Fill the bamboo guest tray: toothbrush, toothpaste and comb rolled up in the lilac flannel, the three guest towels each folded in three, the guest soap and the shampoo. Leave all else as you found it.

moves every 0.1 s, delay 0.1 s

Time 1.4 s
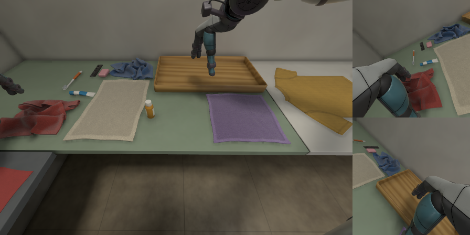C548 R527563376501600499469501595119t521486652i530630654m506630655e633475298 L372570327500600500531500405119t521513652i530370654m506370654e351587218 E482548

hold
E509498
E532493
E565486
E600478
E629471
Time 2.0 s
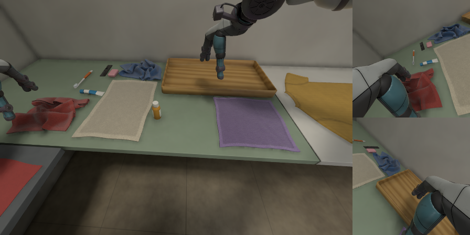C547 R541563372500600499478501598119t521486652i530630654m506630655e639475285 L382570339500600500522500402119t521513652i530370654m506370654e351587232 E487547

E647467
E650466
E640469
E616474
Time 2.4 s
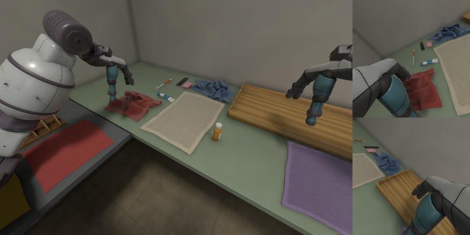C540 R610566329500600499532501595119t521486652i530630654m506630655e648478204 L456573383500600500468500405119t521513652i530370654m506370654e374590308 E518540

E581482
hold
hold
hold
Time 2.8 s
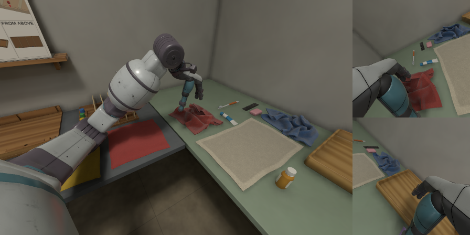C535 R641568277500600499567501574119t521486652i530630654m506630655e626480147 L521575387500600500433500426119t521513652i530370654m506370654e416592351 E542535

hold
hold
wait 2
E494500
E479500
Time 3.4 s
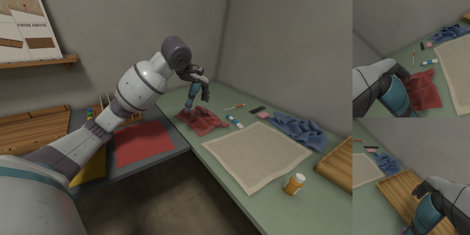C535 R642568274500600499569501573119t521486652i530630654m506630655e625480144 L525575387500600500431500427119t521513652i530370654m506370654e419592353 E543534

E453500
E424500
E394500
E367500
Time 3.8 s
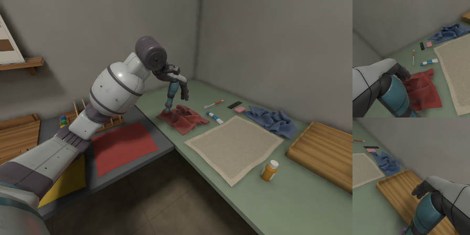C535 R631568300500600499554501584119t521486652i530630654m506630655e638480169 L495575389500600500446500416119t521513652i530370654m506370654e397592335 E532534

E346500
E330500
E321500
E319500
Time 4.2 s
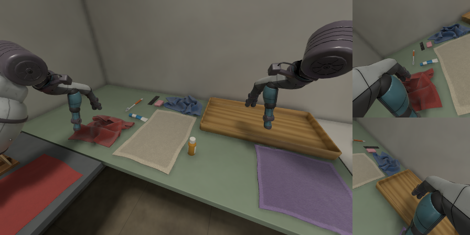C535 R564568361500600499495501600119t521486652i530630654m506630655e646480259 L402575355500600500505500400119t521513652i530370654m506370654e353592255 E497534

E323500
E335500
E352500
E376500
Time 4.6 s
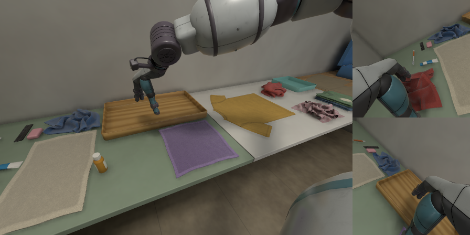C535 R460568370501600500431501572119t521486652i530630654m506630655e590480347 L342575258500600500569500428119t521513652i530370654m506370654e371592151 E456534

E404500
E436500
hold
hold
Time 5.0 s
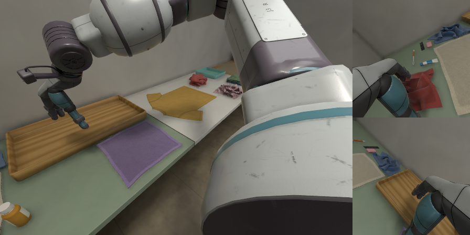C534 R408568343501600500408501540119t521486652i530630654m506630655e536480372 L342575195500600500592500460119t521513652i530370654m506370654e411592107 E433534

hold
hold
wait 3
E507504
E527513
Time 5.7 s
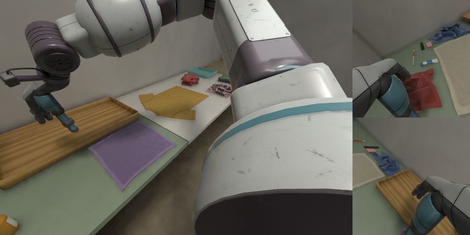C535 R405568340501600500407501537119t521486652i530630654m506630655e532480373 L343575190500600500593500463119t521513652i530370654m506370654e414592104 E431534

E557526
E591542
E622556
E645567
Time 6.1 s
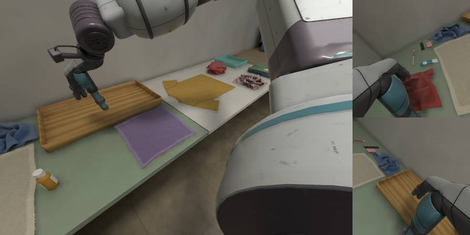C541 R433565360501600500418501557119t521486652i530630654m506630655e564477363 L339573227500600500582500443119t521513652i530370654m506370654e389590128 E444540

E659573
E661574
E651570
E630560
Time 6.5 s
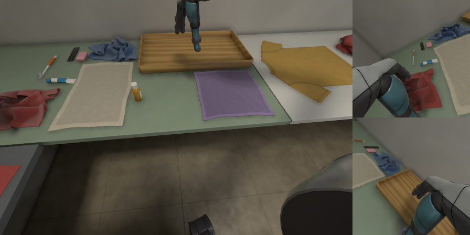C557 R524560379501600499467501594119t521486652i530630654m506630655e632472303 L370567327500600500533500405119t521513652i530370654m506370654e351584217 E480557

E601547
E565530
hold
hold
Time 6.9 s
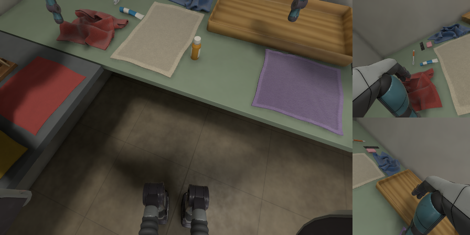C568 R581556360500600499508501600119t521486652i530630654m506630655e649468248 L419564375500600500492500400119t521513652i530370654m506370654e358581282 E504568

hold
hold
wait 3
R500497500 L500497500
R500490500e497488498 L500490500e499490499
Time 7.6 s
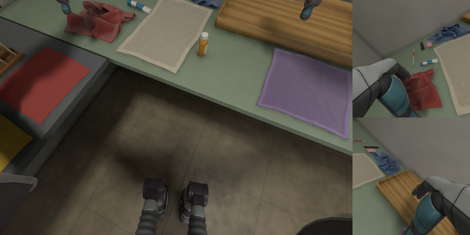C569 R585556358500600499511501599119t521486652i530630654m506630655e650468244 L423563377500600500489500401119t521513652i530370654m506370654e360580286 E506569

R500482500e495477498 L500482500e499482498
R500475499501500500500e494470497 L499475499501500500500e499475498
R499472499e495471496 L500472499e501475500
R500471500e495471496 L500471500e501474502
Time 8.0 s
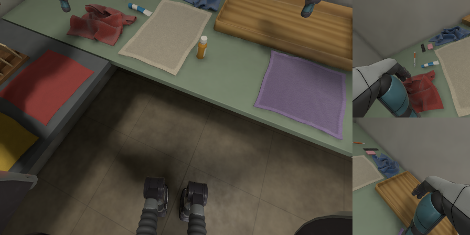C569 R585555359500600500511500599119t521486652i530630654m506630655e648466244 L423562379500600500489500401119t521513652i530370654m506370654e360580287 E506569

R500473500e495473497 L501474501e501475501
R500479500e497476498 L500479500e500478499
R500479500e497477499 L500479500e500479498
R500479500e497476499 L500478500e500478498
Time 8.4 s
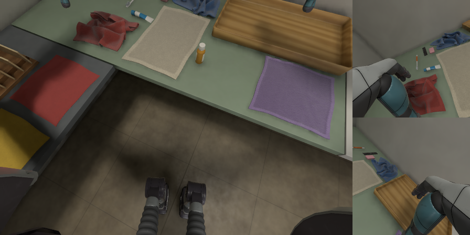C569 R585553361500600500511500599119t521486652i530630654m506630655e647464245 L424561381500600500489500401119t521513652i530370654m506370654e360579290 E506569

R500476500e496474498 L500476500e501476499
R500476500e496474499 L500476500e500476499
R500476500e496474499 L500477500e500477498
R500479500e496475499 L500479500e500477497
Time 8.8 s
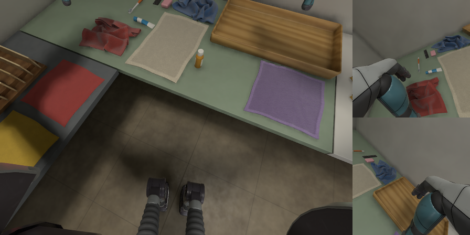C569 R585553364500600500511500599119t521486652i530630654m506630655e646464247 L424560383500600501489501401119t521513652i530370654m506370654e361578292 E506569

R500480500e496475500 L500480500e501478497
R500484500e496476502 L500484500e500479495
R500490501e497480503 L500490500e500483494
R500499501499500500500 L500498500499500500500
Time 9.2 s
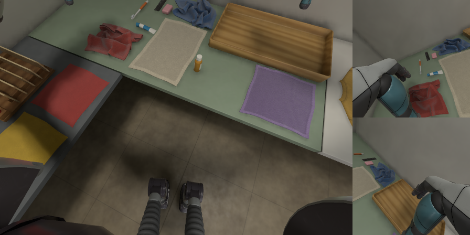C569 R586555366500600500511500599119t521486652i530630654m506630655e644463249 L424562386500600500489500401119t521513652i530370654m506370654e361579293 E506569

hold
hold
hold
hold
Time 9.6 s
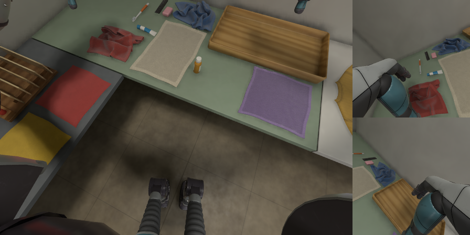C569 R586558367500600499511501599119t521486652i530630654m506630655e644464251 L424565387500600499489499401119t521513652i530370654m506370654e361580293 E506569

hold
B503501496
B512504484
B525508467
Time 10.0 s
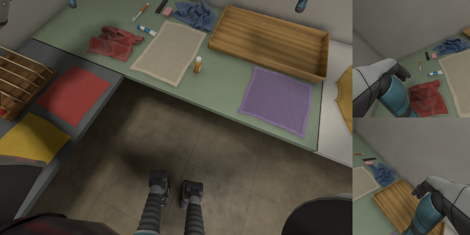C569 R586557368500600499511501599119t521486652i530630654m506630655e644464252 L424564387500600500489500401119t521513652i530370654m506370654e361580294 E506569

B538511450
B548514438
B555515429
R501501502 B558516424
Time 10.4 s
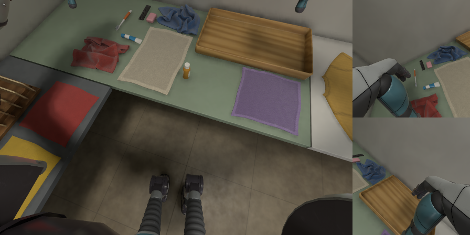C569 R586557368500600499511501599119t521486652i530630654m506630655e644464252 L424564387500600500489500401119t521514652i530370654m506370654e361580294 E506569

B558516424
L501499499 B554515428
B548513436
B539511448
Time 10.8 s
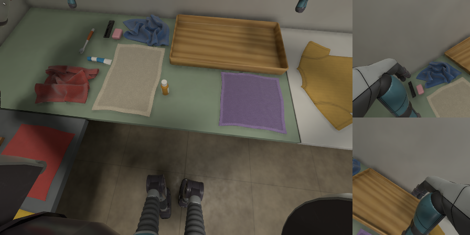C569 R586557367500600499511501599119t521486652i530630654m506630655e644464251 L424565387500600499489499401119t521514652i530370654m506370654e361580293 E506569

B528508463
B515505480
hold
hold
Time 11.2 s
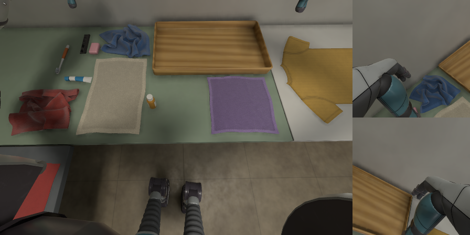C569 R586558367500600499511501599119t521486652i530630654m506630655e644464250 L424565386500600499489499401119t521514652i530370654m506370654e361580292 E506569

hold
hold
hold
hold
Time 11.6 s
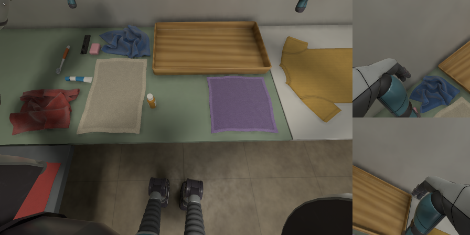C569 R586557368500600499511501599119t521486652i530630654m506630655e644464252 L424564387500600500489500401119t521514652i530370654m506370654e361580294 E506569

hold
hold
hold
hold
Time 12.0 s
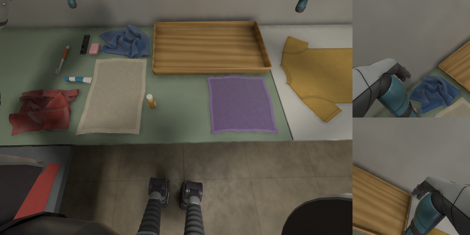C569 R586557367500600499511501599119t521486652i530630654m506630655e644464251 L424565387500600500489500401119t521514652i530370654m506370654e361580293 E506569

E501497
E510480
E522455
E533434
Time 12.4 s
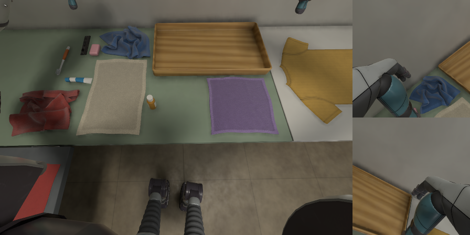C568 R587558367500600499511501599119t521486652i530630654m506630655e644464250 L425565387500600500488500401119t521514652i530370654m506370654e362580294 E506568

E534432
E524451
hold
hold
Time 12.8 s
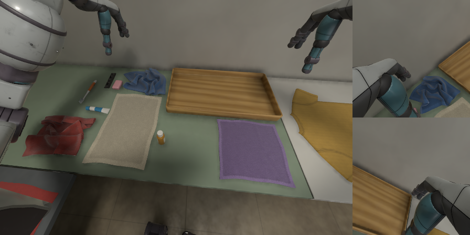C554 R602562351500600499524501597119t521486652i530630654m506630655e645468228 L445569391500600500476500403119t521514652i530370654m506370654e370585306 E513554

hold
hold
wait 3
Li498500500m500510500
Li496500500m500537493
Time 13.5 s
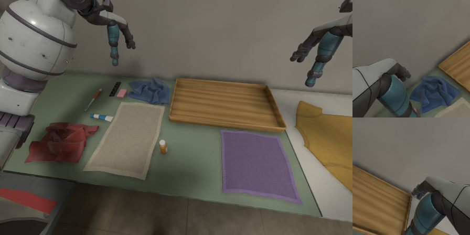C552 R604563348500600499525501597119t521486652i530630654m506630655e645469225 L447570391500600500475500403119t521514652i530370654m506370654e371585308 E514552

Li493500499m501564468
Li494500499m502559450
Lm503533450
hold
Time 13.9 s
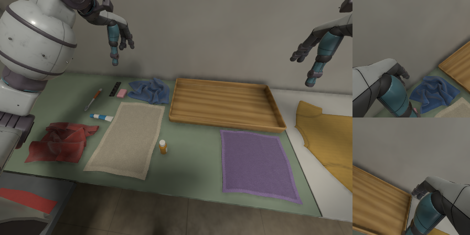C552 R604562348500600499525501597119t521486652i530630654m506630655e645469225 L447570391500600500475500403090t521514652i523371653m507435623e371585308 E514552

hold
Lm500501497
hold
hold
hold
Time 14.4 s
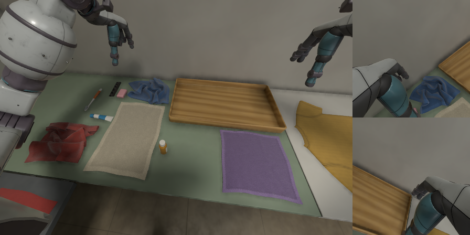C552 R604562348500600499525501597119t521486652i530630654m506630655e645469225 L447570391500600500475500403085t521514652i522371653m508446593e371585308 E514552

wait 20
L499501501500501500500
L497503502500503500500t500498501i500502501
L494507505500505500500
L490511508500508500500i499505502
L487515511500511500500t500496501
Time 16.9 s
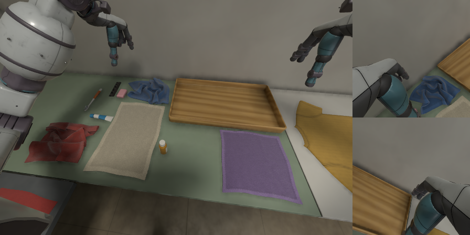C552 R604563348500600499525501597119t521486652i530630654m506630655e645469225 L446572392500600500470500405083t522512652i522372653m508446593e370586307 E514552

L484517513500514500500t500492502i500505501m500500499
L483519514500516500500t500498500i500501500
L482520515500516499500t500497500i500502500
L482521515500516499500t500498500i500500499
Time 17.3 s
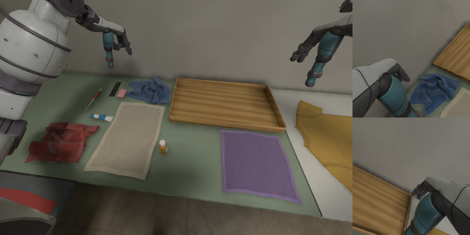C552 R604562348500600499525501597119t521486652i530630654m506630655e645469225 L440578398499600499451499413072t522507654i522382656m508446593e367587303 E514552

L481521515500516500500t500496500i500498499
L481520515501517500500t500496500i500496498
L482520515501517500500i500497498
L482520515500516500500t500497500i500496498
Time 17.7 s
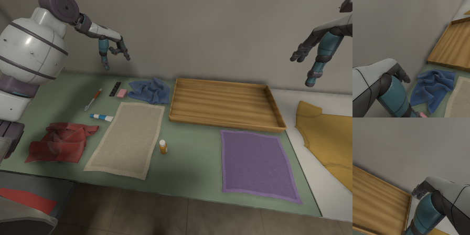C552 R604562348500600499525501597119t521486652i530630654m506630655e645469225 L432587404500600500433500426066t522502654i522386657m508446593e365587301 E514552

L482520515500516500500t500495500i500490498
L482521515500516500500t500496500
L482521515500516500500t500496500
L482520515500516500500t500497500
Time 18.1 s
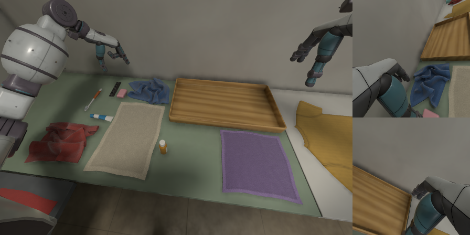C552 R604562348500600499525501597119t521486652i530630654m506630655e645469225 L425595410500600500418500443064t522497654i522379656m508446593e367588302 E514552

L482519515500516500500t500496499
L482520514500516501500t500493499
L482520515500516501500t500492498
L481520515500516501500t500494497
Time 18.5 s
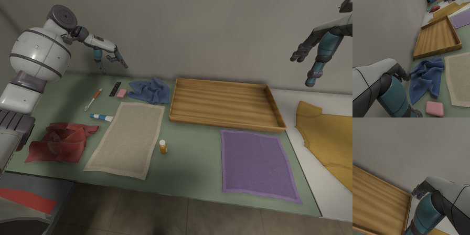C552 R604562348500600499525501597119t521486652i530630654m506630655e645469225 L418603415500600500407500463058t522491653i522378655m508446593e371587307 E514552

L482520515500517501500t500495495
L482520515500517501500t500496493
L482520515500516501500t501496492
L483521514500515501500t501495489
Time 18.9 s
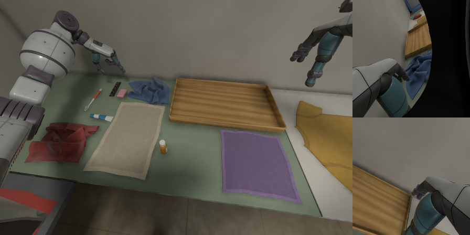C552 R604562348500600499525501597119t521486652i530630654m506630655e645469225 L411611422501600500401501486051t522483646i522378655m508446593e377584314 E514552

L484523513500514501500t502494489
L487526511500512501500t501492491i499501500
L489528509501509501500t501489494i500510502m500500497
L493528506501506501500t500498499i500500499m500500501
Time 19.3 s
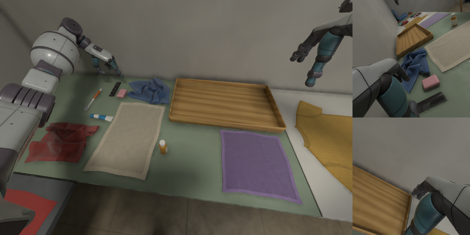C552 R604562348500600499525501597119t521486652i530630654m506630655e645469225 L405620426501600500400501503043t524476634i522379655m508446593e386578323 E514552

L496525503500503501500i500499498m500500501
L499518501t500504501i500498497
L500512500i500504498
L499505500501500501500i500506499
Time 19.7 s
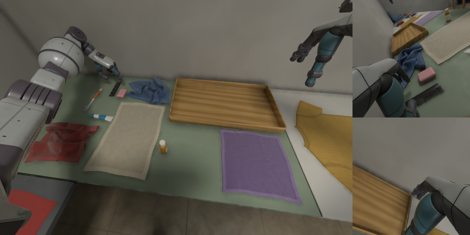C552 R604563348500600499525501597119t521486652i530630654m506630655e645469225 L404630428501600500400501509038t524474633i522386655m508446593e390577326 E514552

Li500508500
Li500510496
Li501511490
Li502510485
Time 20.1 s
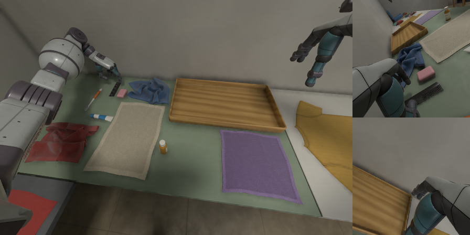C552 R604562348500600499525501597119t521486652i530630654m506630655e645469225 L403631428500600500400500509032t524474633i522398652m508446593e390578326 E514552

Lt499504503i502508485
Lt500499501i500502501
Lt501490497i501508502m500500497
Lt501500498i501502496m501500500
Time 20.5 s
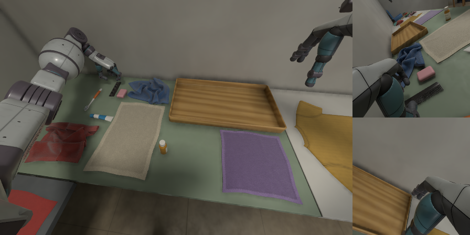C552 R604563348500600499525501597119t521486652i530630654m506630655e645469225 L403631428500600500400500509028t524475635i523406642m508446593e390578325 E514552

Lt500502499i501500492m500500501
Li500498496
hold
hold
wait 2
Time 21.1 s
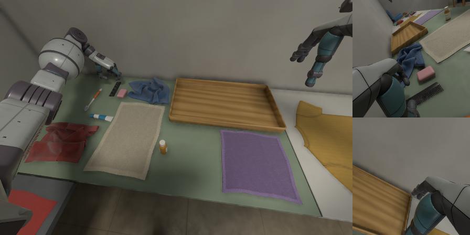C552 R604562348500600499525501597119t521486652i530630654m506630655e645469225 L403631428500600500400500509026t524474633i525410636m508446593e390578325 E514552

L500501500
L500502500
L501504500
L501507500
L501510500
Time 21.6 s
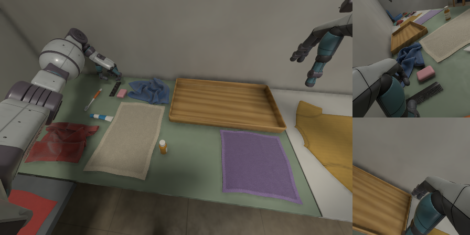C552 R604562348500600499525501597119t521486652i530630654m506630655e645469225 L404632428500600500400500509026t524474633i525410636m508446593e390578326 E514552

L501511501
L501512501
L502513500499501500500
L502514500
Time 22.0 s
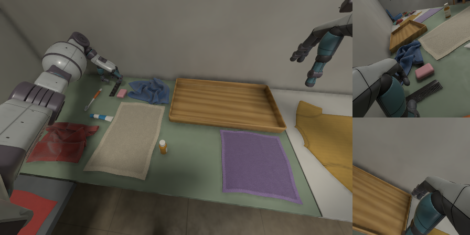C552 R604562348500600499525501597119t521486652i530630654m506630655e645469225 L404636428500600500400500509026t524474633i525410636m508446593e392579326 E514552

L502512500
L500510500
L500508500
L500505500
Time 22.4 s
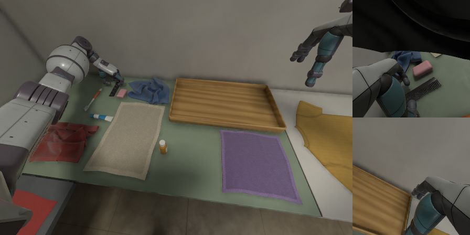C552 R604563348500600499525501597119t521486652i530630654m506630655e645469225 L404641428500600499400500510026t524474633i525410636m508446593e394580327 E514552

L501503500
hold
hold
hold
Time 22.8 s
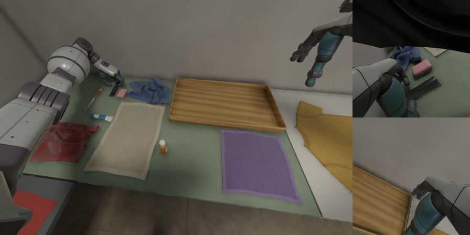C552 R604562348500600499525501597119t521486652i530630654m506630655e645469225 L405642428500600499400500510026t524474633i525410636m508446593e394580327 E514552

hold
L499501500
hold
L500502500
hold
L500502500
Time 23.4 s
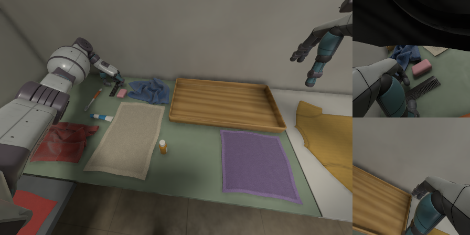C552 R604562348500600499525501597119t521486652i530630654m506630655e645469225 L404643428500600499400500510026t524474633i525410636m508446593e394580327 E514552

hold
hold
hold
L501501500
L501502500
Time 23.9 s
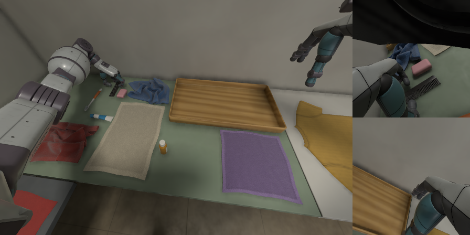C552 R604562348500600499525501597119t521486652i530630654m506630655e645469225 L404643428500600499400500510026t524474633i525410636m508446593e395580327 E514552

L500503500
hold
L500502500
L500502500
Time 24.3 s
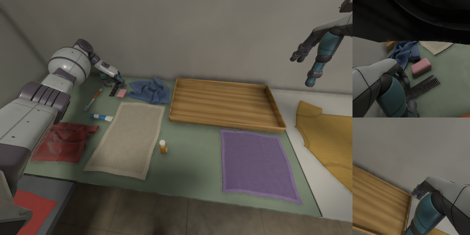C552 R604563348500600499525501597119t521486652i530630654m506630655e645469225 L404644428500600499400500510026t524474633i525410636m508446593e395580327 E514552

L500503500
L500503500
L500503500
L500503500
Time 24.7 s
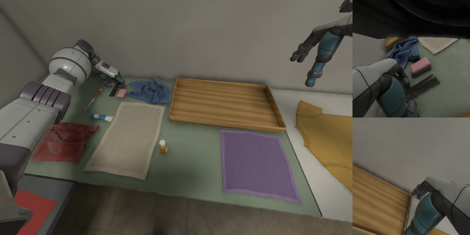C552 R604562348500600499525501597119t521486652i530630654m506630655e645469225 L404645428500600499400500510026t524474633i525410636m508446593e395580327 E514552

L500502500
L500502500
L500502500
L500503500
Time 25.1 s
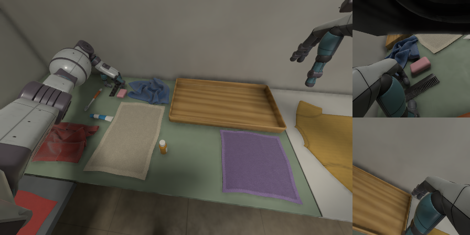C552 R604562348500600499525501597119t521486652i530630654m506630655e645469225 L404646428500600499400500510026t524474633i525410635m508446593e396580328 E514552

L500500500i500500499
Li500499500
hold
hold
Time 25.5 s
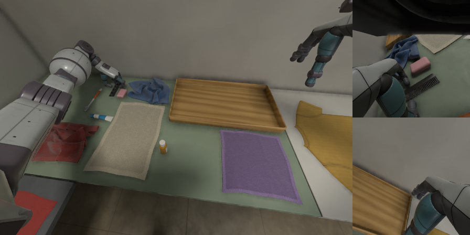C552 R604563348500600499525501597119t521486652i530630654m506630655e645469225 L405646428500600499400500510026t524474633i525409635m508446593e396580328 E514552

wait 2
Lt500499500i500502500
Lt500495500i501505500
hold
Li501505500
Lt500498500i500505500
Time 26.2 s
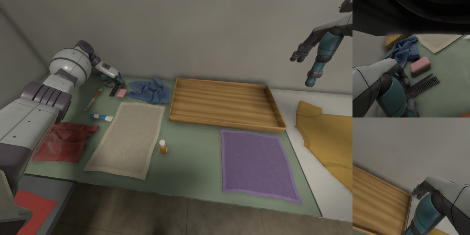C552 R604562348500600499525501597119t521486652i530630654m506630655e645469225 L405646428500600499400500510021t524471633i525413635m508446593e396580328 E514552

Lt500498500i500505500
Lt500498500i500505500
Lt500497500i501505500
Lt500497500i501505500
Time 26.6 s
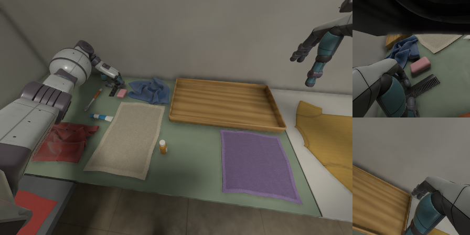C552 R604562348500600499525501597119t521486652i530630654m506630655e645469225 L405646428500600499400500510015t524468633i526419635m508446593e396580328 E514552

Lt500501500i500501500
L500501500t500498499i500502499m500500498
Li500502498m500501496
L500501500t500496499i500504499
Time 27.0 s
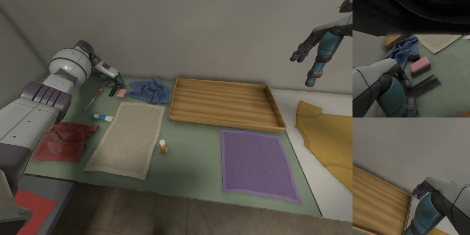C552 R604562348500600499525501597119t521486652i530630654m506630655e645469225 L404646428500600499400500510014t524468633i526421635m508446592e396580328 E514552

Lm500500496
Lm501500496
L500502500m501500496
Li501504498m500500496
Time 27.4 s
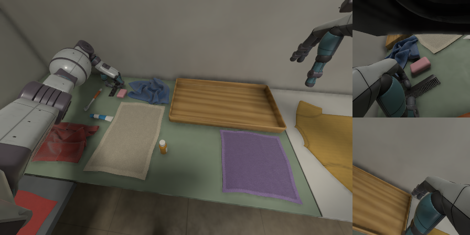C552 R604562348500600499525501597119t521486652i530630654m506630655e645469225 L404646428500600500400500510013t524467634i526420636m508446587e396580328 E514552

hold
L500501500m500499497
hold
hold
L500502500
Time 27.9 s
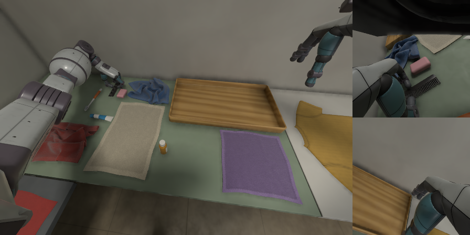C552 R604562348500600499525501597119t521486652i530630654m506630655e645469225 L404646428500600499400500510013t524466634i526420636m509445582e396580328 E514552

hold
L500501500
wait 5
L500502500
hold
L500501500
hold
hold
hold
hold
L500497500
L500494500
L500490500
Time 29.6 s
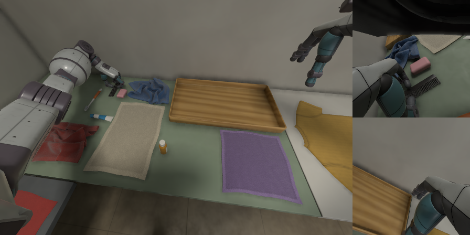C552 R604562348500600499525501597119t521486652i530630654m506630655e645469225 L405646428500600499400500510013t524466634i526420636m509445582e396580328 E514552

L500490500
L500489500
L500490500
L500490500
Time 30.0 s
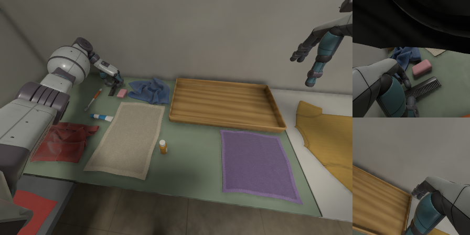C552 R604562348500600499525501597119t521486652i530630654m506630655e645469225 L405642428500600499400500510013t524466634i526420636m509445582e394580327 E514552

L500490500
L500490500
L500491500
L500494500
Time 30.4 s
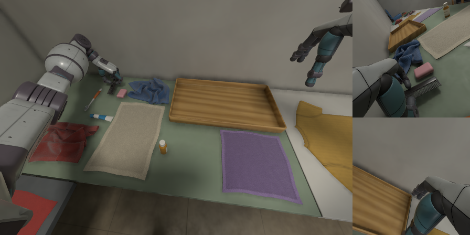C552 R604562348500600499525501597119t521486652i530630654m506630655e645469225 L405638428500600500400500510013t524466634i526420636m509445581e393579326 E514552

hold
hold
hold
L502498499500499500500
L505496496
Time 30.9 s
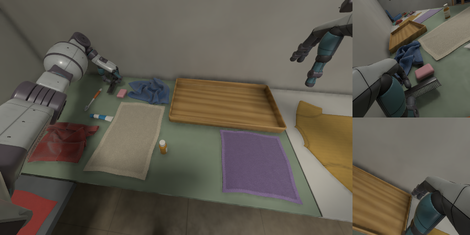C552 R604562348500600499525501597119t521486652i530630654m506630655e645469225 L405636428500600499400500510013t524466634i526420636m509445581e393579326 E514552

L511492492500498500500
L517488487500496500500
L523483482500494500500
L528479477500494499500
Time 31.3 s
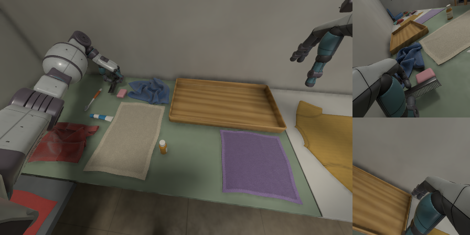C552 R604563348500600499525501597119t521486652i530630654m506630655e645469225 L409633425499600500400499507013t524466634i526420636m509445581e389584322 E514552

L532478474500493499500
L534480473500493499500
L536485472500492499500e484516476
L538489472500492499500e487515478
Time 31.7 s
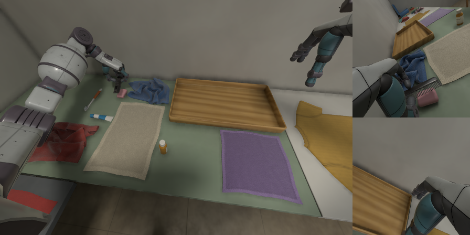C552 R604562348500600499525501597119t521486652i530630654m506630655e645469225 L420625415499600500400499497013t524466634i526420636m509445581e381592312 E514552

L539494472500492499500e490516479
L539497472499492498500
L540499472499492498500
L540500472499492499500
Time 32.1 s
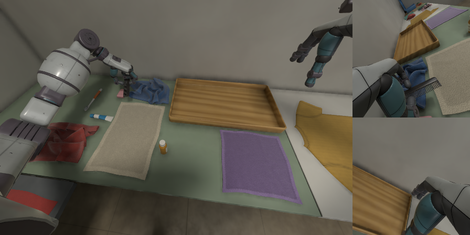C552 R604563348500600499525501597119t521486652i530630654m506630655e645469225 L436622404499600501401499486013t524466634i526420636m509445581e376599303 E514552

L541500471500492499500
L540499471500492499500
L540499471500492499500
L540499472500492499500
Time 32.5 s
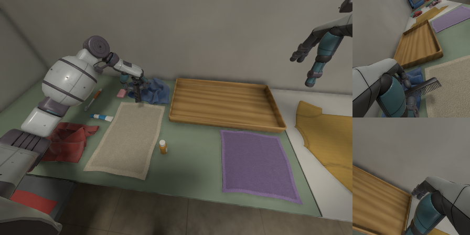C552 R604563348500600499525501597119t521486652i530630654m506630655e645469225 L451621392499600500403499475013t524466634i526420636m509445581e376605297 E514552

L540500472500493499500
L540500472499493499500
L540499472499492499500
L540499471500492499500
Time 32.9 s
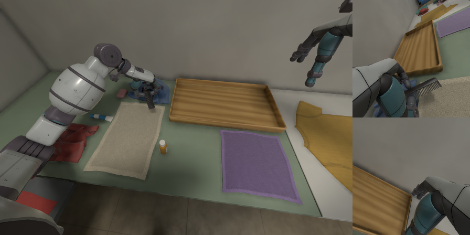C552 R604563348500600499525501597119t521486652i530630654m506630655e645469225 L467621381499600500407499464013t524466634i526420636m509445581e378610294 E514552

L540499471500492499500
L540499471500492499500e519516499
L540499472500492500500e522517500
L540499471500492500500
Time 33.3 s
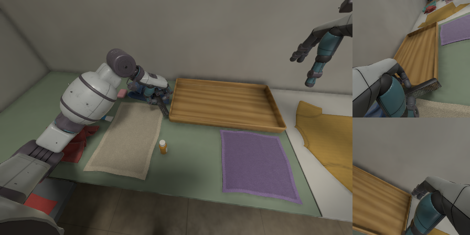C552 R604563348500600499525501597119t521486652i530630654m506630655e645469225 L483620370500600500411500454013t524466634i526420636m509445581e383615293 E514552

L540499472500492500500
L539499472500492500500
L540500472500492500500
L540500472500492500500
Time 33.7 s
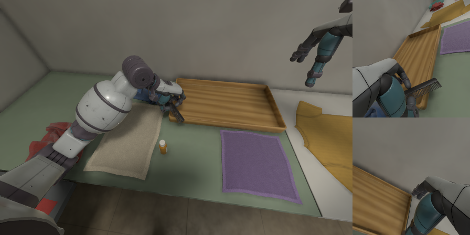C552 R604563348500600499525501597119t521486652i530630654m506630655e645469225 L499620358500600500417500444013t524466634i526420636m509445581e393622294 E514552

L541501471500490500500
L540501472500489500500
L540502472500489500500
L499501501500500500500
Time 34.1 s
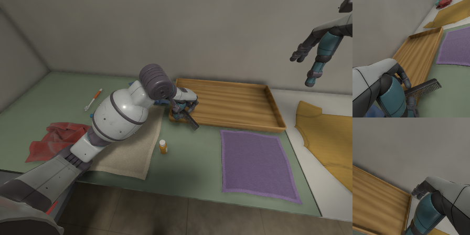C552 R604563349500600499525501597119t521486652i530630654m506630655e644469225 L511620350499600500423500436013t524466634i526420636m509445581e403626295 E514552

hold
hold
hold
hold
Le496496503
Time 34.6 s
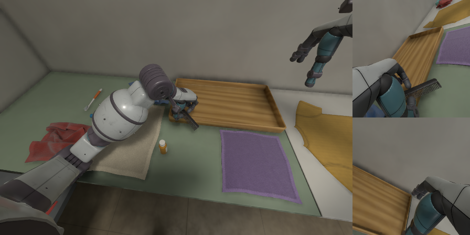C552 R604563349500600499525501597119t521486652i530630654m506630655e644469225 L511620350499600500424500436013t524466634i526420636m509445581e403626295 E514552

Le491491506
Le488488508
Le490489506
hold
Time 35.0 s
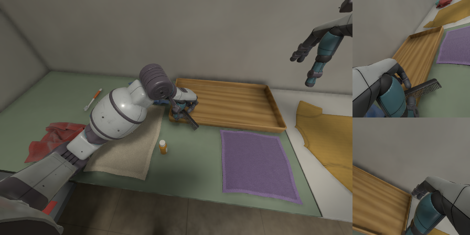C552 R604563348500600499525501597119t521486652i530630654m506630655e645469225 L511620349499600500423499436013t524466634i526420636m509445581e400623296 E514552

hold
hold
hold
L500500500e495495503
Le486483510
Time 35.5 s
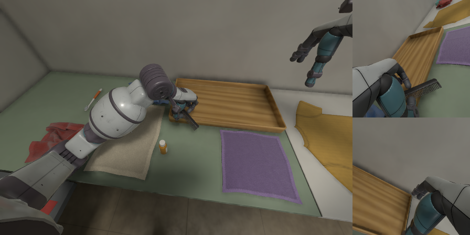C552 R604563348500600499525501597119t521486652i530630654m506630655e645469225 L511620349499600500423500436013t524466634i526420636m509445581e399622297 E514552

Le478473516
Le475468518
Le477467517
Le479466516
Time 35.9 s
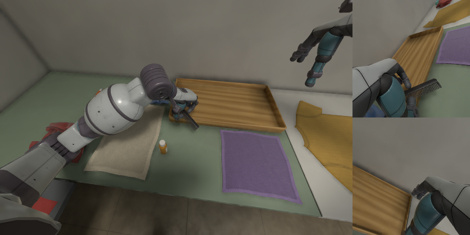C552 R604563348500600499525501597119t521486652i530630654m506630655e645469225 L511620349499600501423499436013t524466634i526420636m509445581e392613302 E514552

Le480466515
Le482466514
Le484467513
Le486467513
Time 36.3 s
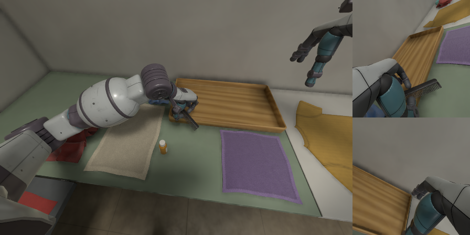C552 R604563348500600499525501597119t521486652i530630654m506630655e645469225 L511620349499600501423499436013t524466634i526420636m509445581e384600309 E514552

Le487468512
Le489468512
Le490468511
Le492469510
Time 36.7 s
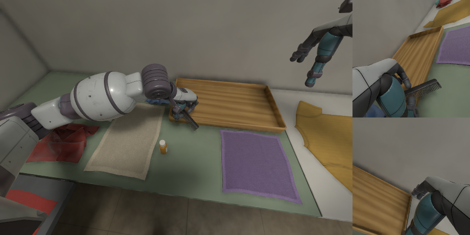C552 R604563348500600499525501597119t521486652i530630654m506630655e645469225 L511620349499600501423499436013t524466634i526420636m509445581e380587314 E514552

Le493469510
Le494469510
Le495470509
Le496470508
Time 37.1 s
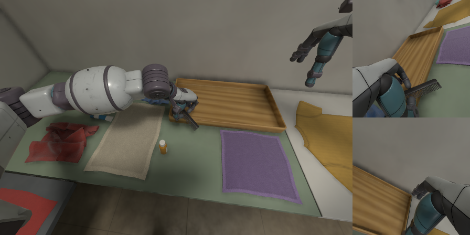C552 R604563348500600499525501597119t521486652i530630654m506630655e645469225 L511620349499600501423499436013t524466634i526420636m509445581e377575318 E514552

Le497470508
Le498471508
Le499471508
Le499472507
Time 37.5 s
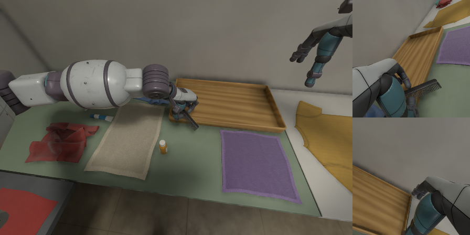C552 R604563349500600499525501597119t521486652i530630654m506630655e645469225 L511621349499600501423500436013t524466634i526420636m509445581e376563322 E514552

Le500474506
hold
hold
Lt501497498i500504499m500499499
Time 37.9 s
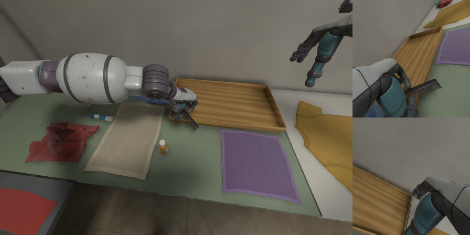C552 R604563349500600499525501597119t521486652i530630654m506630655e645469225 L511620350499600501423500436013t524466634i526420636m509445581e376554324 E514552

hold
hold
Le500493502
Le502483504
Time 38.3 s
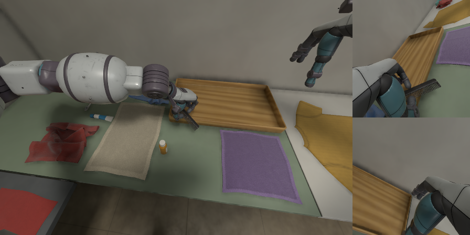C552 R604563348500600499525501597119t521486652i530630654m506630655e645469225 L511620349499600500423500436013t525466633i526420636m509444581e376554324 E514552

Le504475506
Le504472506
Le505472506
L500499500e504472505
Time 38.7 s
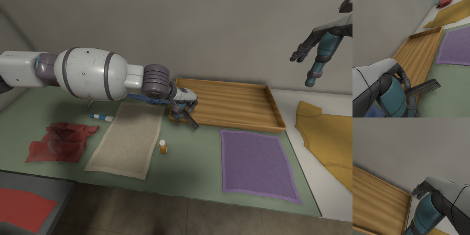C552 R604563348500600499525501597119t521486652i530630654m506630655e645469225 L511621349499600501423500436013t526466633i526420636m509444581e377546326 E514552

Le506471505
Le507470505
Le508470505
L500500500499500500500e508470504
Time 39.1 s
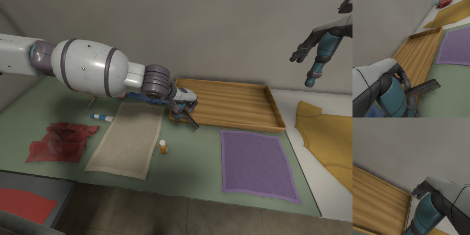C552 R604563349500600499525501597119t521486652i530630654m506630655e645469225 L511621350499600501423500436013t526466633i526420636m509444581e380535328 E514552

Le510470504
Le512470504
L500501499e513470505
Le515468503
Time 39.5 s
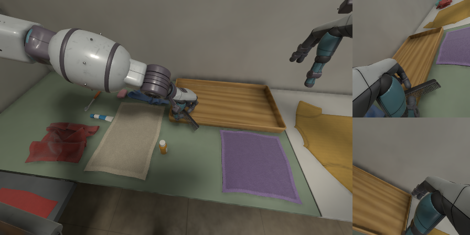C552 R604563348500600499525501597119t521486652i530630654m506630655e645469225 L511621349499600500423499436013t526466633i526420636m509444581e383523330 E514552

Lt499498498e516469503
Le515469502
Le518472502
Le512480501
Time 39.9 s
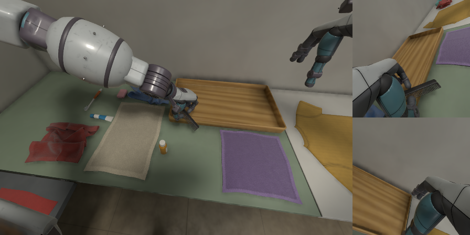C552 R604563348500600499525501597119t521486652i530630654m506630655e645469225 L511620349499600500423500436013t525466633i526420636m509444581e389511331 E514552

hold
hold
hold
L502500499500499500500
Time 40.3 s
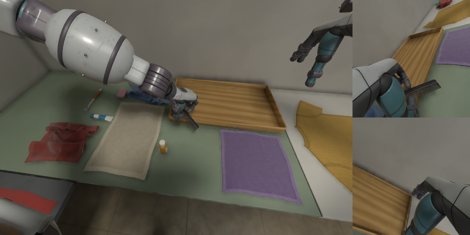C552 R604562348500600499525501597119t521486652i530630654m506630655e645469225 L511620349499600500423499436013t525466633i526420636m509444581e392505331 E514552

R500500500 L505500497e501511503
L511501492500497500500e502520506
L516501489500495500500e505528509
Re500503500 L522503484500493500500e512531513
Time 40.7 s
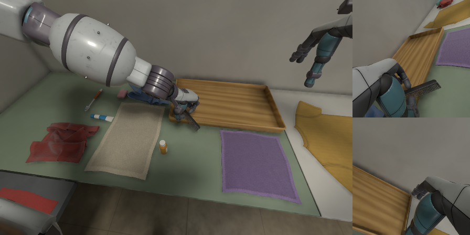C552 R604563349500600499525501597119t521486652i530630654m506630655e645469225 L513621349499600500425499434013t525466633i526420636m509444581e392510332 E514552

L528500483501492499500e522521515
L529503478500491500500
L531500479501491500500
L532500478500491500500t498498499i501506497
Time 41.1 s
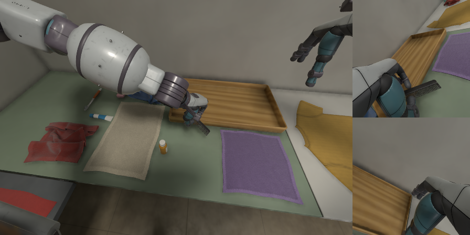C552 R604562348500600499525501597119t521486652i530630654m506630655e645468224 L523620341499600500432499426013t525466633i526420636m509444581e400517337 E514552

L531503479500491500500e544508516
L531502479500491500500e547507514
L531502479501491500500e550507512
L531502478501491500500e551508510
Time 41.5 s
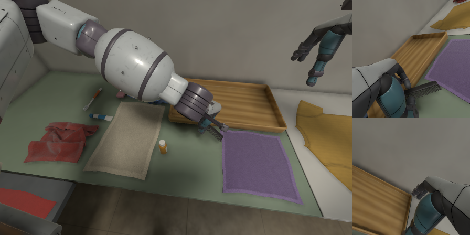C552 R604562348500600499525501597119t521486652i530630654m506630655e645468224 L536621332500600500442500418013t524466633i526420636m509444581e418521343 E514552

L531503478500491500500e551510508
L531502479500491500500e550510506
L531501479500491500500e550510504
L531501479500491500500e550510502
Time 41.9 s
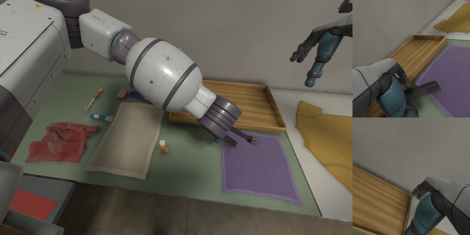C552 R604563348500600499525501597119t521486652i530630654m506630655e644469225 L548622324500600500453500412013t524466633i526420636m509444581e437525347 E514552

L531501478500491500500e550510500
L531501479501491500500e551510497
L531502478501491500500e551511495
L531502479500491500500e549511493
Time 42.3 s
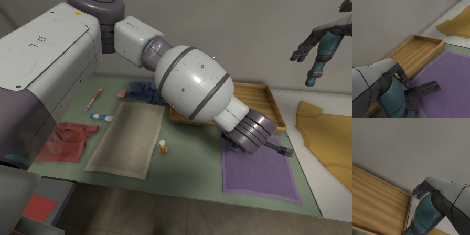C552 R604562348500600499525501597119t521486652i530630654m506630655e644469225 L560622315500600500465500406013t524466633i526420636m509444581e457529347 E514552

L531503479500491500500e547512492
L529505481500492500500e544513490
L527509482501493500500e540515490
L523514484501494500500
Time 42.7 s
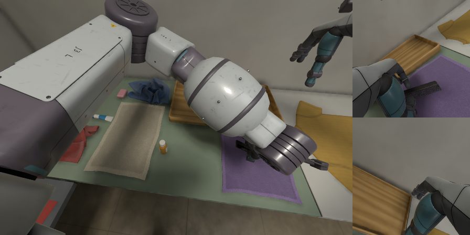C552 R604563348500600499525501597119t521486652i530630654m506630655e644469225 L572624307500600500477500403013t524466633i526420636m509444581e476534344 E514552

L519519486500495500500e526530491
L514521491500496500500e514540493
L510520494e506544494
L506514496501499500500e502535495
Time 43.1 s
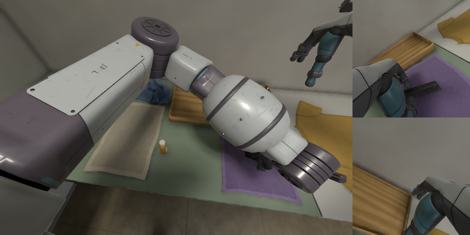C552 R604562348500600499525501597119t521486652i530630654m506630655e644469225 L580630302500600500484500401013t524466633i526420636m509444581e486545340 E514552

L504509497e500525496
Lt501498499
hold
hold
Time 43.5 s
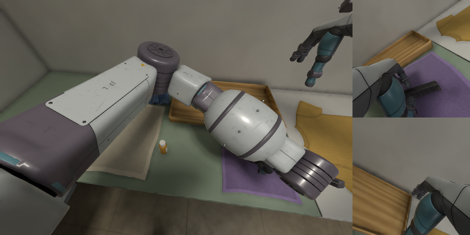C552 R604563349500600499525501597119t521486652i530630654m506630655e645469225 L582635300500600501485500401014t524466634i526420636m509444581e487556339 E514552

hold
L500501500
L500503500499499500500
L500506500
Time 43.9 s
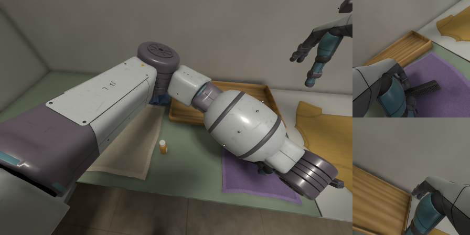C552 R604563349500600499525501597119t521486652i530630654m506630655e645469225 L582635300500600501485501401014t525466634i526420636m509444581e487556339 E514552

L500508500
L500510500
L500512500
L500511500500500499500
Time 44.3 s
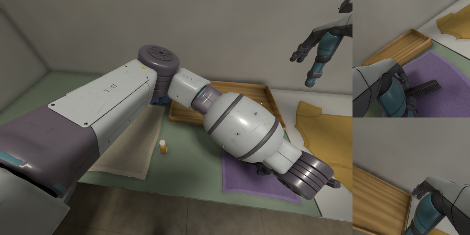C552 R604563349500600499525501597119t521486652i530630654m506630655e645469225 L582638300500600500486500401014t525466634i526420636m509444581e487558338 E514552

L500509500
L500506500
L500504500
L500502500
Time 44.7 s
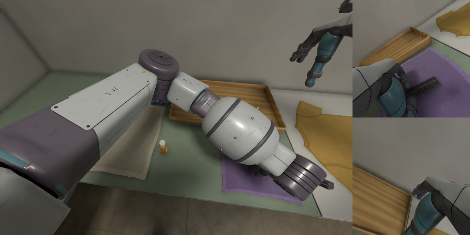C552 R604563349500600499525501597119t521486652i530630654m506630655e645469225 L582641300500600500486500401014t525466634i526420636m509444581e486561338 E514552

hold
hold
hold
L500501500
hold
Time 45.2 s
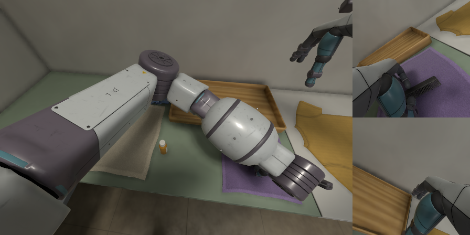C552 R604563349500600499525501597119t521486652i530630654m506630655e645469225 L582642300501600500486500401014t525466634i526420636m509444581e486561338 E514552

L500502500
L500502500e501498500
L500503500e500501500
L500502500e498508499
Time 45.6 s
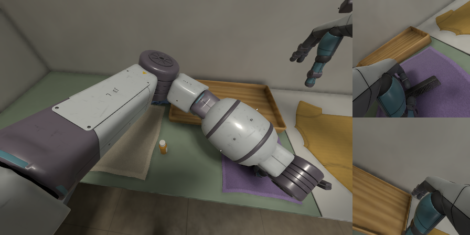C552 R604563349500600499525501597119t521486652i530630654m506630655e645469225 L582643300501600500486500401014t525466634i526420636m509444581e486561338 E514552

L500503500e496512499
L500503500
L500503500
L500503500
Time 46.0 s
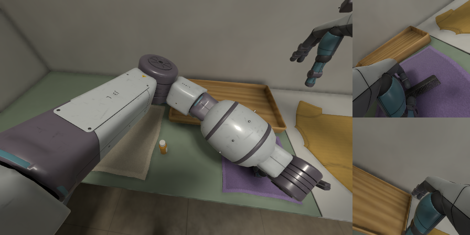C552 R604563348500600499525501597119t521486652i530630654m506630655e645469225 L582644300500600500486500401014t525466634i526420636m509444581e486564337 E514552

L500502500
L500502500
L500500500
hold
hold
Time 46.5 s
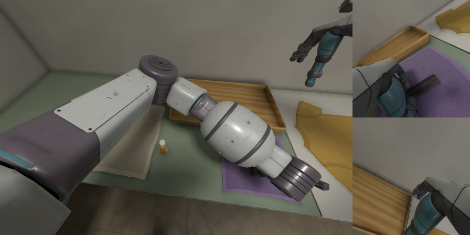C552 R604563348500600499525501597119t521486652i530630654m506630655e645469225 L582644300501600500486500401014t525466634i526420636m509444581e486565337 E514552

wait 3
L500500500i501503499
L500499500t500499500i500501500
Lt500501500i500499500
hold
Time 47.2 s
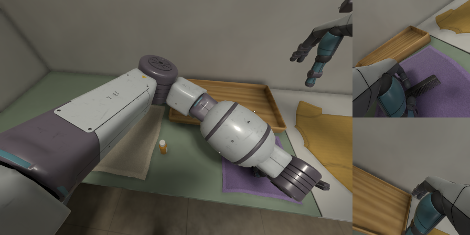C552 R604563348500600499525501597119t521486652i530630654m506630655e645469225 L582644300501600500486500401014t525466634i526420636m509444581e485565337 E514552

Lt500502500i500498500
Lt500504500i499494500m500501505
Lt500506501i499492500m500501509
Lt500504499m500501509
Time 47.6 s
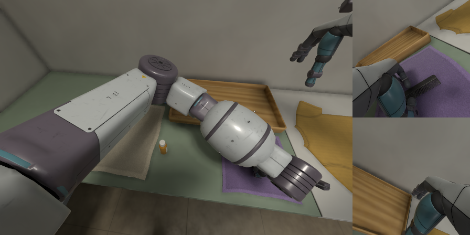C552 R604563348500600499525501597119t521486652i530630654m506630655e645469225 L582644300501600500486500401017t525469634i526417636m509445582e485564337 E514552

Lt500501499m500500506
Lm500500503
Lm500500502
hold
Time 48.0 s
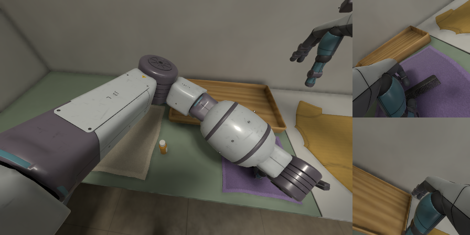C552 R604563348500600499525501597119t521486652i530630654m506630655e645469225 L582644300501600500486500401023t524472633i525411636m509446592e485564337 E514552

hold
L500499500
L500496500t500501500i500499499
L499491501
L499487501t500501500
L499481501t500502500i500498500
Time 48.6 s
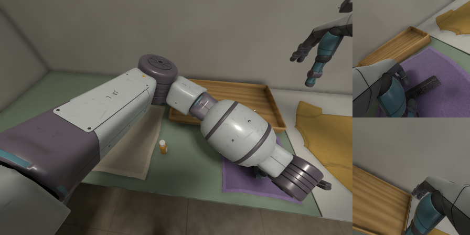C552 R604563348500600499525501597119t521486652i530630654m506630655e645469225 L582642300501600500486500401024t524473633i525411635m509446592e485564338 E514552

L498477502500500501500e499486504
L498475503t500503500i500498500e499483504
L498475502t500502500e498485504
L499479501t499502502i499498502e498488503
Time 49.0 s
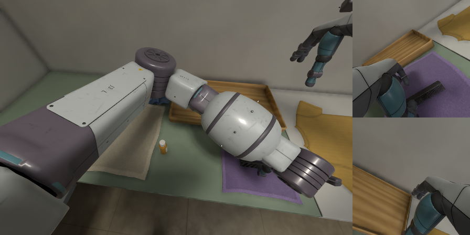C552 R604562348500600499525501597119t521486652i530630654m506630655e645469225 L582634301500600500486500401028t524475633i525409635m509446592e484559339 E514552

L499483501
L500489501t500501501
L500494501
hold
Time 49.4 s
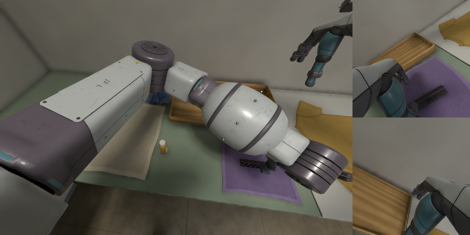C552 R604562348500600499525501597119t521486652i530630654m506630655e645469225 L581627302500600500486500401031t524477635i524407637m509446592e484555340 E514552

L500499500
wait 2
Lt500500501i500499502m500500501
Lt501506509i500491510m499499514
Lt501519517i502478517m498487539
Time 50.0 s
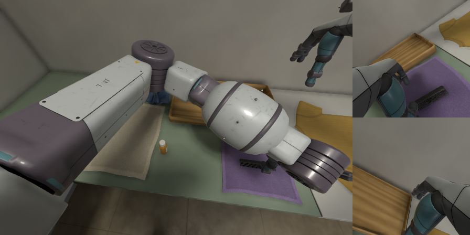C552 R604562348500600499525501597119t521486652i530630654m506630655e645469225 L581626302500600500486500401032t524478636i524405639m509446594e484555340 E514552

Lt499529515i503471513m497452555
Lt500528507i506477505m498429543
Lt499516501i504491500m499440519
Lt498506500i503496499m500473502
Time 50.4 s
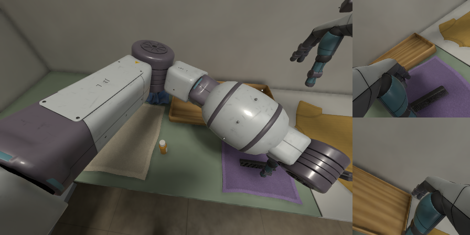C552 R604562348500600499525501597119t521486652i530630654m506630655e645469225 L581626302500600500486500401109t524510653i528372654m506388654e484555340 E514552

Lt497503500m500490500
hold
hold
Lt500501500
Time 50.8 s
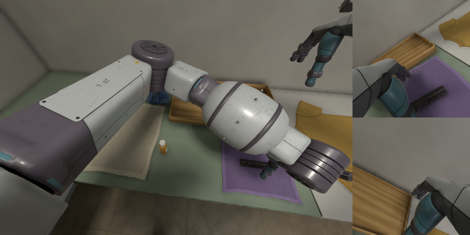C552 R604562348500600499525501597119t521486652i530630654m506630655e645469225 L581626302500600500486500401119t522513652i530370653m506370655e484555340 E514552

hold
hold
L498499502
L495499504t500498501i500502501m500502500
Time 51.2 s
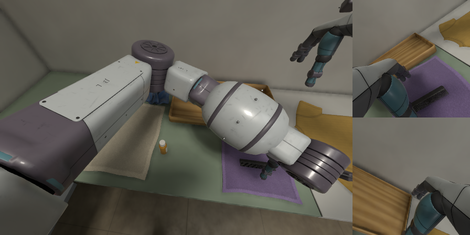C552 R604562348500600499525501597119t521486652i530630654m506630655e645469225 L581626302500600500486500401119t522514652i530370653m506370655e484555340 E514552

L488497509500501500500
L481496514t500499500i500503501m500501500
L473494521t500498501e466489511
L468493525500501500500t499496501e458486512
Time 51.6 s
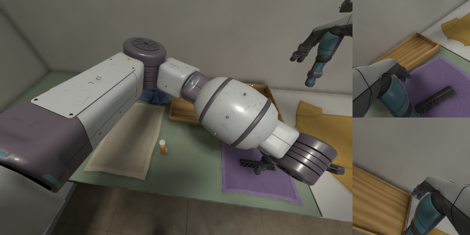C552 R604563348500600499525501597119t521486652i530630654m506630655e644469225 L576625306500600500485500401119t522512652i530373654m506371655e478554342 E514552

L464492529i500502500m500504500e452486511
L462492529t500495501i500502501m500501500e449488509
L461492530500501500500t500499500i500501500e447487507
L461492530t500497500i500504500m500502500e446487505
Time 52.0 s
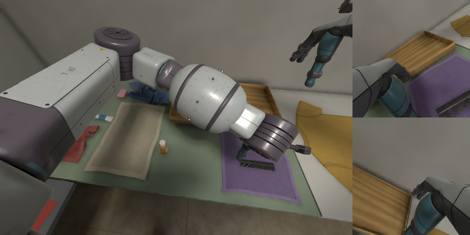C552 R604563349500600499525501597119t521486652i530630654m506630655e645469225 L561622317500600500484500401113t521507654i530374655m506373655e460549346 E514552

L461492530t500497500i500502500m500504500e445487503
L461492530500501500500t500496500i500498499m500504500e447487499
L461492530t500497500i500499498m500504500e445486497
L461492530t500497500i500501498m500504500e447489494
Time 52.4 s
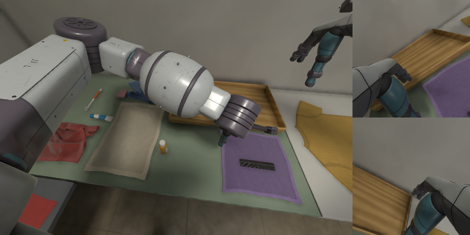C552 R604563348500600499525501597119t521486652i530630654m506630655e645469225 L546619329500600500482500402103t522503653i530382657m506377655e439544347 E514552

L462492530500501501500t500497500i500503498m500504500e449490492
L462492530t500497500i500499499m500505500e448489490
L462492530500501500500t500497500i500501500m500505500e449490487
L461491530t500497500i500504500m500505500e448489485
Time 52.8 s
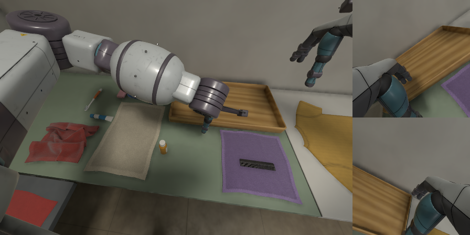C552 R604563348500600499525501597119t521486652i530630654m506630655e645469225 L531616342499600500481500402096t522499654i530383655m506383655e418539344 E514552

L461491530500501500500t500497500i500503500m500505500e450490483
L461492530t500497500i500503500m500505500e451492481
L461492529500501500500t500497500i500503500m500505500e453494479
L460493526t500497500m500504500e456494478
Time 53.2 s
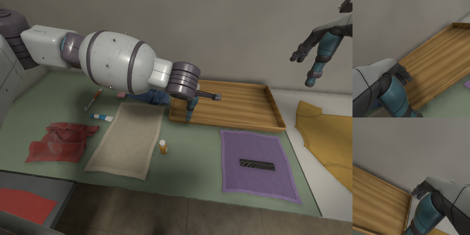C552 R604563349500600499525501597119t521486652i530630654m506630655e645469225 L515612354500600500479500402087t522496654i530387655m506389655e398536338 E514552

L458496521t500497500i500503500m500503500e456497476
L456497517t500497500i500503500m500503500e458497474
L454500511t500497500i500503500e456497471
L452502506t500497500i500503500m500503500
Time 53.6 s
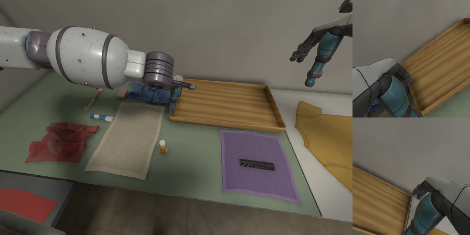C552 R604563349500600499525501597119t521486652i530630654m506630655e645469225 L498611362500600500479500402080t522492654i530391655m506393655e380534328 E514552

L451502504t500497500i500504500
L451503503t500499500i500501500m500501500
L451504502t500501500m500501500e462502462
L451504502t500498500i500502500m500503500e463501460
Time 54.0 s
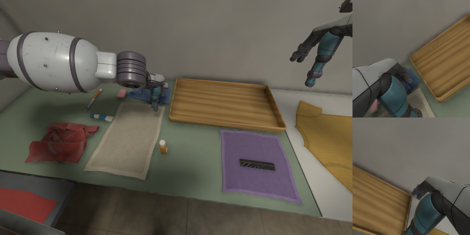C552 R604563348500600499525501597119t521486652i530630654m506630655e645469225 L481611363500600500479500402074t522490654i529394655m506395655e363535315 E514552

L451504503t500496500i500504500e465501459
L450504502m500503500e467503457
L450504503500499500500t500496500i500504500m500502500
L450503503i500501500m500502500
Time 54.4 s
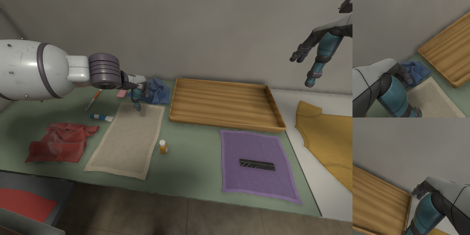C552 R604563349500600499525501597119t521486652i530630654m506630655e645469225 L459613365500600500479500402068t522487654i529398655m506398655e349536298 E514552

L451504502t499501500
L451503502t499498500i500503500m500503500
L451504502t500499500i500501500m500501500
L450504503500499500500t500495499i500503499m500502499
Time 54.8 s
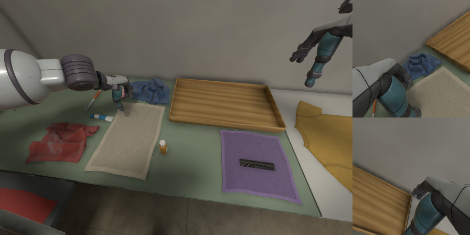C552 R604563349500600499525501597119t521486652i530630654m506630655e645469225 L439615366500600500480500402064t521485654i529400655m506401655e338537281 E514552

L450504503t500499500i500502500m500503500
L451504503t500496500i500504500m500503500
L452505502t500498500i500502500m500501500
L453507502t500500499m500501500e492504467
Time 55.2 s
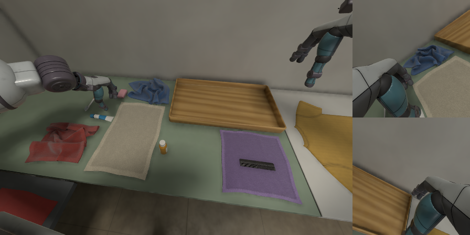C552 R604563349500600499525501597119t521486652i530630654m506630655e645469225 L420616367500600500480500402057t521481653i529404655m506404655e332538265 E514552

L456512501t500498500i500502500m500502500e493504470
L461516500m500501500e495504477
L468519500500499500500t500500501i501500500e496501483
L475521498t500498500i500501500m500502500e498502489
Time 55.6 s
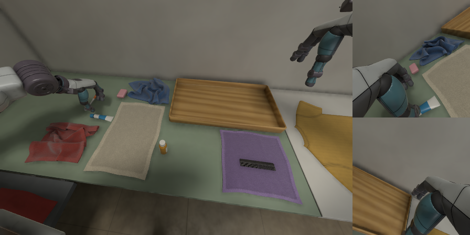C552 R604562349500600499525501597119t521486652i530630654m506630655e645469225 L403621367500600500480500402053t522479653i529406655m506405654e329539253 E514552

L483517499t500497500i500502500m500501500
L491510499t500499500i500501500
L496505500t500499500
hold
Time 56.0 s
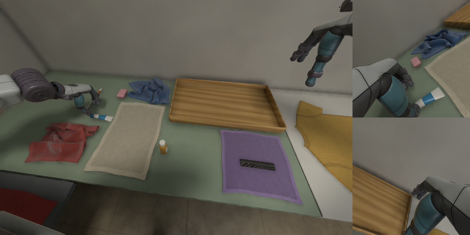C552 R604562348500600499525501597119t521486652i530630654m506630655e645469225 L397626367500600500481500402051t522478653i530407655m506406654e328539250 E514552

hold
Li500501500
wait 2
L501502499
L501505499t500499500
L502510498t500495500i500503500m500502500
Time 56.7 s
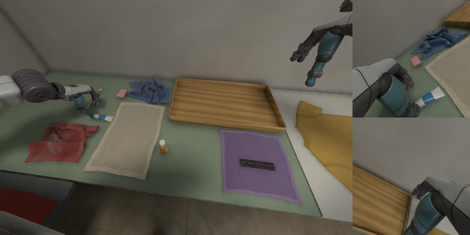C552 R604562348500600499525501597119t521486652i530630654m506630655e645469225 L397627367500600500481500402050t522478653i530407655m506406654e328539250 E514552

L502513498t500498500i500502500
L503516498t500497500i500502500
L502516498t499500500m500501500
L502516498
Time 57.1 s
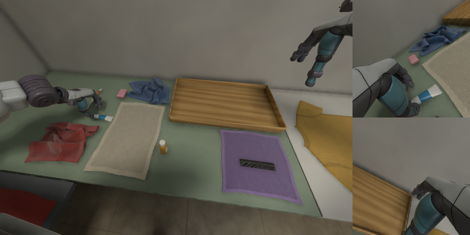C552 R604562348500600499525501597119t521486652i530630654m506630655e645469225 L398633366500600500481500402045t522474653i530410655m506408654e328539252 E514552

L501513499m500501500
L500511500
L500509500
L500508500
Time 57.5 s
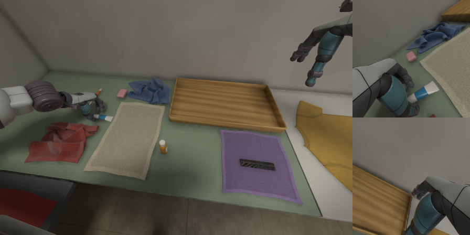C552 R604562348500600499525501597119t521486652i530630654m506630655e645469225 L398638366500600500481500402045t521475653i530410655m506409654e329540254 E514552

L500506500
L500504500
L500502500
hold
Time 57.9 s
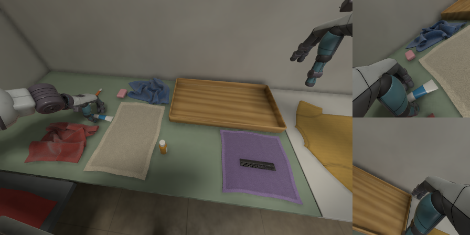C552 R604562348500600499525501597119t521486652i530630654m506630655e645469225 L398640366500600500481500402045t521475653i530410655m506409654e329540255 E514552

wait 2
Lt500497500i500503500m500503500
Lt500495500i500505500m500505500
Lt500495500
Lt500495500i500505500m500505500
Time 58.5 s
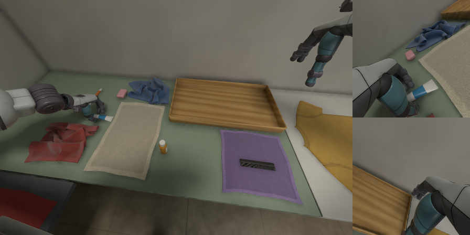C552 R604562348500600499525501597119t521486652i530630654m506630655e645469225 L398640366500600500481500402039t521472653i530413655m506412654e329540255 E514552

Lt500495500i500505500m500505500
Lt500495500i500505500m500505500
Lt500495500i500505500m500505500
Lt500495500i500505500m500505500
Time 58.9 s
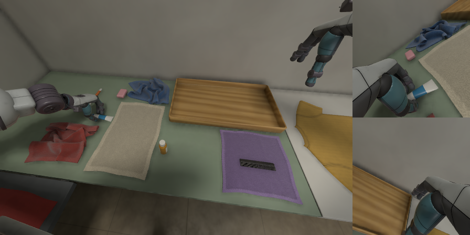C552 R604562348500600499525501597119t521486652i530630654m506630655e645469225 L398640366500600500481500402027t521466653i530419655m506418654e329540255 E514552

Lt500495500i500505500m500505500
Lt500500499i501500500m500505500
Lm500505500
Lt500494499i500504499m500500499
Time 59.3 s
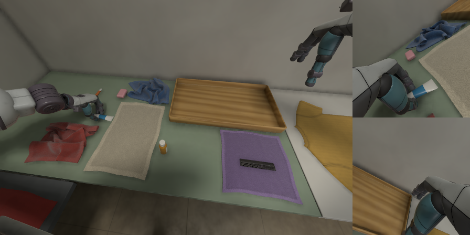C552 R604562348500600499525501597119t521486652i530630654m506630655e645469225 L398640366500600500481500402020t521464654i530422655m506424655e329540255 E514552

Lt501490498i499506499m500500499
Lt501489498i499506499
Lm500502499
Lt501492498i500506498
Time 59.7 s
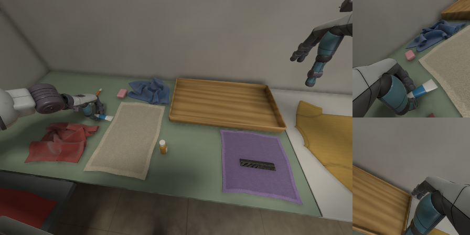C552 R604562348500600499525501597119t521486652i530630654m506630655e645469225 L398640366500600500481500402019t521462653i530422655m506423654e329540255 E514552

hold
hold
L500500500
L500498500
L500495500
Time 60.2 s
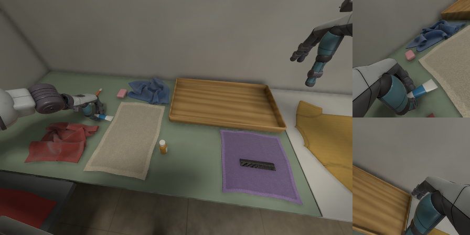C552 R604562348500600499525501597119t521486652i530630654m506630655e645469225 L398640366500600500481500402019t521462653i530422655m506424654e329540255 E514552

L500492500
L500490500
L501487500
L501485501
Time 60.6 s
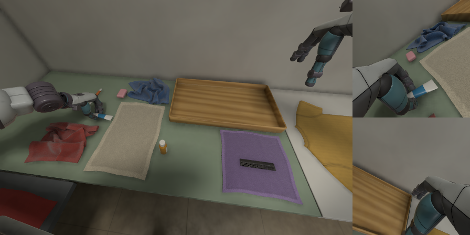C552 R604562348500600499525501597119t521486652i530630654m506630655e645469225 L398637365500600500481500402019t521462653i530423655m506423654e329539254 E514552

L501484500
L500485500
L500485500
L500488500
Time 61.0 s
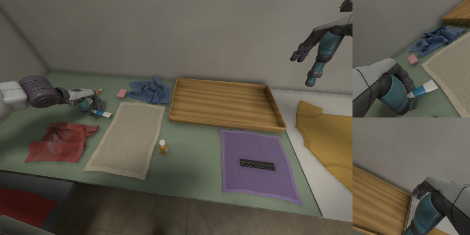C552 R604562348500600499525501597119t521486652i530630654m506630655e645469225 L398631366500600500481500402019t521462653i530423655m506423654e328539252 E514552

L501491500
L501494500
Re500499500 L500497500e500504498
hold
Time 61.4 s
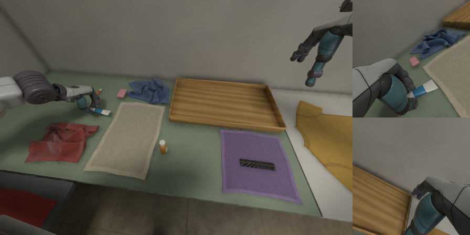C552 R604562348500600499525501597119t521486652i530630654m506630655e645469225 L398628366500600500481500402019t521462653i530423655m506423654e328539250 E514552

L500499501
hold
hold
hold
L503499500
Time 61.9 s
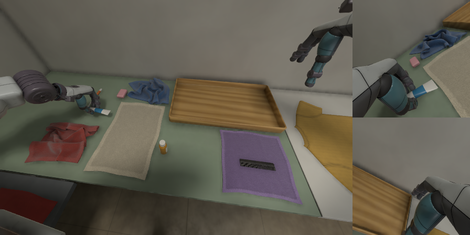C552 R604563348500600499525501597119t521486652i530630654m506630655e645469225 L398627366500600500481500402019t521462653i530423655m506423654e328540250 E514552

L507499500
L516498500
L526496499500501500500
L536494499
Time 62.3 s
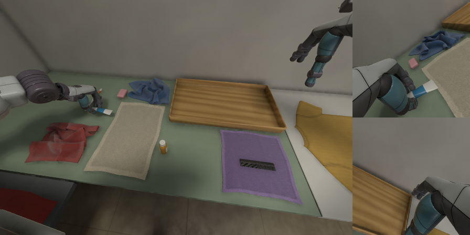C552 R604563348500600499525501597119t521486652i530630654m506630655e645469225 L403627366500600500481500402019t521462653i530423655m506423654e328540252 E514552

L542494499
L547493499500501500500
L548493499
L548493499500502500500
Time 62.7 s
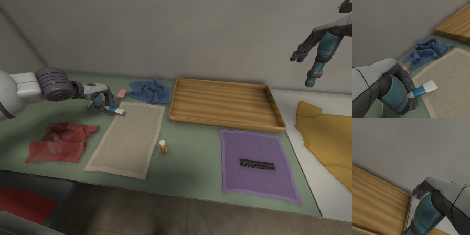C552 R604563348500600499525501597119t521486652i530630654m506630655e644469225 L419624365500600500480500402019t521462653i530423655m506423654e331539262 E514552

L549493499
L549492499
L549492499500501500500t500493498i500506498e519495542
L549493499500502500500e521494542
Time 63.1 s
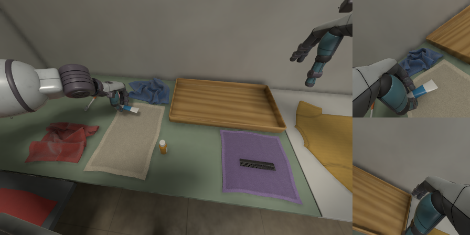C552 R604563348500600499525501597119t521486652i530630654m506630655e644469225 L439621365500600500478500402019t521462653i530423655m506423654e336539277 E514552

L549492499e523494542
L549493498e525496542
L549493499500501500500e527496542
L549493499e530496542
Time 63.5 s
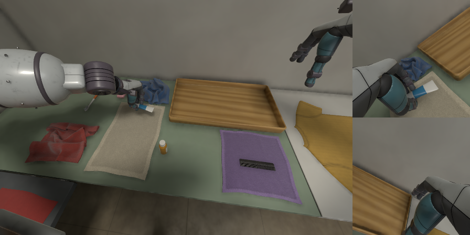C552 R604563349500600499525501597119t521486652i530630654m506630655e644468225 L458618364500600500477500403019t520463653i530423654m506423654e345537293 E514552

L549493499500502500500e533496541
L549493499e535496540
L548493499e535495538
L547492499500501500500
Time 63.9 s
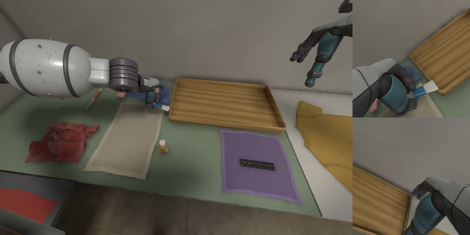C552 R604563348500600499525501597119t521486652i530630654m506630655e644469225 L478616363500600500475500403019t520463653i530423654m506423654e358535310 E514552

L545493498
L539494499500501500500
L532495499e526496521
L521497500
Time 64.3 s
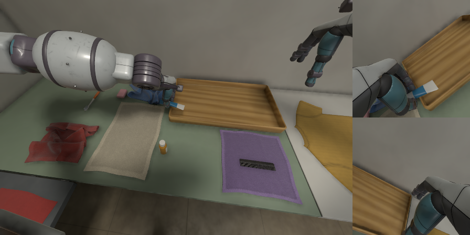C552 R604563348500600499525501597119t521486652i530630654m506630655e644468225 L495613363500600500474500403019t520463653i530423654m506423654e373534323 E514552

L513497499501501499500
hold
hold
hold
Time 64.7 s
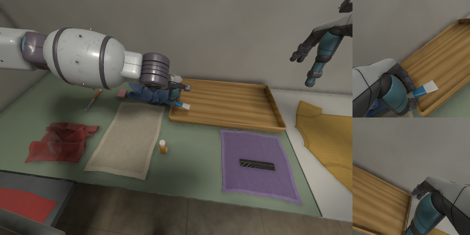C552 R604563348500600499525501597119t521486652i530630654m506630655e644469225 L500612363500600501473501404019t520463653i530423654m506423654e378533327 E514552

hold
hold
Lt502492499m500503499e503494502
Le505483502
L501500500e507475503
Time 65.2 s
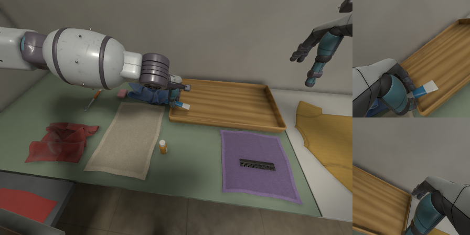C552 R604563348500600499525501597119t521486652i530630654m506630655e645469225 L499612363500600501473501404019t521463653i530423654m506424654e378533327 E514552

Le508472503
Le510474503
Lt500496499i500501500e510473503
Le512470502
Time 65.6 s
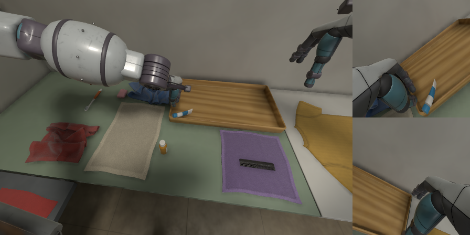C552 R604563349500600499525501597119t521486652i530630654m506630655e644469225 L500613363500600501473501404007t523455652i530428653m506426653e381523328 E514552

Lt499502501i500498502m500501501e511471501
Lt499500501i500500501m500503501e513471501
L499502499499500501500t499499501i500502501m500503501
Lt500497500i500504500m500505500
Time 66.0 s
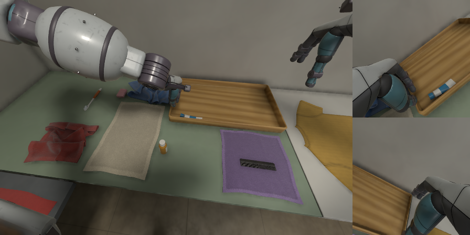C552 R604562348500600499525501597119t521486652i530630654m506630655e645469225 L499612362500600501473501404007t522455653i530428654m506428654e385512329 E514552

Lt500496500i500504500m500505500
Li500505500m500505500
Lt500497500i500505500m500504500
Lt500501500i500501500m500501500
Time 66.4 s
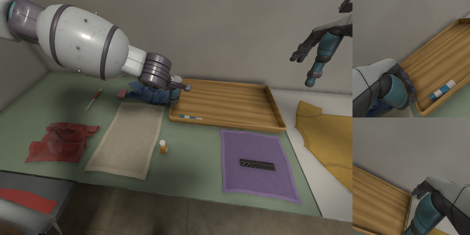C552 R604563348500600499525501597119t521486652i530630654m506630655e645469225 L499612363500600500473500404000t522451653i530433655m506434655e386510329 E514552

Lt500496499i500503499m500502499
L502500498t500493498i500504498m500502499
L504501498e500505502
L503501498t500498500i500501500m499500500
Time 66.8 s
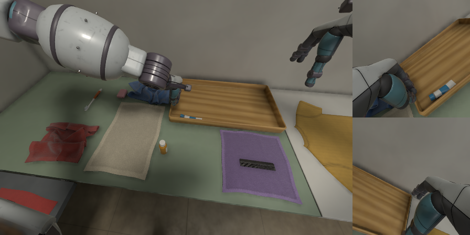C552 R604563348500600499525501597119t521486652i530630654m506630655e645469225 L500612362500600500473500404000t521449652i530434654m506436654e386510329 E514552

L501501499500499500500
L500499500i499502499
Li499503499m501501500
hold
R500500500 L502502500
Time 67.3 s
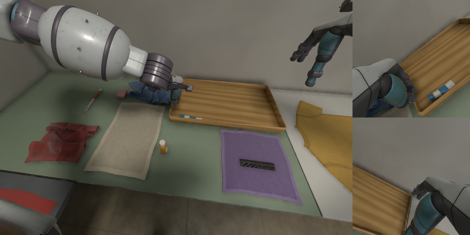C552 R604562348500600499525501597119t521486652i530630654m506630655e644469225 L500612362500600500474500403000t521449653i530434655m505436654e386511329 E514552

L505504500t501497499i500503499
L510508500
L515512500500499500500
L521517501
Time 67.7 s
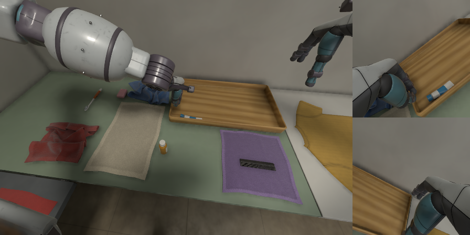C552 R604562348500600499525501597119t521486652i530630654m506630655e645469225 L502614362500600500474500404000t521449653i530434655m506437654e389512331 E514552

L525520501500498500500e531510518
L525521501e532508517
L524520500500499500500
L519520500500499500500
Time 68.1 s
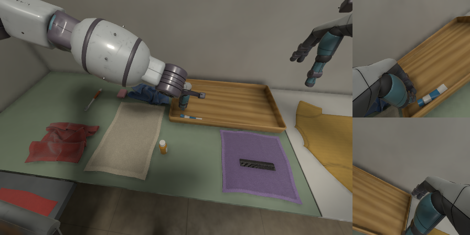C552 R604562348500600499525501597119t521486652i530630654m506630655e644468225 L511621362500600500476500403000t521449653i530434655m506437654e400516337 E514552

L514516500
L507514500
L503512500
L501510500
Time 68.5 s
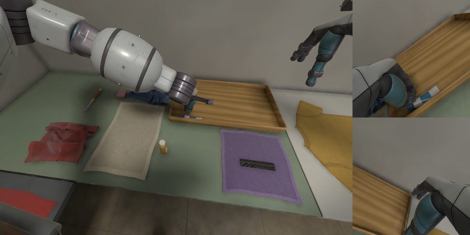C552 R604562348500600499525501597119t521486652i530630654m506630655e644468225 L517628362500600500477500403000t521449653i530434655m506437654e407520340 E514552

L500508500e502504501
L500505500e502501501
L500503500e501500500
Re500500500
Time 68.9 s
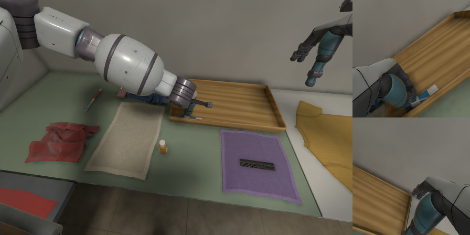C552 R604562348500600499525501597119t521486652i530630654m506630654e644468224 L518631362500600500477500403000t521449653i530434655m506437654e408522341 E514552

hold
hold
Lt500498499
Li500502499
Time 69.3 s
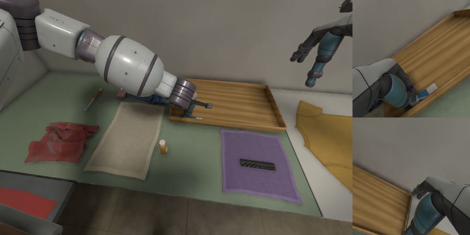C552 R604562348500600499525501597119t521486652i530630654m506630654e645468225 L517632362500600500477500403000t521449653i530434655m506437654e408523341 E514552

hold
L500501500
L500502500
L500502500t501497500i500503500
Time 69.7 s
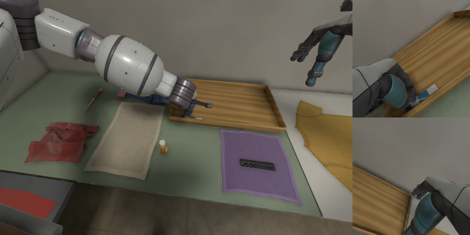C552 R604562348500600499525501597119t521486652i530630654m506630654e644468225 L518631362500600500477500403000t521449653i530434654m506437654e408523341 E514552

L500502500e501499500
Re500500500 L500502500i500503499e502498500
hold
L500504499
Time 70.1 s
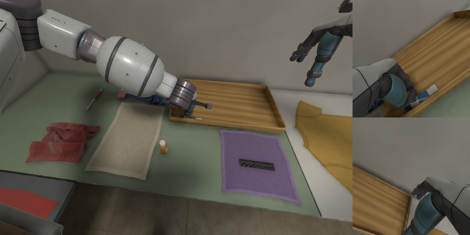C552 R604562349500600499525501597119t521486652i530630654m506630654e644468225 L518633362500600500477500403000t521449653i530434655m506437654e409523341 E514552

L501500501
L500502500
L499502500
L499502500t500498499
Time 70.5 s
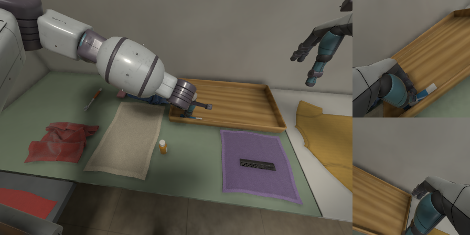C552 R604562348500600499525501597119t521486652i530630654m506630654e644468225 L518633362500600500477500403000t521449653i530434655m506437654e409524341 E514552

L500502500
L500502500
L500502500t500497499
L500502500
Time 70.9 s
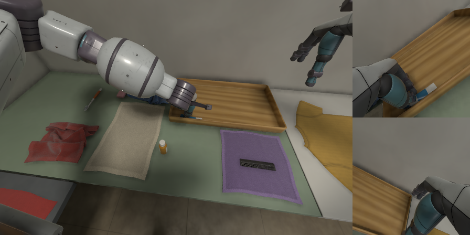C552 R604562348500600499525501597119t521486652i530630654m506630654e644468225 L518634362500600500477500403000t521449653i530434655m506437654e409524341 E514552

L500502500
L500502500
L500502500
L500500500
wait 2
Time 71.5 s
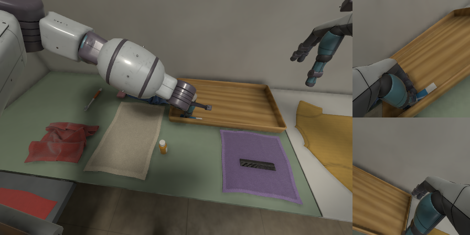C552 R604562348500600499525501597119t521486652i530630654m506630654e644468225 L518634362500600500477500403000t521449653i530434655m506437654e409525341 E514552

hold
Lt501496499i500503499
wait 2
L500500501t500497499
L500501502
L501501504
L501500506
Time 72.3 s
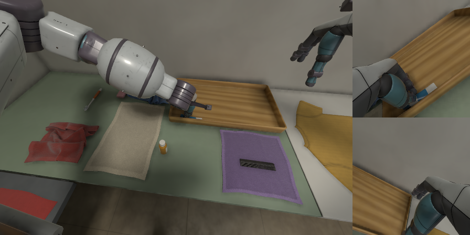C552 R604562348500600499525501597119t521486652i530630654m506630654e644468225 L518634363500600500477500403000t521449653i530434655m506437654e409525341 E514552

L501500508
L501501509
L501501509
L501500510
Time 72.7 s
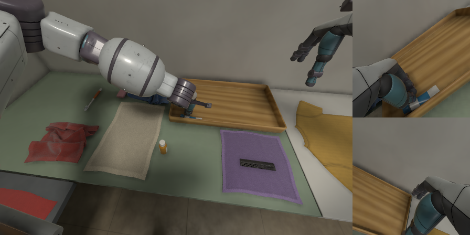C552 R604562348500600499525501597119t521486652i530630654m506630654e644468225 L518635365500600500477500403000t521449653i530434655m506437654e409525342 E514552

L501500510
L501501510
L501501509
L501501510
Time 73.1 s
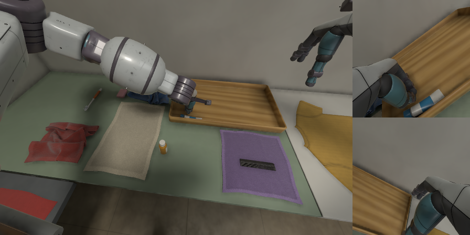C552 R604562348500600499525501597119t521486652i530630654m506630654e644468225 L519635369500600500477500403000t521449653i530434655m506437654e409525342 E514552

L502501509
L501501508
L501500507
L501500506
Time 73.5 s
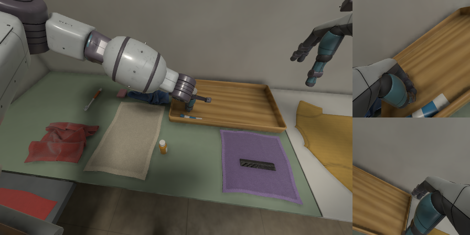C552 R604562348500600499525501597119t521486652i530630654m506630654e644468225 L519635373500600500477500403000t521449653i530434655m506437654e410526342 E514552

hold
L500501502
hold
hold
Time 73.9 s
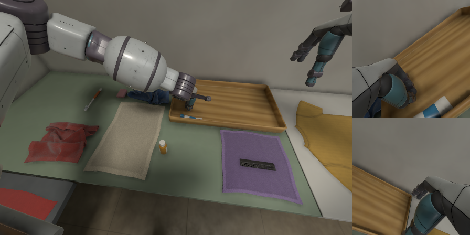C552 R604562348500600499525501597119t521486652i530630654m506630654e644468225 L519635374500600500477500403000t521449653i530434655m506437654e410526342 E514552

Li500502499
Lt500498499
hold
L500499500t500505500i500496501m499493501
Lt500517501i500482502m499484501
L500498500t501521500i500479501m500480500
L500498500t500521500i500480499m500479500
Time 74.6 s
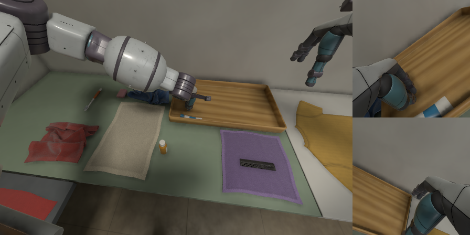C552 R604562348500600499525501597119t521486652i530630654m506630654e644468225 L519635375500600500477500403006t521455653i530428656m506430655e410526342 E514552

Lt500512500i499489499
hold
Li500499500
hold
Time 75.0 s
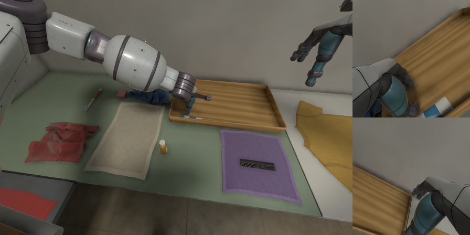C552 R604562348500600499525501597119t521486652i530630654m506630654e644468225 L519635375500600500477500403045t521475653i530409655m506409655e410526342 E514552

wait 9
L499498498
L499496497500499500500
L497492494
L496488490500498500500
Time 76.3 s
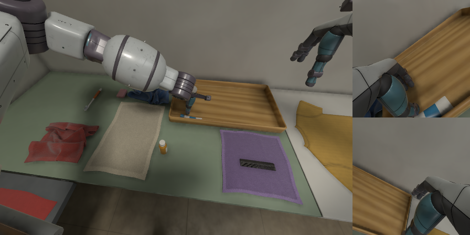C552 R604562348500600499525501597119t521486652i530630654m506630654e644468225 L519634374500600500477500403046t521475653i530409655m506409655e409526342 E514552

L495483486500498500500
L494481485500498500500e493487496
L494482486499498500500
L495484488499498500500
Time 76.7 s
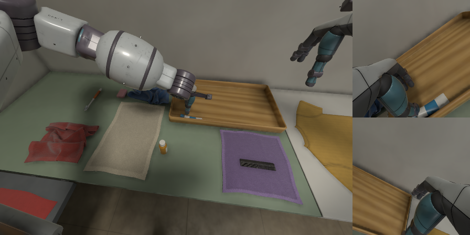C552 R604562348500600499525501597119t521486652i530630654m506630654e644468225 L517628369500600500480501402046t521475653i530409655m506409655e406523340 E514552

L497490491
L499494496500499501500
L500498498
L500499499
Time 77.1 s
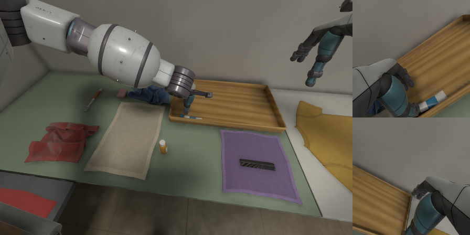C552 R604562348500600499525501597119t521486652i530630654m506630654e645468225 L516623366500600500482500402046t521475653i530409655m506409655e405520339 E514552

hold
hold
hold
Lt506498500i500495500m500499500
Lt537480497i501472499m500485503
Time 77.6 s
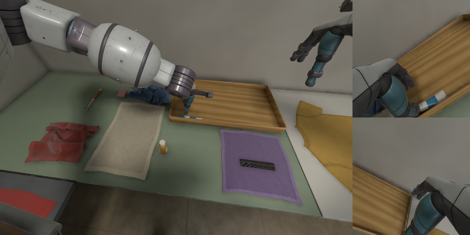C552 R604562348500600499525501597119t521486652i530630654m506630654e644468225 L515623365500600500482500402046t521475653i530409655m506409655e405520339 E514552

Lt560455482i504445489m500457503
Lt557432462i506435475m500422485
Lt523424447i506447469m501425471
Lt491440455i504471477m501453471
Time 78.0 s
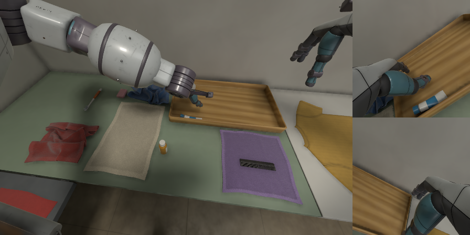C552 R604562348500600499525501597119t521486652i530630654m506630654e644468225 L515623366500600500482500402056t591420627i535344639m505343651e405520339 E514552

Lt482467475i502487488m501482484
Lt489490495i499500500m500496496
Lt497508508i492527523m499520514
Lt492527515i487567536m499586524
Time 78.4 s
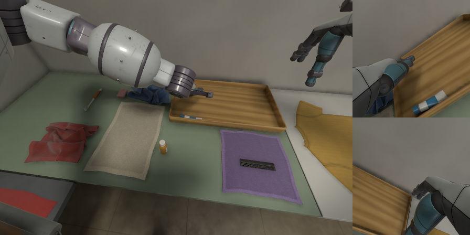C552 R604562348500600499525501597119t521486652i530630654m506630654e644468225 L515623365500600500482500402035t577375593i537325622m506313628e405520339 E514552

Lt478542513i491598527m501622485
Lt458549500i497580509m503598450
Lt452549497i501549496m502543449
Lt454549495i501519496m501509476
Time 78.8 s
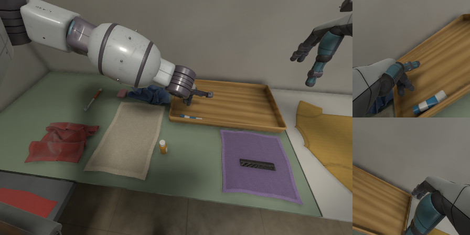C552 R604562348500600499525501597119t521486652i530630654m506630654e644468225 L515623365500600500482500402000t577395609i525424658m507442610e405520339 E514552

Lt458549489i500511497m501503491
Lt462547489i499507498m500500494
Lt462547488i499508498
L500501499t461549487i498508498
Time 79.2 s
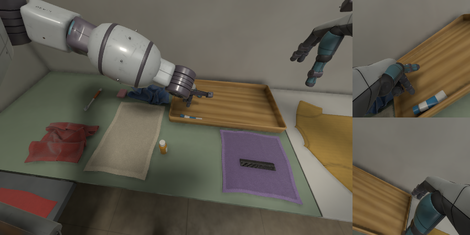C552 R604562348500600499525501597119t521486652i530630654m506630654e644468225 L515623365500600500482500402000t573396612i524430656m508446594e405520339 E514552

L500503498t461549488i498507498
L499504496t462549488i497507498
L499506494t464547489
L498508491t465547489i496507498
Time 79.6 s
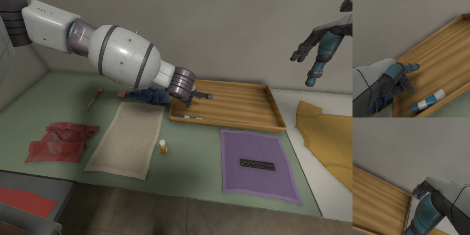C552 R604562348500600499525501597119t521486652i530630654m506630654e644468225 L515624364500600500482500402000t574396611i524428657m508445593e405520340 E514552

L498510490t462551489e500505501
L498510490t460552494i495506498e501504501
L499509491t457554495i496505498e500505501
L499508492t457554494e500504501
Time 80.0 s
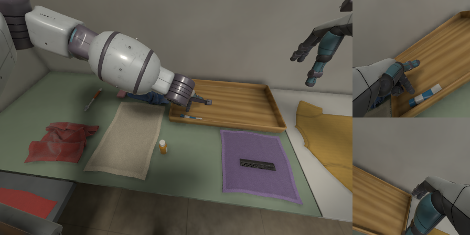C552 R604562348500600499525501597119t521486652i530630654m506630654e644469225 L514628361500600500482500402000t581393604i524429657m508445593e405523340 E514552

L499506495t458553496e501503501
L499503497t458553495i497504499e500502500
L500501499t458554495e498502500
Lt456555493e499500500
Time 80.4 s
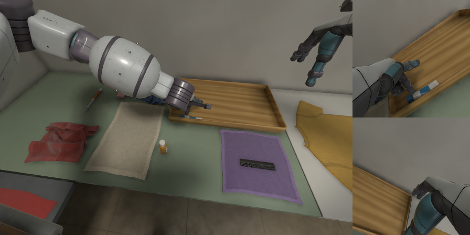C552 R604562348500600499525501597119t521486652i530630654m506630654e644469225 L514630359500600500482500402000t581393604i524429657m508445593e405524340 E514552

Lt457555494i498504499
Lt456555494
Lt457555493i498504499
Lt456554494
L500500499t456555494i499504499
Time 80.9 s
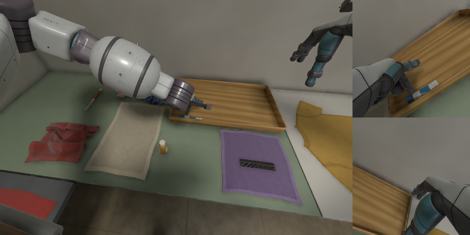C552 R604562348500600499525501597119t521486652i530630654m506630654e644468225 L514630359500600500482500402000t581393604i524428657m508445593e405524340 E514552

L500501499t454557492
L500502498t455555493
L499503497t455555493
L499504496t455555493
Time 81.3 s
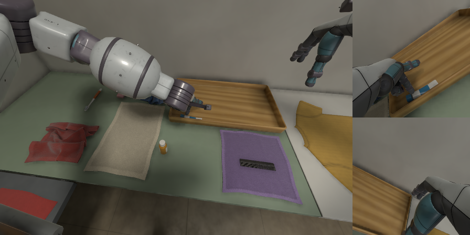C552 R604562348500600499525501597119t521486652i530630654m506630654e644468225 L514631358500600500482500402000t581393604i524427657m508445593e405525340 E514552

L499504496t455555493i500504499
L500504496t453557492
L500503496t453557492
L500502497t454555494i500504499
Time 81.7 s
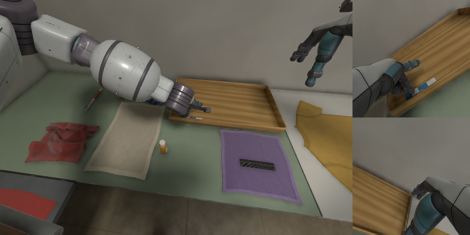C552 R604562348500600499525501597119t521486652i530630654m506630654e644468225 L514632357500600500482500402000t581393604i524428657m508445593e405526340 E514552

L500501498t454556493
Lt454555493i500504499e501499500
Lt452557492i500504499
Lt452557492
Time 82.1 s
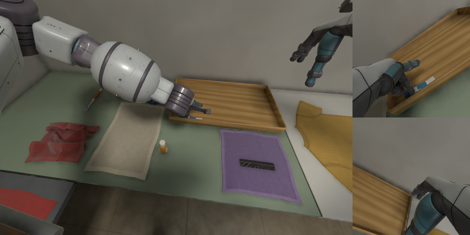C552 R604563349500600499525501597119t521486652i530630654m506630654e644469225 L514633356500600500482500402000t581393604i524429656m508445593e405527341 E514552

Lt453555493
Lt453555493
L500500500t453555493i501504499
L500501500t451557492
L500502500t453555493
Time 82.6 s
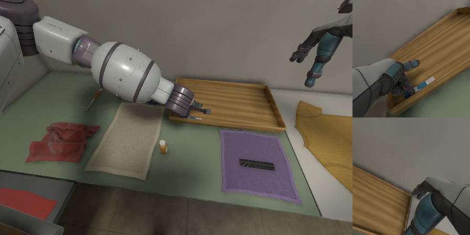C552 R604563349500600499525501597119t521486652i530630654m506630654e644469225 L514633356500600500482500402000t581393604i524430656m508445593e405527341 E514552

L500502500t456554491i500502500
L500502500t460552487
L500502500t458554486i500504499
L500502500t455556490i499504499
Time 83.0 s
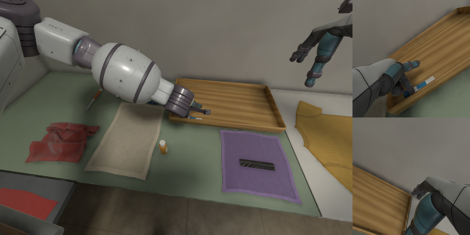C552 R604563349500600499525501597119t521486652i530630654m506630654e644469225 L514634356500600500482500402000t581393604i524428657m508445593e406527341 E514552

L500502500t455555493i499504499
L500502500t453557492i500504499
L500502500t453557492i500503499
L500502500t453557492
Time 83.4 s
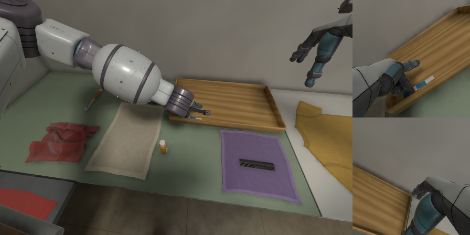C552 R604563349500600499525501597119t521486652i530630654m506630654e644469225 L514635356500600500482500402000t581393604i524429657m508445593e406528341 E514552

L500502500t454555493i500504499
L500502500t454555493
L500500500t452557492i500504499
Lt452557492i500505498
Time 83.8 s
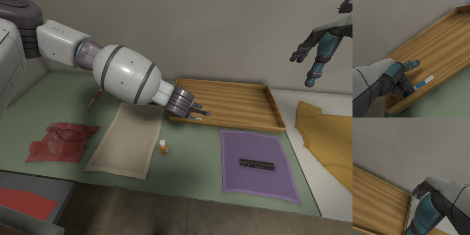C552 R604563349500600499525501597119t521486652i530630654m506630654e644469225 L514635356500600500482500402000t581393604i524431656m508445593e406528341 E514552

Lt454555493
Lt454556492i500502500
Lt454555493
Lt452557492i500501500
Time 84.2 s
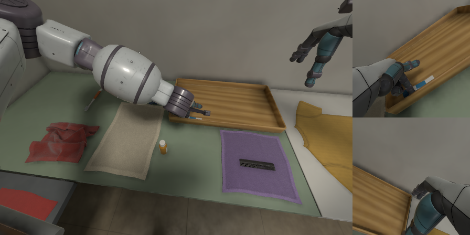C552 R604563349500600499525501597119t521486652i530630654m506630654e644469225 L514635356500600500482500402000t581393604i524430656m508445593e406528341 E514552

Lt452557492i500499500
Lt453555493
Lt453555493
L500500501t453555493
Lt451557492
L500501502t452555493
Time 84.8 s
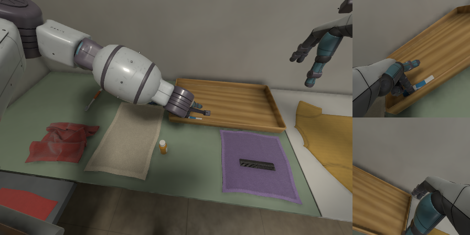C552 R604563349500600499525501597119t521486652i530630654m506630654e644469225 L514635356500600500482500402000t581393604i524428657m508445593e406528341 E514552

L501501502t455554491
L501502503t460552486i500502500
L501502503t458554486i500504499
L501503504t455556490i500505499
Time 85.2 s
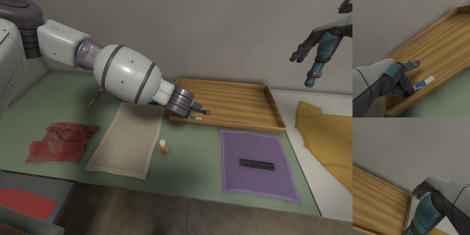C552 R604563349500600499525501597119t521486652i530630654m506630654e644469225 L514635357500600500482500402000t581393604i524429657m508445593e406529341 E514552

L501504504t455555493i500507498
L501503504t453557492i500506498
L501502504t453557492i500503499
L501501504t452557492i499499500
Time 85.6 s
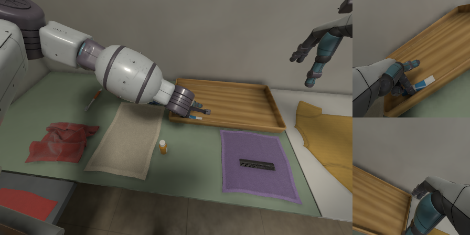C552 R604563349500600499525501597119t521486652i530630654m506630654e644469225 L515636358500600500482500402000t581393604i525433656m508445593e406529341 E514552

L501501505t454555493
L502500506t454555493i499500500
L502500507t452557492
L502501508t452557492i500501500
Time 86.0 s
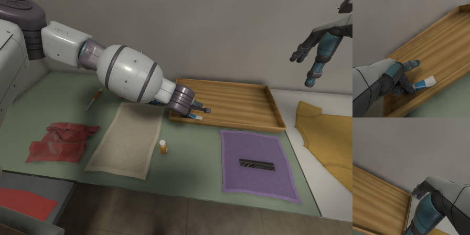C552 R604563349500600499525501597119t521486652i530630654m506630654e644469225 L515637361500600500482500402000t581393604i524430656m508445593e407530341 E514552

L502501509t454555493i500501500
L502501509t454556492e503498501
L502500508t454555493i500502500e503497501
L503500508t452557492i500502500e502498501
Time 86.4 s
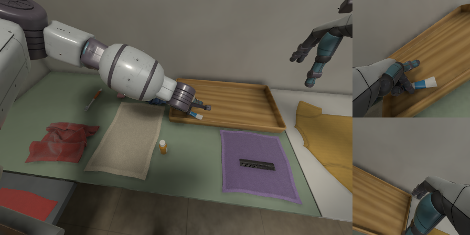C552 R604563349500600499525501597119t521486652i530630654m506630654e644468225 L516637364500600500482500402000t581393604i524427657m508445593e408529341 E514552

L503500508500500499500t451557492i500502500e501501500
L502500508t453555493e501501500
L501500507t456554491e501499500
L501501505t458554485
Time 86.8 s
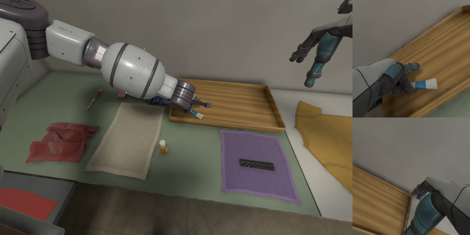C552 R604563349500600499525501597119t521486652i530630654m506630654e644468225 L517637367500600500482500402000t575396611i523425657m508445593e408529342 E514552

L502500505t460552488i500503499
Lt457554492i499503499
Lt454556492i499502500
Lt454555493i499500499
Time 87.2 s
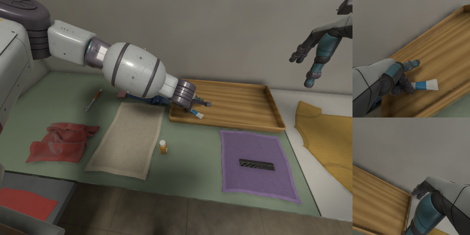C552 R604563349500600499525501597119t521486652i530630654m506630654e644469225 L518638369500600500482500402000t581393604i524428657m508445593e409530342 E514552

Lt455555493i499501500
Lt454555493i500503499
Lt453557492
L500499500t452557492
L500498500t454556492i500502500
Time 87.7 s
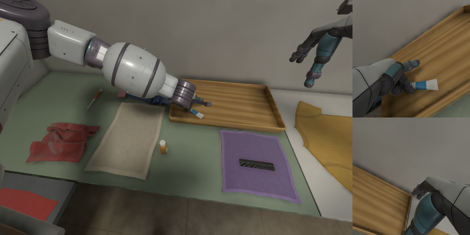C552 R604563349500600499525501597119t521486652i530630654m506630654e644469225 L518638369501600500482500402000t581393604i524429656m508445593e409530342 E514552

L500497500t454556493i500502500
L500495500500502500500t454555493i500502500
L500492500500504500500t454555493
L501489501500506500500t452557492i500502500
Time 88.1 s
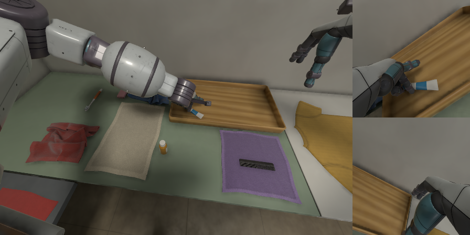C552 R604563349500600499525501597119t521486652i530630654m506630654e644469225 L518636369500600500480500402000t581393604i524427657m508445593e408529342 E514552

L502489503500509500500t451557491
L503490505500512500500t453555493e495487497
L503491506500514500500t453555493i500502500e493488496
Re500501500 L504491507500514500500t451557492e493489496
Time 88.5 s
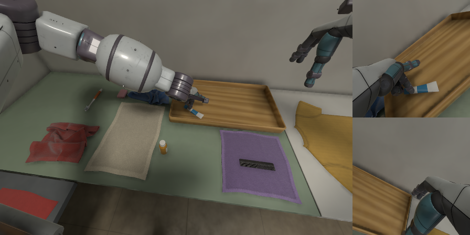C552 R604563349500600499525501597119t521486652i530630654m506630654e645468225 L519632370500600500467500406000t581393604i524427657m508445593e406525341 E514552

L504490507500515500500t453555493e492490496
L504493506500515500500t454556489i500503499e494491497
L504490507500513499500t459554485i500504499e496490497
Re500500500 L503494505500511499500t462552485e498491498
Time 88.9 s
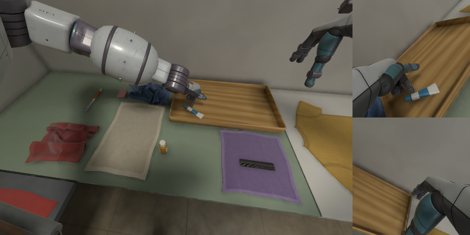C552 R604563349500600499525501597119t521486652i530630654m506630654e644468225 L520628372500600501449500414000t573396612i524426657m508445593e404521339 E514552

L502495504500508500500t463551486i499504499e497492498
L502493505500506500500t459554486
L500502500499503500500t457555491
Lt454556492
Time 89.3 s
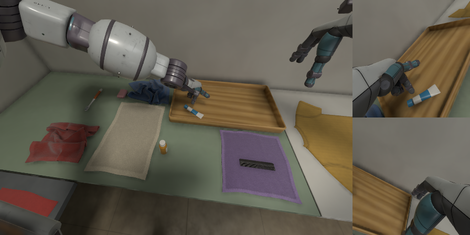C552 R604563349500600499525501597119t521486652i530630654m506630654e644469225 L521626374499600500440500420000t581392604i524428657m508445593e404517339 E514552

Lt456555494
Lt456555493
Lt455555493
Lt457552495
Lt458552499i499497501
Lt455558520i497480502
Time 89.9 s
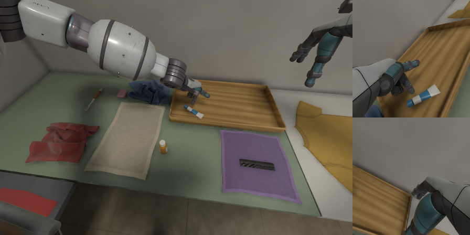C552 R604563349500600499525501597119t521486652i530630654m506630654e644469225 L521626374500600500440500420000t581392604i524428657m508445593e403517339 E514552

Lt452573536i497461500
Lt452597544i497451495
Lt450617544i499462493
Lt444629546
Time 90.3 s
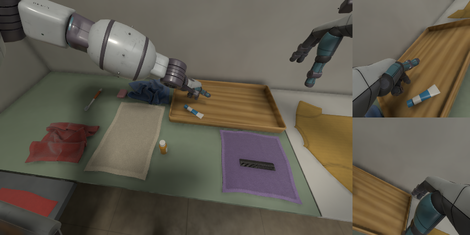C552 R604563349500600499525501597119t521486652i530630654m506630654e644469225 L521626374500600500440500420000t583391600i520381656m508445593e403517339 E514552

Lt441632545i500491497
Lt450618532
Lt440560507i501497499
Lt482512498
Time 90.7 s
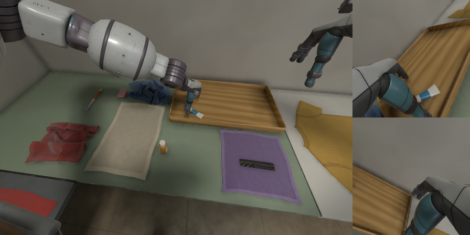C552 R604563349500600499525501597119t521486652i530630654m506630654e644469225 L521626374500600500439500420083t534511650i520370652m508445593e403517338 E514552

Lt492490502i501503501
Lt496485502i500505502
Lt498483502i500507502
Lt499486501i500508502
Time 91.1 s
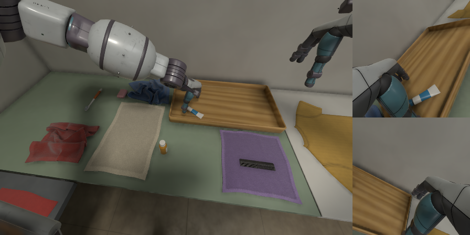C552 R604563349500600499525501597119t521486652i530630654m506630654e644469225 L521626374500600500440500420075t523506651i521375654m508445593e403517338 E514552

Lt499488500i500510501
Lt500489496i500509500
Lt501489489
Lt502489485i500506499
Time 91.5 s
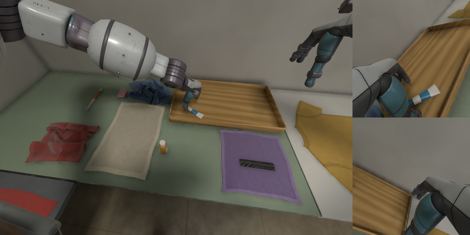C552 R604563349500600499525501597119t521486652i530630654m506630654e644469225 L521626374500600500440500420050t522487650i521388656m508445593e403517339 E514552

Lt501493488i500507499
Lt501495492i500508496
Lt500495496i500508491
Li502509486
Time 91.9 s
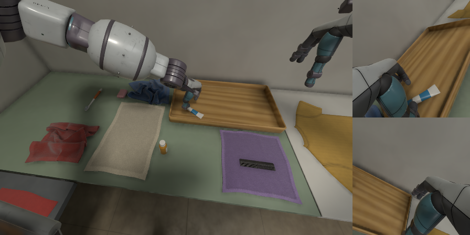C552 R604563349500600499525501597119t521486652i530630654m506630654e644469225 L521626374500600500440500420034t524476635i522398652m508445593e403517338 E514552

Li503509485
Lt500503502i502505494
Lt500500499i499499503m500500498
Lt500503501i500499498m501500500
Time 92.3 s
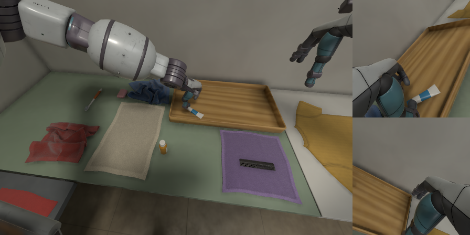C552 R604563349500600499525501597119t521486652i530630654m506630654e644469225 L521626374500600500440500420028t524475635i524408639m508445593e403517338 E514552

Lt500499499i501502495
Lt500499499m500500501
Lt500500499i500499501
Lt500496499i500503499m500500498
Lt500499500i500502499m500501500
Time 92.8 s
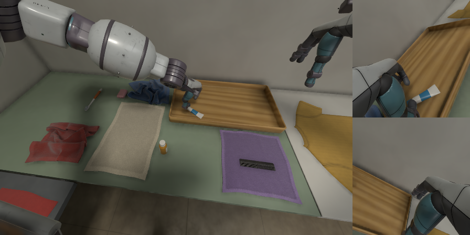C552 R604563349500600499525501597119t521486652i530630654m506630654e644469225 L521626374500600500440500420027t524474633i524408636m508445593e403517338 E514552

Lm500500501
Lm500500501
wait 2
L500501501
L500503501
L501507501
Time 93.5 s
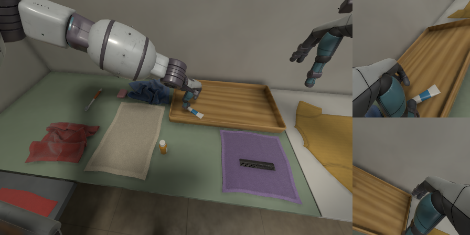C552 R604563349500600499525501597119t521486652i530630654m506630654e644469225 L521627374500600500440500420025t524473633i525410635m509446593e403517339 E514552

L501510501
L501514502
L501517503
L501518502e504511503
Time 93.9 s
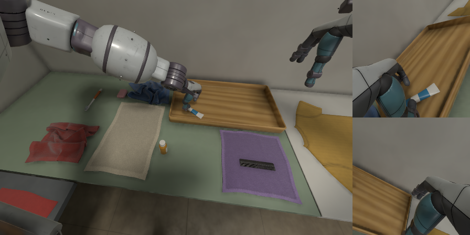C552 R604563349500600499525501597119t521486652i530630654m506630654e644469225 L521631375500600500440500420025t524473633i525410635m509446593e404520339 E514552

L501516502e506509503
L501514501
L500513501
L500512500
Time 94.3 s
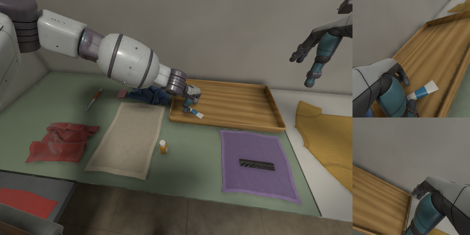C552 R604563349500600499525501597119t521486652i530630654m506630654e644469225 L522637376500600500440500420025t524473633i525410635m509446593e406524341 E514552

L500511500
L500509500
L500506500
L500504500
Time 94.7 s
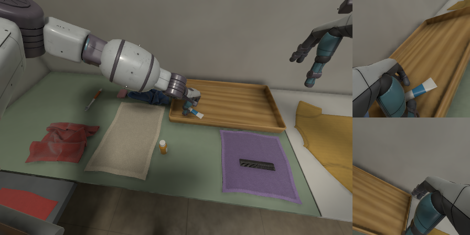C552 R604563349500600499525501597119t521486652i530630654m506630654e644469225 L522641376500600500439500420025t524473633i525410635m509446593e406528341 E514552

L500502500
L500501500
hold
hold
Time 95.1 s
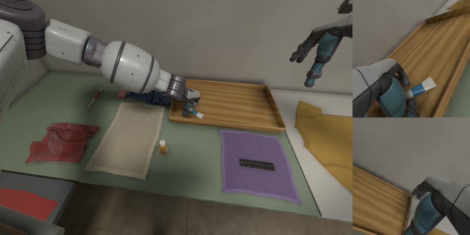C552 R604563349500600499525501597119t521486652i530630654m506630654e644469225 L522642375500600500439500420025t524473633i525410635m509446593e406529341 E514552

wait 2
L500501500
L500502500
L500503500
L500503500
L500503500
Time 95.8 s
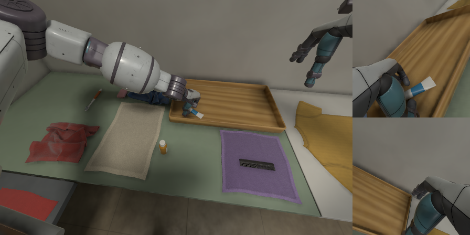C552 R604563349500600499525501597119t521486652i530630654m506630654e644469225 L522643375500600500440500420025t524473633i525410635m509446593e406530341 E514552

L500502500
L500502500
L500503500
L500503500
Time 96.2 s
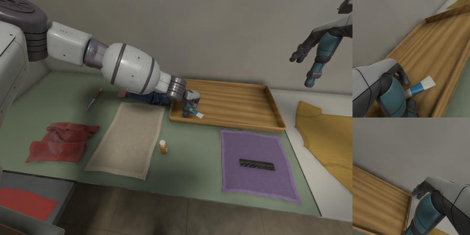C552 R604563349500600499525501597119t521486652i530630654m506630654e644469225 L522644375500600500440500420025t524473633i525410635m509446593e406530341 E514552

L500503500
L500502500
L500503500
L500503500
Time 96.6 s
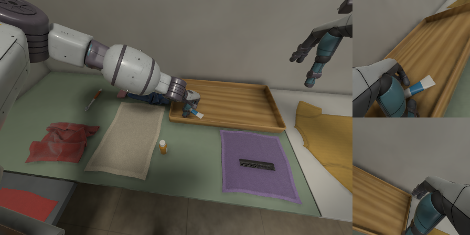C552 R604563349500600499525501597119t521486652i530630654m506630654e644469225 L522645376500600500440500420025t524473633i525410635m509446593e406531341 E514552

L500500500i500500501
hold
hold
hold
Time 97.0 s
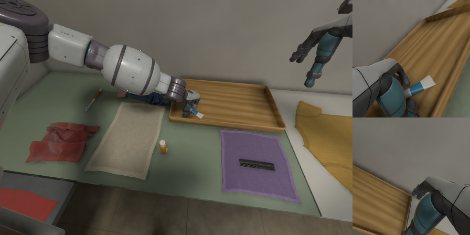C552 R604563349500600499525501597119t521486652i530630654m506630654e644469225 L522645376500600500440500420024t524473633i525411635m509446593e406532341 E514552

Li500499501
hold
Lt500499500i500501500
Lt500495500i500505500
hold
Lt500496500i500505500
Li500505500
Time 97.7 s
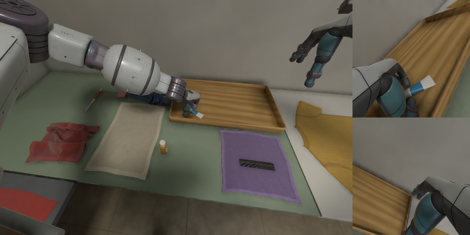C552 R604563349500600499525501597119t521486652i530630654m506630654e644469225 L522645376500600500440500420018t524469633i525415635m509446593e406531341 E514552

Lt500498500i500505500
Lt500498500i500505500
Lt500497500i500505500
Lt500497500i501505500
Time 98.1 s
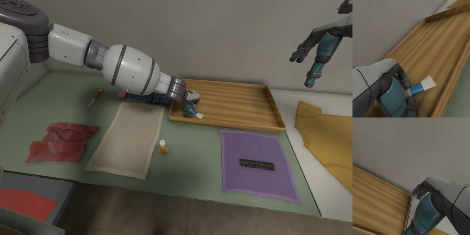C552 R604563349500600499525501597119t521486652i530630654m506630654e644469225 L522645376500600500440500420012t524466633i526421635m509446593e406531341 E514552

Lt500497500i501505501
Lt500500499i500501499m500500499
L500501499t500498498i500502498m500500496
Lt500497498
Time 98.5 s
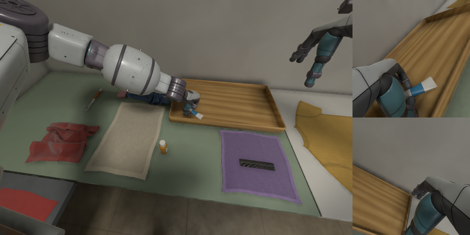C552 R604563349500600499525501597119t521486652i530630654m506630654e644469225 L522645376500600500440500420011t524466634i526423635m509446592e406531341 E514552

Lt501496499i501504499m500500496
Lm500500496
L500501500m500500496
Lt500496499m500500496
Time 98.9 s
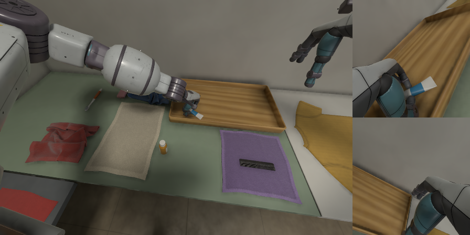C552 R604563349500600499525501597119t521486652i530630654m506630654e644469225 L522645375500600500440500420009t524464633i527424635m509445587e406532341 E514552

Lm500500496
hold
Lm500500496
hold
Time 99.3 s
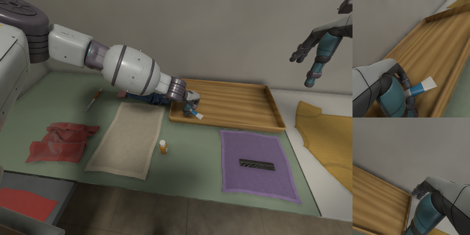C552 R604563349500600499525501597119t521486652i530630654m506630654e644469225 L522645375500600500440500420009t524464633i527424635m509445582e406532341 E514552

hold
Lm500499498
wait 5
L500497500
L500493500
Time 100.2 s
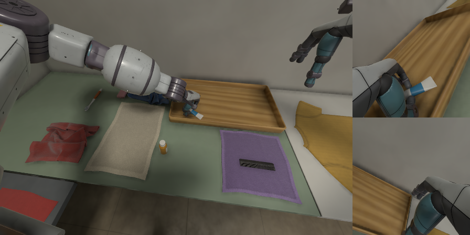C552 R604563349500600499525501597119t521486652i530630654m506630654e644469225 L522645375500600500440500420010t524464633i527424635m509444578e406532341 E514552

L500490501
L500490500
L500489500
L500489500
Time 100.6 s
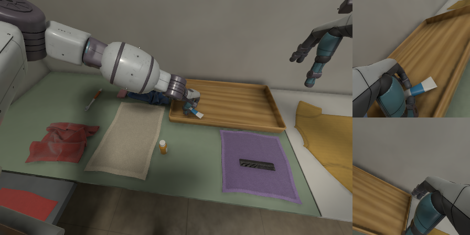C552 R604563349500600499525501597119t521486652i530630654m506630654e644469225 L522642375500600500440500420010t524464633i527424635m509444578e406530341 E514552

L500490501
L500491500e499490499
L500490500
L500489500
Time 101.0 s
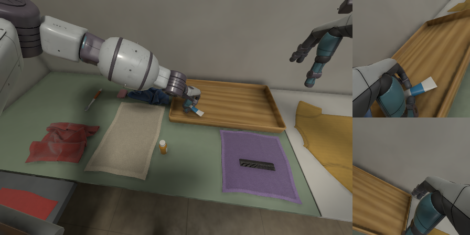C552 R604563349500600499525501597119t521486652i530630654m506630654e645469225 L522638376500600500440500420010t524464633i527424635m509444578e405527340 E514552

L500490500
L500490500
L500490500
L500491500
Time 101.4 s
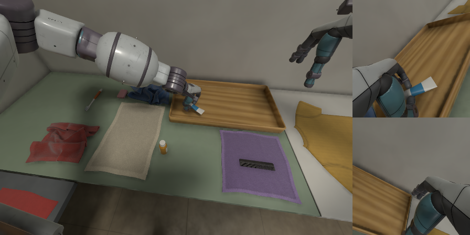C552 R604563349500600499525501597119t521486652i530630654m506630654e644469225 L522634376500600500440500420010t524464633i527424635m509444578e404524340 E514552

L500494500
hold
hold
hold
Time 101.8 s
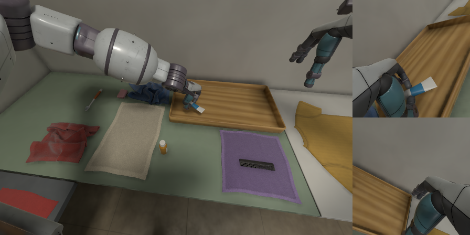C552 R604563349500600499525501597119t521486652i530630654m506630654e644469225 L522632376500600500440500420010t524464633i527424635m509444578e404523340 E514552

L502499498
L505499495
L510499489500498500500e507500503
L514499483500497500500e511500504
L520498476500496500500e516502506
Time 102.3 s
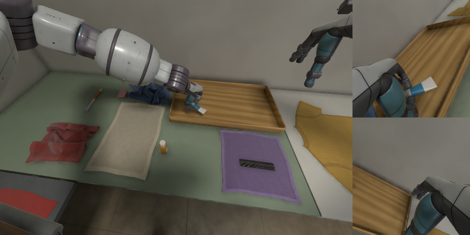C552 R604563349500600499525501597119t521486652i530630654m506630654e645468225 L524631373500600500441500419010t524464633i527424635m509444578e405523340 E514552

L524497473500495500500e521504507
L526500467500494500500e526507509
L527496468500493500500e529503509
L527499466500494501500e532505509
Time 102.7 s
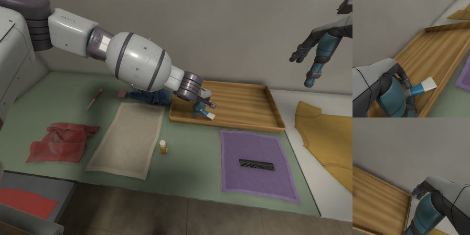C552 R604563349500600499525501597119t521486652i530630654m506630654e644469225 L532630363501600500446500416010t524464633i527424635m509444578e413524343 E514552

L528497468500494501500e534504508
L528497468500494500500e536504507
L527501467500494500500e537506507
L527501467500494500500t502497499e541508505
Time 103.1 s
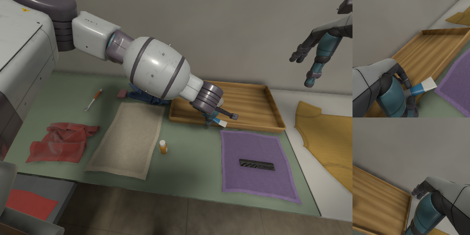C552 R604563349500600499525501597119t521486652i530630654m506630654e644468225 L544629348500600500455500411010t524464633i527424635m509444578e426526346 E514552

L529500468500494501500e541508505
L528502468500494501500e544509503
L528504467500494500500e546511501
L528502468500494500500e544508500
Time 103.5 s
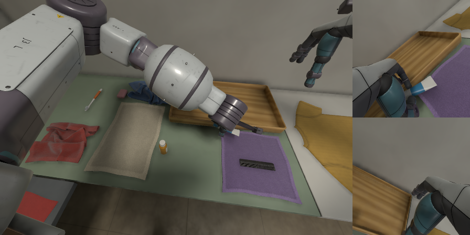C552 R604563349500600499525501597119t521486652i530630654m506630654e644469225 L555630335500600500462500407010t525464633i527424635m509444578e442530348 E514552

L528503468500494500500e545512498
L528504468500493500500e547512496
L529503468500493500500
L528504468500494501500
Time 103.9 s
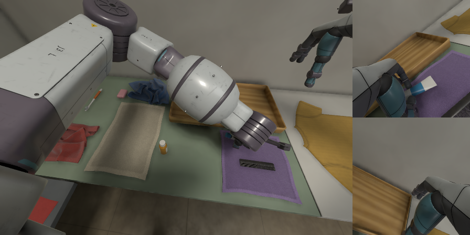C552 R604563349500600499525501597119t521486652i530630654m506630654e644469225 L567631322501600500471500404010t525464633i527424635m509444578e460534347 E514552

L527504468500494501500e544513491
L525504470500495500500e542513489
L523505473500495500500e538511489
L519508478500496500500e530515490
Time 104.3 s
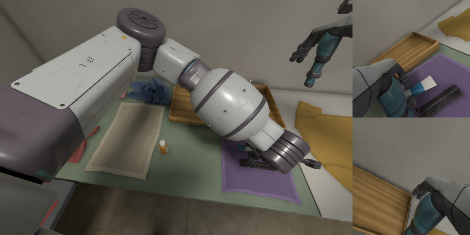C552 R604563349500600499525501597119t521486652i530630654m506630654e644468225 L577633310500600500479500402010t525464633i527424635m509444578e478539344 E514552

L515508482500497500500e520522492
L510510486500498500500e512528493
L507512490500498500500e507528495
L505511494e503524496
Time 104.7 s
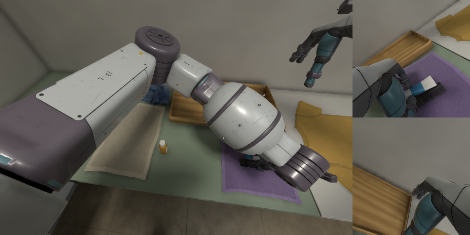C552 R604563349500600499525501597119t521486652i530630654m506630654e644469225 L582636303500600500483500401010t526464633i527424635m509444578e487548340 E514552

L503511496e500523497
L502508498e498520497
L500507499e496519498
L500504500e495517498
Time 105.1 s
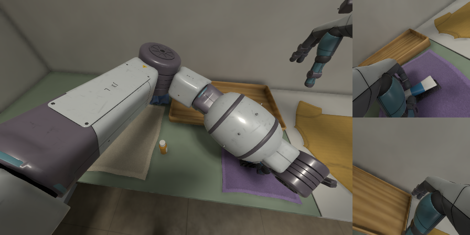C552 R604563349500600499525501597119t521486652i530630654m506630654e644469225 L584640301500600500484500401010t526464633i527424635m509444578e487557339 E514552

Le495516498
L500501500
hold
hold
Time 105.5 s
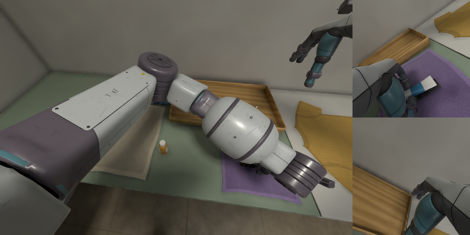C552 R604563349500600499525501597119t521486652i530630654m506630654e645469225 L584641301500600500484500401010t526464633i527424635m509444578e486563338 E514552

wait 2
L500501500
L500502499t499496499i500504498
hold
L500502499
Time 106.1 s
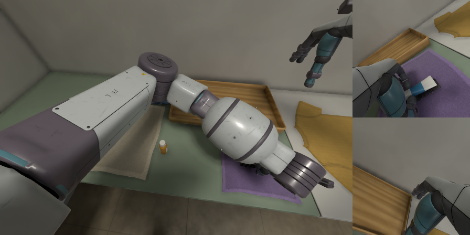C552 R604563349500600499525501597119t521486652i530630654m506630654e644469225 L584642301500600500484500401010t525464633i527424635m509444578e486563338 E514552

L500502499
L500503499
hold
L500502500
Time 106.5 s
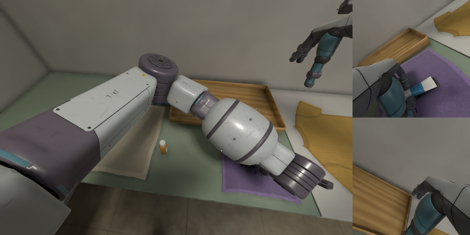C552 R604563349500600499525501597119t521486652i530630654m506630654e644469225 L584642301500600500484500401010t524464634i526424635m509444578e486563338 E514552

hold
L500502500
L500502500
L500502500
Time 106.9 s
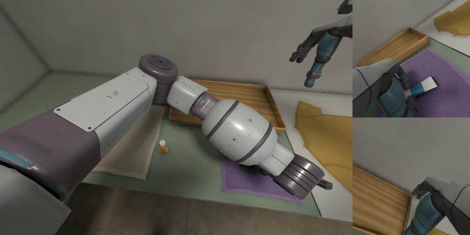C552 R604563349500600499525501597119t521486652i530630654m506630654e644469225 L584643301500600500484500401010t524464634i526424635m509444578e486564338 E514552

L500502500
hold
L500502500
hold
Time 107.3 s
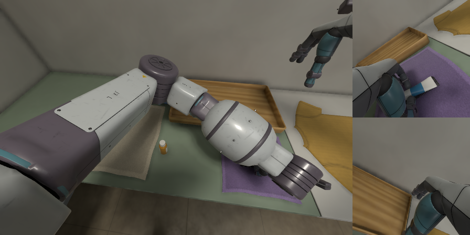C552 R604563349500600499525501597119t521486652i530630654m506630654e644469225 L584644301500600500484500401010t524464634i526424635m509444578e486564337 E514552

L500502500
L500500500
hold
hold
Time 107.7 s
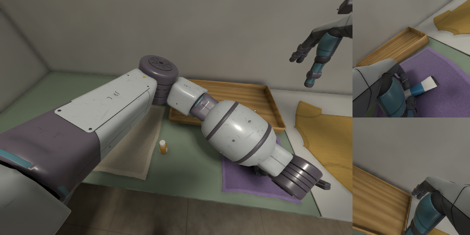C552 R604563349500600499525501597119t521486652i530630654m506630654e644469225 L584644301500600500484500401010t524464634i526424635m509444578e486565337 E514552

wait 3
Lt500498499i500502499
L500500500t500499500i500501500
Lt500501500i500499500
hold
Lt500501500i500499500
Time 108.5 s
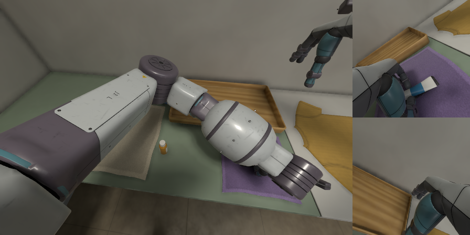C552 R604563349500600499525501597119t521486652i530630654m506630654e644469225 L584644301500600500484500401011t524465634i526423635m509444578e486565337 E514552

Lt500502500i500499500
Lt500505500i499496500
Lt500509502i498490500m500501506
Lt500508501i499490500m500502509
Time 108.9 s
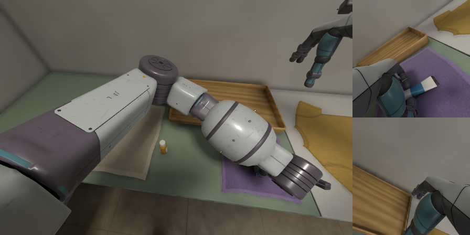C552 R604563349500600499525501597119t521486652i530630654m506630654e644469225 L584644301500600500484500401017t524469634i526419635m509444578e486565337 E514552

Lt500502499i499494500m500502509
Lm500500508
Lt500498499
Lm500499504
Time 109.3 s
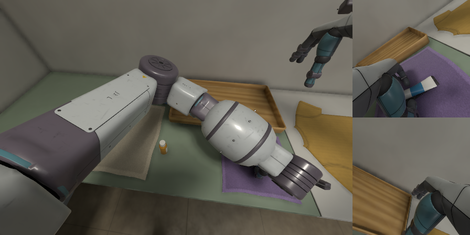C552 R604563349500600499525501597119t521486652i530630654m506630654e644469225 L584644301500600500484500401024t524473633i525411635m509446590e486565337 E514552

hold
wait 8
L500498500
L500497500
L500494500
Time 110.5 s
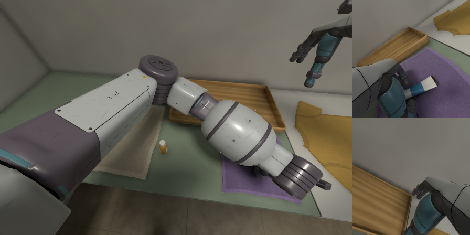C552 R604563349500600499525501597119t521486652i530630654m506630654e644469225 L584644301500600500484500401024t524473633i525411635m509446593e486565337 E514552

L500491500
L500486500
L500484500
L500483500
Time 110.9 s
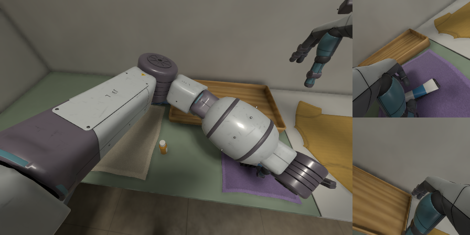C552 R604563349500600499525501597119t521486652i530630654m506630654e644469225 L584639301500600500484500401024t524473633i525411635m509446593e485563338 E514552

L500483500e501489502
L500485500
L500488500
L500493500
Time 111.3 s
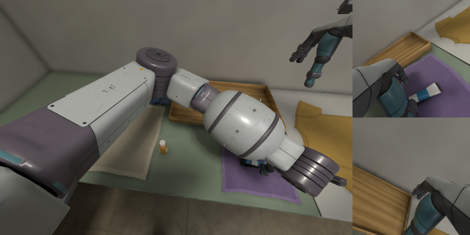C552 R604563349500600499525501597119t521486652i530630654m506630654e644469225 L584633301500600500484500401024t524473633i525411635m509446593e485559339 E514552

L501495500
hold
hold
hold
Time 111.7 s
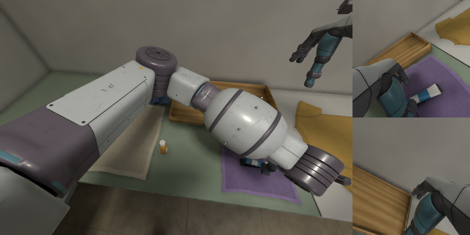C552 R604563349500600499525501597119t521486652i530630654m506630654e644469225 L584631301500600500484500401024t524473633i525411635m509446593e485559339 E514552

L497500502
L493499505500501500500
L487497511500503500500
L480495516500504500500e473488511
L472493522500506500500e462484513
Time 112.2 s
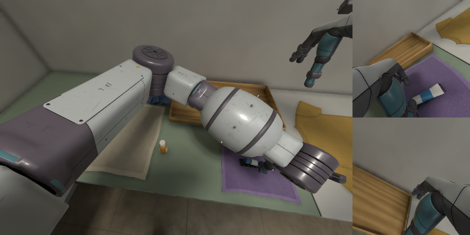C552 R604563349500600499525501597119t521486652i530630654m506630654e644469225 L581631303500600500482500402024t524473633i525411635m509446593e482558340 E514552

L466492526500507500500e452482514
L463492530500508500500e444482513
L462493530500508500500e442481511
L462492530500509500500t500499500i500501500e439482508
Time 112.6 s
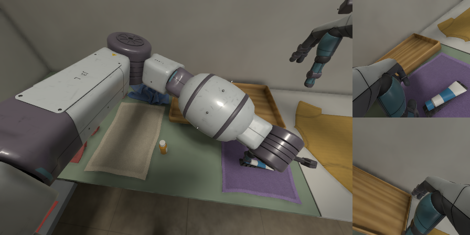C552 R604563349500600499525501597119t521486652i530630654m506630654e645469225 L569628313500600500473500404024t524473633i525411635m509446593e465551346 E514552

L462491530500509500500e438481505
L461491530499509500500e436483501
L461491530499508500500e438484497
L461492530500508500500e439485494
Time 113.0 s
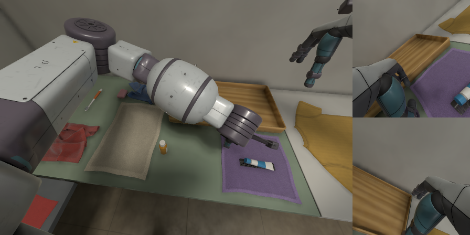C552 R604563349500600499525501597119t521486652i530630654m506630654e645469225 L554625325500600500461500408022t524472633i525412635m509446593e440544348 E514552

L462491531500508500500e440484491
L462492530500509500500e440486488
L463490531500509499500t500499500e442486484
L461492530500508500500e444488482
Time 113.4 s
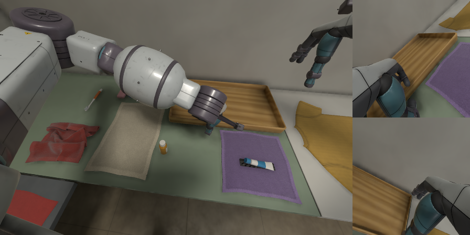C552 R604563349500600499525501597119t521486652i530630654m506630654e645469225 L539621337500600501450500413022t524472633i525412635m509446593e417537344 E514552

L461491531500508500500e447486480
L461493530499508500500e451486479
L462491531499508499500
L462491530500508500500i500501500
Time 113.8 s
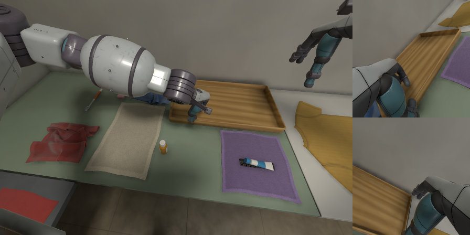C552 R604563349500600499525501597119t521486652i530630654m506630654e645469225 L524618349500600501440500420022t524471633i525412635m509446593e396532337 E514552

L462491530500509500500e460489476
L462493529500509500500e463490476
L460493529500509500500e467491476
L459497525500509500500t500499500e468493476
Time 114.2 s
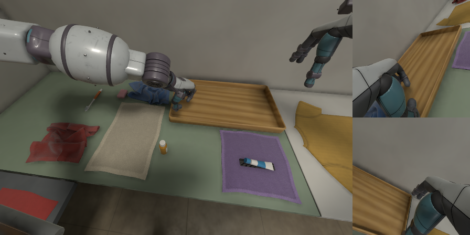C552 R604563349500600499525501597119t521486652i530630654m506630654e645469225 L508615362500600501431500428021t524471633i525413635m509446593e379528327 E514552

L457498523500509499500e470495475
L455501520499509500500e469497474
L453501519500510500500e471498474
L453505516500510500500i500501500e475501476
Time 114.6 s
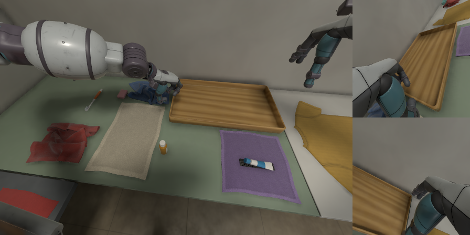C552 R604564349500600499525501597119t521486652i530630654m506630654e644469226 L491615371500600501422501437020t524470633i525413635m509446593e366527318 E514552

L453505516500510500500
L454502517500510500500
L453505516499510501500
L453505516499510501500t500499500
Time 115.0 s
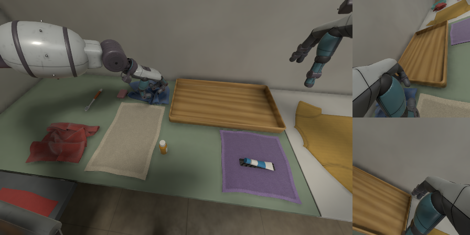C552 R604563349500600499525501597119t521486652i530630654m506630654e644469225 L473615378501600501414501449019t524470633i525414635m509446593e356528308 E514552

L454505516500511500500e486508484
L453504516500511500500e488507485
L453504516500510500500e490508487
L453503516500510501500t500498499i500502499m500500499e494507492
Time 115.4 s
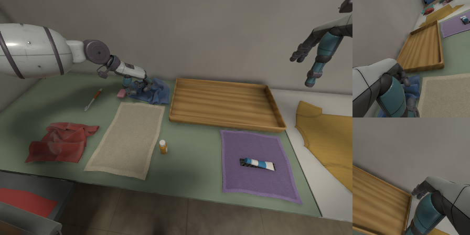C552 R604563348500600499525501597119t521486652i530630654m506630654e645469225 L454617384501600500408501462019t524469633i525414635m509446593e350531300 E514552

L453507515499510501500t500499500i500501500m499500500e496507495
L454505516500511501500e497505496
L454503517500510501500t500501500
L453504516500510501500t500500501
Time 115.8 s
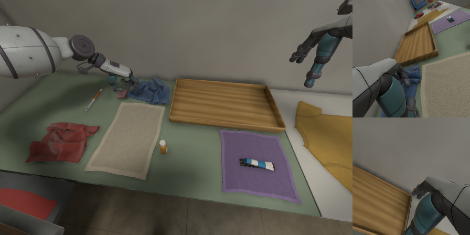C552 R604563349500600499525501597119t521486652i530630654m506630654e645469225 L435619390501600500403501475017t524468633i525415635m508446593e348534297 E514552

L453506515499510501500t500500501m501500500
L453505516500510501500t500499500
L453504517500510501500t500500499e507501510
L454504517500510501500t500499499i500501500
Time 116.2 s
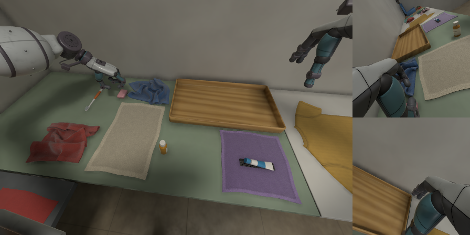C552 R604563349500600499525501597119t521486652i530630654m506630654e644469225 L419621396501600500401501487018t524468634i525415635m508446593e348537298 E514552

L455504516500510501500
L457507515500510501500
L458509513499509501500t500501500
L464512511499508501500t500500501e515505518
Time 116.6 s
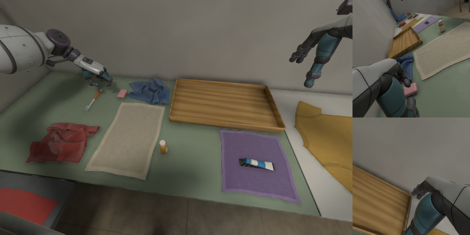C552 R604563349500600499525501597119t521486652i530630654m506630654e644469225 L398623403501600501400501503016t524468633i525416635m509446593e352539303 E514552

L469516509500506502500
L476520506500505502500t500499500
L480522504500504502500
L484519503500503501500
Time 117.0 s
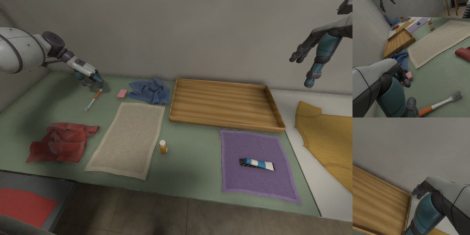C552 R604563349500600499525501597119t521486652i530630654m506630654e644469225 L386628407501600500401501513016t524468634i525416635m509446593e357542309 E514552

L488516502500502501500
L492511501500502501500
L495507500
hold
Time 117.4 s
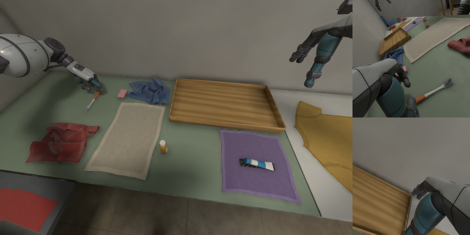C552 R604563349500600499525501597119t521486652i530630654m506630654e645469225 L380635407501600500401501516016t524467633i525416635m509446593e361546312 E514552

hold
hold
hold
L500501500
L500502500
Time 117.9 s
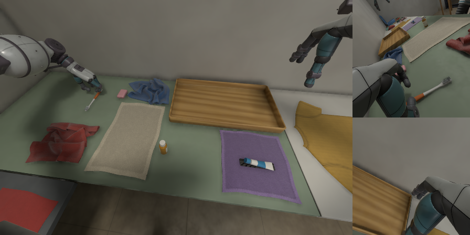C552 R604563349500600499525501597119t521486652i530630654m506630654e644469225 L380636407500600500401500517016t524467633i525416635m509446593e361546312 E514552

L500504500
L500506500i500501500
L500509499t500498499i500502499m500500499
L500511499t500499500i500501500m499500500
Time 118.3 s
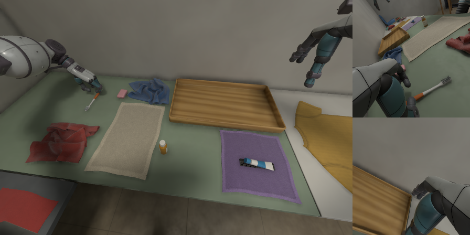C552 R604563349500600499525501597119t521486652i530630654m506630654e644469225 L380637407500600500401500517016t524467633i525416635m509446593e361547312 E514552

L500512499t500499500i500501500
L500512500t500497499i500503499m500500497e504503504
L500511500t500501500i500501500m501500500
L500508500t500501501i500499501m500500501
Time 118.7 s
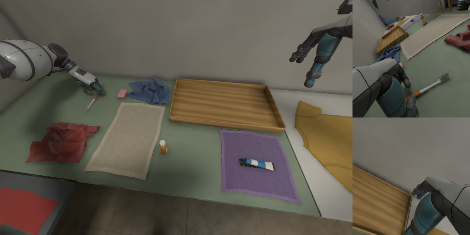C552 R604563349500600499525501597119t521486652i530630654m506630654e644469225 L380642407500600500401500517013t524465633i526418635m508446592e362549313 E514552

L499506499m500500502
hold
L499501500
L500500500
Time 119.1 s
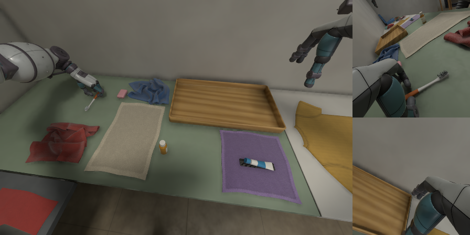C552 R604563349500600499525501597119t521486652i530630654m506630654e644469225 L380644407500600500401500517014t524466634i526417635m508446593e363549314 E514552

hold
hold
hold
L500501500
hold
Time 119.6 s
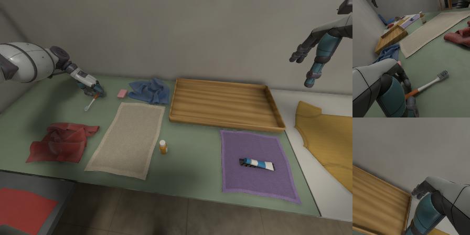C552 R604563349500600499525501597119t521486652i530630654m506630654e644469225 L380644407500600500401500517014t524466634i526417635m509446593e363549314 E514552

L500502500
L500503500
L500503500
L500503500
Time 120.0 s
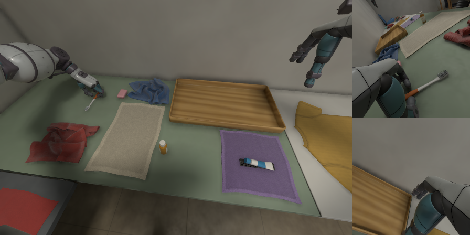C552 R604563349500600499525501597119t521486652i530630654m506630654e644469225 L380645407500600500401500517014t524466634i526417635m509446593e363550314 E514552

L500502500
L500503500
L500503500
hold
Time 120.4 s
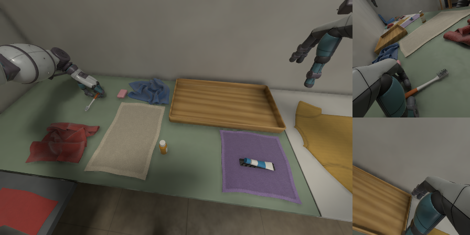C552 R604563349500600499525501597119t521486652i530630654m506630654e644469225 L380646407500600500401500517014t524466634i526417635m509446593e363550314 E514552

L500502500
L500502500
L500503500
L500500500
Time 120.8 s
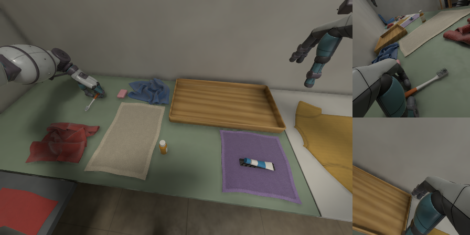C552 R604563349500600499525501597119t521486652i530630654m506630654e644469225 L380647407500600500401500517014t524466634i526418635m509446593e364551314 E514552

hold
hold
hold
hold
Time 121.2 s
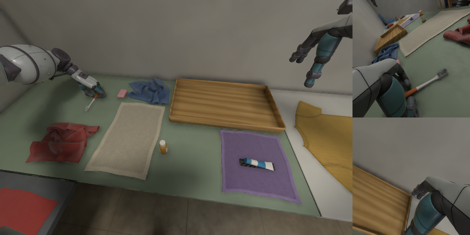C552 R604563349500600499525501597119t521486652i530630654m506630654e644469225 L380647407500600500401500517014t524466634i526417635m509446593e364551314 E514552

hold
Lt500496500i500503500
Lt500495500i501505500
Li501505500
Li501505500
Li500505500
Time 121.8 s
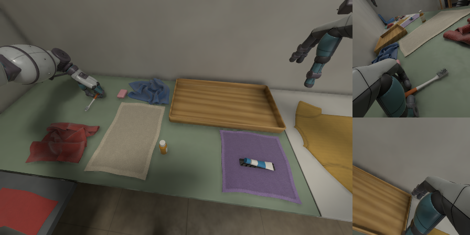C552 R604563349500600499525501597119t521486652i530630654m506630654e644469225 L380647407500600500401500517008t524462634i527422635m509446593e363551314 E514552

Lt500499499i500505500
Lt499497499i500505500
Lt500496500i501505500
Lt500496500i501505500
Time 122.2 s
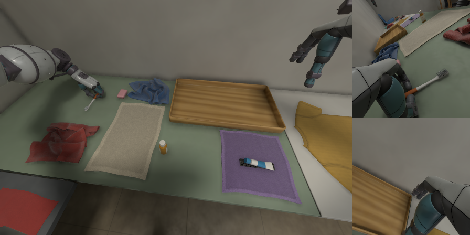C552 R604563349500600499525501597119t521486652i530630654m506630654e644469225 L380647407500600500401500517003t524460633i527428635m509446593e363551314 E514552

Lt500500499i500501500
Lt500498498i500502498m500500498
Lm500501496
L500501500t501496499i501504498
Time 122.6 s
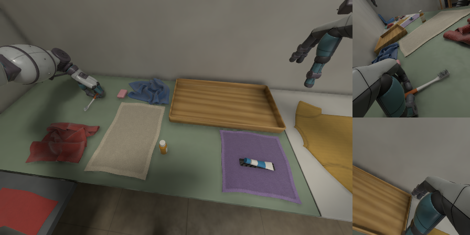C552 R604563349500600499525501597119t521486652i530630654m506630654e644469225 L380647407500600500401500517001t524459633i527430636m509446592e363551314 E514552

L500501500m500500496
Lt501496499m500500496
Lt500496499m500500496
L500502500m500500496
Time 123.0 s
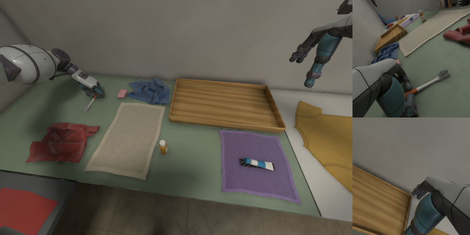C552 R604563349500600499525501597119t521486652i530630654m506630654e644469225 L380647407500600500401500517000t524458633i528430635m509446587e363551314 E514552

hold
L500501500m500500496
hold
Lm500499498
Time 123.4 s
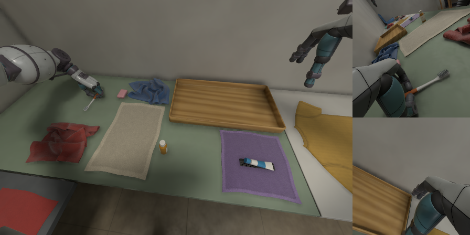C552 R604563349500600499525501597119t521486652i530630654m506630654e644469225 L380647407500600500401500517000t524458633i528430635m509446583e364551314 E514552

hold
Lm500498499
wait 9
L500497500
L500493500
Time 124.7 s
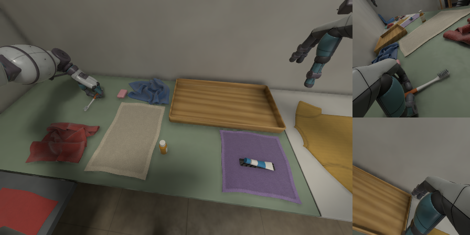C552 R604563349500600499525501597119t521486652i530630654m506630654e644469225 L380647407500600500401500517001t524458633i528430635m509444579e363551314 E514552

L500490500
L500490500
L500490500
L500490500
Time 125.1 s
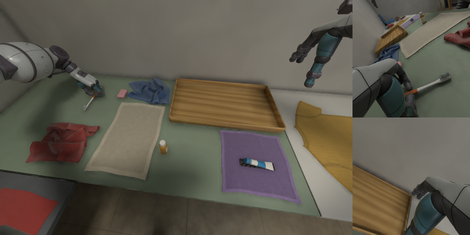C552 R604563349500600499525501597119t521486652i530630654m506630654e644469225 L380643407500600500401500517001t524458633i527430636m509444579e362550313 E514552

L500490500
L500490500
L500490500
L500490500
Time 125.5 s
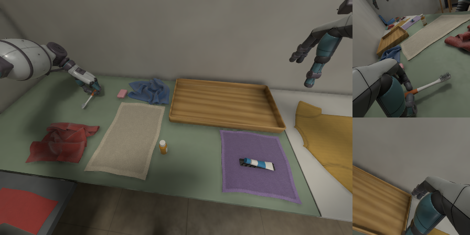C552 R604563349500600499525501597119t521486652i530630654m506630654e644469225 L380639407500600500401500517001t524458633i527430636m509444579e361548312 E514552

L500490500
L500491500
L500494500
hold
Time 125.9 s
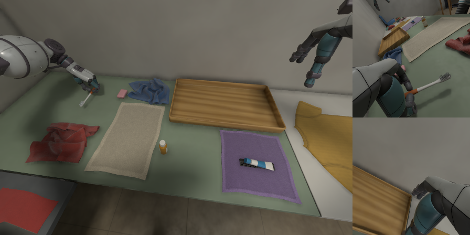C552 R604563349500600499525501597119t521486652i530630654m506630654e644469225 L380635407500600500401500517001t524458633i527430636m509444579e360546311 E514552

hold
L500500500
hold
L501499500
L504498499
L509495499500499500500e497493498
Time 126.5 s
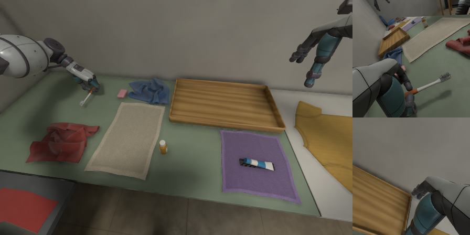C552 R604563349500600499525501597119t521486652i530630654m506630654e644469225 L380635407500600500401500517001t524458633i527430636m509444579e360546311 E514552

L516491498500497500500
L523487497500496500500
L530483495500495500500
L535481495500494500500
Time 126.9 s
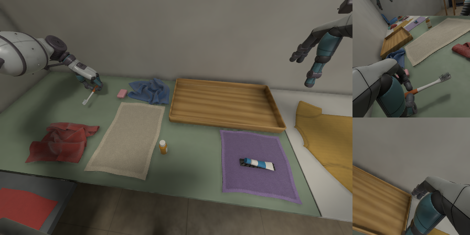C552 R604563349500600499525501597119t521486652i530630654m506630654e644469225 L387631406500600500401500513001t524458633i527430636m509444579e358543309 E514552

L538481494500493499500e490489489
L539485494500492499500e491491489
L539487493500490499500e491492489
L540491493500488498500t502497499i501505498m500500499e491493488
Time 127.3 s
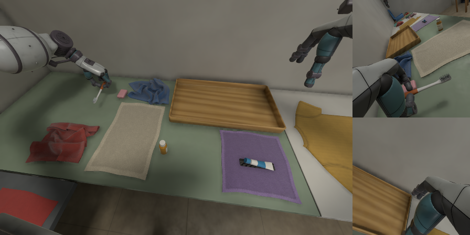C552 R604563349500600499525501597119t521486652i530630654m506630654e644469225 L402624403499600500400499502000t524458633i528430636m509444579e353539305 E514552

L541493493501486497500
L541497492501485498500
L542498492502485498500
L543498492502485498500
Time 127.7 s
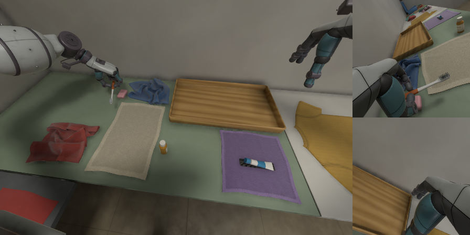C552 R604563349500600499525501597119t521486652i530630654m506630654e644469226 L418622401501600501401501483001t525458633i528431636m509444579e350537301 E514552

L542498492501485497500e497495496
L543497493501485497500e500493500
L543497493502485498500e500492500
L543498492502485498500e503493504
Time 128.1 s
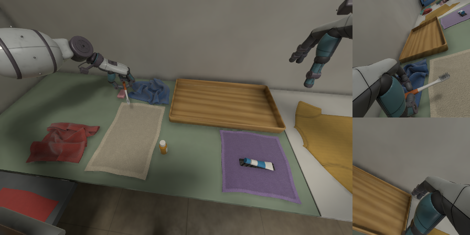C552 R604564349500600499525501597119t521486652i530630654m506630654e644469226 L435621398503600502407503463001t525458633i528431636m509444579e349536299 E514552

L542498492502485498500e504491505
L542497493501485498500e508489510
L542498492501486498500e510488512
L543499492501486498500
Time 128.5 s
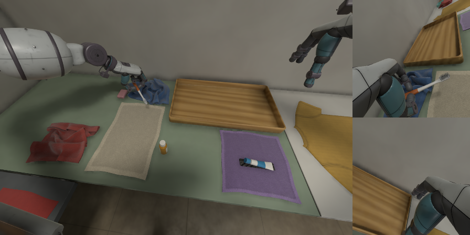C552 R604563349500600499525501597119t521486652i530630654m506630654e644468226 L452620395504600504417506445001t525458633i528431636m509444579e351531302 E514552

L543497492502485498500
L543498491501485499500
L542498492501485499500
L542497493502485499500e521505522
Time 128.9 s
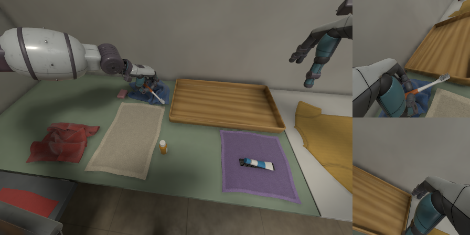C552 R604564349500600499525501597119t521486652i530630654m506630654e644469226 L469619391504600507430508429001t525459633i528431636m509444578e357529308 E514552

L542498493502485498500e523506523
L543497493502485498500
L543496493501484498500
L543498492501484499500
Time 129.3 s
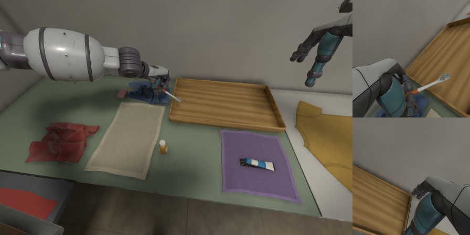C552 R604563349500600499525501597119t521486652i530630654m506630654e644468225 L486617388505599510446511416001t525459633i528431636m509444578e365530317 E514552

L541499492501485499500e535507527
L537499493502487499500e535504525
L532498495502489499500
L523500495501492500500
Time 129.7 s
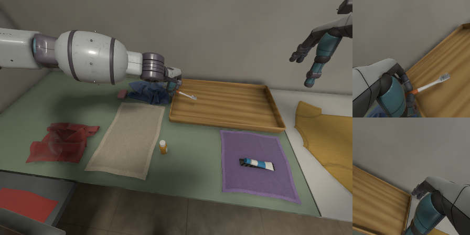C552 R604563349500600499525501597119t521486652i530630654m506630654e644468225 L502617386505599512464513408001t525459633i528431636m509444578e378534327 E514552

L515499497500495500500
L507499499
L503500500500499500500
L500500500
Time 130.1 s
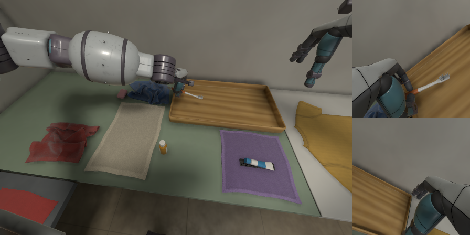C552 R604563349500600499525501597119t521486652i530630654m506630654e644469225 L507616384505599513470513406001t525459633i528431636m509444578e386535332 E514552

hold
hold
B499499500
B497496501
B494492502
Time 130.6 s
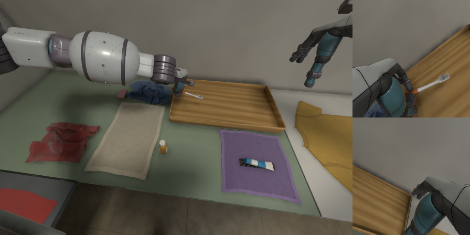C552 R604563349500600499525501597119t521486652i530630654m506630654e644469225 L507617384505599513470513405001t525459633i528431636m509444578e386535332 E514552

B491488503
B488484503
B485480504
B482476505
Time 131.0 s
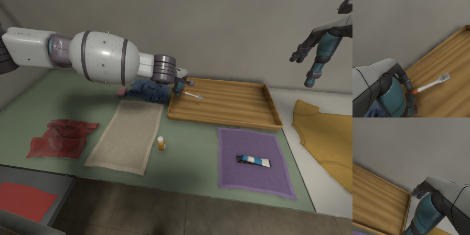C552 R604563349500600499525501597119t521486652i530630654m506630654e644469226 L507617384505599513470513405001t525459633i528431636m509444578e385535333 E514552

B479472506
B477469507
B475466507
B473463508
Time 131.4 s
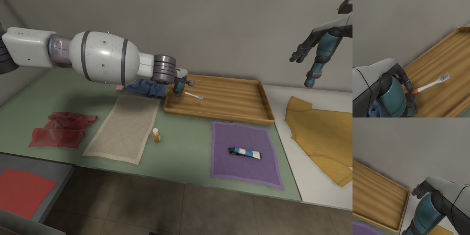C552 R604563349500600499525501597119t521486652i530630654m506630654e643469226 L507617384505599513470513405001t525459633i528431636m509444578e385535334 E514552

B471461508
B470460509
B469459509
B469458509
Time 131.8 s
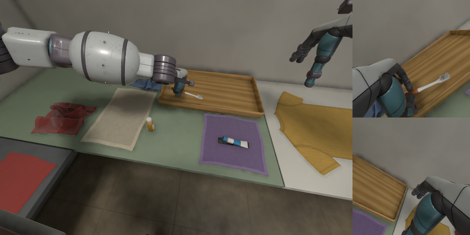C552 R604563349500600499525501597119t521486652i530630654m506630654e643469227 L507617384504599513470513405001t525459633i528431636m509444578e385535334 E514552

B469458509
B469458509
B469459509
B470460509
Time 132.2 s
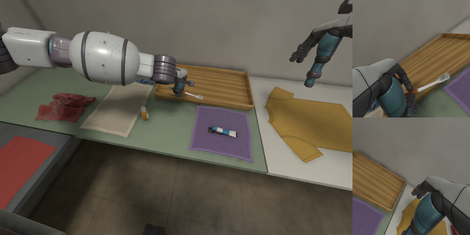C552 R604563349500600499525501597119t521486652i530630654m506630654e643469227 L507617384504599513470513405001t525459633i528431636m509444578e385535334 E514552

B471461508
B472463508
B474466507
B477469507
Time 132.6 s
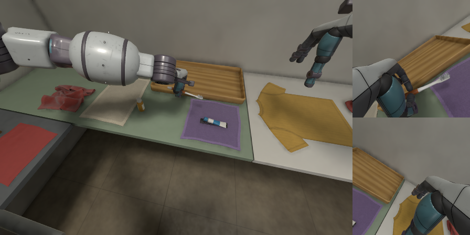C552 R604563349500600499525501597119t521486652i530630654m506630654e643469227 L507616384504599513470513406001t525459633i528431636m509444578e385535334 E514552

B479471506
B481475506
B484479504
B487483503
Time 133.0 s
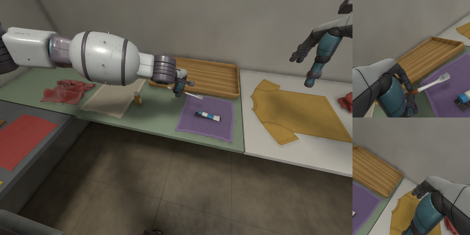C552 R604563349500600499525501597119t521486652i530630654m506630654e643469226 L507617384504599513470513406001t525459633i528431636m509444578e385535333 E514552

B490487503
B493491503
hold
hold
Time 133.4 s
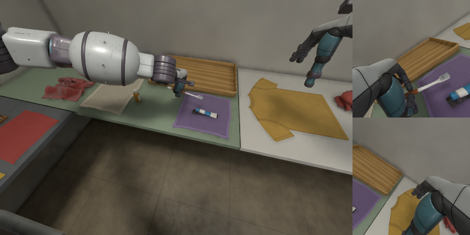C552 R604563349500600499525501597119t521486652i530630654m506630654e644469226 L507616385504599513470514406001t525459633i528431636m509444578e386535333 E514552

hold
E497499
E480492
E457482
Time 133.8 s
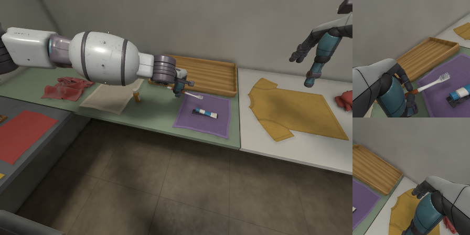C552 R604563349500600499525501597119t521486652i530630654m506630654e645469226 L507617384504599513471513405001t525459633i528431636m509444578e386535331 E514552

E441476
E445478
hold
hold
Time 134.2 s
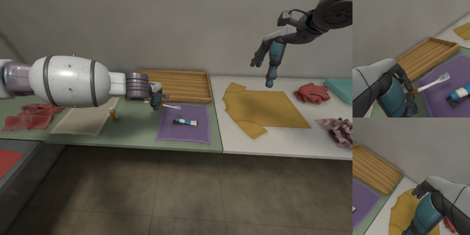C547 R577565366500600499505501600119t521486652i530630654m506630654e642470254 L475618381502599513491513401001t525459633i528431636m509444578e367537305 E502547

hold
hold
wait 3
L502501499
L504502498t499496499
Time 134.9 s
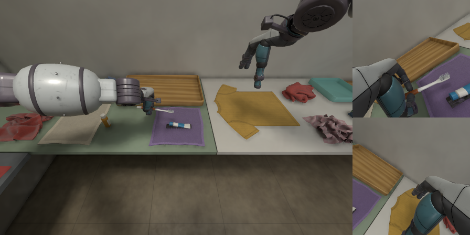C546 R572565369500600499501501600119t521486652i530630654m506630654e641471259 L469619380501599513494513401001t525459633i528431636m509444578e364537299 E500546

L509504496501500500500
L514507495501499500500
L521510492501499500500
L525512490502499500500e517509515
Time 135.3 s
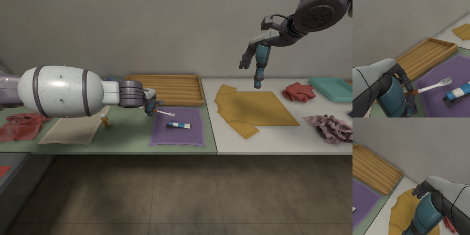C546 R572565369500600499501501600119t521486652i530630654m506630654e641471259 L472620379501599514495514401000t524458634i528431636m509444578e366539301 E500546

L528513489503499500500e520509517
L529514488t501496498
L529514488502499501500
L529514488502499501500
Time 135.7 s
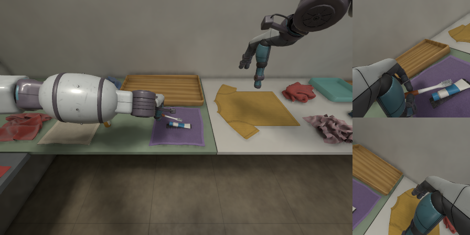C546 R572565369500600499501501600119t521486652i530630654m506630654e641471259 L483625374501599517496517402000t524458634i528431636m509444578e374542307 E500546

L528514488502499500500e525513516
L525514490502499500500e523512514
L520513492502499500500e519511511
L515514494e515512508
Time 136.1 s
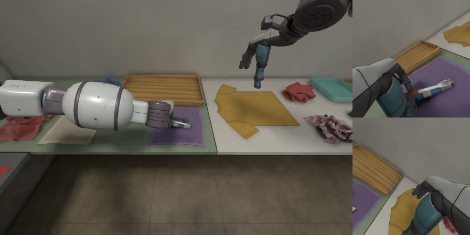C546 R572565369500600499501501600119t521486652i530630654m506630654e641471259 L494630370500598520498520402000t524458634i528431636m509444578e383548313 E500546

L509512496e510509505
L504512498
L501511499
L501510500
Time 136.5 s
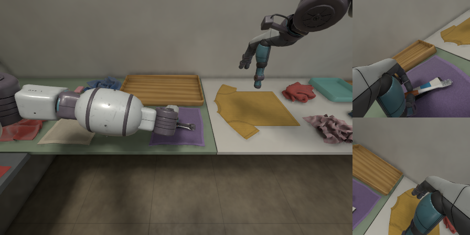C546 R572565369500600499501501600119t521486652i530630654m506630654e641471259 L498635368500598521498521402000t524458634i528431636m509444578e387552316 E500546

L500509500
L500507500
L500505500
hold
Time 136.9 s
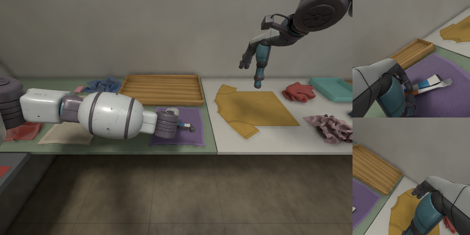C546 R572565369500600499501501600119t521486652i530630654m506630654e641471259 L498639368500598521498521402000t524458634i528431636m509444578e388555316 E500546

L500501500
hold
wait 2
L500501500
hold
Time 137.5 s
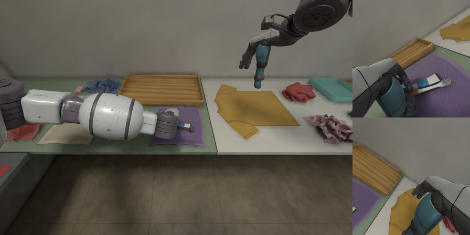C546 R572565369500600499501501600119t521486652i530630654m506630654e641471259 L498640368500598521498521402000t524458634i528431636m509444578e388555316 E500546

L500502500
hold
L500502500
hold
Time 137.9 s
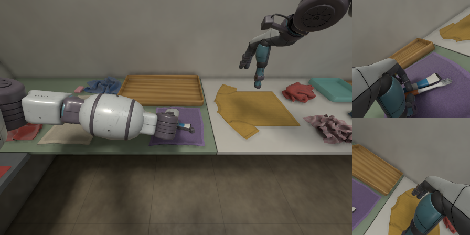C546 R572565369500600499501501600119t521486652i530630654m506630654e641471259 L498640368500598521498521402000t524458633i528431636m509444578e388556315 E500546

L500502500
L500502500t502495498i500503498
hold
L500502500
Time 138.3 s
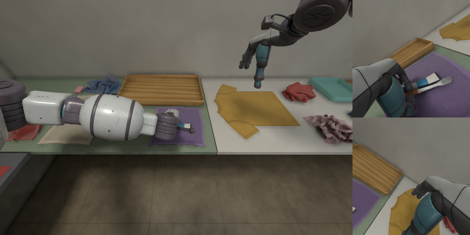C546 R572565369500600499501501600119t521486652i530630654m506630654e641471259 L498641368500598521498521402000t525458634i528431636m509444578e388556315 E500546

hold
hold
hold
L500501499t500497498i500502499e502497501
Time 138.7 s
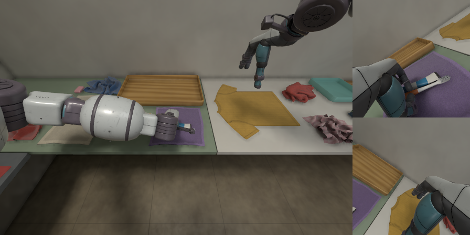C546 R572565369500600499501501600119t521486652i530630654m506630654e641471259 L498642368500598521498521402000t525458634i527431635m509444578e388556315 E500546

L501501498t500499500i500501500
Lt500501500i500499500
L501500498
Lt500501500i500499500
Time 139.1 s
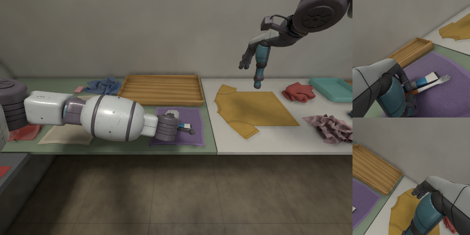C546 R572565369500600499501501600119t521486652i530630654m506630654e641471260 L499642368500598521498521402001t525459634i527430636m509444578e389556316 E500546

Lt500502500i500498500
Lt500504500i500497500
Lt500504500i499493500m500501506
Lt499502500m500500507
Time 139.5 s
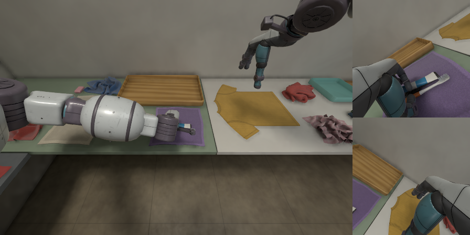C546 R572565369500600499501501600119t521486652i530630654m506630654e641471260 L499642367500598521498521402005t525462634i527427635m509444579e389556316 E500546

Lt499499500m500500507
Lm500500507
Lm500501506
Lm500501505
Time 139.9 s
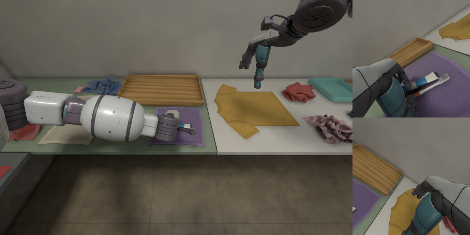C546 R572565369500600499501501600119t521486652i530630654m506630654e641471259 L499642367500598521498521402008t524462634i526422636m509445589e389556316 E500546

L500499500
L499497500
L499493500t500503500i500497500m500500501
L498489499499499500500
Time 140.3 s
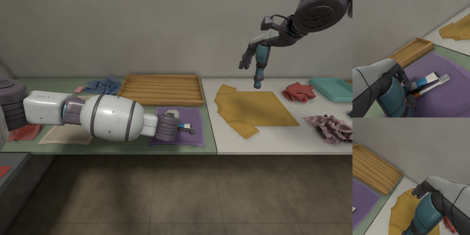C546 R572565369500600499501501600119t521486652i530630654m506630654e641471259 L498641367500598521498521402007t524461634i526422636m509446592e388556316 E500546

L496485498497499500500
L492482496496500500500t500505500i499496500e492485497
L488483493496500500500t500502500i499498500e486483494
L483486490495499500500t500505500i499495500
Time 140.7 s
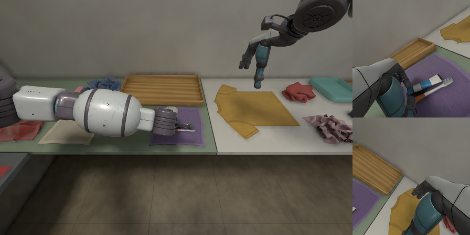C546 R572565369500600499501501600119t521486652i530630654m506630654e641471259 L496635366500598517498517402014t524466634i526418636m509446593e386552315 E500546

L480489488494499500500t500502500i500498500
L477492486493499500500t500505500i499495500
L477493486493500500500t500502500i500498500e478489485
L476494486493500500500t500505500i499496500e480488485
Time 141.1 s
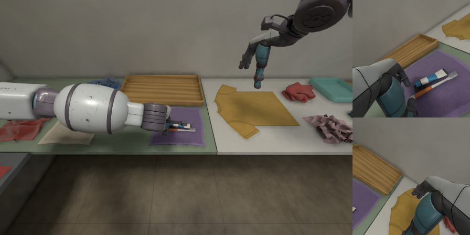C546 R572565369500600499501501600119t521486652i530630654m506630654e641471259 L488631361500600509500509400020t524470634i525413636m509446593e378548310 E500546

L479494487494500500500t500502500i500498500
L482496489495499500500t500505500i499496499
L487496493496499500500t500504502i499496501
L492498496
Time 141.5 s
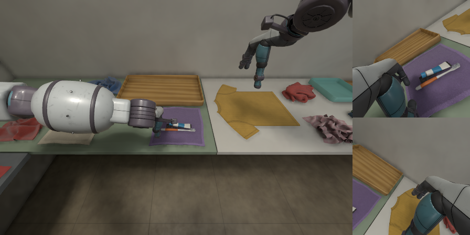C546 R572565369500600499501501600119t521486652i530630654m506630654e641471259 L480629356500600502500502400027t524475634i525409635m509446593e370544305 E500546

L496499497t500502501
Li500499500
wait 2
Lt500501501i500499502m500500501
Lt501506509i500491511m499499514
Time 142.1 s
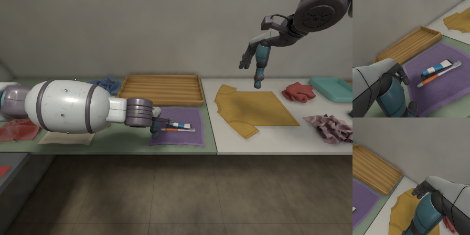C546 R572565369500600499501501600119t521486652i530630654m506630654e641471259 L478628355500600501501501400031t524477635i524406637m509446593e368543303 E500546

Lt501519517i502478517m498486539
Lt500529515i503471513m497451555
Lt498528507i506477505m498435544
Li504491501m499448519
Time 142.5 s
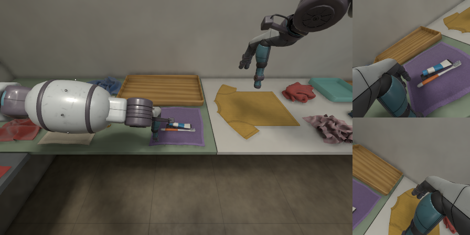C546 R572565369500600499501501600119t521486652i530630654m506630654e641471259 L478629355500600501501501400085t524502653i526377654m506416646e368543303 E500546

Lt498507499i503496499m500473502
Lm500485499
hold
hold
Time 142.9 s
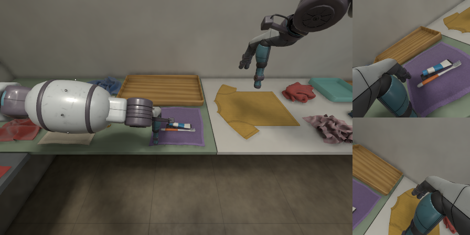C546 R572565369500600499501501600119t521486652i530630654m506630654e641471259 L478629355500600501501501400119t522513652i530374655m505372655e368543303 E500546

hold
R501500500
R503499499
R506499499500501500500
R508498498500502500500
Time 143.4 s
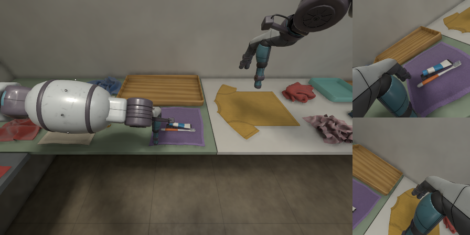C546 R572565369500600499501501600119t521486652i530630654m506630654e642471259 L478629355500600501501501400119t522513652i530375655m505370654e368543303 E500546

R510498498501502500500
R512498497501503500500e504499491
R515498497501503501500e505499489
R516497496500503501500e506500487
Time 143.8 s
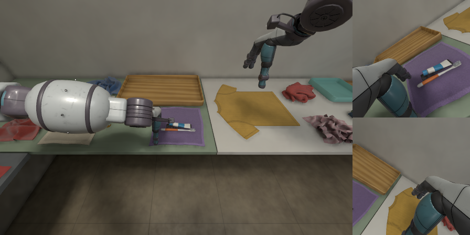C546 R576564368500600500504500600119t521486652i530630654m506630654e643471256 L478629355500600501501501400119t522513652i530375655m505370654e368543303 E500546

R518497495500504501500e508503486
R520497494501504500500e508503485
R522497494501505501500e509503483
R523498493501505501500e510504482
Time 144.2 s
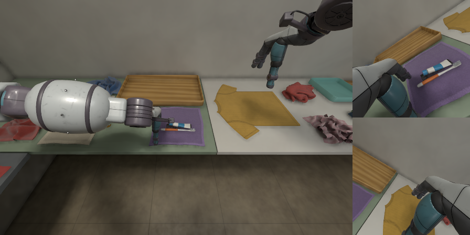C546 R583563366499600501509499600119t521486652i530630654m506630654e646472251 L478628355500600501501501400119t522513652i530375655m505370654e368543303 E500546

R524499492501505501500e510505482
R524498491501505501500e511506480
R525499490500506502500e512508479
R525500489500506502500e512509479
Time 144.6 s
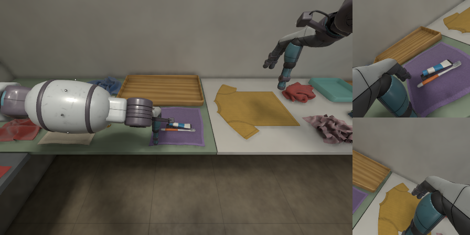C546 R592562363497600503516498599119t521486652i530630654m506630654e651474243 L478629355500600501501501400119t522513652i530375655m505370654e368543303 E500546

R525501489500506502500e512510478
R525503488501506503500e512511477
R524505487501506503500e512514478
R522505487501505504500e512515478
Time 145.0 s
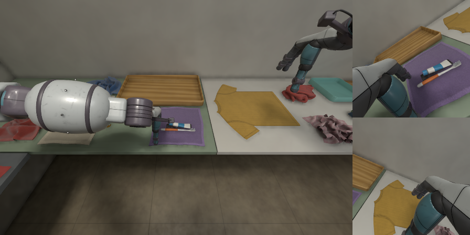C546 R602563359493600504524498597119t521486652i530630654m506630654e656479234 L478629355500600501501501400119t522513652i530375655m505370654e368543303 E500546

R521507487500505504500
R519508487500505504500
R517509487500506504500
R515511487500505505500
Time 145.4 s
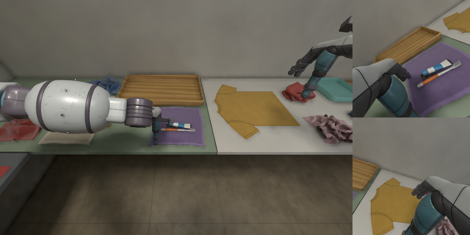C546 R610565354488599506531498595119t521486652i530630654m506630654e661486225 L478628355500600501501501400119t522513652i530375655m505370654e368543303 E500546

R512513487499505505500
R508514488499504506500e511525485
R505515489500504506500e511528486
R502517490500503506500e511531488
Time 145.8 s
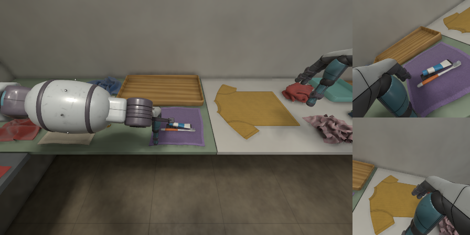C546 R615570349481598507538501593119t521486652i530630654m506630654e666496218 L478628355500600501501501400119t522513652i530375655m505370654e368543303 E500546

R500517491499502506500e509530492
R496518493499502506500e509532494
R493519494499502506500e508533497
R490521495499501506500e507534500
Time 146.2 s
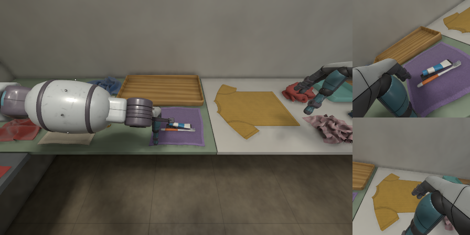C546 R614576345472596507541505591119t521486652i530630654m506630654e670508214 L478628355500600501501501400119t522513652i530375655m505370654e368543303 E500546

R488521497499500506500e507535501
R486523499499500506500e506537504
R483523500499500505500e504535508
R481524502498500504500e503536513
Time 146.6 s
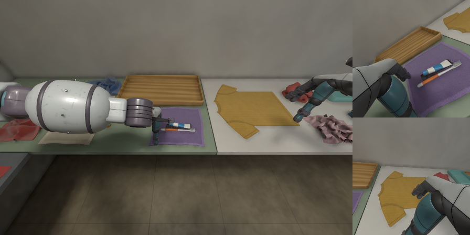C546 R609585344464593507541509591119t521486652i530630654m506630654e673522214 L478629355500600501501501400119t522513652i530375655m505370654e368544303 E500546

R478524503498499504500e502534516
R476524504498498503500e501532517
R474524504498497502500e499531519
R472523505498497502500e499529522
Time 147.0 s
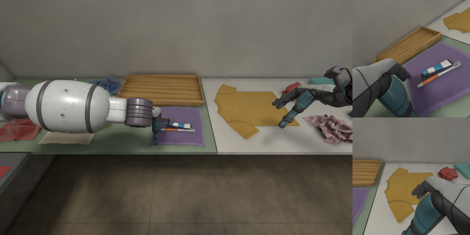C546 R601594345459591504539514591119t521486652i530630654m506630654e673535219 L478629355500600501501501400119t522513652i530375655m505370654e368543303 E500546

R470521506499497502500e497525523
R467519507499497501500e495523528
R465519507499496500500e494521530
R465516507499495499500e493518531
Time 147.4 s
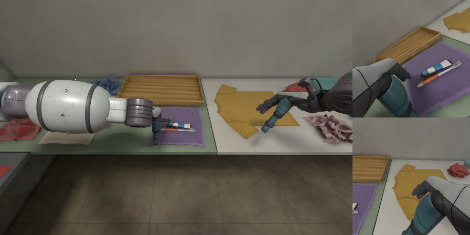C546 R589603347457590500535516592119t521486652i530630654m506630654e672546229 L478629355500600501501501400119t522513652i530375655m505370654e368543303 E500546

R465514506499495499500e492515531
R464512505499495498500e491512533
R464511505500494498500e490509533
R465509505500494497500e490506533
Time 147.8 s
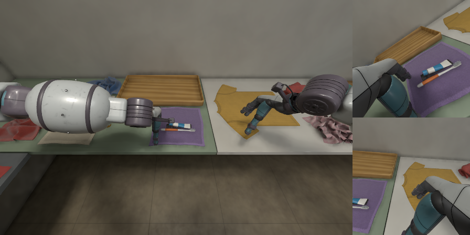C546 R575609349458591496529517594119t521486652i530630654m506630654e669552241 L478629355500600501501501400119t522513652i530375655m505370654e368543303 E500546

R467508505500494497500e489504532
R468506504501494496500e489501531
R469506503501495496500e488499531
R471505502501495495500e488496531
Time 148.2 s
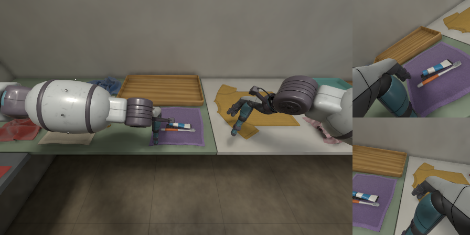C546 R562612351463593493521516596119t521486652i530630654m506630654e665554254 L478629355500600501501501400119t522513652i530375655m505370654e368543303 E500546

R472504502501495495500e487496530
R475503502501494495500e486493529
R477503502502495495500e487490527
R479503502502495494500e488488526
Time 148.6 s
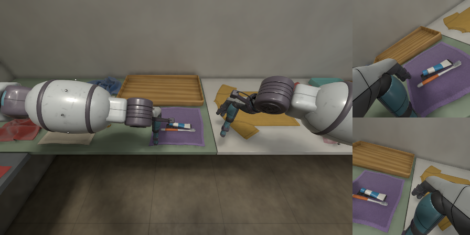C546 R551614352470595492515513598119t521486652i530630654m506630654e660553266 L478629355500600501501501400119t522513652i530375655m505370654e368543303 E500546

R481502501502495494500e486489525
R483501502502495494500e487488523
R485501501502496494500e488488521
R487500502502497494500e488487520
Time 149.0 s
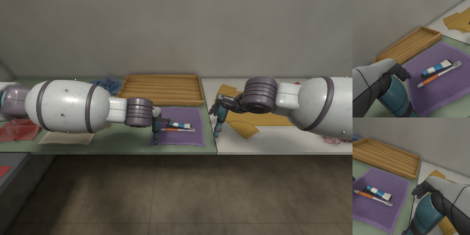C546 R544615352479597493510510599119t521486652i530630654m506630654e655548276 L478628355500600501501501400119t522513652i530375655m505370654e368543303 E500546

R489500502502497494500e489486518
R491500502502497494500e490486516
R491500501502497495500e490485515
R493499501502497495500e490487513
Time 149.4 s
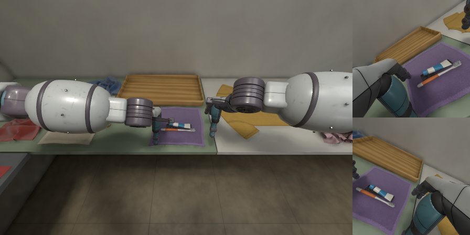C546 R540615353487599495506506600119t521486652i530630654m506630654e651543283 L478629355500600501501501400119t522513652i530375655m505370654e368543303 E500546

R494500501502497495500e491487512
R496500502502498495500e493489510
R496500502502498496500e493490509
R497499502501499496500e494491508
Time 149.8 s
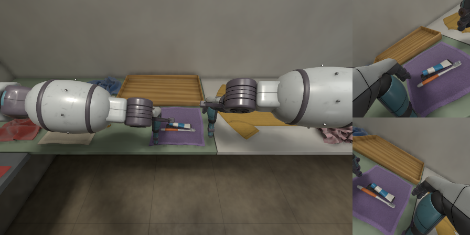C546 R537615354494600497502503600119t521486652i530630654m506630654e647537288 L478629355500600501501501400119t522513652i530375655m505370654e368543303 E500546

R498499501501499497500e493492507
R498500500501499497500e495492506
R498499500501499498500e497492504
R499499501501499498500e498494503
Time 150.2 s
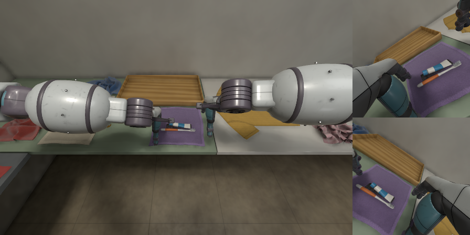C546 R537615354498600499501501600119t521486652i530630654m506630654e645534291 L478629355500600501501501400119t522513652i530375655m505370654e368543303 E500546

Re498496502
hold
hold
Lt499496501i500498499
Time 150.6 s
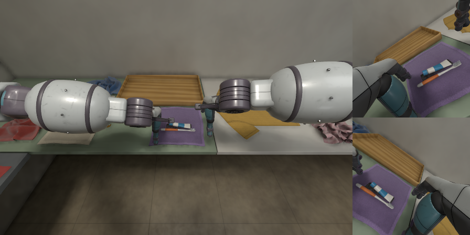C546 R537615355500600500500500600119t521486652i530630654m506630654e644532292 L478628355500600501501501400119t522513652i530375655m505370654e368543303 E500546

Rt500503501i500497501m500496500 Lt499492501i500501500m500504500
R499501500t500507501i500493501m500493500 Lt499490501i500504499m500507500
R498503500t500510501i500490501m500490500 L500501500t500490500i500505499m500510500
R498505500t500510500i500490500m500490500 L500502500t500490500i500505498m500511500
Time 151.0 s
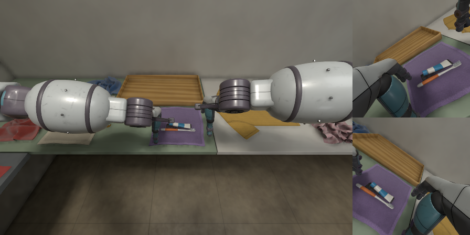C546 R536615355500600500500500600112t522492653i530623655m506625654e644532292 L478628355500600501501501400106t521504653i530380656m505375654e368543303 E500546

R497507499t500510500i500491500m500489500 L500503500t500490500i500506499m500511500
R497509499t500510500i500490500m500489500 L500503500t500489500i500508500m500511500
R496509498t500511500i500490500m500489500 L500503500t500489500i500510500m500510500
R496509499t500511500i500490500m500489500 L499503500t500489500i500511500m500510500
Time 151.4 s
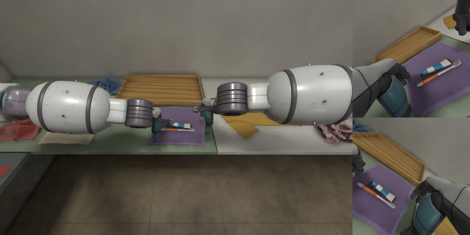C546 R535618354500600500500500600085t522505653i530610655m506611654e643534293 L478629355500600501501501400081t521491653i530389655m506389654e368544303 E500546

R496509499t500511500i500490500m500489500 L499503500t500490500i500511500m500511500
R496510499t500510500i500489500m500490500 L499504500t500491500i500510500m500511500
R496509499t500510500i500489500m500490500 L500504500t500492500i500510500m500511500
R496509499t500509500i500489500m500490500 L500503499499501500500t500493500i500510500m500510500
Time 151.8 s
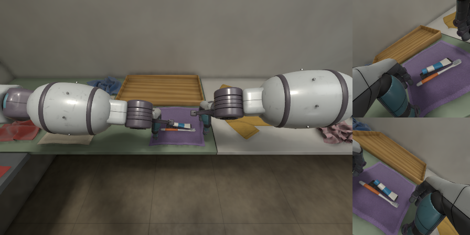C546 R534621354500600500500500600058t522518653i530597655m506597655e641536295 L478631355500600501501501400055t521478653i530403655m506403654e368545303 E500546

R496509499t500508500i500495500m500495500e496502504 L500503500t500496499i500505499m500502499e501497501
R496509499t500502500i500497500m500496500 L499503500t500502500i500501500m500501500
R496509499t500503500 L499503500t500501500i500502500m500502500
R497510499i500496499 L499503499t500497500i500502500m500501500
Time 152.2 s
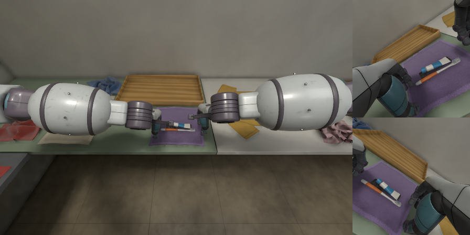C546 R532625354500600500500500600043t522526653i530589655m506589655e640538296 L478632354500600500500500400045t521475653i530410654m506409654e369544303 E500546

R496510499t500501500i500499500 L500503500t501484497i500510498m500505499
R496509499t500501500 L500503500t500498500i500501500m500501500
R496509499 L500503500t500496500i500502500m500502500
R497509500 L499503500t499507502i500496502m500499501
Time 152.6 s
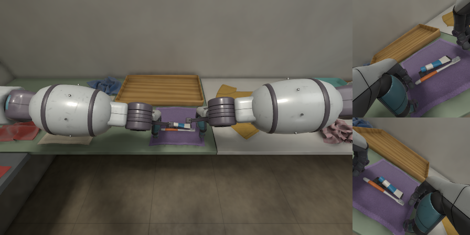C546 R531628353500600500500500600040t522527653i530588655m506588654e638540298 L478633354500600500500500400031t522466652i530416653m506412654e368545303 E500546

R497509499 L499504500t500504501i500497501
R497509499 L499504500
R498508499e496503503 L500504499
R499508500e496501503 L500504499
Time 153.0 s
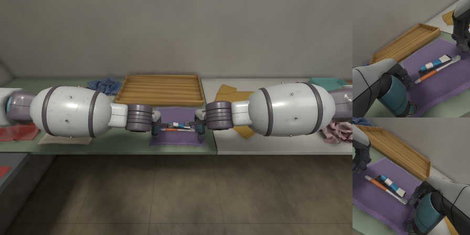C546 R529632353500600500500500600040t522528653i530588655m506588654e637543299 L478635354500600500500500400040t521472653i530412655m506411655e368546303 E500546

R499507500 L500505500
R500507500 L500505500
R500508500 L500505500
R500508500 L500504500
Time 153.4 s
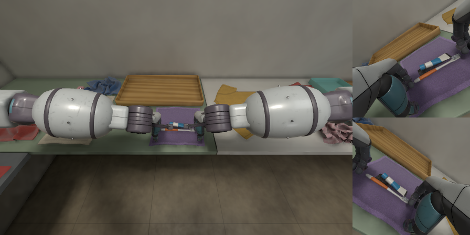C546 R529635353500600500500500600040t522528653i530588655m506588654e636543300 L478637354500600500500500400040t521472653i530412655m506411655e369547303 E500546

R500508500 L500504500
R500507500 L500504500
R500506500 L500505500
R500505500 L500505500
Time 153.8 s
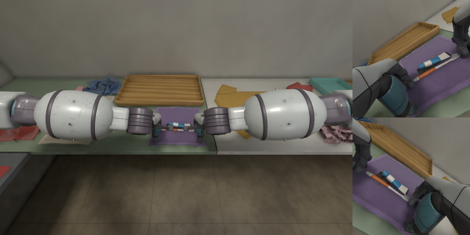C546 R529638353500600500500500600040t522528653i530588655m506588654e636546300 L478638354500600500500500400040t521472653i530412655m506411655e369548303 E500546

R500505500 L500505500
R500505500 L500505500
R500505500 L500504500
L500503500
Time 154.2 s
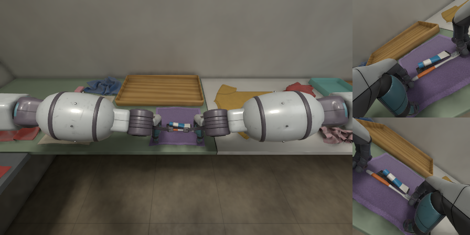C546 R529640353500600500500500600040t522528653i530588655m506588654e636547300 L478640354500600500500500400040t521472653i530412655m506411655e369550303 E500546

R500502500 L500502500
R500501500
L500501500
hold
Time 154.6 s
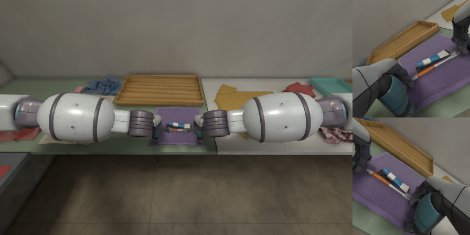C546 R529641353500600500500500600040t522528653i530588655m506588654e635548300 L478641354500600500500500400040t521472653i530412655m506411655e369550303 E500546

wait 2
R500501500
R500502500 L500501500
R500503500 L500502500
R500503500 L500503500
R500503500 L500503500
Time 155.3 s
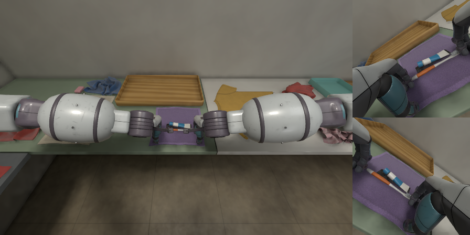C546 R529642353500600500500500600040t522528653i530588655m506588654e635548300 L478642354500600500500500400040t521472653i530412655m506411655e369551303 E500546

R500503500 L500503500
R500503500 L500503500
R500503500 L500503500
R500503500 L500503500
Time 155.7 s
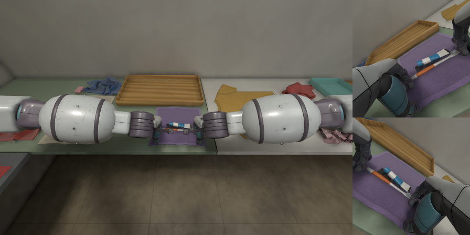C546 R529643353500600500500500600040t522528653i530588655m506588654e635549300 L478643354500600500500500400040t521472653i530412655m506412655e369551303 E500546

R500503500
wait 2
Ri500501499
R500503500 L500503500
hold
Ri501500500 Lm501500500
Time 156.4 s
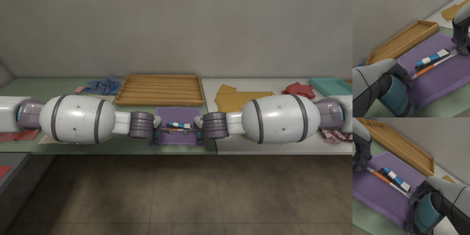C546 R529643353500600500500500600040t521528653i530588654m506588654e635549301 L478643355500600500500500400040t521472653i530412655m506412654e369552303 E500546

Rt500499500 Lt500501499
Li501500499
Ri500500501
hold
Rm499501500 Lt500498500i500501500m499500500
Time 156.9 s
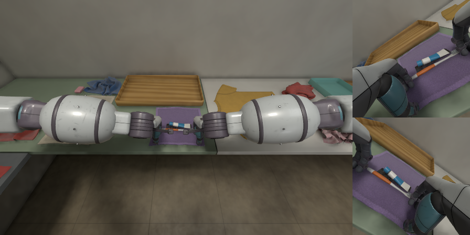C546 R529643353500600500500500600040t521528653i530588655m506588654e635549300 L478643355500600500500500400040t521473653i530412654m506412654e369552303 E500546

Lt501494500i499504500m499502500
Lt501491499i499506499m500503499
hold
Ri499500500 Lt500497500i500503500m500502500
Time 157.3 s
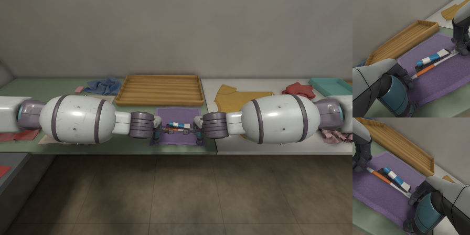C546 R529643353500600500500500600040t521528653i530588655m505588654e635549301 L478643355500600500500500400031t522467652i530416653m506414653e369552303 E500546

Rt500501500i500499500m501500500 Lt500498500
Rt501505499i500496499m501499500 L500503499i500502500m500501500
R501504500t501510498i500492498m501497499 Lt500499500m500502500
Rt501513498i500491498m500496499 Lt500501500i500501500
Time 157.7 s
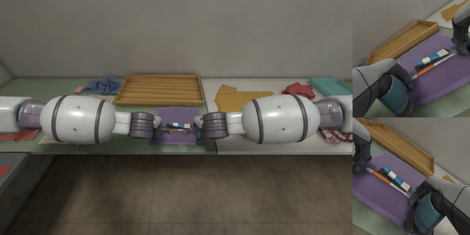C546 R529643353500600500500500600037t521530653i530586654m506588654e635549301 L478643355500600500500500400027t522464652i530418654m506416653e369552303 E500546

Lt500502501i500499501m500500501
Rt500505499i500497500m500498500 L500504500t499503501
R500503500t500500501 Lm500500501
Rt500497501i500500501m500499501
R500504500500500500500t500496501i500501501 Li500499500
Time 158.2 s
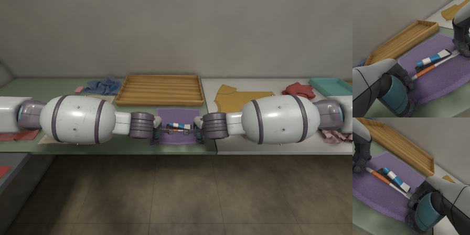C546 R529644353500600500500500600020t522541651i530579653m506584653e635549301 L478643355500600500500500400027t522465653i530418654m506418654e369552303 E500546

Rm500499501 L499503500
Rt500496501
Rt499495501i500503500m500501500 L500504499
Rt499495502i500503501m500500501 Lt500501500i500498500
Lt500497500i500501500m500501500
R501504500t500495502i500502501 Lt501494499i500503500m500502500
R501504500t500495501 Lt501491498i500505499m500503499
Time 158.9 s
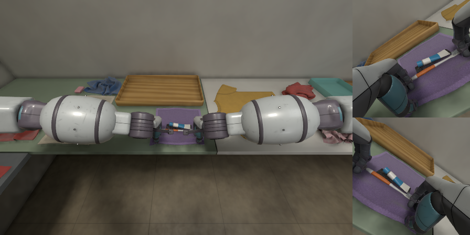C546 R529643354500600501500499600024t522537653i530581654m506582654e635549301 L478643355500600500500500400027t521465653i530418654m506418654e369552303 E500546

Rt500499500i500499500m500499500 Lt501487497i500508498m500505499
Rt500504499i500497499m500498499 L499503500t501489497i500508498
Rt500507499i500495499m500498499 Li500505499
L500503500t500499500i500502500
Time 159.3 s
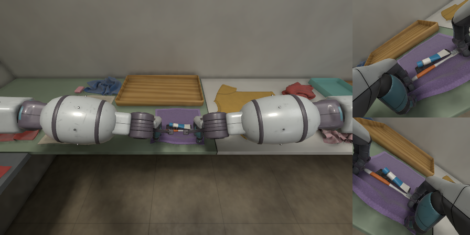C546 R529643353500600500500500600024t522536653i530580654m506581654e635549300 L478643354500600500500500400008t523453650i530425652m506423653e369552303 E500546

R500503500t500505499m500499500 Lt499503502i500499501m500500501
Rt500502500m500499500 L500503500t499505502i500498501
R500504500t500499500 L500504499t499505502
Ri500501501 Lt499504501i500498501
Rt500497501m500500501 L500504499t499504501i500497501m500499501
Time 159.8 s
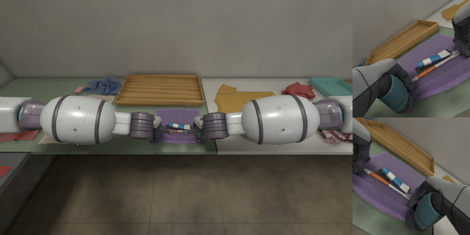C546 R529644353500600500500500600015t522543652i530577654m506579653e635550301 L478643355500600500500500400009t522455651i529426653m506424653e369552303 E500546

Lt500505501
Rt500501500i500499499m500499500 Lm500499501
Rm500498500 L500504500t500504501i500497501m500498501
Rt501505499i500496499m500497500 Li500499501m500500501
R501504500t501510497i500493498m500496499 Lt500501501i500498501m500499501
Rt501512497i500492498 Lt500495499i500502500m500501500
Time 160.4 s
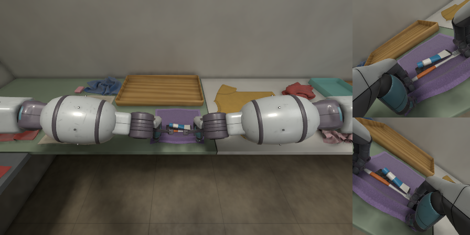C546 R529644353500600500500500600013t522543652i530575653m506577654e635550301 L478643355500600500500500400013t522458652i529424654m506424653e369552303 E500546

R501504500t501508498m500498499 L499503499t501489497i500505498m500503499
Rt500504499i500497499m500499500
Rt500502500i500497500 Lt500496499i500503499
R500504500t500506498i499495499m500498500 L500503500t501493498i500505499m500502500
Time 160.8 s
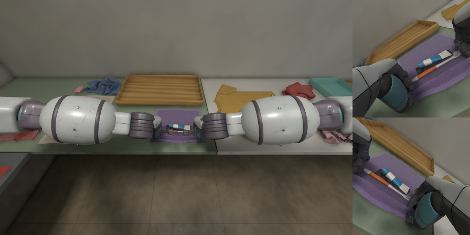C546 R529644353500600501500499600004t522549651i530572653m506574653e635550300 L478643354500600500500500400004t522451650i529427653m506427653e369552303 E500546

L500504500t501491497i500507498m500503499
Rt501506498
Rt501504499i500496499 Lt500493498i500506499m500502500
Rt501510497i500492498m500498500 Lt501487495i500509497m500503499
Rt502512496i500491497m500497499 Lt501485495i500510497m500504499
Rt503520492i500486495m500494498 Lt502480492i500514495m500506498
Rt503521492i500485494 Lt502479491i499515494m500506498
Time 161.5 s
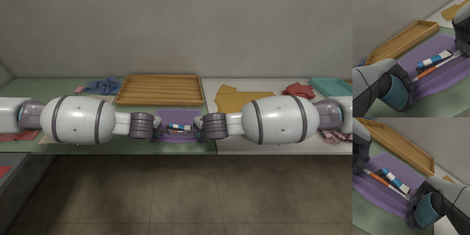C546 R529644354500600501500499600002t522549651i529571653m506572653e635550301 L478644355500600500500500400001t522450650i530428653m506429652e369552303 E500546

Rt503522491i500484494m500494498 Lt502478491i499516494m501506498
Rt503523490i499483493 Lm501506498
R501504500 Li500517494
Rt503523490i499482493m501495498 Lt503478490m500507497
Lt503477490
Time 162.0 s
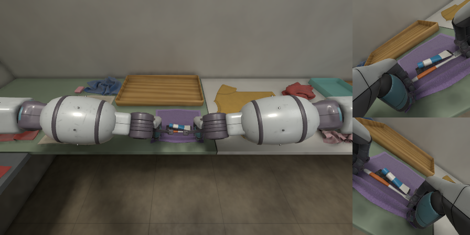C546 R529644353500600501500499600000t522551651i529571653m506569652e635550301 L478643355500600500500500400000t522449651i530428653m506431653e369552303 E500546

Rm500494498 Li500518493
hold
Rt503524490
Ri499482493
hold
Ri499481493
L501503499
R501502500t503525489m501494497 L501501499
R501500500 L501499500
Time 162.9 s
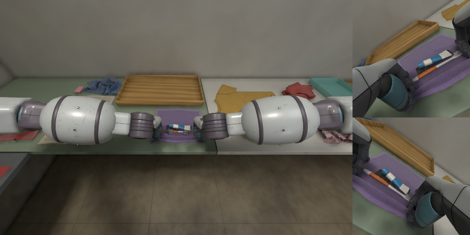C546 R529644353500600501500499600000t522550651i529570654m505569652e635550300 L478643355500600500500500400000t523449651i531429653m506432652e369552303 E500546

R501498500i500481492 L500497500
R501496500 L500495500
R500494499 L500493500
R500493499 L500493500i498518493
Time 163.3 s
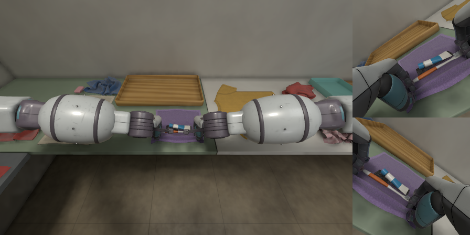C546 R529642353500600500500500600000t522551651i531570654m506569653e636549300 L478642354500600500500500400000t523449651i531428653m506432652e369552302 E500546

R500493500 L500494500
R500494501 L500495500
L500496500t502476490m500507497
R500499500
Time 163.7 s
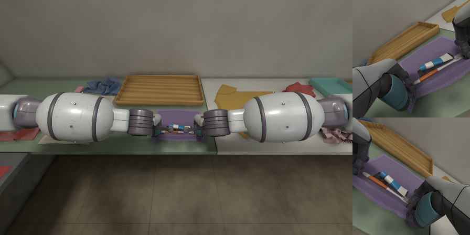C546 R529640353500600500500500600000t522551651i531570654m506569653e636548300 L478639354500600500500500400000t523449651i530428654m506432652e369551302 E500546

hold
Lm501507497
Lt502476489i499519492
hold
R500500500
R500499500 L500500500
R500498501 L500498501499500501500
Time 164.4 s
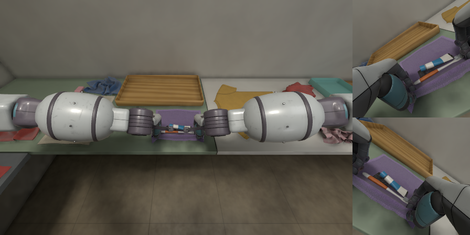C546 R529640353500600500500500600000t522551651i531570654m506569653e636548300 L478639354500600500500500400000t523449651i530428654m506432653e369550302 E500546

R500496501499500500500 L500497502
R500495502498500500500 L500495503498500500500
R500493503497500500500 L500494503
R500492504497500500500e499490502 L500492503497500500500
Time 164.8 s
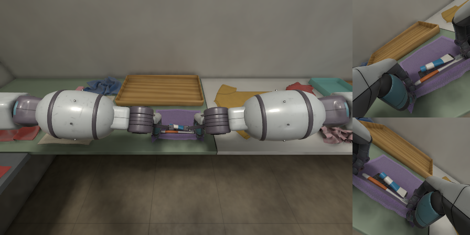C546 R529639353500600499500501600000t522551651i531570654m506569652e636547300 L478638355499600499500499400000t523449651i530428654m506432653e369550303 E500546

R500491503497499500500 L500492503497500500500
R500491503497499500500 L500492504497500500500e503490503
R500491504497500500500 L500492504497500500500
R500492505497500500500 L500492505497500500500i499519493
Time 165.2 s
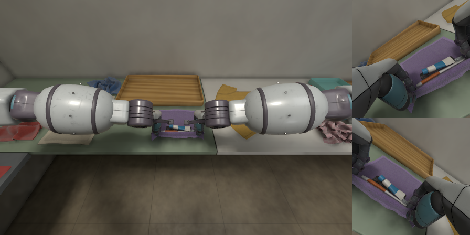C546 R529635355500600495499505600000t522551651i531570654m506569652e636544300 L478635356500600495500495400000t523449651i530428654m506432653e369547303 E500546

R500492506496500500500 L500493505496500500500
R500493507495500500500 L500493506495500500500
R500493507495500500500 L500493508495500500500t502475489i499519492m501507497
R500495508494500500500 L500495508494500500500
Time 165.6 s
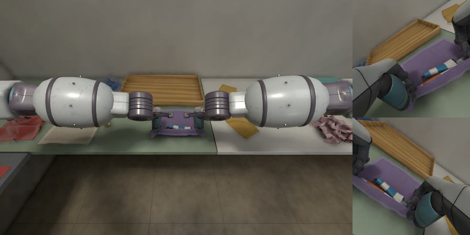C546 R529632357500599490499510599000t522550651i531570654m506568652e635541301 L478632358499599490500490401000t523449651i530429654m506433653e370544304 E500546

R500494509494500500500 L499495509494500500500
R500494510494500500500 L499495509494500500500
R500495509494500500500e494492505 L499495509494499500500
R500496508494500500500e494493505 L500496508494500500500
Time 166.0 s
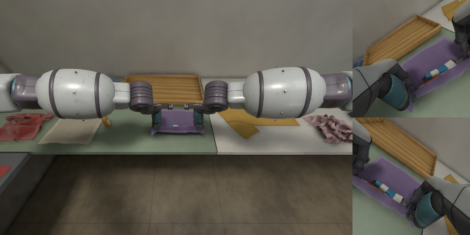C546 R529630360500598482499518598000t522550651i531570654m506568652e633539302 L477630361499598482500482402000t523449651i531429654m506433653e371542305 E500546

R500496506495500500500e495495504 L501496507495500500500
R500498504m500494498e498497502 L501497505497500500500
R500498503498500500500 L500497503498500500500
L499499501
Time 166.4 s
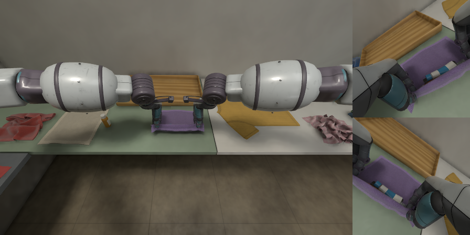C546 R529628362500597475500525597000t522550651i531570654m506568652e631537304 L478629363499597475500475403000t523449651i531429654m506433653e373541307 E500546

R500499501t503526489
Rm501494497
hold
Ri498481492
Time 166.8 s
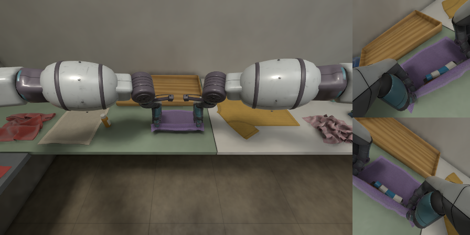C546 R529628363500597474500526597000t522551652i531570654m506568653e631537305 L478628364499597474500474403000t523449651i531429654m506433653e373540307 E500546

hold
hold
hold
hold
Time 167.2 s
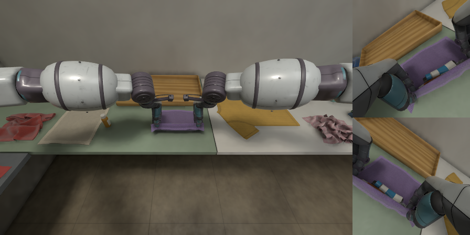C546 R529628363500597474500526597000t522551652i529570654m506568653e631537305 L478628364499597474500474403000t523449651i531429654m506433653e373540307 E500546

hold
hold
L500500501
R500500501499500500500 L500500502499500500500
R500500503498500500500 L500501503497500500500
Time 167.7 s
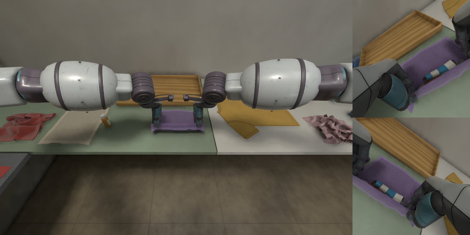C546 R529628363500597474500526597000t522551652i529570654m506568653e631537305 L478628364499597474500474403000t523449651i531429654m506433653e373541307 E500546

R500501506496500500500 L500501505496500500500
R500502508495500500500 L500502507495500499500
R500502509494500500500 L500501509495500499500e506497505
R500502509494500500500 L500502510494500500500
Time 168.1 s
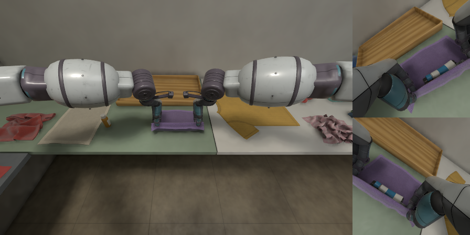C546 R529629365500595469500531595000t522551652i529570654m506568652e630537306 L478629366500595469500469405000t523449651i531429654m506433653e375541308 E500546

R500501510494500500500 L500501510493500500500
R500501510494500500500 L500502510493499500500
R500502510493500500500 L500502510494499500500
R500503509493500500500e489499508 L500503509494500500500
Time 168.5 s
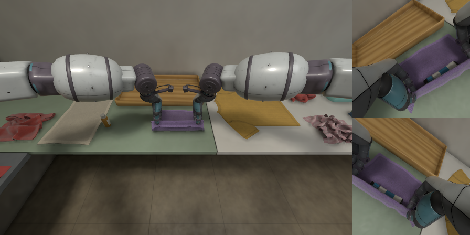C546 R529629368500592461500539592000t522551652i529570654m506568652e626537308 L478629369500592460501460408000t523449652i531429654m506433653e378540311 E500546

R500503510494500500500 L500502509494500500500
R500503509494500500500 L499503509494500499500
R500504508494500500500 L500504509494500499500
R500505508495500500500 L500505508494500500500
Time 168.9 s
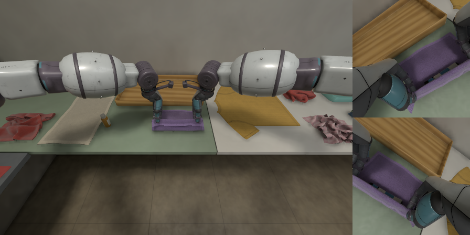C546 R529630371500588452500548588000t522550652i529570654m506568652e622537311 L478630372501588452500452412000t523450652i531429654m506433653e382541313 E500546

R500506508495500500500 L500505508494500500500
R500506507495500500500 L500506507495500500500
R500506507495500500500 L500507507495500500500m500507497
R500506508495500500500 L500507507495500500500
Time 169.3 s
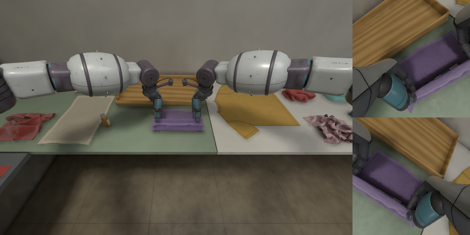C546 R529632374500584446500554584000t522550652i529570654m506568652e619539314 L478632375501584446500446416000t523450652i531429654m506433653e385543315 E500546

R500506508494500500500 L500506508495500500500
R500506507494500500500 L500506508495500500500
R500506507495500500500 L500505507495500500500e511502506
R500505506496500500500 L499505506495500500500e510501505
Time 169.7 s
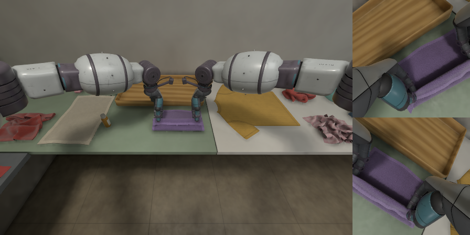C546 R529634377500579439500561579000t522550652i529570654m506568652e615542316 L478634378501580440500440420000t523450652i531429654m506433653e390546318 E500546

R500504505497500500500 L500504505
R500503503498500499500 L500504503498500500500
R500503501
R500501501
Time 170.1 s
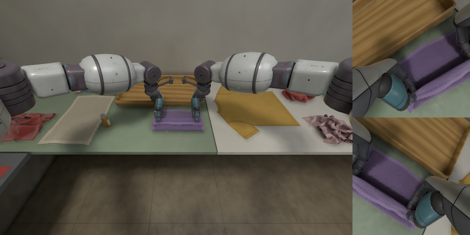C546 R529636378500577436500564577000t522550652i529570654m506568652e611544318 L478636379501577436500436423000t523450652i531429654m506434653e393547319 E500546

hold
hold
L500500501499500500500
R500500500499500500500
hold
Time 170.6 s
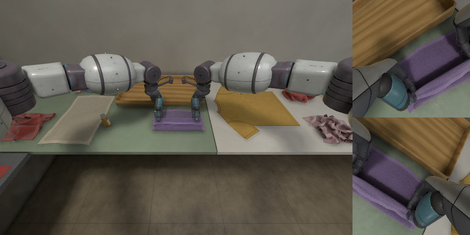C546 R529636379500577436500564577000t522550652i529570654m506568652e611544318 L478636380501577436500436423000t523450652i531429654m506434653e393547320 E500546

hold
hold
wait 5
R500501501 L500501501
R500502502499500501500 L500502502499500501500
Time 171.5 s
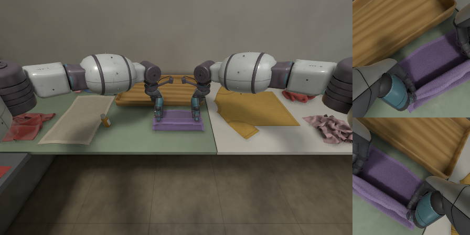C546 R529636379500577436500564577000t522550652i529570654m506568652e611544318 L478636380501576436500436424000t523450652i531429654m506434653e393547320 E500546

R500503503 L500503503
R501504504498500500500 L500503504
R501503505498500500500 L500504504499501500500
R500503504498500500500 L500503504498501500500
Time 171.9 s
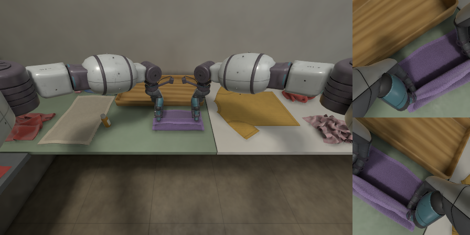C546 R529637380500576435500565576000t522550652i529570654m506568652e610545319 L478637381500576435501435424000t523450652i531429654m506434653e395548320 E500546

R500503503 L500503503
R500503502499500500500 L500502503499500500500
R500502502
L500501501
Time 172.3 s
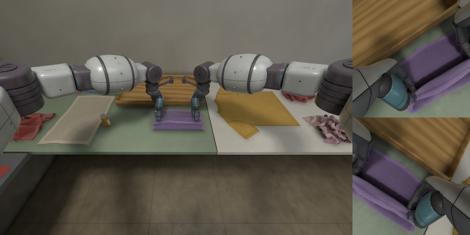C546 R529638381500574433500567574000t522550652i529570654m506568652e608546319 L478638382500575433500433425000t523450652i531429654m506434653e397549321 E500546

hold
hold
hold
Rt503523490i500483493m500495498 L500499500t502477490i499517493m501505497
R500499500t502512496i500490497m500499500 Lt500488496i499510497m500501499
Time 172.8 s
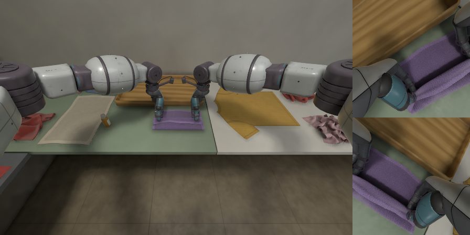C546 R529638381500574433500567574000t522550652i529570654m506568652e608547320 L478638382500574433500433426000t523450652i531429654m506434653e397549321 E500546

R500498500t500495500i500502500m500506501 Lt499505500i499498500m500493501
Rt499494501i500502501m500505502 L500499500t498506502i499498501m500494502
R500499500t500490502i500506501m500508502 L500498500t499510502i499494501m500492502
R500499500m500504501 Li500496501m500496501
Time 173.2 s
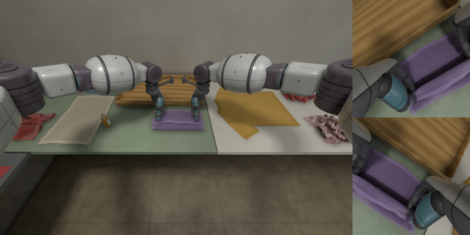C546 R529638381500574433500567574005t521546652i530572654m506572653e608547320 L478638382500574433500433426005t522454652i530428654m506428654e397549321 E500546

Rt500494500i500505500m500505500e499496501 L500499500t500506500i500495500m500495500
R500498500t500494500i500506500m500506500 L500499500t500506500i500494500m500494500
Rt500494500i500507500m500507500 L500498500t500506500i500493500m500493500
Rt500495500i500505500 Lt500505500
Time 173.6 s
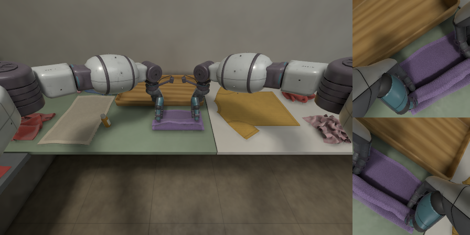C546 R529637381500574433500567574021t521538653i530578655m506579654e607545320 L478637382500574433500433426021t521463654i530421655m506421655e397549321 E500546

L500499500i500498500
hold
hold
R500499500
hold
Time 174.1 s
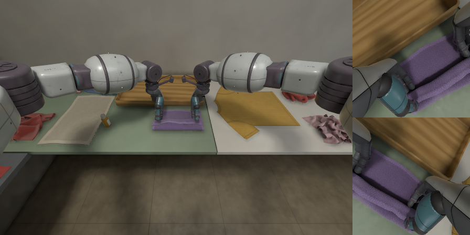C546 R529637381500574433500567574030t521533653i530583655m506583654e608545320 L478637382500574433500433426030t521467654i530417655m506417655e397548321 E500546

hold
hold
R500500501 L500499501
R500498502501500500500 L500498502501500500500
R500497503t500499500 L500496503
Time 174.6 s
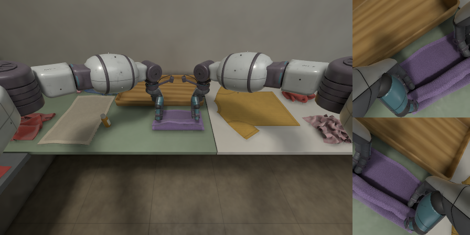C546 R529637381500574433500567574030t521533653i530583655m506583654e608545320 L478637383500574433500433426030t521467654i530417655m506417655e397548321 E500546

R500495504502500500500i500501500m500501500 L500495504502500500500t500501500i500499500m500499500
R500494505502500500500 L500494505502500500500
R500493506503500500500t500498500i500502500m500502500 L500494506503500500500t500502500i500498500m500498500
R500494506503500500500t500499500i500501500m500501500 L500493506503500500500t500501500i500500499m500500499
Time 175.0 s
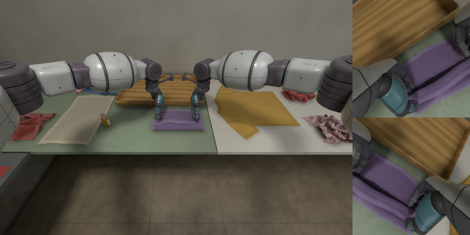C546 R529635383500576435500565576032t521532653i530584655m506584655e608544320 L478635384500576435500435424032t521468653i530416655m506416655e397547321 E500546

R500494506503500500500t500498500i500502500m500502500 L500493506503500500500t500502500i500498500m500498500
R500493506503500500500i500501500m500501500 L500493506503500500500t500501500i500499500m500499500
R500493506503500500500t500498500i500502500m500502500 L499494506503500500500t500502500i500498500m500498500
R500493506503500500500i500501500m500501500 L499494506503500500500
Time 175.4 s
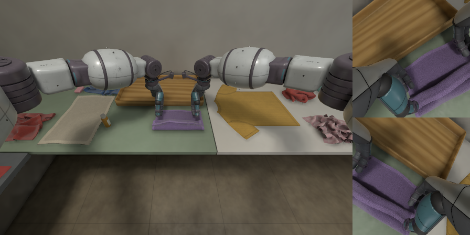C546 R529632386500579438500562579036t521530653i530586655m506586655e608543320 L478632387500579439500439421035t521469653i530414655m506414655e396546321 E500546

R500494506503500500500t501498500i500501500m500501500 L500494505t500502500i500498500m500498500
R500494505503500500500 L500494505502499500500i500499500m500499500e500493500
R500495504i500501500m500501500 L500495505502499500500t501502500i500499500m500499500
R500495503502500500500t500499500 L500495504502500500500i500499500m500499500
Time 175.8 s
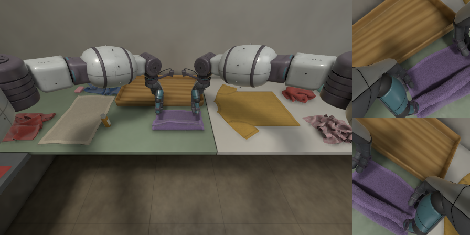C546 R529630388500581441500559581039t522528653i530587655m506587655e609542319 L478630389500581441500441419038t521471653i530413654m506413654e396544321 E500546

R500497502
R500498502 L500498501501500500500
hold
L500500501
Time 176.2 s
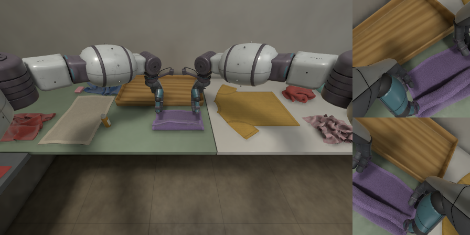C546 R529629389500582442500558582040t522528653i530588655m506588655e609541319 L478629390500582442500442418040t522472653i530412655m506412655e396543321 E500546

hold
hold
hold
R500500499501500500500 L500500499501500500500
R500500498502500500500 L500499498502500500500
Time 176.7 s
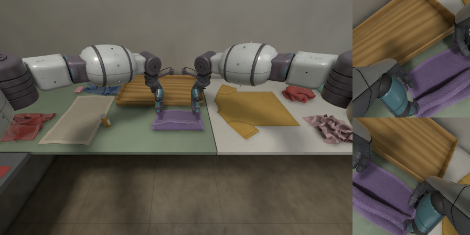C546 R529629389500582442500558582040t522528653i530588655m506588655e609541320 L478629390500582443500443418040t522472653i530412655m506412655e396543321 E500546

R500500497505500499500 L500499497505500500500
R500499496507500499500 L501499495507500500500
R499498493510500500500e515491492 L501499493510500500500
R499498492512500500500 L502498491512500500500
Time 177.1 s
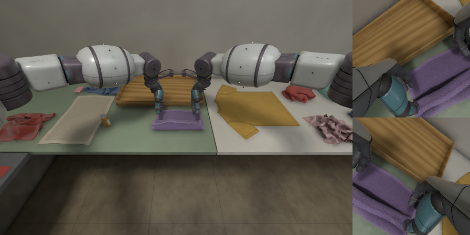C546 R529629388501586449500551586040t521528653i530588655m506588655e611540318 L478629389500586449500449414040t522472653i530412655m506412655e393542320 E500546

R499498491514500500500 L501498490513500500500
R499498491514500500500 L502498490514500500500e483493490
R500499490514500500500 L501499490514500500500e482494489
R499499491514500500500 L502499490514500500500e484496490
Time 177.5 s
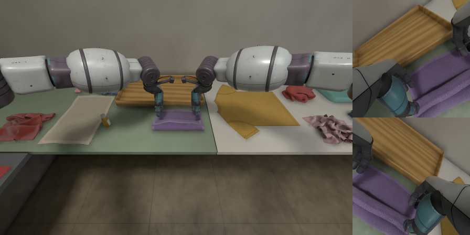C546 R529629386501594466500534594040t521528653i530588655m506588655e618537314 L478628386500594466501466406040t522472653i530412655m506412655e386540316 E500546

R499500491514500501500 L501501489513500500500e486500491
R498499491514500500500 L502500490514501500500e487501491
R499500490513500500500 L501500490514500500500e487502491
R498500490513500500500 L501500490514500500500
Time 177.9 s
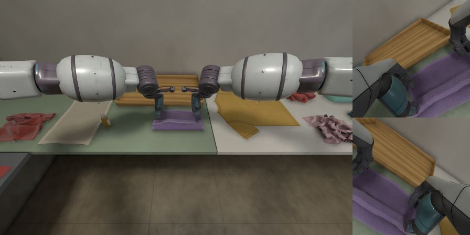C546 R528628383501599485500515599040t521528653i530588655m506588655e624536310 L479628383500599485500485401040t522472653i530412655m506412655e380540312 E500546

R500501490514500500500 L501501490513500500500
R499500491514500500500 L502500490514500500500
R499501491514500500500e509508493 L502501490514500500500
R500501491513500500500e507509494 L501501490514500500500
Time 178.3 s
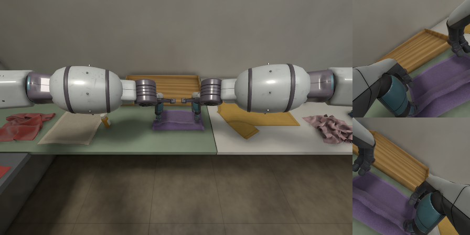C546 R528628380500600504500496600040t521528653i530588655m506588655e628539307 L479628380500600504500504400040t522472653i530412655m506412655e376542309 E500546

R499501492513500500500e506510495 L501501491512500500500
R499503492512500500500e504512496 L501503492511500500500
R500505494509500500500 L501504494509500500500
R500507496506500500500 L501506496507500500500
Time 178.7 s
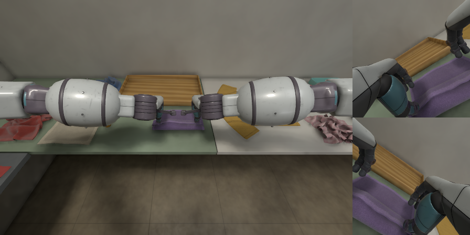C546 R527628377500598522500478598040t521528653i530588655m506588655e631542304 L480628377500598521500521402040t522472653i530412655m506412655e373546307 E500546

R500509499 L500508498
R500510499502500500500 L500508500502500500500
R500509501 L500509500e503501502
R500510500 L500510500e503502502
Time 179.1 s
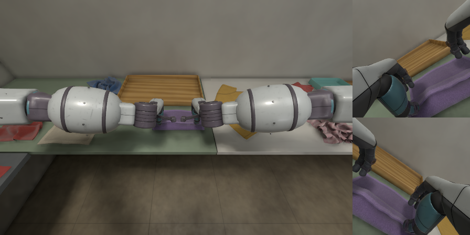C546 R527631377500597526500474597040t521528653i530588655m506588655e632546304 L480631377501597526500526403040t522472653i530412655m506412655e373550306 E500546

R500510501 L500508501
R501510500 L499509500
R500508501 L500507501
R500506500 L500506501
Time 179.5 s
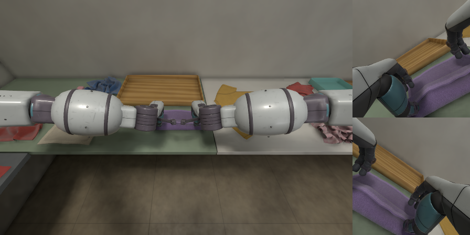C546 R527635377500597526500474597040t521528653i530588655m506588655e631549304 L480634377500597526500526403040t522472653i530412655m506412655e374551306 E500546

R500504500 L500504500
R500503500 L500502500
hold
R500501500
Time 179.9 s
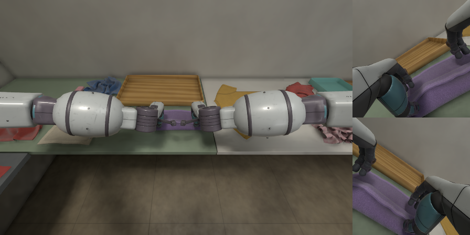C546 R527637377500597526500474597040t522528653i530588655m506588655e631550304 L480636377500597526500526403040t522472653i530412655m506412655e374552307 E500546

hold
hold
hold
hold
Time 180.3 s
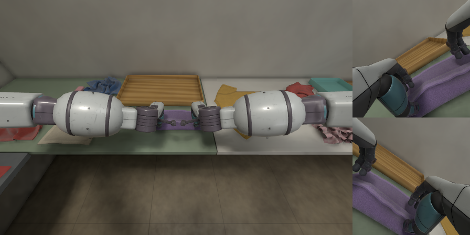C546 R527637377500597526500474597040t522528653i530588655m506588655e631550304 L480636377500597526500526403040t522472653i530412655m506412655e374552306 E500546

hold
hold
hold
hold
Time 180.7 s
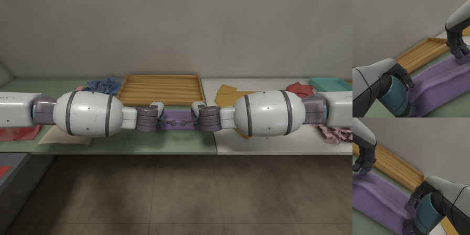C546 R527637377500597526500474597040t522528653i530588655m506588655e631550304 L480636377500597526500526403040t522472653i530412655m506412655e374552306 E500546

hold
hold
Rt499500500
hold
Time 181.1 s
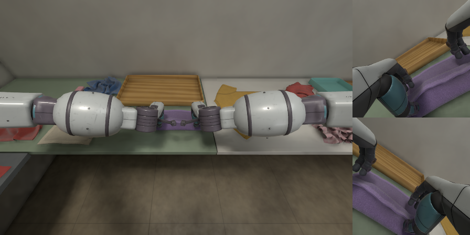C546 R527637377500597526500474597040t521528653i530588655m506588655e631550304 L480636377500597526500526403040t522472653i530412655m506412655e374552306 E500546

hold
hold
hold
hold
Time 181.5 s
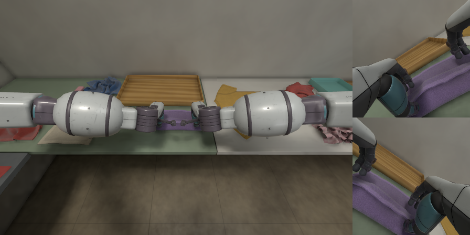C546 R527637377500597526500474597040t521528653i530588655m506588655e631550304 L480636377500597526500526403040t522472653i530412655m506412655e374552306 E500546

hold
R500500501t501500500
R500500502 L500501502
R500501503 L500501503
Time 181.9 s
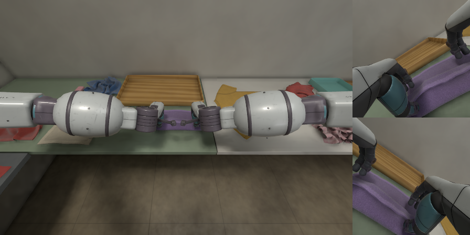C546 R527637377500597526500474597040t521528653i530588655m506588655e631550304 L480636377500597526500526403040t522472653i530412655m506412655e374552306 E500546

R500501504 L500501505
R500501506e496497503 L500501505500500501500
R500500506 L500501506
R500501507 L500501506
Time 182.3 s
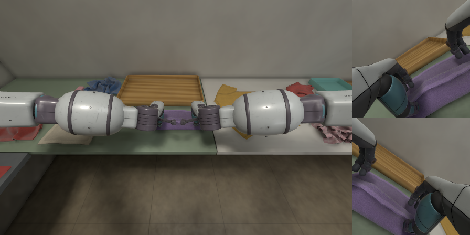C546 R527637379500597526500474597040t522528653i530588655m506588655e630550305 L480637379500597526500526403040t522472653i530412655m506412655e374552307 E500546

R500502506 L500501506
R500501506 L501501506
R500501506 L501501506
R500501506500501499500 L500501506
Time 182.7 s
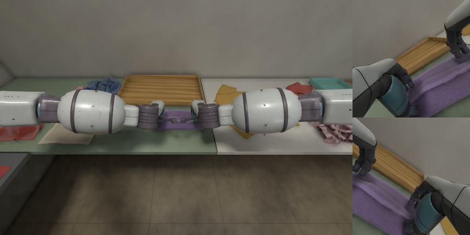C546 R527637381500597526500474597040t522528653i530588655m506588655e629549305 L480637381500597526500526403040t522472653i530412655m506412655e375553308 E500546

R500501506t499500500 L500501506
R500501506500500500500 L500501506e502497502
R500502506 L500501506t499500500
R501502506 L500500507
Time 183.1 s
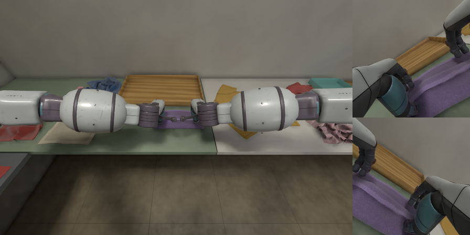C546 R527638384501597526500474597040t521528653i530588655m506588655e628550306 L480638384500597526500526403040t522472653i530412655m506412655e376553308 E500546

R500502506 L499502506
R500502506t500499500 L499502506
R500502506 L500501505
R500502504 L501501504
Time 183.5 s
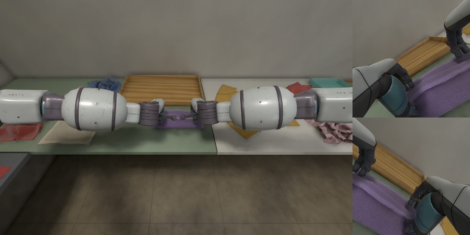C546 R527638386500597525500475597040t521528653i530588655m506588655e628550307 L480638386500597526500526403040t521473653i530412655m506412655e377552309 E500546

R500502503
L500501501
Rt501499501
hold
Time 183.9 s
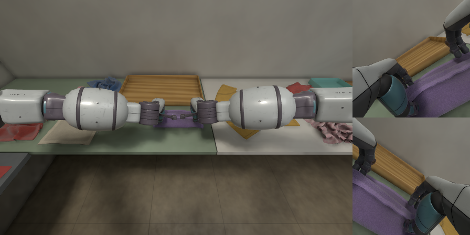C546 R527638387500597525500475597040t521528653i530588655m506588655e627550307 L480638387500597526500526403040t521473653i530412655m506412655e377553309 E500546

L500500501
hold
hold
Rt501498500
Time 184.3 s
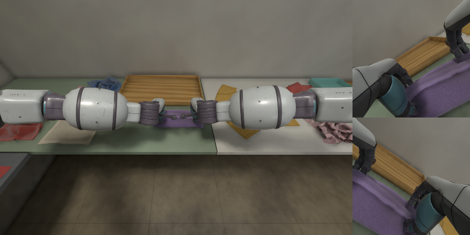C546 R527638387500597525500475597039t521528654i530588655m506588655e627550307 L480638387500597526500526403040t521473653i530412655m506412655e377553309 E500546

hold
hold
Lt501500500
hold
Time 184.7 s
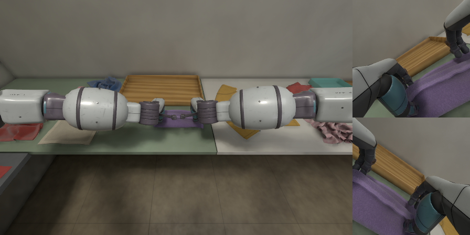C546 R527638387500597525500475597040t521528653i530588655m506588655e627550307 L480638387500597526500526403040t521473653i530412655m506412655e377553309 E500546

hold
Rt500498500
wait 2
R500500500 L500499500499500500500
R500499500499500500500t500501500i500498500m500498500 L500498500t500498500i500501500m500502500
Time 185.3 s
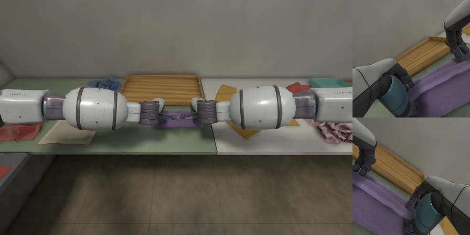C546 R527638387500597526500474597040t522528653i530588655m506588655e627550307 L480638387500597526500526403040t522473653i530412655m506412655e377553309 E500546

R500496500498500500500t500502500i500497500m500499500e499493502 L499495500498500500500t500496500i500502500m500501500
R500493500497500500500t500507499i500494499m500497499e499490502 L499493500496500500500t500491498i500505499m500503499
R500490500496500500500t499502500i500498500m500497500e500489501 L499490501495500500500t501484496i500510498m500505498
R501488501494500500500t500501500i500498500m500499500e500487501 L499488502494500500500t502480495i500513497m500508498
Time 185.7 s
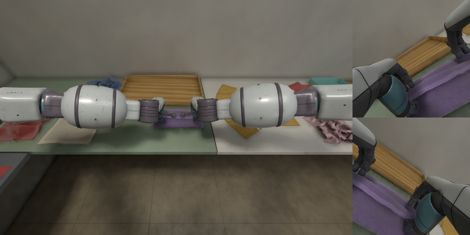C546 R527637387500597523500477597035t522531653i530585655m506586654e627548307 L480636387500597523500523403034t522468653i530414654m506413654e377551309 E500546

R502490501492500500500t500505499i500495499m500498500e499485502 L498490501492500500500t501485496
R502491502491500500500t500501500i500499500 L497491501490500500500t500493499m500504500e500482502
R503493502489500500500t500503500i500498500 L497492502489500500500t498516505i500491503m500496502
R503495502490500500500t500498501i500503500 L498496502490500500500t498518505
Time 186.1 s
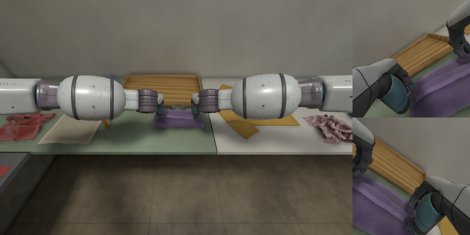C546 R528633387500599515500485599028t522534652i530581654m506584654e627542308 L479633387500599515500515401006t523450648i530426651m506421652e377545310 E500546

Ri500502500 L499498502494500500500
hold
hold
R500500500 L500501500
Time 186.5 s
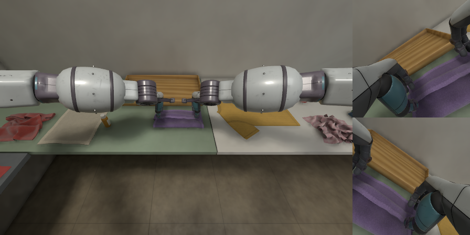C546 R529632387501600505500495600030t522533653i530583654m506583654e626540308 L479631387500600504500504400029t521467653i530417655m506417654e378542310 E500546

R501502500499500500500t500501500i500499500m500499500 L499502500t500499500i500501500m500501500
R502504499 L498505501499500500500
R504506499498500500500t500502500 L497506502t500498500i500502500
R505508499498500500500t500502500 L497509502498500500500t500497500
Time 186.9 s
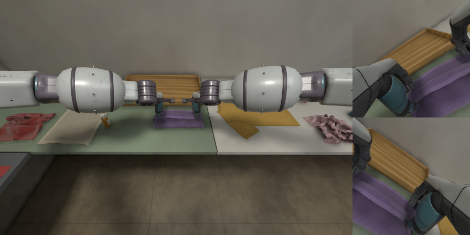C546 R529632387500600504500496600029t522534653i530582654m506583654e626540308 L478632387500600503500503400028t521466653i530418655m506417654e378543310 E500546

R505509500498500500500t500506499i500497500m500499500 L496510502498500499500t501494499i500503499m500502500
R504509499498500500500t499500500i499500500m500501500 L497510502498500499500t501500500i500501500
R503509499498500501500i500499500m500499500 L497510502t500502500m500501500
R501508499 L498508501i500499500
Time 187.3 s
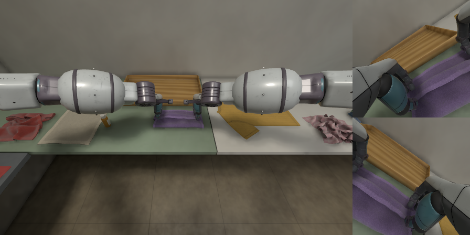C546 R531636386501600501500499600024t522537653i530581654m506582654e627541308 L477636388500600501500501400022t522462653i530420654m506419654e378545310 E500546

R501508500t500499500 L499507500i500499500
R500506500 L500505500500500500500
R500505500 L500505500
L500504500
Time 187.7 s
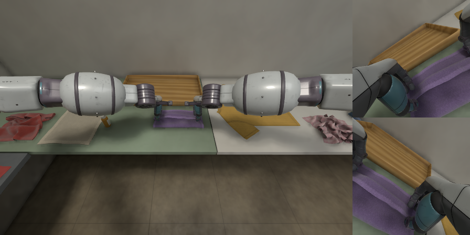C546 R531639386500600500500500600025t521535653i530581654m506581654e627543308 L477638388500600500500500400026t522465653i530419654m506419654e378546310 E500546

R500501500
hold
hold
R500501500 L500501500
R500502500
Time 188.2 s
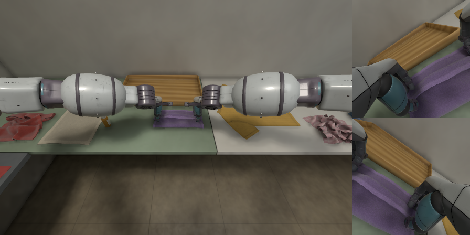C546 R531639386500600500500500600025t521535653i530580654m506581654e627543308 L477639388500600500500500400026t522465653i530419654m506419654e378547310 E500546

R500503500 L500502500
R500503500 L500502500
R500503500 L500503500
R500503500 L500503500
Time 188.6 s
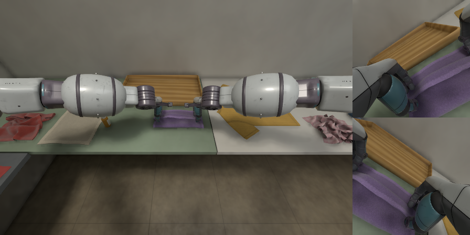C546 R531640386500600500500500600025t521535653i530580654m506581654e627544308 L477640388500600500500500400026t522465653i530419654m506419654e378547310 E500546

R500503500
R500503500
R500503500 L500501500
R500503500i500501500
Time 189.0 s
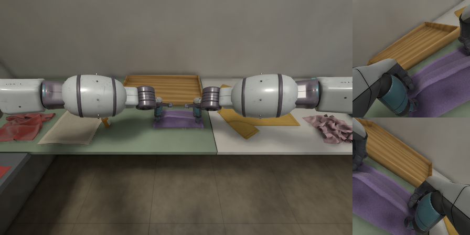C546 R531641386500600500500500600025t521535653i530580654m506581654e627545308 L477641388500600500500500400026t522465653i530419654m506419654e378548310 E500546

R500503500 L500502500
hold
Rm500500501 L500502500
hold
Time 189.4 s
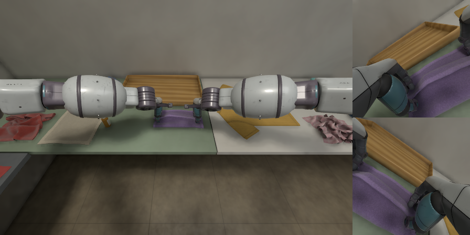C546 R531642386500600500500500600025t521535653i530581654m506581654e627545308 L477641388500600501500501400026t522465653i530419654m506419654e378548310 E500546

hold
Ri499501501
Lm500500501
Li500501501
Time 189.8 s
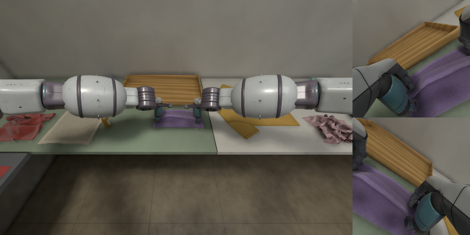C546 R531642386500600500500500600025t521535653i530581655m506581655e627545308 L477641388500600501500501400026t522465653i530419654m506419654e378548310 E500546

R501502501
Rt501499501
hold
R500502500 Li500500499
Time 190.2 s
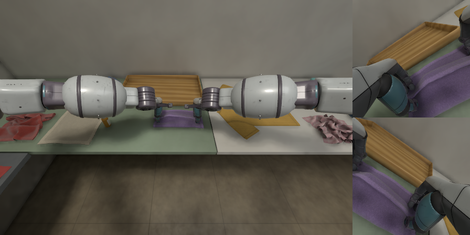C546 R531642386500600500500500600026t521535654i529581655m506581655e627545308 L477641388500600501500501400025t522465653i530419655m506419655e378548311 E500546

Ri501501500 Lm501499500
hold
Ri501501499m500501500
Rt500502499i500499499m501500500 Lm500501500
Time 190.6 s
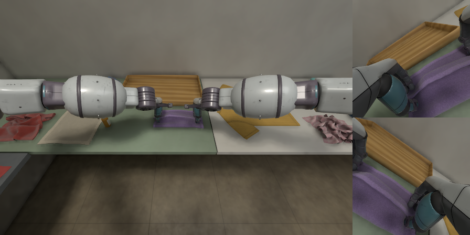C546 R531642386500600500500500600026t522535654i530581655m506581655e627545308 L477641388500600501500501400026t522465653i530419654m507419655e378548310 E500546

Ri500498500m500499500 L500502500t500499500
R500502499t500505499 Lt500494499i500504499m499502499
Rt500508498i500497499m500498499 Lt501488497i500507498m499504498
R501503499t501511497i500494498m500497499 Lt501487497i500508498m500505499
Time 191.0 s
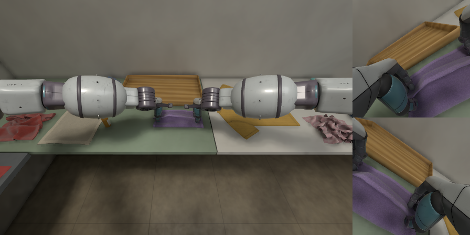C546 R531642386500600500500500600021t522538653i530580655m506580654e627545308 L477641388500600501500501400020t522462653i530421654m506421654e378548310 E500546

Rt501508498 L500502500t501492498
Rt500503500i500498500m500499500
Lt499501500i500501500
Rt500499500 Lt499504502i500499501
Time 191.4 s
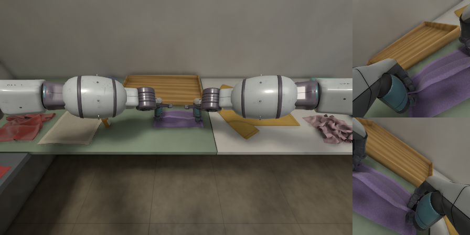C546 R531642386500600500500500600010t522546651i530576653m506577653e627546308 L477642388500600501500501400006t523452650i530427653m506425653e378548310 E500546

R500502500t500498501m500500501 L500502500t499505502m500499501
Rt499497501i500501501 Li500498501
R500503500t499497501i500502501m500501501 Lt500502501i500499501
Rm500500501 Lt500502501
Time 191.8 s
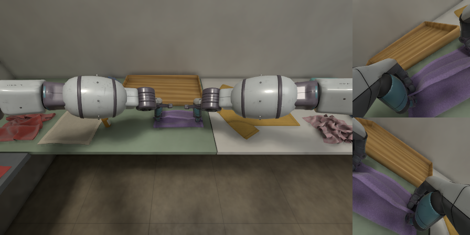C546 R531642386500600500500500600013t522543652i530576654m506577654e627546308 L477642388500600501500501400011t522457652i530426654m506425654e378548311 E500546

Ri500501500
Rt500497501m500501501 L500503500t500502501i500498501m500499501
R501502499m500501500 Li500499501m500500501
R501503499t500503500i500498500m500499500 L501502499
Rt501509498i500495499m500497499 Lm499500501
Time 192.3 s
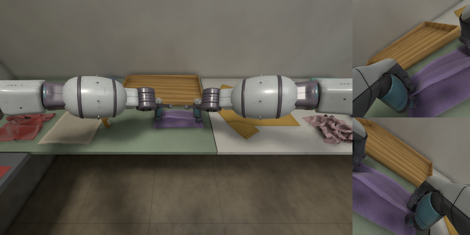C546 R531642386500600500500500600016t522541653i530577654m506577654e627546308 L477642388500600501500501400013t522459653i530426655m506425654e378548311 E500546

Rt501512497i500493498m500496499 Lt500499500
Rt501515495i499490497m500495499 Li500501500m500502500
R501502499t501511496m500496499 L500503499m500501500
Rt502515494i499489496m500495498 Lt500498500
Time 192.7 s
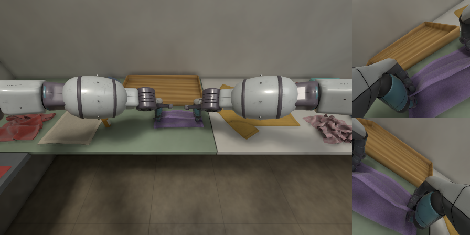C546 R531642386500600500500500600003t522549651i530573653m506574653e627546308 L477641388500600501500501400012t522458653i530426655m506426655e378548311 E500546

R501503498t502515494i500489496m500495498 L500502499t500493498i500504499m500502499
R501503499m500496499 L500502499t501488497i500508498m500504499
Rt502513495 Lt501488496i500508497
Ri500490497 Lt501493498i500506498
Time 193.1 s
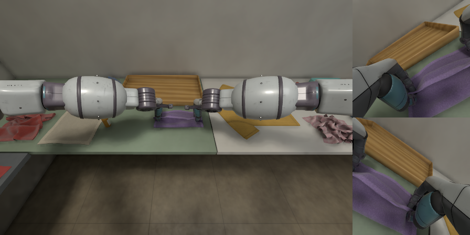C546 R531642385499600500500500600000t522551651i530572653m506571652e627546307 L477642387500600501500501400002t522452652i530429654m506429654e378548310 E500546

Rt501512496 Lt500495499i500505499
Rt502517493i499487495m500496498 Lt501490497i500508498m500503499
R501503499t502518493i499486495m500495498 L500503499t501489496i500509497
Rt502522491i499484494m500494498 L501503499t502480492i499515494m501506497
R501503498t503523490i500483494 L501502499t503474489i499519492m501508497
Rm501494498 L501502499
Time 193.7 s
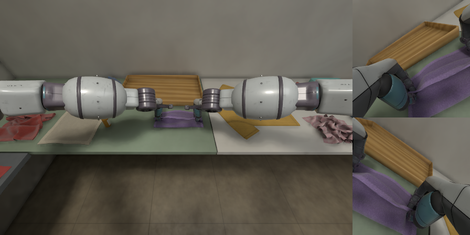C546 R531642385499600500500500600000t522551651i529572653m506570652e627546307 L477642387500600501500501400000t522450652i529430654m506432652e378549310 E500546

Rt503523490i500482493 Lt503474489i500519492
Rm500493498 Lt503474488i500520492m500506497
Rt503524490i499482493 Li499520492
Rm500493497 Lt502474488m500506497
Ri499481493
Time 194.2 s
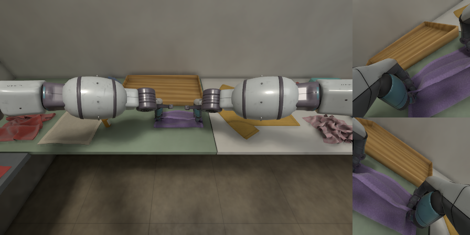C546 R532642385499600501500499600000t522551651i530572654m506568653e628546307 L477642387500600501500501400000t522449652i530430654m506434652e378549310 E500546

Rt503525489 Lt503473488
R501503500
Ri499481492m501493497
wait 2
Rm500493497
hold
R501501498 L499501499
R501498497 L500498498
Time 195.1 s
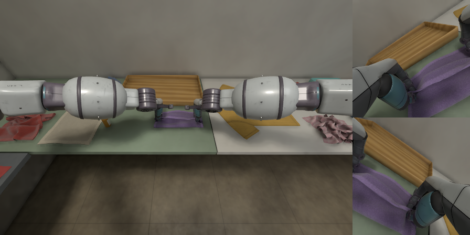C546 R532642385499600500500500600000t523551651i530571654m506568653e628546307 L477642387501600501500501400000t522449652i529430654m506434652e378549310 E500546

R502495496 L501495497
R502494496 L501493497
R502493496 L501492497
R501493496 L501492496i500521491
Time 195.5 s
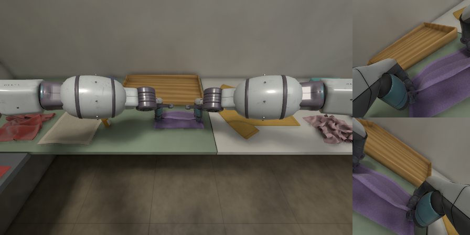C546 R532640383500600500500500600000t523551651i531571654m506568653e629545306 L477639385500600500500500400000t522449652i529430654m506434652e378548310 E500546

R501492497 L501493496
R501493497 L501493496m501506497
R501493497 L501493497
R501493496 L502492497
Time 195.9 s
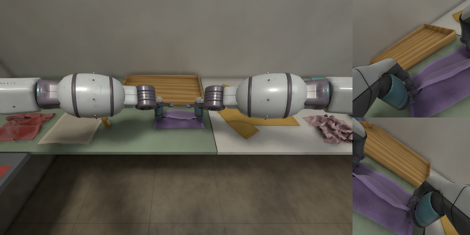C546 R533637382500600500500500600000t523551651i531571654m506567653e630544305 L478636384500600500500500400000t523449652i531430654m506434652e377547309 E500546

R501494497 L501495498
hold
hold
L500500500
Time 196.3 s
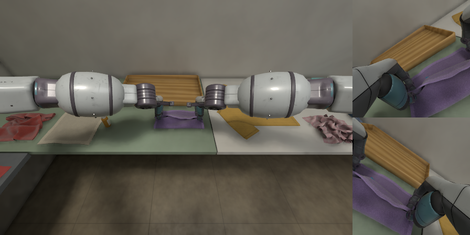C546 R533635381500600500500500600000t523551651i531571654m506567653e631543304 L478635383500600500500500400000t523449652i531430654m507434652e376546309 E500546

hold
hold
hold
hold
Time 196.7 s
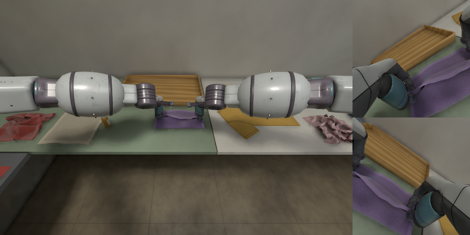C546 R533635381500600500500500600000t523551651i531571654m506567653e631543304 L478635383500600500500500400000t523449652i531430654m507434652e376546309 E500546

hold
R500500500 L500500500499500500500
R500499500499500500500 L500499499
R500496499498500500500e498492502 L500496499498500500500e501493501
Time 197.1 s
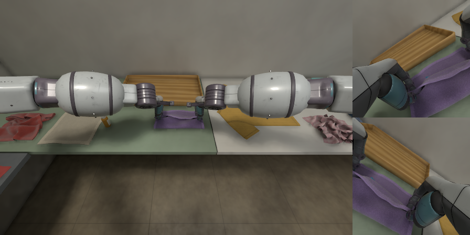C546 R533635381500600500500500600000t523551651i531571654m506567653e631543304 L478635383500600500500500400000t523449652i531430654m507434652e377546309 E500546

R499493498497500500500e498490502 L499494498497500500500
R499490497496499500500 L499490497496500500500
R499490496495499499500 L499490496495500500500
R499487497495500499500i499481492 L499488496495500500500
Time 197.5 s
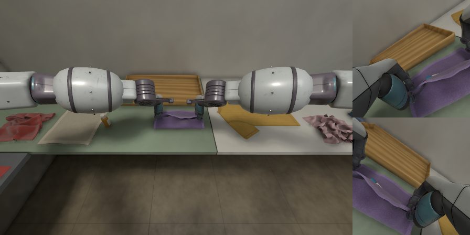C546 R533633380500600496500504600000t523551651i531571654m506567653e631540305 L478632382500600496500496400000t523449652i531430654m507434652e377543309 E500546

R498487497494500500500 L498488497494500500500
R499488496494500500500 L498488496494500500500
R499487496494500500500 L499488496494500500500
R499487496494500500500 L499488495494500501500
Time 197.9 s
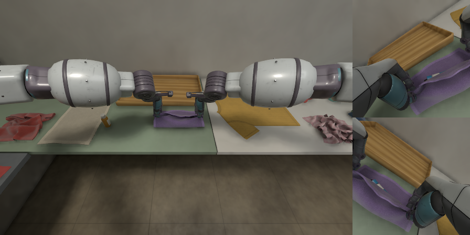C546 R532628378500599488500512599000t523551651i531571654m506567653e630536305 L477627380500599488500488401000t523449652i531430654m507434652e376540309 E500546

R499487496493500500500 L499487495494500501500e503488502
R499489495493500500500 L499488495493500500500
R500489494493500500500e498489501 L499489494492500500500
R500489493492500500500 L499490494492500500500
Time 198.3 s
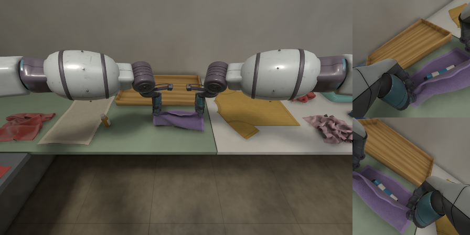C546 R532623376500598479500521598000t523551651i531571654m506567653e630533306 L477622377500598479500479402000t523449652i531430654m507434652e376536309 E500546

R499488493492500500500 L501488494492500500500
R499490493491500500500 L500489493492500500500
R500490494492500500500 L500490493492500500500
R501489494492500500500 L500490493492500500500
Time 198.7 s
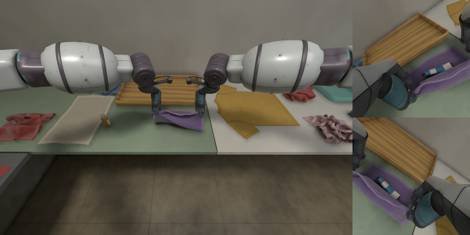C546 R532618373500595469500531595000t523551652i531570654m506567652e629530306 L477618374500595469500469405000t523449652i531431654m507434652e377534310 E500546

R500489493492500500500 L500490493492500500500
R500490493492500500500 L501489493492500500500
R500491493492500500500 L500490493492500500500i498520492e503494502
R500492494493499500500e497493502 L500492494493500500500e504492502
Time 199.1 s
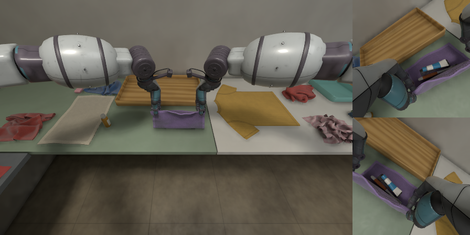C546 R532614369500591459500541591000t523551652i531570654m506567652e628529307 L477614371500591459500459409000t523449652i531431654m507434652e378532310 E500546

R500493495495499500500 L500494495495500500500e502495501
R500494497497500500500 L501496497497501500500
L500498498498501500500
R500500500499500499500
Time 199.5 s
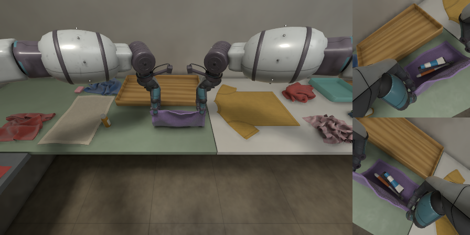C546 R532611367500589453499547589000t523551652i531570654m506567652e627527307 L477611369500588453500453412000t523450652i532431654m507434652e379530311 E500546

R500500501499500499500
hold
hold
hold
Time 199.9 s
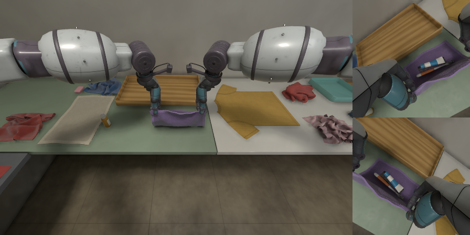C546 R532611367501588453500547588000t523551652i531570654m506567652e627526307 L477611369499588453500453412000t523450652i532431654m507434652e379530311 E500546

hold
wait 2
R500500499501500500500 L500500499
R500500497502500501500 L500501498501499500500
R500501495504500500500 L500501495504499500500
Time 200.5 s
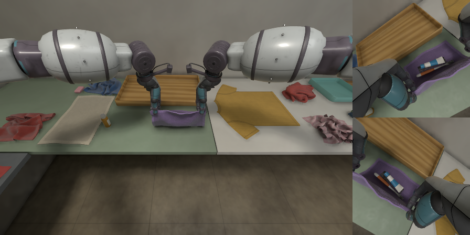C546 R532611367501588453500547588000t523551652i531570654m506567652e627526307 L477611369499588453500453412000t523450652i532431654m507434652e379530311 E500546

R501502493505500500500 L500502493506500500500
R500503489508500500500 L501502489508501500500
R500503487509500501500 L500503487509500500500
R500504486511500500500 L500504486510500500500
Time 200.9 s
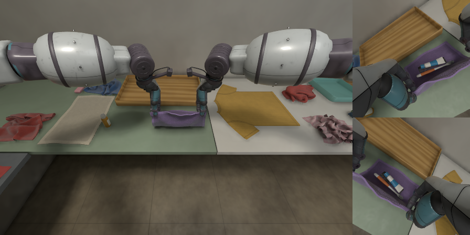C546 R532612365500591460500540591000t523551652i531570654m506567652e630527305 L477612367500591460500460409000t523450652i532431654m507434652e376531309 E500546

R501504486511500500500 L500504486511500499500
R500504486511500500500 L500505486511500499500
R500504486511500501500 L500505485511499500500e490501492
R500505486511500500500e511503491 L500505486511499500500e492501493
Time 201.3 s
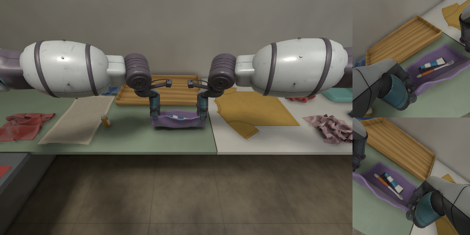C546 R532614360500597474499526597000t523551652i532570654m506567653e635528301 L477614362500596474500474404000t523450652i532431655m507434652e371532305 E500546

R501506486511500500500e509503492 L500505486511500500500
R500506486511500500500 L500506486511500500500
R500508486511500500500 L500509485511500500500m500506497
R500509486511500500500t502526489 L500509486511500500500
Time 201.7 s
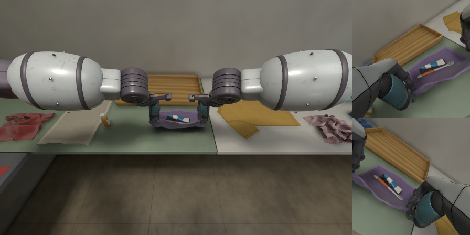C546 R532615355500599489499511599000t523551651i532571654m506567653e639529297 L477615357501599489500489401000t523449652i532431655m507434652e368533302 E500546

R500511486511500500500 L500510486511500501500
R500512486511500500500i497480492 L501511486511500501500e497510498
R500512486511500500500m500493497 L501512486511500500500
R500512486511500500500 L500511487511500500500
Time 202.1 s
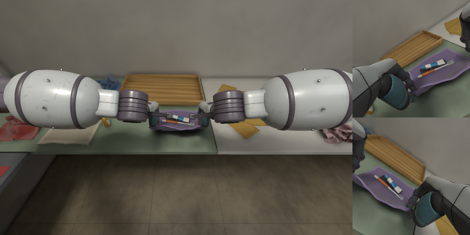C546 R532619350500600505499495600000t523552652i531571654m506567653e641534295 L477619352500600505501505400000t523449652i532431655m506434652e366537300 E500546

R500513486511500500500 L499513486511500500500
R500512487511500500500t504526488e500516499 L500512487511500500500
R501513487511500500500i501478491 L500512486511500500500
R501513487511500500500 L500512487511500501500m500507497
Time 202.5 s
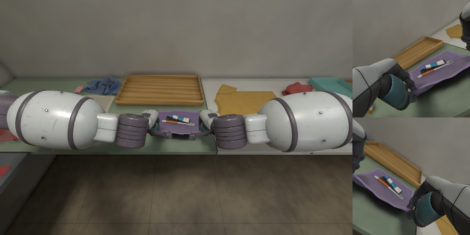C546 R532624346499598520499480598000t521552652i528572655m505567653e642542294 L477624347501598520501520402000t523449652i532431655m506434652e365544299 E500546

R500513486511500500500 L500513487511500501500e505518502
R500513487511501500500m501492496 L500513488511500500500
R500512488511500500500 L500512488510500500500t502473488
R500512489510500499500 L500512489509500500500
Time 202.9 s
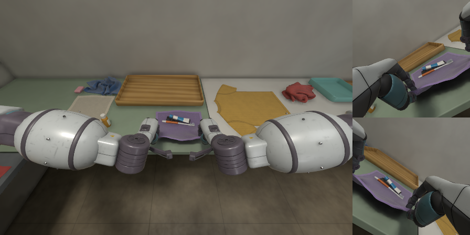C546 R532628341499594535500465594000t523553652i532571655m505567653e642550293 L477629343500594535501535406000t523449652i533430655m506434653e366552300 E500546

R500511491509500499500e495517502 L501511490509500501500i496521491
R500512491508500500500e493517502 L500512490509500500500
R500512491509500500500e495518501 L500511491509500500500
R500512490509500500500e496523498 L500511491509500500500
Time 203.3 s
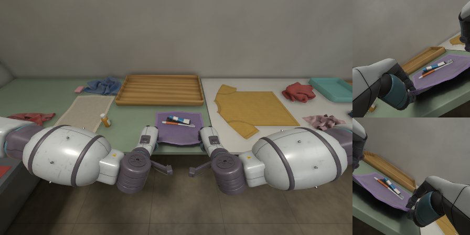C546 R532632338499588547500453588000t523553651i532571655m506567653e641557293 L477633339500589546501546411000t521448652i528430655m506435652e368559300 E500546

R500511491509500500500e498525495 L500510491509500500500e504524496
R501511491508500500500e499527492 L500511491509500500500e502527493
R501511491508500500500e499526491 L500511491508500501500e501527491
R501510492508500500500e499525491 L500510492508500501500e501525491
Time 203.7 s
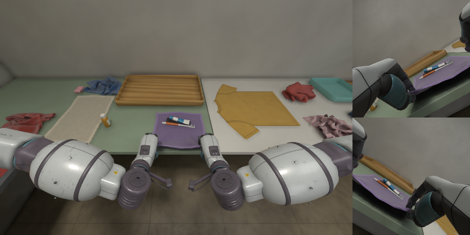C546 R532636334499582557500443582000t523553651i532571655m505567653e640566292 L477636336501582557501557418000t521448651i527429655m506435652e369568298 E500546

R500509493507500500500e499523491 L500509493507500500500e500523490
R500508494506500500500e499521491 L500509494506500500500e500520490
R500507494505500500500e500518491 L500507495505500500500e499518490
R500506495504500500500e501516490 L500507495504500500500e499516490
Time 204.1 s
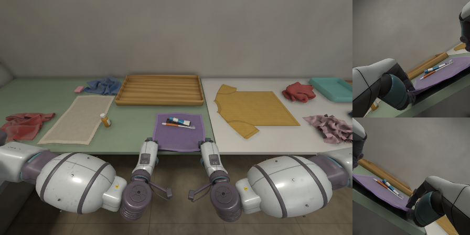C546 R532640332499577564500436577000t523553651i532571655m505567653e640575288 L477640333500577564500564423000t521448651i527429655m506435652e369577294 E500546

R500506496504500500500e501516490 L500507495503500500500e498515490
R500506496504500500500e501514490 L500505496503500500500e498514490
R501506496503500500500e501513491 L500505496503500500500e498514489
R501505497503500500500i497479491e501509493 L500504497503500500500e497513489
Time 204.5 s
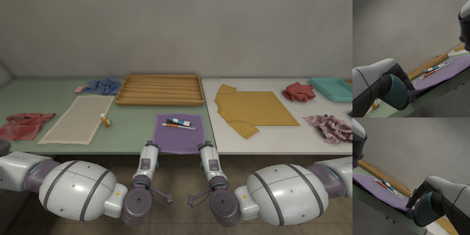C546 R532642330499573568500432573000t523553651i532571655m505567653e640581284 L477642332500574568500568426000t521448651i527429655m506435652e368584291 E500546

R500504498 L500504497503500500500e497513489
R500502498502500500500 L500502499e497510490
R500501499 L499503499e496508491
hold
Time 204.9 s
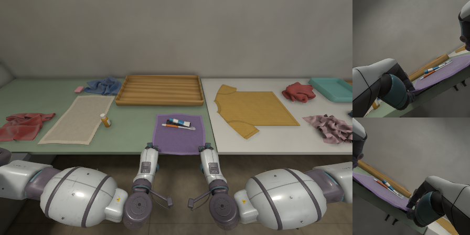C546 R532643329499571571500429571000t522553651i530571655m505567653e640584282 L477643331500571570500570429000t521448651i527429655m506435652e368589286 E500546

R500501500t503525489
hold
hold
Rt503524489 Li502522491
Rt502515493i499485494m501497498 Lt503483493i502515494m501502499
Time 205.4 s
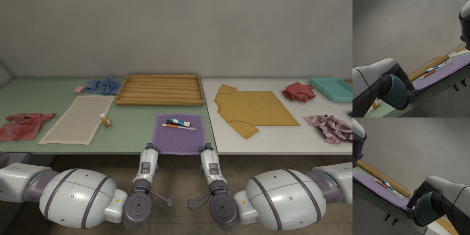C546 R532643329500571571500429571000t522554651i530572655m505567653e640584282 L477644331500571570500570429000t521448651i527429655m506435652e367590285 E500546

Rt500498499i499497498m501505500 Lt501500499i501502498m500494501
Rt500486502i499505500m500510501 Lt499512501i500493499m500488501
Rt500484502i499507500m500510501 Lt499515502i500493500m500488502
Rt500485502i500507500m500507501 Lt499514502i500493500
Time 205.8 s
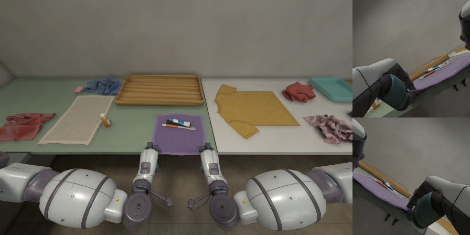C546 R532643329500571571500429571003t521549651i530573654m506572653e640584282 L477644331500571570500570429002t522451651i530428654m506428653e367590285 E500546

Rt500494500i500503500m500502500 Lt500505501m500498501
Rt500499500 Li500499500
Rt500502500 Lt500499500
hold
Li500501500
hold
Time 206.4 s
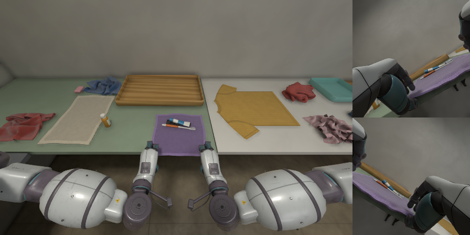C546 R532643329500571571500429571021t522538653i530579654m506578654e640584282 L477644331500571570500570429020t521463653i530422654m506422655e367590285 E500546

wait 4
L500499499
R500499498499500500500t500499500 L500498498i500499500
R500497496 L500497496499500500500
R500495494498500500500i500501500m500501500 L500495494t500501500i500498500m500499500
R500493493497500500500t500499500 L500493492497501500500i500499500
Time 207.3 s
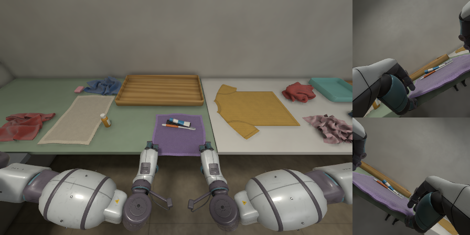C546 R532643328500571570500430571021t521537653i530579654m506578654e640584282 L477643330500571570500570429021t521463653i530421654m506422655e367590285 E500546

R500490494495500500500t500499500i500502500m500502500 L501490492496501500500m500498500
R500486497493500500500i500501500 L501486496493500500500t500501500i500499500
R500482502491500500500t500499500e505484504 L500483501491500500500t500501500e495484503
R500478507489500500500e506477506 L500479507489500500500t500501500e493478506
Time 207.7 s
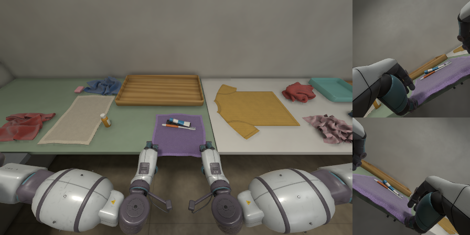C546 R532640326500576565500435576024t521536653i530580654m506580654e642582281 L477639327500575566500566425023t521464653i530420654m506420655e365588284 E500546

R499477510487500500500t500499500i500501500m500501500e506474507 L499477511487500500500t500501500i500499500m500499500e493474508
R499482510489500500500 L500476515485500500500e493472508
R499491506494500500500 L500477517485500500500e494471508
R501498503 L501484512490500499500
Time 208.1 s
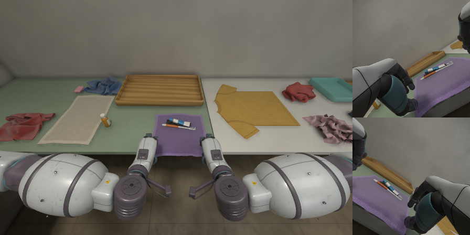C546 R532632328500585553500447585026t521535653i530581654m506581654e644573284 L477631330500586552500552414025t521465653i530419654m506419655e363578287 E500546

hold
L500499500499500500500
hold
hold
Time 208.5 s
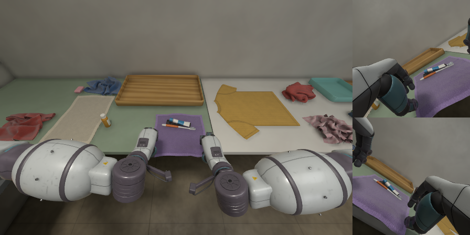C546 R532632329500586552500448586026t521535653i530581654m506581654e644572284 L477628333501590544500544410026t521465653i530419654m506419655e362574289 E500546

R500500500
R500500501499500500500 L500501501
R500499504498500500500 L500500504499500500500
R500497510497500500500t500499500 L500499509497500500500t500501500
R500497516494500500500 L500498515495500500500
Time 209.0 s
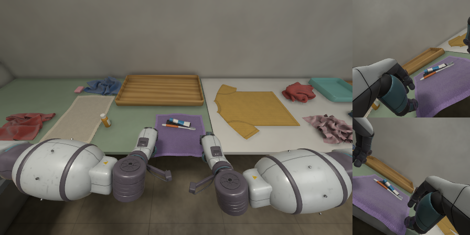C546 R532631330500586551500449586026t521535653i530581654m506581654e644572284 L477628333500590543500543410026t521465653i530419654m506419655e362573289 E500546

R500496525491500500500i500501500m500501500 L500497522493500500500i500499500m500499499e500486506
R500494532488500500500 L500497529491500500500e500482508
R500492538487500500500t500499500i500502500m500502500 L500496535490500500500t500501500i500499500m500498500e502480510
R499492540485500501500i500501500 L499497537488500500500i500499500e503481510
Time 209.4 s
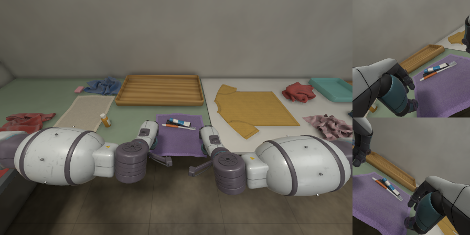C546 R532631337500590543500457590027t521534653i530582654m506582654e645566286 L477627340500593537500537407027t521466653i530418654m506418654e362568291 E500546

R499492541485500501500t500498500i500501500 L500496538488500499500t501502500i500499500e504482510
R500491541485500500500 L500495538488500499500i500499500e504483510
R500492540487500500500i500501500m500501500 L500496538490500499500i500499500m500499500e507486511
R499495539488500501500 L500499537491500500500t500501500i500499500e509489512
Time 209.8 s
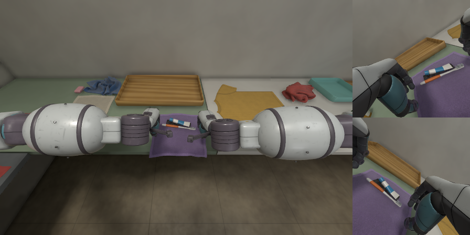C546 R532628354501598522500478598031t521532653i530583655m506583654e643556291 L477626355500598519500519402030t521467653i530417654m506417655e364561295 E500546

R500499538491500501500 L500502537492500500500e510493512
R500501538493500501500 L500503537494500500500e510496511
R501505536495500500500 L500506536496500499500e511498511
R500505536497500500500 L500507535497500499500
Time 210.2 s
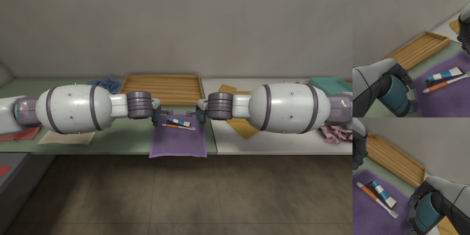C546 R532628368500600507500493600032t521532653i530584655m506584654e638551297 L477627370500600507500507400032t522468653i530416654m506416655e368558300 E500546

R500507534498500500500e487499512 L500509535497500500500
R500507534498500500500e487498512 L500508534498500500500
R501507532498500500500e487499511 L500508532499500500500
R501509528498500500500e488503510 L500510528499500500500
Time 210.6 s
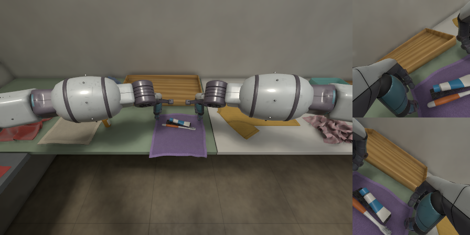C546 R532630380500600503500497600032t521532653i530584655m506584654e633550302 L478629382500600503500503400032t521468653i530416654m506416655e373558305 E500546

R500509523499500501500e490503508 L500510523499500500500
R500511515 L500512516
R500511509500500500500 L499512510
R500512504 L500513504500500500500
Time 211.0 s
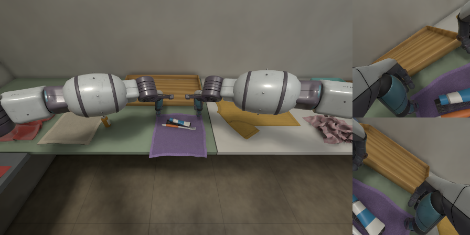C546 R532634391500600500500500600032t521532653i530584655m506584654e628551306 L478634393500600500500500400032t521468653i530416654m506416655e378559308 E500546

R500512501 L500512501
R501510500 L501510500
R501507501 L500507500
R500505500 L500505500
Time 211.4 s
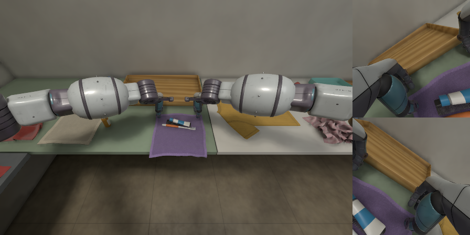C546 R532638393500600500500500600032t521532653i530584655m506584654e627554306 L478638394500600500500500400032t521468653i530416654m506416655e379562308 E500546

hold
L500501500
R500500500
hold
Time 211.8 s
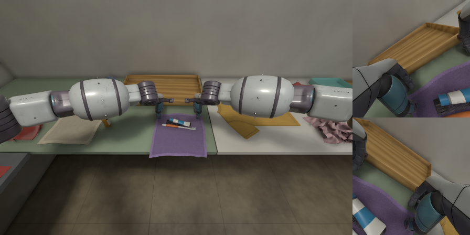C546 R532639393500600500500500600032t521532653i530584655m506584654e627555306 L478640394500600500500500400032t521468653i530416654m506416655e379562308 E500546

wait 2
R500501500 L500501500
R500502500
R500503500 L500502500
R500503501 L500503500
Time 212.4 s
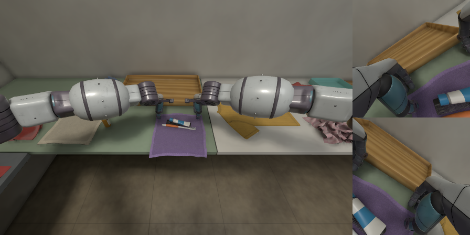C546 R532640393500600500500500600032t521532653i530584655m506584654e627555306 L478640394500600500500500400032t521468653i530416654m506416655e379563308 E500546

R500504501 L500504500
R500504500 L500504501
R500503500 L500503501
L500502500
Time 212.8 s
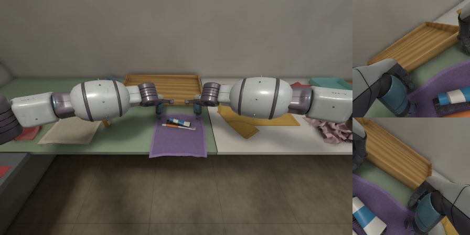C546 R532642393500600500500500600032t521532653i530584655m506584654e627556306 L478641395500600500500500400032t521468653i530416654m506416655e379563308 E500546

R500501500
hold
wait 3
R500501500 L500501500
R500502500 L500502500
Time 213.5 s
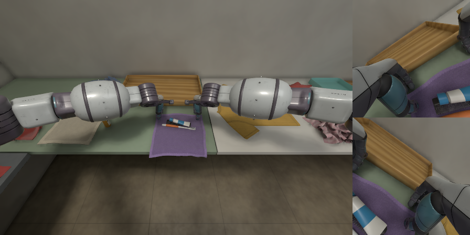C546 R532642393500600500500500600032t521532653i530584655m506584654e627556306 L478642394500600500500500400032t521468653i530416654m506416655e380564308 E500546

R500503500 L500503500
R500504500 L500503500
R500504500 L500503500
R500504500 L500503500
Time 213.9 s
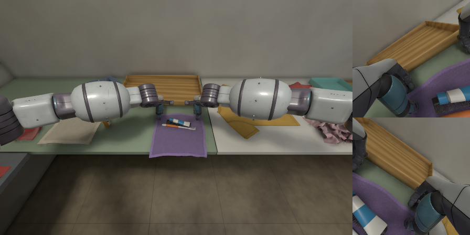C546 R532643393500600500500500600032t521532653i530584655m506584654e627557306 L478643394500600500500500400032t521468653i530416654m506416655e380564308 E500546

R500504500
Rt501499500
hold
R500504501
hold
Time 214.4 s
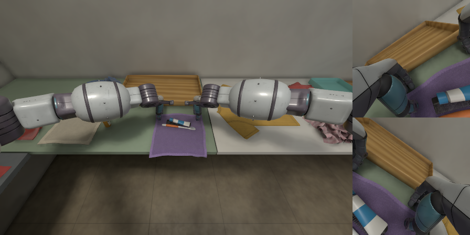C546 R532643393500600500500500600032t521532653i530584655m506584654e626557307 L478643395500600500500500400031t521468653i530416654m506416655e380564309 E500546

hold
R500504500501500500500t502500501 L500503501t500501500
hold
hold
hold
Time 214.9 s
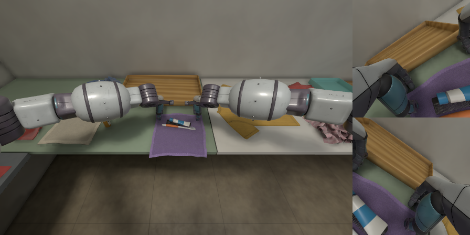C546 R532643393500600500500500600032t521532653i530584655m506584654e626557307 L478643395500600500500500400032t521468653i530416654m506416655e380564309 E500546

Rt502501500i500498500m500499500 Lt500499500i500501500m500502500
R500504500t501504499 Lt500497500m500501500
Rt501508498i500496499m500498499 Lt501493499i500504499m500502499
Rt501503500i500498500m500498500 Lt500498500i500502500m500502500
Rt501502500i500498500m500499500 Lt501496499i500502499
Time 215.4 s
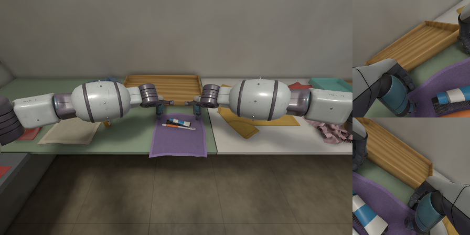C546 R532643393500600500500500600025t521536652i530581654m506583654e626557307 L478643395500600500500500400027t521465653i530418654m506418654e380564309 E500546

Rt501508499i500495499m500498500 L499503500t501489498i500506499m500504499
Rt502515496i500490497m500495498 Lt502481495i500511497m500507498
R501504500t502518495i500489497m500494498 L500503500t502480494i500512497m500507497
R500504501t501511497m500495499 L500503501t501488496m500505499
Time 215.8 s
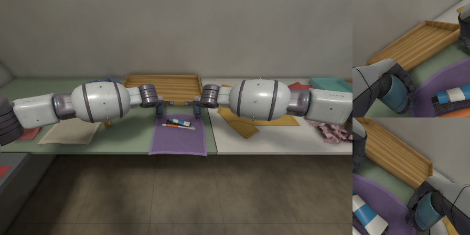C546 R532644393500600500500500600009t522546650i530573652m506579653e626557307 L477643395500600500500500400006t523452650i530427652m506423653e380564308 E500546

Rt500504499i500497500 Lt500497500i500503500
R500503500t500501500i500498500m500499501 Lt499501501i500501500m500500501
Rt500498501i500500501m500500501 L500503500t499503502i500500501
Rt499496502 Lt499505502i500499501m500500501
R501504500t499495502i500501501 Lt499506502m500500501
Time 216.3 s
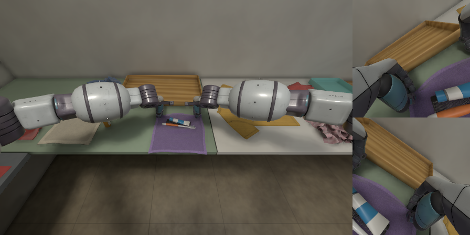C546 R532644393500600500500500600004t523549650i530572653m506576653e626558307 L478644395500600500500500400002t523450650i530428653m506426653e380565308 E500546

Rt499495502m500500501 Lt499506502i500499501
Rt499494502i500502501m500501501 L500504500t499506502i500498501m500499501
Rt499492503i500503501m500500501 Lt499508503i500498501
Lt499509503
Rt499494502i500500501m500499500 Lt499506502m500501500
R500505500t500497501i500499500 L499504500t500502501i500501500
Rt500503499i500495498m500497499 Lt500497499i500504499m500502499
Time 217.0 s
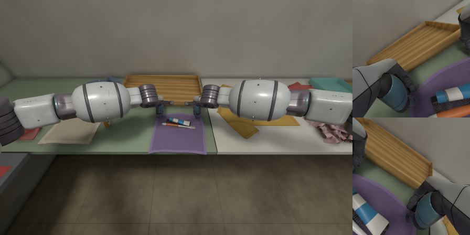C546 R532644394500600501500499600009t522546652i530574655m506576654e626558307 L478643395500600500500500400008t522454652i530425654m506426654e380565309 E500546

R500504500t501507498i500493497m500496498 Lt501494498i500506498m500503499
R501504500t501508498i500494498 L500504500t501493498i500506498m500503499
Rt501512496i500492497m500496498 Lt501489496i499508497m500504498
Rt502516494i500489496m500496498 Lt501486495i499510497m500505498
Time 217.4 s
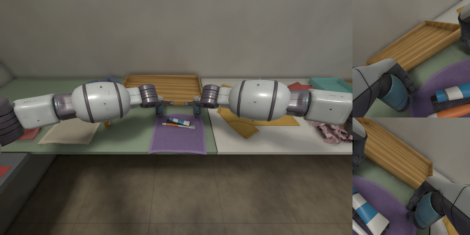C546 R532644393500600500500500600002t522549651i530570653m506572653e626558307 L478643395500600500500500400001t522450651i530429653m506428653e380565309 E500546

Rt502520492i499486495m501495498 Lt502482493i499513495m500506498
R500504500t502521491i499485494m501495498 Lt503480492i500515494m501506498
Rt503523491i499484494 Lt503478491i500516494m501506498
Rt503523490i500483493m500496499 Lt503477490i500517493
Rt503523490m500495499 L500504500i499517493m500506497
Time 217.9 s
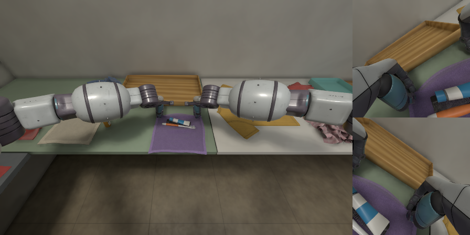C546 R532644393500600500500500600000t522551651i530570653m507569651e626558307 L478643395500600500500500400000t522448651i530430653m506432653e380565309 E500546

R501505501t503524490i499482493 Lt503477490m500507497
Rm500495498 Li499518493
Ri499482493m500495498 Li499518493
R501504500i500481493m500494498 Lt503477490
L500504501t502476490
Rt503525489 Li499518492m500507497
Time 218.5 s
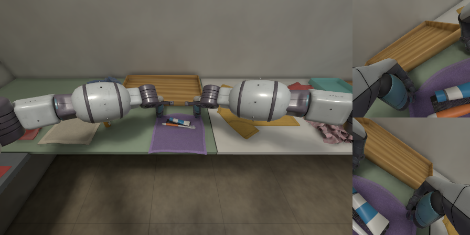C546 R532644393500600501500499600000t522551651i531569654m506567652e627558307 L478643395500600500500500400000t522448651i530430654m506433653e380565309 E500546

Rt503526489i498481492
Li499519492
R500503500m501494497 L500503500t503476489
R501501500i499480492 L500500500
R501499499 L500498500
R501497499 L500496499m501507497
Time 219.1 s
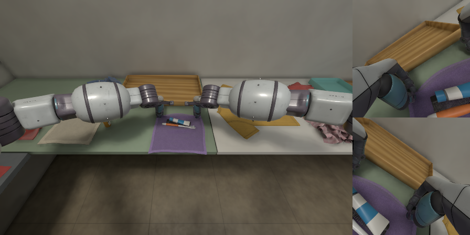C546 R532643393500600501500499600000t522551652i530569654m506567652e627558306 L478643395500600500500500400000t522448651i531431654m505433653e380565308 E500546

R500495499 L500494499
R500493499t503527488 L499493499
R500493498 L499494499m501507497
R500494499 L500494498
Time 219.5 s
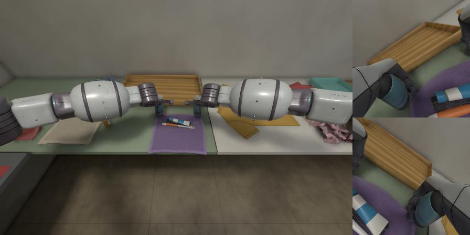C546 R532642393500600500500500600000t522551652i530569654m507567652e627557306 L478641394500600500500500400000t522448651i531431654m506433653e379564308 E500546

R500495499m500493497 L501494499
R500494499 L500494499
R500495499 L500496499
Ri499480491
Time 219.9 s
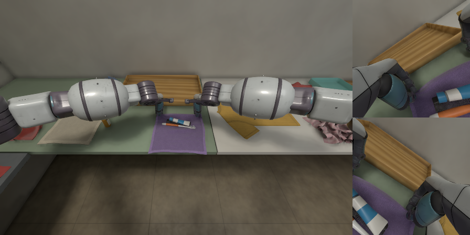C546 R532639392500600500500500600000t522551652i530569654m506567653e628556305 L478639394500600500500500400000t523448651i531431654m506433653e379563308 E500546

hold
hold
R501500500 L500500500
R500499499 L500499499501500499500
R500498499502500500500 L500497499502499499500
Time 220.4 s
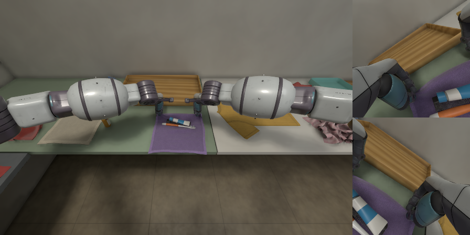C546 R532638392500600500500500600000t522551652i530569654m506567653e628556305 L478638393500600500500500400000t523448651i531431654m506433653e378563308 E500546

R500496498503500500500 L500497498503499500500
R500495497504500500500 L500496498504500500500
R500494497505500500500e505497496 L500495497505500500500e495497497
R500494496505500501500 L500494496505500500500
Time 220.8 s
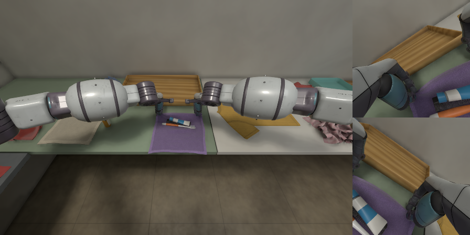C546 R532637391500600504500496600000t522551652i530569654m506567653e629556304 L478637393500600504501504400000t523448651i531431654m506433653e377563307 E500546

R500493496505499500500 L500493496505500500500
R500495496505500500500 L500495495505500500500
R500495496506500500500 L500495496506500500500
R500495495507500500500 L500496495507500500500
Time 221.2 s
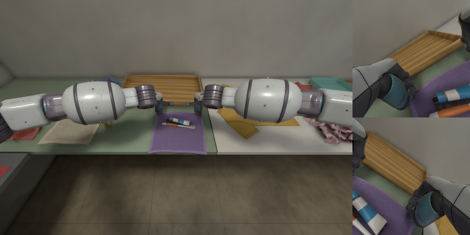C546 R532634390500599511499489599000t522551652i530569654m506567653e631556303 L478634392501599511501511401000t523448651i531431654m506433653e375563305 E500546

R500495494507500500500 L500496494507500500500
R500496493507500500500 L500496493507500500500
R500497493507500500500 L499496493507500500500
R501497493507500500500 L500497492507500500500
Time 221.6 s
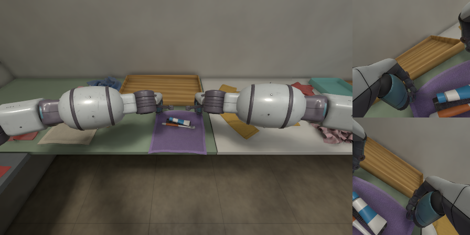C546 R532632389500598519500481598000t522551652i530569654m506567653e633557300 L478633390501598519501519402000t523448651i531431654m506433653e373564303 E500546

R500496493507500500500e505503495 L500496493507500500500
R500497493507500500500e504503495 L501496493507500501500
R500497493507500500500e504504495 L500497493507500501500
R501498494506500500500 L500498494506500500500m500508496
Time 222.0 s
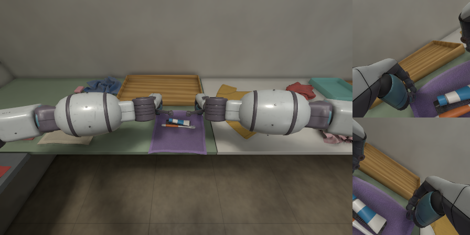C546 R532631386499596529500471596000t522551652i530569654m506567653e636559298 L478631388501596529501529404000t523447651i532431654m506433653e371566301 E500546

R500498495505500500500 L499499495505500500500
R500498497 L500498497
R500500498502500500500 L500499498502500500500
Le500498501
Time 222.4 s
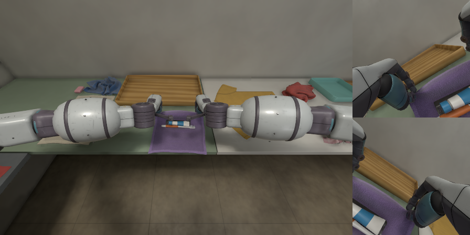C546 R532629384499593537500463593000t522551652i530569654m506567653e637561296 L478629386500593537500537407000t522447651i531431654m505433653e370568299 E500546

hold
hold
R500499500
hold
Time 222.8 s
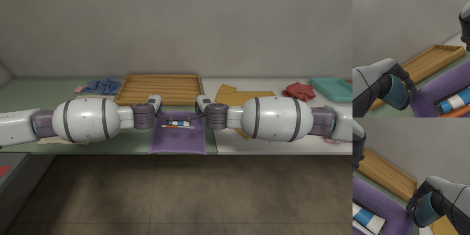C546 R532629384499593537500463593000t522551652i530569654m506567653e637561296 L477629385500593538501538407000t522447651i531431654m505433653e370567299 E500546

hold
hold
hold
hold
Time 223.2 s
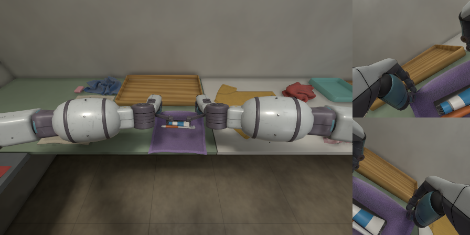C546 R532629384499593537500463593000t522551652i530569654m506567653e637561296 L477629385500593538501538407000t522447651i531431654m505433653e370567299 E500546

hold
hold
hold
hold
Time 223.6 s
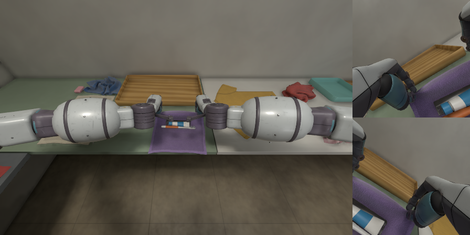C546 R532629384499593537500463593000t522551652i530569654m506567653e637561296 L477629385500593538501538407000t522447651i531431654m505433653e370567299 E500546

R500500499501500500500 L500500499501500500500
R500500497502500500500 L500500497502500500500
R500500495503500499500 L500500495503500500500
R500500494504500499500 L500500494504500500500
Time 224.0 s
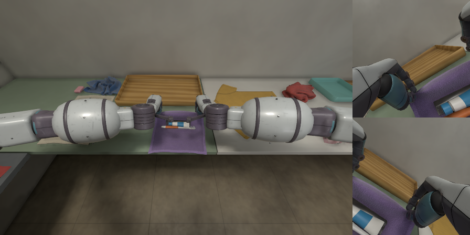C546 R532629384499592539500461592000t522551652i530569654m506567653e637561296 L477629385500592539500539408000t522447651i531431654m505433653e370568299 E500546

R500501494506500500500 L501500494506500500500
R500501493506501500500 L501501493506500500500
R500501492506501500500e501505497 L500501492506500501500
R500500492507500500500 L499500492507500501500t503476489
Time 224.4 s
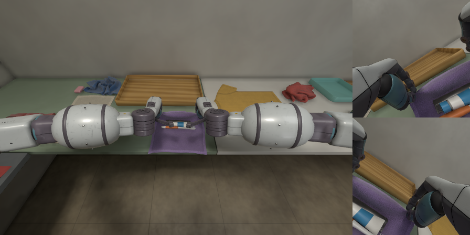C546 R532629381500589545500455589000t522551652i530569654m506567653e638564294 L478629383501589545500545411000t522447651i531431654m505433653e369570297 E500546

R500500492507500499500 L500501492507500500500
R500501492507500499500 L500502492507500500500
R500501492506500500500 L500501493506500500500
R500503493506500500500 L500502492506500501500e499505497
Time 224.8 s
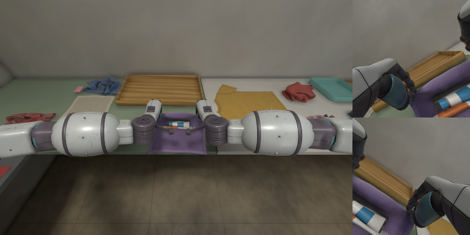C546 R532629379501585553500447585000t522551652i530569654m506567653e639567293 L478629380500585553500553415000t522447651i531431654m505433653e368574295 E500546

R500503493506500500500 L500503492506500500500e499505497
R500504492506500500500 L500503493506500500500t503476489
R500503492506500500500 L500504493506500500500
R500503493507500500500 L500503493506500500500
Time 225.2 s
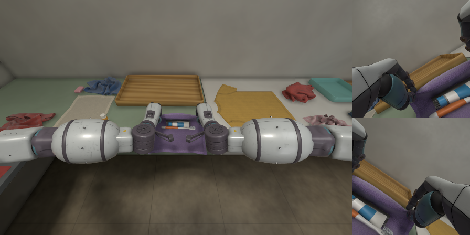C546 R532630376500580559500441580000t522551652i530569654m506567653e639570291 L477630377500580560500560420000t522447651i531431654m505433653e368576294 E500546

R500504493506500500500e499507498 L500504492506500500500
R500504493506500500500e499506498 L500503493506500500500
R500502493506500500500 L501503493506500500500
R500503494505500500500 L500503495505500500500
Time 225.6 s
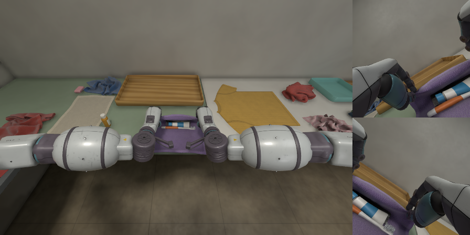C546 R532630373500575566500434575000t522551652i530569654m506567653e639573290 L478631375500575566500566425000t522447651i531431654m505433653e367579292 E500546

R500503496503500500500 L500503496504500500500
R500502498502501500500 L500501498
R501501499502501500500 L500501498
L500501499501500500500
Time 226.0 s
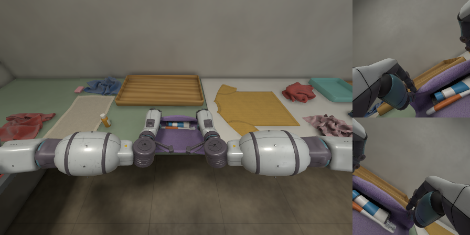C546 R532631372500572570500430572000t522551652i530569654m506567653e639576289 L478631373500571570500570429000t522447651i531431654m505433653e368582291 E500546

hold
hold
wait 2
R500500499
L499500499
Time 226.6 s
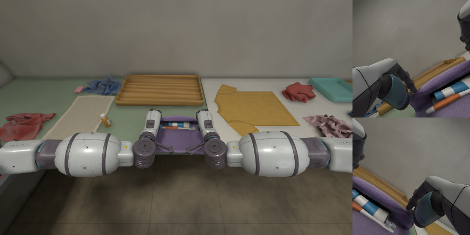C546 R532632371501571571500429571000t522551652i530569654m506567653e639576288 L478632373500571571500571429000t522447651i531431654m505433653e368582291 E500546

R500501498 L499500498
R500501498 L499501497
R501501497 L499501496500500501500
R502501496500499500500 L499501495
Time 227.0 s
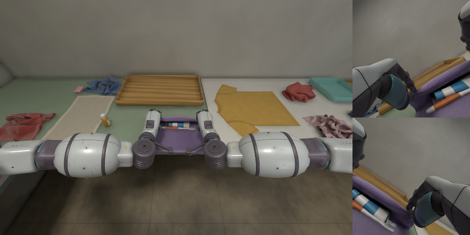C546 R532632371500571571500429571000t522551652i530569654m506567653e639576288 L477632372500571571500571429000t522447651i531431654m505433653e367582290 E500546

R502502496 L499501495
R502502496 L499502495
R501501497 L499502496
R501501497 L499501497e499497501
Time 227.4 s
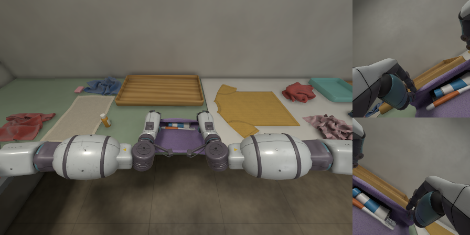C546 R533632369500571571500429571000t522551652i531569654m506567653e640577287 L477632371500571571500571429000t522447651i532431654m505433653e367583289 E500546

L499500498
hold
hold
hold
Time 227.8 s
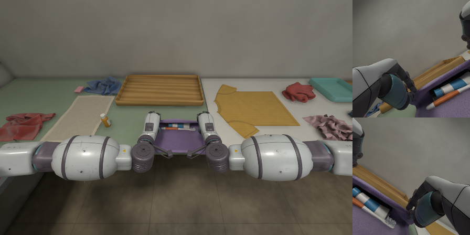C546 R533633368500571571500429571000t522551652i531569654m506567653e640577287 L477632370500571571500571429000t522447651i532431654m505433653e367582290 E500546

hold
R500501500 L500501500
L500502499
R499502499 L501503499
R499502500 L501503499
R498503500 L502503500
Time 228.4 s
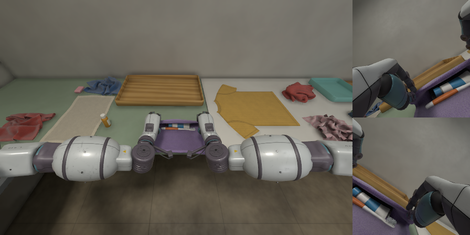C546 R532633368500571571500429571000t522551652i531569654m506567653e640577287 L477633369500571571500571429000t522447651i532431654m505433653e367583290 E500546

R498503500 L502502500
L502502500
R500502500
R500501500e498498503 L500501499
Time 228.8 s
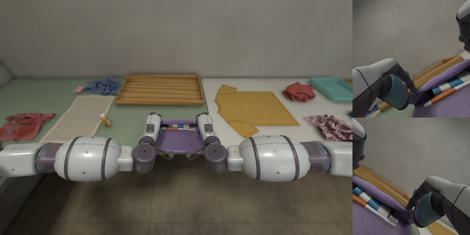C546 R532634368500571571500429571000t522551652i531569654m506567653e639578287 L478634369500571571500571429000t522447651i532431654m505433653e368583290 E500546

hold
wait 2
R500500500
Rt502518493i499486494m500496498 Lt502484494i498513495m501504498
Rt500503498i499497498m500503500 Lt500499500i498503499m501498500
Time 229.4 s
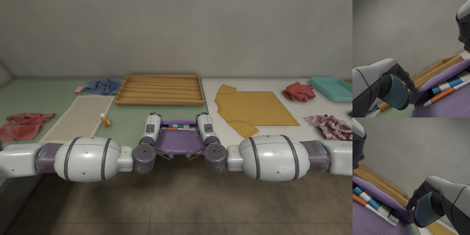C546 R532634368500571571500429571000t522551652i531569654m506567653e639577288 L478634369500571571500571429000t522447651i532431654m505433653e368584290 E500546

Rt499492501i499504500m500507501 Lt499510502i498496500m500493501
Rt499490501i499504500m500507501 Lt500512502i499495500m500493501
Rt500490502i500504500m500506501 Lt500512502m500495501
Rt500495501m500502500 Lt500505501
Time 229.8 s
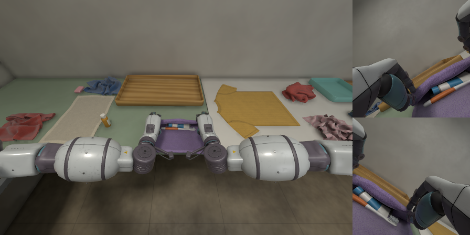C546 R532634368500571571500429571007t521545652i530573654m506573654e639577288 L478634369500571571500571429007t521454653i530428654m506427654e368584290 E500546

Rt500499500 Lt500501500m500500499
Rt500499500i500502500m500502500 Lt500501500i500499501m500499500
Rt500497500i500503500m500503500 Lt500503500i500497500m500497500
R500499500t500498500 L500499500t500501500i500499500m500498500
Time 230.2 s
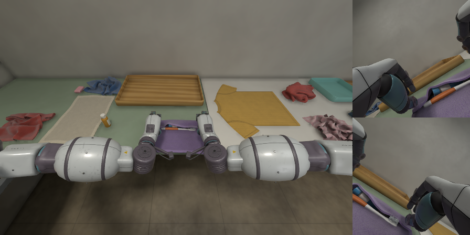C546 R532634368500571571500429571014t521541653i530575654m506576654e639577288 L478634369500571571500571429014t522459653i530425655m506425654e368584290 E500546

R500498500t500495500i500505500m500504500 L500498500t500504500i500496500m500496500
R500497500t500498500i500502500m500502500 Lt500501500i500499500m500499500
Rt500495500i500505500m500504500 L500498500t500504500i500496500m500496500
R500498500t500494500i500505500m500505500 L500498500t500506500i500493500m500493500
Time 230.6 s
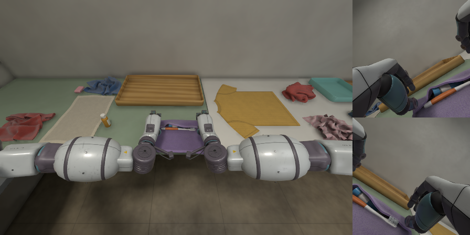C546 R532634368500571571500429571023t521536653i530580654m506580654e639577288 L478634369500571571500571429021t521463653i530421655m506421654e367583290 E500546

L500498500t500506500
hold
Li500499500m500499500
hold
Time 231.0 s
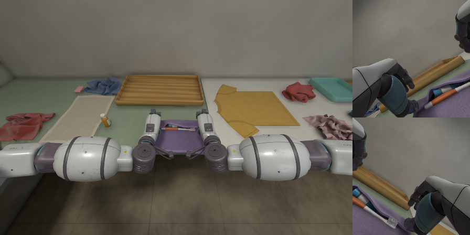C546 R532633368500571571500429571033t521531653i530585654m506585654e639577288 L478633369500571571500571429033t521469653i530415655m506415654e367583290 E500546

hold
hold
R500499500499500500500 L501499501498500499500
R500499500498500500500t501499500i500502500m500502500 L501499501497500499500t500501500i500499500m500499500
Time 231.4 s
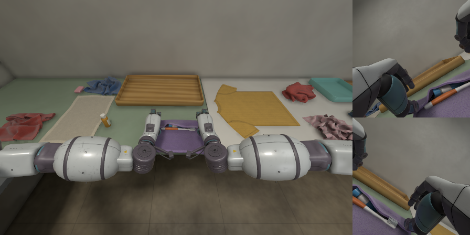C546 R532633368500571571500429571034t521531653i530585654m506585654e639577288 L478633369500571571500571429034t521469653i530415655m506415654e367583290 E500546

R499498501495501500500 L501497501495500500500
R498497501492500500500t500498500m500502500 L501497501492500500500
R496495502489500500500t500498500i500502500m500502500 L502495502489500500500t500503500i500498500m500498500e500487507
R497494502487500500500t500497500m500502500 L503495502487500500500t500502500i500499500m500499500e500484509
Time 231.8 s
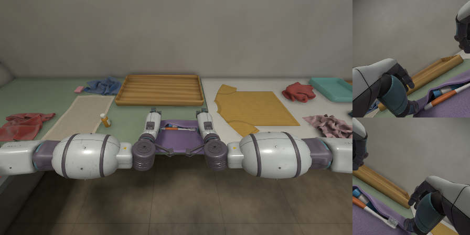C546 R531633368500575566500434575036t521530653i530587654m506587654e639575288 L478632369500575566500566425035t521470653i530414655m506414654e367582290 E500546

R496494502486500500500t500497500i500503500m500503500 L504493502486500500500t500504500i500497500m500497500e501483509
R497494503485500500500 L503494502484500500500t500501500i500499500m500499500e501484508
R496493503484500500500t500497500i500503500m500503500 L503494503484500499500t501503500i500497500m500497500e501483509
R498494503484500500500 L502495503484500499500t501501500i500499500m500499500
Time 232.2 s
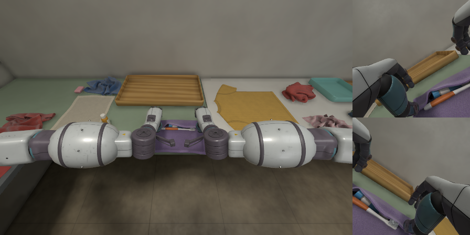C546 R530631369500586551500449586043t521527653i530589654m506590654e639570291 L479631370500586551500551414041t521473653i530411655m506411654e367576294 E500546

R498493504484500500500t500497500i500502500m500502500e498480509 L501493505485500500500t500503500i500497500m500497500
R499494505485500500500e497479509 L501493505484500500500t500501500i500499500m500499500
R499494505485500500500t500498500i500502500m500502500 L501494505484500500500t500503500i500497500m500497500
R500495505484500500500t500498500 L500495505484500500500t500501500i500499500m500499500
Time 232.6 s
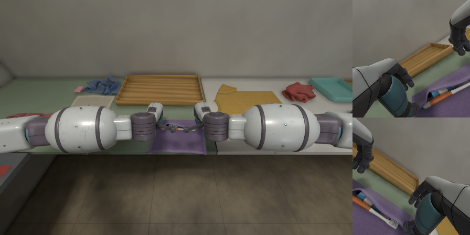C546 R529629369501595532500468595048t521524653i530592654m506592654e638562295 L480629370500595531500531405046t521475653i530409655m506409655e368569297 E500546

R500494506484500500500t500498500i500502500m500502500 L499495505485500500500t500504500i500497500m500497500
R500494505485500500500 L499494506486500500500t500501500i500499500m500499500
R500496504488500500500t500498500i500502500m500502500 L500496504488500500500t500503500i500497500m500497500
R500496504490500500500 L501496504490500500500
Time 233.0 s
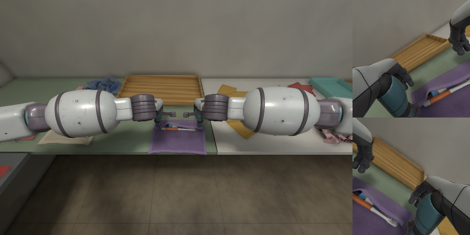C546 R529628370501599511500489599052t521522653i530594654m506594654e636556298 L480628371500599511500511401051t521478653i530406655m506406655e370564300 E500546

R500497502493500500500e497491505 L500498502493500500500
R500498501496500500500 L500498501496500500500e501493503
hold
hold
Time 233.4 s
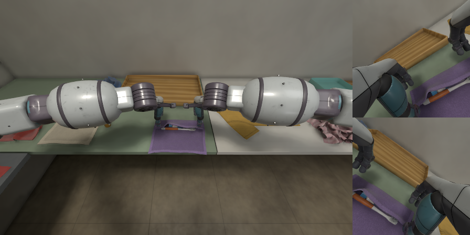C546 R530627371501600500500500600055t521521653i530595654m506596654e635553300 L480627372500600500500500400054t521479653i530404655m506404655e371561302 E500546

L500501500
hold
hold
hold
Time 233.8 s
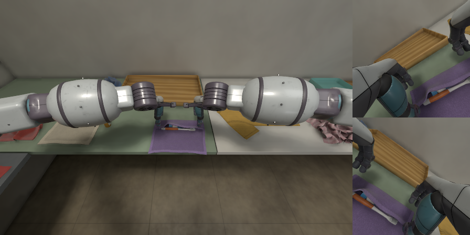C546 R529627371501600500500500600055t521521653i530595654m506596654e635553300 L480627372500600500500500400055t521479653i530404655m506404655e371561303 E500546

hold
hold
hold
hold
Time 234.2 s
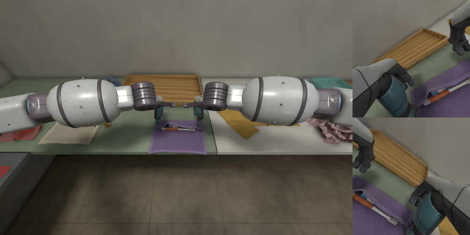C546 R529627371501600500500500600055t521521653i530595654m506596654e635553300 L480627372500600500500500400055t521479653i530404655m506404655e371561303 E500546

hold
hold
hold
hold
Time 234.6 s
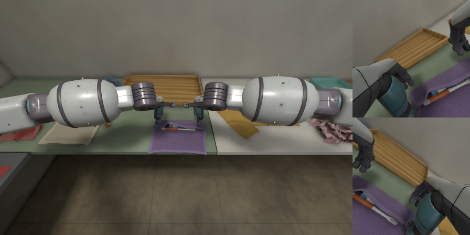C546 R529627371501600500500500600055t521521653i530595654m506596654e635553300 L480627372500600500500500400055t521479653i530404655m506404655e371561303 E500546

hold
hold
hold
hold
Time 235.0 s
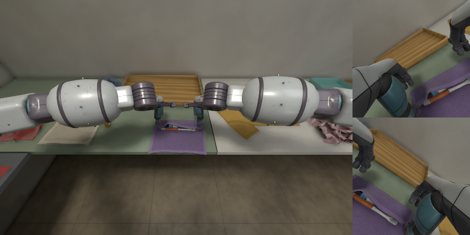C546 R529627371501600500500500600055t521521653i530595654m506596654e635553300 L480627372500600500500500400055t521479653i530404655m506404655e371561303 E500546

hold
hold
hold
hold
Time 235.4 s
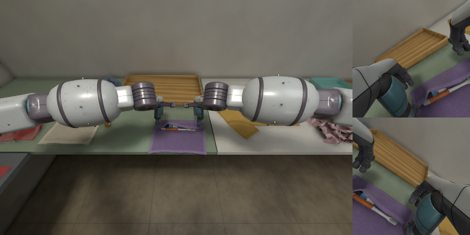C546 R529627371501600500500500600055t521521653i530595654m506596654e635553300 L480627372500600500500500400055t521479653i530404655m506404655e371561303 E500546

hold
hold
hold
hold
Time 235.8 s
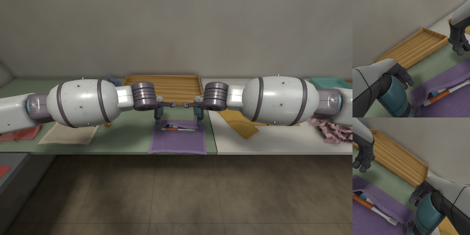C546 R529627371501600500500500600055t521521653i530595654m506596654e635553300 L480627372500600500500500400055t521479653i530404655m506404655e371561303 E500546

hold
hold
hold
hold
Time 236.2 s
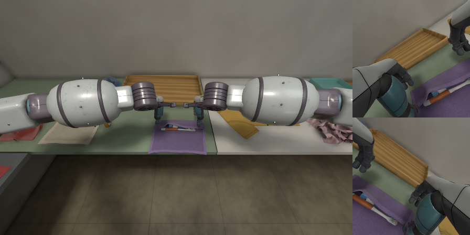C546 R529627371501600500500500600055t521521653i530595654m506596654e635553300 L480627372500600500500500400055t521479653i530404655m506404655e371561303 E500546

hold
hold
hold
hold
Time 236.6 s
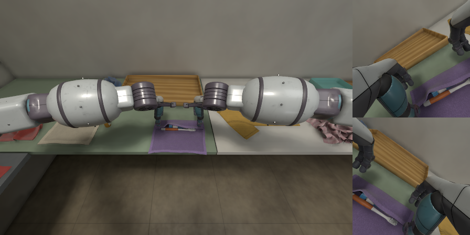C546 R529627371501600500500500600055t521521653i530595654m506596654e635553300 L480627372500600500500500400055t521479653i530404655m506404655e371561303 E500546

hold
hold
hold
hold
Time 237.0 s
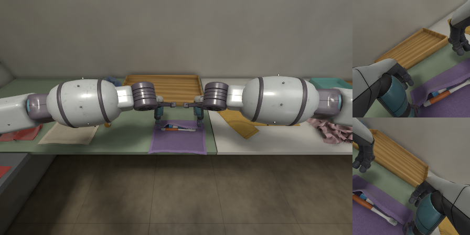C546 R529627371501600500500500600055t521521653i530595654m506596654e635553300 L480627372500600500500500400055t521479653i530404655m506404655e371561303 E500546

hold
hold
hold
hold
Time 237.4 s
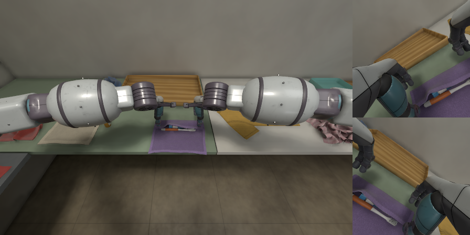C546 R529627371501600500500500600055t521521653i530595654m506596654e635553300 L480627372500600500500500400055t521479653i530404655m506404655e371561303 E500546

hold
hold
hold
hold
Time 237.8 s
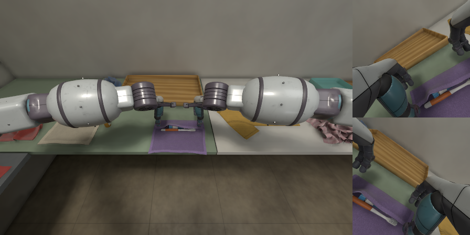C546 R529627371501600500500500600055t521521653i530595654m506596654e635553300 L480627372500600500500500400055t521479653i530404655m506404655e371561303 E500546

R499500501 L499500498
Rt501498500i500502500m500502500 L499500496502500500500i500501500m500501500
R498500501499500500500t501497500i500503500m500503500 L498501492504500500500
R497500502t500498500i500502500m500501500 L498502487507500500500t500498500i500502500m500502500
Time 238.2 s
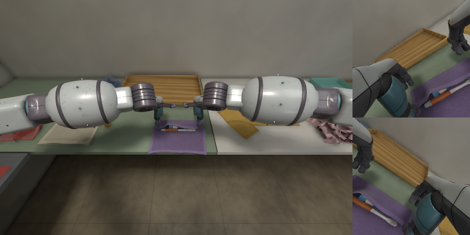C546 R529627371501600500500500600057t521520653i530596654m506597654e635553300 L480627371500600501500501400054t521479653i530405655m506405655e371561302 E500546

R496500503499500501500t500496500i500504500m500503500 L497501482509500500500t500496500m500501500
R495501503499500501500t500498500i500501500m500501500 L496501478511500500500t501492499i500504499m500502499
R495501504t500496500i500504500m500505500 L496502476513500500500t500499500i500501500m500501500e488509486
R494501504499500500500t500499500i500501500m500501500 L496503474514500500500t500497500i500503500m500502500e489510486
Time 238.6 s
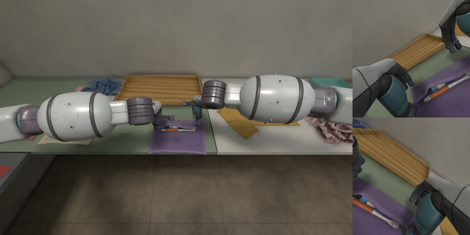C546 R527627372500600499500501600063t521516653i530599654m506599654e634553301 L478627364500599515500515401046t522474653i530408654m506407654e367564298 E500546

R492501504498500500500t500496500i500504500m500504500 L497504474513500500500t500501500i500500501m500501500
R490502503t500493500i500507500m500506500 L497505474513500500500t500501500
R486503504499500500500t500490500i500510500m500510500 L498507473513500501500t500497500i500503500m500501500
R482504504499500500500t500491500i500509500m500509500 L498509471513500501500t500499500i500503499e496518488
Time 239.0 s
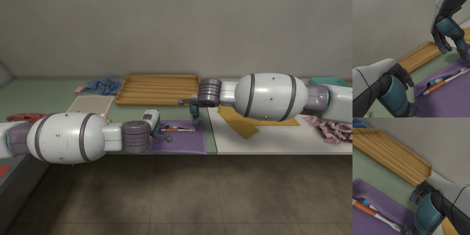C546 R524628374500600497500503600075t521511653i530606654m506606654e631554304 L477628355501594533500533406046t521475653i530408655m506408654e363569292 E500546

R478504503 L499510470513500501500t500501500m500500501e498519489
R476506503499500500500 L499511471513500500500t500497500i500504500m500501500e499521488
R477508502 L500513471513500500500t500499500i500501500e501524489
R478509502 L500515472513500500500e502524489
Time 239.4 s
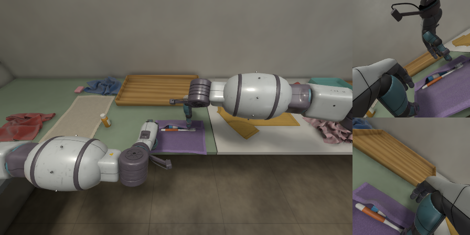C546 R517629375500600495500505600089t521504653i530613654m506613654e624556309 L476631345500588547500547412043t522474653i530412654m506408655e362576287 E500546

R480511501 L501517473512500500500m500503500e504524490
R482512501 L501517476510500501500i500499500
R485513500 L501516480508500501500
R489511500e490504505 L500513484507500501500
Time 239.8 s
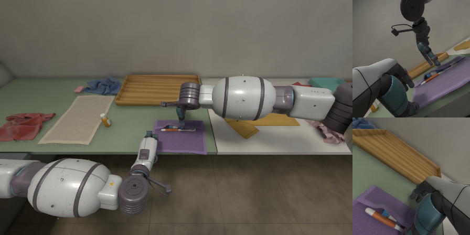C546 R508634375500600495500505600089t521503653i530613654m506613654e617558313 L476637334500578562500562422040t522472653i530412654m506411654e363585283 E500546

R493507500 L500509490505500500500
R496503500 L500506494
L501503497
hold
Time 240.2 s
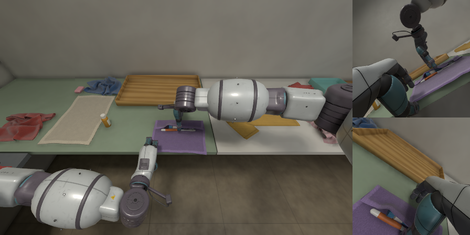C546 R505637375500600495500505600089t521503653i530613654m506613654e614560315 L476640330500575566500566425040t522472653i530412654m506412654e364590281 E500546

R500500500
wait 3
R499501500
R499503500
R499505500i500499500
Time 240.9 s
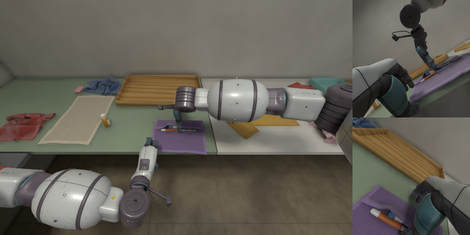C546 R505637375500600495500505600089t521503653i530613654m506613654e614560314 L477640330500575566500566425040t522472653i530412654m506412654e364591281 E500546

R499506500
R498507499t500501500m500499500
R498508499
R498508500i500499500
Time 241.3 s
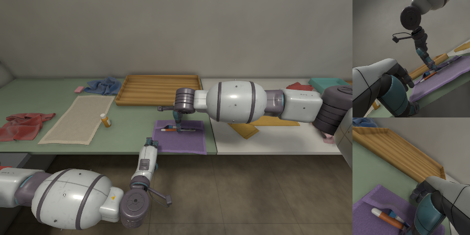C546 R504639375500600495500505600089t521503653i530612654m506613654e613562315 L477640330500575566500566425040t522472653i530412654m506412654e364591281 E500546

R498507500501500500500m500499500
R499506500
hold
R500502500
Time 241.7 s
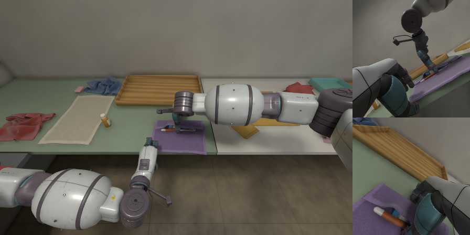C546 R503642375500600496500504600087t521504653i530611654m506612654e612564315 L477640330500575566500566425040t522472653i530412654m506412654e364591281 E500546

hold
hold
hold
R500500501t500503500i500498500m500498500
R500500502t500504500i499496500m500499500
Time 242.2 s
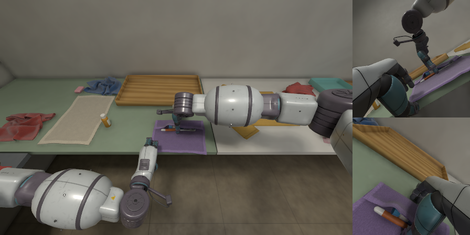C546 R503643375500600496500504600087t521504653i530611654m506611654e612564315 L477640330500575566500566425040t522472653i530412654m506412654e364591281 E500546

R500500502t500508501i499494501m500498500
R500500502t500503500i500496500m500497500
R500500502i500499500m500499500
R500500502t500503500i500498500m500499500
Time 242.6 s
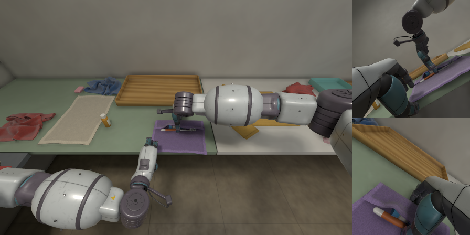C546 R503643376500600496500504600077t521510653i530606655m506609654e612564315 L477640330500575566500566425040t522472653i530412654m506412654e364591281 E500546

R500500502t500507500i500495500m500498500
R500500502t500506500i500496500
R500500502t500505500i500496500m500497500
R500500502t500504500i500497500m500497500
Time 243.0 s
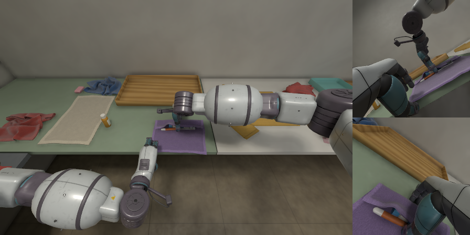C546 R503643377500600496500504600070t521514653i530602655m506607654e611564315 L477640330500575566500566425040t522472653i530412654m506412654e364591281 E500546

R500500502t500505500i500496500m500496500
R500500502
R500500502t500504500i500496500m500496500
R500500502t500504500i500496500m500496500
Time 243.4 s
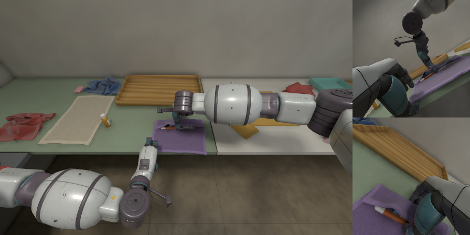C546 R503643377500600496500504600062t521519653i530598655m506603655e611564315 L477640330500575566500566425040t522472653i530412654m506412654e364591281 E500546

Rt500504500
Rt500505500i500496500m500497500
Rm500497500
Rm500497500
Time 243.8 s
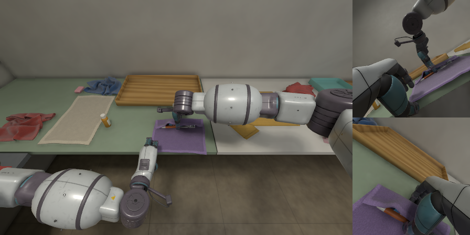C546 R504643378500600496500504600053t521523653i530594655m506599655e611564315 L477640330500575566500566425040t522472653i530412654m506412654e364591281 E500546

Ri500498500m500497500
hold
Rm500498500
Ri500499500
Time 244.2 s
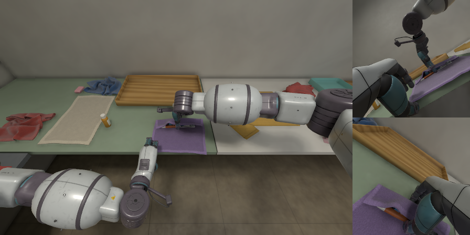C546 R503643378500600496500504600048t521525653i530591655m506595655e611564315 L477640330500575566500566425040t522472653i530412654m506412654e364591281 E500546

hold
hold
Rt500498500i500502500m500501500
R500500499t500496500i500504500m500502500
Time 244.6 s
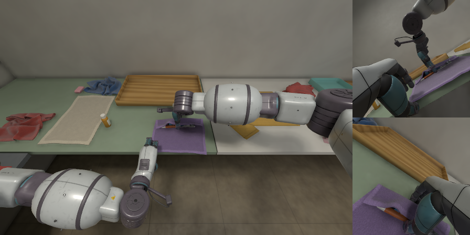C546 R503643378500600496500504600047t521525653i529591655m506594655e611564315 L477640330500575566500566425040t522472653i530412654m506412654e364591281 E500546

Rt500495500i500505500e499496502
hold
hold
Rt500498500i500502500m500502500
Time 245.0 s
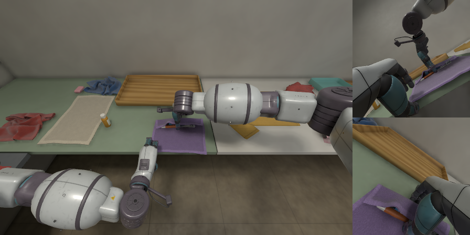C546 R503642378500600496500504600055t521520653i530596655m506596655e611563315 L477640330500575566500566425040t522472653i530412654m506412654e364591280 E500546

Rt500496500i500504500m500504500
R500500499 L500500500
hold
hold
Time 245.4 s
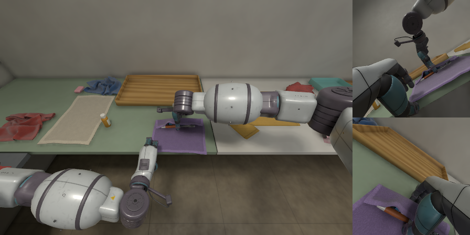C546 R503642377500600496500504600062t521517653i530600655m506600655e611563315 L476640330500575566500566425040t522472653i530412654m506412654e364591281 E500546

hold
Rt500497500i500502500m500502500
R500499500
R500497500i500502500m500502500
R500495500t500498500i500502500m500502500
R500495500
hold
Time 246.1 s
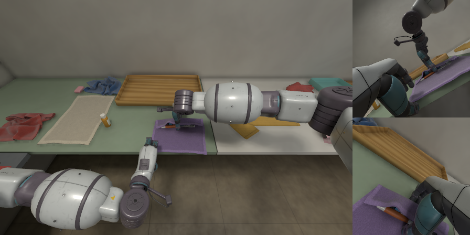C546 R503641377500600496500504600068t521514653i530602655m506602655e611562315 L476640330500575566500566425040t522472653i530412654m506412654e364591280 E500546

hold
hold
R500499500
R500497500
R500494500
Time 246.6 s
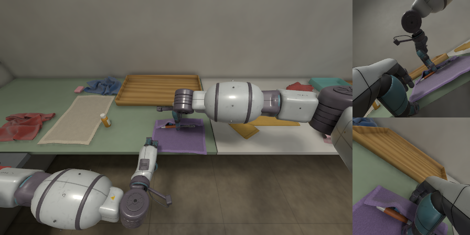C546 R503640377500600496500504600070t521513653i530603655m506603655e611562315 L476640330500575566500566425040t522472653i530412654m506412654e364591280 E500546

R500492500
R501488500
R501485499
R503483498501500499500
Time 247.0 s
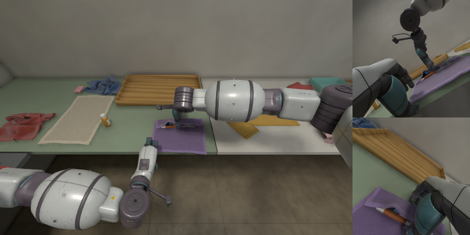C546 R504637377500600496500504600070t521513653i530603655m506603655e612561315 L476640330500575566500566425040t522472653i530412654m506412654e364591280 E500546

R505484496502500499500t501502500i500498500m500498500
R509486492504500500500t501503500m500499500e513491494
R513489487505500500500t501508500i500495500m500497500
R518491482508500500500t500502500i500498500m500497500
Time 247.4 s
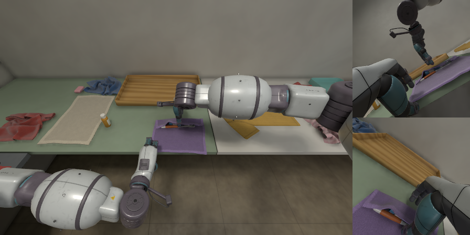C546 R506631376500600499500501600067t521514653i530602655m506602655e615558314 L477640330500575566500566425040t522472653i530412654m506412654e364591280 E500546

R521494478510500500500t500504500i500495500m500495500
R522497474511500500500t499503500i500496500m500495500
R521500472512500500500t500505500m500499500e525505480
R519503470513500499500t500499500m500499500e524508480
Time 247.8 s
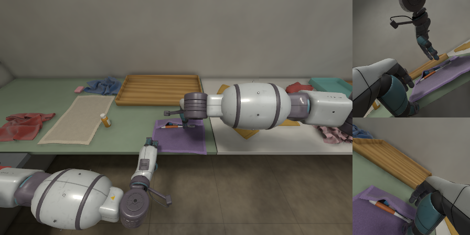C546 R513628368500599512500488599057t522519653i530596655m506597655e625558307 L476640330500575566500566425040t522472653i530412654m506412654e364591281 E500546

R518505469514500499500t500502500i500496500m500496500e520512480
R517508467514500499500i500498500m500499500e518516480
R516508467514500500500t500510499i500494499m500497499e516517480
R515509466514500500500t500502500i500497500m500497500e515519480
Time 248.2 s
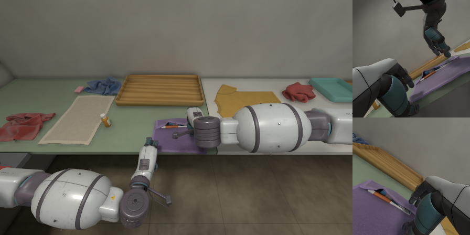C546 R521629357500595531500469595052t521522653i530593655m506594655e633562299 L476640330500575566500566425040t522472653i530412654m506412654e364591281 E500546

R515509467514500500500t500503500i500496500m500495500e513519480
R514511468514500499500t500501500m500496500e511521481
R512511470513500499500t500505500i500497500m500499500e508521483
R510513473512500499500t501511498i500494499m500498499e505521485
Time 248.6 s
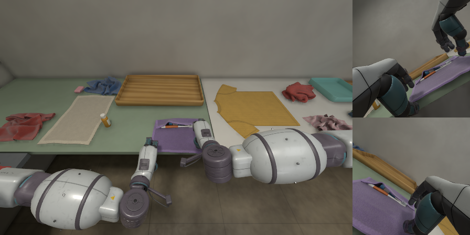C546 R526632344500588548500452588043t522526653i530589654m506590654e639570291 L476640330500575566500566425040t522472653i530412654m506412654e364590281 E500546

R507513475510500500500t500499500i501500500m500499500e502519488
R505514478509500500500t500497500i500502500e498518491
R503514480508500500500t499495501
R502513484506500500500
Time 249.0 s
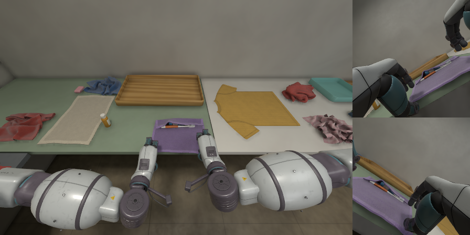C546 R529636335500579561500439579038t522530653i530587654m506589654e641577286 L476640330500575566500566425040t522472653i530412654m506412654e364591281 E500546

R501511488505500500500
R501507492
R501504495502501499500
R500502498
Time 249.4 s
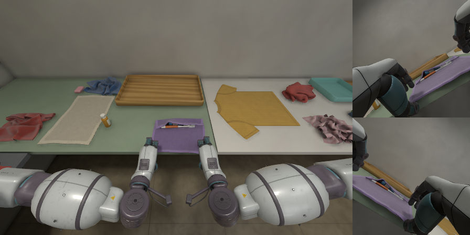C546 R530640330500575566500434575040t521528653i530588654m506589654e640582283 L476640330500575566500566425040t522472653i530412654m506412654e364591281 E500546

R500501500500500500500
hold
hold
hold
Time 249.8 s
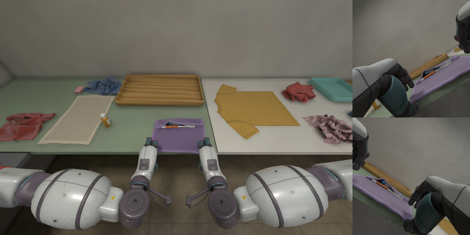C546 R530640329500574567500433574040t521528653i530588654m506589654e640583283 L477640330500575566500566425040t522472653i530412654m506412654e364591281 E500546

R500501500
L500501501
R500503500 L500503502
R500505501 L500505502
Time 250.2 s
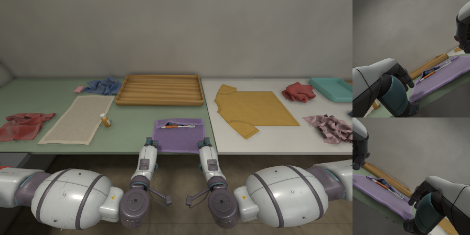C546 R530640329500574567500433574040t521528653i530588654m506589654e640583283 L477640330500575566500566425040t522472653i530412654m506412654e364591281 E500546

R500507501e497501503 L500507502501500500500
R499508501 L499508503
R499508502 L499508504e502500502
R500508502 L499508504
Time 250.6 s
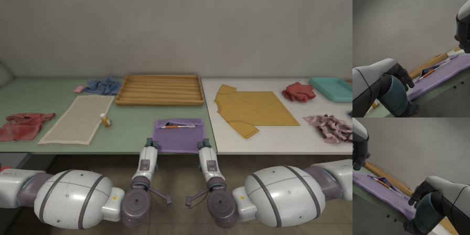C546 R530643329500574567500433574040t521528653i530588654m506589654e639584284 L476643331500574567500567426040t522472653i530412654m506412654e364592280 E500546

R500507501 L500507503
R500506500 L500507502
R499504500
L500502501
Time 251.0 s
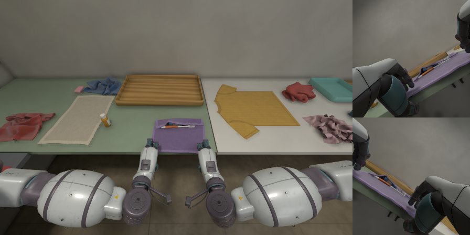C546 R530646330500574567500433574040t521528653i530588654m506589654e638585284 L476646333500574567500567426040t522472653i530412654m506412654e365592281 E500546

R500501500
hold
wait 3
R500501500 L500501500
R500502500 L500502500
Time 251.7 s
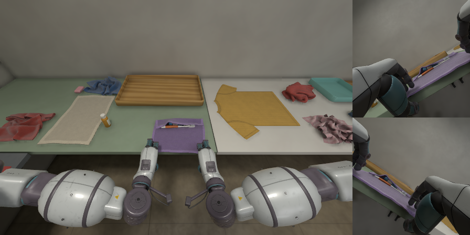C546 R530646330500574567500433574040t521528653i530588654m506589654e638585284 L476646333500574567500567426040t522472653i530412654m506412654e365592281 E500546

L500502500
R500501500 L500502500
R500501500
L500501500
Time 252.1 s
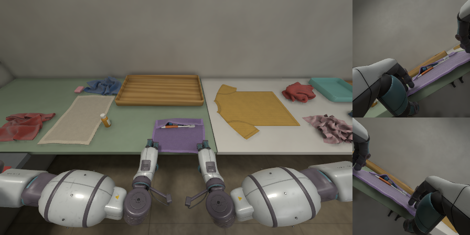C546 R530647330500574567500433574040t521528653i530588654m506589654e638586283 L476647333500574567500567426040t522472653i530412654m506412654e365592281 E500546

R500501500
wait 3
L500501500
R500501500 L500502500
R500503500 L500503500
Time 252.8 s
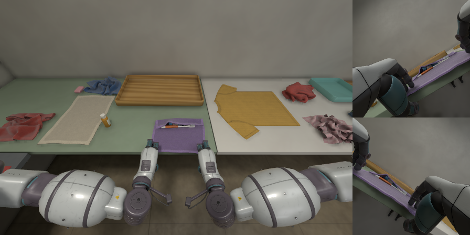C546 R530647330500574567500433574040t521528653i530588654m506589654e638586283 L476647333500574567500567426040t522472653i530412654m506412654e365593280 E500546

R500503500 L500503500
R500503500 L500503500
R500503500 L500503500
R500503500 L500503500
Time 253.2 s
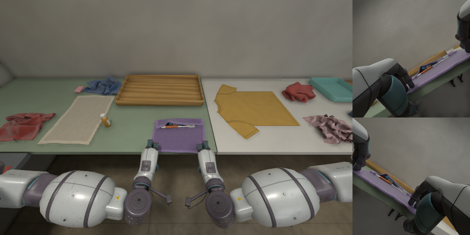C546 R530648330500574567500433574040t521528653i530588654m506589654e638586283 L476648333500574567500567426040t522472653i530412654m506412654e365593280 E500546

R500502500 L500503500
R500502501m500499500
hold
hold
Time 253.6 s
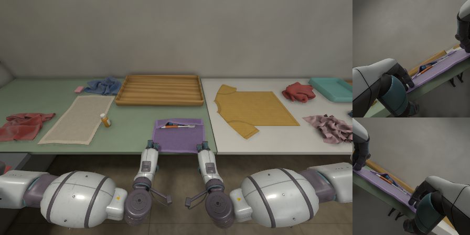C546 R530649330500574567500433574041t521528653i530589654m506589654e638587283 L476649333500574567500567426041t522472653i530411654m506411654e365594280 E500546

hold
R500501500t500502500i500498500m500497500 L500501500t500498500i500503500m500503500
R500500501t500504499i500499500m500499500 Lt500496500i500502500m500501500
R500500501t500501500 L500500499t500499500i500501500
R500500501t500502500i500496500m500496500 L500500498t500498500i500504500m500504500
R500499501t500503500m500495500 L500499498t500496500i500505500m500505500
Ri500496500m500495500 Li500505500m500506500
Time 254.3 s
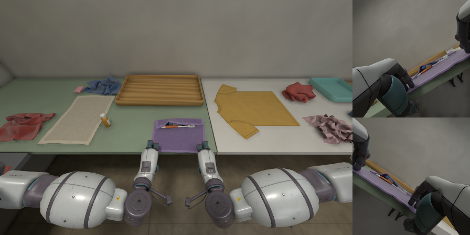C546 R530648330500574567500433574037t521530653i529587654m506588654e638587283 L476648332500574567500567426038t522470653i530412655m506412655e365594280 E500546

R500499500t500504500i500495500m500494500 L499499499t499496500i500506500m500506500
R500499500i500495500 Li500503499m500502499
Rt500503500i500495500m500494499 L500500498t500490498i500508498m500505498
R500500501t500503500i500495500m500495499 L500500498t500499500i500504500m500504499
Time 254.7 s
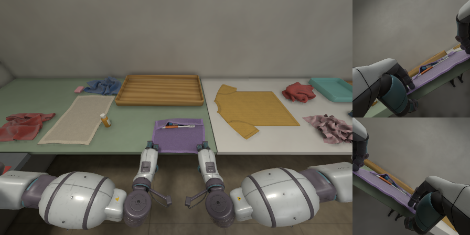C546 R530648330500574567500433574028t522535653i529583655m506584655e638586283 L476648332500574567500567426028t521465653i530417655m506416655e365593280 E500546

R500499501t500503500i500494499m500494499 L500499498t500498500i500504500m500505500
Rt500503500i500495499 L500499499t500500501i500504500m500504500
R500500500i500496499m500498499 L500500499i500505500m500505500
Rt500509498i500492498m500496499 Lt501495499i500506499m500502499
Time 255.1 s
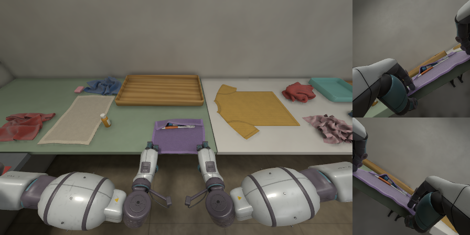C546 R530647331500574567500433574021t522538653i529579655m506579655e638586283 L476647331500574567500567426021t521461653i530420655m506420655e365594280 E500546

Rt499501500i500498500m500497500 Lt500500501i500502500m500502500
Rt500503499i500497499m500498499 Lt500499500i500503499
Rt501506498i500494498m500496498 Lt500494498i500507498m500504499
Rt501508498i500493498 Lt500501500i500502500m500503500
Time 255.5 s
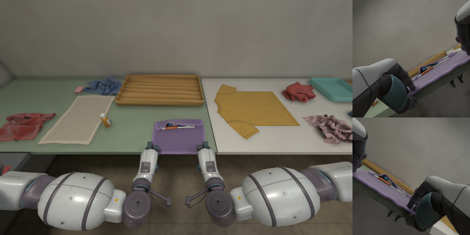C546 R530647331500574567500433574015t521542652i529577654m506578655e638586283 L476647331500574567500567426018t522460653i530422655m506421655e365594280 E500546

Li500501500m500504500
hold
Lt500501500i500502499m500503499
R500501501t501508497i500491497m501495499 L500501501t500499500
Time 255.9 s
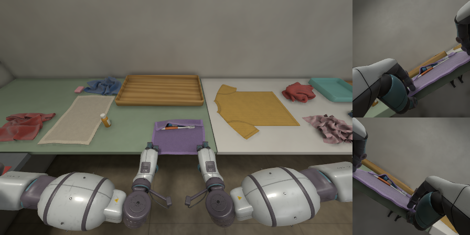C546 R530647331500574567500433574008t522547651i530575654m505576653e638586283 L476647331500574567500567426017t521460653i530423655m506422656e365594280 E500546

Rt501510497i500490497 L500501502t500495499i500505499m500504499
R500500502t502518493i500484494m500492497 L500500502t500499500i500502500m500502499
R500500502t503519493i499483494m500492497 Lt500499500m500502499
R500500502t503518492i499483494m500492497 L500500502t501488496i499508497m500506498
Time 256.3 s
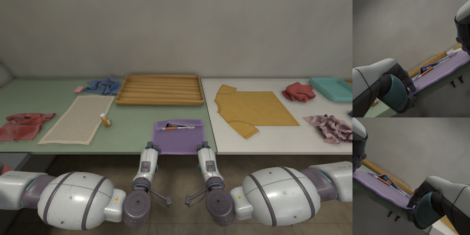C546 R530646331500574567500433574000t522553649i530572653m506572652e638586283 L476646331500574567500567426013t521457653i530425655m506424655e365593280 E500546

R500500502 L500499502t503476491i499515494m501509496
R500499502t503518492i500483494m500494498 L500499502t503473489i499518493m501511496
Rt503519492i500482493m500494498 L500499502t503480491
Lt503480491i500516494
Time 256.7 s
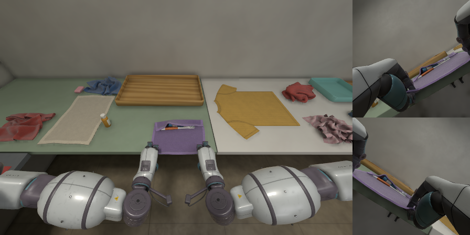C546 R530646332500574567500433574000t522553650i529571653m506569652e639585283 L476646332500574567500567426000t522448650i529429653m506431652e364593280 E500546

R501500501t503520491i500482493m501494498 Li500517494m500505498
Ri500481493 Lt503479491
Li500518493m500505498
Rt503521491
Rm500494498 Lt502478491m500506498
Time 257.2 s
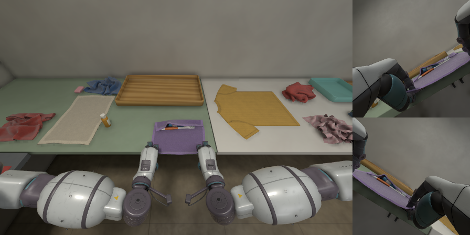C546 R530645332500574567500433574000t522553650i531570654m506568652e639585283 L476646332500574567500567426000t523448650i530429654m506432652e364593280 E500546

hold
Ri498481492 Li498519493
Rt503522491 Lt502478490
R500501501
R500499502 L500499501i499520492m501506498
R500497503i499480492m500493497 L500497502499500500500t503477490
R500492505499500501500 L500492504498500500500
R500488507497500501500t503522490 L500487505497500500500e498490505
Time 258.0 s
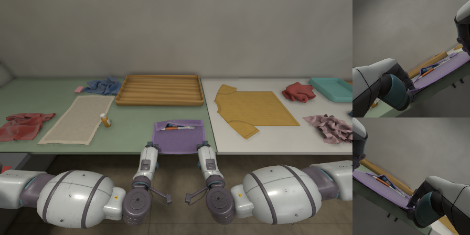C546 R530645332500574567500433574000t522553650i530571654m506568652e639585283 L476645332500574567500567426000t522447651i529429654m506434652e364593280 E500546

R500483510496500500500i498479492e504484505 L501482508496500500500i500520492e498486507
R501480513494500500500i498480492e504480506 L501480510494500500500e497484508
R500478515492500500500t503523490e505477506 L501478513491500500500e496482509
R500478516489500500500i499479492m501494498e506476506 L500478515489500500500e496479509
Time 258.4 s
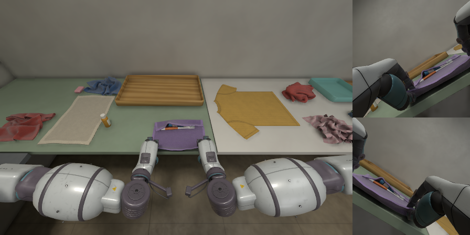C546 R530639336500578563500437578000t522553651i530570655m505567652e640579285 L477639335500578563500563422000t523448651i530429654m506434652e363588282 E500546

R500478517488500500500e505475506 L500478516488500500500i499520492m500506497e496477510
R500479517487500500500i500479491m501493497e505474506 L499480517488500500500e497476510
R500481518487500500500t504525489i500479491e503474507 L500481518487500500500t502476489
R500482519487500500500t503525489e502474507 L500483520487500500500
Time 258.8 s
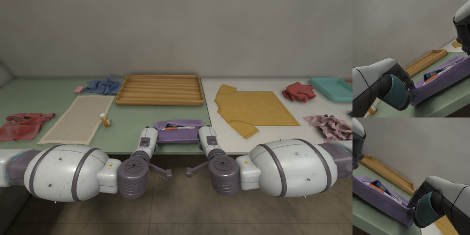C546 R530631342500587550500450587000t522552651i530570655m506566653e643570287 L477631341500587550500550413000t523448651i531429654m506434652e362579286 E500546

R500485521486500500500e500474508 L500484521486500500500
R500486522486500500500e500475508 L500486522486500499500
R500486522486500501500e497477508 L500486521486500499500
R500487520487500501500e498479507 L500488520487500500500
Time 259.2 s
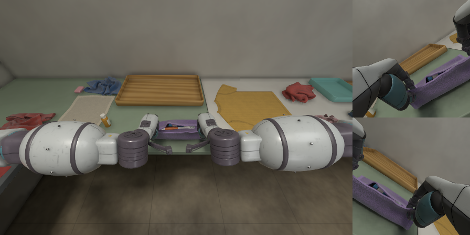C546 R530625349500594533500467594000t522552651i530569655m506566653e643560290 L477625348500595533500533405000t523448651i531429654m506434652e362570290 E500546

R500489517489500500500 L500489517488500500500
R500491513491500500500 L500492514491500500500
R500494509494500500500 L499494509494500500500
R500496505496500500500 L500496505497500500500i498520492
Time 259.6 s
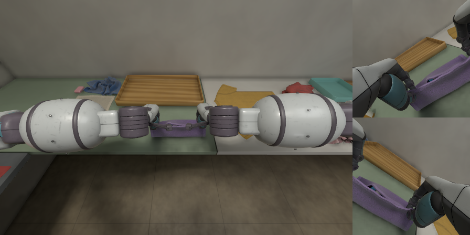C546 R530622355500598517500483598000t522552651i530570655m506566653e642553293 L477621355499599517500517401000t523448651i531429654m506434652e363563294 E500546

R500499502
hold
hold
hold
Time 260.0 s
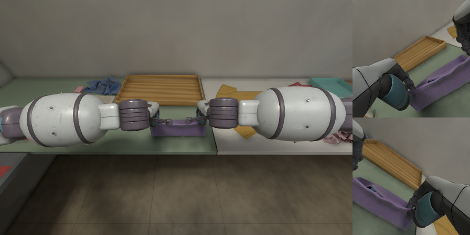C546 R530621357500599514500486599000t522552651i530570655m506566653e641551294 L477620356499599514500514401000t523448651i530429654m506435652e363562295 E500546

hold
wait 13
R500500502 L500500502499500500500
R500499504498500501500 L500500504497500500500
R500499509495500500500 L500499509495500500500
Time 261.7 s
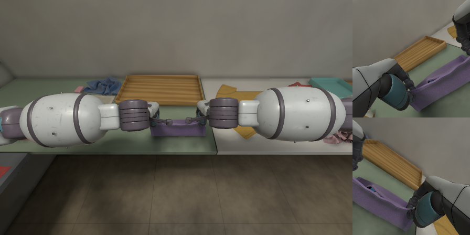C546 R530621357500599514500486599000t522552651i530570655m506566653e641552294 L477620356499599514500514401000t523448651i530429654m506435652e363562295 E500546

R501498514493500500500 L500498513493500500500
R500497520490500500500e493489509 L499498518490500499500
R500497524488500501500e491487511 L499498521488500499500
R500497526487500501500 L499497524487500499500
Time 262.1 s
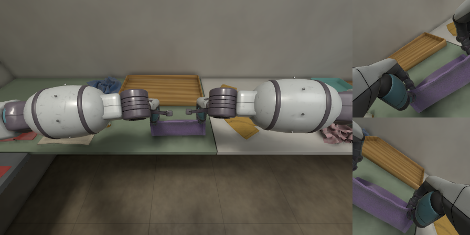C546 R530620362500600505500495600000t522552651i530570655m506566652e640549296 L477620360500600505500505400000t523448651i530429654m506435652e365561297 E500546

R501498527487500500500 L500498525486500500500
R500499527487500500500 L500500526486500500500e516491516
R500501527487500500500 L500502526487500500500e516493515
R500504527487500501500 L499504526488500499500e517496515
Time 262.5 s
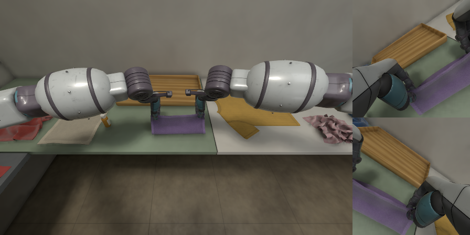C546 R531619371500599487500513599000t522553651i530570655m506566652e634545302 L477620369500599485500485401000t523448651i530429654m506435652e370557302 E500546

R500506526487500500500 L499507525488500499500e518499515
R500508525488500500500 L500507525488500500500m500505498
R500507525489500500500 L500506525488499500500
R501510523489500500500e478503515 L500509523489499500500t503475489
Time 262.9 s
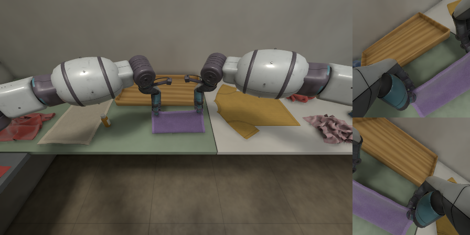C546 R530621381500595469500531595000t522553651i530570655m506566652e626545308 L477621378500595468500468405000t523448651i530430654m506435652e377556308 E500546

R500510521490500500500e478504514 L500511521490500500500
R499511518492500500500e479504513 L500511518492500500500m501505498
R500512516493500500500 L499512516493500500500t503474489
R500513514494500500500 L499513514494500500500i499520492
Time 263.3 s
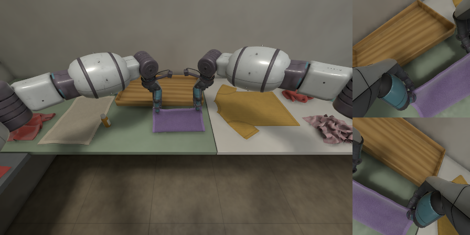C546 R530625389499589455500545589000t522553651i530570655m506566652e617547314 L477625386500589454500454411000t523449651i530430654m506435652e386558314 E500546

R500512514494500500500 L500513514494500500500
R500513512495500500500 L500513513495500500500
R501512511495500500500 L500512511496500500500i498521491m500506497
R500512508 L499511509497500500500t502473488
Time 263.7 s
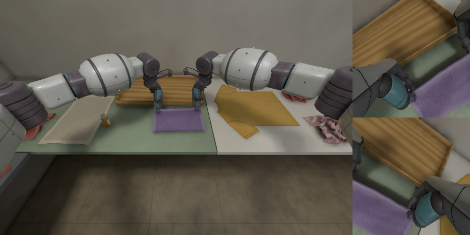C546 R531630394499585447500553585000t522553651i530570655m506566652e610551318 L477630392501584446500446416000t523449652i531430655m506435652e393560317 E500546

R500510507498500500500 L500510507497500500500
R500509505 L500509505
R500507505499500500500 L500507504499500501500
R500505503499500499500 L500505503
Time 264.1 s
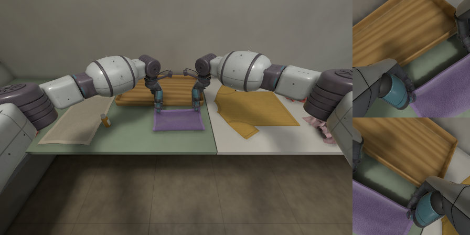C546 R530634397499583444500556583000t522553651i530570655m506566652e606553320 L477634394501582443500443418000t522448652i530430655m506435652e398563319 E500546

R500502502
L500501501
hold
R500500500
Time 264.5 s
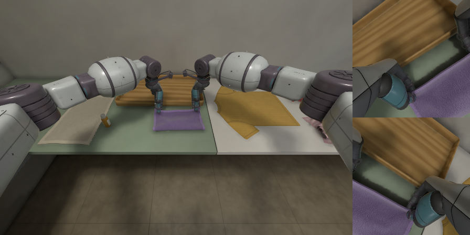C546 R531636398500582443500557582000t522553651i530570655m506566652e604554320 L477636395500582442500442418000t522448652i530430655m506435652e399563320 E500546

hold
hold
hold
hold
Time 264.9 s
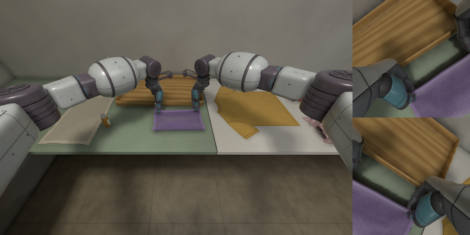C546 R530636398500582443500557582000t522553651i530570655m506566652e604554321 L477636395500582443500443418000t522448652i530430655m506435652e399563320 E500546

hold
hold
hold
hold
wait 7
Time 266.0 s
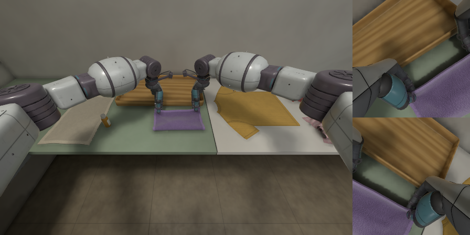C546 R530636398500582443500557582000t522553651i530570655m506566652e604554321 L477636395500582443500443418000t522448652i530430655m506435652e399563320 E500546

hold
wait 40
R500501501
R500502502 L500501502
R500502503 L500502503
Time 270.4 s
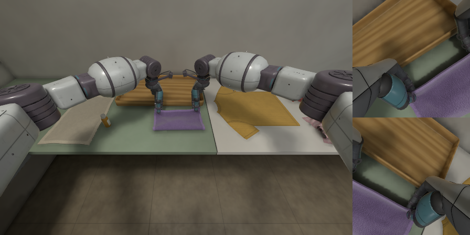C546 R530636398500582443500557582000t522553651i530570655m506566652e604554321 L477636395500582443500443418000t522448652i530430655m506435652e399563320 E500546

R500503504 L500503504
R500503504 L499503504
R500504504 L499503504
L500502503
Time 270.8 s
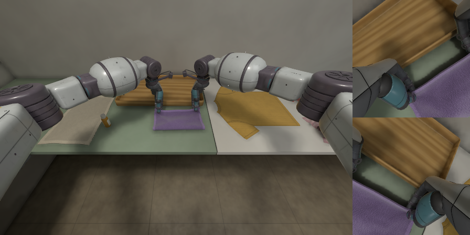C546 R530637399500582443500557582000t522553651i530570655m506566652e603555321 L477637397500582443500443418000t522448652i530430655m506435652e400563320 E500546

R501502502 L500502502
hold
R500501501
hold
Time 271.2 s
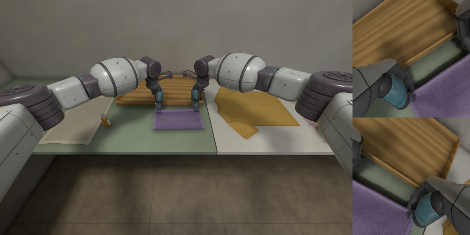C546 R531637400500582443500557582000t522553651i530570655m506566652e602555321 L477637398500582443500443418000t522448652i530430655m506435652e401564320 E500546

R500501501499500500500
hold
hold
hold
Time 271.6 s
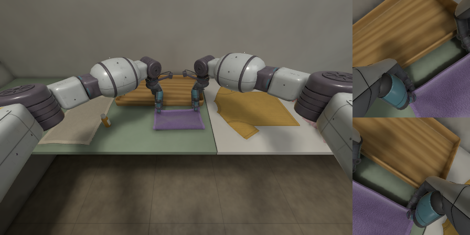C546 R530637401500582443500557582000t522553651i530570655m506566652e602555322 L477637398500582443500443418000t522448652i530430655m506435652e401564321 E500546

hold
R500500500t503523490i499480491m500494498 Lt503475489i499520492m501505498
R500499500t501513495i499487494m500498499 L500499501t501485494i500514495m500502500
Rt500497500i500499498m500505501e500496501 L500498500t500502500i500502499m500494502
R500497501t500492502i500500499m500505502 L500497500t499506501i501500500
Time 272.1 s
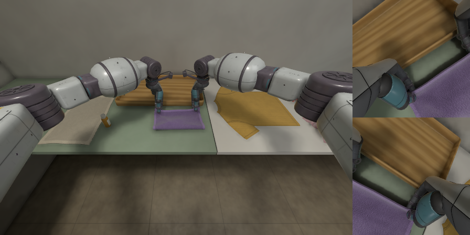C546 R530637400500582443500557582000t522553651i530571655m506566652e602555321 L477637398500582443500443418000t522449652i530429655m506435652e401564320 E500546

R500497502t500488503i500503500m500509503 L500497501t499510501i500496500m500490502
R500495504t500490502 L500496504t499507501i500498500m500496501e502494502
R500495505t500492501i500506501m500509501 L500496505t500506501i500496500m500496501
R500495505t500493500i500507500m500511500 L500495505t500506500i500494500m500495500
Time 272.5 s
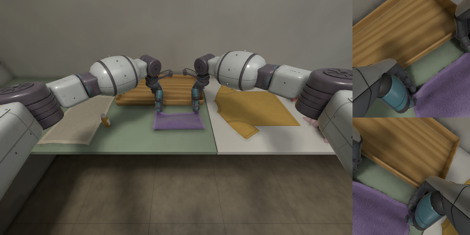C546 R531636401500582442500558582013t522541654i530574655m506574655e601554322 L477636398500582443500443418011t521458653i530427655m506426655e401563321 E500546

R500497504t500493500i500508500m500514500 L500496504t500508500i500491500m500491500
Rm500511500 Lt500507500i500492500
Rm500507499
R499500500
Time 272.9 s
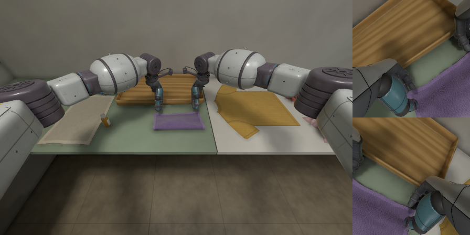C546 R531634402500582443500557582031t521534654i530583655m506588655e600553322 L476634400500582443500443418028t521466653i530418655m506418655e402561321 E500546

Rm501501500
Rm501499500
R500500501m500498501 L500500500
R500499501m500497500 L500498501
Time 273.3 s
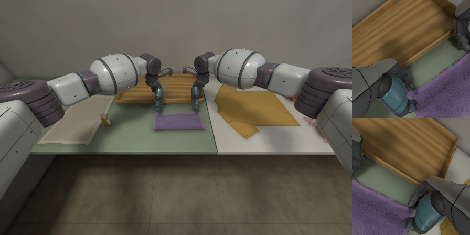C546 R530634402500582443500557582033t521533654i530583655m506589654e600553322 L476634400500582443500443418029t521467653i530417655m506417655e402561321 E500546

R500496501501500500500t500497500i500503500m500499500 L500496502501501500500t500503500i500498500m500497500
R500493502503499500500m500499500 L501493503502501499500
R500489503505499500500t500497500i500503500m500501500 L500490502504500500500
R501487502506500500500t500496500i500504500m500503500 L500486502506500500500t501504500i500496500m500496500
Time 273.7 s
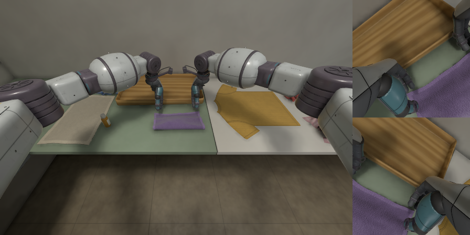C546 R530632403500583445500555583035t521530654i530586655m506587654e601552322 L477632400500583444499444417034t521469653i530415655m506415655e402561321 E500546

R500484499508500500500t500498500i500502500m500502500 L500484499508500500500t501502500i500498500m500498500
R501483496509500500500t500495500i500505500m500504500 L500484496510500500500t500505500i500495500m500495500
R500484494510500500500t500498500i500501500m500501500 L500485493510500500500t500502500i500498500m500499500
R500487494509500500500t500495500i500504500m500504500e518489491 L500487493509500500500t500505500i500496500m500496500
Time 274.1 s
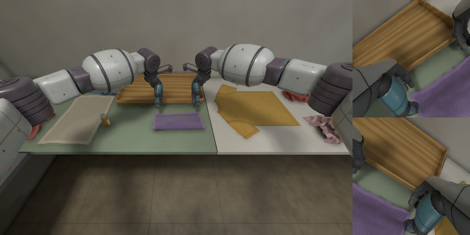C546 R531626403500589454500546589044t521526654i530590655m506590654e606549320 L477627400500589454500454411042t521473653i530411655m506410655e396558319 E500546

R500492494507500500500t500494500i500505500m500505500 L500491495506500500500t500506500i500494500m500494500
R500494497504500501500 L500495497504500500500t500506500
hold
hold
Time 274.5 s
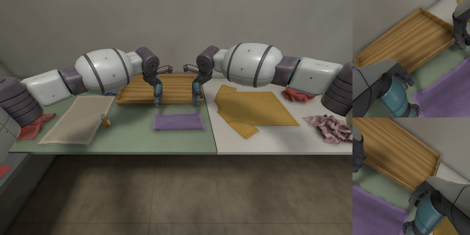C546 R531624402500593462499538593054t521521654i530595655m506595654e612547317 L477624399500593462500462407054t521479653i530405655m506405655e391557317 E500546

R500499500500500500500
hold
hold
R499500499 L498499499501500500500
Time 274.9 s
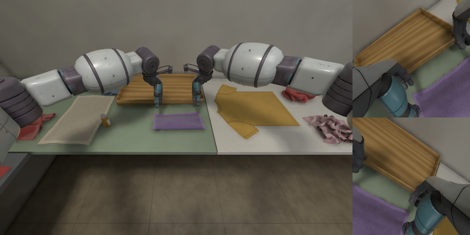C546 R531624401500593463499537593055t521520654i530595655m506596654e613546317 L477624399500592462500462408055t521480653i530404655m506404655e391557317 E500546

R498501498501500500500 L496498499502500500500t500499500i500501500m500501500
R495501496503500500500t501498500i500503500m500503500 L492497499504500500500
R493500493504500500500t501500500i500501500m500501500 L489496498505500500500t500497500i500502500m500502500
R490500489506500500500t500497500i500503500m500503500 L484494497507500500500e479495488
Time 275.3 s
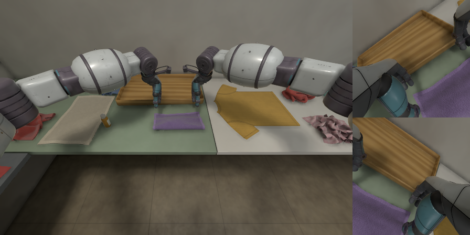C546 R530624401500593464499536593056t521520654i530596655m506596654e613546316 L475623399500594465500465406054t521479653i530405655m506405655e388557315 E500546

R489500487507500500500t500499500i500501500m499500500 L480493496508500500500t501493499i500504499m500502499
R488501486508500500500t500496500i500504500m500504500 L477492496509500500500t500498500i500503500m500503500
R488501486508500500500t500499500i500501500m500501500 L477492496509500499500t500497500i500503500m500502500
R487502485507500500500t500496500i500504500m500504500e505498497 L477492496510500499500t500490498i499507499m500505499
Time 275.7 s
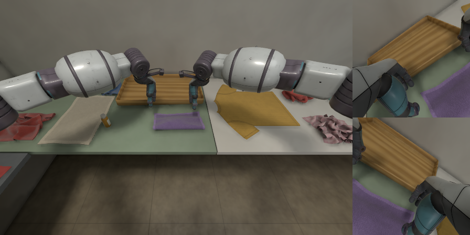C546 R525624396500597474499526597062t521517654i530599655m506600655e616547315 L467620398500597477500477403046t522474653i530409654m506408654e379555310 E500546

R486502485507500500500t500499500i500501500m500501500 L478493496510500500500t500499500i500502500m500502500
R485502486507500500500t500496500i500504500m500504500 L478494496510500500500t500501500m500501500
R485504485507500500500t500498500i500501500m500501500 L479494496509500500500t500498500i500502500m500502500
R484505485507500500500t500495500i500504500m500504500 L480495496508499500500t500500501i500501500m500502500e479497481
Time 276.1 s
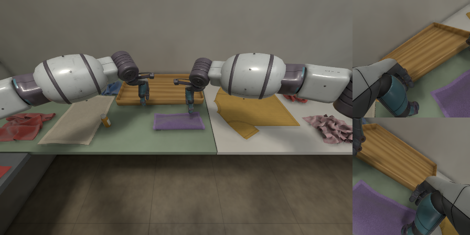C546 R519625391500599485500515599068t521514654i530602655m506603654e618547314 L458618397500600490500490400040t521471653i530412654m506410654e369555302 E500546

R482506485507500500500t500498500i500501500m500501500 L482496496508499500500t500498500i500502500
R481507485506500500500t500496500i500504500m500504500 L482497495508500500500t500502500i500500501
R481507485506500500500t500498500i500502500m500502500 L483497495508500500500t500498500i500501500
R481507486506500500500t500495500i500505500m500505500e492505504 L483497495508500500500t500495499i500503499m500502499
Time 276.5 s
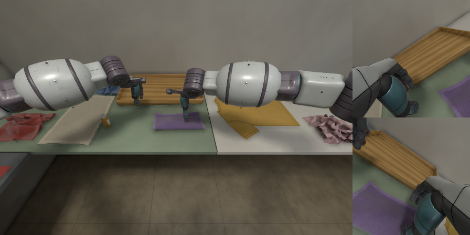C546 R513627386500600493500507600073t521511654i530605655m506605654e617549314 L451616396500600500500500400036t522470653i530413655m506412654e361555295 E500546

R482508486506500500500t500498500i500502500m500502500 L484498495508500500500t500502500i500501500m500499500
R485507489505500500500t500495500i500505500m500505500 L486498496507500500500t500499500i500502500m500501500
R488509490503500499500t500493500i500507500m500507500 L488499497506500500500t500502501i500499501m500500501
R491509493502500500500t500493500i500507500m500507500 L492499498504500500500i500501500
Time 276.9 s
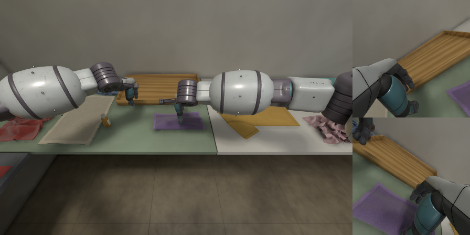C546 R506630381500600502500498600084t521506654i530610655m506610654e614552316 L445615395500599512500512401034t522469653i530416654m506413654e355556287 E500546

R494510495501500500500 L494500499503500500500i500499500m500501500
R498510498 L496500500502500500500
R499508500 L497500500502500500500
R500508500 L498500500
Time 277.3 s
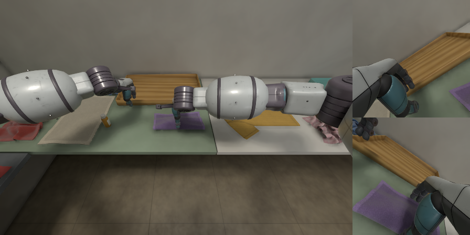C546 R504634379500600503500497600095t521500654i530616655m506616654e612555316 L442615394500599516500516401035t521470653i530415654m506414654e353556284 E500546

R500506500 L499500500501500500500
R500505499e499500501
L500500500
hold
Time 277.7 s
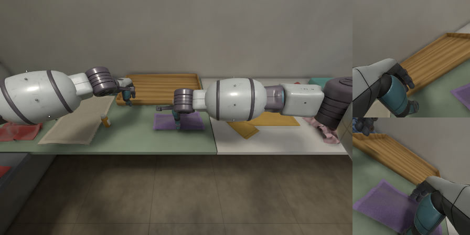C546 R504636378500600503500497600096t521500654i530616655m506616654e612556316 L442614394500598517500517402035t521470653i530415654m506414654e352556283 E500546

hold
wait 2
R500501500
R500502500
R500504500
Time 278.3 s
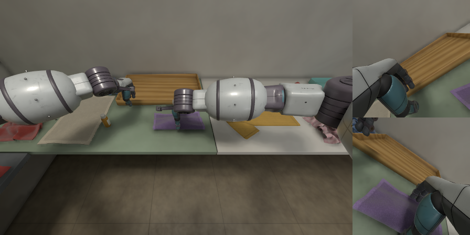C546 R504636378500600503500497600096t521500654i530616655m506616654e612556316 L442614394500598517500517402035t521470653i530415654m506414654e352556283 E500546

R500505500
R500507500
R499509500501500500500
R499510500
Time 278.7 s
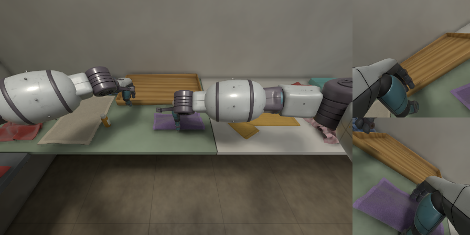C546 R503638378500600503500497600096t521500654i530616655m506616654e612557316 L442614394500598517500517402035t521470653i530415654m506414654e352556283 E500546

R500509501
R500507501
R500507500
R500505500
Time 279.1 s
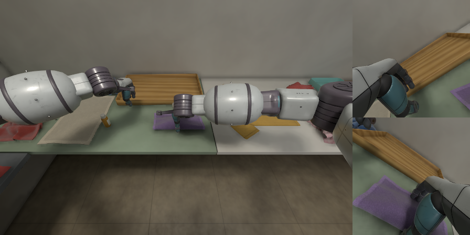C546 R503642379500600504500496600096t521500654i530616655m506616654e611559316 L442614394500598517500517402035t521470653i530415654m506414654e352556283 E500546

hold
hold
R500500500
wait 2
Rt500502500i500499500m500498500
Rt501500500i500501500m500499500
Rt501504500i500498500m500498500
Rt500501500i500499500
Ri499500500
Rt500505500i500497500m500497500
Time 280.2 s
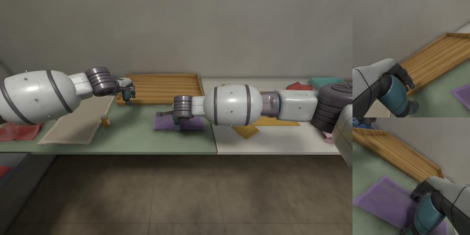C546 R503643379500600504500496600091t522503654i530615655m506614654e611560316 L442614394500598517500517402035t521470653i530415654m506414654e352556283 E500546

Rt500510501i500494501m500495500
Rt500511501i500494501
Rt500509500i500494500m500495500
hold
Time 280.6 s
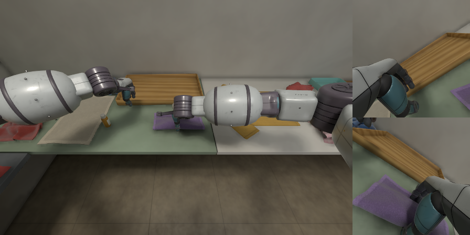C546 R503643379500600504500496600077t522512655i530609656m506609654e611560316 L442614394500598517500517402035t521470653i530415654m506414654e352556283 E500546

Rt500505499i500496499m500496499
Rt500504499i500496499m500495499
Ri500496499m500494500
Ri500496500m500494501
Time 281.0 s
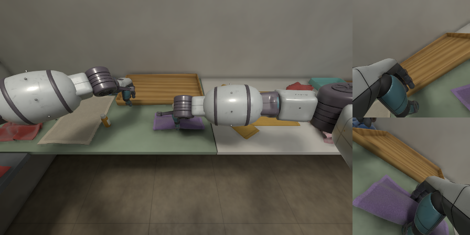C546 R503643379500600504500496600065t522518653i530603655m506604654e611560316 L442614394500598517500517402035t521470653i530415654m506414654e352556283 E500546

Ri500498500
Rt500498500i500500501m500501500
Rt500495500i500502500m500503500
Rt500494500i500502500m500504500
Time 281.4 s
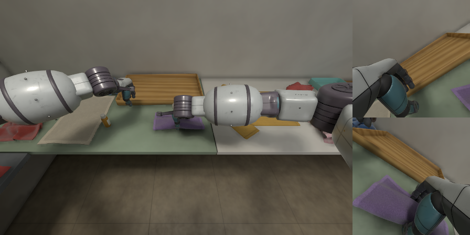C546 R503643379500600504500496600063t522518653i530602655m506601654e611560316 L442614394500598517500517402035t521470653i530415654m506414654e352556283 E500546

hold
hold
Rt500502500m500499500
Rt500507500i500497500m500498500
Rt500510500i500495500m500497500
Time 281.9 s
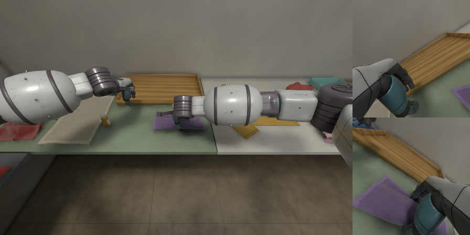C546 R503643379500600504500496600069t522514653i530603655m506603655e611560316 L442614394500598517500517402035t521470653i530415654m506414654e352556283 E500546

Rt500511499i500493499m500496499
Rt500511499i500493499m500495499
Ri500494499m500495499
Rt501507499i500494500m500495500
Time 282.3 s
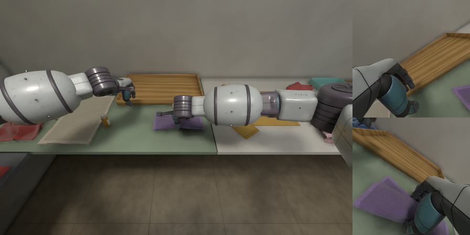C546 R503642379500600504500496600051t521525653i530596654m506598654e611560316 L442614394500598517500517402035t521470653i530415654m506414654e352556283 E500546

Rt500504500i500496500
Rt501507499i500494500m500495500
hold
Rt500508499i500493500m500495500
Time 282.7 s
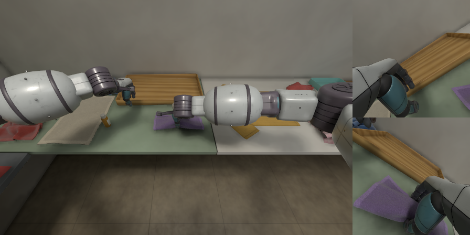C546 R503642379500600504500496600045t522528653i530593654m506594654e611560316 L442614394500598517500517402035t521470653i530415654m506414654e352556283 E500546

Rt500508499i500493499
Rt500508499m500496500
Rt501509499i500493499m500495500
Rm500496499
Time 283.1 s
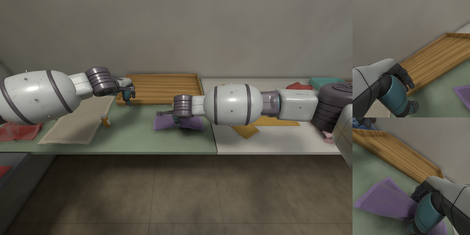C546 R503642379500600504500496600039t521530652i530588654m506591654e611560316 L442614394500598517500517402035t521470653i530415654m506414654e352556284 E500546

Rt501509498i500495499m500496499
Rt501510498i500495499m500496499
hold
hold
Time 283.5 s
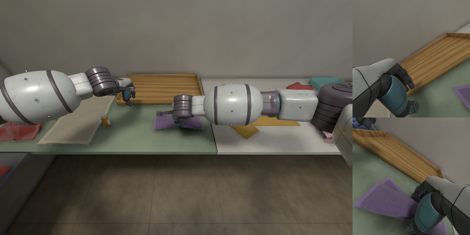C546 R503642379500600504500496600036t521532652i530587654m506589654e611560316 L442614394500598517500517402035t521470653i530415654m506414654e352556283 E500546

hold
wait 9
R500502500499501500500
R501500500e499496501
R501498501
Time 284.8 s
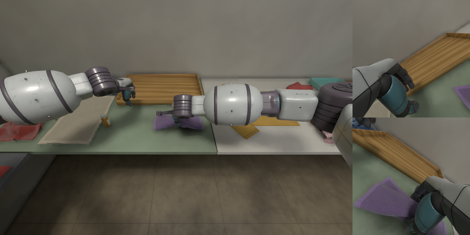C546 R503641379500600504500496600036t521532652i530587654m506589654e611560316 L442614394500598517500517402035t521470653i530415654m506414654e352556283 E500546

R501495501498500500500
R500493501
R500490501498500500500i500494500m500497500
R500490501498500500500
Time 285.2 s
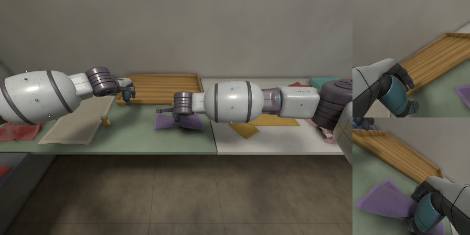C546 R503640379500600502500498600034t521533652i530587654m506588654e611558316 L442615394500598517500517402035t521470653i530415654m506414654e352556283 E500546

R501488503497500500500t501508499i500494499m500496500
R501487504496500500500t501509498i500493498
R501486506495500500500t501510498m500495499
R501487507495500500500e498488503
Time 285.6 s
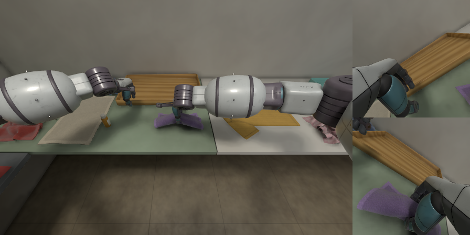C546 R504635380500600498500502600033t521533652i530586654m506587655e611556317 L442615394500598517500517402035t521470653i530415654m506414654e352556283 E500546

R501486510494500500500e497487504
R501485510494500500500e496488504 Le499497500
R501487509494500500500e497491503
R501488507495500501500e497492502
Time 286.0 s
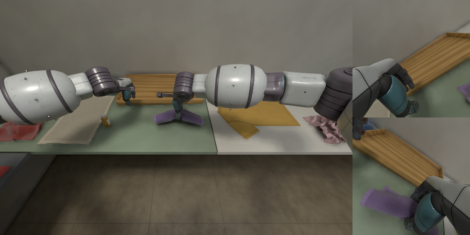C546 R504630383500600490500510600033t521533652i530586654m506586654e610551318 L442614394500598517500517402035t521470653i530415654m506414654e352556283 E500546

R501493505 L500501499
R501496503498500500500
hold
hold
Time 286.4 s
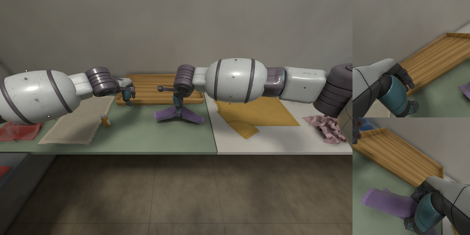C546 R505627385500599485500515599033t521533652i530586654m506586654e609549319 L442615394500598517500517402035t521470653i530415654m506414654e352556283 E500546

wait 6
R500499500
R500498500
R501496499
R501494499
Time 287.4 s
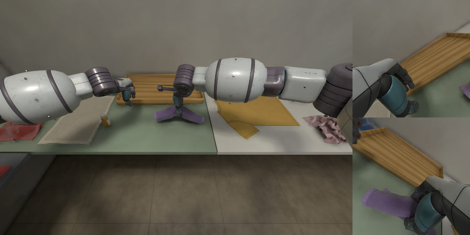C546 R505627385500599485500515599033t521533652i530586654m506586654e609549319 L442615394500598517500517402035t521470653i530415654m506414654e352556283 E500546

R502492498499500500500
R501490498
R501491498499500500500
R501492499499500500500
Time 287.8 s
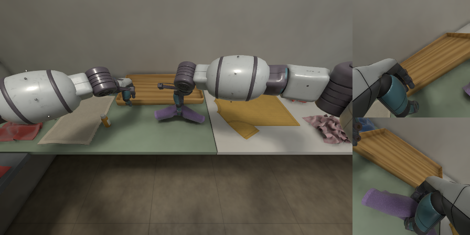C546 R505624384500599484500516599033t521533652i530586654m506586654e610548318 L442615394500598517500517402035t521470653i530415654m506414654e352556283 E500546

R501495499
R501496500499500500500
hold
hold
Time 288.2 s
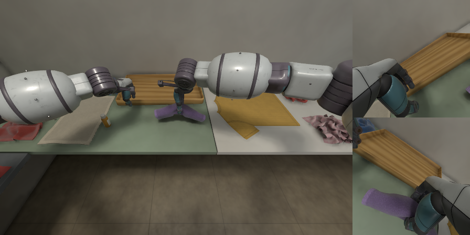C546 R506622384500599483500517599033t521533652i530586654m506586654e610547318 L442615394500598517500517402035t521470653i530415654m506414654e352556283 E500546

hold
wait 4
B501500500
B502500500
B503500500
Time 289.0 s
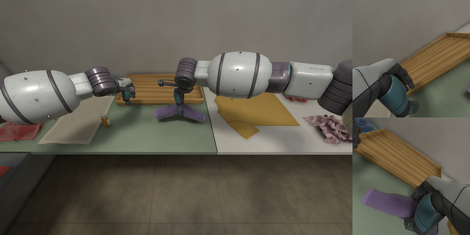C546 R506622384500599483500517599033t521533652i530586654m506586654e610547318 L442615394500598517500517402035t521470653i530415654m506414654e352556283 E500546

hold
B503500500
B503500500
B504500500
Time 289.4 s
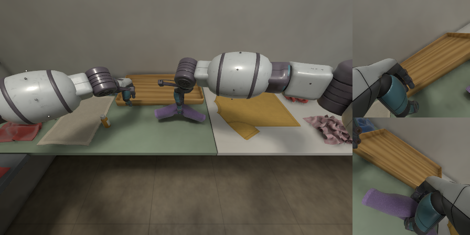C546 R506622384500599483500517599033t521533652i530586654m506586654e610547318 L442615394500598517500517402035t521470653i530415654m506414654e352556283 E500546

B504500500
B505500500
B505500500
B505500500
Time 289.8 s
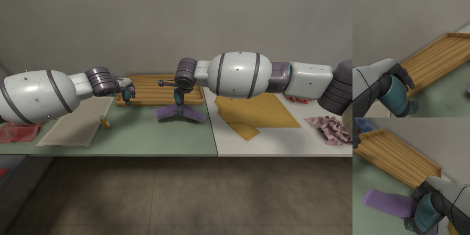C546 R506622384500599483500517599033t521533652i530586654m506586654e610546318 L442615394500598517500517402035t521470653i530415654m506414654e352556283 E500546

B505500500
B506500500
B506500500
B506500500
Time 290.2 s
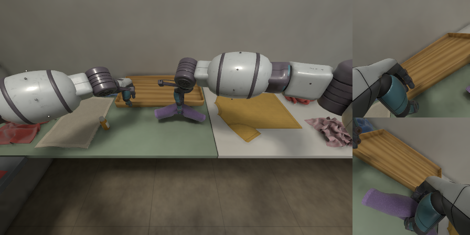C546 R506622384500599483500517599033t521533652i530586654m506586654e610547318 L442615394500598517500517402035t521470653i530415654m506414654e352556283 E500546

B506500500
B506500500
B506500500
B505500500
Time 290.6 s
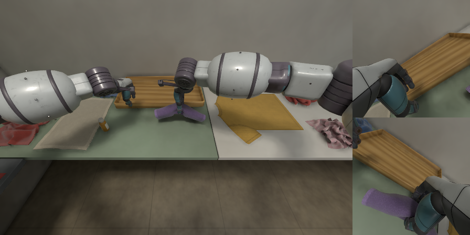C546 R506622384500599483500517599033t521533652i530586654m506586654e610546318 L442615394500598517500517402035t521470653i530415654m506414654e352556283 E500546

B505500500
B505500500
B506500500
B505500500
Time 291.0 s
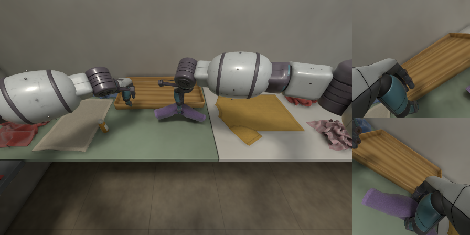C546 R506622384500599483500517599033t521533652i530586654m506586654e610547318 L442615394500598517500517402035t521470653i530415654m506414654e352556283 E500546

B505500500
B504500500
B504500500
B504500500
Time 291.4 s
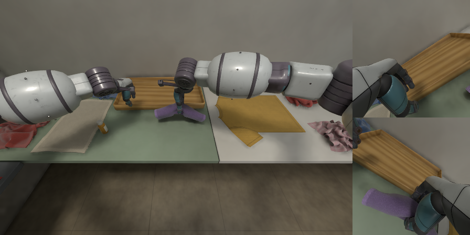C546 R506622384500599483500517599033t521533652i530586654m506586654e610546318 L442615394500598517500517402035t521470653i530415654m506414654e352556283 E500546

B504500500
hold
B502500500
hold
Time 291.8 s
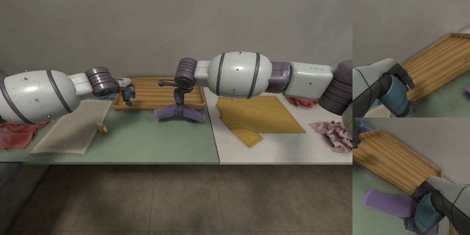C546 R506622384500598483500517598033t521533652i530586654m506586654e610546318 L442615394500598517500517402035t521470653i530415654m506414654e352555283 E500546

B502500500
hold
hold
B501500500
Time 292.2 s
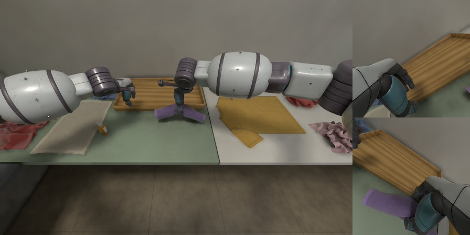C546 R506622384500599483500517599033t521533652i530586654m506586654e610547318 L442615394500598517500517402035t521470653i530415654m506414654e352556283 E500546

B502500500
B504500500
B506500500
B508500501
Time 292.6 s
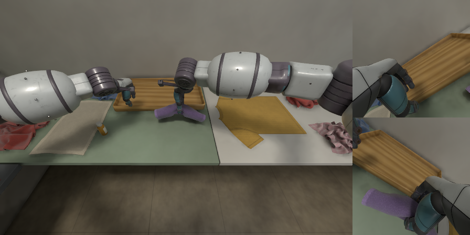C546 R506622384500599483500517599033t521533652i530586654m506586654e610547318 L442614394500598518500518402035t521470653i530415654m506414654e352556283 E500546

B509500501
B510500500
B510500500
B511500500
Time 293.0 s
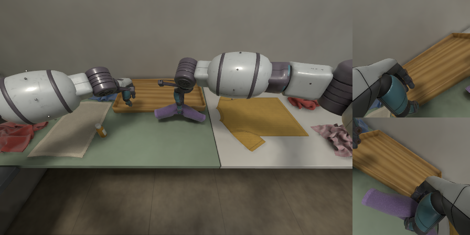C546 R506622384500599483500517599033t521533652i530586654m506586654e610547318 L442615394500598517500517402035t521470653i530415654m506414654e352556283 E500546

B511500500
B511500500
B510500500
B510500500
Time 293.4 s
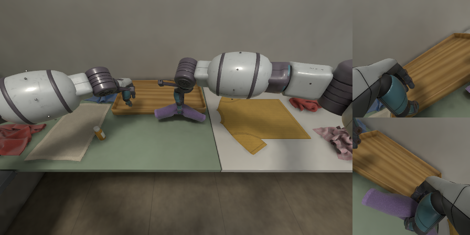C546 R506622384500599483500517599033t521533652i530586654m506586654e610546318 L442615394500598517500517402035t521470653i530415654m506414654e352556283 E500546

B509500500
B507500500
B506500500
B504500500
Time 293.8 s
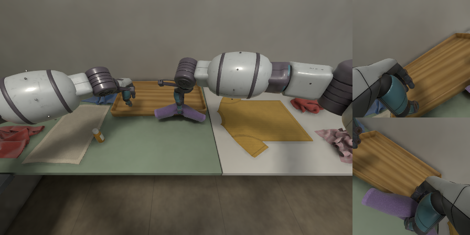C546 R506622384500599483500517599033t521533652i530586654m506586654e610546318 L442615394500598517500517402035t521470653i530415654m506414654e352555283 E500546

B503500500
hold
B502500500
B504500500
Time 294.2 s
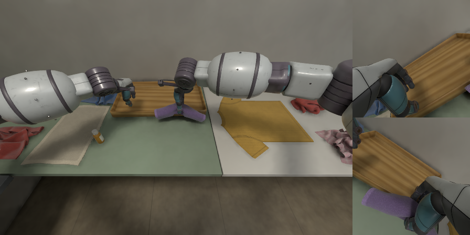C546 R506622384500599483500517599033t521533652i530586654m506586654e610546318 L442615394500598517500517402035t521470653i530415654m506414654e352556283 E500546

B506500500
B508500500
B509500500
B511500500
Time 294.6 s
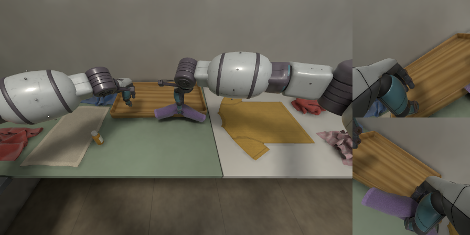C546 R506622384500599483500517599033t521533652i530586654m506586654e610547318 L442615394500598517500517402035t521470653i530415654m506414654e352556283 E500546

B511500500
B510500500
B508500500
B507500500
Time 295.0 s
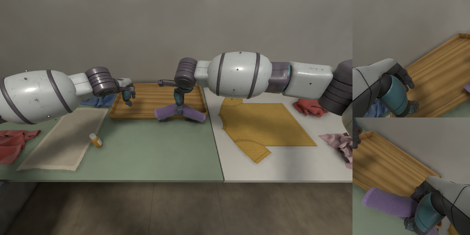C546 R506622384500599483500517599033t521533652i530586654m506586654e610546318 L442615394500598517500517402035t521470653i530415654m506414654e352555283 E500546

B505500500
hold
hold
hold
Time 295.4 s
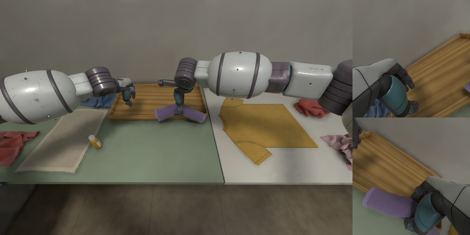C546 R506622384500599483500517599033t521533652i530586654m506586654e610546318 L442615394500598517500517402035t521470653i530415654m506414654e352555283 E500546

hold
hold
hold
R500500502
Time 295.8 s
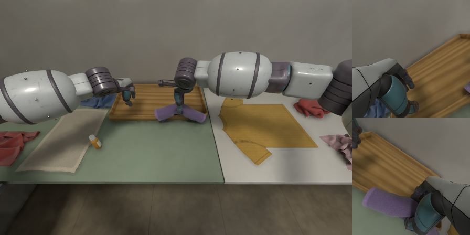C546 R506622384500599483500517599033t521533652i530586654m506586654e610547318 L442615394500598517500517402035t521470653i530415654m506414654e352556283 E500546

R500500503
R500500506
R500501510
R500501515
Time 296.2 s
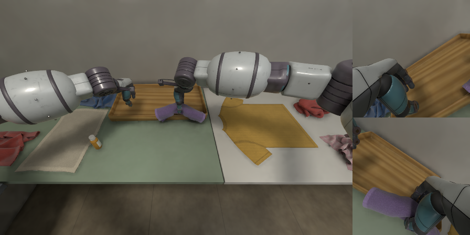C546 R506622385500599483500517599033t521533652i530586654m506586654e610547319 L442615394500598517500517402035t521470653i530415654m506414654e352556283 E500546

R499502518
R499502520
R499502521
R499502521e490499505
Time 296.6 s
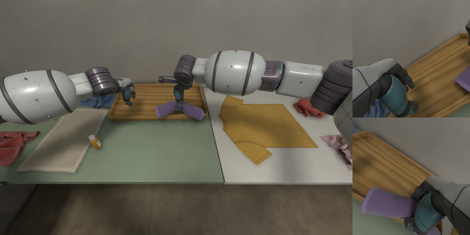C546 R505623393500598482500518598033t521533652i530586654m506586654e607548320 L442615394500598517500517402035t521470653i530415654m506414654e352556283 E500546

R500503521e490499505
R500504521e490501504
R500505521e490503504
R500505520
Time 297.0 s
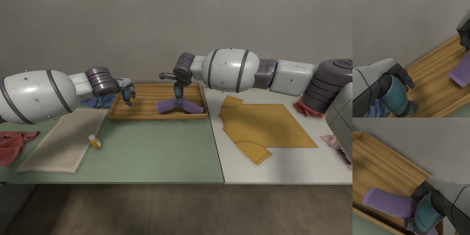C546 R505624401500598482500518598033t521533652i530586654m506586654e602548322 L442615394500598517500517402035t521470653i530415654m506414654e352556283 E500546

R501507519
R499506520
R500506520
R500506520
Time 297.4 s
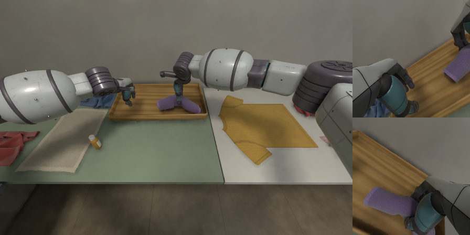C546 R505627409500598482500518598032t522533652i530585654m506586654e598550324 L442614394500598517500517402035t521470653i530415654m506414654e352555283 E500546

R500506520
R500505521502500500500e488501504
R500505521
R500504520502500500500
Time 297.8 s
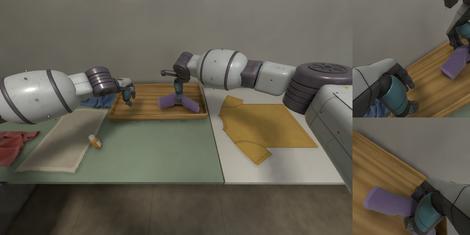C546 R505629417500599483500517599032t522534652i530585654m506586654e593552325 L442615394500598517500517402035t521470653i530415654m506414654e352555283 E500546

R500505518502500500500
R500503515
R500502512502500500500
R500502508
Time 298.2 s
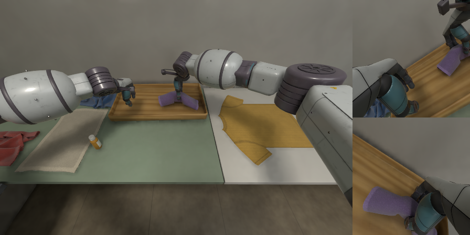C546 R505631424500599485500515599032t522534652i530585654m506586654e588553327 L442615394500598517500517402035t521470653i530415654m506414654e352555283 E500546

R500501505
hold
hold
R500500500
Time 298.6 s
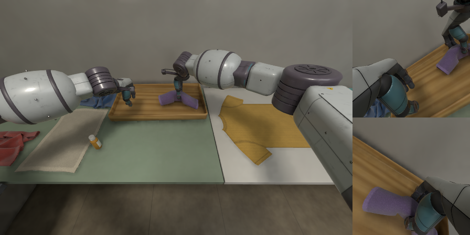C546 R505631426500599486500514599032t522534652i530585654m506586654e586554327 L442615394500598517500517402035t521470653i530415654m506414654e352555283 E500546

hold
hold
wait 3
R500500501
R500500503
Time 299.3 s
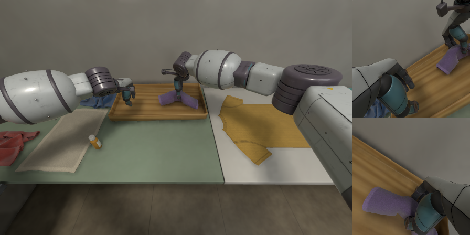C546 R505631426500599486500514599032t522534652i530585654m506586654e586554327 L442615394500598517500517402035t521470653i530415654m506414654e352556283 E500546

R500500507
R501500510501499500500
R501500513
R501500516501499500500e488499503
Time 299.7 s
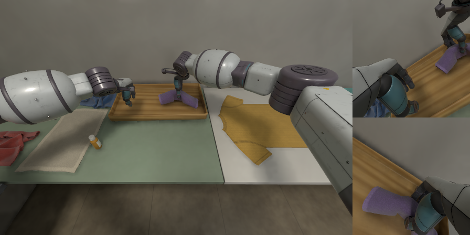C546 R505631429500599486499514599032t522534652i530585654m506586654e585554328 L442615394500598517500517402035t521470653i530415654m506414654e352555283 E500546

R500500518501499501500e487499503
R500500519502498500500
R501501519
R501500520502499500500
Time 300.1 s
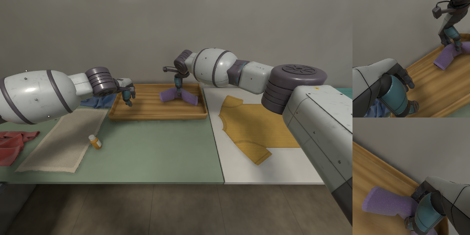C546 R506632436500599487498513599031t522534652i530585654m506586654e579554329 L442615394500598517500517402035t521470653i530415654m506414654e352556283 E500546

R501500519
R502501519501499500500
R500500517
R501501514501499500500
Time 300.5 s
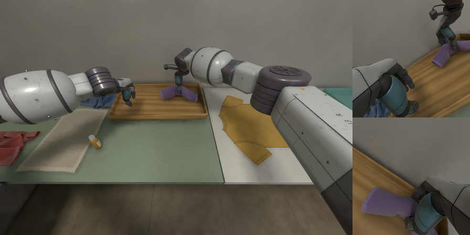C546 R506632445500599488496512599031t522534652i530585654m506586654e572556330 L442615394500598517500517402035t521470653i530415654m506414654e352556283 E500546

R500502509501499500500
R502502504500498500500
R500502498
R501502495499499500500
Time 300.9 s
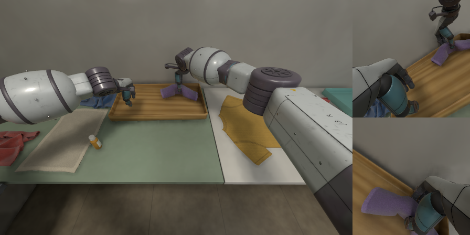C546 R506632448500599488494512599031t522534652i530585654m506586654e567557331 L442615394500598517500517402035t521470653i530415654m506414654e352556283 E500546

R500503492
R500504492499500500500
R500505492499500500500
R501505493e507498499
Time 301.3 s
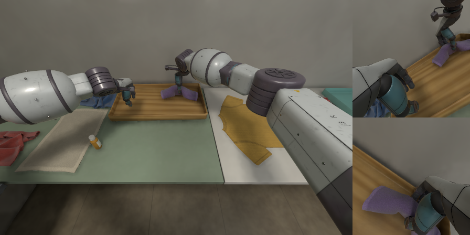C546 R506634445501599487493513599031t522534652i530585654m506586654e570558330 L442615394500598517500517402035t521470653i530415654m506414654e352556283 E500546

R501504494
R501503496
R500503497
R500502498
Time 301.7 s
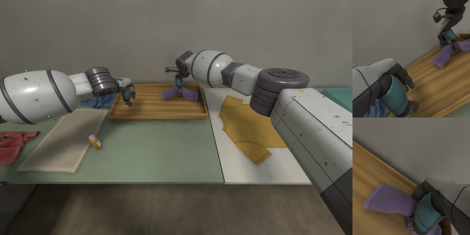C546 R507636442501599486493514599031t522534652i530585654m506586654e572557330 L442615394500598517500517402035t521470653i530415654m506414654e352556283 E500546

hold
hold
hold
hold
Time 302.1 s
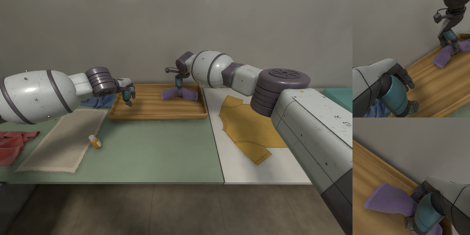C546 R507636442501599486493514599031t522534652i530585654m506586654e573558330 L442615394500598517500517402035t521470653i530415654m506414654e352556283 E500546

hold
hold
R500500500
hold
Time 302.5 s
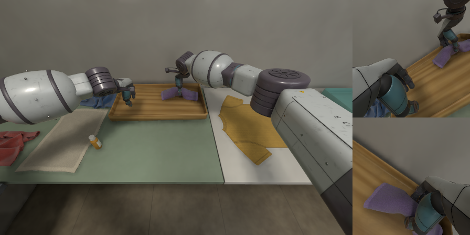C546 R507636442501599486493514599031t522535652i530585654m506586654e572558330 L442615394500598517500517402035t521470653i530415654m506414654e352556283 E500546

hold
hold
hold
hold
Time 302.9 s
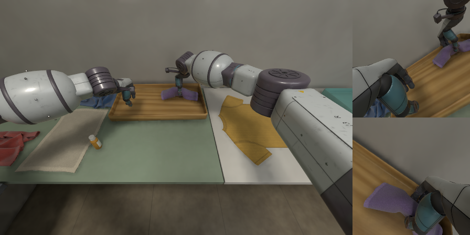C546 R507636442501599486493514599030t522535652i530585654m506586654e572558330 L442615394500598517500517402035t521470653i530415654m506414654e352556283 E500546

hold
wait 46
R500501500
R500502500
R500504500
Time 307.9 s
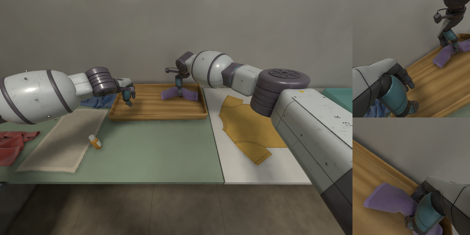C546 R507636442501599486493514599030t522535652i530585654m506586654e572558330 L442615394500598517500517402035t521470653i530415654m506414654e352556283 E500546

R500504500
R500504500
R500503500
R500504500
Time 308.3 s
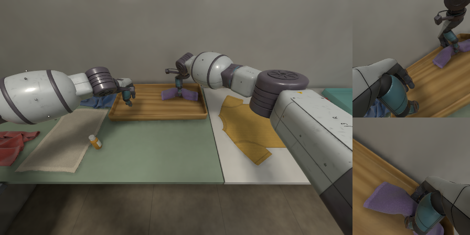C546 R507637442501599486493514599030t522535652i530585654m506585654e572559330 L442615394500598517500517402035t521470653i530415654m506414654e352556283 E500546

R500499500
hold
hold
hold
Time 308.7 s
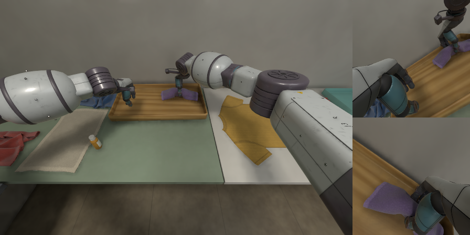C546 R507637442501599486493514599030t522535652i530585654m506585654e572559330 L442615394500598517500517402035t521470653i530415654m506414654e352556283 E500546

hold
hold
Rt500507499
Rt500501500i500498500m500500499
Rt500494501i500502500m500503500
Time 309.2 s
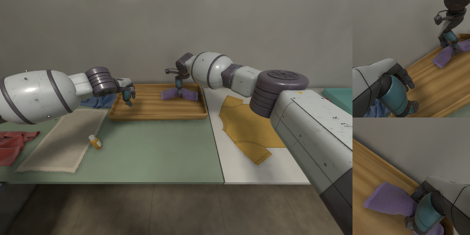C546 R507637442501599486493514599030t522535652i530585654m506585654e572559330 L442615394500598517500517402035t521470653i530415654m506414654e352556283 E500546

Rt500492501i500504501m500504501
Rt500493501m500503501
Rt500495500i500503500
Rm500502500
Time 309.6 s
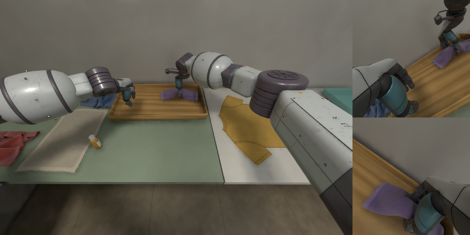C546 R507637442501599486493514599042t522527653i530589655m506589655e572559330 L442615394500598517500517402035t521470653i530415654m506414654e352556283 E500546

Rt500498500i500502500m500502500
hold
hold
Rt500498500i500502500m500503500
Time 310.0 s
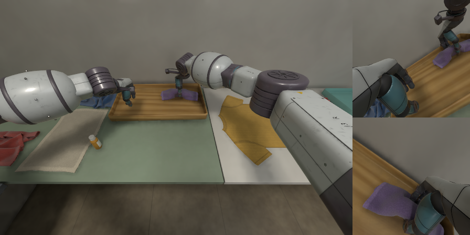C546 R507637442501599486493514599047t521524653i530591655m506591655e572559330 L442615394500598517500517402035t521470653i530415654m506414654e352556283 E500546

Rt500497500i500503500
hold
hold
R500499500t500498500i500502500m500502500
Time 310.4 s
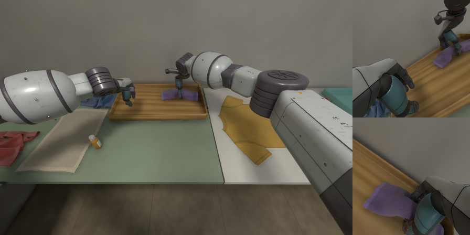C546 R507637442501599486493514599052t521522653i530594655m506594655e572559330 L442615394500598517500517402035t521470653i530415654m506414654e352556283 E500546

Rt500497500i500503500m500503500
Rt500498500
hold
Rt500498500i500502500m500502500
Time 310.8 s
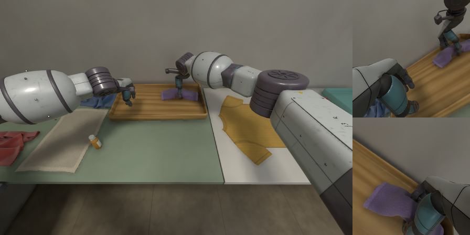C546 R507637442501599486493514599057t521520653i530597655m506597655e572558330 L442615394500598517500517402035t521470653i530415654m506414654e352556283 E500546

Rt500497500m500502500
hold
hold
Rt500498500i499502500m500502500
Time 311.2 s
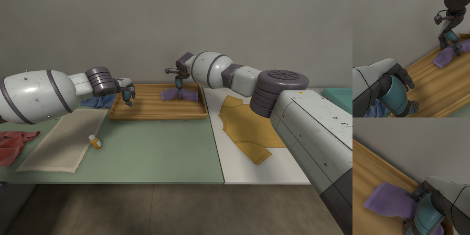C546 R507637442501599486493514599061t521517653i530598655m506599655e572559330 L442615394500598517500517402035t521470653i530415654m506414654e352556283 E500546

Rt500497500i499503500m500503500
Ri500503500
hold
Rt501498500i500502500m500502500
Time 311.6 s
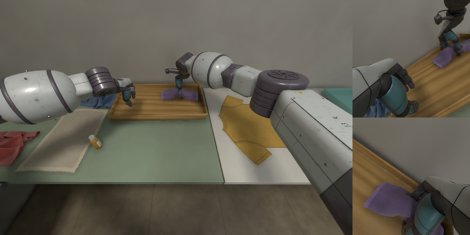C546 R507637442501599486493514599066t521515653i530601655m505601655e572559330 L442615394500598517500517402035t521470653i530415654m506414654e352556283 E500546

R500499500t501497500i500503500m500503500
hold
hold
hold
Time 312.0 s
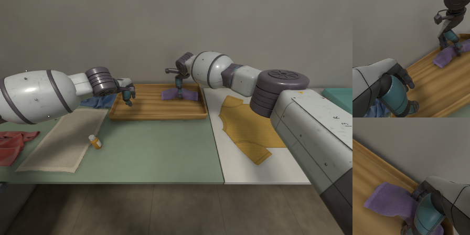C546 R507637442501599486493514599072t522512653i530604655m505604655e572558330 L442615394500598517500517402035t521470653i530415654m506414654e352556283 E500546

hold
hold
hold
R500499500
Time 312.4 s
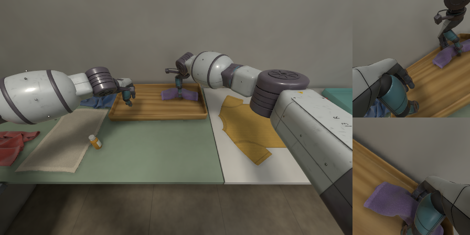C546 R507637442501599486493514599072t522512653i530604655m505604655e572558330 L442615394500598517500517402035t521470653i530415654m506414654e352556283 E500546

R500498500
R500495500
R500493499501499500500t500499500i500501500m500501500
R500490499
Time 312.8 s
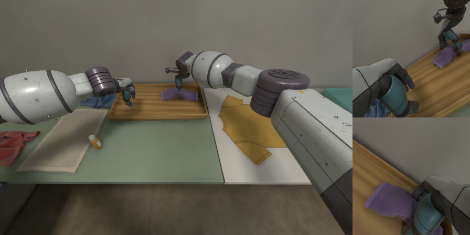C546 R507636442501599486493514599072t522512653i530604655m505604655e573558330 L442615394500598517500517402035t521470653i530415654m506414654e352556283 E500546

R500489499502500500500t500499500
R499486498502501500500
R499485497503501500500t500502500i500499500m500498500
R498483495504500500500m500499500
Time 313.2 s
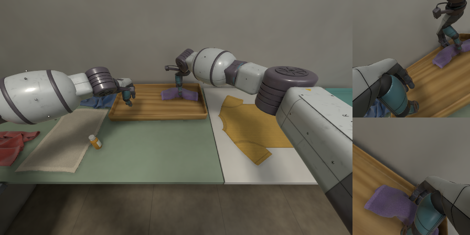C546 R506631441501599489493511599074t522511653i530605655m505605655e575556329 L442615394500598517500517402035t521470653i530415654m506414654e352556283 E500546

R499482494504501500500t500508500i500496500m500497500
R498481492504501500500t500502500i500498500m500497500e515487498
R497481492504502500500t500504500i500495500m500495500
R497483493504501500500t500504500i500497500m500498500
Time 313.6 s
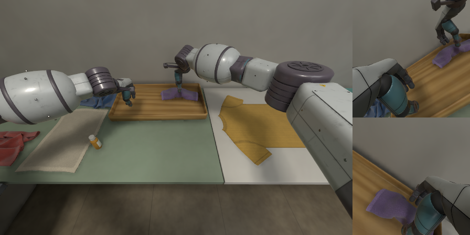C546 R506624439501600496494504600066t522516653i530602655m505602655e581552329 L442615394500598517500517402035t521470653i530415654m506414654e352556283 E500546

R497487494503501501500t500511499i500493499m500497499
R499492496t499500500i500499500m500498500
R500496498501500500500t500497500m500499500
hold
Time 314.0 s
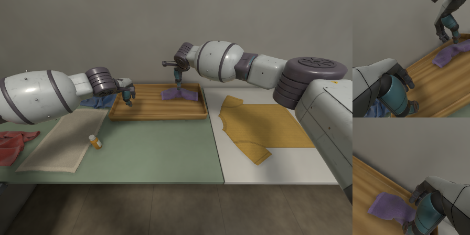C546 R505619437500600500496500600056t521521653i530597655m506598654e586549328 L442615394500598517500517402035t521470653i530415654m506414654e352556283 E500546

Rt500498500
hold
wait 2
R501500500499501500500 L502501501
R503500501t500502500i500498500m500498500 L504501502t500498500i500501500m500501500
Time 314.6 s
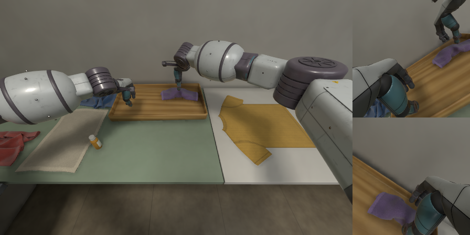C546 R505619437500600500496500600060t521518653i530598655m506598655e586549328 L442615394500598517500517402035t521470653i530415654m506414654e352556283 E500546

R506501502497500500500t500503500m500499500 L508503505501500500500t500497500
R509503503494500500500t500508499i500495499m500497499 L512504508502500500500t500493498i500504499m500502499
R512504504492501500500t500502500i500497500m500497500 L517507511503500500500t500498500i500502500m500502500
R513504505491501500500t500503500i500495500m500495500 L521508514503500500500t500497500i500504500m500504500
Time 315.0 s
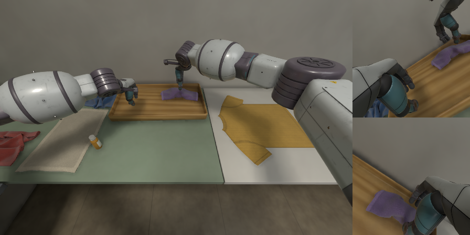C546 R507619438500600494496506600052t522523653i530595654m506596654e585549328 L445616397501598519500519402028t522465652i530417654m506415654e354557286 E500546

R516504506490501500500t500503500i500496500m500496500 L523510515503500500500
R516504506489501500500i500495500m500495500 L525510515503500500500t500497500i500504500m500504500
R517504506490501500500t500503500i500495500m500495500 L524509516503500501500t500497500i500504500m500504500e519508519
R517504506490501499500t500503500i500496500m500495500 L524509516504500501500i500504500m500504500e519507518
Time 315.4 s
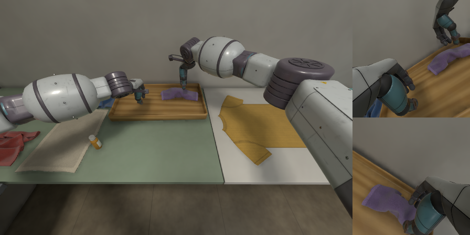C546 R514621439500598480498520598044t522526653i530589654m506590654e580550329 L454620403501597523500523403022t522463653i530421654m506420654e361561292 E500546

R517505506490501499500i500495500m500495500 L524509516504500500500t500497500i500504500m500504500e519508517
R516504506489501499500t500504500i500495500m500495500 L524509515504500500500t500497500i500504500m500504500
R516505505490501500500i500495500m500495500 L523509515503500500500t499497500i500504500m500504500
R515504505491501499500t500504500i500495500m500495500 L522508514503500500500t499497500i500504500m500504500
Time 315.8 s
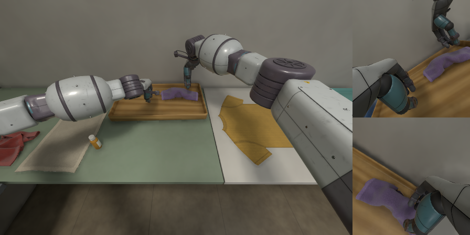C546 R520622441500594466499534594034t522529653i530583655m506584654e571551331 L464623409500596527500527404013t522459653i530426654m506425654e369564299 E500546

R514504505492500499500t500503500i500496500m500495500 L519507512503500500500t500497500i500504500m500504500
R510503503493500499500t500504500m500497500 L516505509503500500500t500497500i500505500m500504500
R506502501496500499500t499504500 L510504507t500496500i500505500m500504500
R503501500498500499500t499504500e455496498 L506502504i500505500m500505500
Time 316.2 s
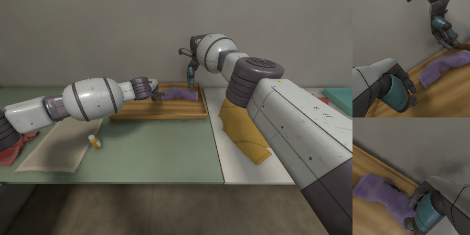C546 R525623442499590456500544590026t522533653i530579655m506579654e553551332 L471625413500595530500530405006t521456653i530431655m506429654e376568304 E500546

R503501500t500501500i500499500e466497498 L502501502501500500500t500496500m500505500
Rt501505499i500496499m500498499e480498498 L501500500t500496500
Rt500501500i501500500m500500501 Lt500496500
Rt500501500i500499500m500500501 Lt500498499i500503499
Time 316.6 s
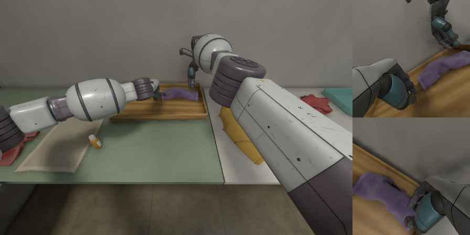C546 R526624442499589455500545589019t522538653i530576654m506577654e541550332 L473626415500595531500531405000t521451653i530435655m506435654e378569305 E500546

R500500500t500504500i500498500m500499500 Lt501489496i500509497m500504498
Rt500499500i500501500m500500499 Lt502486495i499511496m500505498
Rt500499500 Lt501494498i499505498m500502499
Rm500501500 Lt501499500i500502499m500499501
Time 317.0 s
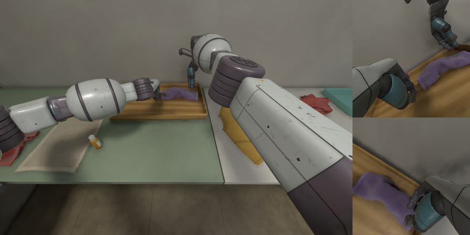C546 R526624442500589455500545589018t522538653i530576654m506577654e540550331 L472626415500595531500531405000t521449652i530436655m506438653e378569305 E500546

Re504501500 Lt501500500i500502499
R501500501 Li500502499
R503500503501501499500e512501500 Lt500499499
R503501504502501499500e516502501
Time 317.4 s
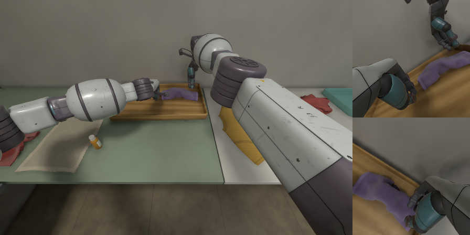C546 R526624442500589455500545589020t522537653i530578654m506578654e542550332 L472626415500595531500531405000t521451653i530436654m506437654e378569305 E500546

R504501504503501498500
R504500504503500499500
R505501503503500498500
R503502501504500499500
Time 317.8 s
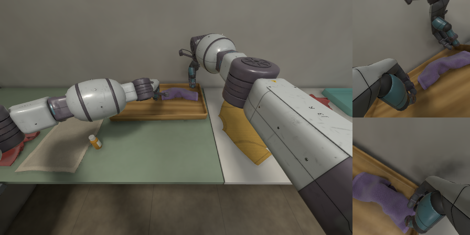C546 R528624444502591458502542591020t522537653i530578654m506578654e550551332 L472626415500595531500531405000t521451652i530436654m506437654e377569305 E500546

R504502499504501499500 Lt501498500
R505503497505501499500 Lt501497500
R504503495505500499500
R504504491505500499500
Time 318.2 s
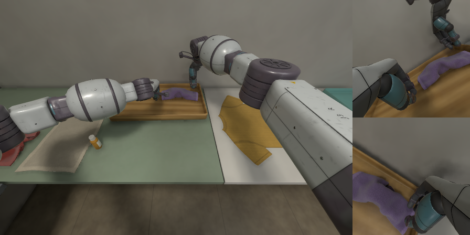C546 R529625444504593463503537593020t522537653i530578654m506578654e563552332 L472626415500595531500531405000t521451653i530436654m506437654e377569305 E500546

R502504488505500501500e541506493
R502504484504500501500e541507491
R502505481504499501500e540506490
R502504479504499501500e538503490
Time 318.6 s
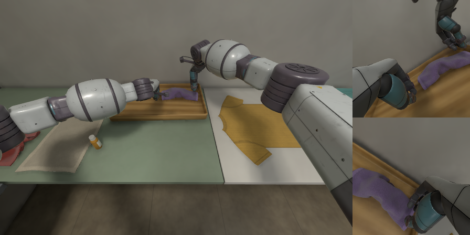C546 R530627439505595471503529596020t522537653i530578654m506578654e579553329 L472626415500595531500531405000t521450653i530435654m506437654e377569305 E500546

R501504478504499502500e536502489
R500503477503500502500e533503488
R499504476502500502500e529502489
R499504478502499502500e526501490
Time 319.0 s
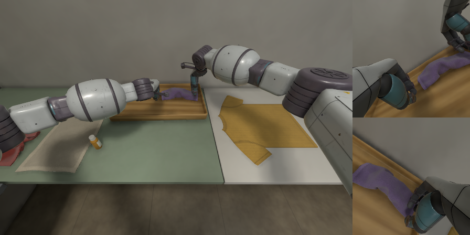C546 R531629430503597476502524597020t522537653i530578654m506578654e594555325 L472626415500595531500531405000t521450653i530435654m506437654e377569305 E500546

R499503480502499502500e522500491
R499503482501499502500e518501492
R499501485500500502500
R500501490500500502500
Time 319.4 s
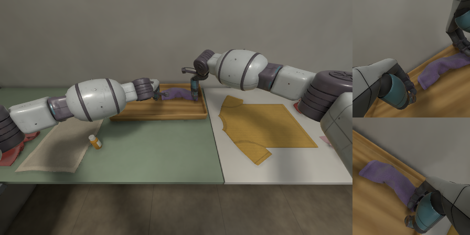C546 R530630422501598479500521598020t522537653i530578654m506578654e604555321 L472626415500595531500531405000t521450653i530435654m506437654e377569305 E500546

R500501494
hold
Lt501499500
hold
Lt501498500
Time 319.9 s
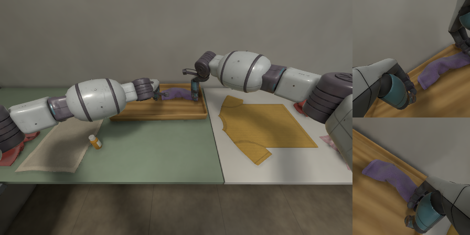C546 R530630420500598479500521598020t522537653i530578654m506578654e607555319 L472626415500595531500531405000t521451653i530435654m506437654e377569305 E500546

Lt501498499
L501500500
R499500500501500500500t500499500i500501500 L502501501499500500500t501498499
R499502500503500500500t500502500i500498500m500498500 L503503503498500500500
R500504500505500500500t500504500m500499500 L506506505496500500500e508496507
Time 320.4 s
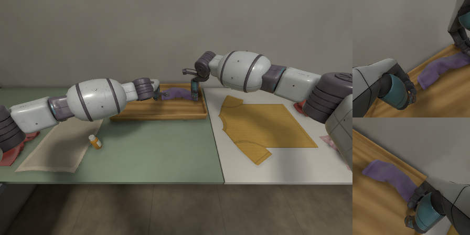C546 R530630420500598480500520598021t521537653i530578654m506578654e607555319 L473626415500595530500530405000t521450653i530435654m506437654e378569305 E500546

R501505499507500500500t500500501i500499500 L509508507495500500500
R500505499509500500500t500502500i500497500m500496500 L512510510493500500500
R500507499511500500500t500504500i500496500 L512512511492500500500
R500508500511500500500i500496500m500495500 L513513511492500500500
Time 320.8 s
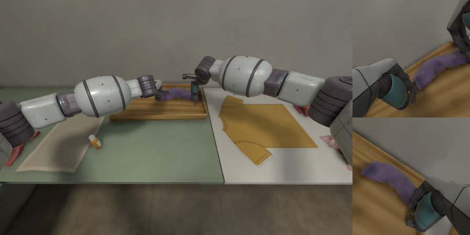C546 R530633420500600490500510600015t522540653i530575654m506575654e610557317 L477630418500597522500522403000t521450653i530435654m506437654e382569309 E500546

R500509500510500500500t500504500i500496500m500495500 L511513510493500500500
R500510500509500500500t500504500i500496500m500495500e507505495 L509513509494500500500
R500510501507500500500i500496500m500495500e504505497 L506512508495500500500
R499509501504500500500t500504500i500495500m500495500 L504511507497500500500
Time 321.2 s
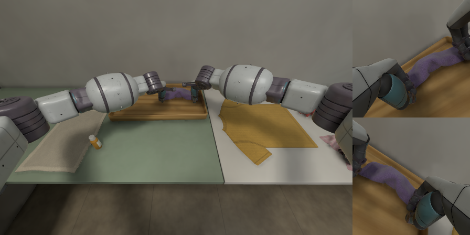C546 R530636420500600504500496600004t522545653i530570655m506569654e613560315 L481636421500599513500513401000t521450653i530435654m506437654e390569314 E500546

R500509502502500500500t499504500i500495500 L503510505498500500500
R500509502502500500500t499504500 L501510504
R500508502502500500500t500502500 L500509504499500500500e505499503
R500507501t501509497i499493498m500496499 L501508503499500500500e504499502
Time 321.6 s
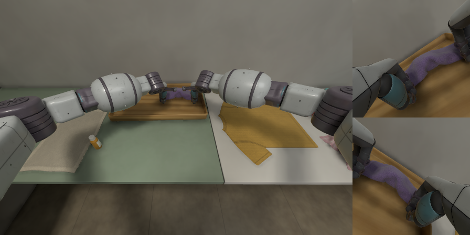C546 R530640421500600507500493600000t521549653i530565655m506565654e613562314 L482640423500600510500510400000t521450653i530435654m506437654e394570315 E500546

R500504501t502520493i499486495m501493497 L501503502
R500503500t502521492i499485494 L501503501
R500502500t502513496i500490496m500498499
Rt501503498i500496498m500501500
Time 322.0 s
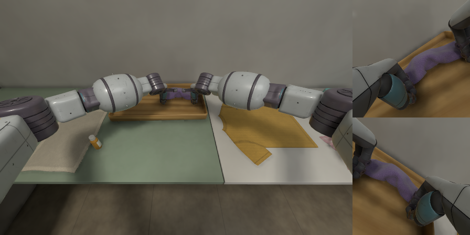C546 R530641422500600508500492600000t521552652i530564655m506561653e613563314 L482641424500600509500509400000t521450653i530435654m506437654e395570316 E500546

Rt500499500i500499500m500502501
Rt500500499
Ri500499499
hold
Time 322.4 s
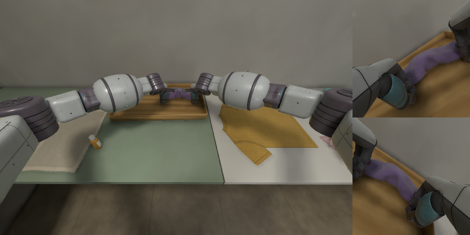C546 R530642422500600508500492600000t521550652i530565655m506563654e613563314 L482641424500600509500509400000t521450653i530435654m506437654e396571316 E500546

R500500501i500499499
R500500502 L500500501
R500500503 L500500503
R500500505501500500500 L500500505
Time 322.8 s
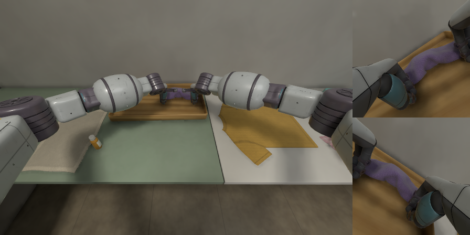C546 R530642422500600508500492600000t521550652i530565654m506563654e613563314 L482641424500600509500509400000t521450653i530435654m506437654e396571316 E500546

R500500507 L499500506
R500500508t501508498i499493498m500496499 L499500507
R500500509t503519493i499486495m500493497 L500500508
R500500509t504529488i499479491m500490495 L500500509t501492498i500507498m500502499
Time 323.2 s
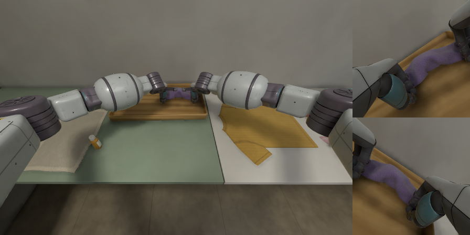C546 R530642425500600509500491600000t521551652i530564654m506562654e611564315 L482641427500600509500509400000t521450653i530435654m506437654e397571317 E500546

R500500510t505529488i498480491 L500500509t503481493i499515495m500506497
R500500510 L500500509t504471487i499521491m501509495
R499500510 L501500508500500500500i499521490
R500500509m502492496 L499500508i500521490
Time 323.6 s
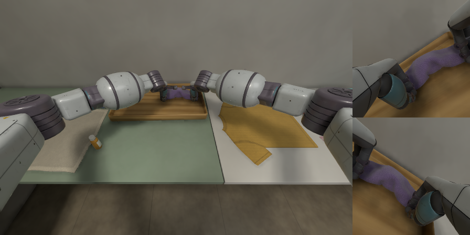C546 R530642429500600509500491600000t521555652i533563655m505559653e609564316 L482641430500600509500509400000t519448652i528437655m506440653e399571318 E500546

R500500509t504526488i495480491e494497504 L500500508
R501500510 L499500509
R500500510 L500500509
R500500510 L500500509
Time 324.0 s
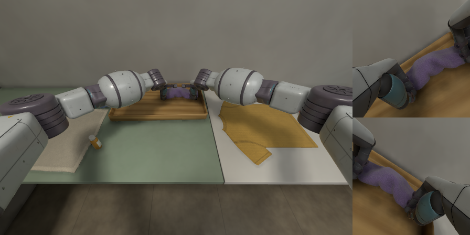C546 R530641433500600509500491600000t521555652i534563655m506559653e606563318 L482641433500600509500509400000t520448652i528437654m507439653e402571319 E500546

R500500509 L500500508
R500500509 L500500508500500500500
R500500509 L499500509e507496504
R500500509 L500500508
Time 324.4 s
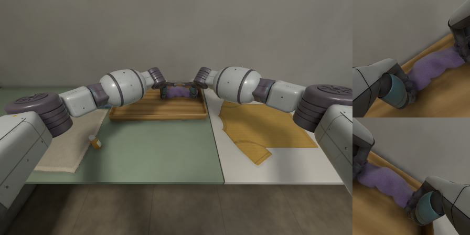C546 R530641436500600509500491600000t521555652i534562655m506559653e604564319 L482641437500600508500508400000t520448652i528437654m507439653e404571320 E500546

R500500508 L500500507
R500500506 L501501505
R500500504 L500500504
L499499502500500500500
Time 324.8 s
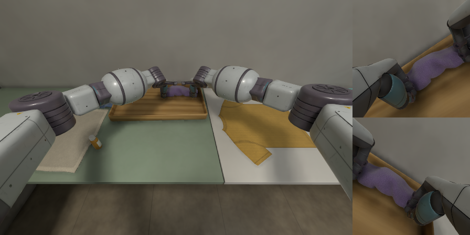C546 R530641439500600509500491600000t521555652i534562655m506559653e601564320 L482642439500600508500508400000t520448652i528437654m507439653e407570321 E500546

R500500501
L500500500
hold
hold
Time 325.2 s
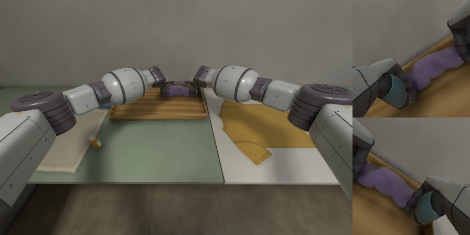C546 R530641440500600509500491600000t521555652i534562655m506559653e601564320 L482641440500600508500508400000t520448652i528437654m507439653e407570321 E500546

hold
hold
hold
hold
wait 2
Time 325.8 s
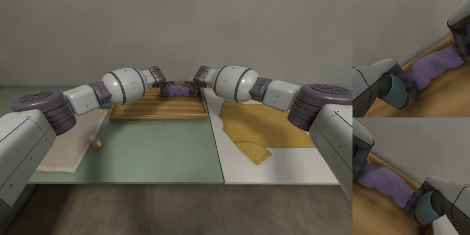C546 R530641440500600509500491600000t521555652i534562655m506559653e601564320 L482642440500600508500508400000t520448652i528437654m507439653e407570321 E500546

hold
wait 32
L500500501
R500500501
R500500502 L500500502
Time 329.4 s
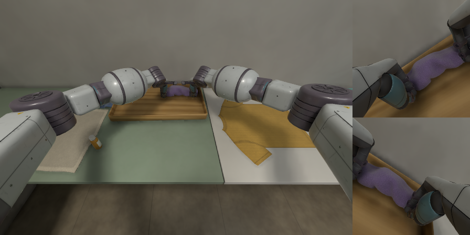C546 R530641440500600509500491600000t521555652i534562655m506559653e601564320 L482642440500600508500508400000t520448652i528437654m507439653e407570321 E500546

R500501503 L500500503
R500501504 L500500504
R500501505 L500500505
R500500506 L500500506
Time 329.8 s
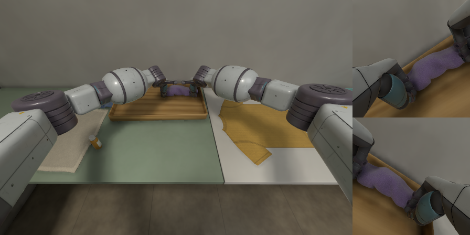C546 R530642441500600509500491600000t521555652i534562655m506559653e600564321 L482641441500600508500508400000t520448652i528437654m507439653e408570322 E500546

R500500506 L500500506
R500500506 L501500505
R500500506 L500500506
R500501506 L500500506
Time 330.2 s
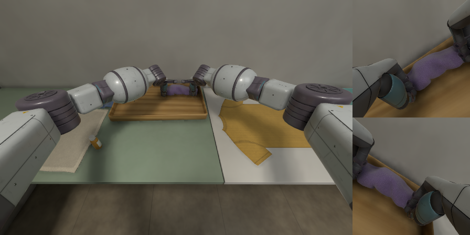C546 R530642443500600509500491600000t521555652i534562655m506559653e598564321 L482641443500600508500508400000t520448652i528437654m507439653e410570322 E500546

R500501506 L500500506
R500501506 L500501506
R500500506 L500500505
R500500505e496497502 L500500504
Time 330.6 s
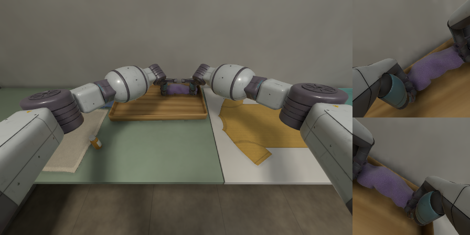C546 R530642446500600509500491600000t521555652i534562655m506559653e595565322 L482642446500600508500508400000t520448652i528437654m507439653e412570323 E500546

R500500504 L500500504
hold
L500500502
hold
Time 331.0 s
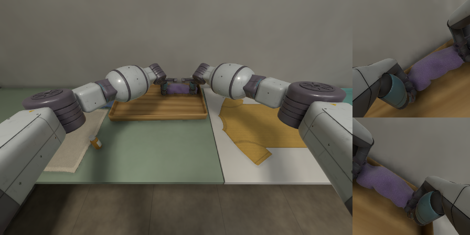C546 R530642447500600509500491600000t521555652i534562655m506559653e594564323 L482641447500600508500508400000t520448652i528437654m507439653e413570324 E500546

hold
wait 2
L500500499
R500500499 L500500498
R500498496t503518492i496486493m500497497 L500499496t504480492i500514494m500503498
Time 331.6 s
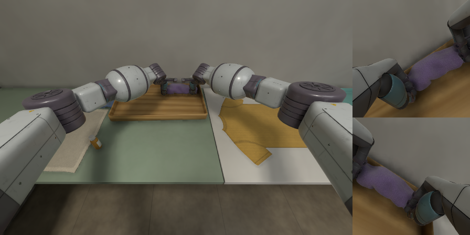C546 R530642447500600509500491600000t521555652i534562655m506559653e594564323 L482641447500600508500508400000t520448652i528437654m507439653e413570324 E500546

R500497494t501506498i496494497m500502500 L499497494t503493498i501504498m499498500
R500495491t500493501i497504499m500509501 L498495491t502506501i501490501m499491501
R500493489t500495502i498502500m500506502 L498493488t502503501i501497500m500494501e486494497
R500490486t501493501i499504500m500507501 L497491486t501507501i500495500m500493501
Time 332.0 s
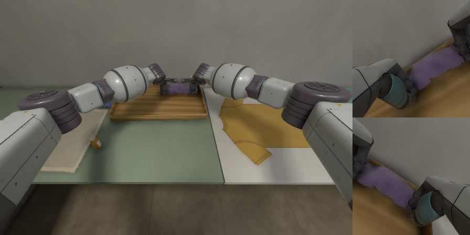C546 R530640444500600509500491600000t520552652i531566654m506565654e596563322 L481640444500600509500509400000t521450652i529432655m506434653e411570323 E500546

R500488485t501496501 L496488484t500504501i500499500m500497501
R500486483t501494500i499506500m500505500 L494486482t500506501i500495500m500495501
R500483481t500498500i499502500m500501500e518489494 L493484481500500500500t500502500i500498500m500498500
R500481480t500496500i500504500m500504500e518487494 L491482481t500504500i500496500m500496500
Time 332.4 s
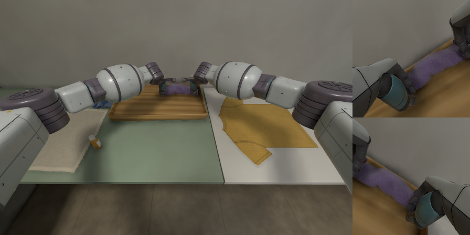C546 R530635438500600509500491600005t521545653i530571655m506571654e602561320 L479635437500600509500509400007t521456653i529428655m506428655e403567320 E500546

R500480480t500498500i500501500m500502500e518488493 L491480480t500501500i500499500m500499500
R500481480t500495500i500504500m500505500e516490493 L491479481t500504500i500496500m500496500
R500482481t500499500i500501500m500501500e514491494 L492482482t500501500i500499500m500499500
R500484485t500496500i500504500m500504500e512491495 L493485485t500504500i500496500m500496500
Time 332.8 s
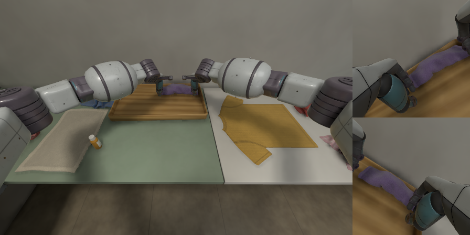C546 R530628430500600510500490600012t521542653i530574655m506574654e610557317 L476627430500600510500510400013t521459653i529425655m506425654e394564317 E500546

R500488488t500494500i500507500m500506500e509493496 L494488488t500507500i500494500m500494500
R500492492t500490500i500510500m500509500 L496492492t500510500i500490500m500491500
R500494495t500489500i500511500m500511500 L498494496t500510500i500490500m500490500
L499499498
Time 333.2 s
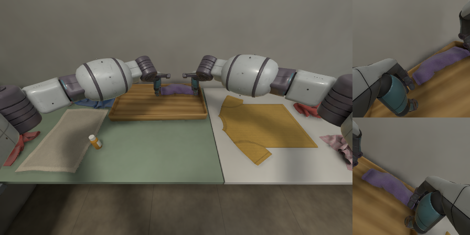C546 R530623426500600510500490600024t521536653i530581655m506580654e614554315 L474623425500600509500509400026t521465653i530419655m506419654e388562315 E500546

hold
L500500500
hold
hold
B500501500
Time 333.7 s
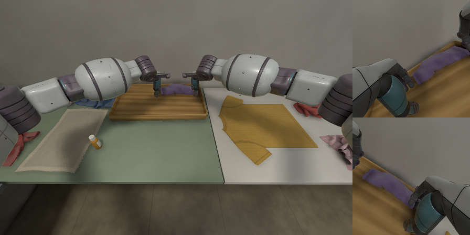C546 R530623425500600509500491600040t521528653i530588655m506588654e614554315 L474623425500600509500509400039t521472653i530412655m506412655e388561314 E500546

B500503500
B499507501
B499512502
B499516502
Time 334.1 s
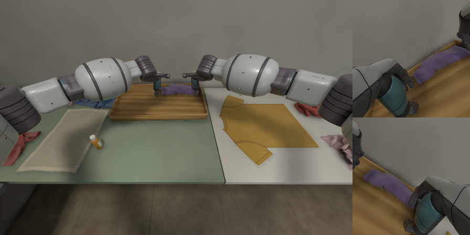C546 R530623425500600509500491600040t521528653i530588655m506588654e614554315 L473623425500600509500509400039t521472653i530412655m506412655e388561314 E500546

B499520503
B498523503
B498526504
B498529504
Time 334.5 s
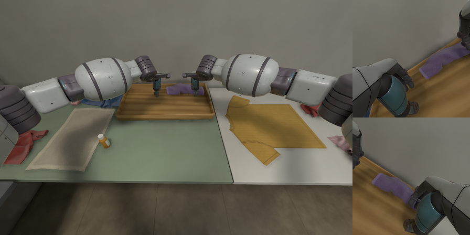C546 R530623425500600509500491600040t521528653i530588655m506588654e615554315 L474623425500600509500509400039t521472653i530412655m506412655e389561314 E500546

B498532504
B497535504
B497537505
B497539506
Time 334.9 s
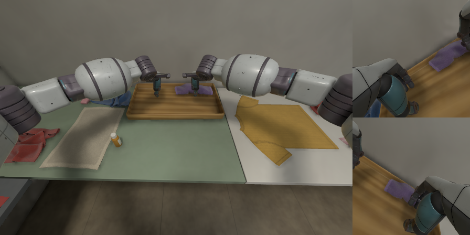C546 R530623425500600509500491600040t521528653i530588655m506588654e616554315 L474623425500600509500509400039t521472653i530412655m506412655e390561315 E500546

B497541506
B497542505
B497542505
B497542506
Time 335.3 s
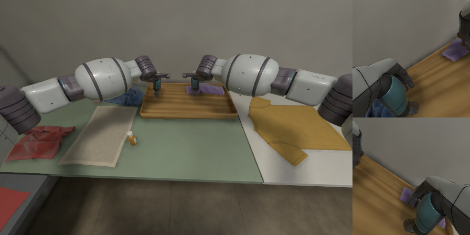C546 R530623425500600509500491600040t521528653i530588655m506588654e616554315 L474623425500600509500509400039t521472653i530412655m506412655e390561315 E500546

B497542506
B497541506
B497540505
B497539505
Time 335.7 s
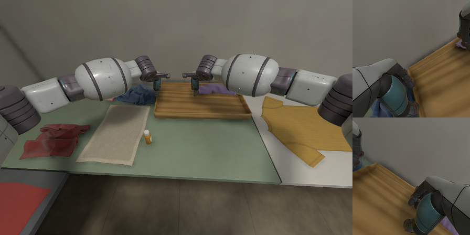C546 R530623425500600509500491600040t521528653i530588655m506588654e617554315 L474623425500600509500509400039t521472653i530412655m506412655e390561315 E500546

B497537505
B497535505
B497532504
B498530504
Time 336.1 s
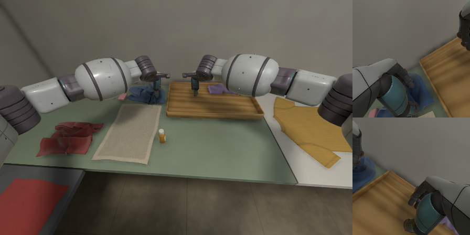C546 R530623425500600509500491600040t521528653i530588655m506588654e616554315 L474623425500600509500509400039t521472653i530412655m506412655e390561315 E500546

B498526504
B498523503
B498519502
B499516502
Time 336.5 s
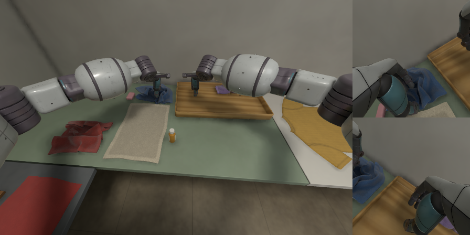C546 R530623425500600509500491600040t521528653i530588655m506588654e615554315 L474623425500600509500509400039t521472653i530412655m506412655e389561314 E500546

B499512502
B500507501
B500503500
hold
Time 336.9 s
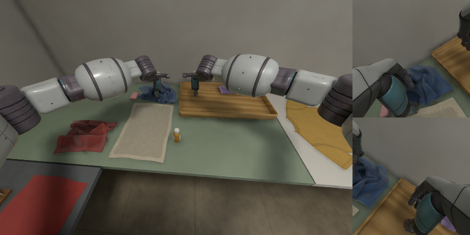C546 R530623425500600509500491600040t521528653i530588655m506588654e615554315 L474623425500600509500509400039t521472653i530412655m506412655e389561314 E500546

hold
hold
hold
hold
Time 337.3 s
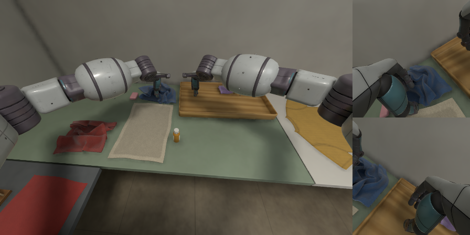C546 R530623425500600509500491600040t521528653i530588655m506588654e614554315 L474623425500600509500509400039t521472653i530412655m506412655e388561314 E500546

hold
hold
R498500498 L498500498
R495500496 L495500496
R488499491 L490500492
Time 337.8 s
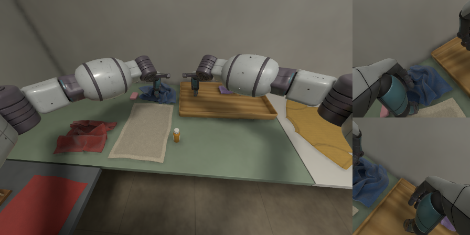C546 R530623425500600509500491600040t521528653i530588655m506588654e614554315 L473623425500600509500509400039t521472653i530412655m506412655e388561314 E500546

R482499486499501500500m500499500 L484499488499501500500
R474499480 L477499483
R470499476499501500500i500499500e491500505 L474499479499501500500m500501500
R467499474499501500500e489499506 L471500476499501500500
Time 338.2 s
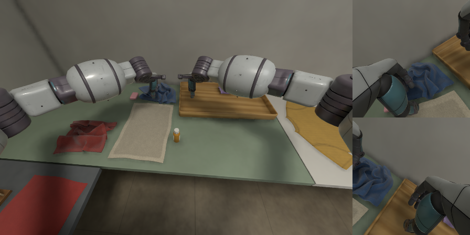C546 R523622420500600508501492600039t521528653i530588655m506588654e613555316 L468622420500600508499508400039t521472653i530412655m506412655e381561310 E500546

R467498474499502500500e489499506 L471499476499502500500t501499500i500501500
R466500472t500501500e486502507 L470499476
R466500473499501500500e484502508 L471499476499501500500
R466499473499501500500e483501508 L470498477498501500500
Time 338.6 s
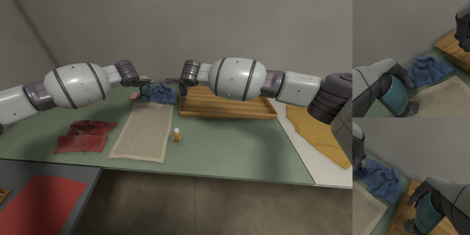C546 R510622409500600508503492600039t521528653i530587655m506587654e608555318 L456622411500600508497508400038t521471653i530413655m506413654e370560301 E500546

R465499473498501500500t500501500i500499500m500499500 L471499476498502500500
R466499472498501499500t501503500i500498500 L471499476
R468500473498501499500t500501500i500499500 L472500475499501500500e475493473
R472501471499501500500 L475501474498501500500e478492475
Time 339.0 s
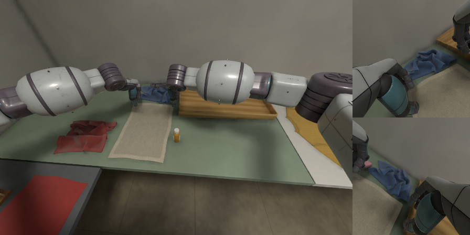C546 R497622398500600506504494600036t521530653i530586655m506587654e601556321 L445622401500600507495507400037t522471653i530413655m506413654e359559291 E500546

R477502470499501500500t500499500i500501500 L480502473e480493476
R484504468498501500500e492502503 L486504471498501500500
R489506467e496503501 L491506469498500500500
R493507467498500500500e500504499 L494507467498500500500
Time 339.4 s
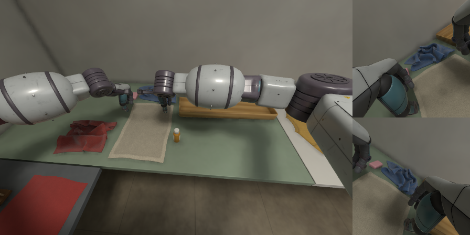C546 R487622386500600505506495600036t521530653i530586655m506586654e596558323 L436622390500600505494505400037t522471653i530413655m506413654e351556281 E500546

R494508465498500500500e501506498 L497508466498500500500
R496509465497500500500e501507498 L497509466497500500500
R496509465e501508498 L498509467
R496510467498500500500e500508499 L497509469498500500500
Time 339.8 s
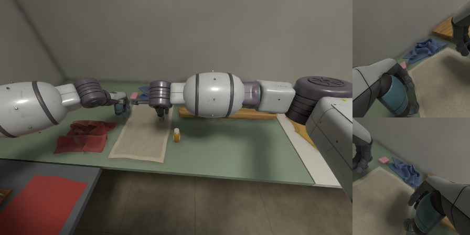C546 R485626372500600503506497600036t521530653i530586655m506586654e597560323 L434626377500600503494503400037t522471653i530413655m506413654e345556273 E500546

R496511469e499508499 L497510471498500500500
R497512475498500499500 L498512476
R498513481 L498514481
R498515487 L499515487499500500500
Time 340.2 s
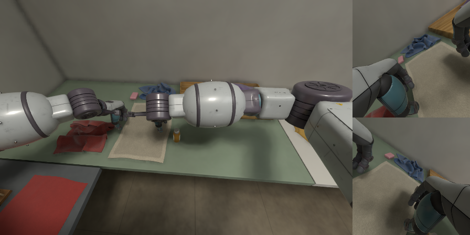C546 R483629360500600501506499600036t521530653i530586655m506586654e597563322 L433629365500600501494501400037t522471653i530413655m506413654e342556266 E500546

R499516491 L499515491
R500514494 L500513494
R500512495 L500511495
R500508497 L500508496
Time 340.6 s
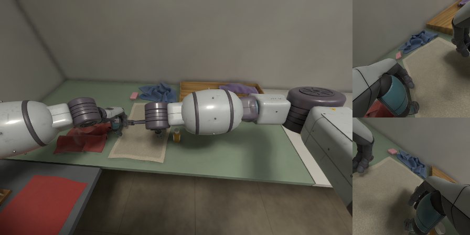C546 R483635356500600500506500600037t521530653i530586655m506586654e596567321 L433635361500600500494500400037t522471653i530413655m506413654e341557264 E500546

R500504498 L499505498
hold
R500501500
hold
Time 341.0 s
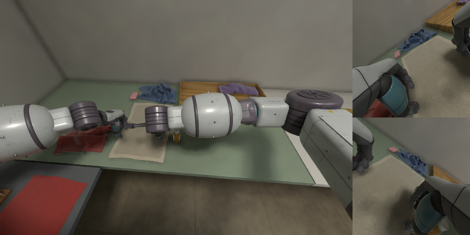C546 R483637355500600500506500600037t521530653i530586655m506586654e596569321 L433637360500600500494500400037t522471653i530413655m506413654e341558263 E500546

hold
hold
L500501500
R500501500e501496501 L501502500
R501504500 L501504500
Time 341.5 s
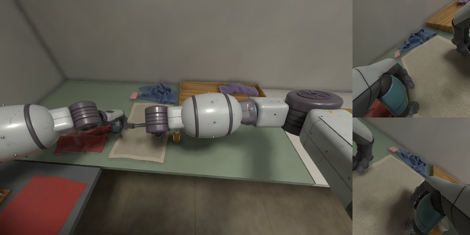C546 R483638355500600500506500600037t521530653i530586655m506586654e596569321 L433638360500600500494500400037t522471653i530413655m506413654e341558263 E500546

R501506501 L501506501
R502508501 L501508501
R502508501500499501500 L501509500
R502508500 L501508500
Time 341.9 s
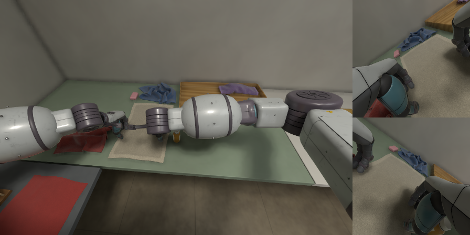C546 R483640355500600500506500600036t521530653i530586655m506586654e596569321 L433640360500600500494500400037t522471653i530413655m506413654e341559264 E500546

R502507500 L501507500500501500500
R501505500 L501504500
L500503500
R500501500
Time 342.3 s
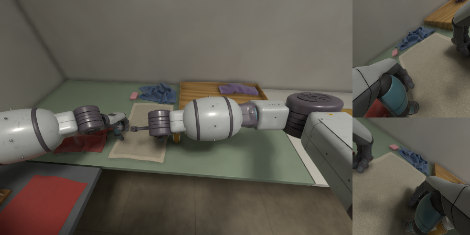C546 R484643355500600500505500600036t521530653i530586655m506586654e597571320 L433643360500600500493500400037t522471653i530413655m506413654e342560264 E500546

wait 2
R500501500 L500501500m500501500
R500502500 L500502500
R500503500
R500503500
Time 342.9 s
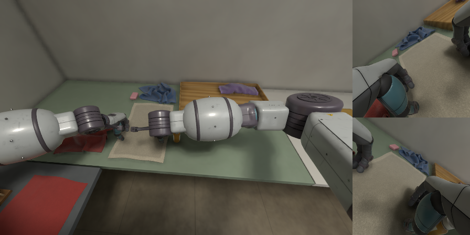C546 R484643355500600500505500600036t521530653i530586655m506586654e597571320 L433643360500600500493500400037t522471653i530413655m506414654e342561264 E500546

R500503500 L500502500
hold
L500503500t500499500
Li501501500
R500503500
Lm500499500
hold
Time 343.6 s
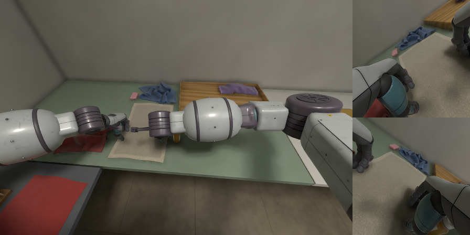C546 R484643355499600500505500600036t521530653i530586655m506586654e597571320 L433643360500600500493500400036t521470653i530414655m506413654e342561264 E500546

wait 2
Rt500506499i500496499m500498500 Lt500494499i499504499m500501500
Rt501513497i500492498m500496499 Lt501489497i499508498m500503499
Rt501516497i500490498m500495499 Lt501485497i499509498m500505499
Rt502519495i500488497m500494498 Lt502483495i500511497m500506498
Ri500490498m500494499 L500502500t501486496i500510498m500506499
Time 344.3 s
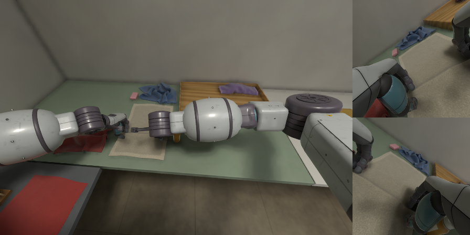C546 R484644355500600500505500600016t522543650i530578653m506582653e597572320 L433643360500600500493500400018t522459651i529422653m506417653e342561264 E500546

R500502500t500506499i500495499 Lt500492498i500506499
R500502500t499498502i500500501m500499501 L500502500t500500501i500501500
Rt499495502i500501501 L500503500t499503502i500499501m500500501
R500503500t499494502i500502501 Lt499505502i500498501
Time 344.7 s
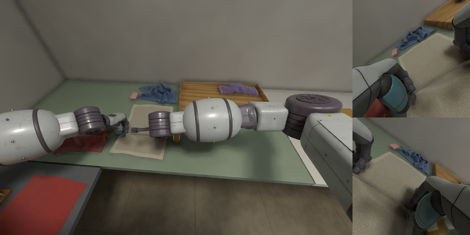C546 R484644355500600500505500600005t523550649i530573652m506577652e597572320 L433644360500600500493500400005t523451649i529428652m506422652e342561264 E500546

Rt499494502i500502501m500500501 Lt499506503i500497502m500499502
R500503500t499494502i500503501 Lt499506502
Ri500503502m500501502
Rt500493502i500504502m500502502 Lt500505501i500496501m500498501
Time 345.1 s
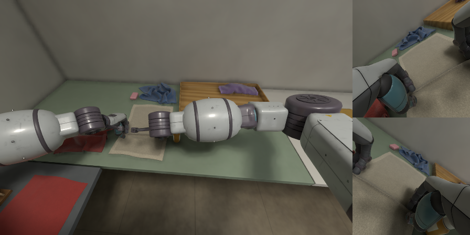C546 R484644355499600500505500600010t522545651i530574653m506577653e597572320 L433643360500600501493501400012t522457652i529426653m506422653e342561264 E500546

Rt500492502i500505501m500503501 Lt500507501i500494501
Rt500492502i500505501 Lm500497501
R500504500t499493502i500505501m500504501 Lt500506501i501495501
R500503500t499493501i500505501 Li501495501m500497501
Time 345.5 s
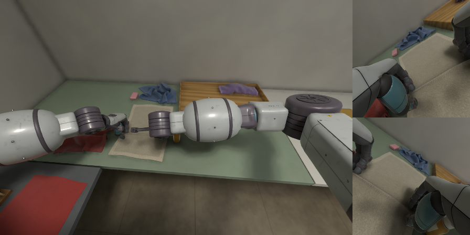C546 R484644355499600500505500600017t522540652i530578654m506578654e597572320 L433643360500600501493501400019t521462652i529422654m506421654e342561265 E500546

Rt500497501i500501501m500500501 Lt500502501i500498501m500498501
Rt500498501 L500503500t501495499i500503499m500501500
Rt500502500i500499500m500501500 Lt501489497i500507498m500503499
Rt501507499i500496499m500499500 Lt502485496i500509497m500504498
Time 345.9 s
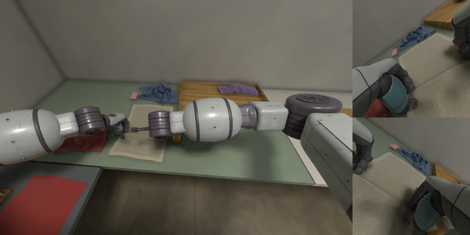C546 R484643355499600500505500600021t521538653i530579655m506579654e597572320 L433643360500600500493500400019t522461652i530422654m506421654e342561264 E500546

R500503501t501511497i500493498m500497499 Lt502482494i500511496m500506498
Rt501513497i500492498m500496499 Lt502485495i500510497m500505499
Rm500497499
Rt500504499 L499502500t501491497i499508498
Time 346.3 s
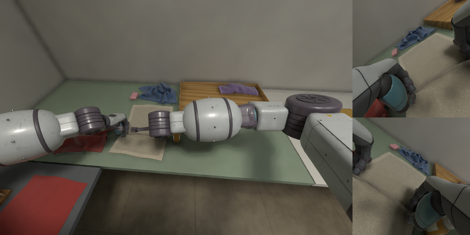C546 R484643355499600500505500600007t522547651i530573653m506576653e597572320 L433644360500600500493500400001t523449649i530428652m506427652e342561264 E500546

R500502499t499500500i500499500 L499503500t500493498i499507498m500502500
R500503499t499498501i500501500m500500501 Lt500495499i500505499
Rt499496501 Lt500498500i500503500m500500501
Ri500501501 Lt500501501i500502500
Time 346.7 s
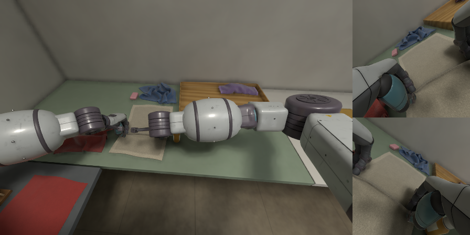C546 R484644355499600500505500600004t522549651i530572653m506575653e597572320 L433644360500600501493501400001t523450650i530429653m506428652e342561264 E500546

Rt500495501i500502501m500501501 Lt499502501i500500501m500499501
Lt499503501m500499501
Rt500500501i500499500m500500501
Rt500504500i500498500m500499500
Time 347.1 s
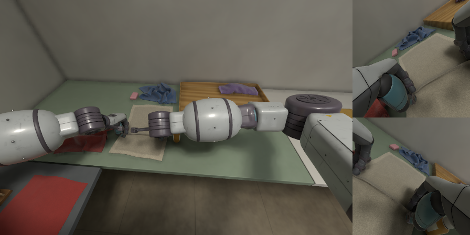C546 R484644355499600500505500600008t522546652i530573654m506575654e597572320 L433644360500600501493501400003t522452651i530429654m506428653e342561264 E500546

Rt501509497i500494498m500497499 L500503500t500497499i500502499m500501500
Rt501514495i500491497m500495498 Lt501492498i500505498m500502500
Rt502517494i500489496m500494498 Lt501485495i500510497m500505499
Rt502518493i500487495m500494498 Lt502480492i499513495m500506498
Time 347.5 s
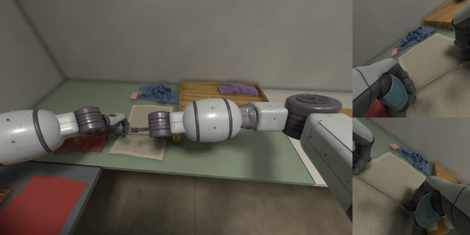C546 R484644355499600500505500600000t522550651i530570653m506571652e597572320 L433644360500600500493500400001t522450651i530430653m506429653e342561264 E500546

Rt502522491i499485494m500494498 Lt502478491i499516494m500507497
R500503501t502523490i499483494 Lt503477490i499516493m500507497
Rm500495498 Li500517493
Rt503524489i499483493m501495498 L499504500t503477490m501507497
Rt503525489i499482493m501494498
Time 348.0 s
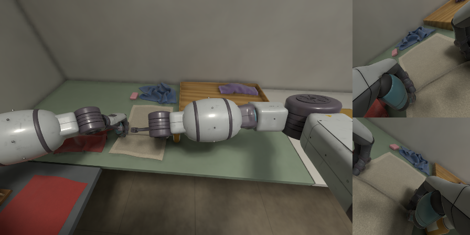C546 R484644355499600500505500600000t522551651i530570654m506569652e597572320 L433644360500600501493501400000t522449651i530431653m506431652e342561264 E500546

L499503500i499517493
Lt503477490m500507497
hold
Rt503526489m500494498 Lt503476490
Lm500508497
R501504500i500481492 Li500518493
Rm500494497 Lm501508497
R501503500 L499503500t503476489
R500502500t503526488 L500502500t502475489i498518493m501508497
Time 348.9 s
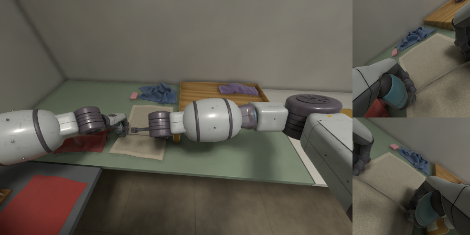C546 R484644355499600500505500600000t523551652i531569654m506568653e597572320 L433643360500600501493501400000t523448651i531432654m506432653e342561264 E500546

R500499500 L500499500t502475489
R500495501500500499500 L500495500500499500500i498518492
R501491501501500499500 L499491500501499500500t503474489i499519492
R501487501 L499488500m500508496
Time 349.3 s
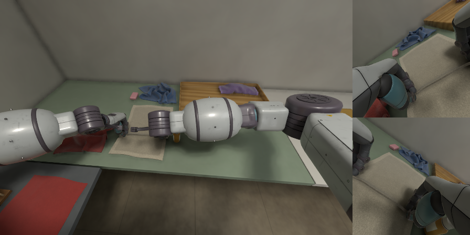C546 R484642355500600500505500600000t523551652i531569654m506568653e597571319 L433642360500600500494500400000t522448651i530432654m506433653e342561264 E500546

R501485500502501500500 L499485500502500500500
R501483501502501500500e500490503 L500483501502500500500t503474488m501509496
R500481501503500499500e499488504 L499481502503500500500
R500478502505500499500e499487504 L499478502504500500500
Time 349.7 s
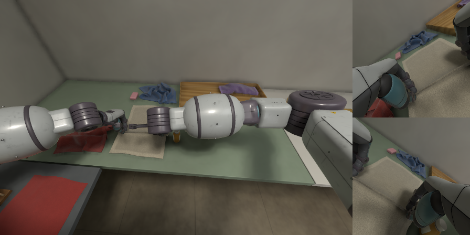C546 R484636355500600503506497600000t523551652i531569654m506567653e597569320 L433636360500600503494503400000t523448652i531432654m506434653e341559263 E500546

R500475502506500499500e500488503 L500475502506500500500
R501473502506500499500e500487503 L501473502507500499500t502474488
R501472503507500499500e500486503 L500472503507500499500
R501474503507500500500e500488502 L499474503507500500500
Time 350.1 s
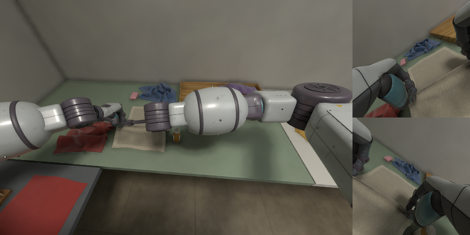C546 R484626357501599511506489599000t523552652i531569654m506568653e597564322 L433626362501599512495512401000t523447652i532432654m506434653e339557260 E500546

R500478503506500500500e500489502 L500477502506500500500i497519491
R500482502504500499500e499489503 L501482502505500500500
R500488502503500499500 L500488502
R500493501 L499494501502500500500i501520491
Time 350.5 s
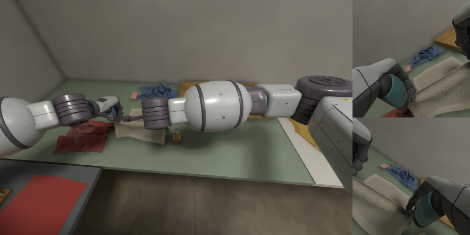C546 R484617358502598519506481598000t523552651i531569654m506568653e597559323 L433617363501598519495519402000t520447651i528432654m506435653e338554258 E500546

R501497501501500500500 L499497500
hold
hold
Li496516492
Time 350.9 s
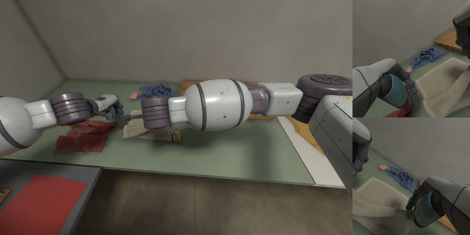C546 R485616358502598520506480598000t523552651i531569654m506567653e598558323 L433616363501598520495521402000t521442650i533435653m507438651e337554257 E500546

hold
Li497517492m500504498
Li499519492
hold
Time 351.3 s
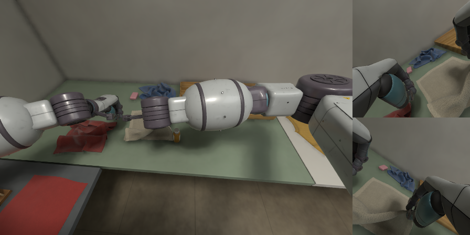C546 R485616358502598520506480598000t523552651i531569654m506567653e598558323 L433616363501598520495520402000t520442650i531433654m506438652e337554257 E500546

Lt503485493i498515494m500502499
Lt502492496i498510496m499500500
Lt501499499i499505498m499497502
Lt500506501i500501500m499495503
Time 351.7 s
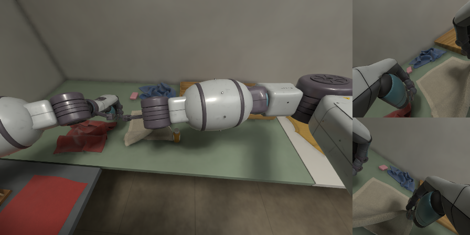C546 R485616358502598520506480598000t523552651i531569654m506567653e598558323 L433616363501598520495520402000t520443650i531433654m505437652e337554257 E500546

Lt500508502i500498501m499494503
hold
Lt501500500i500501500m500500499
L500501501t502486495i499510496m501505498
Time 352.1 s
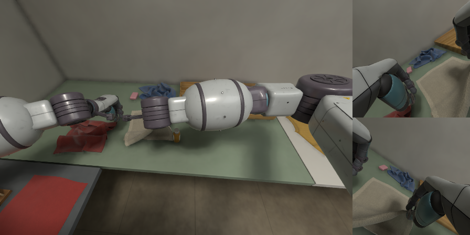C546 R485616358502598520506480598000t523552651i531569654m506567653e598558323 L433616363501598520495520402000t520450651i531432655m504432655e337554257 E500546

L501502502t503479492i499514494m501507497
L502504503498499500500t502487495i499508496m501504498
L504507505497499500500t501501500i500500499m500498501
L505510507496498500500t500514502i500491501m500491501
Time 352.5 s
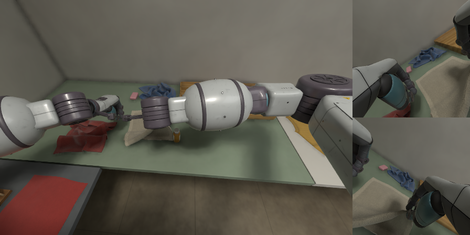C546 R485616358502598520506480598000t523552651i531569654m506567653e598558323 L434617364501598519495519402000t520445650i531434654m505435653e338554258 E500546

L506513509496498500500t500512503i501494502m500494502
L507513510496498500500t500512502i500492502m500493501
L507514511495498500500i499496500
L507514510495497500500t501506501i499495500m500494500
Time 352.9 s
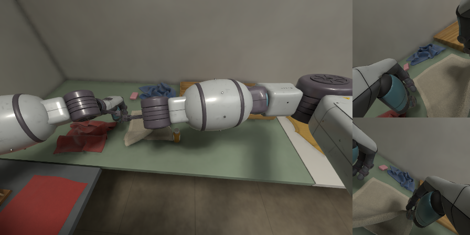C546 R485616358502598520506480598000t523552651i531569654m506567653e598558323 L436622367501599513498514401011t520458652i531425656m505427655e341557264 E500546

L507514510495497500500t501501501i499499500m500498500
L507514510496498501500t501503500i500497500m501496500
L507514510496498501500t500501500i500499500m501499500
L506514509496498500500t500504500i500496500m500496500
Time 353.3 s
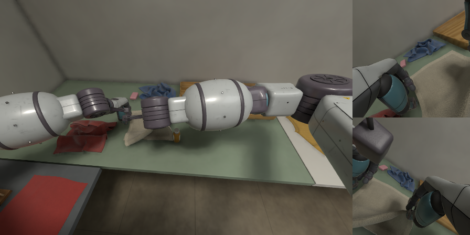C546 R485616358502598520506480598000t523552651i531569654m506567653e598558323 L439628371500600507501507400019t521462653i530422655m506422655e345560271 E500546

L506513507497499500500t500506501i499494500m500493500e509503513
L505513506498499500500t501509500i499491499m500490500
L505513505498500500500t501511500i500490499m500489500
L504514503
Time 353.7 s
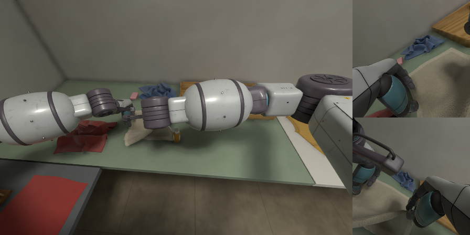C546 R485616358502598520506480598000t523552651i531569654m506567653e598558323 L441633374500600502503502400035t521469653i530414655m506414655e349562276 E500546

L504513503499500500500i500496500
L503512502499500500500
L502511502
L501510501
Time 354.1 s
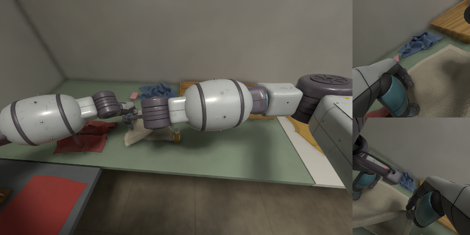C546 R485616358502598520506480598000t523552651i531569654m506567653e598558323 L443638374500600500503500400047t522476653i530409654m506408655e351565278 E500546

L500510500
L500509500
L500507500
hold
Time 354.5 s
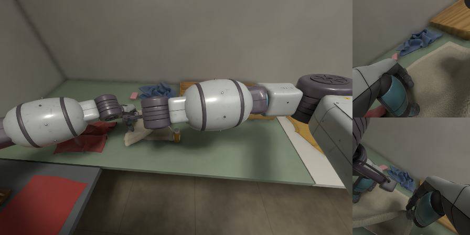C546 R485616358502598520506480598000t523552651i531569654m506567653e598558323 L443642375500600500503500400047t522476653i530409654m506408655e352566279 E500546

L500502500
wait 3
L500501500
L500502500
L500503500
hold
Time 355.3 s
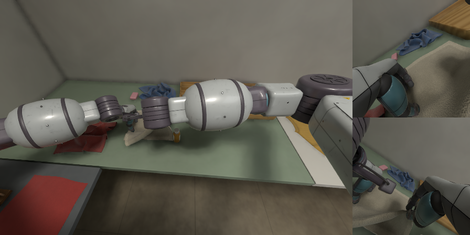C546 R485616358502598520506480598000t523552651i531569654m506567653e598558323 L443643375500600500503500400047t522476653i530409654m506408655e352567279 E500546

hold
hold
L500503500t499500500
hold
Li500499500
Lt500499500
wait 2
Lt500498500i500502500m500502500
Lt501495500
L500504500t501489498i500506499m500504499
Lt501486498i500508499m500504499
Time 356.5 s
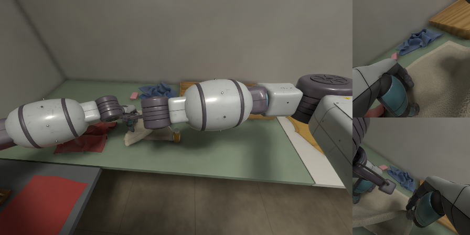C546 R485616358502598520506480598000t523552651i531569654m506567653e598558323 L443643375500600500503500400043t521474653i530410654m506410654e352567279 E500546

Lt501485497i500509499m500505499
Lm500504499
Lt501493499i500506499m500505500
L499503500t500499500i500503499
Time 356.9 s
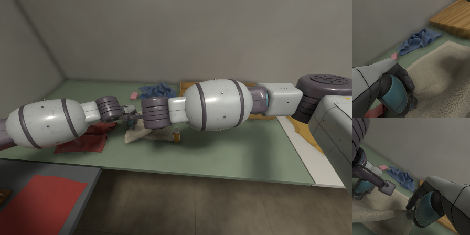C546 R485616358502598520506480598000t523552651i531569654m506567653e598558323 L443643375500600500503500400020t522458650i530419653m506416653e352567279 E500546

Lt500502501i500501500
Lt499504502i500499501
L500504499t499505502i500498502m500500501
hold
Lm500501501
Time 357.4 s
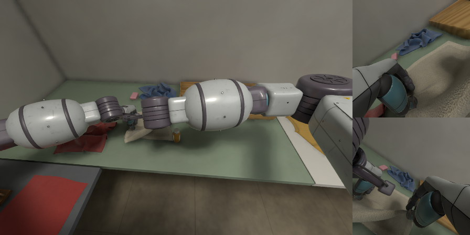C546 R485616359502598520506480598000t523552651i531569654m506567653e597558323 L443643375500600501503501400020t522460652i529421654m506418654e352567279 E500546

Lt500503501
L499504500
Lt500504501i500497500m500499500
Lt500506501i500496501m500497501
L500504499t500506501i500495501
Lt500507501m500497501
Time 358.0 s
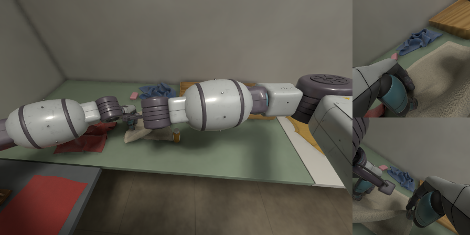C546 R485616359502598520506480598000t523552651i531569654m506567653e597558323 L443643375500600501503501400024t522463653i529420654m506419654e352567279 E500546

Lt500506501i501496501m500497501
Lt500503501i501498501m500499501
L500504500
Lt500498500i500502500m500502500
Lt500493499i500504499m500502499
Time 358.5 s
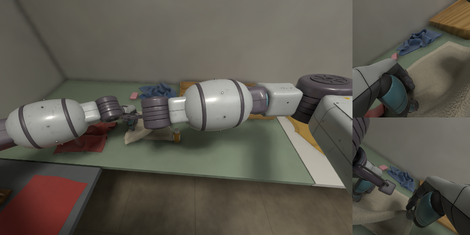C546 R485616359502598520506480598000t523552651i531569654m506567653e598558323 L443643375500600501503501400029t521467653i530418655m506418655e352567279 E500546

Lt501487497i500508498m500504499
L499503499t501486497i500509498m500504499
L499503499t502485495i499510497m500505498
Lt501490497m500504499
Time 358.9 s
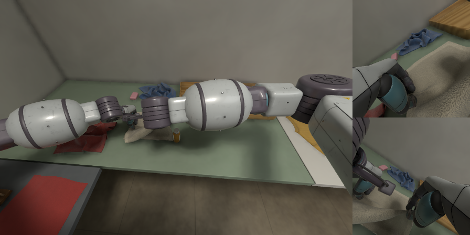C546 R485616358502598520506480598000t523552651i531569654m506567653e597558323 L443643375500600500503500400009t522454651i530426653m506422653e352567279 E500546

L500503500t500496499i500504499
L500503500t500499500i500502500
Lt500500501m500500501
L500504499t499502501i500500501
Lt500500501i500501500m500501500
Lm500501500
Lt500495499i500504499m500503500
L500504500t500494498i500505499
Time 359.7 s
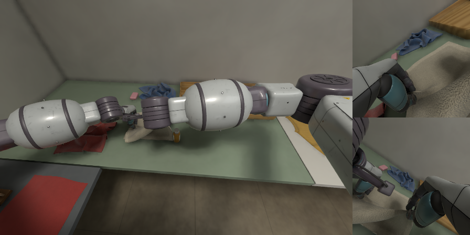C546 R485616359502598520506480598000t523552651i531569654m506567653e597558323 L443643375500600501503501400004t522452651i529428653m506426653e352568279 E500546

Lt501488496i500509497m500505499
Lt501486495i500510497m500505499
Lt502479492i500515495m500507498
L500503499
Lt502477490i499517493m500507497
L500504499t503476490m501507497
Li500518493
Lt503476490
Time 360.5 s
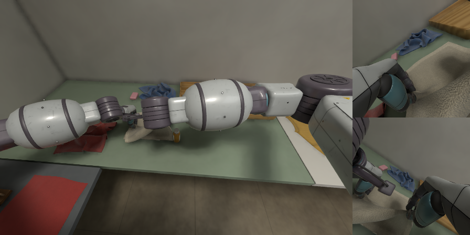C546 R485616358502598520506480598000t523552651i531569654m506567653e597558323 L443643375500600501503501400000t522450651i529430653m506430653e352568279 E500546

Li500518493m500507497
Lt502475490
Li498518493m500508497
hold
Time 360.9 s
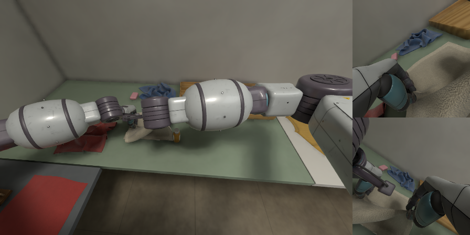C546 R485616359502598520506480598000t523552651i531569654m506567653e597558323 L443643375500600501503501400000t522450651i530430654m506430653e352568279 E500546

Lt503475489i499519492
Lt503474489i500520492m501509496
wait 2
R500501500 L499504500
R499502500
R498505500501500500500 L498503500
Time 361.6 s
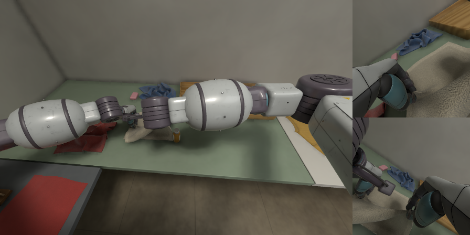C546 R485616358502598520506480598000t523552651i531569654m506567653e598558323 L443643375500600501503501400000t523450652i530430654m507431653e352568279 E500546

R497507500 L497502500
R496510499502500500500 L495501501499501500500
R496512498502500500500 L494500502
R495514497502500500500 L493499502
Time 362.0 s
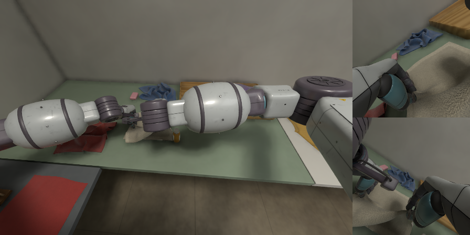C546 R484618358502598522506478597000t523552651i531569654m506567653e596560323 L442643375500600500502500400000t523450652i531430654m507431653e351567278 E500546

R495514497502500500500 L494499502499501500500
R495513497503500500500e493506501 L494499502
R495514496e493506501 L494499503500501500500
R495513495502500500500e493507501 L493499503
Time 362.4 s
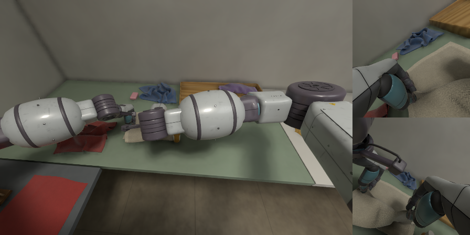C546 R482624357502597525506475597000t523552651i531569654m506568653e594564323 L440643376500600499501499400000t523450652i531430654m507431654e351566277 E500546

R494514495e493508501 L493500503500501500500
R495513495502500500500e493509500 L494500503
R495513496502500500500e493509500 L495500503500501500500
R495514495502500500500 L495500502
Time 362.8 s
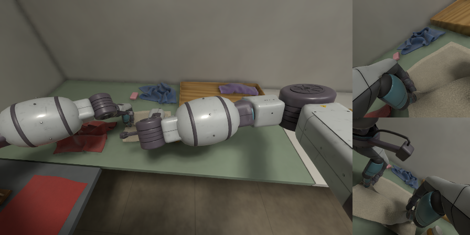C546 R480629355502596527506473596000t523552651i531569654m506568653e591566323 L437642377500600499500499400000t523450652i531430654m507431654e350566276 E500546

R495514495 L494500502500501500500
R495513495502500500500 L494500503
R495512496 L494500503
R495511496502500500500 L495500502500501500500
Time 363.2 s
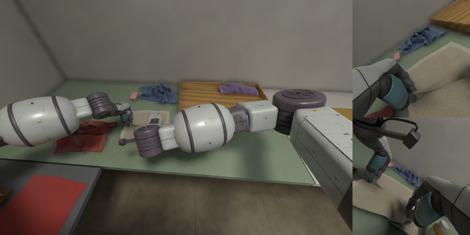C546 R478634353502596529506471595000t523552651i531569654m506568653e589570323 L435642378500600499499499400000t523450652i531430654m507431654e349565275 E500546

R496509497 L496500502
R498507497 L497500501
R499504499 L498500501
Re498497501
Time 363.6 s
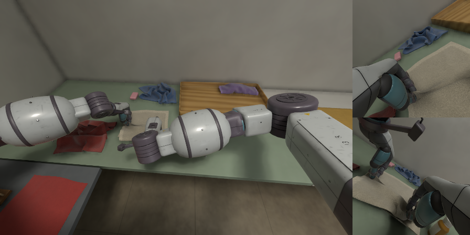C546 R476637352502595531506469595000t523552651i531569654m506568653e587573323 L433642379500600499498499400000t523450652i531430654m507431654e349565275 E500546

hold
hold
hold
hold
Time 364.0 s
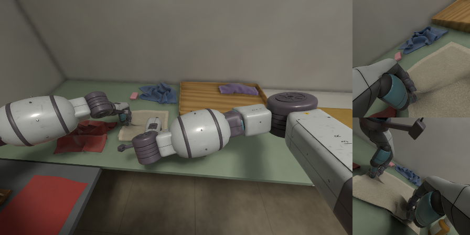C546 R476638352502595531506469595000t523552651i531569654m506568653e586573323 L433642379500600499498499400000t523450652i531430654m507431654e349565275 E500546

Rt502523490i498483493
Rt501512495i498491496m500499499
Rt499497500i499501499m500504501
Rt499490502i499505501m500507502
Rt500489502m500506502
Rt500491502
Ri500503500m500503500
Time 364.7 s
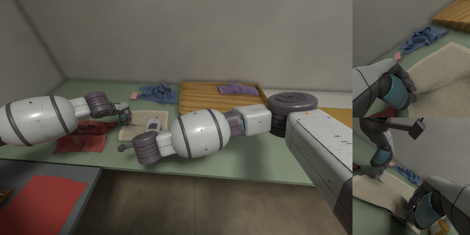C546 R476638352502595531506469595010t521544653i530574655m506574654e586573323 L433642379500600499498499400000t523450652i531430654m507431654e348565275 E500546

R500499500t500496500i500504500m500504500
R500497500t500499500i500502500m500502500
R500495500t500497500i500504500m500504500
R500495500t500496500i500504500m500504500
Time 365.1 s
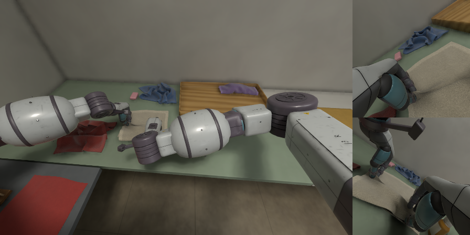C546 R476638352502595531506469595019t521538653i530577655m506578655e586573323 L433642379500600499498499400000t523450652i531430654m507431654e348565275 E500546

hold
hold
hold
hold
R500499500
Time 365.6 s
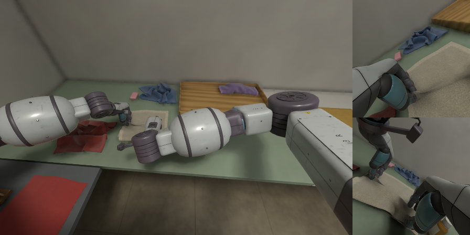C546 R476636352502595531506469595026t521534653i530581655m506581655e586572323 L433642379500600499498499400000t523450652i531430654m507431654e348565275 E500546

R500498500499500500500i500501500
R500495501498500500500t500499500i500502500m500501500
R501492503497500500500i500501500
R502489504495500500500t500496500i500503500m500504500
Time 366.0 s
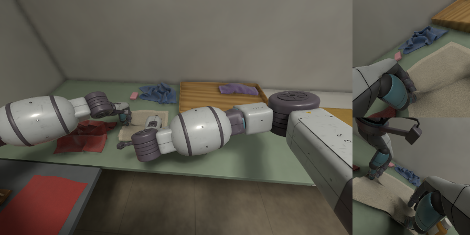C546 R476635352502596530506470595027t521534653i530582655m505582655e587572323 L433642379500600499498499400000t523450652i531430654m507431654e348565275 E500546

R502487505494500500500t501499500i500501500m500501500
R503486507493499500500t501496500i500503500m500503500e507488501
R503486508493499501500t500499500i500501500m500501500e508486501
R504488510493500501500t500496500i500504500m500504500
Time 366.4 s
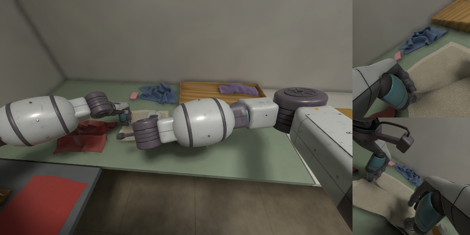C546 R477630354502598521505479598034t521531653i530585655m505585655e589569323 L433642379500600499498499400000t523450652i531430654m507431654e349565275 E500546

R504492512493500501500t500499500i500501500m500501500
R505494515494499500500t500497500i500503500m500503500
R505496516494499500500t500499500i500501500m500501500
R505497516495499501500t500496500i500504500m500504500
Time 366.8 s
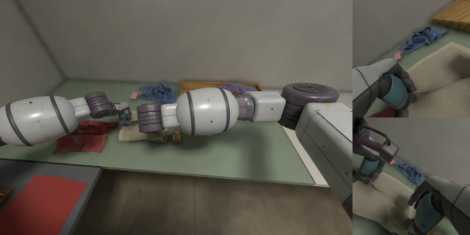C546 R479627359501599512504488599039t521529653i530588655m505588655e592565323 L433643379500600499498499400000t523450652i531430654m507431654e348565275 E500546

R505498515495499501500t500499500i500501500m500501500e505492500
R505498513496500501500t500497500i500503500m500503500e505493500
R504498510496500500500
R502499506t500498500
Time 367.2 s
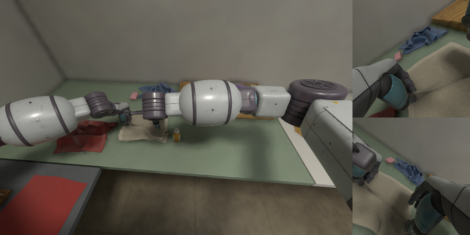C546 R481626364500600505504495600044t521526653i530591655m505591655e594562323 L433642379500600499498499400000t523450652i531430654m507431654e348565275 E500546

R501499504
hold
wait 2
R500501501
R501503503499500500500
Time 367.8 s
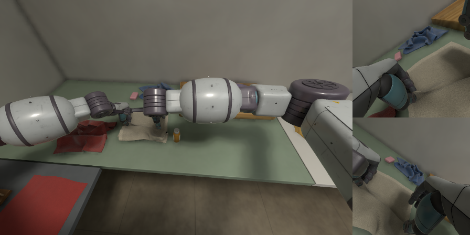C546 R481626365500600504504496600046t521525653i530592655m505592655e595562323 L433642379500600499498499400000t523450652i531430654m507431654e348565275 E500546

R501505506
R501507508499500500500i500499500m500499500
R501510511498500501500
R501512513t500501500
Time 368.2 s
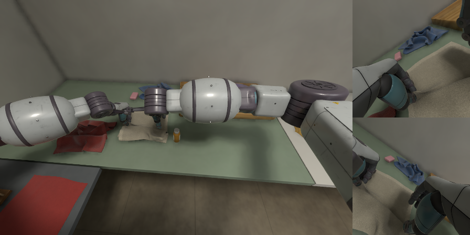C546 R481628367501600503504497600046t521525653i530591655m505591655e594563323 L433642379500600499498499400000t523450652i531430654m507431654e348565275 E500546

R502513514498500500500
R502513514498500500500
R502514512498500500500e498503500
R501514508e499503500
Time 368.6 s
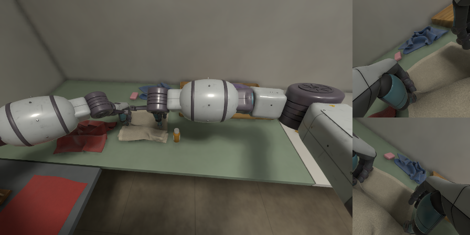C546 R482633373500600499504501600045t521526653i530591655m505591655e594565323 L433642379500600499498499400000t523450652i531430654m507431654e348565275 E500546

R500513504499500500500
R500513502
R500511500
R500511499
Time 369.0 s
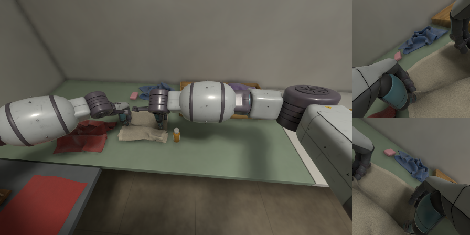C546 R482638375500600498504502600045t521526653i530591655m505591655e593567323 L433642379500600499498499400000t523450652i531430654m507431654e348565275 E500546

R500509498500500501500
R500507499
hold
R499502500
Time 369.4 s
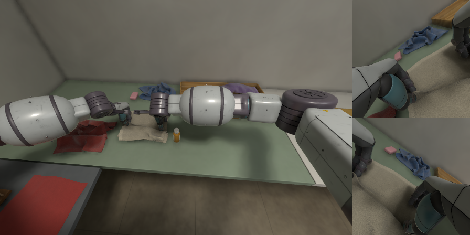C546 R482642374499600497504503600045t521526653i530591655m505591655e593569322 L433642379500600499498499400000t523450652i531430654m507431654e348565275 E500546

hold
hold
Rt501499500
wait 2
R500501500
R500502500
hold
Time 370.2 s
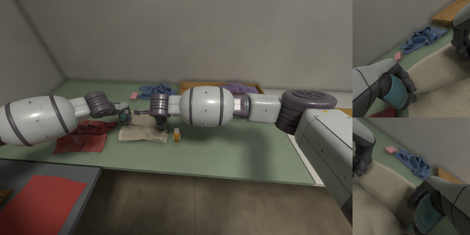C546 R482642374499600497504503600045t521526653i530591655m505591655e593569322 L433642379500600499498499400000t523450652i531430654m507431654e348565275 E500546

R500503499
hold
Rm501500500
R500503500
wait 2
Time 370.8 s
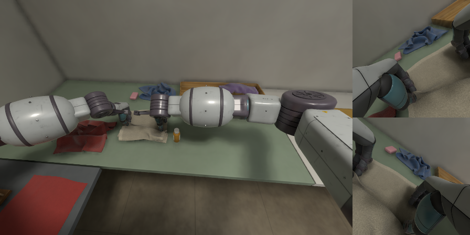C546 R482643374499600497504503600045t521526653i530591655m506590655e593570322 L433642379500600499498499400000t523450652i531430654m507431654e348565275 E500546

hold
Rt500501500i500499500
R500504500t500505499i500496499m500498499
Rt501510498i500493498m500496499
Rt501512498i500491498m500496499
Rt501516497i500490498m500495499
Rt501514497i500490498m500495499
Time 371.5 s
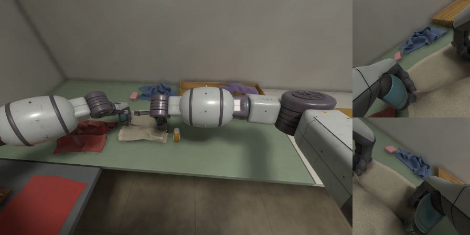C546 R482643374499600498504502600031t522534652i530584653m506587653e593570322 L433642379500600499498499400000t523450652i531430654m507431654e348565275 E500546

R500503499t500508498i500494499m500495499
Rt500500501i500498501m500497501
R500503500t499495502i500502501
Rt499494503i500502502
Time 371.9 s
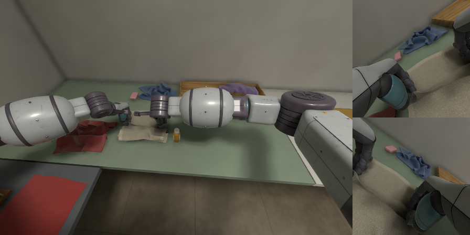C546 R482644374499600498504502600012t523546649i530576652m506581652e593570322 L433642379500600499498499400000t523450652i531430654m507431654e348565275 E500546

Rt499495502
Rt500496501i500502501
R500504500t500496501i500503501
Rt500495501i500505501m499502501
Rt500493501i500507501m499504501
Rt500493501i500507501
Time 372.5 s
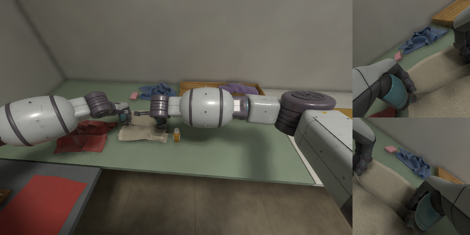C546 R482643375499600498504502600019t522539652i530577653m506580653e593570322 L433642379500600499498499400000t523450652i531430654m507431654e348565275 E500546

Rt500493501i500507501m500504502
Rt500494501i500506501m500504502
R501504500t500500501i500502500m500503501
Rt500502500m500502501
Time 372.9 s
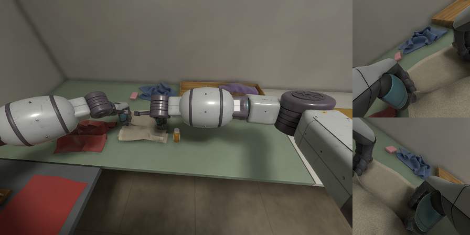C546 R482643374499600498504502600030t521532653i530583654m506582654e593570322 L433642379500600499498499400000t523450652i531430654m507431654e348565275 E500546

Rt500506499i500498500m500500501
Rt500509498i500496500m500499500
Rt501513497i500493499m500497500
R500503500t502516496i500490498m500495499
R500503500t502519494i500487496m500493498
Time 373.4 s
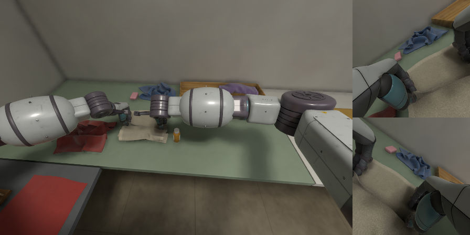C546 R482643374499600498504502600019t522541652i530580654m506581653e593570322 L433642379500600499498499400000t523450652i531430654m507431654e348565275 E500546

R500503500
R500503500t501510496i500492497m500495499
R500503499t500509497i500492498
Rt500507498m500498501
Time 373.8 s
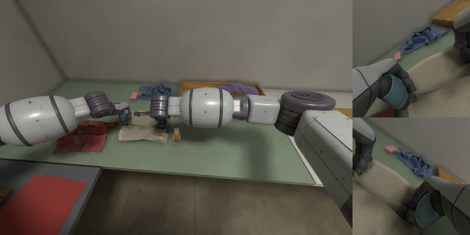C546 R482644374499600498504502600001t523552649i530573652m506574651e593570322 L433642379500600499498499400000t523450652i531430654m507431654e348565275 E500546

R500504500t500506499i500494499m500500501
R500504500t500503499i499495499
Rt499500500i499497499m500501501
hold
Rt500501500
Rt501507498i500493498m500499500
Rt502514495i500489497m500497499
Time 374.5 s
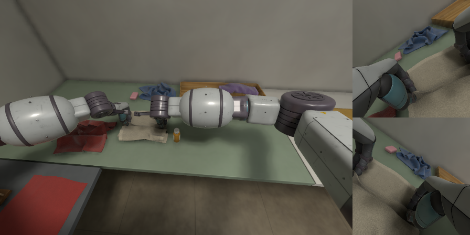C546 R482644374499600498504502600000t522552650i529572653m506571652e593571322 L433642379500600499498499400000t523450652i531430654m507431654e348565275 E500546

Rt502518492i500486495m500495498
Rt502519492i500485495
Rt502520492m501496499
Ri499484494m501496499
Rt502521491m500495499
Ri499483494
R501504500m500495498
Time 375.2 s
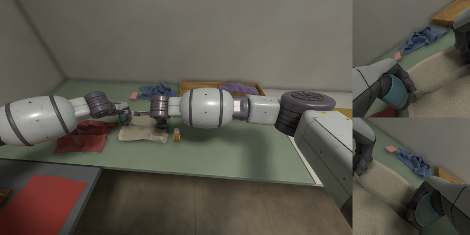C546 R482644374499600498504502600000t522553650i529572653m506569652e593571322 L433642379500600499498499400000t523450652i531430654m507431654e348565275 E500546

Ri500482494m501495498
Rt503522490m501495498
Ri500482493
Rt503523490m500494498
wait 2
R501504499t503524490i500482493
R501503500 L500499500
R501501500 L500498500
R500499500i501481492m500494497 L500496501
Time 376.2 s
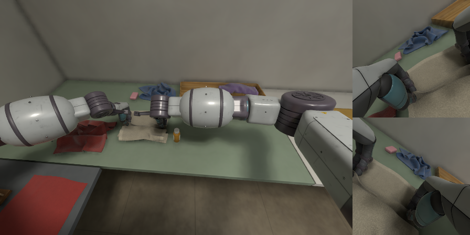C546 R482643374499600498504502600000t522553651i528571654m506568652e593571322 L433642379500600499498499400000t523450652i531430654m507431654e348565275 E500546

R500496500500501499500 L501495501500501500500
R500493500t503524489i500480492 L501493500
R499491500501501499500m501493497 L501493499
R499490500 L501492499501501500500
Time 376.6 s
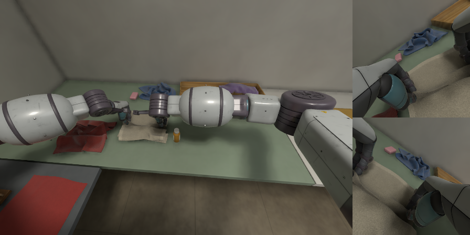C546 R482641374500600498505502600000t523553651i530571654m506568652e593570322 L433640379500600499497499400000t523450652i531430654m507431654e348564274 E500546

R499490500 L501492500
R500489500 L500490501
R500487500501501499500e499490502 L500488501e499492501
R500484500e499488503 L501486500500501500500
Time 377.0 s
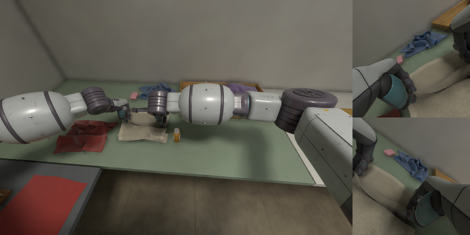C546 R482638374500600499505501600000t523553651i530571654m506567653e593568322 L434636379500600500496500400000t523450652i531430654m507431653e348563274 E500546

R500481501e500488503 L501483500
R500482500e502491502 L501481500
R500478501e502489502 L501478501
R500478501e501488502 L501478501
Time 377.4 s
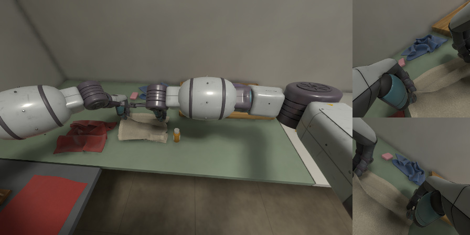C546 R482630375501600500506500600000t523553651i530571654m506567653e593564323 L434629379500600501495501400000t523450652i531430654m507431653e347560274 E500546

R500479501e502489502 L500479501
R500479501e501489502 L500480501499501500500
R500478501e501489502 L500479501
R500477502e500488502 L500477502500501500500
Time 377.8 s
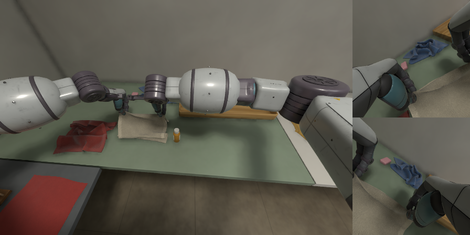C546 R482621375501600500506500600000t523553651i530571654m506567653e593560324 L434621379500600500495500400000t523450652i531430654m507431653e346557274 E500546

R501478502e502489501 L500477502
R501477503e502488501 L500476503
R501476504e500486502 L501476504
R500475505 L501476505
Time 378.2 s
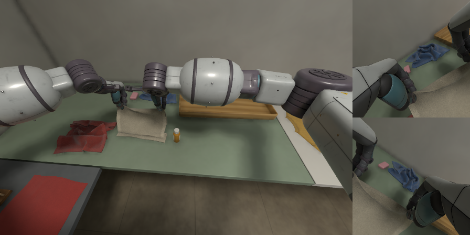C546 R482612376501600500506500600000t523553651i530571654m506567653e594555325 L434611380500600500494500400000t523450652i531430654m507431653e346553275 E500546

R500474506 L501475506
R500474506 L500474506
R501475505 L501475506
R501476505e500486501 L501476505
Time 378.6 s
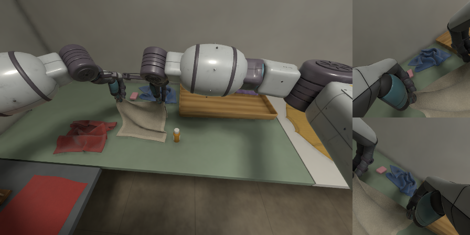C546 R482602378501600500506500600000t523553651i530571654m506567653e593550325 L434601383500600500494500400000t523450652i531430654m507431653e347551276 E500546

R501480504e500487501 L501480504
R500484504e500489501 L501483504
R500490502 L500490502
R500493502 L500494502
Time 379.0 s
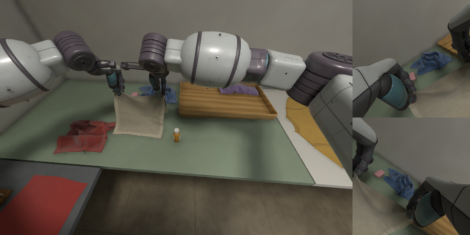C546 R482595380501600500506500600000t523553651i530571654m506567653e593545326 L435594384500600500494500400000t523450652i531430654m507431653e348548278 E500546

hold
hold
R500500500 L500499500
hold
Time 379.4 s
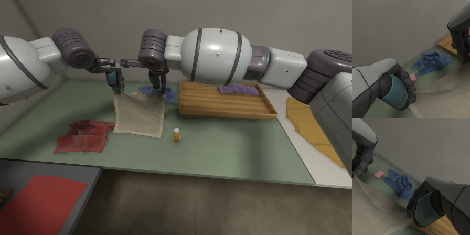C546 R483593380501600500506500600000t523553651i530571654m506567653e593544326 L435593384500600500494500400000t523450652i531430654m507431653e348548279 E500546

hold
hold
hold
hold
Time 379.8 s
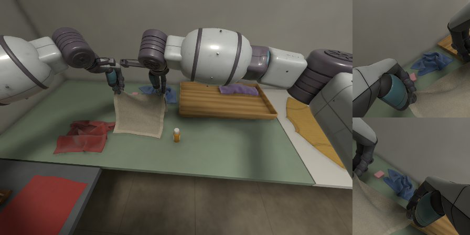C546 R483593380501600500506500600000t523553651i530571654m506567653e593544326 L435592384500600500494500400000t523450652i531430654m507431653e348547279 E500546

hold
hold
hold
hold
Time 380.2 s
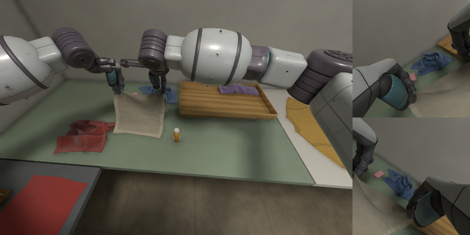C546 R483593380501600500506500600000t523553651i530571654m506567653e593544326 L435592384500600500494500400000t523450652i531430654m507431653e348548279 E500546

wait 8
R500498500 L500499500
R500496501 L501496501
R501491502501500500500 L501492502501500500500
R502487503502500500500 L501487503502500500500e500493501
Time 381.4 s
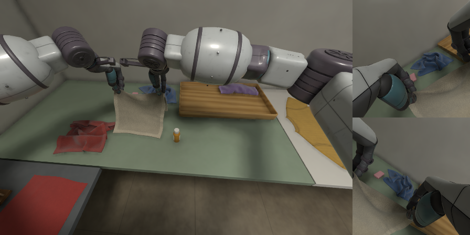C546 R483592380501600500506500600000t523553651i530571654m506567653e593544326 L435591385500600500494500400000t523450652i531430654m507431653e348547279 E500546

R503482505503500500500 L501482504503500500500
R504478506503500500500 L502478504503500500500
R504475507504500501500 L503477505504500500500
R504475507504500501500e503485499 L502476506504500500500
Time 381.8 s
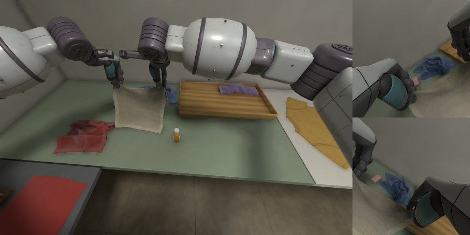C546 R484585382501600503506496600000t523553651i530571654m506567653e594541326 L435584386500600504494504400000t523450652i531430654m507431653e348545279 E500546

R504475507504499500500 L502476506504500500500
R504474507504499500500 L502476505503500500500
R504475506504500500500 L502476505503500500500
R504477506504500500500 L502477505504500500500e501491502
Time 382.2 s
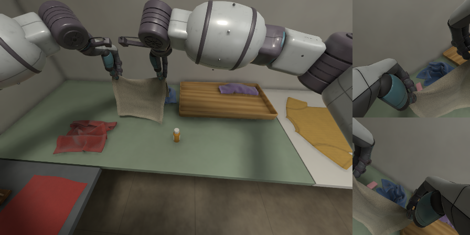C546 R485575385500600509505491599000t523553651i530571654m506567653e595536325 L436575389500600509494509401000t523450652i531430654m507431653e349543281 E500546

R503480506503500500500 L502480505
R502484505502500500500 L501484504502500500500
R501489503502500500500 L501489503502500500500
R501494502 L500494502
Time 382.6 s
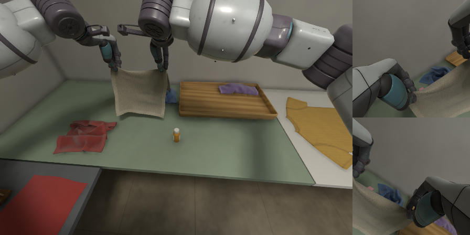C546 R486567388500599513505487599000t523553651i530571654m506567653e596532325 L437567391500599513494513401000t523450652i531430654m507431653e349540282 E500546

R500497501
L500499500
hold
hold
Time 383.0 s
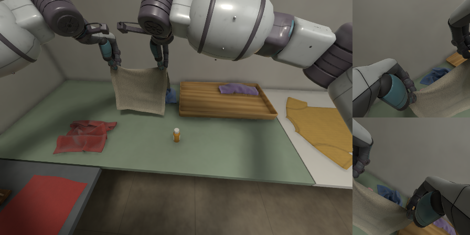C546 R486566388500599514505486599000t523553651i530571654m506567653e596532325 L437566391500599514494514401000t523450652i531430654m507431653e350539282 E500546

hold
hold
B501499499
B509495496
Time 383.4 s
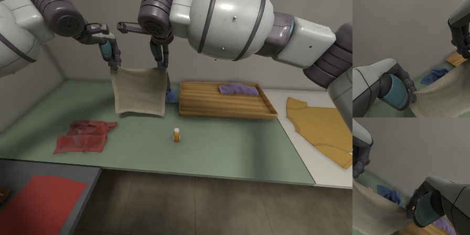C546 R486566388501599514505486599000t523553651i530571654m506567653e596532325 L437566391500599514494514401000t523450652i531430654m507431653e350540282 E500546

B522487491
B537479486
L505504507499500500500 B546473482
B549471480
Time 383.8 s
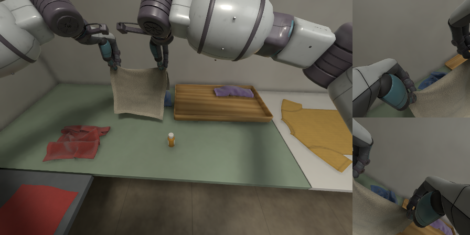C546 R486565388501599515505485599000t523553651i530571654m506567653e595532325 L437565391501599515494515401000t523450652i531430654m507431653e349540280 E500546

B544473482
B533480486
R497495493 B517490493
hold
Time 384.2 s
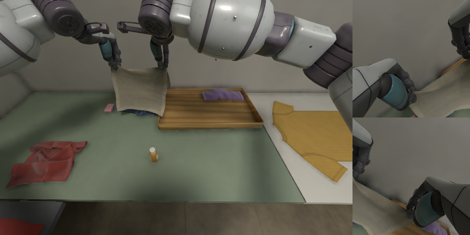C546 R486567388500599513505487599000t523553651i530571654m506567653e595531323 L437566391500599513494513401000t523450652i531430654m507431653e348539280 E500546

hold
hold
hold
hold
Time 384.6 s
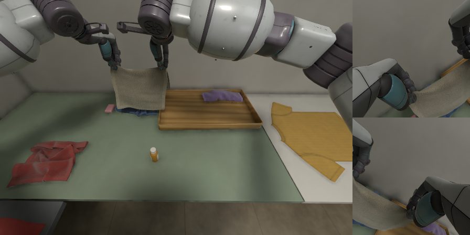C546 R486565388501599514505486599000t523553651i530571654m506567653e597532326 L437566391501599514494514401000t523450652i531430654m507431653e350540283 E500546

hold
hold
hold
hold
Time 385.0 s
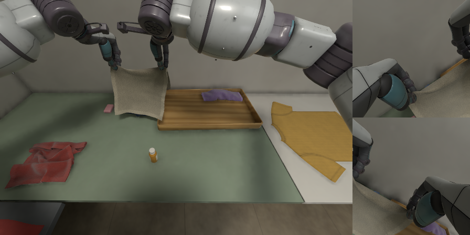C546 R486566388500599514505486599000t523553651i530571654m506567653e596532325 L437566391501599514494514401000t523450652i531430654m507431653e349540282 E500546

hold
hold
hold
R502500501 L502500500
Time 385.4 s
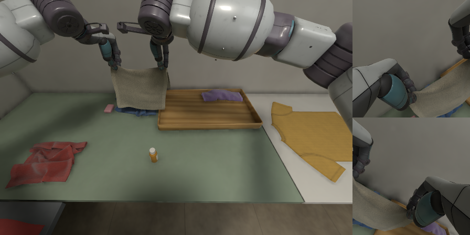C546 R486566388500599514505486599000t523553651i530571654m506567653e596532325 L437566391501599514494514401000t523450652i531430654m507431653e349540282 E500546

R504499501 L503499501
R508500503501500500500 L508500503501500500500
R513500506 L513500505501499500500
R518501509502499500500 L518501507502499500500
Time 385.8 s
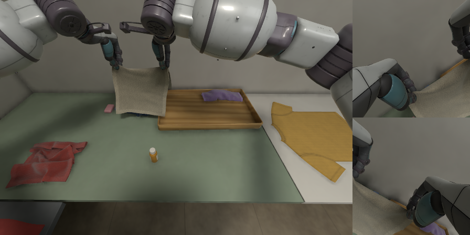C546 R489566389501599515505485599000t523553651i530571654m506567653e598532324 L439566392501599515494515401000t523450652i531430654m507431653e351540283 E500546

R522500510502499500500 L521500509502499500500
R524501510502499500500 L524500509502499500500
R525500511502499500500e522501490 L525500509502499500500
R525500512503499500500e521500490 L525500509503499500500e515499517
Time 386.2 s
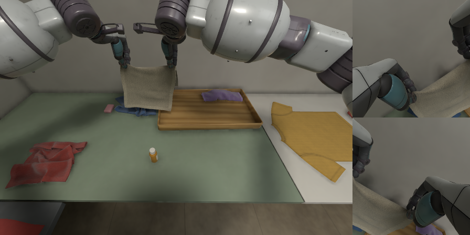C546 R497566393500599517504483598000t523553651i530571654m506567653e604533322 L448566395501599517496517401000t523450652i531430654m507431653e355541289 E500546

R525500512503499500500e521500489 L524500509503499500500e515498517
R525500511 L524499509503499500500
R525500511502499500500 L525501509502499500500
R525500511503499500500 L524501510502499500500
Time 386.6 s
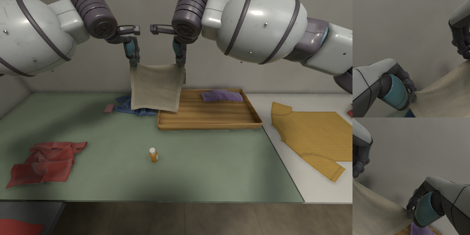C546 R506566397500598520502480598000t523553651i530571654m506567653e612534318 L456566399501598520497520402000t523450652i531430654m507431653e361541296 E500546

R525500511503499500500 L524501509502499500500
R525501511503499500500 L524501509503499500500
R525500511e517501489 L525500509503499500500e518499516
R525501511502500500500e517500489 L524501509e519498516
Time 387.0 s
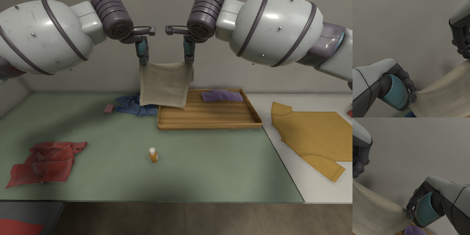C546 R517566402500597523501477597000t523553651i530571654m506567653e619536313 L467566403500597523499523403000t523450652i531430654m507431653e368542303 E500546

R525500511502500500500e516501489 L525501509502499500500e518499515
R525503510502499500500e516503489 L524503509e520501515
R525504510 L525503510
R525505509 L524504509501500500500
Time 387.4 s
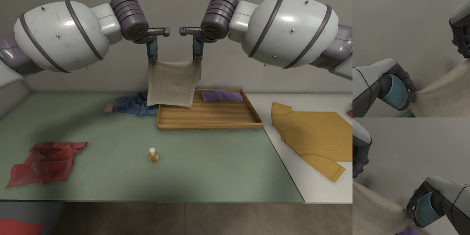C546 R527567407500597526500474597000t523553651i530571654m506567653e625536309 L477567407500597525500525403000t523450652i531430654m507431653e376541309 E500546

R523505509 L523506508
R520505508 L520506507
R516504506 L516504506
R511502504 L510502505
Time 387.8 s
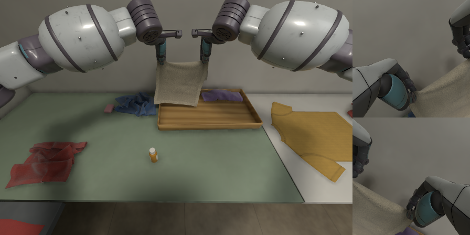C546 R535569410500597525500475597000t523553651i530571654m506567653e630538305 L486569410500597526500526403000t523450652i531430654m507431653e384543314 E500546

R507501502 L506501502
hold
L500500500
hold
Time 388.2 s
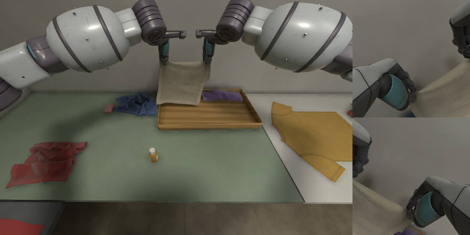C546 R538569411500597526500474597000t523553651i530571654m506567653e632539304 L488569411500597526500526403000t523450652i531430654m507431653e386543316 E500546

hold
hold
hold
hold
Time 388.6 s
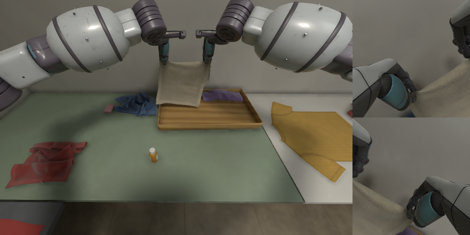C546 R538569411500597526500474597000t523553651i530571654m506567653e632539304 L488569411500597526500526403000t523450652i531430654m507431653e386543316 E500546

hold
hold
hold
hold
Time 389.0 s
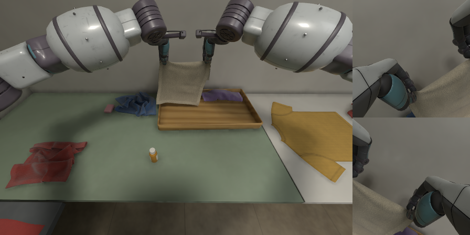C546 R538569411500597526500474597000t523553651i530571654m506567653e632539304 L488569411500597526500526403000t523450652i531430654m507431653e386543316 E500546

hold
hold
hold
hold
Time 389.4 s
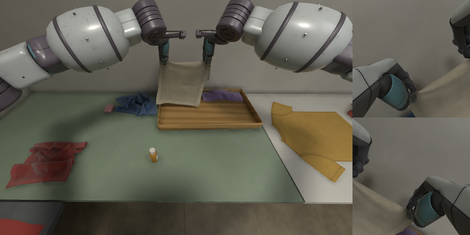C546 R538569411500597526500474597000t523553651i530571654m506567653e632539304 L488569411500597526500526403000t523450652i531430654m507431653e386543316 E500546

hold
hold
hold
hold
hold
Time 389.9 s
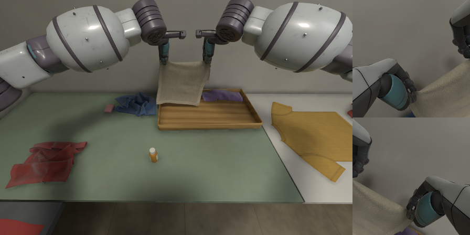C546 R538569411500597526500474597000t523553651i530571654m506567653e632539304 L488569411500597526500526403000t523450652i531430654m507431653e386543316 E500546

hold
hold
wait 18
R500500498 L500500498
R500500496 L500500496e498496499
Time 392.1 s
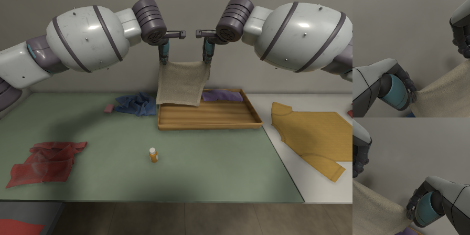C546 R538569411500597526500474597000t523553651i530571654m506567653e632539304 L488569411500597526500526403000t523450652i531430654m507431653e386543316 E500546

R500499492e505496496 L501501492499500500500
R501499488499500500500 L501501488
R501499483 L501503482499500500500
R500499479498500500500 L501503479498500500500
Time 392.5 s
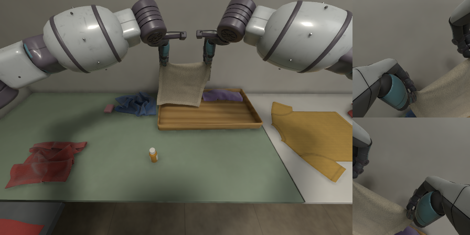C546 R538569407500597525500475597000t523553651i530571654m506567653e633537303 L488570407500597525500525403000t523450652i531430654m507431653e385542315 E500546

R500499477498500500500 L501503477
R500499477497500500500 L501503477498500500500e494498496
R501500476 L501504477498500501500
R501499476498500500500 L501503477497500501500
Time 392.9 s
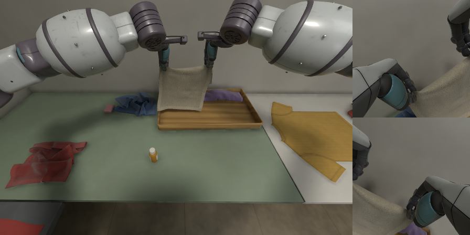C546 R538569398500597523500477597000t523553651i530571654m506567653e636537300 L489571398500597523500523403000t523450652i531430654m507431653e383543314 E500546

R501499476498500500500e508496492 L502504476
R500499477497500500500e507494493 L502503476498500500500
R500499477 L501504476498500500500
R501500478497500500500 L501504478497500500500
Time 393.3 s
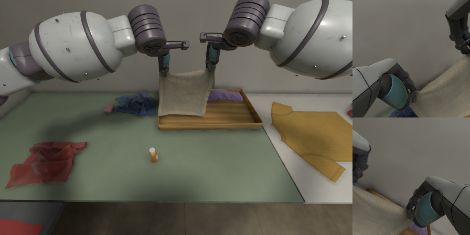C546 R538569388500598520500480598000t523553651i530571654m506567653e640536297 L489573388500598521500521402000t523450652i531430654m507431653e380543312 E500546

R500501481 L501506481
R501503485498500500500 L501507485498500500500
R501507492 L500510491e498501498
R500510498 L500512498
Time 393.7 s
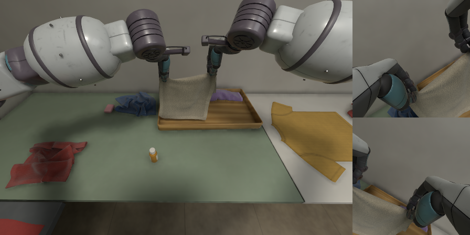C546 R538569382500598519500481598000t523553651i530571654m506567653e642536294 L489575382500598519500519402000t523450652i531430654m507431653e379545311 E500546

R500513503499500500500 L501513504
R500515506 L501515507
R500515510 L500514509
R500515511 L500514510
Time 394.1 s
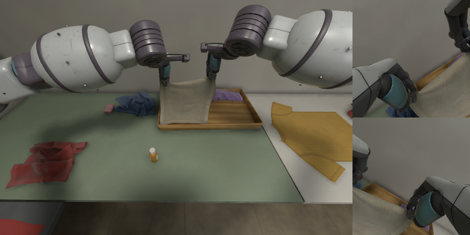C546 R539575382500598517500483598000t523553651i530571654m506567653e642539294 L490581382500598518500518402000t523450652i531430654m507431653e379547311 E500546

R500514512501500500500e497504503 L499513511
R500512513 L500513512501500500500
R500512514502500500500 L500512514
R500512515 L500512515501500500500e503503502
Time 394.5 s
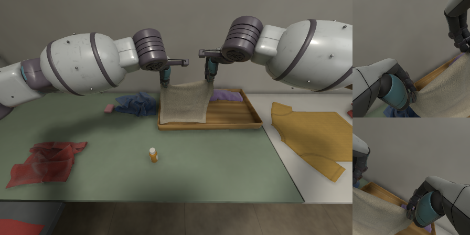C546 R539580387500598518500482598000t523553651i530571654m506567653e641541295 L490586387500598518500518402000t523450652i531430654m507431653e380550311 E500546

R500513515 L499511515502500500500
R500512515501500500500 L499511514
R500512515502500500500 L500512513
R500512514 L500512514501500500500
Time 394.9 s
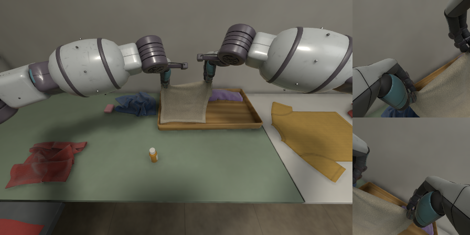C546 R538585393500598519500481598000t523553651i530571654m506567653e639543297 L489590393500598520500520402000t523450652i531430654m507431653e381551312 E500546

R501512515502500500500e495505504 L500512514502500500500
R500512515e494503505 L500511514
R500512515502500500500 L500511515502500500500
R500512514 L500511515
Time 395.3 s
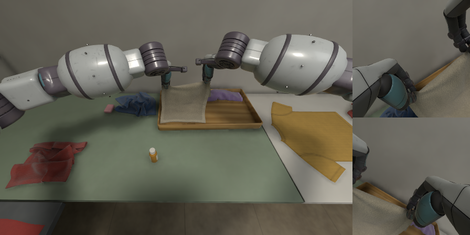C546 R538590399500598521500479598000t523553651i530571654m506567653e637546299 L490595399500598521500521402000t523450652i531430654m507431653e383554313 E500546

R501513515 L499512514
R500512515502500500500 L500511514502500500500
R500512515 L500512514e504504502
R499512515 L500512514e504503502
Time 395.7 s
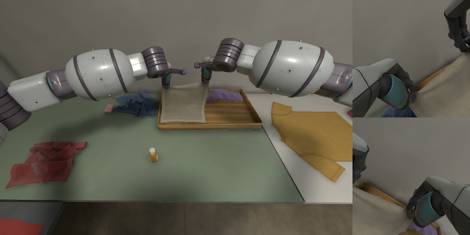C546 R539595406500597523500477597000t523553651i530571654m506567653e635548301 L489600405499597523500523403000t523450652i531430654m507431653e385557313 E500546

R500512515502500500500 L499510515502500500500e504504502
R500512515 L500511514e504506501
R501512515502501500500 L500511514502500500500e505506502
R500511515 L500510513
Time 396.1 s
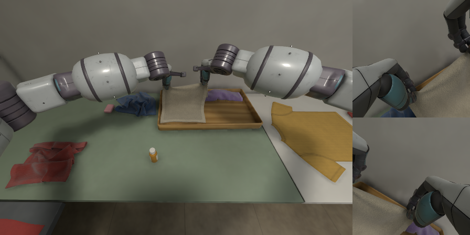C546 R539599412500597524500476597000t523553651i530571654m506567653e632551303 L489604410499597524500524403000t523450652i531430654m507431653e387558314 E500546

R500513515502500500500 L500511513502500500500
R500512516e494505504 L500510514
R500511516502500500500e494504504 L500510514502500499500
R500511515502500500500e494504504 L500510513502500500500
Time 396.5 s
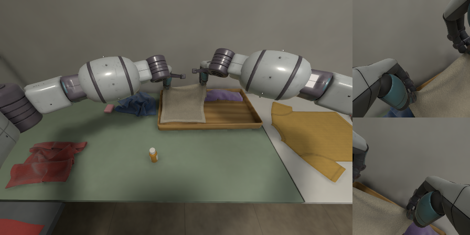C546 R539604418500597526500474597000t523553651i530571654m506567653e629554305 L490608416499597526500526403000t523450652i531430654m507431653e389561315 E500546

R500512515503500500500 L499510513503500500500
R501511515 L500510513
R500512514502500501500 L500511513502500500500
R500511514502500500500 L501510513502500500500
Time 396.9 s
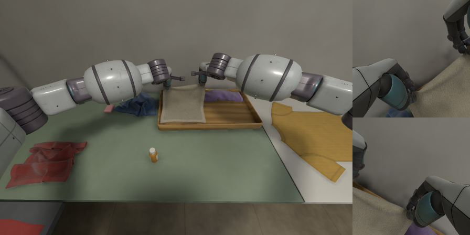C546 R539609424500596529500471596000t523553651i530571654m506567653e626556307 L490612421500596529500529404000t523450652i531430654m507431653e391563316 E500546

R500510512502500500500 L499509511
R500507510 L499506509
R500505507 L499503506501500500500
R500503504501500500500 L500502503e501499501
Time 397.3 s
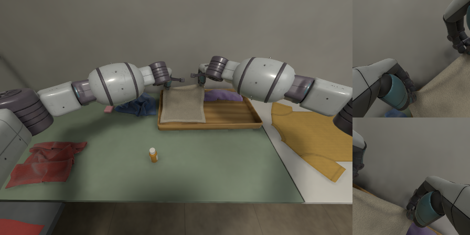C546 R539612428500595530500470595000t523553651i530571654m506567653e624558308 L489615425500595530500530405000t523450652i531430654m507431653e394565316 E500546

L500501501501500500500e500498500
R500500500 Le500498500
hold
hold
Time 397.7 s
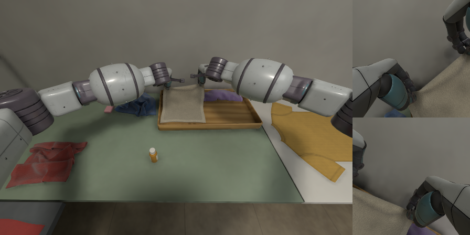C546 R539613430500595531500469595000t523553651i530571654m506567653e623559309 L489616426500595531500531405000t523450652i531430654m507431653e394565317 E500546

hold
hold
hold
hold
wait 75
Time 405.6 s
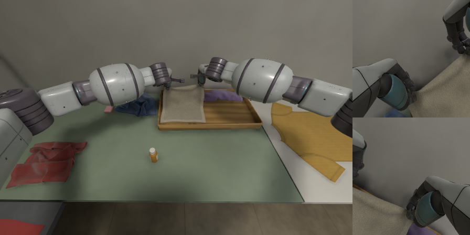C546 R539613430500595531500469595000t523553651i530571654m506567653e623559308 L489616426500595531500531405000t523450652i531430654m507431653e394565317 E500546

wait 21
R500501501 L500501500
R500502501 L500502501
R500504502501500500500 L500504503501500500500
R500507504 L500506505
R499510506502500500500 L499509506502500500500
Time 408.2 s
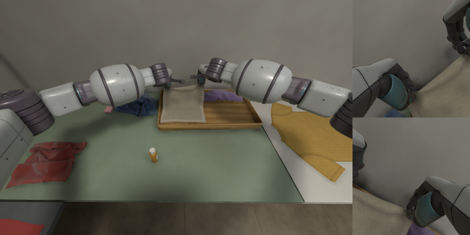C546 R538614430500595532500468595000t523553651i530571654m506567653e623560309 L489617427500595531500531405000t523450652i531430654m507431653e394565317 E500546

R499511507502500500500e496505502 L499510507502500500500
R499513507503500500500e496506502 L499512507503500499500
R499513508503500500500 L499512508503500499500
R499515508503500500500 L498513508503500500500
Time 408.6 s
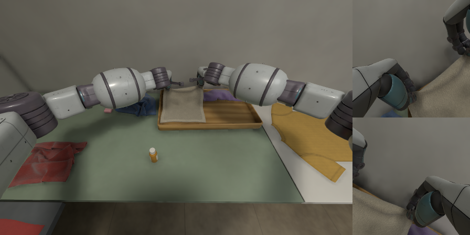C546 R538618433500594534500466594000t523553651i530571654m506567653e621562309 L489621430500594534500534406000t523450652i531430654m507431653e395568317 E500546

R498514508 L499512509
R499515507502500500500 L499513508502500500500e505505501
R500514507 L499513507
R500515506 L499513506502500500500
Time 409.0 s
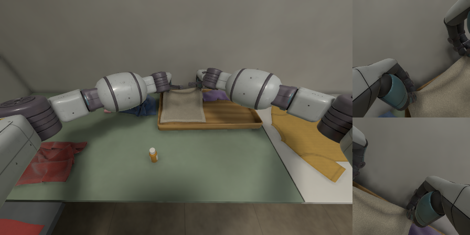C546 R538624436500593537500463593000t523553651i530571654m506567653e618566310 L489626433500593537500537407000t523450652i531430654m507431653e397571317 E500546

R500515506501500500500 L500513506
R499515505 L500512506
R499514504e495505502 L500511506
R500512504 L499510504
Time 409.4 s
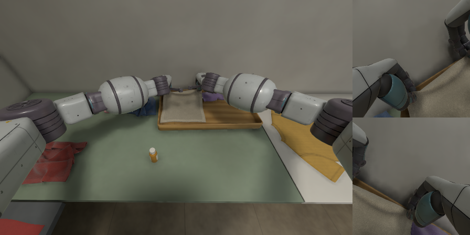C546 R537630439500593537500463593000t523553651i530571654m506567653e616569310 L489631436500593538500538407000t523450652i531430654m507431653e399574317 E500546

R500509503 L499509503
R500506502 L499505502
R500503501 L500503501
hold
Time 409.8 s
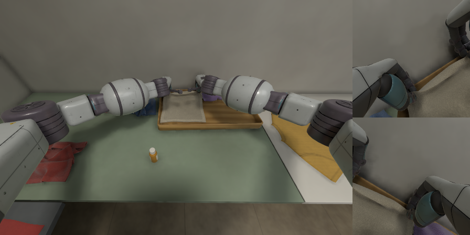C546 R537633440500593537500463593000t523553651i530571654m506567653e615570311 L488634437500593538500538407000t523450652i531430654m507431653e401575317 E500546

R500500500
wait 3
Rt502523490i499481492m500494497 Lt502475489
Rt501513495i499488496m500498499 Lt501485494i499513495m500504498
Rt500498500i500497499m500504501 Lt499500499i499502499m499498500
Rt499490502i500503500m500507502 Lt498508501i499497500m499495501
Rt499489502 Lt498508501i499496500m499495501
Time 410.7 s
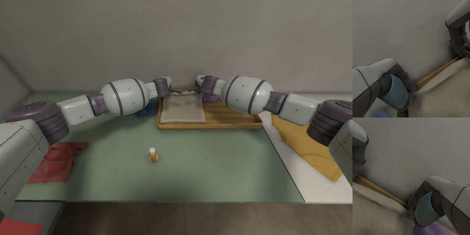C546 R537633440500593538500462593000t522551652i530571654m506570653e614571311 L488634437500593538500538407002t523452652i530429654m506429654e401576317 E500546

Rt499490502i500504501 Lt499508502m500496501
Rt500495501m500502500 Lt500504501i500497500
R500499500t500497500i500503500m500503500 L500499500t500503500i500497500m500497500
R500497500t500499500i500501500m500502500 L500497500t500501500m500498500
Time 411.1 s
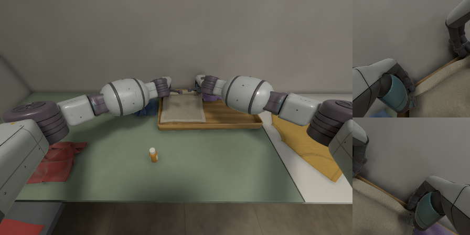C546 R537633440500593538500462593015t521540654i530575655m506575655e614571311 L488634437500593538500538407015t521460653i529425654m506425655e401576317 E500546

R500495499t500497500i500504500m500504500 L500495499t500503500i500497501m500497500e499494501
R500494498 L500494498i500497500
hold
hold
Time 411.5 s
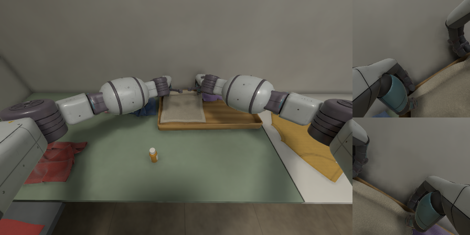C546 R537632440500593538500462593021t521537654i530579655m506579655e615570311 L489632437500592538500538408021t521463653i530421655m506421655e400574317 E500546

hold
hold
R500498500 L500499500499500500500
R500496498499500500500t500499500 L500497499t500501500i500499500m500499500
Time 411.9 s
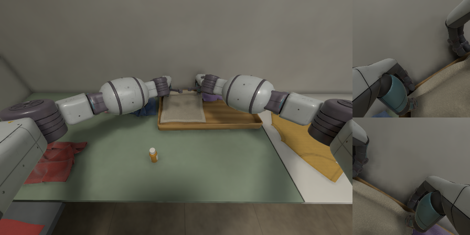C546 R537632440500593538500462593022t521537654i530579655m506579655e615570311 L488632437500593538500538407022t521463653i530421654m506421655e400574317 E500546

R500493496497500500500i500501500m500501500 L500493497498500500500m500498500
R500491494496500500500 L500490495496500500500
R500487492495500500500t500497500i500502500m500503500 L500486493494500500500t500503500i500498500m500498500
R500485490494500500500t500499500i500501500m500501500 L500484492493500500500t500502500i500499500
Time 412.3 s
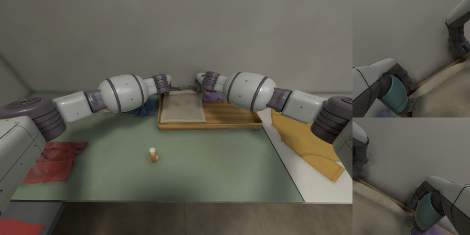C546 R537629438500594534500466594024t521536654i530580655m506580655e616568311 L488630435500594534500534406024t521464653i530420654m506419655e399572317 E500546

R500486488493500500500t501497500i500503500m500503500 L500486490493500500500t500504500i500497500m500497500
R499490486492500500500t501499500i500501500m500501500e505485501 L500489488493500500500t501501500i500499500m500499500
R499495484492500500500t500496500i500504500m500504500e505487500 L500495486492500500500t501503500i500497500m500497500e495489501
R499498484492500500500t500499500i500501500m500501500e505490499 L499498485492500500500t500501500i500499500m500499500e495491500
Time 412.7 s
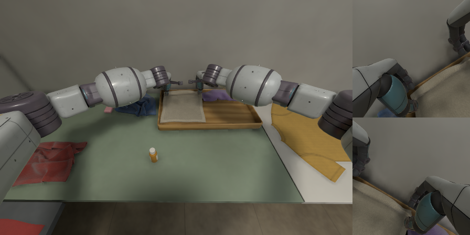C546 R537624432500597525500475597029t521533654i530582655m506583655e618563311 L488625430500597525500525403029t521467653i530417654m506417655e398568318 E500546

R500503482493500500500t500496500i500504500m500503500e505494497 L499502483493500500500t500504500i500496500m500496500e495494499
R500504481493500500500t500499500i500501500m500501500 L499504483493500500500t500501500i500499500m500499500
R500505480493500500500t500496500i500504500m500504500 L499504482493500500500t500504500i500496500m500496500
R498505480493500500500t500499500i500500499m500501500 L499505482493500500500t500501500i500499500m500499500
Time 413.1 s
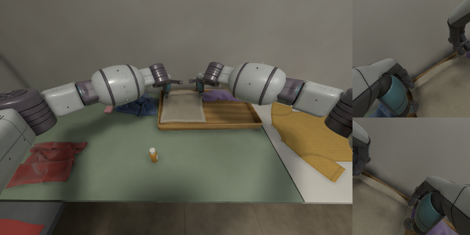C546 R537626424500599516500484599035t521531654i530586655m506586655e620560310 L488626423500599516500516401035t521470653i530414654m506414655e396566318 E500546

R499505481493500500500t500496500i500503500m500503500 L499505483493500500500t500504500i500496500m500496500
R499505482493500500500t500499500i500501500m500501500 L500505484493500500500t500501500i500499500m500499500
R500504485494500500500t500496500i500504500m500504500 L499504486494500500500t500504500i500496500m500496500
R500504487495500500500i500504500 L500503488495500500500
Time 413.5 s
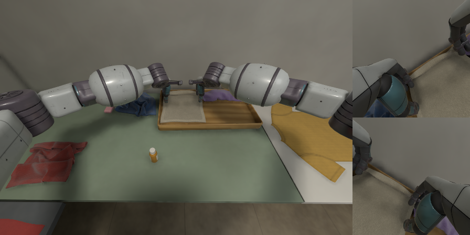C546 R537628416500600507500493600040t521528653i530588655m506589655e622560309 L488628416500600507500507400041t521473653i530411654m506411655e394566317 E500546

R500502491496500500500t500497500 L499502492
R500501495 L500501495498500500500
hold
R500500500
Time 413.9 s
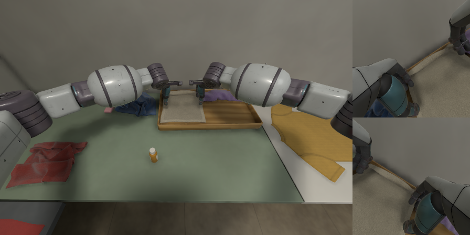C546 R537628413500600503500497600047t521525653i530592655m506591655e623560308 L487629413500600503500503400046t521475653i530408654m505408655e393566316 E500546

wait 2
R500501500 L500501500
R500503500e500498501 L500503500e501497501
R499506500 L500506500
R499508500 L500508501
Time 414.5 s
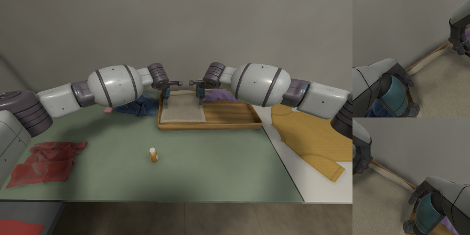C546 R537629413500600503500497600047t521525653i530592655m506591655e623560308 L487629413500600503500503400047t521475653i530408654m505408655e393566316 E500546

R500512499 L500511501
R500513499 L501513501
R500513499 L501513500
R500513499 L501513500
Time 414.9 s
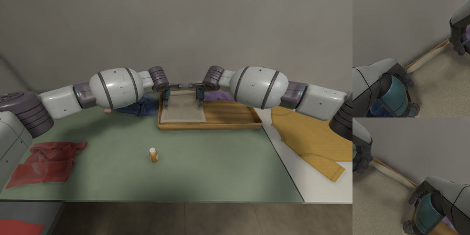C546 R537633413500600503500497600047t521525653i530592655m506591655e623562308 L487633413500600503500503400047t521475653i530408654m505408655e394567316 E500546

R500512499 L499511500
R500510500 L500510500
R500507501 L500507500
R501505500 L500506500
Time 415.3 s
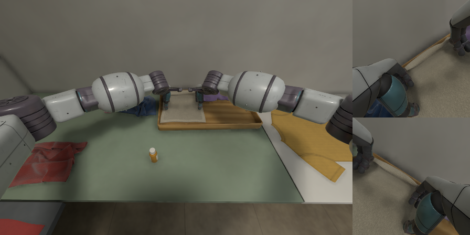C546 R537638413500600503500497600047t521525653i530592655m506591655e622564308 L487638413500600503500503400047t521475653i530408654m505408655e394570316 E500546

R500504500 L500504500
hold
R500501500
L500500500
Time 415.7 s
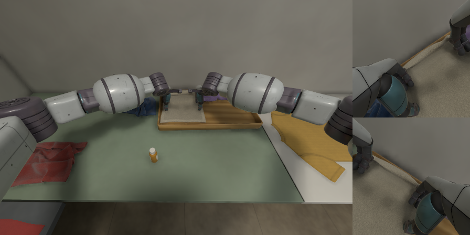C546 R537639413500600503500497600047t521525653i530592655m506591655e622565308 L487639413500600503500503400047t521475653i530408654m505408655e394571315 E500546

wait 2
R500502500 L500501500
R500503500 L500503500
R500505500 L500504500
R500505500 L500505500
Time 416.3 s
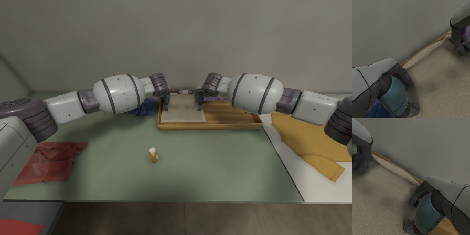C546 R537640413500600503500497600047t521525653i530592655m506591655e622565308 L487640413500600503500503400047t521475653i530408654m505408655e395571315 E500546

R500505500 L500504500
R500504500 L500504500
R500504500
Rt501499500 Lm500500499
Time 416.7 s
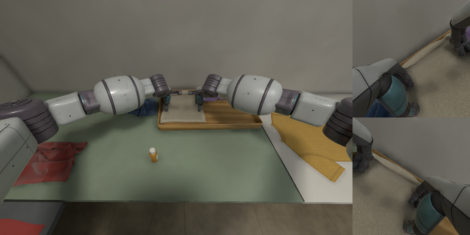C546 R537642413500600503500497600046t521525653i530592655m506591655e621566308 L488641414500600503500503400047t521475653i530408654m505408655e395572315 E500546

Lt501501500
hold
Rt501499500 Lm501500500
Li500501500
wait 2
Rm500501500
R500504501499499500500t502499500 L500503500
L500504500t501501500m499500501
R500504501499500500500t502498500
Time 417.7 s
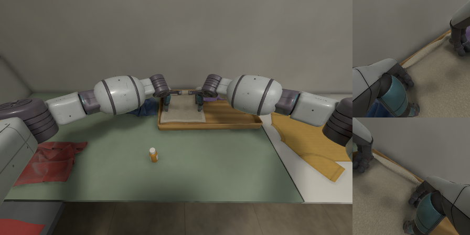C546 R537642413500600502500498600047t521525653i530592655m506592654e621567308 L488641414500600503500503400047t521476653i530408654m506408654e395572316 E500546

hold
hold
Rt501499501
hold
Li501500501
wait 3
R500504500499500500500m501501500
R500504501498500500500 Lt501502501i500500499
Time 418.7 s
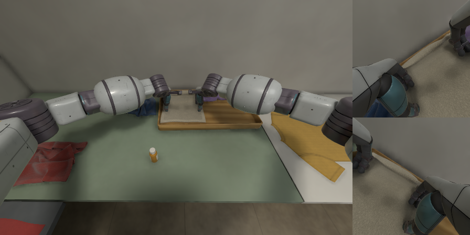C546 R537642413500600501500499600047t521524653i530592655m506592654e621566309 L488641414500600503500503400047t521476653i530409655m506408655e395572316 E500546

Ri499500500
R499504500
Lm501500500
R500505500m499501501 Lt502502500i499500500m501500499
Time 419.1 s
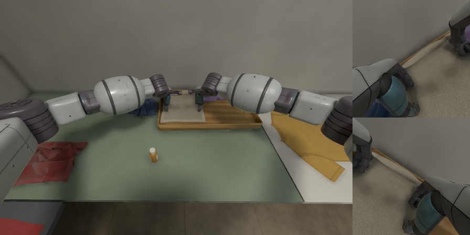C546 R537642413500600500500500600047t522524654i529592654m507592654e620566309 L488641414500600503500503400047t521476654i530409654m506408655e395572316 E500546

Rt501499500
hold
Ri501500500
Lm499500500
hold
Rt500501499m500500501 Lt500498500i500502500m500502501
Rt500506499i500497500m500498500 L500504501t500494499i500503499m500501500
Rt500512498i500493499m500497499 Lt501487498i500508499m500503499
Rt501515498i500491499m500495499 Lt501483497i500510499m500504499
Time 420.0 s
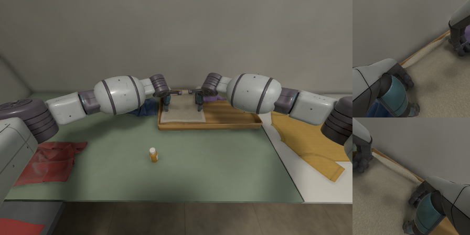C546 R537642413500600500500500600046t522525653i530591654m506591655e620566309 L488641414500600503500503400045t521475653i529410654m506409654e395572316 E500546

Rt501519496i500488497m500493498 Lt502480496i500512498m500506499
Rt501513497i500490498m500494499 Lt501487497i500509498m500506499
Rt500505499i500495499m500496500 L500503500t500496500i500504500m500504500
Rt499497502i500500501 L500503500t499504502i500500501
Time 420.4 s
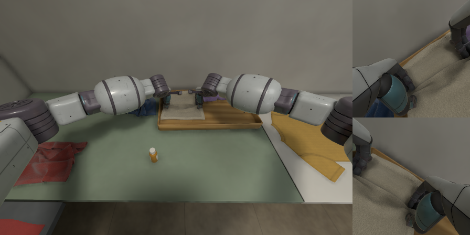C546 R537642413500600500500500600016t523545649i530579652m506584652e620566309 L488642414500600503500503400015t523454649i529422652m506416653e395572315 E500546

R500504499t499494502i500502501m500500501 Lt499506502i500498501m500501501
Rt499494502i500502501m500500501 L500504500t499506502m500501501
Ri500502501 Lt499505502i500498501
R500505500t500495501i500502501 Lt499505502i500498501
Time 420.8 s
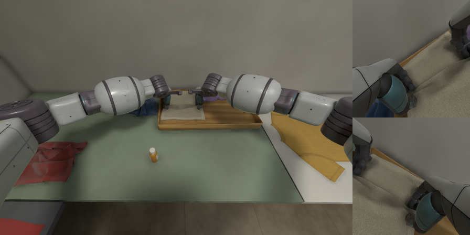C546 R537642413500600500500500600019t522541651i530579653m506582653e620567309 L488642414500600503500503400017t522457651i529422653m506418653e395573316 E500546

Rt500496501i500503501m500500501 Lt500505501
Rt500494501i500504501m500501501 Lt500507501i500496501m500499501
Rt500493501i500505501m500503501 Lt500509501i500495501m500497501
Rt500493501i500505501 Lt499509502i500494501
Rt500494501i500505501m500504501 L499504500t499508502m500497501
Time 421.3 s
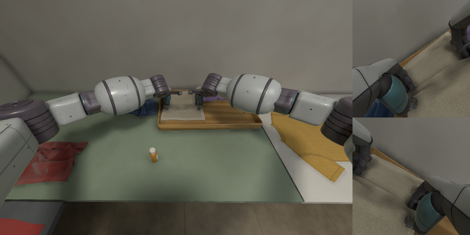C546 R537642413500600500500500600025t522536652i530581654m506582654e620567309 L488642414500600503500503400024t522462652i529419654m506417654e395573316 E500546

Rt500494501i500505501 Lt500508501i501496500
Rt500495501i500505501m500504501 Lt500508501i501497500m500497501
R500505500t500495501i500505501
Rt500496501 Lt500506501
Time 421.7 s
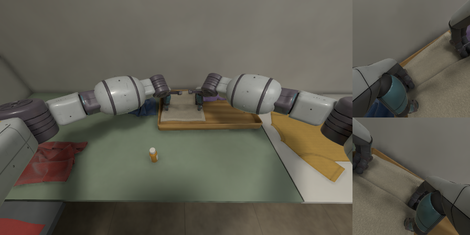C546 R537642413500600500500500600032t521531653i530584654m506584654e620566309 L488641414500600503500503400033t521468653i530414654m506415654e395572316 E500546

Rm500503501
Ri500503501
Rt500501501i500500501m500500501 Lt500501500i500500501m500501500
Rt500503500i500499500 Lt500499500
Rt501513497i500492498m500496499 Lt501492499i499505499m500503499
R500505501t502523494i500485496m500492498 L500504501t502481496i499511497m500507498
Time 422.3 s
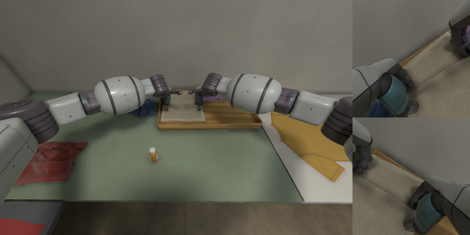C546 R537642413500600500500500600034t521531654i530585655m506586655e620566309 L488641414500600503500503400034t521469653i530414655m506415655e395572316 E500546

Rt503528491i500482495m500490497 Lt503472492i499517495m500510497
Rt502522493i500486496m500492498 L500504501t503474491i500516495m500509497
R500504499t501513496i500490497m500495499 Lt501484494m500507498
Rt501510497i499491498 Lt500490497i500508498m500504500
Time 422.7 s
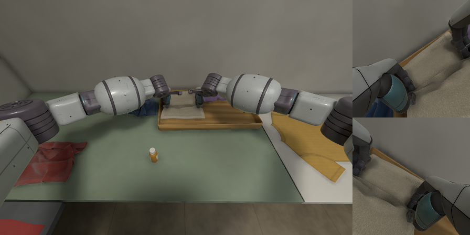C546 R537642413500600500500500600004t523550649i530573652m506576652e620566309 L488642413500600503500503400003t523449649i529426652m506424651e395572315 E500546

Rt500506498i499493498m500498500 L500503500t500493498i500507499m500502501
Rt500502500i500494499m500499501 L500503501499500500500t500497499i500506499
R500505500t500499501i500497500m500500501 L500504501t499500501i500504500m500501501
Rt499497501i500498500m500501501 Lt499502501i500501500m500499501
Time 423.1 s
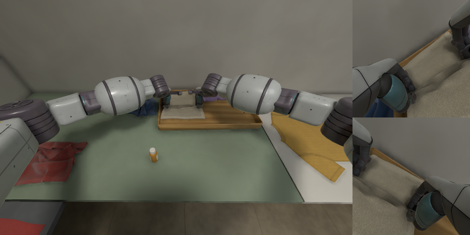C546 R537642413500600500500500600004t523550650i530574653m506574653e620567309 L488642414500600503500503400002t523449650i530426653m506427652e395573316 E500546

Rt499496501i500499500m500501501 Lt499503502i500500501
Rt499496501i500500501 Lt499504502i500499501m500499501
Rt500496502i500501501m500502501 Lt499505502i500499501
Rt500496502 L499505500
Lt499504501m500499501
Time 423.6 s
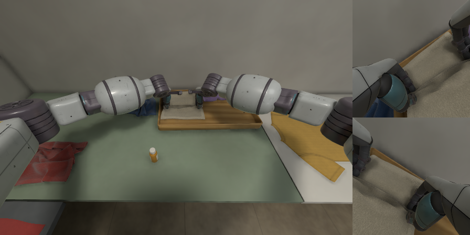C546 R537642413500600500500500600009t522545652i530574654m506575653e620567309 L488642414500600503500503400006t522453652i529426654m506427653e395573316 E500546

Rt500497501m500501501
Lt499504501i500498500
L500505500500500501500
Rt500496501i500502501 L500505500501500501500t499505501i500498501m500498501
R500505500i500501501m500500501 Lt499504501i500497501
L499504501501500500500t499505502i500500501
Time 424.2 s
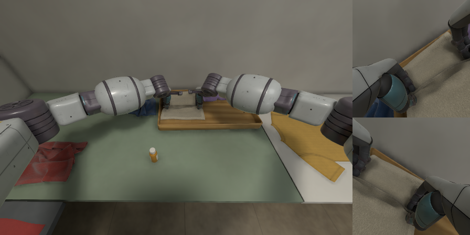C546 R537642413500600500500500600010t522544652i529574654m506575654e620567309 L488642414500600504500504400009t522455652i529425654m506426654e395573316 E500546

Rt500500501i500499501m500498501 Lt499502502i500501501m500501501
Rt500503500i500498500m500499500 Lt500500501i500501500m500501500
Rt501510498i500494498m500497499 Lt500492498i500506498m500504499
Rt501513496i500491497m500496498 Lt501488496i500509497m500505498
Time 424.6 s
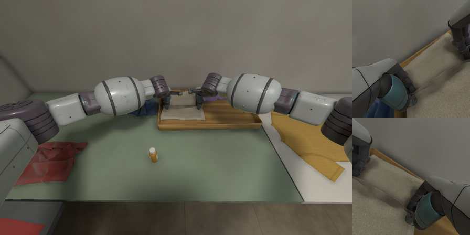C546 R537642413500600500500500600009t522544653i529572655m506573654e620567309 L488641414500600505500505400008t522455653i529426654m506427654e395573315 E500546

Rt501508497i500494498m500497499 Lt500492497i500506498m500504499
R500505500t500503499i500496499m500499500 Lt500497499i500503499m500501500
Rt500501500i500498500m500500501 L500504500t500498500i500502500
Rt500501500 Lt500499500i500501500
Rt500501500m500501500 Lt499500500i500501500
R500505500t500502500m499500500 Lt500499500
Rt500503499i500497499 L500505500501500500500t500497499i500503499m500501500
Rt500505499i500496499m500499500 Lt500495499i500504499m500502500
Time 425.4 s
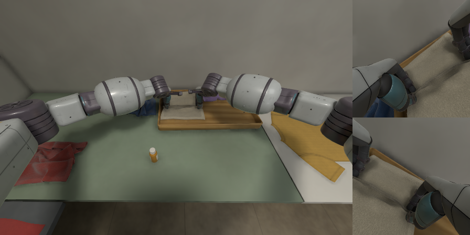C546 R537642413500600500500500600005t522546653i530571655m506572654e620567309 L488642414500600505500505400003t522452652i530428654m506429654e395573315 E500546

Rt501510497i500493497m501497499 L500504500501500500500t501490497i500507498m500504499
Rt501515495i500490496m501496498 Lt501484494i500511496m500505498
Rt502524491i500483494m501492497 Lt503474489i499517493m501509496
Rt503527488i499481492m500492496 Lt503473489i499518493
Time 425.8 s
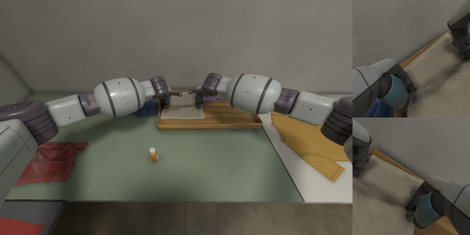C546 R537642413500600500500500600002t522548652i530570654m506570653e620567309 L488642414500600506500506400001t522451652i530429654m506430654e394573315 E500546

Rt503527488i499481492m500492497 L499505500t503474488
Rt503528488i499481492m500492497 Lt503474488i500519492m500509496
L499504500
Ri499480492
R500505500 Lt503474488
hold
Rm501492496
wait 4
R500504500 L499503501
R500503500 L500501501
R500501500 L500499501
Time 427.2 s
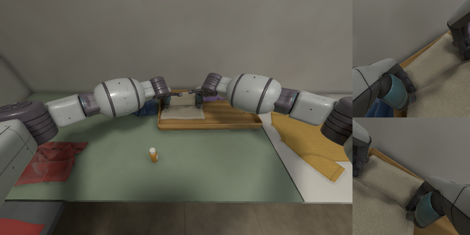C546 R537642413500600500500500600000t522549652i530569654m507568653e620566309 L488642414500600507500507400000t522450652i529429654m506431653e394573315 E500546

R499498500 L500497500t503473488
R499495500500500500500 L500495500499499500500
R499492499501500500500 L500492500
R500491499i499480491 L500491500
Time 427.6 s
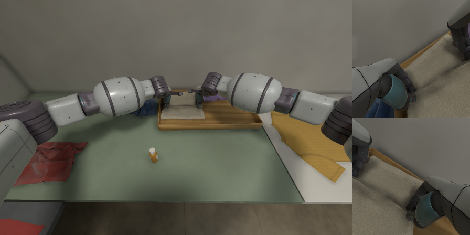C546 R536641413500600500500500600000t522549652i530569654m507568653e621566308 L488640413500600506500506400000t522450652i529429654m506431654e394573315 E500546

R500490499501500500500 L500490500
R499489500502500500500t503529488 L500489500
R499487500 L500487500501500500500
R500486500503500500500 L500486500
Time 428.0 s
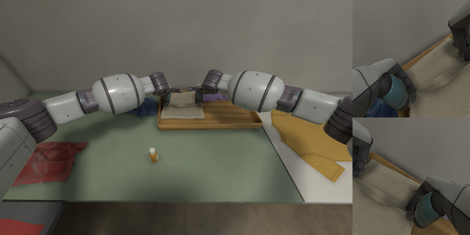C546 R536637413500600502500498600000t522549652i532568654m507568653e622565308 L488636413500600506501506400000t522450652i529429654m506431654e394571315 E500546

R501484500503500500500 L501485500501500500500
R500485499503500500500m500491496 L500485500501500500500e497491502
R500487499502500500500e504492500 L500487499501500500500
R500490499502500500500 L499490500501500500500
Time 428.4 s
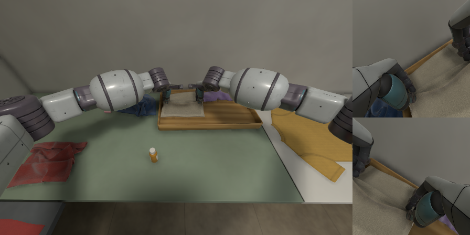C546 R536631413500600505500495600000t522550652i532568654m507568653e623563307 L488631413500600507501507400000t522450652i529429654m506431654e393569315 E500546

R499492500 L500493500
R500496500 L500496500
hold
hold
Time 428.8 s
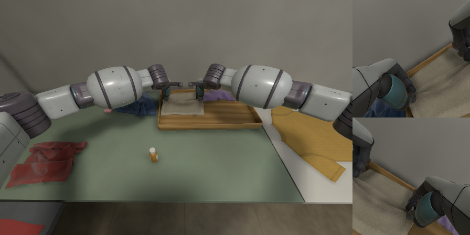C546 R536627412500600507500493600000t522550652i532568654m506568654e624561307 L488627413500600508501508400000t522450652i529429654m506431654e392567315 E500546

hold
hold
R500499500501500500500 L500499500
R500497500 L500497499501500500500
R500493499 L500493499
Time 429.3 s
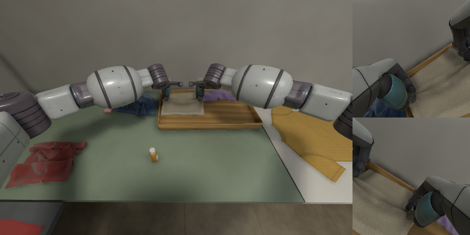C546 R536627413500600508500492600000t522550652i532568654m506568654e624561307 L488626413500600508501508400000t522450652i529429654m506431654e392567315 E500546

R500489499501499499500 L500490499501500500500
R500485498502499499500 L500485499501500500500
R500482498502500500500 L500482498502500500500
R500480498502500500500 L500479497502500500500
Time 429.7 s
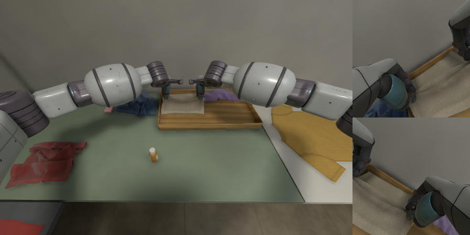C546 R536622412500599510499490599000t522550652i532568654m506568654e625560307 L488622413500599510501510401000t522450652i529429654m506431654e391565315 E500546

R500479498502500500500e504490499 L500479497502500501500e496489500
R499479498502500500500e504489499 L500479498502500501500e496488500
R500478498502500500500e504490499 L500479498502500500500e496489500
R500479498502500500500e504492498 L500480498502500500500e496491500
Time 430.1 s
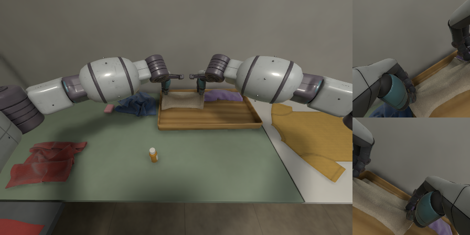C546 R536614412500599513500487599000t522550652i532568654m506568654e627556306 L488613412500599513500513401000t522450652i529429654m506431654e390562315 E500546

R500479498502500500500e504492498 L500479498
R500478498502500500500e504491498 L500479498502500500500
R501478498502500500500e504491498 L500479497502500500500
R500479498502500500500e503492499 L500479497502501500500
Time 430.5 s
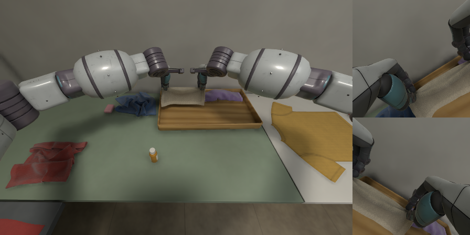C546 R536605411500599516500484599000t522550652i532568654m506568654e628553305 L488605411500599516501516401000t522450652i529429654m506431654e388558315 E500546

R500479498502500500500e503492499 L501478497502501500500
R500480497502500500500e504492498 L500479497
R500479497 L500480497502500500500
R500478496502499500500 L500478497
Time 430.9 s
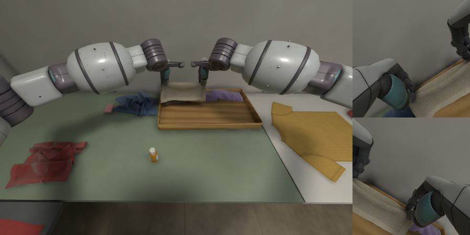C546 R536597410500598519500481598000t522550652i532568654m506568654e630550305 L488597410500598518500518402000t522450652i529429654m506431654e387555315 E500546

R500479496 L500479496502500500500
R500479496502500500500 L499478496
R500479496 L500479496502500501500
R500479496502500500500e502489499 L500479496e498489500
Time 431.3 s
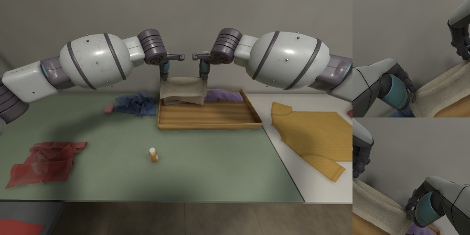C546 R536588409500598521500479598000t521550652i532568654m506568654e631547304 L488588409500598521500521402000t522450652i529429654m506431654e386552315 E500546

R500478496 L501479496502500500500e498488500
R500479496502500500500 L500479496
R500479496502500500500 L500480496502500500500
R500480497 L500480496
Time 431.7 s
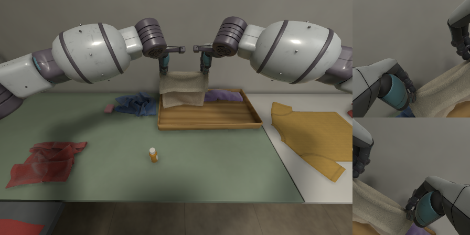C546 R536580407500597524500476597000t521550652i532568654m506569654e632543303 L488580407500597523500523403000t522450652i529429654m506431654e385548315 E500546

R500480497502500500500 L500480497502500500500
R500483497 L500483497
R500487497 L500486498
R500491498 L501491498501500500500
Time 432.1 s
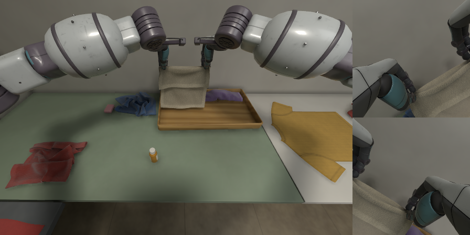C546 R536572406500597526500474597000t521550652i532568654m506569654e633541303 L488572406500597526500526403000t522449652i529429654m506431654e384545315 E500546

R500495499 L501495499e500494500
R500497500501500500500 L500499500
hold
hold
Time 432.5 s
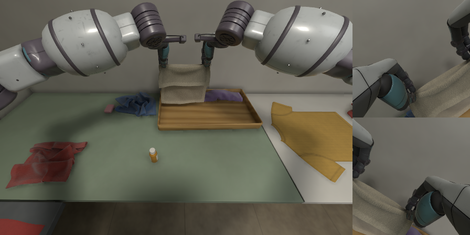C546 R536570406500596526500474596000t521550652i532568654m506569654e633540303 L488571406500596526500526404000t522449652i529429654m506431654e384544315 E500546

L500499500
R500500500
hold
hold
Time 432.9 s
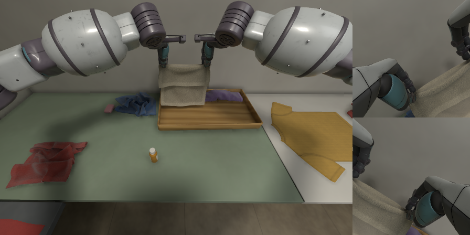C546 R536571406500596526500474596000t521550652i532568654m506569654e633540303 L488571406500596526500526404000t522449652i529429654m506431654e384544314 E500546

hold
hold
hold
hold
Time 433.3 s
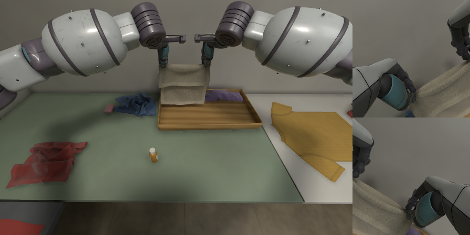C546 R536571406500596526500474596000t521550652i532568654m506569654e633540303 L488571406500596526500526404000t522449652i529429654m506431654e384543315 E500546

hold
hold
hold
hold
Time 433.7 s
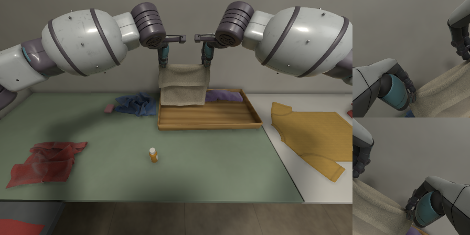C546 R536571406500596526500474596000t521550652i532568654m506569654e633540303 L488571406500596526500526404000t522449652i529429654m506431654e384544315 E500546

hold
hold
hold
hold
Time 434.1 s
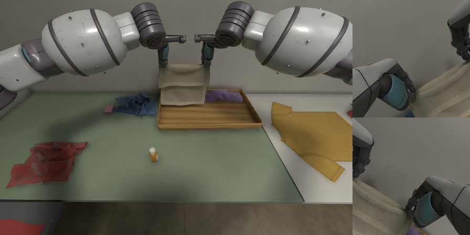C546 R536571406500596526500474596000t521550652i532568654m506569654e633540303 L488571406500596526500526404000t522449652i529429654m506431654e384544315 E500546

hold
hold
hold
hold
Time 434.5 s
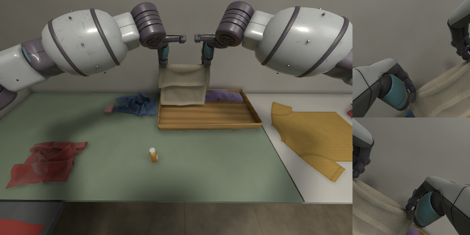C546 R536571406500596527500473596000t521550652i532568654m506569654e633540303 L488571406500596526500526404000t522449652i529429654m506431654e384544315 E500546

hold
hold
hold
hold
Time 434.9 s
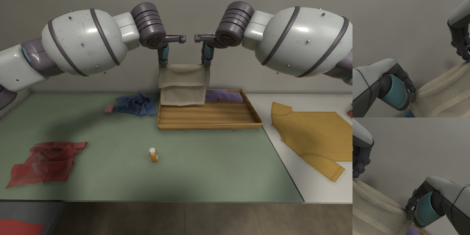C546 R536571406500596526500474596000t521550652i532568654m506569654e633540303 L488571406500596526500526404000t522449652i529429654m506431654e384544315 E500546

hold
hold
hold
R500501500 L500501499
R500502499 L500502499
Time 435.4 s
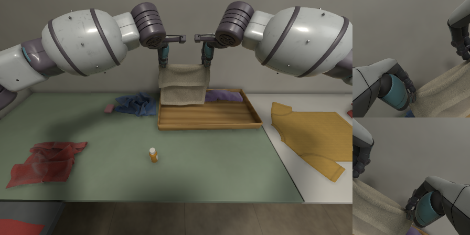C546 R536571406500596526500474596000t521550652i532568654m506569654e633540303 L488571406500596526500526404000t522449652i529429654m506431654e384544315 E500546

R501504498 L500504498
R501506497 L501506498
R501509498499500500500 L501509498
R501511499e500501500 L501511499
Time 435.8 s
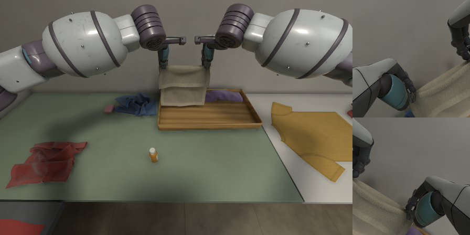C546 R537572405500596526500474596000t521550652i532568654m506569654e634541302 L488572405500596526500526404000t522449652i529429654m506431654e384544314 E500546

R501512502 L500513501
R501513503 L500514503
R501513506 L500513506
R500513508501500500500 L500512508
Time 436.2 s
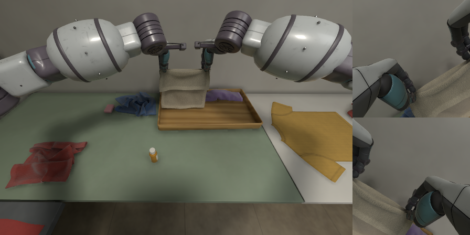C546 R537576405500597526500474597000t521550652i532568654m506569654e634542302 L488577405500596526500526404000t522449652i529429654m506431654e384547314 E500546

R500513510 L500512510501500500500
R500512511502500500500 L500513511502500500500e502503501
R500512512502500500500 L500513512e504504502
R500512512503500500500 L500512512503500500500e503505501
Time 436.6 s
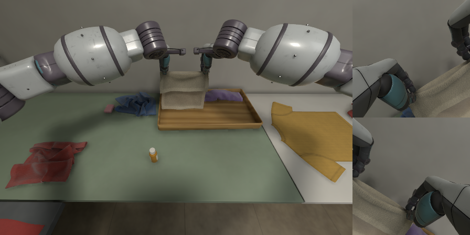C546 R537581409500596527500473596000t521550652i532568654m506569654e633545303 L488582409500596527500527404000t522449652i529429654m506431654e385549315 E500546

R500513512503500500500 L500512512503500500500
R500513512503500500500 L499512513503500500500
R500512513503500500500 L500512513503500500500
R500512513503500500500 L500513513503500500500
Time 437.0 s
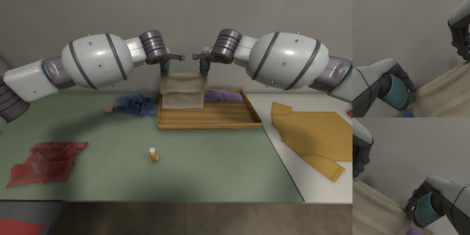C546 R537587414500595530500470595000t521550652i532568654m506569654e631548304 L488586414500595530500530405000t522449652i529429654m506431654e386552315 E500546

R501513513503500500500e496505503 L500513512503500500500
R500513513503500500500 L500512513503500500500
R500512513503500500500 L500512513503500500500
R499512513503500500500 L500512513503500500500
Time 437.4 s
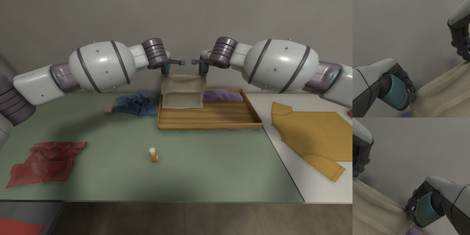C546 R537591420500594533500467594000t521550652i532568654m506569654e629550305 L488591419500594534500534406000t522449652i529429654m506431654e388555316 E500546

R500512513503500500500 L500513512503500500500e504505501
R501512513503500500500 L499512513503500500500
R501512512503500500500 L500511513503500499500
R500513512503500500500 L500513513503500500500
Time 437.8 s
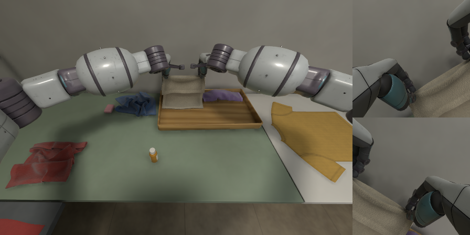C546 R537596425500593536500464593000t521550652i532568654m506569654e627554307 L488596425500593537500537407000t522449652i529429654m506431654e390558316 E500546

R499513513503500500500 L500513513503500500500
R500512513503500500500 L500513513503500500500
R501512513503500500500i497480491 L500513512503500500500
R501512513503500500500e494506503 L499512512503500500500
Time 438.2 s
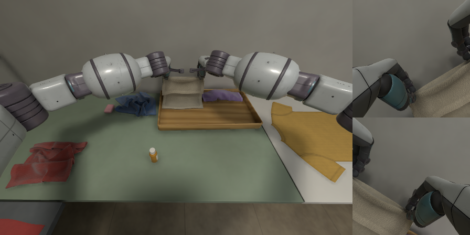C546 R537601430500592539500461592000t521550652i532568654m506569654e624557308 L488601430500592540500540408000t522449652i529429654m506431654e393561317 E500546

R500512512503500500500e494506503 L500511512503500500500
R500512511503500500500e494507503 L499512512503500500500
R500513509503500500500e495509502 L500512510503500500500
R501512508503500500500 L499512508503500500500
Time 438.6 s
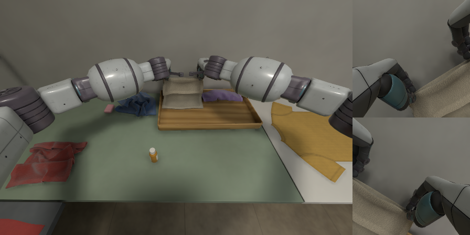C546 R537606435500590543500457590000t521551652i531569654m506569654e622560309 L488606435500590543500543410000t522449652i529429654m506431654e395564318 E500546

R500510507503500500500 L500510507503500500500e503505500
R500510506503500500500i498479491 L500510506503500500500e503505500
R500510506503500500500 L500510506503500500500e503506500
R500511505503500500500 L500511505503500500500
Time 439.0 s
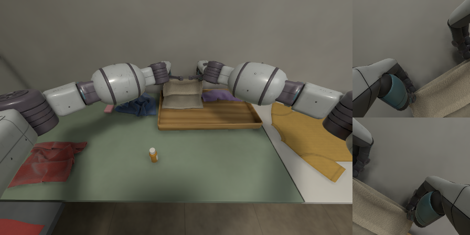C546 R537610439500589546500454589000t520551652i530569655m506569654e620563310 L488610439500588547500547412000t522449652i529429654m505431654e397567318 E500546

R500508505503500500500t505528488 L499509505503500500500
R500507504 L499506504
R501504502502500500500 L500503502
R501503501 L500502501501500500500
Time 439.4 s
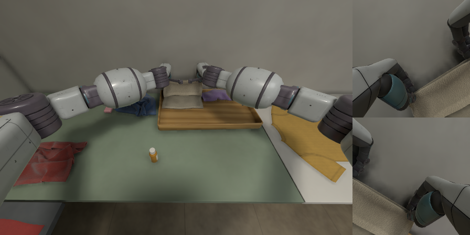C546 R537613441500587549500451587000t520551652i529569655m506569654e619566309 L488614441500587549500549413000t522449652i529429654m505431654e398569317 E500546

hold
hold
hold
hold
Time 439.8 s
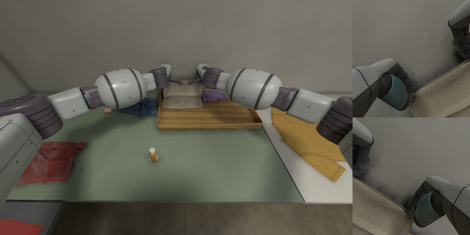C546 R537614441500587550500450587000t520551652i529569655m506569654e619567309 L488614441500587550500550413000t522449652i529429654m505431654e398570317 E500546

hold
hold
L500500500
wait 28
R500500499 L500500499
R500500498 L500500498
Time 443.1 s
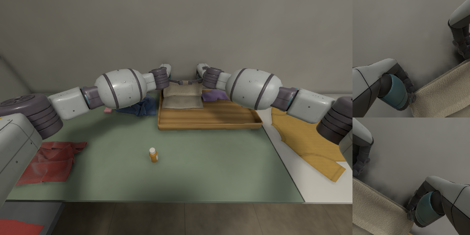C546 R537614441500587550500450587000t519551652i529569655m506569654e619567309 L488614441500587550500550413000t522449652i529429654m505431654e398570317 E500546

R500500496 L500500495
R500501493 L500501493
R500501490 L500501490
R500501488 L500502488
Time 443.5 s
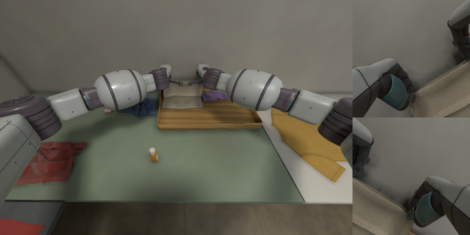C546 R537614439500587550500450587000t519551652i529569655m506569654e620567309 L489614439500587550500550413000t522449652i529429654m505431654e397570317 E500546

R500501487e506499495 L500502487e493500496
R499503486e506499495 L500502487e493500496
R500503487e506500495 L501502487e493500496
R500505486e506503495 L501504486
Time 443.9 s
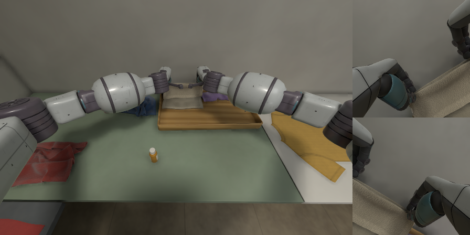C546 R537615434500587550500450587000t519551652i529569655m506569654e622568307 L489615434500586550500550414000t522449652i529429654m505431654e394571315 E500546

R500504487e506503495 L500505487
R499505487e505503495 L500505488
R500506488e505503495 L500507488
R500507488e504503496 L500507488
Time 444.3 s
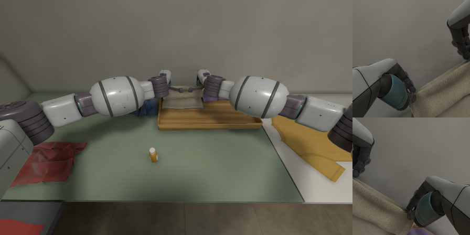C546 R537617428500587550500450587000t519551652i529569655m506569654e625569304 L489617429500586550500550414000t522449652i529429654m505431654e392573314 E500546

R500508488 L500509487
R500508488 L500508488
R500507488 L500507488
R500508488 L500507488
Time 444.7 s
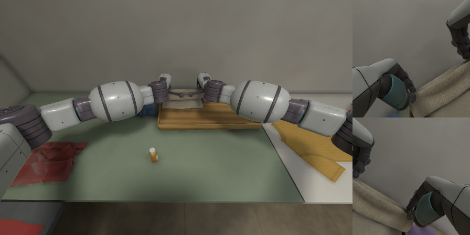C546 R537620424500587550500450587000t519551652i529569655m506569654e627571302 L489620424500586550500550414000t522449652i529429654m505431654e390575312 E500546

R500508489 L500508489
R500509490 L500509489
R500510491 L500510490e497503497
R500511490 L500511491
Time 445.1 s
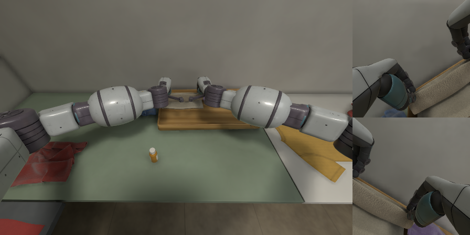C546 R537623419500587550500450587000t519551652i529569655m506569654e629573300 L489623419500587550500550413000t522449652i529429654m505431654e389577310 E500546

R500511491 L501510491
R500511491e502503497 L500511491
R500511492 L500511492
R500511492 L499512492
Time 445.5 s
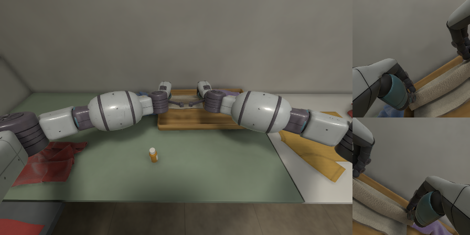C546 R537628416500587550500450587000t519551652i529569655m506569654e630575298 L489628416500587550500550413000t522449652i529429654m505431654e387579308 E500546

R500512492 L500511493
R500512493 L500512493
R500512494 L500512494
R500513495 L500513494e499504498
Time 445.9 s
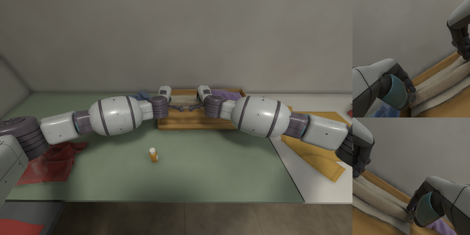C546 R537632413500587550500450587000t519551652i529569655m506569654e630577297 L489632413500587550500550413000t522449652i529429654m505431654e387582307 E500546

R500510496 L500510496
R500508497 L500508497
R500505498e499500500 L500505498
R500504499e499499501 L500503499
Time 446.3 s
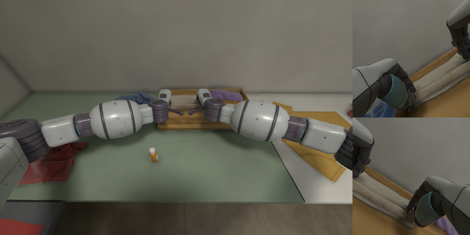C546 R537636411500587550500450587000t519551652i529569655m506569654e630580295 L489636411500587550500550413000t522449652i529429654m505431654e387583306 E500546

hold
hold
hold
L500500500
hold
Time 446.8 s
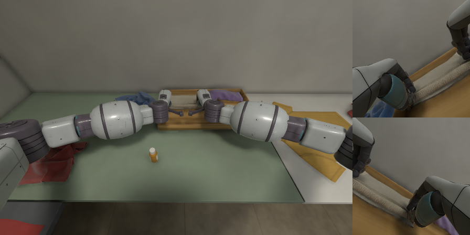C546 R537637411500587550500450587000t519551652i529569655m506569654e630579296 L489637411500587550500550413000t522449652i529429654m505431654e387584306 E500546

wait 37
R500501499 L500501500
R500502499500501500500 L500502499
R500503499 L500503499500500499500
R500503499 L500503499
L500503499
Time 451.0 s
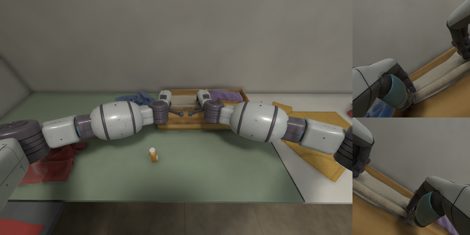C546 R537637411500587550501450587000t519551652i529569655m506569654e630580296 L489637411500587550500550413000t522449652i529429654m505431654e387584306 E500546

R500502499 L500503499
hold
hold
hold
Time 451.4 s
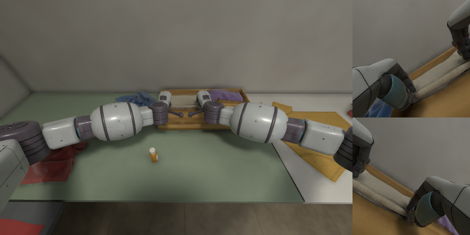C546 R537638410500587550501450587000t519551652i529569655m506569654e630581295 L489638410501587550500550413000t522449652i529429654m505431654e387585305 E500546

L500500500t503475489i500519492
R500499500t505520492i500483494m500492497 Lt502482493i500515495m501507497
Rt503504498i501495498m500500499 L500499500t501498499i501504499m500499499
R500498499t502496501i501500500m500501500 L500498499t500506501i501500500m500498500
R500496498t502492501i501504499m500505500 L500496498t499511501i500495500m500494500
R500494496t502488501i500508499m500508500 L500495496t499515501i500491500m500490500
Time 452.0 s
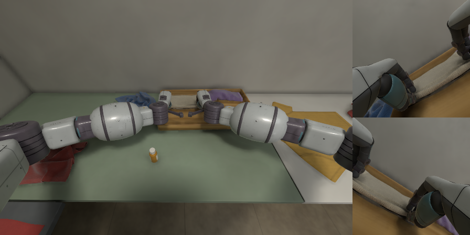C546 R537638410500587550501450587001t520549652i530570655m506570654e630580295 L489638410501587550500550413002t522452652i530429655m506429654e387585305 E500546

Rt501486500i500511499m500509500 L500496497m500492500
Rt500493500i500507500m500505500 Lt500504500i500496500m500497500
Rt500499500i500502501 Lt500499500
Li500501500
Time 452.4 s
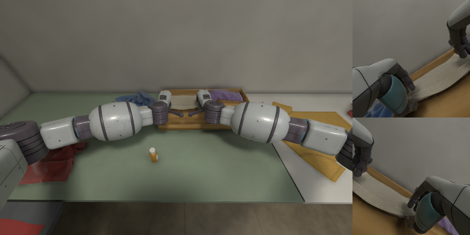C546 R537636409500587550500450587024t522535653i530580654m506579654e631580295 L489636409501587550500550413025t521465653i530420655m506420654e386584305 E500546

hold
hold
R500499499 L500498499
R500497499499500500500t500499500i500501500m500501500 L500497499499500500500t500501500i500499500m500499500
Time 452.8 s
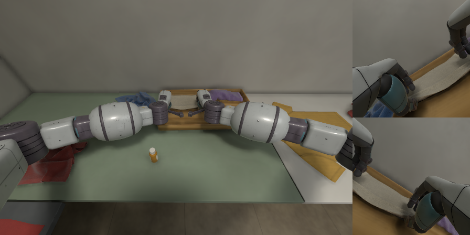C546 R537636409500587550501450587022t522537653i530579655m506579654e631580295 L489636409501587550500550413022t521463653i530421654m506421654e386584305 E500546

R501494497498500500500 L499494498498500500500
R501491496498500500500m500501500 L499492496497500500500t500502500i500497500m500497500
R501489494496500500500t500498500i500502500m500502500 L498488494496500501500e495487503
R501486494495499500500i500501500e505484502 L498485493495500501500t500502500e495484504
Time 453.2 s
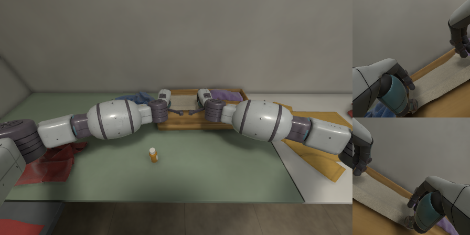C546 R537634408500588548501452588024t522536653i530580655m506580654e632578295 L488634408501588548500548412026t521465653i530419654m506419654e385583305 E500546

R501483494493499500500t500497500i500503500m500503500 L498482494493500500500t500502500i500498500m500498500
R500483495492500500500t500499500i500501500m500501500 L498483494491500500500t500502500
R499482497490500500500t500497500i500503500m500503500 L497482497490500500500t501503500i500498500m500498500
R498483498489500500500t500499500i500501500m500501500 L496482499489500500500i500498500
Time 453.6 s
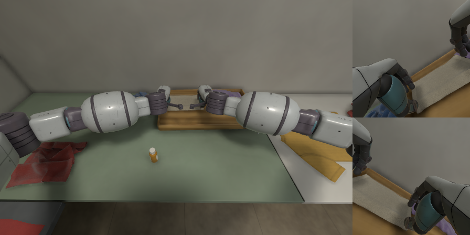C546 R537628405500592539500461592029t521533653i530583655m506583654e633572296 L487628405500592539500539408030t521467653i530417654m506417654e383577307 E500546

R497482500488500500500t500497500i500503500m500503500 L496483500487500500500t500503500i500497500m500497500
R497483500487500500500t500499500i500501500m500501500e495478512 L497483500487500500500i500498500e501478509
R497483500487500500500t500497500i500503500m500503500e494478512 L497483500487500500500t500502500i500498500m500497500
R497484500488500500500t500499500i500501500m500501500e493481511 L498484500488500500500t500502500i500498500
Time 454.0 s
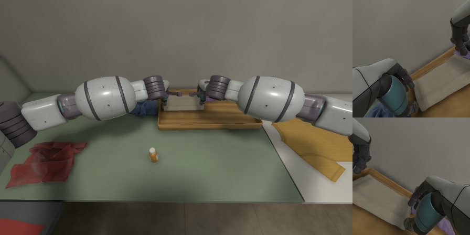C546 R536621404500597524500476597034t521531653i530585655m506585655e632565299 L486621404500597523500523403036t521470653i530414655m506414654e383570309 E500546

R497487500490500500500t500497500i500503500m500502500 L498487500490500500500
R498489500492500500500 L498490501492500500500
R498494500494500500500 L499494500494500500500
R499496500m500501500 L499495500
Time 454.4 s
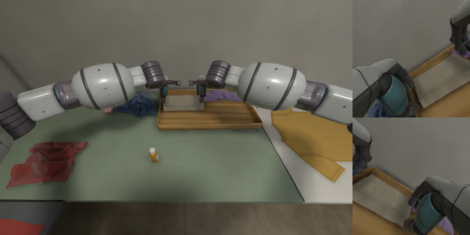C546 R535617403500599511500489599039t521528653i530588655m506588655e630559303 L485617404500599510500510401039t521472653i530412655m506412654e384564311 E500546

R500498500498500500500 L500498500
hold
hold
hold
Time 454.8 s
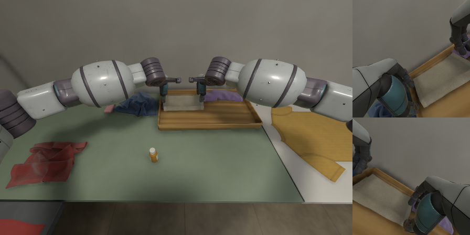C546 R535616403500600508500492600040t521528653i530589655m506588655e629558304 L485616404500600509500509400039t521472653i530412655m506412654e385563312 E500546

B499500501
B494504508
B485510521
B473517538
B462523553
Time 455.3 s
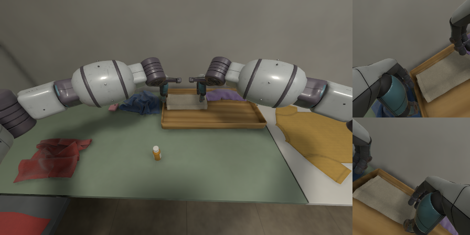C546 R535617403499600508500492600040t521528653i530589655m506588655e630558302 L485617403499600508500508400039t521472653i530412655m506412654e386563313 E500546

B453528565
B447531573
B443532578
B443532578
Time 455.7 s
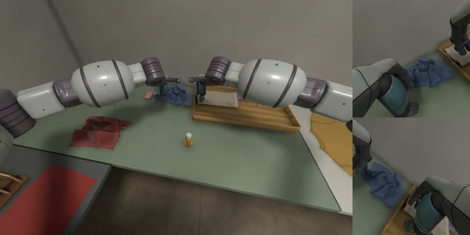C546 R535616403500600508500492600040t521528653i530589655m506588655e634558303 L485616403500600509500509400039t521472653i530412655m506412654e390563318 E500546

B446530575
B452528567
B459524557
B469519543
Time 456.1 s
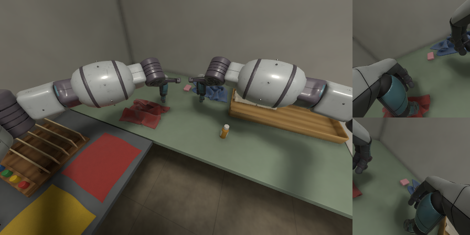C546 R535616403501600508500492600040t521528653i530589655m506588655e634558304 L485616404500600509500509400039t521472653i530412655m506412654e389563317 E500546

B480512528
L503501502499500501500
hold
hold
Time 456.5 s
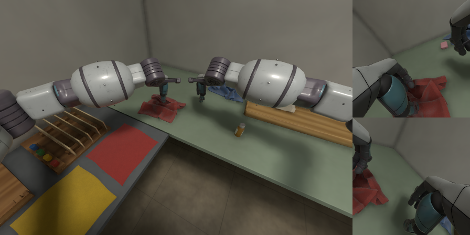C546 R535615404501600509500491600040t521528653i530589655m506588655e630558305 L485615404500600509500509400039t521472653i530412655m506412654e385563313 E500546

hold
hold
hold
hold
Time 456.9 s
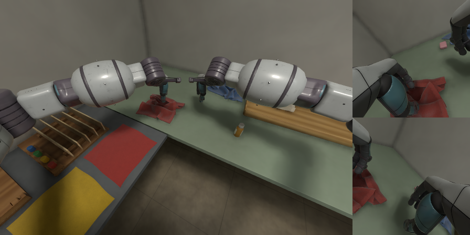C546 R535616403500600508500492600040t521528653i530589655m506588655e629558304 L485616403500600508500508400039t521472653i530412655m506412654e385563312 E500546

hold
hold
hold
hold
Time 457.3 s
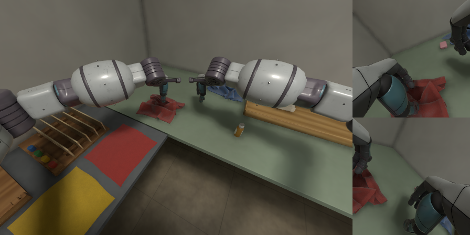C546 R535616403500600508500492600040t521528653i530589655m506588655e629558304 L485616403500600508500508400039t521472653i530412655m506412654e384563312 E500546

R497500499 L498500500
R495501498500501500500 L495501500500501500500
R489503497499503500500 L490503501499503500500
R483504495499505500500 L485504502499505500500
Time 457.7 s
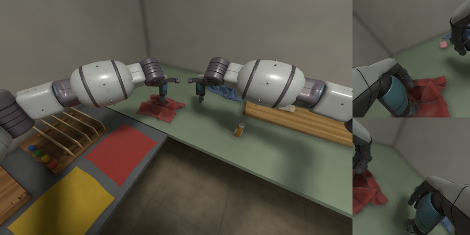C546 R534616403500600508501492600040t521528653i530589655m506588655e629559304 L484616403500600508499508400039t521472653i530412655m506412654e384563312 E500546

R474505493499507500500 L479505503499507500500
R469507492498508500500e476505516 L474507504499508500500
R466507491498508500500e472505518 L472507504498508500500
R466508491498509500500e471506518 L471508504498509500500
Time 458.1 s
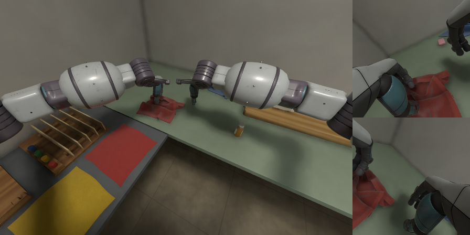C546 R524619400500600506511494599040t521528653i530589655m506588655e622561309 L475619405500600506489506401039t521472653i530412655m506412654e378563308 E500546

R466509490498509500500e469509517 L471508503498509500500
R466508490498509500500e467508517 L471508504498509500500t500501500m500499500
R465507490498509500500e466507516 L470506504498509500500
R465509490498509500500e465509515 L470508504498509500500
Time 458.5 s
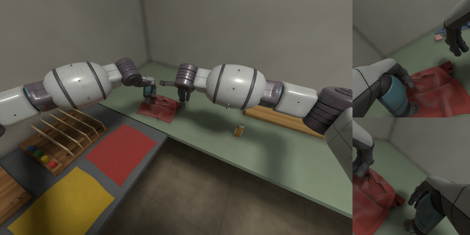C546 R510621396500600504523496597040t521528653i530589655m506588655e610564316 L464621406500600503477503403040t521472653i530412655m506412654e371562302 E500546

R466509491498509500500e465509513 L471508504499509500500
R468508491498508500500e466508512 L473509503499508500500
R472510492498507500500e470508510 L476511503498507500500
R477513493499506500500 L481513502498506500500
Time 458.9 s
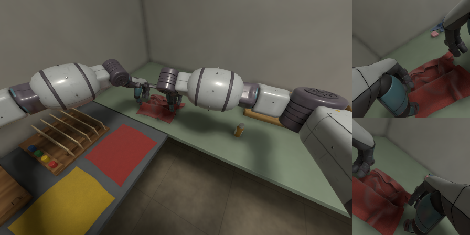C546 R497625392500600501535499594040t521528653i530589655m506588655e597567321 L453625407500600502465501406040t521472653i530412655m506411654e366561298 E500546

R485516495499504500500 L487516502499504500500
R492518497499503500500 L492518501500502500500e499503498
R496519499 L497520500
R498519500 L499518500
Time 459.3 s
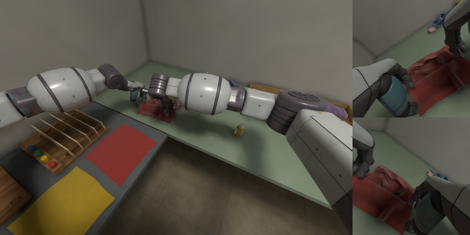C546 R492631390500600500540500592040t521528653i530589655m506588655e589571323 L448632408500600500460500408040t521472653i530412655m506411654e365562296 E500546

R500517500 L500517500
R501514500 L500514500
R500509500 L500509500
R500506500 L500505500
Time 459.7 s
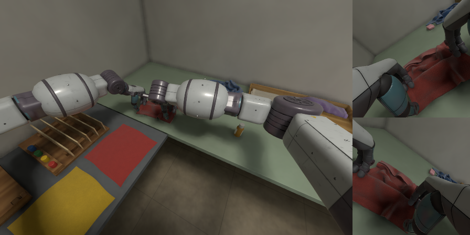C546 R491638390500600500540500592040t521528653i530589655m506588655e588575322 L448638408500600500460500408040t521472653i530412655m506411654e365564296 E500546

hold
L500501500
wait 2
R500503500e500498501 L500503500
R500506500 L500505500
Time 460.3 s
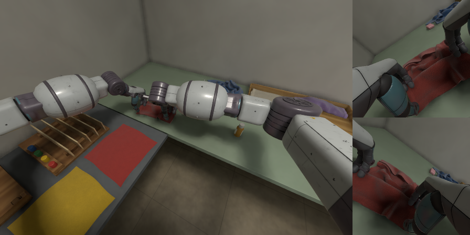C546 R491639390500600500540500592040t521528653i530589655m506588655e587576322 L448639408500600500460500408040t521472653i530412655m506411654e365565296 E500546

R500507500 L500507500
R500506500 L500506500
R500505500 L500506500
R500504500 L500505500i500499500
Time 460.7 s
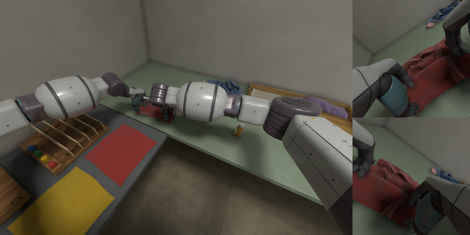C546 R491641390500600500540500592040t521528653i530589655m506588655e587576322 L448641408500600500460500408040t521472653i530412655m506411654e366566296 E500546

R500503500
hold
hold
Ri500500499
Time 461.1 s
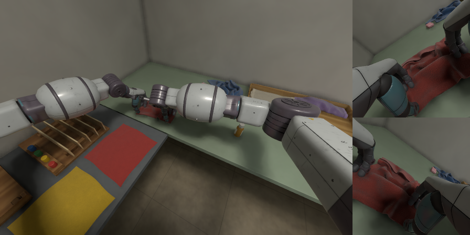C546 R491642391500600500540500592040t521528653i530589655m506588655e587577322 L448641408500600501460501408040t521472653i530412654m506411654e366567296 E500546

Lm501500501
L500503499
R500502500
L500503500499501500500
R500503501 L500503500i500499500
Ri499499501 L500503500499500500500i500499501m499500500
R500503500
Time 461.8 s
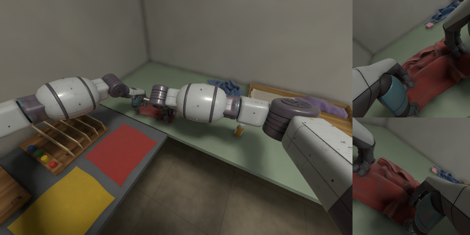C546 R491642391500600500540500592040t521528653i530589654m506588655e587577322 L448642408500600501460501408040t521472653i530412654m506411655e366567296 E500546

hold
L500504500i500498500
hold
R500504501
Ri501500500m501501500
hold
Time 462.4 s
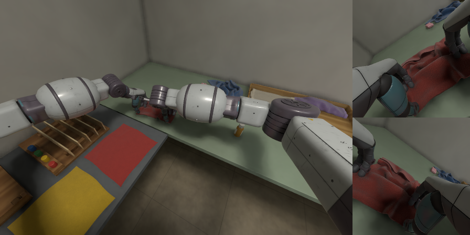C546 R491642391500600501540500592040t521528653i529588655m506588654e587577322 L448642408500600501460501408040t521472653i530411655m506412655e366567296 E500546

R500503500
R500503500
Ri500501500
Rm499500500
hold
Ri500501500 Lm501500499
R500503500500500499500 L500503500500500500500
R500503500501500499500
R500502500502500499500 L499503499502500499500
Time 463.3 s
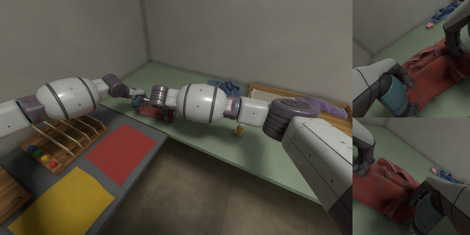C546 R491642391500600501540499592040t521528653i530588654m506589654e587577322 L448642408500600501460501408041t521472653i530411655m506412654e366567296 E500546

R500502500504500498500t500499500 L499502499504500498500m500500501
R499502499506500497500 L499502498506500497500
R499501498508500496500 L499501498508500497500
R499502498508500496500i500501500 L499502498509500496500
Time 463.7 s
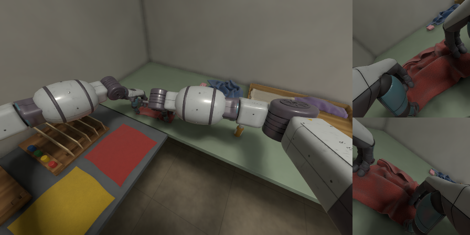C546 R491642391503600506540493591041t521527653i530588654m506589654e587577321 L448642408503600506460507408041t521472653i530411655m506411654e363568293 E500546

R499502498509500496500 L499502498508500496500m499500500
R499503499508500496500 L500502498507500496500i501500500
R499504499506500497500t501500500i500499500 L500503499506500497500i500501500
R500504500504500498500 L500504500504500498500
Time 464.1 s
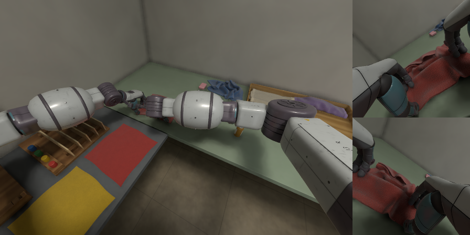C546 R491641390507598518539481590041t521527653i530589654m506589654e586578322 L448641408508598517461519410041t521472653i530410655m506411655e360571288 E500546

R500504501503500498500 L500504500502500499500t501501501
Rt501499501 L500504501
hold
R501505501
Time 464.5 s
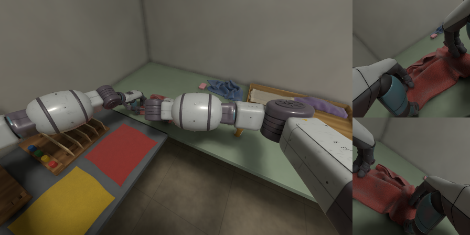C546 R491641390509597521539477589040t521528653i530588654m506589654e585578322 L448641407509597521461523411040t521472653i530411655m505411655e359572287 E500546

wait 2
R500505501t501498500
R499504499 L500504499t501502501
R498504496 L499504497
R497504494t501497501 L497504495t501503500
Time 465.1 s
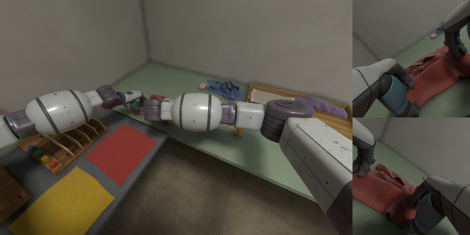C546 R491641390509597521539477589039t521529653i530588654m506589654e585578322 L447641407509597521461523411039t521471653i530411655m505411655e359572286 E500546

R495504492t501495501 L497504494t501505500
R494504491t500494501 L496504493501500500500t501506500
R494504490t500493501 L496504493t500507501
R495505490t500492501 L495505492
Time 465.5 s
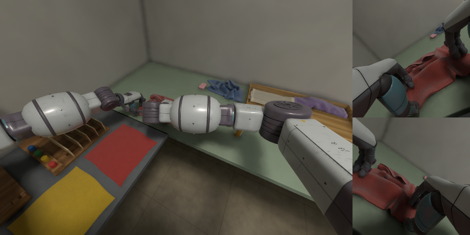C546 R489641387509597522539477589037t522531653i530588654m506589654e584579322 L446641405509597522461523411039t522470653i530411655m505411655e357572284 E500546

R495505491t500491501 L496505493
R495505492t500490501 L496505494t500507501
R496505493 L497505495t499508501
R496506494t500490501 L497505496
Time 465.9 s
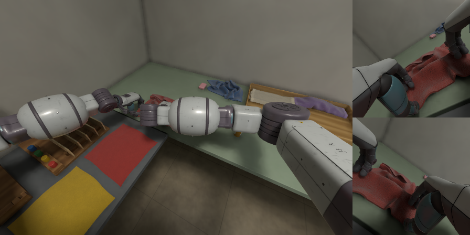C546 R487641383509597522539476589038t522530653i530588654m506589654e583581321 L445641402509597522461524411039t522471653i530411655m505411655e355572282 E500546

R497506495t500490502 L497506497t499508501
Rt499490502 L498506498t499508501
Rt499489502 Lt499508501
hold
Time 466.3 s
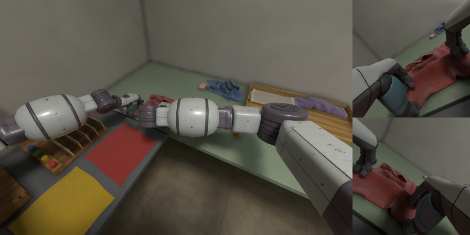C546 R487641382509597522539476589039t522529653i530588654m506589654e583581321 L444641401509597522461524411040t522471653i530411655m505411655e354572281 E500546

Lt499509501
hold
Rt499489501 L499506500499500500500
R500507500499499500500 Li500501500
R500507500497499501500 L499506501497500501500
R500508500495500501500t500495500i500499500m500499500 L499507501495500502500t500503501i500501500m500501500
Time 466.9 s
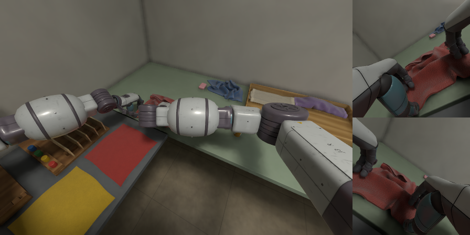C546 R487641382509597521539477589040t521528654i530588654m506589654e583581321 L444641401509597521461523411040t521472653i530411655m505411655e355572281 E500546

R500508501493500502500t500502500 L499507502493500503500t500499500i500503500
R500508502492500503500t500501500 L499507502492500503500t501500500i500502500m500502500
R501508502492500503500t500501500i500499500 L500507502491500504500t500499500
R501507502492500503500t501505499i500496499m500498499e503499499 L500507502491500504500t500496499i500503499m500502499
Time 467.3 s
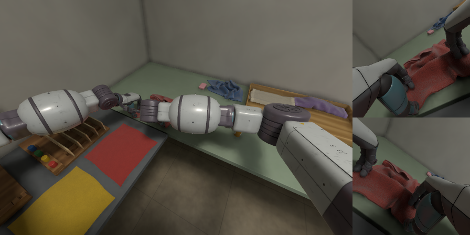C546 R486642382505599512539487591037t521530653i530587654m506588654e584582321 L444642401506599512460514409036t522470653i530414655m505412655e357570285 E500546

R501507502493500503500t501510498i500493499m500496499 L500506501493500503500t499502501i500501500
R501506503494500502500t501510498i500493499m500496499 L500505502494500502500t500499500i500503500
R501505502496500502500t501507499m500497500 L500505501496500502500t500496499i500504499m500502500
Rt500501500m500498500 Li500504499
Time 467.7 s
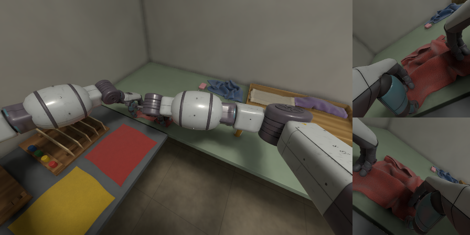C546 R486643382501600502540498592024t522539651i530581653m506585653e585582321 L444643401502600502460503408032t522468653i530416655m505414654e360568289 E500546

Rt500497501i500500501 L499504500499500501500t500499500i500502500
Rt500496501i500501501m500500501 Lt500501501i500500501
Rt500496501i500502501 Lt500502501
Rm500499501
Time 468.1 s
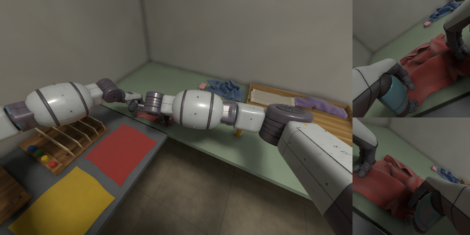C546 R487643382500600501540499592022t522539652i530579654m506583654e585582320 L444643401500600500460500408027t522465652i530419654m505416654e360568290 E500546

Rt500497501 Lm500501501
Rt500497501
R500504500
hold
Ri500502501
Rt500498501
R500503500
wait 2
Rt500501500i500501500m500499500 Lt500500501i500501500m500501500
R500504500t500504499i500498499m500498500 Lt500496499i500503499m500502499
Rt500506499i500496499m500497500 Lt501490498i500507498m500504499
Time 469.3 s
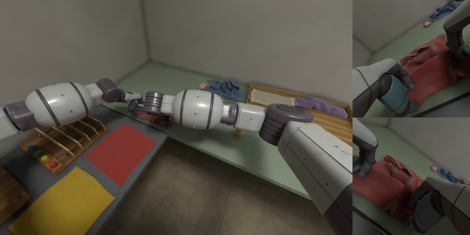C546 R487643382500600501540499592024t522536653i530580654m506581654e585582320 L444643401500600500460500408027t522466653i530420654m506417654e360568290 E500546

Lt501489497i500508498m500505499
Rt501506499i500496500m500498500 Lt501490498i500507499
Rt501508498i500495499m500497499 Lt501490497i500507498m500504499
Lt500494499i500505499
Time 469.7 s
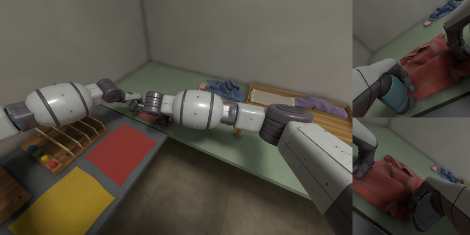C546 R487643382500600501540499592015t522542652i530576653m506578654e585582320 L444643401500600500460500408010t523455650i530427653m506422653e360568290 E500546

Rt500502500i500498500m500498500 L500504500t500498500i500502500
Rt499498501i500501501m500500501 Lt499502501i500500501m500501501
R499504500t499496501i500502501 Lt499504501i500499501m500500501
Rm500500501 Lt499504502i500498501
R500504500t500496502 Lt499505502m500500501
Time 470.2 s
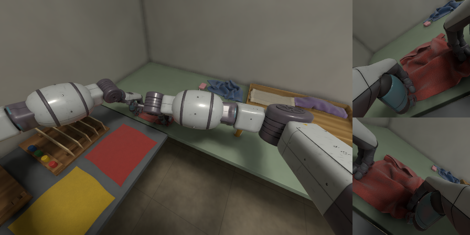C546 R487643382500600501540499592009t522545651i530573653m506576653e585582320 L444643401500600500460500408007t522454651i530430653m506425653e360568290 E500546

Ri500502501 Li500497501
Rt500497501i500503501 Lt499504501i500496501m500499501
R500504500t499496501i500503501m500501501 L499505500t499505501i500495501
Rt499495501i500503501 Li500495501m500498500
Rt500495501i500503501 Lt500505501i500495501m500498501
Rt500495501i500503501m500501500 Lm500498501
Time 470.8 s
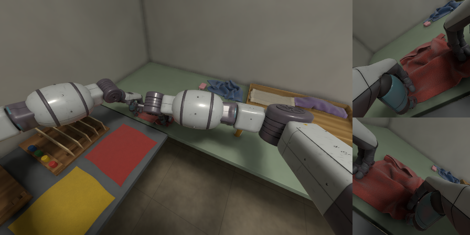C546 R487643382500600501540499592013t521542653i530575654m506576654e585582321 L444643401500600500460500408013t522458652i530426654m506424653e360568290 E500546

Rt500495501i500503501 Lt500505501i500496501m500498501
Ri500504501m500502501 Lt500505502i501496501
Rt500499501i500501501m500500501 Lt500503501i500497501
R500504501t500502500i500499500 Lt500496500i500502500m500501500
Rt501507498i500495498m500498499 L500505501t501489497i500507498m500504499
Rt501513496i500491497m500496498 Lt502481494i500512496m500507498
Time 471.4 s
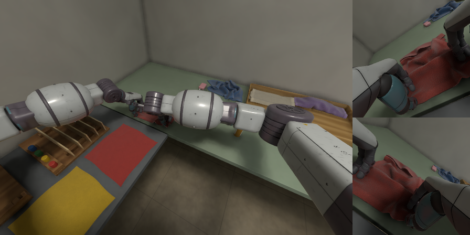C546 R487643382500600501540499592015t521541653i530575655m506576655e585582321 L444643401500600500460500408014t521459653i530424654m506424654e360568290 E500546

Rt501516495i500489497m500495498 L499504500t502479492i500514495m501508497
Rt502516495i500490497m500495499 L499503500
Rt501515495i500491497m500496499 Lt501486495i499510497
Rt501514495m500497499 Lm500502500
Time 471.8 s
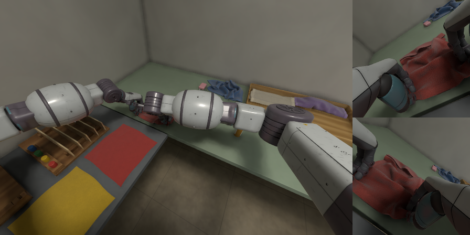C546 R487643382500600501540499592002t522549651i530570653m506572653e585582320 L444643401500600500460500408000t522450650i530429652m506431652e360568290 E500546

Rt501511496i500492497 Lt501488496i499509497
Rt500508497i500494498m500499500 Lt501490497i500508498
Rt500506498i500495499 Lt501492498i500507498m500501500
Rt500507498
Rt500510497i499493498m500498500
Rt501513496i499491497m500497499 Lt501489496i500509497m500502499
R500504500t501516494i499489496m500496499 L499504500t501486495i500511496m500503499
R500504500t502519493i500486495m501495498 Lt502483493i500513495m500504498
Rt503524490i500483493m501494497 Lt503478491i499517494m500506498
Rt503525489i500482493m501494497 Lt503477490i499517493
Rt503526489 Li500518493m500505498
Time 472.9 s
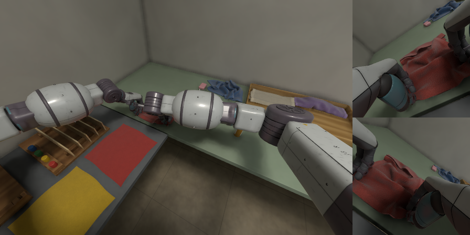C546 R487643382500600501540499592000t522550652i530569654m506569652e585582320 L444643401500600500460500408000t522450651i529430654m506433652e360568290 E500546

Rm500494498 L499505501t503476490i500518493m500505498
hold
Ri498482492m500493497 L500504500t503475490m501505498
Rt503526489i498481492 Lt503475489i500519492
Lm501506498
Lt503475489
Rm500493497
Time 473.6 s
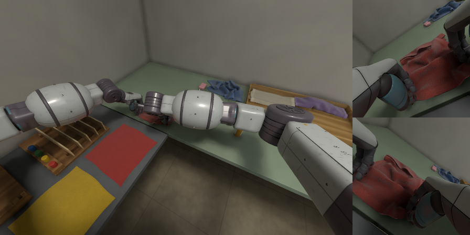C546 R487643382500600501540499592000t522550652i531569654m506568653e585582320 L444643401500600500460500408000t523449651i532430654m507435652e360568290 E500546

Lm500506497
R500503501
R500502501t503527488 L500503501
R500499501 L500500501
R501495502 L500495501
R501489503 L501489502
R501483503 L501483503
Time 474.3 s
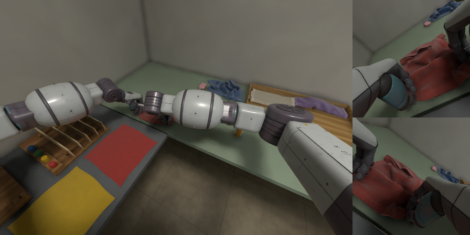C546 R487642382500600500540499592000t522550652i531569654m506568653e586581320 L444642400500600500460500408000t523449651i532430654m506435652e360568290 E500546

R501479503 L502480503
R502479503e503487504 L501479502
R504478504500499500500 L503478503500499500500
R506477506500498499500 L504477504500498500500t502475489
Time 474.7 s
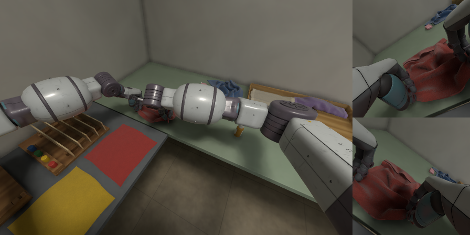C546 R487635383500600500540499592000t522550652i531569654m506568653e586578321 L445635402500600500460500408000t523449651i532430654m506435652e360565290 E500546

R508475508500498499500 L506476504500498500500e502489505
R510474510500497500500 L507474505501497499500i497520492e502489505
R512472511501497500500 L508472506501497499500e503489506
R513473510501496500500 L509473505501496500500e504492507
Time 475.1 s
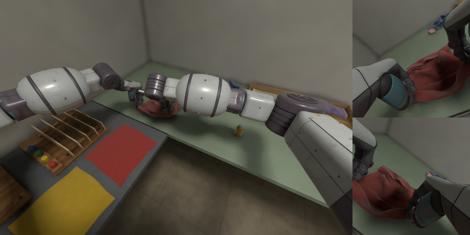C546 R490625386501600501537499593000t522550652i531569654m506568653e589572322 L447625403500600501463501407000t523449651i531430654m506435652e361561292 E500546

R512471511502496499500 L510471506501496500500t503474489e504492507
R513471512501496499500 L510471506502496500500e504491507
R512472511501496500500 L510472506501497499500m500506497e505489508
R513471511501496500500 L509472506501497500500i499521491
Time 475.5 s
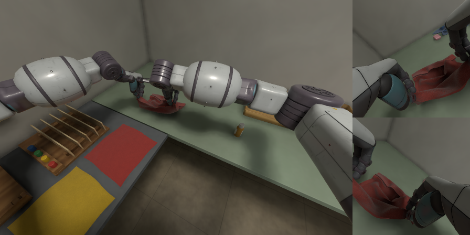C546 R495614390502600503532497595000t522550652i531569654m506568653e594566322 L450614406501600503468503405000t522449652i530430654m506435652e362558295 E500546

R513472511502496500500 L509472506501496500500t503474488
R513471511502497500500e511483499 L510471506502496500500
R513471510502497500500e512482498 L510471505502496499500
R513471509502496499500 L510471503502496499500
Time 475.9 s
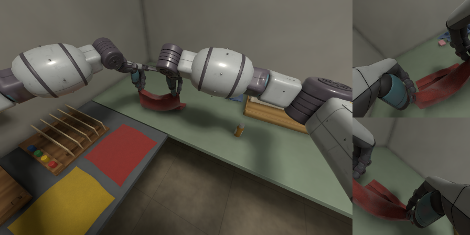C546 R500602395502600505527495596000t522550652i531569654m506568653e599559322 L454602408501600505473505404000t522449652i530430654m506435652e364554298 E500546

R513471506501496499500 L509471500502496500500
R513471503501496500500 L510472496501496500500
R513470500502496500500 L510471493501496500500
R512470497502496500500e515484495 L511470491502497500500
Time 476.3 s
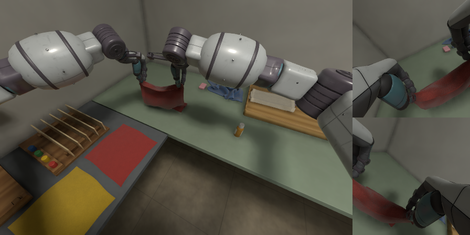C546 R506591398502600507522493597000t522550652i531569654m506568653e604554321 L458591408502600507478507403000t521449652i530430654m506435652e366550300 E500546

R512471495502496500500e515484495 L511470489502497500500e502486503
R512469495502496500500e515484494 L511470488501496500500e501485503
R512470494501496500500e514487494 L510470489501496500500e502486503
R513470495501497500500m501493497e513486494 L510471489501496500500e504488504
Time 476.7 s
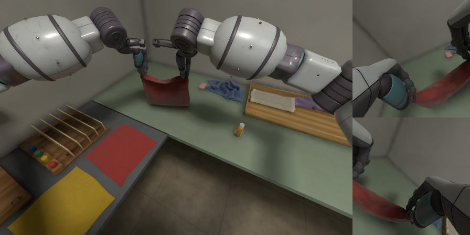C546 R510579396502599510516490598000t522551652i531569654m506568653e610548318 L462579404502600510483510402000t521449652i530430654m506435652e367545301 E500546

R512471495501496500500e513487493 L510471489502496500500e503487504
R512471495502496500500e513487493 L511470488502496500500
R512470495502496500500e512487493 L510470488501497500500
R512470495502497500500e512487493 L511470488501497500500
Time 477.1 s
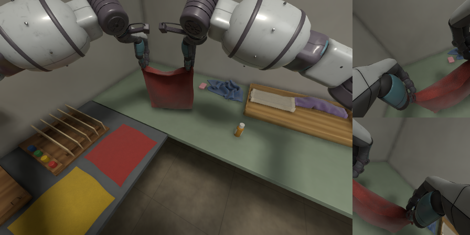C546 R515567394501599512511488599000t522551652i531569654m506567653e615542316 L466567400502599513489513401000t521449652i530430654m506435652e368540302 E500546

R513470495501496499500e511486493 L510470489501496500500
R513470495501496499500e511487493 L511472489502496500500
R512470495501496500500e512487492 L511470489502496500500
R512473495502497500500 L510473489501496500500
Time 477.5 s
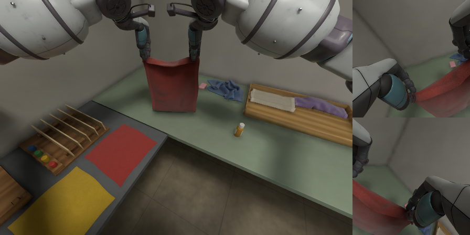C546 R520555392502599515506485599000t523551652i531569654m506567653e620537313 L470555396501599515494515401000t521449652i530430654m506435652e370534304 E500546

R510474495502497500500 L509474490501497500500
R509479496501497500500 L507479492501498500500
R506485497 L506484494501498500500
R504490499500499500500 L503490497
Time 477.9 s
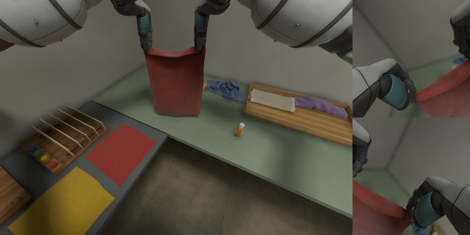C546 R524545391501599517502483599000t523551652i531569654m506567653e624533310 L474545392501599517498517401000t521449652i530430654m506435652e373530306 E500546

R502495500 L502495499
hold
hold
hold
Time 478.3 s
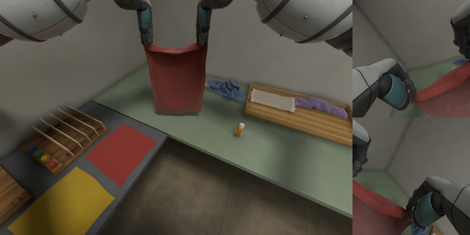C546 R526542390501599517501483599000t523551652i531569654m506567653e624532310 L475542391501599517499517402000t521449652i530430654m506435652e374528307 E500546

hold
hold
hold
hold
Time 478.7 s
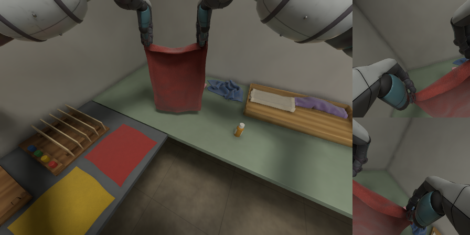C546 R526542390501599517501483599000t523551652i531569654m506567653e624532310 L475542391501599517499517401000t521449652i530430654m505435652e374528307 E500546

hold
hold
hold
hold
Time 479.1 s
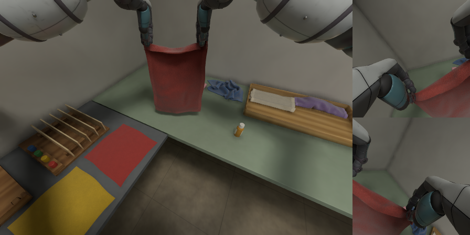C546 R526542390501599517501483599000t523551652i531569654m506567653e624532310 L475542391501599517499517401000t521449652i530430654m505435652e374528307 E500546

hold
hold
hold
hold
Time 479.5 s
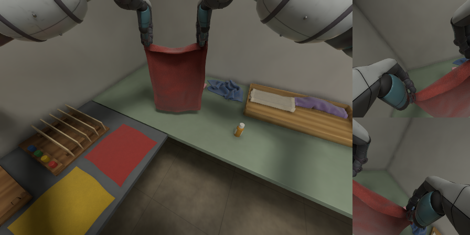C546 R526542390501599517501483599000t523551652i531569654m506567653e624532310 L475542391501599517499517401000t521449652i530430654m505435652e374528307 E500546

hold
hold
hold
hold
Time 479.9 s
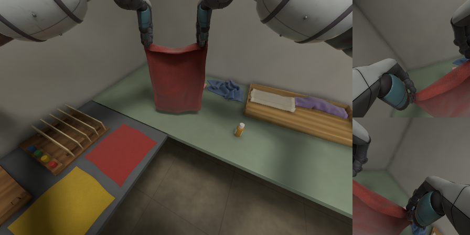C546 R526542390501599517501483599000t523551652i531569654m506567653e624532310 L475542391501599517499517401000t521449652i530430654m505435652e374528307 E500546

hold
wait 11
R500500499 L500501499
R500502498 L500502498
R500504496 L500505496
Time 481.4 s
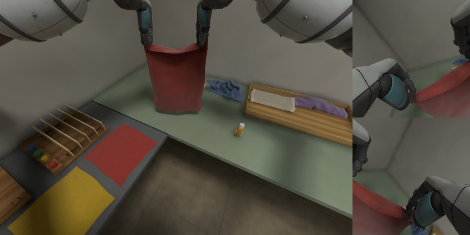C546 R525542390501599517501483599000t523551652i531569654m506567653e624532310 L475542391501599517499517401000t521449652i530430654m505435652e374528307 E500546

R500507494 L500507494
R500509492 L500510491
R500512490501499500500 L500511490500500501500
R500513489 L500513490
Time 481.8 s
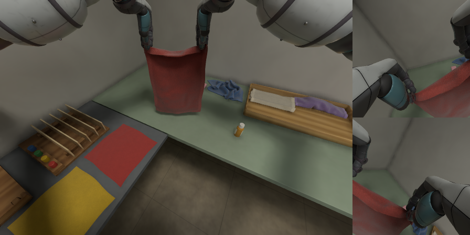C546 R525545388501599517501483599000t523551652i531569654m506567653e625534309 L475545388501599517499517402000t521449652i530430654m505435652e373530306 E500546

R500514490500500500500e506504495 L500513490e494502496
R499514494i498480492 L500514493
R499513498 L499513497
R499514502 L500515503
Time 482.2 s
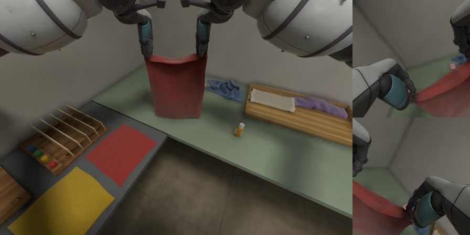C546 R525550384501598518501482598000t523550652i531569654m506567653e628536307 L475550385500598518499518402000t521449652i530430654m505435652e371531305 E500546

R500514507501500500500 L500514507
R501515510m500493497 L500514510501500500500
R501515512 L500513512
R500514513501500500500t503528488 L500515513
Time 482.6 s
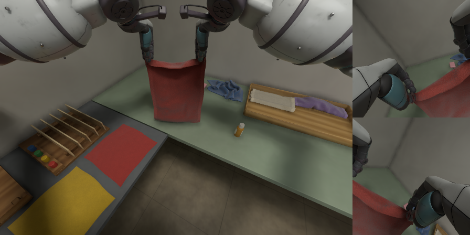C546 R525556386501598518501482598000t522550652i530569654m506567653e628539307 L475556387500598518499518402000t521449652i530430654m505435652e371535305 E500546

R500515514i499480491 L500516514501500500500
R500518517502500500500 L500518517502500500500
R500519519e499508501 L500518519e504507503
R500519520502500500500e498507501 L500519520502500500500e503507503
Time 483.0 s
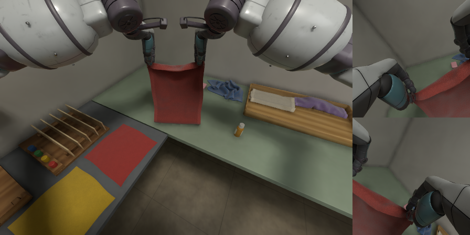C546 R525562392501598519501481598000t522550652i531569654m506567653e627543308 L475562393500598519499519402000t521449652i530430654m505435652e372538306 E500546

R501518520502500500500 L500518520503500500500e504508503
R500519520503500500500 L500519520m501507497e504511503
R500520521 L500520521502500500500e504511503
R500520521503500501500 L500520522502500500500e506511504
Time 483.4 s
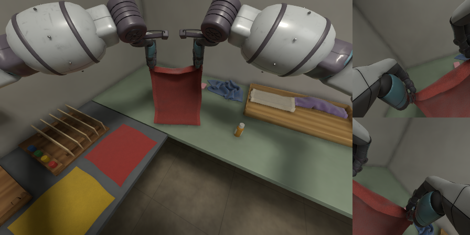C546 R525569400501598522501478598000t522551652i531569654m506567653e625546309 L475569401500598521499521402000t521449652i530430654m506435653e374541307 E500546

R501520522 L500520521503500500500e506511504
R501520521502500500500 L500519521e506511504
R500519520502500500500 L500520520503500500500e506511504
R500518520503500500500 L500520521e507510504
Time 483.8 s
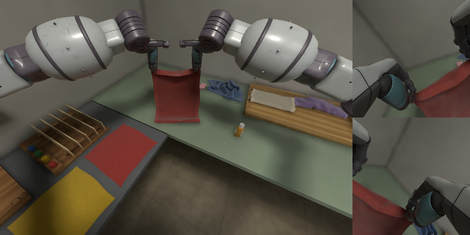C546 R526577409500597524501476597000t522551652i531569654m506567653e623550310 L475577409500597524499524403000t521449652i530430654m506435653e376545309 E500546

R500520521503500500500 L500520521502500499500e507510504
R501520522503500500500 L500518521503500499500
R501521521 L500521521
R500519521502500500500 L500520521503500500500
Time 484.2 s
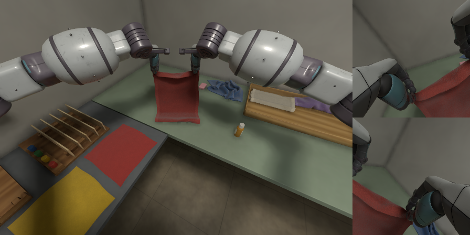C546 R526585418501596527501473596000t522551652i531569654m506567653e620554312 L475585418500597526499526403000t521449652i530430654m506435653e379549311 E500546

R500519520503500500500i498479491 L500519521
R500520521 L500520520502500500500
R500520521503500500500m501492496e492508504 L500519521503500500500e510508505
R500520521i495481492 L500519521
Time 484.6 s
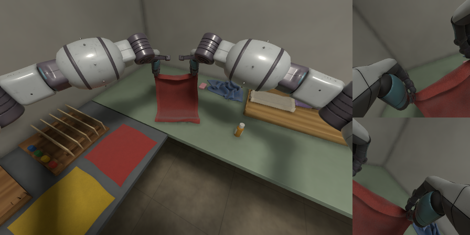C546 R526593426501596529501471596000t523551652i534567654m506567653e616558313 L475593426500596528499528404000t521449652i530430654m506435653e383554313 E500546

R501519521503500500500 L499519521503500500500
R500519520 L500520520
R500520521503500500500t504528488i499480491 L500520521503500500500
R501520521503500500500 L500519521503500500500
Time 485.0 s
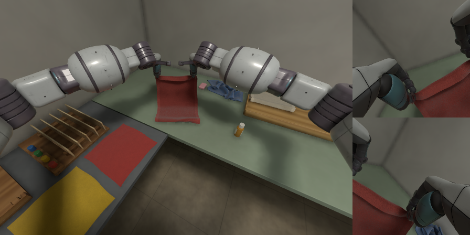C546 R526600435501595532500468595000t521551652i529568655m506566653e612562315 L475601435500595531499531405000t521449652i530430654m506435653e388558315 E500546

R500521521503500500500 L500520521503500500500e513509505
R501519521i501479491 L499520521503499500500e513508505
R500518521503500500500 L500518521e514508505
R500520520503500500500 L500519521503500500500e515511505
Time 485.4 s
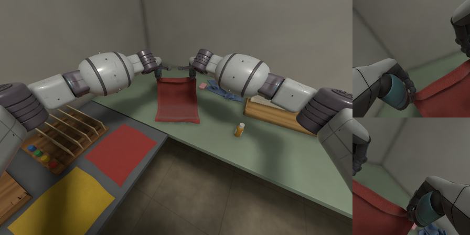C546 R526608443501594534500466594000t521551652i530568655m506567653e607566317 L475609444500594534499534406000t521449652i530430654m506435653e393561317 E500546

R500520520503500500500 L500519521e515511505
R501519521503500500500m500491496 L500520521503500500500e516511505
R501520521503500500500 L500521521503500500500e517511505
R500519521503500500500 L500519521503500500500e519510505
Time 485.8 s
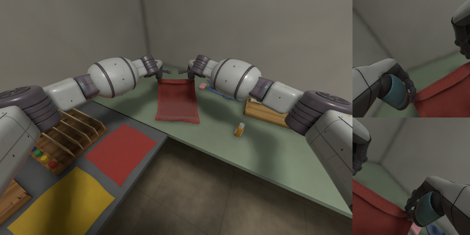C546 R526616452501593537500463593000t522551652i534566654m506567654e601569319 L475616452500593537499537407000t521449652i530430654m506435653e399565319 E500546

R500520520 L500519521503500500500e519510505
R500520520503500500500t503529487 L500519520e520510505
R501520520 L500521520503500500500e521510505
R500518520503500500500 L500517520
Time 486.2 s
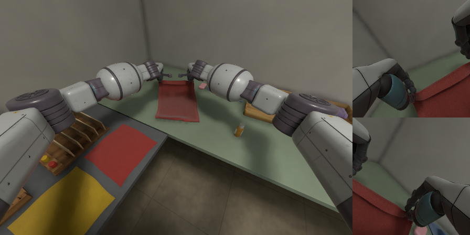C546 R526624460501592540500460592000t522551652i534566654m506567654e593573321 L475624461500592539499539408000t521449652i530430654m506435653e407569322 E500546

R500516518 L500516518502500500500
R500517515 L500515516
R500515515 L500515515
R500514513501500500500 L501513514
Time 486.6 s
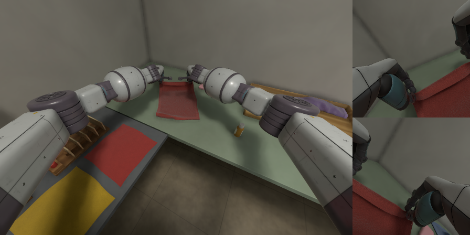C546 R526631468501591542500458591000t522551652i534566654m506567654e584575323 L475631468500591541499541409000t521449652i530430654m506435653e416572324 E500546

R500513512 L500512512
R501510510 L500510510501500500500
R500508508 L500508508
R500505505 L499505505
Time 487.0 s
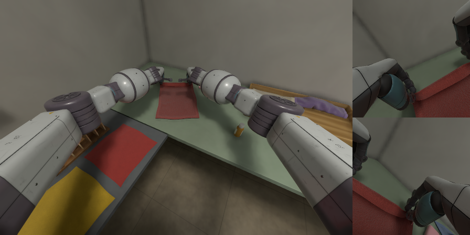C546 R526636473500591542500458591000t522551652i534566654m506567654e576576324 L476636473500591541499541409000t521449652i530430654m506435653e425574325 E500546

R500503503 L500503503
R500501501
hold
hold
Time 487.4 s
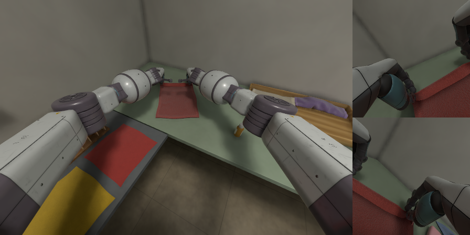C546 R526637474500591542500458591000t522551652i534566654m506567654e573577325 L476638475500591542499542409000t521449652i530430654m506435653e428574326 E500546

hold
R500501501
Rt503528488 L500501501t504474489
R500502501t502520492i496487494m500495497 L500502502t503482493i499515494m500503498
R500502501t500507497i496495497m500499499 L500503502t501495498i500507498m500499500
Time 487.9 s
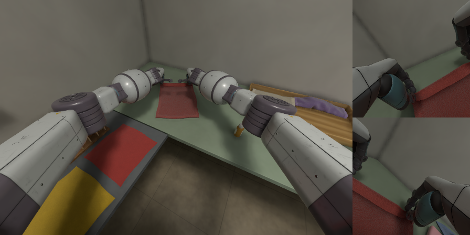C546 R526638475501591542500458591000t522551652i534566654m506567654e572577325 L476638475500591542499542409000t521449652i530430654m506435653e428574326 E500546

R500503502t499493501i498505500m500505501 L500503502501500500500t500508501i500497500m500492501
R500503502500501500500t500487501i498509500m500510501 Lt500514502i500492500m500487502
Rt501484501i498513500m500513501 L500502501t500516501i500489500m500485501
R500502501t500490500i498509500m500508500 L500501501t500509500i500493500m500493500
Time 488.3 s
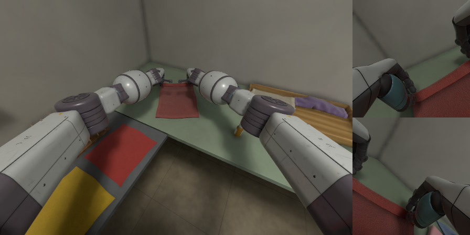C546 R526639475501591542500458591006t521545653i531571654m506572654e571577325 L475639476500591542499542409008t521455653i530427654m506427654e430575326 E500546

Rt500497500i499504500m500503500 Lt500503500
Rm500499500 Lt500499500m500501500
Ri501499500
hold
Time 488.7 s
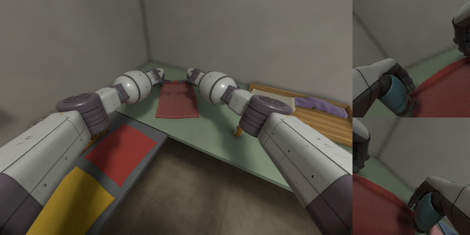C546 R526639476501591542501458591023t521537653i530580654m506579655e570577325 L476639476500590543499543410023t521463653i530420654m506420654e430575326 E500546

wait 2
R500498499 L500499500
R500496499499500501500t500498500i500502500m500502500e503494501 L500497500499499500500t500502500i500499500m500499500
R500493499498500501500e504491502 L500493499498499500500
R499488499497500500500 L501488498497500500500t500503500i500498500m500498500
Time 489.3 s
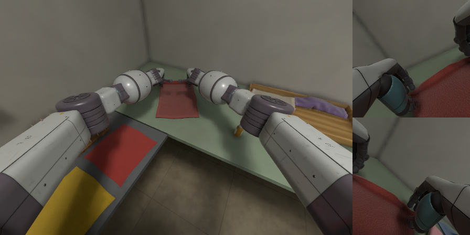C546 R526638475500591542501458591024t521536653i530580654m506580655e571577325 L475639476500591542500542409024t521464653i530420654m506420654e430575326 E500546

R499486496496500500500t500497500i500503500m500503500 L501486496496500500500t500503500i500497500m500497500
R498481496496499500500t500498500i500502500m500502500 L501483496495500500500
R499481493495500500500t500496500i500504500m500505500 L500482493494500500500t501504500i500496500m500496500
R500483489493500500500t500499500i500501500m500501500 L500482489494500500500t501502500i500498500m500498500e484484501
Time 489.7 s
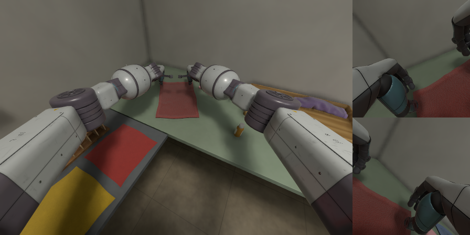C546 R526632474500593537501463593030t521533653i530583654m506583655e573573326 L476633474500593537500537407030t521467653i530417654m506417654e428571327 E500546

R500484484492500500500t500496500i500504500m500504500 L500485483493500500500t500504500i500496500m500496500
R499486479492499500500t500498500i500501500m500501500 L500488479492500500500t500502500i500498500m500498500
R499489475492500500500t500495500i500504500m500504500 L500489476491500500500t500505500i500495500m500496500
R500492473492500501500t500499500i500501500m500501500e524492497 L500491473491500499500t500502500i500498500m500498500
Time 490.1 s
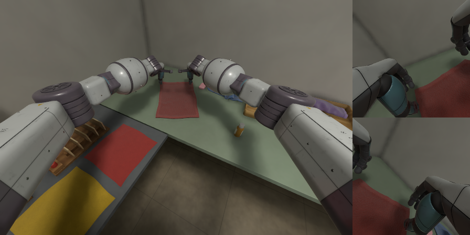C546 R526627466500596528501472596036t521530653i530586654m506587655e580569326 L476627467500596528500528404038t521471653i530413654m506413654e421566327 E500546

R500494472492500501500t500496500i500504500m500504500 L500493471492500499500t500504500i500496500m500496500
R501496471492500500500t501496500i500504500m500504500 L499496470492500500500
R499498469492500500500 L500498469492501500500e478494494
R499500468492500500500 L501501468493501500500e478495493
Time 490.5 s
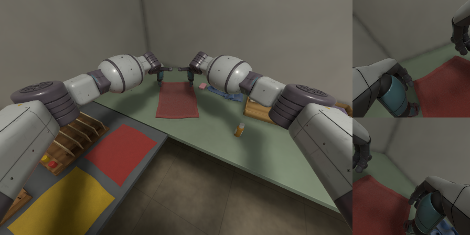C546 R526624455500598518501482598045t521525653i530591654m506591655e590567324 L476625455500598518500518402046t521475653i530409654m506409654e411564324 E500546

R500503467493500500500 L500503467494500500500e478497492
R499504466494499500500 L500505466494500500500e479500491
R500506465494500500500 L499505465493500500500e479500491
R500506465494500501500 L500506465493500500500e480501490
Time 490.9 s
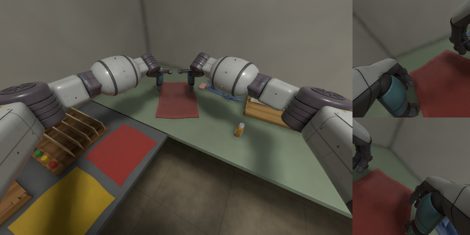C546 R525626441500599511501489599047t522524653i530592654m506592655e598567320 L476626441500599511500511401046t521475653i530408654m506408654e402563321 E500546

R500506466494500501500 L500505466494500500500e482501491
R500504469494500500500 L500504468494500500500e484500492
R499505472495500500500 L500505472495500500500e486500493
R499504478496500500500 L500505477496500500500
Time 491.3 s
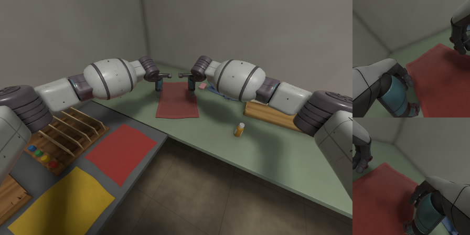C546 R525627427500600504501496600047t522524653i530592654m506592655e606568317 L475628428500600503500503400047t521475653i530408654m506408654e394563317 E500546

R500503485497500500500 L500503486497500500500
R500501492 L500501492
R500501497498500500500 L500501497
R500501499
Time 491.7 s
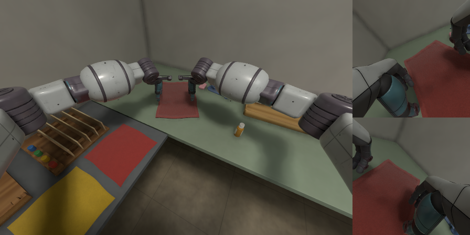C546 R525628421500600501501499600047t522524653i530592654m506592655e609568315 L475628422499600501500501400047t521475653i530408654m506408654e391563316 E500546

hold
hold
hold
L501501500
R501501501 L502502500
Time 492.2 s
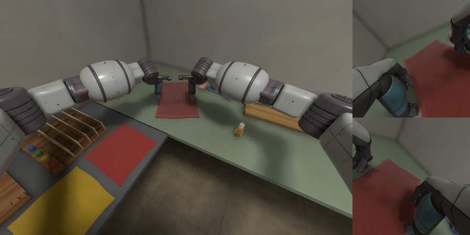C546 R525629421500600500501500600047t522524653i530592654m506592655e609568315 L475628422500600500500500400047t521475653i530408654m506408654e391563315 E500546

R502504502 L503504501
R504506503 L504506502
R506509504 L506509503499500499500
R507510504e502501498 L507510504
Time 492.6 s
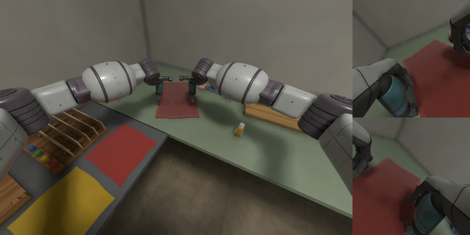C546 R526630422500600500501500600047t522524653i530592654m506592655e609569315 L477630422500600500500500400047t521475653i530408654m506408654e392564316 E500546

R507512504501500500500e502502498 L506511504
R506512504e501503498 L505512504
R505514502 L504514502
R503514501 L504513501
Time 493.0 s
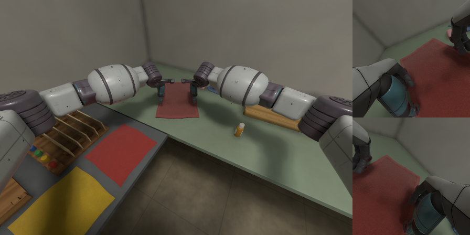C546 R529635424500600500501500600047t522524653i530592654m506592655e610570314 L479635424500600499500499400047t521475653i530408654m506408654e395566317 E500546

R501512501 L502512501
R500509501 L500509501
R500505500 L499505500
R501504499 L500503500
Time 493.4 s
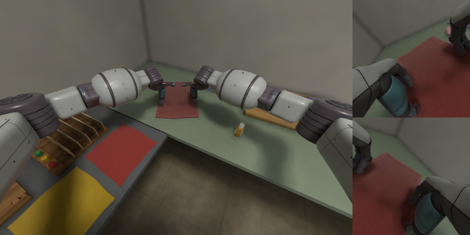C546 R529639424500600500501500600047t522524653i530592654m506592655e609572314 L480640424500600499500499400047t521475653i530408654m506408654e397569317 E500546

hold
R500501500 L500501500
hold
hold
L500500500500501500500
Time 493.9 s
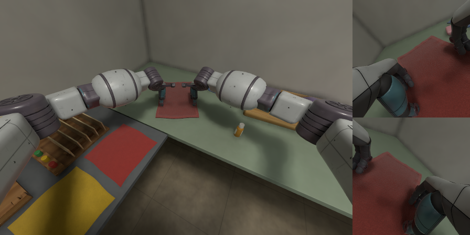C546 R530640424500600500501500600047t522524653i530592654m506592655e609573313 L480640424500600499500499400047t521475653i530408654m506408654e397569317 E500546

hold
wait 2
R500502500 L500502500
R500505500 L500505500
R500506500 L500506500
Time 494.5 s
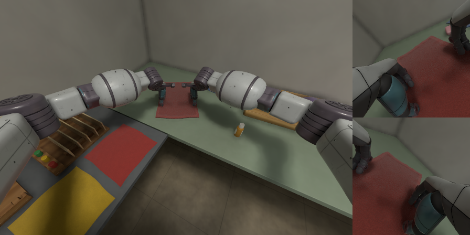C546 R530640424500600501501500600047t522524653i530592654m506592655e609573314 L480640424500600499499499400047t521475653i530408654m506408654e397570317 E500546

R500506500 L500505500
L500503500
hold
hold
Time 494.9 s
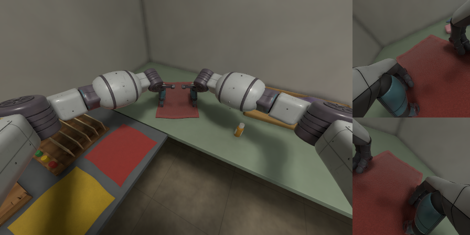C546 R530642424500600500501500600047t522524653i530592654m506592655e609574313 L480642424500600499499499400047t521475653i530408654m506408654e397571317 E500546

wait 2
R500501500 L500501500
R500502500 L500502500
R500503500
R500503500 L500502500
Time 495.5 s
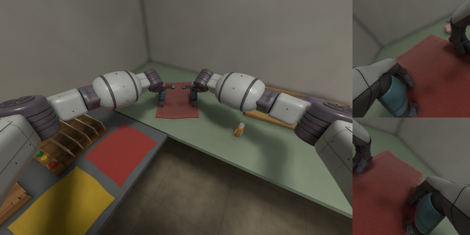C546 R530643424500600500501500600047t522524653i530592654m506592655e609574313 L480643424500600499499499400047t521475653i530408654m506408654e397571317 E500546

R500504500 L500502500
R500504500 L500503500
hold
Ri499500500
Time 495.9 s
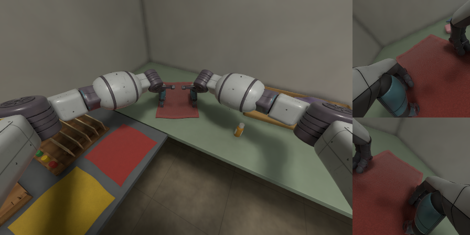C546 R530643424500600501501499600047t522524653i530592654m506592654e608575314 L480643424500600500499500400047t521475653i530408654m505408654e397571317 E500546

R500504501t499500500 L500503500
Lm501500501
R500504500 Lt501501501
Ri500500501
hold
Lt500501500i499501500
Li499501501m500499500
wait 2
Rt500501500i500497499 L500504501t500498500i500503500m500501500
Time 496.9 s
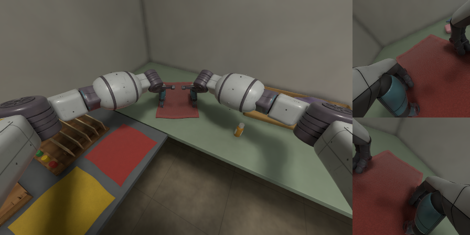C546 R529643424500600501501499600047t521524653i529591655m506592654e608575314 L480643424500600500499500400047t521476653i529409655m506408655e397571317 E500546

Rt500505500i500495499m500499500 Lt500494499i501505499m500502500
Rt501512498i500491498m500496499 Lt501488498i500509498m500504499
Rt502520496i500487497m500493498 L500504500t501482496i500512497m500506498
Rt503528492i500482495m500490497 Lt502477494i500515496m500508498
R500504500t502521494m500492498 Lt501483496m500507499
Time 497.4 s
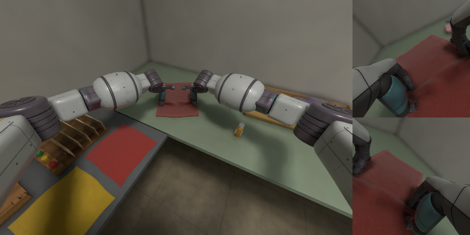C546 R530644424500600501501499600023t523539651i529579652m506586653e608575313 L480643424500600500499500400024t522461651i529420653m506414653e397571317 E500546

R500503500t500509498i500493499m500495500 L500502500t500493499i500506499
Rt499498502i500498501m500498502 L500502500t500501501i500502500m500502501
R500503500t499494503i500500502m500500502 L500503500t500504502i500500501
Rt499494503m500500502 Lt500505502
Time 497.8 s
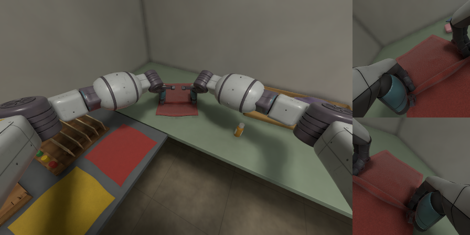C546 R530644424500600501501499600007t523549649i529572652m506579652e608575313 L480643424500600500499500400011t522453650i530425652m506420652e397571317 E500546

Rt499494502i500501501m500499501 Lt500506502i500499501m499500501
R500505500t499495502i500502501 L500504500i500498501
Rt499495502m500500501 Lt500505501m500499501
Rt499495502i500502501 Li500498501
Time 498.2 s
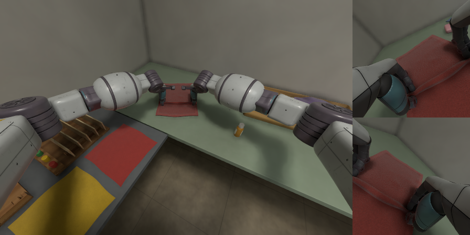C546 R530644424500600501501499600011t522544651i529573653m506578653e608575314 L480643424500600500499500400016t522458651i530424653m506420653e397572317 E500546

Rt499495501 Lt499504501i500497501m500499501
Rt499495501
Lt500503501
Lt500503501m500499501
Rt500496501i500502501
R500506500500500500500t500495501i500503501m500501501 Lt500503501i500497501m500498501
R500505500t499494501i500505501 L500504501500500500500i500497501m500499501
Rt499494502i500506501m500502501 Li500497501
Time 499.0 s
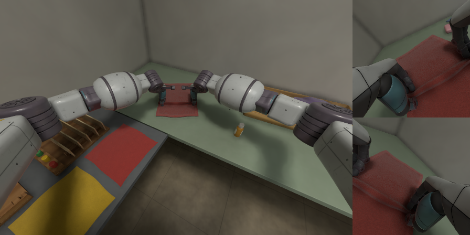C546 R530644425500600501501499600015t522542652i529575654m506579653e608575314 L480643424500600500499500400021t521462652i530423654m506420654e397572317 E500546

Rt500496502i500503501m500500501 Lt500500501i500499501m500500501
Ri501502500 Lt500499500
Lt501493498i500503499m500502499
R500505500t500496501 Lt501489497i500506498m500504499
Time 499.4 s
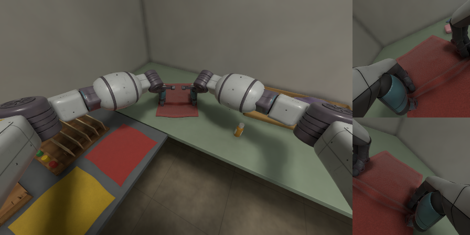C546 R529643424500600501501499600019t521540653i530578654m506578654e608575314 L480643424501600500499500400021t521462653i530422654m506420654e397572317 E500546

Lt501493499i500504499m500503500
Rt500495501 Lm500501500
Lt500500501
Rt500495501m500501501 Lt500501500
Rt500495501 Lt500502501i500500501m500500501
Ri499500501 Lt500503501
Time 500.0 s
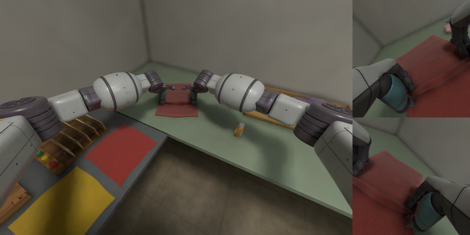C546 R529643424500600501501499600021t521538653i530579654m506578655e608575314 L480643424501600500499500400011t522456652i530426654m506423654e397572317 E500546

Rt499500500i499498500m500499500 Lt500501500i500501500
Rt500505499m500498499 L499504500501500500500m500501500
R501505500t501511497i500495498m500496498 Lt500496499i500503499m500502500
Rt502518495i500491497m500494498 Lt500492498i500505498m500503499
R501504501t502518494i500490496m500494498 Lt501490497i500507498m500503499
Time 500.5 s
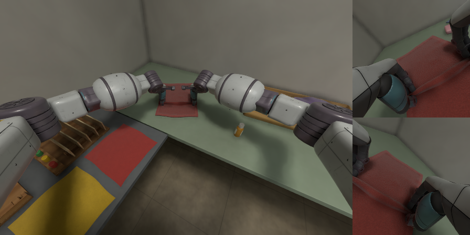C546 R530643424500600501501499600010t522545652i529575653m506575653e609575314 L480643424501600502499502400010t522456652i530426654m506425654e397572317 E500546

R500503501t501512496i500493498 L500504501t501492498
R500503501t501508497 Li500505499
R500504500t500507498i500495499m500499500 Lt501495499i500504499
Rt500506499
Rt500504499i500496499 Lt501497500i500502500m500500501
R500505501t500502500i500497500m500499501 Lt501499500i500501500
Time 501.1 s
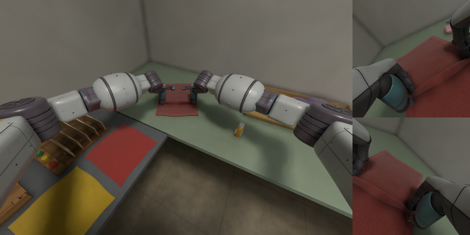C546 R529644424500600501501499600001t523551651i530573653m506572652e608575313 L480643425501600502499502400005t521453652i530428654m506427653e397572317 E500546

Rt499500500i500498500 L499505500
Rt500505499i500495499m500498500 L499505500t501496499i500504499m500501500
Rt500505499 Lt501495499
Rt500504499i500496499
Rt500503499i500497499 Lm500501500
Rt499501499m500499500
Rt499500500i500498500 Lt500497499
Ri500499500m500500501 Li499503499
R500505500t499502499i500498499m500499500 Li499504499
R500505500501500500500t500508498i500494498m500497500 L500504500500500500500t501492497i500507498m500502499
Rt500511497i500492498m501496499 L499504500501500500500t502487496i500510497m500504499
R501505500501500500500t501517494i500488496m501495498 L499505500t503481493i500513495m500506498
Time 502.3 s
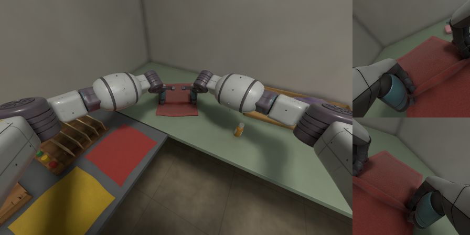C546 R529644424500600502501498600001t523550651i530572654m505571653e608575313 L480643424501600502499502400004t521453652i530429654m506428653e397572317 E500546

R501505500t502521491i499485494m501493497 Lt503477491i499515494m501507497
Rt502524490i499483493m500492497 L499504501t504475489i499517493m501507496
Rt502524489i499482493 Lt504475489i499518493
Rt502525489 Lt504475489m500507497
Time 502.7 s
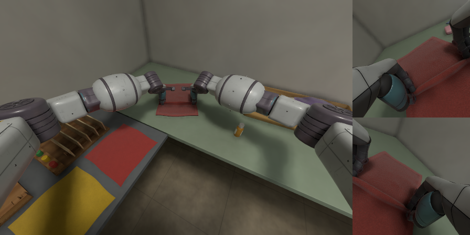C546 R529644424499600503501497600000t523551651i529572654m506568653e609576313 L480643424501600503499503400001t521451651i530430653m506430653e396572316 E500546

Rm501493497
Ri500481493 L499505501t504474489
Lm500508497
Rm500492497 Li499518493
Rt502526489i499481492
Li499519493
Lt504473489
Ri500480492 Li499519492
Rm501492496 L499504500m501508497
R500504500 L499503501500499501500t504472488
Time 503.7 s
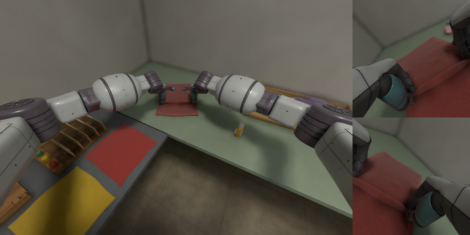C546 R530643424499600503501497600000t523551652i530571654m506568653e609576313 L480643425501600503499503400000t521451652i530431654m505431653e396572316 E500546

R500501501t502526488 L499501501i499520492
R500497501 L499498501
R500492501501500499500 L499493501500500501500
R499487501 L500488502501500501500t503471488m501508496
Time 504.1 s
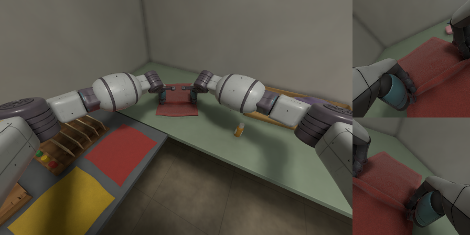C546 R530643424500600503501497600000t523551652i531571654m507567653e609575313 L480642424500600503499503400000t522451652i532431654m506432653e396572316 E500546

R499483501m500492496 L500483502502500501500
R499480501501499500500 L500481501
R500478502502499500500 L500478502502500500500i497520491m500509496
R500476502502500500500e504488502 L500476503502500500500t503471487e496488502
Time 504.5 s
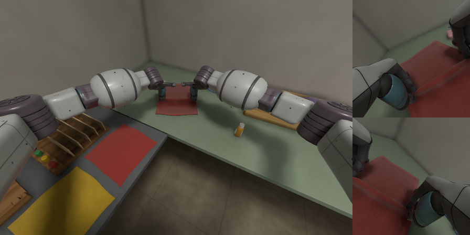C546 R529636425500600505501495600000t523551652i532571654m506567653e610573313 L480636425499600505499505400000t522451653i532431655m507432654e395570316 E500546

R499474503502500500500e504487502 L500473503502500500500e496486502
R499471503502500500500e503487502 L500471503502500500500e497486502
R500470503503500500500e503488501 L500471503503500500500i500521491e497489502
R500470503503500500500e503488502 L500470504503500500500e497487502
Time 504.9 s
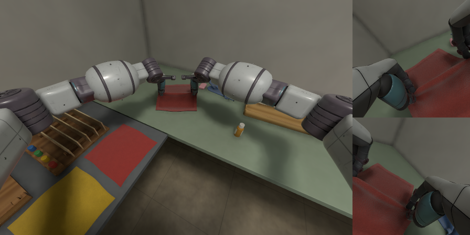C546 R529625426500600508501492600000t523551652i532571654m506567653e611568314 L480625426499600508499508400000t521451652i529430654m506432654e394565317 E500546

R500471504503500500500e503488502 L501471504503500500500
R500470504502500500500 L501471504502500500500
R500471503502500500500 L500471503502500500500
R500470502503500500500 L500470502502500500500
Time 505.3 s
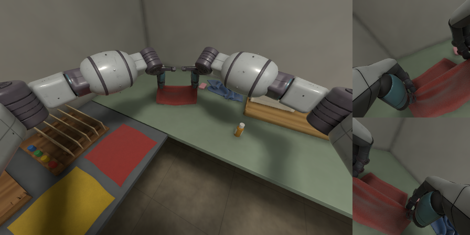C546 R529614427500599512501488599000t523551652i532571654m506567653e613563314 L480614428499599512499512401000t521451652i530431655m506432654e393560317 E500546

R500471500503500500500 L500470500503500500500
R499471497502500500500e504487500 L500470497503500500500e495486500
R499471495502500500500e505485500 L500472494e494485499
R499471492502500500500 L500472492502500500500e493486498
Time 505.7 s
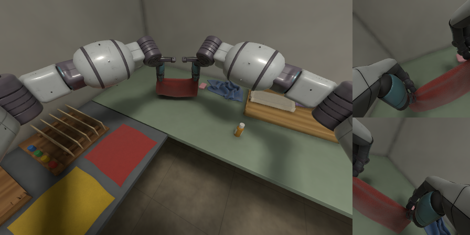C546 R529601427500599516501484599000t523552652i532571654m506567653e614559314 L480601428499599516500516401000t521451652i530430655m506432654e391556317 E500546

R500473490502500500500 L500472491502500500500
R501471490502500500500 L500472490502500500500
R501471490 L500472490502500500500
R500471490501500500500 L500471490
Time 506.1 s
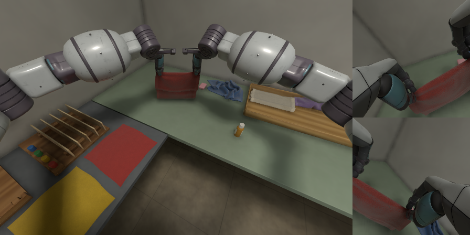C546 R529589424500598519501481598000t523552652i532571654m506567653e617555313 L480590424500598519500519402000t521451652i530430655m506432654e388551316 E500546

R499472490502500500500 L500471490502500501500e494485498
R499472489502500499500e506486498 L500472489e494485498
R500472489502500499500e506485498 L500472489502500500500e494486497
R500470490502500500500e505486498 L500471489
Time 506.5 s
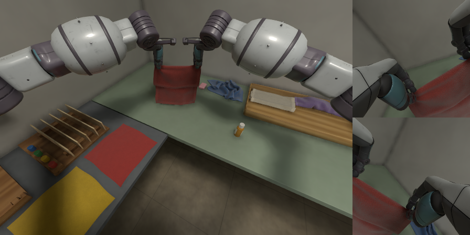C546 R529578419501598522501478598000t523552652i532571654m506567653e619550312 L480578420499598522500522402000t521451652i530430655m506432654e386545315 E500546

R500471490e504489498 L500472490502500500500
R500473490501500500500e504489498 L501473490
R500476491501500500500e504489498 L500476491502500500500
R500480492501500500500 L500479493
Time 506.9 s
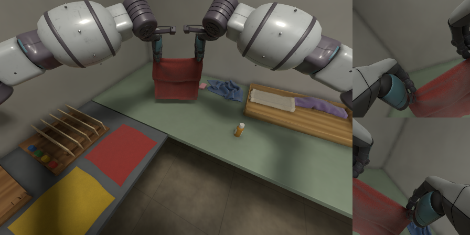C546 R529567416501597524501476597000t523552652i532571654m506567653e621546312 L480567416499597524500524403000t521451652i530430655m506432654e384541314 E500546

R500485495501500500500 L500485495
R500490497 L500490497
R500495499 L500496498500500500500
hold
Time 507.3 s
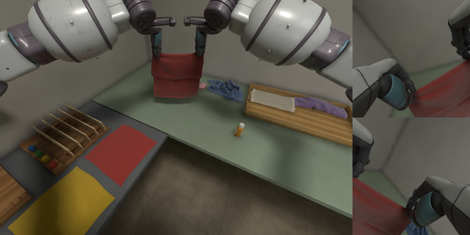C546 R529561414501597525501475597000t523552652i532571654m506567653e622543311 L480561414499597525500525403000t521451652i530430655m506432654e383538314 E500546

hold
hold
hold
hold
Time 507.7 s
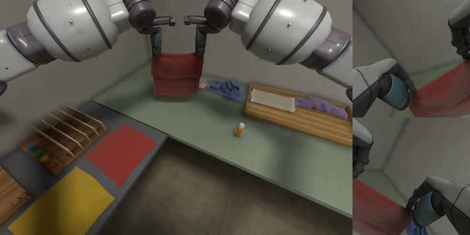C546 R529561414501597525501475597000t523552652i532571654m506567653e622543311 L480561414500597525500525403000t521451652i530430655m506432654e383538314 E500546

hold
hold
hold
hold
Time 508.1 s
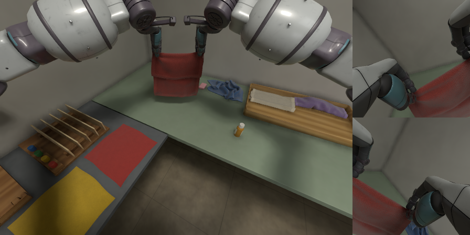C546 R529561414501597525501475597000t523552652i532571654m506567653e622543311 L480561414500597525500525403000t521451652i530430655m506432654e383538314 E500546

hold
hold
hold
hold
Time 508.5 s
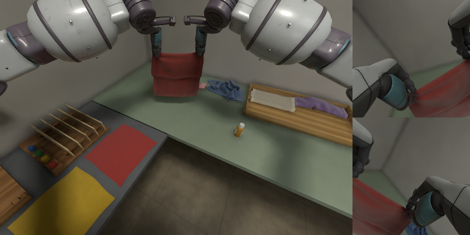C546 R529561414501597525501475597000t523552652i532571654m506567653e622543311 L480561414500597525500525403000t521451652i530430655m506432654e383538314 E500546

hold
hold
hold
hold
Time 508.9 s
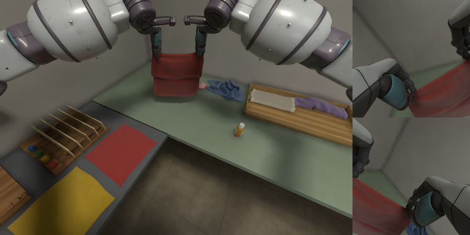C546 R529561414501597525501475597000t523552652i532571654m506567653e622543311 L480561414500597525500525403000t521451652i530430655m506432654e383538314 E500546

hold
hold
hold
hold
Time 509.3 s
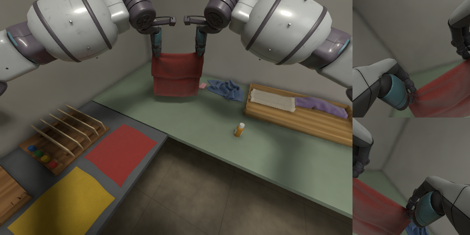C546 R529561414501597525501475597000t523552652i532571654m506567653e622543311 L480561414500597525500525403000t521451652i530430655m506432654e383538314 E500546

hold
hold
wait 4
B500499499
B500496497
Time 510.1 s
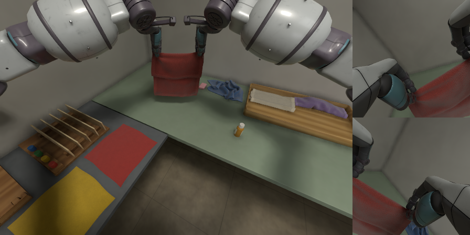C546 R529561414501597525501475597000t523552652i532571654m506567653e622543311 L480561414500597525500525403000t521451652i530430655m506432654e383538314 E500546

B499493495
B499489492
B498485489
B498481487
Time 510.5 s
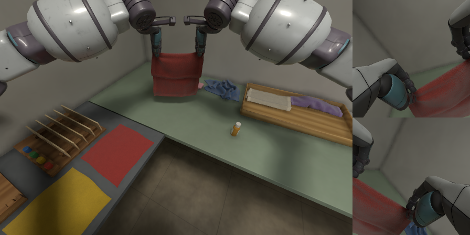C546 R529561414501597525501475597000t523552652i532571654m506567653e621543312 L480561414500597525500525403000t521451652i530430655m506432654e382538313 E500546

B498478485
B498475483
B497472480
B497469478
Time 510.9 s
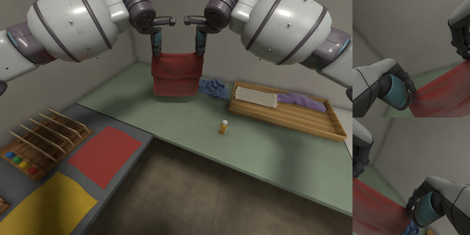C546 R529561414501597525501475597000t523552652i532571654m506567653e620543312 L480561414500597525500525403000t521451652i530430655m506432654e381538313 E500546

B496467476
B496465475
B496463473
B496461472
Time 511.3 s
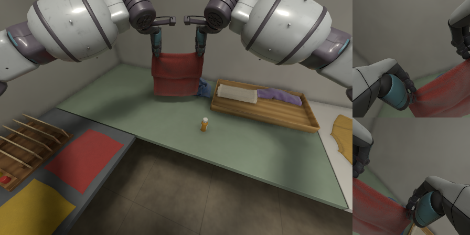C546 R529561414501597525501475597000t523552652i532571654m506567653e619543312 L480561414500597525500525403000t522451652i530430655m506432654e380538313 E500546

B495459471
B495458471
B495458470
B495458470
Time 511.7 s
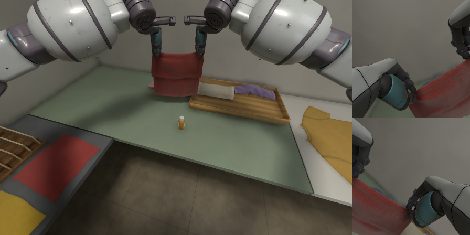C546 R529561414501597525501475597000t523552652i532571654m506567653e619543313 L480561414500597525500525403000t522451652i530430655m506432654e379538313 E500546

B495458469
B495458470
B495458470
B495459471
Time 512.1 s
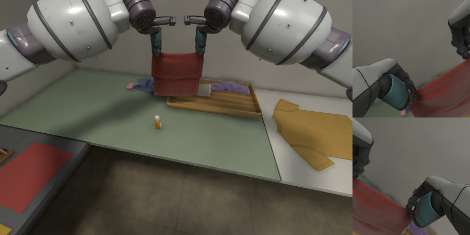C546 R529561414500597525501475597000t523552652i532571654m506567653e619543312 L480561414499597525500525403000t522451652i530430655m506432654e380538313 E500546

B496460472
B496462473
B496464475
B496467476
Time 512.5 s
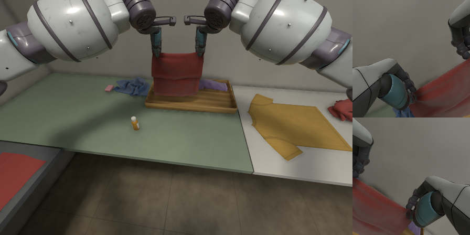C546 R529561414500597525501475597000t523552652i532571654m506567653e619543312 L480561414499597525500525403000t522451652i530430655m506433654e380538313 E500546

B497469478
B497472479
B497474482
B498478484
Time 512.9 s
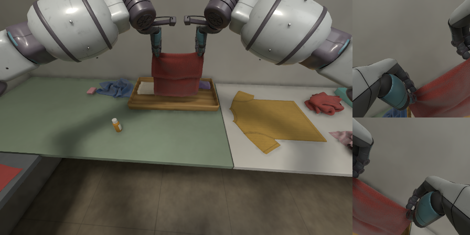C546 R529561414500597525501475597000t523552652i532571654m506567653e620543312 L480561414499597525500525403000t522451652i530430655m506433653e381538313 E500546

B498481487
B499485489
B499488491
B499491494
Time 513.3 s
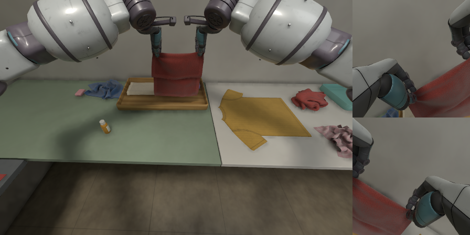C546 R529561414500597525501475597000t523552652i532571654m506568653e621543312 L480561414499597525500525403000t522451652i530430655m506433653e382538314 E500546

B499495497
hold
hold
R498500500
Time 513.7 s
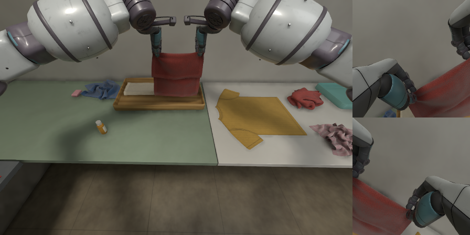C546 R529561414500597525501475597000t523552652i532571654m506568653e622543311 L480561414499597525500525403000t523451652i530430655m506433653e383538314 E500546

hold
hold
hold
hold
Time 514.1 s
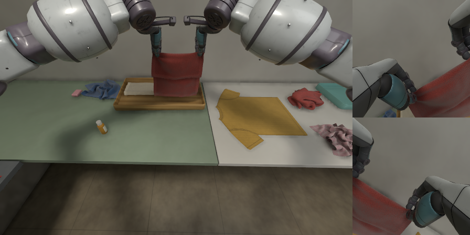C546 R529561414501597525501475597000t523552652i532571654m506568653e622543311 L480561414500597525500525403000t523451652i530430655m506433653e383538314 E500546

hold
hold
hold
hold
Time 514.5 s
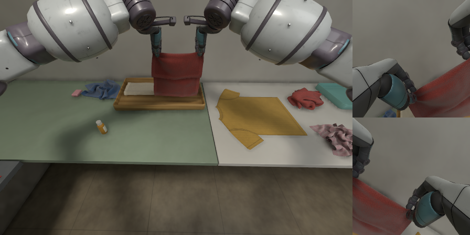C546 R529561414501597525501475597000t523552652i532571654m506568653e622543311 L480561414500597525500525403000t523451652i530430655m506433653e383538314 E500546

hold
hold
hold
hold
hold
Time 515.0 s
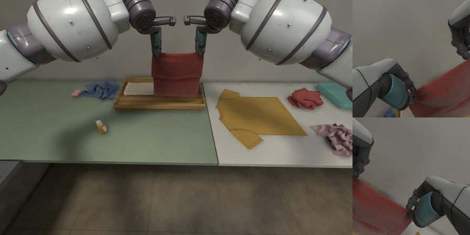C546 R529561414501597525501475597000t523552652i532571654m506568653e622543311 L480561414500597525500525403000t523451652i530430655m506433653e383538314 E500546

R501501500 L501501500
R501502500 L501502500
R502504500 L503504500
R504505500 L504506500
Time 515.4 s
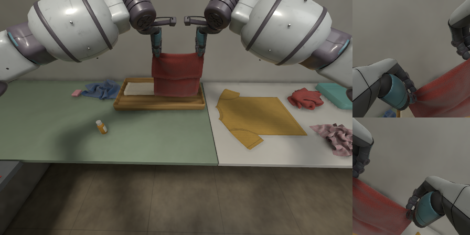C546 R529562414501597525501475597000t523552652i532571654m506568653e622543311 L480561414500597525500525403000t523451652i530430655m506433653e383538314 E500546

R506508500 L506508499
R507510500 L507510499
R507511500 L508511499
R507511500501499500500 L508512499
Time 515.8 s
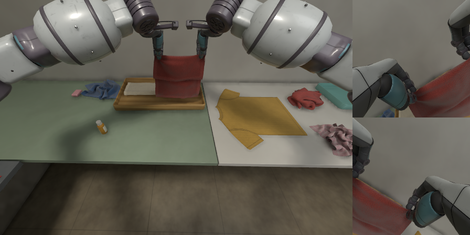C546 R531564414501597525501475597000t523552652i532571654m506568653e624544310 L482564414500597525500525403000t523451652i530430655m506433653e384540315 E500546

R506512499 L507512499
R505512498 L506512498501500499500
R504511498 L504511497
R502511497 L502511496
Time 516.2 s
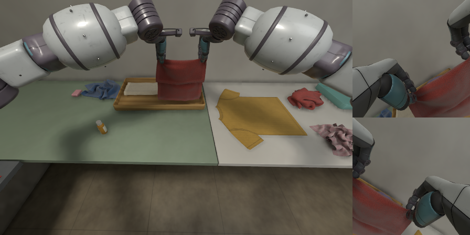C546 R533569413500597526500474597000t523552652i532571654m506568653e626547308 L485569413500597526500526403000t523451652i530430655m506433653e385543315 E500546

R500511496 L501511497e499501499
R500511497 L500511497e497501498
R501511499 L500511498
R501513500e501503499 L500513499
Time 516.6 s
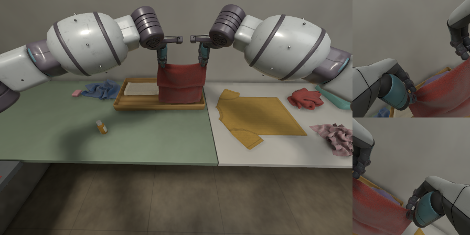C546 R534574412500597526500474597000t523552652i532571654m506568653e627550307 L486574412500596526500526404000t523451652i530430655m506433653e385544315 E500546

R500513502 L501513502
R500513504 L500513505
R500514507 L500513507
R500513509501500500500 L500513509501500500500
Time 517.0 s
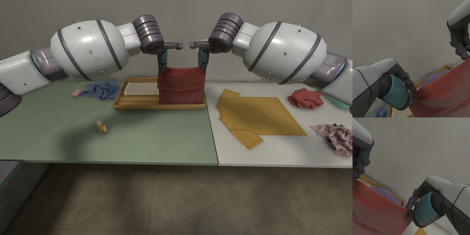C546 R534579413500597526500474597000t523552652i532571654m506568653e628551306 L486579413500597526500526403000t523451652i530430655m506433653e385547315 E500546

R500513511502500500500 L500513512502500500500
R500515513503500500500 L500515513503500500500
R500515515503500500500 L499514514503500500500
R500515515503500501500 L499515515503500500500
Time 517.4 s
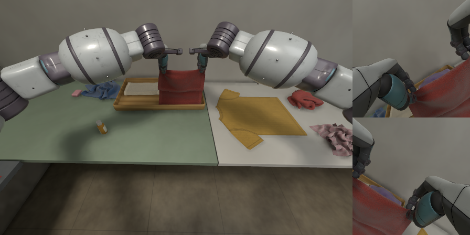C546 R534584417500596528500472596000t523552652i532571654m506568653e626555307 L486584417500596528500528404000t523451652i530430655m506433653e386550315 E500546

R500514515504500500500e496506502 L500514516503500500500e505506502
R501515515504500500500 L500516515503500500500e505506502
R500514515503500500500 L500514515504500500500
R500515515503501500500 L500515515504500500500
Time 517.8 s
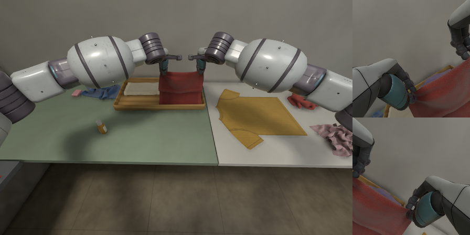C546 R534589423500595531500469595000t523552652i532571654m506568653e624557308 L486589423500595531500531405000t522451652i530430655m506433653e389553316 E500546

R499515515503500500500 L500514515
R500515516504500500500 L500515516503500500500
R501515516 L499515515504500500500
R501515515503500500500 L500515515504501500500
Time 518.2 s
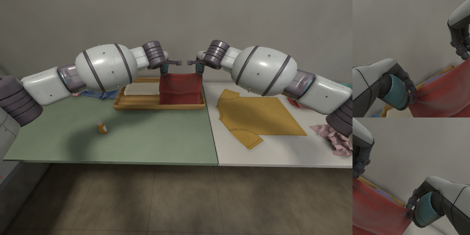C546 R534595429500594535500465594000t523552652i532571654m506568653e621561309 L486595429500594535500535406000t522450652i530430655m506433653e391557317 E500546

R500514515504500500500 L500514515504500500500e506506502
R499515515504500500500 L500515516503500500500
R500516515504500500500e493507503 L500515515503500500500
R500514515 L499515515503500500500
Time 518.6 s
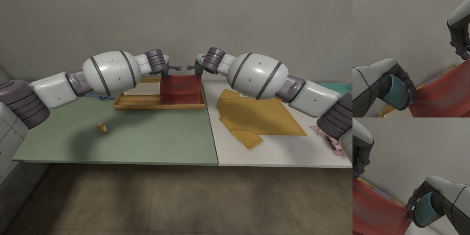C546 R534602436500592539500461592000t523552652i532571654m506568653e618565310 L486602436500592539500539408000t522450652i530430655m506433654e394560318 E500546

R500514514504500500500 L500515514504500500500
R500514513504500500500 L500514513504500500500
R501516512504500500500 L500515512504500500500
R501514511504500500500 L500514511504500500500
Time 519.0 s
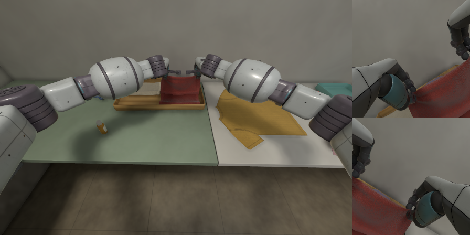C546 R534607442500590543500457590000t523552651i532571654m506568653e615568311 L486607442500590543500543410000t522450652i530430655m506433654e397564319 E500546

R500515509504500500500 L500514510504500500500
R500513508504501500500 L500514508504500500500
R500512506503500501500 L500512506504500500500e503507499
R500509505503500500500 L500509505
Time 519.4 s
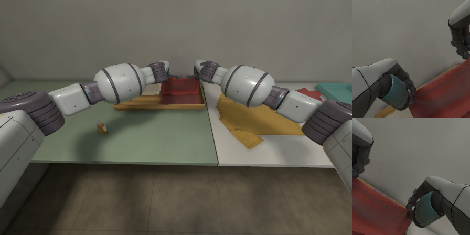C546 R534613446500588547500453588000t523552651i532571654m506568653e612573312 L486613446500588547500547412000t522450652i530430655m506433654e400569319 E500546

R501505504 L499505504502500500500
R499504502 L500503502
R500502501501500500500
hold
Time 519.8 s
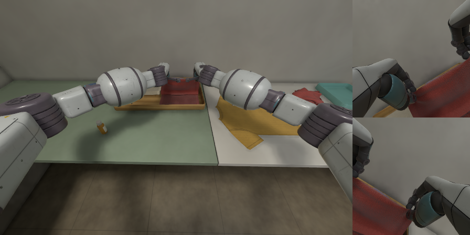C546 R534616448500587550500450587000t523552651i532571654m506568653e611575311 L486616448500587550500550413000t522450652i530430655m506433654e401570319 E500546

hold
hold
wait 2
R500500499 L500501499
R500500497 L500501497
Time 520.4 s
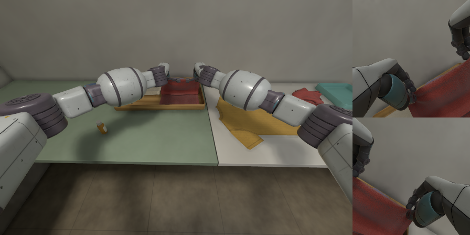C546 R534616448500586550500450586000t523552651i532571654m506568653e611575311 L486616448500587550500550413000t522450652i530430655m506433654e401570319 E500546

R500501494e505498498 L500501494
R500501490 L500501490
R501501487 L500502487
R501502484 L500502484
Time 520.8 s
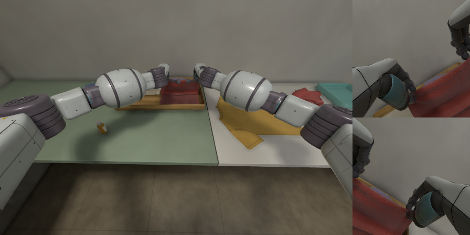C546 R534616445500586550500450586000t523552651i532571654m506568653e613575310 L486616445500587550500550413000t522450652i530430655m506433654e399571318 E500546

R500503483499500500500 L501503483
R500504482 L501504482e490501494
R500506483 L500506483
R500508483 L499507484
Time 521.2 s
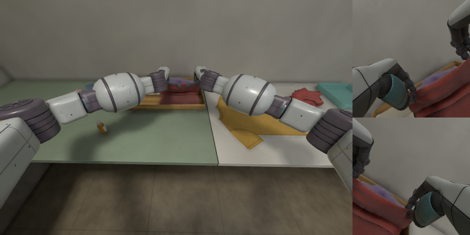C546 R534617438500587550500450587000t523552651i532571654m506568653e617577307 L486618438500587550500550413000t522450652i530430655m506433654e396573315 E500546

R499509483499501500500 L501510484499501500500
R500509484e508502494 L500510484
R500510485499500500500 L500510484499500500500
R500511485 L500510484
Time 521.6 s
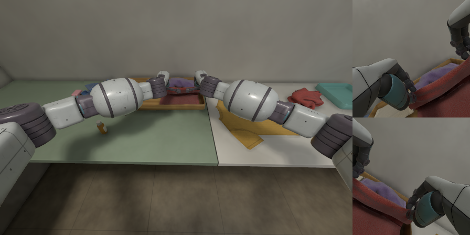C546 R534621432500587549501451587000t523552651i532571654m506568653e620579304 L486621432500587550500550413000t522450652i530430655m506433654e392574313 E500546

R500511486498500500500 L501510486499500500500e495502496
R500512487498500500500 L500512487498500500500
R501512489498500500500 L500512489
R500514489498500500500 L500514489498500500500
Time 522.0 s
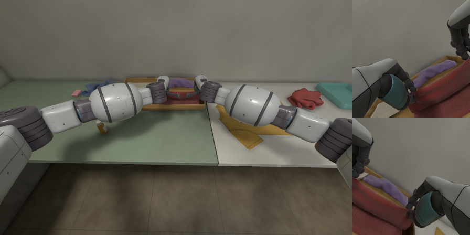C546 R534625426500588548500452588000t523552651i532571654m506568653e622580302 L486625426500588548500548412000t522450652i530430655m506433654e390576311 E500546

R500513491498500500500 L500513491498500501500
R500512492498500500500 L500513492497500501500
R500512494498500500500 L500513494497500500500
R500512495497500500500 L500512495
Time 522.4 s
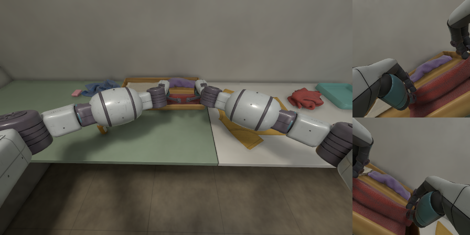C546 R534630422500589545500455589000t523552651i532571654m506568653e623583300 L486631422500589545500545411000t522450652i530430655m506433654e390579310 E500546

R499511497497500500500e499499501 L499510497498500500500
R500510498497500500500 L500510498497500500500
R500508498498500500500 L500507499497500500500e501497502
R500506499498500500500 L500507499
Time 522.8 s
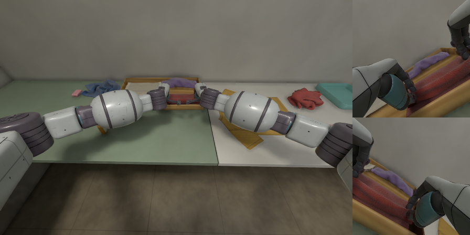C546 R534635421500591542500458591000t523552651i532571654m506568653e623583300 L486635421500591542500542409000t522450652i530430655m506433654e390580309 E500546

R500504499 L500503499499500500500
R500502500499500500500 L500502499
L500501500
hold
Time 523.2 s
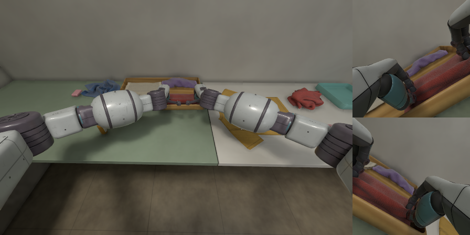C546 R534636421500591540500460591000t523552651i532571654m506568653e623583300 L486636421500591541500541409000t522450652i530430655m506433654e390580310 E500546

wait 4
R500500500499500500500 L500500500499500500500
R500499500498500500500 L500499500498500500500t503472488
R500499501496500500500t501518493i498486495m500495498 L500499501496500500500t502479492i499516494m500505498
R499499502495500500500t500504499i498494498m500500499 L500498502494501500500t500493497i499507497m500500499
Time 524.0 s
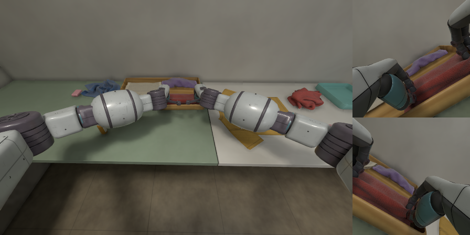C546 R534636421500592539500461592000t523552651i532571654m506568653e623583300 L486636421500592540500540408000t523450652i530430655m506433654e390580310 E500546

R499498502494500500500t499491502i498503500m500507501 L500498502493501500500t499506501i499497500m500494501
R500498502494500500500t499487502i499506500m500510501 L500498501493500500500t499511501i500493500m500490501
R500498501495500500500t499486501i499507500m500509501 L500499500495500500500t499512501i500492500m500490501
R500499500497500500500t500493500i500504500m500504500 L500499501497500500500t500508500m500495500
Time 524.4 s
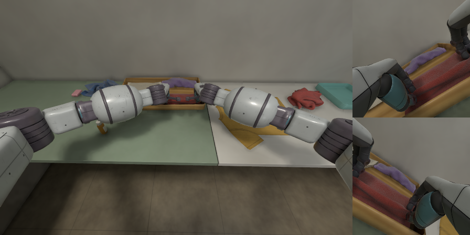C546 R534636421500595532500468595009t522545653i530574654m506574654e621580302 L486636421500595532499532405009t522456653i530427655m506427654e391577311 E500546

Rt500498500 L500500500t500502500i500499500m500499500
Rt500501500m500499500 Lt500499500m500501500
Lt500498500m500501500
L500500500
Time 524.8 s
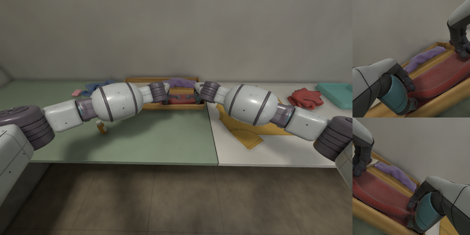C546 R534636421500595530500470595019t521538653i530578654m506578655e621580303 L486636421500596529499529404019t521462653i530422655m506422655e391576312 E500546

hold
R500500500499500500500
R500499500 L500499500499500500500
R500497499498500501500t500499500i500501500m500501500 L500497499498500500500t500501500i500499500m500499500
R500495498496499501500 L500495498496500500500
R501493497494499500500t500497500i500503500m500503500e501487505 L499493497494500500500t500503500i500497500m500497500e500489504
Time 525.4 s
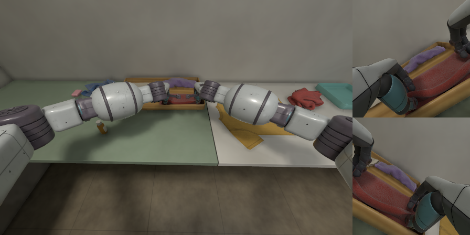C546 R534635421500596528500472596019t521538653i530578654m506578655e621579303 L486635421500596528499528404019t521462653i530422655m506422655e391575312 E500546

R501491497493500500500 L499490496493500500500e500486505
R501488497493500500500t500497500i500503500m500503500 L499488496493499500500t500503500i500498500m500498500e500486505
R501487495493500500500t500497500i500503500m500503500 L500487495493499500500t500503500i500497500m500497500
R501485495493500500500 L500485496494500500500
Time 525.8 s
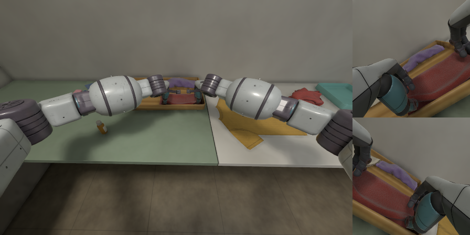C546 R534632419499598520500480598025t521535653i530581654m506581655e621574305 L486632419500598520500520402025t521465653i530420655m506419655e391571314 E500546

R500484495494500500500t500497500i500503500m500503500 L501483496494500500500t500503500i500496500m500496500
R500482496495500500500 L500483495495500500500i500498500m500498500
R499480497496500500500t501497500i500503500m500503500 L500480496496500500500t500503500i500497500m500497500
R500479498496500500500e500486504 L499479497497500500500e499486503
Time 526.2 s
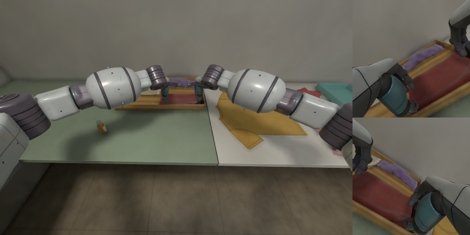C546 R535626417499599512500488599032t521532653i530584654m506584655e622570306 L486626417500599512500512401032t521468653i530416655m506415655e391567315 E500546

R499478498497500500500t500497500i500502500m500503500e500485504 L500478498497500500500t500503500i500497500m500498500
R500479499498500500500i500502500 L500480499497500500500
R500483498498500500500t500498500m500502500 L500483499t501502500m500498500
R501487499 L500487500i500499500
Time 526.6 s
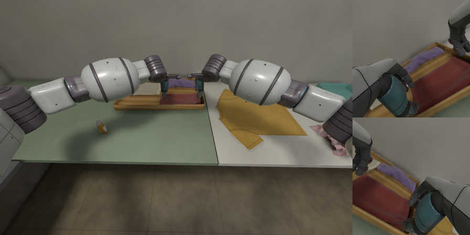C546 R534618416499600508500492600038t521529653i530587654m506587655e622565308 L486618416500600508500508400037t521471653i530413655m506413655e391562316 E500546

R500491500499500500500 L500491500499500500500
R500496500 L500495500t500501500
hold
hold
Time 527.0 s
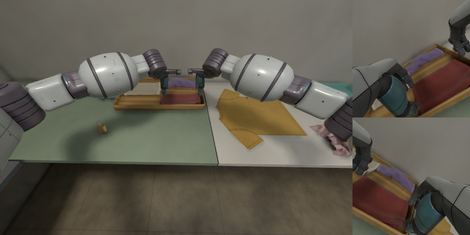C546 R535614416499600507500493600040t521528653i530588654m506588655e622564308 L486614415500600507500507400039t522472653i530412655m506412655e391560316 E500546

hold
B500501500
B501503501
B502507503
B503511504
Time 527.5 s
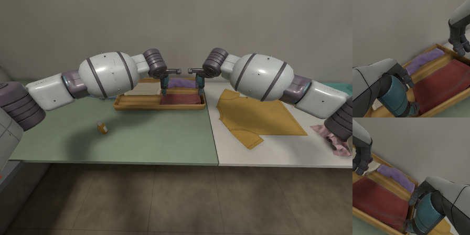C546 R534614416499600507500493600040t521528653i530588654m506588655e622564308 L486614415500600507500507400040t521472653i530412655m506412655e391560316 E500546

B503515505
B504518507
B505522509
B507525510
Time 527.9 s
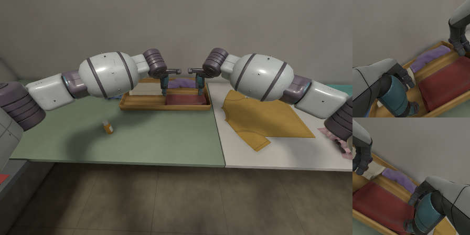C546 R534614416499600507500493600040t521528653i530588654m506588655e623564308 L486614415500600507500507400040t521472653i530412655m506412655e392560316 E500546

B507528510
B508531511
B508534512
B509536513
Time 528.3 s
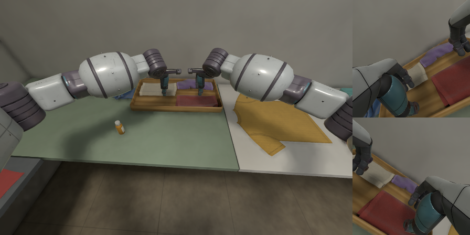C546 R534614415499600507500493600040t521528653i530588654m506588655e624564307 L486614415500600507500507400040t521472653i530412655m506412655e393560316 E500546

B509538514
B509540515
B509541516
B510542516
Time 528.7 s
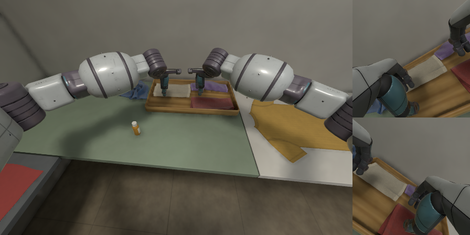C546 R534614416499600507500493600040t521528653i530588654m506588655e624563307 L486614415500600507500507400040t521472653i530412655m506412655e393560316 E500546

B510542516
B510542516
B510542516
B510542515
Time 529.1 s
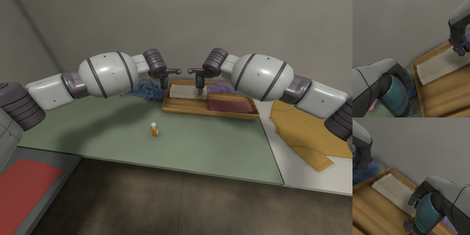C546 R535614416499600507500493600040t521528653i530588654m506588655e625563307 L486614415500600507500507400040t521472653i530412655m506412655e394560316 E500546

B510542515
B510540515
B509539515
B508536514
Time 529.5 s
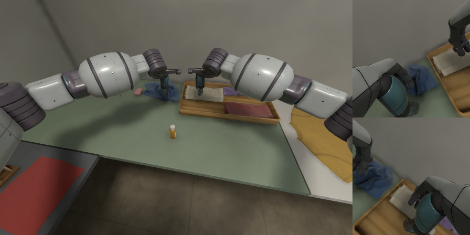C546 R535614416500600507500493600040t521528653i530588654m506588655e625564307 L486614415500600507500507400040t521472653i530412655m506412655e394560316 E500546

B508534513
B508532512
B507529511
B506526509
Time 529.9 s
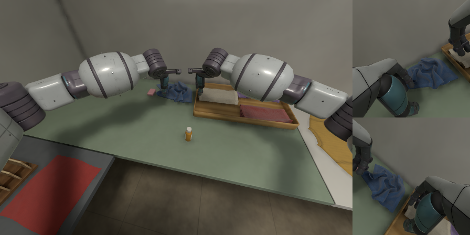C546 R535614416500600507500493600040t521528653i530588654m506588655e624564308 L486614415500600507500507400040t521472653i530412655m506412655e393560316 E500546

B506523508
B505520507
B504516506
B503512505
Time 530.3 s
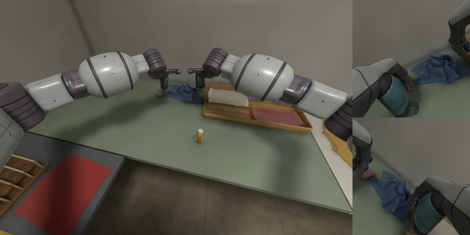C546 R535614416500600507500493600040t521528653i530588654m506588655e623563308 L486614415500600507500507400040t521472653i530412655m506412655e392560316 E500546

B502508503
B501504502
hold
hold
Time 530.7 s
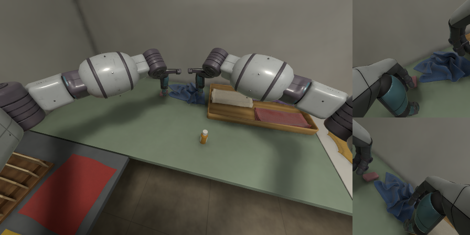C546 R535614416500600507500493600040t521528653i530588654m506588655e622563308 L486614415500600507500507400040t521472653i530412655m506412655e391560316 E500546

hold
hold
hold
R500501501 L500501502
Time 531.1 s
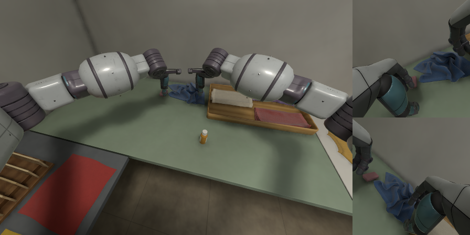C546 R535614416499600507500493600040t521528653i530588654m506588655e622564308 L486614415500600507500507400040t521472653i530412655m506412655e391560316 E500546

R501502502 L501501504
R503504504499501500500 L502503508
R504506506t500501500i500499500m500499500 L503505513499501500500
R506508508499502500500 L504508518499502500500
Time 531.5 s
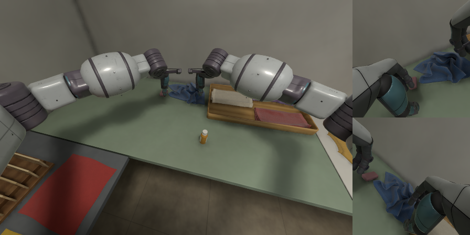C546 R535615417500600506501494600040t521528653i530588654m506588655e621564309 L486614418500600507500507400040t521472653i530412655m506412655e392561317 E500546

R507510510499502500500m500498500 L504509523499502500500
R507511511499502500500m500499500 L505509526499502500500
R507511512499502500500t500501500i500499500m500499500 L505509527499502500500t500499500i500501500m500501500e521500510
R507511512499502500500 L506510527499502500500e522499510
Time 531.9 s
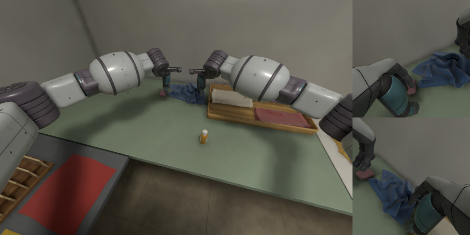C546 R538619420500600504503496600037t521529653i530587654m506587655e620565309 L488618427500600504497504400040t521472653i530412655m506412655e399562320 E500546

R508511512499503500500t500501500m500499500 L505510526
R508512511499503500500t500503500i500499500 L505510525499501500500
R507512510499502500500t500506499i500497499m500498499 L504510524
R506513509499501500500t499500500i500499500m500499500 L503510521500501500500
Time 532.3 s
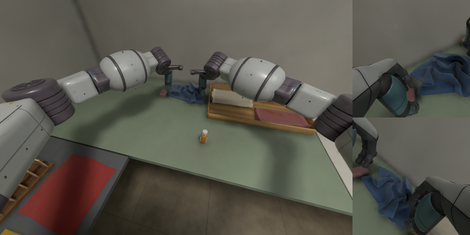C546 R541623425500600502507498600034t522531653i530586654m506586655e617567311 L490622437500600502495502400038t522471653i530413655m506413655e408562324 E500546

R505514508499501500500t500498500 L503511517500501500500
R504515506i500501501e495502502 L503511513
R504516505500501499500 L502510511500500500500
R503516504500501499500 L502510509
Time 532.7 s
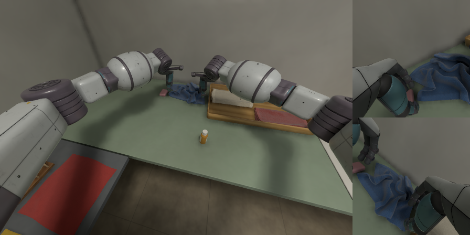C546 R543629428500600501508499600034t521531653i530585655m506585655e615569311 L491627443500600501494501400038t522471653i530413655m506413655e416564326 E500546

R502516503499501500500 L501511508500500501500
R501512503 L501509507
R501509503500501500500 L501506506500500500500
R502507502 L500504503
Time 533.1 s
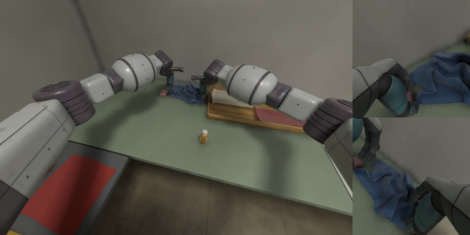C546 R544635429500600500509500600034t521531653i530585655m506585655e613571312 L492630447500600500494500400038t522471653i530413655m506413655e421565327 E500546

R501504501 L501503501
hold
hold
hold
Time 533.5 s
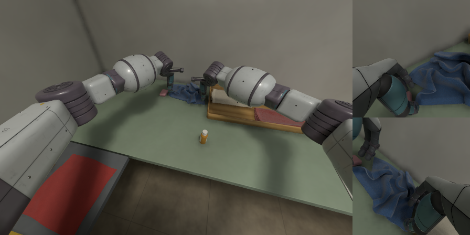C546 R544636430500600500510500600034t521531653i530585655m506585655e612572312 L492631447500600500494500400038t522471653i530413655m506413655e423566327 E500546

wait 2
R500501500 L500500501
L500501501i500501500m500501500
R500502500 L501503502500499500500t500499500
R500503500 L501506503500498500500i500502500m500502500
R500504500 L502507504500497500500t500498500
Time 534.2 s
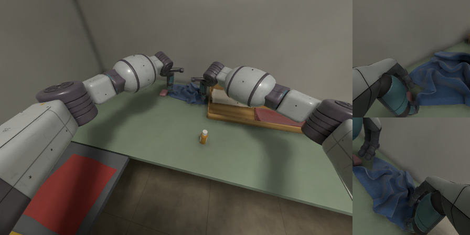C546 R544637430500600500510500600034t521531653i530585655m506585655e612572312 L492632448500600500494500400037t522471653i530413655m506413655e423566327 E500546

R500505501 L502509505500497500500t500494499i500505499m500502499
R501505501 L501509505500497500500t500498500i500502500m500502500
R501505501 L501510504500498500500t500497499i500503499
R500504501 L501509503500498500500t500501500i500499500
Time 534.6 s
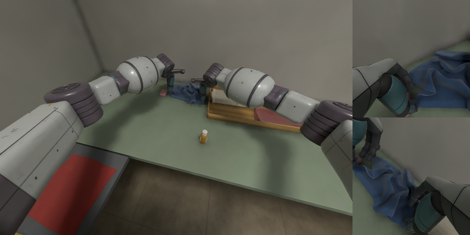C546 R544639430500600500510500600034t521531653i530585655m506585655e612573312 L493635449500600500498500400030t522467653i530417654m506415654e427567328 E500546

R499504500 L501509501e505501501
R500504500 L500509501e503500501
R500503500 L500508500
R500502500 L500506500
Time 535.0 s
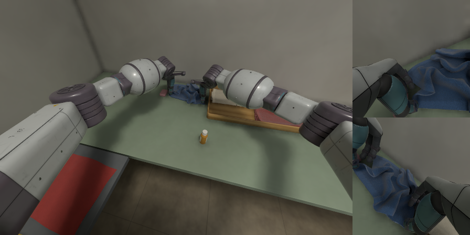C546 R544640430500600500510500600034t521531653i530585655m506585655e612574312 L493638450500600500500500400031t522468653i530417654m506416655e430568328 E500546

R500502500 L500505500
hold
R500501500 L501503500
hold
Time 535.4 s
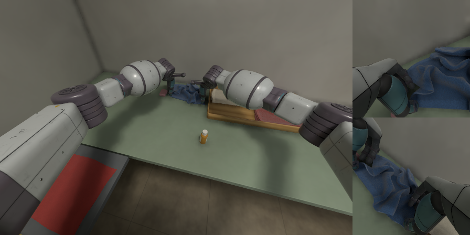C546 R544641430500600500510500600034t521531653i530585655m506585655e612574312 L493641450500600500500500400031t522468653i530416654m506416655e430569328 E500546

hold
hold
R500502500 L499502500
R500504500 L500503500
R500505500 L500505500
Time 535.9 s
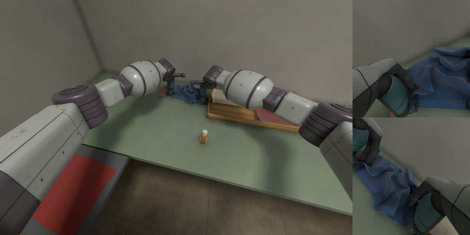C546 R544641430500600500510500600034t521531653i530585655m506585655e611574312 L493641450500600500500500400031t522468653i530416654m506416655e430569328 E500546

R500504500 L500504500
hold
hold
hold
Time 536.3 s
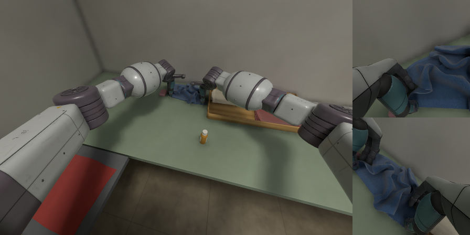C546 R544643430500600500510500600034t521531653i530585655m506585655e611575312 L493643450500600500500500400031t522468653i530416654m506416655e431570328 E500546

hold
R500501500 L500501500
R500502500 L500502500
R500503500 L500503500
R500504500 L500503500
Rm500501500
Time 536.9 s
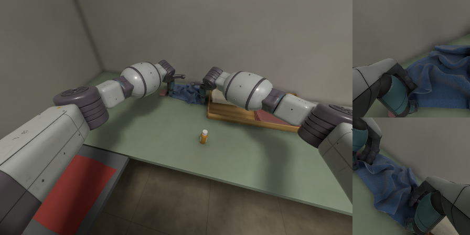C546 R544643430500600500510500600034t521531653i530585655m506585655e611575312 L493643450500600500500500400031t522468653i530416654m506416655e431570328 E500546

Lt499500501
L500503500
R500504500
hold
Ri500500499 Lt500502501
L500503501
Lt500503500
hold
Ri500502500
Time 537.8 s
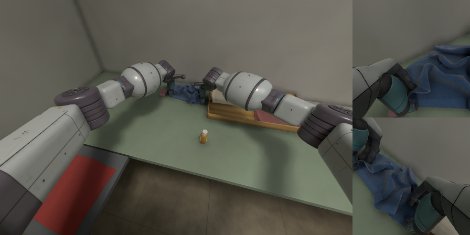C546 R544643430500600500510499600034t521531653i530585654m506585654e611575312 L493643450500600500500500400030t521467653i530416654m506416655e431570328 E500546

Rt500503500i500500501m500499500
Rt500506499i500498500m500498500
Rt501506499i500497500 Lt500503501
Rm500498500
Rt500501500i500499500
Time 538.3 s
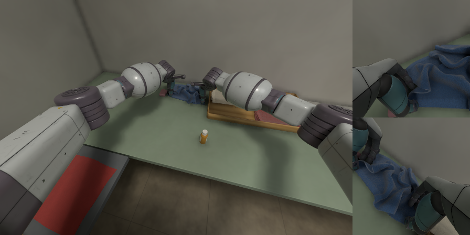C546 R544643430500600500510499600028t522536652i530584654m506584654e611575312 L493643450500600500500500400030t521467653i530416654m506416655e431570328 E500546

Rt500499500
Ri500501500 Lt500502500i500499500m500501500
Rt500502500i500498500m500499500 Lt500499500
R500504500t500504500i500497500m500498500 L500504500499500500500t500495499i500502500m500502499
Rt501510498i500493499m500496499 Lt500498500i500501500m500502500
Rt501516495i500489497m500494498 Lt500498500i500504500m500502500
Rt501512497i500492498 Lt501494499m500502500
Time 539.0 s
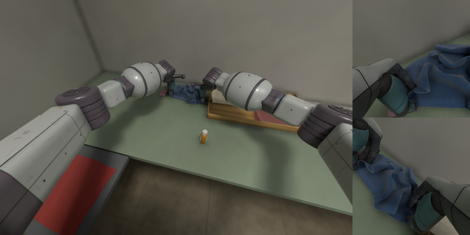C546 R544643430500600501510499600020t522540652i530581654m506581654e611575312 L494643450500600498500498400027t521465653i530417654m506418654e432570328 E500546

R500504500t500504500i500497500m500497500 Lt502487497i500507498m500504498
Rt499497502i500501501m500499501 Lt501500500i500499500m500501500
R500504500t499496501i500502501 Li500499501m500499501
Rt499496501 Lt499508502
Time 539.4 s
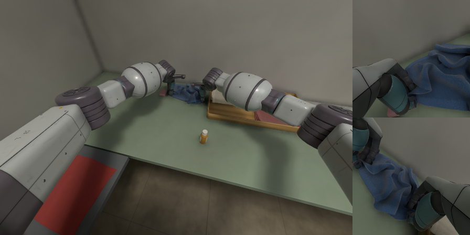C546 R544644430500600501510499600007t522548650i530574653m506577653e611575312 L494644450500600498500498400016t522458652i530422653m506421653e432570328 E500546

Rt500496502m500500501 L499503501t499507501i500499500m500500501
Rt500496502i500503502 Lt500503501i500501500m500501500
Rt500495502i500504502m500501501 L499504501t500497500i500503499m500502499
Rt500493502m500502501 Lt500500501i500501500
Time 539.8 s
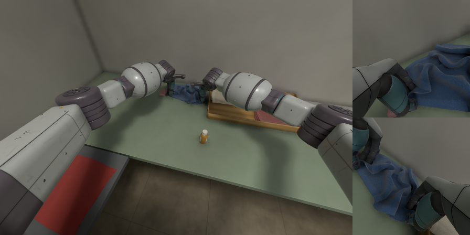C546 R544644430500600501510499600011t522545652i530575654m506576654e611575312 L493643450500600499500499400023t521463653i530420655m506420655e432570328 E500546

Rt500493501 Lt500499500i500501500m500502500
Rt500493501i500504501m500503501 Lt500495499i500503500m500503500
Rt500494501 Lt501492498i500505499m500504499
Rt500494501i500504501 Lt500494499
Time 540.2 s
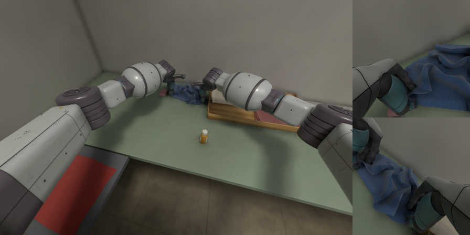C546 R544643430500600501510499600017t522539653i530577654m506578654e611575312 L494643450500600499500499400017t521461653i530423654m506423654e432570328 E500546

Ri501504501 Lt500499500i500501500m500501500
Rt500498501i501502501m500500501
Rt500502500i500499500m499500500 L499504501499500500500t500500501m500501500
R500505500t500508498i500496499m500498499 Lt500499500i500501500
Rt501515496i500491497m500496498 L500504502499500500500t500495499i500504499m500503499
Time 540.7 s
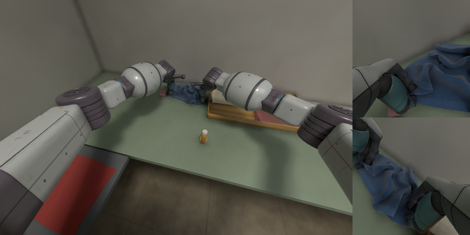C546 R544643430500600501510499600020t522537653i530578655m506578655e611575312 L493644450500600498500498400011t522456652i530425654m506425654e432570328 E500546

Rt502519494i500488496m501494498 Lt501493498i500506498m500504499
R500504501t503523491i499485494m500492497 Lt501488496i500509497m500505499
Rt502518493i499488496 L499503501
Rt502517494
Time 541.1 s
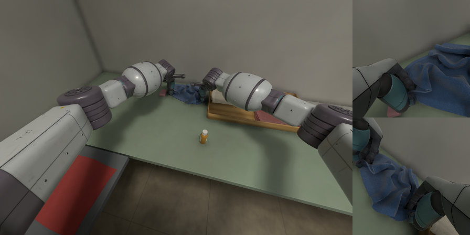C546 R544644430500600500510500600002t522549650i530571652m506573652e611576312 L493644450500600497500497400001t522451651i530430653m506430653e433570328 E500546

R501504501t502516494i500489497m500497499 Lt501494498i499504499
Rt502514495i500490497 L500503501t500495499
Rt501512496i500491497m501497500 L500504500t500496499i499503499
R500505500t501509497i500493498m501498500 Lt501497500i500503500
Rt500507498i500494499m500499500 Lt501499500i500502500m500499501
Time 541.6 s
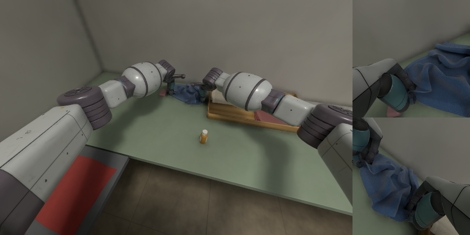C546 R544644430500600501510499600001t522549651i530571653m506571653e611576312 L494644450500600497500497400000t522451651i529429653m506431653e433570328 E500546

Rt500505499i500496499m500499500 L499504501
Rt500504499i500497499 Lt500501501i500501500
Rt500503500m500500501 Lt500503501
Rt500501500i500499500 Li500500501
Rt499500500 Lt500504501
R500505501500500500500t500502500i500497500 Lt500501501i500501500
Rt500504499i500496499m500499500 Lt500499500i500502499m500501500
R500505500501500500500t501509497i500494498m500497499 Lt501496499i500503499m500502500
Rt501513496i500492497m500496499 L500504501t501492497i500507497m500504499
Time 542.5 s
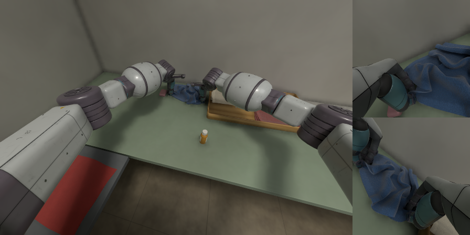C546 R544643431500600501510499600002t522548652i530570654m506571654e611576312 L493644450501600497500497400001t521452652i530430654m506430654e433570328 E500546

Rt502518493i499488495m500494497 Lt502486495i500511496m500505498
R500504501t503525489i499483493m500492496 Lt503476490i499517493m501507496
Rt503526489i499482493 Lt503475490i499518493m501507497
Rm501493497 Lt503475489
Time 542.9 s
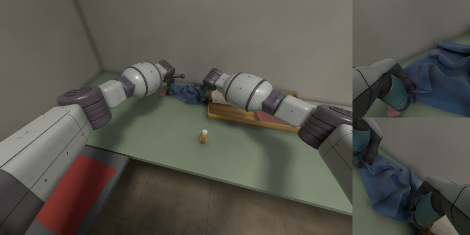C546 R544644430500600502510498599000t522549652i530570654m506569653e612576312 L493644450500600497500497400000t522451651i530430654m506434652e433570328 E500546

R500505501
Rt503526488i500481492m501493497 Lt503474489i499519492m500507497
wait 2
L499504501i500520492m501507497
hold
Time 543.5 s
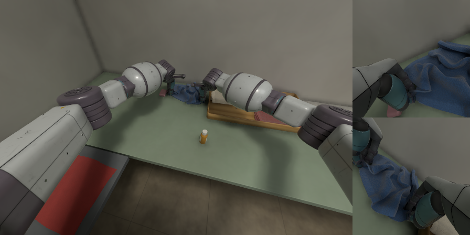C546 R544644430500600502510498599000t523549652i531570654m506568653e611576312 L494644450501600497500497400000t521450652i528430654m506435653e433570328 E500546

Lt504474489
hold
R500504500 L499503501
R500502500 L499502501m500507496
R499499501 L499499500t504473488
R499495501 L498495500
R499490501 L498489499501501501500
R499486500m500493497 L498485499
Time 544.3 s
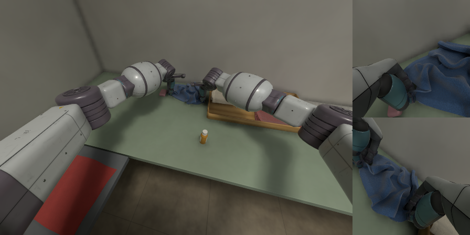C546 R544643430500600502510498599000t523549652i531570654m506568653e612575311 L493643450500600497500497400000t521450652i528430654m505435653e432570328 E500546

R499484499 L499483498501501500500
R499483499 L499483498501501500500
R499481500t502527488 L498481498501502500500
R498480499 L496480499501502500500
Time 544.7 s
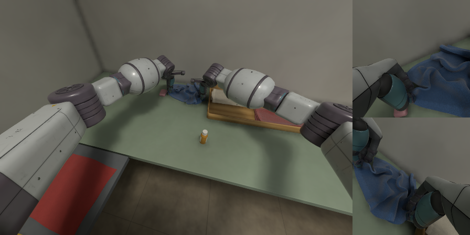C546 R544637430500600502510498599000t523549652i531570654m505567653e612573311 L493636449500600499499499400000t521450652i528430654m505435653e428568328 E500546

R499478498e504488502 L494478499501502500500
R499477497e505487501 L493477498501502500500e484488499
R499475497501501500500e505488501 L491476498501503500500e483487499
R498475497e504490500 L491475498501503500500e483488498
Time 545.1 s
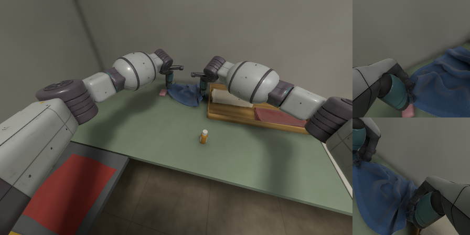C546 R543629429500600502510498599000t523549652i531570654m505568653e614569312 L491629449499600501496501400000t521450652i528430654m505435653e423564327 E500546

R499475497501501499500e504490500 L490475498501503499500e484490498
R500475497501501499500e504490500 L491475499502502499500e484490497
R500474497e504489500 L490475499502502500500i501521491
R499475497501501500500e504490500 L490475499501503500500
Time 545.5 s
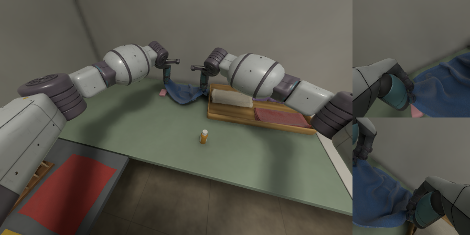C546 R543618428501600504511496599000t523550652i531570654m505568653e616565312 L487618448500600503492503400000t521450652i528430654m505435653e416559327 E500546

R499475497e503490501 L491474498501503500500
R499476497501501500500e503490501 L490476499501502500500m501507497
R498475496 L490475499501502500500
R498476495 L489475499501503499500
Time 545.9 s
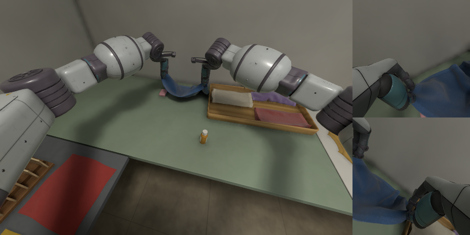C546 R543607427501600506513494599000t523550652i531570654m505568653e617561312 L483607448500600506488506401000t521450652i531432654m505435653e410555326 E500546

R498475494501501500500 L489476498501503499500
R497475494 L489477498501503500500
R498476494 L487476499501502500500
R498477494500501499500e502487501 L487475499501502500500e489487497
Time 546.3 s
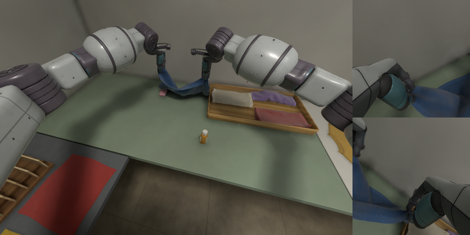C546 R542597425501600507514493599000t523550652i531570654m505568653e619557312 L479598447501600507485507401000t522450652i531432654m506435653e405552324 E500546

R498477494 L487476499500502500500e490486497
R497476493501501500500 L487476499500503500500
R497477493 L487477499
R497476493 L488476498501502499500
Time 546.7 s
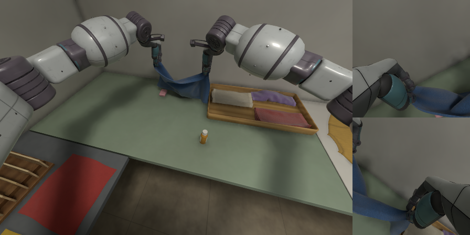C546 R541588422502600508515492599000t523550652i531570654m505568653e619553312 L474588447501600508482508402000t522450652i531432654m506435653e401547323 E500546

R497475494500501500500 L488476499501502499500
R497477493 L487478499501503500500
R497480494501501499500 L490480499
R499484496e501490500 L492484499500502500500
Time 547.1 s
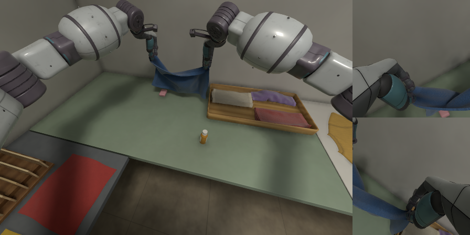C546 R540580420501600509516491598000t523550652i531570654m505568653e619550313 L469580447502600509479509403000t522449652i531432654m506435653e397544322 E500546

R500489498 L495488499
R500493498 L496493500
R499498499 L498498500
hold
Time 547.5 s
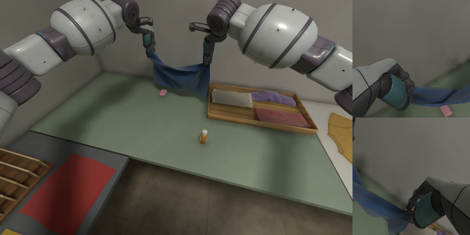C546 R539574418502600510517490598000t523550652i531570654m505568653e620547313 L466574446502600510477510403000t522449652i531432654m506435653e396542321 E500546

L499500500
hold
hold
hold
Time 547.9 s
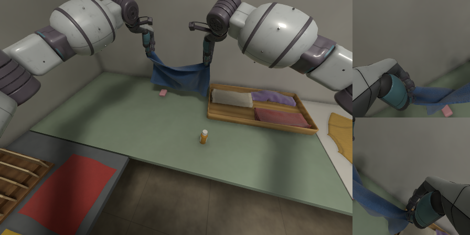C546 R539574418502600509516490598000t523550652i531570654m505568653e620547313 L466574446502600509477510403000t522449652i531432654m506435653e396542321 E500546

hold
hold
hold
hold
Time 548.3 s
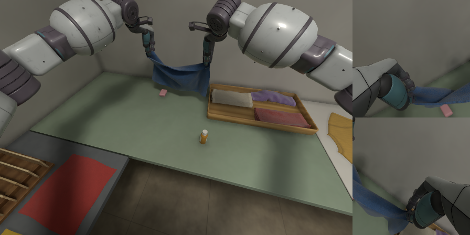C546 R539574418502600509516490598000t523550652i531570654m505568653e620547313 L466574446502600509477510403000t522449652i531432654m506435653e396542321 E500546

hold
hold
hold
hold
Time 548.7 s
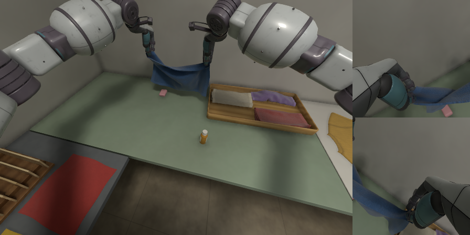C546 R539574418502600509516490598000t523550652i531570654m505568653e620547313 L466574446502600509477510403000t522449652i531432654m506435653e396542321 E500546

hold
hold
hold
hold
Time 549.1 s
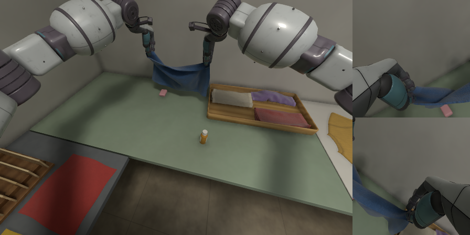C546 R539574418502600509516490598000t523550652i531570654m505568653e620547313 L466574446502600509477510403000t522449652i531432654m506435653e396542321 E500546

hold
hold
hold
hold
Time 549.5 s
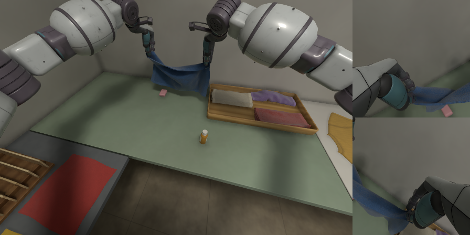C546 R539574418502600509516490598000t523550652i531570654m505568653e620547313 L466574446502600509477510403000t522449652i531432654m506435653e396542321 E500546

hold
hold
hold
hold
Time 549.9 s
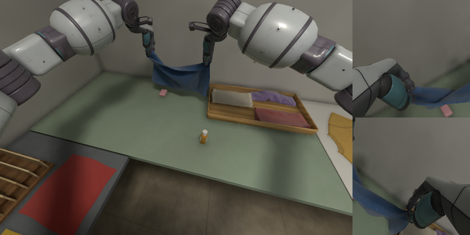C546 R539574418502600509516490598000t523550652i531570654m505568653e620547313 L466574446502600509477510403000t522449652i531432654m506435653e396542321 E500546

hold
hold
hold
hold
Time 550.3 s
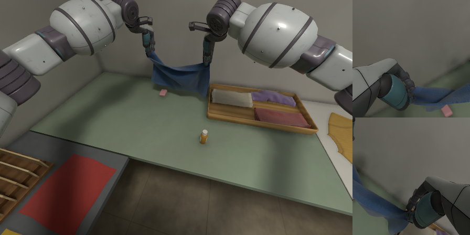C546 R539574418502600509516490598000t523550652i531570654m505568653e620547313 L466574446502600509477510403000t522449652i531432654m506435653e396542321 E500546

hold
hold
hold
hold
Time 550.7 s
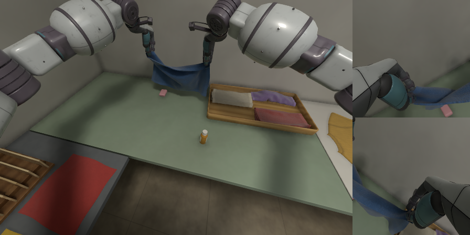C546 R539574418502600509516490598000t523550652i531570654m505568653e620547313 L466574446502600509477510403000t522449652i531432654m506435653e396542321 E500546

hold
hold
hold
hold
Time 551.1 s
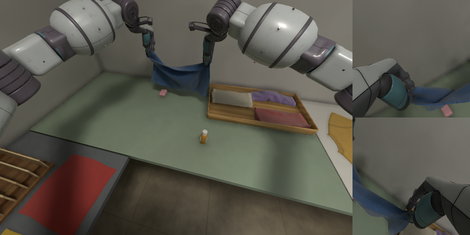C546 R539574418502600509516490598000t523550652i531570654m505568653e620547313 L466574446502600509477510403000t522449652i531432654m506435653e396542321 E500546

hold
hold
hold
hold
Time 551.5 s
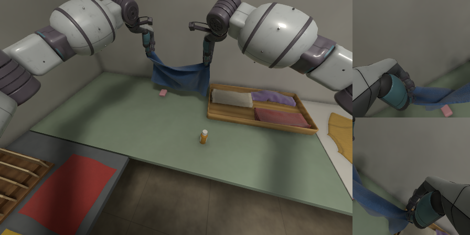C546 R539574418502600509516490598000t523550652i531570654m505568653e620547313 L466574446502600509477510403000t522449652i531432654m506435653e396542321 E500546

hold
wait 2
R499500499 L499500500
R497500498 L497500501501501500500
R493501495 L494501502500502500500
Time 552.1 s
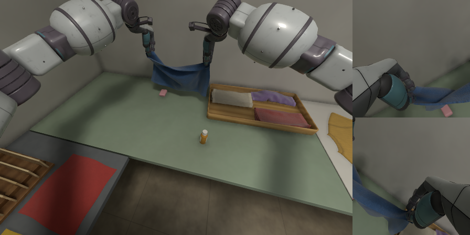C546 R539574418502600509516490598000t523550652i531570654m505568653e620547313 L466574446502600509477510403000t522449652i531432654m506435653e396542321 E500546

R489501493 L491501503500502500500
R485501490500499500500 L487501504500503500500
R483502489 L484502505500503500500e495500497
R481502487500499500500 L482502506500504500500e495499497
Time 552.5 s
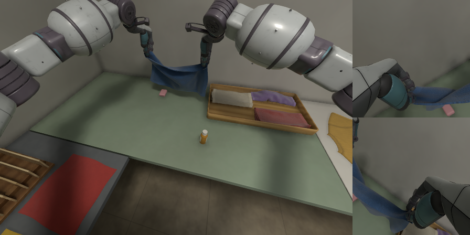C546 R536574416502600510516490598000t523550652i531570654m505568653e618547313 L463574447502600510475510404000t522449652i531432654m506435653e395543321 E500546

R480502487499499501500 L482501506500504499500e496499498
R480502487 L481502506500504500500
R480502486499499500500 L482502505500504500500
R481504487 L483504505500504500500
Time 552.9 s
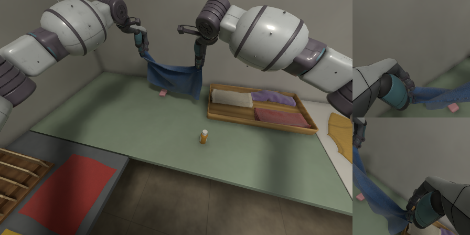C546 R529575411501600509515491598000t523550652i531570654m505568653e616548315 L456575450503600509470510405000t522449652i531432654m506435653e393543320 E500546

R482504488500499500500e495500503 L484504505500503500500
R485507490499499500500 L487506504500503500500
R490508492 L490509502499502500500
R493512495 L493513500
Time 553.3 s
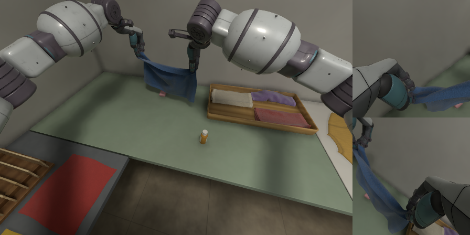C546 R521577406501600509514491599000t523550652i531570654m505568653e614549316 L449577452503600509464509407000t522449652i531432654m506435653e393544320 E500546

R496514496499500501500 L496515499
R497516496 L497516497499500501500
R497516495499500500500 L496515495
R496516494 L496515493
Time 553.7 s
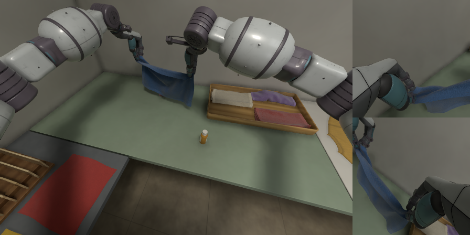C546 R518582404501600508514492599000t523550652i531570654m505568653e613552316 L447582451503600508463508407000t522449652i531432654m506435653e392547319 E500546

R495516492499500500500 L494516492499500500500
R494516491e501505499 L494517491
R493516489499500500500 L493516490499501500500e488505493
R492516488499500500500 L492516488
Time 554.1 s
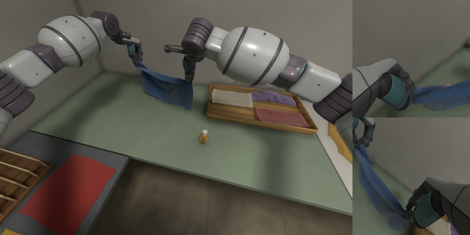C546 R516589401501600507514493599000t523550652i531570654m505567653e613555316 L445588448502600506463507407000t522449652i531432654m506435653e389550317 E500546

R491516487 L492515487499500500500
R490517486499500500500 L490517485
R490517485 L490517484499500500500
R489518484498500500500 L489517484499500500500
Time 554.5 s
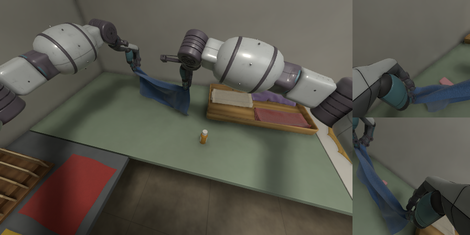C546 R513595396500600506514494599000t523550652i531570654m505567653e612558316 L442595443502600506463506407000t522449652i531432654m506435653e383553313 E500546

R489518483 L489518484
R489517484 L489518484499500501500
R489518484499499500500e497507500 L489517483
R488518483 L489518483498500500500
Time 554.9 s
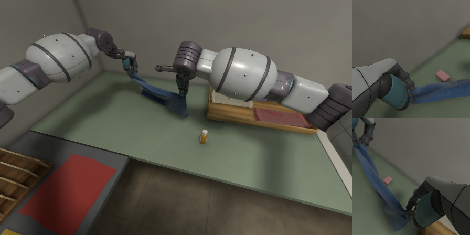C546 R509602389500600504514496599000t523550652i531570654m505567653e611562315 L437602437501600505463505407000t522449652i531432654m506436653e376556307 E500546

R489517483499500500500 L489517484
R489518483 L489518484e486504487
R489518484499500500500 L489518483
R489518484 L488517483499501501500
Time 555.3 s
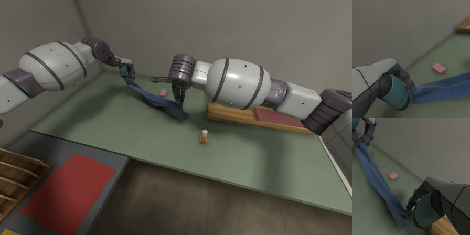C546 R504609382500600503513497599000t523550652i531570654m505567653e610566315 L433609430501600503463504407000t522449652i531432654m506436653e370559302 E500546

R489518483499500500500 L489518483
R489518483499500500500 L489519484
R489518483e494509501 L490518483499500500500
R489517484499500500500e494508501 L489517484
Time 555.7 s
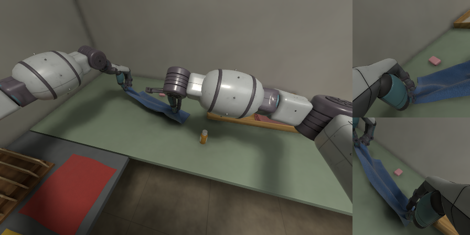C546 R500615377500600502513498599000t523550652i531570654m505567653e607571315 L429615424500600503463503407000t522449652i531432654m506436653e365561296 E500546

R489517484499500500500e493509501 L489518483499500500500
R489517484 L488517484499500500500
R490517484499500500500 L490517484
R490515485499500500500 L490515486499500500500
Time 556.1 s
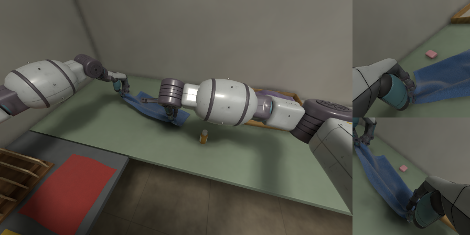C546 R495623369500600501513499599000t523549652i531570654m505567653e605574315 L424623417500600502463502407000t522449652i531432654m506436653e360563291 E500546

R490515486 L491514486
R491514486 L491513487e491499489
R492514487 L491514487
R492512488 L492512488
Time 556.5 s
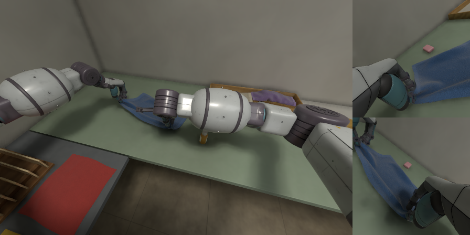C546 R491629363500600500513500599000t523549652i531570654m505567653e602579315 L420629411500600501463501407000t522449652i531432654m506436653e356565285 E500546

R492513488 L492513487
R492513488e494506500 L492512488
R492512488 L493512488
R493509490 L494511490
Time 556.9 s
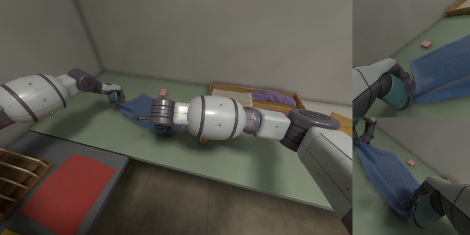C546 R488634358500600500513500599000t523549652i531570654m505567653e599582315 L417634406500600501463501407000t522449652i531432654m506436653e353565281 E500546

R495508492 L495508492
R497505495 L497505495
R498504497 L498503497
hold
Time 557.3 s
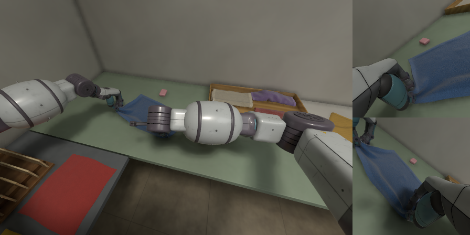C546 R486637355500600500513500599000t523549652i531570654m505567653e598585314 L415637403500600501463501407000t522449652i531432654m506436653e351566278 E500546

hold
hold
hold
L500501500
R500502499 L498503499
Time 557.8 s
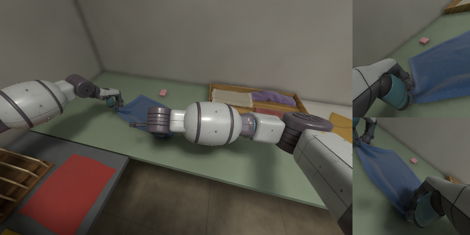C546 R486638355500600500513500599000t523549652i531570654m505567653e597585314 L415638402500600501463501407000t522449652i531432654m506436653e351566278 E500546

R500505497 L497505498499500500500
R500507496 L496506498
R500506496 L497506499
L497504499500500501500
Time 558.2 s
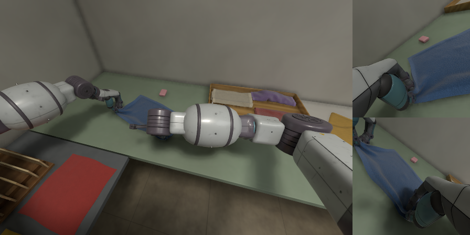C546 R486640354500600500513500599000t523549652i531570654m505567653e597586314 L413640402500600500463500407000t522449652i531432654m506436653e351566278 E500546

hold
R500500500
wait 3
Rt502526489 Lt503474489i498519492
R499499500499500500500t501517493i498488495m501498499 L501499501500499500500t502483493i498512495m500502498
Rt499500499i499500499m500507501 Lt500501499i498498499m500492501
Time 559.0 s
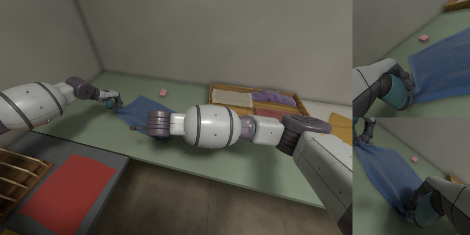C546 R486640353500600500513500599000t523549652i531570654m505567653e597587314 L413640402500600500463500407000t522449652i532432654m506436653e351567277 E500546

Rt499488501i499509500m500512501 Lt499513501i498489500m500485501
Rt499486502i500510501m500512502 L500499500500500499500t500516502i499488501m500485502
Rt499487502i500510501m500507501 Lt500514502i500490501m500491501
Rt500495501i500503501 Lt500505501i500497501
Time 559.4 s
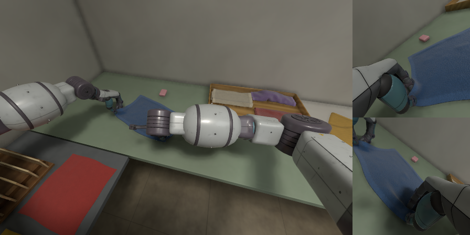C546 R485640353500600499513501599017t522540653i530577654m506578654e597586314 L413640402500600500464500407017t521460653i530423654m506422654e351567277 E500546

Rt500499500 Lm501500500
Ri500499500 Li500501500m500501500
Rm500499500
R500499500
R500498500 L500498500
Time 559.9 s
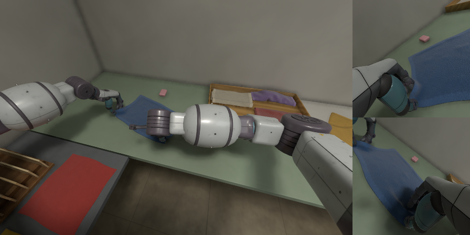C546 R485640353500600499513501599025t521535653i530580655m506581654e597586314 L413640402500600500464500407025t521465653i530420655m506420654e351567277 E500546

R500495500t500499500i500501500m500501500 L500495500t500501500i500499500m500499500
R500492500 L500492499
R499488500t500497500i500503500m500503500e500491504 L500489499t500502500i500497500m500497500
R499484500 L500485499t500502500
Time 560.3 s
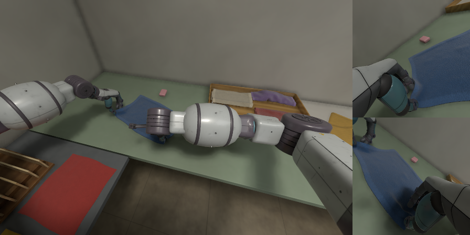C546 R485638353500600500513501599026t521535653i530581655m506581654e597586314 L413638402500600500464500407026t521465654i530419655m506419654e350566277 E500546

R500482502t500498500i500503500m500503500 L501482499500500501500m500498500
R501482503t500498500i500502500m500503500 L502483498t500503500i500498500m500497500
R503483508t500498500i500502500 L505484499500499500500m500498500
R504485513t500497500i500502500m500502500 L508485499500498500500t500503500i500497500m500497500
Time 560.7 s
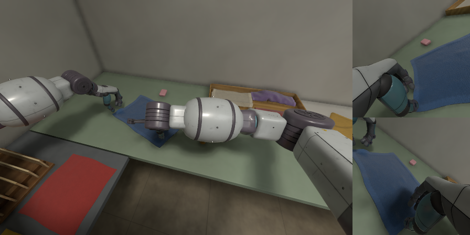C546 R485632354500600500513500599032t521532653i530584655m506584654e597582316 L414632401500600500464500407031t521468654i530416655m506416654e350564277 E500546

R507487519i500502500m500502500 L512487498500497500500i500498500m500499500
R509489525501500500500t500498500i500502500m500502500e506488502 L515488498500496500500t500502500i500498500m500498500e502494505
R511489528t500498500i500502500m500502500e507487502 L517490498500495500500
R512490530i500502500e507488502 L518490498500494500500t501502500i500498500m500498500
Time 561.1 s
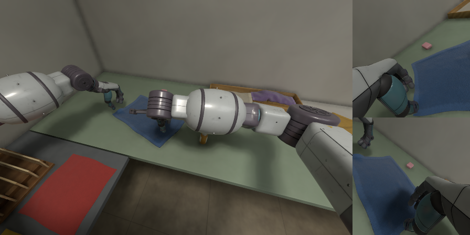C546 R488626361500600500513500599037t521530653i530587655m506587655e599579317 L418627400500600500467500405036t521470653i530414655m506414655e350562278 E500546

R512490530t501497500i500502500m500502500e506490501 L518491497499494500500m500498500
R512490531500501500500i500502500e505490501 L518490498500495500500t500503500i500498500m500498500
R512489531t500497500i500502500m500502500e504490501 L518490498500495500500t500502500
R512492530e504492501 L518491498500494500500t500502500i500498500m500498500
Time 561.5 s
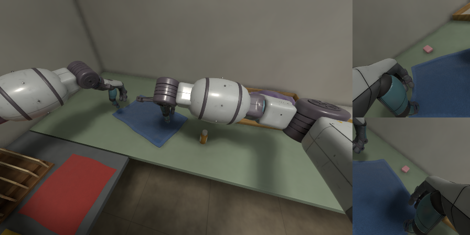C546 R492622373500600500514500599042t521527653i530589655m506589655e601574317 L425622400500600500475500403040t521472653i530412655m506411655e351561280 E500546

R512491530t500498500i500502500m500502500e504492501 L519491498500494500500t500502500i500498500
R512491530501498500500e505492501 L521492499500493500500t500502500i500498500m500498500
R513492531501496501500e507492499 L523493499500492501500
R514495531501493500500e509492498 L526495501500490501500
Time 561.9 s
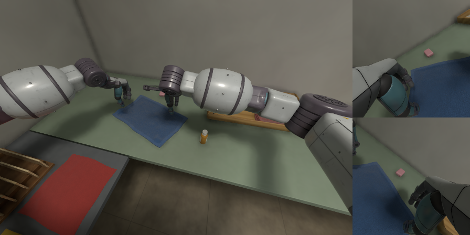C546 R497619385500600500513500599046t521525653i530591655m506591655e602570318 L432619399500600500484500401045t521475653i530409655m505409655e354562283 E500546

R515497531501490500500e511492497 L528496502500488500500
R515500530500487500500 L531500502499487500500
R515500531500486501500 L532500502500486500500
R516499531501486501500 L533500503500486501500
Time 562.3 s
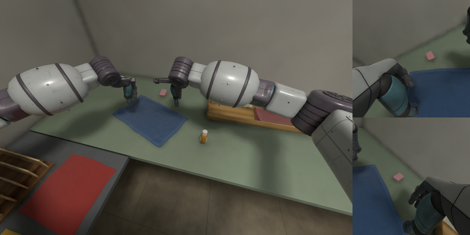C546 R503617397501600500500500600047t521525653i530592655m506592655e605567317 L443617399500600500500500400046t521475653i530409655m505408655e360563291 E500546

R516500530501486501500 L532501503500486501500e526506524
R515500529501486501500 L531500503500486501500e528504525
R513500526501487501500 L528500503500487500500e526503522
R511500522501489501500 L524501502500489500500
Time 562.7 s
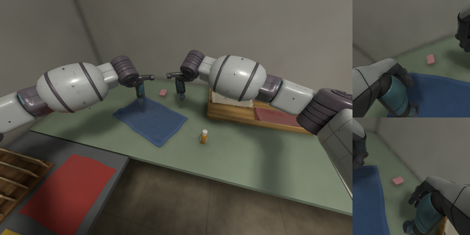C546 R509617410501600500481500598047t521525653i530592655m506592655e608566316 L456617400500600500519500402046t521475653i530409655m505408655e370566300 E500546

R508500516501492501500 L517500501500492501500
R505500510500495500500 L510500500500495501500
R502500505500497500500 L505500500
hold
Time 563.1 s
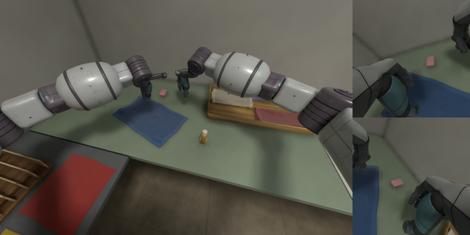C546 R512617417500600500469500595047t521525653i530592655m506592655e608565316 L463617401500600500531500405046t521475653i530409655m505408655e377568306 E500546

hold
hold
hold
hold
hold
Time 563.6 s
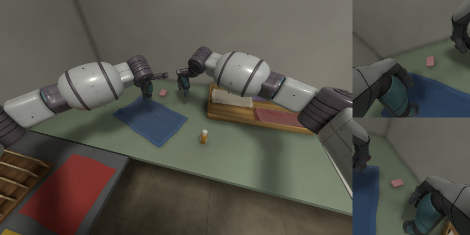C546 R512617417500600500468500595047t521525653i530592655m506592655e608565316 L464618401500600500531500405046t521475653i530409655m505408655e378568306 E500546

B500498501
B499495504
B499491507
B498487511
R501500500 B498484514
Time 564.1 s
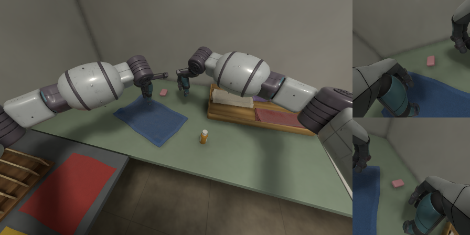C546 R512617417500600500468500595047t521525653i530592655m506592655e608565316 L464618401500600500531500405046t521475653i530409655m505408655e378568306 E500546

B497480517
B497477519
B496474521
B496471524
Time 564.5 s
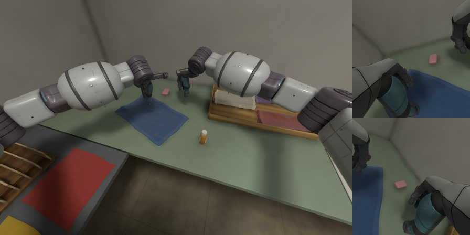C546 R512617417500600500468500595047t521525653i530592655m506592655e608565316 L464618401500600500531500405046t521475653i530409655m505408655e378568307 E500546

B496468527
B495466529
B495464530
B495462532
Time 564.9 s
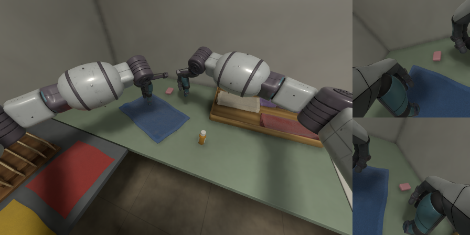C546 R512617417500600500468500595047t521525653i530592655m506592655e607565316 L464618401500600500531500405046t521475653i530409655m505408655e377568308 E500546

B495460534
B495459535
B495458535
B495457535
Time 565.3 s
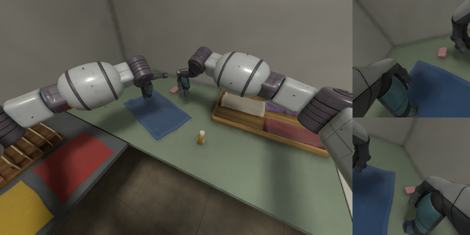C546 R512617417500600500468500595047t521525653i530592655m506592655e607565316 L464617401500600500531500405046t521475653i530409655m505408655e377568308 E500546

B495457536
B495457536
B494458536
B494459535
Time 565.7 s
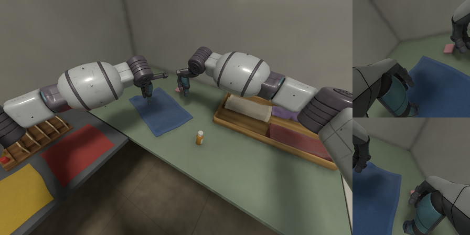C546 R512617417500600500468500595047t521525653i530592655m506592655e607565316 L464617401500600500531500405046t521475653i530409655m505408655e377568308 E500546

B495460534
B495461533
B495462531
B495464530
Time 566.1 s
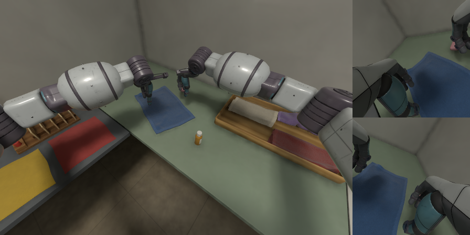C546 R512617417500600500468500595047t521525653i530592655m506592655e607565316 L464617401500600500531500405046t521475653i530409655m505408655e377568308 E500546

B496466528
B496469526
B496472523
B497476521
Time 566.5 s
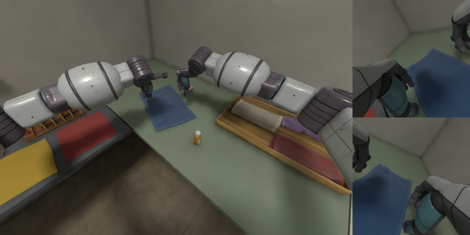C546 R512617417500600500468500595047t521525653i530592655m506592655e607565316 L464617401500600500531500405046t521475653i530409655m505408655e377568307 E500546

B497479518
B498482515
B498485512
B498489509
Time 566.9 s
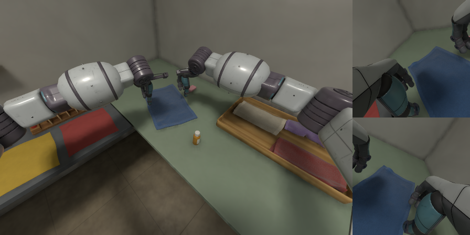C546 R512617417500600500468500595047t521525653i530592655m506592655e608565316 L464617401500600500531500405046t521475653i530409655m505408655e378568307 E500546

B498493506
hold
hold
hold
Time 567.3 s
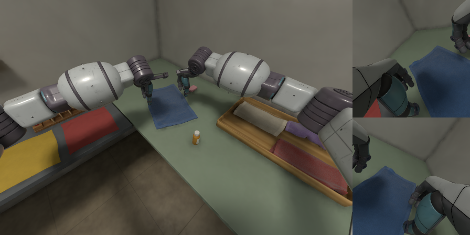C546 R512617417500600500468500595047t521525653i530592655m506592655e608565317 L464617401499600500531500405046t521475653i530409655m505408655e378568306 E500546

hold
hold
hold
hold
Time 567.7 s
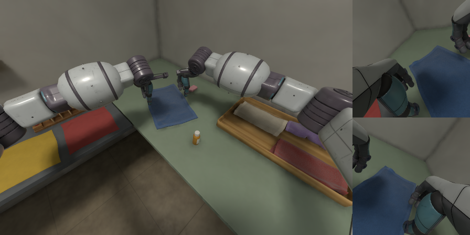C546 R512617417500600500468500595047t521525653i530592655m506592655e608565316 L464618401500600500531500405046t521475653i530409655m505408655e378568306 E500546

hold
R500502500 L500502500
R501504501 L502504500
R502509501 L504508500500499500500
R503513501500499500500 L505512501
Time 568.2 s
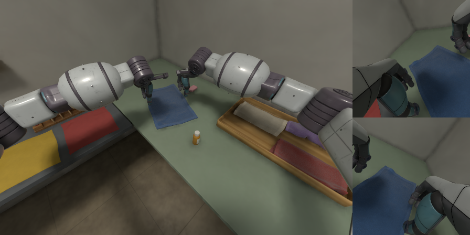C546 R512618417500600500468500595047t521525653i530592655m506592655e608565316 L464618401500600500531500405046t521475653i530409655m505408655e378568306 E500546

R504518502 L507518501500498500500
R505521503500498500500 L508522502
R505523503 L509523501500498500500
R505524502 L508523501e508509502
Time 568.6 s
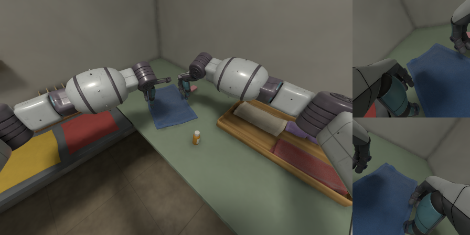C546 R514624418500600500467500594047t521525653i530592655m506592655e608568316 L467625401500600500533500406046t521475653i530409655m505408655e381572307 E500546

R504523501500499500500 L507522501501499500500e506508501
R503520501 L505520501501499500500
R501518501 L503519500
R501517500e499505499 L501516500
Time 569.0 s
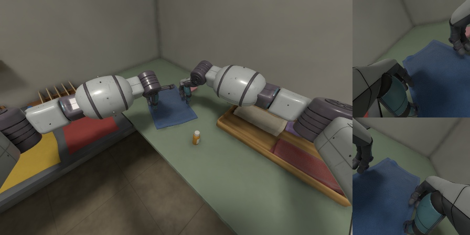C546 R515633419500600500465500594047t521525653i530592655m506592655e608572314 L469633401500600500535500406046t521475653i530409655m505408655e384575308 E500546

R500514500 L500514500
R500510500 L500511500
R500507500 L500507500
R500505500 L500504500
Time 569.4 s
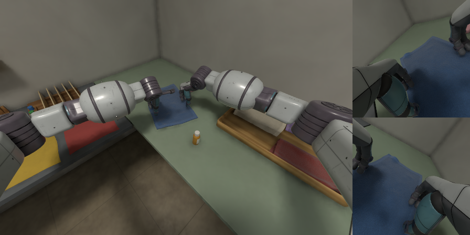C546 R516639419500600500465500594047t521525653i530592655m506592655e607574314 L470639401500600500535500406046t521475653i530409655m505408655e385578307 E500546

hold
L500501500
hold
hold
hold
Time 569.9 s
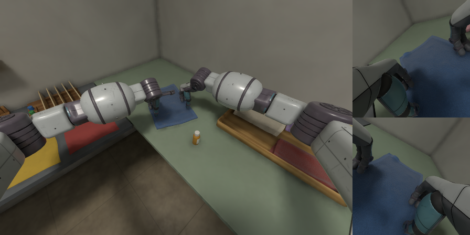C546 R516640419500600500465500594047t521525653i530592655m506592655e607575314 L470640402500600500535500406046t521475653i530409655m505408655e385579307 E500546

R500502500 L500502500
R500505500 L500505500
R500506500 L500506500
R500506500 L500505500
L500503500
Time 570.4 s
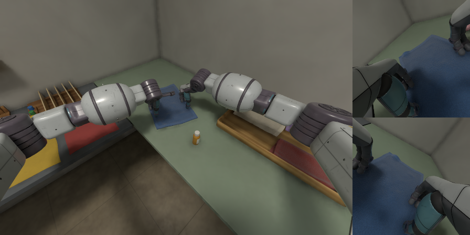C546 R516642419500600500465500594047t521525653i530592655m506592655e607576314 L470642402500600500535500406046t521475653i530409655m505408655e385580307 E500546

hold
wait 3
R500501500 L500501500
R500502500 L500502500
R500503500
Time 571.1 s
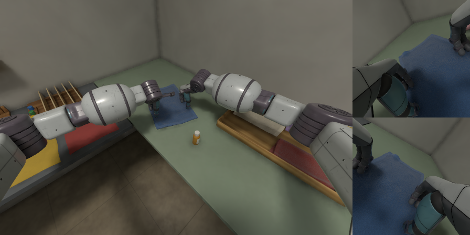C546 R516643419500600500465500594047t521525653i530592655m506592655e606576314 L470643402500600500535500406046t521475653i530409655m505408655e385580307 E500546

R500503500 L500502500
R500504500
R500504500 L500503500t500501500
Li500500499
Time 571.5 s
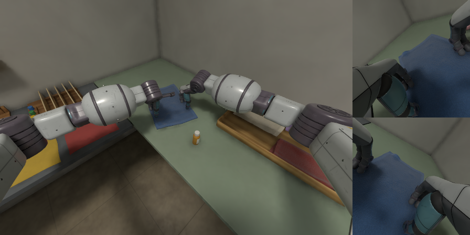C546 R516643419500600500465500594047t521525653i530592655m506592655e606577314 L470643402500600500535501406046t521475653i530409655m505408655e385580307 E500546

Lm501500500
hold
L500503500i500499500
R500504500
Rm501501500
Lt500502500
Lm499500500
Li499500501
hold
Lt501502500m500499500
Rt500501500i500498500m499499500 Lt500499500i500502500m500501500
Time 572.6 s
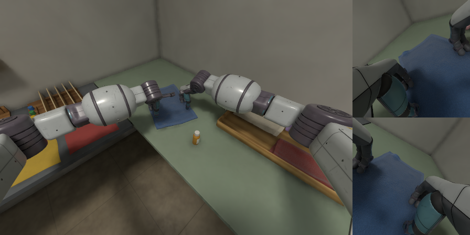C546 R516643419500600500465500594047t521525653i530592655m506592654e606577314 L470643402500600501535501406047t521476653i529408655m506408654e385581307 E500546

Rt500503500 Lt500497500i500503500
Rt501508499i500495499m500498500 Lt501491499i500506499m500503500
Rt501514498i500492499m500496499 Lt501486498i500509498m500504499
Rt501515497i500490498m500495499 Lt501485497i500510498m500505499
Rt501514497i500490498m500494499 L500503501t501489498i500508499m500505499
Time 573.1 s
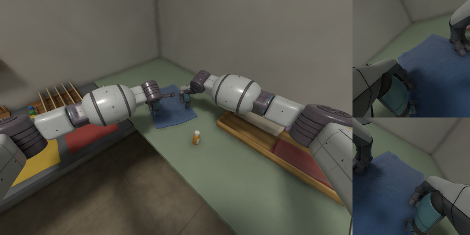C546 R515643419500600500465500594032t522534652i530586654m506589654e606577314 L470643402500600501535501406031t522466652i529416654m506412654e385581307 E500546

Rt501507499i500494499m500495500 L500503501t500495500m500504500
R501503500t500500501i500499500 L500503500t500501501i500501500
R501504500t499496502i500501501 Lt499503501
Rt499495502 Lt499504501i501499501m500501501
Rt499495501i500502501m500500501 Lt499504501
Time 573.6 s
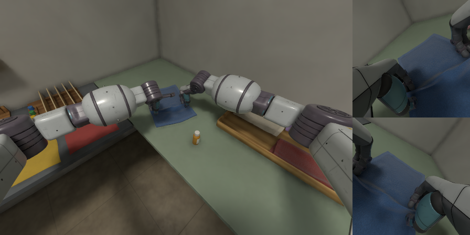C546 R515644419500600500465500594019t522542651i530579653m506583653e606577314 L470643402500600501535501406021t522460651i529421653m506417653e386581307 E500546

Ri500502501m500499501 Lt499504501i500499501
Rt500496501
Rt500496501i500502501m500500501 L500504501t500504501i500498500
Rt500494501i500504501m500502500 Lt500505501i500496500m500498500
Rt500493501i500505501m500503500 Lt500506501i500495501m500497501
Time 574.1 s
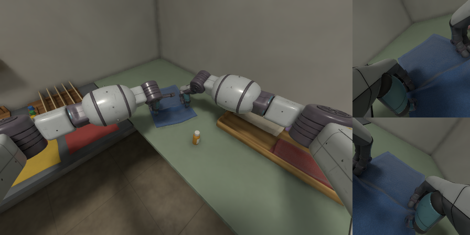C546 R515644419500600500465500594023t522537652i530580654m506582654e606577314 L470643402500600501535501406024t522463652i530420654m506418654e386581307 E500546

Ri500506501m500503501 Lt500506501i500495501m500497501
Rt500494501m500503501 Lt500506501i500496501m500497501
R501504501t500495501i500505501 L500504500t500506501i500496501
Rt500495501
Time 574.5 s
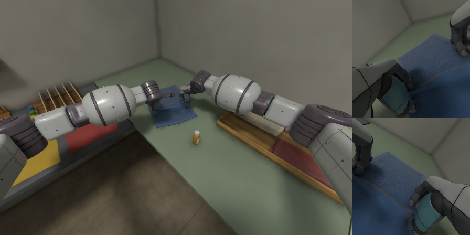C546 R515644419500600500465500594032t521532653i530584654m506584654e606577314 L470643402500600501535501406031t521467653i530416654m506416654e386581307 E500546

Ri500504501m500502501 Li500497501m500498501
Lt500503501
Li501497500
R500505501
Rt500499500
Rt500502500i501500500m499500500 L499504501t500498500i500501500m500501500
Rt500508498i500496499m500498499 Lt501493498i499505499m500502499
Rt501513498i500493499m500496499 Lt501488498i499508499m500504499
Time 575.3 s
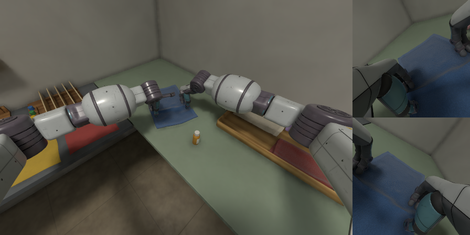C546 R516643419500600500465500594036t521529654i530586655m506586655e606577314 L470643402500600500535500406035t521470654i530413655m506415655e385581307 E500546

Rt501515497i500491498m501495499 Lt501486497i500509498m500504499
Rt502519495i500488497m500494498 L500503501t501483495i500510497m500506498
Rt502516495i500489497m500494498 Lt501485495i500510497m500506498
Rt501513496i500491498m500494499 Lt501487496i500509498m500506499
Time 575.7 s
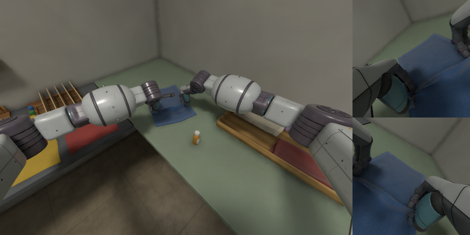C546 R516644419500600500465500594007t523549649i530574652m506579652e606577314 L470643402500600500535500406008t523452649i530425652m506421652e386581307 E500546

Rt500507498 L500502500
R501503500t500506498 L500503500t500493498
R501504500t500503499i499495499m500498500 Lt500496499i500505499m500502500
Rt499499501i499498500m500499501 Lt500500501i500503500m500501501
Rt499497501i500499500m500500501 Lt499503501i500501500m500500501
Rt499496502i500500501 Lt499504502i500500501
Rt499495502i500501501m500501501 Lt499505502i500499501
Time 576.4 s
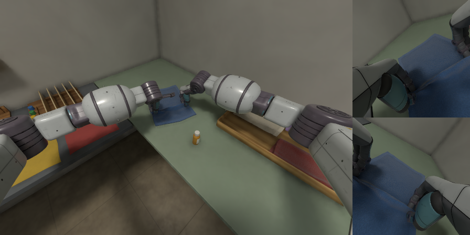C546 R515644419500600500465500594005t522549650i530573653m506575653e606577314 L470643402500600501535501406004t523450650i530426653m506425653e386581307 E500546

Rt499495502i500502501 Lt499505502m500499501
Li500498500
Lt500503501i500498501
Rt500497501 Lt500503501
Lt500503501
Rt500497501i500502501m500501501 Lt500504501
Rm500500501 L500504501500500500500i500500501m500500501
Rt501500500m500501500 Lt500501500m500499500
Rt501504499i500499500m500499500 Lt500497499i500502499m500501500
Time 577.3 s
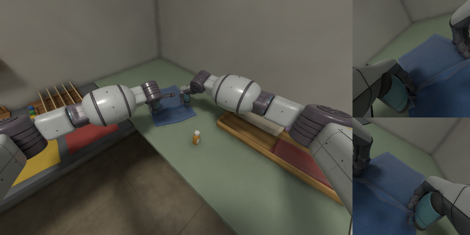C546 R516644419500600500465500594011t521543653i530574654m506575654e606577314 L470643402500600501535501406011t522457652i530426654m506425654e386581307 E500546

Rt501506499i500498500 L500504500t500494499i500504499
R501504501t501507498i500497499m500498500 Lt501492498i500504498m500502499
Rt501512497i500493498m500497499 Lt501488497i500508498m500503499
Rt501511497m500496499 Lt501487496i500509497m500504499
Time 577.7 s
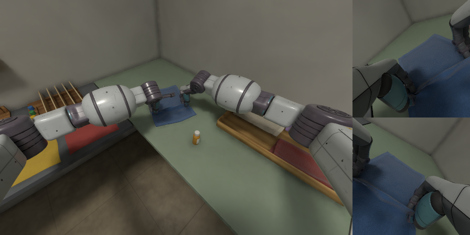C546 R516644419500600500465500594005t522548652i530572653m506574654e606577314 L470643402500600501535501406005t522452651i530428654m506426653e385581307 E500546

Rm500497499 Lt501489497
Rt500508497 Lt501491497
Rt500506498i500495499 Lt500493498i499507498
R500505500t500504499i500496499m500499500 Lt500495499i499506498
Rt500503499i500497499 Lt500497499i499505498m500501500
R500504500500500500500t500507498i500495498m500498499 L500504501500500500500t501494498i500507498m500503500
Rt500508497i500494498m500497499 L500504501501500500500t501493498i500508498
R501505500501500500500t501514495i499490497m500495498 Lt501487495i500512496m501505498
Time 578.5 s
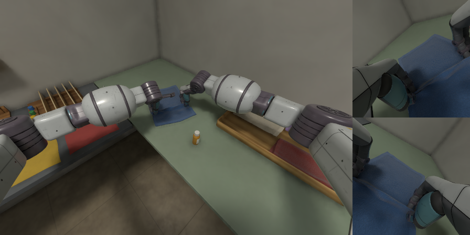C546 R515644419500600500465499594003t522549652i530572654m506573654e606577314 L470643402500600501535501406002t522450651i530428654m506428654e385581307 E500546

Rt502518493i499487496m500494498 L500504500t502485495i500513496m501505498
Rt503523490i499484494m501492497 L500504500500500501500t503477491i499518493m501507497
Rt503525489i500483493 Lt503476490m500508497
Ri500482493m500493497 Lt503475489i499519491
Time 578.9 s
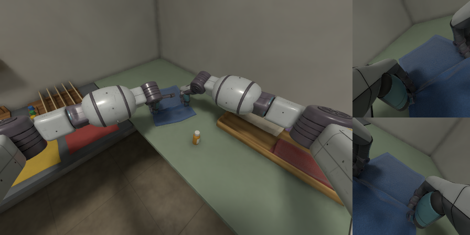C546 R516644419499600502465498594001t522550652i529571654m506571653e607578313 L470643402500600503536502407000t522449651i530429654m506429653e385581306 E500546

Rt503525489m500493497 Lm500508496
R500504500 Li500520492
Rt503526489 L499503500
hold
Rm500492497
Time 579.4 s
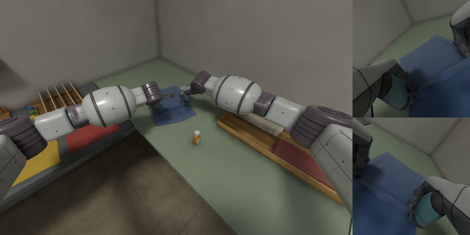C546 R516644419499600502465498594000t522550651i530571654m506570653e607578313 L470643402499600503535503407000t522449651i531430654m506430653e385581306 E500546

Lt502475489m501508497
hold
Ri499481493
hold
R500503501i499481492 L500503501t502474489
R500502501t503527488 L501501501
R500499501 L501498501i498520492
R499494501500500500500 L501495501m500508496
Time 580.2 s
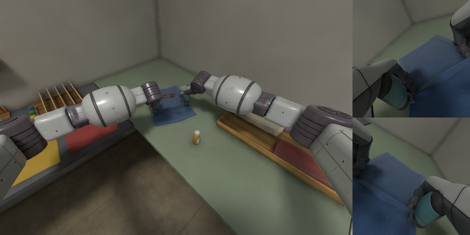C546 R516643419499600502465498594000t522550652i530571654m505570653e607578313 L470643402499600503536503407000t523449652i531430654m507431653e385581306 E500546

R499489501501500501500 L501490502501500500500
R499484500502500501500 L501485502i498521491m500509496
R499481500502500501500 L500482501502500501500
R499479501502500500500 L500480502t503473488
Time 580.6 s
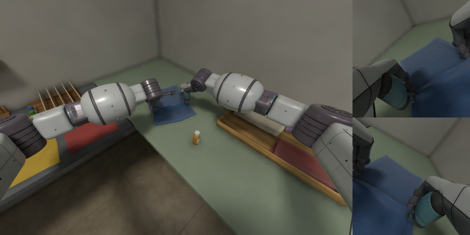C546 R515639419499600503465496594000t522550652i530571654m505570653e608576313 L470638402499600503536503407000t522449652i530430655m506431653e385580306 E500546

R499477502502500500500 L500478503502501501500e498489503
R499475503502500501500 L500475504502501501500e498486504
R499473504502500501500 L499473504502501501500e498486504
R499471504502500501500 L499472504502500501500e498488504
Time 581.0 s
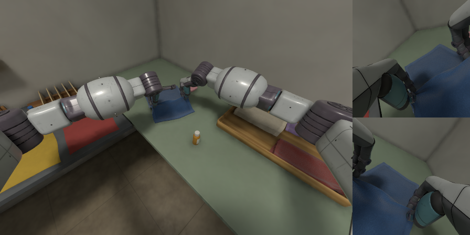C546 R515629420498600506465493593000t522550652i530571654m505570653e609573313 L470629403498600506535507406000t522449652i530430655m506431654e384576308 E500546

R498470504503500501500e503487503 L498471505503500501500e498488504
R498470504e503487503 L498470505503500501500e499488503
R498470504503501501500e502487503 L498470505502501501500e499487503
R498471504e501489502 L499470505502501501500e499487503
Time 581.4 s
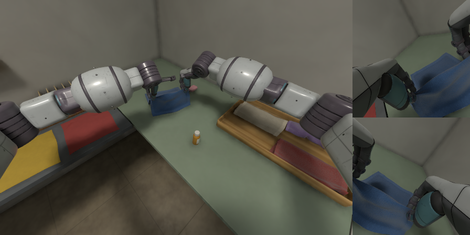C546 R514617422497599510465490593000t522550652i530571654m505570653e611568314 L469617405496599510534511407000t522449652i530430655m506431654e384571309 E500546

R499471504503501501500e502489502 L499471505502501501500e499487503
R499470503e502488502 L500470505503501501500e500487503
R501471501502501501500e504489501 L500470503503501501500e499487503
R502470500502501501500e504488500 L501470502502501501500e500487504
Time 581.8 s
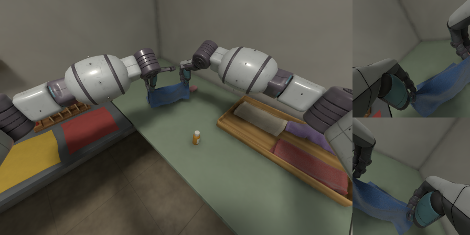C546 R514606423496599513467486593000t522551652i530571654m505570653e611564315 L469605408495599514533514407000t522449652i530430655m506431654e383566310 E500546

R503470498503502501500 L502470502502502501500e500487503
R504470497502502501500 L504470502502502501500e500487503
R505471496502503500500 L504471500502503501500e500487503
R505470496502503500500 L504471500502503501500e499487502
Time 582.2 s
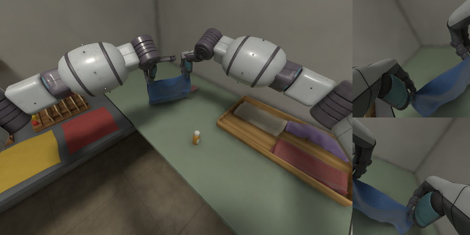C546 R515594423494598516470483594000t522551652i530571654m505570653e613559315 L470593408495598517530517406000t522449652i530430655m506431654e383560312 E500546

R505470496502503500500 L503471500502503501500e499487502
R505470496502503501500m501492496 L503471501502503500500e501487503
R505472495502503501500 L504472501502503500500e500488502
R506473494502504501500 L505472502502504500500
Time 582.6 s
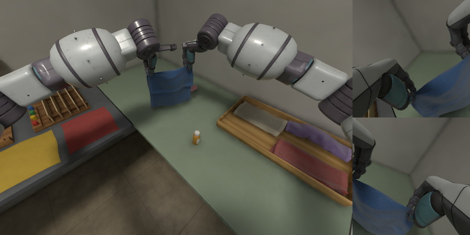C546 R517581421495598520474479594000t522551652i530571654m506570653e616555314 L471582409495598519526520406000t522449652i530430655m506431654e383555313 E500546

R507476492501506500500 L505475502502506501500
R507477491501508500500 L505478503502508501500
R507479490501509500500 L505479504502509500500
R508480489501509500500 L506479504501509499500
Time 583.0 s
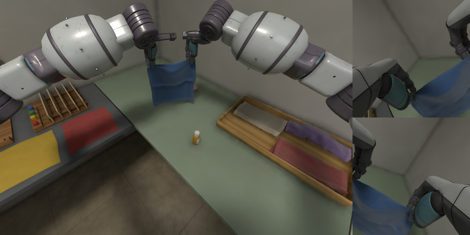C546 R520572418496597522482477596000t522551652i530571654m506570653e618551314 L473572410495597523517523404000t523449652i530429655m506431654e383551313 E500546

R508481489501509500500 L506481504501509500500
R508481490501509500500 L506481504502509500500e497490499
R507484491501508499500 L505485504502508500500
R505488493500506499500e500490501 L503487503501506500500
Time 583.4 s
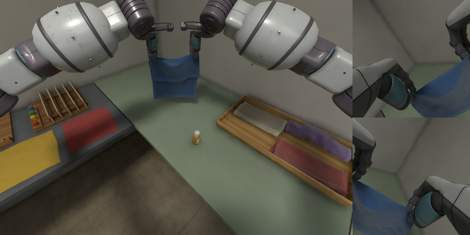C546 R523565415498597525493475597000t522551652i530571654m506570653e619548313 L476565411498597524507524403000t523449652i530429655m506431654e382548313 E500546

R503492495500504499500e501492500 L502493502500504500500
R502495498500503500500 L502495501500503499500
hold
hold
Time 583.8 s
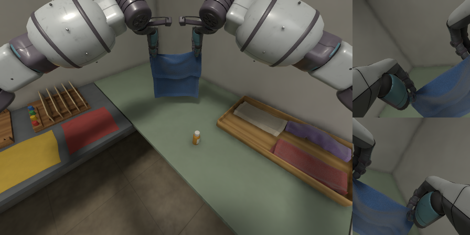C546 R525561412500597525500475597000t521551652i530571654m506570653e620545313 L477561412500597525500525403000t523449652i530429655m506431654e382546313 E500546

hold
hold
R500500499
hold
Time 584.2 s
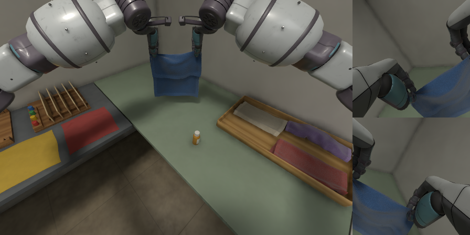C546 R524561412500597525500475597000t521551652i530571654m506570653e619545313 L477561412500597525500525403000t523449652i530429655m506431654e382546313 E500546

hold
hold
hold
hold
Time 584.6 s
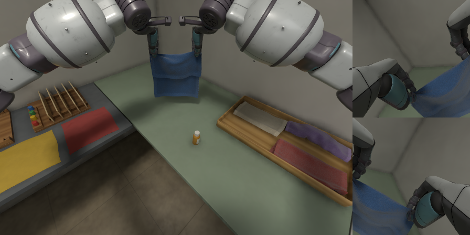C546 R524561412500597525500475597000t521551652i530571654m506570653e620545313 L477561412500597525500525403000t523449652i530429655m506431654e382546313 E500546

hold
hold
hold
hold
hold
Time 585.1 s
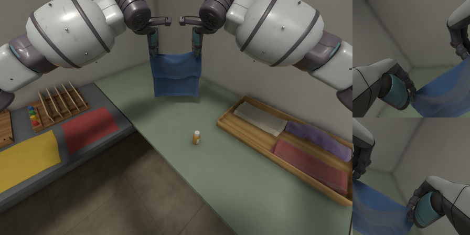C546 R524561412500597525500475597000t521551652i530571654m506570653e620545313 L477561412500597525500525403000t523449652i530429655m506431654e382546313 E500546

hold
hold
hold
hold
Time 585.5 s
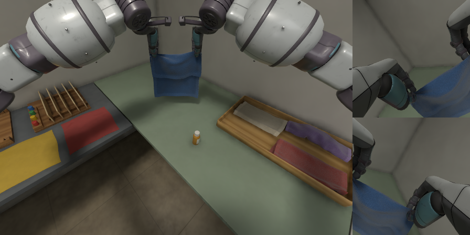C546 R524561412500597525500475597000t521551652i530571654m506570653e620545313 L477561412500597525500525403000t523449652i530429655m506431654e382546313 E500546

hold
hold
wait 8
B500502497
B499505491
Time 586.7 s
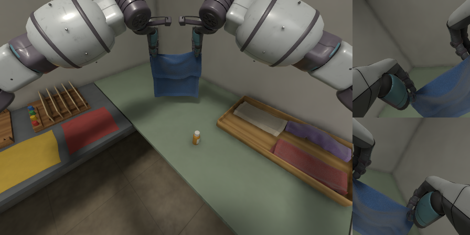C546 R524561412500597525500475597000t521551652i530571654m506570653e620545313 L477561412500597525500525403000t523449652i530429655m506431654e382546313 E500546

B497510483
B496515475
B495520467
B494524460
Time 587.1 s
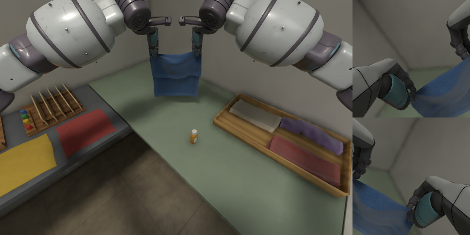C546 R524561412500597525500475597000t521551652i530571654m506570653e619545314 L477561412500597525500525403000t523449652i530429655m506432653e381547311 E500546

B493528454
B493532448
B493535443
B492537439
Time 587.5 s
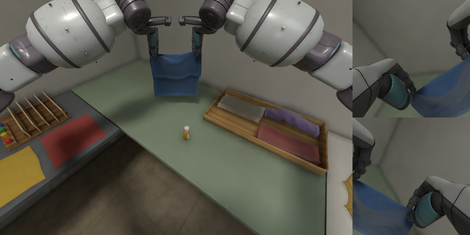C546 R524561412500597525500475597000t521551651i530571654m506570653e619545316 L477561412500597525500525403000t523449652i530429655m506432653e381546311 E500546

B491539436
B491541433
B491542431
B492542431
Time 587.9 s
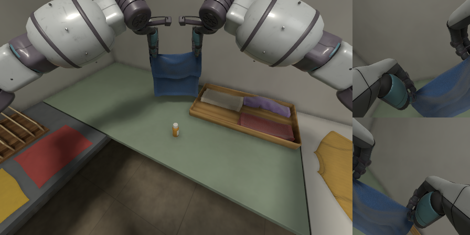C546 R524561412500597525500475597000t520551651i530570654m506570653e619545316 L477561412500597525500525403000t523449652i530429655m506432653e381547311 E500546

B492541432
B492540433
B491539435
B492537439
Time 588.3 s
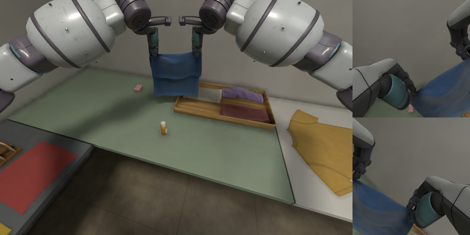C546 R524561412500597525500475597000t520551651i530570654m506570654e619545316 L477561412500597525500525403000t524449652i530429655m506432653e381546310 E500546

Rt505526489 B492534444
B493531449
B494528454
B495524461
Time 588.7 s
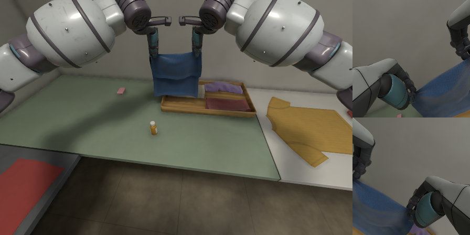C546 R524561412500597525500475597000t519551651i530570654m506571654e620545313 L477561412500597525500525403000t524449652i530429655m506432653e382546313 E500546

B495519468
B496514476
B497510483
B499505491
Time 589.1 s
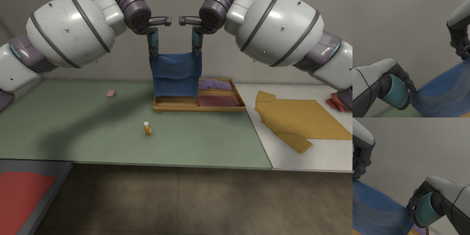C546 R524561412500597525500475597000t519551651i530570654m506571654e620545314 L477561412500597525500525403000t524449652i530429655m506433653e382547312 E500546

hold
hold
hold
hold
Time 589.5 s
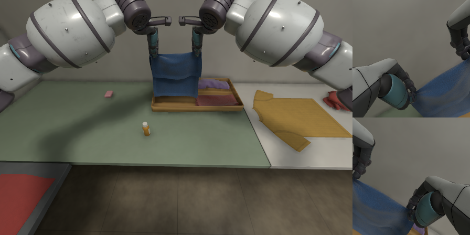C546 R524561412500597525500475597000t519551651i530570654m506571654e620545313 L477561412500597525500525403000t524449652i530429655m506433653e382546313 E500546

hold
hold
hold
L500500501
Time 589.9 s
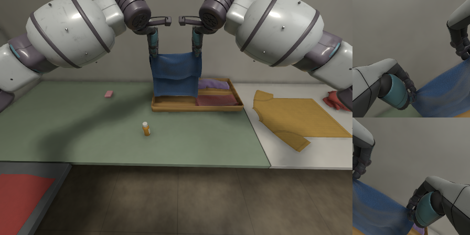C546 R524561412500597525500475597000t519551651i530570654m506571654e620545313 L477561412500597525500525403000t524449652i530429655m506433653e382547313 E500546

hold
hold
hold
hold
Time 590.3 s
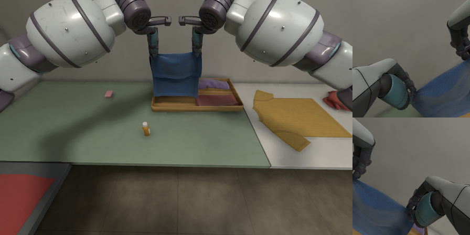C546 R524561412500597525500475597000t519551651i530570654m506571654e620545313 L477561412500597525500525403000t524449652i530429655m506433653e382546313 E500546

hold
hold
hold
hold
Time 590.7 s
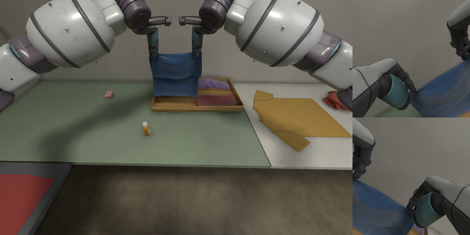C546 R524561412500597525500475597000t519551651i530570654m506571654e620545313 L477561412500597525500525403000t524449652i530429655m506433653e382546313 E500546

hold
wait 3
R500501500 L500501500
R500502500 L500502499
R499505499 L499505499
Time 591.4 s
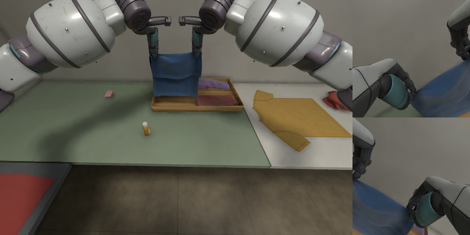C546 R524561412500597525500475597000t519551651i530570654m506571654e620545313 L477561412500597525500525403000t524449652i530429655m506433653e382547313 E500546

R499507498 L498508498
R498510498 L498511498
R498512498 L498512497501500500500
R498514497 L498513497
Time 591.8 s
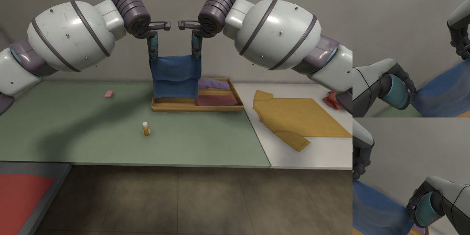C546 R524564412500597525500475597000t519551651i530570654m506571654e620547313 L476564412500597525500525403000t524449652i530429655m506433653e381548312 E500546

R499514497501500500500 L498514497
R499513496 L498513497
R499512496 L499512496
R499512496 L499512495
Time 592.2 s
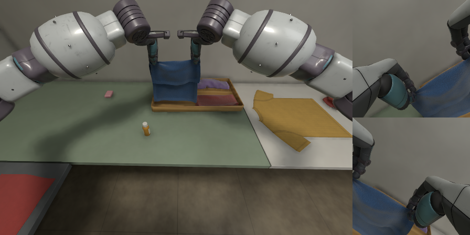C546 R523570410500597526500474597000t519551651i530570654m506571654e620550312 L475570410500597526500526403000t524449652i530429655m506433653e379551310 E500546

R499512495e504503497 L500512495
R500512496 L500512496500501501500e496502497
R500511498 L500512498
R501513500 L500512500
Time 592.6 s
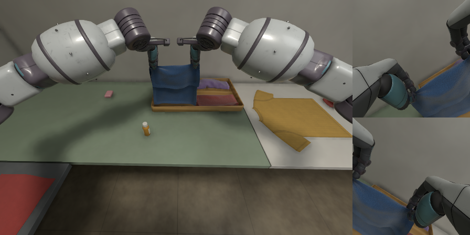C546 R523574409500597526500474597000t519551651i530570654m506571654e622552311 L475575409500597526500526403000t524449652i530429655m506433653e378553309 E500546

R500513502 L500513502
R500514505 L500513505
R500514507 L500514507501500499500
R500515510501501500500 L500515510502500500500
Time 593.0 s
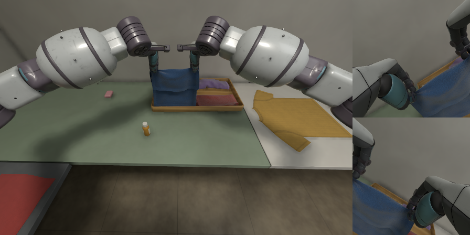C546 R523579409500597526500474597000t519551651i530570654m506571654e621554311 L475579409500597526499526403000t524449652i530429655m506433653e378556309 E500546

R500514512502500500500 L500515512502500500500
R500515514503500500500 L500514514503500500500
R501515515503500500500e497506501 L500515515503500500500e503506501
R500516515504500500500e496506501 L500516515503500500500e504506501
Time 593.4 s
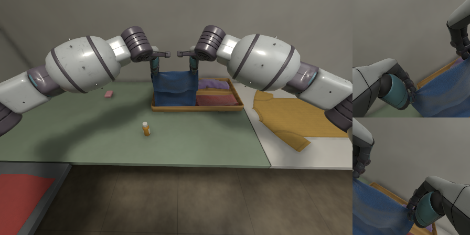C546 R523586415500596528500472596000t519551651i530570654m506571654e620558311 L475585415500596529500529404000t524449652i530429655m506433653e379559309 E500546

R500514515504500500500 L499515515503500500500e504507501
R500515515504500500500 L499515515504500500500e504509501
R500515516503500500500 L500515515504500500500
R500516516503500500500 L500515516504500500500
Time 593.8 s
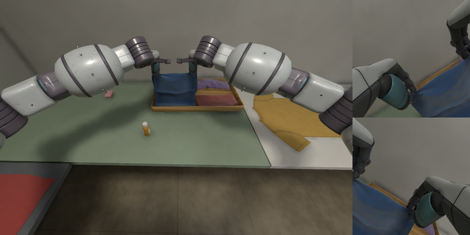C546 R523591421500595533500467595000t519551651i530570654m506571654e618560312 L475592421500594533500533406000t524449652i530429655m506433653e381562310 E500546

R500515516504500500500 L500515516503500500500
R500516515504500500500 L500516515503500500500
R500515515504500500500 L500515516504500500500
R500515515503500500500e494507501 L499515516504500500500
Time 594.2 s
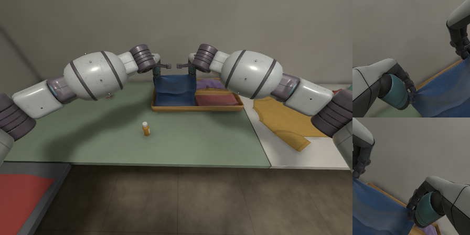C546 R523597428500593537500463593000t519551651i530570654m506571654e616564312 L475597428500593536500536407000t524449652i530429655m506433653e383565311 E500546

R500515516503500501500e493506502 L500516515504500500500
R500514516504500501500 L500515515504500500500
R501517515504501500500 L500516515503500500500
R501516515 L500514515503500500500
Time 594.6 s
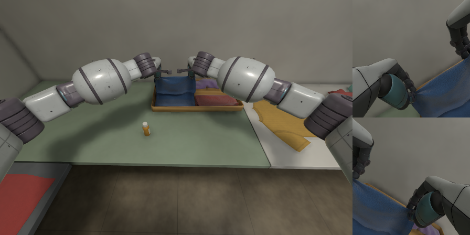C546 R523604434500591540500460591000t519552651i530570654m506571654e613568313 L475604434500591541500541409000t524449652i530429655m506433653e387569311 E500546

R500515514503500500500 L500514515504500500500e507507502
R500515512504500500500 L500515513504501500500
R500515511505500500500 L499515511504501500500
R500515510504500500500 L499515509504500500500
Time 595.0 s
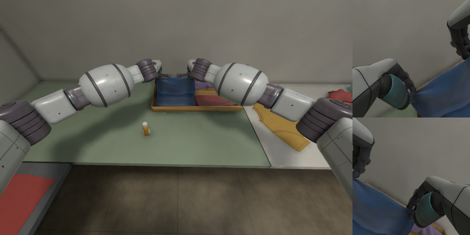C546 R523610440500590544500456590000t519552651i530570654m506571654e610572314 L475610440500590544499544410000t524448652i530429655m506433653e390572312 E500546

R500514509504500500500e496508499 L500514508504500500500
R500512507504500500500 L500512507504500500500
R500510505 L500509506503500500500
R500507503502500500500 L500507503502500500500
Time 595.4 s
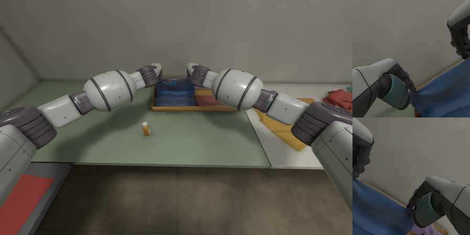C546 R523615443500587549500451587000t519552651i530570654m506571654e607575313 L475615443500587549500549413000t524448652i530429655m506433653e392577312 E500546

R500503502 L500504502502500500500
L500502501
hold
R500500500
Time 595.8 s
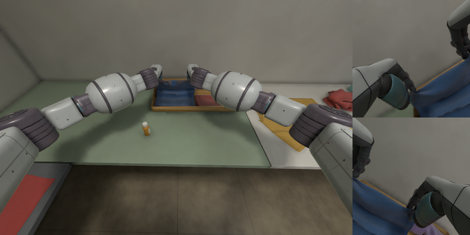C546 R523616444500587550500450587000t519552651i530570654m506571654e607577313 L475616444500586550500550414000t524448652i530429655m506433653e392579312 E500546

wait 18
R500500499 L500500499
R500500497 L500500497
R500500494 L500500494
R500500490 L500500490e494498497
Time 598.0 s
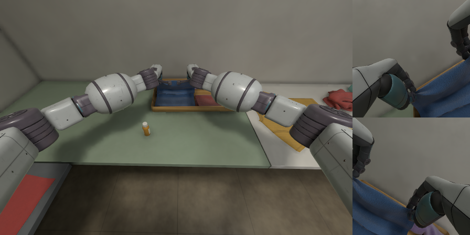C546 R523616444500587550500450587000t519552651i530570654m506571654e607577313 L475616444500586550500550414000t524448652i530429655m506433653e392579311 E500546

R500501487 L500501487
R500501484 L500501484500500500500
R501503483 L500504482499500500500
R500504482e510503493 L500504482
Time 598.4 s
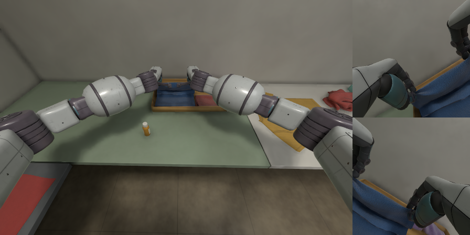C546 R523617439500587550500450587000t519552651i530570654m506571654e610578311 L475617439500586550500550414000t524448652i530429655m506433653e389579310 E500546

R500506483e509502494 L500506483499500500500
R500508483e508503494 L500507483
R500509484 L500508484
R500510484499500500500 L501509484499500500500
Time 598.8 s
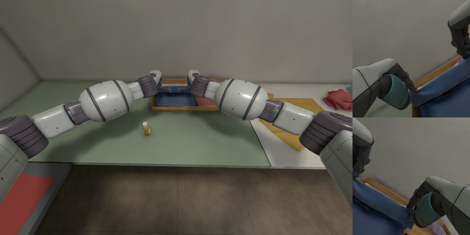C546 R523619431500587550500450587000t519552651i530570654m506571654e613580308 L475619431500587550500550413000t524448652i530429655m506433653e386581306 E500546

R500510485 L500511485
R500511485498500500500 L500511485499500500500e494503495
R500511487 L500512487499500500500
R500512488 L500512488498500500500
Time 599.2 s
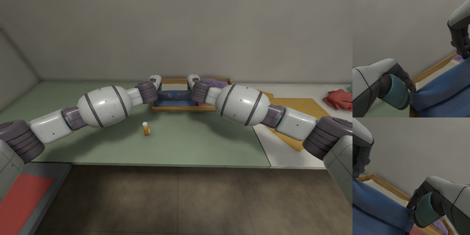C546 R523623425500587549500451587000t519552651i530570654m506571654e616582306 L475623425500587549500549413000t524448652i530429655m506433653e383583304 E500546

R500513489498500500500 L500513489
R500514490e503502497 L500513490498500500500
R500512492498500500500 L500513491498500500500
R500512493498500500500 L500512493498500500500
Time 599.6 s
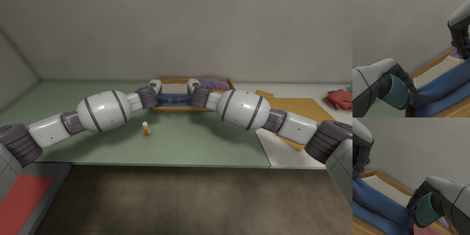C546 R523628421500588547500453588000t519552651i530570654m506571654e617584304 L475628421500589547500547411000t524448652i530429655m506433653e382585302 E500546

R500512494497500500500 L501512494497500500500
R500512495497500500500 L500512496497500500500
R500511497497500500500 L500511497497500500500e500499500
R500510498 L500510498
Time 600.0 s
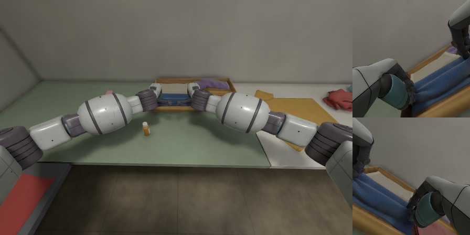C546 R523633418500590544500456590000t519552651i530570654m506571654e618585303 L475633418500590543500543410000t524448652i530429655m506433653e382587301 E500546

R500508499498500500500 L500507499498500500500
R500507499498500500500 L500507499498500500500
R500504500 L500504499
L500503499499500500500
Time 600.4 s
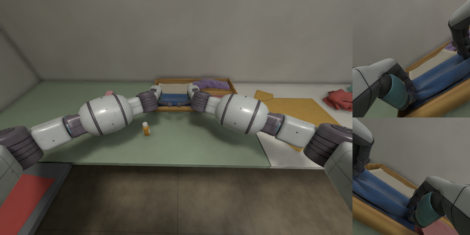C546 R523636418500591541500459591000t519552651i530570654m506571654e617586303 L475636418500591541500541409000t524448652i530429655m506433653e382587301 E500546

hold
R500500500
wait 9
R500500500499500500500 L500500500499500500500
R500500500497500500500 L500500501498500500500
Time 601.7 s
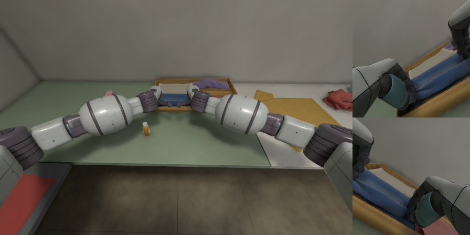C546 R523637418500591541500459591000t519552651i530570654m506571654e617587303 L475637418500591540500540409000t524449652i530429655m506433653e382587301 E500546

R500499501496500500500t505518493i499486495m500493497 L500499501496500500500t500481492i499516493m500504498
R500499501494500500500t503503499i500495499m500498499 L501499502495500500500t498495498i499507497m500499500
R499499501493500500500t502490501i500505500m500504500 L501499502494501500500t497509501i500497499m500493501
R499498501493500500500t503487501i500507500m500507500e497490507 L500499502494501501500t497513502i500494500m500490502
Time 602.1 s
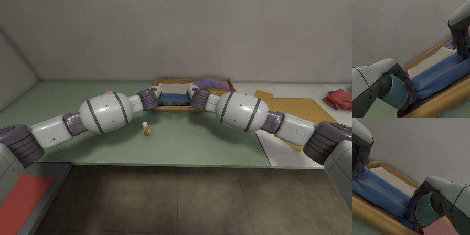C546 R523637418500593536500464593000t519550652i530570654m506571654e616585304 L475637418500593536501536407000t524449652i530429655m506432653e383586302 E500546

R500498501495501500500t502488501i500508500 L500499501495500500500t498514501i500492500m500490501
R501499501497501500500t501494501i500504501 L500499500496500500500t500507500i500495500m500496500
R500501500498500500500t500499501m500500501 Lt500501500i500499500
Rt500501500i500499500 Lm500501500
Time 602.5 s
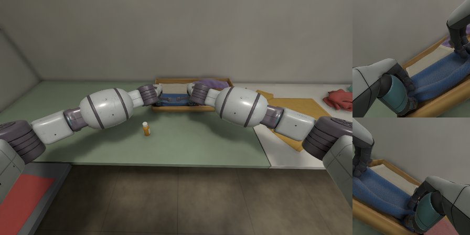C546 R523636418500596530501470596020t522537653i530578654m506578654e615582306 L476637418500596530500530404021t521463653i530422654m506421654e384583304 E500546

R500499500m500499500 Lt501496500
Lt501493498i500502499m500502499
Lt501493498i500503499
Lt500496499i500501500m500501500
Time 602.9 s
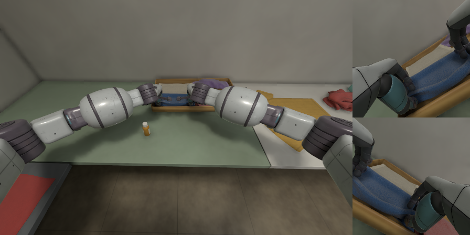C546 R523636418500596529500471596018t522538653i530577654m506577654e615582306 L475636418500596529499529404016t522459653i530423654m506423654e384583304 E500546

hold
R500499500 L500499500
R500498499499500500500t500499500i500501500m500502500 L500498499499500500500
R501496498497500500500 L500496498497500500500t500502501
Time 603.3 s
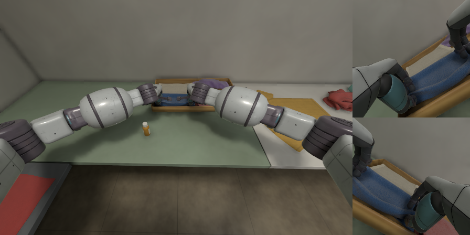C546 R523636418500596529500471596018t522538653i530577654m506577654e615582306 L475636418500596529499529404011t522455652i530424654m506424654e384583304 E500546

R501494498496500500500t500497500i500503500m500503500 L499494497495500500500t500506501i500498500m500498500
R501491497494500500500 L499491497494500500500t500509501i500496500m500496500e499488505
R501490496493500500500i500503500m500502500 L499490496493499500500t500506501i500498501m500498501e500487506
R501487496493500500500t500498500i500503500m500503500 L499488496493499500500t500506500i500496500m500496500e500487505
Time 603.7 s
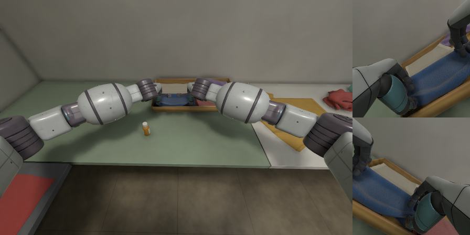C546 R524633416500597523500477597024t521536653i530580654m506580654e616580307 L475634416500597523500523403020t522462653i530421654m506421654e383580305 E500546

R501486496494500500500t500498500 L500487495494500500500t500503500i500498500m500498500e500489504
R501484496494500500500t500496500i500503500m500503500 L500485496494500500500t500505500i500495500m500495500e499489504
R500485495495500500500t500497500 L500483495495500500500t500502500i500498500m500498500e499489504
R500482496496500500500t500496500i500504500m500504500 L500482496495500500500t500504500i500496500m500496500
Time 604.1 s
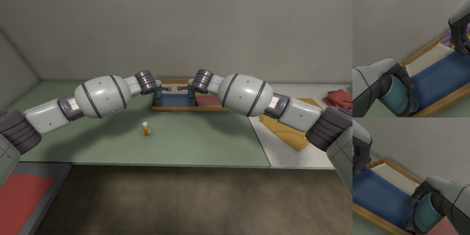C546 R524628414500599514500486599031t521533653i530583654m506583654e616575309 L475628414500599514500514401029t521467653i530417654m506417655e383576307 E500546

R500480497496500500500t500498500i500502500m500502500 L500480497496500500500t500502500i500498500m500498500
R500479497t500495500i500504500m500505500e501486504 L500478498497500500500t500505500i500495500m500495500
R499477498498499500500t500498500i500502500m500502500e502485504 L500477498498500500500t500502500i500498500m500498500
R499476499498500500500t500495500i500505500m500505500 L500477499498500500500t500505500i500496500m500496500
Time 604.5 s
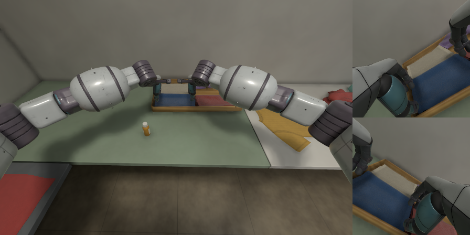C546 R524620413500599510500490599039t521529653i530587654m506588654e616571310 L475620413500600510500510400037t521471653i530413654m506413654e383572308 E500546

R500479499t500498500i500502500m500502500 L500479499t500502500i500498500m500498500
R500481500498500500500t500495500i500504500m500504500 L500481500499500500500t500505500i500495500m500495500
R500486499 L500486500499500500500t500504500
R499491500 L500490500499500500500
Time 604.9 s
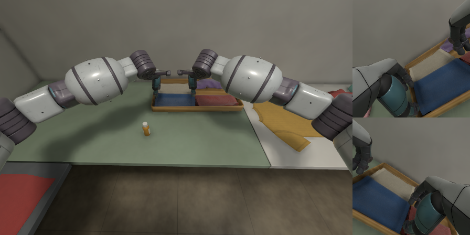C546 R524612412500600508500492600047t521525653i530591654m506592654e617567311 L475612412500600508500508400046t521475653i530409654m506408655e383568309 E500546

R499494500 L500495500e500494502
hold
hold
L500500500
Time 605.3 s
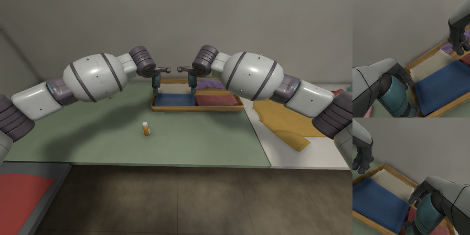C546 R524610412500600508500492600050t521523653i530593654m505593654e616565312 L475610412500600508500508400049t521477653i530407654m505407655e383566310 E500546

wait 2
R499500499 L498500501
R498500498500499500500 L495500501
R493500494500498500500i500501500m500501500 L488500504t500502500i500498500m500498500
R489499490499497500500 L482500506499500500500t500501500i500499500m501500500
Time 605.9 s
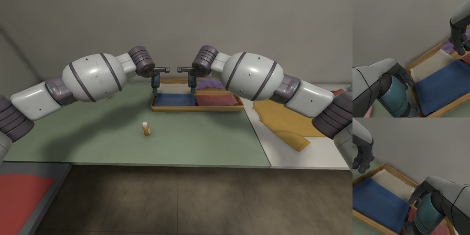C546 R523610412500600508499492600050t521523653i530593654m505593654e616565311 L474610413500600508500508400049t521477653i530407654m505407655e382566310 E500546

R482498485499496500500t500499500i500502500m500501500e498498502 L473500509t500504500i500497500m500497500
R479498483499495500500i500501500e497497502 L467500511t500501500i500499500m500499500
R476498480499494500500t500498500i500501500m500501500e496498503 L462500513t500504500i500496500m500496500
R475498479499494500500 L460499514t501500500i500499500m500499500
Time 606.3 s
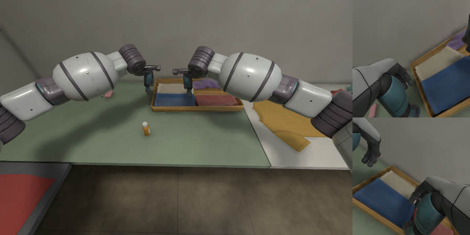C546 R516609406500600507494493600052t521522653i530594654m505594655e616565312 L462610416500600506500506400054t521479653i530405654m506405655e378565307 E500546

R474499478499494500500t501498500i500502500m500502500 L460501514499500500500t501504500i500497500m500497500
R474498478498494500500t501499500i500501500m500501500 L459500514t500501500i499500500m500500499e487494491
R474497478498493500500t500498500i500502500m500502500 L460500514t500504500i500496500m500497500e488493492
R474497478498493500500t500499500i500501500m500501500 L459500514500500500500t500501500i500499500m500499500e489494492
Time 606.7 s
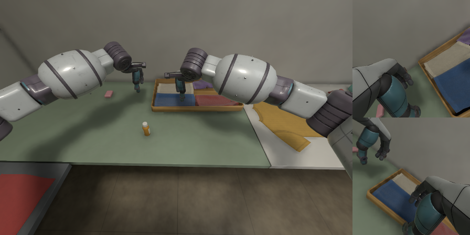C546 R507609398499600505486495599055t521521653i530596654m505596655e613565313 L449610421500600505500505400059t521482653i530402654m506402654e373564303 E500546

R475498479499494500500t500498500i500502500m500502500 L460499514t500504500i500496500m500496500e491496493
R475498479499494500500t500499500i500501500m500501500 L459499514499500500500t500501500i500500501m500499500
R474499478499494500500t500498500i499501500m500501500 L459500514t500503500i500497500m500497500
R474498478498493500500t500499500 L460500514t500501500i500500499m500499500
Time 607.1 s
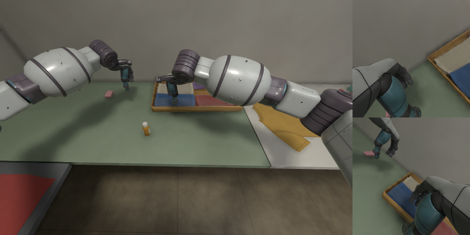C546 R496608388499600504476496597058t521519653i530597654m505597655e610566315 L430610428500600504500504400065t521485653i530399655m506399654e369562301 E500546

R475498479498494500500t500498500i500502500m500502500e489498506 L461500514500500500500t500504500i500496499m500496500
R476498480499494500500t500499500i500501500m500501500e489498506 L462501514t500500501i500499500m500500501
R476500481499494500500t500499500i500501500m500501500e488500506 L464503513500500500500t500503500i500497500m500497500
R478504482499495500500i500501500e488503505 L467507513499500500500t501500500i500500501m500500499
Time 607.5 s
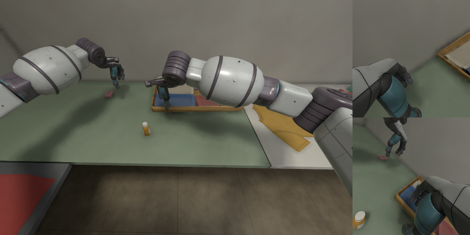C546 R486607380499600502468497595061t521517653i530598654m505599655e605566318 L415611434500600503500503400070t521487653i530397654m506397655e368561300 E500546

R478506484499496500500 L470510513t500504500i500497501m500496500
R479508485499496500500 L473512514t500501500i500499500m500499500
R480509486499496500500t500499500m500501500 L474515513500499500500t500504500i500497500m500497501
R480509487500496500500 L475515513t500501500i500499500m500499500
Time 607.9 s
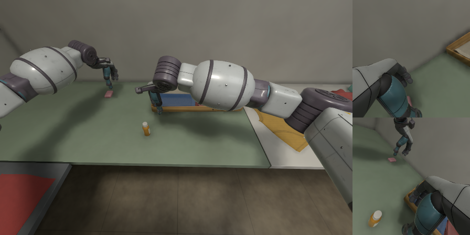C546 R477610373499600501462499593062t521517653i530599654m505599655e600567319 L403615439500600502499502400074t521489653i530395655m506394654e369562301 E500546

R480509487500496500500 L476515513499500500500t500504500i500496500m500496500e510501508
R481509487499496500500 L475515513t500501500i500499500m500499500e511500509
R481508487499496500500i500501500 L476514513t500504500i500496500m500496500
R482509487499496500500 L476515512500500501500t500501500i500499500m500499500
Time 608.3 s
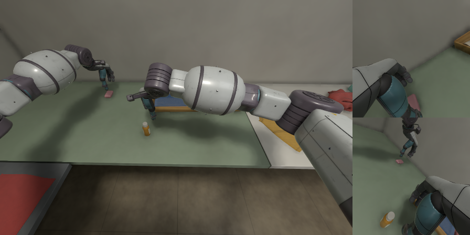C546 R469613368499600500457500590063t521517653i530599654m505600655e595570321 L393621444501600501499501400080t521492653i530392655m506391655e374562304 E500546

R483508488500497500500 L479513511t500504500i500496500m500496500
R486507490500498500500e490502503 L483510509500499501500t500506500i500494500m500494500
R491505494500498500500 L488507506
R495502496 L493504504
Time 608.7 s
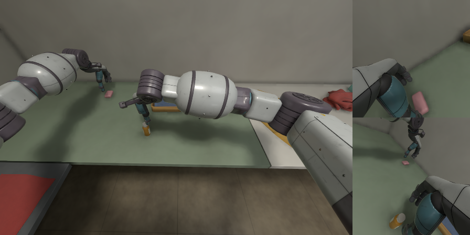C546 R463616363500600500454500589063t521516653i530600654m505600655e590572322 L385626448501600500500500400091t521498653i530386655m506386655e379564308 E500546

R498501498 L496502502500500500500
hold
hold
R499502500 L500501500
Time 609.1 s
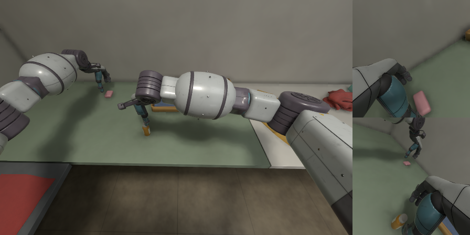C546 R462616363500600500453500588063t521516653i530600654m505600655e590572322 L384626449501600500500500400095t521499653i530384655m506384655e381564309 E500546

R499504500t500501500i500499500m501499500 L500503500t500499500m500501500
R499508499 L501508500
R499511499t500502500i500498500m500498500 L501512500500500501500t500494501i500503500m500502500
R499516499i500499500m500499500 L501516500t500498500i500501500m500503500
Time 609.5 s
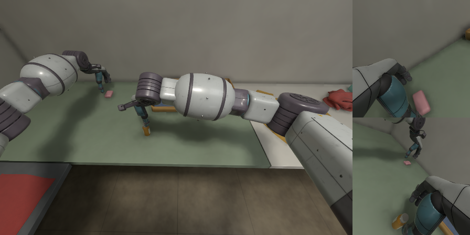C546 R462618363500600500453500588062t521517653i530599654m506599655e589573322 L384628449500600500500500400094t521499653i530384655m506385655e381564309 E500546

R499518499t501506500i500496500m500498500 L501518500t500498500i500503500m500503500
R499519499t500502500i500497500m500497500 L501518500t500498500m500501500
R499518499500500499500t500504500m500498500e499506498 L501516500t500491500i500506500m500503499
R500516500t500509499i500494499m500496499e499505498 L500514500t500500499i500501500m500502500
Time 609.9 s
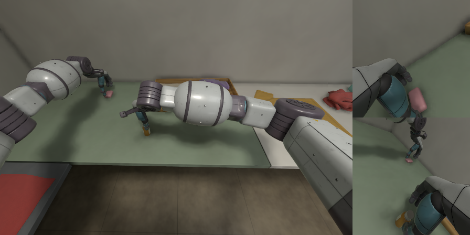C546 R462626362500600500453500588055t522521653i530596654m506596655e589577321 L385635449500600500500500400087t521495654i530388655m506388655e383567309 E500546

R500515500t500499500i501500500m500499500e500505498 L499513500t500501500
R501516500t500502500i500498500m500498500 L500513500t500503500i500500499
R500514500t500497501i500500501 L501511500i500500499m500501500
R500512500t500502500 L500509500t500499500i500499500
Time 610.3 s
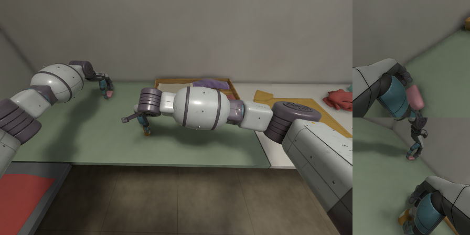C546 R462632362501600500453501588049t521524653i530593654m506594654e589579320 L384641449500600500500500400084t521494654i530390654m506389655e385570310 E500546

R500509500t500499500 L500507500t500494500i500502501m500503500
R500507500 L500505500t500501500i500502500m501500500
R500504500 L500503500t500498500i500504500m500501500
Lt500502500i500500499m500499500
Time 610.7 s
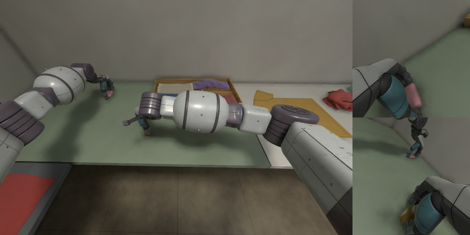C546 R462635362501600500453501588049t521523653i530593655m506593654e588582319 L385643449500600500500500400080t521492654i530391655m506391655e386571310 E500546

Li500499500
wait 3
Rt500503500i500495500m500497500 Lt500498500i500504500m500504500
Rt500504500i500494500m500495500 Lt500497500i500505500m500505500
Rt500504500i500494500 Li500505500m500505500
Rt500504500i500494500m500495500 Lt500497500i500505500m500505500
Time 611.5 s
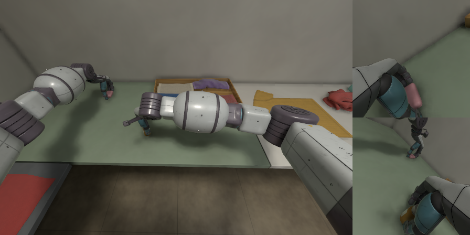C546 R462636362501600500453500588044t522525653i530589655m506591654e588582319 L384643449500600500500500400077t521491654i530394655m506394655e386571310 E500546

Rt500503500i500494500m500495500 Lt500497500i500505500m500505500
Rt500503500i500494500m500495500 Lt500497500i500505500m500505500
Rt500504500i500494500m500495500 Lt500497500i500505500m500505500
Rt500504500i500494500m500495500 Lt500501500i500501500m500501500
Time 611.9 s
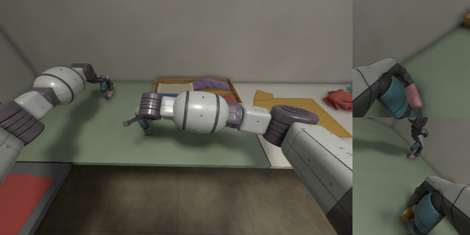C546 R462636362501600500453500588033t522529653i530581655m506584654e588582319 L384643449500600500500500400068t521488654i530400655m506400655e386571310 E500546

Rt500499500i500493499m500495500 Lt500497500i500502500
Ri500499499m500495500 Lt500492499i500504499m500501499
Rm500495500 Lt501488499i500506499m500503499
Rm500495500 Lt501490499
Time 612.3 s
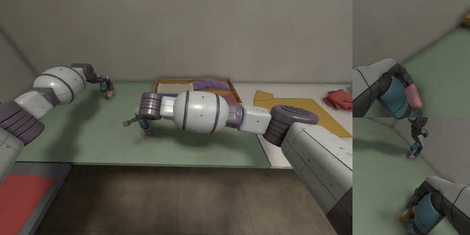C546 R462635362501600500453500588029t521529653i530577655m506579654e588582319 L384643449500600500500500400068t521489654i530401655m506400655e386571310 E500546

Rt500504500i500498500m500500499 L500500500t501489500i500508500m500506500
Rt500508499i500496499m500500499
Rt500512498i500494499m500498499
Rt500510498m500497499 Lt500488499m500504499
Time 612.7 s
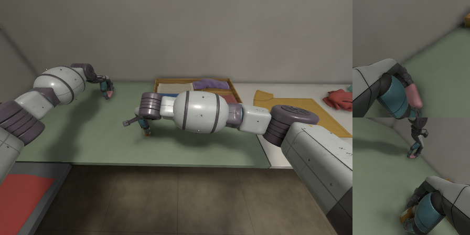C546 R462635362501600500453500588027t521529653i530577655m506577654e588582319 L384643449500600500500500400065t522487653i530402655m506401655e386571310 E500546

Rt501507499i500495499
hold
hold
hold
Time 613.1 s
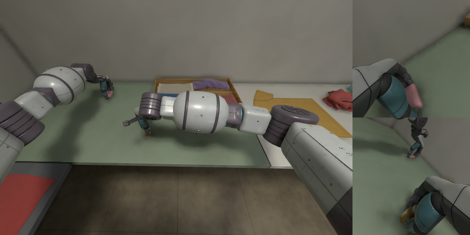C546 R462635362501600500453500588026t521530653i530577655m506577654e588582319 L384643449500600500500500400065t521487653i530402655m506401655e386571310 E500546

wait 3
R500499500 L500499500
R500496500 L500496500
R501493500 L500494500
R501491500 L501491499
R501490500 L501489499
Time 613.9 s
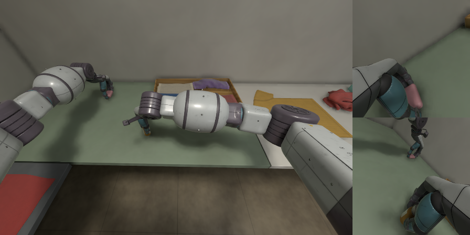C546 R462634362501600500453500588026t521530653i530576655m506577654e589581319 L384642449500600500500500400065t521487653i530402655m506401655e385571310 E500546

R501488501 L502487499501501500500
R502486502500501501500t501509498i499494498e503491503 L503487499500502500500e493492497
R504486504t501510498m500497499 L506487497500503500500
R507486506500502500500 L508486496500505500500
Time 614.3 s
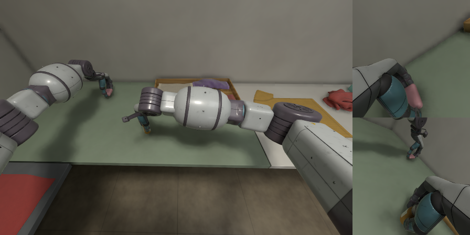C546 R462630363500600500453500588026t521530653i530576655m506577654e589579320 L385638448499600500499500400065t521487653i530402655m506401655e383569309 E500546

R510485509500502500500t501510498 L512487494500506499500
R512484510500503500500i500493498 L514486494500507499500
R513484512500503500500 L515485493500508500500
R514484512500503500500 L516485492500509500500
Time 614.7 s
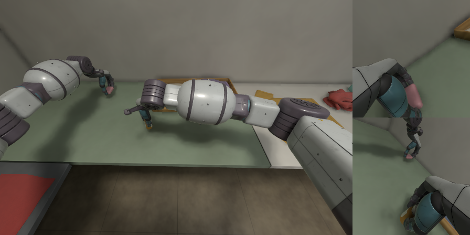C546 R466624366500600500456500590026t521531653i530576655m506577654e592576320 L389632446500600501491501400065t521487653i530402655m506401655e379567307 E500546

R514485512500503500500 L517485492499509500500
R515486512500503500500e509489500 L517487492499508499500
R517488514500503500500e510489499 L519488493500509499500
R520490516500503499500e512490498 L520491492500510499500
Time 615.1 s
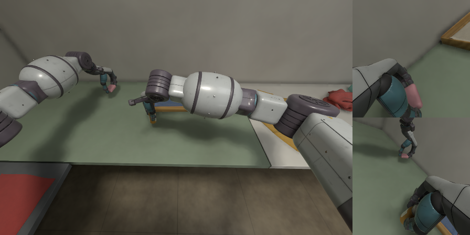C546 R471618370500600500460500592026t521531653i530576655m506577654e595572320 L396626443499600500480500402065t521487653i530402655m506401655e376566305 E500546

R522494516500503500500e514494496 L523494492500511500500
R524496517500503500500 L525497491499511500500
R527498519500504500500 L527498491499512500500
R528498519500504500500 L528498490499512499500
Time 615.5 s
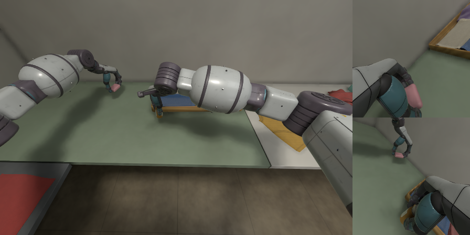C546 R480615377500600500464500593026t521531653i530576655m506577654e601570319 L405624440499600501466501406065t521487653i530402655m506401655e375566304 E500546

R529499519500504500500 L528499491500512499500
R528499519500503500500 L527499491500512499500e502500501
R527498519500503500500 L527498491500512500500
R527498519501503500500e515493494 L526498490499512500500
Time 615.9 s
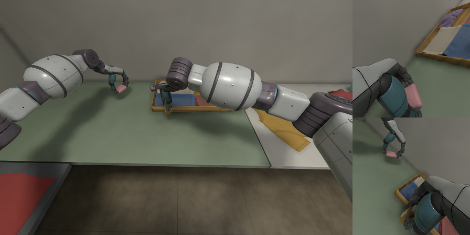C546 R491615385500600500468500595026t521531653i530576655m506577654e607569316 L416624436500600501450501413065t521487653i530402655m506401655e375568304 E500546

R528499519500504500500 L527499490499513500500
R528499519500504500500 L526499491500512500500
R527498519500503500500 L527498491500512499500
R528499519501503499500 L527499491499512499500
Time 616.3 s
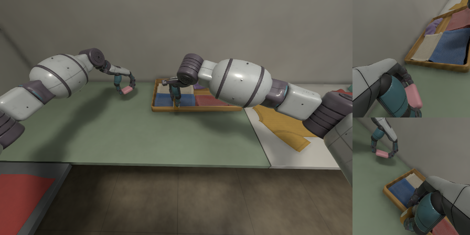C546 R502614392499600500473500596026t521531653i530576655m506577654e612567314 L426623432500600501436500423065t521487653i530402655m506401655e377569305 E500546

R528498519501503500500 L527499491499512500500
R527498519500504500500e510495495 L527499491499512500500
R528499519500504500500e509494496 L526499490500512500500
R527498519500503500500e509495496 L526498490500512500500
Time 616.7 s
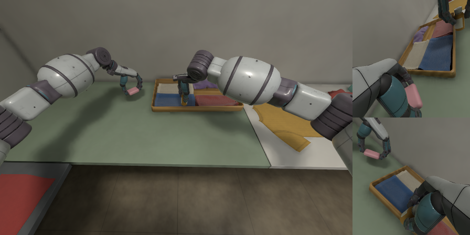C546 R513614400500600500477500597026t521531653i530576655m506577654e616566311 L437623428500600500424500435065t521487653i530402655m506401655e380570307 E500546

R527499518501503500500e508497496 L527499490500512500500
R527498519501504500500 L527498491499512499500
R527499518 L526498492499512500500e511498507
R526499517500503500500 L524499492499511500500e510498507
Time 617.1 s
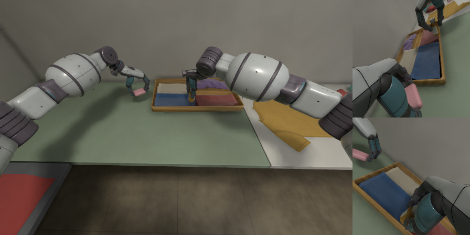C546 R524613407500600500482500598026t521531653i530576655m506577654e620564310 L448622424500600501414500448065t521487653i530402655m506401655e383571309 E500546

R521499515500503500500 L522499493500509500500
R517499512 L517499494500507500500
R511500508 L511499496500505500500
R507500504500501500500 L506499497499503499500
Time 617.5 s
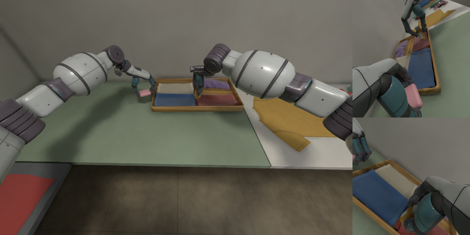C546 R532613413500600500485500599026t521531653i530576655m506577654e621563309 L456621421500600501408500460065t521487653i530402655m506401655e387571311 E500546

R503499502
hold
L500500500
hold
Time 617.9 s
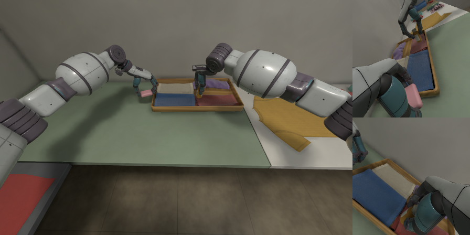C546 R534613415500600500486500599026t521531653i530576655m506577654e622563308 L458621421501600500407501462065t521487653i530402655m506401655e388571312 E500546

hold
B503498496
B512492485
B524483468
R504503503 L504502503500501501500 B535474452
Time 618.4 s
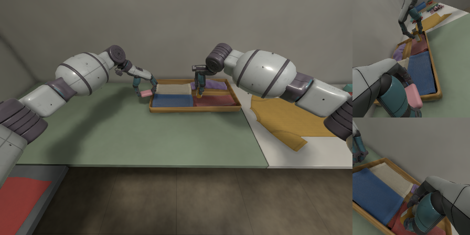C546 R535612415500600501486499599026t521531653i530576655m506577654e621564310 L458621421501600500407501462065t521487653i530402655m506401655e387571311 E500546

L507504505 B542467442
B545465438
Rt500510498 B543467441
B536472449
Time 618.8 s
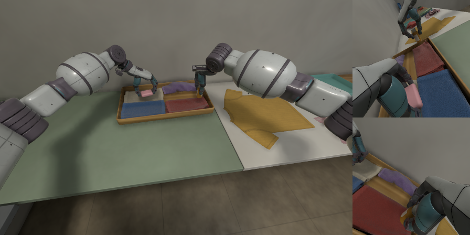C546 R534613414500600500486500599026t521531653i530576655m506577654e617563307 L458622420500600500407500463065t521487653i530402655m506401655e383571306 E500546

B526480464
B514490481
hold
hold
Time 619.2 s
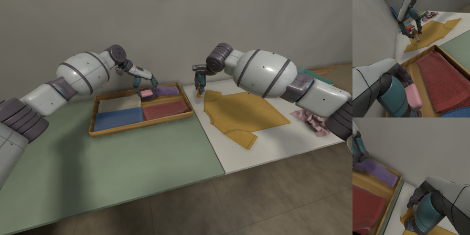C546 R534613414499600500486500599026t521531653i530576655m506577654e620563307 L458622420499600500407499463065t521487653i530402655m506401655e387571311 E500546

hold
hold
hold
hold
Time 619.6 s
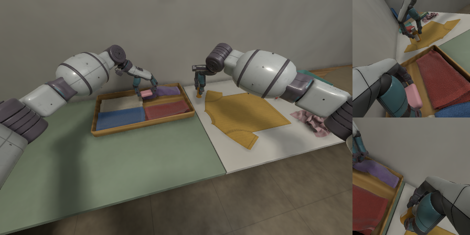C546 R534612415500600500486500599026t521531653i530576655m506577654e622563309 L458621421500600500407500463065t521487653i530402655m506401655e388571312 E500546

hold
hold
hold
hold
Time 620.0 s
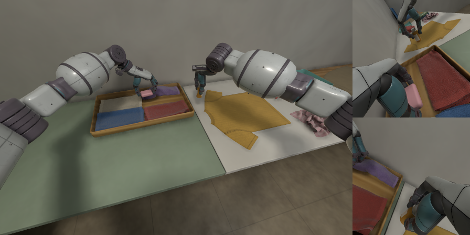C546 R534612415500600500486500599026t521531653i530576655m506577654e622563308 L458621421500600500407500463065t521487653i530402655m506401655e388571312 E500546

R500500501 L501501501
R498500502 L502502501
R495500504 L503503502500501500500
R492500507 L504505502500502500500
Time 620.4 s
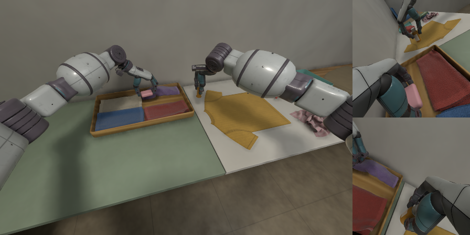C546 R534613415500600500486500599026t521531653i530576655m506577654e621563309 L458622421500600500407500463065t521487653i530402655m506401655e388571312 E500546

R490500510 L506507504500503500500
R487500511500499500500 L508510505500503500500
R486500513 L510511506500503500500
R485499513 L509512505500503501500
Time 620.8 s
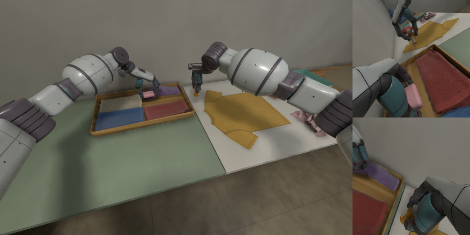C546 R531613418500600500486500599026t521531653i530576655m506577654e617564311 L461624422501600500406501466065t521487653i530402655m506401655e392572314 E500546

R486499513 L508511505500503501500
R486499512 L507511504500503500500
R488500511501499499500 L506512503500502500500
R489499510 L504513502
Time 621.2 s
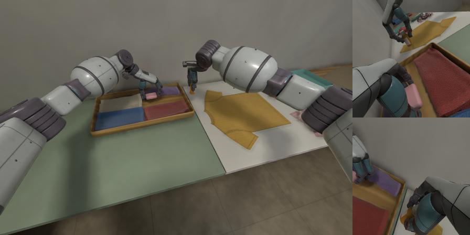C546 R524613424500600500485500599026t521531653i530576655m506577654e610564316 L464630425500600500404500471065t521487653i530402655m506401655e398574316 E500546

R490500508 L502513501501501501500
R490499508 L501513501501501500500
R491500507500499500500 L501512500
R492499508e491496505 L501512500500501500500
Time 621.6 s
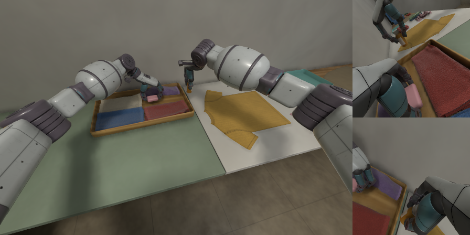C546 R520613428500600500484500599026t521531653i530576655m506577654e605564318 L465635425500600500404500472065t521487653i530402655m506401655e400576317 E500546

R493500506e492496504 L501510500
R494499505 L501508500
R497500503t502510498 L500504500
L500503499
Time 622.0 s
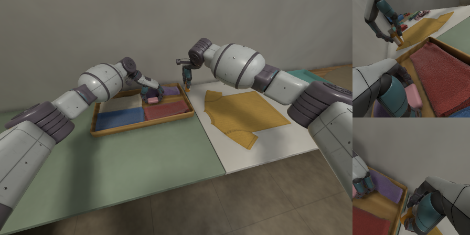C546 R517613430500600500484500599026t521531653i530576655m506577654e601563320 L465639425500600500404500473065t521487653i530402655m506401655e402578317 E500546

R499500500
R499500500
hold
hold
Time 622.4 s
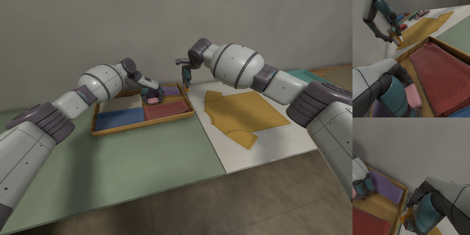C546 R517613431500600500484500599026t521531653i530576655m506577654e601563320 L465640425500600500404500473065t521487653i530402655m506401655e402578317 E500546

hold
L500500500
L500501500
L500502500
hold
L500501500
L500501500
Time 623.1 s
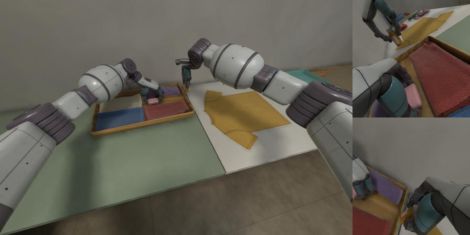C546 R517613431500600500484500599026t521531653i530576655m506577654e601563320 L465640425500600500404500473065t521487653i530402655m506401655e402578317 E500546

L500502500
L500502500
hold
L500501500
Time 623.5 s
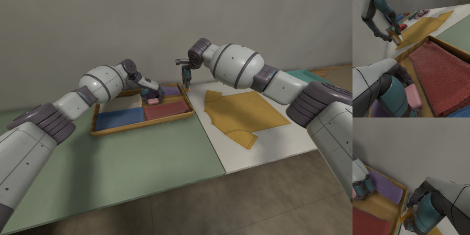C546 R517613431500600500484500599026t521531653i530576655m506577654e601563321 L465641425500600500404500473065t521487653i530402655m506401655e403579317 E500546

L500501500
L500502500
L500502500
L500503500
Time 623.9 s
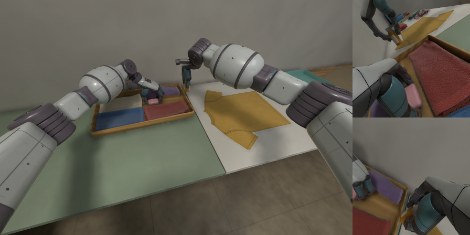C546 R517613431500600500484500599026t521531653i530576655m506577654e601563321 L465642425500600500404500473065t521487653i530402655m506401655e403579317 E500546

L500500500
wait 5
Lt501493500i500504500m500503500
Lt500499500i500501500m500501500
Lt500501500i500499500m500499500
hold
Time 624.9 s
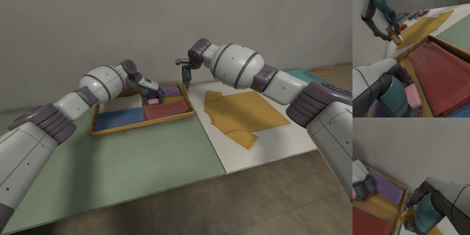C546 R517613431500600500484500599026t521531653i530576655m506577654e601563321 L465642425500600500404500473067t521489653i530401655m506401655e403579317 E500546

Lt500501500i500499500m500499500
Li500499500m500499500
Lt500503500i500497500m500497500
Lt500502500
Lt500502500i500496500m500496500
Lt500504500i500493500m500493500
Lt500502500
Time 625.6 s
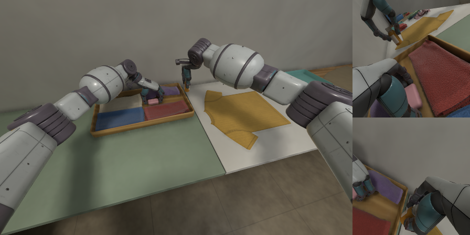C546 R517613431500600500484500599026t521531653i530576655m506577654e601563321 L465642425500600500404500473074t521492653i530397655m506397655e403579317 E500546

hold
Lt500499500m500499500
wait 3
L500499500
R499500500 L500497500
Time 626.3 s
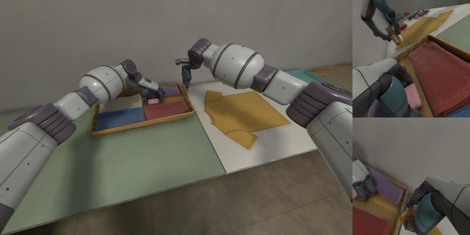C546 R517613431500600500484500599026t521531653i530576655m506577654e601563321 L465642425500600500404500473081t521493653i530391655m506391655e403579317 E500546

R498500501 L499494500
R497500501 L499490499t500501500i500499500m500499500
R497500502 L499487499
R496500502 L499484499t500501500i500499500
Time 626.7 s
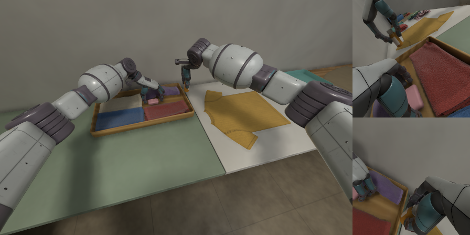C546 R516613431500600500484500599026t521531653i530576655m506577654e600563321 L465639425500600500404500473082t521493653i530391655m506391655e402578316 E500546

R495501503 L499483499499499499500t500501500m500499500
R494501503 L498482498499498499500i500499500
R493502503 L495482496500497500500t500501500
R490503502 L492482493500496500500
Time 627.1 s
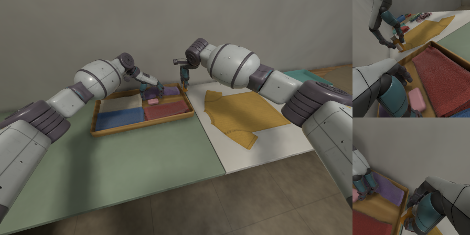C546 R514613432500600500484500599026t521531653i530576655m506577654e598563322 L465632424500600500404500471084t521494653i530390655m506390655e400576316 E500546

R487505502500499500500 L488482490500494500500
R485506502 L486482487500493499500
R484506503 L483482486500492500500e470493485
R483507503 L482483485499492500500e470492484
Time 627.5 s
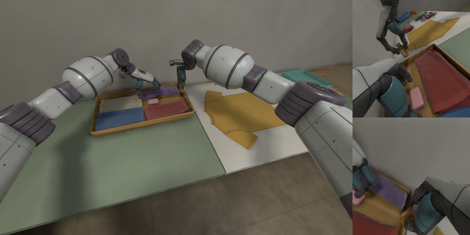C546 R509615433500600500483500598026t521531653i530576655m506577654e594564323 L460625420500600500407500463084t521494653i530390655m506390655e391575312 E500546

R482507503 L483482485499492500500e471492482
R483508502501499500500 L482484484500492499500e472494482
R483506503 L482483484500491499500
R486507502 L481484483500491500500
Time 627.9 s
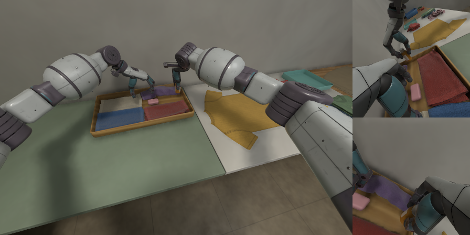C546 R502618434500600500482500598026t521531653i530576655m506577654e587566325 L453618414500600500412500453084t521494653i530390655m506390655e379572306 E500546

R487508502 L482485481499491500500
R490509502 L481487479499491500500
R494509501 L480489476500490499500
R496510500 L479490474500490499500
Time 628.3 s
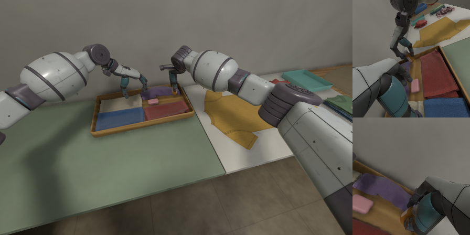C546 R497622435500600500482500598026t521531653i530576655m506577654e583567326 L445612407500600500419500441084t521494653i530390655m506390655e368569297 E500546

R499510500 L478491472500490500500
R499511500 L479491472499490500500
R499511500e499502500 L479492472499490500500
R499511500 L479492472500490500500e474488469
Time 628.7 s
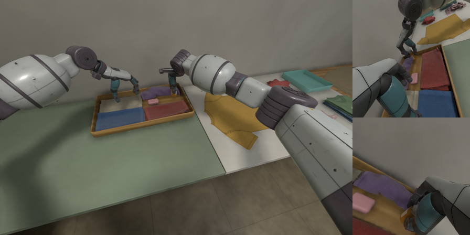C546 R497625435500600501482500598026t521531653i530576655m506577654e581569326 L437609397500600500427500432084t521494653i530390655m506390655e357567286 E500546

R500510500 L479492472500490500500
R500510499 L480491473500490499500
R499508499 L483493477499492499500
R499506500 L486495482499494500500
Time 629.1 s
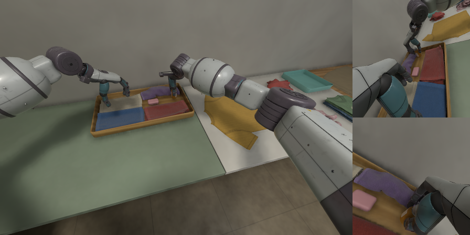C546 R496630435500600501482500598026t521531653i530576655m506577654e581570325 L429606386500600501438501422084t521494653i530390655m506390655e347563273 E500546

R500505501 L491497488499496500500
L494499493499497500500
R500502500
hold
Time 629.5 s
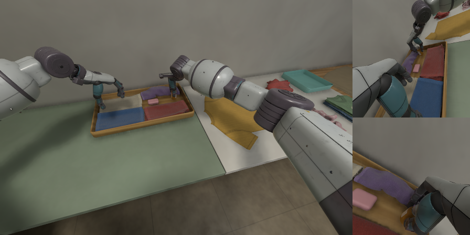C546 R496632435500600501482499598026t521531653i530576655m506577654e580571325 L425604380501600500444500417084t521494653i530390655m506390655e343560267 E500546

R500500500 L500500500
hold
R500499500499500500500
R500500500
hold
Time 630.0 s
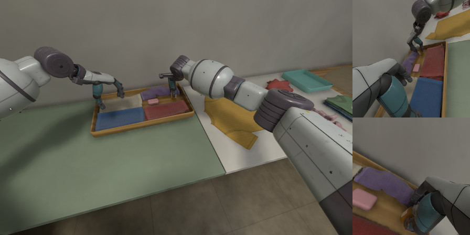C546 R496632435500600500482500598026t521531653i530576655m506577654e580571325 L424604380501600500443500418084t521494653i530390655m506390655e343560267 E500546

hold
hold
R500501500
hold
R500502500
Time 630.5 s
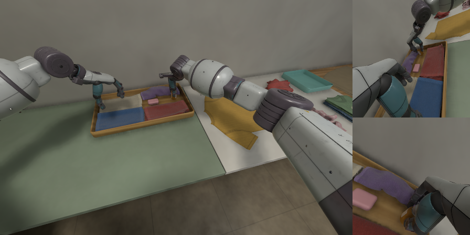C546 R496632435500600500482500598026t521531653i530576655m506577654e580571325 L424604380500600500443500418084t521494653i530390655m506390655e343560267 E500546

R500502500
hold
R500502499
hold
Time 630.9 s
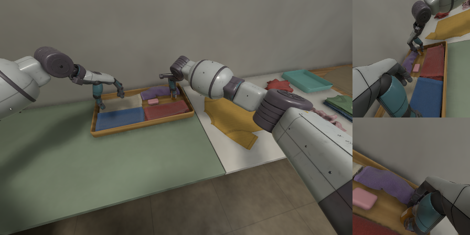C546 R496633435500600500482500598026t521531653i530576655m506577654e580572325 L424604380500600500443500418084t521494653i530390655m506390655e343560267 E500546

R500502500
R500501501
R500502500
R500502500
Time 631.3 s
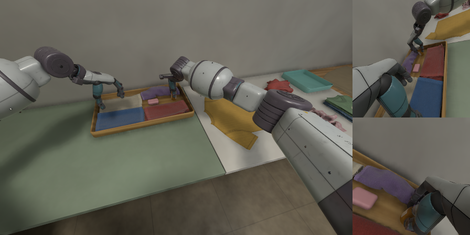C546 R496634435500600500482500598026t521531653i530576655m506577654e580572325 L424604380500600500443500418084t521494653i530390655m506390655e343560267 E500546

R500502500
R500502500
hold
R500500500
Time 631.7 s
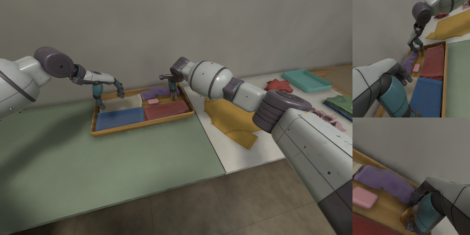C546 R496634435500600500482500598026t521531653i530576655m506577654e580573325 L424604380500600500443500418084t521494653i530390655m506390655e343560267 E500546

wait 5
Rt500507499i499494498
Rt500502500i500498500m500499500
Rt500499500i500501500m500501500
hold
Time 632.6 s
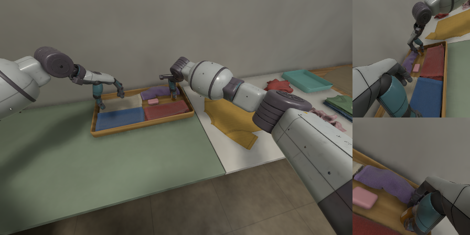C546 R496634435500600500482500598028t521529653i530577655m506577655e580573325 L424604380500600500443500418084t521494653i530390655m506390655e343560267 E500546

Ri500501500m500501500
Rt500499500i500501500m500501500
Rt500498500i500503500m500503500
Rt500497500
Rt500498500
Rt500501500i500504500m500504500
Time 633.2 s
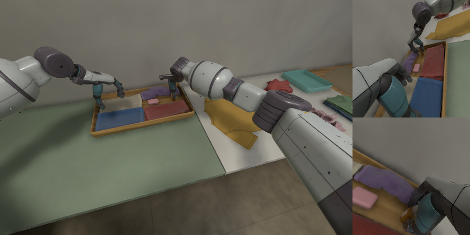C546 R496634435500600500482500598034t521527653i530580655m506581655e580573325 L424604380500600500443500418084t521494653i530390655m506390655e343560267 E500546

Ri500504500m500504500
Rt501499500i500507500m500507500
Rt500497500i500506500m500506500
Rt500498500
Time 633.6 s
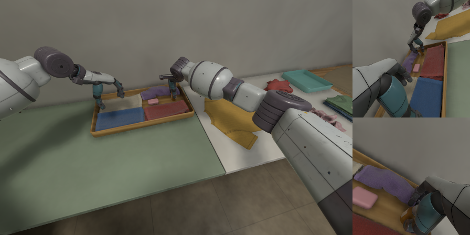C546 R496634435500600500482500598039t521527653i530586655m506587655e580573325 L424604380500600500443500418084t521494653i530390655m506390655e343560267 E500546

Ri500502500
Rt500501500
Rt501500500i500501500m500501500
Rt500496500i500505500m500505500
hold
Ri500503500
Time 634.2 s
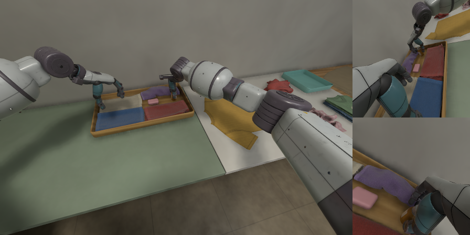C546 R496634435500600500482500598048t521524653i530592655m505593655e580573325 L424604380500600500443500418084t521494653i530390655m506390655e343560267 E500546

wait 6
R500499500
R500497499
R500494499
R500491499t500499500i500501500
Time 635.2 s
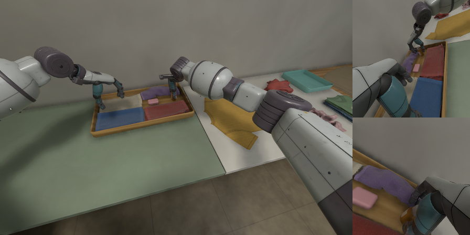C546 R496634435500600500482500598052t521522653i530594655m505595655e580572325 L424604380500600500443500418084t521494653i530390655m506390655e343560267 E500546

R500488500m500501500
R500485500
R500483499t500499500i500501500
R501481499i500501500m500501500
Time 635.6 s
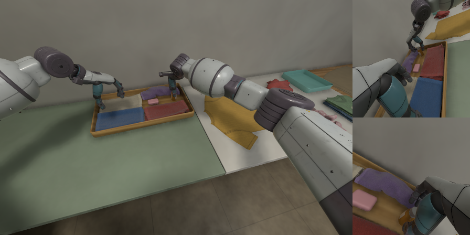C546 R496629435500600500482500598053t521521653i530595655m505595655e581571325 L424604380501600500443500418084t521494653i530390655m506390655e343560267 E500546

R501480499t500498500i500502500m500502500
R501479499i500501500m500501500
R500480498t501498500i500502500m500502500
R501481496i500501500m500501500e508488500
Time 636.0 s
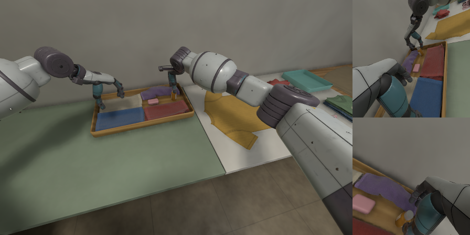C546 R497621435500600500482500598056t521520653i530596655m505597655e582568326 L424604380501600500443500418084t521494653i530390655m506390655e343560267 E500546

R504483491t500498500i500502500m500502500
R508485486m500501500
R511489480500501501500t500497500i500503500m500502500
R514491476500502501500t500499500i500501500m500501500
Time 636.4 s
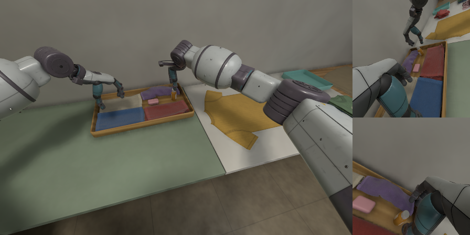C546 R498615431500600500482500598060t521518653i530598655m505599655e587564325 L424604380501600500443500418084t521494653i530390655m506390655e343560267 E500546

R516494472t500497500i500502500m500502500
R515494471499501500500t500499500
R515494472499501500500t500497500i500503500m500503500e526498490
R514494473499502500500t500499500i500501500m501501500e525496490
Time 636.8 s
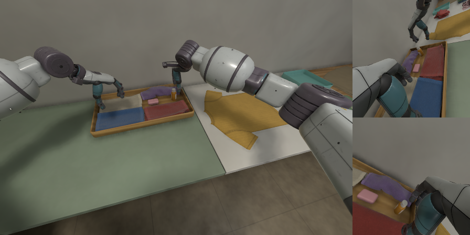C546 R504612421500600501484499599064t521516653i530600655m505600655e598565321 L424604380501600500443500418084t521494653i530390655m506390655e343560267 E500546

R513495477t500497500i500502500m501502500
R510497481499501500500t500498500
R507498488
R504499492
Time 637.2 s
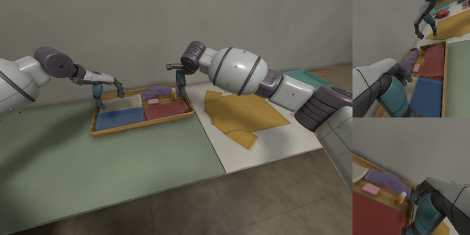C546 R509609411499600501486499599069t521513653i530602655m506603655e607565317 L424604380501600500443500418084t521494653i530390655m506390655e343560267 E500546

hold
hold
hold
R501499499 L500500499
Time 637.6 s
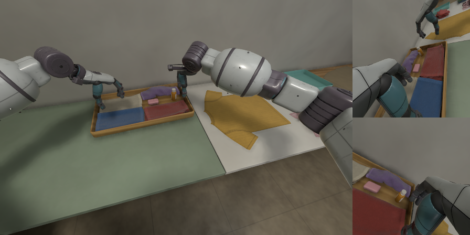C546 R510609409499600500486500599070t521513653i530603655m506603655e609565316 L424604380501600500443500418084t521494653i530390655m506390655e343560267 E500546

R503499496500501500500t500499500i500502500m500502500 L500499497500499500500t500502500i500498500m500498500
R506497492t500497500i500503500m500503500 L500498494500497500500
R509496487500501499500t500499500i500501500m500501500 L500496492500495500500
R513494483500502499500t500496500i500504500m500504500 L500495488501494500500t500504500i500497500m500496500
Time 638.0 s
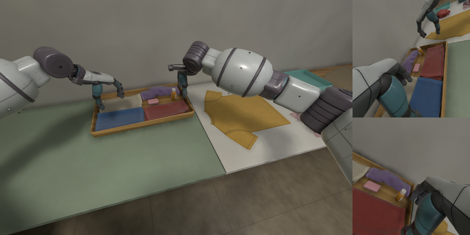C546 R511609407499600500487500599072t521512653i530604655m506604655e610565315 L424604379500600500445500417087t521496653i530388655m506388655e342560266 E500546

R515493479501502500500t500498500i500502500m500502500 L499495486501493500500t500502500i500498500m500498500
R517493477501502500500t500495500i500505500m500505500 L499495484501492500500t500505500i500496500m500495500
R517493476500502500500t500498500i500501500m500501500e522495487 L500494484500492500500t500502500i500498500m500498500
R517493476t500495500i500504500m500504500e521493487 L500493484500492500500t500505500i500495500m500495500
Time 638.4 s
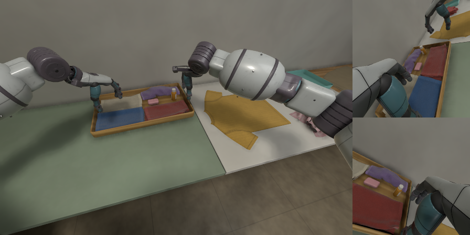C546 R517606400500600502489498599079t521509653i530608655m506608655e618564311 L424602374501600501453501412093t521499653i530385655m506385655e340558261 E500546

R518492476500502500500t500498500i500502500m500502500 L500494484500492500500t500502500i500498500m500498500
R517493476500502500500t500495500i499505500m500505500 L499494484501491500500t500505500i500495500m500495500
R517493476500502500500t500498500i499502500m500502500 L499495484501491500500t500502500i500498500m500498500
R517492476499502499500t500495500i500504500m500505500 L499494484501492500500t500505500i500495500m500495500
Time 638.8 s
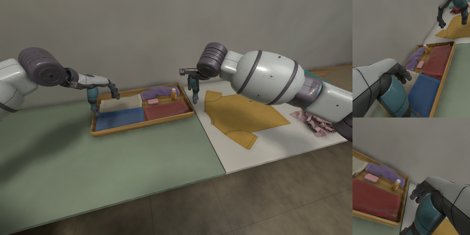C546 R523603390500600503492497600087t521505653i530612655m506612655e626563305 L424600368501600502464502407103t521504653i530381655m506381655e338556257 E500546

R517492476499502499500t500498500i500502500m500502500 L499494484500492500500t500502500i500498500m500498500
R516492477500502500500t500495500i500505500m500505500e518493486 L500494484500492500500t501504500i500496500m500495500
R517493478500503500500t501498500i500503500m500502500 L500495485500492500500m500497500
R514494481t501495500i500505500m500505500 L500496487500493500500t500504499i500496499m500495500
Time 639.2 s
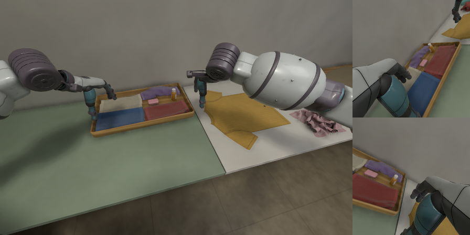C546 R530600381500600503495497600096t521500653i530616655m506616655e634562299 L424597361501600503475503403112t521508653i530375655m506376655e336554252 E500546

R511495485t500493500i500507500m500507500 L500496490500495500500t500504499i499497499m500495500
R507497490t500491499i500508500m500510500 L500498493500497500500
R504498495500501500500t500492498i500506499m500509500 L500499496500498500500
R502500498i500505499
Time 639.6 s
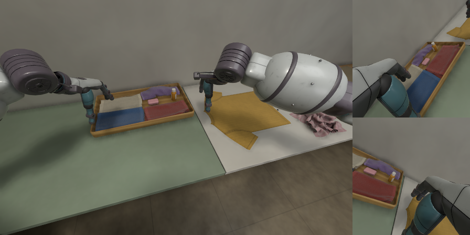C546 R535598374500600503497497600113t521491653i530625655m506624655e639560295 L423595357501600504483504402119t521513652i530372654m506370655e334553250 E500546

hold
hold
hold
hold
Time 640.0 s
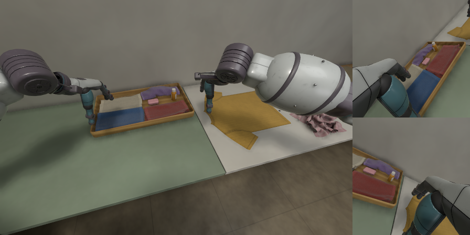C546 R536598373500600503498497600119t521487652i530630654m506630655e640560294 L424595357500600503483503401119t521514652i529371654m506370655e334553249 E500546

hold
hold
hold
hold
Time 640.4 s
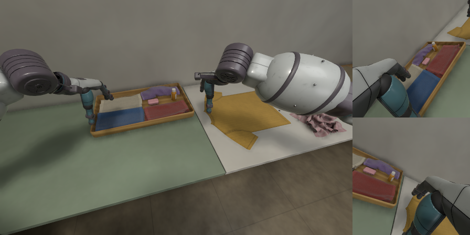C546 R536598373500600503498497600119t521487652i530630653m506630655e639560294 L423595357500600503483503401119t521514652i529371654m506370655e335553249 E500546

hold
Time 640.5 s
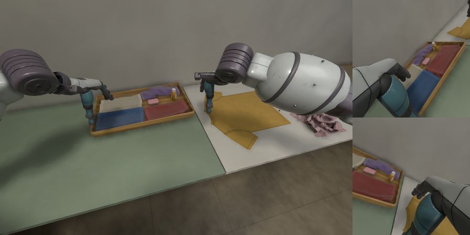C546 R536598373500600503498497600119t521487652i530630653m506630655e639560294 L423595357500600503483503401119t521514652i529371654m506370655e335553249 E500546

hold
hold
hold
hold
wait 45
done
